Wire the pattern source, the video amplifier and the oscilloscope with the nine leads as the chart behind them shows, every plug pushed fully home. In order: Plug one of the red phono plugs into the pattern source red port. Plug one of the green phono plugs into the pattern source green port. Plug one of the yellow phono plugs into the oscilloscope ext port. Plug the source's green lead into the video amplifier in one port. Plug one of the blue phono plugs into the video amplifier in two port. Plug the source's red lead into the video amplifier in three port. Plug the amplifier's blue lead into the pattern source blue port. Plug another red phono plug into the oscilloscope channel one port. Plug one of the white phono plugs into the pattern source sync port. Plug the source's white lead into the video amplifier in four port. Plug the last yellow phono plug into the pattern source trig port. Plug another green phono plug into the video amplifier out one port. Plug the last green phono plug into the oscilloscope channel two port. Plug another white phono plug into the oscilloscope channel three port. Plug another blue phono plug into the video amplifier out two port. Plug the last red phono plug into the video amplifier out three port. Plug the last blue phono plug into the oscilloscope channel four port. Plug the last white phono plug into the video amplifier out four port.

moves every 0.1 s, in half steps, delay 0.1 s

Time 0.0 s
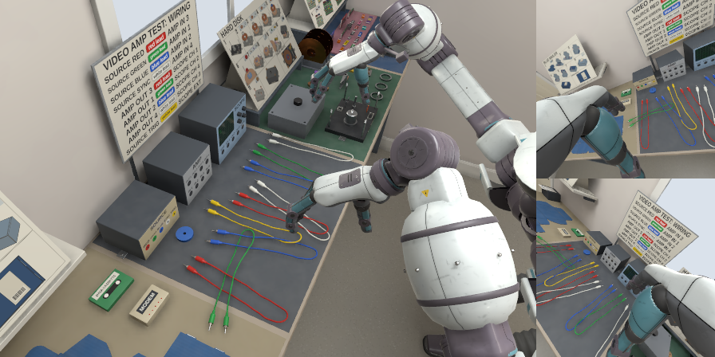C547 R558679497500600500400500508119t521486652i530630654m506630655e646685571 L538669379500600501600500492119t521514652i530370654m506370654e597670281

hold
R500496500 L500496500
R502488499e491502498 L502488499e489506507
R502478499e486498495 L502476501e482506511
R502468499e486490495 L502468501e483498513
R502460499e490478494 L502460499e487486514
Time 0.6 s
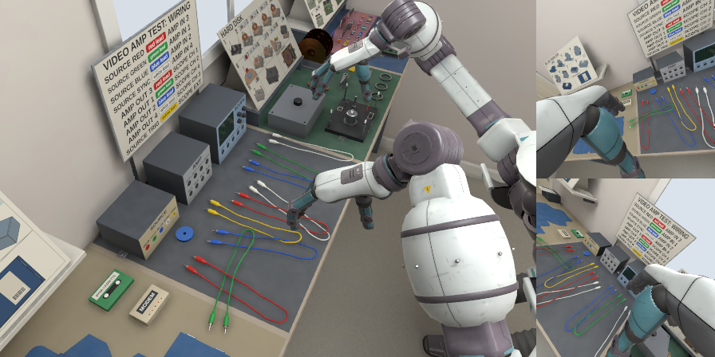C547 R558676497500600500400500508119t521486652i530630654m506630655e644685570 L538665379500600501600500492119t521514652i530370654m506370654e595671282

R502452499e488472493 L502452499e488482516
R500444500501500502500e485468490 L500446500e488476518
R500446500e489466490 L500448500e491472515
R500454500e494464493 L500454500e497470511
R500466500e497470495 L500464500501500502500e498474507
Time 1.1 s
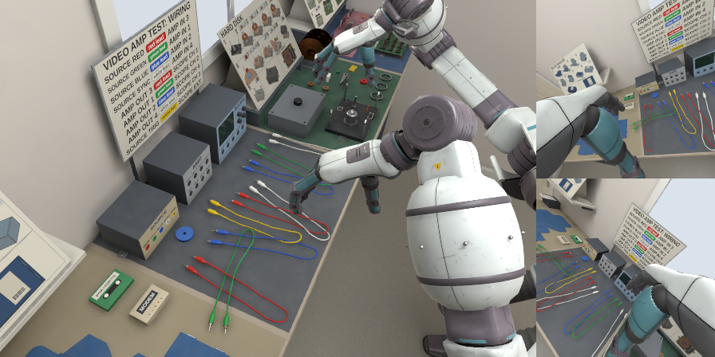C547 R558663497499600500400499508119t521486652i530630654m506630655e641678568 L539652379500600501600500492119t521514652i530370654m506370654e592665286

R500460500e497468495 L500460500e498474507
R500458500e497464495 L500460500e498470509
R500460500e497464495 L500460500e498468509
R500460500e497466495 L500460500e498468509
R500458500e497464495 L500456500e497466511
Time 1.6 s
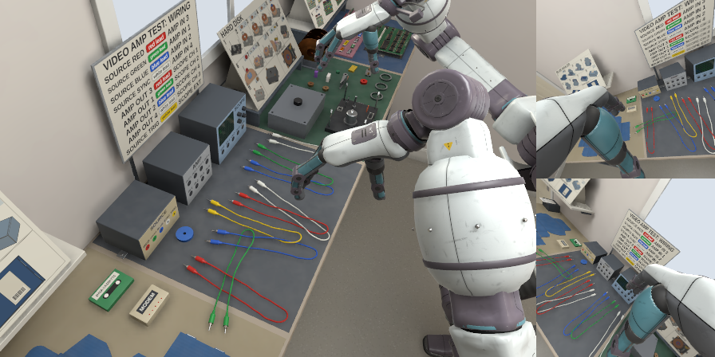C547 R558652497499600500400499508119t521486652i530630654m506630655e640669567 L539642379499600501600501492119t521514652i530370654m506370654e591658288

R500456500e497462495 L500456500e497466511
R500454500e498460494 L500454500e497464511
R500456500e498462494 L500458500e498466509
R500460500e499464496 L500460500e498468509
R500458500e499462496 L500458500e498466509
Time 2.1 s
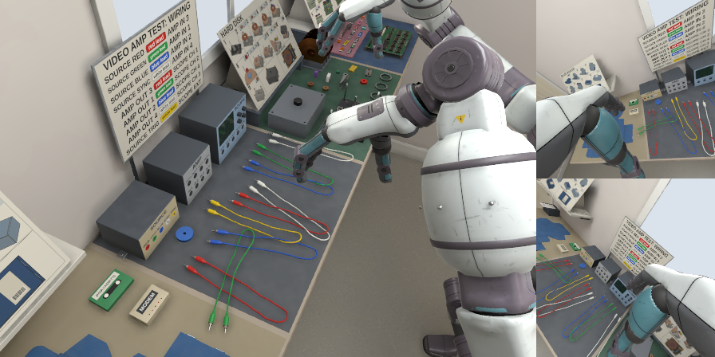C547 R558641497499600500400499508119t521486652i530630654m506630655e640660566 L539631379499600501600501492119t521514652i530370654m506370654e591649291

R500452500e498458494 L500452500e498464509
R500454500e498458494 L500454500e499462511
R500460500e499464496 L501460502e498466509
R500458500e499462496 L501458502e499466511
R500458500e501460496 L500458500e500466508
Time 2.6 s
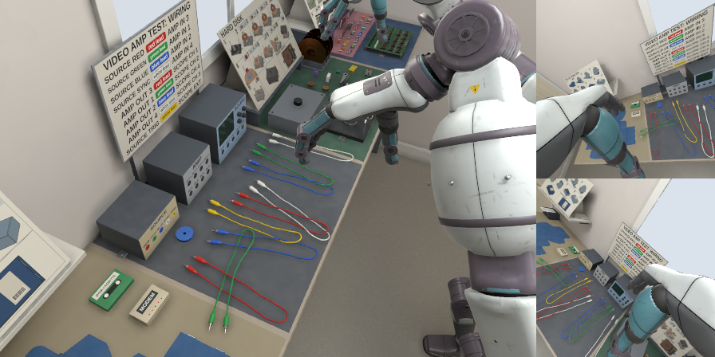C547 R558630497499600500400499508119t521486652i530630654m506630655e639650564 L539619379499600501600501492119t521514652i530370654m506370654e590640293

R500458500e501460496 L499458498e500468508
R500456500e501460496 L499458498e499468511
R498458501e503460495 L498458501e499468513
R498470501e505464497 L499470502e501474510
R496482499e506472498 L496482501e502484506
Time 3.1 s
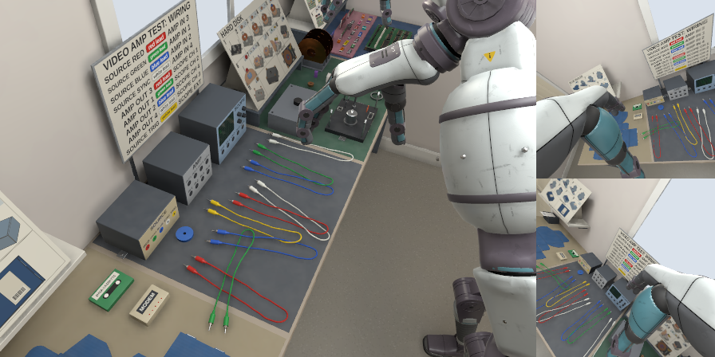C547 R558619497499600500400499508119t521486652i530630654m506630655e640639563 L538608379499600501600501492119t521514652i530370654m506370654e590632295

R496492499499500498500e501486498 L496492501499500498500e500492506
Re497500497 L496504499e497500505
R498500501 Le499500502
hold
hold
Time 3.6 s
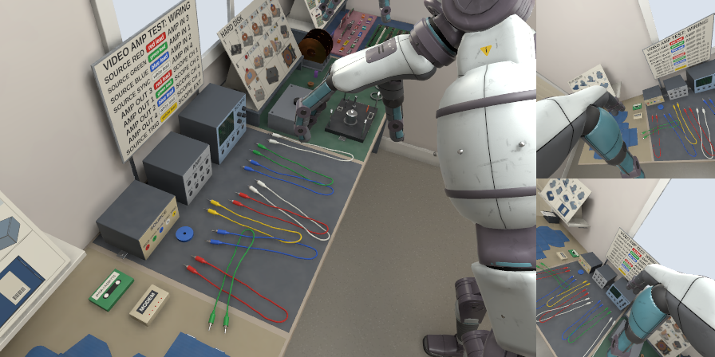C547 R557618497500600500400500508119t521486652i530630654m506630655e640636563 L538608379500600501600500492119t521514652i530370654m506370654e590631296

hold
hold
B503503498
B507507496
B511512493
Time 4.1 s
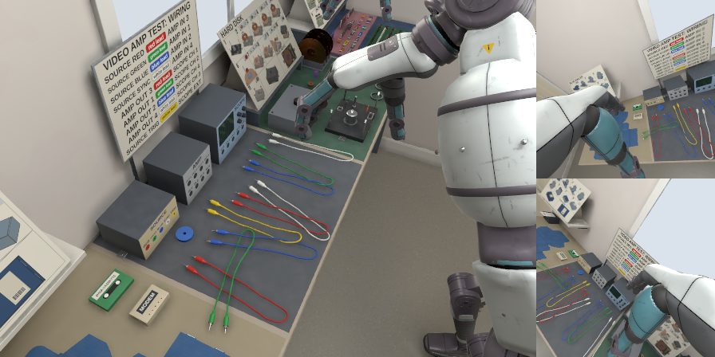C547 R558617497500600500400500508119t521486652i530630654m506630655e640636563 L538607379500600501600500492119t521514652i530370654m506370654e590630296

B515515491
B519519488
B523523486
B526527484
B529529483
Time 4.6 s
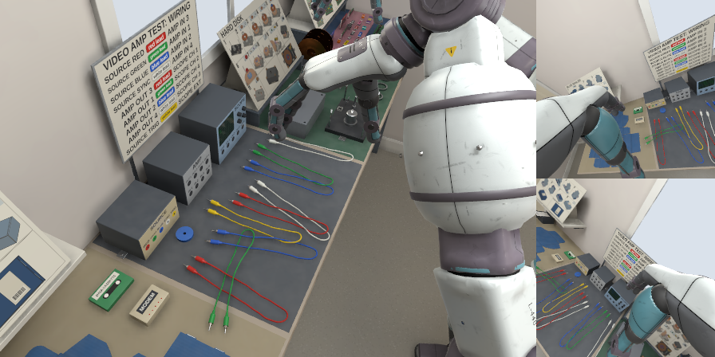C547 R551617495500600500401500512119t521486652i530630654m506630655e637636558 L526607378500600501599500488119t521514652i530370654m506370654e577630293

B532532481
B534534479
B536536478
B538538477
B539539476
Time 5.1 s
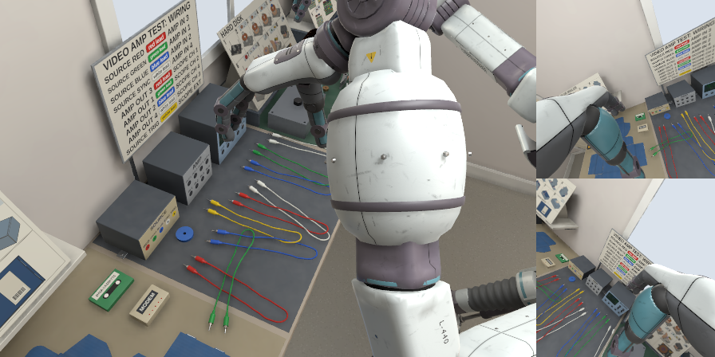C547 R539617491500600500402500519119t521486652i530630654m506630655e629636548 L506607376500600501598500481119t521514652i530370654m506370654e551630288

B539539476
B540539476
B540539476
B539539476
B537538477
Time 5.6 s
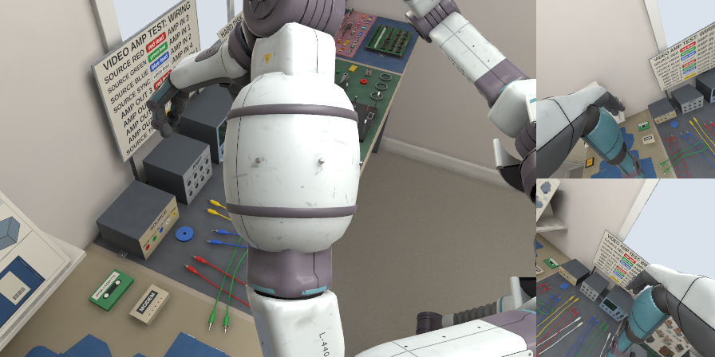C547 R524617487500600500404500528119t521486652i530630654m506630655e619636536 L481607375500600501596500472119t521514652i530370654m506370654e519630284

B536536478
B534534480
B532532481
B529529483
B525526484
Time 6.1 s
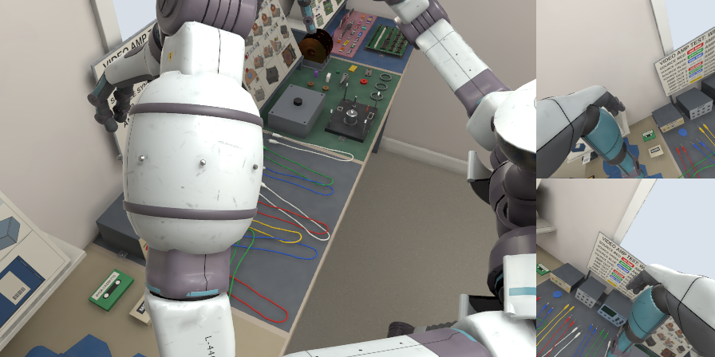C547 R511617485500600500406500535119t521486652i530630654m506630655e610636527 L460607377500600501594500465119t521514652i530370654m506370654e491630283

B522522486
B518519488
B515515491
B511511494
B507506496
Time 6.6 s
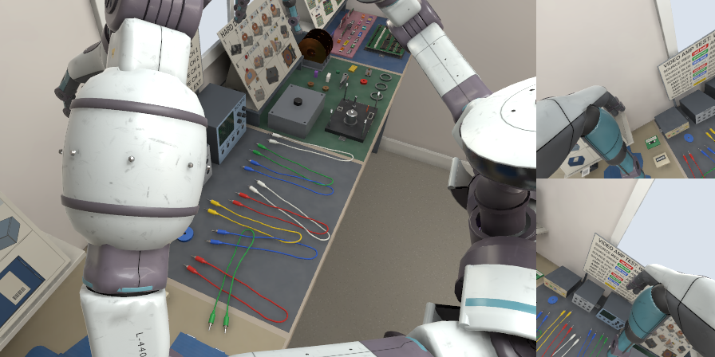C547 R504617484500600500408500539119t521486652i530630654m506630655e604636521 L448607378501600501592500461119t521514652i530370654m506370654e473630284

hold
hold
hold
hold
hold
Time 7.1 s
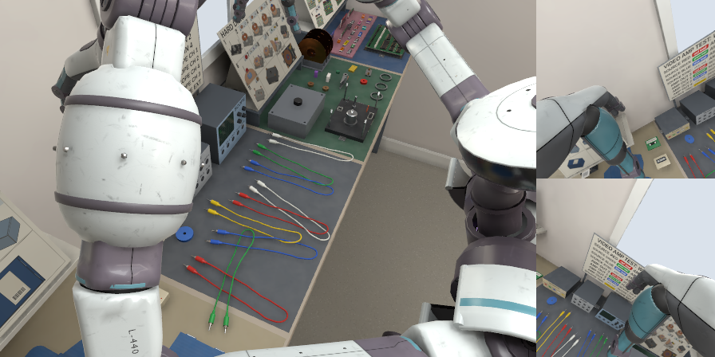C547 R504617485500600500408500540119t521486652i530630654m506630655e603636521 L448607379500600501592500461119t521514652i530370654m506370654e471630284

hold
hold
hold
hold
E500503
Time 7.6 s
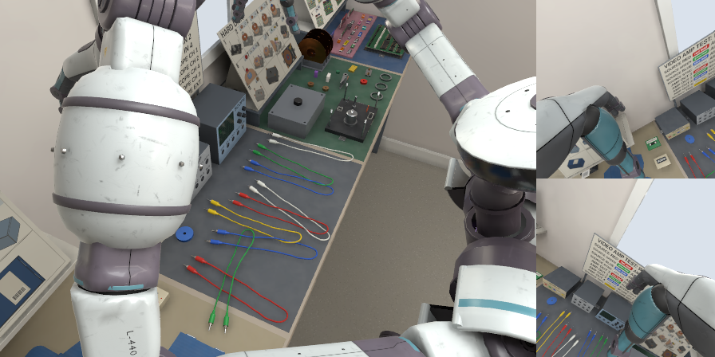C547 R504617485500600500408500539119t521486652i530630654m506630655e603636521 L447607379500600501592500461119t521514652i530370654m506370654e471630284

E501520
E501546
E502566
E502567
E501547
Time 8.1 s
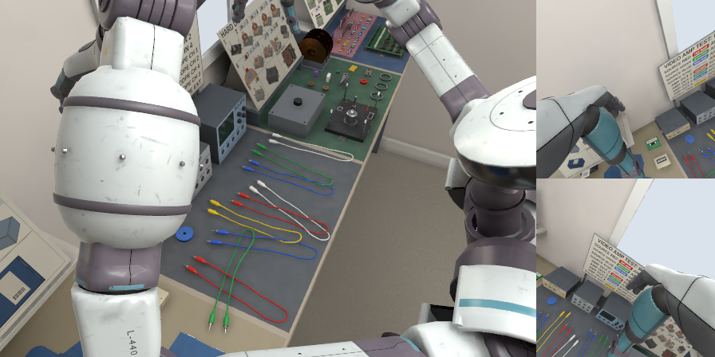C547 R504617485500600500408500539119t521486652i530630654m506630655e603636521 L447607379500600501592500461119t521514652i530370654m506370654e471630284

hold
hold
hold
hold
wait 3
Li499500500m500510500
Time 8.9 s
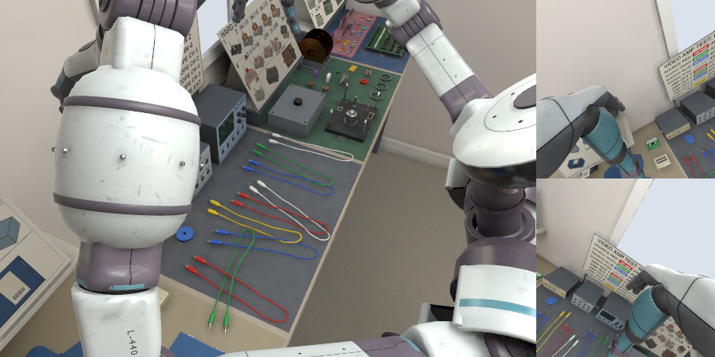C547 R504617485500600500408500539119t521486652i530630654m506630655e603636521 L447607379500600501592500461119t521514652i530370654m506370654e471630284

Li496500500m500537493
Li493500499m501564468
Li493500499m502560450
Lm503534450
hold
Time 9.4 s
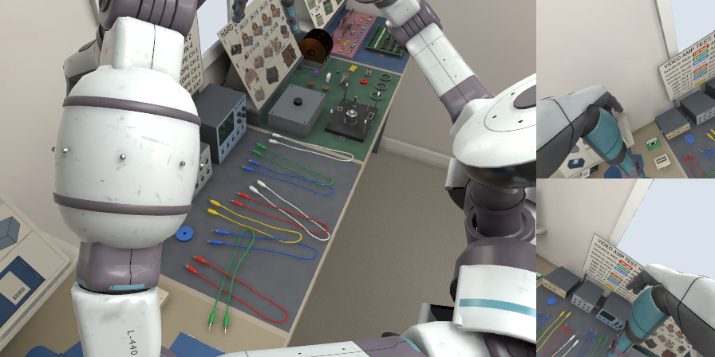C547 R504617485500600500408500539119t521486652i530630654m506630655e603636521 L447607379500600501592500461088t521514652i522371653m507441613e471630284

hold
Lm500501496
Lm500500498
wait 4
Rm500499500
Ri498500500m500485501
Ri495500500m500447484
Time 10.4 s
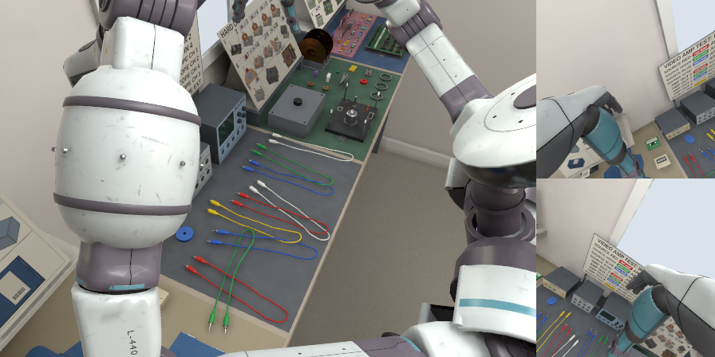C547 R504617485500600500408500539119t521486652i530630654m506630654e603636521 L447607379500600501592500461085t522514652i522371653m508445593e471630284

Ri493500499m502431455
Ri494500499m503448446
Rm502478461
hold
Rm500498492
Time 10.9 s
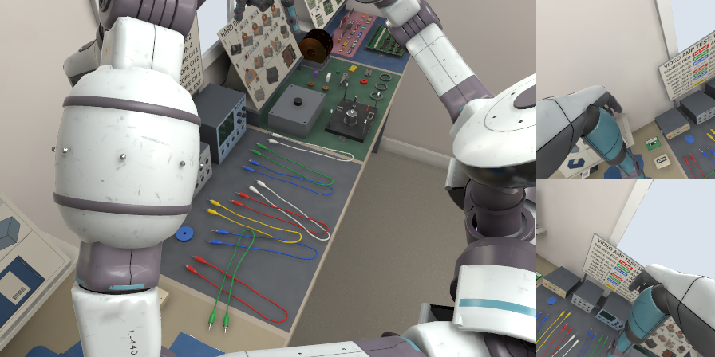C547 R504617485500600500408500539086t521486652i522629653m508556602e603636521 L447607379500600501592500461085t522514652i522371653m508445593e471630284

Rm500500495
hold
hold
hold
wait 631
R495516489500506500500t500502501i500491502e507494500 L502504499497506502500t500498501i500509502e502494489
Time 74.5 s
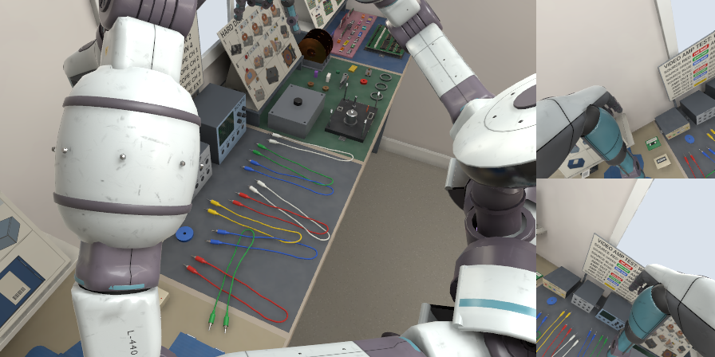C547 R504617485500600500408500539085t521486652i522629653m508554593e603636521 L447607379500600501592500461085t522514652i522371653m508445593e471630284

R489534476498514501500t500506501i500487502e510488501 L504508495493514504500t500494501i500513502e506490477
R483556459498522501500t500509501i500486501e507484500 L508512490490522507500t500491501i500514501e510488465
R480572446498528501500t500511501i500488500e496488498 L511514488488530508500t500489501i500511500e514484455
R474582438499534503500t500511501i500490500e478494495 L512516485487534509500t500489501i500510500e520476446
R473588436499536503500i500490497e468490492 L512518485487534509500i500510498e524472441
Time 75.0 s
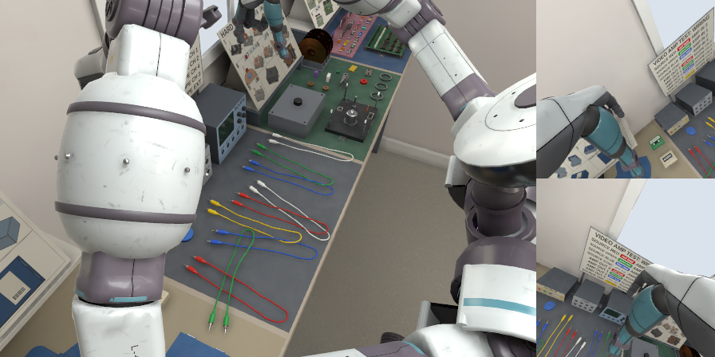C547 R500630476499600499416500555064t522498655i522611654m508554593e604633520 L449610377494600493584501445065t522502655i522389654m508445593e473627278

R473586436498534504500t500504499i500490492e465478487 L513518487487534509500t499496499i500511492e516486454
R474584438497534502500t500506499i502490486e466462484 L513518487487536509500t500494499i502510486e508504468
R473588436497536502500t500509499i503491484e457450478 L514520489487536509500t500491500i503509484e503518479
R471586438498536501500t500508498i502491489e452442474 L512518485487536509500t500492498i502508489e506512480
R473586436498534501500t500509492i501491495e437448465 L512520485487536509500t500491493i501509495
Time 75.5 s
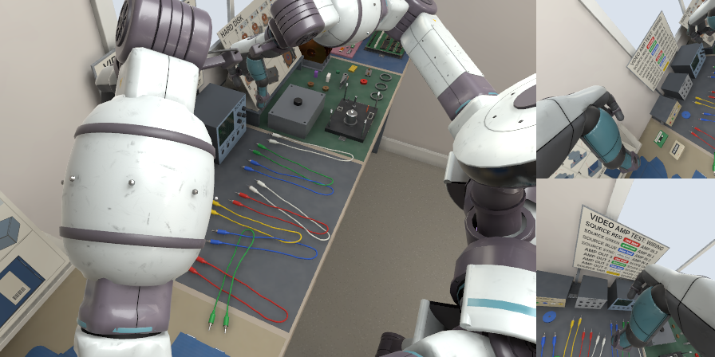C547 R493652459496600498438499578044t522509653i524593637m508554593e594627517 L452614373482597484563499422044t522491653i524407638m508445593e476625268

R473586436498534501500t502511485i501490499e432448461 L512520485487534509500t502489485i501510499
R475588435498536504500t502511482i501495500e426444452 L512520485488534510500t503489482i501505500
R474584438498536504500t501510487i500495500e422438443 L511516488487534513500t502490487i501505500
R476588437498534501500t500509494i500496500e414452437 L510522486489536512500t500491494i500504500
R475586440499532503500t500509499e412466433 L507520486489536512500t500491498
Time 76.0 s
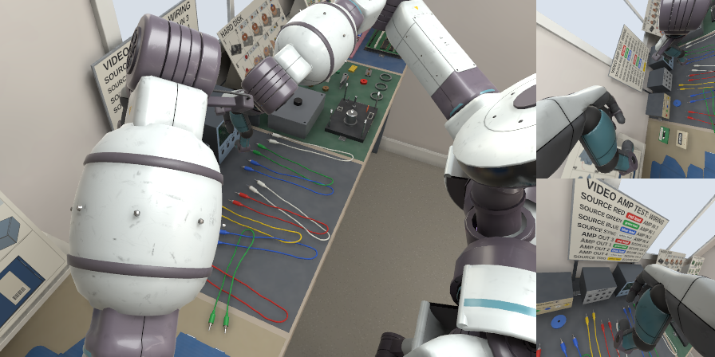C547 R486675443494600498465500594022t524526634i526582635m508554593e576612506 L454619370466592481536494407022t524474634i526418635m508445593e477629262

R475588440499530503500e409480430 L505520485492536513500i500502500
R475590440499528503500e412490431 L504518488493534514500
R476588441499528503500e410514432 L502518489496534517500t500498500
R478592440501528502500t500501500e411540436 L501522490496536517500t500498500e509542470
R478590440501528502500e415552439 L497520488498536516500t500497500e511544469
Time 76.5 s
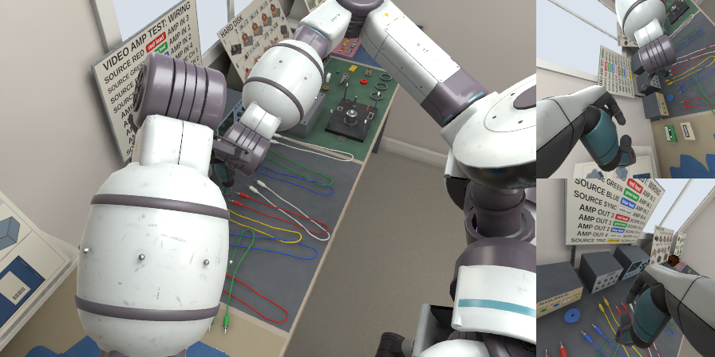C547 R479698428491600500491500600013t524534633i526580635m508554593e553609488 L455624366449585488506490401012t524466633i526420635m508445593e480635255

R477590439499528503500t500502500e419550434 L497522488498534516500t500498499i501504499m500500499
R477590439499526503500t500500499i500498499m500500499e426526422 L497520488499534517500t499500500i500500499m500501500
R478590440499526503500t501505498i501493498m500500497 L498520489499536517500t500499500i500499500m500500501
R478588440499528503500t501500500i500500501m501500500e435552425 L498518487499536517500m500500501
R478590440498530501500t501505499i501497499m500500499e440568429 L497520488499534517500
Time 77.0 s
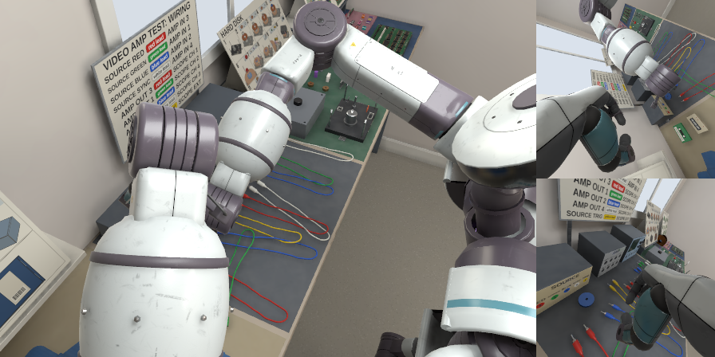C547 R473722413489599502516500599008t524537632i527576634m508554591e533619470 L453629364435576506476487404010t524464633i526421635m508446593e483644246

R475578443499532503500t500499501i499504501m500500502 L495520489499534517500
R474566445502534503500m500500501 L492522488499536517500
R476548451502536503500i499503501 L492522488501536516500
R478530459499534503500 L490522488504536517500
R483516470499526503500 L486520490505536516500
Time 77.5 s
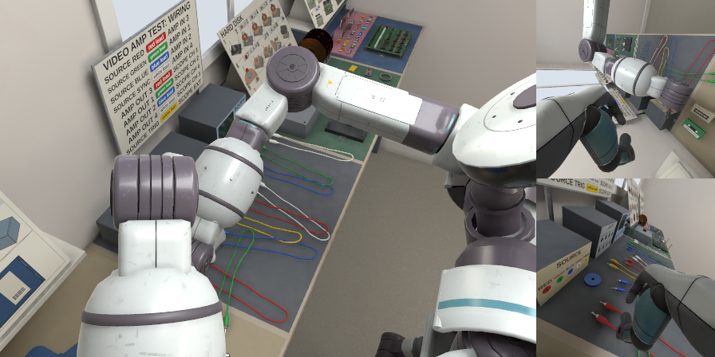C547 R467739399488599507545499589010t524537633i526580635m509554593e519636452 L451633362429565527450481415009t524463633i526420635m508446593e490651237

R488510482499518503500 L486522493505536516500
R495506492 L483520492507534515500
L480522491510534515500e526522471
R500500500500500500500 L478522493511536514500
L477522494513536513500
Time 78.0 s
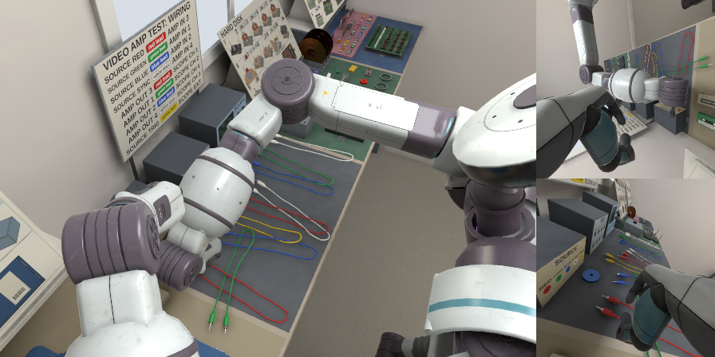C547 R464741396488599507555500584010t524536633i526580635m509554593e517641447 L447638361433552553429478433009t524463633i526420635m508446593e496658229

L475522495513536513500
L473522496513536513500
L473522496511536514500
L475522497511534514500
L475522497511534514500
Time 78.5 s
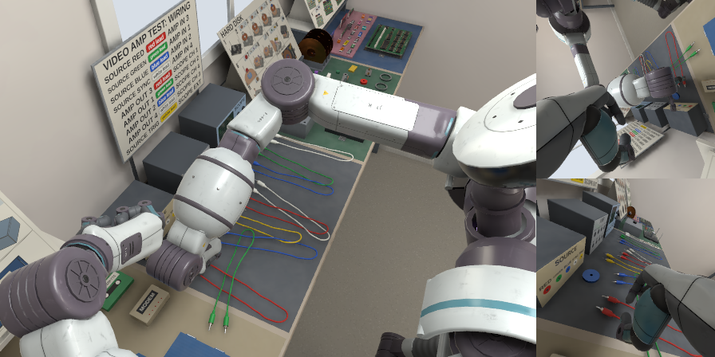C547 R464741396488599508555500584010t524536633i526580635m509554593e517641447 L442643361450538578414475456009t524463633i526420635m508446593e498667228

L475520497512534511500
L473520496512534511500e482528531
L475518497510530512500
L480516499508524509500
L488512500506516506500
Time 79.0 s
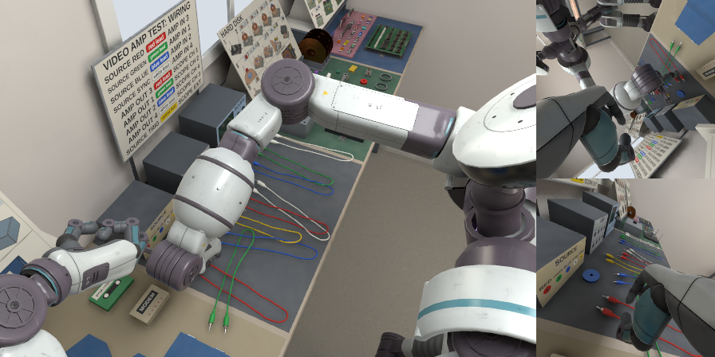C547 R464741396488599508555500584010t524536633i526580635m509554593e517641447 L436647360471524593407469479009t524463633i526420635m508446593e494675235

L494506502502508503500
hold
hold
hold
hold
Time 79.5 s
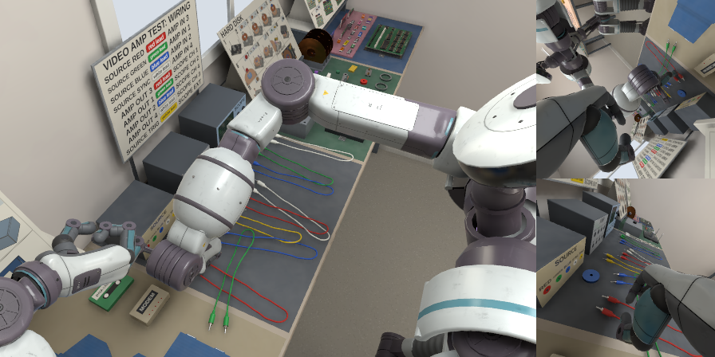C547 R465741396488599508555500584010t524536633i526580635m509554593e517641447 L435648361476522595407467484009t524463633i526420635m508446593e492677239

R500500500
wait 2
R492516503t500504500i501497500
R486534504t500507498i501495498m500500499
R483548504502502499500t500502500i500499500m500501500
R485550503t500502499i500498499m500501500
R489546502t501508496i501491496m500500497
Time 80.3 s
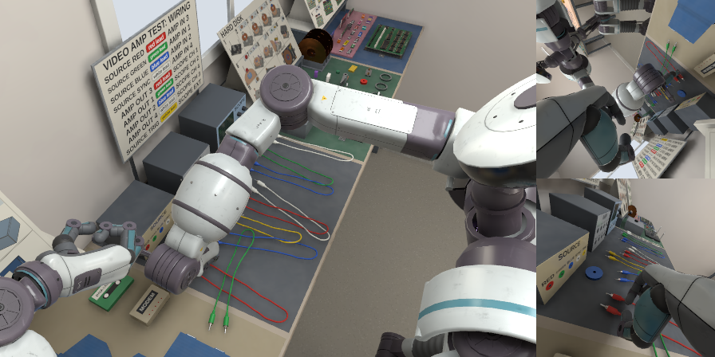C547 R463745396488599508555500584004t524541632i527576634m509554592e516645445 L435648360476522594407467484009t524463633i526420635m508446593e492677239

R496536501t500500501i500500501m500500501
R500520500
Rm500500502
hold
Rt500498500
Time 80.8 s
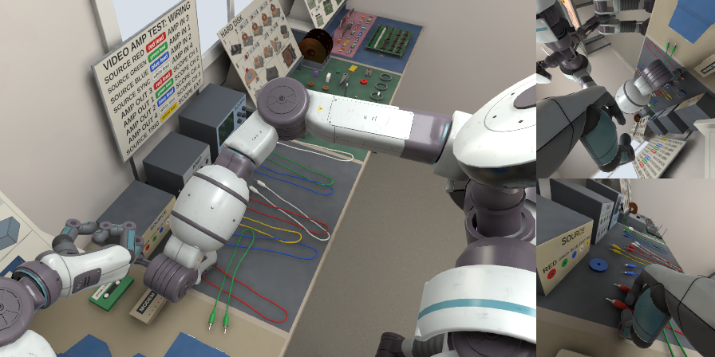C547 R461754397489599509556499583003t524542633i527576635m509555593e515650443 L435648360476522595407467484009t524463633i526420635m508446593e492677239

Rt500497500
hold
Rt500501501i500499500
Rt499505501i500495500
hold
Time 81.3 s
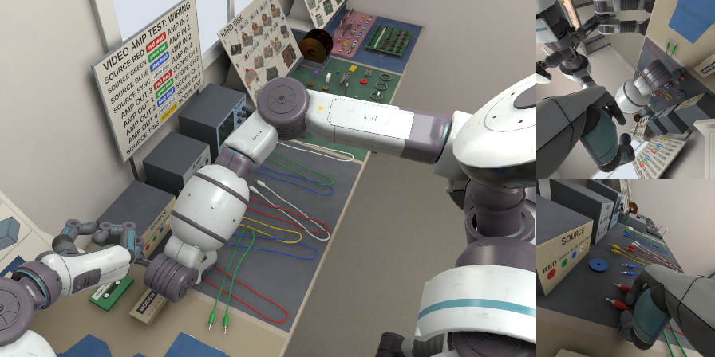C547 R461754397488599508556499583005t525540633i527576635m509555593e515650443 L435648360476522595407467484009t524463633i526420635m508446593e492677239

Rt500504500i501495500
Rt500503500i500495500
Rt500503500i500495500
Rt500503500i500498500
Rt501503498i501496498m500500499
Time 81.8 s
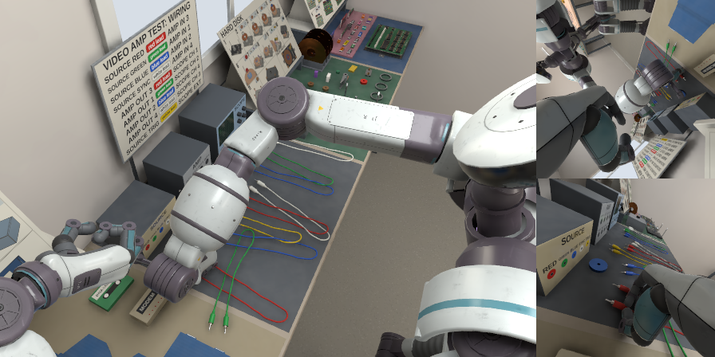C547 R461754397488599508556499583000t524546633i527569636m509555593e515650443 L435648360476522595407467484009t524463633i526420635m508446593e492677239

R500504500m500500498
Rm500500497
R500504500
hold
hold
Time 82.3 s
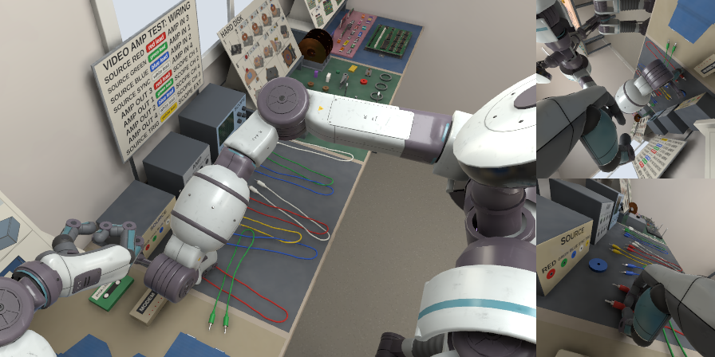C547 R461754397488599509556499583000t524547632i528568635m509555590e515650443 L435648360476522595407467484009t524463633i526420635m508446593e492677239

R499506498
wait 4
R498484501497500499500
R497466502494498502500
R492462505483496504500 L500498500
R489472509473496506500
R486482511464494507500
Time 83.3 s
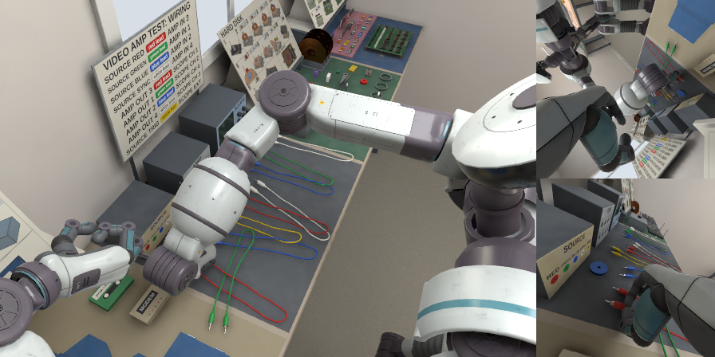C547 R460749396487599503554504584000t524546632i528568635m509555590e517647447 L435648360476522595407467484009t524463633i526420635m508446593e492677239

R483488514462494508500
R483492514459494507500
R482494512459494507500e541510574
R475494514462494508500
R470494517468494506500
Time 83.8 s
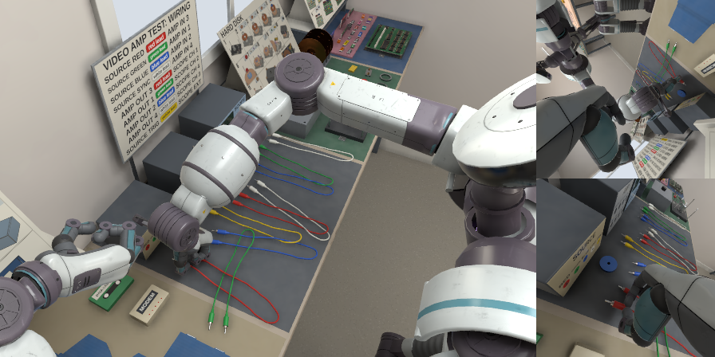C547 R456746398482594470549535580000t524546632i528568635m509555590e526648466 L435648361476522595407467484009t524463633i526420635m508446593e492677239

R464496518479496504500
R463500517489498502500
R475500509
hold
hold
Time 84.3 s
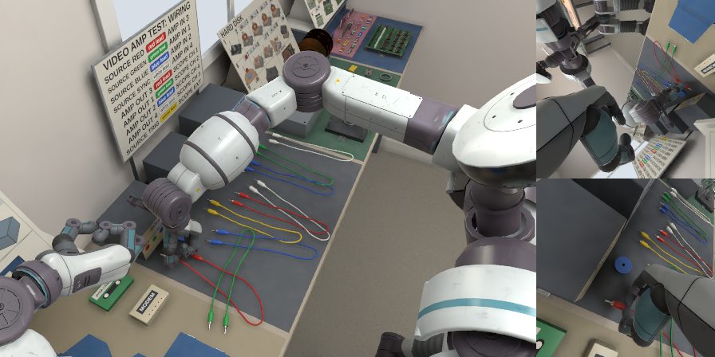C547 R448745401480587455545549575000t524547632i528568635m509555590e530651472 L435648361476522594407467484009t524463633i526420635m508446593e492677239

hold
hold
hold
hold
R496502501502504503500
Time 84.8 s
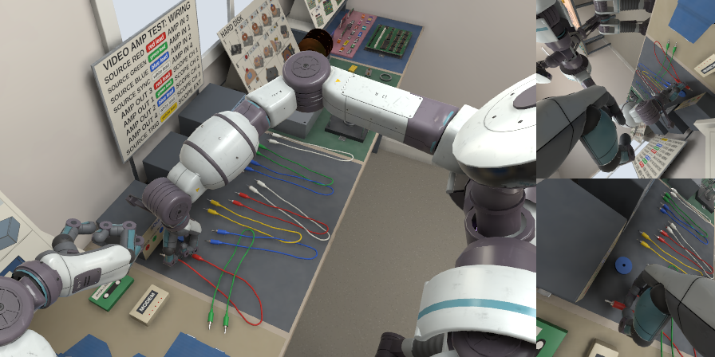C547 R448745401480587455545549575000t524547632i528568635m509555590e530651472 L435648361476522595407467484009t524463633i526420635m508446593e492677239

R491502504504506509500
R488502503505508511500
R487502506504510509500
R483502506503508508500
R476502511504506507500
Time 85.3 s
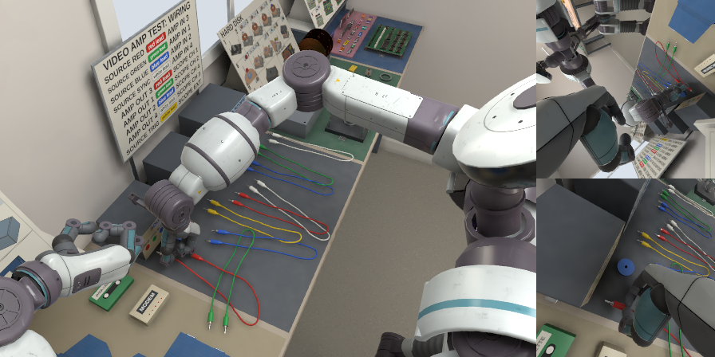C547 R445745402471587460547550573000t524546632i528568635m509555590e530650472 L435648360476522595407467484009t524463633i526420635m508446593e492677239

R473502510
R473500510501502502500
R478500510
R484500508
R487500506
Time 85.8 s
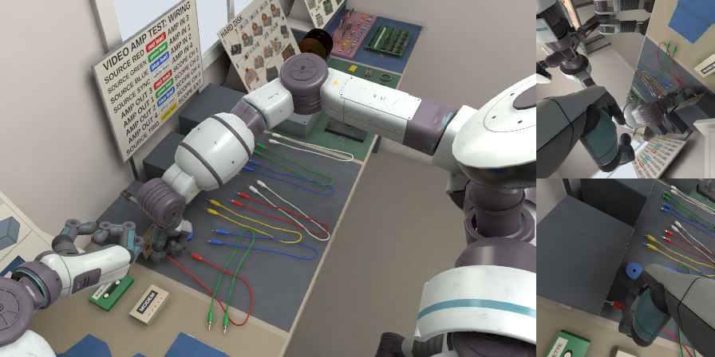C547 R439745405468587462547550573000t524546632i528568635m509555590e528651470 L435648360476522594407467484009t524463633i526420635m508446593e492677239

R487500506
R484498505
R484500508
R482500509
R482500509
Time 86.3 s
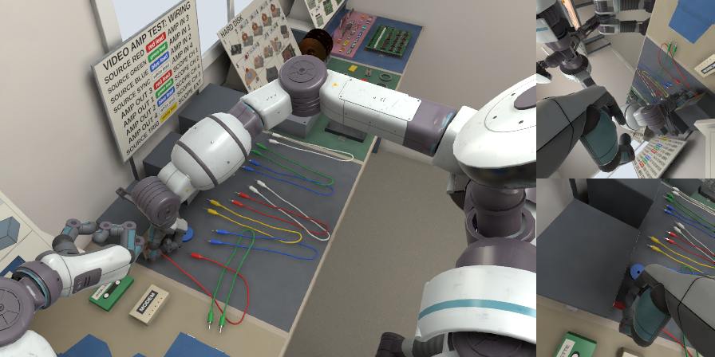C547 R436745407468587461547550573000t524547632i528568635m509555590e528652469 L435648360476522595407467484009t524463633i526420635m508446593e492677239

R485498507t501504499i500495498m500500498
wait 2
Rt502505498i501493497
hold
Rt503506497i502492496m500500499
hold
Rt503507497i502491495m500500499
hold
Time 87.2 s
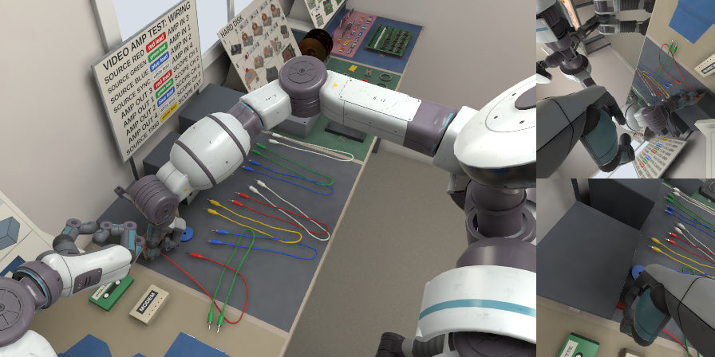C547 R435745407468587462547550573000t523548632i528568635m509555587e527652468 L436648360476522595407467484009t524463633i526420635m508446593e492677239

Rt502508496i501490495m500500499
hold
R495502503t502505497i501494496m500500501
R498502501t502498500i500502499m500500503
Rt501493501i499508500
R498500501t501492501i499509500m500500503
Rt501492502i499507501m500500503
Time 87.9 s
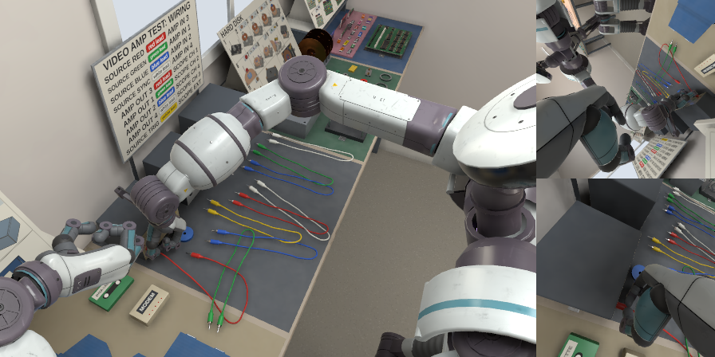C547 R435745407468587462547550573000t523546632i527571635m509555589e527652469 L435648360476522595407467484009t524463633i526420635m508446593e492677239

Rt501496501i500502501m500500503
Rt500499500
R503498501t500501500i500499500
R512484504
R523470509500498500500t500501500
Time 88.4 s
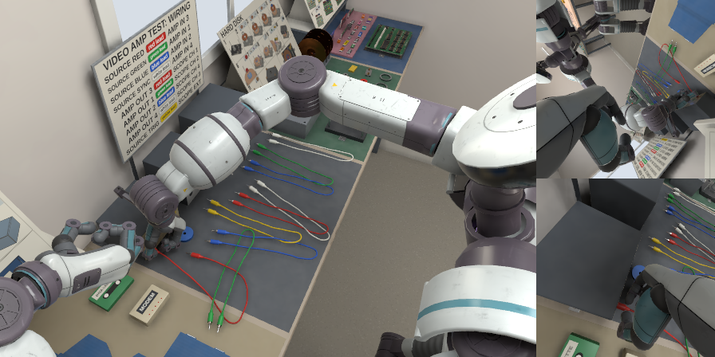C547 R435745407468587462547550573006t524539633i527577636m509554592e527652469 L435648360476522595407467484009t524463633i526420635m508446593e492677239

R531460504502488499500
R537464495506474498500
R535472484508466497500e508466509
R530480480508462497500e505468504
R525484476508462497500
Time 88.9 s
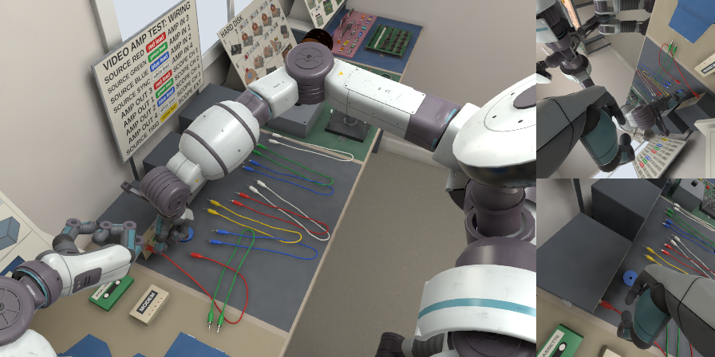C547 R443737407474588460535547581005t524540633i526576636m509554593e531645474 L435648361476522595407467484009t524463633i526420635m508446593e492677239

R525486479508462497500
R522488479507462500500
R520490480507462500500
R517490479507462503500
R515490479507462503500
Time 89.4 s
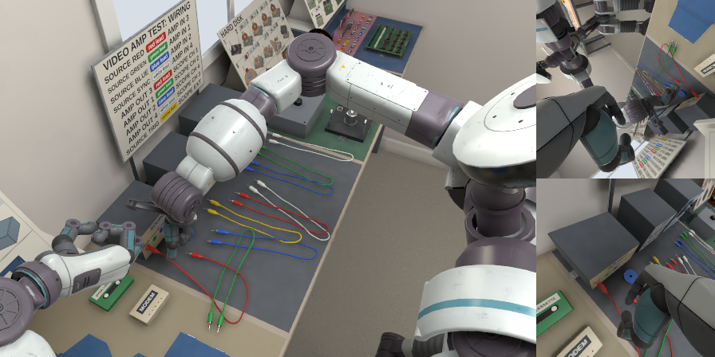C547 R449734401489591460506541591005t524540633i526576636m509554593e531639473 L435648361476522595407467484009t524463633i526420635m508446593e492677239

R515492479507460503500
R515492479508460502500
R515492479507462503500
R515492479507462503500e501480497
R519494478507462503500e502482499
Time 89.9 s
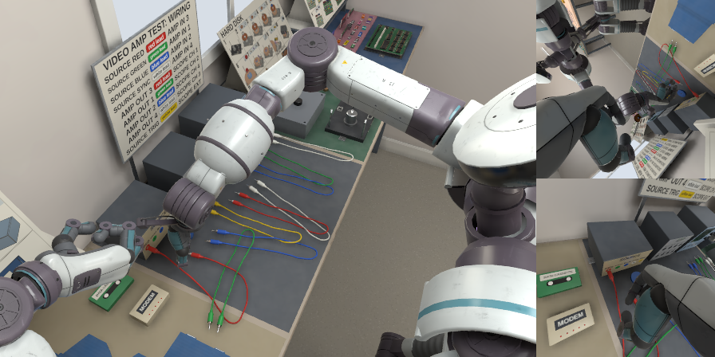C547 R454731396500593464473534590005t524540633i526576636m509554593e531636473 L435648360476522595407467484009t524463633i526420635m508446593e492677239

R522496476506462506500e504484502
R524498475504462507500e506488506
R530502476504462507500e507490507
R533504474504462507500
R536506474504462507500
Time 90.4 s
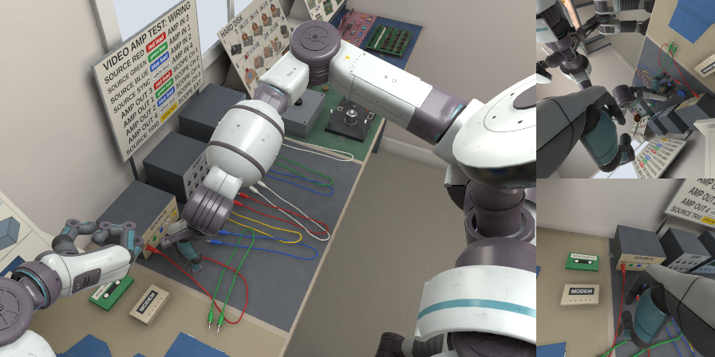C547 R460731390507596471442527577005t524540633i526576636m509554593e532632474 L435648360476522595407467484009t524463633i526420635m508446593e492677239

R536506474504462507500
R536506474502462506500
R535508473502462506500
R533508474503462508500
R531510475503462508500
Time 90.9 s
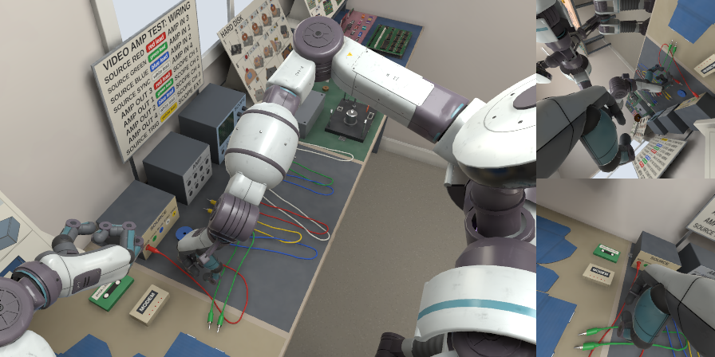C547 R469732383510597478418521554005t524540633i526576636m509554593e534631476 L435648360476522595407467484009t524463633i526420635m508446593e492677239

R528514477503462508500e504496502
R517526479502462506500e501504502
R505534485502462506500
R497544488500464507500
R492542491498466508500
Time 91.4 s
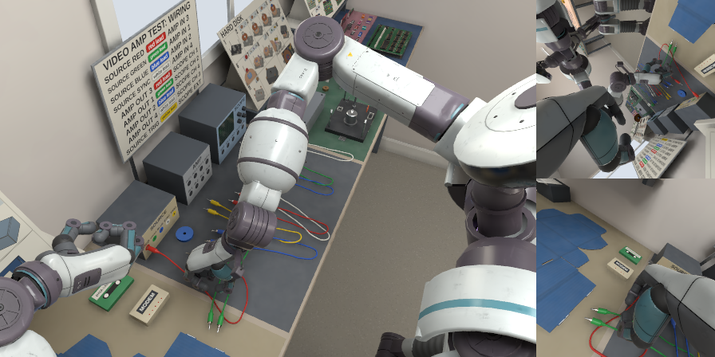C547 R474738378510598484404514523005t524540633i526576636m509554593e535632477 L435648360476522595407467484009t524463633i526420635m508446593e492677239

R494536494499472506500
R495524496498482504500
R496512498498492501500
hold
R500500500
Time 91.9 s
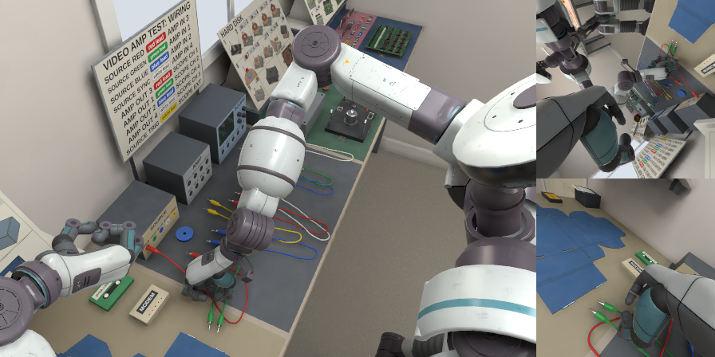C547 R473746376509599486400510502005t524540633i526576636m509554593e535637478 L435648361476522594407467484009t524463633i526420635m508446593e492677239

hold
hold
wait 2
R500506488
R499516479
R499526477
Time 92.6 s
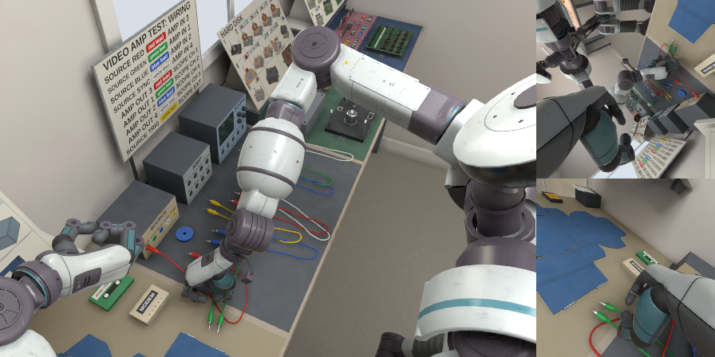C547 R473746375509599486401510502005t524540633i526576636m509554593e534637478 L435648361476522594407467484009t524463633i526420635m508446593e492677239

R498532482
R498532489
R501526497
R500514500
hold
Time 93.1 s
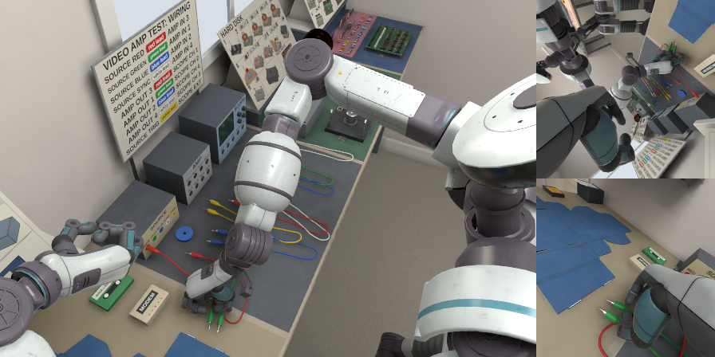C547 R473753372509599486401510502005t524540633i526576635m509554593e531644474 L435648360476522594407467484009t524463633i526420635m508446593e492677239

hold
hold
Rt500501500i500498500
Rt500504500i500495500
Rt500504500
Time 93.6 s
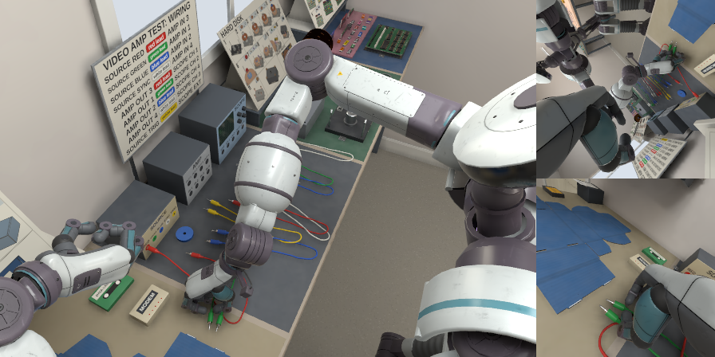C547 R472754372509599486400510502004t524541633i527575635m509554593e531644475 L435648360476522595407467484009t524463633i526420635m508446593e492677239

Rt500504500i500495500
Rt500503500i500495500
Rt500503500i500495500
Rt500499500i500499500
Rt501510495i502491495m500500498
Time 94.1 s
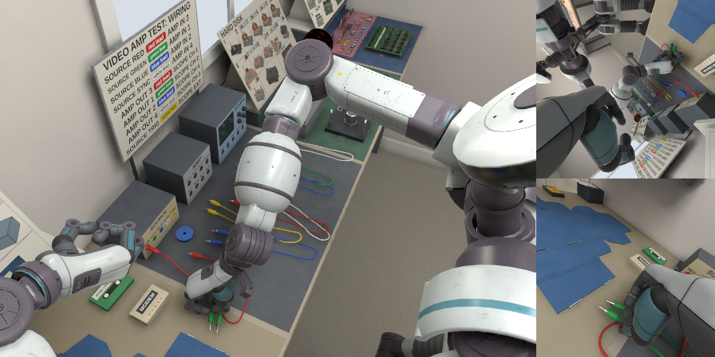C547 R473754372509599486401510502000t524545633i527568636m509554593e531644475 L435648360476522595407467484009t524463633i526420635m508446593e492677239

Rt501509496m500500496
R500502500t501507497i501494497
Rt501507497i501494497m500500497
R500502500t501508497i501493497m500500498
Rt501508496m500500498
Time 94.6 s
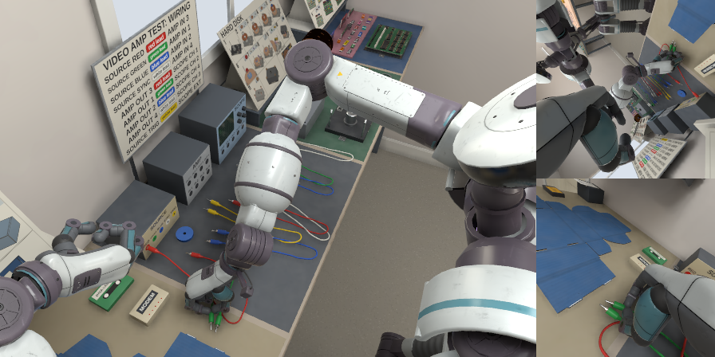C547 R473754372509599486401510502000t524547633i528566634m509555588e531644475 L435648360476522595407467484009t524463633i526420635m508446593e492677239

Rt501509496i501492496
hold
Rt502511495i502491495m500500499
hold
Rt502512494i502490494m500500499
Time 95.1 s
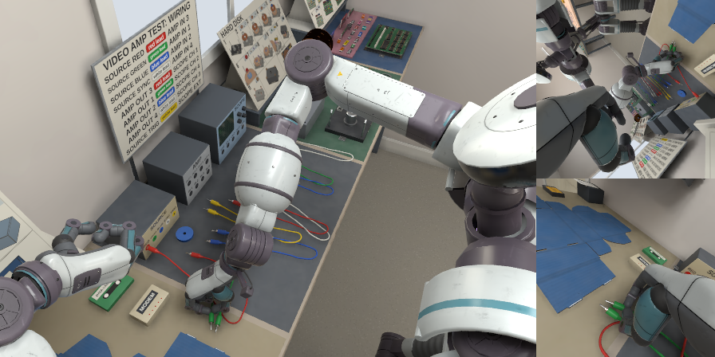C547 R473754372509599486401510502000t524547633i528566635m509555586e531644475 L435648360476522595407467484009t524463633i526420635m508446593e492677239

hold
Rt502513494i502489494m500500499
hold
R500500500t502514493i503488493
R500482500
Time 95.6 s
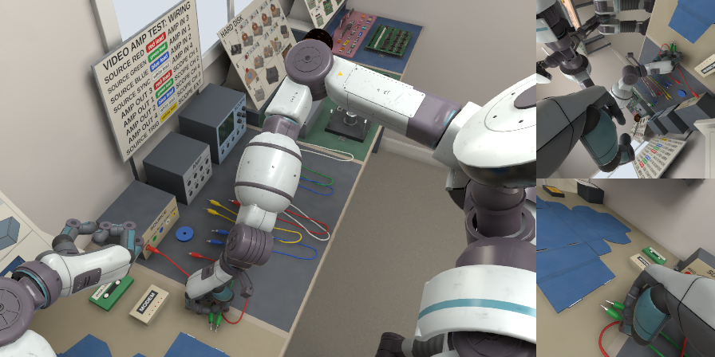C547 R473754372509599486401510502000t524547633i528566635m509555585e532644475 L435648360476522595407467484009t524463633i526420635m508446593e492677239

R498464501500504500500t502515492i503487492m500500499e503470501
R498454508499516498500e505466504
R500458514497528495500t502516491i503486491m500500499e506476506
R499468520497538492500e504486507
R497470521497540492500t503517491i503484491m500500499e502488499
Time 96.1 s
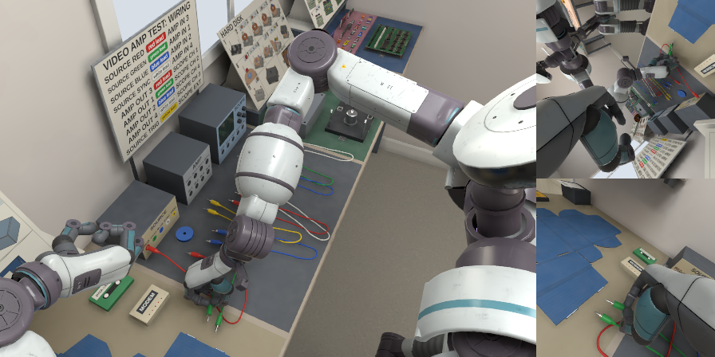C547 R473745373509598483402512516000t524548633i528566635m509555584e533639476 L435648360476522595407467484009t524463633i526420635m508446593e492677239

R497474521497542492500e501490497
R497474521497542492500t503518490i503483490m500500499e501490497
R499476520496540491500t503519489i503482489e500492500
R497478521496540491500
R493484522496540493500t504520488i504481488m500500499
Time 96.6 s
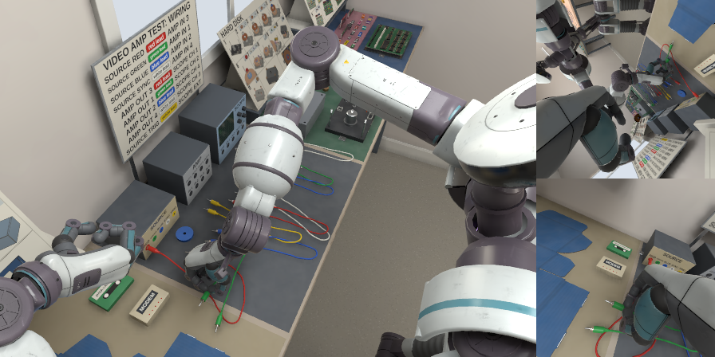C547 R472739378509597476414519547000t523548634i528566635m509555583e533637476 L435648360476522595407467484009t524463633i526420635m508446593e493677239

R490488521496540493500t504521487i504481487
R488498522495542492500
R486500523495542492500t504522486i504480486
R486502523495540492500
R485500521494540494500t505523486i505479486m500501499
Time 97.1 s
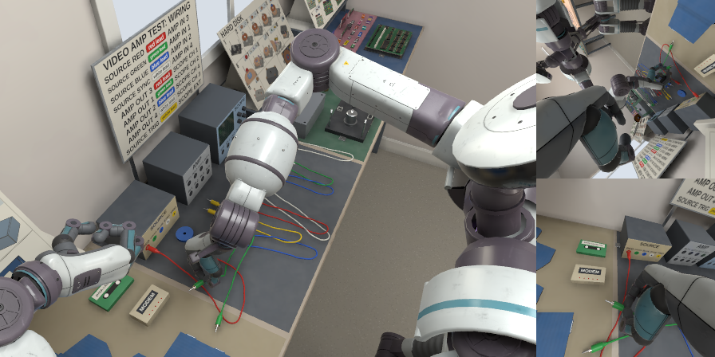C547 R469736384504595468441528575000t523547634i528566636m509555582e533639477 L435648360476522594407467484009t524463633i526420635m508446593e492677239

R487500520494540494500e499506498
R488502522493540493500t505524485i505478485e499506498
R487500520493540493500
R488502522495540492500t505525484i505477484m500500499
R485498521496540493500
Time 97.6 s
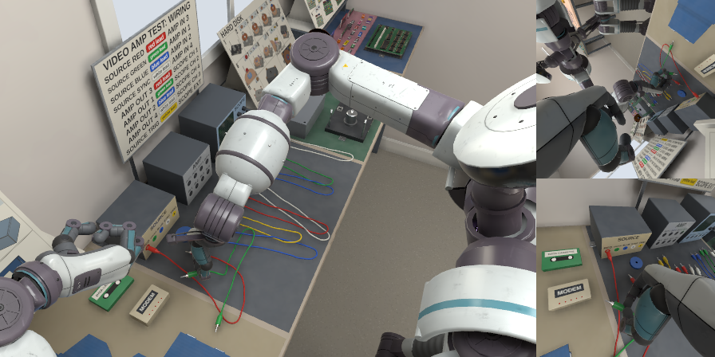C547 R466736389497592461473536589000t523547634i528565636m509556581e533641477 L435648360476522594407467484009t524463633i526420635m508446593e492677239

R485500521493540493500t505527483i505477483m500500499
R487502520493542493500i505476482
R488502522493542493500
R487508525493540493500t506528482i506475481m500500499
R486516530493538493500
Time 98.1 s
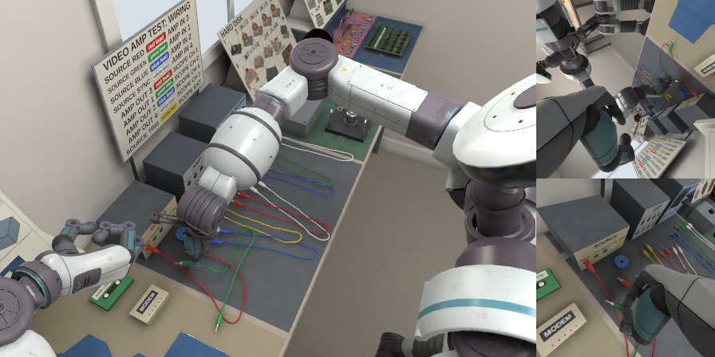C547 R462736394489590459506542590000t523548634i528565636m509556580e534645477 L435648360476522594407467484009t524463633i526420635m508446593e492677239

R485524536490536492500
R483528540490536492500t506528481i506475480
R480530542490534492500e509524511
R473528539491530494500e506520506
R466516532494518494500
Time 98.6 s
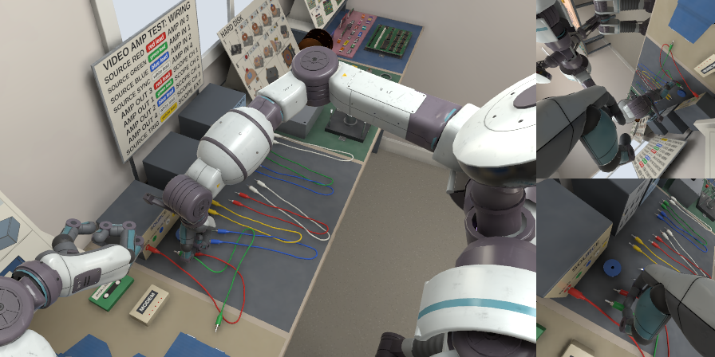C547 R457743404480588456539548578000t523548634i528565636m509556579e536652480 L435648361476522594407467484009t524463633i526420635m508446593e492677239

R466508522
R476500511500502500500
hold
hold
hold
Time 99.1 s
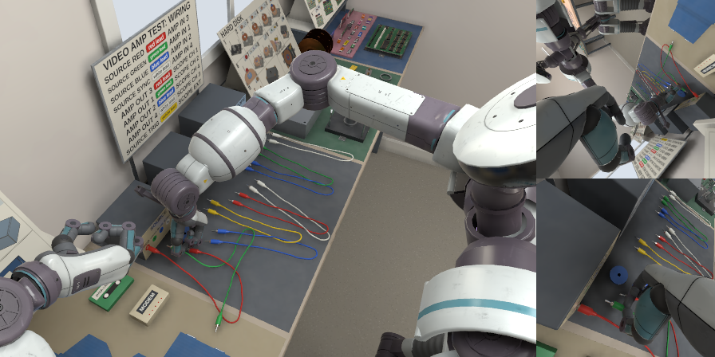C547 R451744408479587455545549575000t523548634i528565636m509556579e535654479 L435648360476522595407467484009t524463633i526420635m508446593e493677239

hold
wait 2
R488498508501502504500
R477498515502502506500
R471498519503502505500
R471500514502502503500
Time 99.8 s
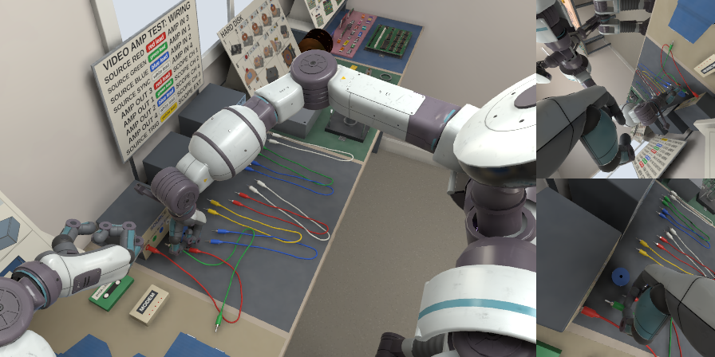C547 R449744410477587456544550575000t523548634i528565636m509556579e535654479 L435648360476522595407467484009t524463633i526420635m508446593e493677239

R473500513
R476500511
R482500509
R485500507
R487500506
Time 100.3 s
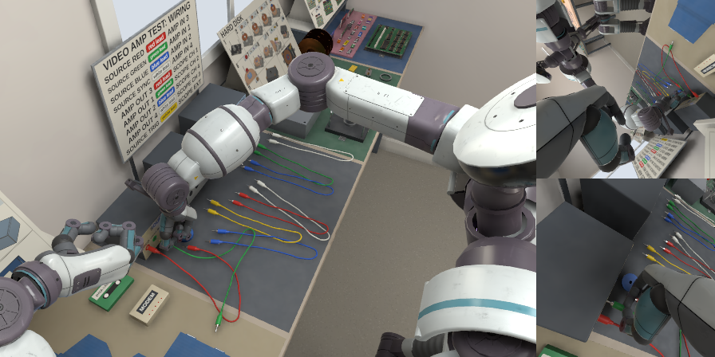C547 R443744413475587457544550575000t523548634i528565636m509556579e533654477 L435648360476522594407467484009t524463633i526420635m508446593e493677239

R487498506
R485498507
R483500506
R481500508
R480500510
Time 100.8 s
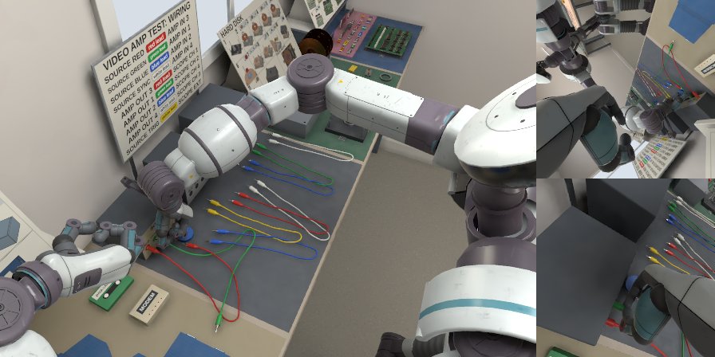C547 R440744414476587457544550575000t523548634i528566636m509556579e533655476 L436648360476522595407467484009t524463633i526420635m508446593e493677239

R480500510
hold
hold
hold
hold
hold
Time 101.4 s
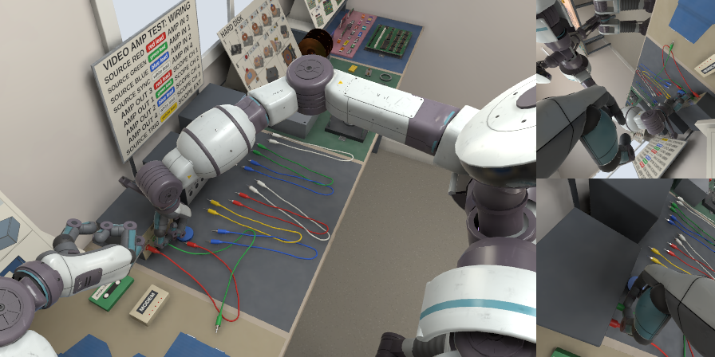C547 R439744415475587457544550575000t523548634i528566636m509556579e532655475 L436648360476522595407467484009t524463633i526420635m508446593e493677239

hold
R493498504t506525483i506477482
R497498502t504513491i503489491m500499505
Rt502498497i500505497m499500507
Rt502492500i499510499m499498510
R498498504t502491500i499511500m500500509
Rt501492501i499509501m500500506
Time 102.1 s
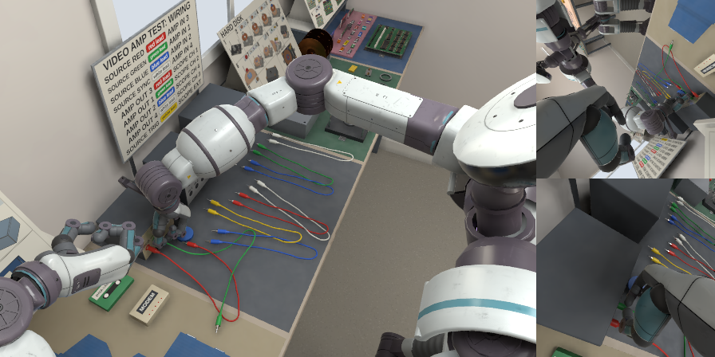C547 R438744415475587457544550575000t524544633i527573635m508554588e532655475 L435648360476522595407467484009t524463633i526420635m508446593e492677239

Rt500498500i500502500
R503498501i500499500m500500501
R510486505i500498500
R521472510
R544460512504494499500
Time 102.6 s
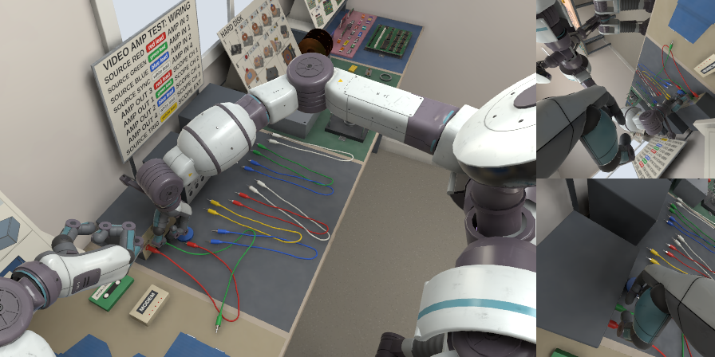C547 R440742416475587457544550575005t524540633i527577635m509554593e533654476 L435648360476522595407467484009t524463633i526420635m508446593e493677239

R564458514511488498500
R578464521517482496500e531452537
R579476534519478497500e534452538
R571488554523474499500
R560496571526472500500
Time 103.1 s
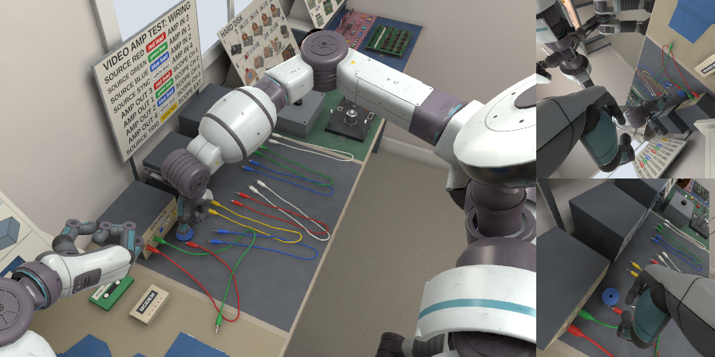C547 R457734422481592465534539585005t524540633i526577635m509554593e540644485 L435648360476522595407467484009t524463633i526420635m508446593e493677239

R552498581526472500500
R551500582524474501500
R549506583524474501500
R547518579524474501500e543482534
R538534573521478503500e537494528
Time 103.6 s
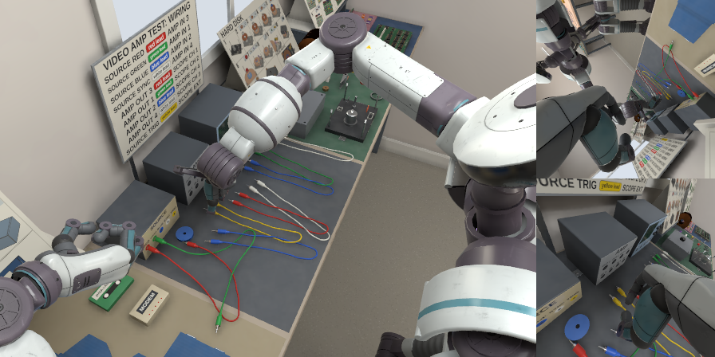C547 R471735443486598482511519598005t524540633i526577635m509554593e553638496 L435648360476522595407467484009t524463633i526420635m508446593e492677239

R528548561517482504500
R518548546513488501500
R509536528508492502500
R504518514
hold
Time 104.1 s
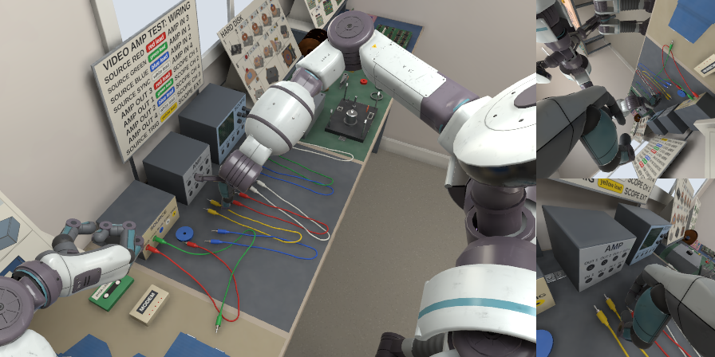C547 R476745456486599492498508600005t524540633i526577635m509554593e559639502 L435648361476522594407467484009t524463633i526420635m508446593e493677239

hold
hold
hold
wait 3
R488510500
R479520501
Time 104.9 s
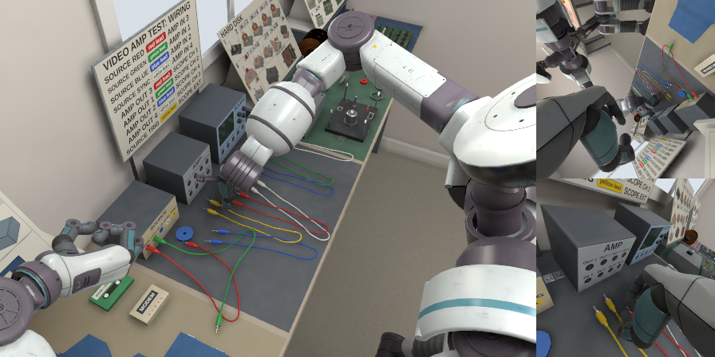C547 R477745456486599492498507600005t524540633i526577635m509554593e560639502 L435648360476522595407467484009t524463633i526420635m508446593e493677239

R478532503502500499500
R481536503
R488536500
R496528501
R501516502
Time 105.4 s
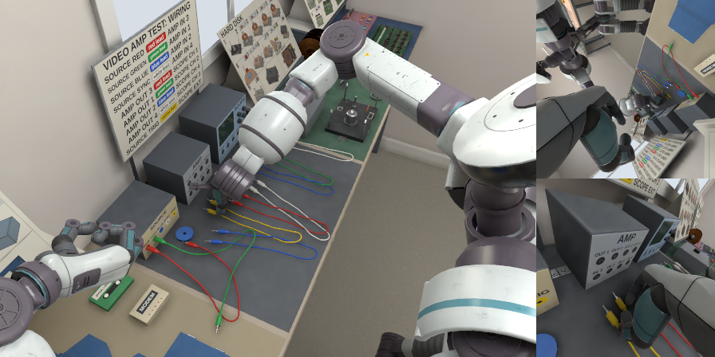C547 R472753457487599493498507600005t524540633i526577635m509554593e555644499 L435648360476522594407467484009t524463633i526420635m508446593e493677239

hold
hold
hold
Rt500501500i500499501
Rt500504500i500496501
hold
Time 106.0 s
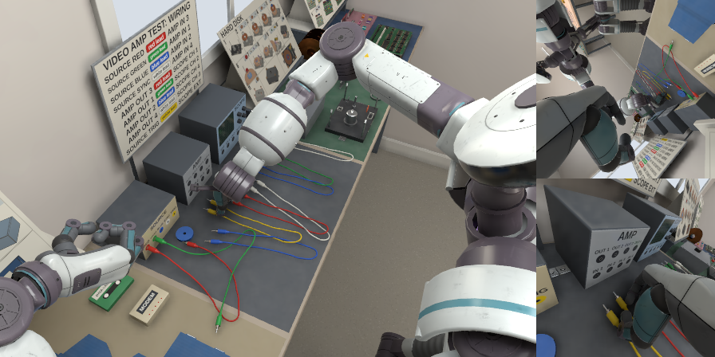C547 R472754457486599493498506600004t524540633i527575635m509554593e555645499 L435648360476522595407467484009t524463633i526420635m508446593e493677239

Rt499504500i500496501
Rt500504500i501496501
Ri501496501
Rt501504498i501496498
Rt502514492i502487492m500500497
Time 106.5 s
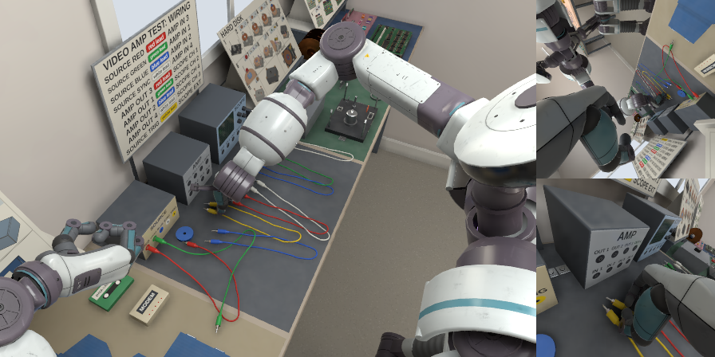C547 R472754457486599493498506600000t524546634i528569635m509554593e555645499 L435648360476522595407467484009t524463633i526420635m508446593e493677239

Rt503523486i504479486m500499496
Rt503521488i504481489m500500496
Rt503517491i503485492m500500496
Rt502513493i502488494m500500496
Rt502510495i502490495m500500496
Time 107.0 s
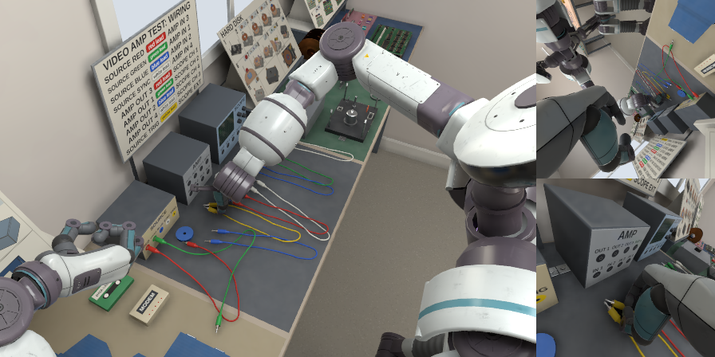C547 R472754457486599493498507600000t524549632i528567634m509554587e555645499 L435648360476522595407467484009t524463633i526420635m508446593e493677239

Rt501508496i500493496m500500496
Rt500506498i497495498m500500496
Rt500503499i498498499m500501499
Rt501502499m500500502
Rt501503499m500500504
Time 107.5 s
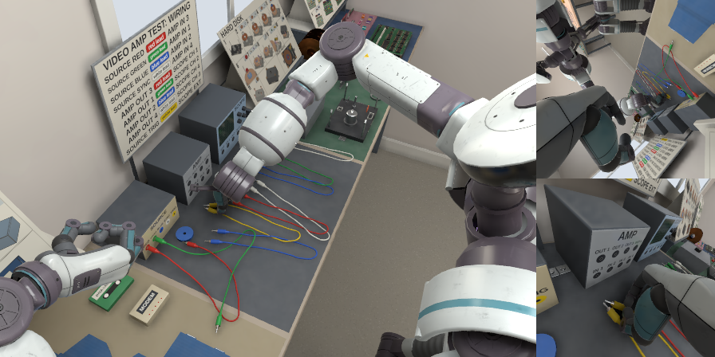C547 R472754457486599493498507600000t523548633i528567635m509555582e555645499 L435648360476522595407467484009t524463633i526420635m508446593e493677239

R502500499m500500504
R503490498m500500504
R506476498
R508468497e504476502
R507470496
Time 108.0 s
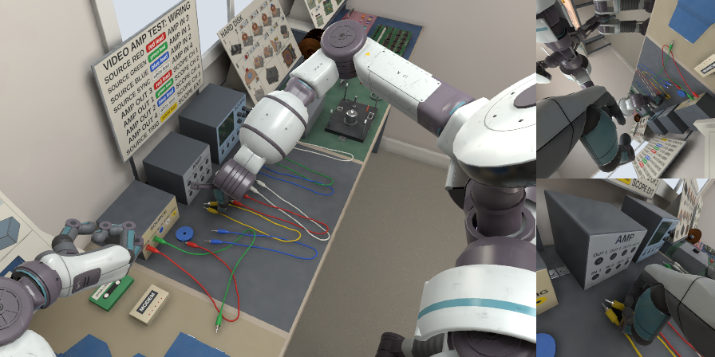C547 R473751457486599493498507600000t524548633i528567635m509554588e556644499 L435648361476522595407467484009t524463633i526420635m508446593e493677239

R503482498
R500492500
hold
hold
hold
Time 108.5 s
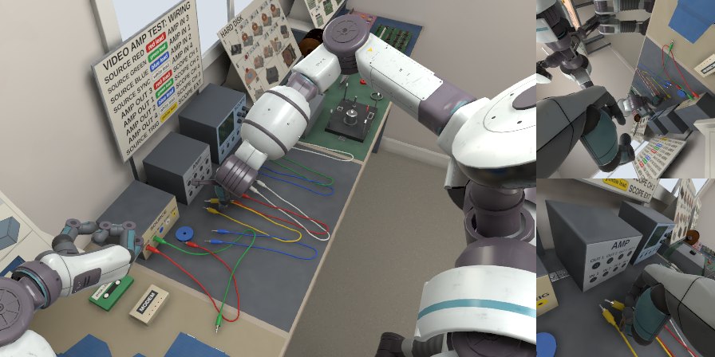C547 R474748456486599493498507600000t524548633i528567635m509554588e557641500 L435648361476522595407467484009t524463633i526420635m508446593e492677239

hold
R506492506497508499500
R511484514492514498500
R520472523487524499500
R525466531484530498500
R532468539482536498500m500500499
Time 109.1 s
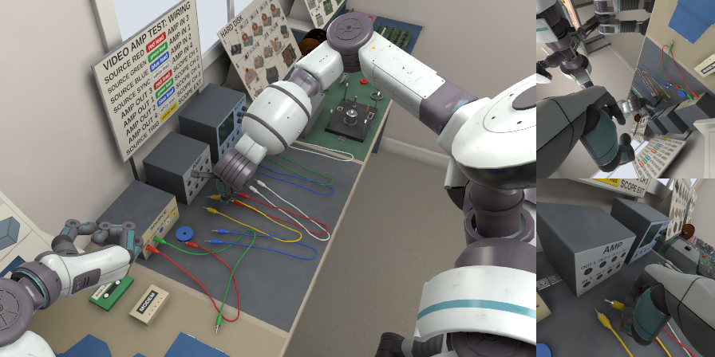C547 R476745458486598490508512599000t524548633i528567635m509554588e560640502 L435648360476522595407467484009t524463633i526420635m508446593e492677239

R537476545480538499500
R540488550480538499500
R539494553479538501500e565506534
R540500555481538503500e571506535
R541500557481538503500e571508532
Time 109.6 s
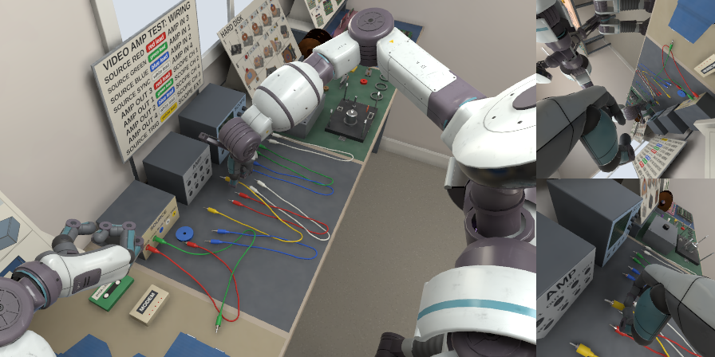C547 R485739469481596478539528588000t524548633i528567635m509554587e575641511 L435648360476522595407467484009t524463633i526420635m508446593e492677239

R545506559479538501500
R541502564479532501500
R535514565481510500500
R523524564482484502500
R504526557487470502500
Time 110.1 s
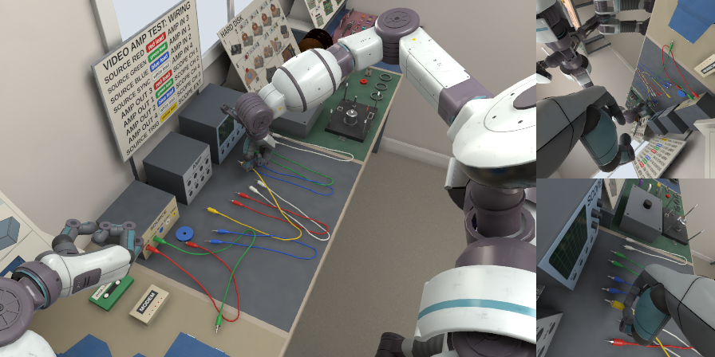C547 R495740485472590468560543568000t524548633i528567635m509554587e595644519 L435648360476522595407467484009t524463633i526420635m508446593e492677239

R491522549491468501500
R475514535494478502500m500500501e497502499
R468508523498490501500e480498494
R476500511
Rt501504498i501496498
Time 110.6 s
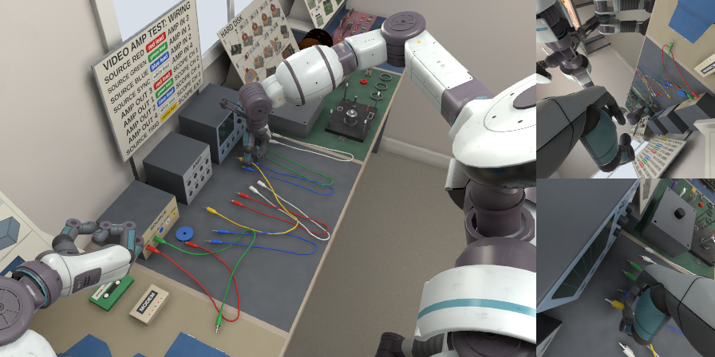C547 R493745495478587455544549575000t524548633i528567635m509554588e598647520 L435648361476522594407467484009t524463633i526420635m508446593e492677239

R500502500m500500499
Rt501505498i501495498m500500498
hold
Rt501506497i501494497m500500498
hold
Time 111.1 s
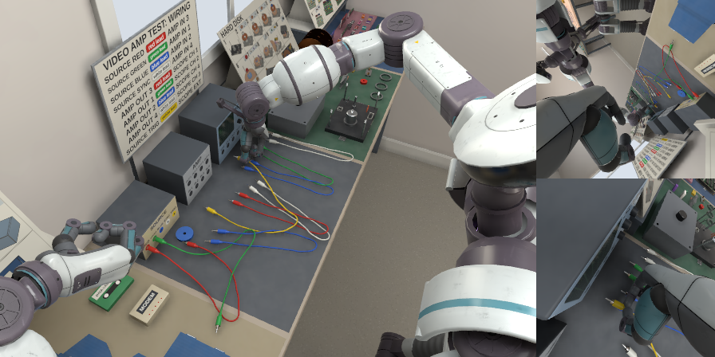C547 R491745496478587456544549575000t524548633i528567635m509554586e597647520 L435648361476522595407467484009t524463633i526420635m508446593e493677239

Rt501508496i501493496m500500498
hold
Rt502509496i502492496m500501498
hold
R498498501t502510495i502491495m500501498
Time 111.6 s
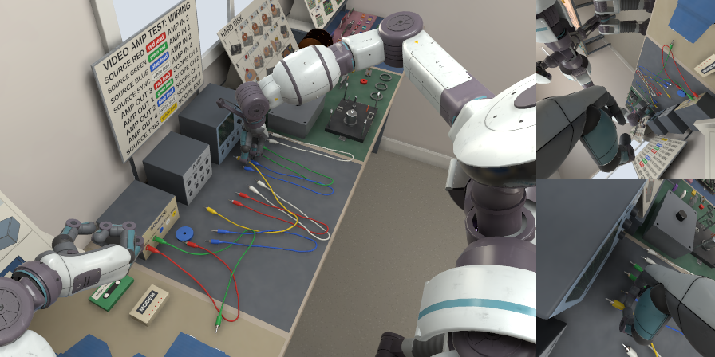C547 R491745496478587456544549575000t524548633i528567635m509555584e597647520 L435648360476522595407467484009t524463633i526420635m508446593e492677239

R488498508501498504500
R478498514502494506500t502511494i501490494m500500498
R473500517
R470500517499498503500t502512493i501488493m500500498
R474500512
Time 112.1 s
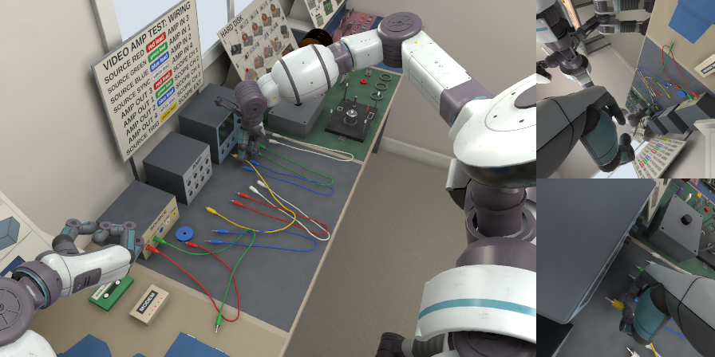C547 R488745498477587456541549577000t524548633i528567635m509555581e595647519 L435648360476522594407467484009t524463633i526420635m508446593e492677239

R478500510501500502500
R483500506
R485500507
R488498508
R488496508t503513493m500500499
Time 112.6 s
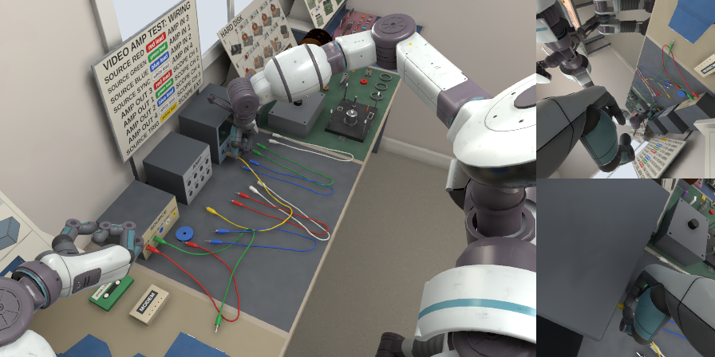C547 R482745501477587456540550577000t523548633i528567635m509555580e591648518 L435648360476522594407467484009t524463633i526420635m508446593e492677239

R487496509t503516491i503485491
R482498509
R481500508t503517490i503484490
R479498509t504518489i503483489m500500501
Ri503482489m500500502
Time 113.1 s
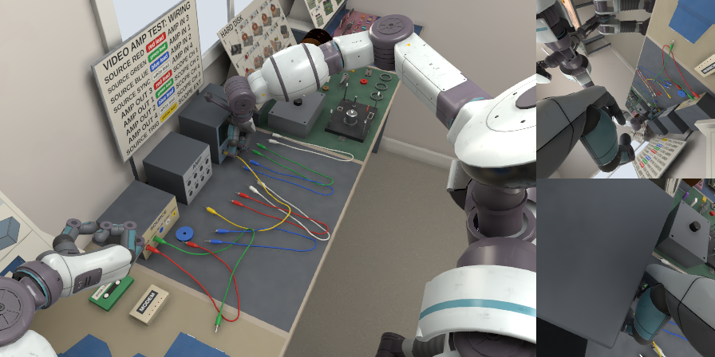C547 R480744502477587456540550577000t521549634i528567636m509555579e590648517 L436648360476522595407467484009t524463633i526420635m508446593e492677239

Rt505519489
R491500504t506520488i504481488
Rm500500501
Rt506521488i504480487
R491500504
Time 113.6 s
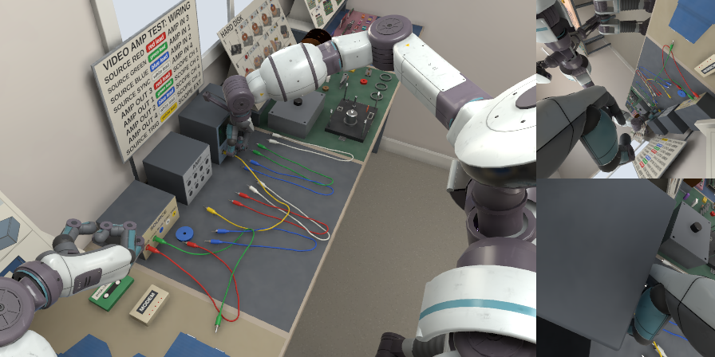C547 R479744502476587456540550577000t521549634i527567636m509555581e589648517 L436648360476522595407467484009t524463633i526420635m508446593e492677239

Rt507522487i505479486
hold
Rt507523485i505477484m500500499
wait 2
R495500503t506516489i504484489m500499503
R498500501t504502496i501498496m500500507
Rt503492500i499508499m500500507
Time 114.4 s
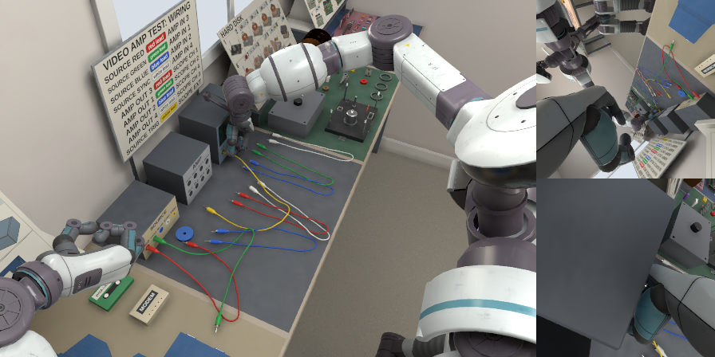C547 R479744502476587456540550577000t521549634i527567636m509555581e589648517 L436648360476522595407467484009t524463633i526420635m508446593e493677239

Rt503491500i499510499m500500504
Rt502491501i499510501m500500503
Rt500496500i499504500m499499505
Ri500500501
R503498501t500501500i500499500m500500503
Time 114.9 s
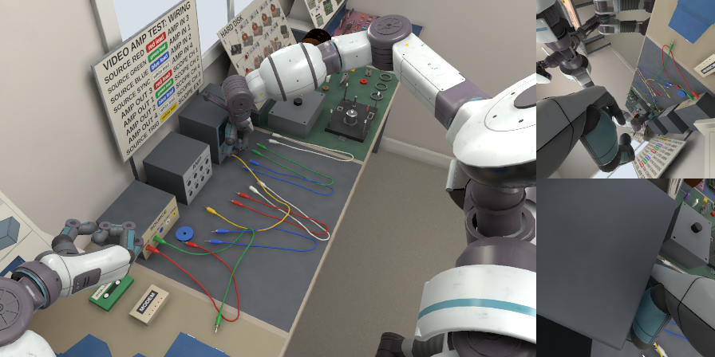C547 R479744502476587456540550577006t524539634i526578635m509554590e589648517 L435648360476522595407467484009t524463633i526420635m508446593e492677239

R510484505i500499500e512486504
R522468507500498500500
R529460498504486500500
R534464483507474500500
R531474470509464499500
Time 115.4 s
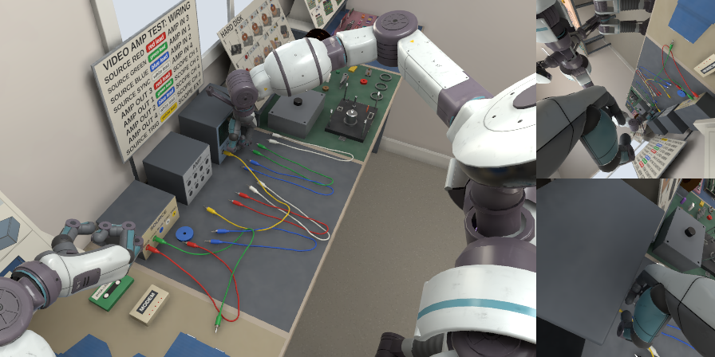C547 R483739503478587456538549579005t524540634i526577636m509554593e593645519 L435648361476522595407467484009t524463633i526420635m508446593e492677239

R525480462511462498500
R519486452512460500500
R512488437510462501500e496484498
R500490416510462501500e482486495
R488490398509464503500e461488487
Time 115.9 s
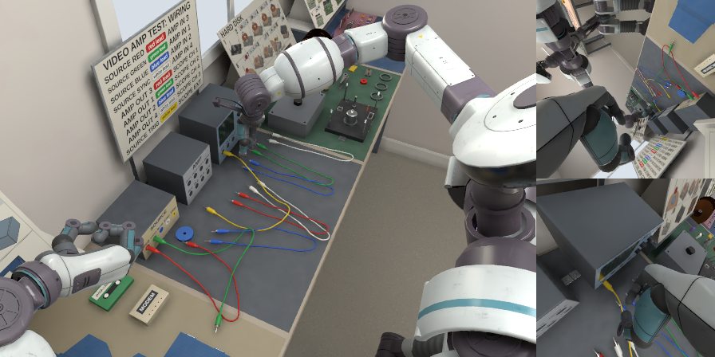C547 R489734492492591460509541591005t524540634i526577635m509554593e597641520 L435648361476522595407467484009t524463633i526420635m508446593e492677239

R482492388509466503500e451488484
R478488385508466505500e444486479
R481492386508466505500e439486475
R481494386508468505500
R481492386508468505500
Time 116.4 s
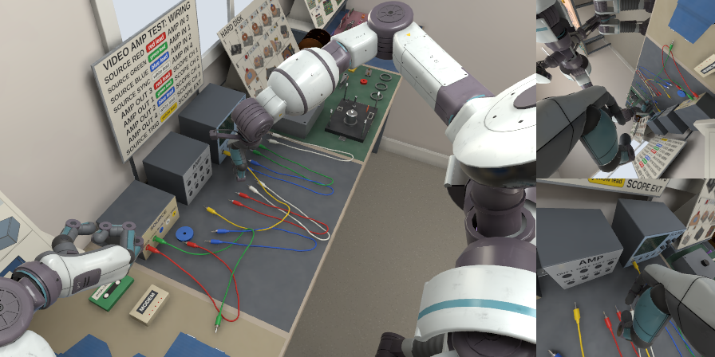C547 R485732465501594467479532592005t524540634i526577635m509554593e584638515 L435649360476522594407467484009t524463633i526420635m508446593e492677239

R485496386508466505500
R490496385506466506500e438492467
R494498385504464507500e437490462
R499500384505464508500
R503506384505464508500
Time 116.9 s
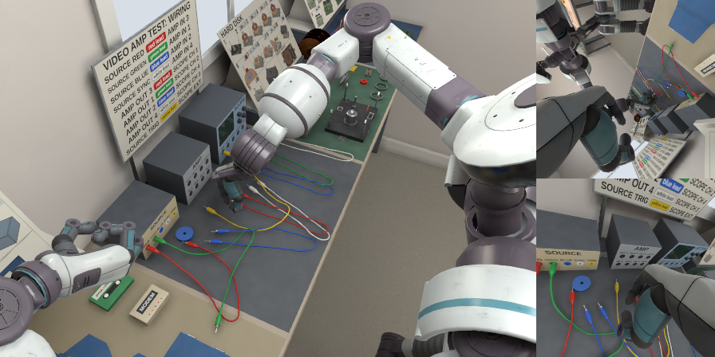C547 R482730435505597475451524584005t524540634i526577635m509554593e567635506 L435648361476522595407467484009t524463633i526420635m508446593e493677239

R504506385504464509500
R507506386504462509500e441504457
R509506385504462509500e440500451
R509508385504464509500e438502445
R505506387502464511500e442504447
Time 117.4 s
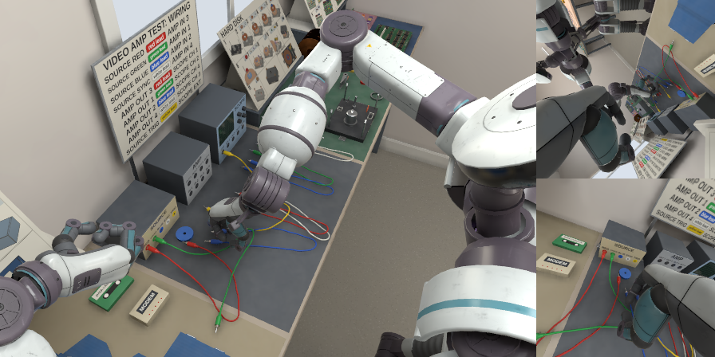C547 R483732406505598482424515563005t524540634i526577635m509554593e551636495 L435649361476522594407467484009t524463633i526420635m508446593e492677239

R507516393502462511500e444512443
R501524409502462511500
R491528427502462511500
R488546448499462510500
R483546463498464511500
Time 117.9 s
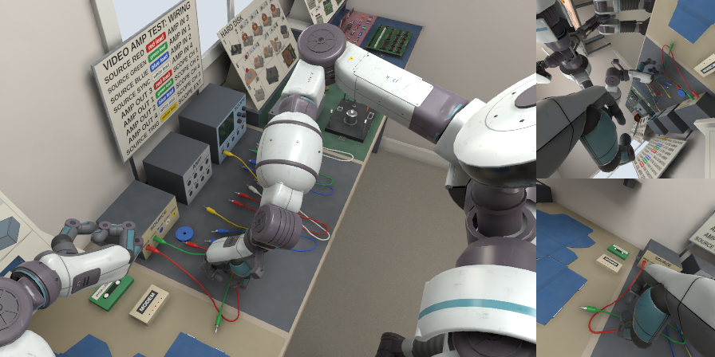C547 R483737380501599487407506535005t524540634i526577635m509554593e537639481 L435648360476522595407467484009t524463633i526420635m508446593e493677239

R484540479498474508500
R490528488499482506500
R496514493
hold
R498500501498500501500
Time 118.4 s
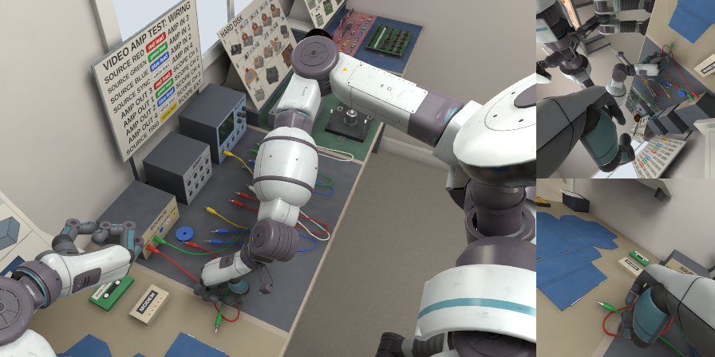C547 R480745374498599486401500514005t524540634i526577635m509554593e536645480 L435648361476522594407467484009t524463633i526420635m508446593e493677239

hold
hold
hold
hold
R497506485t500496500i500503500
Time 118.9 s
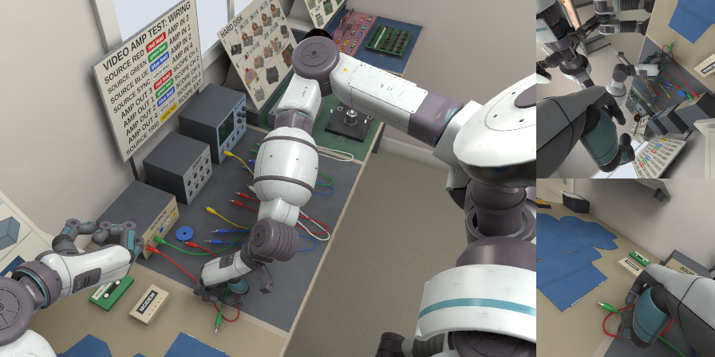C547 R480745374498599486401500514005t524540634i526577635m509554593e536645480 L435648361476522595407467484009t524463633i526420635m508446593e493677239

R496512469
R494520451
R494524447503500501500e463518450
R497530462
R497532485
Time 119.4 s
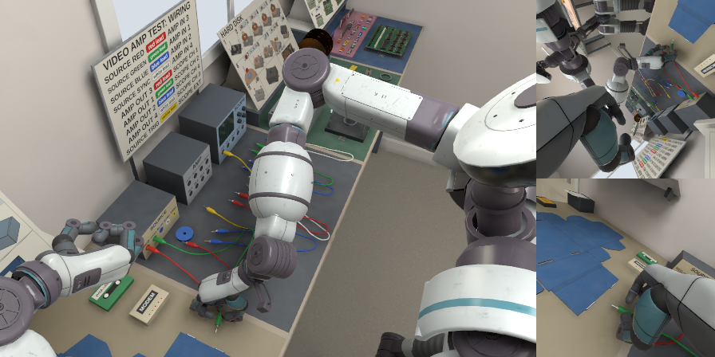C547 R478749365498599487401500514010t524537634i526580636m509554593e530649473 L435648361476522594407467484009t524463633i526420635m508446593e493677239

R502524506
R505510518
R504500524
R503500522
R502502518
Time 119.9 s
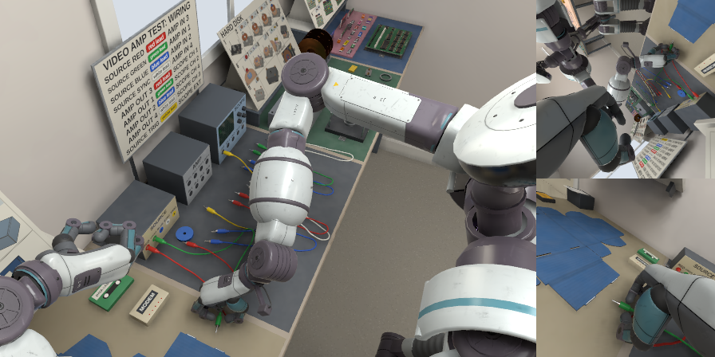C547 R479753367498599487401500514010t524536634i526580636m509554593e530652473 L435648361476522595407467484009t524463633i526420635m508446593e493677239

R502504513
hold
Rt499500500
hold
Rt498500500
R499502503
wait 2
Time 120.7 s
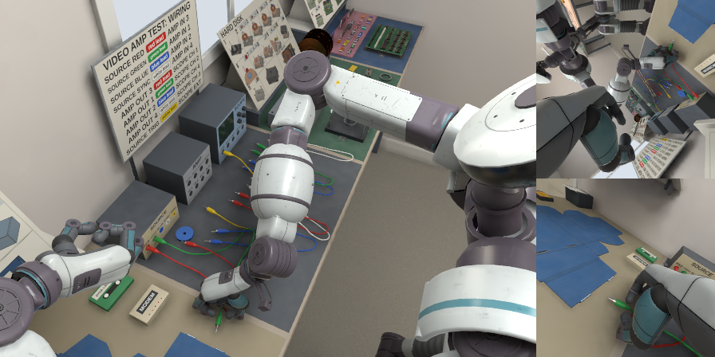C547 R479754369498599487401500514010t525537633i526580636m509554593e532652475 L435648360476522595407467484009t524463633i526420635m508446593e493677239

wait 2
Rt499503501i500496500
Rt499504501i500495500
Ri500495500
Rt500499500i501495500
Ri501495500
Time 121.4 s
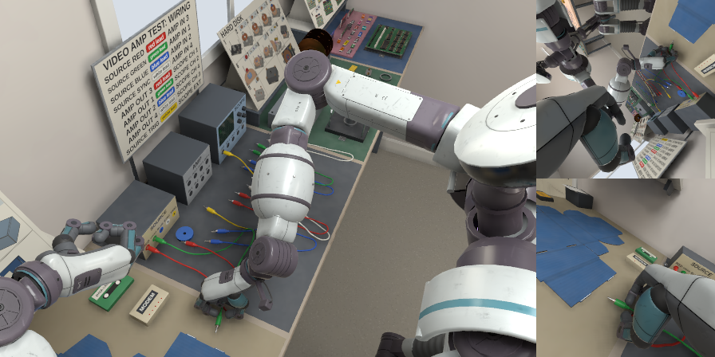C547 R479754369498599487401500514005t524539634i527575636m509554593e532652475 L435648360476522595407467484009t524463633i526420635m508446593e493677239

Ri501495500
Ri500495500
Ri500495500
Ri500495499
Ri501495499
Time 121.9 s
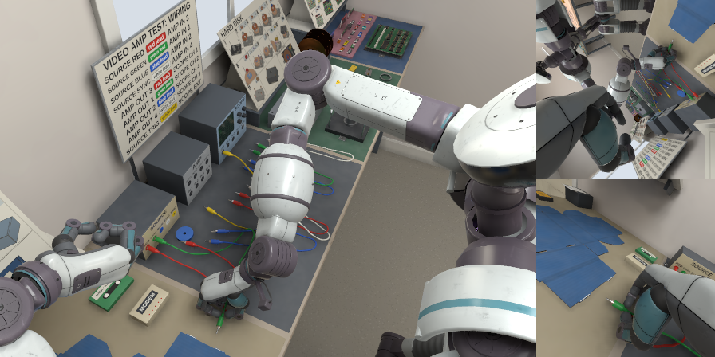C547 R479754370498599487401500514003t525538633i527567636m509554593e532652475 L435648360476522595407467484009t524463633i526420635m508446593e493677239

Rt499502500i500498500
Rt500509497i501495497m500500498
Rt499503500i500499500m499500500
Rt500505500
Rt500504500i500497499m500500499
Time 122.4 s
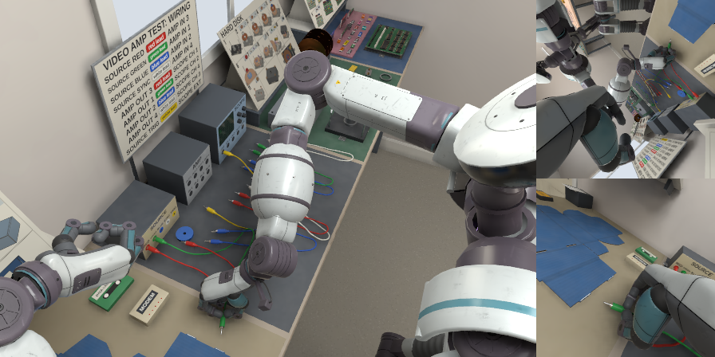C547 R479754370498599487401500514000t524541632i528563635m508554592e532652475 L435648360476522595407467484009t524463633i526420635m508446593e493677239

Rt500504499i501496498
Rt500504499m500500498
R498492501i501496498m500500498
R498474501t500505499
R494454506494508499500t501506498i501495497m500500498
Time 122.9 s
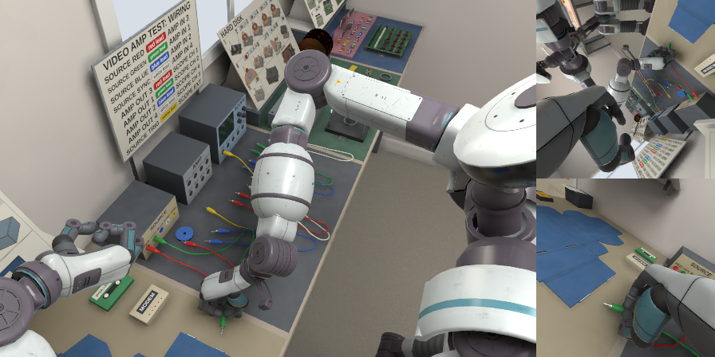C547 R479753370498599487401500514000t524542633i529562635m508554590e532651475 L435648360476522595407467484009t524463633i526420635m508446593e493677239

R489444517489518498500e517472522
R482442528484528498500t501507497i501494496e523478532
R479444533482534498500e527486535
R481450536480536499500e529496534
R479450537480538499500t501508496i501492495m500500499
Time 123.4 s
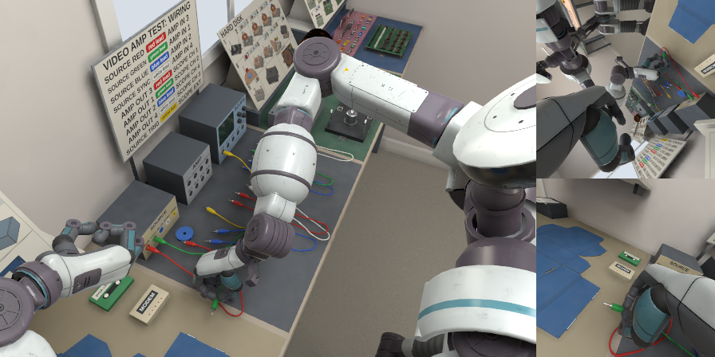C547 R475739375495597476406504535000t524543633i529562635m508554589e537646481 L435648360476522595407467484009t524463633i526420635m508446593e492677239

R485458539482538498500
R487462542483538496500t501509496m500500498
R493470548487538494500
R498476552486538493500t501511495i502491494
R503484556487538492500
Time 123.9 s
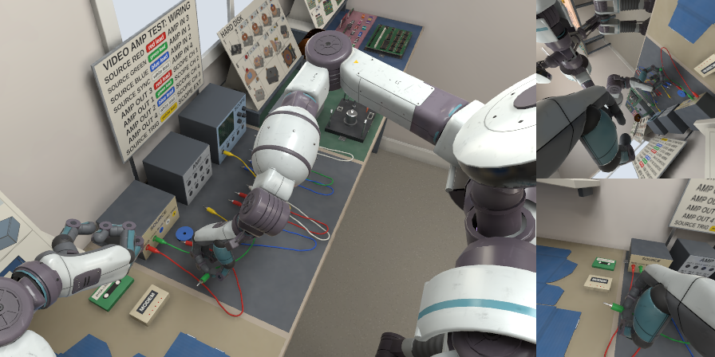C547 R472728386487592464423514563000t524543633i528562635m508555587e544646489 L435648360476522595407467484009t524463633i526420635m508446593e492677239

R508492559490538492500i502490494m500500499e528500525
R510496563492538491500t502512494e528498525
R515502567492540488500i503489493e529500526
R519508569491540487500e532506527
R519508569494538487500t502514493i503488492m500500499
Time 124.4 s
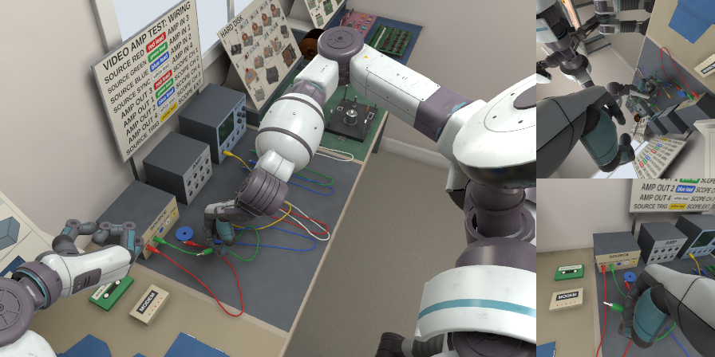C547 R474727402482590460451527583000t524543633i528562635m508554586e552647497 L435649360476522594407467484009t524463633i526420635m508446593e492677239

R517506570494538487500
R519508569494538487500t502515493i503487491
R519508569492540488500
R519510569492540488500t502516492i503486490m500500499
R516512568493538485500e533502521
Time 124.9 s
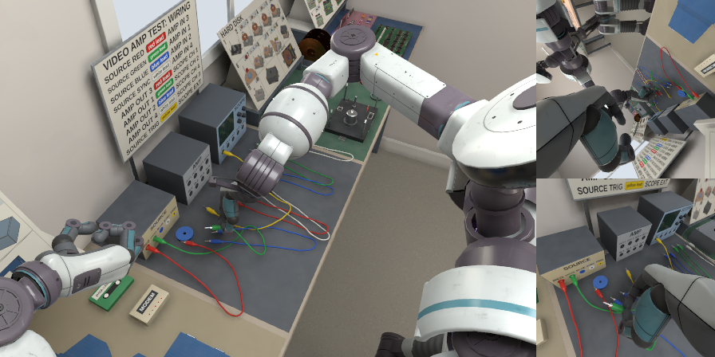C547 R479729420477589461485536592000t524543633i528562635m508555585e562649504 L435648360476522595407467484009t524463633i526420635m508446593e492677239

R512514566493536485500t502517492i503485490e528502518
R505520566490536485500e526508514
R500532562489536483500t503518491i504484489m500500499e519518511
R489538560488534482500e512520507
R484550556487530480500t503519490i504483488e504526502
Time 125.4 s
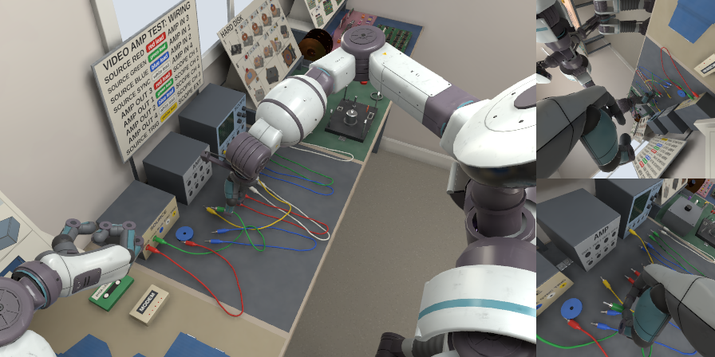C547 R481734436476589461521544587000t524544634i528562635m508555584e569651508 L435648360476522595407467484009t524463633i526420635m508446593e492677239

R475550554486528483500
R467546552487526484500t503520489i504482487m500500499
R463534543490518488500
R460516531t503521488i504481486
R470506517499502498500
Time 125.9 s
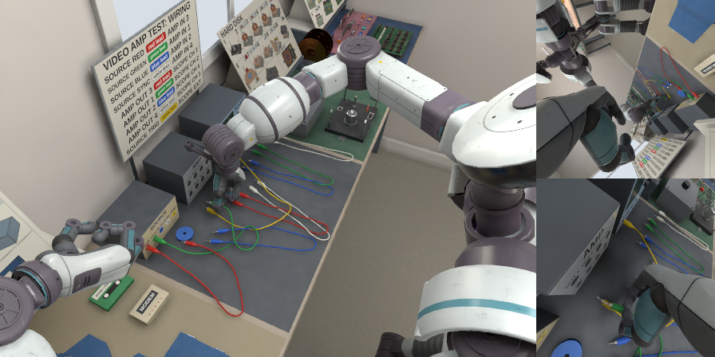C547 R474745449480587455545549575000t524544634i528562635m508555582e568658508 L435648361476522594407467484009t524463633i526420635m508446593e492677239

Rt504522487i505480485m500501499
R498500501
hold
R500500500501500502500t504523487i505479484m500500499
Rt504524486i505479483
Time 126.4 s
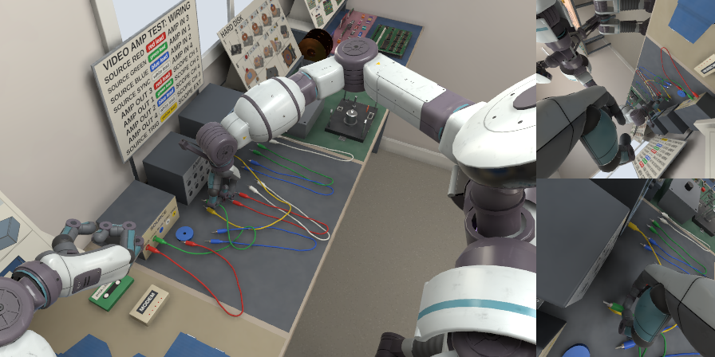C547 R471745450480587455545549575000t523544634i528562635m509556581e566659506 L435648360476522595407467484009t524463633i526420635m508446593e492677239

R500500500
hold
Rt504525485i505477482m500500499
hold
Rt505526484i506477481
hold
Rt505527483i506476480m500500499
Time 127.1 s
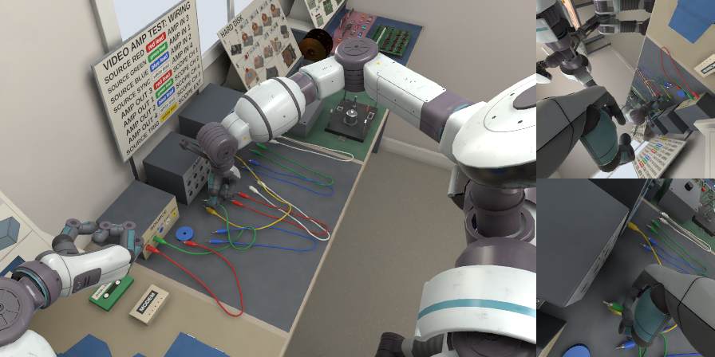C547 R471745451479587456545549575000t523544634i528562635m509555580e567659506 L435648360476522595407467484009t524463633i526420635m508446593e492677239

hold
hold
hold
hold
hold
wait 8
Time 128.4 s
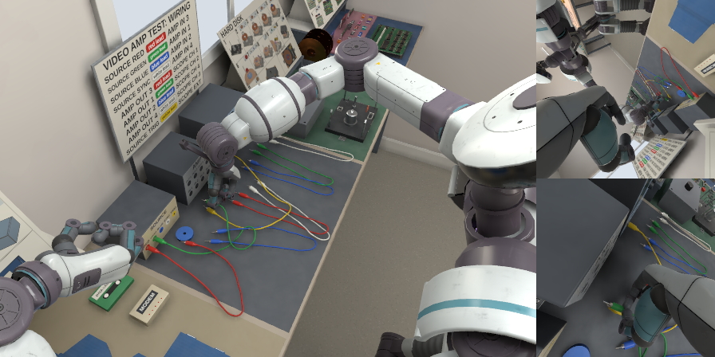C547 R471745451479587456545549575000t523544634i528562635m509555579e567659506 L435648360476522595407467484009t524463633i526420635m508446593e492677239

hold
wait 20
R491502508502504503500
R482502516504506507500
R474502519502506506500
R472502516501504504500
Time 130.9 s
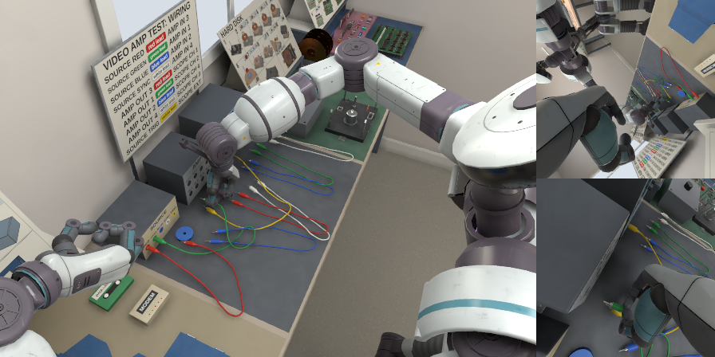C547 R469746452476587457545549575000t523544633i528562635m509555579e567659506 L435648360476522595407467484009t524463633i526420635m508446593e492677239

R473502513
R476500511
R480498510
R484498508501500502500
R485500507
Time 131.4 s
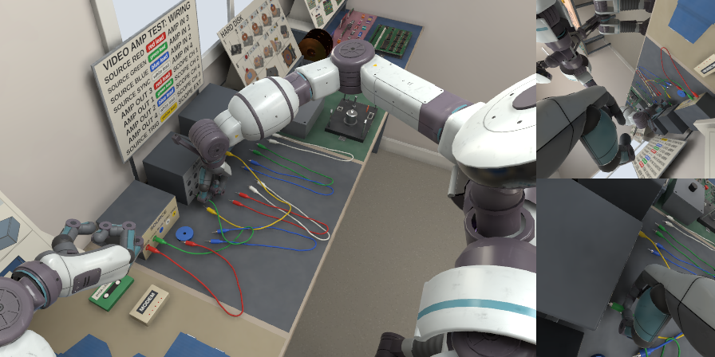C547 R463746456474587458546549574000t523544633i528562636m509555579e564660505 L435648360476522594407467484009t524463633i526420635m508446593e492677239

R487500506e491492494
R485500507
R484498508
R484500508
R482498509
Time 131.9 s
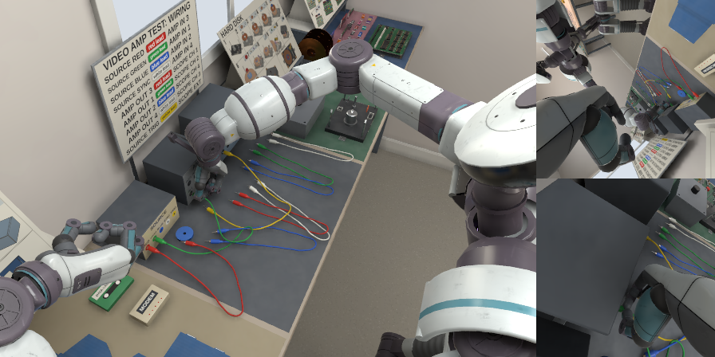C547 R460746457474587458545549574000t523544634i528563636m509555579e562659503 L436648360476522595407467484009t524463633i526420635m508446593e493677239

R485500507
hold
hold
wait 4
R493498504t505525485i505478482m500500501
R497498502t503514492i502491491m500499506
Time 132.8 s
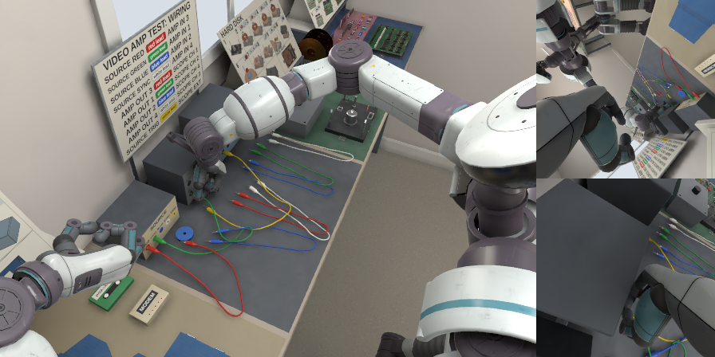C547 R459746457474587458545549574000t523545634i528563636m509555579e562659503 L436648360476522595407467484009t524463633i526420635m508446593e493677239

R498498501t502500498i500507498m500499511
Rt501495500i498513500m500500511
R498498504t501493500i496513500m500500507
Rt500495501i496510501m500500504
Ri499502500
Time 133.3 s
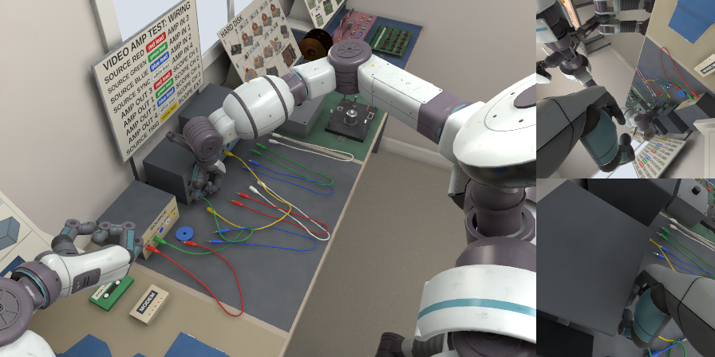C547 R459746458473587458545549574002t524542633i527575635m509554591e562659503 L435648360476522595407467484009t524463633i526420635m508446593e492677239

R503498501i500499500
R509486503t500501500
R520472506502498499500i500499500
R538466497506492498500
R553470482512482497500
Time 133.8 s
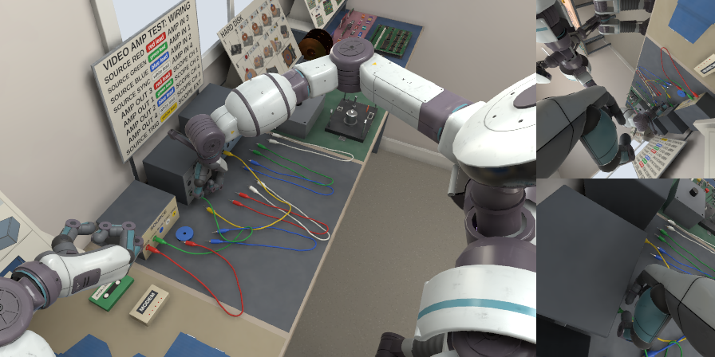C547 R461743458474587459545549575005t524540633i526577635m509554593e564657505 L435648360476522595407467484009t524463633i526420635m508446593e493677239

R556480469517474496500
R550488460519472497500
R542494458521470499500
R534492461522470500500
R531490463520470501500e485476491
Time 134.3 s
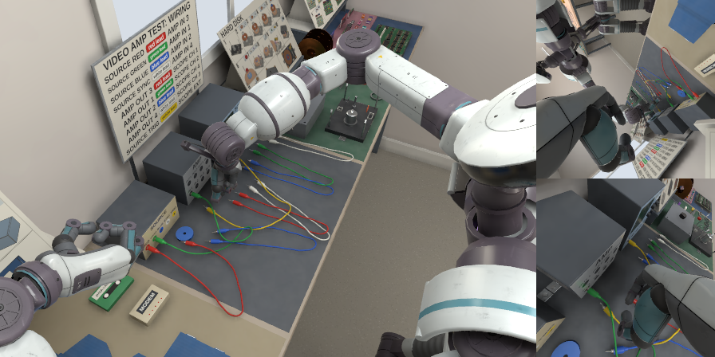C547 R474738451483593467529536589005t524540633i526577635m509554593e566652507 L435648360476522595407467484009t524463633i526420635m508446593e493677239

R532492460520470501500
R532490460520470501500
R532490460523470502500
R529496464521470503500
R525506465521470503500
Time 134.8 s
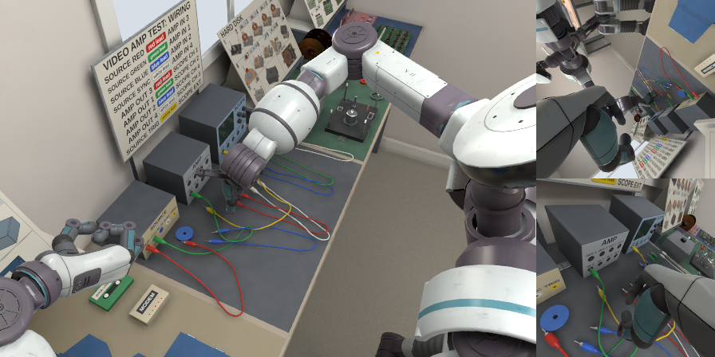C547 R482736442488598482503519598005t524540633i526577635m509554593e562647504 L435648360476522595407467484009t524463633i526420635m508446593e492677239

R514526470518472502500
R504540473517474504500
R498544482512480504500
R496536491509486503500
R495520496
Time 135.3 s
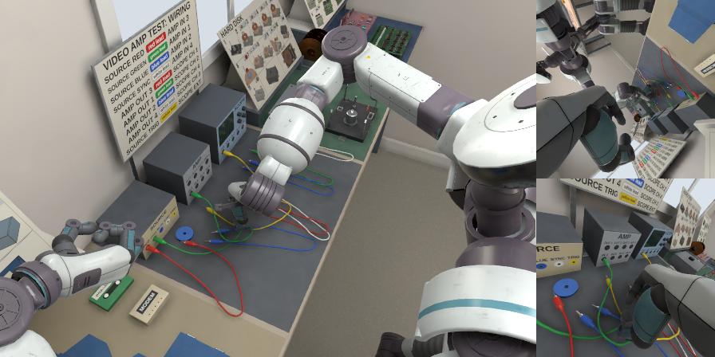C547 R485743435488599495479502598005t524540633i526577635m509554593e556648500 L435648360476522594407467484009t524463633i526420635m508446593e492677239

R499508498501498502500
R500500500
hold
hold
hold
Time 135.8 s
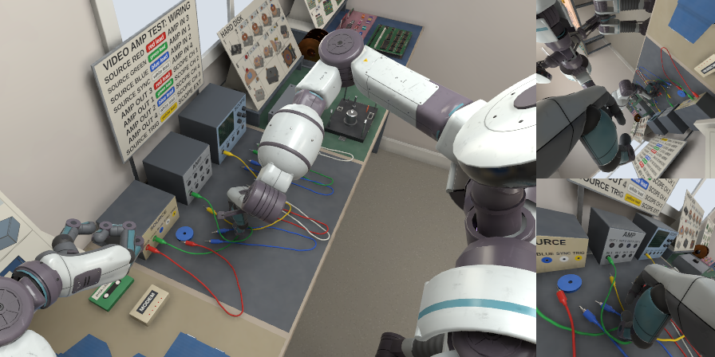C547 R485745435487599496476500597005t524540633i526577635m509554593e555650499 L435648360476522595407467484009t524463633i526420635m508446593e492677239

hold
R487508494500504500500
R475516490500506500500
R474528489500506500500e473514477
R481536493e479516483
R492536495501502502500
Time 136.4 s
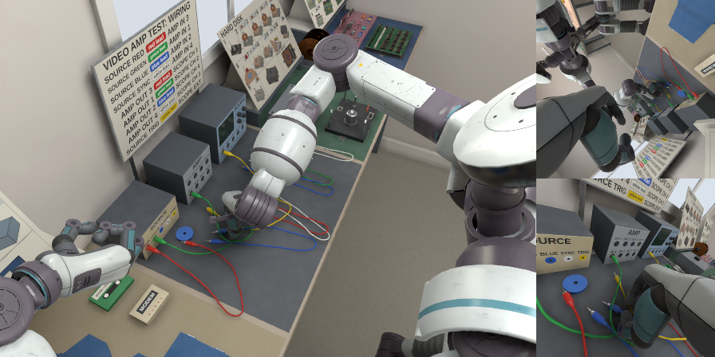C547 R480749433487599497479500598005t524540633i526577635m509554593e551652496 L435648360476522594407467484009t524463633i526420635m508446593e492677239

R499530498
R501514502
hold
hold
hold
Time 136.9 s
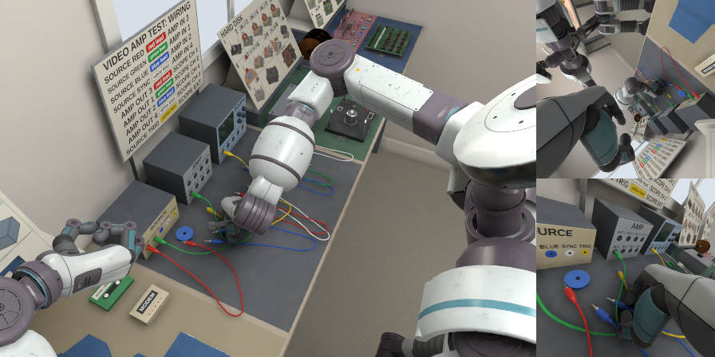C547 R480753433486599497480500598005t524540633i526577635m509554593e550655494 L436648360476522595407467484009t524463633i526420635m508446593e492677239

hold
hold
Rt500501500i500498500
Rt500504500i501495500
hold
Rt500505500i501495500
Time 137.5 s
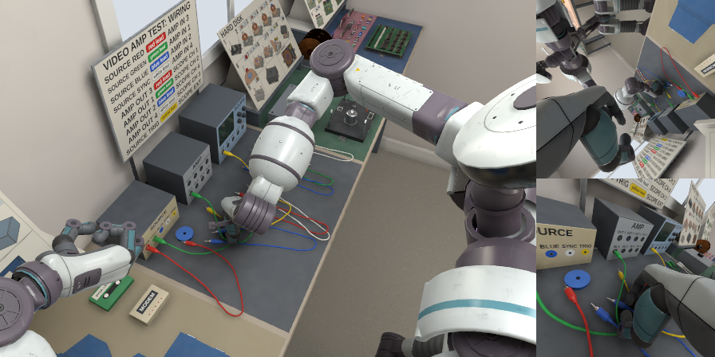C547 R480754433486599497480500598002t524541634i527573635m509554593e550655494 L435648360476522595407467484009t524463633i526420635m508446593e492677239

R499508503t500499499i500495500
Rt500499499i500495500
Ri501495500
Ri501495499
Ri501495499
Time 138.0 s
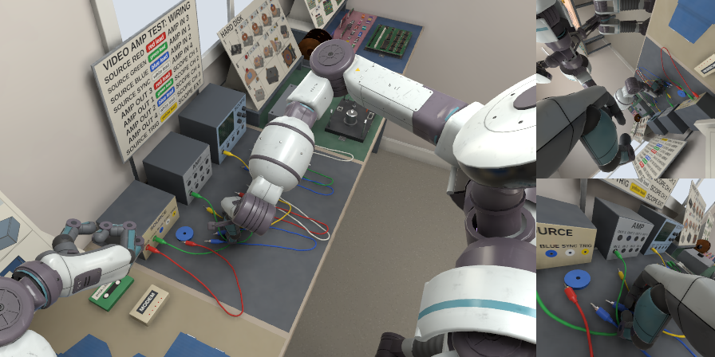C547 R480754433486599497480500598000t524540633i528566636m509554593e550655494 L435648360476522595407467484009t524463633i526420635m508446593e492677239

Rt500506499i500496498m500500499
Rt502517493i502488492m500500497
Rt504526487i505480485m500499496
Rt504529484i505477483m500500496
Rm500500496
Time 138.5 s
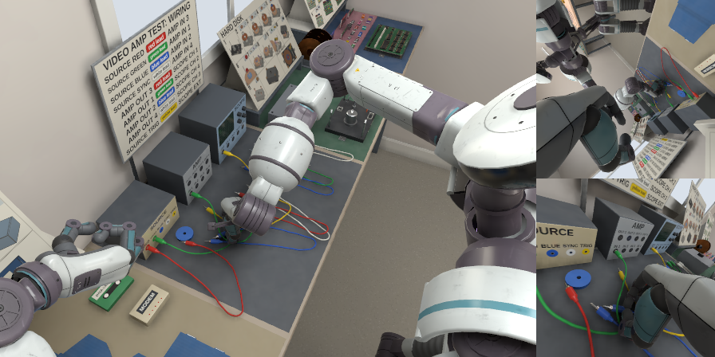C547 R480754432486599497480500598000t523544632i529561633m509554590e549655494 L435648360476522595407467484009t524463633i526420635m508446593e492677239

Rt505526487i505480486m500500496
Rt504524488i504482487m500500496
Rt504522489i504484488m500500496
Rt503519491i503485490m500500497
Rt503517493i503488492m500501498
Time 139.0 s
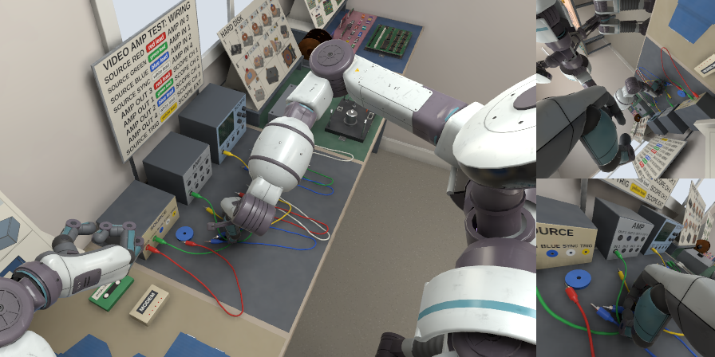C547 R480754432486599497480500598000t523544633i528561634m509554583e549655494 L435648360476522595407467484009t524463633i526420635m508446593e492677239

Rt503514494i502490494m500501500
Rt503512495i502492495m500500502
Rt502509497i501495497m500500503
Rt502506498i501497498m500500503
Rm500500503
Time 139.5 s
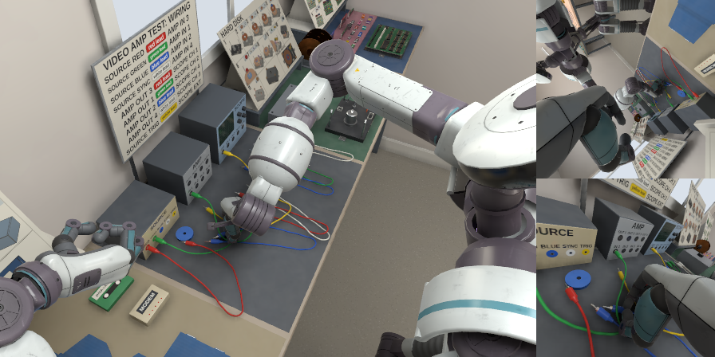C547 R480754432486599497480500598000t523544634i528562635m509555585e549655494 L435648360476522595407467484009t524463633i526420635m508446593e492677239

Rm500500503
R505508504
R519502507
R535494510
R546480513
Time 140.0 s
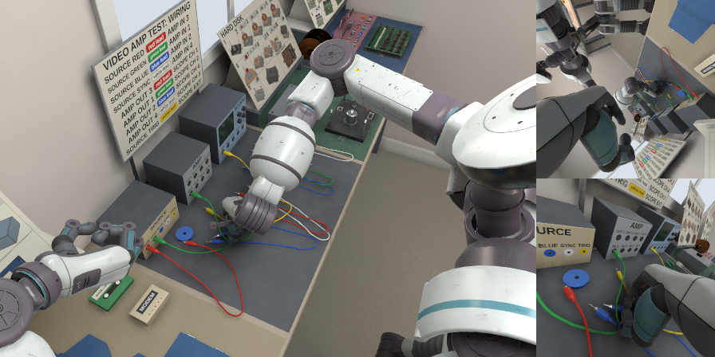C547 R482753433486599497480500598000t524543634i529563635m509555588e550655495 L435648360476522595407467484009t524463633i526420635m508446593e492677239

R545466511
R533456507
R518458502
R508474502
hold
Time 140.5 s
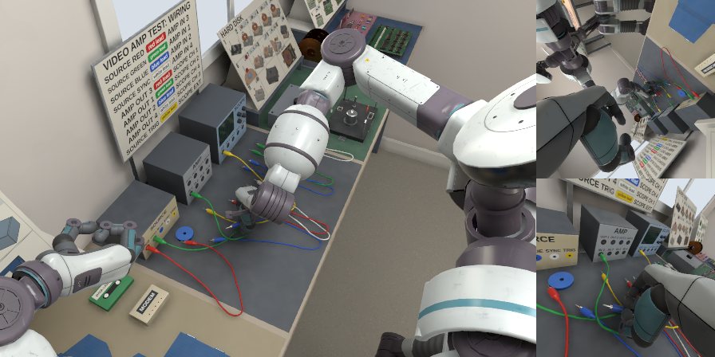C547 R490744435486599497480500598000t524544634i529563635m509555588e556650500 L435648360476522595407467484009t524463633i526420635m508446593e492677239

hold
hold
hold
hold
hold
hold
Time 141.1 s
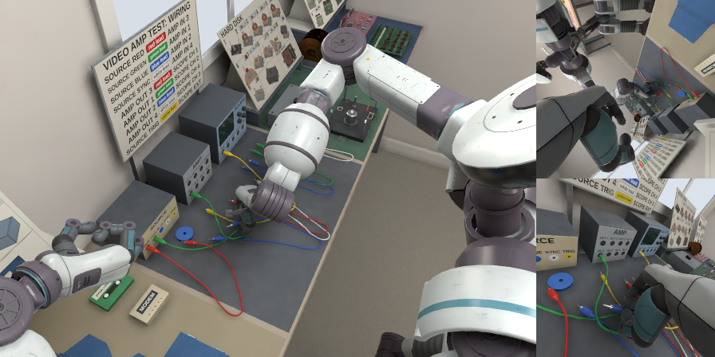C547 R490744435486599497480500598000t524544634i529563635m509555588e557649500 L435648360476522595407467484009t524463633i526420635m508446593e492677239

hold
R501494504494506499500
R499488510492514498500
R499478517487522499500
R498474523482528498500
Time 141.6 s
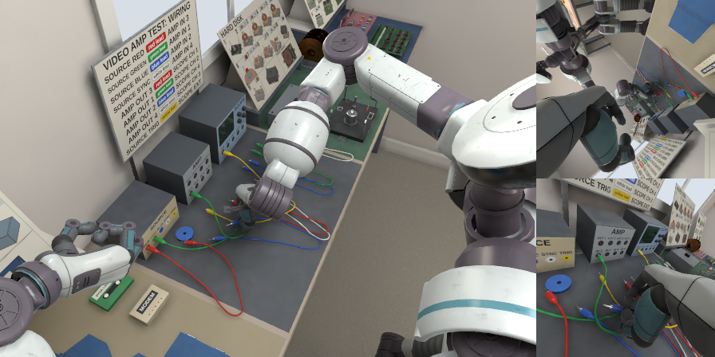C547 R490743436486599495484503599000t524544634i529563635m509555588e558649501 L435648360476522595407467484009t524463633i526420635m508446593e492677239

R494474528477534498500
R491480530477536498500e533500521
R485490531477536498500e527502516
R477496531477536498500
R476502532476536496500
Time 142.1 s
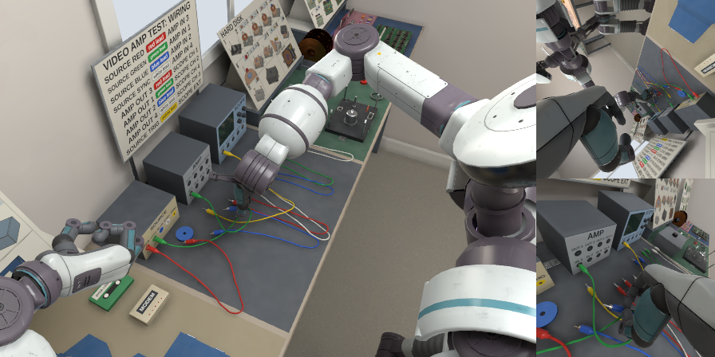C547 R488737442484597481513521597000t524544634i529563635m509555588e566649506 L435648361476522595407467484009t524463633i526420635m508446593e492677239

R474502534475534497500
R475504535476534499500
R476510537476532499500
R474532545473520496500
R472550552474508493500
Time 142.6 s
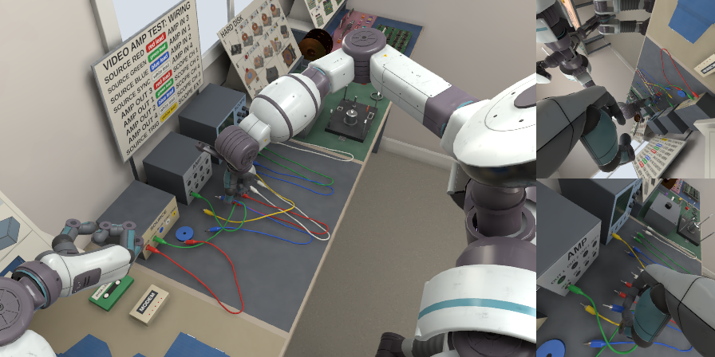C547 R482738450478591466542540582000t523544634i529563635m509555588e572654509 L435648360476522594407467484009t524463633i526420635m508446593e493677239

R468544542482500495500
R465520527
R476504511
hold
hold
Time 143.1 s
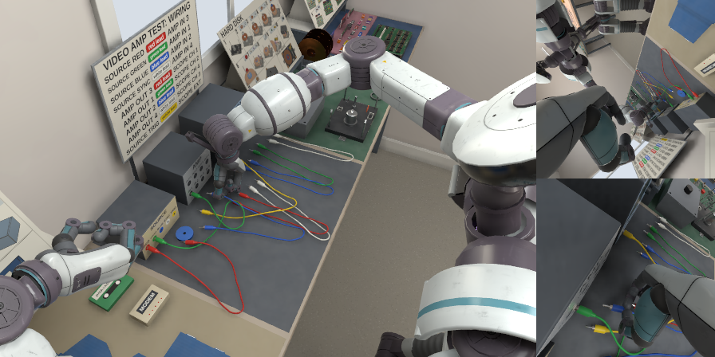C547 R474746459480587455546549574000t523544634i529563635m509555588e572659509 L435648361476522594407467484009t524463633i526420635m508446593e493677239

hold
hold
R500500500
hold
hold
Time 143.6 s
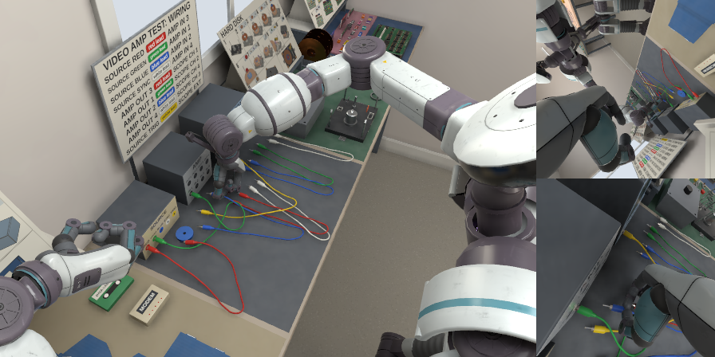C547 R474746458479587456545549575000t523544634i529563635m509555588e572659509 L435648361476522594407467484009t524463633i526420635m508446593e493677239

hold
hold
R497500502500506500500
R493500504501510502500
R494500506501514502500e497494499
R494500506501514502500
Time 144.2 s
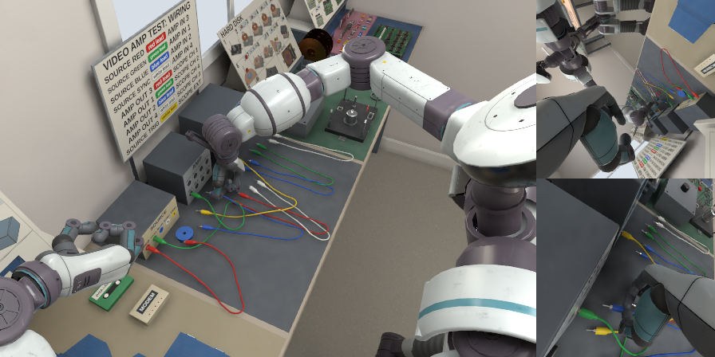C547 R473746459477587457548549573000t523544634i529563635m509555588e572659509 L435648360476522595407467484009t524463633i526420635m508446593e493677239

R492500505501514502500
R490500507501514502500
R485502510503512501500
R479500511503508501500
R474500512
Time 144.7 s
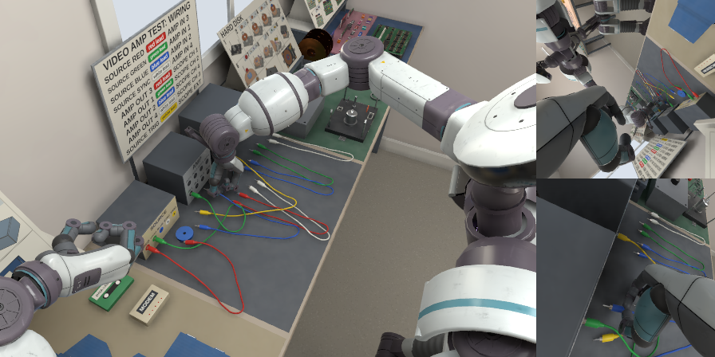C547 R470746461471588461556548567000t523544634i529563635m509555588e571659509 L435648361476522594407467484009t524463633i526420635m508446593e492677239

R476500511
R479500509
R485500507
R485500507
R487500506
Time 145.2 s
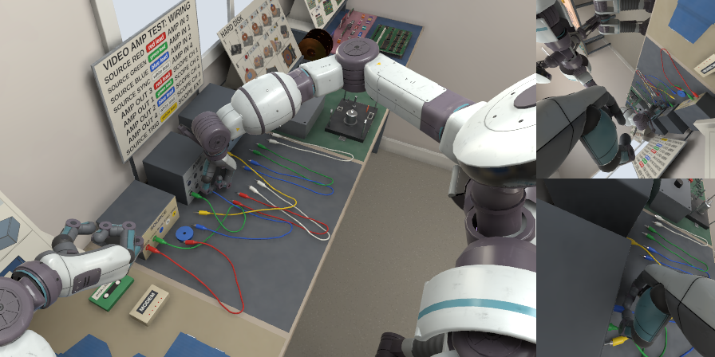C547 R465746464471588462557548567000t523544634i529563635m509555588e567659507 L435648360476522594407467484009t524463633i526420635m508446593e492677239

R485500507
R484498508
R481500508
R481498508
R485500507
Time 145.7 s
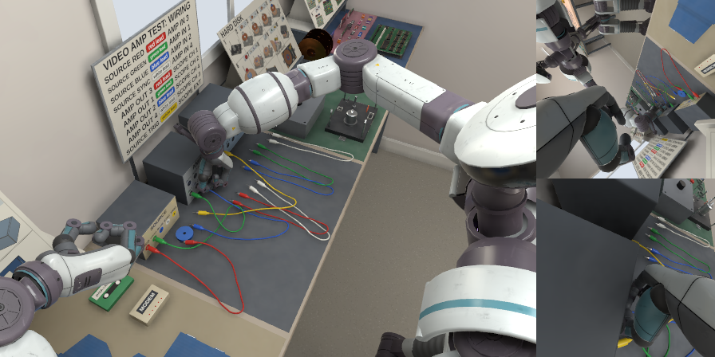C547 R462746465471588462557548567000t523545634i529564636m509555588e565660505 L436648360476522595407467484009t524463633i526420635m508446593e492677239

hold
R490498507
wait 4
R493498504t502504498i501496498m500500501
R499498503t501500499i499502499m500500503
Rt501497499i498510499m500500504
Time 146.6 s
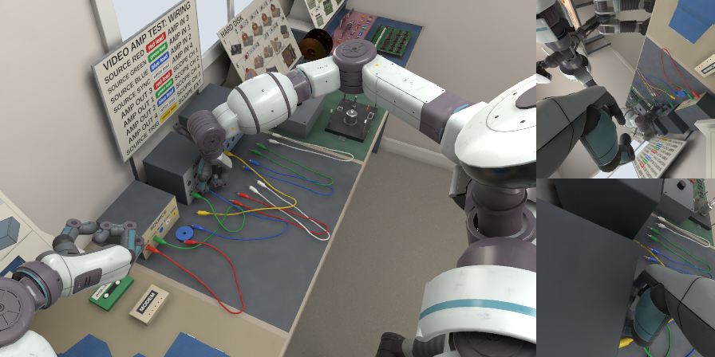C547 R462746465471588462557548567000t523545634i529564636m509555589e565660505 L436648360476522595407467484009t524463633i526420635m508446593e492677239

Rt501495500i498512500m500500504
R500500500t502496500
Rt502496500
Rt502497500
R501498502
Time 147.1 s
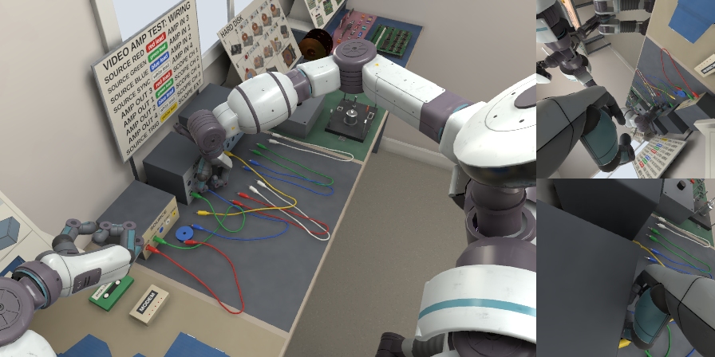C547 R462746465470588462557548567005t524540633i527576636m509554593e565660506 L435648360476522595407467484009t524463633i526420635m508446593e492677239

R509484503t500500501
R524468504t500501500
R540454484506500498500
R549450458511498495500e507464507
R539458424519494492500
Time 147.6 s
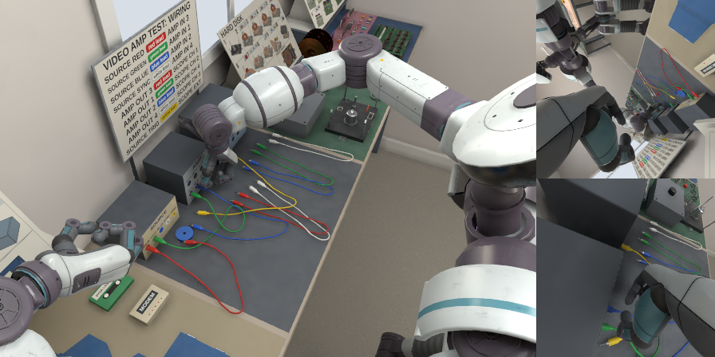C547 R468739464471589464557546568005t525540633i527577636m509554593e569657508 L435648361476522595407467484009t524463633i526420635m508446593e492677239

R520470401525492491500
R498488387528492489500
R481498383530492490500
R474508383530492490500e383486400
R473514389528494491500e384464387
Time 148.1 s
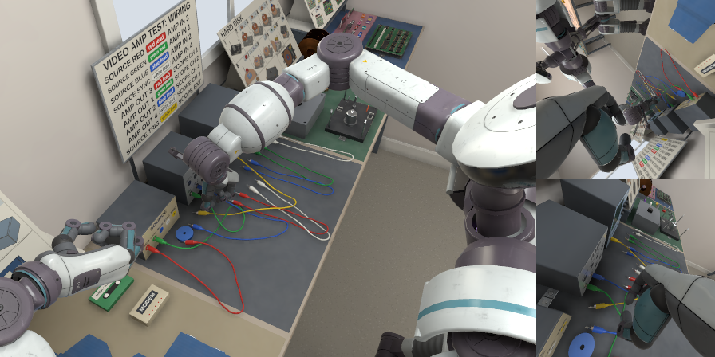C547 R470734439479596484555525580005t525540633i527577636m509554593e553651497 L435648360476522594407467484009t524463633i526420635m508446593e492677239

R471532404524494494500e398470387
R472550423520494494500e417478394
R476552449512496497500e443494420
R483536470507498500500e465504449
R492520488503500501500
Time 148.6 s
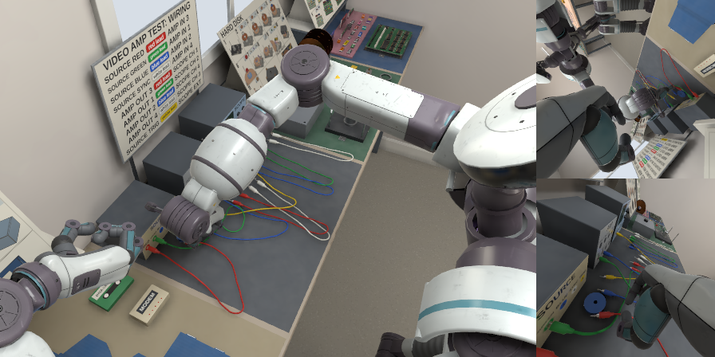C547 R463744420485599500552508585005t525540633i527577636m509554593e529645470 L435648360476522595407467484009t524463633i526420635m508446593e493677239

hold
hold
hold
hold
hold
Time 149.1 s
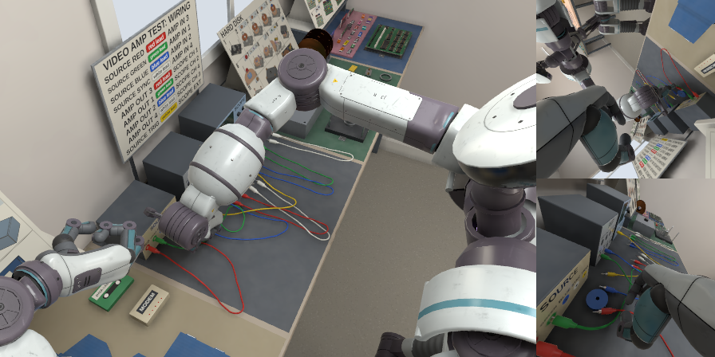C547 R462745419484599501552507585005t525540633i527577636m509554593e527647468 L435648360476522595407467484009t524463633i526420635m508446593e492677239

hold
hold
hold
R487508506
R475516514502502499500
R477528512
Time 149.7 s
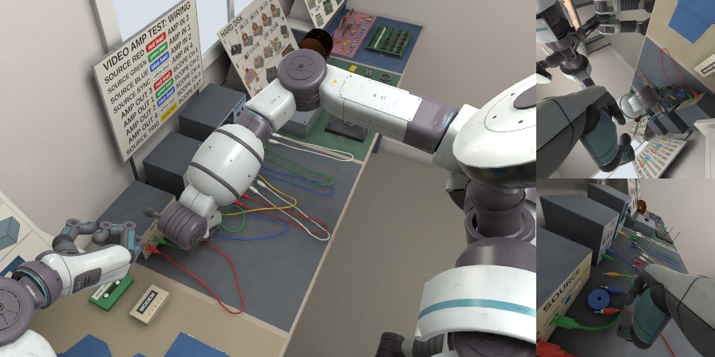C547 R461746420484599501552507585005t525540633i527577636m509554593e527647468 L435648360476522595407467484009t524463633i526420635m508446593e492677239

R485534507
R495534503
R498528501
R502516499
R500506500t499501500
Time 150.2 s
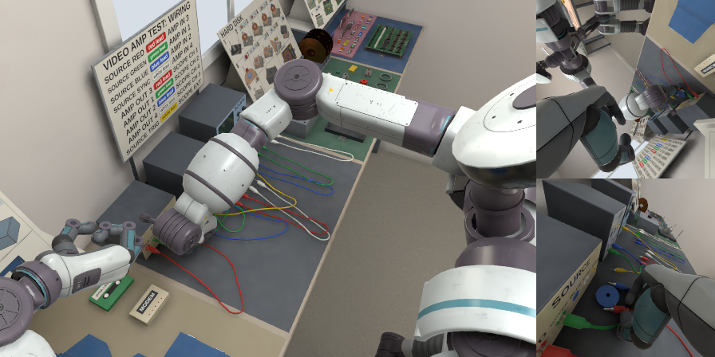C547 R458754421485599502553506584005t525540633i527576635m509554593e525652465 L435648360476522594407467484009t524463633i526420635m508446593e492677239

hold
R500506500
hold
Rt498500501
Rt499501500i500498500
Rt499504500i500495500
hold
Rt499499500i500495500
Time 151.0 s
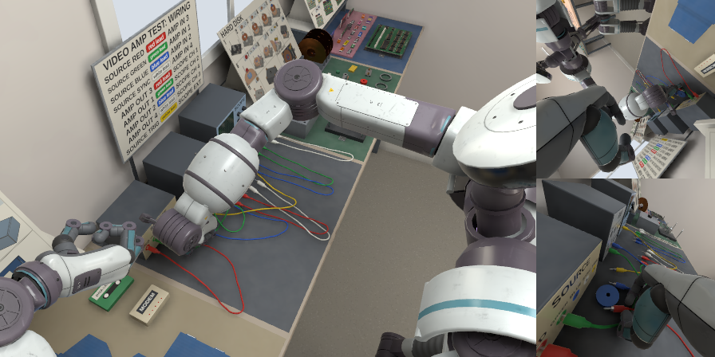C547 R458754421485599502553507584003t525541633i527573635m509554593e525652465 L435648360476522595407467484009t524463633i526420635m508446593e492677239

Ri500495500
Ri500495500
Rt499499501i500495500
Ri500496500
Rt500506499i501496498m500500499
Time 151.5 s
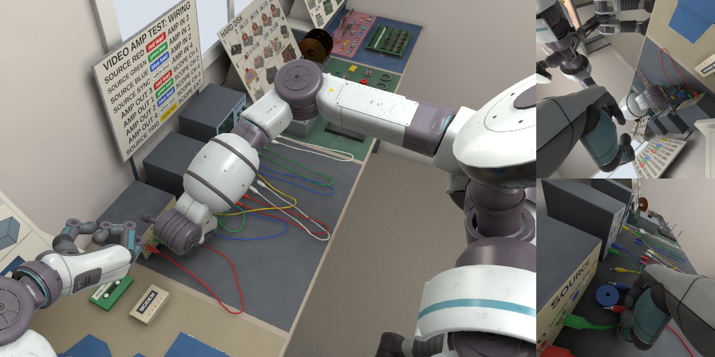C547 R458754421485599502553507584000t525540632i528566635m509554593e525652465 L435648361476522595407467484009t524463633i526420635m508446593e492677239

Rt501517494i503487492m500500496
Rt503526487i505479485
Rt503527486i505479485m500500496
Rt503528485i505478484m500500496
Rm500500496
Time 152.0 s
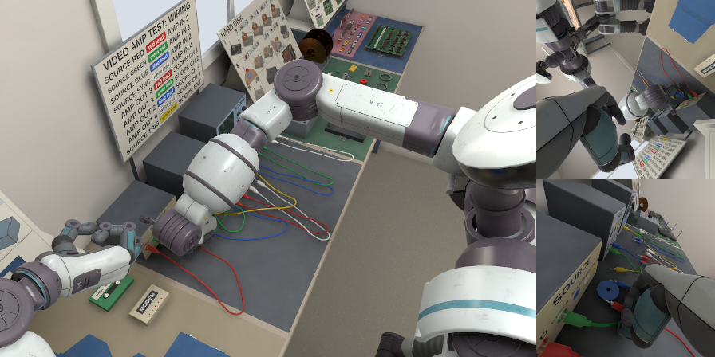C547 R458754421485599502553507585000t525543633i528563634m509555588e525652465 L435648360476522595407467484009t524463633i526420635m508446593e492677239

R502506503t504528484i506477482m500500496
Rm500500496
hold
R502504503t504528483m500500496
R502494503
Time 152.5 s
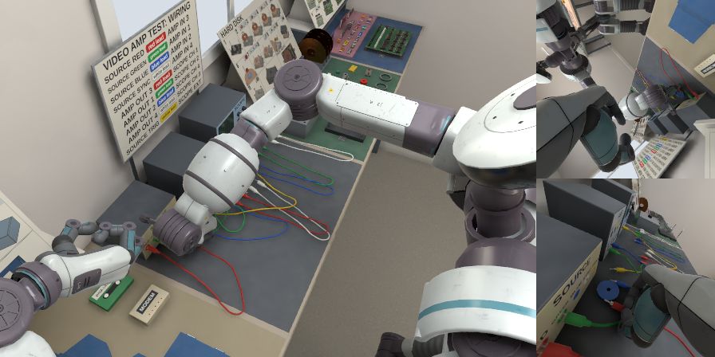C547 R458753421484599502553507585000t525544633i528563635m509555582e525652465 L435648360476522595407467484009t524463633i526420635m508446593e492677239

R502480503
R501470502t504528483i506476481m500501498
R500470500t503525485i505478483
R500482500t502522488i504481486m500501497
Rt502518491i504484489m500501497
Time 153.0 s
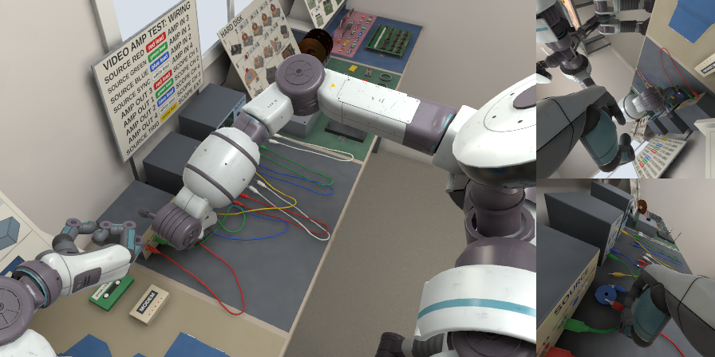C547 R458748421485599502553507585000t524545634i528564636m509556578e526649466 L435648361476522595407467484009t524463633i526420635m508446593e492677239

R500500500t502514493i503487492m500501498
Rm500500501
hold
hold
R509484511495504503500
R521466525491510508500
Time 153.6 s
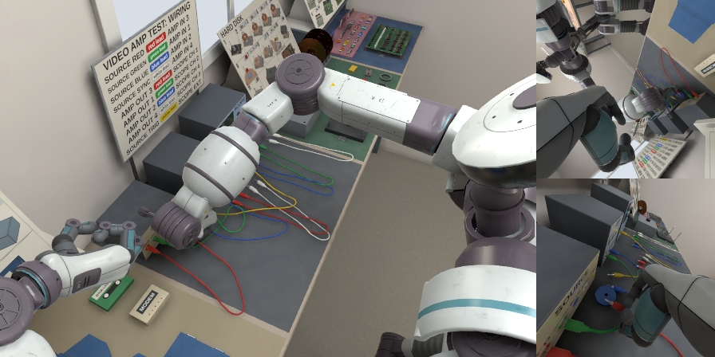C547 R458748421485599502553507585000t524545634i528564636m509556577e526649466 L435648360476522595407467484009t524463633i526420635m508446593e492677239

R537450550484516513500t502516492i503485490m500500501
R552448569478522514500
R563462590474526515500e607480621
R571480602471526514500t503518490i504483488e624492622
R574498607472524511500t503521488i504480486
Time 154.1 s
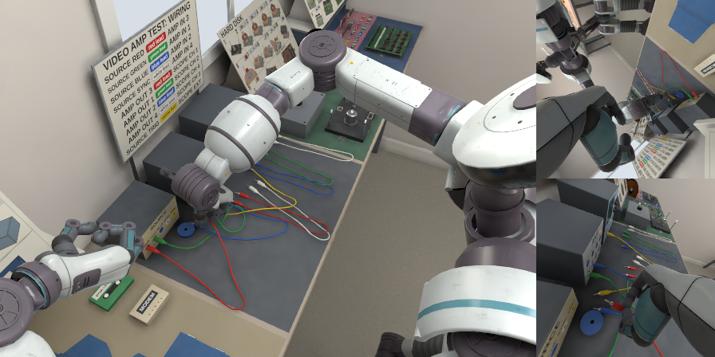C547 R468737434473596491563525573000t524545634i528564636m509556578e543643488 L435648360476522595407467484009t524463633i526420635m508446593e492677239

R569506603472518509500t504524486i505478484
R551516586474498505500t504523486
R530524569478478500500t503520489i504481487m500500498
R512530547484466498500t502516491i503485489
R501530535489464498500t502514492i503486490m500500499
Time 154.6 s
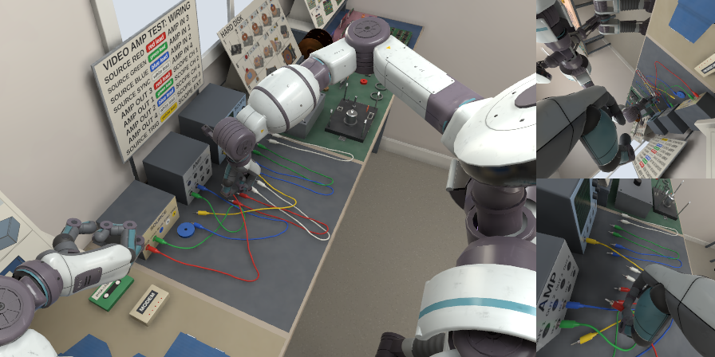C547 R483739457467590471565544562000t524545634i528564636m509556578e573647511 L436648361476522595407467484009t524463633i526420635m508446593e493677239

R493528533491464497500t502516491i503485489m500500501e514506507
R484524534492466498500t502514492i502486490
R475516531494478499500t502516491i503485489
R469506522t503519490i504482488
R476502511500498500500t503518490
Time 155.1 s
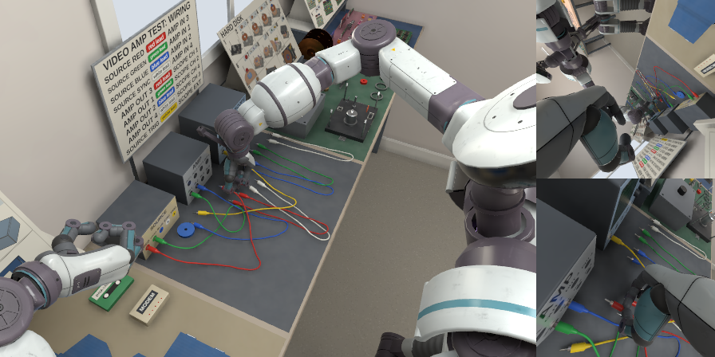C547 R481746465480587455546549574000t524545634i529564636m509556578e577650513 L435648361476522594407467484009t524463633i526420635m508446593e492677239

Rt502514492i503486490
hold
hold
hold
hold
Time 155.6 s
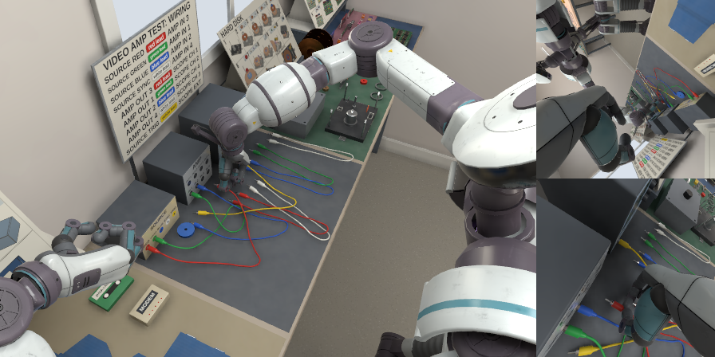C547 R478746466480587455545549575000t524545634i528564636m509556578e576650512 L435648360476522595407467484009t524463633i526420635m508446593e492677239

R500500500
hold
hold
R496500505502496503500
R489500509502494506500
R484500513503492508500
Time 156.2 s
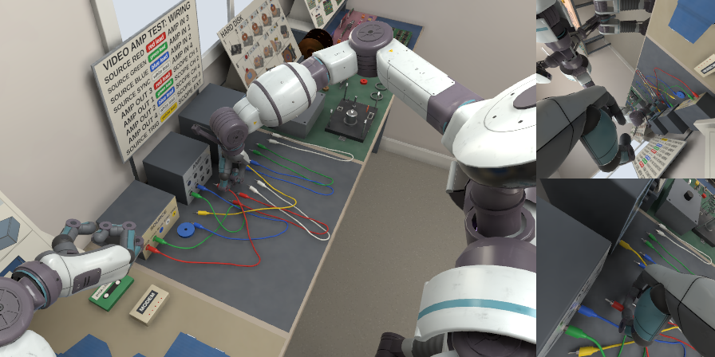C547 R477746467480587455543549576000t524545634i528564636m509556578e576650512 L435648360476522595407467484009t524463633i526420635m508446593e492677239

R481500515503492508500
R478500514502494506500
R475500514
R476500511501498502500
R479498509
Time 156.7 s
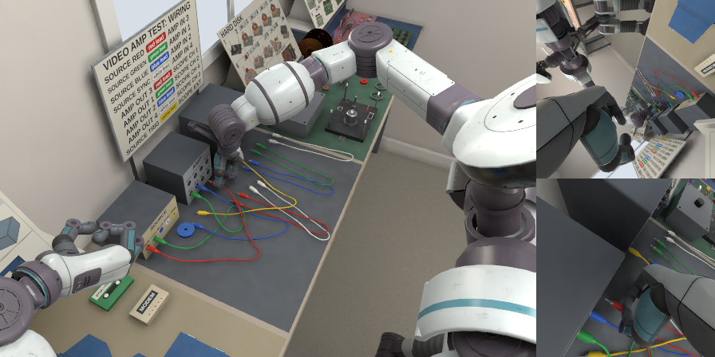C547 R472746470478587455537550578000t524545634i528564636m509556578e575651512 L435648360476522594407467484009t524463633i526420635m508446593e492677239

R483498506
R485500507
R487500506
R487498506
R485498507t503516491i504485489m500500501
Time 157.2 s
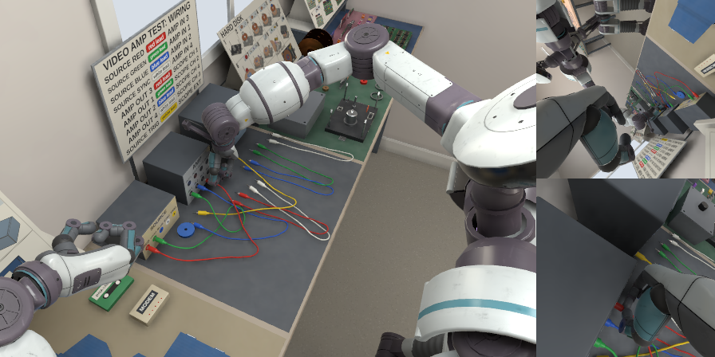C547 R468746472478587456537550579000t524545634i528564636m509556578e573651510 L435648360476522595407467484009t524463633i526420635m508446593e492677239

R484498508t503519490i504482488
R482498509t504521488i505480485
R480498510t504524486i505478483
Rt505526483i506476480
R487498506t506528482i507473478
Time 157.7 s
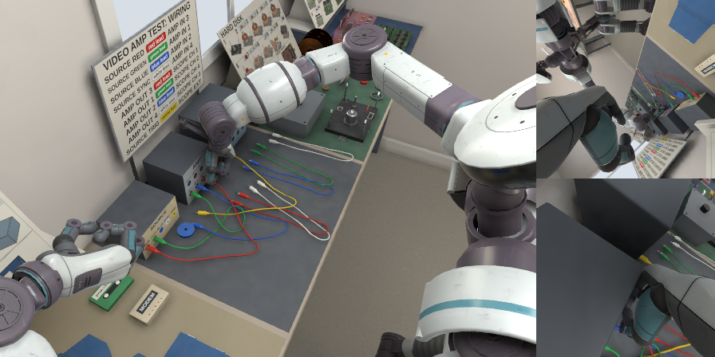C547 R466745473478587455537550579000t523546634i528564637m509556579e571651509 L436648360476522595407467484009t524463633i526420635m508446593e492677239

hold
hold
Rt506528481
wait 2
R493498504t506526483i506476480m500499501e496492498
R498498501t504514491i503489489m500499506
Rt502499498i500506497m500500507
R498500501t502494500i499512499m500498510
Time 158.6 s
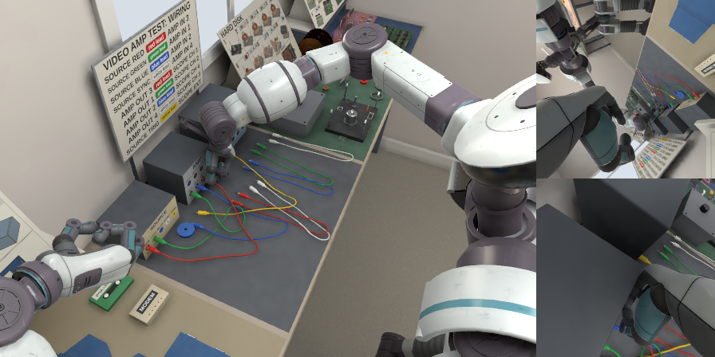C547 R466745473478587456537550579000t523546634i528565637m509555581e571650509 L435648360476522595407467484009t524463633i526420635m508446593e493677239

Rt501492500i498512500m500500504
Rt500494501i498510501m500500506
Rt500498500i500502500
R501498502i500499500
R508486505
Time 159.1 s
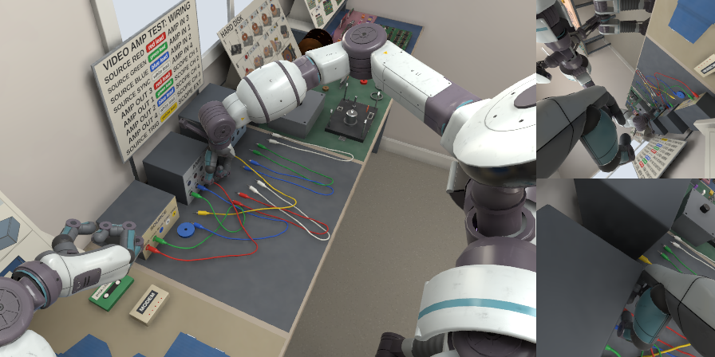C547 R466745473478587456537550579007t524539633i526579635m509555592e571650509 L435648361476522595407467484009t524463633i526420635m508446593e492677239

R520470506i500499500
R537458488506502498500
R550456463514504496500
R541464431523504495500
R524476408529504493500e439466465
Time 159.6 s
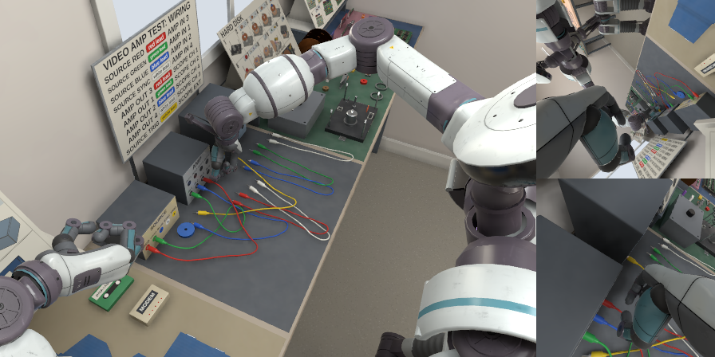C547 R472738471478589460538546580006t524540633i526577635m509555592e575646512 L435648361476522595407467484009t524463633i526420635m508446593e492677239

R499488396532506491500e401470440
R480498396534506490500e381480420
R471508397536506489500e369494401
R471516400537506490500e375500392
R470532410531506492500
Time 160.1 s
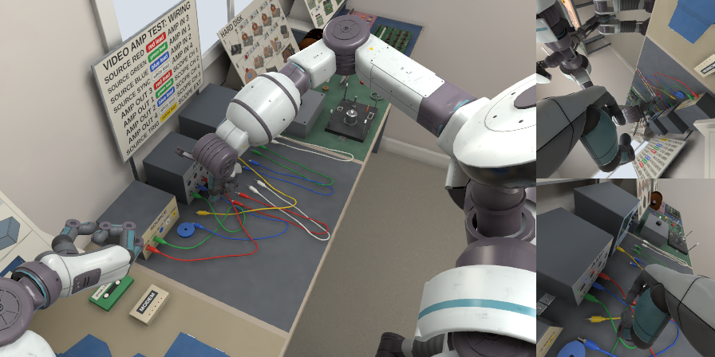C547 R472735448483598487545520587006t524540633i526577635m509555592e552640496 L435648360476522594407467484009t524463633i526420635m508446593e492677239

R469544427524504494500
R476546451516504495500
R483536470509502499500
R492518488
hold
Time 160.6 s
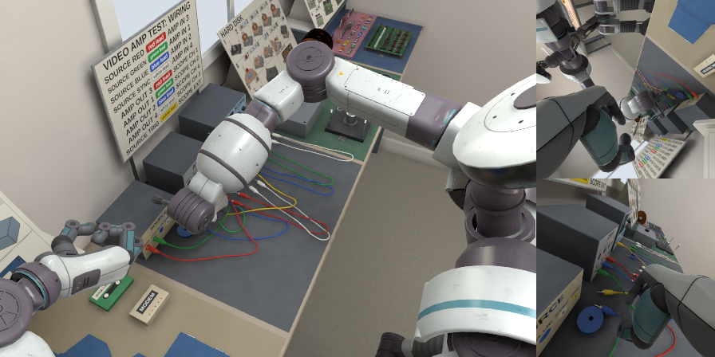C547 R466745432488599507549500587006t524540633i526577635m509555592e532646475 L435648360476522595407467484009t524463633i526420635m508446593e492677239

R501498502500500500500
hold
hold
hold
hold
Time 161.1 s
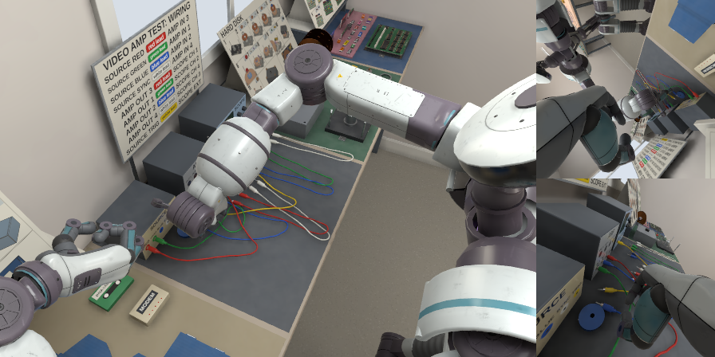C547 R466745432488599507549500587006t524540633i526577635m509555592e531647474 L435648360476522595407467484009t524463633i526420635m508446593e493677239

hold
R492508505500498500500
R482520509500494500500
R479532511500494500500
R482536509500496500500
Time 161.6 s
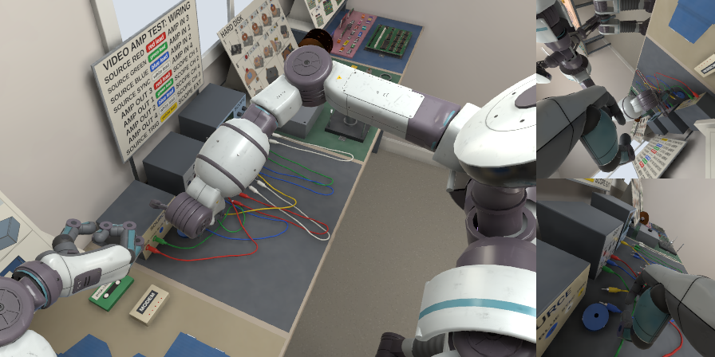C547 R463748433488599507547500588006t524540633i526577635m509555592e531648474 L435648360476522594407467484009t524463633i526420635m508446593e493677239

R492534505
R498528501
hold
R501506502
Rt500502499i500498499
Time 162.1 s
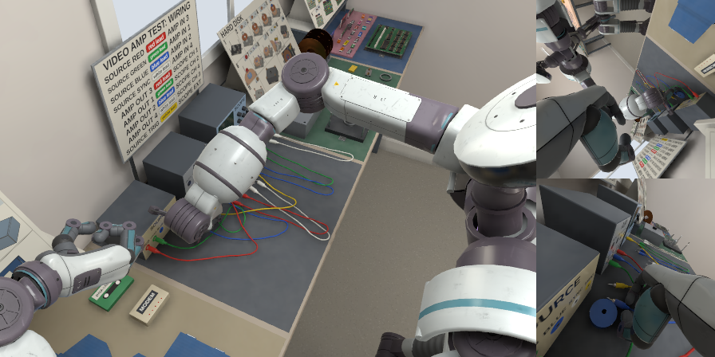C547 R462754434488599507546500589005t525540633i526577635m509555592e530652472 L435648360476522595407467484009t524463633i526420635m508446593e492677239

Rt500505498i501494498m500499496
Rt501509497i502491497
Rm500500496
Rt500504500i500497500m500500496
Rt499499502i499502502m500500496
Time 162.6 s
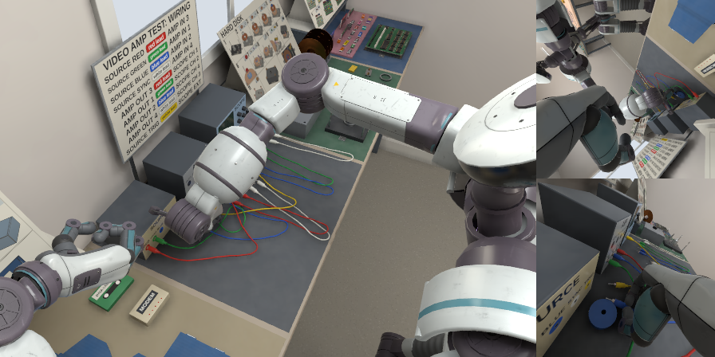C547 R462755434488599507546500589000t525547630i528569632m509554588e530652473 L435648360476522595407467484009t524463633i526420635m508446593e493677239

Ri499501502m500500496
Rt501507497i501493497
Rt502517492i503484492
Rt504524486i505478486m500501498
Rt503521488i504480488m500501497
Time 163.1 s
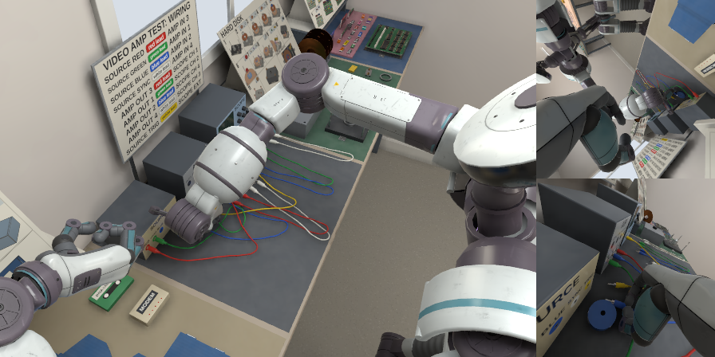C547 R462754434488599507546500589000t524549631i528568633m509554583e530652473 L435648360476522595407467484009t524463633i526420635m508446593e493677239

Rt503519490i503483490
Ri504482490
hold
R500502500t503517491i503484491
Rt503515492i503486492
R500500500t502512494i502488494m500500501
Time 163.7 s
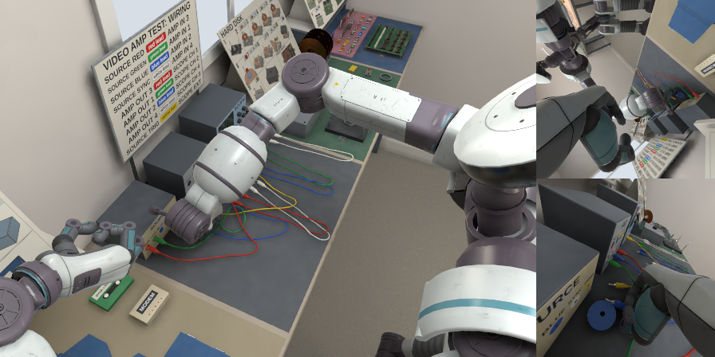C547 R462754434488599507546500589000t524549631i528567634m509555581e530652473 L435648360476522595407467484009t524463633i526420635m508446593e493677239

R503484498t502510495i502490495m500500502
R507464493497498502500t502508497i502493497m500499503
R509436480490494507500t502505498i501495498m500499503
R511420469480492510500t501503499i500497499m500499503
R510428460472490511500i499497499m500500503
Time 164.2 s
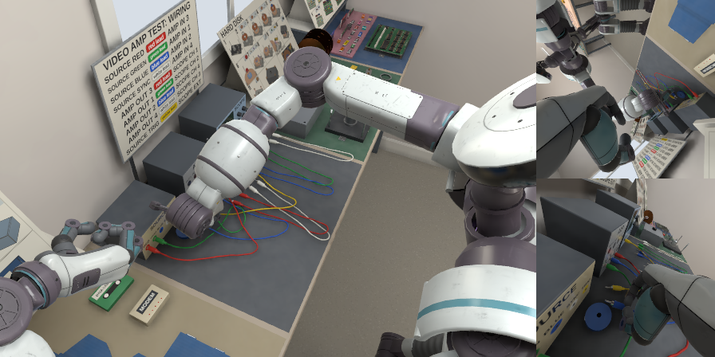C547 R463748432486599504544503590000t524549632i529568635m509554584e532648475 L435648360476522595407467484009t524463633i526420635m508446593e492677239

R510452460465486508500t501503499m500500503e542478549
R507478462460484505500m500500503
R503496465461486502500
R496518464461496499500
R487530465465508497500
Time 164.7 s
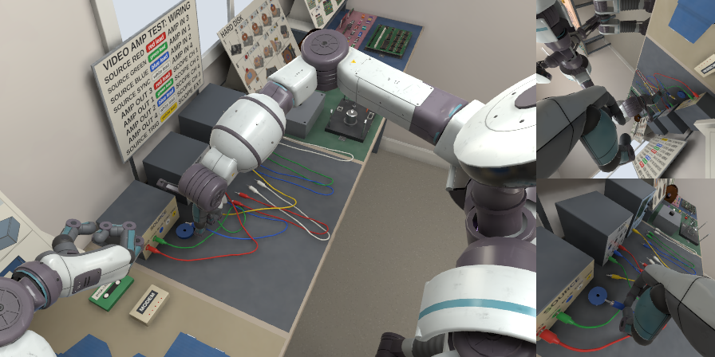C547 R464736421480594473533532589000t524548633i527568635m509554588e542644487 L435648360476522595407467484009t524463633i526420635m508446593e493677239

R473540472471518492500
R461540485478520493500
R458528498488514496500
R462512508494508499500
R478500510
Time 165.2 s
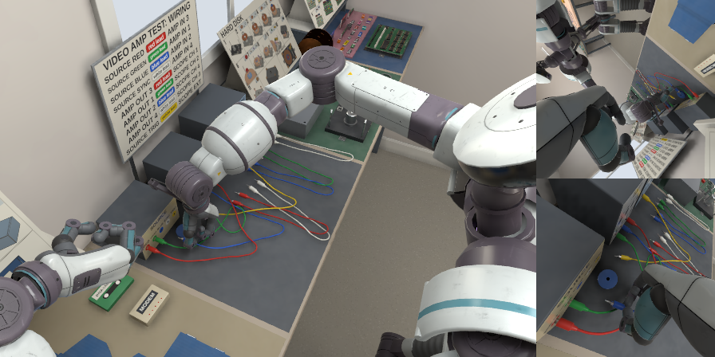C547 R457745414480587455544549575000t524548633i527568635m509554588e541655486 L435648360476522594407467484009t524463633i526420635m508446593e492677239

R495500503500500500500
hold
hold
hold
hold
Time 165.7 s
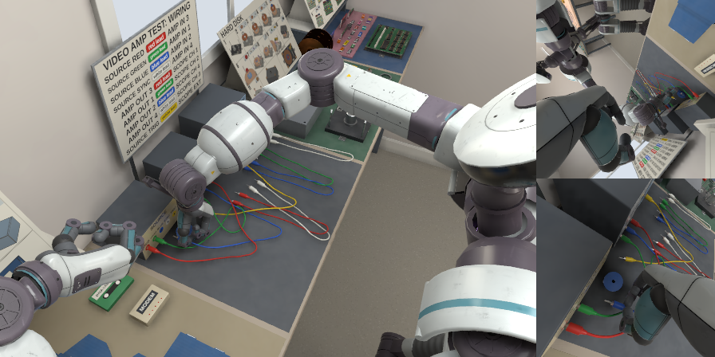C547 R455745416479587455545549574000t524548633i527568635m509554588e540656485 L435648360476522595407467484009t524463633i526420635m508446593e492677239

hold
R492500505501506497500
R482500509499510496500
R473500510499510496500
R470500512501508497500
R470498512
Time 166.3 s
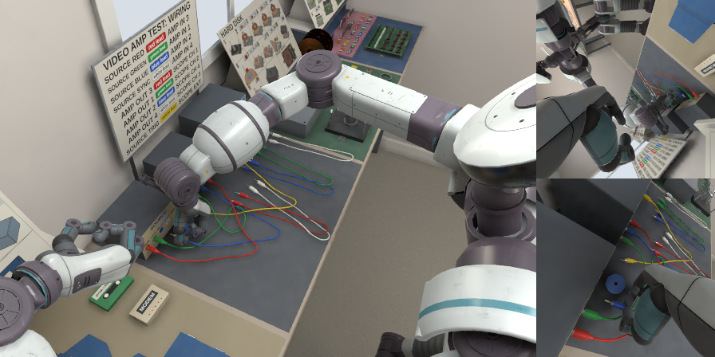C547 R452745417479587456550548572000t524548633i527568635m509554588e538656483 L435648360476522594407467484009t524463633i526420635m508446593e492677239

R474498512
R479500509
R484500508
R485500507
R485498507
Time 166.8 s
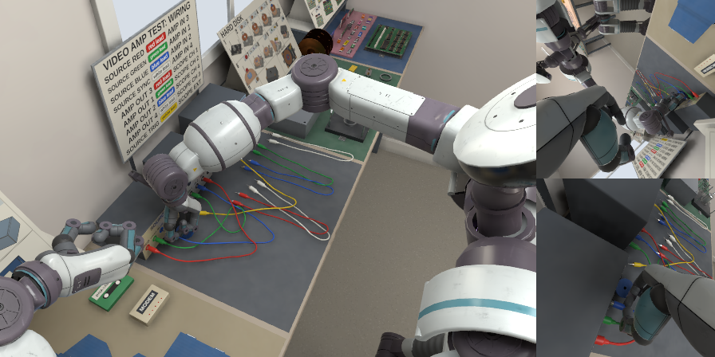C547 R445745420479588456552548571000t524548633i527568635m509554588e536657480 L435648360476522594407467484009t524463633i526420635m508446593e492677239

R485500507
R482500509m500500499
R482500509
R482498509m499500500
R484498508t503504498i501496498
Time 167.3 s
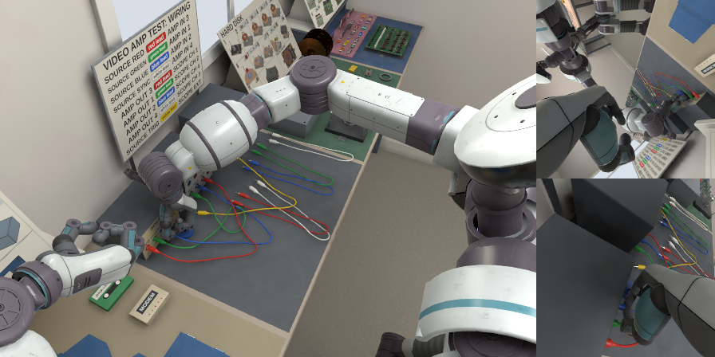C547 R443745421479588456552548571000t522548633i527568636m509554588e535657478 L436648360476522595407467484009t524463633i526420635m508446593e493677239

Rt503505498i501495498
Ri501494497
Rt503506497
Ri501493496
hold
Rt503507496i502492495m501500499
hold
Rt503508496i502491495
hold
Rt502507496i501492496
R495500503t501502499i500497499
R498500501t500499500i500501500
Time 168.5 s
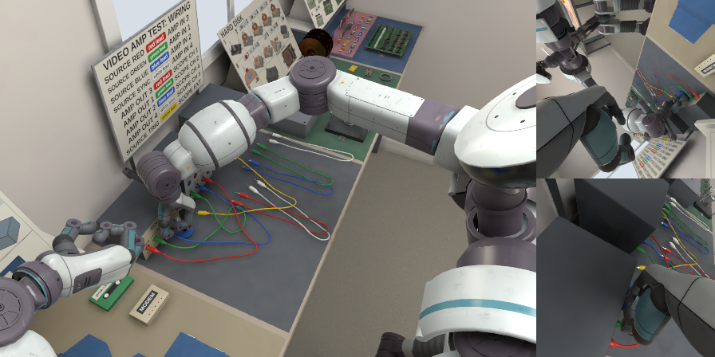C547 R441744422479588457552548571000t522549633i527569636m509554587e534657478 L436648360476522595407467484009t524463633i526420635m508446593e492677239

hold
R498500501t500499500i500501500
Rt500498500i500501500
Rt501496500i500503500
Rt502492500i500507499m500500502
R501498502t502492500i499508499m500500504e501492502
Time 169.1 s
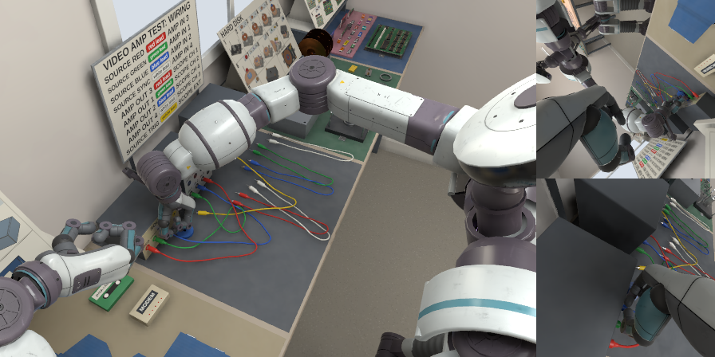C547 R441744422479588457552548571000t522546633i527571636m509554587e535657478 L435648360476522595407467484009t524463633i526420635m508446593e492677239

R509484506t502495500i499504500m499500504e507484510
R521470510500498500500t501499500i499500500m499500503e513476520
R545460511504492499500m500500502
R568458513512486500500t500501500i500499500
R583464518518478498500
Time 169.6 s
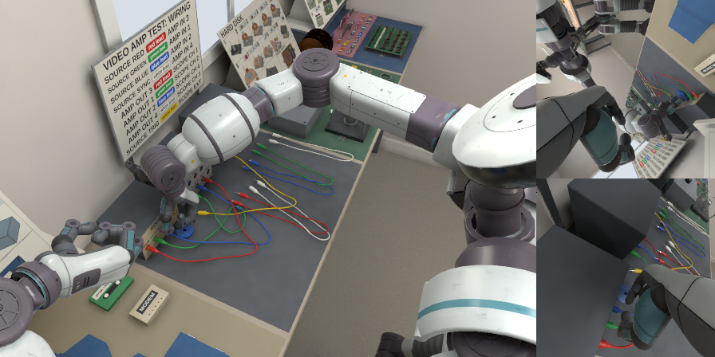C547 R446740424480588457550547573006t524539633i526577635m508554592e537653482 L435648360476522595407467484009t524463633i526420635m508446593e492677239

R591476527522472497500
R588488543523470499500
R583494558523472502500
R581500566523472502500
R581500569523472502500e563470550
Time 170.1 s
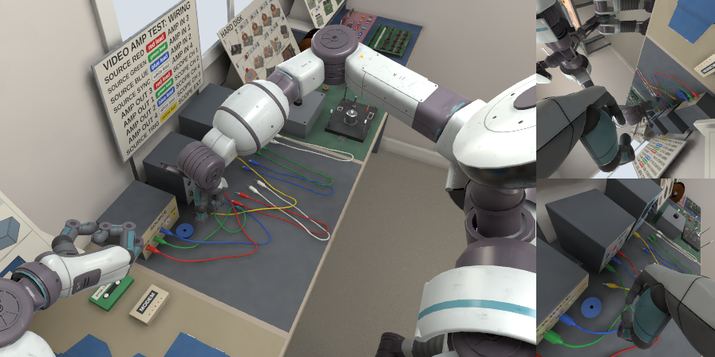C547 R468734433487595471532532589005t524540633i526577635m509554592e549643494 L435648360476522595407467484009t524463633i526420635m508446593e492677239

R581500569523472502500e562470543
R580500568523474502500
R577508567523474502500
R571518569522474505500
R555536567520474506500
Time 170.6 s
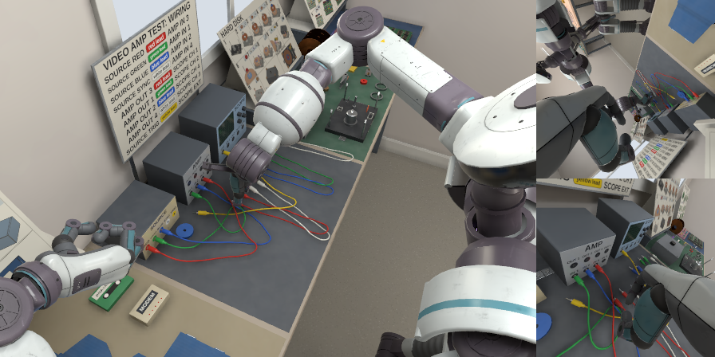C547 R489734451489599487508514599005t524540633i526577635m509554592e566637506 L435648360476522595407467484009t524463633i526420635m508446593e492677239

R540550558518478505500
R523550542512484504500e526514514
R511538528507490503500
R503520512504494502500
hold
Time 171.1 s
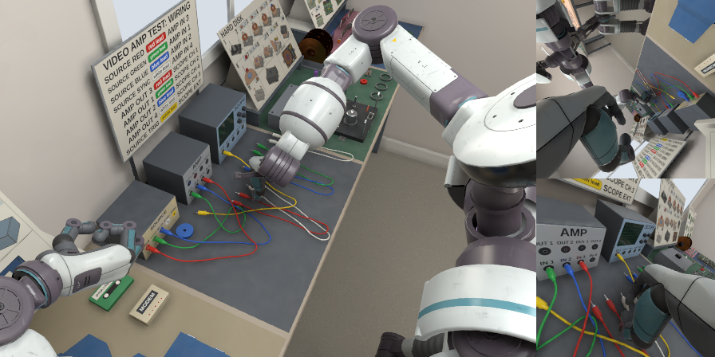C547 R498745465487599498490501599005t524540633i526577635m509554592e577640512 L435648361476522594407467484009t524463633i526420635m508446593e492677239

R500500500
hold
hold
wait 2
R489508498500502500500
R481518496500504500500
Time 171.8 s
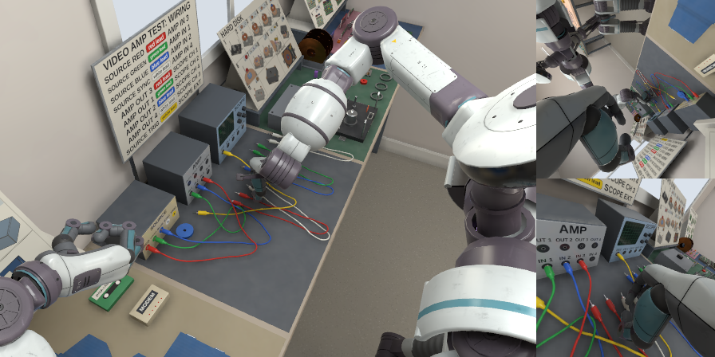C547 R498746465486599499489500599005t524540633i526577635m509554592e578641512 L435648361476522595407467484009t524463633i526420635m508446593e492677239

R478528495
R482532498500502500500
R490532499500502500500
R498526501
R503514501
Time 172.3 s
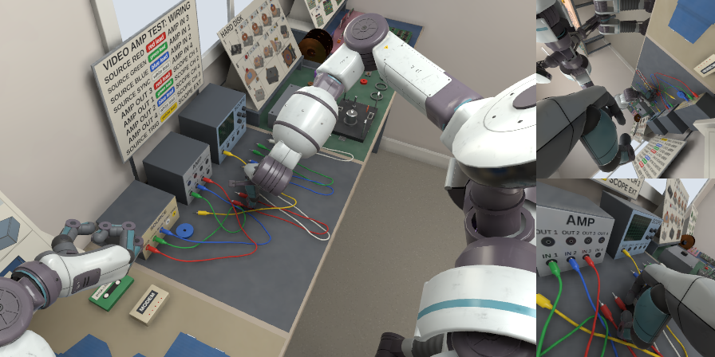C547 R494752465486599499491500600005t524540633i526577635m509554592e572645510 L435648360476522594407467484009t524463633i526420635m508446593e492677239

hold
R500502500
hold
hold
hold
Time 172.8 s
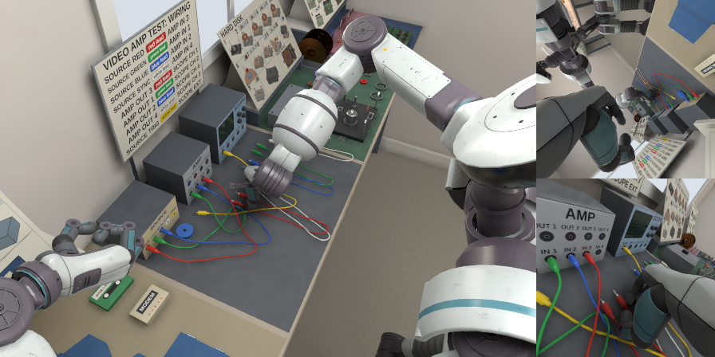C547 R494754465486599499491500600004t524540633i526576635m509554592e572646510 L435648360476522595407467484009t524463633i526420635m508446593e492677239

Rt500502500i500497500
Rt500504500i501495500
R500504500
Rt500503500i500495500
Rt500503500i500495500
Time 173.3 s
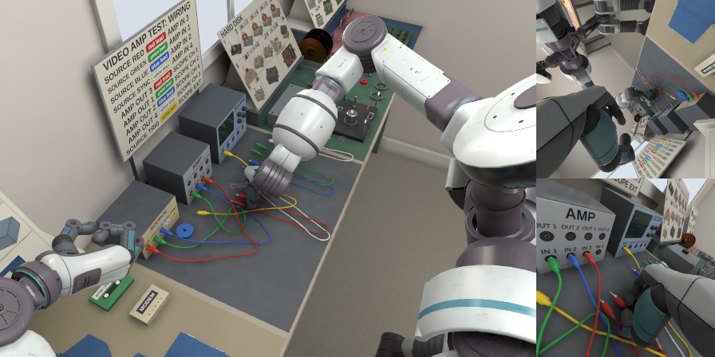C547 R494754464486599499491500600000t524544633i527572635m509554592e572646510 L435648360476522595407467484009t524463633i526420635m508446593e492677239

hold
Rt500503500i500501500
Rt500503500
Rt501503499i501496499
R499502503t502512494i503486493m500500497
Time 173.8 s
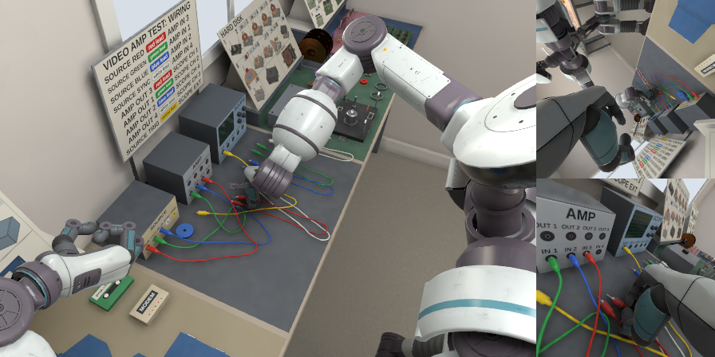C547 R494754464486599499491500600000t524546633i527570635m509554592e572646510 L435648360476522595407467484009t524463633i526420635m508446593e492677239

Rt504521487i505478486m500499496
Rt504523486i504478485m500500496
Rt503520488i502480487m500500496
R500502500t503517491i503483490m500500496
Rt503515492i503485491m500500496
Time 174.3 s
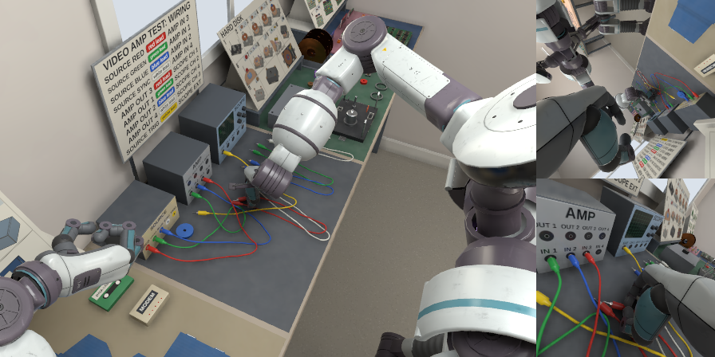C547 R494754465486599499491500600000t523548631i528566634m509554588e572646510 L435648360476522595407467484009t524463633i526420635m508446593e492677239

Rt503513494i502487493m500500497
Rt503511495i502489494m500501498
Rt502508497i501491496m500501500
Rt501506498i499494497m500501501
Rt500503499i498496498m500500503
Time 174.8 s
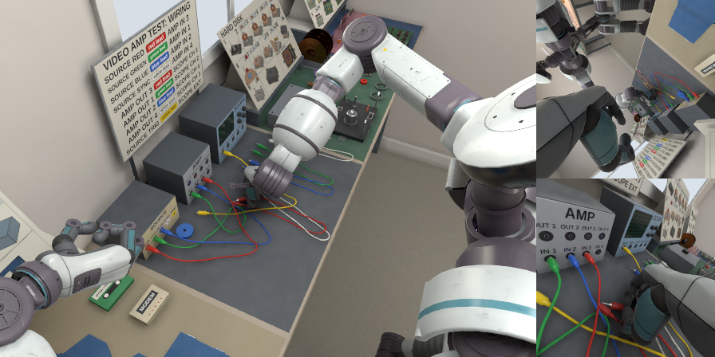C547 R494754465486599499491500600000t524548632i529566635m509555583e572646510 L435648360476522595407467484009t524463633i526420635m508446593e492677239

Rt501502499i500497499m500500503
hold
Rm500500503
hold
hold
R501484502
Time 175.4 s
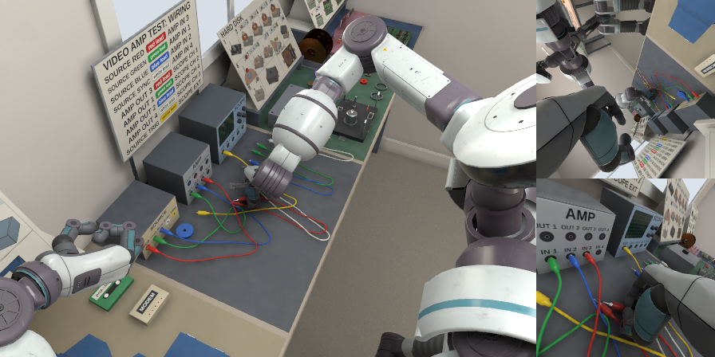C547 R494754465486599499491500600000t523547632i528566635m509554588e572646510 L435648360476522595407467484009t524463633i526420635m508446593e492677239

R503462505497504499500
R506442517491516504500e538470518
R514436529484526505500e554470525
R517442541480534506500e562478526
R517452544479536504500
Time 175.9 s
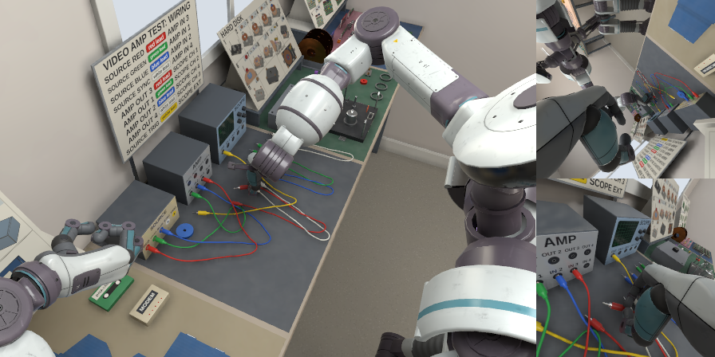C547 R496742469483598494504507600000t523547633i528566635m509554589e579641513 L435648360476522595407467484009t524463633i526420635m508446593e492677239

R513468549477538505500
R509482551479538504500
R508494552479538504500
R508498552479538504500
R508502552479538504500
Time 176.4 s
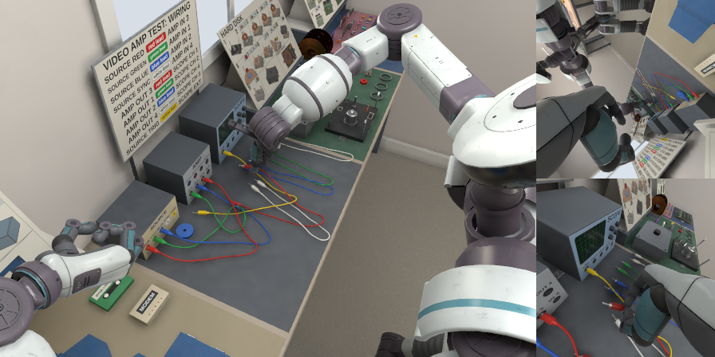C547 R498736481474595482536527589000t523547633i528566635m509554589e594641519 L435648360476522595407467484009t524463633i526420635m508446593e492677239

R509506554478536503500
R508518564475522502500e548510512
R507532574473504499500
R501542571476486496500
R490542559482476498500
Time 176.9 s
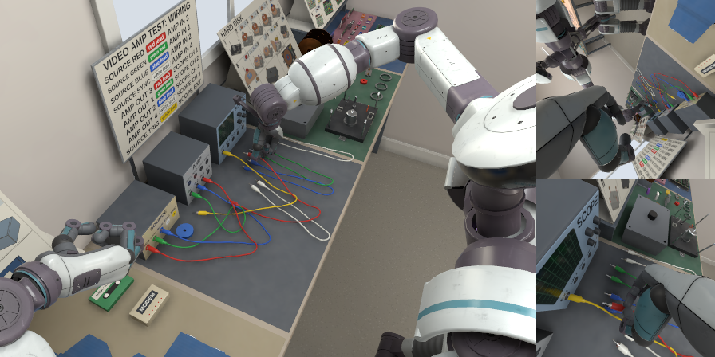C547 R500741496469589467551545573000t523547633i528566636m509554589e606644522 L435648360476522595407467484009t524463633i526420635m508446593e492677239

R475528542490480499500
R467510526
R476500511500498500500
R491500504
hold
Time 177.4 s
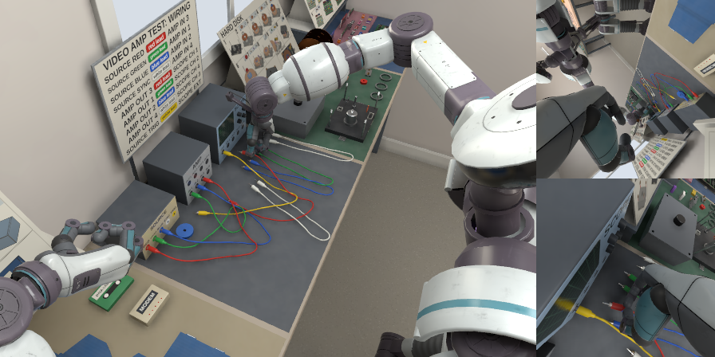C547 R495745504475587458543549575000t523547633i528566636m509554589e605647522 L435648360476522594407467484009t524463633i526420635m508446593e492677239

hold
hold
hold
hold
R497500502501504502500
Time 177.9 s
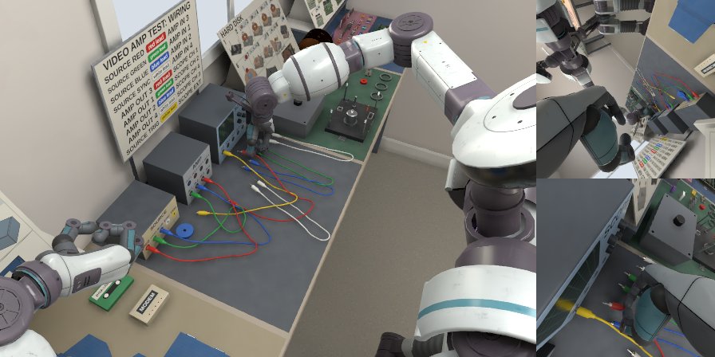C547 R495745504474587458543549575000t523547633i528566636m509554589e604647522 L435648361476522595407467484009t524463633i526420635m508446593e492677239

R495500503503510501500
R493500504503514501500
R491500504503514501500
R490500507502514503500
R487500506502512503500
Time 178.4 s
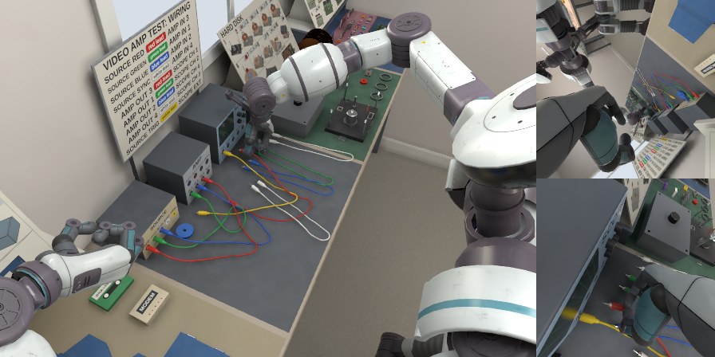C547 R493745505470588462550548572000t523547633i528566636m509554589e603648521 L435648360476522594407467484009t524463633i526420635m508446593e492677239

R482500509501508502500e482494495
R474498512502504499500
R474498512
R481504508
R484500508
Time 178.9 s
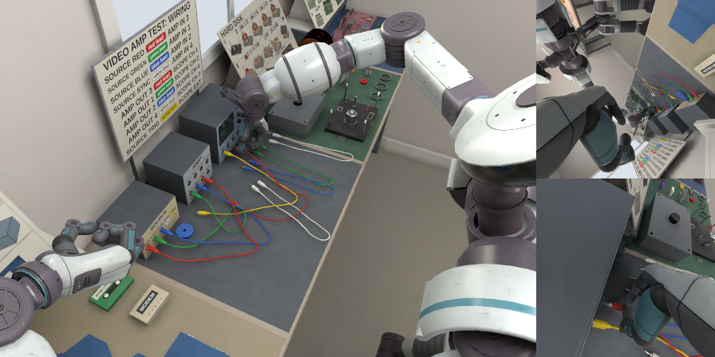C547 R488745508467588465553548570000t523547633i528566636m509554589e598647520 L435649360476522594407467484009t524463633i526420635m508446593e493677238

R485498507
R487500506
R487500506
R485500507
R482500509
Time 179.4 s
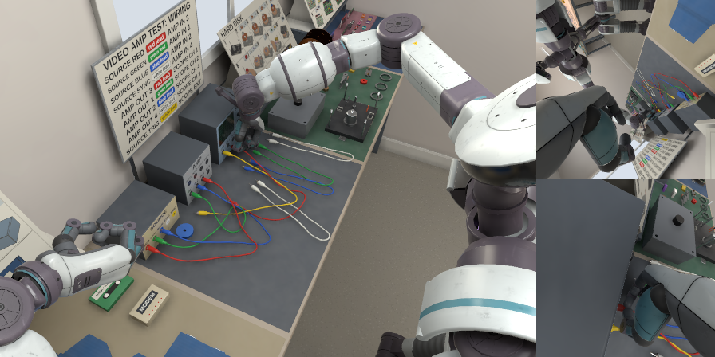C547 R485745509467588465553548570000t522547633i528566636m509554589e595647519 L435648360476522595407467484009t524463633i526420635m508446593e493677239

R481500508
R483498506
hold
hold
R488500503
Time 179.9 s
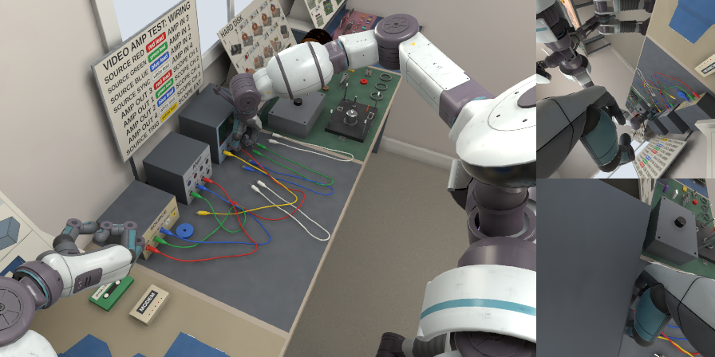C547 R483745511467588465554548570000t521547633i527567636m509555589e593648519 L436648360476522595407467484009t524463633i526420635m508446593e493677239

hold
hold
hold
hold
R486500504
R484498505
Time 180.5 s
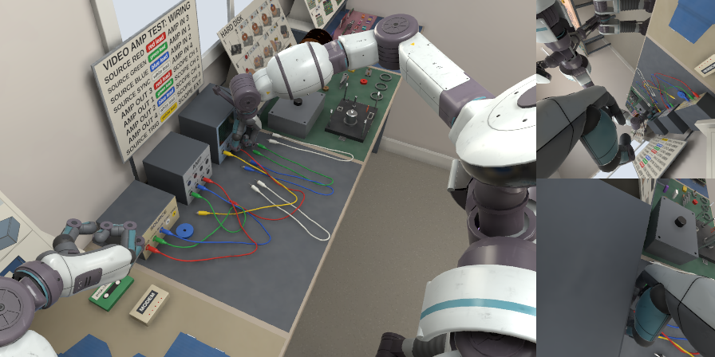C547 R483745510467588465554548570000t521547633i527567636m509555589e593648519 L436648360476522595407467484009t524463633i526420635m508446593e493677239

R483498506
R480498506
hold
Rt505505498i501494497
hold
hold
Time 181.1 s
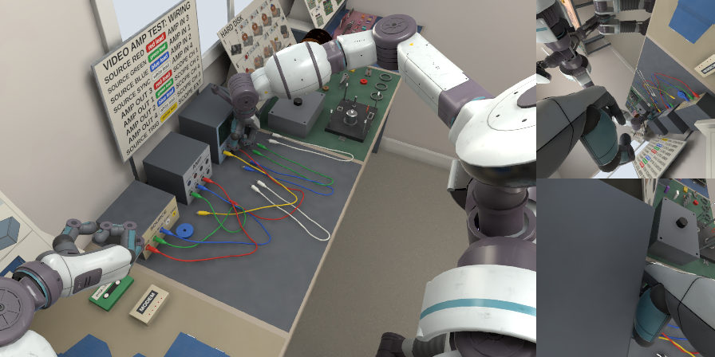C547 R482745511467588465554548570000t520546633i527568636m509555589e592648518 L436648360476522595407467484009t524463633i526420635m508446593e493677239

Rt505507497i501493496m500500499
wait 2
R494500502498500501500t503504498i501496498
R497500499t500499500i500499500m500500501
Ri500501500
Rt500499500
Rt500499500i500501500
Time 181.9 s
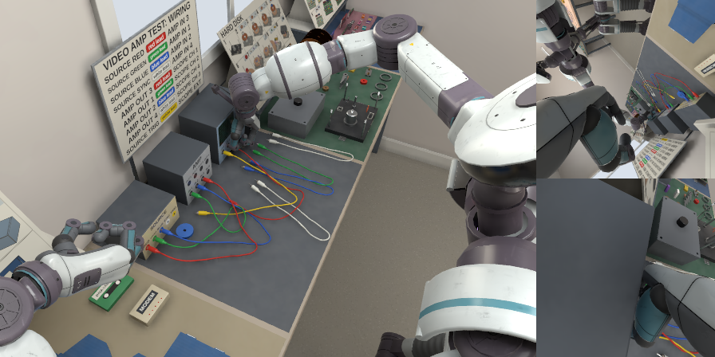C547 R482745511467587465553548569000t519545633i527568636m509555589e593648519 L435648360476522594407467484009t524463633i526420635m508446593e493677238

Rt501498500i500501500
Rt501494500i499506500
R500496500t504491500i499509499m500500502
R509484503t505492501m500500503
R524470504502502499500t504498501i500502500
R542458487505506497500t502503500m500500502
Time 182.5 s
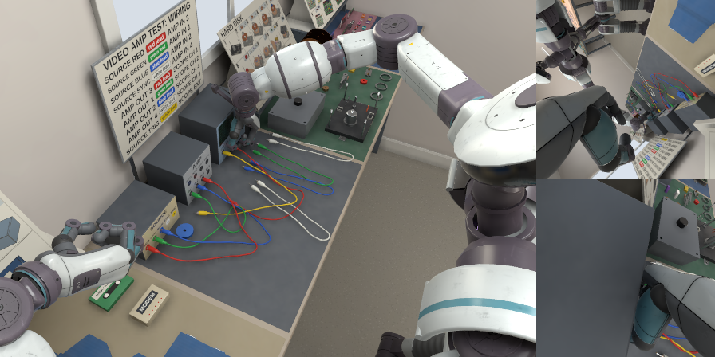C547 R482744511467587465553548569008t522537633i526577635m509554591e594648519 L435648360476522594407467484009t524463633i526420635m508446593e493677238

R557454463512512492500e532468508
R560460437517518489500t500502500e511468502
R554472422519524485500e488474496
R544486414521526481500
R534496413520526480500
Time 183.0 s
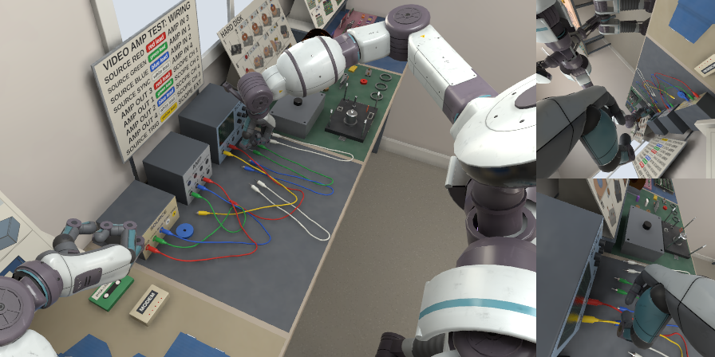C547 R495734501469592478565537566005t524540633i527576635m509554592e599641520 L436648360476522595407467484009t524463633i526420635m508446593e492677239

R530500414520526480500
R530500414519528478500
R527506413519528478500e408496462
R521514415519526478500
R506534422517524479500
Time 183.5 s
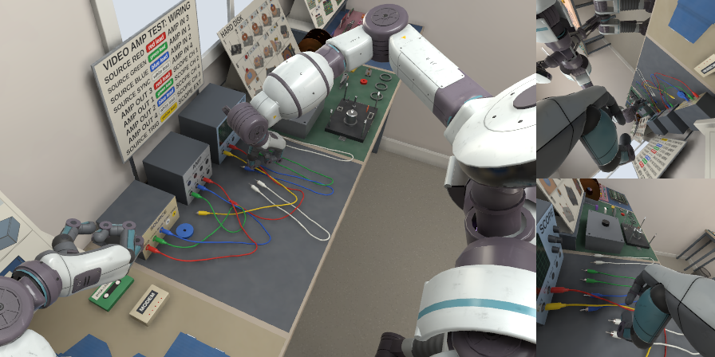C547 R504734480482598502584514553005t524540633i527576635m509554592e581640514 L435648361476522595407467484009t524463633i526420635m508446593e492677239

R495556434514522481500
R485556455510516486500
R485542474503510491500
R492520488
R499506496500502500500
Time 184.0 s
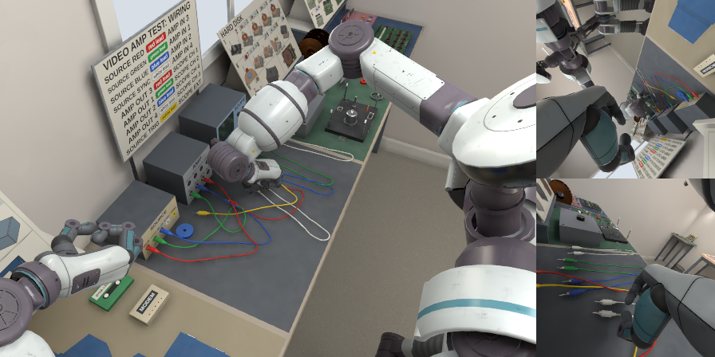C547 R503745466497599515592497539005t524540633i527576635m509554592e561647503 L435649360476522594407467484009t524463633i526420635m508446593e492677239

hold
hold
hold
hold
hold
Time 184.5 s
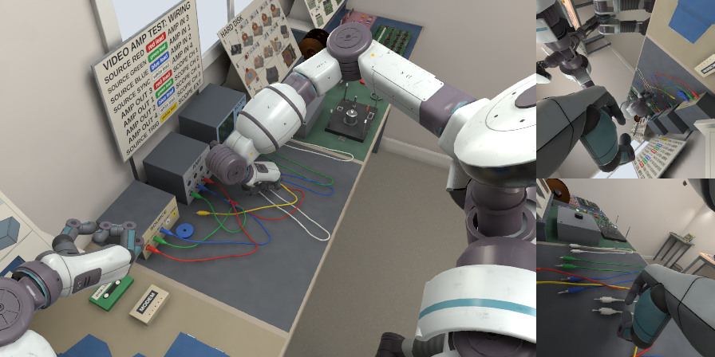C547 R503746466497599515592497538005t524540633i527576635m509554592e560647503 L435648360476522594407467484009t524463633i526420635m508446593e493677239

hold
R495508510499498498500
R489516519
R485528521
R486534516
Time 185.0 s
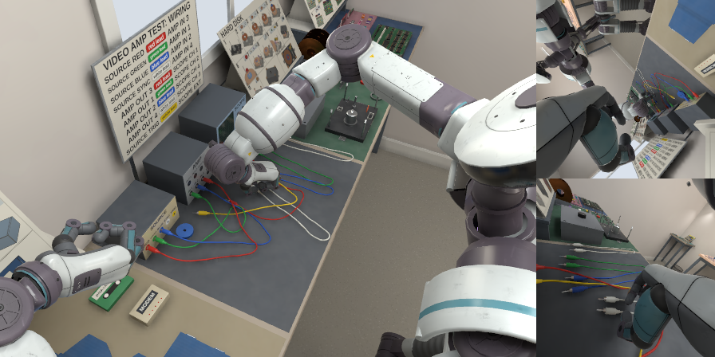C547 R502748468498599514592496539005t524540633i527576635m509554592e560648502 L435648360476522594407467484009t524463633i526420635m508446593e493677239

R494534509e492512495
R498526504
R500514500
hold
hold
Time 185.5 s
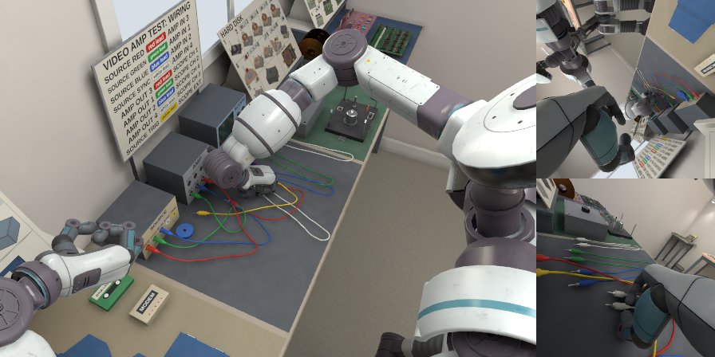C547 R500754470498599514592496539004t524541633i527576635m509554592e558651501 L435648360476522595407467484009t524463633i526420635m508446593e492677239

hold
hold
Rt500502500i500497500
Rt500503500i500495500
hold
Rt500503501i501495500
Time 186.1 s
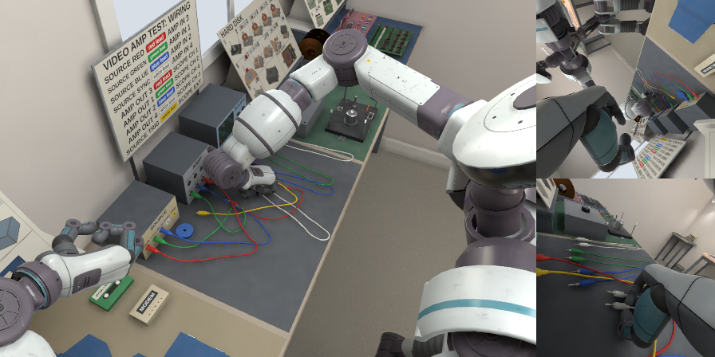C547 R500754470498599514592496539001t524542633i527573636m509554592e558651501 L435648360476522595407467484009t524463633i526420635m508446593e492677239

Rt500503501i501495500
Ri501495500
Rt500504500i501495500
Rt500499500i500499500
Rt501507497i501492496m500500499
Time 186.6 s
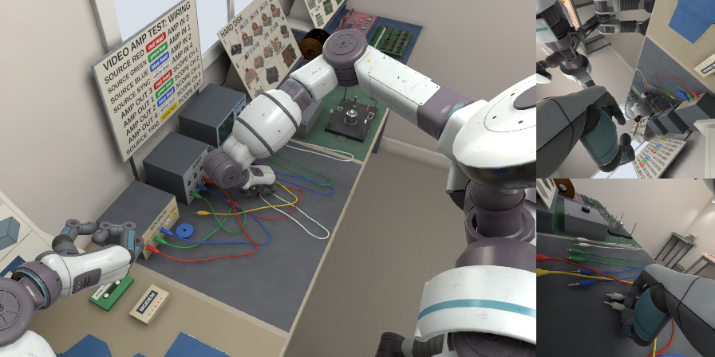C547 R500754470498599514592496539000t524546633i528568636m509554592e558651501 L435648360476522595407467484009t524463633i526420635m508446593e492677239

Rt500504498i500495497m500500497
hold
R500504500
Ri501497498
hold
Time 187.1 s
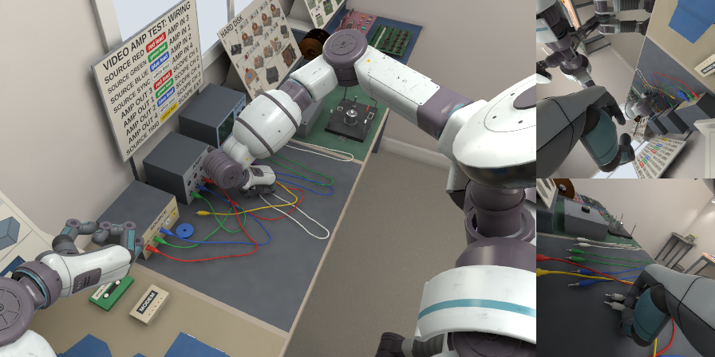C547 R500754470498599514592496539000t524546633i528567635m509555590e558651501 L435648360476522595407467484009t524463633i526420635m508446593e492677239

hold
hold
hold
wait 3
R500486500
R499466498498496501500
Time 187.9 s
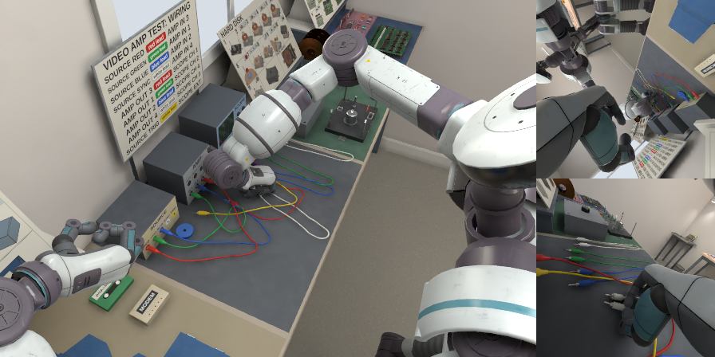C547 R500754470498599514592496539000t524546633i528567635m509554590e558651501 L435648360476522595407467484009t524463633i526420635m508446593e492677239

R496450491496486505500
R494446483495476510500
R491448475493468514500
R487454473491464515500
R481464467490462514500e518468510
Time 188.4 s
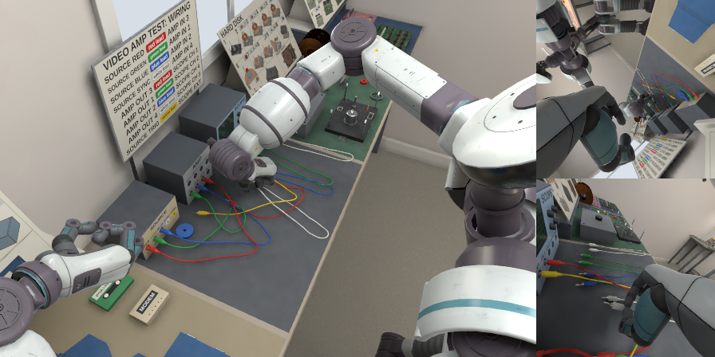C547 R499743467490599510585504553000t524546633i528567635m509554590e562644504 L435648360476522595407467484009t524463633i526420635m508446593e492677239

R472472461489462512500e506474501
R464482452485464510500e494486494
R457494445482464505500
R452498441482464505500m500500499
R451500439483462504500
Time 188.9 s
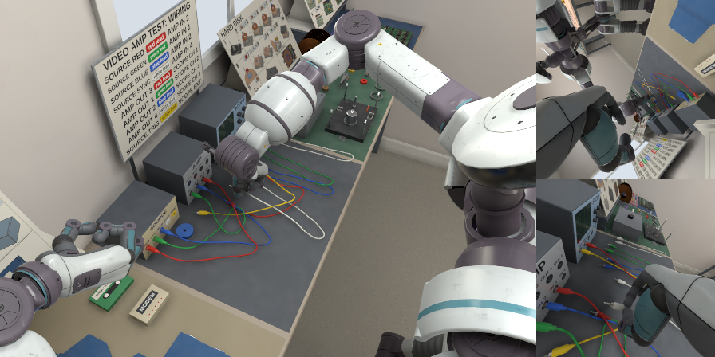C547 R489736453480598491560520578000t524546633i528567635m509554589e563640504 L435648360476522595407467484009t524463633i526420635m508446593e492677239

R453502438483462504500
R450500437482464505500
R450500437482464505500e477504484
R450502437481466503500e476506482
R448510434478476503500e471516478
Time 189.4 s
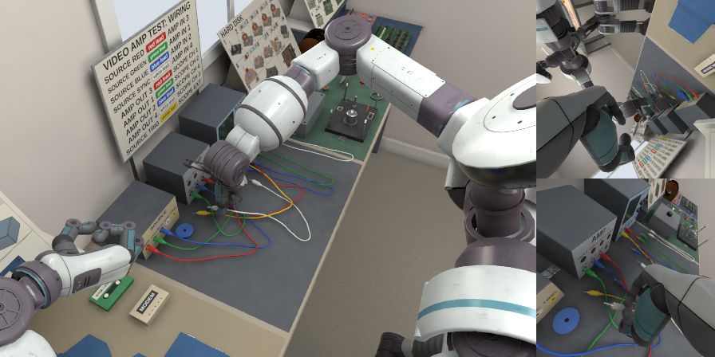C547 R476736436484594470531534589000t524546633i528567635m509554589e557641500 L435648361476522594407467484009t524463633i526420635m508446593e492677239

R447522437477492501500
R457528449480512499500
R469530467485528495500
R473530480487532494500
R469526489490530495500
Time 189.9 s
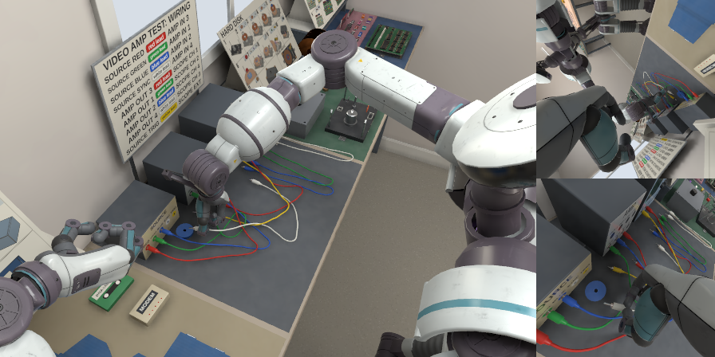C547 R465742423483588456536547581000t524546633i528567635m509554589e549648494 L435648360476522594407467484009t524463633i526420635m508446593e492677239

R464516500493520497500
R465506508
R477500508
R492500503
hold
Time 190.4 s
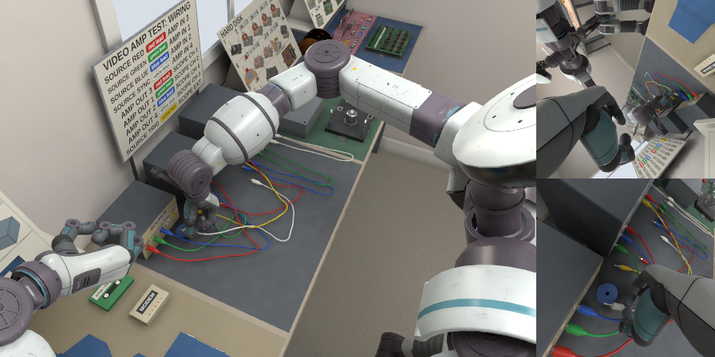C547 R458745423480587455545549574000t524546633i528567635m509554589e545652490 L435648360476522594407467484009t524463633i526420635m508446593e492677239

hold
Rm500500499
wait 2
R497502502501504502500
R495502503504510502500
R492502503504512502500
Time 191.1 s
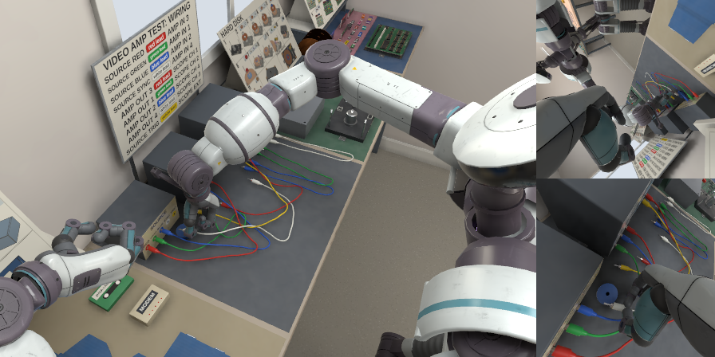C547 R458745423479587455546549574000t524546633i528567635m509554588e545652490 L435648360476522595407467484009t524463633i526420635m508446593e492677239

R492500503502514503500
R492502503502514503500
R492502503502514503500
R489502505504512502500
R485500507504510502500
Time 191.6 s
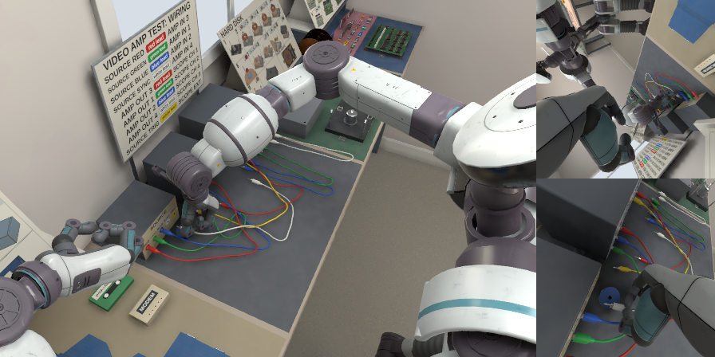C547 R455745424472587460553549569000t524546633i528567635m509554588e544653489 L435648360476522595407467484009t524463633i526420635m508446593e492677239

R479500509501506502500
R473500510500504500500
R476502511e487496487
R481500508
R485498507
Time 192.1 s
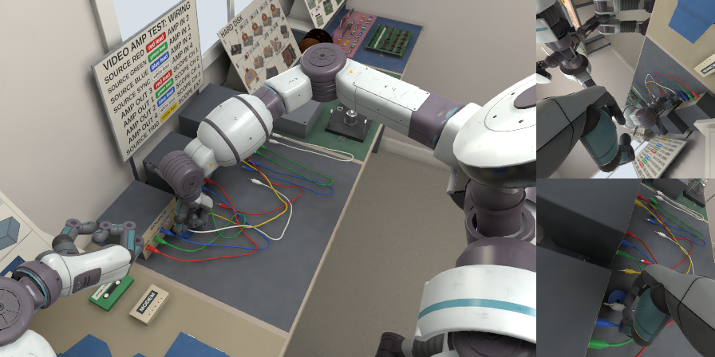C547 R450745427469588463556548567000t524546633i528567635m509554588e541653486 L435648361476522594407467484009t524463633i526420635m508446593e492677239

R487498506
R487500506
R485500507
R484500508
R482500509i500496498
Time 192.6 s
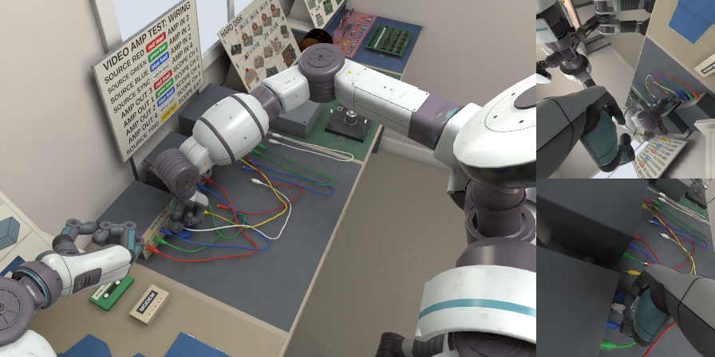C547 R447745428469588463556548567000t522546633i528567635m509554588e540653485 L435648360476522595407467484009t524463633i526420635m508446593e492677239

R481502508t503504499i501495498
R481500508
R484500508t504505498i501494497
Ri501493497
Rt504506497
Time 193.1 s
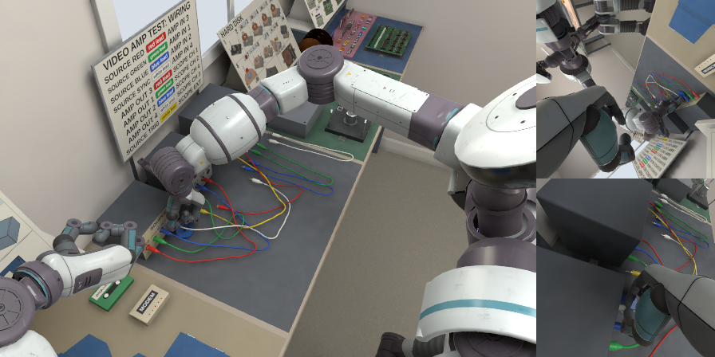C547 R445745429469588463556548567000t521547633i528567635m509554588e539653484 L436648360476522595407467484009t524463633i526420635m508446593e492677239

Ri501492496m500500499
hold
Rt504508496i502491495
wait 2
R493500504i501492496
R497500502t503502499i500499498m500500502
Rt503495500i499507500m500499504
Rt503493500i499509500m500499505
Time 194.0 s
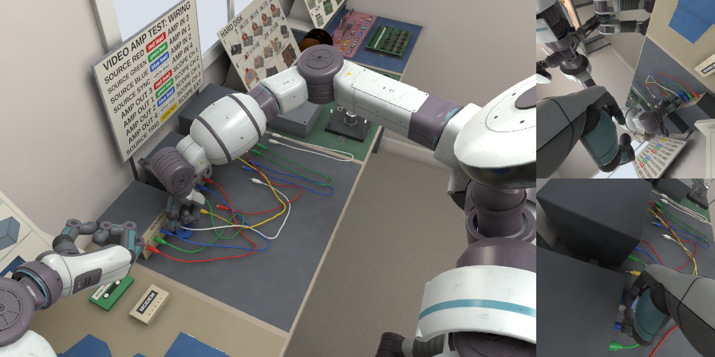C547 R445745429469588463556548567000t521547633i528567635m509554587e539653484 L435648360476522595407467484009t524463633i526420635m508446593e492677239

Rt504493501i499509501m499500503
Rt504494501i499504500m499501502
Rt505494502i500501500
R497498502
R506484506t505495502
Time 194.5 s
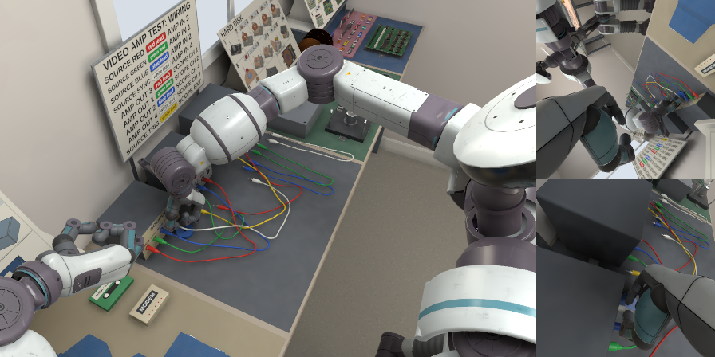C547 R445745429469588463556548567004t522541632i526577635m508554592e539653484 L435648360476522595407467484009t524463633i526420635m508446593e492677239

R518470510500498500500t506495502
R543458511504492499500t502499501
R567456511509484496500t498502500
R580460517516476495500t497503499
R587472527519470492500
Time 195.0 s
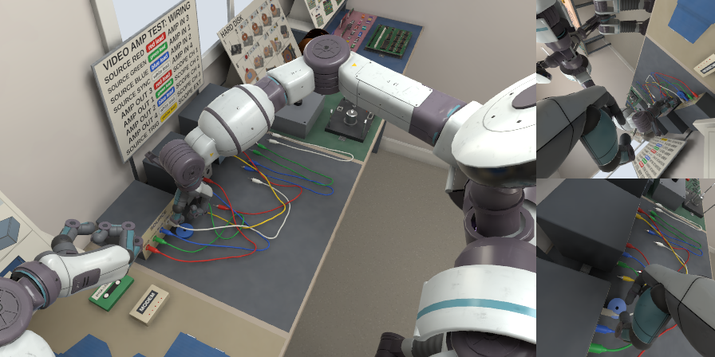C547 R453738431471589464553546572007t526538634i527576635m508554593e545648490 L435648361476522595407467484009t524463633i526420635m508446593e492677239

R583486544518470495500e547462539
R580492560518472498500t500501500
R579498570518472498500
R578500573518472498500
R578500573519472500500
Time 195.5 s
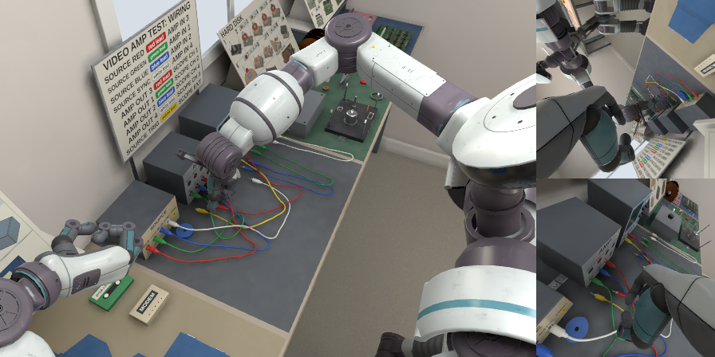C547 R474734444481595473533532589005t524540633i527576635m508554593e558639501 L435648360476522595407467484009t524463633i526420635m508446593e492677239

R577498571519474500500e576478544
R577500571519474500500e579478541
R575500571519474500500e584484541
R574510574519472500500e587494539
R568516572519472500500
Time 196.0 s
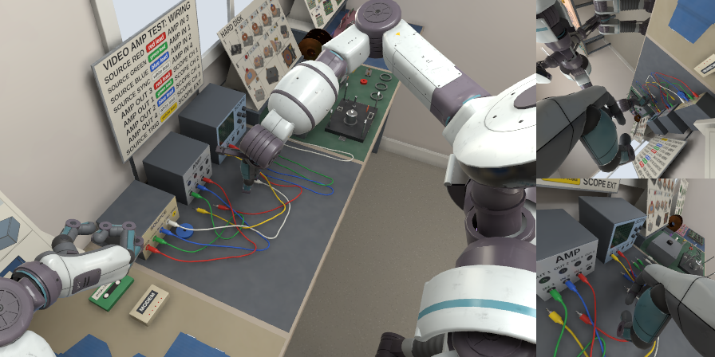C547 R493734461486598484512518598005t524540633i527576635m508554593e579635513 L435648360476522595407467484009t524463633i526420635m508446593e492677239

R555534569517474501500
R539550560517476504500e563536524
R521552544512482504500e548548519
R511540528508488502500e532540513
R504520514504494502500e515520505
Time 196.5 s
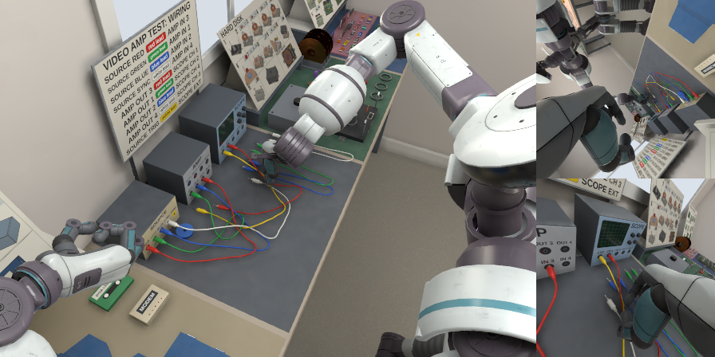C547 R508743479487599497488502599005t524540633i527576635m508554593e597640520 L435648360476522595407467484009t524463633i526420635m508446593e492677239

hold
hold
hold
hold
R498502501
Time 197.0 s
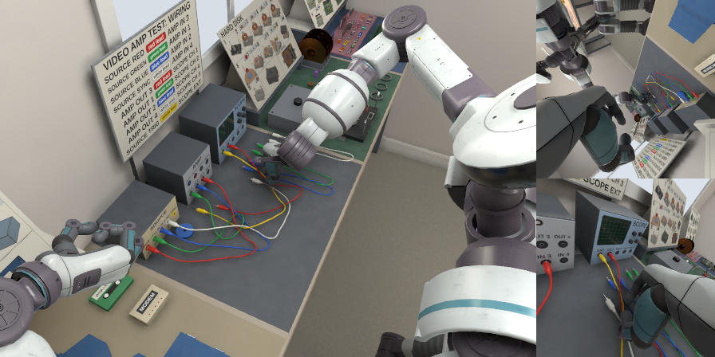C547 R508746481486599498485500599005t524540633i527576635m508554593e599643520 L435648360476522595407467484009t524463633i526420635m508446593e492677239

hold
hold
hold
R489508490500508500500
R479518483500514500500
R476528482502514499500
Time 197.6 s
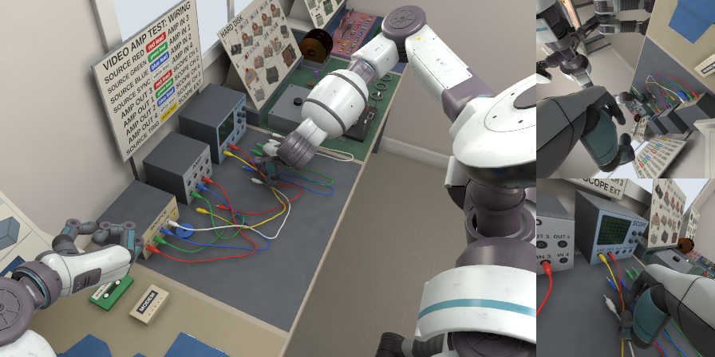C547 R508746481486599498486500599005t524540633i527576635m508554593e598643520 L435648360476522595407467484009t524463633i526420635m508446593e492677239

R482534490502510499500
R489532502
R498528511
R502524511
Ri499505505
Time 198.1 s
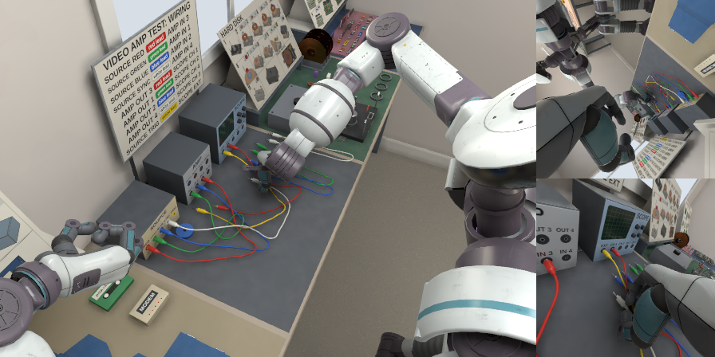C547 R503752479486599500495499600003t524540633i528572631m508554593e589647517 L435648360476522595407467484009t524463633i526420635m508446593e492677239

Ri498506506
Ri497508508
Ri497509508
Ri497510509
R503518501498500497500i497511509
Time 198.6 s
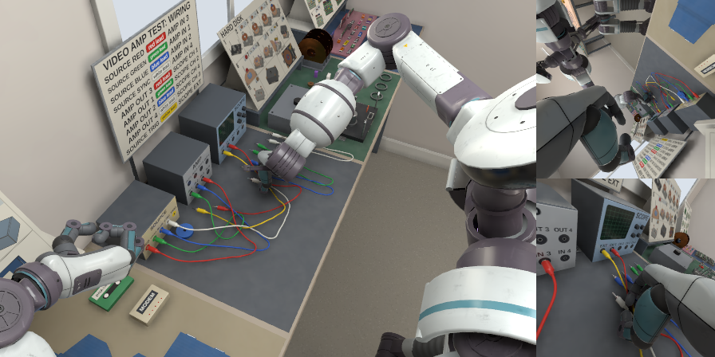C547 R503752480485599501495499600002t525540633i528572631m508554593e590647518 L436648360476522595407467484009t524463633i526420635m508446593e492677239

Ri497512510
Ri496513510
Ri496514510
R502522503i496515510
Ri496516510
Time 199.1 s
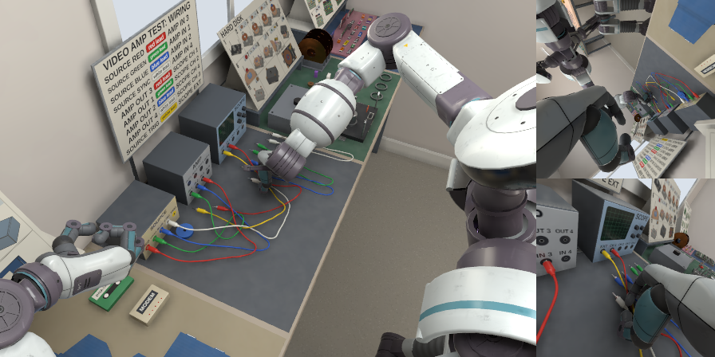C547 R503752479485599501495499600003t525540633i527573633m508554593e590647518 L436648360476522595407467484009t524463633i526420635m508446593e492677239

Ri496517510
R503520505t500499500i496519509
R503504505t499496500i495522509
R502492506498502497500i495523508
R497488507498506497500t500498500i496518505
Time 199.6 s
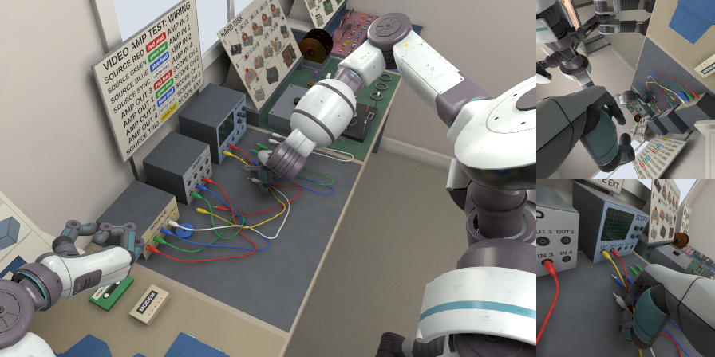C547 R503751479485599501495498600008t524539633i526580637m508554593e590647518 L436648360476522595407467484009t524463633i526420635m508446593e492677239

R491482504499512498500i499504500
R489488502500514500500i500498498e481490493
R488496500500516500500i502487495
R488498503500516500500i503485494
R489502502499516498500
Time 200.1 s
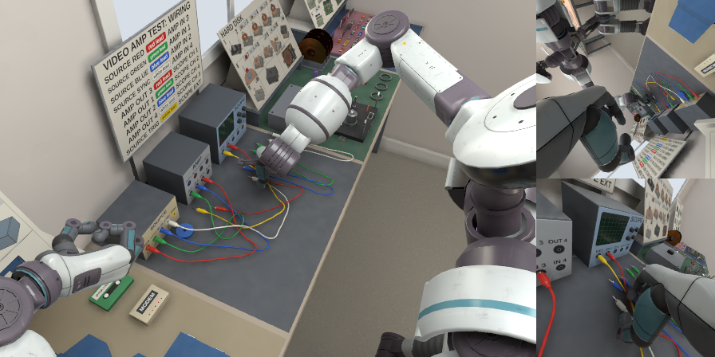C547 R502748481486599501504499600016t524537633i524591640m508554593e587645517 L435648360476522595407467484009t524463633i526420635m508446593e492677239

R489500505500514500500i501495498
R491500504500516500500
R489500502500516500500
R489500502500514500500
R489500502502512499500
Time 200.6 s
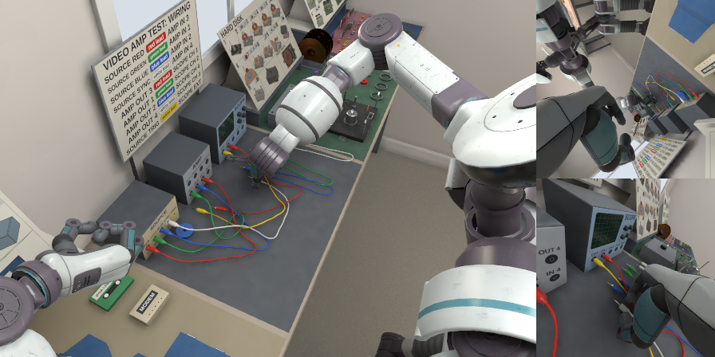C547 R499748481486599503519500598010t524537633i526580636m508554593e582646515 L435648361476522594407467484009t524463633i526420635m508446593e492677239

R492500503502512499500
hold
hold
hold
hold
hold
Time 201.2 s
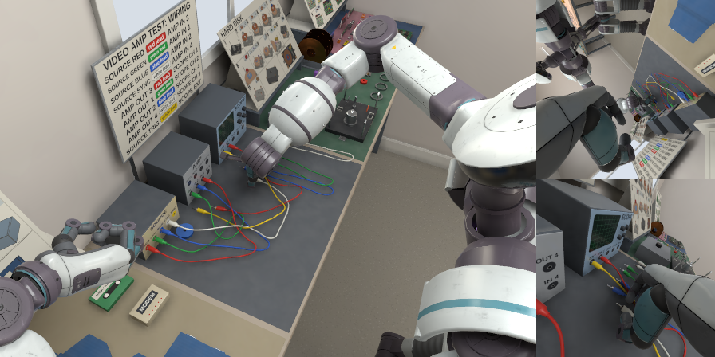C547 R497748482487599504526499597010t524537633i526580636m508554593e579647514 L435648360476522595407467484009t524463633i526420635m508446593e492677239

R499508503500506500500
R497516507500510500500
R497528507500508500500
R499532503
R512524500
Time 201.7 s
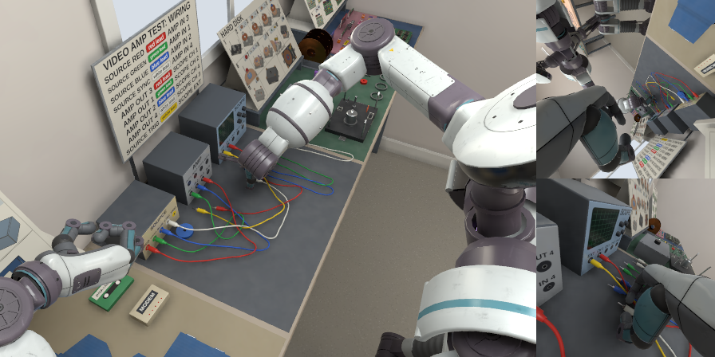C547 R497752483487599505531499595010t524537633i526580636m508554593e578649513 L435648360476522594407467484009t524463633i526420635m508446593e492677239

R522508497
R527504494
R528504491
R523504492e510496505
R519506492
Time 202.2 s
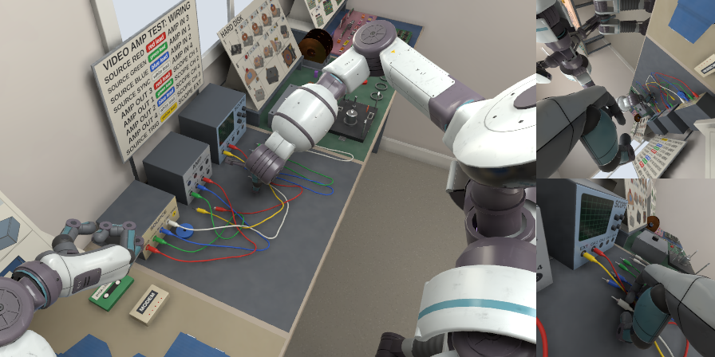C547 R501754482487599505531499595010t524537633i526580635m508554593e580651514 L435648360476522595407467484009t524463633i526420635m508446593e492677239

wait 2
Ri499499500
Rt499498500
Rt500503499i500494498m500500498
Rt500499500i499500500m501500500
R503504498t500499501m500500501
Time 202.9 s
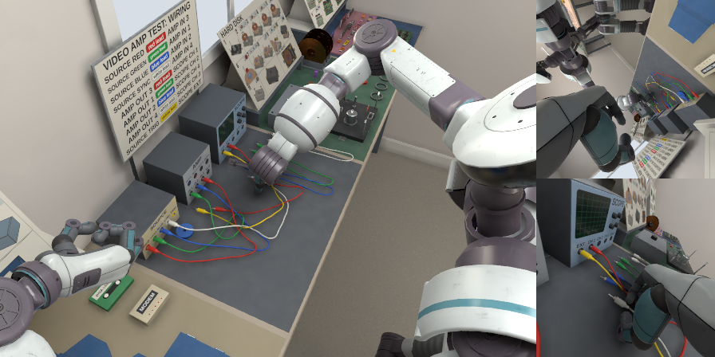C547 R504754481487599505530499595007t524538632i526578634m508554592e581650514 L435648361476522595407467484009t524463633i526420635m508446593e492677239

Ri499503501
hold
Rt499498501
hold
Rt500500501i500500501
Rt500504501i501496501
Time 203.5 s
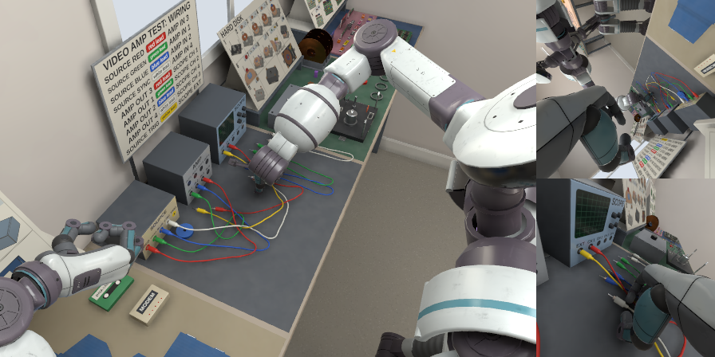C547 R504754481487599505530499595009t524538632i526580635m508554593e581650514 L435648360476522595407467484009t524463633i526420635m508446593e492677239

hold
Ri500495500
Rt500502500i500499500
Rt500502500
Rt500502500
Rt500503500
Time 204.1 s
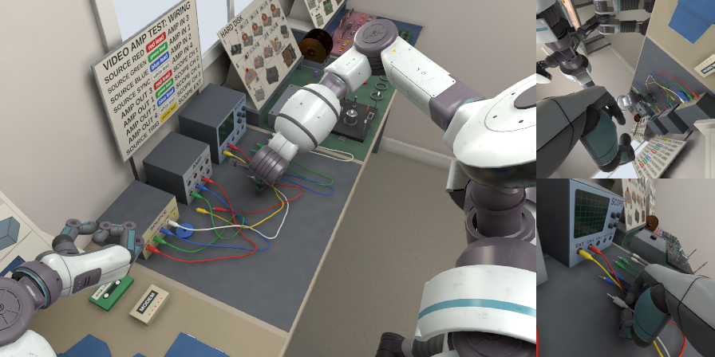C547 R504754481487599505531499595003t524543633i527578636m508554593e581650514 L435648360476522595407467484009t524463633i526420635m508446593e492677239

Ri499500500
Rt499503500
Rt500503500
hold
Rt500502500
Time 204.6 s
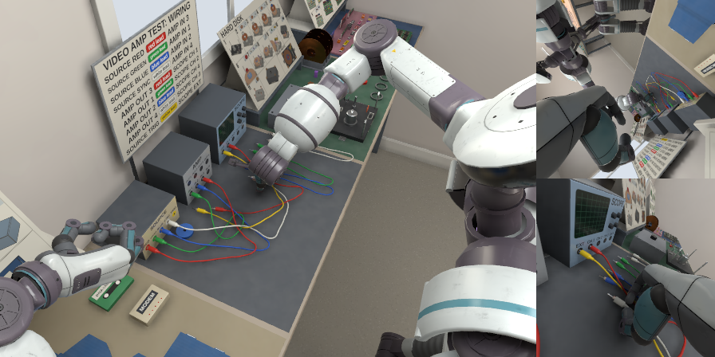C547 R504754481487599506531499595000t524547633i526578635m508554593e581650514 L435648360476522595407467484009t524463633i526420635m508446593e492677239

Rt500502500
Rt500502500
Rt500502500
Rt500503500
hold
Rt500502500
Rt500503500
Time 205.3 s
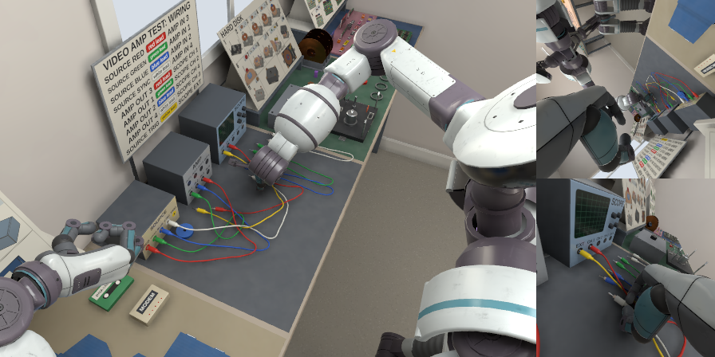C547 R504754481487599506530499595000t524551633i526578635m508554593e581650514 L435648360476522595407467484009t524463633i526420635m508446593e492677239

hold
Rt500503500
Rt500501499i500496499m500500499
Rt500501499m500500498
Rm500500497
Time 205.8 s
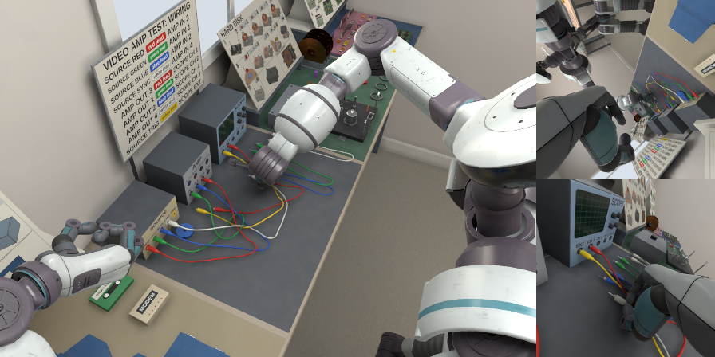C547 R504754481487599506530499595000t524554633i526578635m508554593e581650514 L435648360476522595407467484009t524463633i526420635m508446593e492677239

hold
hold
R501486497m500500499
R499464496496502501500
R493436490487502506500
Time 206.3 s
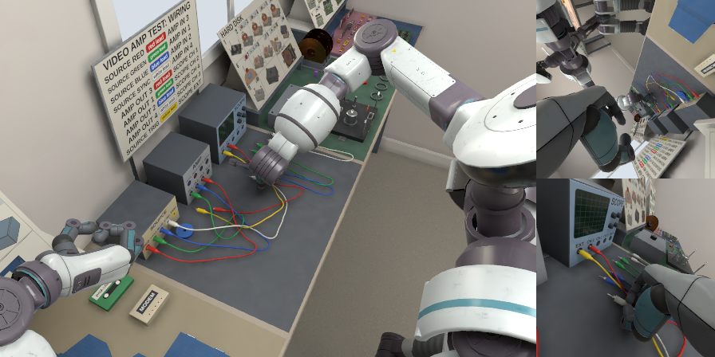C547 R504753481487599505530499595000t524554633i526576635m508555590e581650514 L435648361476522594407467484009t524463633i526420635m508446593e492677239

R487422484478502510500t500502499
R476430482469500508500m500500499
R467452486463500505500e536480512
R459480491459500503500t500502499i500498499m500500499
R453498494461500502500t501502499i501497499m500500499
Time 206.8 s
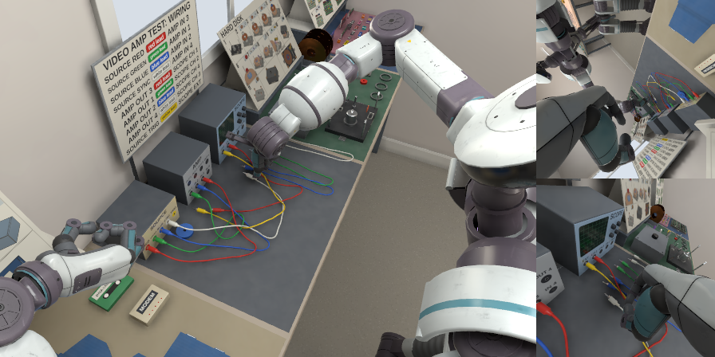C547 R499738476482597485531520593000t524555632i527574634m508554589e590644518 L436648360476522595407467484009t524463633i526420635m508446593e493677239

R456522491463506498500t500500501i500498501m500500505
R459532488466516496500t500496502i500497502m500500505
R460544490474520493500i500496501
R458542494481520493500i501495500
R461530502491514497500t500499500i501494500
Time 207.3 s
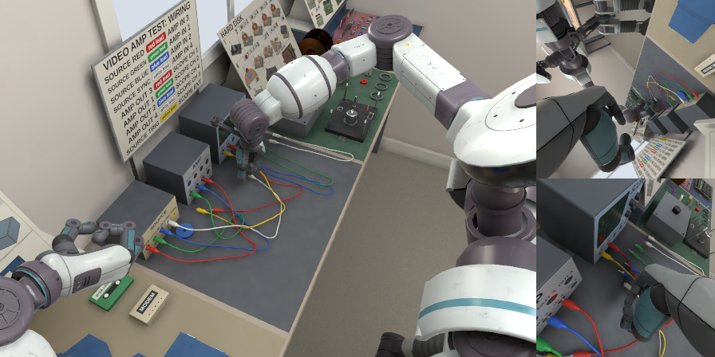C547 R488742473481589458540546579000t524553633i527571636m508554593e588649517 L435648361476522594407467484009t524463633i526420635m508446593e493677239

R477512505t501504498i501496498
R493500504t502513492i502488492m500500496
R501498502500500500500t501509495i501493495
Rt501504498i501497498m500500496
Rt500501499i500499499m500500496
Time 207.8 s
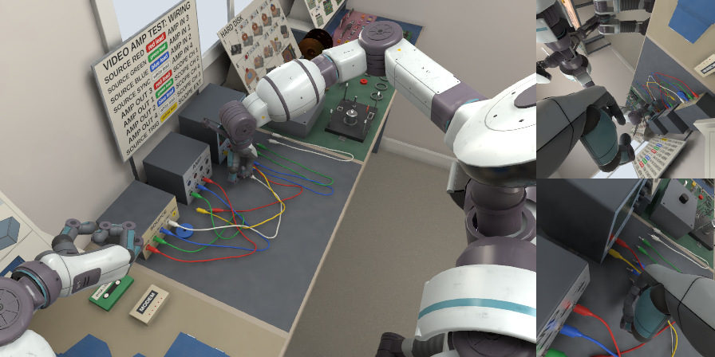C547 R483745473480587456545548575000t524552633i527568635m508554590e583651515 L435648360476522595407467484009t524463633i526420635m508446593e493677239

Rt500500499i500500499
R504496502504500499500t500498500i500501500
R508490505511498498500t500492500i500506500m500500502
R514486507515496497500t500487500i499510500m500500506
R517484508519496497500t500487500i499510500m500500506
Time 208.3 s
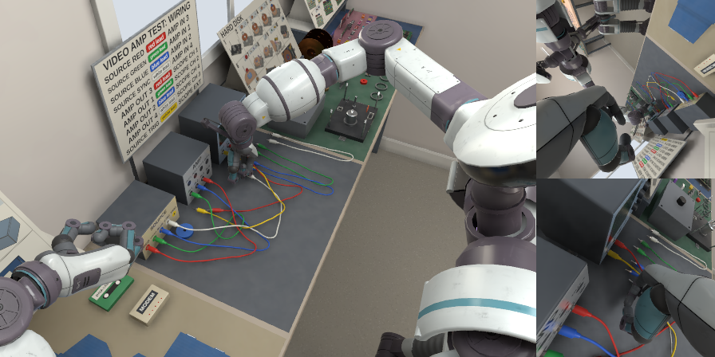C547 R484745474480589458545546576000t524549633i527570635m508554586e583650515 L435648361476522595407467484009t524463633i526420635m508446593e493677239

R520484509522496497500t500492500i499505500m500500504
R519484507522496497500
R520488509522494497500
R520490509522494497500t500501500
R524498508521496496500
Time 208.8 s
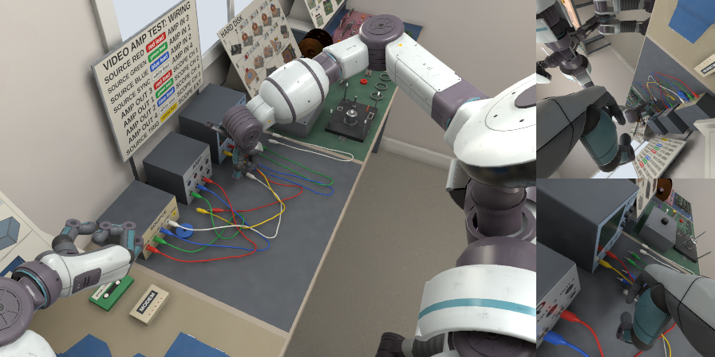C547 R489741477483595475543530585009t524537633i526579635m508554593e582646515 L435648360476522595407467484009t524463633i526420635m508446593e493677239

R526506507519496497500
R529512508519496497500
R529514508521496499500
R529512508519496500500
R530514506519496500500e492498495
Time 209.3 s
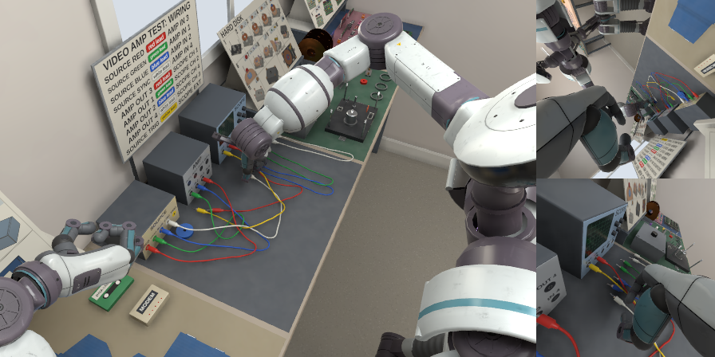C547 R495742479486599490540515590008t524538633i526579635m508554593e582645514 L435648360476522595407467484009t524463633i526420635m508446593e493677239

R528514506518498498500
R522512505516498499500
R514508503509498499500
hold
hold
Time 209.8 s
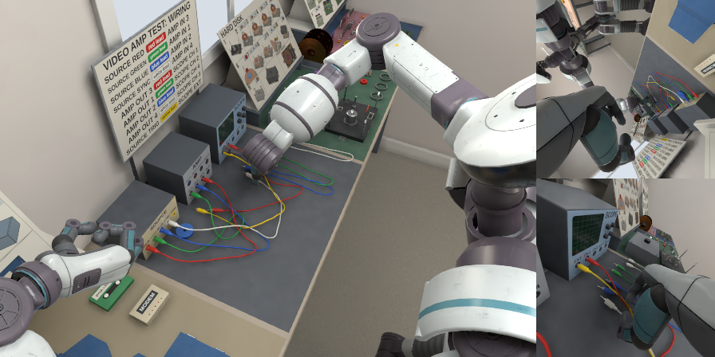C547 R502745482487599505537500593008t524538633i526579635m508554593e581645514 L435648360476522595407467484009t524463633i526420635m508446593e493677239

hold
hold
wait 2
R484504505
R470508510502502499500
R466514510
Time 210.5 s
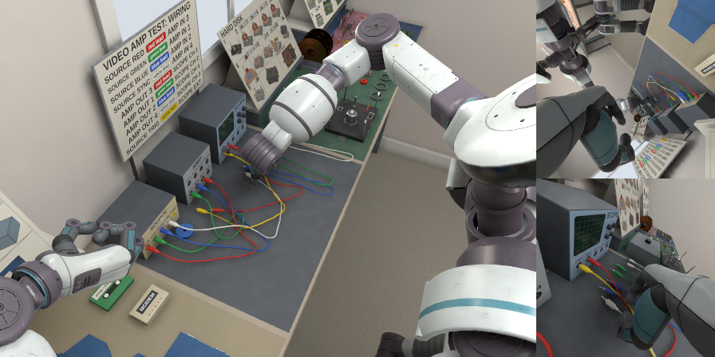C547 R500746482487599505537500593008t524538633i526579635m508554593e580646514 L435648360476522595407467484009t524463633i526420635m508446593e493677239

R470522510502504499500
R485528510
R497528507
R509524506
R512518504
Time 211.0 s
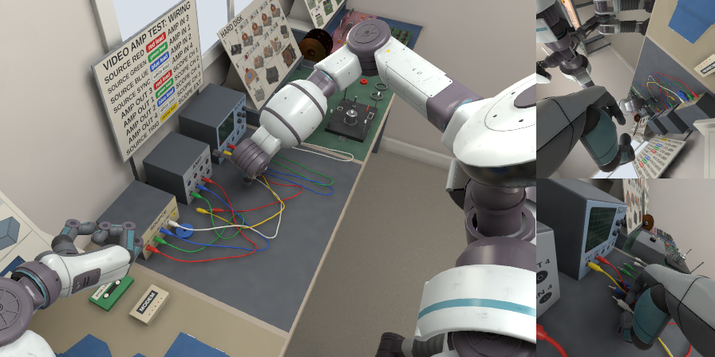C547 R495752485488599506539499592008t524538633i526579635m508554593e575649511 L435648360476522594407467484009t524463633i526420635m508446593e493677239

R512514500i500499500
R511510495
hold
R505506497498500501500
Ri499500501
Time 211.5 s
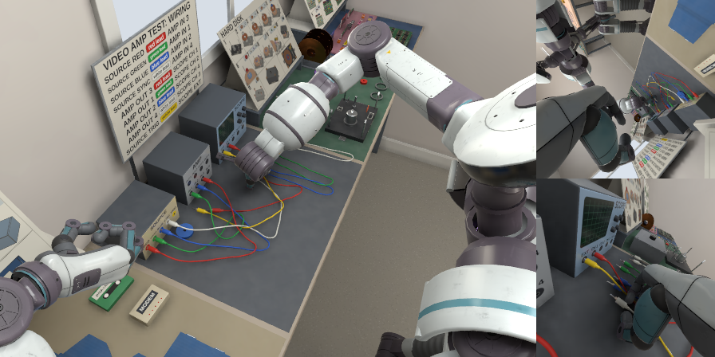C547 R497754485488599507539499592008t524538633i527578635m508554593e576650512 L435648360476522595407467484009t524463633i526420635m508446593e493677239

hold
hold
R503506498
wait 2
Rt500503500i500497500
Rt500504500i500495500
hold
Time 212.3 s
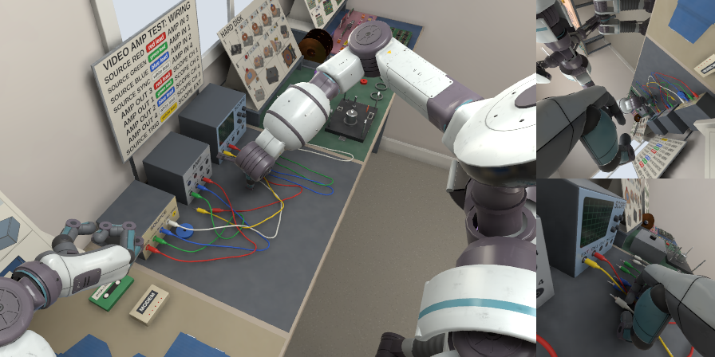C547 R497754485487599507539499592006t524540633i527577635m508554593e577650512 L435648360476522595407467484009t524463633i526420635m508446593e493677239

Rt500503500i500495500
Ri501495500
Rt500502500
Rt500503500i500501500
Rt500504500
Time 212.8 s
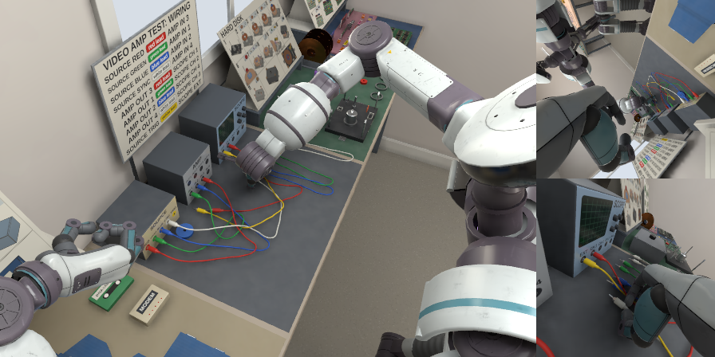C547 R498754485487599506539499592000t524544633i527572635m508554593e577650512 L435648361476522595407467484009t524463633i526420635m508446593e493677239

hold
Rt500503500
Rt500503500
Rt500503500
Rt500503500
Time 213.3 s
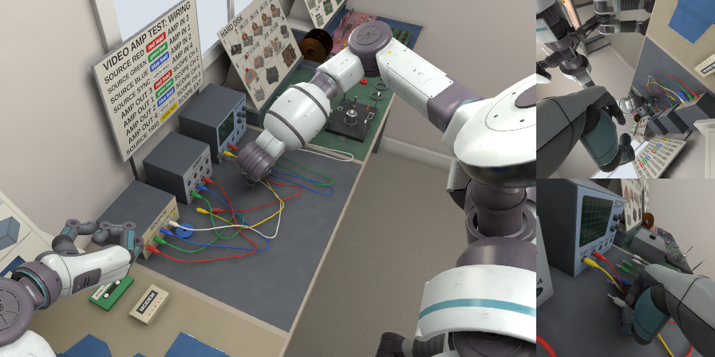C547 R498754484487599506539499592000t524548633i527574635m508554593e577650512 L435648360476522595407467484009t524463633i526420635m508446593e493677238

Rt500503500
Rt500498500
Rt500502498i500495498m500500499
Rt500501499i500496499m500500498
Rm500500497
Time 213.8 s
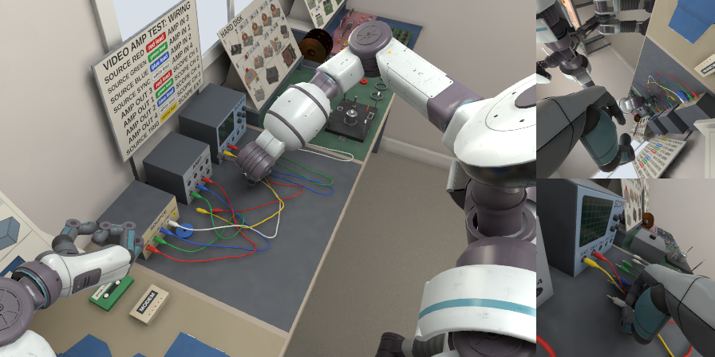C547 R498754485487599506539499592000t524550632i527573635m508554592e577650512 L435648360476522595407467484009t524463633i526420635m508446593e493677239

hold
hold
R501490497
R501476497
R500468500t500502499
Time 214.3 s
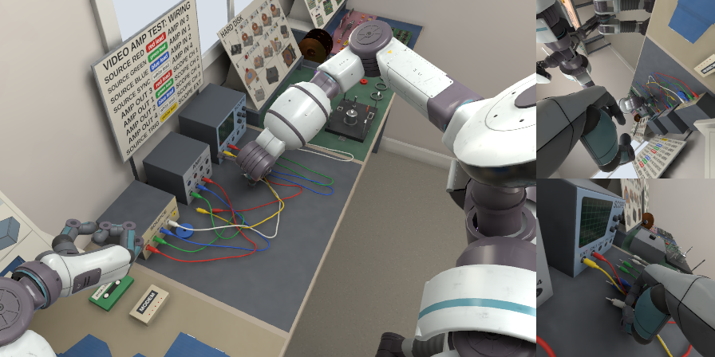C547 R498753484487599506539499592000t524550632i527572635m509554590e577650512 L435648360476522595407467484009t524463633i526420635m508446593e493677239

R500470500e503482501
R500482500e500484500
Rt501502499
hold
hold
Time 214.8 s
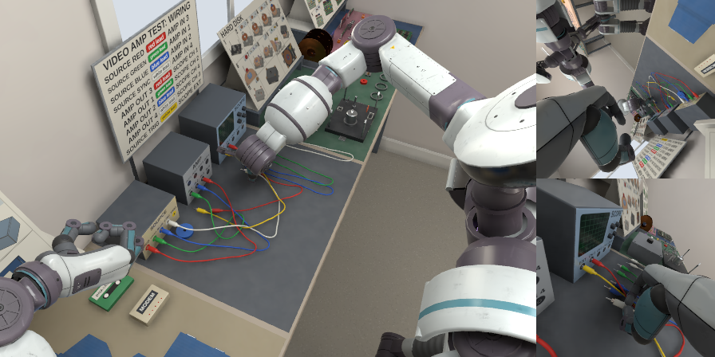C547 R498748484487599506539500592000t524550632i527572635m509554590e578647513 L435648360476522595407467484009t524463633i526420635m508446593e493677239

hold
hold
R498482494494498502500
R494464487487498506500
R490448480476496511500
R488448477466494510500
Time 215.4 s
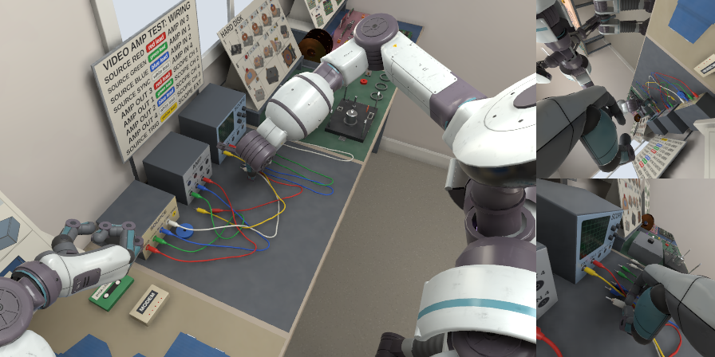C547 R497744483485599502538504592000t524550632i527572635m509554590e580645514 L435648360476522595407467484009t524463633i526420635m508446593e492677239

R483460478461492506500
R480484480459492503500
R474512479458498501500
R470528479460508497500
R465542482468516495500e476524492
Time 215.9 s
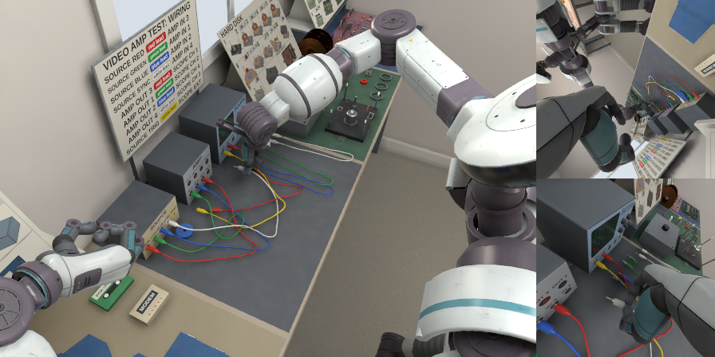C547 R492737476481593470533535587000t524550632i527572635m509554590e590645518 L435648360476522595407467484009t524463633i526420635m508446593e493677239

R459546488477520494500
R460536500487516494500
R462516508
R478502510
hold
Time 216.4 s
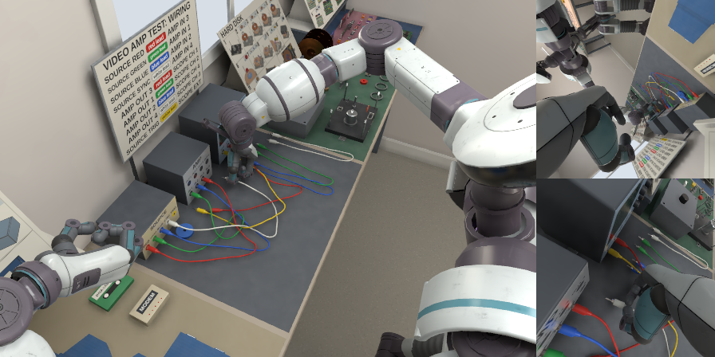C547 R482746474480587456546548575000t524550632i527572635m509554590e582650515 L435648360476522594407467484009t524463633i526420635m508446593e492677239

hold
R500500500
hold
hold
hold
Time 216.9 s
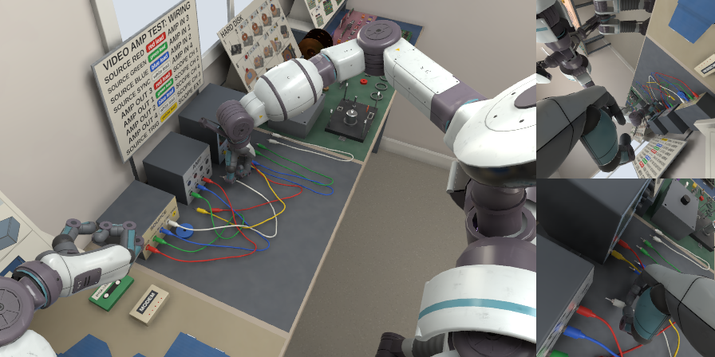C547 R481746474480587456545548575000t524550632i527572635m509554590e582651514 L435648360476522595407467484009t524463633i526420635m508446593e492677239

hold
R494500502501502504500
R486500504503506508500
R480500506504508509500
R476498506504506509500
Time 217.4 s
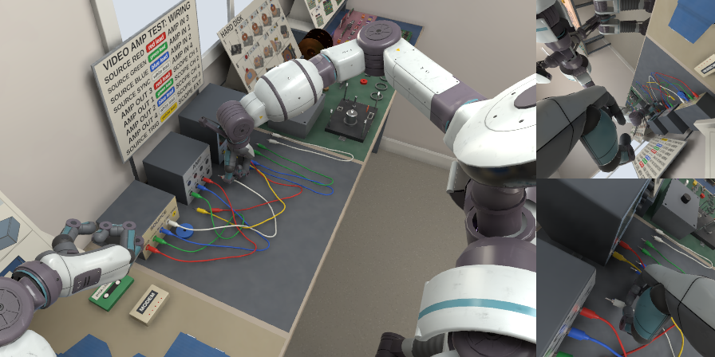C547 R479746475476587457546549574000t524550632i527572635m509554590e582651515 L435648360476522595407467484009t524463633i526420635m508446593e492677239

R472500509
R473500510
R478500510
R482500509
R485500507
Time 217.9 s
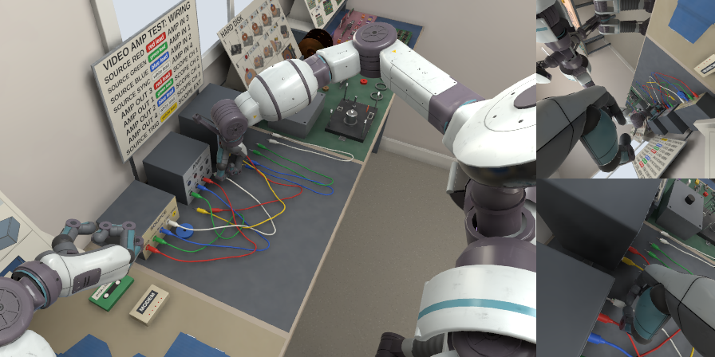C547 R473746477472587459545550574000t524550632i527572635m509554590e579651513 L435648360476522594407467484009t524463633i526420635m508446593e492677239

R487500506
R487500506
R487500506
R485500507t501503499i501497499m500500499e490494495
R484500508
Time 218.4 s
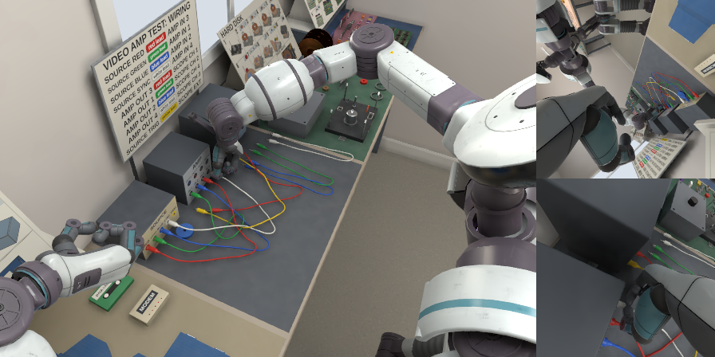C547 R470746478472587459545550574000t524550632i527572635m509554590e577652512 L435648360476522595407467484009t524463633i526420635m508446593e492677239

R482500509t501504498i501496498m500500498
R481498508t502505498i501495497
R481498508i501494497
Rt504506498
Rt504506497i501493497
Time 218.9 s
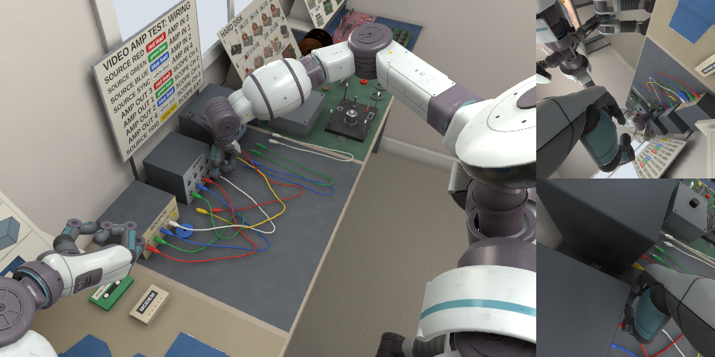C547 R468746479472587459545549574000t520551633i527573635m509554587e575651511 L436648360476522595407467484009t524463633i526420635m508446593e493677239

hold
Rt506507496i502491496m500500499
hold
Rt506509495i502490495
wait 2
R486500504t506510494i502489494m500500499
R484500505
R480500506
R480500506t507512494i503487494m500500499
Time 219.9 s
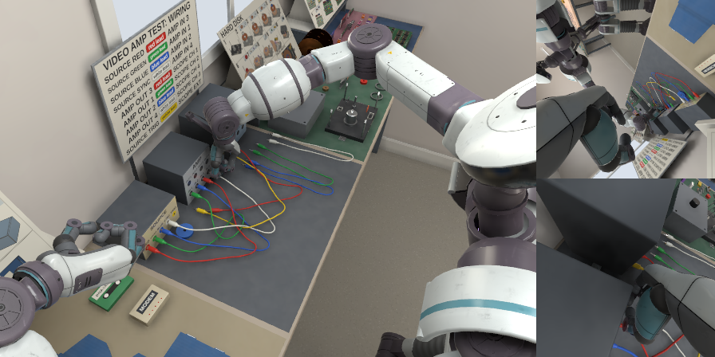C547 R468746480472587459546549574000t519551632i527573635m509554586e574651511 L436648360476522595407467484009t524463633i526420635m508446593e493677239

hold
Rt508512493i502486492m500500499
hold
Rt509513493m500500499
Rt509514492i503485491
hold
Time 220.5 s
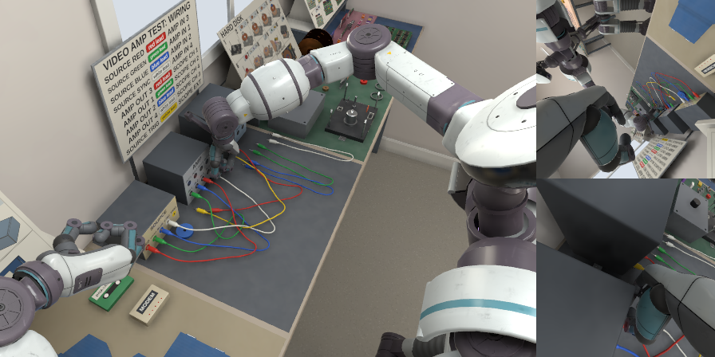C547 R467746480472587459546549574000t517551632i527573636m509554584e574652511 L436648360476522595407467484009t524463633i526420635m508446593e492677239

hold
R483500506t510515491i504483490m500500499
R481500508
R479498509
R477498508501500502500t510517490i504482489m500501499
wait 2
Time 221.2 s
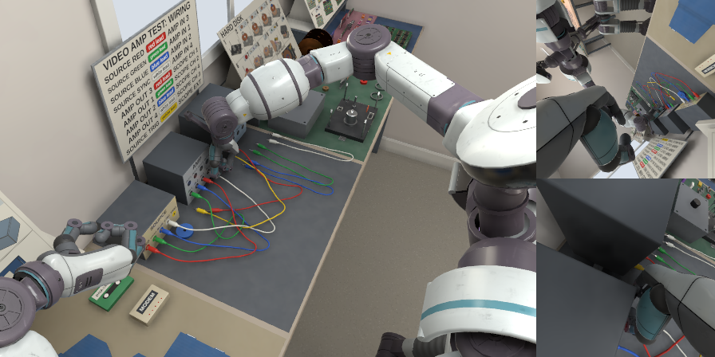C547 R466745480472587459546549574000t516551632i527573636m509555583e573652510 L436648360476522595407467484009t524463633i526420635m508446593e493677239

Rt511518490i504481488m500500499
hold
Rt511519489i504480487
hold
Rt511519488i504479486m500500499
hold
Rt511520488i504478486
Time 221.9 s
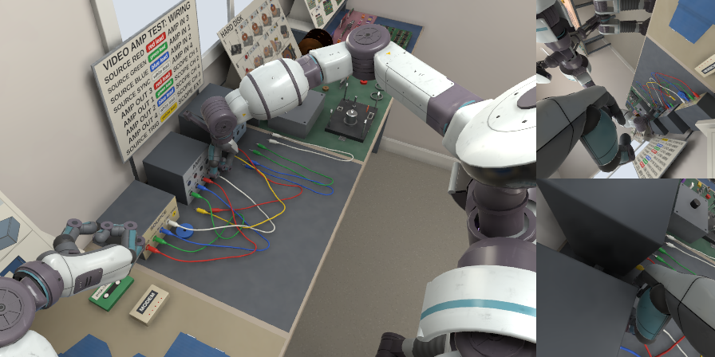C547 R466746480472587460546549574000t516552632i528573636m509555582e573652510 L436648360476522595407467484009t524463633i526420635m508446593e492677239

hold
R486502504t510516491i504482490
R491502501t503506497i501493497
R497502499t500499500i500501500
hold
Rt500499500i500501500
Rt501498500i500501500
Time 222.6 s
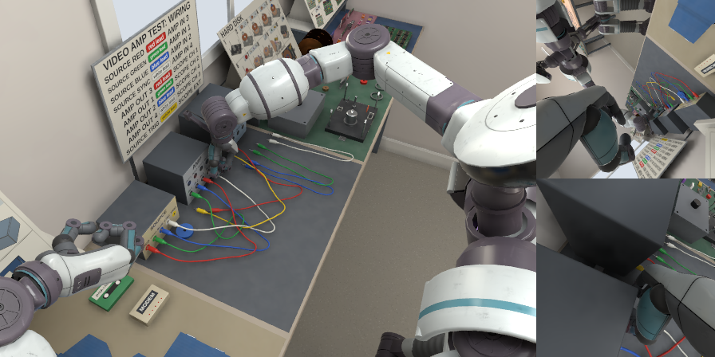C547 R466746480471587460546549574000t515551631i527574636m509555581e574652511 L435648361476522594407467484009t524463633i526420635m508446593e492677239

Rt501496501i499503500
R499500498t504489501i499505499m500499504
R500498500t506488502i499505499m500500507
R509486503t507493501i500501499m500500508
R523472506500498500500t505498501i500498500m500500507
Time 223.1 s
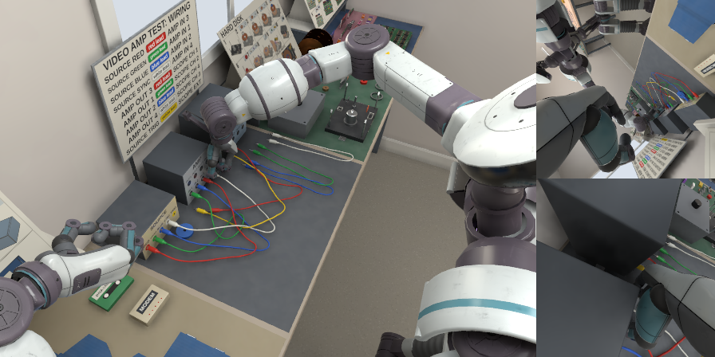C547 R466746480472587459545549574005t518542632i526579635m509554585e573652511 L435648360476522594407467484009t524463633i526420635m508446593e493677239

R543458496503492498500t503501500i500497500
R559454481509484496500i500497500m500500503
R564462463517476496500t501501500e529464512
R559474455519472497500i500499500
R545486452522470497500
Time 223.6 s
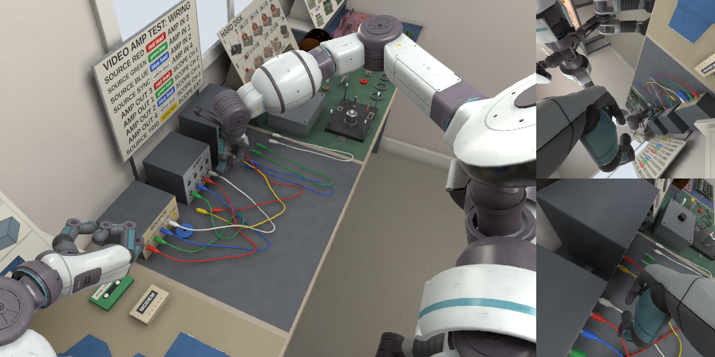C547 R477737477477590463538544581005t523540633i526576635m509554592e581646514 L435648361476522595407467484009t524463633i526420635m508446593e493677239

R535496456521470499500
R528498458522470500500
R527500461522470500500
R526500459522470500500
R528500458520470501500
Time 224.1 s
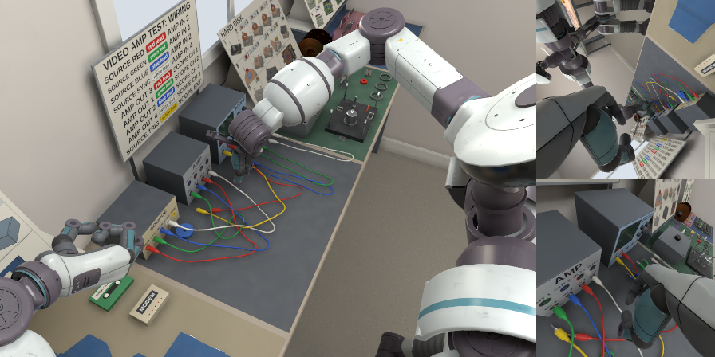C547 R487735467485596476514526595005t524540633i526576635m509554592e581642514 L435648361476522595407467484009t524463633i526420635m508446593e493677239

R524504460520470501500e483486492
R521514463520470501500
R512532466519472504500
R502546470518474505500
R496548479514480503500
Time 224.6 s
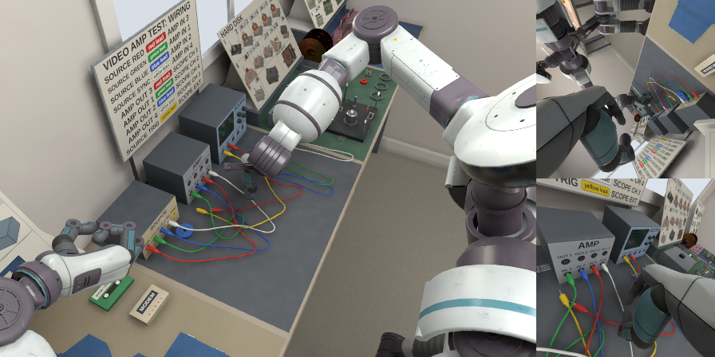C547 R493738457488599491488508599005t524540633i526576635m509554592e576640511 L435648360476522595407467484009t524463633i526420635m508446593e493677239

R492538488509486503500
R497522495
R499508498
hold
hold
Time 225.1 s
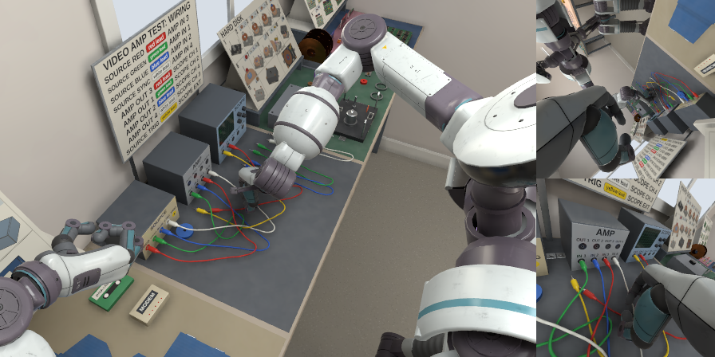C547 R491746455486599497477500597005t524540633i526576635m509554592e571644509 L435648361476522595407467484009t524463633i526420635m508446593e493677239

hold
hold
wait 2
R498502501500492500500t500499500
R496506501500484500500
R491510501500476500500
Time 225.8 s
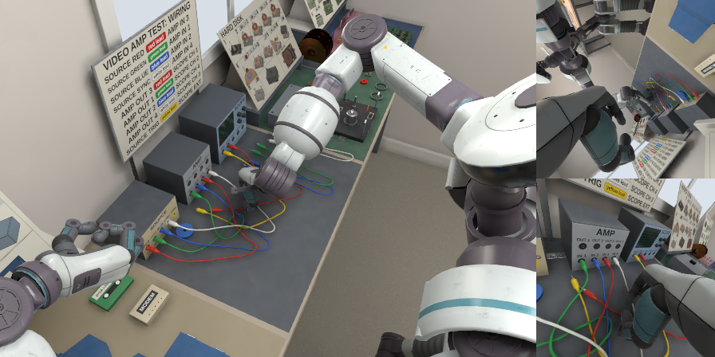C547 R491746454486599497477500597005t524540633i526576635m509554592e571644509 L435648360476522595407467484009t524463633i526420635m508446593e493677239

R490514499500470500500e514492507
R491520501500472500500
R493526500500478500500
R496532501500488500500
R497530499
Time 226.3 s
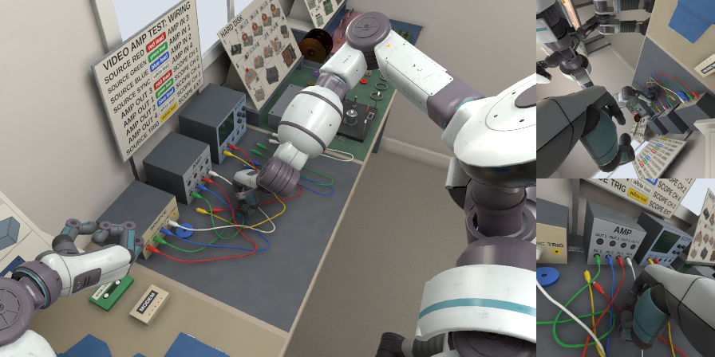C547 R489750454488599494455500589005t524540633i526576635m509554592e574644511 L435648360476522595407467484009t524463633i526420635m508446593e493677239

R500520500
hold
Ri500501501
hold
Rt501501501i500499501
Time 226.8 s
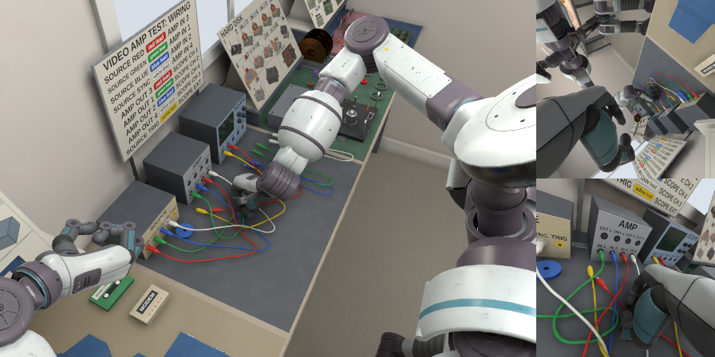C547 R489754454488599494453500588005t524540633i527576635m509554592e573646511 L435648360476522595407467484009t524463633i526420635m508446593e493677239

Rt500504501i500496501
Ri500495500
Rt500504500i501495500
Rt500503500i501495500
Ri500495500
Rt500503500i500496500
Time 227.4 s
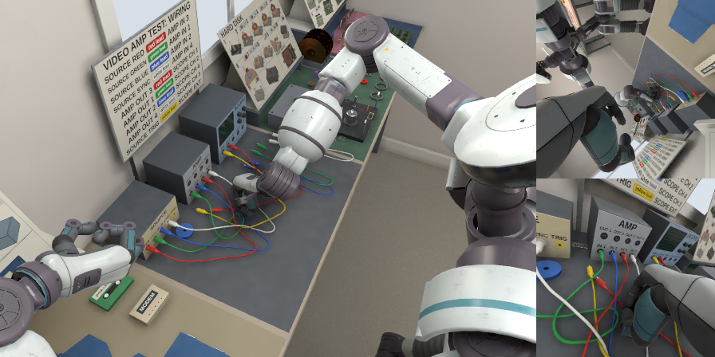C547 R489754455488599494453500588000t524545633i528569635m509555592e573646511 L435648360476522595407467484009t524463633i526420635m508446593e493677239

Ri500496500
Rt500503501i500496500
Rt500503501i500496500
Rt500504500i501496499
Rt501504498i501495498
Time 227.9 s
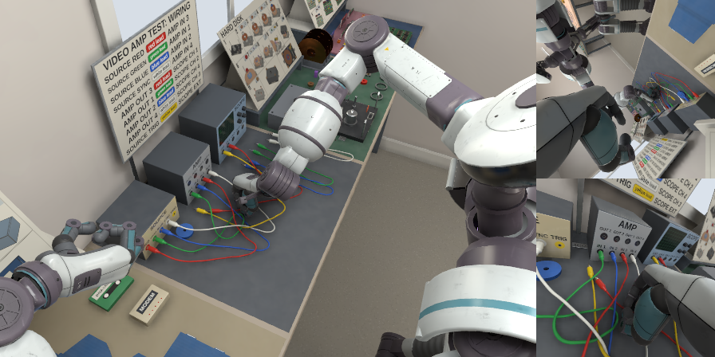C547 R489754454488599494453500588000t524547634i528566636m509554592e573646511 L435648360476522595407467484009t524463633i526420635m508446593e493677239

Rt502514492i503486491m500500497
Rt504523485i505477483m500499496
Rt504526483i505475481
Rm500500496
Rm500500496
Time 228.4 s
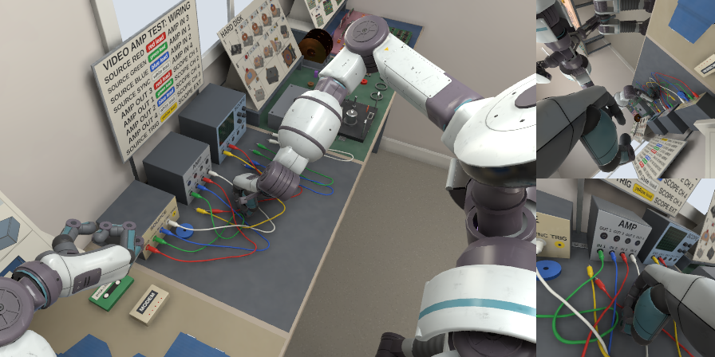C547 R489754455488599494453500588000t525548633i528564635m509554589e573646511 L435648360476522595407467484009t524463633i526420635m508446593e493677239

Ri505476482m500500496
Rm500500496
R502504499m500500496
R504498499m500500496
R510492501m500501497
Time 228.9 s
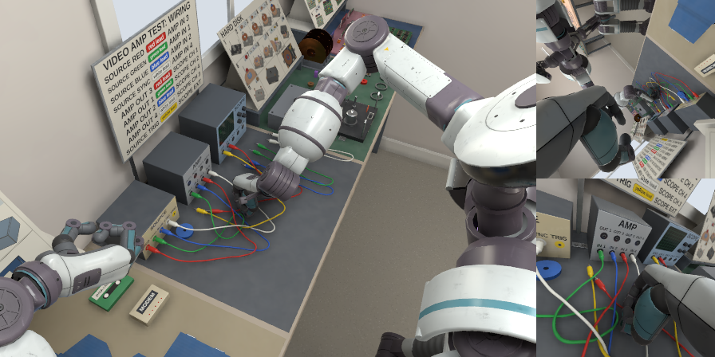C547 R489754454488599494453500588000t525548633i528564635m509554582e573646511 L435648360476522595407467484009t524463633i526420635m508446593e493677239

R513486501t504526483m500501498
R513484501t503525484i505477482m500501498
R507490500t503522487i505480485m500501498
Rt502518490i503483489m500501497
R500500500t502514492i503486491
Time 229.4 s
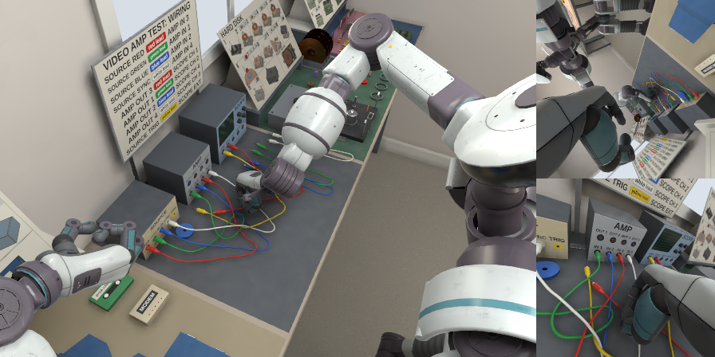C547 R491751455488599494453500588000t525548633i528564636m509556578e576645512 L435648360476522595407467484009t524463633i526420635m508446593e493677239

Rt502513493i503487492
Rt501513493m500500501
hold
hold
R519498504500502500500m500500501
R541496512500504500500
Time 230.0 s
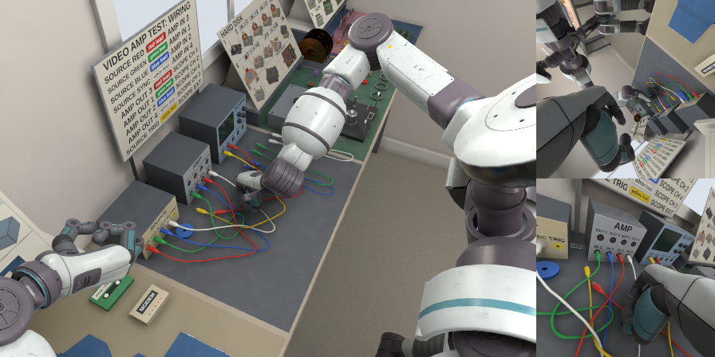C547 R492751455488599494453500588000t525548634i528564636m509556577e576645512 L435648360476522595407467484009t524463633i526420635m508446593e493677239

R561492517500506500500e547494522
R574488521500510500500e556494523
R571476525500516500500e557490522
R558464531500520500500t502515492i503486491e555486519
R536446536500526500500t502518490i503484489e545476514
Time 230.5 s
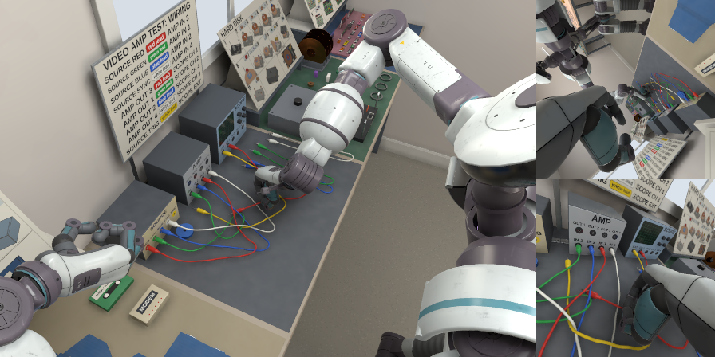C547 R506748459487599495460500592000t525548634i528564636m509556578e588644517 L435648361476522595407467484009t524463633i526420635m508446593e493677239

R516436540501530497500t503520488i504481487
R497440540501532497500t503523486i504479484
R485454539501532497500t504525484i505477482
R471470536502532499500t504527482i506475480
R461482532502532499500t503524484i505477482
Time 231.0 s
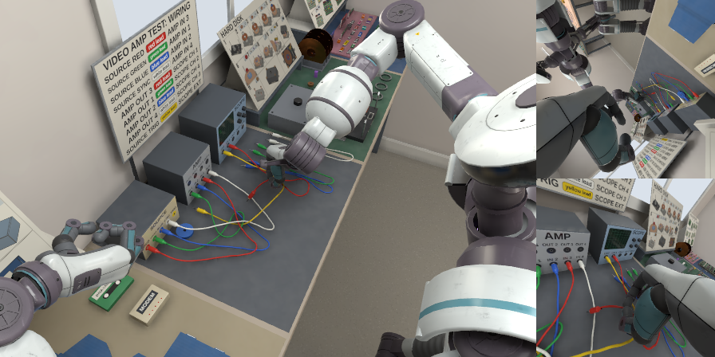C547 R510735469486599498485500599000t525549634i528565636m509556578e595638519 L435648360476522595407467484009t524463633i526420635m508446593e493677239

R455488529502532499500t504527482i506475480
R455490529500532500500e456492483
R456492528500532500500
R461500528502530499500
R475522516502522499500
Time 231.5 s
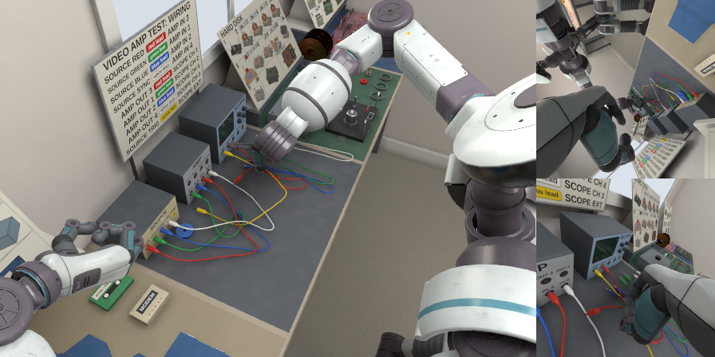C547 R500731477486599502513500599000t525549634i528565636m509556578e585637515 L435648360476522594407467484009t524463633i526420635m508446593e493677239

R492544503500514500500
R510556493
R520552490501502502500t503523485i505477483
R526550485t503520488i505480486m500501498
R526548485t502516490i503484489m500501497
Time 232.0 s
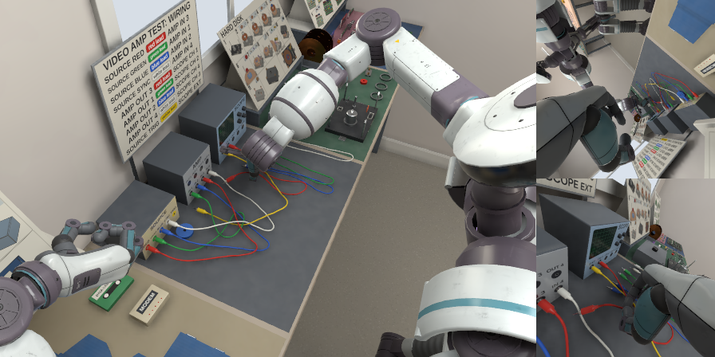C547 R498741478487599503525500597000t525549634i528565636m509556578e580643513 L435648361476522594407467484009t524463633i526420635m508446593e493677239

R523544488t502513492i503487491m500500499e497518499
R517538489e493514497
R510522493m500499502
hold
hold
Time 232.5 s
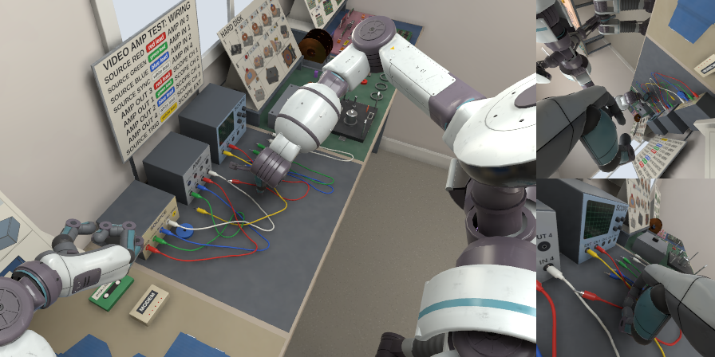C547 R503751475487599504525500597000t524548634i528565636m509556577e579647513 L435648360476522594407467484009t524463633i526420635m508446593e493677239

R500500500m500500501
hold
hold
hold
R500500500500506500500
R502500499500512500500
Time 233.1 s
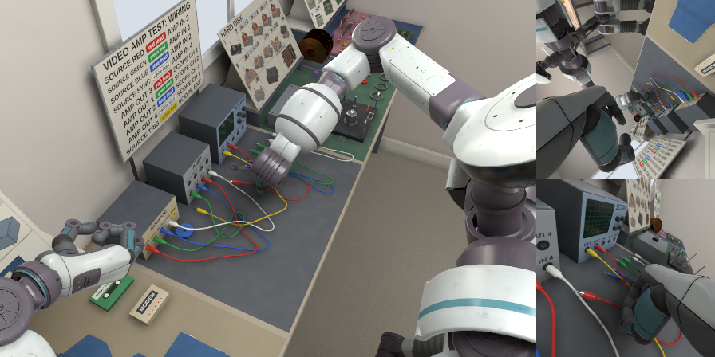C547 R503751475487599504525500597000t524548634i528565636m509556578e579647513 L435648360476522595407467484009t524463633i526420635m508446593e493677239

R502500499500514500500
R500498500500514500500
R503498501500516500500
R503500501500516500500
R502500499499516498500
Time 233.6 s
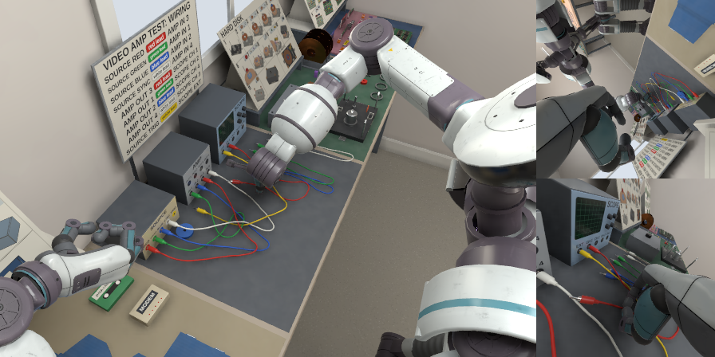C547 R504751475487599505536500593000t524548634i528565636m509556578e577649512 L435648360476522594407467484009t524463633i526420635m508446593e493677239

R500500500500516500500
R502500499500516500500
R502500499502516499500
R502498499500516500500
R502500499500516500500
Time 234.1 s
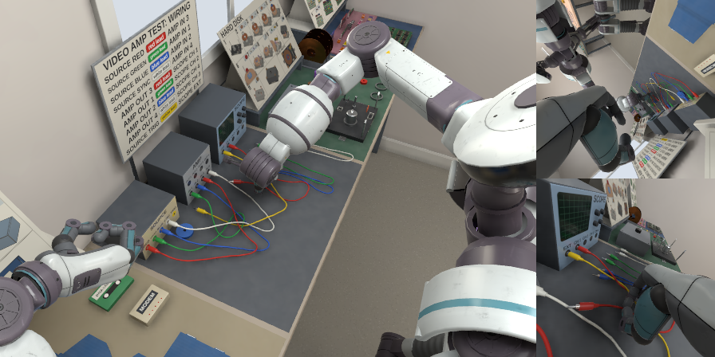C547 R504751475488599507550500587000t524548634i528565636m509556578e575650511 L435648360476522594407467484009t524463633i526420635m508446593e493677239

R503500501500516500500
R501500502500512500500
R500500500499508498500
R500500500
R500500500500500500500
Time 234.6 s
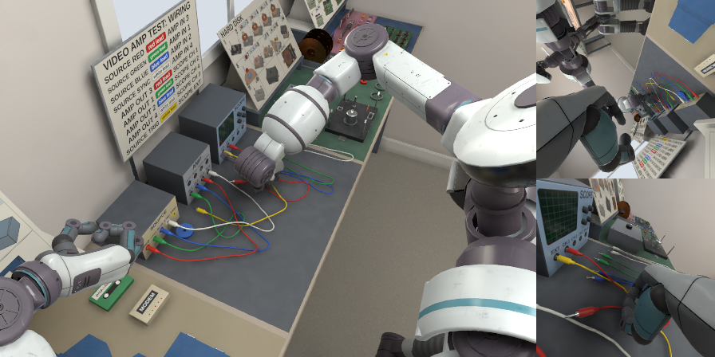C547 R505751475489599508559500580000t524548634i528565636m509556578e574652511 L435648360476522594407467484009t524463633i526420635m508446593e493677239

hold
hold
hold
hold
R509498499500494500500
R518498498500488500500
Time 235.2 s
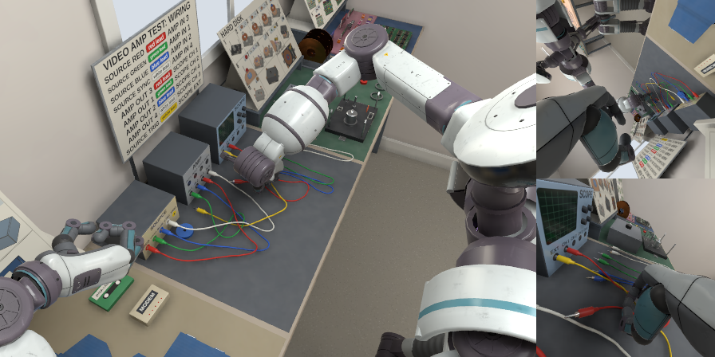C547 R505751475489599508559500580000t524548634i528565636m509556578e574652511 L435648360476522595407467484009t524463633i526420635m508446593e493677239

R522498497500486500500
R521500499500486500500
Re508490505
R504500499
hold
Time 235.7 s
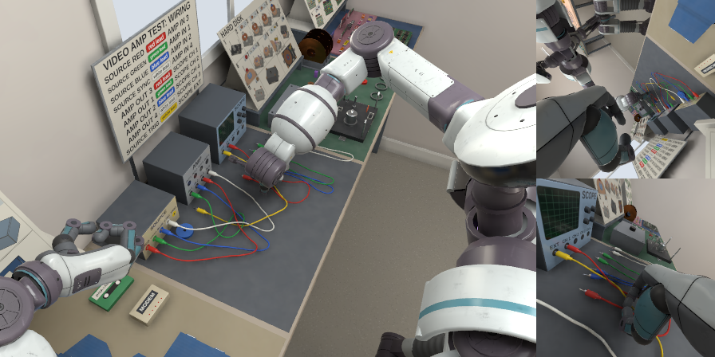C547 R509750475488599507551500586000t524548634i528565636m509556578e578650513 L435648360476522595407467484009t524463633i526420635m508446593e493677239

hold
hold
hold
hold
hold
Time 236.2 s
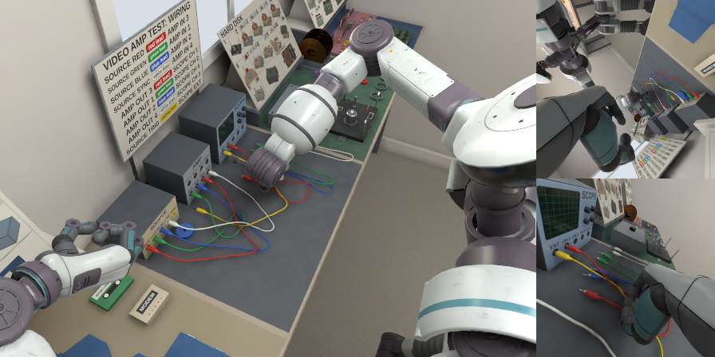C547 R509750475488599507551500586000t524548634i528565636m509556578e577650513 L435648360476522595407467484009t524463633i526420635m508446593e492677239

Rt501512493i502489492m500500501
Rt501504496i501498496m500499506
Rt499495499i498508499m500498512
Rt497492500i495511500m500500510
Rt499491501i497511501m500500508
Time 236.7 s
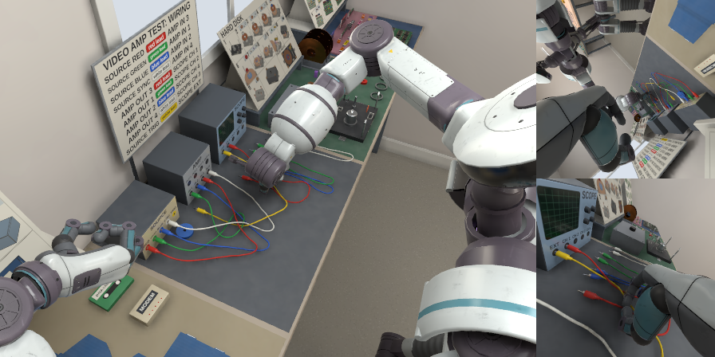C547 R509750475488599507551500586000t525548632i529567635m509554585e577650513 L435648360476522595407467484009t524463633i526420635m508446593e492677239

Rt499495500i498505500
Rt500499500
hold
hold
hold
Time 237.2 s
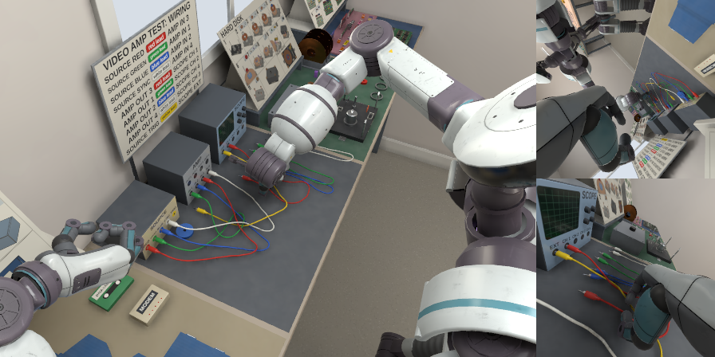C547 R509750475488599507551500586005t524540633i526577635m509554593e577650513 L435648360476522595407467484009t524463633i526420635m508446593e492677239

hold
hold
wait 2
R503492498
R509476496
R508454490
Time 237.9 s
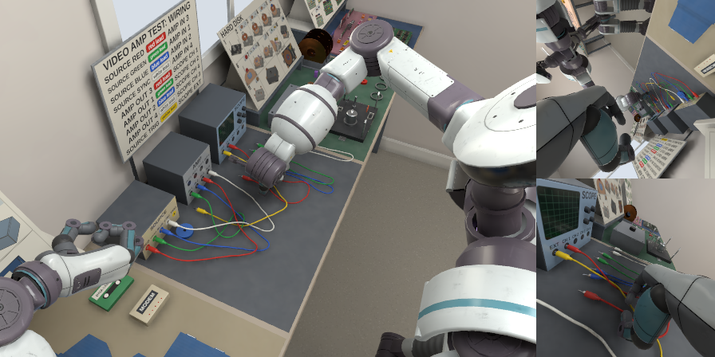C547 R509750475488599507551500586005t524540633i526577635m509554593e578650513 L435648360476522595407467484009t524463633i526420635m508446593e492677239

R498434482500498500500
R474432471e478462488
R446444461502496499500e440444467
R423468452502494499500e420452454
R411488448499494498500e413478447
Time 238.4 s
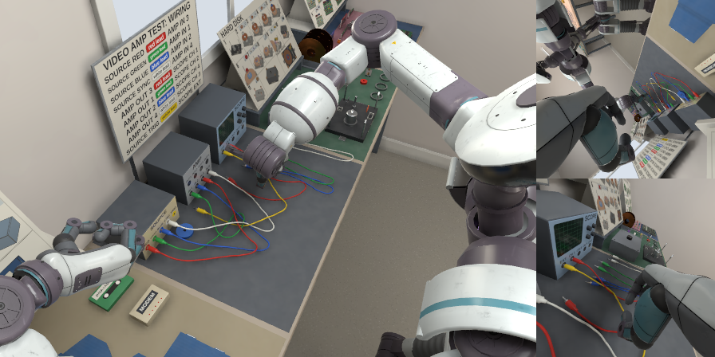C547 R505736469488599507549500587005t524540633i526577635m509554593e574641511 L436648361476522595407467484009t524463633i526420635m508446593e493677239

R409498447499494498500
R411502448500494500500
R411500448501494502500
R413508447499494503500
R416520447499494503500
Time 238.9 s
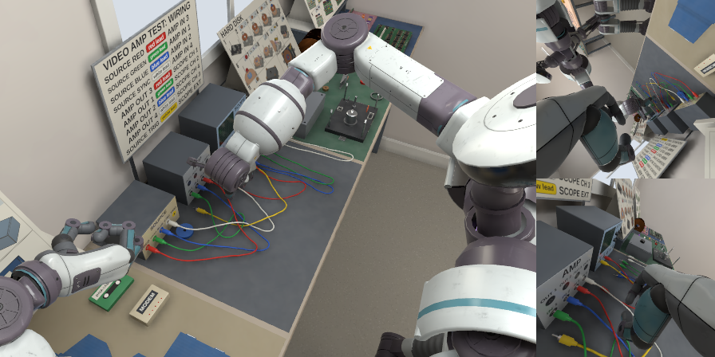C547 R482734456489599507545499589005t524540633i526577635m509554593e553639496 L435648361476522594407467484009t524463633i526420635m508446593e492677239

R423534452498494501500
R440540463500496500500
R460534476501496502500
R480522487
R492508495
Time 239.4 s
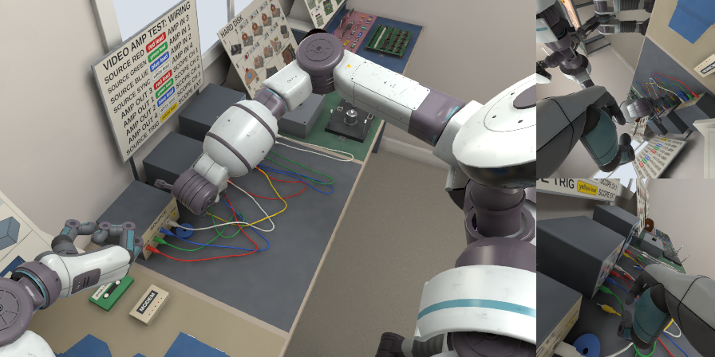C547 R465741444489599506541499591005t524540633i526577635m509554593e538645483 L435649360476522594407467484009t524463633i526420635m508446593e492677239

hold
hold
hold
hold
hold
hold
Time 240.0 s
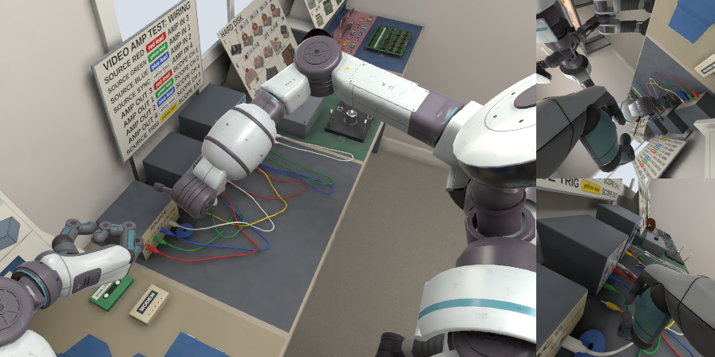C547 R464743444488599506541499591005t524540633i526577635m509554593e538646482 L435648360476522595407467484009t524463633i526420635m508446593e492677239

R489514502
R479528501498500501500
R485542503e490518488
R495542508
R506534513
R511526517
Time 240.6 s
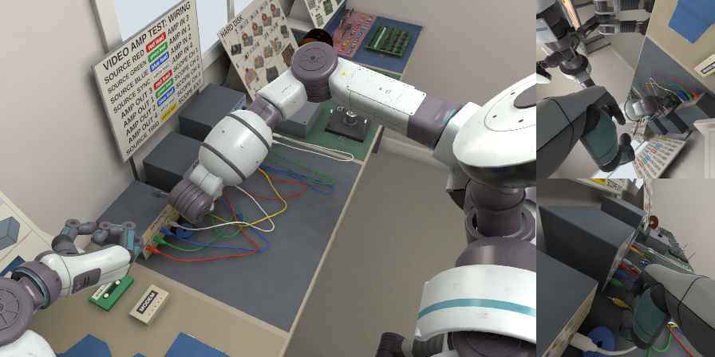C547 R461750445487599505541500591005t524540633i526577635m509554593e536649480 L435648360476522594407467484009t524463633i526420635m508446593e493677239

R511520517
R507522515i499503503
R503520508
Ri498508507
Ri497510508
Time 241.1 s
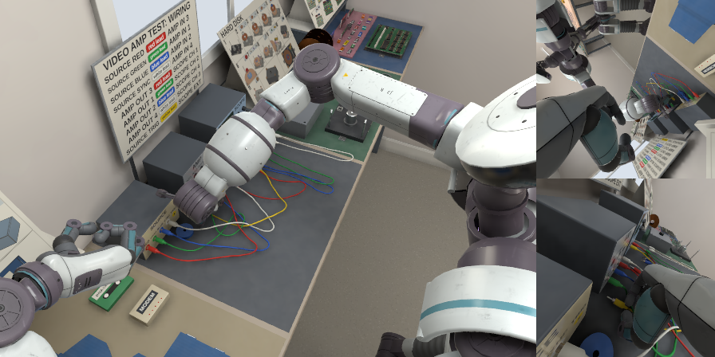C547 R463753448486599506541500591001t524540633i528570630m509554593e537651482 L436648360476522595407467484009t524463633i526420635m508446593e493677238

Ri497511509
Ri497513509
Ri497514510
Ri497516510
Ri498512506
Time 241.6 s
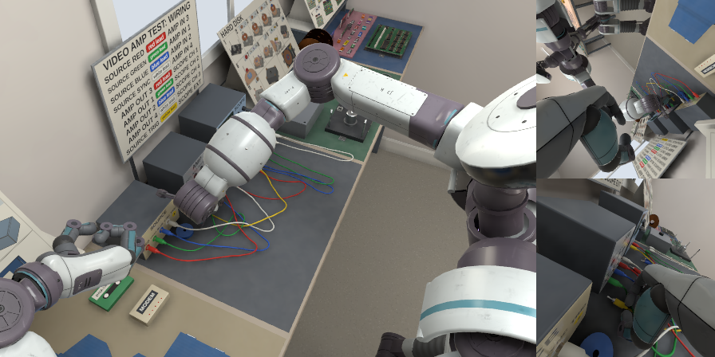C547 R463753447486599506541500591004t524540633i527575636m509554593e537651482 L436648360476522595407467484009t524463633i526420635m508446593e493677238

Ri498509504
Ri498507504
Ri498506503
Rt500502500i500499501
Rt500504500i501493499
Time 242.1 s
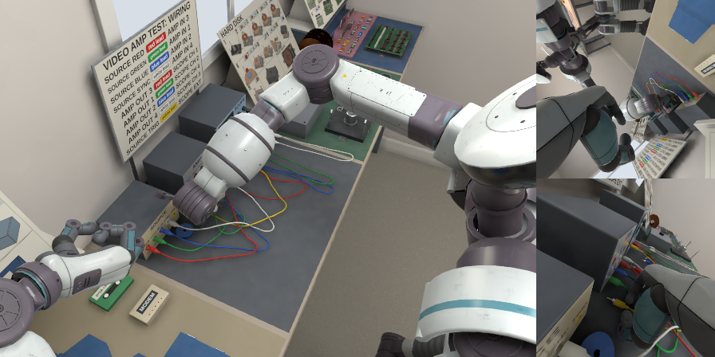C547 R462753447487599506540499591006t524540633i526580638m509554593e537651482 L435648360476522595407467484009t524463633i526420635m508446593e493677239

Ri501492498
Rt500503500i501493498
Rt500502500i501494499
Rt500502500
Rt500503500i500496500
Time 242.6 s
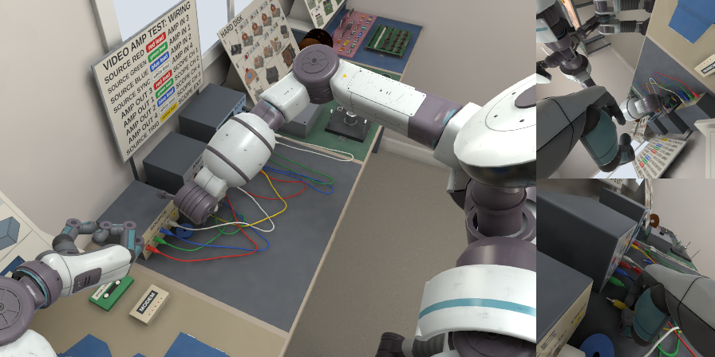C547 R463754448487599506541500591000t524545633i527570635m509554593e537652482 L435648360476522595407467484009t524463633i526420635m508446593e492677239

Rt501503498i501497498
Rt502513493i503487493m500500497
Rt502514492i503486492m500499496
Rt501510495i500490495
Rt501507497i499493497m500500496
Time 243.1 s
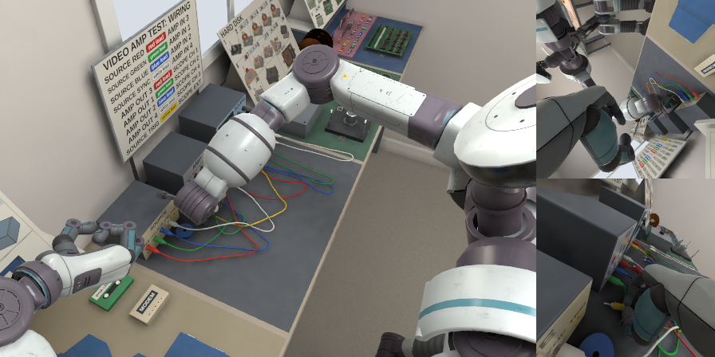C547 R463754448487599506541500591000t524548632i529566634m509554589e537652482 L435648360476522595407467484009t524463633i526420635m508446593e493677239

Rt502505498i501495498
Rt501502500i500498500
Rm500500501
hold
R499502498
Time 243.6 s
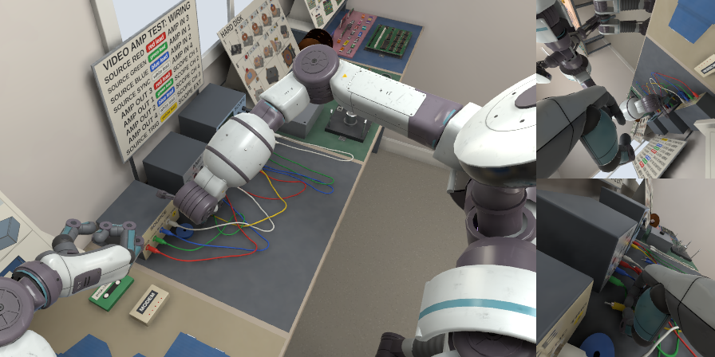C547 R463754448487599506541500591000t523547633i528566634m509554587e537652482 L435648360476522595407467484009t524463633i526420635m508446593e493677239

R499492491
R500480481m500500501
R504468469
R509464463
R510468465
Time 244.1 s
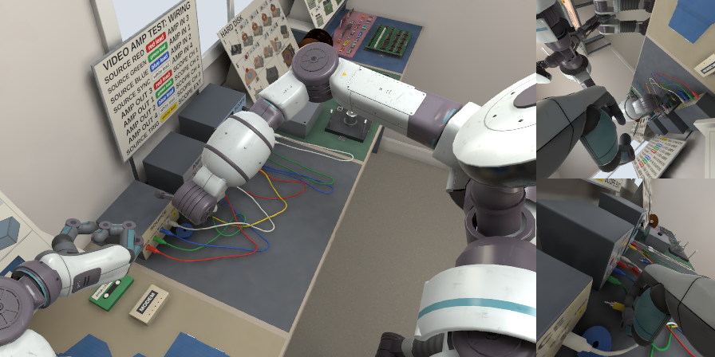C547 R463749443487599505541500591000t523547633i528567635m509554588e537650481 L435648361476522595407467484009t524463633i526420635m508446593e492677239

R509474473
R505486485t501503499
Ri500497499m500500499
Rt501504498i501496498
Rt501505498m500500498
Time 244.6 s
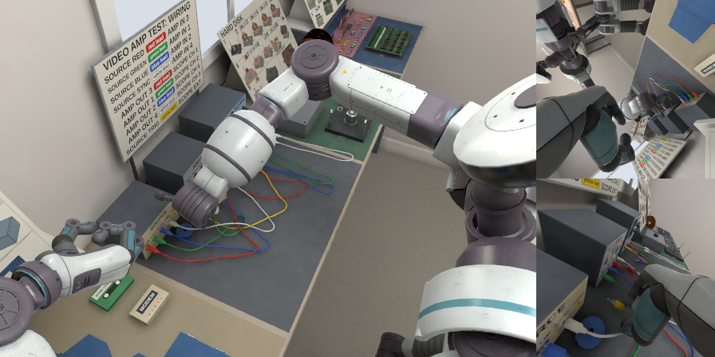C547 R465745439487599506541500591000t524547633i528566635m509554588e536647480 L435648360476522595407467484009t524463633i526420635m508446593e493677239

Ri501495498
Rt501506497i501494497m500500498
hold
Rt501507496i501493496m500501498
hold
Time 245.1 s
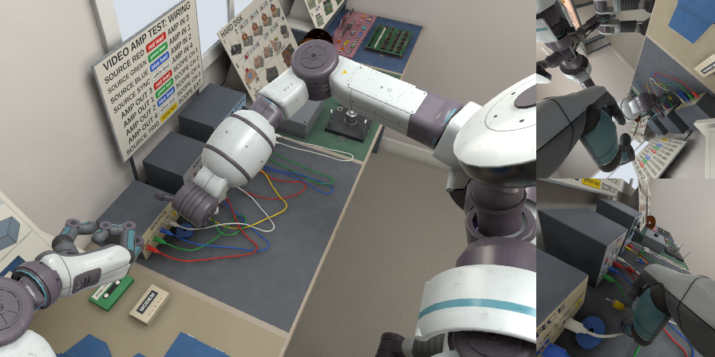C547 R464745439487599505541500591000t524547633i528566635m509554585e536647480 L435648360476522595407467484009t524463633i526420635m508446593e493677239

R501500497493502500500t502508496i502492496m500500498 L500500500
R498498494487502502500
R497498495482502502500t502510495i502491495m500500498
R496500493479502501500
R497500492479504501500
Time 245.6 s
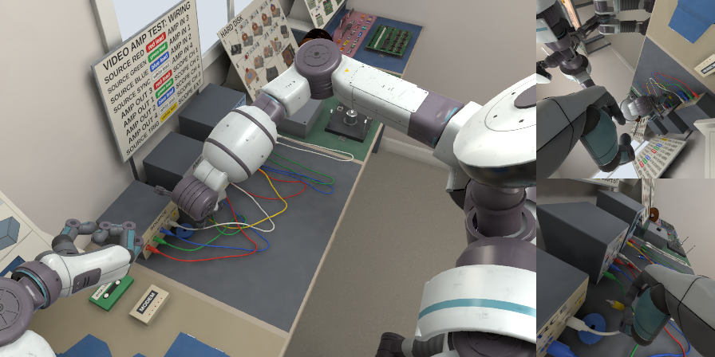C547 R464745437486599496542509590000t524547633i529566635m509555583e538648482 L435648360476522595407467484009t524463633i526420635m508446593e493677239

R497500492481504503500t502511494i501490494m500500498
R497500492481502503500
R496500491478502503500t502512494i501489494m500501498
R496500493478502503500
R496500493479502501500t501513493i500488493m500501499
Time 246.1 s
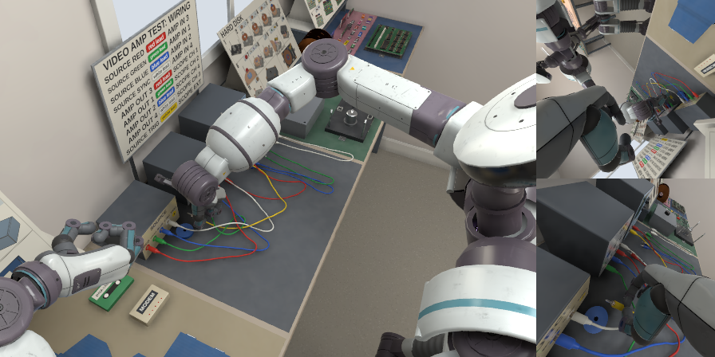C547 R463745435484597481544524587000t524547633i530565635m509555580e543651488 L435648360476522595407467484009t524463633i526420635m508446593e493677239

R496500493481502503500
R497500492481504503500
R496500491478502503500
R497500492479502501500
R496500493482502502500
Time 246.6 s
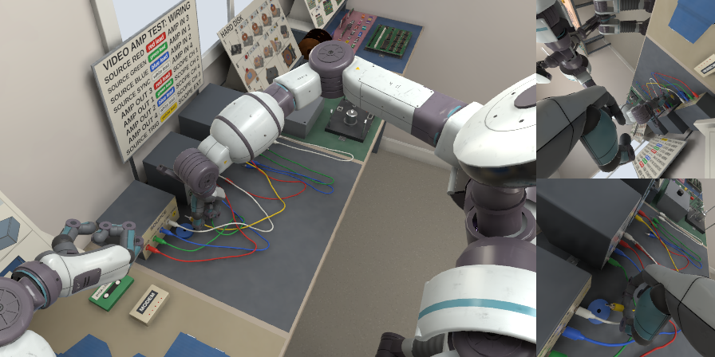C547 R462745432481591462545542579000t523548633i532564635m509556579e548654492 L435648360476522595407467484009t524463633i526420635m508446593e493677239

R498502494485502503500
hold
R499500498496500501500
R499498498
hold
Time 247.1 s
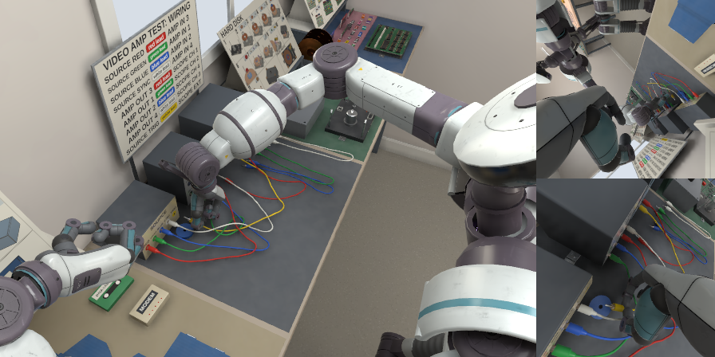C547 R461745430480587455545549574000t523548633i532564635m509556579e551657495 L435648361476522595407467484009t524463633i526420635m508446593e492677239

hold
hold
hold
hold
hold
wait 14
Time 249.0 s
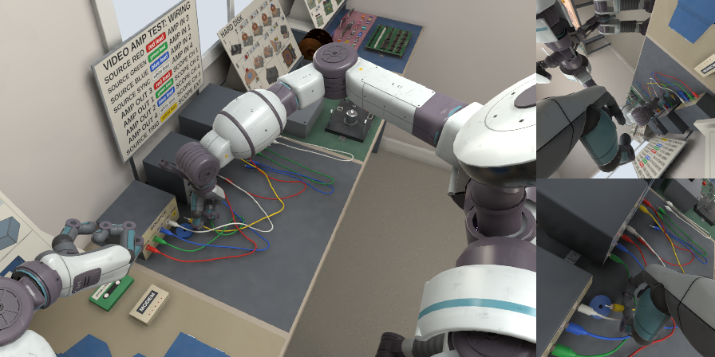C547 R461744430480587455545549574000t523548633i532564635m509556579e551657495 L435648360476522595407467484009t524463633i526420635m508446593e492677239

hold
hold
hold
Rt504512494i498490494m500500499
Rt503509496i497493496m500499500
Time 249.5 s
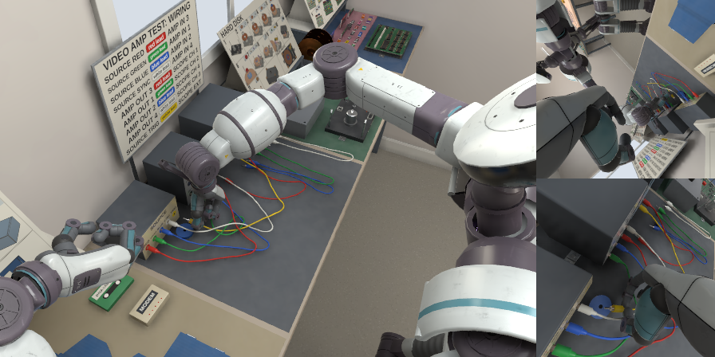C547 R461744430480587455545549574000t522548633i532564635m509556579e551657495 L435648360476522595407467484009t524463633i526420635m508446593e493677239

R497504502499502498500t503506497i497495497m500499502
R493506507498506494500t503504498i498497498m500499504
R489508509497506492500m500499505
R488510510496506491500m500499505
R488512510496506491500
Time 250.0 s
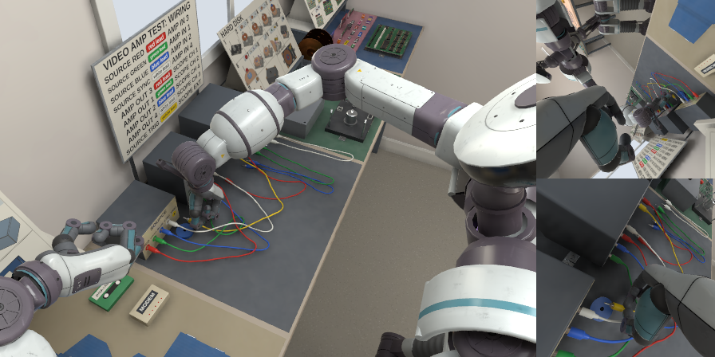C547 R460745431481587454549549573000t522547634i528565635m509555583e550658494 L435648360476522594407467484009t524463633i526420635m508446593e493677239

R488510510498508489500e486502485
R489508509496508491500e487500487
R488506508497506492500m500500501
R494506506
R497502502
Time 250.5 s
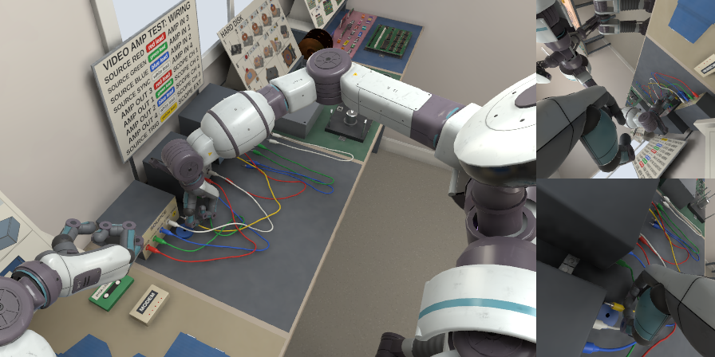C547 R457748434486587452557547568000t522547634i528565635m509554586e546659491 L435648360476522594407467484009t524463633i526420635m508446593e493677239

hold
hold
hold
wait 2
R496496501501498502500
R494494502503496505500
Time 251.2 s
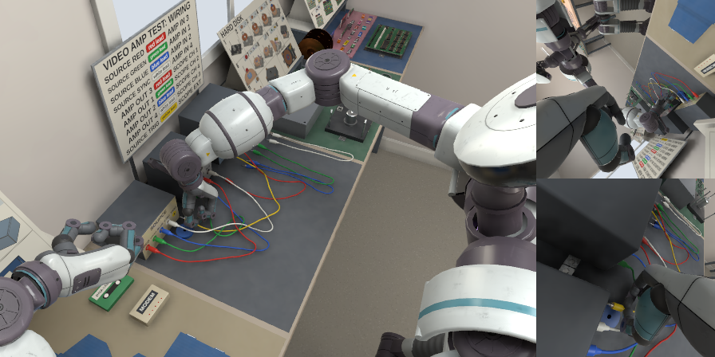C547 R457748434486587452557546568000t522547634i528565635m509554587e546659490 L435648360476522595407467484009t524463633i526420635m508446593e493677239

R491492501502494506500
R493494500502494506500
hold
R500498500501500502500
hold
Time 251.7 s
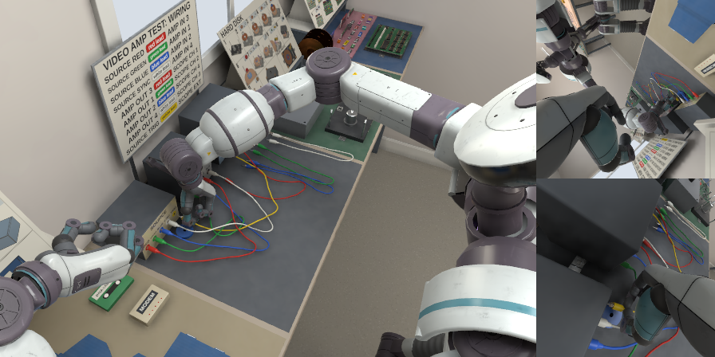C547 R455747434484587453553547571000t522547634i528565635m509554587e546658491 L435648360476522595407467484009t524463633i526420635m508446593e493677239

hold
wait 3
R492500503
R484500505501498502500
R483500506
R486498504
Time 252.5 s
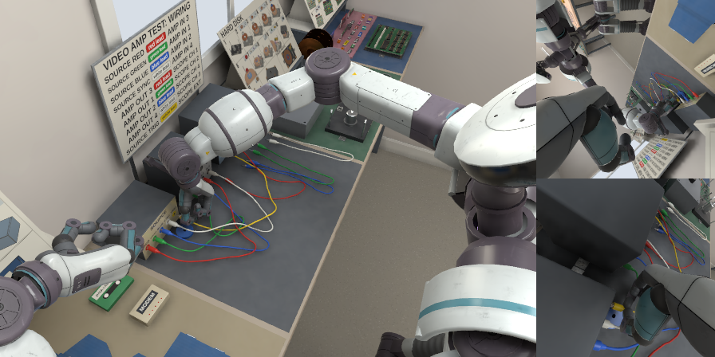C547 R454747435484587454552547571000t522547634i528565635m509554587e546658490 L435648360476522594407467484009t524463633i526420635m508446593e493677239

R489494502
R491488501
R491488504t503506498i501495498
R485492507t503506497
R482498509t503507497i501494497
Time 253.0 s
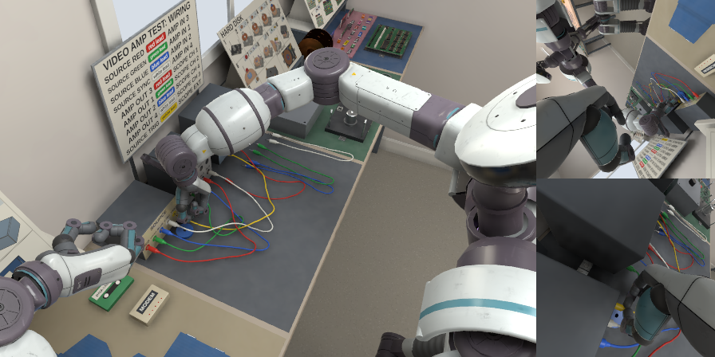C547 R452745435484587454552547571000t522548634i528566636m509554587e544657489 L436648360476522595407467484009t524463633i526420635m508446593e493677239

R480500510i501493496
R480500510t503508496
R479498511i502492495
Rt505509496i502491495
Rt505509495i502490494
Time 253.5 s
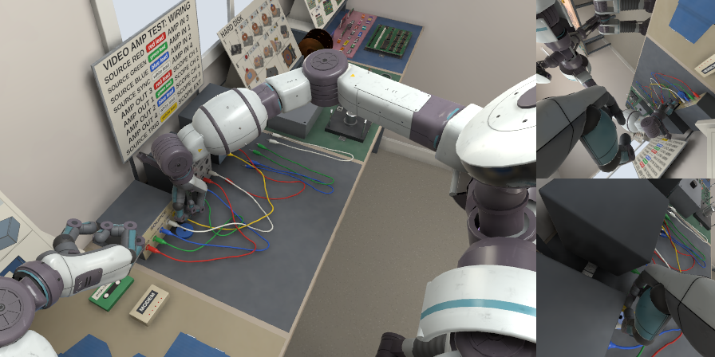C547 R449745437484587454552547571000t521548634i528567637m509554587e543658488 L436648360476522595407467484009t524463633i526420635m508446593e493677239

R489500505
Rt505510494i502488493
hold
Rt505511494m500500499
hold
Rt505513493i503487492
hold
Ri503485491m500501499
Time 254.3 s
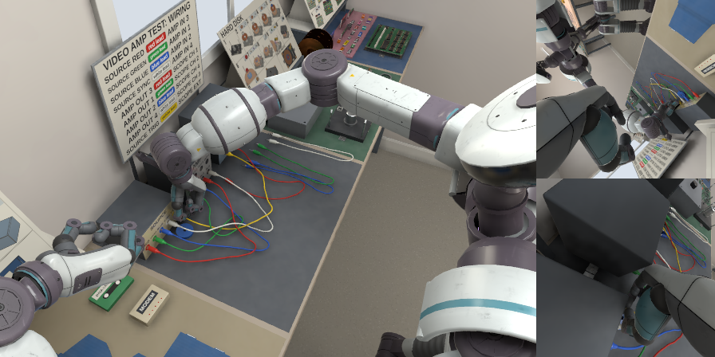C547 R448745437484587454552547571000t520548634i527567637m509554586e543658487 L436648360476522595407467484009t524463633i526420635m508446593e493677239

Rt505514492
R489500505
R487500506t506515492i503484490m500500499
R485500507
Rt506516491i503483489
R487500506
Rt507517490i504482488m500500499
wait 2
Rt507518489i504481487m500500499
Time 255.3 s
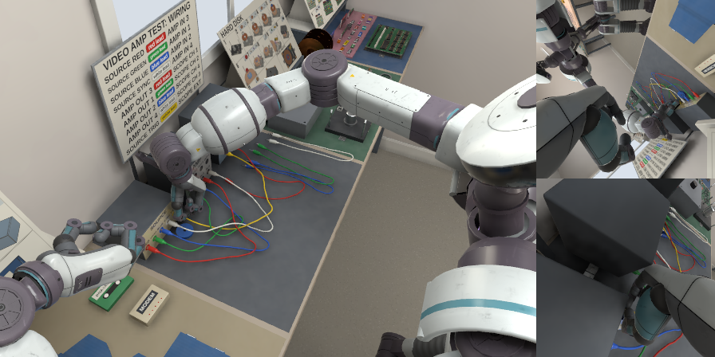C547 R448745437484587454552547571000t520548634i527567637m509555583e543658487 L436648360476522595407467484009t524463633i526420635m508446593e493677239

hold
Rt507519488i505480486
hold
Rt505516491i503484490
R492500503t502505497i501494497
R497500502t500499500i500501500
R498500501
Rt500499500i500501500
Rt501499500i500501500
Rt501496500i500503500
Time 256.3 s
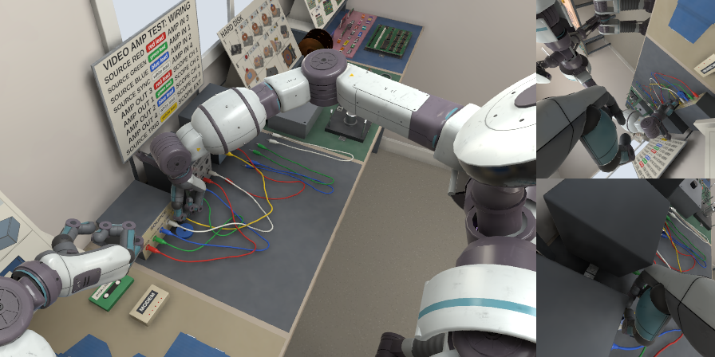C547 R448745437484587454552547571000t519547634i527569637m509555583e543657488 L435648361476522595407467484009t524463633i526420635m508446593e493677239

Rt502492500i499507499m500500503
R500498500t504490500i499509498m500499506
R508486505t503495500i499505499m500500507
R521470510t502500500i500501500m499500506
R545458514506494501500i500499500
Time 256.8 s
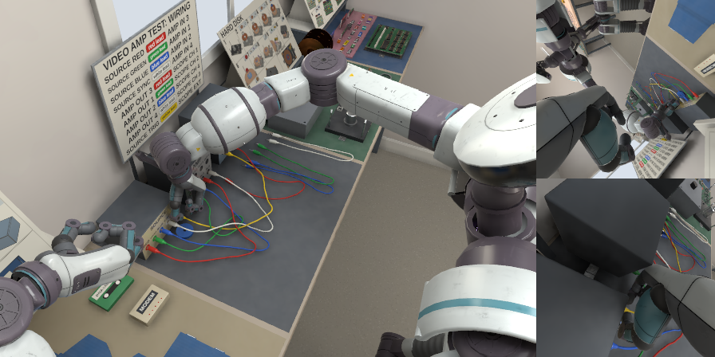C547 R448744437484587454552547571008t523538634i526578635m509554588e543657488 L435648360476522595407467484009t524463633i526420635m508446593e493677239

R569454515512488500500m500500503
R585462524516484499500
R585474540519482500500m500500501e554460546
R576490563517484501500e558468546
R562496581514486500500
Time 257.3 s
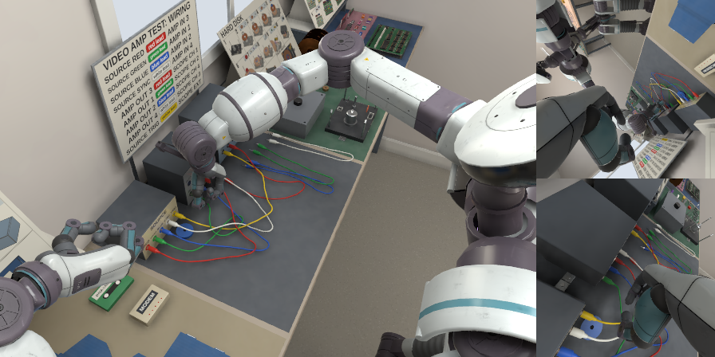C547 R466734443487592462544540581005t524540634i526577635m509554593e555648498 L435648360476522595407467484009t524463633i526420635m508446593e493677239

R557500592513488501500
R555500593513488501500
R555500593513488501500
R554498591513488501500e574486538
R556500590513488501500e575486535
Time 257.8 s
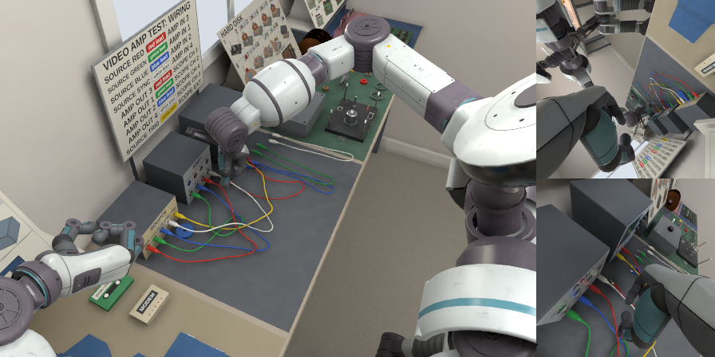C547 R480734464489595471534531589005t524540634i526577635m508554593e573645510 L435648361476522595407467484009t524463633i526420635m508446593e493677239

R553498589514490503500e576488532
R556502590514490503500e583496532
R554498591514488503500e582496528
R554500591513488501500e586498525
R554502591513488501500e582500520
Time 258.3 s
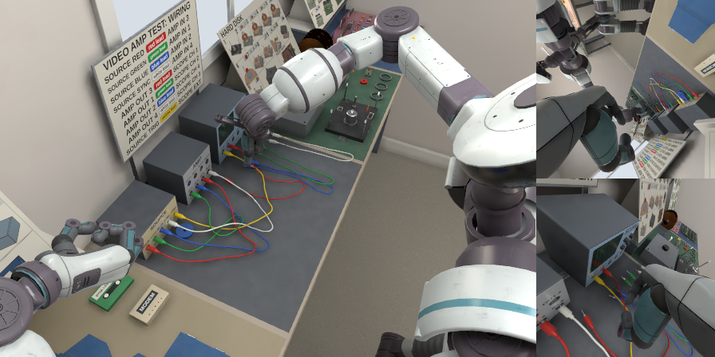C547 R495734490490598482523520595005t524540634i526577635m508554593e594642519 L435648360476522595407467484009t524463633i526420635m508446593e492677239

R552506590514488503500e583504518
R549518587515488505500e585510517
R541538578513488506500e570516512
R531552566513486506500
R519550547512490504500
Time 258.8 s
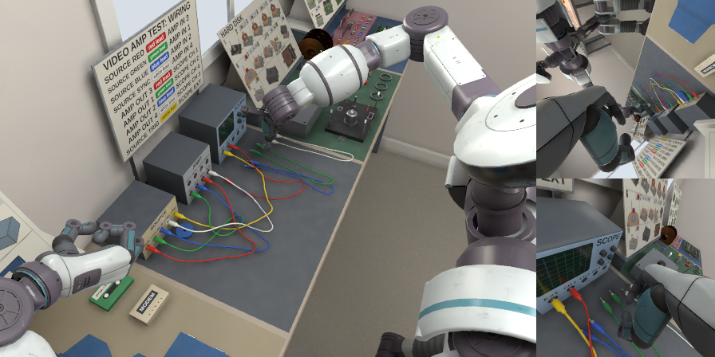C547 R508738513488599492512509599005t524540634i526577635m508554593e615644523 L435648360476522595407467484009t524463633i526420635m508446593e493677239

R511538528508494505500
R503518512505496504500
R502508503
hold
hold
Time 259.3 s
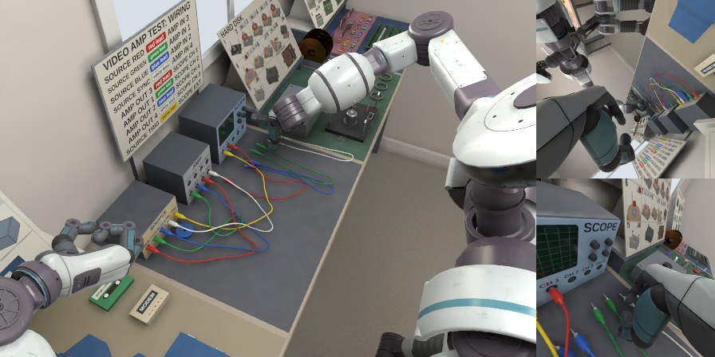C547 R511746520486599497505503600005t524540634i526577635m508554593e619647524 L435648360476522595407467484009t524463633i526420635m508446593e492677239

hold
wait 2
R489506502503500501500
R479516504504500499500
R477528505504500499500
R482534505504500499500
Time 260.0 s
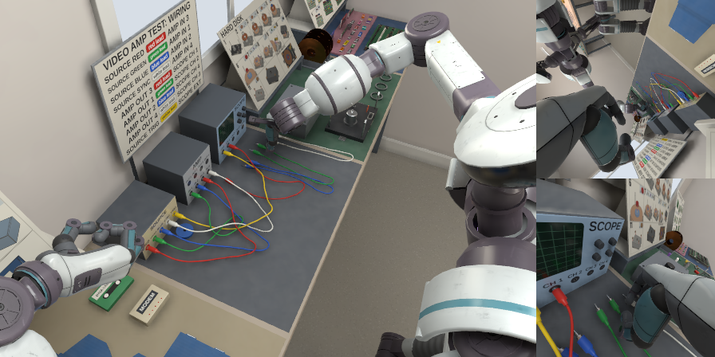C547 R509748521486599499506501600005t524540634i526577635m508554593e617648523 L435648360476522594407467484009t524463633i526420635m508446593e492677239

R491534501
R497526502
R501514502
R502506499t501500499
hold
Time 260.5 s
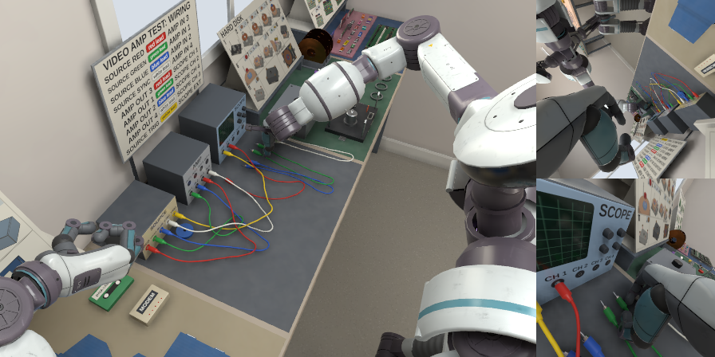C547 R507754522486599501506500600005t524540633i526577635m508554593e612650523 L435648360476522595407467484009t524463633i526420635m508446593e492677239

hold
hold
Ri500499500
hold
Rt500501500
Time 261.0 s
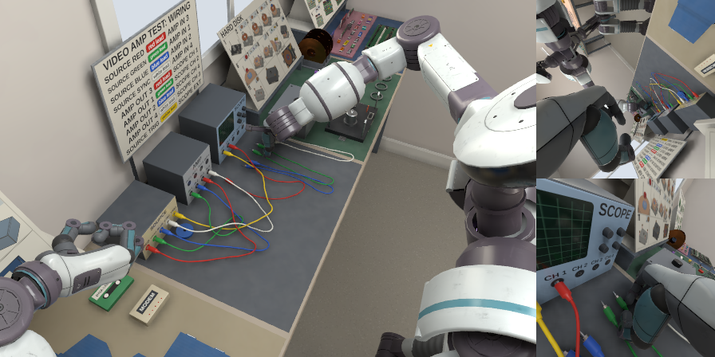C547 R507754521486599501506500600005t524540633i526576635m508554593e612651523 L435648360476522595407467484009t524463633i526420635m508446593e492677239

Rt500504500i501496500
hold
Rt500504500i501496500
Ri500496500
Rt500503500i500496500
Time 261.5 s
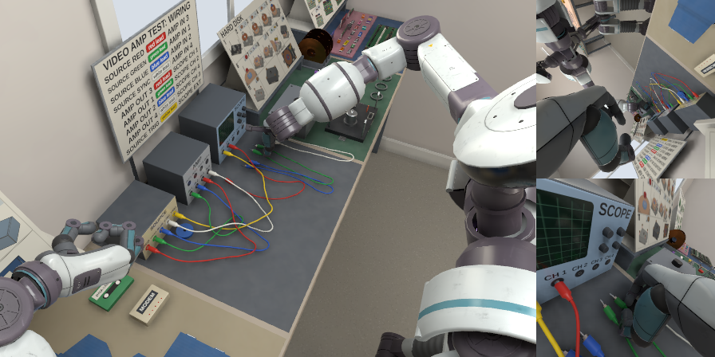C547 R507754521486599501506500600000t524544633i527572635m508554593e612651523 L435648360476522595407467484009t524463633i526420635m508446593e492677239

Ri500496500
Rt500503500i501496500
Rt501503498i501496498
Rt502514493i503487492m500500497
Rt502511495i502489494m500499496
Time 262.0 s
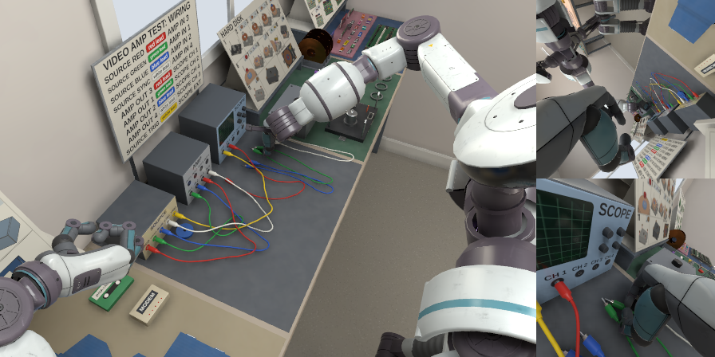C547 R507754521486599501506500600000t525546632i528568635m508554593e612651523 L435648360476522595407467484009t524463633i526420635m508446593e492677239

Rt501507497i499493496m500500496
R500502500i496495497m500500496
Rt502506498i499495498
Rt502503499i500497499
Rt502502499i500498499
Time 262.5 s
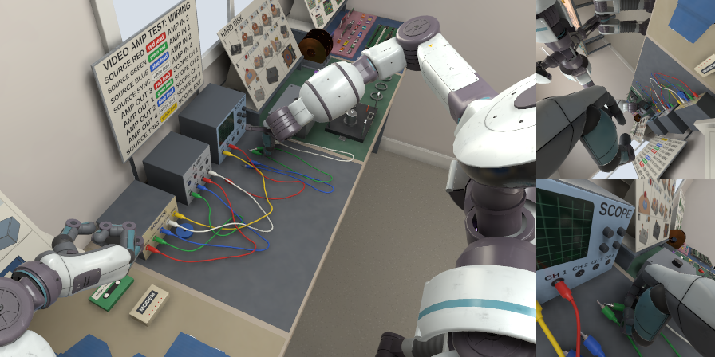C547 R507754521486599501506500600000t523548632i528567635m508554587e612651523 L435648360476522595407467484009t524463633i526420635m508446593e492677239

Rm500500501
hold
Rm500500502
hold
hold
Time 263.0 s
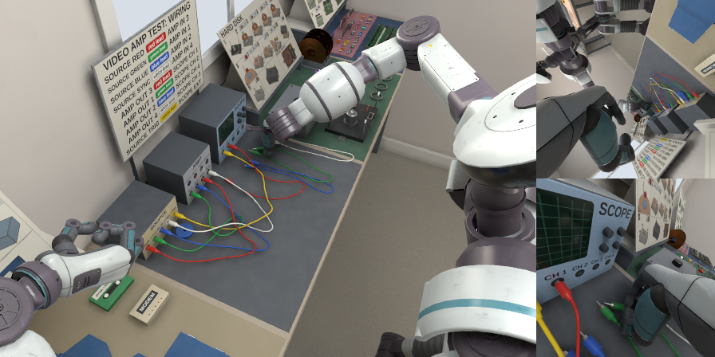C547 R507754521486599501506500600000t523547632i528567634m508554588e612651523 L435648360476522595407467484009t524463633i526420635m508446593e492677239

hold
hold
R500482500e506488501
R502458499499498503500e518480502
R500430493496498517500e548480504
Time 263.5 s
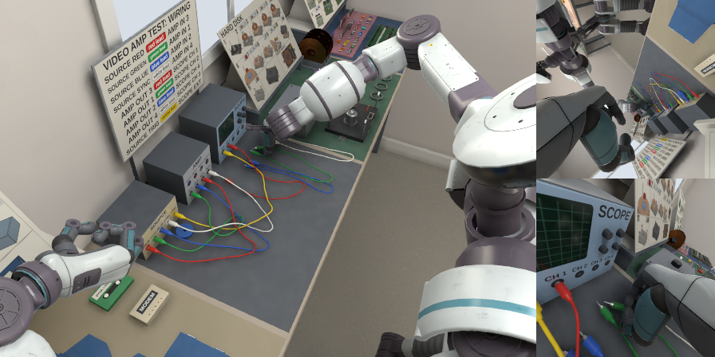C547 R507752521486599501505500600000t523547632i528567635m508554588e612650523 L435648361476522595407467484009t524463633i526420635m508446593e492677239

R503414486495498529500e578486507
R505404482493498538500e594488506
R506406480491496541500e597492502
R501406473489496543500
R497408462489494543500
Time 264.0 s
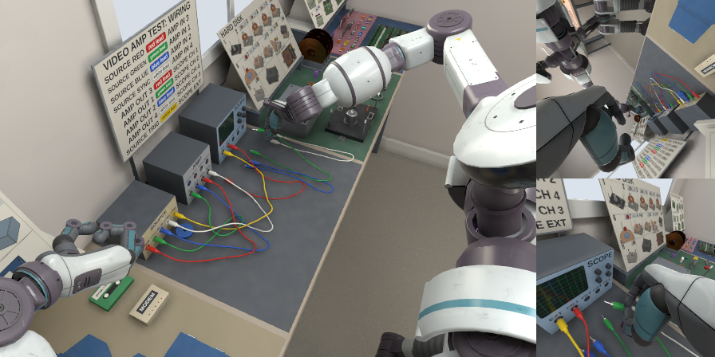C547 R506729517459591496502506600000t523547632i528567635m508554588e631646524 L435648360476522595407467484009t524463633i526420635m508446593e492677239

R488418441488494536500
R481432419485492529500
R471456400482488516500
R464482390482486502500e450484504
R459502386483486492500e416478502
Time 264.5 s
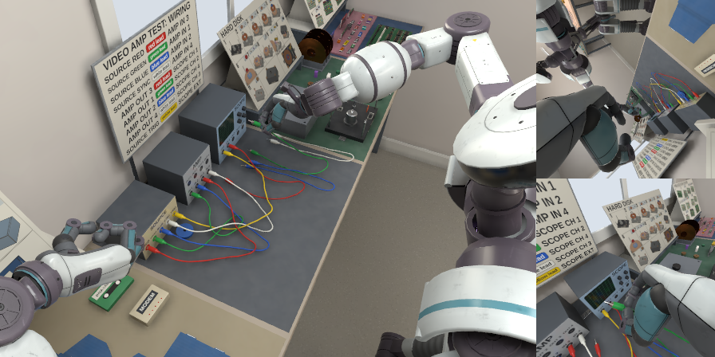C547 R501711497439577482492518598000t523547632i528567635m508554588e641646523 L436648360476522595407467484009t524463633i526420635m508446593e492677239

R458512387483488485500e400480500
R459524389482490480500e391484497
R457524390483492478500e379482490
R457530397481500474500e372482483
R456534407480508470500e370488477
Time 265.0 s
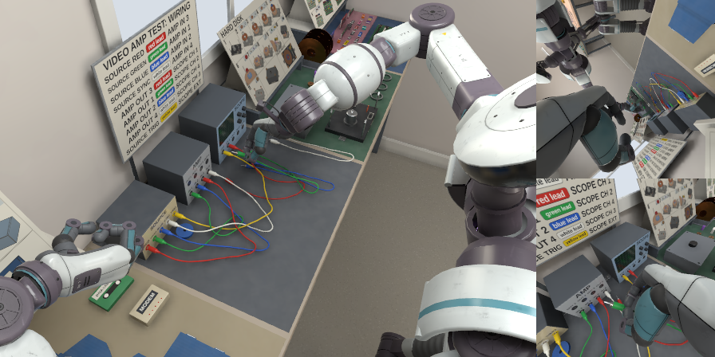C547 R491716468453581465489534594000t523547632i528567635m508554588e616641523 L435648361476522594407467484009t524463633i526420635m508446593e492677239

R459536426482514469500e379492471
R465540446484520468500e391498468
R469532467486524471500
R474532479486526471500
R480536484486526471500
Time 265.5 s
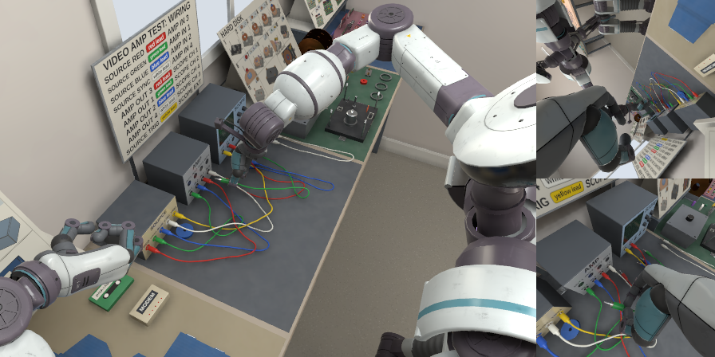C547 R482725452468585459515548587000t523547632i528567635m508554588e586640516 L435648360476522594407467484009t524463633i526420635m508446593e492677239

R477534486489526472500
R469534489490524473500
R462530493492522477500
R462518503493514485500
R464508511498506494500
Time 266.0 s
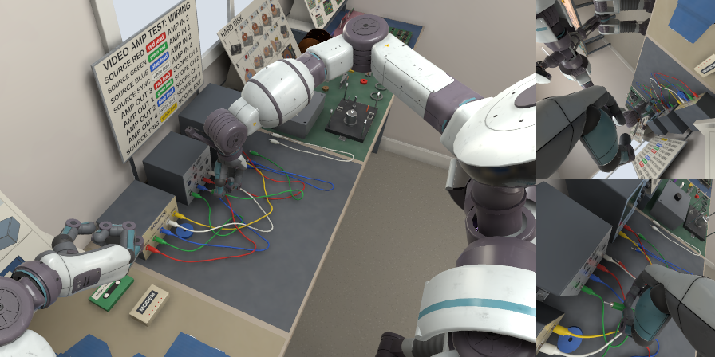C547 R475734449479587455544549575000t523547632i528567635m508554588e570644508 L435648360476522594407467484009t524463633i526420635m508446593e493677239

R477500512
R492500505500500500500
hold
hold
hold
Rm500500499
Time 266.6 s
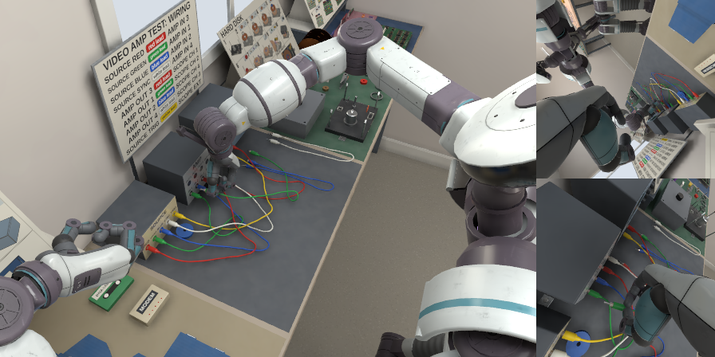C547 R471734451480587455545549574000t523547632i528567635m508554588e566645506 L435648360476522595407467484009t524463633i526420635m508446593e493677239

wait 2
R496500501501506502500
R492500503501510502500e492494495
R489500502502514499500
R488500503502514499500
R484500505501514502500
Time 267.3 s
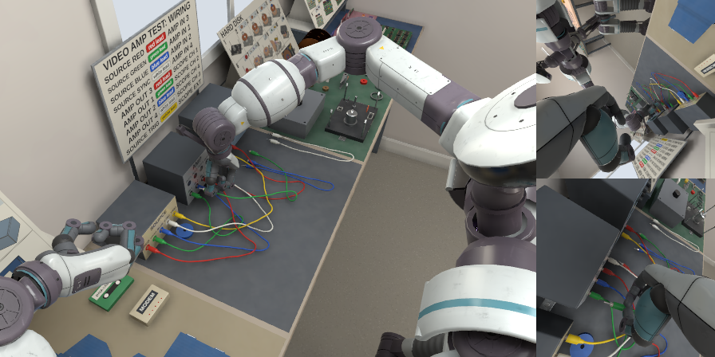C547 R470734451477587457549549572000t523547632i528567635m508554588e565644506 L435648361476522594407467484009t524463633i526420635m508446593e492677239

R482502509501512502500
R477500512
R474500512
R477500508
R481500508
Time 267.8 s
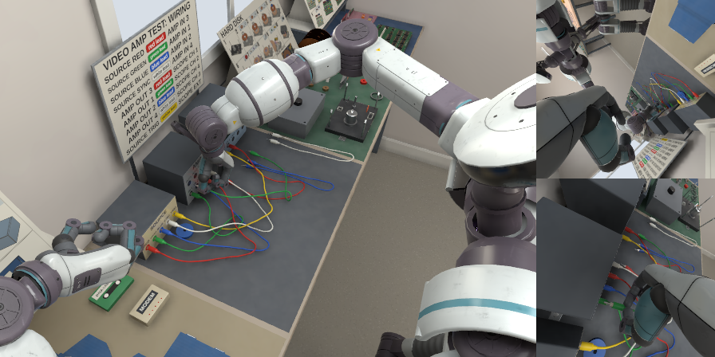C547 R464734454473587459555549568000t523547632i528567635m508554588e562645504 L435648361476522594407467484009t524463633i526420635m508446593e492677239

R485500507
R488500508
R487500506
R485500507
R483500506i500497499
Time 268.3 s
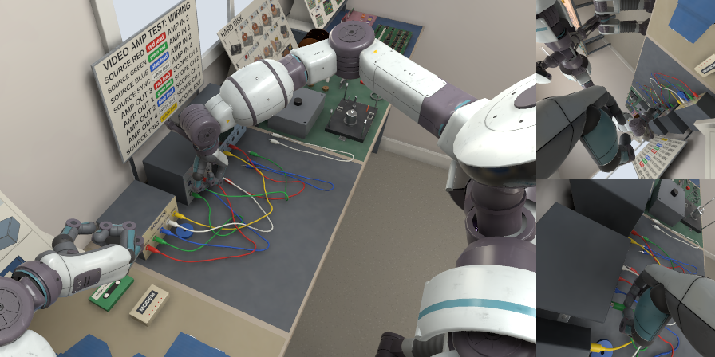C547 R460734456473587459555548568000t523547632i528567635m508554588e560646502 L435648360476522595407467484009t524463633i526420635m508446593e492677239

R481500508t502503499
R481500508t502504499i500496499
R482500509t503505499i501495498
R484498508t503504499i501495498
Rt504502499i501496498
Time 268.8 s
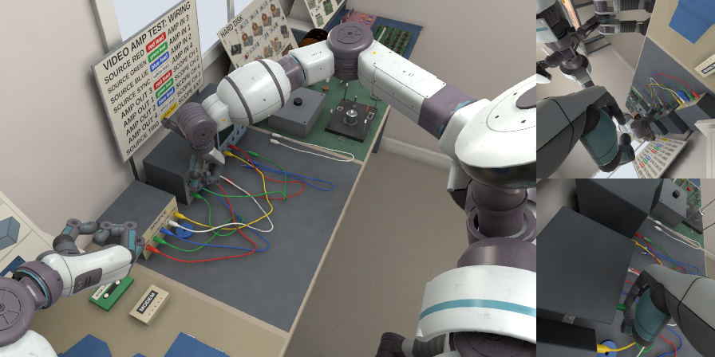C547 R458734457473587460555548568000t521548633i527568636m508554588e558646501 L436648360476522595407467484009t524463633i526420635m508446593e492677239

Rm500500501
R491502504500500500500
hold
Rt503504498i501495497
hold
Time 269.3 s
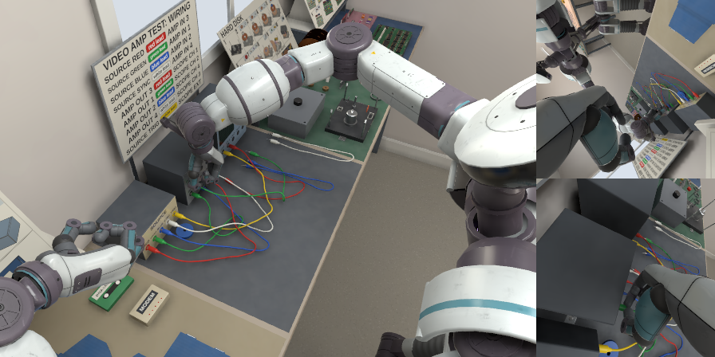C547 R457734457473587460555548568000t521547633i527568636m508554588e558646501 L436648360476522595407467484009t524463633i526420635m508446593e492677239

hold
R494500502t502502499i501497499
R498500501t500499500i500499500
Ri500501500
Rt500499500
Rt500499500i500501500
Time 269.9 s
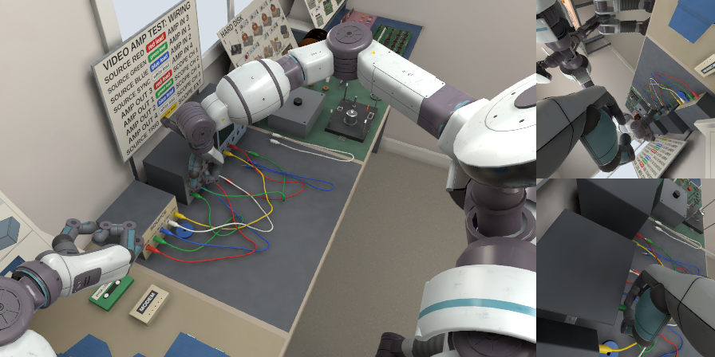C547 R457734457473587460555549568000t521547633i527569636m508554588e558646501 L435648361476522595407467484009t524463633i526420635m508446593e492677239

Rt501498500i500501500
Rt501494501i499505500
R500500500t503491500i499508499m500500502
R509486503t504491501m500500503
R523472509t502498500i500502500
R545458511504496500500m500500502e536464522
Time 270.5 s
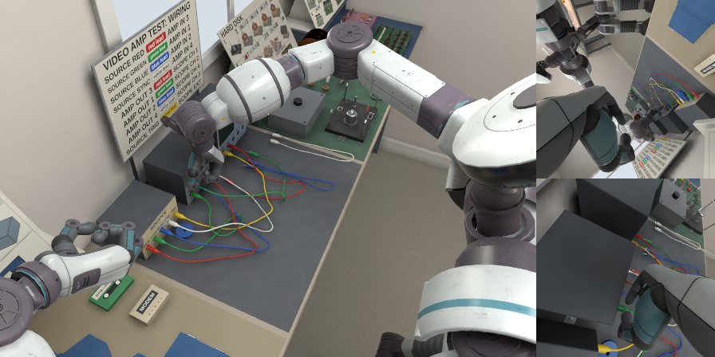C547 R458732457473587460555548568008t524538633i526578635m508554591e559646502 L435648360476522595407467484009t524463633i526420635m508446593e492677239

R567456511511488498500m500500502e542458525
R581460522517482496500t500502500
R586476537518480495500
R574486559519478497500
R563494576518478498500
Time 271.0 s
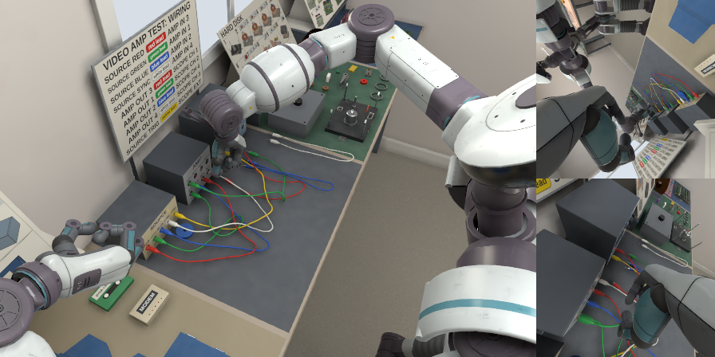C547 R477723464479592467546539580004t524540633i527577635m508554593e571637509 L435648360476522595407467484009t524463633i526420635m508446593e493677239

R557500584518480498500
R557500587519480500500e571488528
R557500587519480500500e571488525
R557498584519480500500e576496525
R556504583519482500500e577504524
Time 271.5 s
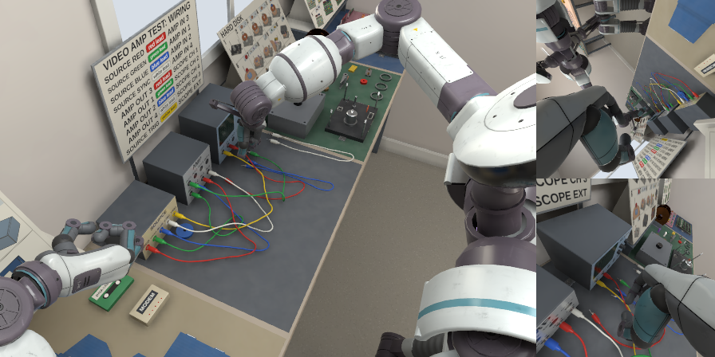C547 R492723486484597479530525592004t524541633i527577635m508554593e590634517 L435648360476522595407467484009t524463633i526420635m508446593e492677239

R553514582517482501500e578506521
R543540574517482501500
R532564565516484502500
R522584548513488501500
R511582536509492503500
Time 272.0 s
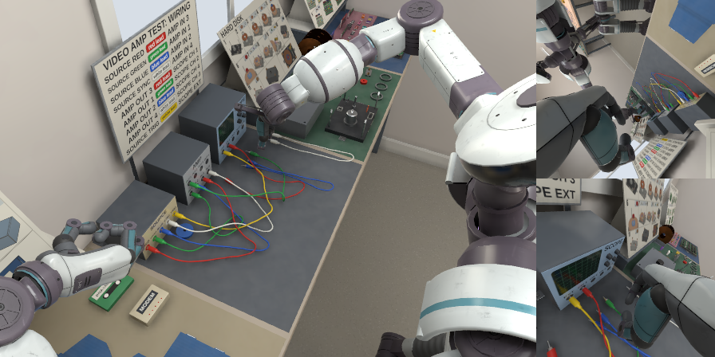C547 R504733506486599491515511598004t524541633i527577635m508554593e607638522 L435648360476522594407467484009t524463633i526420635m508446593e493676238

R506566524507494503500e501520502
R505546516504496502500
R502522506
hold
hold
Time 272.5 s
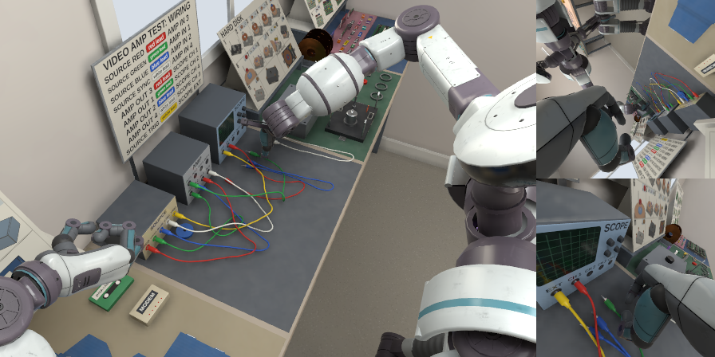C547 R505745511485599494511507599004t524541633i527577635m508554593e608643522 L435648361476522595407467484009t524463633i526420635m508446593e493677239

hold
R500500500
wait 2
R489508502
R478518507502502499500
R477530508
R482536505
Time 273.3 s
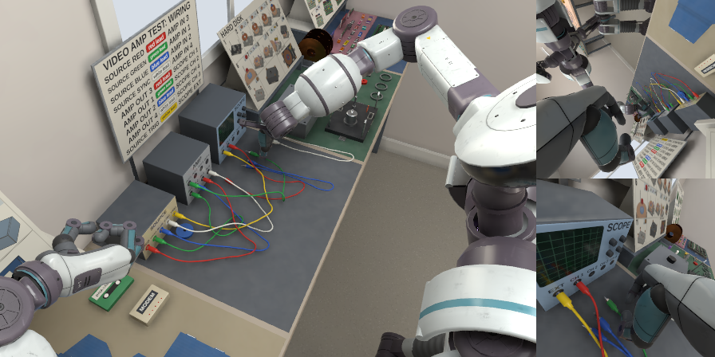C547 R503747511485599495512507599004t524541633i527577635m508554593e606644522 L436648360476522594407467484009t524463633i526420635m508446593e493677239

R489534502
R497526502
R501514502
hold
hold
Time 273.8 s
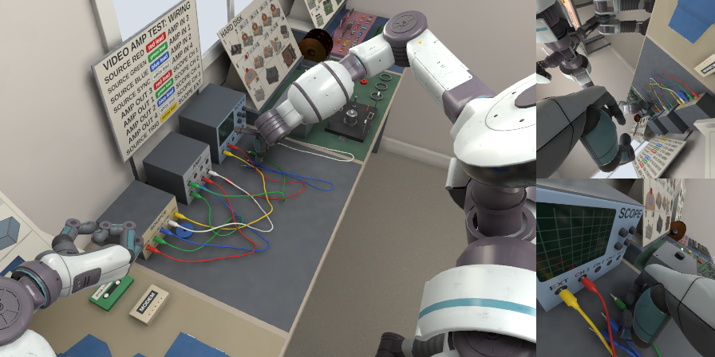C547 R501754512485599495512506599004t524541633i527576635m508554593e602647521 L435648360476522595407467484009t524463633i526420635m508446593e493677239

hold
Ri499501501
Rt500502500i500498501
Rt500504500i500496501
Rt500504500
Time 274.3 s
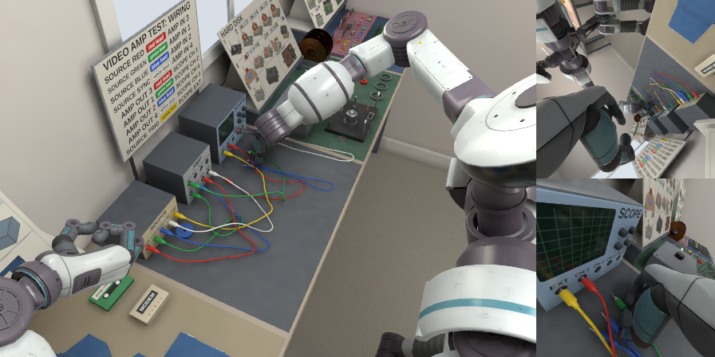C547 R501754512485599496512506599003t524541633i527575635m508554593e602647521 L435648360476522595407467484009t524463633i526420635m508446593e493677239

R501504497t500504500i500496500
Rt500504500i500495500
Rt500499500i500501500
Rt501508495i501492496m500500498
Rt503519489i504483490m500500496
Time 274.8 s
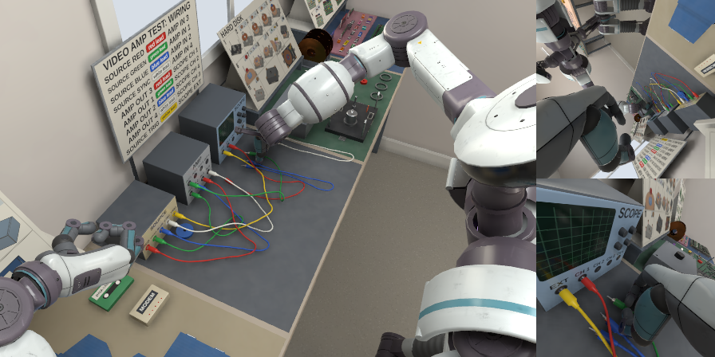C547 R501754512485599496512506599000t524546633i527570634m508554593e602647521 L435648360476522595407467484009t524463633i526420635m508446593e493677239

Rt504525485i505477485
Rt504521488i504481488m500500496
Rt503518490i503483490m500500496
Rt503516492i503485492m500500496
Rt502513494i502488494m500500496
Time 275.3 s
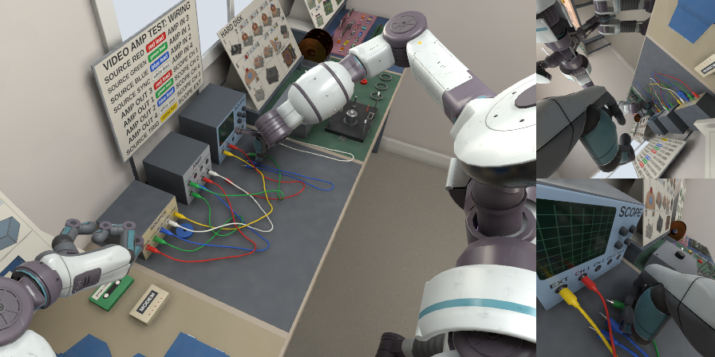C547 R501754512485599495512506599000t524549632i528567634m509554586e601647521 L435648360476522595407467484009t524463633i526420635m508446593e493677239

Rt501510495i501490495m500500496
Rt501507497i501492497m500500496
R500490500t501505498i500495498m500501498
R500472500498502501500t501502499i500497499m500501502
R503444501493506504500m500500505e530476506
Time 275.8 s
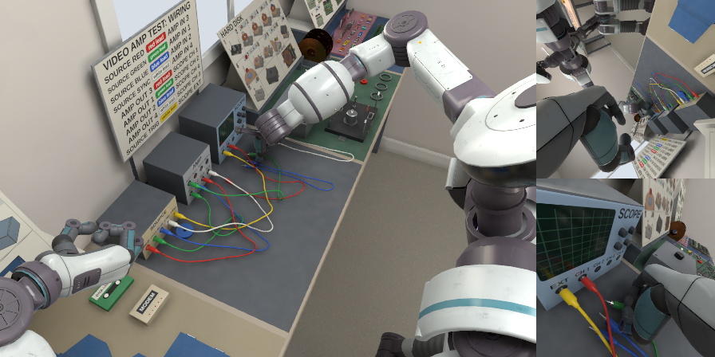C547 R501753512486599495512507599000t524548633i528567635m509555581e602647521 L435648360476522595407467484009t524463633i526420635m508446593e493677239

R509422499483512511500e554472510
R518424498474516515500m500500503e569478510
R524448496468520513500m500500502
R524474496465522513500
R524502494463524510500
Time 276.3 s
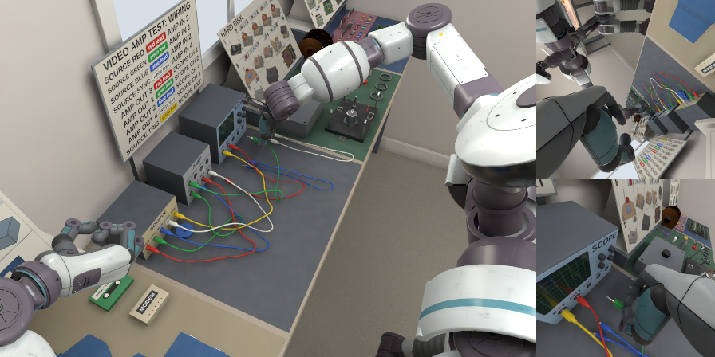C547 R504737511474594480523527594000t524548633i528567635m509554587e615642523 L436648360476522595407467484009t524463633i526420635m508446593e493676239

R512526500464522504500t501504498i501497498m500500501
R488554508469518496500t501505498i501496498
R469560515477512494500
R459538517t501506498i501495498
R467512515t501506497i501494497m500500499
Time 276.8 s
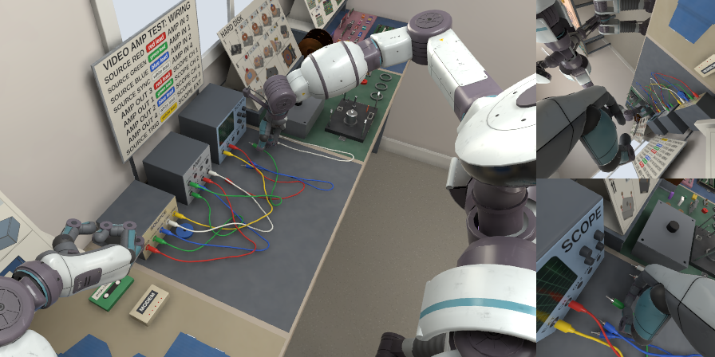C547 R502746511468586461537549579000t524548633i528567635m509554588e617646523 L435648360476522594407467484009t524463633i526420635m508446593e493677238

R484500508500500500500t501507497
Rt501507496i501493496
Rt501508496i501492496m500500498e500492500
Rm500500497
Rt501509495i502491495m500500497
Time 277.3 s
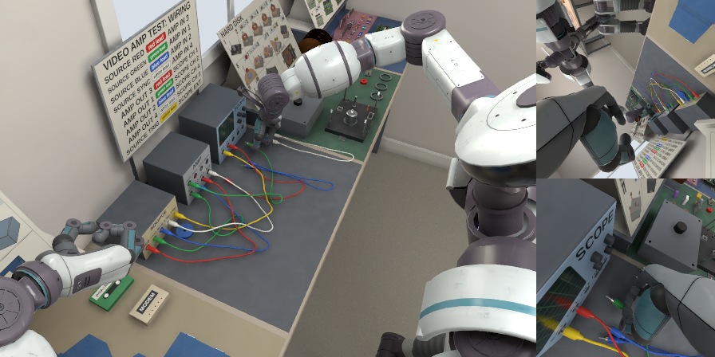C547 R499747513468586460537550578000t524548633i527567635m509554586e613647523 L435648360476522595407467484009t524463633i526420635m508446593e493677238

Rt501510495m500501497
hold
Rt502511494i502490494m500501498
hold
Rt502512493i501488493m500500498
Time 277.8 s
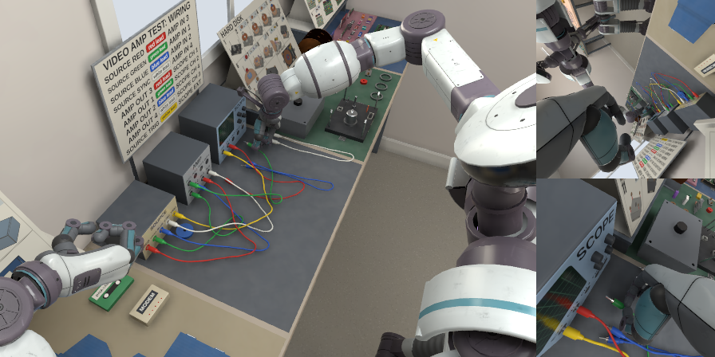C547 R499747513468586460537550578000t524549633i529567636m509555582e613646523 L435648360476522595407467484009t524463633i526420635m508446593e493677239

hold
hold
Rt502512494m500500498
R493502500
R479504504499498498500
R468506509
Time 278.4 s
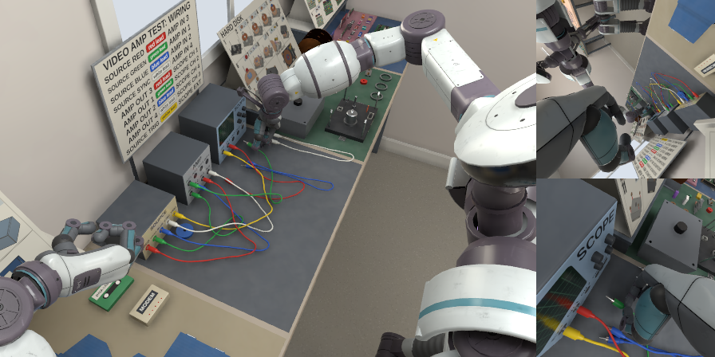C547 R499747513468586460537550578000t524549633i527567636m509555579e612646523 L435648360476522595407467484009t524463633i526420635m508446593e493677239

R465504513499498498500
R472502511
R478500510
R482500509
R485498507
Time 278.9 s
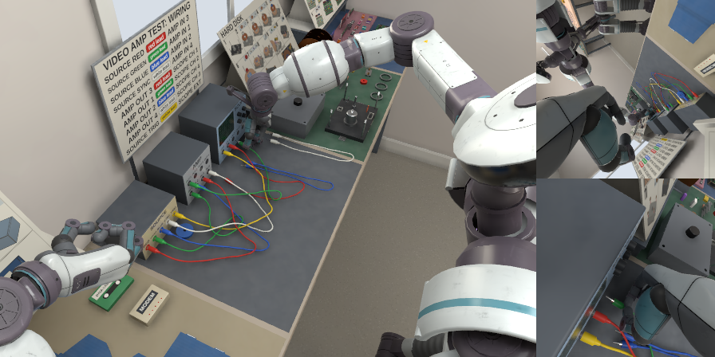C547 R491748515470586459537550578000t524549633i527567636m509555579e605647522 L435648360476522594407467484009t524463633i526420635m508446593e493677239

R490496507
R496492505
R499486506t503514493i503486492
R500482507t503517491i503484490
R495486508t504519488i504481487
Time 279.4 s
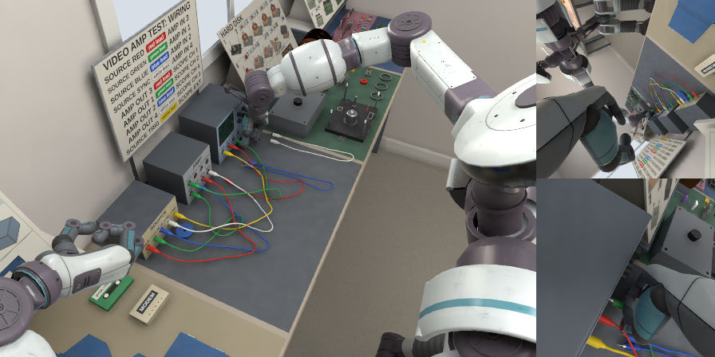C547 R489746517470586459537550579000t523549633i527567636m509555579e604647521 L435648360476522595407467484009t524463633i526420635m508446593e493677239

R488492508t504521487i504479486
R484496508i504479485
R481498508t505522486i504478485m500500501
R478496510
R476496511t506523485i505477484e481494496
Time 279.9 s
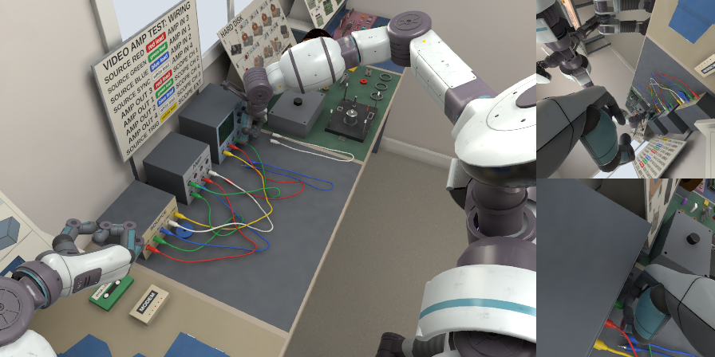C547 R488745518471586459537550579000t522550634i528567636m509555579e602647521 L435648360476522595407467484009t524463633i526420635m508446593e493677239

R476496511m500500501e481492496
Rt506524484i505476483
hold
Rt508525483i506475482
hold
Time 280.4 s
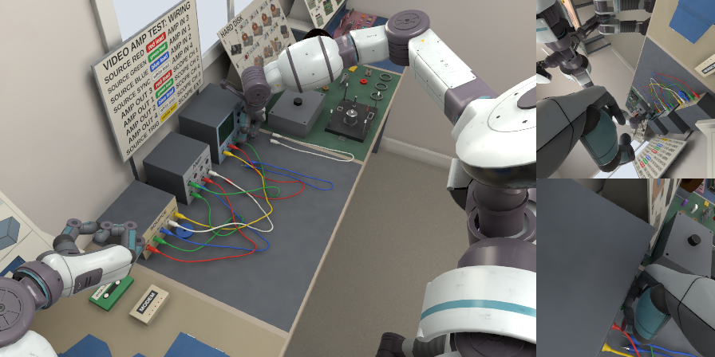C547 R487744519470586459537550578000t521550634i527567637m509555580e601646521 L436648360476522595407467484009t524463633i526420635m508446593e492677239

hold
Rt508526482i506474481m500500499
hold
Rt508527481i506473480
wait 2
R491500504t507524483i505476482
R497498499t505512491i503488490m500499505
R497498499t503496498i500503497m500500507
R497498499t503490500i499509499m500498510
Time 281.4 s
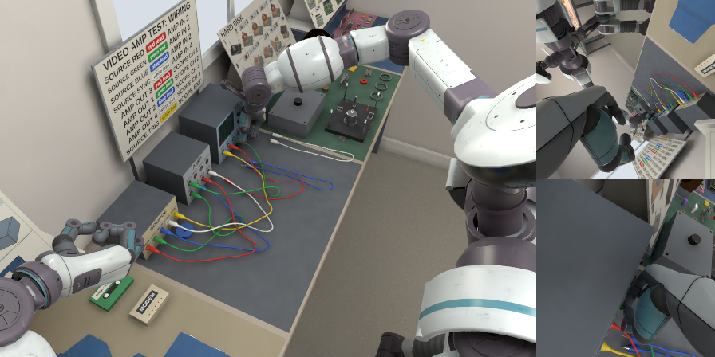C547 R487744518470586459537550578000t522549633i528568636m509555582e601646521 L435648360476522594407467484009t524463633i526420635m508446593e493677239

Rt503489501i499510500
Rt501493501m500499505
Rt500498500i500502500m500501503
R503498501
R513484506t500501500i500499500
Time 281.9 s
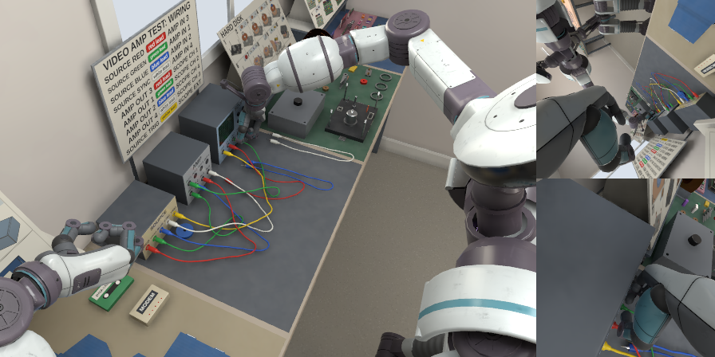C547 R487744518470586459537550579006t524539633i527577635m509554592e601646521 L435648360476522595407467484009t524463633i526420635m508446593e493677239

R527466509502502499500
R553454504508510497500m500500501
R575454494515518493500
R580468491521524489500
R571482492523526485500e517478501
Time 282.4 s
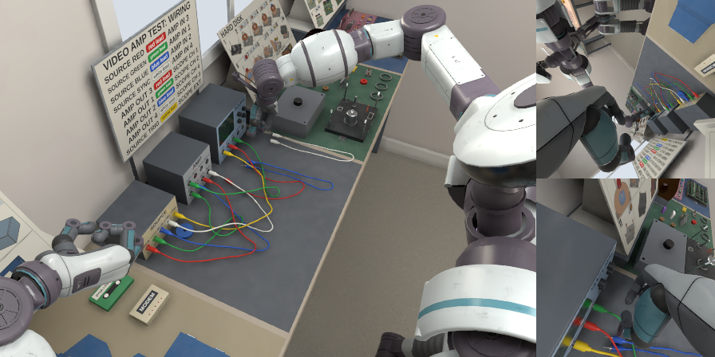C547 R499735519469590468545543578005t524540633i527577635m509554593e611643523 L435648361476522595407467484009t524463633i526420635m508446593e492677239

R560494497524528482500e499482498
R555498500523528480500
R553504501525528479500
R551508505525528479500
R541528509523528480500
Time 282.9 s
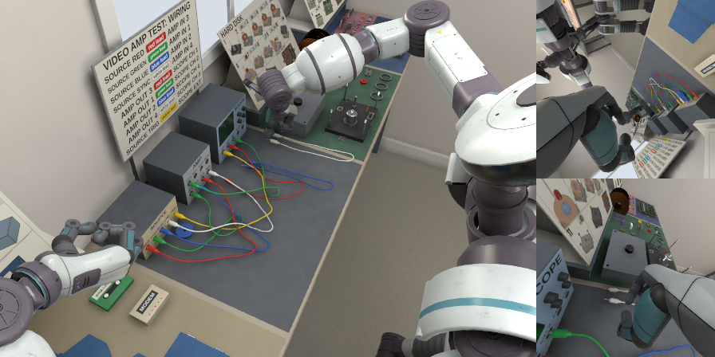C547 R515734520478598495568519571005t524540633i527577635m509554593e613640523 L435648360476522595407467484009t524463633i526420635m508446593e493676238

R530550514520526480500
R514558515515520483500
R503548512510514489500e454514492
R500528507
R502510503
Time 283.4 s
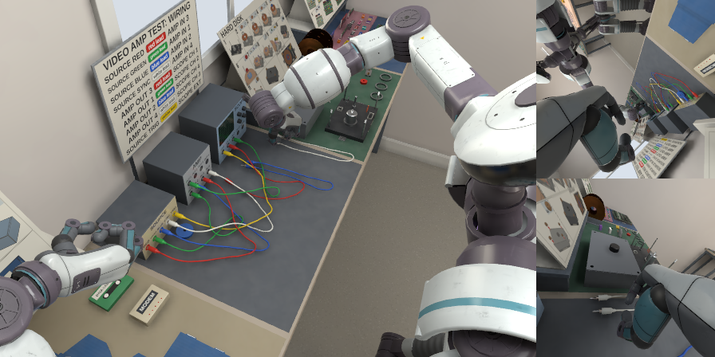C547 R521746524492599511581500559005t524540633i527577635m509554593e602643521 L435649361476522594407467484009t524463633i526420635m508446593e493676238

hold
R502500499
hold
hold
hold
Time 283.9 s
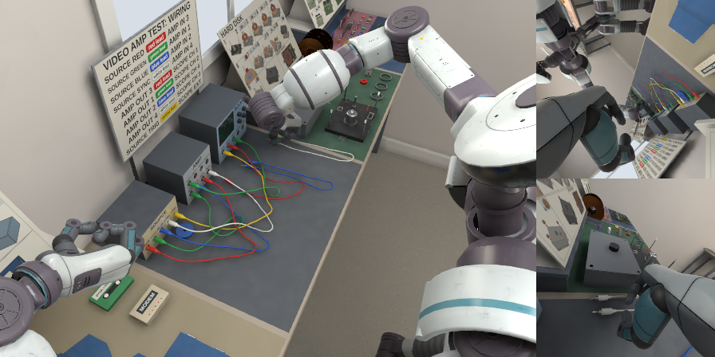C547 R521746524492599511581500559005t524540633i527577635m509554593e601643521 L435648360476522594407467484009t524463633i526420635m508446593e493677239

hold
hold
R493508507500502500500
R484518515
R482530516500502500500
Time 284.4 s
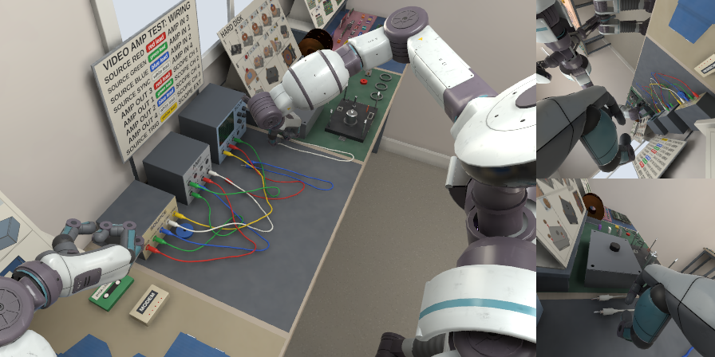C547 R520747524492599511581500558005t524540633i527577635m509554593e601644521 L435648360476522595407467484009t524463633i526420635m508446593e493677239

R484536513501502502500
R493534507
R497526502
R500514500
hold
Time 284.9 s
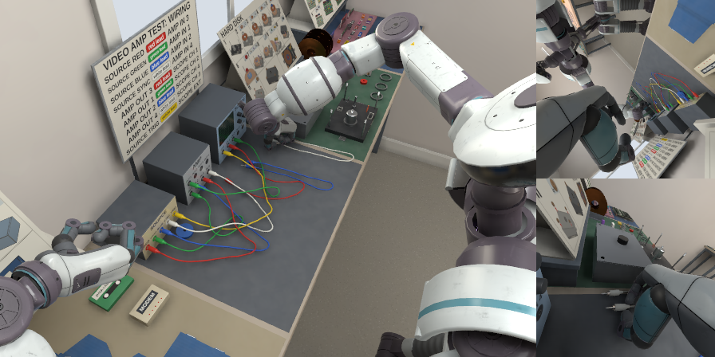C547 R517754527492599512582500557004t524541633i527577635m509554593e596647520 L435648360476522595407467484009t524463633i526420635m508446593e493677239

hold
Rt499499501
Ri499500501
hold
Rt499500501i500499501
Rt500504501i501496501
Ri501495500
Rt500504500i501495500
R501506502t500503500i500495500
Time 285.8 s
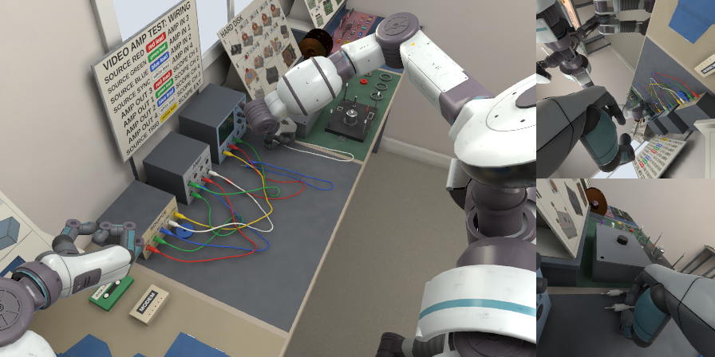C547 R517754527491599512582500557000t524544633i527573635m509554593e596647519 L435648360476522595407467484009t524463633i526420635m508446593e493677239

Rt500503498i500496498m500500499
Rt502512493i502488493m500500497
Rt503517490i504484489m500499496
Rt502515492i503486492m500500496
Rt501512495i502489495m500500496
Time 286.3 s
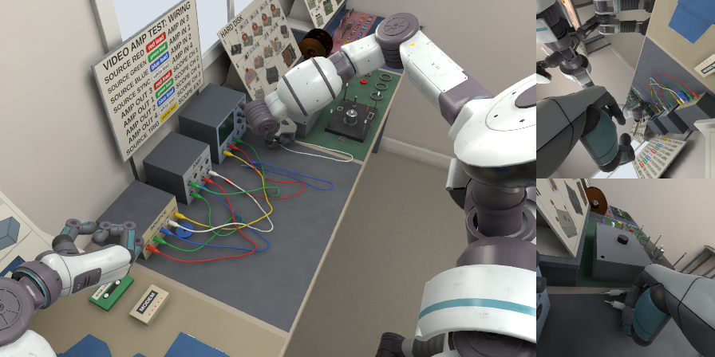C547 R517754527491599512582500557000t525548631i528567633m509554590e596648519 L435648360476522595407467484009t524463633i526420635m508446593e493677239

Rt501509496i502491496m500500496
Rt501507497i501493497m500500497
Rt501505498i501495498
R500500500t500502500i500498500m500501500
R500484500t500501500i500499500m500500502
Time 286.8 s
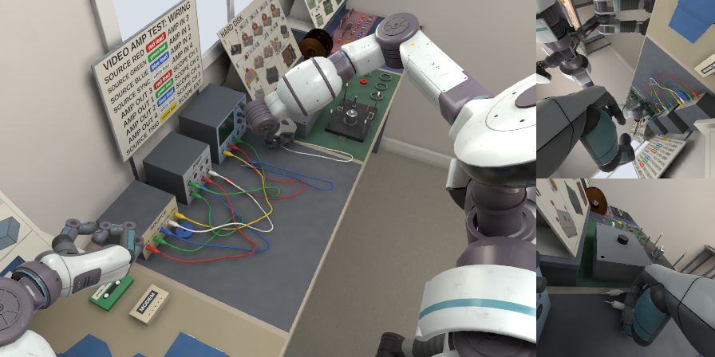C547 R517754527491599512582500557000t524548631i528567634m509554585e596648519 L435648360476522595407467484009t524463633i526420635m508446593e493677239

R502464499498498501500
R499442496497490509500i500498499m500500503e540472510
R498434489495480518500t501502499e564466514
R498436487493472522500m500500501
R497448488488468522500
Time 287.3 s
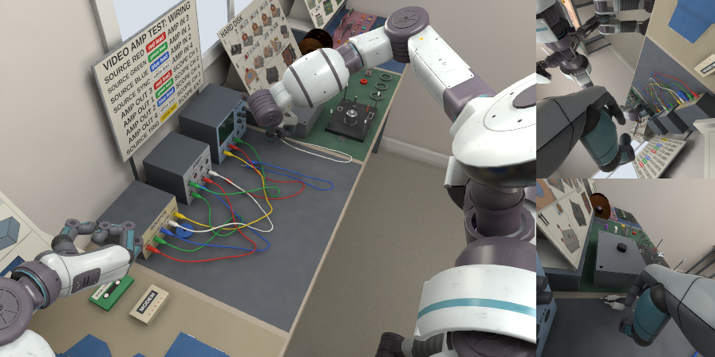C547 R516744526485598509578506563000t524547632i527568635m509554588e604643521 L435648361476522595407467484009t524463633i526420635m508446593e492677239

R495472489483468518500
R493486493480468518500
R490496495479466516500
R490500495478466514500
R488508493475468514500
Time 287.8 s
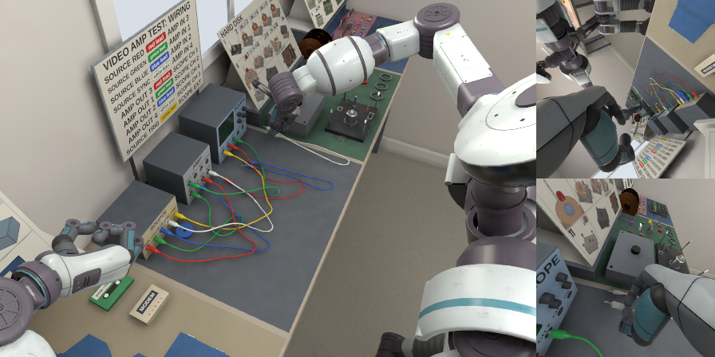C547 R514737522469594489554527579000t524547632i527568635m509554588e622642524 L435648361476522595407467484009t524463633i526420635m508446593e493677239

R484518494474472512500
R471542495474484505500m500500501
R457562497476494499500e444508498
R452550503483500496500e438504497
R459522510
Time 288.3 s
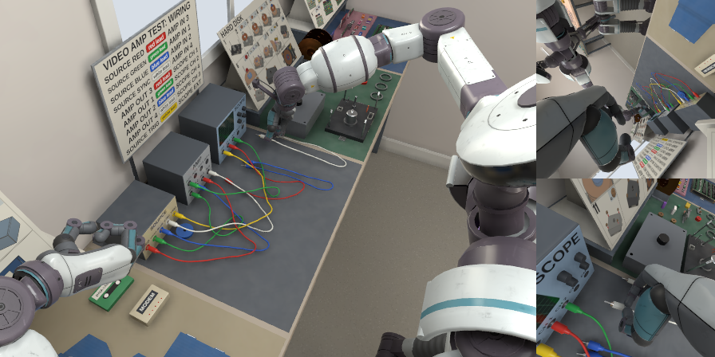C547 R508744519468587463536548580000t524547632i527568635m509554589e623645524 L436648360476522594407467484009t524463633i526420635m508446593e493677238

R478502510
hold
Rm500500499
R500500500
hold
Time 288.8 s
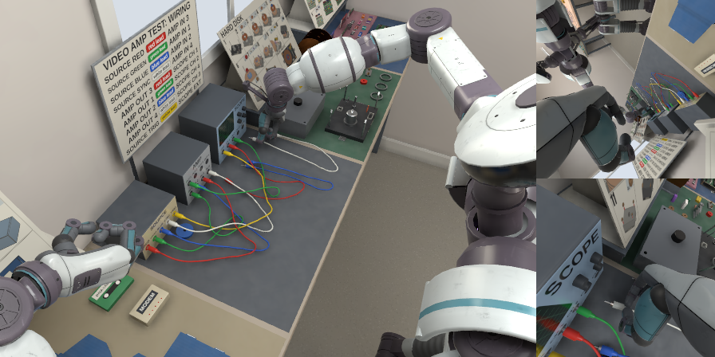C547 R503747521468586460537550578000t524547632i527568635m509554589e617645523 L436648360476522595407467484009t524463633i526420635m508446593e493677239

hold
hold
hold
hold
hold
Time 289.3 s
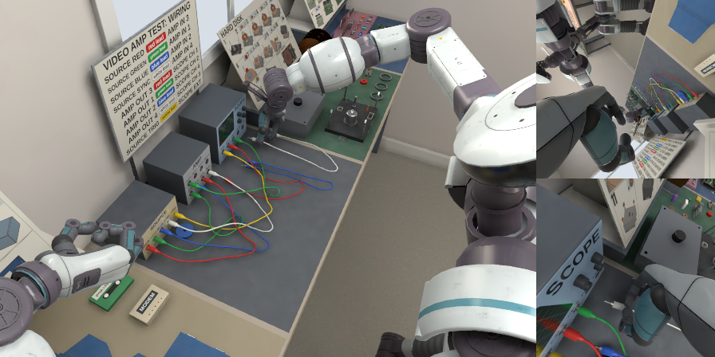C547 R502747521468586461537550578000t524547632i527568635m509554588e617645523 L435648360476522595407467484009t524463633i526420635m508446593e493677239

R492498503500506500500
R485498507499510498500
R478498510499512498500
R474498512500512500500
R473498513
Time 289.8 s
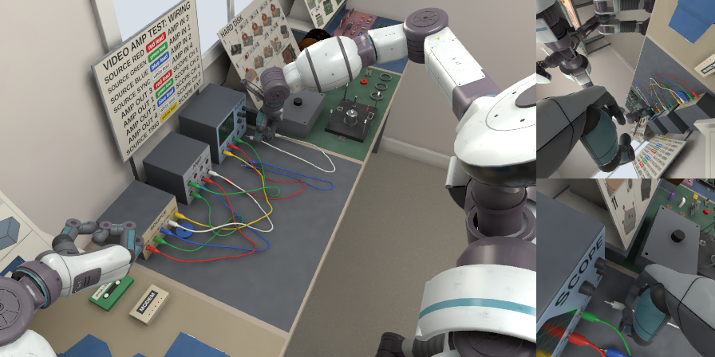C547 R500746522467586462542550576000t524547632i527568635m509554588e614645523 L435648360476522594407467484009t524463633i526420635m508446593e493677239

R473500513
R478500510
R484500508
R486496504
R488494503
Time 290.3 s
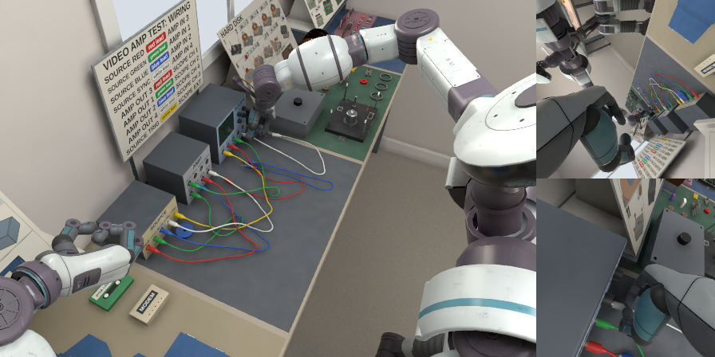C547 R494746525465586463544550575000t524547632i527568635m509554588e608645522 L435648361476522594407467484009t524463633i526420635m508446593e493677239

R489494502
R488494503t500503499i500497499m500500499
R484496505i501496499
R483498506t501504498i501496498
R482500509t501505498i501495497
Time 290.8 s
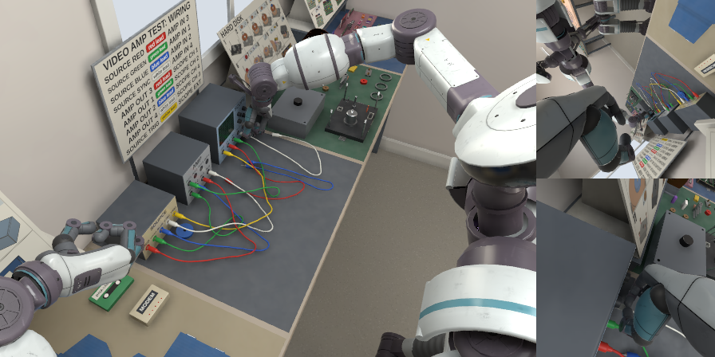C547 R491745526465586463544550575000t524547632i527568635m509554588e606645522 L435648360476522595407467484009t524463633i526420635m508446593e493677239

R479498509i501494497e481494496
R484498505500500500500t501506498
Ri501493497
Rt502507497i502492496m500500499
Rt502508496i502491495
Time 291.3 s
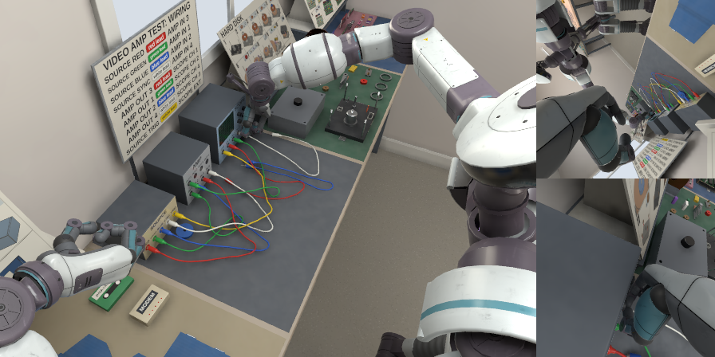C547 R490745527465586463545550574000t523548633i527569636m509554587e603645521 L436648360476522595407467484009t524463633i526420635m508446593e493677239

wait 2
Rt502509495i502489494
hold
R484500505t502510495i502488494m500500499
hold
Rt502511494
R491500504t502506496i502492495m500500501
R496500501t501498498i500501498m500500503
R497500499t501492500i499507499
Rt501492500i499508500m500500503
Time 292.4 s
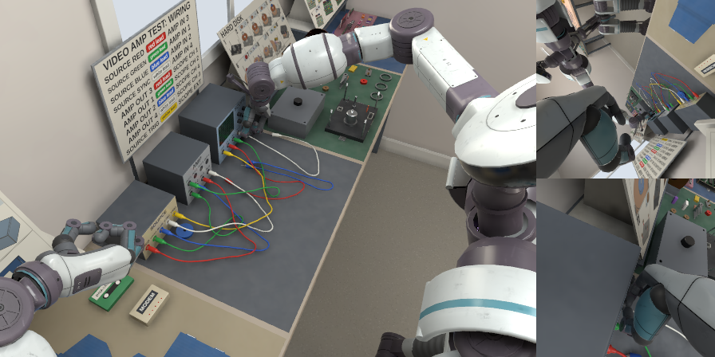C547 R490745526465586463544550575000t524547632i527569635m509554588e604645521 L435648360476522594407467484009t524463633i526420635m508446593e493677238

Rt501492502i499507501m500500503
Rt500497501i500502501m499500504
hold
R503498501
R512486504t500501500
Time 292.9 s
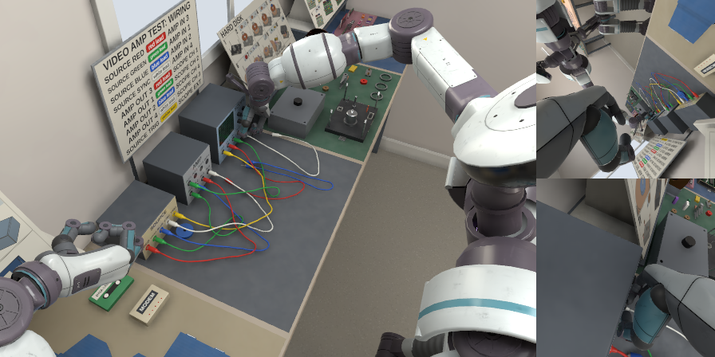C547 R489745526465586463544550575005t524539633i527577636m508554592e604645521 L435648360476522595407467484009t524463633i526420635m508446593e493677239

R523470506500502500500
R537460498503512498500
R543460486507522496500
R545468473509530492500
R542476466511534491500e510484501
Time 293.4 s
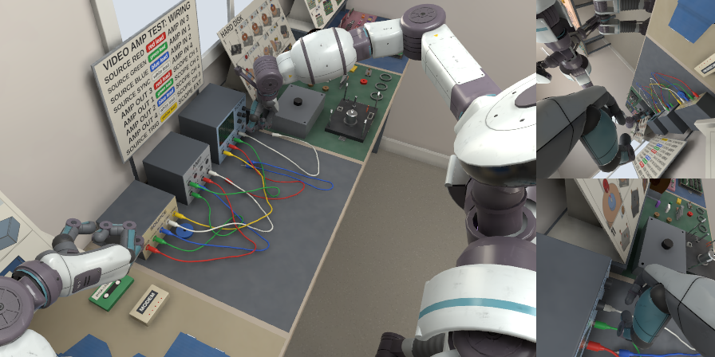C547 R497737526463588470553547571005t524540633i527576636m508554593e611642523 L435648361476522595407467484009t524463633i526420635m508446593e493677239

R544484457510536489500e504482499
R549486451508536490500e504486499
R561488446507536488500e507490500
R567488442508536487500
R571490440507536486500
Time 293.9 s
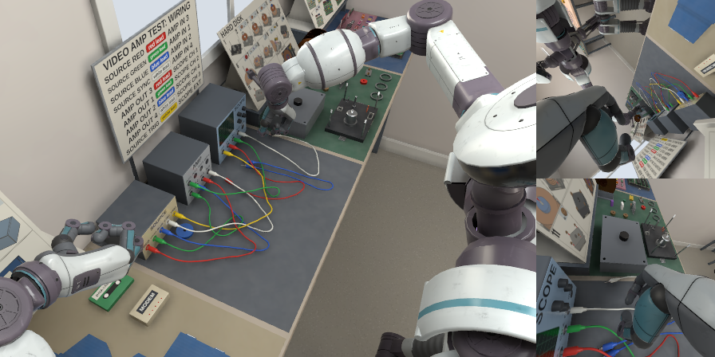C547 R510733515464592489576536554005t524540633i527576636m508554593e614639523 L435648360476522595407467484009t524463633i526420635m508446593e493677239

R571490440506536487500
R573494440505536485500e508498502
R576498441505536485500e502496499
R579502442503538486500e507500500
R581502441503538486500e507502500
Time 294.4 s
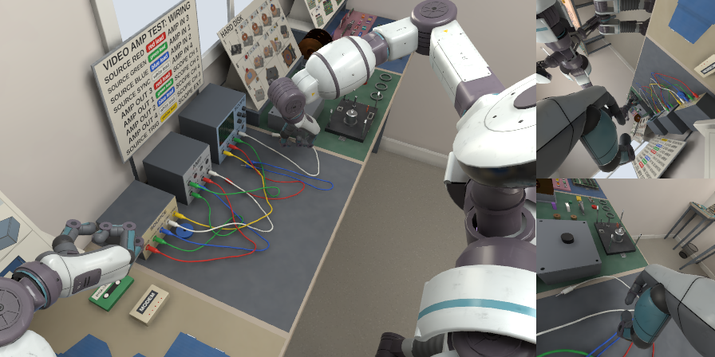C547 R528731501472596503592526531004t524540633i527576636m508554593e617639523 L435649361476522594407467484009t524463633i526420635m508446593e492677239

R588512438501536483500e511512502
R585508440499536484500e518512502
R584508443499536484500e521508503
R583514444499538484500e518510502
R568522446499538484500
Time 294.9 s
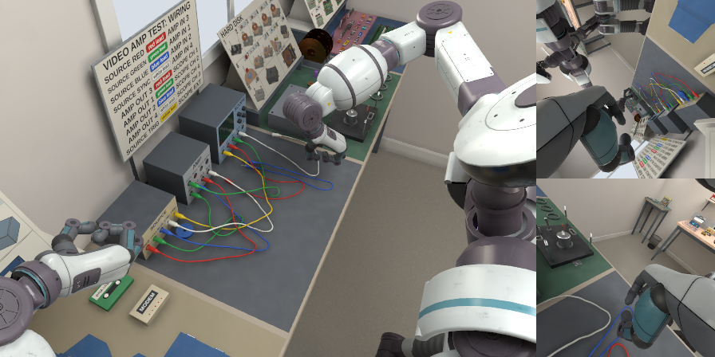C547 R552733485487598513599514497004t524540633i527576636m508554593e622640523 L435648360476522595407467484009t524463633i526420635m508446593e493677239

R547532455497536485500
R520548465497534485500
R501554476497532488500
R490548485496526491500
R492532491497518492500
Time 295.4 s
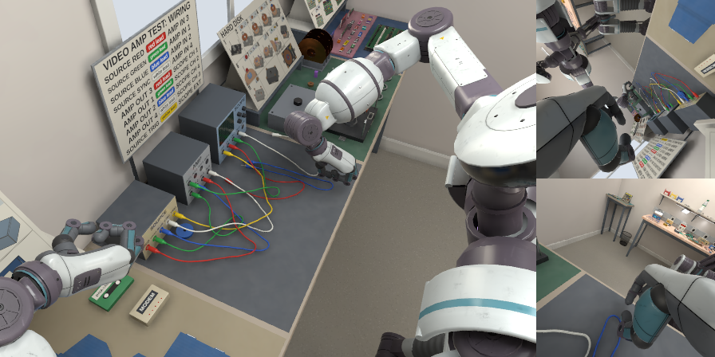C547 R560743476502599514594502467004t524540633i527576636m508554593e618645523 L435648360476522594407467484009t524463633i526420635m508446593e493677239

R497516495498510497500
hold
hold
hold
hold
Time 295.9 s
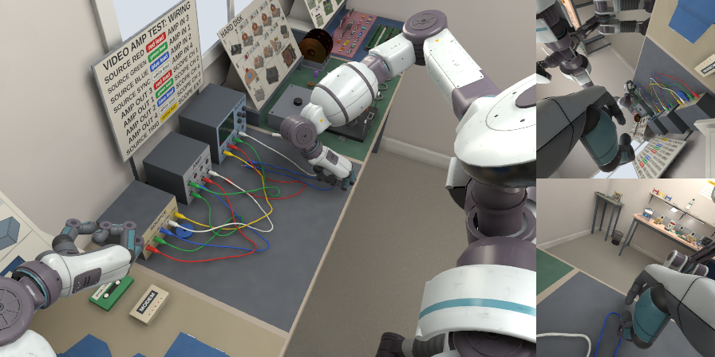C547 R559746475506599512592500461004t524540633i527576636m508554593e615647523 L435648360476522595407467484009t524463633i526420635m508446593e493677239

hold
hold
hold
R499504503500506500500t500499500
R500506507500512500500e502498499
R499510510502520499500
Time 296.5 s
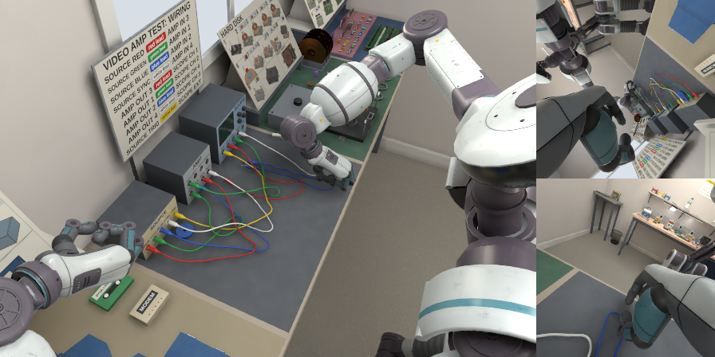C547 R559747475506599512591500459005t524540634i527576636m508554593e615647523 L435648360476522595407467484009t524463633i526420635m508446593e493677239

R500514512500524500500
R501522509500522500500
R501528509500516500500
R499530503
R500528500
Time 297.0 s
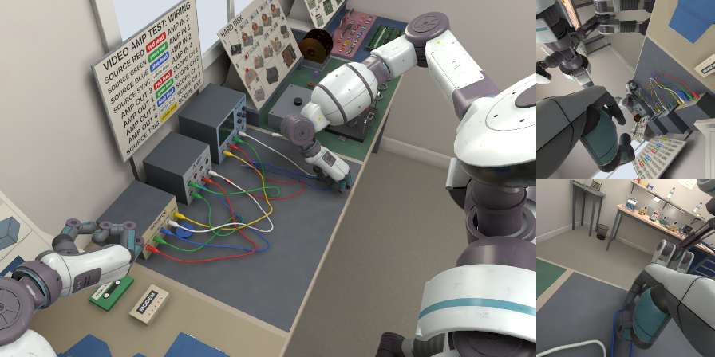C547 R559752477508599512583500444005t524539634i527576636m508554593e618648524 L435648361476522594407467484009t524463633i526420635m508446593e493677239

R500516500
R500506500501500502500
hold
Ri499501500
Rt500501500i500499500
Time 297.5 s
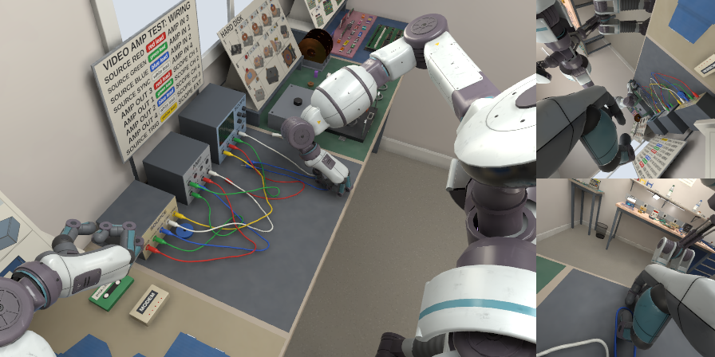C547 R559754477508599512583500444005t524540633i527576635m508554593e617649523 L435648360476522595407467484009t524463633i526420635m508446593e493677239

Rt499505500i500495500
Rt500504501
Rt500504501
Rt500503501i500496501
Ri501496501
Rt500503500i501495500
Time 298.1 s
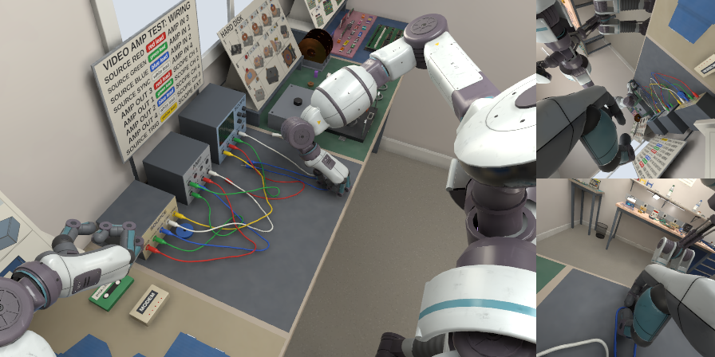C547 R559754477508599512583500444000t524545633i527571635m508554593e617649523 L435648360476522595407467484009t524463633i526420635m508446593e493677239

Rt500503500i501495500
Rt500503501i500495500
Rt500503501i500496500
Rt500503500i500496499
Rt501504498i501495497
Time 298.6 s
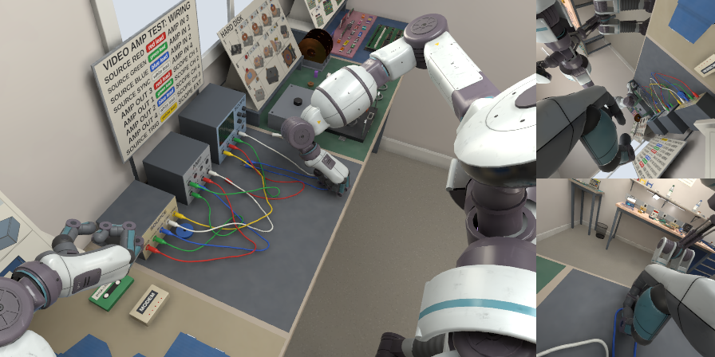C547 R559754477508599512583500444000t524548633i528565636m508554593e617649523 L435648360476522595407467484009t524463633i526420635m508446593e493677239

Rt502514492i503486491m501500497
Rt504523486i505478484m501499496
Rt505526483i506475481m500500496
Rt504526483m500500496
Rm500500496
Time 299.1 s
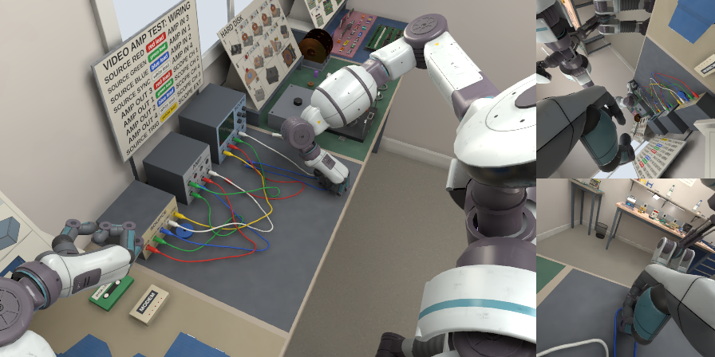C547 R559754477508599512583500444000t524549633i528565635m509554588e617649523 L435648360476522595407467484009t524463633i526420635m508446593e493677239

Rm500500496
Rm500500496
R500504500m500500496
R504498499m500500496
R509490496m500501497
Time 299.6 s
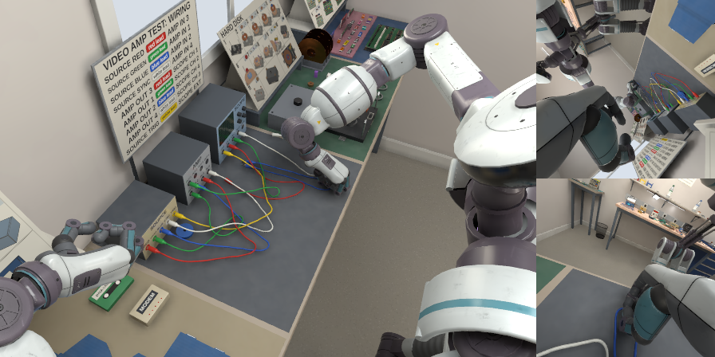C547 R559754477508599512583500444000t524549633i528565635m509554582e617649523 L435648360476522595407467484009t524463633i526420635m508446593e493677239

R511486495
R509484496t504525484i505476482m500502498
R505490497t504521487i505479485m500501498
R502496499t503518490i504482488m500501497
Rt502514492i503485490m500501497
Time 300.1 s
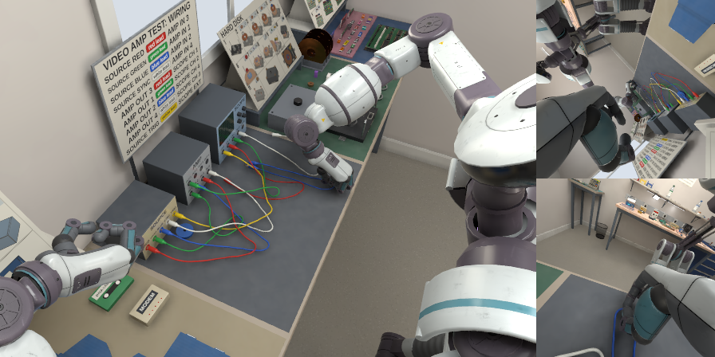C547 R561751476508599512583501444000t524549633i528564636m509556578e620649524 L435648360476522595407467484009t524463633i526420635m508446593e493677239

Rt502513493i503487491m500501499
Rm500500501
hold
Rm500499502
hold
R503500498
R515500493
R529502486e520498501
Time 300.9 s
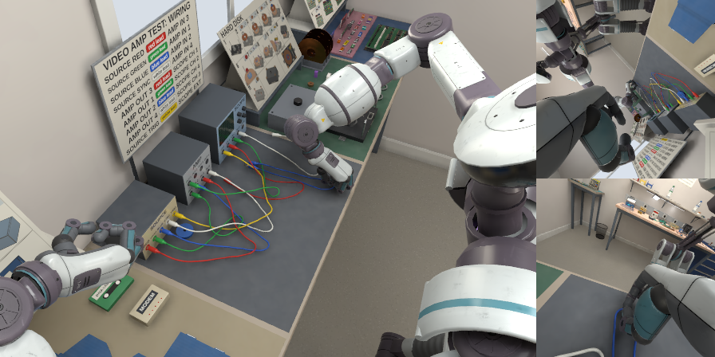C547 R561751476508599512583500444000t524549634i528565636m509556578e620649524 L435648360476522595407467484009t524463633i526420635m508446593e493677239

R546504479e533496503
R557502475
R564504470
R562502471
R562504471e556524497
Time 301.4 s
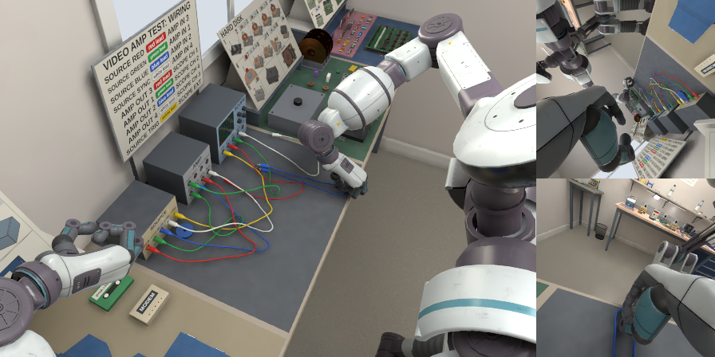C547 R571752472508599512583501444000t524549634i528565636m509556578e629649524 L435648360476522595407467484009t524463633i526420635m508446593e492677239

R561504472e556520497
R550504477
R534502483
R518500491
hold
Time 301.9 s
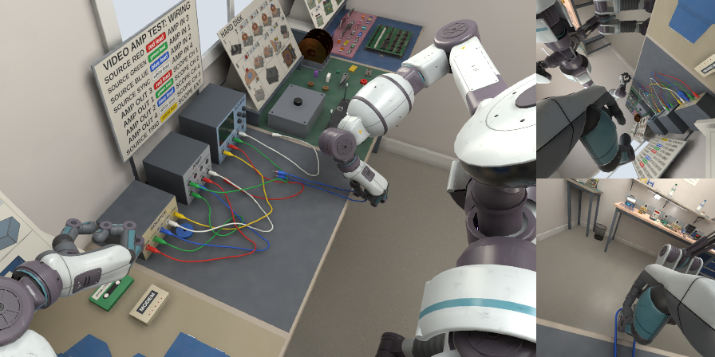C547 R587753464508599512583501444000t524549634i528565636m509556578e640653523 L435648360476522595407467484009t524463633i526420635m508446593e493677239

hold
hold
R500500500
hold
hold
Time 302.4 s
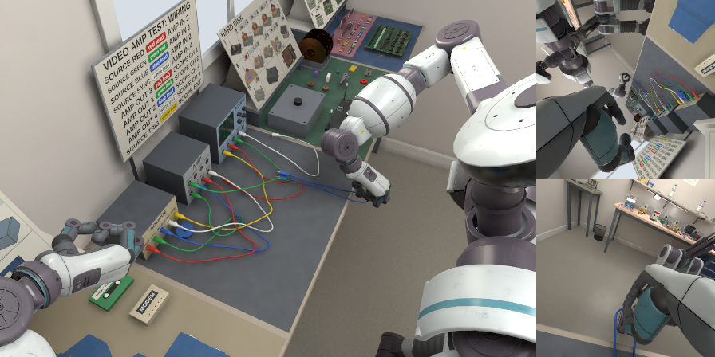C547 R587753464508599512583500444000t524549634i528565636m509556578e641653523 L435648361476522595407467484009t524463633i526420635m508446593e493677239

hold
hold
hold
Rt502511493i503489492m500500501
Rt501504497i501498496m500499506
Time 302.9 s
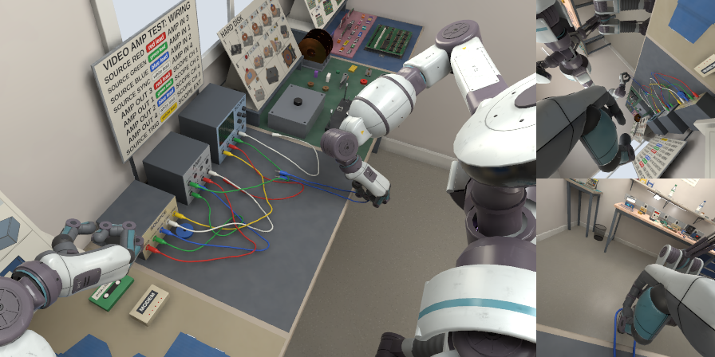C547 R587753464508599512583500444000t524549634i528565636m509556578e641653523 L435648360476522595407467484009t524463633i526420635m508446593e493677239

Rt500495499i499508499m500499511
Rt500492500i499511500m500499512
Rt500490501i498511501
Rt500495501i499505501m500500503
Ri500501500m500500502
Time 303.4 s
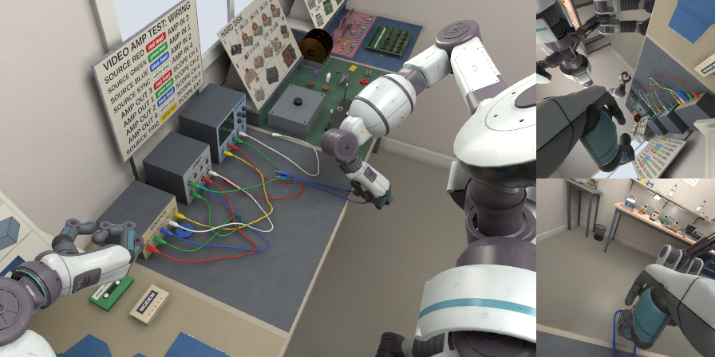C547 R587753464508599512583500444004t524541633i526576636m509554592e641653523 L435648360476522595407467484009t524463633i526420635m508446593e493677239

hold
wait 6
R498490501
R495472503
R489448505500496500500
R486426504500488500500
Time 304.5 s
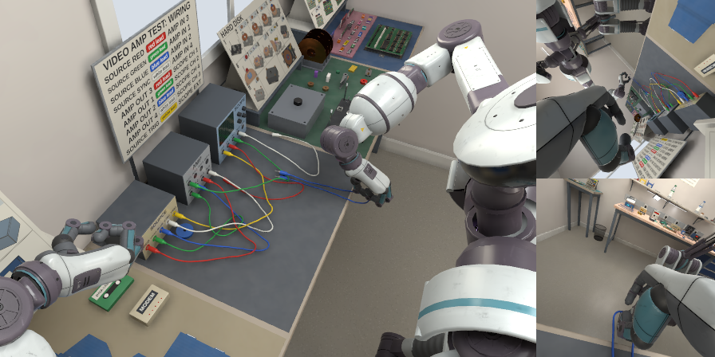C547 R587749465508599512583500444005t524540634i527576636m509554593e642652523 L435648361476522595407467484009t524463633i526420635m508446593e493677239

R482422502500478500500
R481436500499470498500
R479456501501464497500e456480505
R479474501502462499500e450482504
R478486503502460499500e451484506
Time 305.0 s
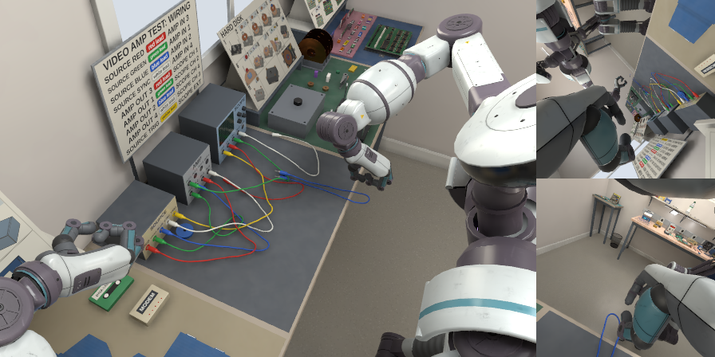C547 R582733465505599513594500465005t524540634i527576636m509554593e639648524 L435648360476522595407467484009t524463633i526420635m508446593e493677239

R481492503500460500500
R479494501500462500500
R481500500500462500500
R481510500502462499500
R481516503502462499500
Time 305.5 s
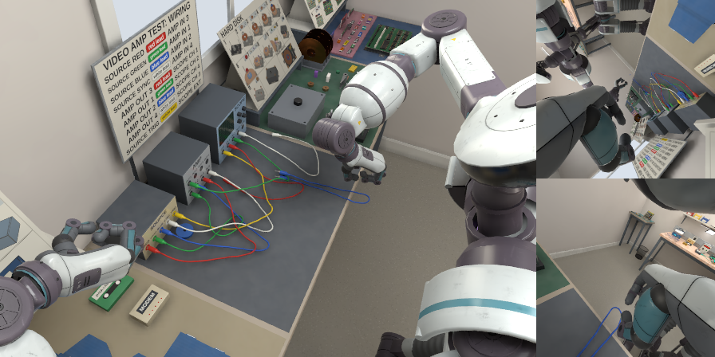C547 R577732466500599514600500499005t524540634i527576636m509554593e627646524 L435648360476522594407467484009t524463633i526420635m508446593e493677239

R479524501500462500500
R479530501500462500500e461504499
R482532502501462502500e462504496
R481532503501462502500e463504495
R481532500500462500500
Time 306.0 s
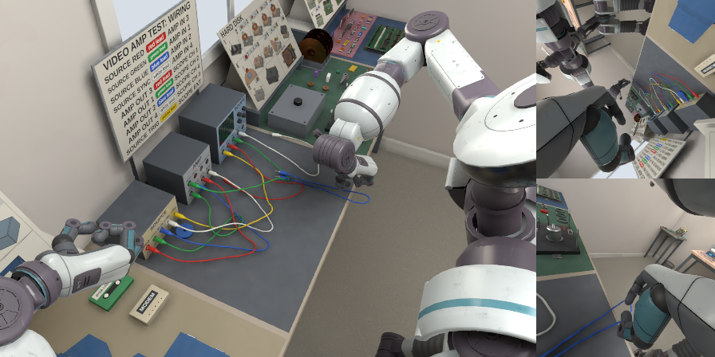C547 R571739466496599513594500533005t524540634i527576636m509554593e617647523 L435648361476522594407467484009t524463633i526420635m508446593e492677239

R481532500500464500500
R487528502501470502500
R489520502501478502500
R494512502500486500500
hold
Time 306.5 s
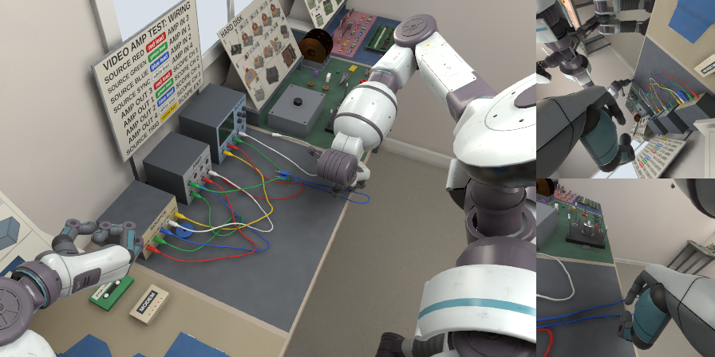C547 R567746467492599512582499557005t524540634i527576636m509554593e610650523 L435648360476522594407467484009t524463633i526420635m508446593e493677239

hold
hold
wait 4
R497518502498500501500i500501500
R494536502
R497544502
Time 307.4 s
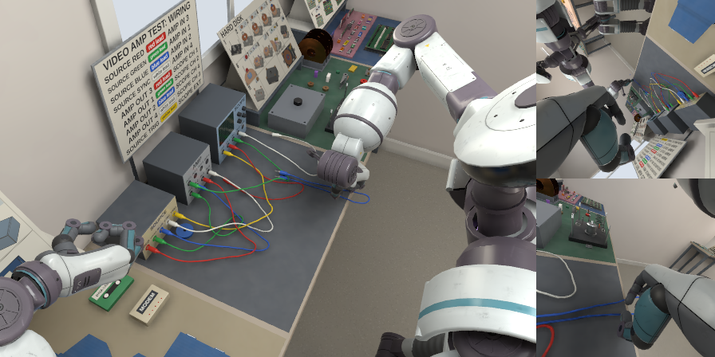C547 R567747467492599511582500558005t524540634i527576636m509554593e610650523 L435648360476522595407467484009t524463633i526420635m508446593e493677239

R498536501
R500522500e493504500
R500508500501500502500
R500504500
hold
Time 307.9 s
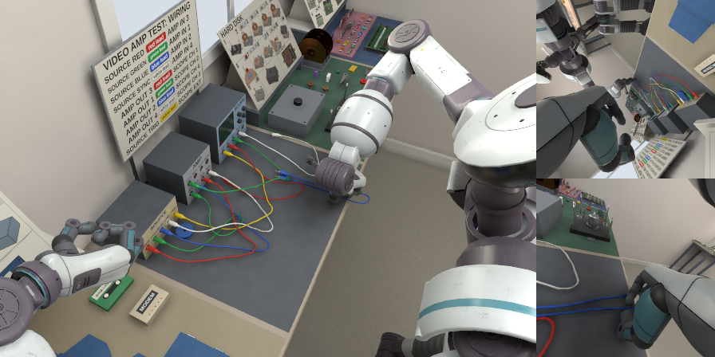C547 R566754467492599511582500558005t524540633i527577635m509554593e607653522 L435648360476522595407467484009t524463633i526420635m508446593e493677239

Rt500501500i500498500
Rt500504500i500495500
hold
Ri501496501
Rt500502501i501496501
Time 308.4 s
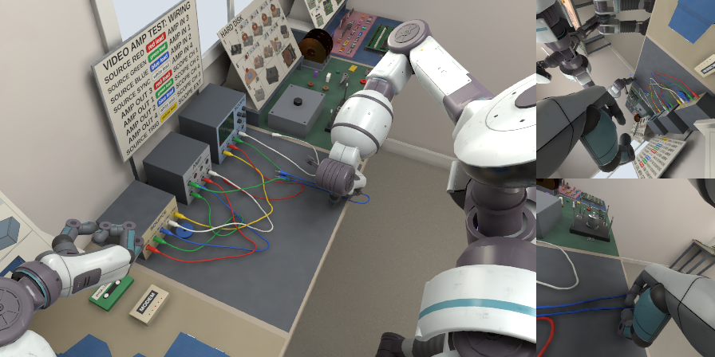C547 R566754467492599512582500558000t525544633i527573635m509554593e607653522 L435648360476522595407467484009t524463633i526420635m508446593e493677239

Rt499502501i500496501
Rt499503500i500495500
Rt500503500i500495500
Rt500504500i501495500
Ri500496500
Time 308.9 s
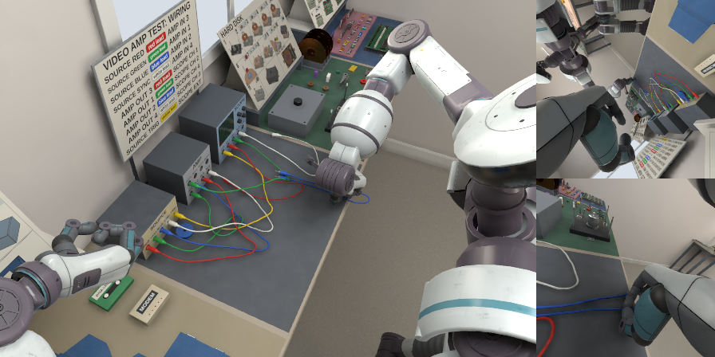C547 R566754467492599512582500558000t524547633i528566635m509554593e607653522 L435648360476522595407467484009t524463633i526420635m508446593e493677239

Rt500504500i501496499
Rt500499500i500499500
Rt501509495i502490494m500500498
Rt503519489i504482488m500499496
Rt504526483i506476481
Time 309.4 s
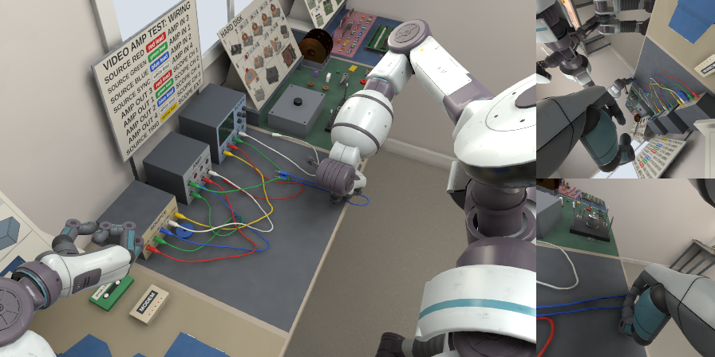C547 R566754467492599512582500558000t524548633i528565635m509554593e607653522 L435648360476522595407467484009t524463633i526420635m508446593e493677239

Ri506476482m500500496
Rm500500496
Rm500500496
Rt504526483m500500496
Rm500500496
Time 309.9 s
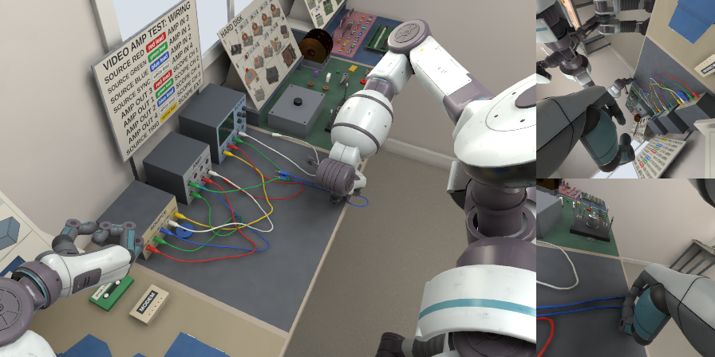C547 R566754467491599512582500558000t525548633i528565635m509554586e607653522 L435648360476522595407467484009t524463633i526420635m508446593e493677239

Ri506476481m500500496
R504496499m500500496
R508490497m500501497
R510486493i506475481
R510484493t503523486i505478484m500501498
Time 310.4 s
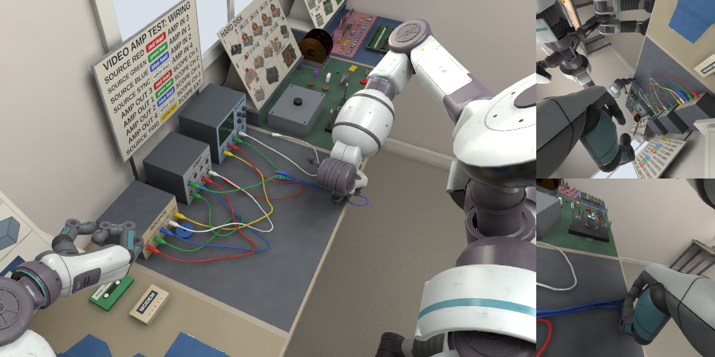C547 R567753467491599511582500558000t525549633i528565636m509554580e608653522 L435648361476522595407467484009t524463633i526420635m508446593e493677239

Rt503520488i504481486m500501497
R502496499t502516491i503484489m500501497
Rt502513493i503487492m500501498
Rt501513493m500501500
Rm500500501
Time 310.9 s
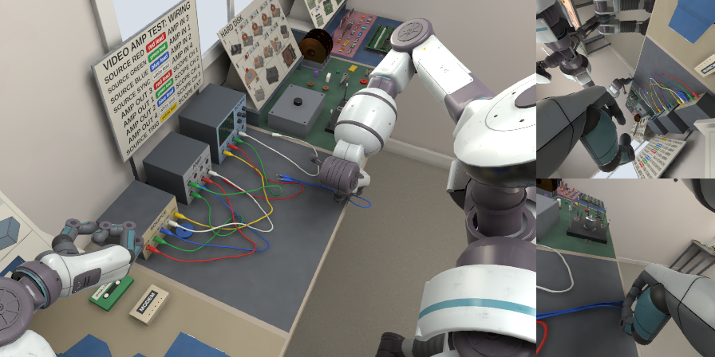C547 R568751466491599512582500558000t524549634i528565636m509556576e609652522 L435648360476522595407467484009t524463633i526420635m508446593e493677239

Rm500500502
Ri503487491
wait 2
R504500495500506500500
R510502489500514500500
R513502487500522500500
R515502486500524500500
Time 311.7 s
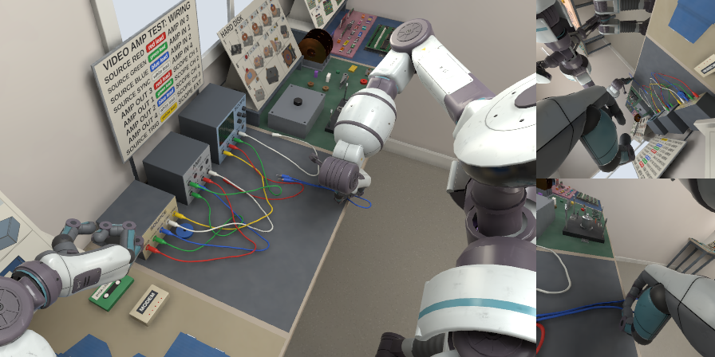C547 R569751465492599512584500554000t524549634i528565636m509556578e609653522 L435648360476522595407467484009t524463633i526420635m508446593e493677239

R514500484500526500500
R515502483499526498500e498500501
R515502483499526498500
R515502483499526498500
R516502480500526500500
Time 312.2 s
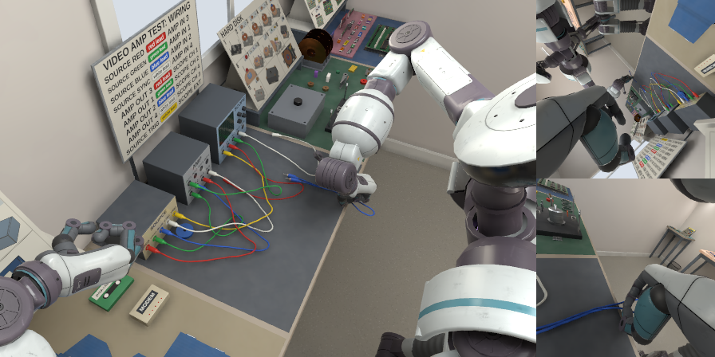C547 R573752461495599514594500534000t524549634i528565636m509556578e608654522 L435648360476522595407467484009t524463633i526420635m508446593e493677239

R515502479498526501500
R512500471498524501500
R510500465499524498500
R508502457499526498500
R507502455500526500500t502515492i503486491
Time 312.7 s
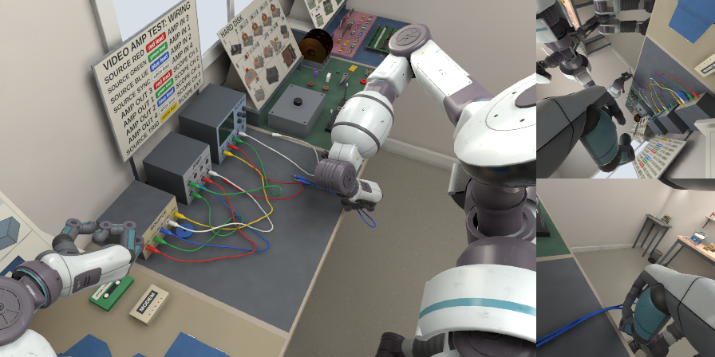C547 R577752454498599514599500512000t524549634i528565636m509556578e608657522 L435648361476522594407467484009t524463633i526420635m508446593e493677239

R508502454498526501500t503517490i504483488e482508495
R509502456497524499500t503520488i504481486e482506495
R505500461497522499500t503522486i505479484
R505500468499518498500t504525484i506477482
R502500482t504527482i506474480
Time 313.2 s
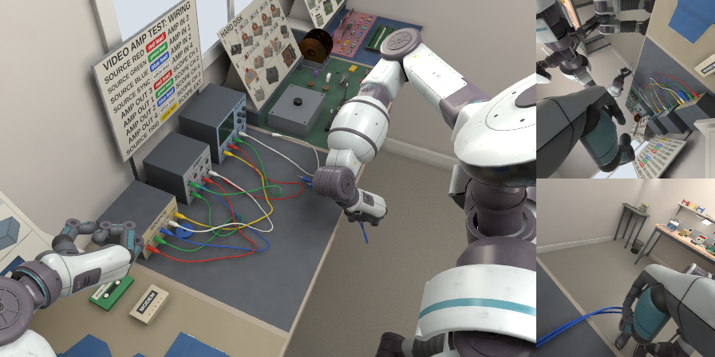C547 R579752443501599514599500490000t525549634i528565636m509556578e603659521 L435648360476522595407467484009t524463633i526420635m508446593e493677239

R501502494498504501500t504524485i506477483
Rt503520487i505480485m500501498
Rt503517490i504483488m500501497
Rt502513492i503486491m500500498
Rm500499501
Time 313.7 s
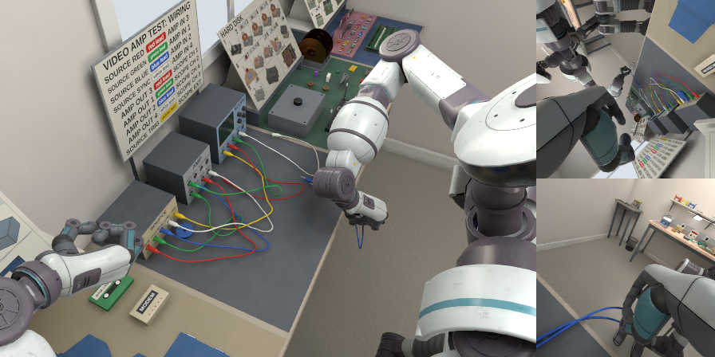C547 R579752440502599514599500485000t524549634i528565636m509557576e602660521 L435648360476522595407467484009t524463633i526420635m508446593e493677239

hold
hold
Rm500500501
hold
R500498500
R499484506500502500500
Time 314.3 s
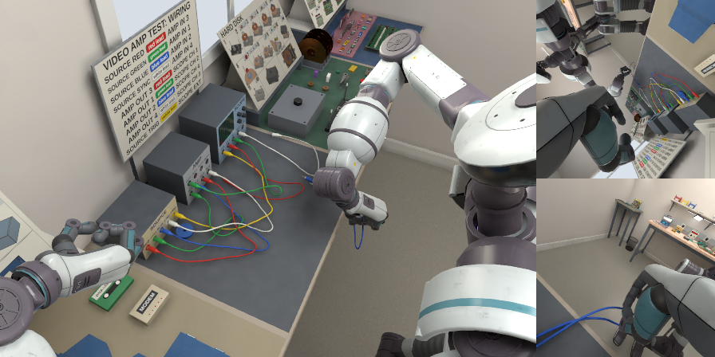C547 R579752440502599514599500485000t524549634i528565636m509556578e603660521 L435648360476522595407467484009t524463633i526420635m508446593e493677239

R498468516500504500500
R497448525500506500500
R495436532500508500500
R494428535500510500500t502515491i503485489e550458508
R492428536500510500500t503518490i504483488
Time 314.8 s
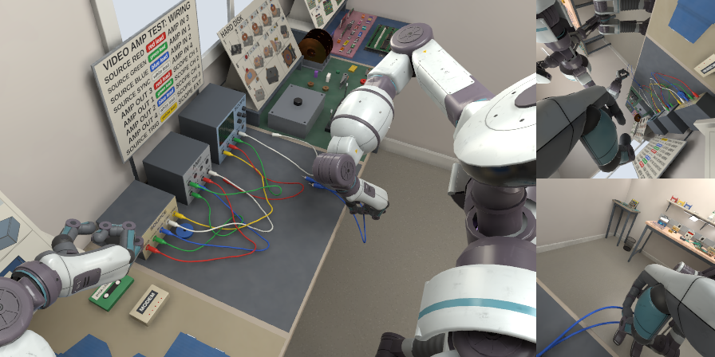C547 R578743445502599513598501481000t524549634i528565636m509556578e611655522 L435648360476522595407467484009t524463633i526420635m508446593e493677239

R492430539502512499500t503520487i504480485
R489432543502512499500t503523485i505478483
R488434548502512499500t504525483i506476481
R488438551502512499500t504527481i506474479
R488440551502512499500
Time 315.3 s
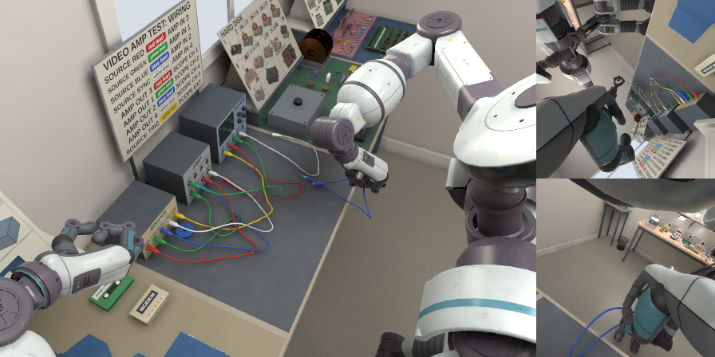C547 R576724455503599513596501471000t524549634i528565636m509556578e625647524 L435648360476522595407467484009t524463633i526420635m508446593e493677239

R483442551500512500500t505527481
R474452552500512500500e525480498
R466466551502512499500
R464482540502510499500
R468492528502506499500t504525483i506476481
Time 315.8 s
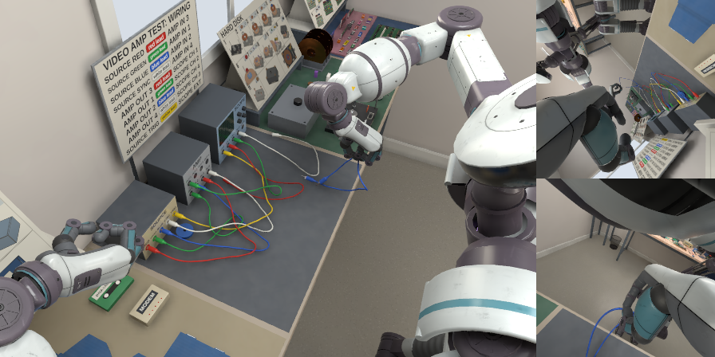C547 R571711468505599512592500461000t524549634i528565636m509556578e634642524 L435648360476522595407467484009t524463633i526420635m508446593e492677239

R481500515t503522485i505478483
Rt503519488i504481486m500500499
Rt502515491i503484489
Rt502513492i503486491
hold
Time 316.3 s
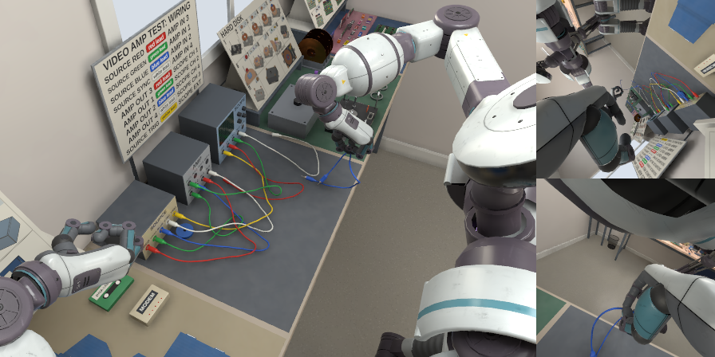C547 R567711472506599513591500458000t525549634i528565636m509556577e632642524 L435648360476522595407467484009t524463633i526420635m508446593e492677239

Rm500500501
Rt502514492
hold
hold
R503480505500502500500
R509460513500504500500
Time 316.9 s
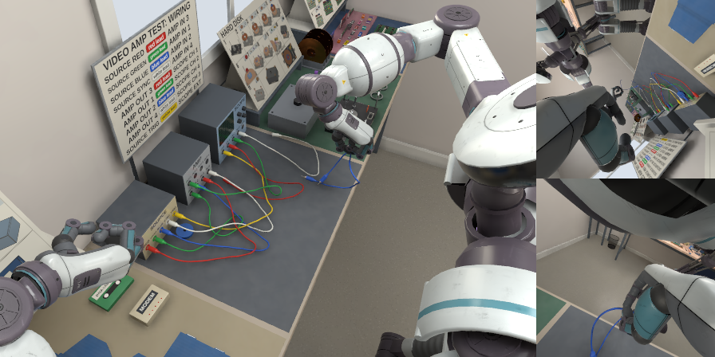C547 R567711472505599513591500458000t524549634i528565636m509556578e632642524 L435648360476522595407467484009t524463633i526420635m508446593e492677239

R516452528500506500500
R523458542500508500500t502515491i503485489
R529474555500508500500t503518490i504483488
R529488560500508500500t503520487i504480485e558502493
R525498553t504523485i505478483e546492494
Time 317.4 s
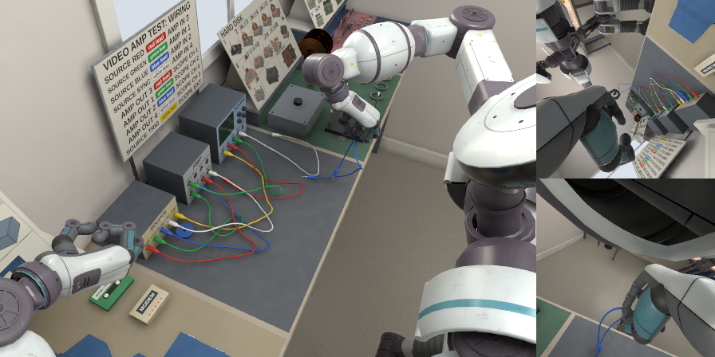C547 R572701480506599512589501453000t525549634i528565636m509556578e643642523 L435648360476522595407467484009t524463633i526420635m508446593e492677239

R520498542502504499500t504526482i506475480e534484494 Le500496500
R511500524t504527481i506474479e517490494
R504500509t504526482i506475480e508498497
Rt503523485i505478483m500500499e500498500
Rt503519488i504481486m500501498
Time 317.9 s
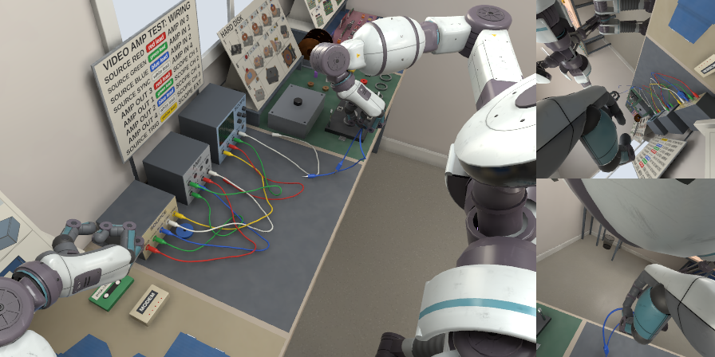C547 R576701489506599512587500451000t524549634i528565636m509556578e651641522 L435648360476522595407467484009t524463633i526420635m508446593e493677238

Rt502515491i503484489
Rt502513492i503486491
Rm500499501
Rm500499502
hold
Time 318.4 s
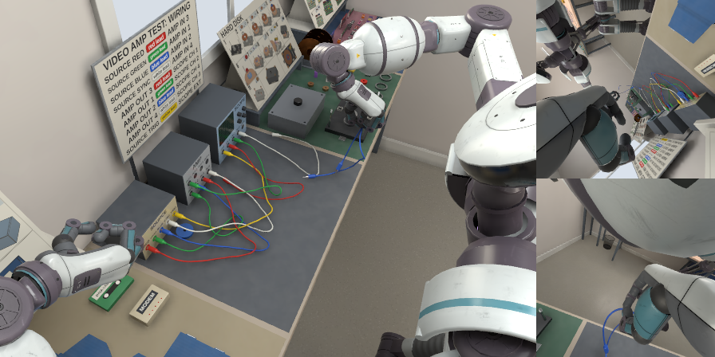C547 R576701489506599512587500451000t524549634i528565636m509557576e651640522 L435648360476522595407467484009t524463633i526420635m508446593e493676238

hold
R502500506503502505500
R504500514507502510500
R508500519510502515500
R509500521509502518500
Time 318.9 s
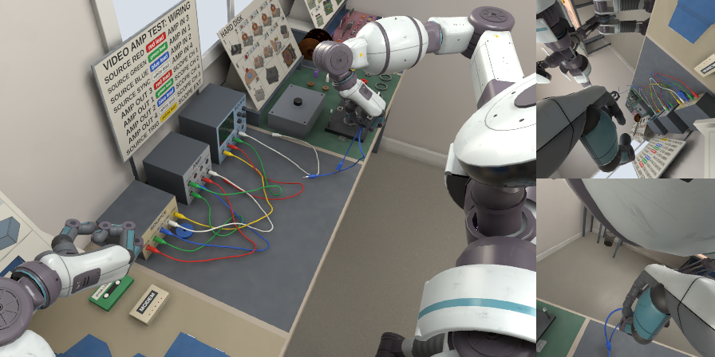C547 R576701491503599514587504450000t524549634i528565636m509556578e653641521 L435648360476522595407467484009t524463633i526420635m508446593e493676238

R509500521509502518500
R508500519511502517500
R508500519512504518500
R506500520512504518500
R509502521511502517500
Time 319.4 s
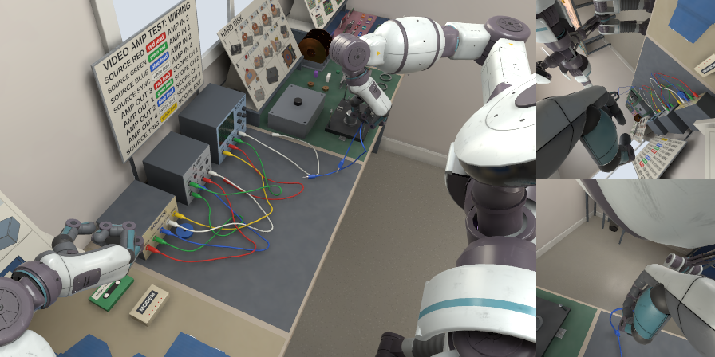C547 R578701497487596524583524449000t524549634i528565636m509556578e665646518 L435648360476522595407467484009t524463633i526420635m508446593e493676238

R509502521511502517500
R508500519508502516500
R504500514507502515500
R503500508
hold
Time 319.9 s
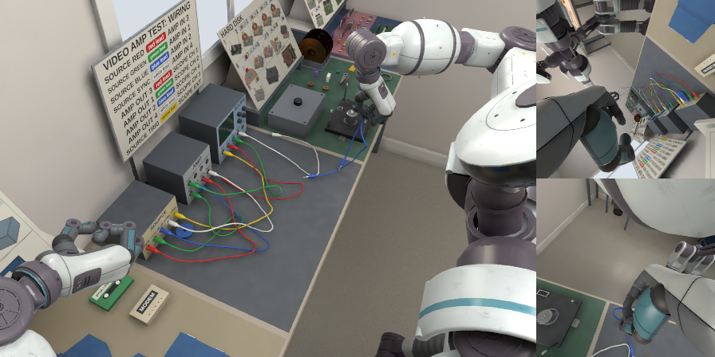C547 R579701502475591532577539450000t524549634i528565636m509556578e675651515 L435648360476522595407467484009t524463633i526420635m508446593e493676238

hold
hold
hold
hold
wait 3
R489498498505500497500
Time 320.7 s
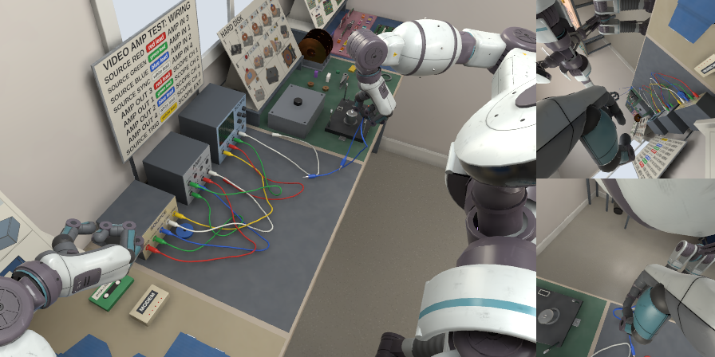C547 R579701502475591532577539450000t524549634i528565636m509556578e675652514 L435648360476522595407467484009t524463633i526420635m508446593e493676238

R479498497511500495500
R470496494516500492500
R465494494518500491500
R465494494517500489500
R468494495517500489500
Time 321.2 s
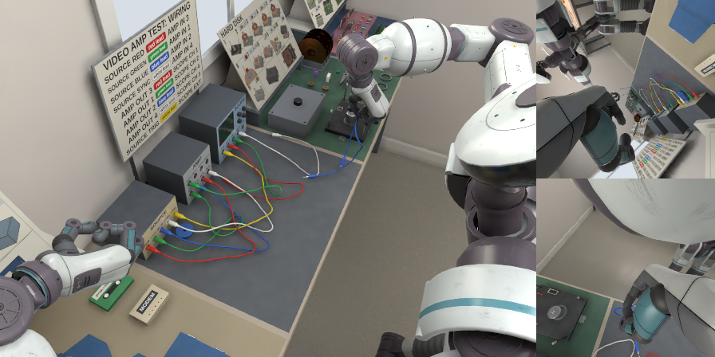C547 R574700501479589541579540454000t524549634i528565636m509556578e665646518 L435648360476522594407467484009t524463633i526420635m508446593e493676238

R468494495518500491500
R465494494516500492500e431462511 Le500502500
R470496494515500493500
R476494496513500494500
R486498497
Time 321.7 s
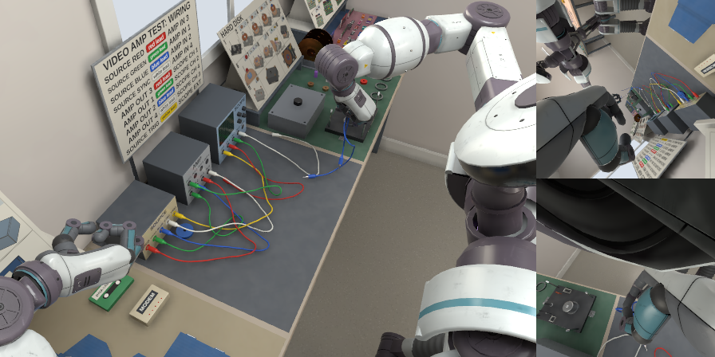C547 R566698501486584553582539459000t524549634i528565636m509556578e648638522 L435648361476522594407467484009t524463633i526420635m508446593e493677238

hold
hold
R503500501
hold
hold
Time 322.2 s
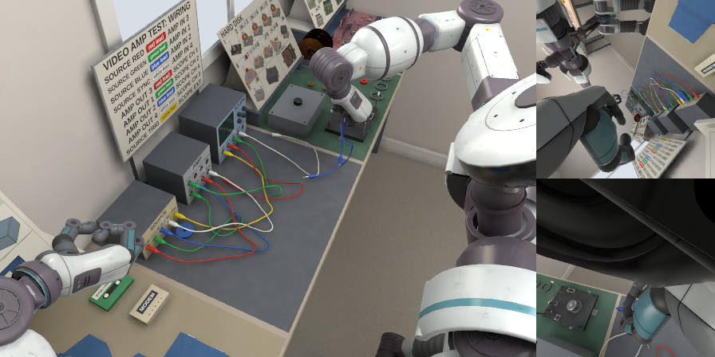C547 R564698500488582556583539461000t524549634i528565636m509556578e644636522 L435648361476522595407467484009t524463633i526420635m508446593e493677239

hold
hold
hold
R497486499506498501500
R493472497509496503500
R492466495508496505500
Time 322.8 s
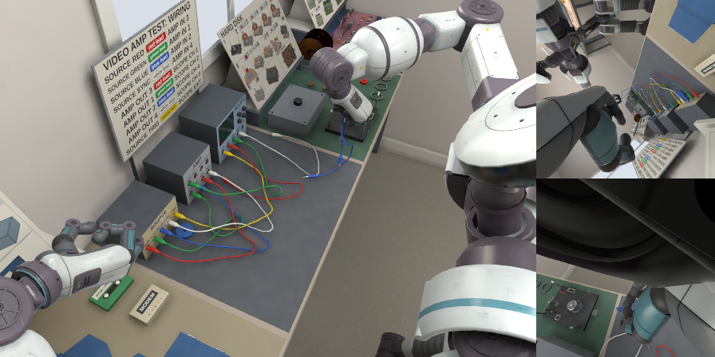C547 R564697501487581557583540462000t524549634i528565636m509556578e644636522 L435648361476522595407467484009t524463633i526420635m508446593e493677239

R494470494508498505500
R496482498
hold
hold
hold
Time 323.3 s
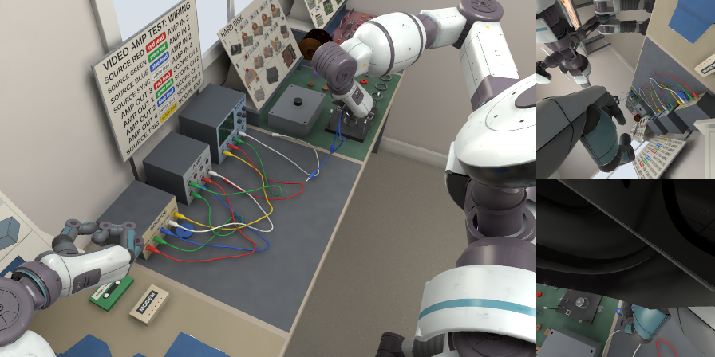C547 R562691500484577561583544466000t524549634i528565636m509556578e643634522 L435648360476522595407467484009t524463633i526420635m508446593e493677238

hold
hold
hold
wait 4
R506490498496500505500
R511480495491502508500
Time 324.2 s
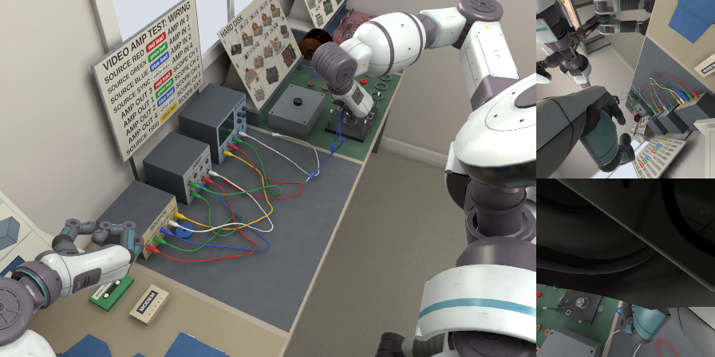C547 R562691500484578561583544466000t524549634i528565636m509556578e643634522 L435648360476522595407467484009t524463633i526420635m508446593e493677239

R516472495488504510500
R517470496486506511500
R517470496486506511500
R516470495486504511500
R517470494486504511500
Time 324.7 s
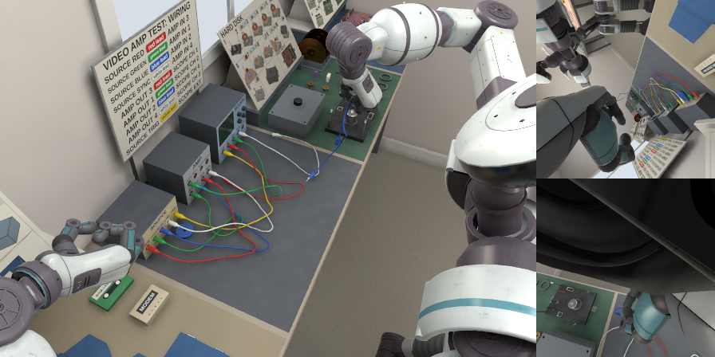C547 R566684498478582553577548457000t524549634i528565636m509556578e653638521 L435648360476522595407467484009t524463633i526420635m508446593e493677238

R517470494486506511500
R517470494484506513500
R516472495484504513500
R517472496486504511500
R517470496486504511500
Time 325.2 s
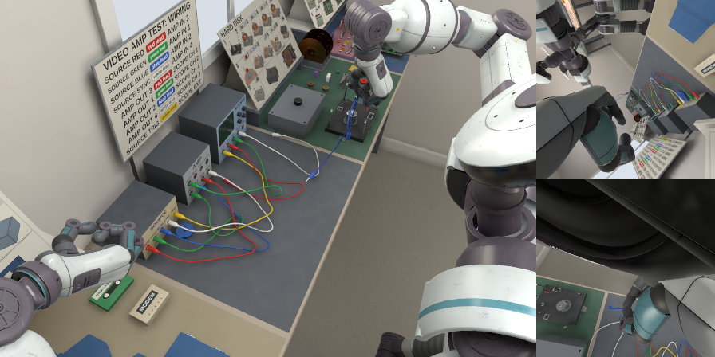C547 R570676496470586543569550448000t524549634i528565636m509556578e663642519 L435648360476522595407467484009t524463633i526420635m508446593e493677239

R516474495488504510500
R511480495489504509500
R506488498
hold
hold
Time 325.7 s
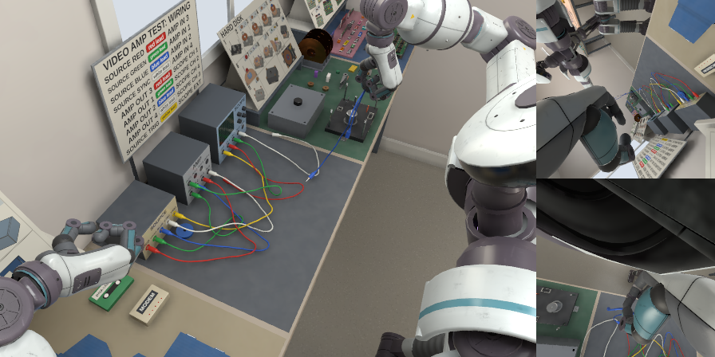C547 R573671495465586536564550442000t524549634i528565636m509556578e670646517 L435648360476522595407467484009t524463633i526420635m508446593e493677239

hold
hold
hold
hold
hold
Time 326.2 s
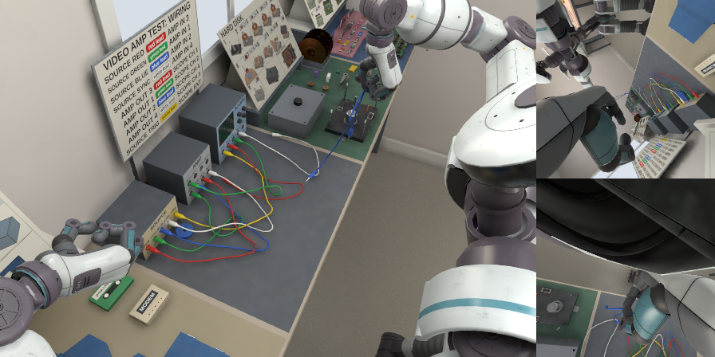C547 R573671495465586536564550442000t524549634i528565636m509556578e670646517 L435648360476522595407467484009t524463633i526420635m508446593e493677239

hold
hold
hold
hold
hold
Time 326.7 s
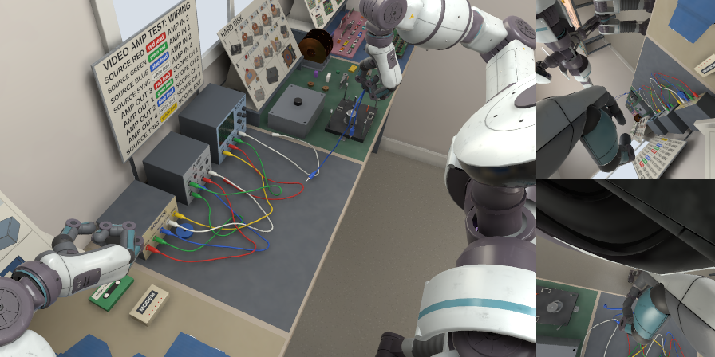C547 R573671495465586536564550442000t524549634i528565636m509556578e670646517 L435648360476522595407467484009t524463633i526420635m508446593e493677239

hold
hold
hold
hold
hold
R499494484497500502500
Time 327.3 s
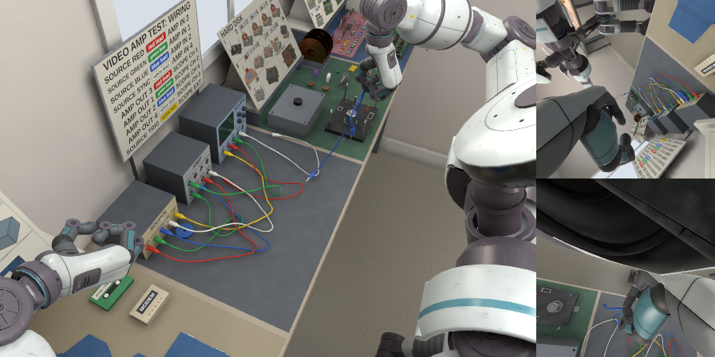C547 R573671495465586536564550442000t524549634i528565636m509556578e670646517 L435648360476522595407467484009t524463633i526420635m508446593e493677239

R497488466492500505500
R493484449489500509500
R492484443488500510500t502515491i503485490
R491484442487500509500t503518490i504483488
R490486440487500506500t503520487i504480485
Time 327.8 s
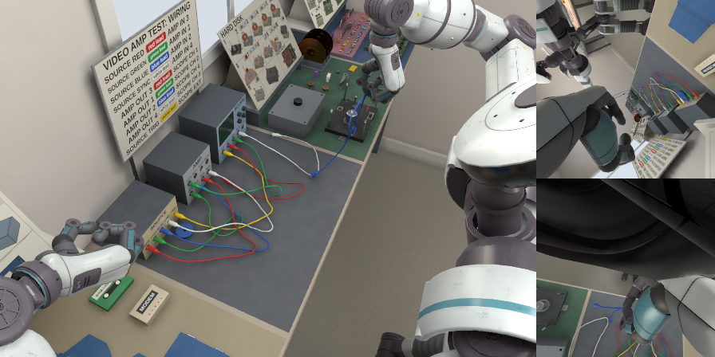C547 R571668486461587531561550438000t524549634i528565636m509556578e669645517 L435648360476522595407467484009t524463633i526420635m508446593e493677239

R487490439488498503500t504523485i505478483
R484494439488498500500t504525483i506476481
R481500438489498498500t505527481i506474479
R481504438492498495500
R483504449494496494500t505527481
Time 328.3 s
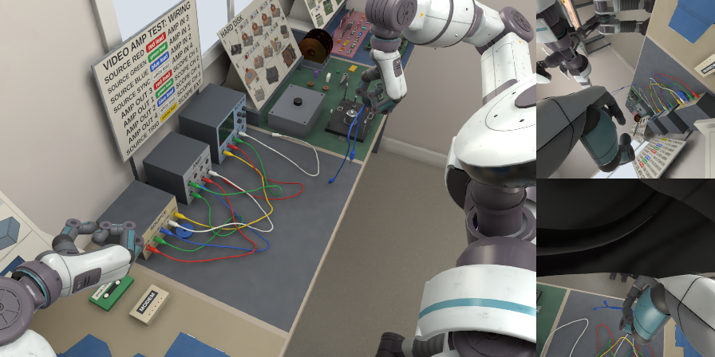C547 R568666470459588523560545434000t524549634i528565636m509556578e663640519 L435648361476522594407467484009t524463633i526420635m508446593e493677239

R487502461495498496500
R493502478496498498500
Rt504524484i506477482
Rt503521487i505480485m500501498
Rt503517490i504483488m500501497
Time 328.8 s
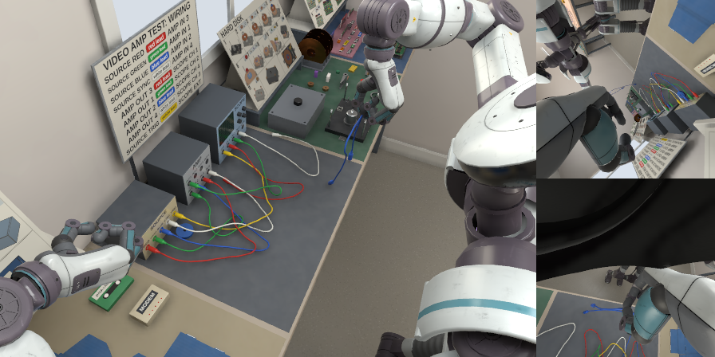C547 R565667461461590519563541434000t524549634i528565636m509556578e655636520 L435648360476522595407467484009t524463633i526420635m508446593e493677239

Rt502513492i503486491m500500499
hold
Rm500499502
Rt502514492
hold
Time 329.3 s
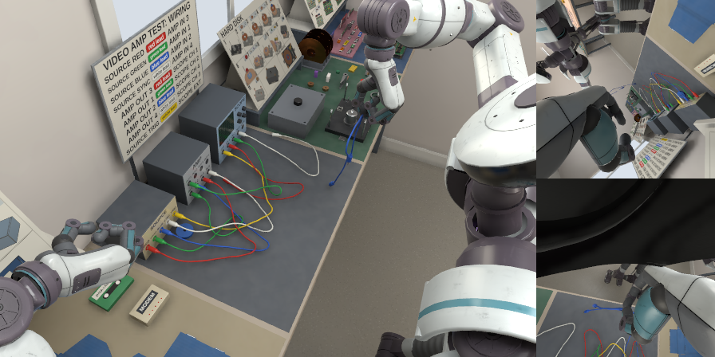C547 R565667461461590519563541434000t524549634i528565636m509556577e656636520 L435648360476522595407467484009t524463633i526420635m508446593e493677239

Rm500500501
hold
hold
hold
hold
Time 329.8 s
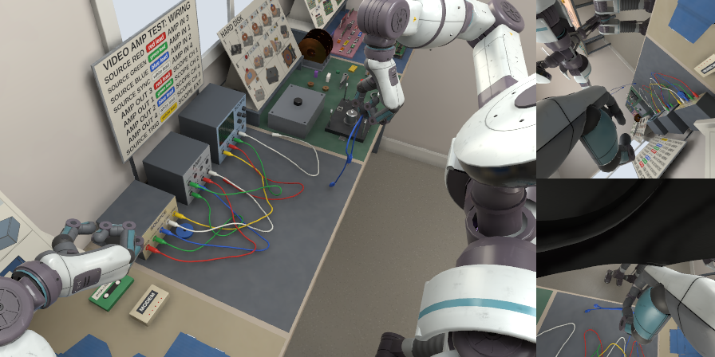C547 R565667461461590519563541434000t524549634i528565636m509556578e656636520 L435648360476522595407467484009t524463633i526420635m508446593e493677239

hold
R487514499499498496500
R473532496499494491500
R461548495499490484500
R453556494500488481500
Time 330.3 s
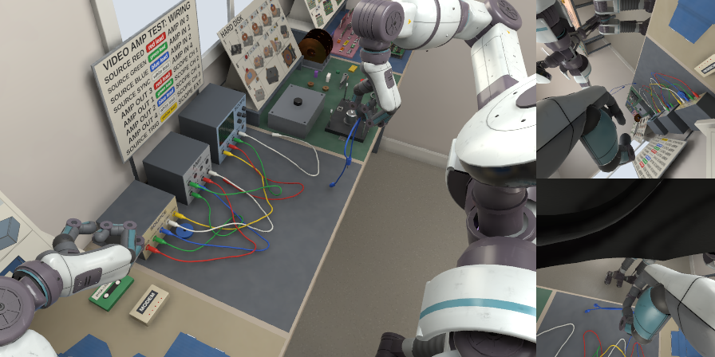C547 R563670461464591518565539435000t524549634i528565636m509556578e652635521 L436648360476522594407467484009t524463633i526420635m508446593e493677238

R451560494500488481500
R452562493498488482500t502516490i503484488
R452560493498488482500t503519488i504481486
R454560492498486482500t503521486i504479484
R453560490498486482500t504524484i505477482
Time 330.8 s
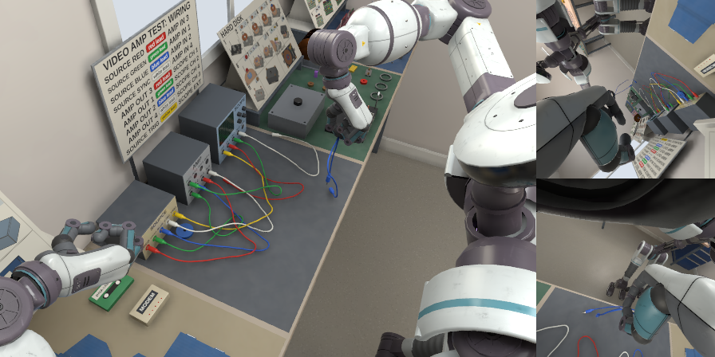C547 R551685459478597514577526442000t525549634i528565636m509556578e631631523 L435648360476522594407467484009t524463633i526420635m508446593e493677239

R454560487499488484500t504526482i505475480
R458558480500490486500t504527481i506474479
R466554470501490487500
R477550460502490492500e424500485
R481548455501492494500t504525483i506476481
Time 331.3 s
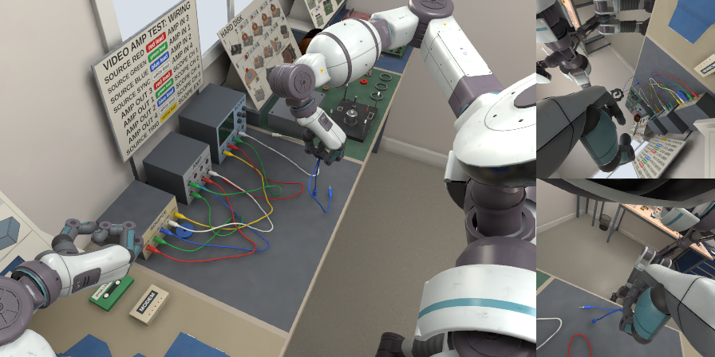C547 R541701455492599511586513451000t524549634i528565636m509556578e608633521 L435648361476522594407467484009t524463633i526420635m508446593e493677239

R484544453499492496500t503522485i505478483
R484548453499494496500
R482546454499494496500t503519489i504481487m500500499
R483550456501496494500t502515492i503485490
R484550458501496494500t502515491
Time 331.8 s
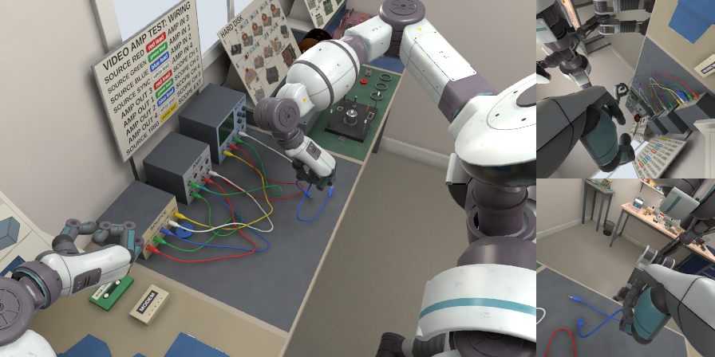C547 R536713443496599512590508457000t524549634i528565636m509556578e590636517 L435648360476522594407467484009t524463633i526420635m508446593e493676238

R486552459499498496500e443518478
R486552459499500496500m500500501
R487552461499500496500
R487552461499500496500
R487554461499500496500t502516490i503484488
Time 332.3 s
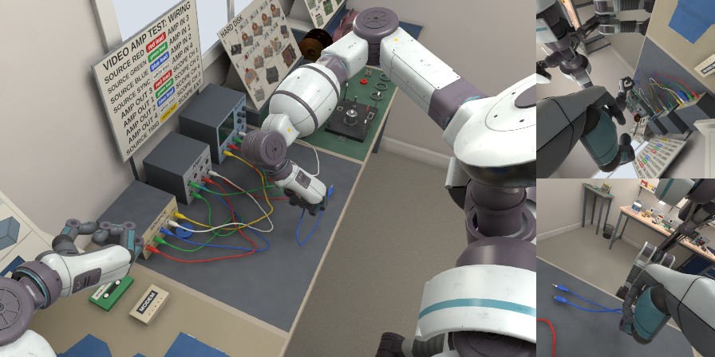C547 R532727432501599513591504458000t525549634i528565637m509556578e575641511 L435648360476522594407467484009t524463633i526420635m508446593e493677239

R487554461t502514492i503486490
R488552463501498497500t502516490i503484488
R488548467t503519488i504481486
R488546467499498498500i504481487e461524473
R489544469t502515491i503485489m500500499
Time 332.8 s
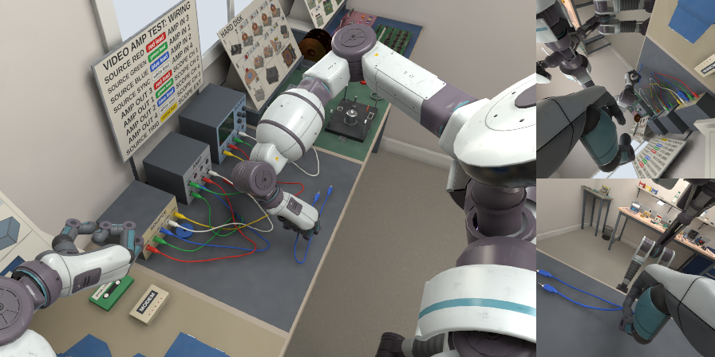C547 R529740423505599513591501459000t524549634i528565636m509556578e562650504 L435648360476522594407467484009t524463633i526420635m508446593e493677239

R490540470498496501500t502514492i503486490
R493536474
R493530478500496500500m500500501
R496516486
hold
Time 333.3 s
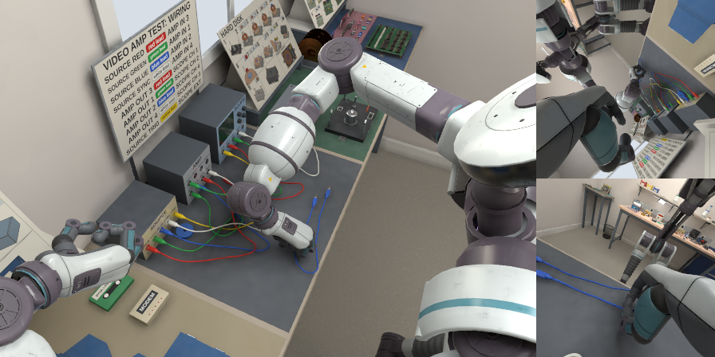C547 R527750415505599513592500461000t524549634i528565636m509556578e555656498 L435648360476522594407467484009t524463633i526420635m508446593e493677238

R500500500
hold
hold
hold
hold
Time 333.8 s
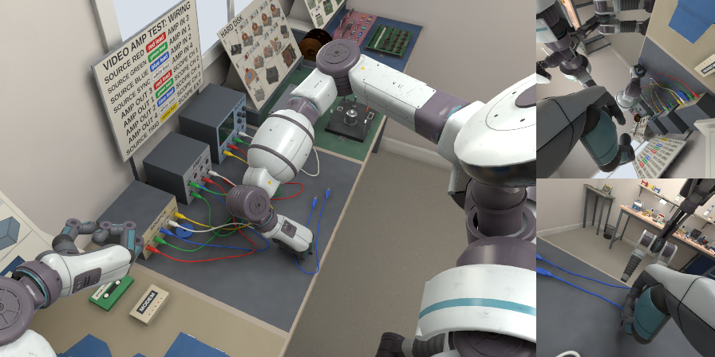C547 R526751415505599513592500462000t524549634i528565636m509556579e554656498 L435648361476522595407467484009t524463633i526420635m508446593e493677238

Rt502512493i503488492m500500501
Rt501504496i501497495m500499506
Rt500495498i499508498m499501509
Rt500491499i499511499m499499511
Rt500490501i499511501m500499508
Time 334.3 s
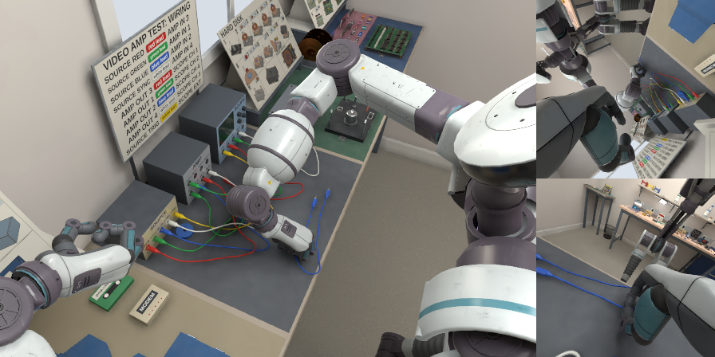C547 R526751415505599513592500462000t524547632i527569634m508556586e554656498 L435648360476522595407467484009t524463633i526420635m508446593e493677238

Rt500495501i499506501m500499505
Ri500501500
hold
hold
hold
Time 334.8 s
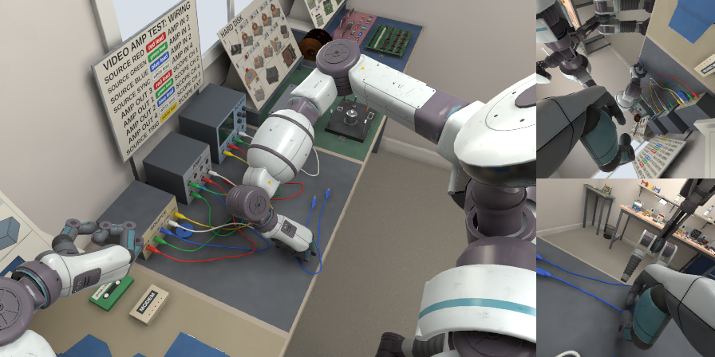C547 R526751415505599513592500462005t524540633i527576635m508554593e554656498 L435648360476522595407467484009t524463633i526420635m508446593e493677238

hold
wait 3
R498490501
R495472503
R493448507
R495426510
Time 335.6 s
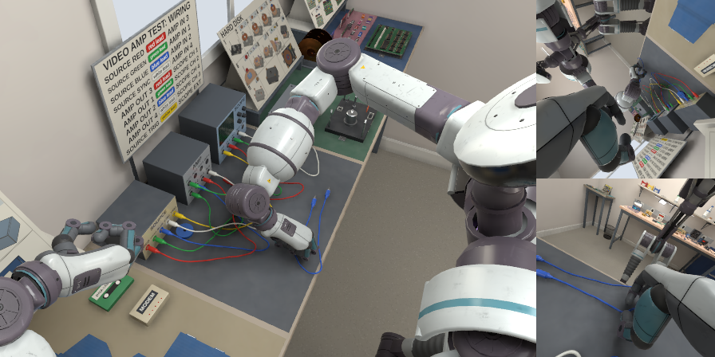C547 R526749415505599513592500462005t524540633i527576635m508555593e554655498 L435648360476522595407467484009t524463633i526420635m508446593e493677238

R499410517e520444516
R508402523500498500500
R520416542500496500500
R536446567500494500500
R547476587501492497500
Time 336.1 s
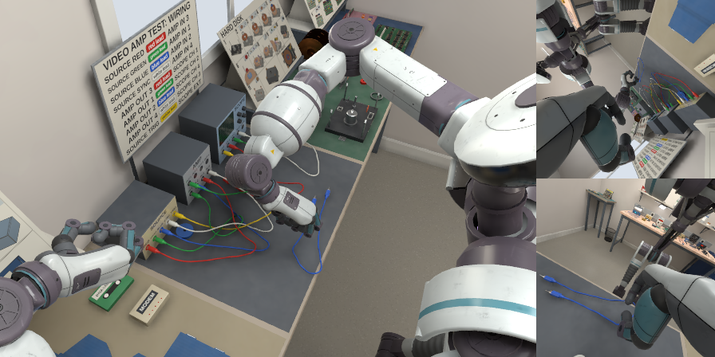C547 R527727420504599513593501463005t524540633i527576635m508555593e561642503 L435648360476522595407467484009t524463633i526420635m508446593e493676238

R550496596501490497500e586490549
R547520591502492499500e578500540
R538548580502494499500
R527572564502494499500
R516586547
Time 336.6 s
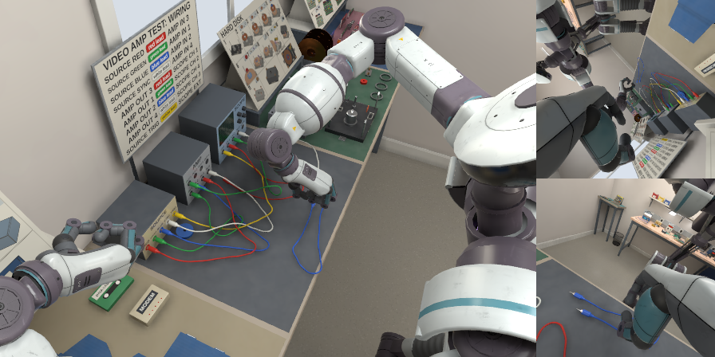C547 R539728443503599512595501469005t524540633i527576635m508555593e582642515 L435648361476522595407467484009t524463633i526420635m508446593e493677239

R509582532
R506562520502498499500e500522500
R503536512
hold
hold
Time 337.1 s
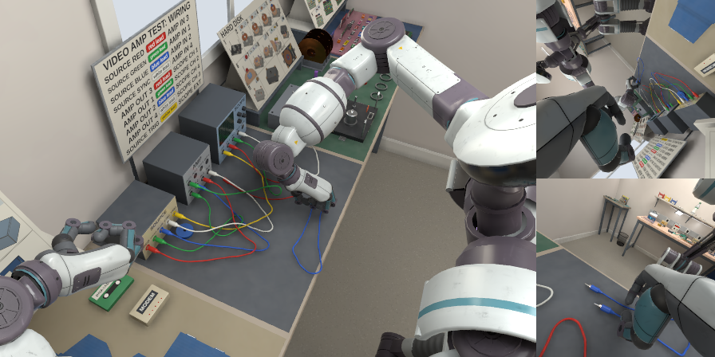C547 R541745451504599513596500472005t524540633i527576635m508555593e585649516 L435648361476522595407467484009t524463633i526420635m508446593e493676238

hold
hold
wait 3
R502508511
R503518522
R504528528500502500500
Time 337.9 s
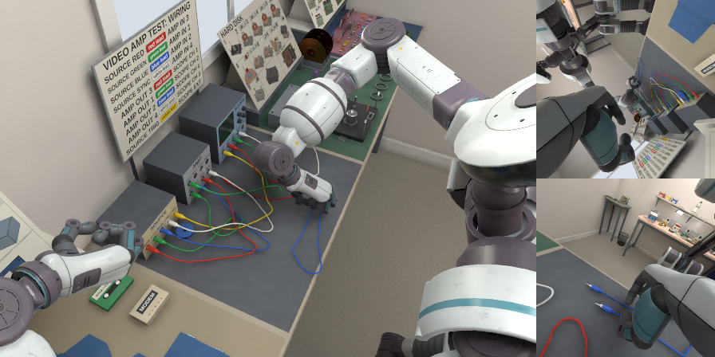C547 R542746452504599513596500472005t524540633i527576635m508555593e586650516 L435648360476522595407467484009t524463633i526420635m508446593e493677238

R504534524
R503534512
R501528502
R499516498
hold
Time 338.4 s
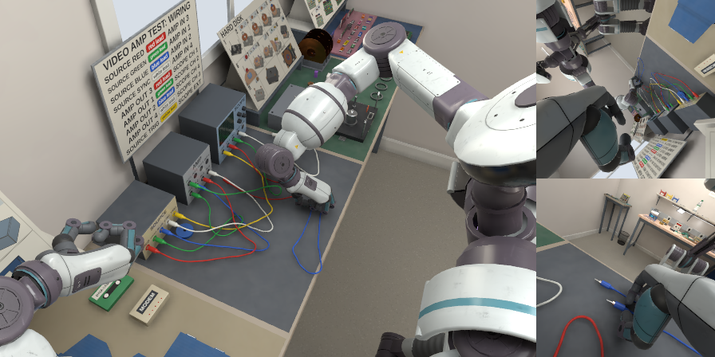C547 R542754456504599513596500471005t524540633i527576635m508555593e588653517 L435648361476522594407467484009t524463633i526420635m508446593e493677239

hold
hold
hold
R500504500i499500501
R500506500t499500501
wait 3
Rt500503500i500497500
Rt500504500i501495500
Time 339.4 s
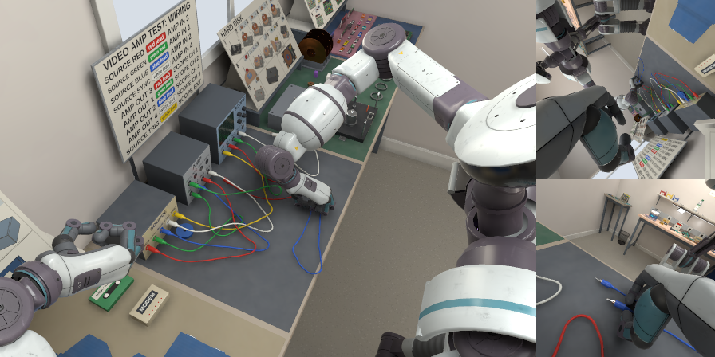C547 R542754456504599513596500471004t524540633i526576635m508555593e588654517 L435648360476522595407467484009t524463633i526420635m508446593e493677239

hold
Rt500503500i501495500
R497506502i500495500
Rt500503501
Ri500496501
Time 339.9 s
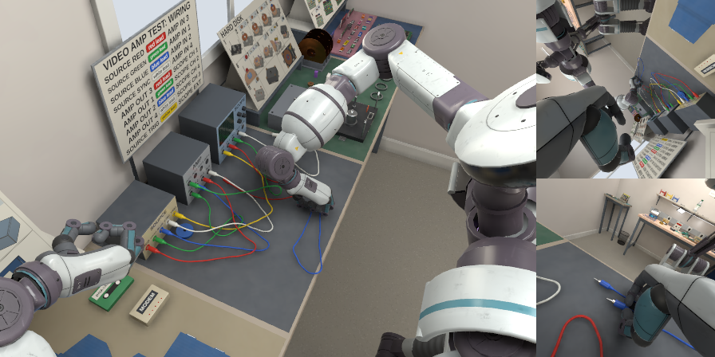C547 R543754456504599513596500471000t524545633i527571635m508555593e588654517 L435648360476522595407467484009t524463633i526420635m508446593e493677238

Rt500499500i500500501
Rt501509496i502490495m500500498
Rt503519489i504481488m500499496
Rt504525484i505476483
Rt504521487i505479486m500500496
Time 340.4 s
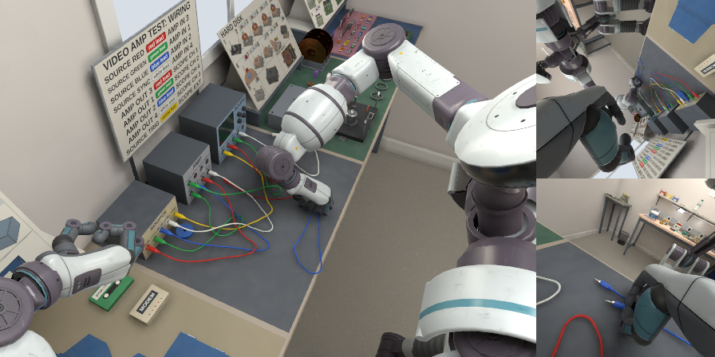C547 R543754456504599513596500471000t524549632i528568634m508554591e587654517 L435648360476522595407467484009t524463633i526420635m508446593e493677238

Rt504519489i504481489m500500496
Rt503517491i503483491m500500496
R498506501t503514492i503485492m500500496
Rt502512494i502487494
Rt502510495i502489495m500501499
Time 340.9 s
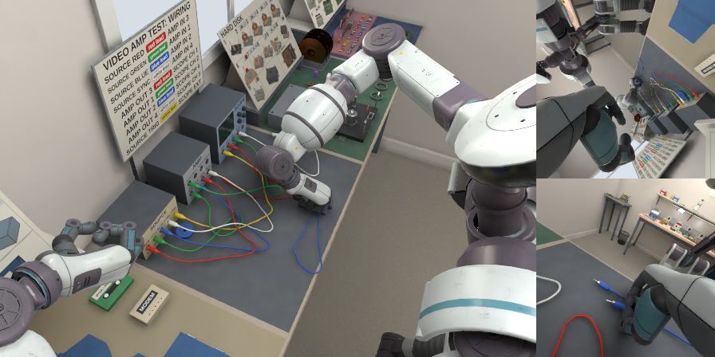C547 R543754456504599513596500471000t524549632i528567634m508554584e588654517 L435648360476522595407467484009t524463633i526420635m508446593e493677238

Rt501507497i499492497
Rt501505498i496495498m500500502
Rt502503499i498497499m500500503
Rt502502500i499498499m500500503
hold
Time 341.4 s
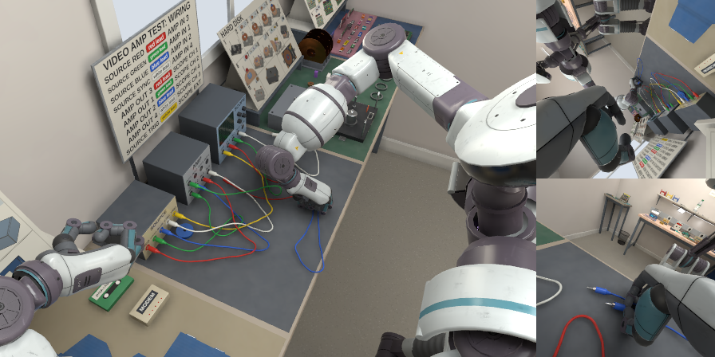C547 R543754456504599513596500471000t522548632i528566635m508554585e588654517 L435648361476522595407467484009t524463633i526420635m508446593e493677239

Rm500500503
hold
hold
R497486499
R496464498503498501500e501480502
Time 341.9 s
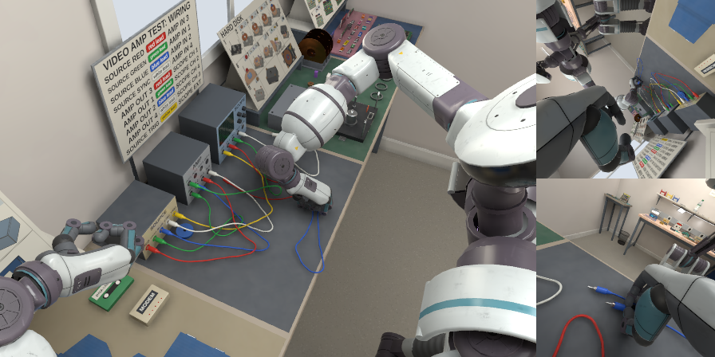C547 R543754456504599513596500471000t522548632i528567634m508554588e588654517 L435648360476522595407467484009t524463633i526420635m508446593e493677238

R490442495509488503500e485462495
R482430490519478507500e465454487
R474426486524472508500e452448481
R471428485526468507500
R470430486527468509500
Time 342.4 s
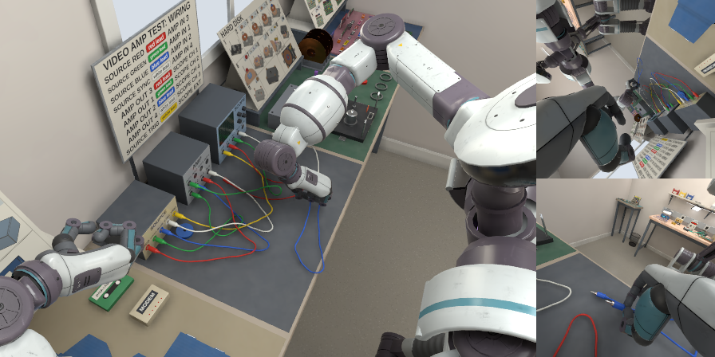C547 R539740455497597524598507484000t523548633i528567635m508554589e582645515 L435648360476522595407467484009t524463633i526420635m508446593e493677239

R471432488527468509500m500500499
R467438490524466508500e448442467
R462448493520464509500e448424460
R452464500509462511500e474432474
R446484509499460510500e496466491 Le500500500
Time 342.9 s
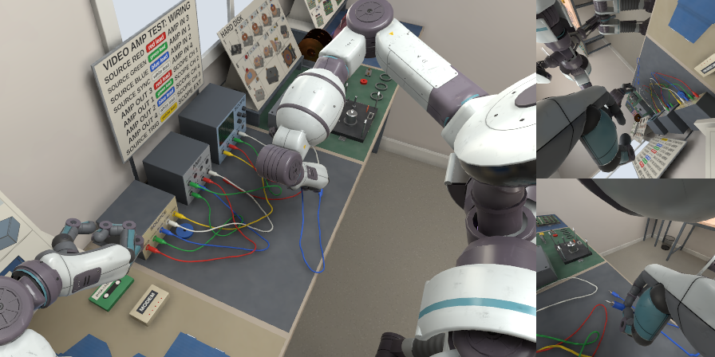C547 R529723453480589541598515517000t523548633i528567635m508554588e569630507 L435648361476522595407467484009t524463633i526420635m508446593e492677239

R440492515492460510500e515482505
R445508514490458507500
R436496515489458509500
R438502514489458509500m500500501
R438502514490460511500
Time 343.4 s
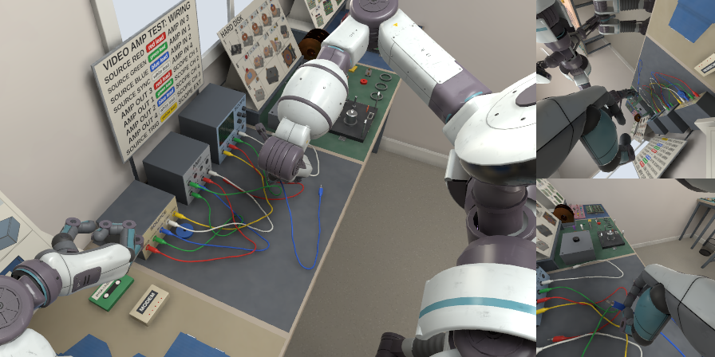C547 R514721455461588525584524549000t523548633i528567635m508554588e571625507 L435648361476522595407467484009t524463633i526420635m508446593e493676238

R438500514490460511500e536516522
R439502516488460510500e542518525
R440506518487460509500e540512522
R440510515484462505500
R443520508482464498500
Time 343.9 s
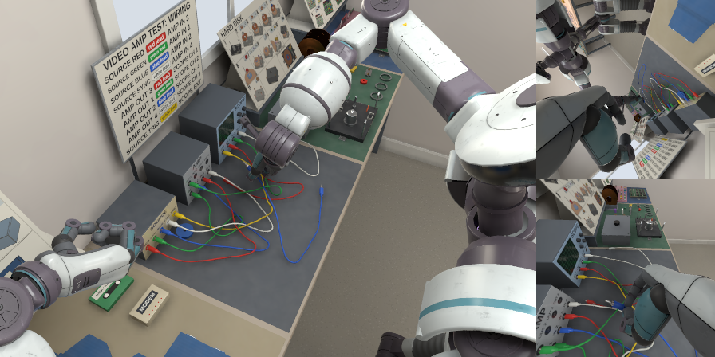C547 R497721458449586500560535572000t523548633i528567635m508554588e580627512 L435648360476522595407467484009t524463633i526420635m508446593e493676238

R451526501478472488500
R460536497474478481500
R465540494473482477500
R466538496473482477500
R460536497475482476500
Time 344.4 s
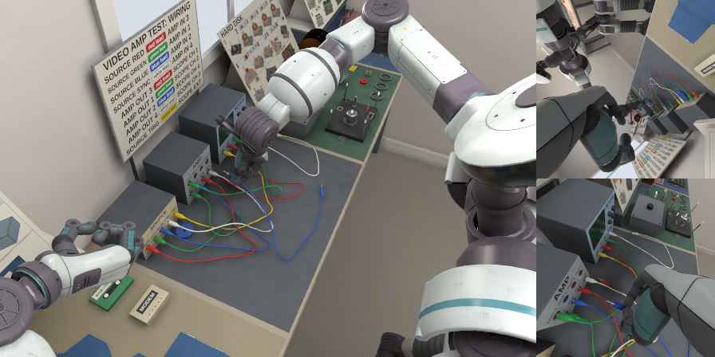C547 R485728457462588472546544577000t523548633i528567635m508554588e580632512 L435648360476522594407467484009t524463633i526420635m508446593e493676238

R456532502479486478500
R455520508487490487500e462512482
R463510512
R478500510498500501500
hold
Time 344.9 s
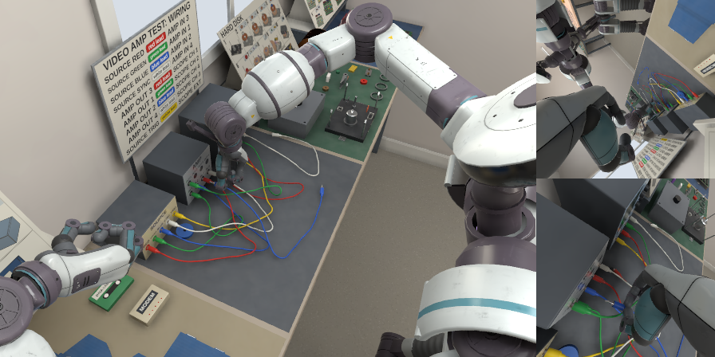C547 R476734458480587455545549575000t523548633i528567635m508554588e571637508 L435649361476522594407467484009t524463633i526420635m508446593e493677238

hold
hold
Rm500500499
hold
hold
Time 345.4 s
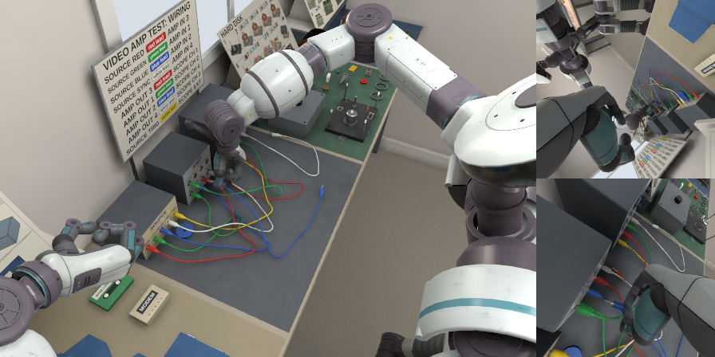C547 R475734458479587455545550574000t523548633i528567635m508554588e571637508 L435648360476522595407467484009t524463633i526420635m508446593e493677238

R500500500
hold
hold
R492500505499502496500
R482500509497506492500
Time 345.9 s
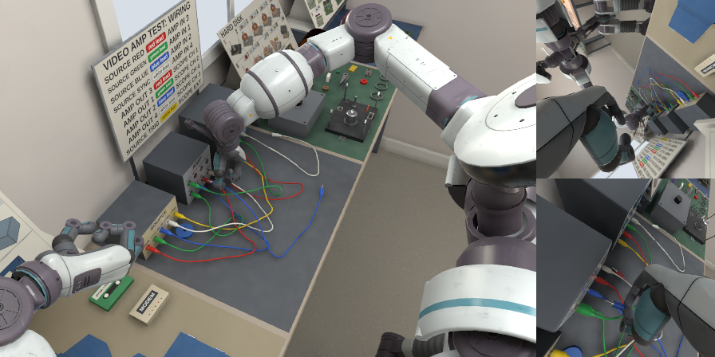C547 R475734458479587455545549574000t523548633i528567635m509554588e570637508 L435648360476522595407467484009t524463633i526420635m508446593e493677238

R476500511497508492500
R473500513497506492500
R473500513499504496500
R472500511
R478500510
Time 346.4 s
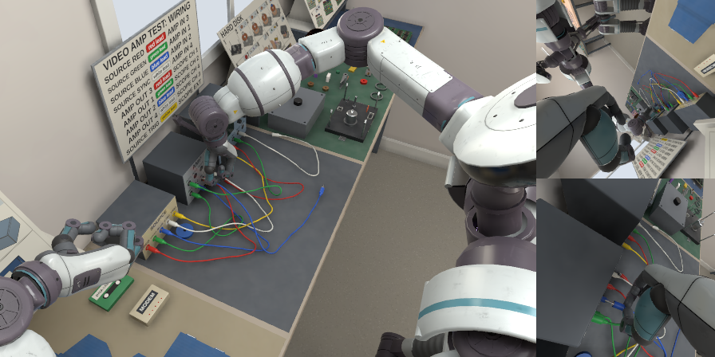C547 R468734461482587454552548571000t523548633i528567635m509554588e565638505 L435648360476522594407467484009t524463633i526420635m508446593e493677238

R482500509
R485500507
R487500506
R487498506
R485498507
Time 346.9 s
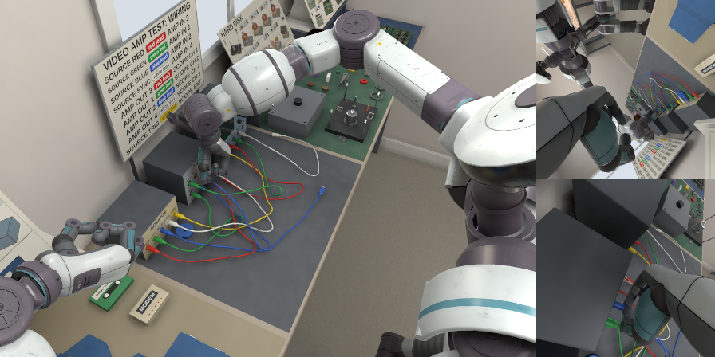C547 R464734463482587455552548571000t523548633i528567635m509554588e562639504 L435648360476522594407467484009t524463633i526420635m508446593e493677238

R484498508i501497499
R482500509
R482502509t502504498i501495498
R479500509i501494497
Rt503505498i501493496
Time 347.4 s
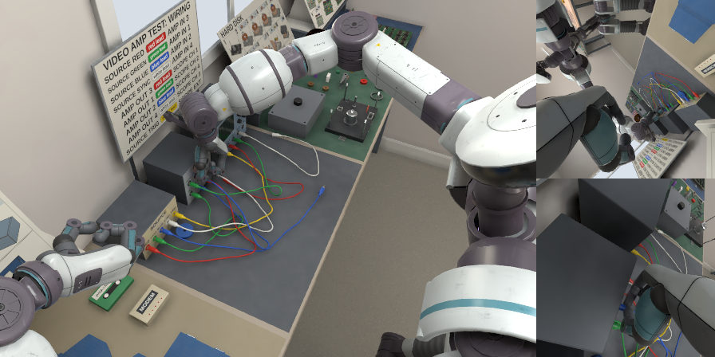C547 R462734465482587455552548571000t522548633i527569637m509554588e561640502 L436648360476522595407467484009t524463633i526420635m508446593e493677238

hold
Rt504506497i502492495
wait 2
Rt504508496i502491495m500500499
hold
Ri502489494
Rt503509496m500500499
Rt504510495i502488493
Rt503508496i501491495
R493502504t501502499i500497499e495490496
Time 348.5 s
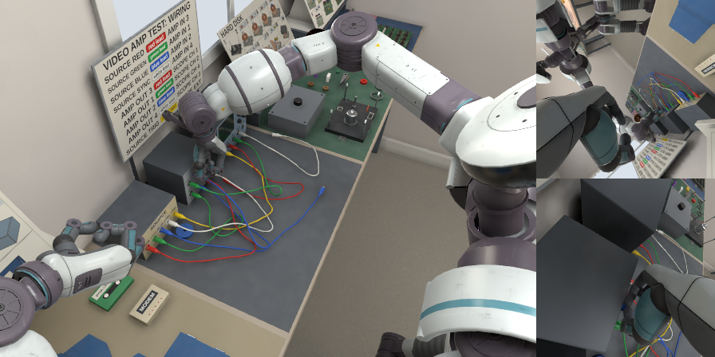C547 R461734465482587455552548571000t522548633i528569636m509554586e560640502 L436648360476522595407467484009t524463633i526420635m508446593e493677238

R497502502t500499500i500501500m500500501e499492498
R498502501
Rt500498500
Ri500501500
Rt501496500i500503500
Rt502492500i499508499m500500502
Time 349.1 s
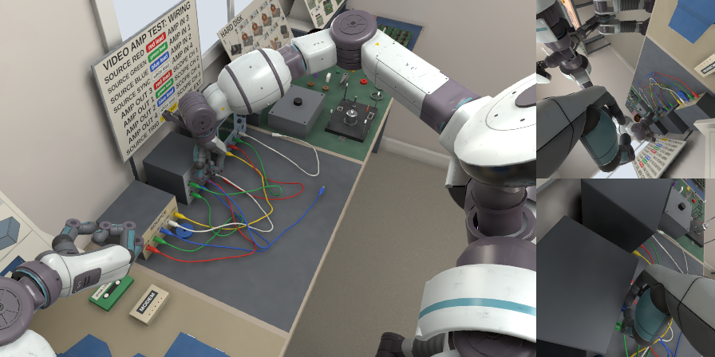C547 R461734465481587455552548571000t521546633i528571637m509554587e560639502 L435648361476522595407467484009t524463633i526420635m508446593e493676238

R500498500t503491500i499506499m500500504
R508486505t503495500i499503499m500500504
R520472509t501500501m500500503
R540460507506502498500i500499500m500500502
R559460500512504497500t500502500
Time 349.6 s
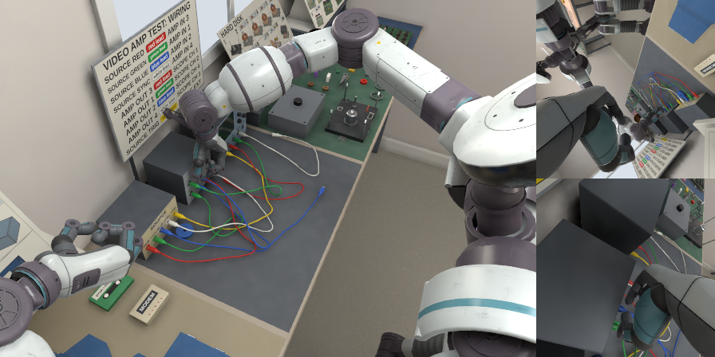C547 R462731466482587455552548571007t524538633i526577635m509554591e562637503 L435648360476522595407467484009t524463633i526420635m508446593e493676238

R568474494521506496500m500500501
R566494495527508494500
R545522507532510491500e484478486
R524540518532510491500
R509550525534510490500
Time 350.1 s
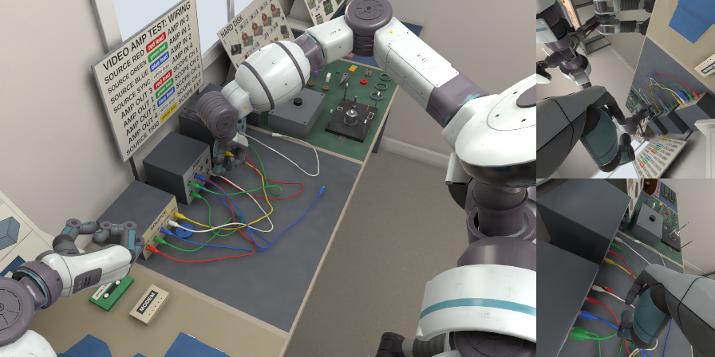C547 R477727467482595473558532575005t524540633i527576636m509554593e567630505 L436648360476522595407467484009t524463633i526420635m508446593e493677238

R507552526535510492500
R509548525533510493500
R510542522529508493500
R508532516523506495500
R505524511517504496500
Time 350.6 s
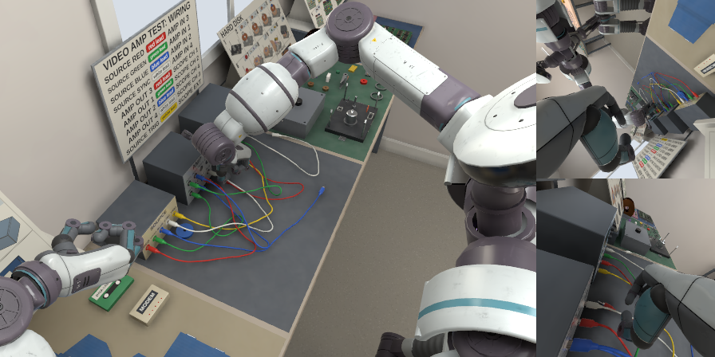C547 R480739474488599502565506575005t524540633i527576636m509554593e556633498 L435648361476522594407467484009t524463633i526420635m508446593e493677239

R502512506
hold
hold
hold
hold
hold
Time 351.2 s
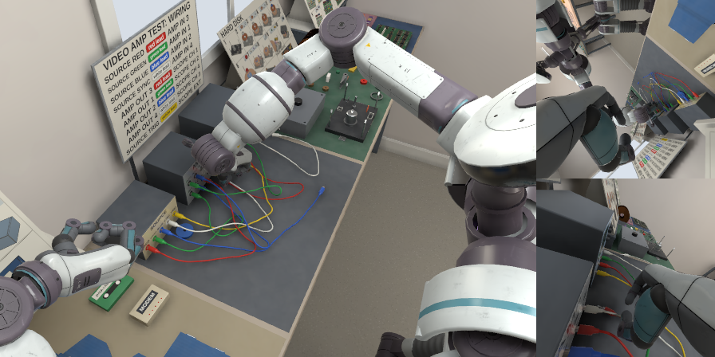C547 R481743476490599509567500574005t524540633i527576636m509554593e553634496 L435648360476522595407467484009t524463633i526420635m508446593e493677238

hold
R505508516
R510518530
R509530532
R503536519
R494534502
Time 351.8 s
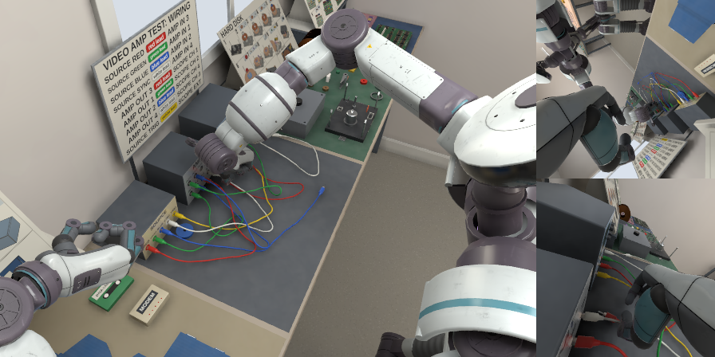C547 R482747481490599509567500574005t524540633i527576636m509554593e555636498 L435648361476522595407467484009t524463633i526420635m508446593e493677238

R486524485
R484516479e480506484
R486516483e480506484
R492516491
R495518496t500499501
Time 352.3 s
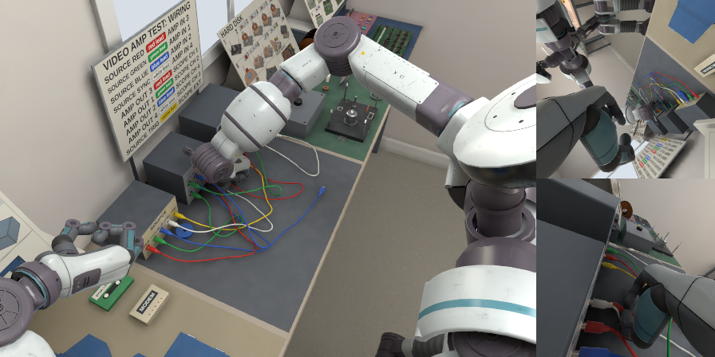C547 R479752478490599509567500574004t524541633i527576636m509554593e551639495 L435648360476522594407467484009t524463633i526420635m508446593e492677239

hold
R499506498
Rt499498501
hold
Rt499497501
hold
Rt499497502
hold
Rt499500501i500498500
Rt499504500i500495500
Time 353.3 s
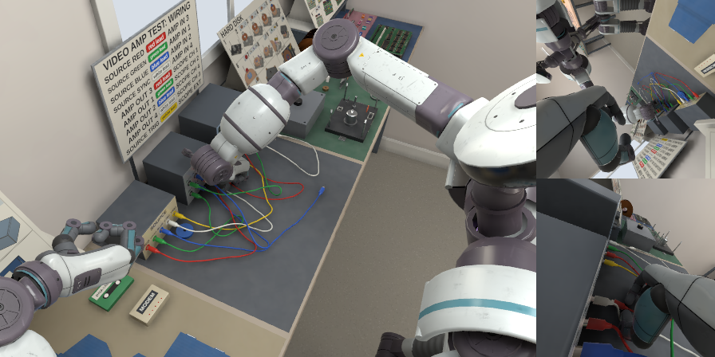C547 R479754478489599509567500574004t525541633i527576635m509554593e550641494 L435648360476522595407467484009t524463633i526420635m508446593e492677239

Rt499504500
Rt499504500i500495500
Ri501495500
Rt500502500i501495500
Rt499503500i500498500
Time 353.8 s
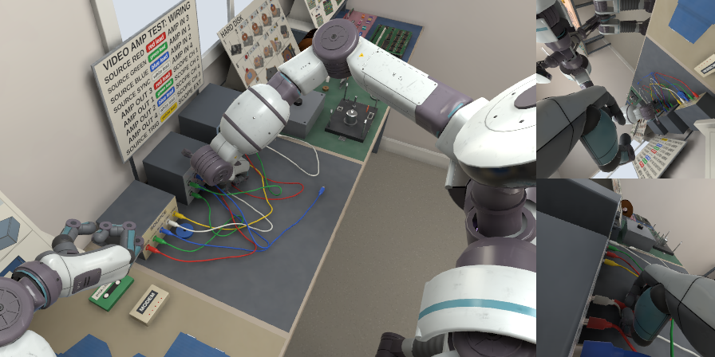C547 R479754478490599509567500574000t524546633i527569635m509554593e550641494 L435648360476522595407467484009t524463633i526420635m508446593e492677238

Rt500502499i500497498m500500499
Rt500503499i500497498m500500498
hold
Rm500500498
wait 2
R509490496
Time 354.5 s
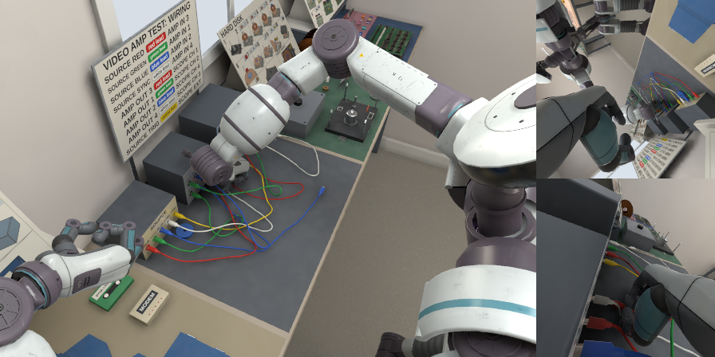C547 R479754478490599509567500574000t524547633i527568635m509554590e550641494 L435648360476522595407467484009t524463633i526420635m508446593e492677239

R521474491
R526454488m500500499
R527440487501498504500
R521428484501494516500
R514422484502488525500e553444530
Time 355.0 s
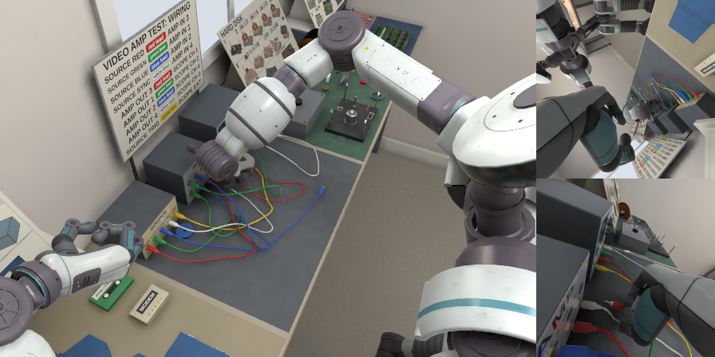C547 R483746476488599510566501575000t524547633i527568635m509554589e554635497 L435648361476522595407467484009t524463633i526420635m508446593e492677239

R508422483501484531500e558448531
R508428483497480533500e564456532
R510452482487478525500
R511472483478474517500
R509488485473472510500
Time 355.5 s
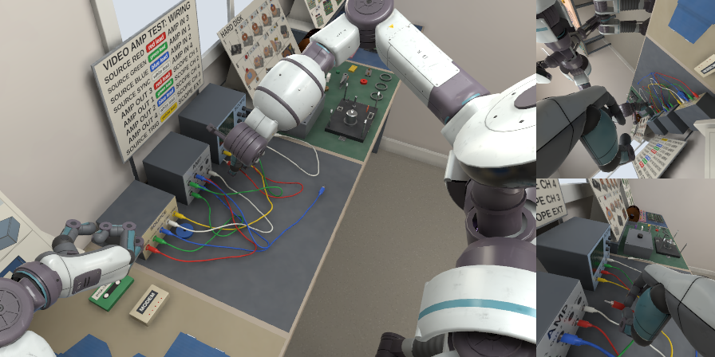C547 R485728471463593504552517583000t524547633i527568635m509554589e570624506 L435649360476522595407467484009t524463633i526420635m508446593e492677239

R512500485470472505500
R507510486467478497500
R498518487467486490500
R489524490469494482500
R482528495473500477500e480514494
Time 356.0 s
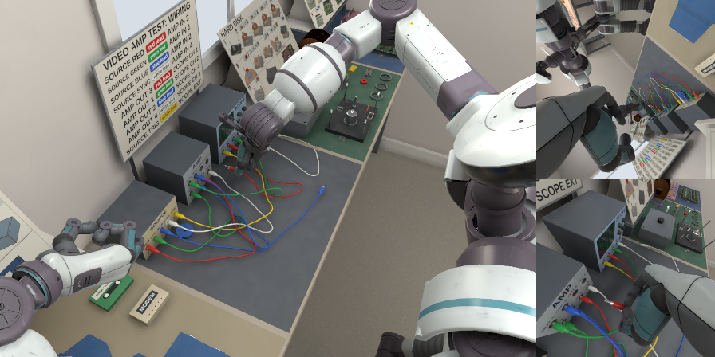C547 R487728465464589473535540585000t524547633i527568635m509554589e585628514 L436648361476522595407467484009t524463633i526420635m508446593e492677239

R474530500475504476500e462516486
R467526505479506478500e455516482
R463518510487504484500e461516485
R463504512e474510489
R479504509499500498500e487506494
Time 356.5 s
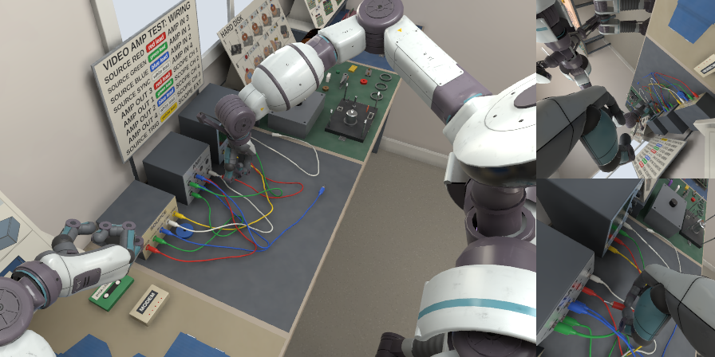C547 R480734465479587456545549574000t524547633i527568635m509554589e576632511 L435648361476522594407467484009t524463633i526420635m508446593e493677238

hold
hold
R502500499m500500499
hold
hold
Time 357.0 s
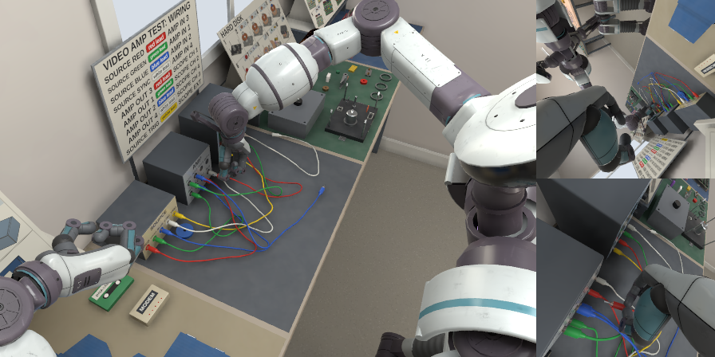C547 R478734466479587455546549574000t524547633i527568635m509554588e575633510 L435648360476522595407467484009t524463633i526420635m508446593e493677238

hold
hold
R497500502501504502500
R492500503503508505500
R491502504503512505500
R489502505505512504500
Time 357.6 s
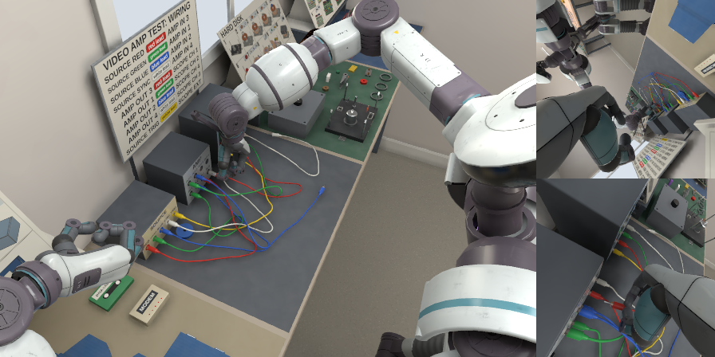C547 R477734467476587457547549573000t524547633i527568635m509554588e574632510 L435648360476522595407467484009t524463633i526420635m508446593e493677238

R485500507505512504500
R481500508503510505500
R478500510502506503500
R474502512
R476500511
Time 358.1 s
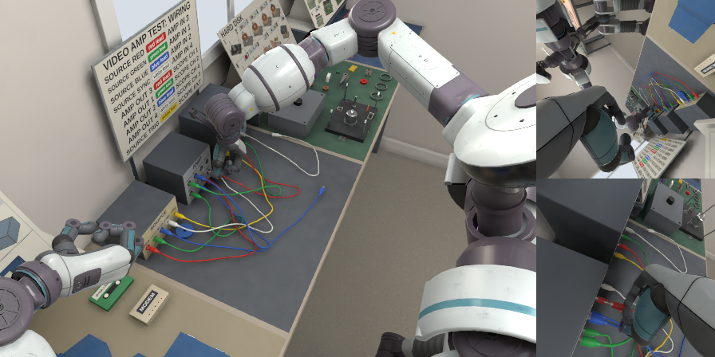C547 R472734469470587462552548571000t524547633i527568635m509554588e572633509 L435648360476522594407467484009t524463633i526420635m508446593e493677238

R481502508501500502500
R485500507
R487500506
R487498506
R485498507
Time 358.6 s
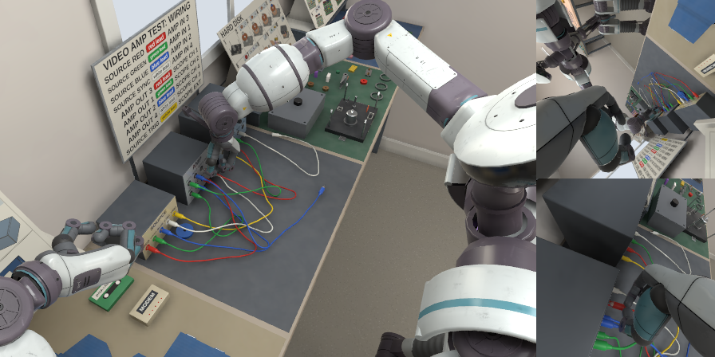C547 R468735471470587462551548571000t524547633i527568635m509554588e570634507 L435648360476522595407467484009t524463633i526420635m508446593e493677238

R484498508i500497499
R482498509t502503498i501496498e488498493
R481500508t502504498i501495498m500500499e487494492
R479498509i501494497
R482498509t503505498
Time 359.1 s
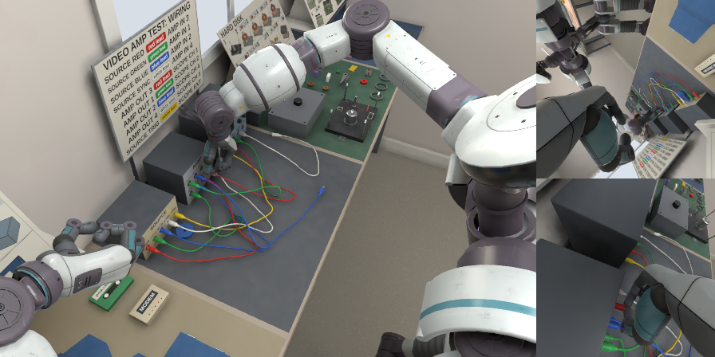C547 R465734472470588462551548571000t521547633i527569636m509554588e568634506 L436648360476522595407467484009t524463633i526420635m508446593e493677239

R485500507i501493497
Rt504506497i502492496
Rt504507497
hold
Rt504508496i501491495m500500499
hold
Rt504509496i502490495
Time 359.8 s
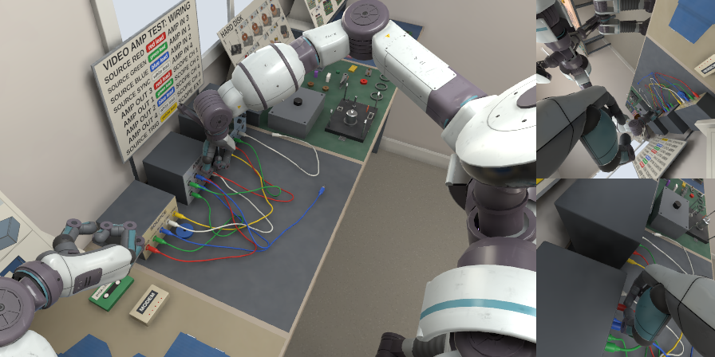C547 R464734472469587462551548571000t521548633i527569636m509554587e567633506 L436648360476522595407467484009t524463633i526420635m508446593e493677238

hold
Rt504510495i502489494m500500499
Rt503507496i501491495
R494502502t501502499i500497499
R498502501t500499500i501500500m500500501
Ri500501500
R497502499499500498500t500499500
Rt501498500i500501500
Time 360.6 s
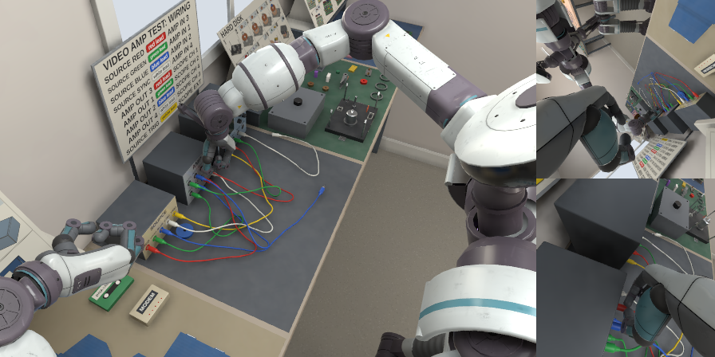C547 R464734473469587462551548571000t521547633i528569636m509554586e567633506 L435648360476522595407467484009t524463633i526420635m508446593e493677238

R499500498t501496500i500503500
Rt502492500i499508499m500500502
R500496500t504492501m500500504
R509484503t503495501i499503500m500500505
R524470508500502500500t502500501
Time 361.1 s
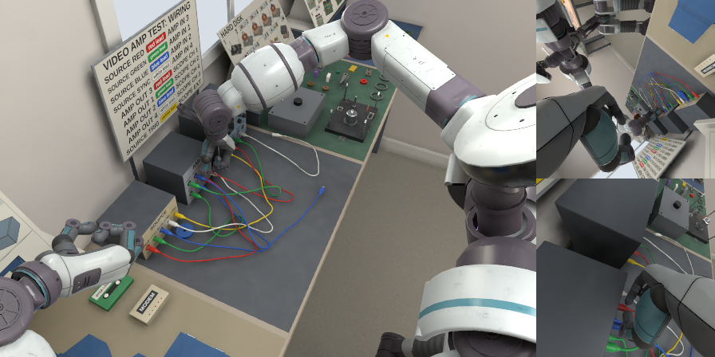C547 R464734472470587462552548571005t522540632i527577635m509554589e567633506 L435648360476522594407467484009t524463633i526420635m508446593e493677238

R542460506503512498500t500502500m500500502
R556462502507522496500
R558468493510530493500t500501500m500500501
R558478491512536492500e513472501
R559484488511538491500e513474501
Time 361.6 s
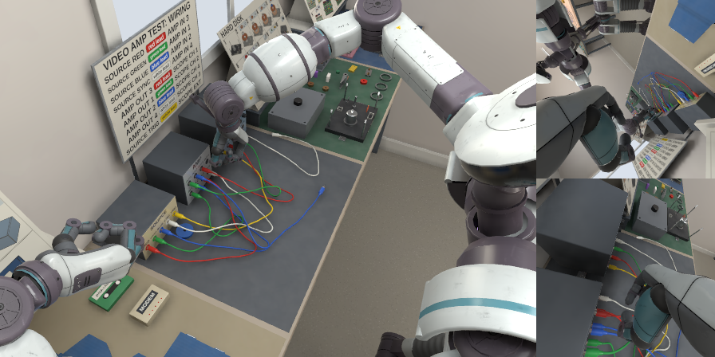C547 R475726473467589470562545565005t524540633i526577636m509554592e575628509 L435648361476522595407467484009t524463633i526420635m508446593e493677238

R566486488510536489500e514480503
R573486488510536489500e515482505
R579490487508538487500e516488506
R579488487508538487500e519488507
R581492485507536486500e519490507 Le501496497
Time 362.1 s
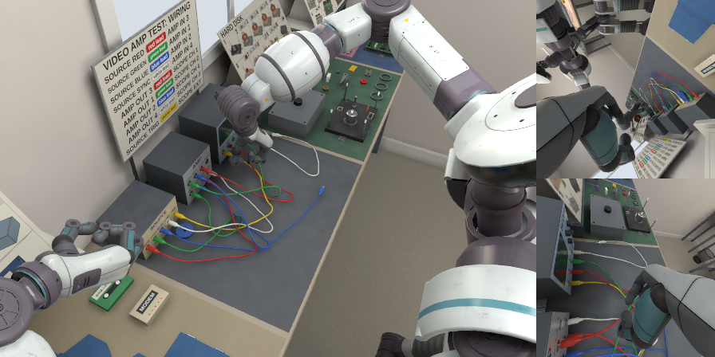C547 R492722471467594490583534544005t524540633i526577636m509554593e579623510 L435648360476522595407467484009t524463633i526420635m508446593e493677238

R583496484507536486500e522490507
R586500482506538487500e522496507
R588498481505538485500
R593504478502538484500
R595508477502538484500
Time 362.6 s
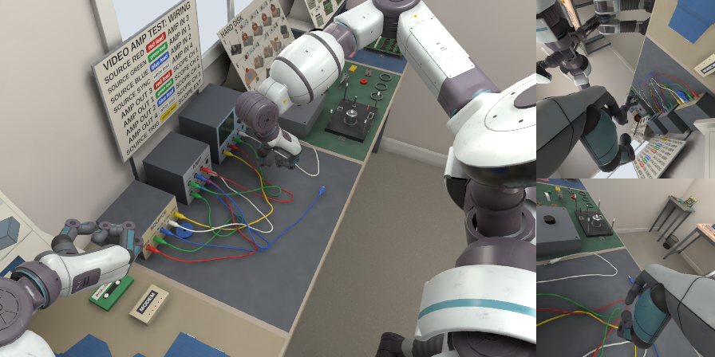C547 R514721467476597505596523516005t524540633i526577636m509554593e586621513 L435648360476522595407467484009t524463633i526420635m508446593e493676238

R596510476502538484500e532508513
R593512475502536484500e531504511
R588518478502536484500e533518514
R575540487502538484500e533552521 Le499506503
R556562497500538486500e527566520
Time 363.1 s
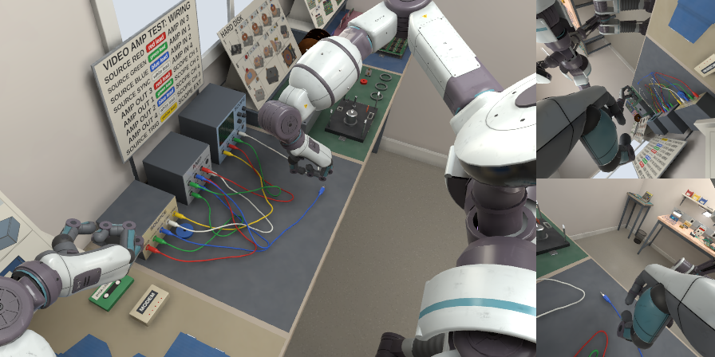C547 R538723461490599513598512485005t524540633i526577636m509554593e595623516 L435648360476522595407467484009t524463633i526420635m508446593e493676238

R531584511498534487500e511562514
R509588518497530488500
R501574516499522491500e499554506
R502552511498514494500e506550506
R503526505499508498500e507530503
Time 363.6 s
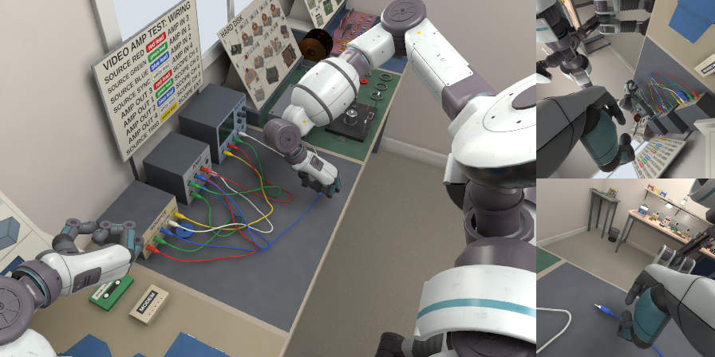C547 R546742463505599513591501458005t524540633i526577636m509554593e597639519 L435648361476522594407467484009t524463633i526420635m508446593e492677239

Re507512503
hold
hold
hold
hold
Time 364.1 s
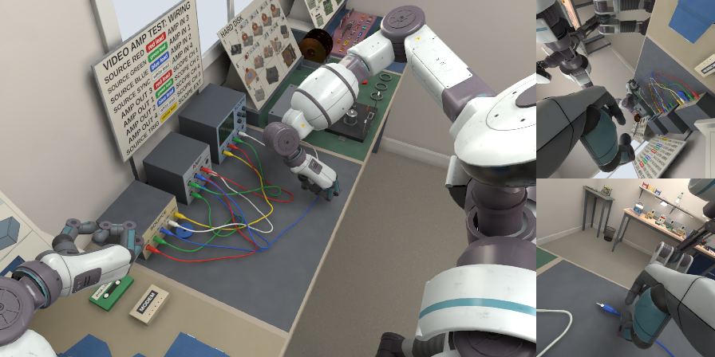C547 R547745464506599512589500454005t524540633i526577636m509554593e598643520 L435648360476522595407467484009t524463633i526420635m508446593e493677239

hold
R504508509
R508518519
R510530522
R508536519500502500500
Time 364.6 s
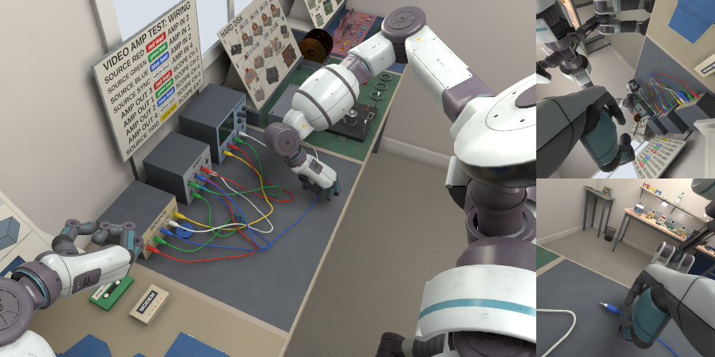C547 R548748466506599512589500454005t524540633i526577636m509554593e599643520 L435648360476522595407467484009t524463633i526420635m508446593e493677239

R503534512
R502528503
R500514500
hold
R500504500
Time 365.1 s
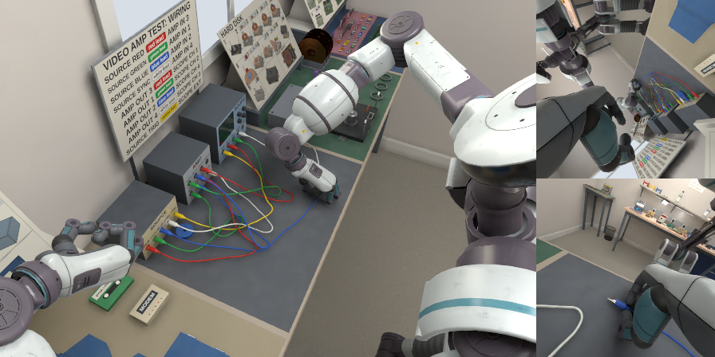C547 R548754468507599512589500454004t524541633i526576635m509554593e599647520 L435648360476522595407467484009t524463633i526420635m508446593e493677239

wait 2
Rt500502500i500497500
Rt500504500i501495500
hold
Rt500503501i501496501
Rt500502501i500496501
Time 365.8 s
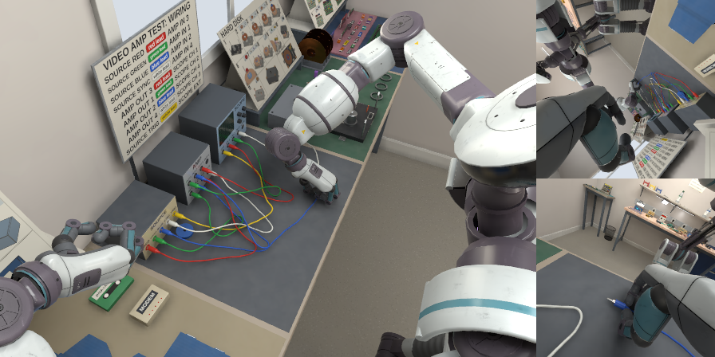C547 R548754468507599512589500454000t524544633i527572635m509554593e599647520 L435648360476522595407467484009t524463633i526420635m508446593e493677239

Rt500503500i500496500
Rt500503500i500495500
Rt500503498i501496498
Rt502514493i503486492m500500497
Rt504523486i505478485m500499496
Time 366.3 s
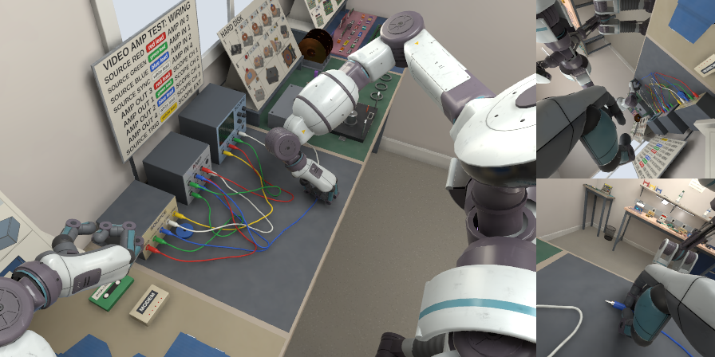C547 R548754468507599512589500454000t524546633i528568635m509554593e599647520 L435648360476522595407467484009t524463633i526420635m508446593e493677239

Rt503522487m500500496
Rt503519490i504482489m500500496
Rt503516492i503485491m500500496
Rt503514493i503487493m500500496
Rt502512494i502489494m500500497
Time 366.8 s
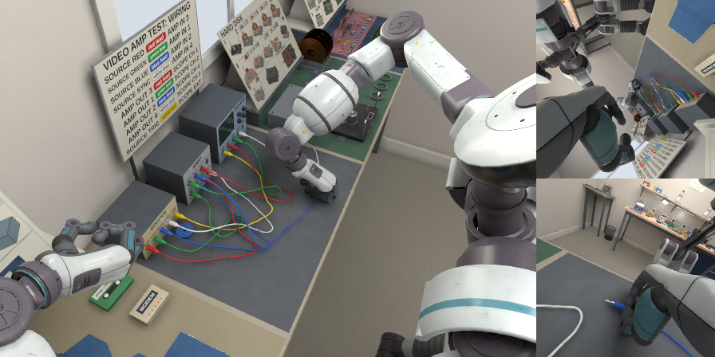C547 R548754468506599512589500454000t524548632i528566634m509554586e599647520 L435648360476522595407467484009t524463633i526420635m508446593e493677239

R498492501t502509496i502491496m500501498
R499472503500498500500t501507497i501494497m500501500
R497456509501490502500t501504498i501496498m500500502e508474502
R493448522503476505500t501503499i500497499m500500503
R488452529506466506500
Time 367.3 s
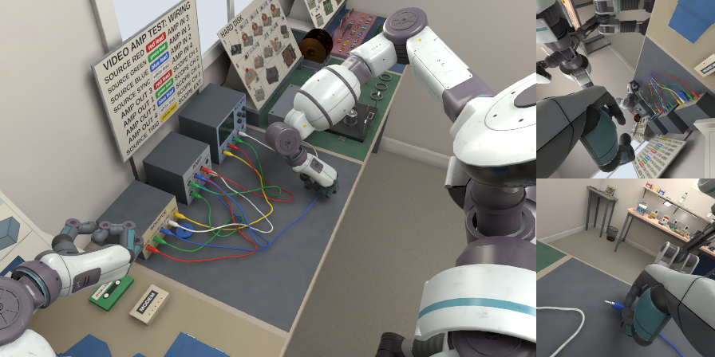C547 R548748470505599513591501458000t524547633i528566635m509555585e601644521 L435648361476522595407467484009t524463633i526420635m508446593e493677239

R485458536507460507500m500500502
R481464541507458507500
R479468545507458507500
R473474546504458507500m500500501e503478498
R464486552500458507500e510482501
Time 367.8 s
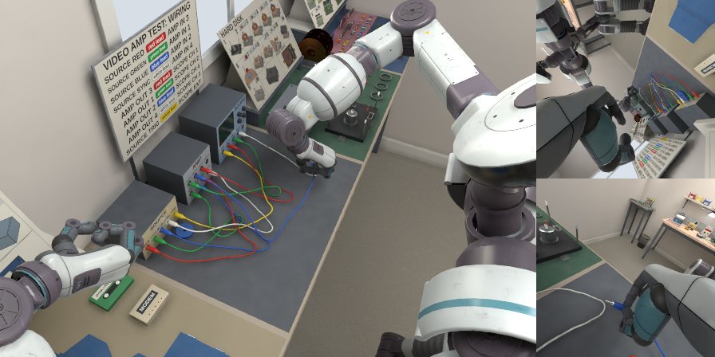C547 R543738480492598517599509493000t524547633i528566636m509554587e604638521 L435648360476522595407467484009t524463633i526420635m508446593e493677239

R456492557498458508500m500500501e510486501
R452500562498458508500
R450502563497458509500m500500501
R448500563497458509500
R448500563497458509500
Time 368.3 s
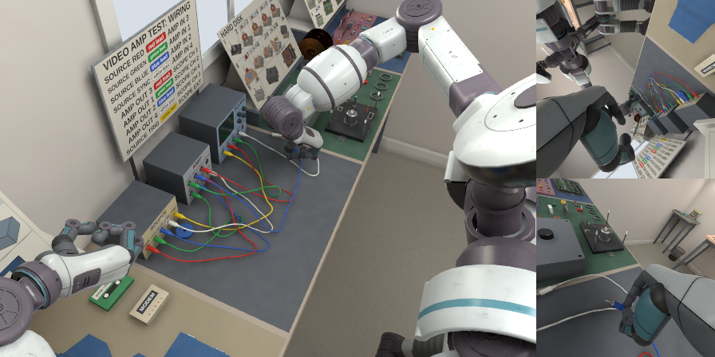C547 R531737495481598509594516529000t524547633i528566636m509554589e607636521 L435648360476522595407467484009t524463633i526420635m508446593e493677239

R448500563497458509500e513496501
R449502564494458509500
R449504564494458509500e525516505
R455514567493458507500e529530508
R464528569491460504500
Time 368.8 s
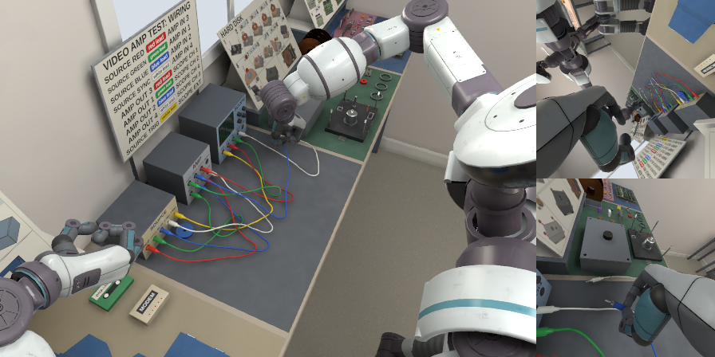C547 R517737510473596495576524560000t524547633i528566636m509554589e611636522 L435648360476522595407467484009t524463633i526420635m508446593e493677239

R468538568489464502500
R463538567488468500500
R462536556490476499500
R460520538496486501500
R468506521
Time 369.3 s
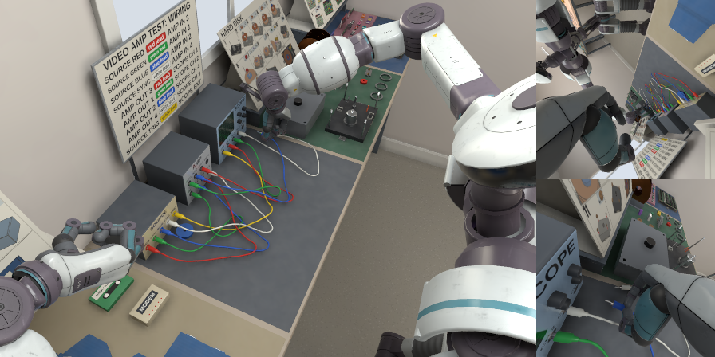C547 R509745526478595478557531576000t524547633i528566636m509554589e611642523 L435648361476522594407467484009t524463633i526420635m508446593e492677239

R484502508501500502500
hold
R502500499
Rm500500499
hold
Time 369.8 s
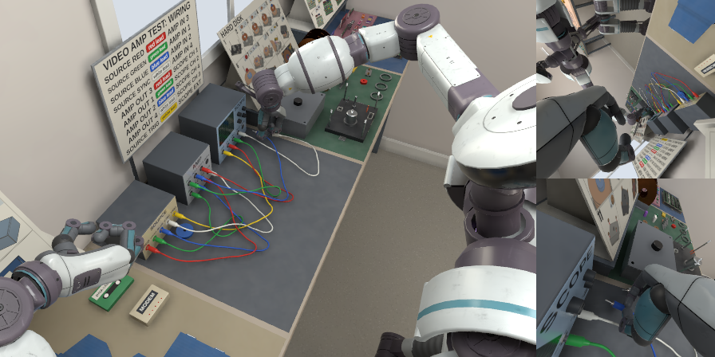C547 R506746527477595478557531576000t524547633i528566636m509554589e608642522 L435648360476522595407467484009t524463633i526420635m508446593e492677239

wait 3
R489502509
R478502517e472496494
R470502520
R468502516
R474504512
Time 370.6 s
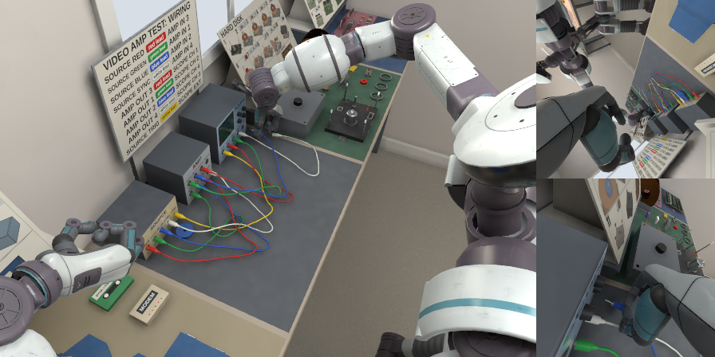C547 R502746530477595478557531576000t524547633i528566636m509554588e604641521 L435648361476522595407467484009t524463633i526420635m508446593e493677239

R478498510
R484498508
R487500509
R491498508
R495494510
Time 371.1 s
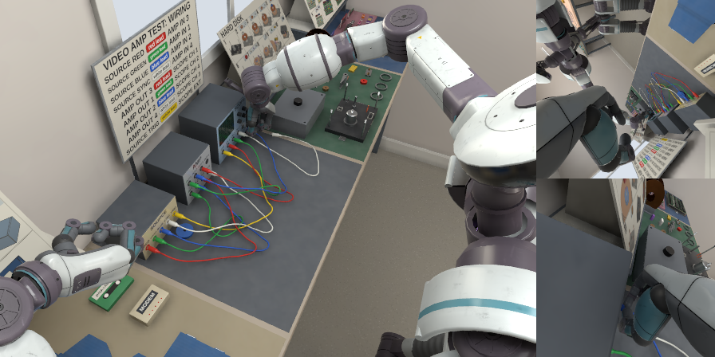C547 R496746533477595478557531576000t524547633i528566636m509554588e599642520 L435648360476522594407467484009t524463633i526420635m508446593e493677239

R495492510i501496498
R490494511
R484498508
R483500506t502505498
R481498508i501495498
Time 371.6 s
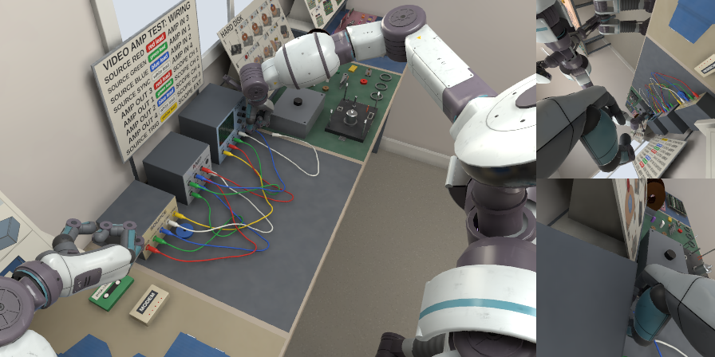C547 R495745535477595478557531576000t522547633i528566636m509554588e598642520 L436648360476522595407467484009t524463633i526420635m508446593e493677239

R479498509t503506497i501494497
R481498508
Rt504507497i501493496
hold
hold
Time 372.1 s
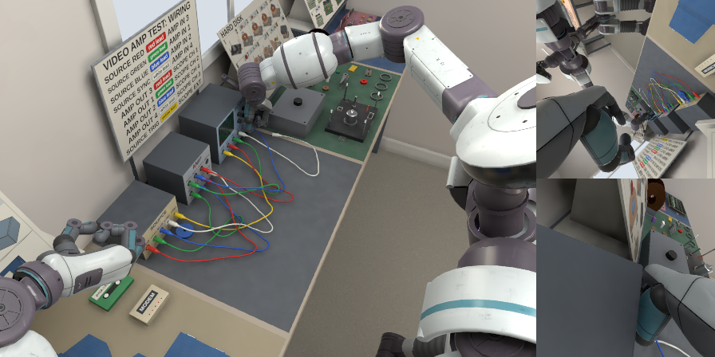C547 R494745536477595479557531576000t521547633i528566636m509554588e596643519 L436648360476522595407467484009t524463633i526420635m508446593e493677239

Rt504508496i502492495m500500499
hold
Rt504509496i502490495
Rt504510495m500500499
hold
Rt505511495i503489494
hold
R483498506t504512494i501488493m500500499
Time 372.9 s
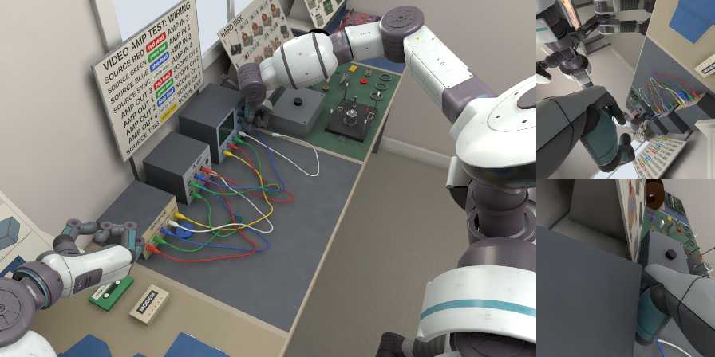C547 R494745535476595480559531575000t523548634i530566636m509554586e596643519 L436648360476522595407467484009t524463633i526420635m508446593e493677239

R475496509t502513493i499487492
hold
hold
R479496509t504514493i501485491m500500499
hold
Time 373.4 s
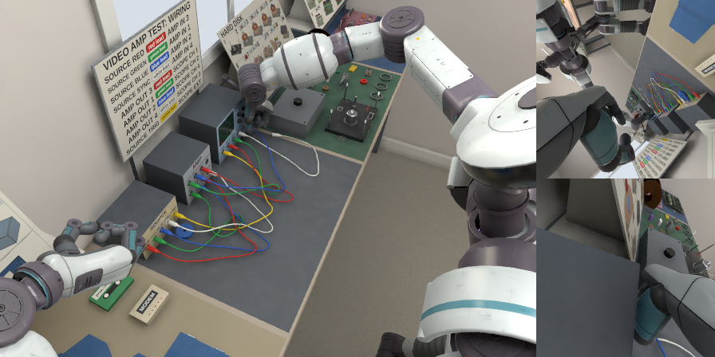C547 R494745535475595480560531574000t522548633i530566636m509554585e596643519 L436648360476522595407467484009t524463633i526420635m508446593e492677239

Rt504515492i501484490m500500499
hold
Rt506516491i503483489m500500499
hold
hold
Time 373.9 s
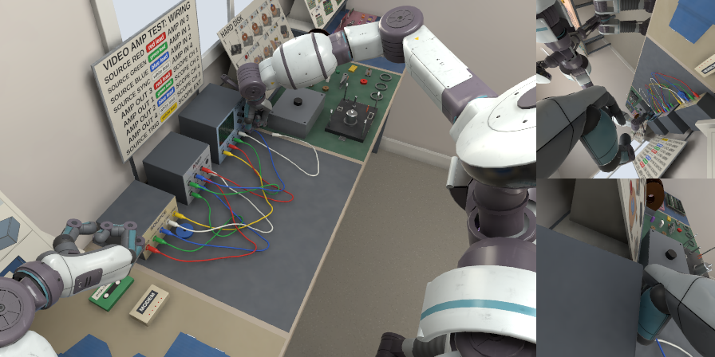C547 R494745535477595479558531575000t520549633i527567636m509554584e596643519 L436648360476522595407467484009t524463633i526420635m508446593e493677239

R489498502t506514492i503484490
R496498501t505505496i501494495m500500503
R496498501t504495499i500506498m499500507
Rt503491500i499510499m499501508
Rt503491501i499510500m500500506
Rt503492501i499508501
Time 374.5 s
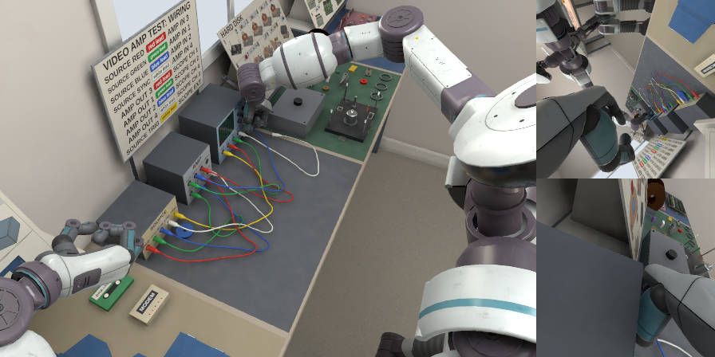C547 R493745535477595479557531576000t522546632i527569634m509554589e596643519 L435648360476522594407467484009t524463633i526420635m508446593e493677238

Rt502496501i499505501
R498498501499498498500t500501500
R504482502i500501500
R512466500499500498500i500499500e517482504
R534458490503508498500i500498500e530474506
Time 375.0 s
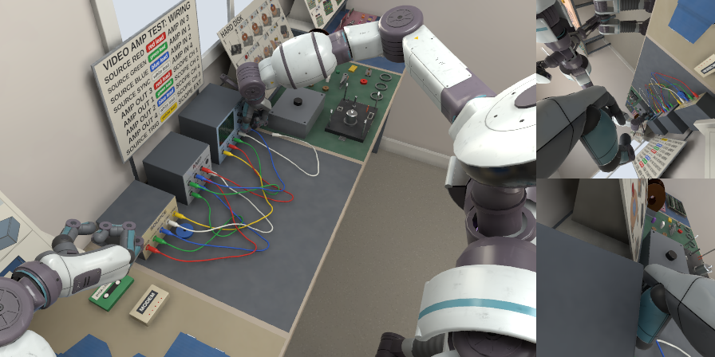C547 R493744535477595479557531576007t524540633i526580636m509554593e597642520 L435648360476522594407467484009t524463633i526420635m508446593e493677239

R557464477507518496500i501497500
R575476465508528495500
R585490459509532492500i500498500
R591498457509534492500e543498508
R593496456508534490500e542494506
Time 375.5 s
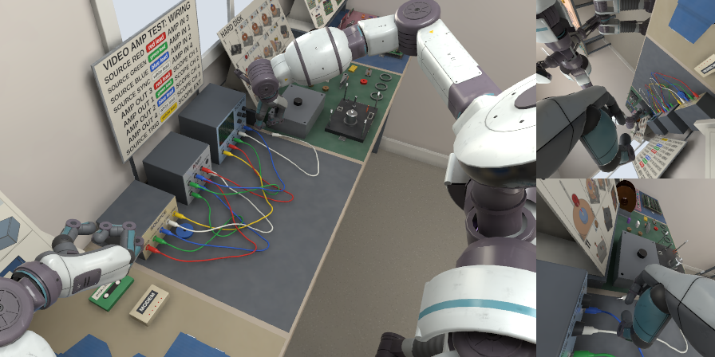C547 R508736529477597488571525566005t524540633i527577636m509554593e607638522 L435648360476522595407467484009t524463633i526420635m508446593e492677239

R595496452508536487500
R595494452508536487500
R597496454508536487500
R595496455507536488500e538504504
R590502456507534488500e533502503
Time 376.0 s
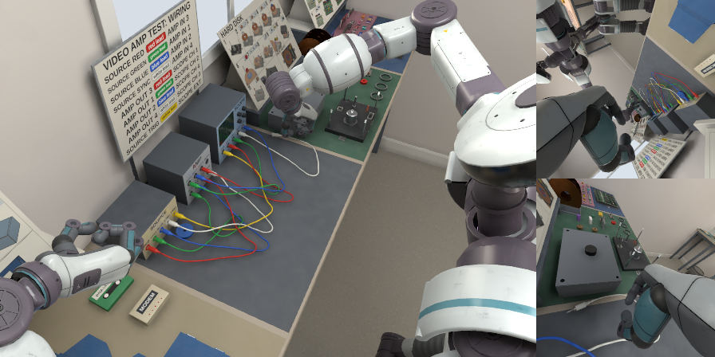C547 R532735518484599503589514543004t524541633i526576636m509554593e619639523 L435648360476522595407467484009t524463633i526420635m508446593e493677239

R579512460508534487500
R558532472507534488500
R536550482504532488500
R515552493502524489500
R502544499502516492500
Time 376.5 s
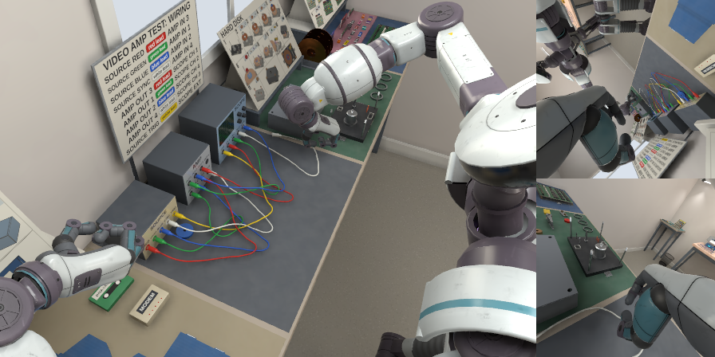C547 R550740510494599513599504515004t524541633i526576636m509554593e622641524 L436648360476522595407467484009t524463633i526420635m508446593e493677239

R497524499
R499508498500504500500
hold
R501500502500500500500
hold
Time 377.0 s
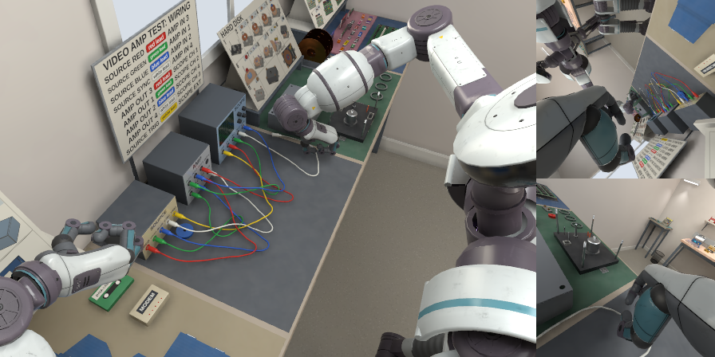C547 R551746510499599514600500507004t524541633i526576636m509554593e618643523 L435648360476522595407467484009t524463633i526420635m508446593e493677239

hold
hold
hold
hold
R502508506t500499500i500501500
R500520512500502500500
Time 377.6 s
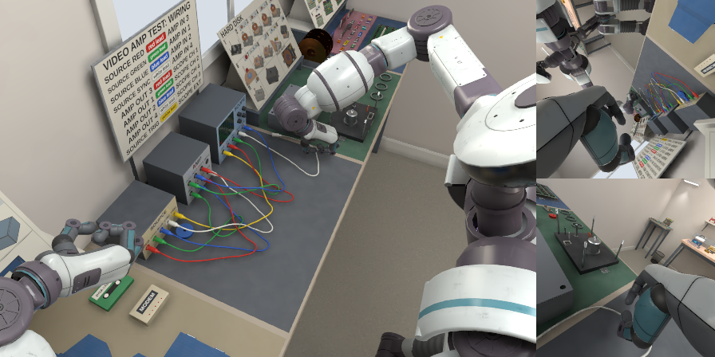C547 R551746510499599514600500508004t524541633i526576636m509554593e618643523 L435648360476522595407467484009t524463633i526420635m508446593e493677239

R499530513
R498532508
R499528503e487502499
R502522499
R499512498
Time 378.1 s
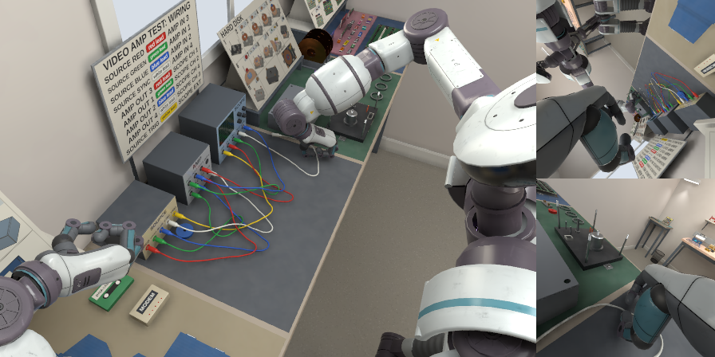C547 R551753512499599514600500507005t524540633i526577636m509554593e616645523 L435648361476522594407467484009t524463633i526420635m508446593e493677239

hold
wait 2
Rt500501500i500498500
Rt499505500i500495500
hold
Ri501496501
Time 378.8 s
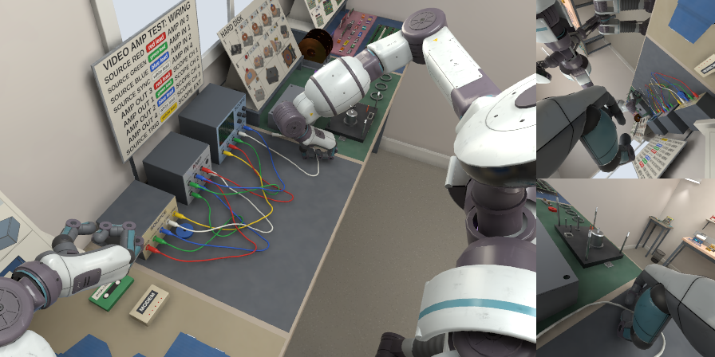C547 R550754512499599514600500507003t524541633i527575635m509554593e615645523 L435648360476522595407467484009t524463633i526420635m508446593e493677239

Rt500502501i500496501
Rt500502501i500496501
Rt500503500i500495500
Rt501504500i501495500
R501504502
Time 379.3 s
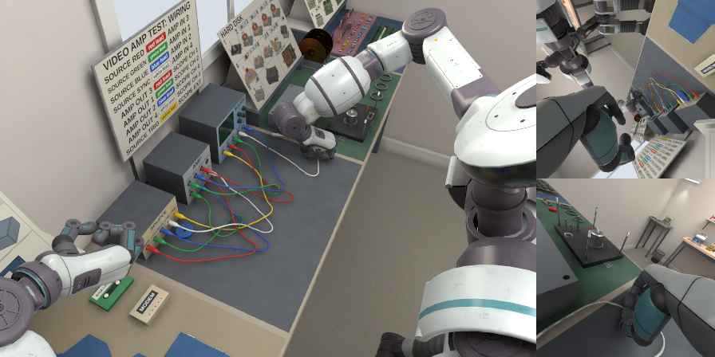C547 R550754512499599514600500507000t524546633i527568636m509554593e615645523 L435648360476522595407467484009t524463633i526420635m508446593e493677239

Rt500503501i500497500
Rt500504500i500495499
hold
Rt501505497i501495497m500500499
Rt502515491i503485490m500500497
Rt504524484i505477482m500499496
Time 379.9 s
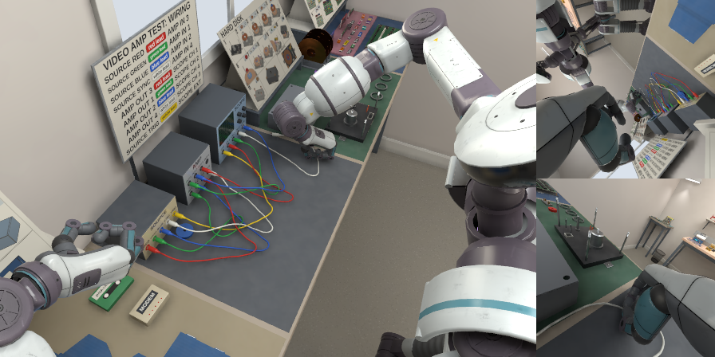C547 R550754512499599514600500507000t524549634i528565636m509554592e615645523 L435648360476522595407467484009t524463633i526420635m508446593e493677239

Rt505527482i506475480m500500496
Rm500500496
Rm500500496
Rm500500496
Rm500500496
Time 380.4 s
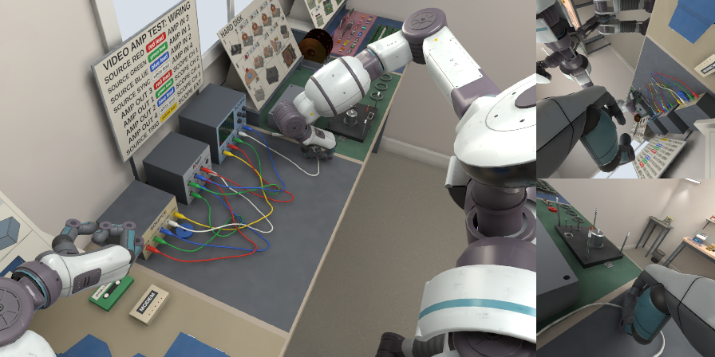C547 R550754512499599514600500507000t524549633i528565636m509554586e615645523 L435648360476522595407467484009t524463633i526420635m508446593e493677239

Rm500500496
R502502499m500500496
R502496496m500501497
R503490491m500501498
R504484488m500502498
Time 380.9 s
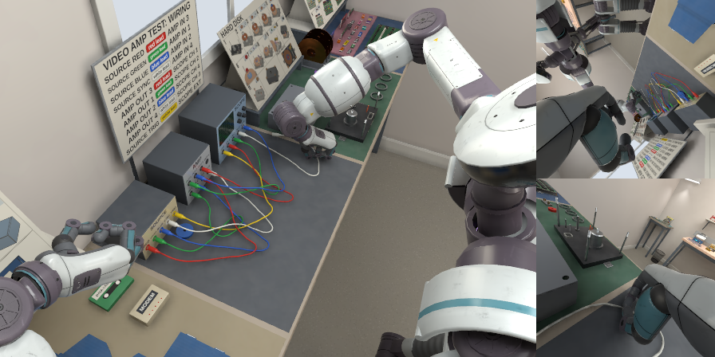C547 R551753512499599514600500507000t524549633i528565636m509555580e615645523 L435648361476522595407467484009t524463633i526420635m508446593e493677239

R504484488t504523485i505478483
Rt503519488i504481486m500501497
Rt502516491i503484490m500501497
Rt502513493i503487492m500500498
Rm500500501
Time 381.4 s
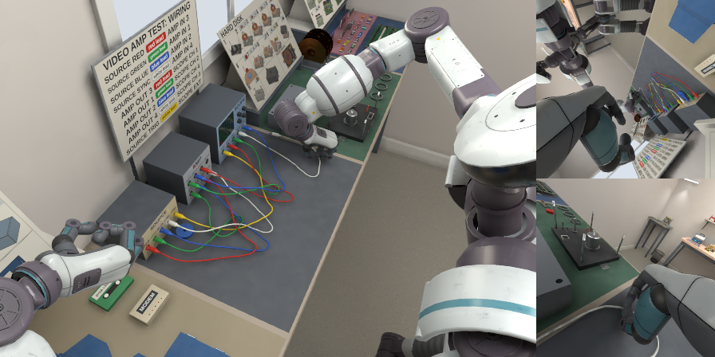C547 R551751510499599514600500507000t524549633i528565636m509557576e616645523 L435648360476522595407467484009t524463633i526420635m508446593e493677239

hold
hold
R505500478500498500500m500499501
R511502457500494500500
R516502437500492500500
R519502426500490500500t502514492i503486491
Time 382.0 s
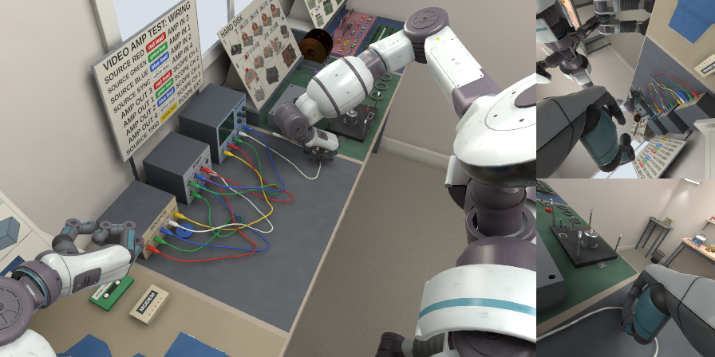C547 R552751506499599514600500509000t524549634i528565636m509556578e616645523 L435648361476522595407467484009t524463633i526420635m508446593e493677239

R520502420500488500500t502513493i503487492e482502498
R520504420500488500500t502514492i503486491e477498498
R518502421500490500500t503517490i504483489e472500497
R519504423499490498500e469504496
R515502435497490499500t502514492i503486491e473504496
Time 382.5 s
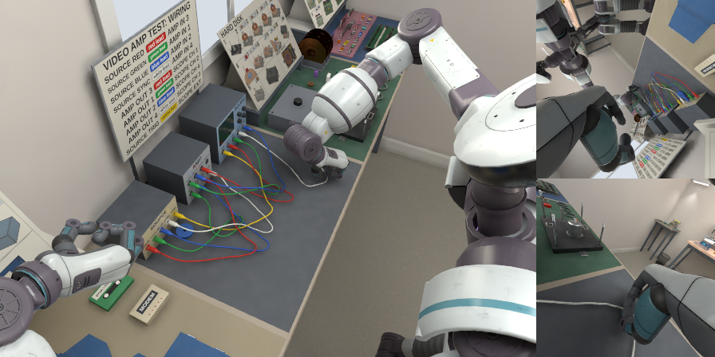C547 R557752486497599515598500518000t524549634i528565636m509556578e611646523 L435648360476522594407467484009t524463633i526420635m508446593e492677239

R512502452497492499500
R509502473i503485490
Rt502513492i503487491
hold
hold
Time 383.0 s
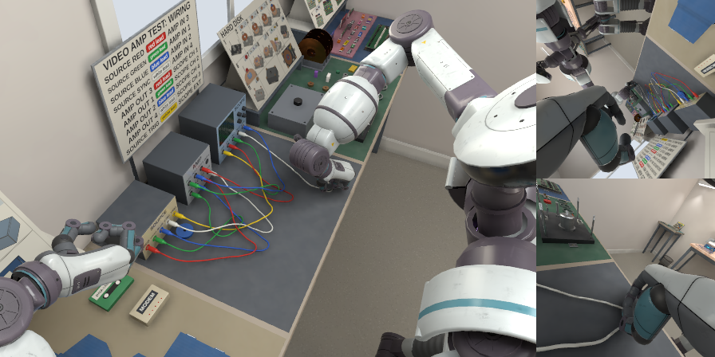C547 R559752475497599514597500524000t524549634i528565636m509556578e606647522 L435648360476522595407467484009t524463633i526420635m508446593e493677239

hold
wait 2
Rt502511493i503489492m500500502
Rt501504497i501498496m500499507
Rt500495499i499508499m500501509
Rt500491500i499511500m500499511
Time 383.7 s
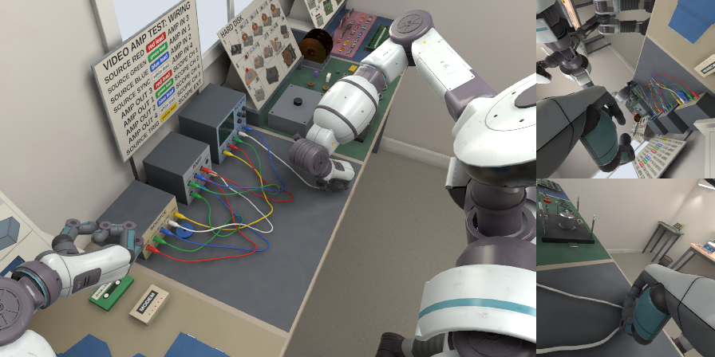C547 R559752475497599513597500524000t524549633i528566635m509555583e606647522 L435648360476522595407467484009t524463633i526420635m508446593e493677239

Rt500490501i498511501
Ri499505501m499499505
Rt500498500i500501500
hold
Rt500501500m500500501
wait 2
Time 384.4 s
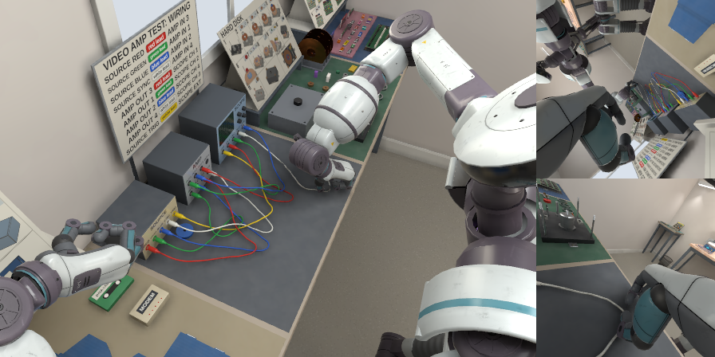C547 R559752475497599513597500524005t524540633i526577636m508554593e606647522 L435648360476522595407467484009t524463633i526420635m508446593e493677239

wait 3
R498490501
R495474503
R490454507
R489436512500498500500
R482430528500496500500e522468500
R472438549500492500500e528466503
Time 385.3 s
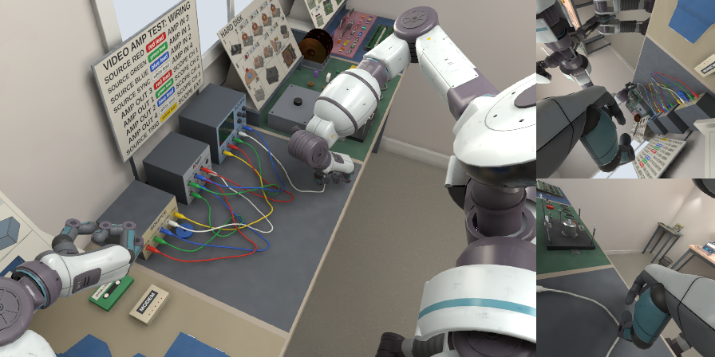C547 R558744477497599513597500524005t524540633i526577636m508554593e609643522 L435648360476522595407467484009t524463633i526420635m508446593e493677239

R464456569502488499500e523478502
R456480583502484499500e516486502
R452500588500484500500
R453510590501484502500
R462520584503484501500
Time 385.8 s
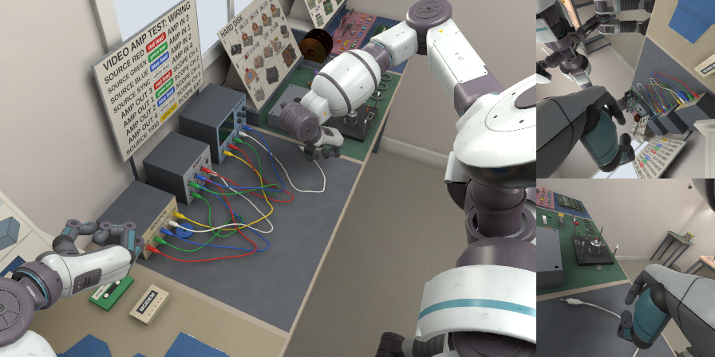C547 R549735494496599512594500534005t524540633i526577636m508554593e614638523 L435649360476522594407467484009t524463633i526420635m508446593e492677239

R476542573503486501500
R487552554503490501500
R496546534502494503500e494510499
R501532516502496503500
hold
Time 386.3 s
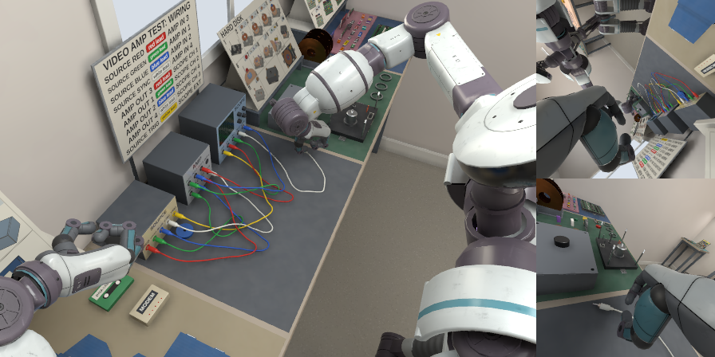C547 R543744510495599512590500543005t524540633i526577636m508554593e614641523 L435648361476522594407467484009t524463633i526420635m508446593e492677239

hold
hold
hold
hold
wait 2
R499504506500494500500
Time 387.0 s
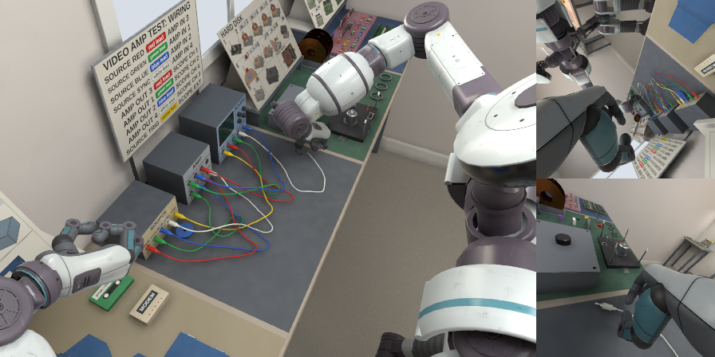C547 R543745511493599513590500544005t524540633i526577636m508554593e615641523 L435648361476522595407467484009t524463633i526420635m508446593e493677239

R499510513499488498500
R498514518499484498500
R497518521500480500500
R499524520500480500500
R498530516500484500500e506518501
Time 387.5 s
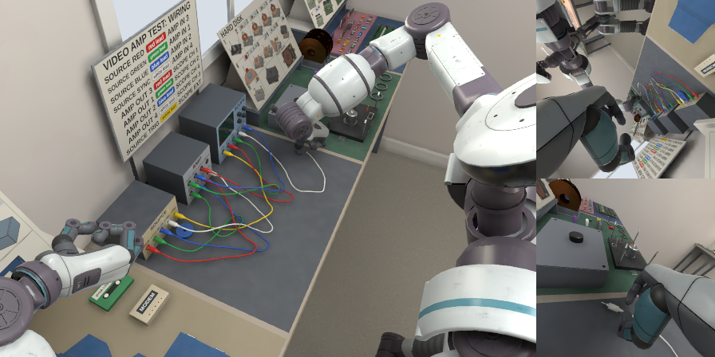C547 R542748515493599511583500555005t524540633i526577636m508554593e616642523 L435648360476522595407467484009t524463633i526420635m508446593e493677239

R498530508e503526501
R498528501e501522502
R500516500e500516500
Re500508500
hold
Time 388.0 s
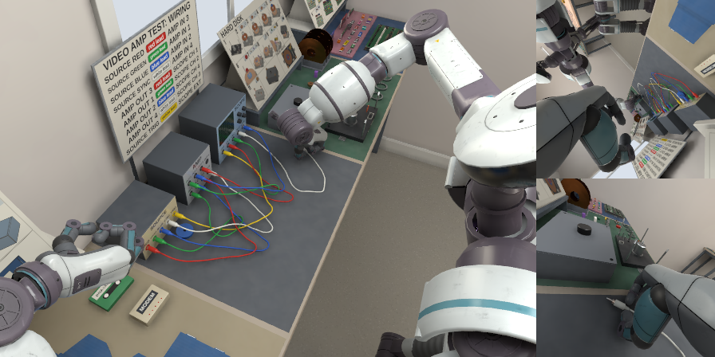C547 R542754516492599511580500559004t524540633i527576635m508554593e616646523 L435648360476522595407467484009t524463633i526420635m508446593e493677239

Rt500503499i500496499m500500498
Rt501506498i501494498m500499496
R500504500t501506498i501494498
Rt501506498i501494498m500500496
Rt501513494i502488494m500500496
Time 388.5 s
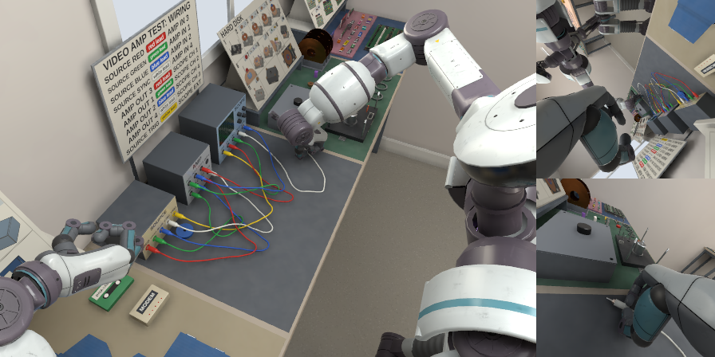C547 R542755516492599511580500559000t525546631i527571633m508553589e617647523 L435648361476522595407467484009t524463633i526420635m508446593e493677239

Rt503521489i504481489m500500496
Rt502517491i503484491m500500496
Rt502514494i503487494m500500496
Rt501510496i501490496m500500496
Rt501509496i502491496m501500496
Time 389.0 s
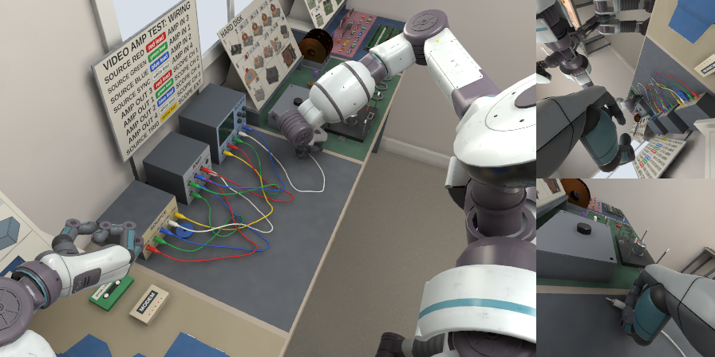C547 R542754516492599511580500559000t525549631i528568633m508554583e616646523 L435648360476522595407467484009t524463633i526420635m508446593e493677239

Rt501507497i501493497m500501498
Rt501505498i501495498m500502500
R500498500t500502500i500498500m500501503
R500482500t500501500i500499500m500500505
R497460499502498503500m500499506
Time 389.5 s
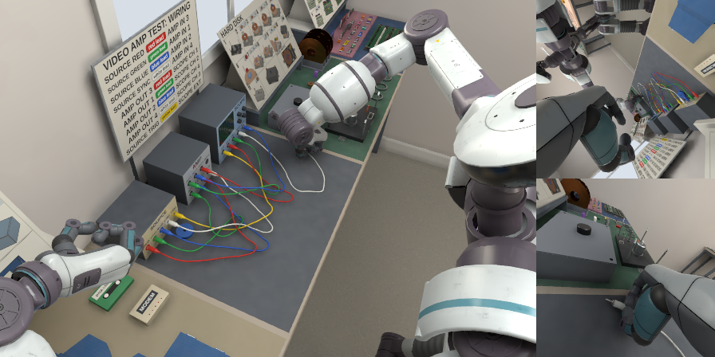C547 R542754516492599511580500559000t524548632i528568634m509555582e617646523 L435648360476522595407467484009t524463633i526420635m508446593e493677239

R486434497508492512500t500503499i500498499
R480418494512484523500
R472412494517480530500e550478501
R471416492518478531500
R464418488516476532500m500500501
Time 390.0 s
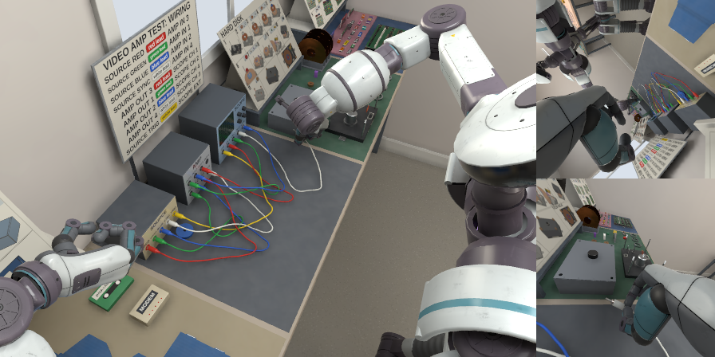C547 R537735516475595518573506568000t524548633i527568635m509554587e626642524 L435648360476522595407467484009t524463633i526420635m508446593e493677239

R460424483513474532500
R450434471507468529500
R444450458500464522500
R438470445493460512500m500500501e497488499
R435486437486460504500e480484499
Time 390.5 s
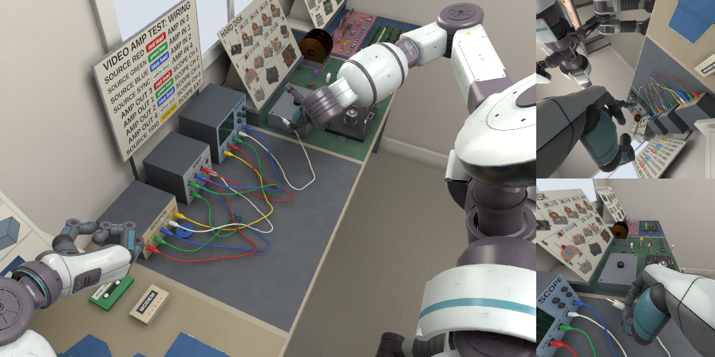C547 R525719510450585516552515584000t524548633i527568635m509554588e636641524 L435648360476522595407467484009t524463633i526420635m508446593e493677239

R435502433482460498500e472484501
R436512432480460494500e461488499
R437518429478462493500i501497499e451492498
R435520430477464491500e440488496
R433526429473472484500t501504498i501496498e419484493
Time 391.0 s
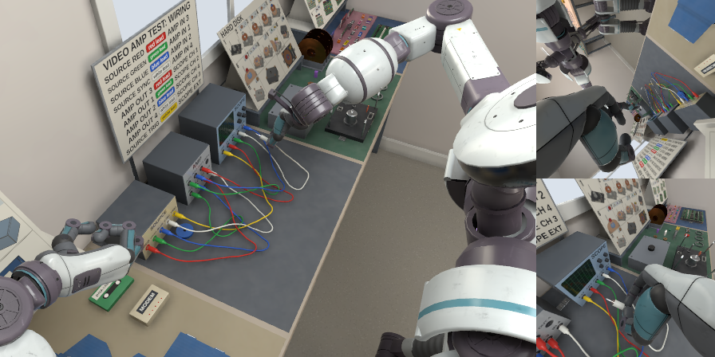C547 R507719489453586483519529594000t524548633i528568635m509554588e627637523 L435648361476522595407467484009t524463633i526420635m508446593e492677239

R429534431470482479500t501505498i500495498e399484487
R438538445472498475500m500500499
R449536462475512473500t501506497i501494497
R464534473479520471500t501507497
R469530482484524472500i501493497
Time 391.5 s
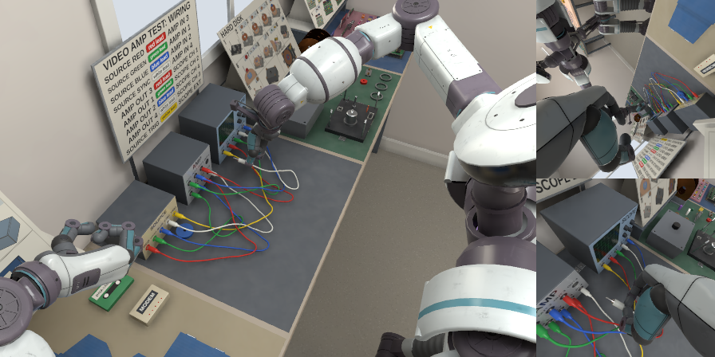C547 R492728475471587460522547586000t524549633i527568635m509554588e603634520 L435648360476522594407467484009t524463633i526420635m508446593e493676239

R467528490485524474500
R463526495488522477500t502508496i502492496m500501499
R460518505493514485500t502509495i502491495
R460508512498506494500e459502484
R476502511499502498500t501511495i501490495m500500499e480496491
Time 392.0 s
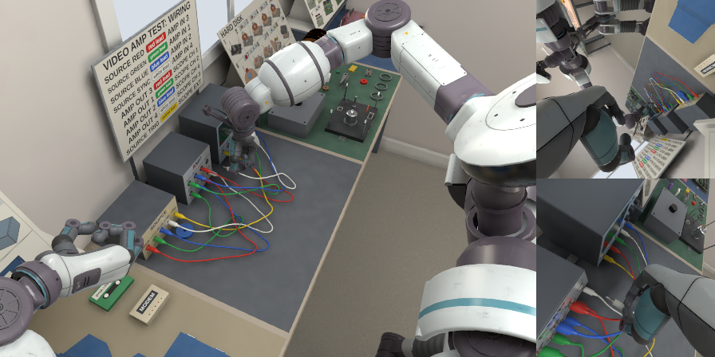C547 R484734473480587455545549575000t524549633i528568635m509555587e584636515 L435648360476522594407467484009t524463633i526420635m508446593e493676238

R492500503i502490494
Rt502512494i502489494m500500498
Rt502512493i502488493m500500496
R500500500t502513493i502487493
Rm500500496
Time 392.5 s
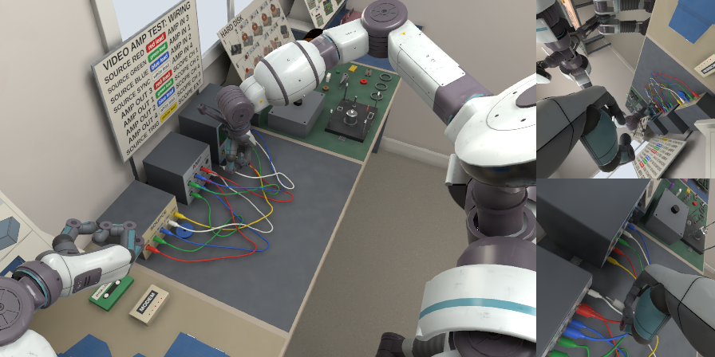C547 R482734474480587455546549574000t523549633i527568636m509555583e581636514 L435648360476522595407467484009t524463633i526420635m508446593e493677239

Rm500501497
hold
hold
hold
R492500505499500496500
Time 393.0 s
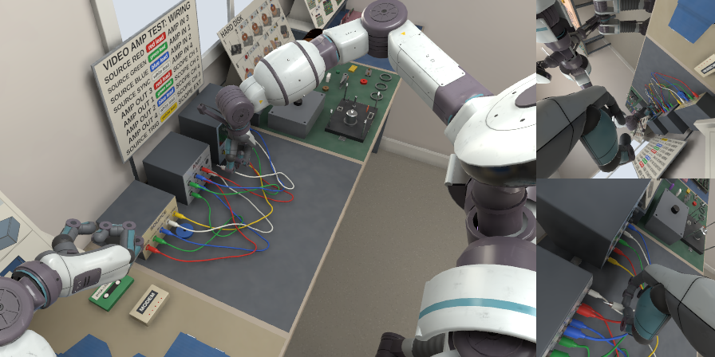C547 R482734474480587455546549574000t523549634i532566636m509556580e581636514 L435648360476522595407467484009t524463633i526420635m508446593e493677239

R485498510496500491500
R476498511495500489500
R473500513497502492500
R473502513
R474500512499500498500
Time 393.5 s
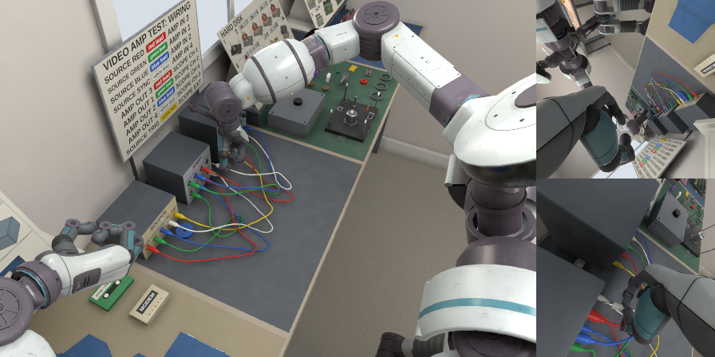C547 R477734477485587453549548573000t523549634i532566636m509556580e576637511 L435648360476522594407467484009t524463633i526420635m508446593e493677239

R479498509
R485498507
R487498506501500502500
R487498506
R483496506t504515491i498487492m500500499
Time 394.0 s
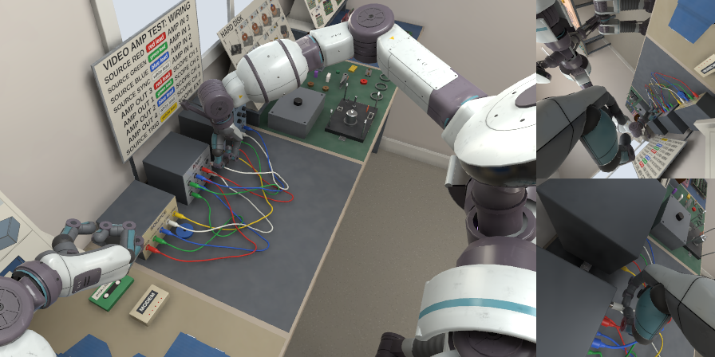C547 R473734479486587453549548573000t522549634i532566636m509556580e572638510 L435648360476522595407467484009t524463633i526420635m508446593e493677239

R481496508t506518489i499484490
R477498508t507520487i499482488
R478502507t509523486i501480486
R481500508t510521487
R485498507t511519489i503482488m500500501
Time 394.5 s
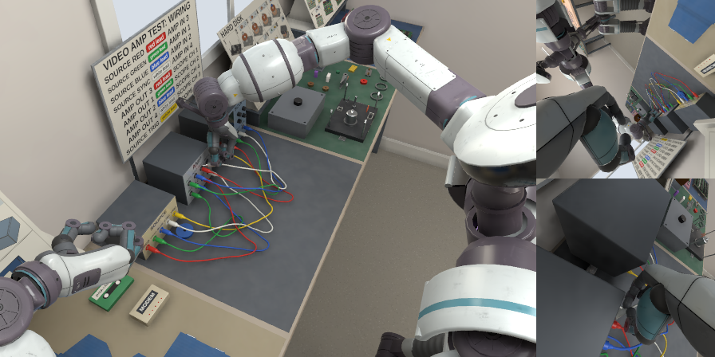C547 R469733480485587453549548573000t516551632i528566636m509556579e570638508 L435648360476522594407467484009t524463633i526420635m508446593e493677239

Rt511516492i503485490m500500502
Rt511513494i503487492m500499503
R498500501t510511495i502490494m500499503
Rt510508496i502492495m500499503
Rt509506498i501495497m500500504
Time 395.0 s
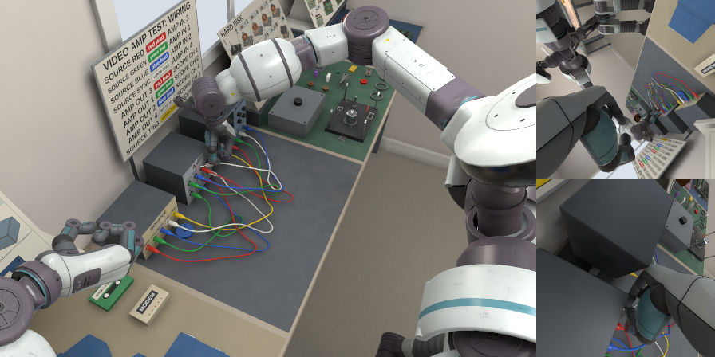C547 R468733481485587453549548573000t516551632i528565636m509555582e569638508 L435648360476522595407467484009t524463633i526420635m508446593e493677239

Rt509504499i500497498m500500504
hold
Rm500500503
hold
hold
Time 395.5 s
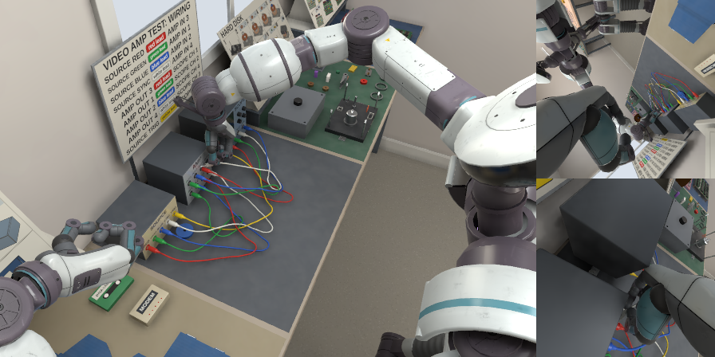C547 R467733481485587453549548573000t516551633i528565636m509555587e569638508 L435648360476522595407467484009t524463633i526420635m508446593e493677239

hold
hold
hold
hold
hold
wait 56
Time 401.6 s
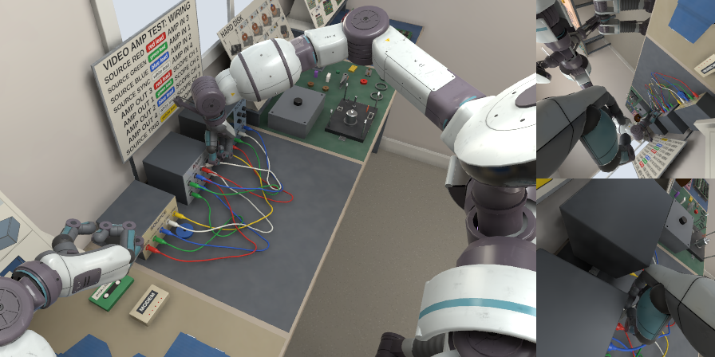C547 R467733481485587453549548573000t516551633i528565636m509555588e569638508 L435648360476522595407467484009t524463633i526420635m508446593e493677239

hold
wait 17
Rm500500501
hold
R504500499
R514500496e510492505
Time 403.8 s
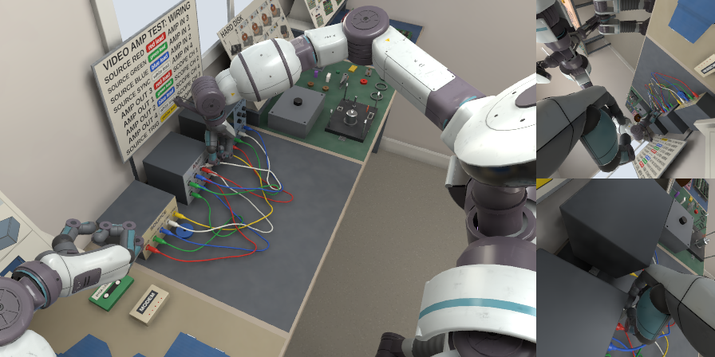C547 R467733481485587453549548573000t516551632i528565636m509555589e569638508 L435648360476522595407467484009t524463633i526420635m508446593e493677239

R523500495e514490507
R529500493
R536500489501500502500m500500499
R545502481502500506500
R546502472503498508500
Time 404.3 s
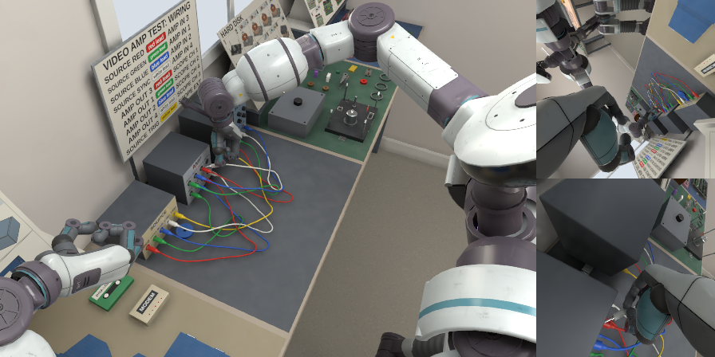C547 R473733479485587453549548573000t516551633i528565636m509555589e574637510 L435648360476522595407467484009t524463633i526420635m508446593e493677239

R542504473504498509500
R529504479
R513502491499500503500
hold
R498500501500500500500
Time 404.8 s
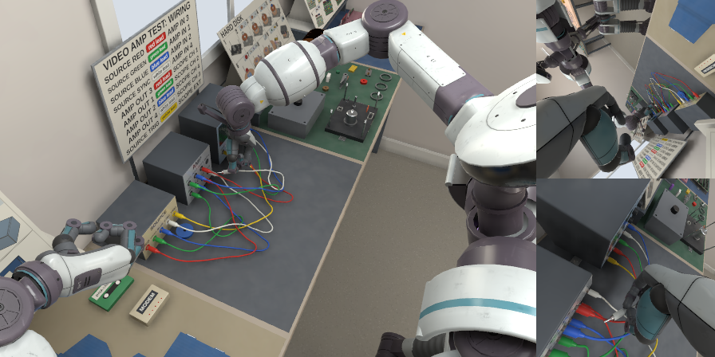C547 R482734474479587455545549574000t516551633i528565636m509555588e582636514 L435648360476522595407467484009t524463633i526420635m508446593e493677239

hold
hold
hold
hold
hold
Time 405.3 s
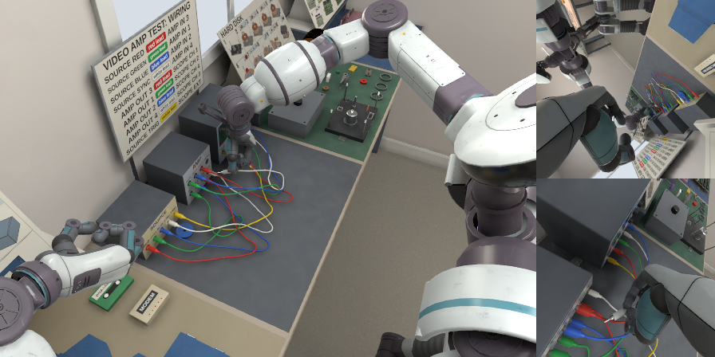C547 R482734474479587455545549574000t516551633i528565636m509555588e582636514 L435648360476522595407467484009t524463633i526420635m508446593e493677239

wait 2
R503502505506504498500
R509504511513508498500
R511506514518512498500e488486493
R513506516519514497500e485482491
R513506516519516497500
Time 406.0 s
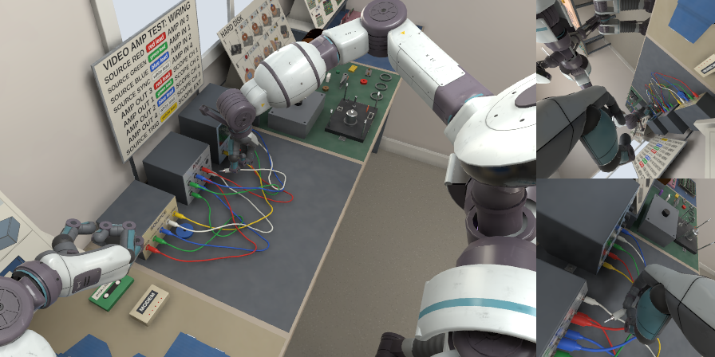C547 R483735477478591464551542575000t516551633i528565636m509555588e581635513 L435648361476522595407467484009t524463633i526420635m508446593e493677239

R514508517521516496500
R511512517520514494500
R506518513520514494500
R501526509518514495500m500500499
R497532507518514495500
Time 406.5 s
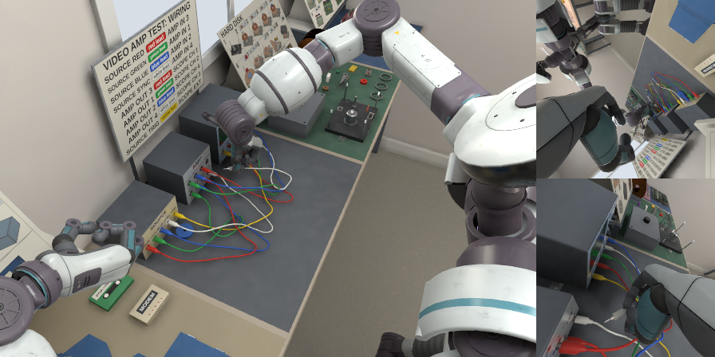C547 R486738481478596484562526574000t516551633i528565636m509555588e576633511 L435648361476522594407467484009t524463633i526420635m508446593e493677239

R495534503517512494500
R495536503517512494500
R495536503516512495500
R497540502514510496500
R498538501
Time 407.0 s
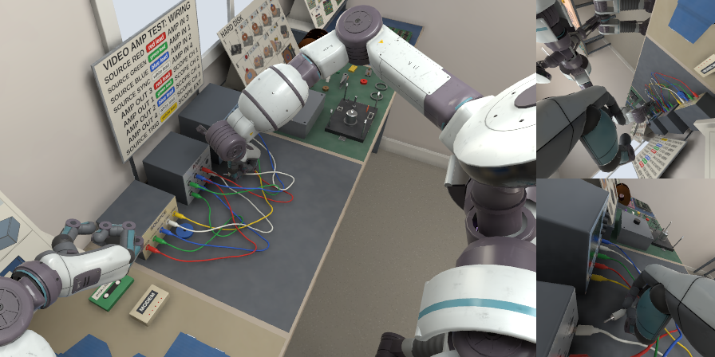C547 R485748483482598500571513569000t516551633i528565636m509555587e565637505 L435648360476522594407467484009t524463633i526420635m508446593e493677239

R498534501504502499500
R501520502
hold
hold
Rt509505498i501496497
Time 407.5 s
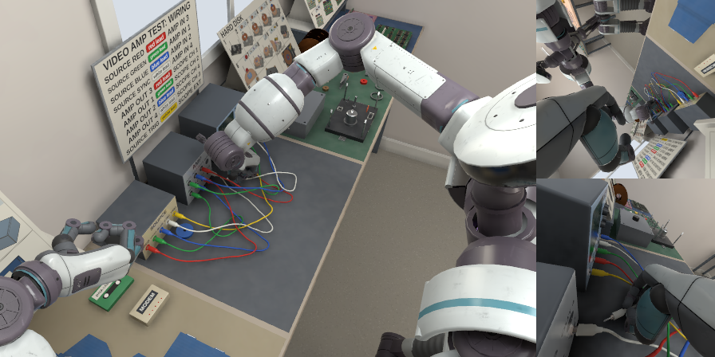C547 R485753484483598503572510568000t516551633i528565636m509555587e561641503 L435648361476522595407467484009t524463633i526420635m508446593e493677239

Rm500500499
Rt508501499i500499498m500500501
Rt506495500i499506499m500500504
Rt508490501i499511500m500500506
Rt505490501i498511501
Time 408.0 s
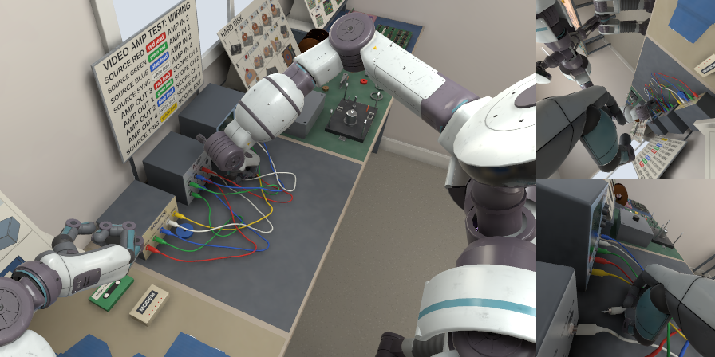C547 R485753484483598503572510569000t521548633i528568634m509554590e561641503 L435648360476522595407467484009t524463633i526420635m508446593e493677239

Rt502493501i498507501
Rt501498500
hold
Ri500499500
hold
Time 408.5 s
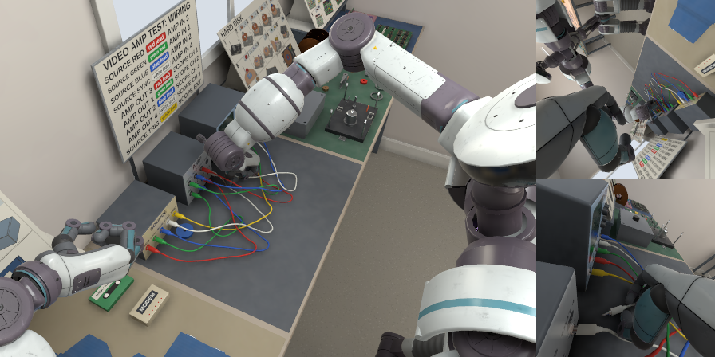C547 R485753484483598503572510569005t524540633i526577636m509555593e561641503 L435648360476522595407467484009t524463633i526420635m508446593e493677239

hold
hold
hold
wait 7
R500500500500494500500
R498500501502490499500
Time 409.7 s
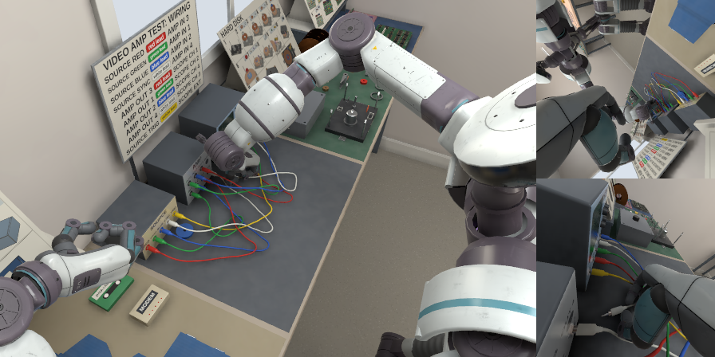C547 R485753484483598503572510569005t524540633i526576636m509555593e561641503 L435648360476522595407467484009t524463633i526420635m508446593e493677239

R499500503502486499500e499490498
R499500503502486499500
R498498501502486499500
R500500500502486499500
R500500500502486499500
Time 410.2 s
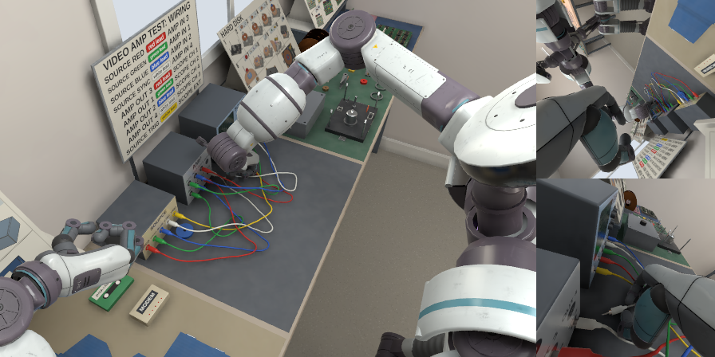C547 R485753484483599503564509576005t524540633i526576636m509555593e561639503 L435648360476522595407467484009t524463633i526420635m508446593e493677239

R501500502502484499500e514508510
R500500500502484499500e515516512
R501500502503486501500
R498500501503486501500e513506508
R498498501502486499500
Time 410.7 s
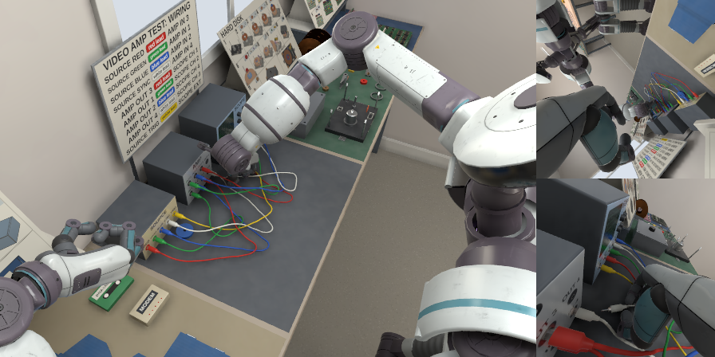C547 R485753484484599502553507584005t524540633i526576636m509555593e564641505 L435648361476522594407467484009t524463633i526420635m508446593e492677239

R500500500502486499500
R498500501502486499500
R498500501502484499500
R499500503503484501500
R501500502503486501500
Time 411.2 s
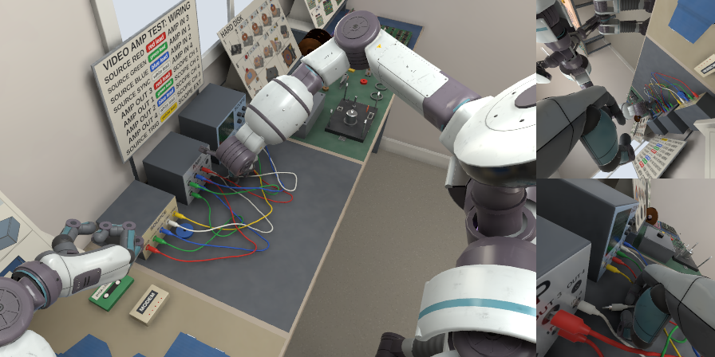C547 R485753484485599502542505591005t524540633i526576636m509555593e565640506 L435648360476522595407467484009t524463633i526420635m508446593e493677239

R501500502502486499500e513508508
R500500500502486499500e517516511
R500500500502486499500
R498498501500486500500e512506507
R499500503502484499500
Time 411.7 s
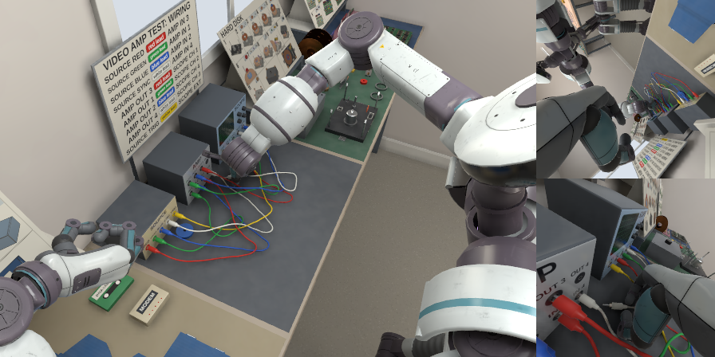C547 R484753485485599502530503595005t524540633i526576636m509555593e568642507 L435648361476522595407467484009t524463633i526420635m508446593e493676238

R499500503502484499500
R498498501503484501500
R500500500503486501500
R500500500502486499500
R498500501502486499500i500501500
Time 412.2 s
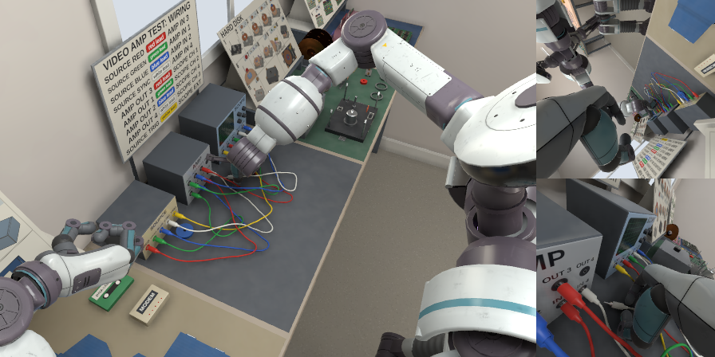C547 R485753485486599502517501599005t524540633i526576636m509555593e570641509 L435648360476522595407467484009t524463633i526420635m508446593e493677239

R498500501500486500500i500501499
R500506500500490500500e508508505
R501510502e509518506
R501510502500498500500e505518504
hold
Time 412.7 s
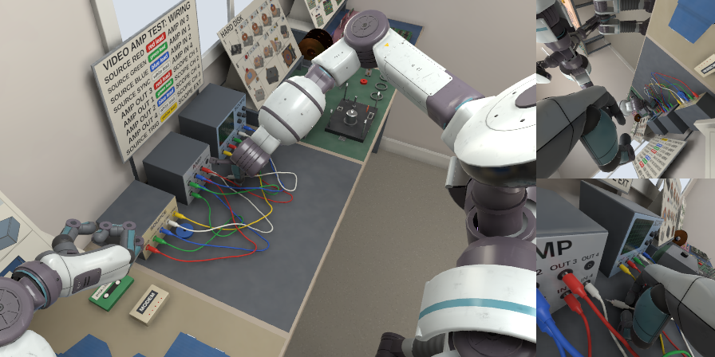C547 R484754485486599501507500600005t524540633i526577635m509555593e572642510 L435648360476522595407467484009t524463633i526420635m508446593e493677239

R500502500
Ri500499501
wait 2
Rt499499500
hold
Rt499501500i500498500
Rt500505500i501495500
hold
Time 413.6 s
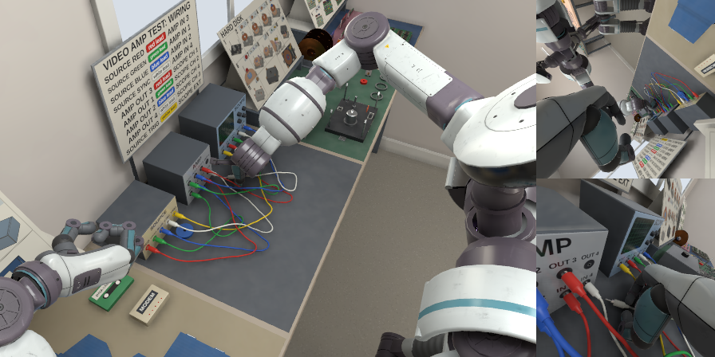C547 R484754485486599501507500600004t524541633i526575635m509555593e573643510 L435648360476522595407467484009t524463633i526420635m508446593e492677239

Ri501495500
Rt500503500i500495500
Rt500503500i500495500
Rt500499500i500499500
Rt502509496i502490495m500500498
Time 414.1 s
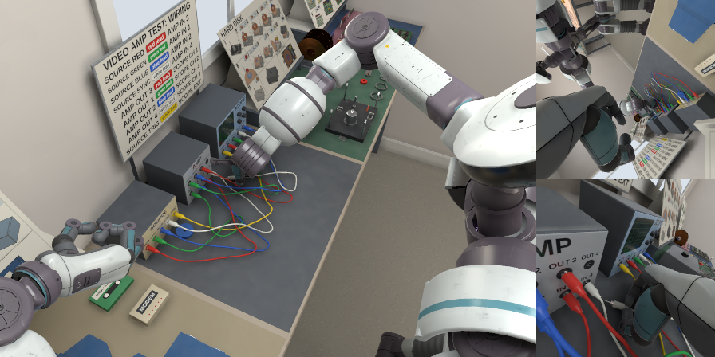C547 R484754485486599501507500600000t524546633i527569636m509555593e573643510 L435648360476522595407467484009t524463633i526420635m508446593e492677239

Rt503519489i504481488m500499496
Rt504526484i505476483
Ri505476483m500500496
Rt504524486i505478485m500500496
Rt504520489i504481488m500500496
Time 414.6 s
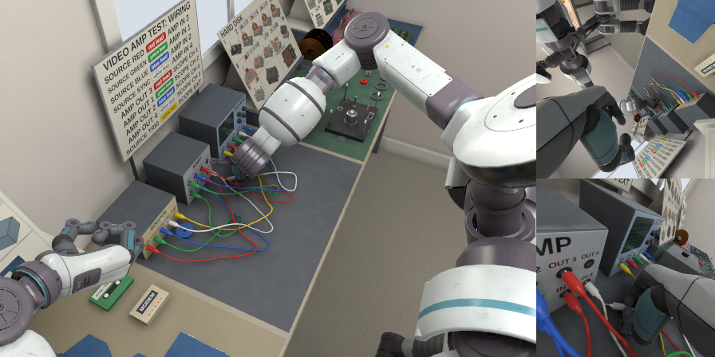C547 R484754485486599501507500600000t523548632i528566635m509554588e573643510 L435648360476522595407467484009t524463633i526420635m508446593e492677239

Rt503516492i503484491m500500496
Rt503512494i503488493m500500496
R500498500t503511495i503489494m500500496
R504484499m500500496
R509464496499502503500
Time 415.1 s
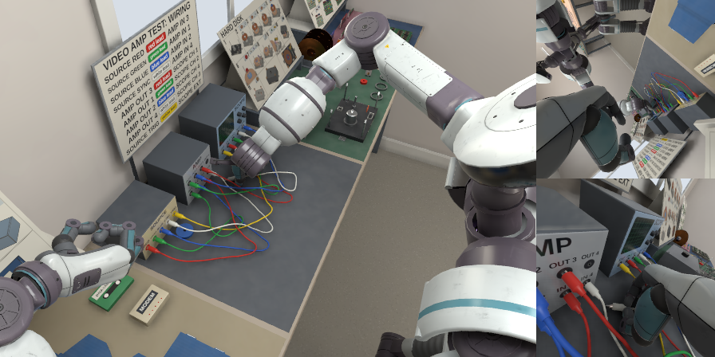C547 R484754485486599501507500600000t523548632i532566635m509554581e573643510 L435648360476522595407467484009t524463633i526420635m508446593e492677239

R513436491495504510500i496490494m500501498
R516418485490506518500t503511495m500502499
R517406482486508526500e570468526
R516408480481510529500t505508496i499490494m500500501e578474528
R514428477474512522500t505506498i500492496m500499503e570484524
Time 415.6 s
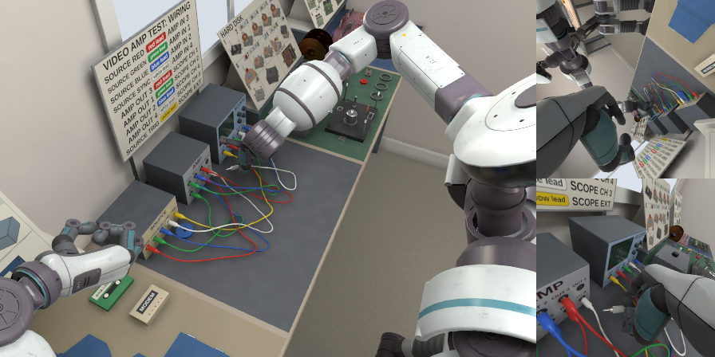C547 R487735482471596495511508599000t520550632i530566636m509556579e584637515 L435648360476522595407467484009t524463633i526420635m508446593e493677239

R517458475467512512500t504503499i499495497m500499505e561498520
R513480475463512502500t504502500i499496498m500499506
R512500478463512495500m500500505
R501510483466514488500m500500504
R496518486469514482500
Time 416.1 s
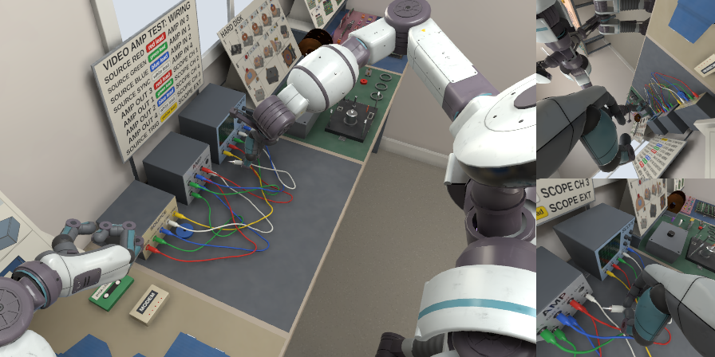C547 R490727474463589473521537591000t521548633i528566636m509554586e598636519 L435648360476522595407467484009t524463633i526420635m508446593e492677239

R489524490473514477500m500500502
R482526495478514474500
R474526500481514474500
R469522504483512478500e448506482
R465514508489508486500e456502483
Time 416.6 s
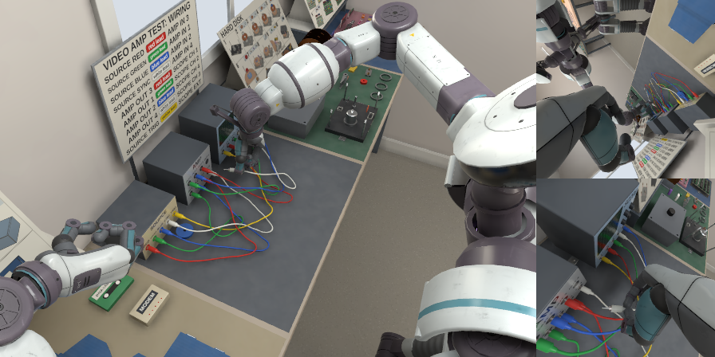C547 R487733472477587457541548577000t521547633i528566636m509554588e589639517 L435648360476522594407467484009t524463633i526420635m508446593e492677239

R467504512
R480502510
hold
hold
hold
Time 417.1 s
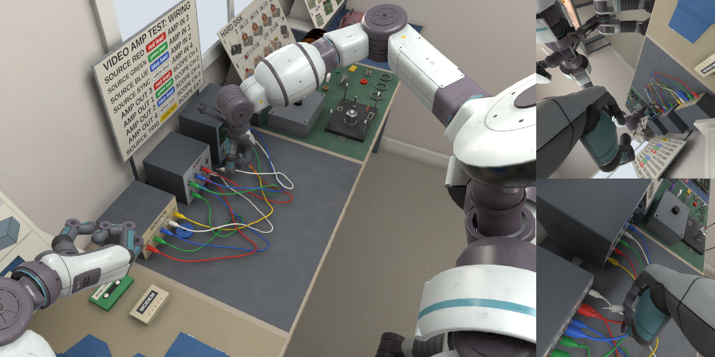C547 R481734474480587455545549575000t521547633i528566636m509554588e582640514 L435648360476522595407467484009t524463633i526420635m508446593e493677239

hold
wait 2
R497500499500506500500
R494500502503510501500
R492502503503514501500
R492502503503514501500
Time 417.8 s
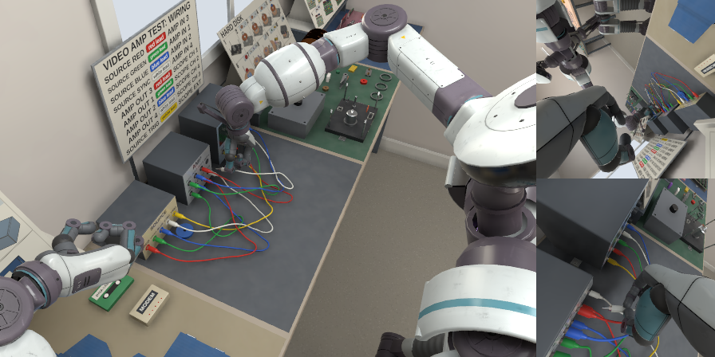C547 R481734474478587456547549573000t521547633i528566636m509554588e582640514 L435648361476522595407467484009t524463633i526420635m508446593e493677239

R492502503500514500500
R492500503501514502500
R492500503503514501500
R492500503503514501500
R491500504502514499500
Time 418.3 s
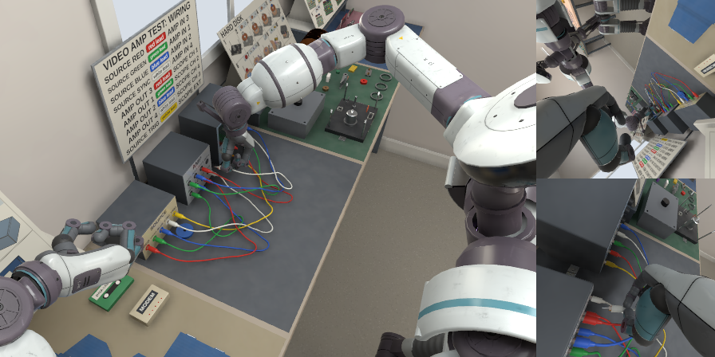C547 R479734475472588461556548568000t521547633i528566636m509554588e580640514 L435648361476522595407467484009t524463633i526420635m508446593e493677239

R491500504501514502500
R489500502501514502500
R492502503501514502500
R492500503502514499500
R494500502502512499500
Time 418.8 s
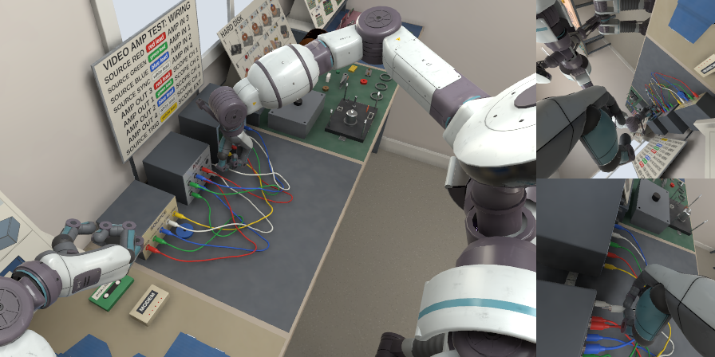C547 R476734476467588466564548561000t521547633i528566636m509554588e578640513 L435648360476522594407467484009t524463633i526420635m508446593e493677239

R496500501
hold
hold
hold
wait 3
R491500504
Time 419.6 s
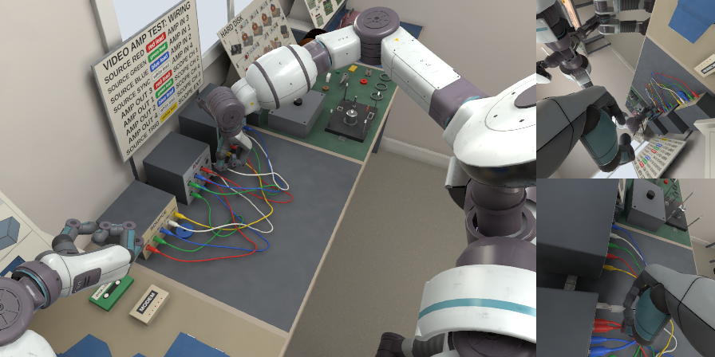C547 R475734477465588468567547557000t521547633i528566636m509554588e577641512 L435648360476522595407467484009t524463633i526420635m508446593e493677239

R484498508501502502500e492494495
R481500508e488492493
R484500505
R485500507
R487500509
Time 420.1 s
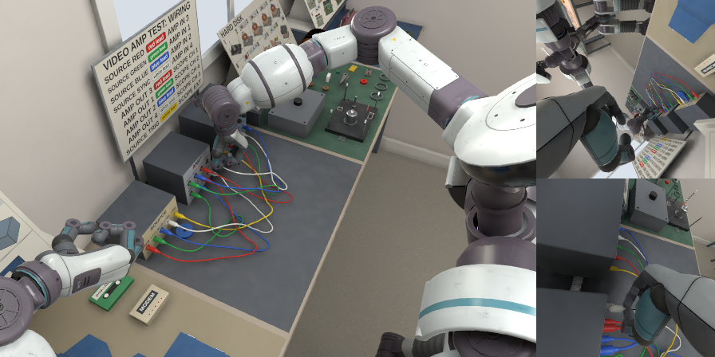C547 R472734478465588469567547557000t521547633i528566636m509554588e575640511 L435648360476522595407467484009t524463633i526420635m508446593e493677239

R484498508
R482500509
R479500509
R479500509
R484500508
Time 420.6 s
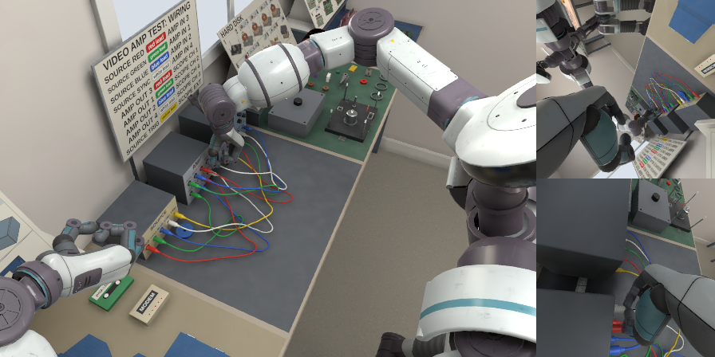C547 R469734480465588469567547557000t519548633i528566636m509555588e573640510 L436648360476522595407467484009t524463633i526420635m508446593e493677239

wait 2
Rt505505498i501494497
hold
Rt505506497i501493496m500500499
hold
Rt506507497i502492496
hold
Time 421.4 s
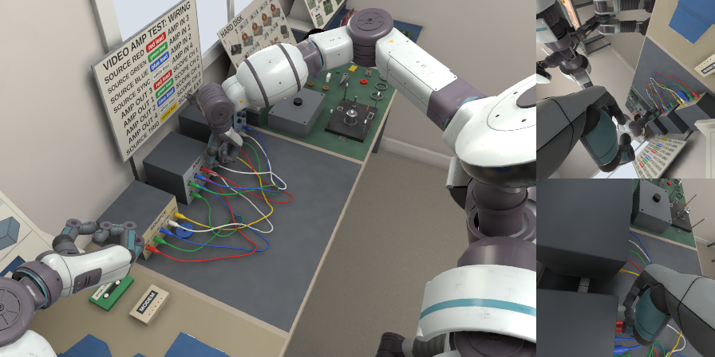C547 R468734480464588469567547557000t519548633i527566636m509555588e572640509 L436648360476522595407467484009t524463633i526420635m508446593e493677239

Rt506508496i502491495m500500499
hold
R495500503t505505497i500495496m500500501
R497500502t504498499i499504498m500500504
R498500501t504493500i498509499m499500506
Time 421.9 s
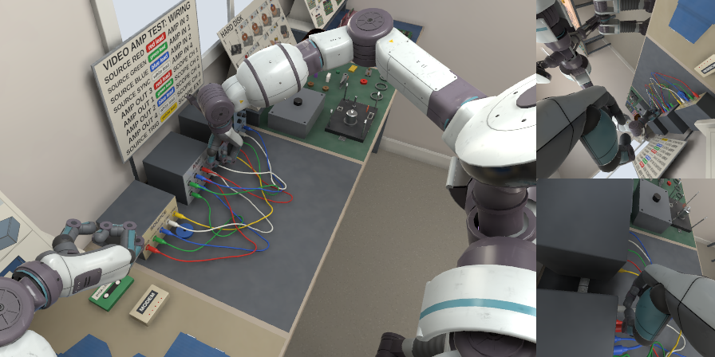C547 R468734480464588469567547557000t520548633i528567636m509554588e572640510 L435648360476522595407467484009t524463633i526420635m508446593e493677239

Rt505492500i499510500m500500504
Rt505492501i499507501m500500502
Rt505493501i499502500
hold
R500500500t500501500i500499500
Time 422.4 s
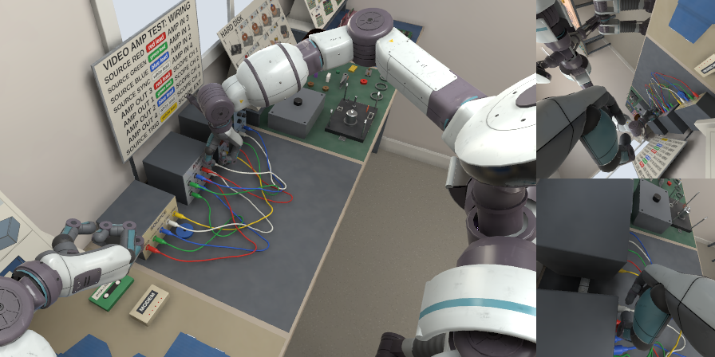C547 R468734480464588469567547557007t525538633i526577635m509554593e572640510 L435648360476522595407467484009t524463633i526420635m508446593e493677239

R511486502t499502500
R527468504500498500500
R551456505502494499500t499501500
R572454501506490498500
R588458500511486498500e573470529
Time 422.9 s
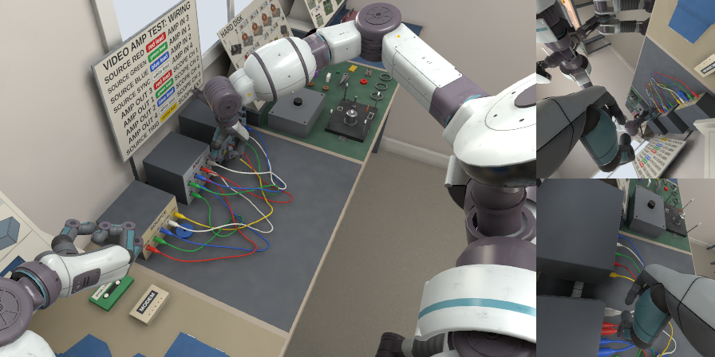C547 R475728481466589469566546559005t524540633i526576635m509554593e577638512 L435648360476522595407467484009t524463633i526420635m508446593e493677239

R598462501512482497500e577470526
R603464505514478496500e584478527
R601462508515478497500e587482524
R603468512515478497500e591490522
R601464513515478497500e590490518
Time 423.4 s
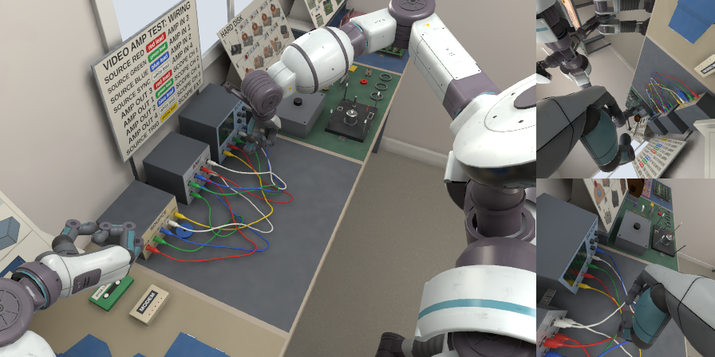C547 R500718482471592475555537575005t524540633i526576635m509554593e598632519 L435649360476522595407467484009t524463633i526420635m508446593e492677239

R599466512515478497500e592496514
R590470511515480497500e589500512
R571478506511484498500
R548484504508488497500
R523492502
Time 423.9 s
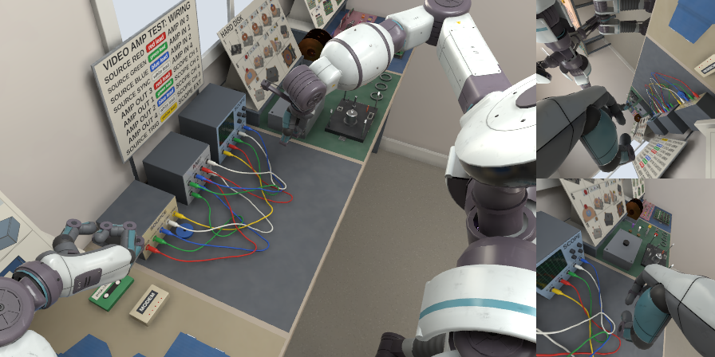C547 R523711485475595482541528587005t524540633i526576635m509554593e621631523 L436648360476522595407467484009t524463633i526420635m508446593e493677239

hold
R498502501
hold
hold
hold
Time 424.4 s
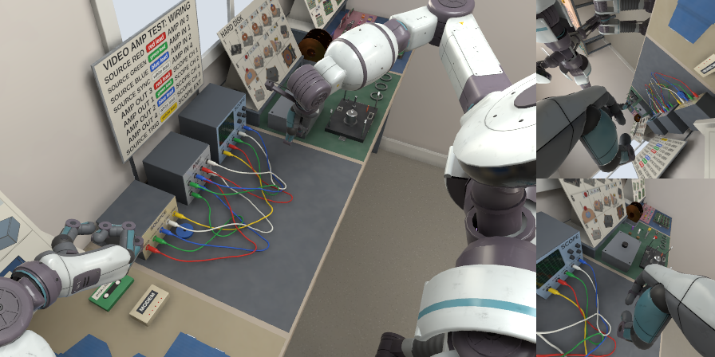C547 R524710485477596482540526588005t524540633i526576635m509554593e624632523 L435648360476522595407467484009t524463633i526420635m508446593e493677239

hold
hold
hold
hold
hold
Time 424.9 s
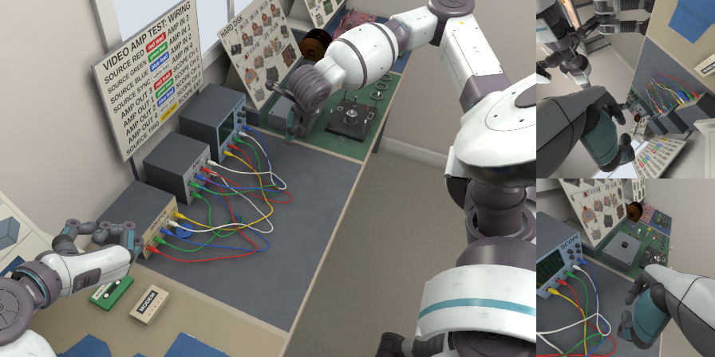C547 R524710485477596482540526588005t524540633i526576635m509554593e624632523 L435648360476522595407467484009t524463633i526420635m508446593e493677239

hold
hold
hold
hold
hold
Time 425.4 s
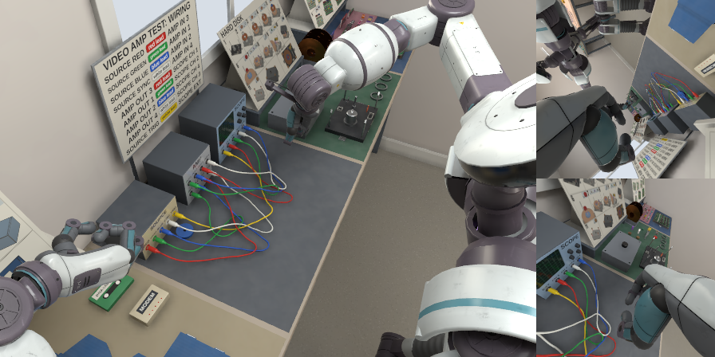C547 R524710485477596482540526588005t524540633i526576635m509554593e624632523 L435648360476522595407467484009t524463633i526420635m508446593e493677239

done
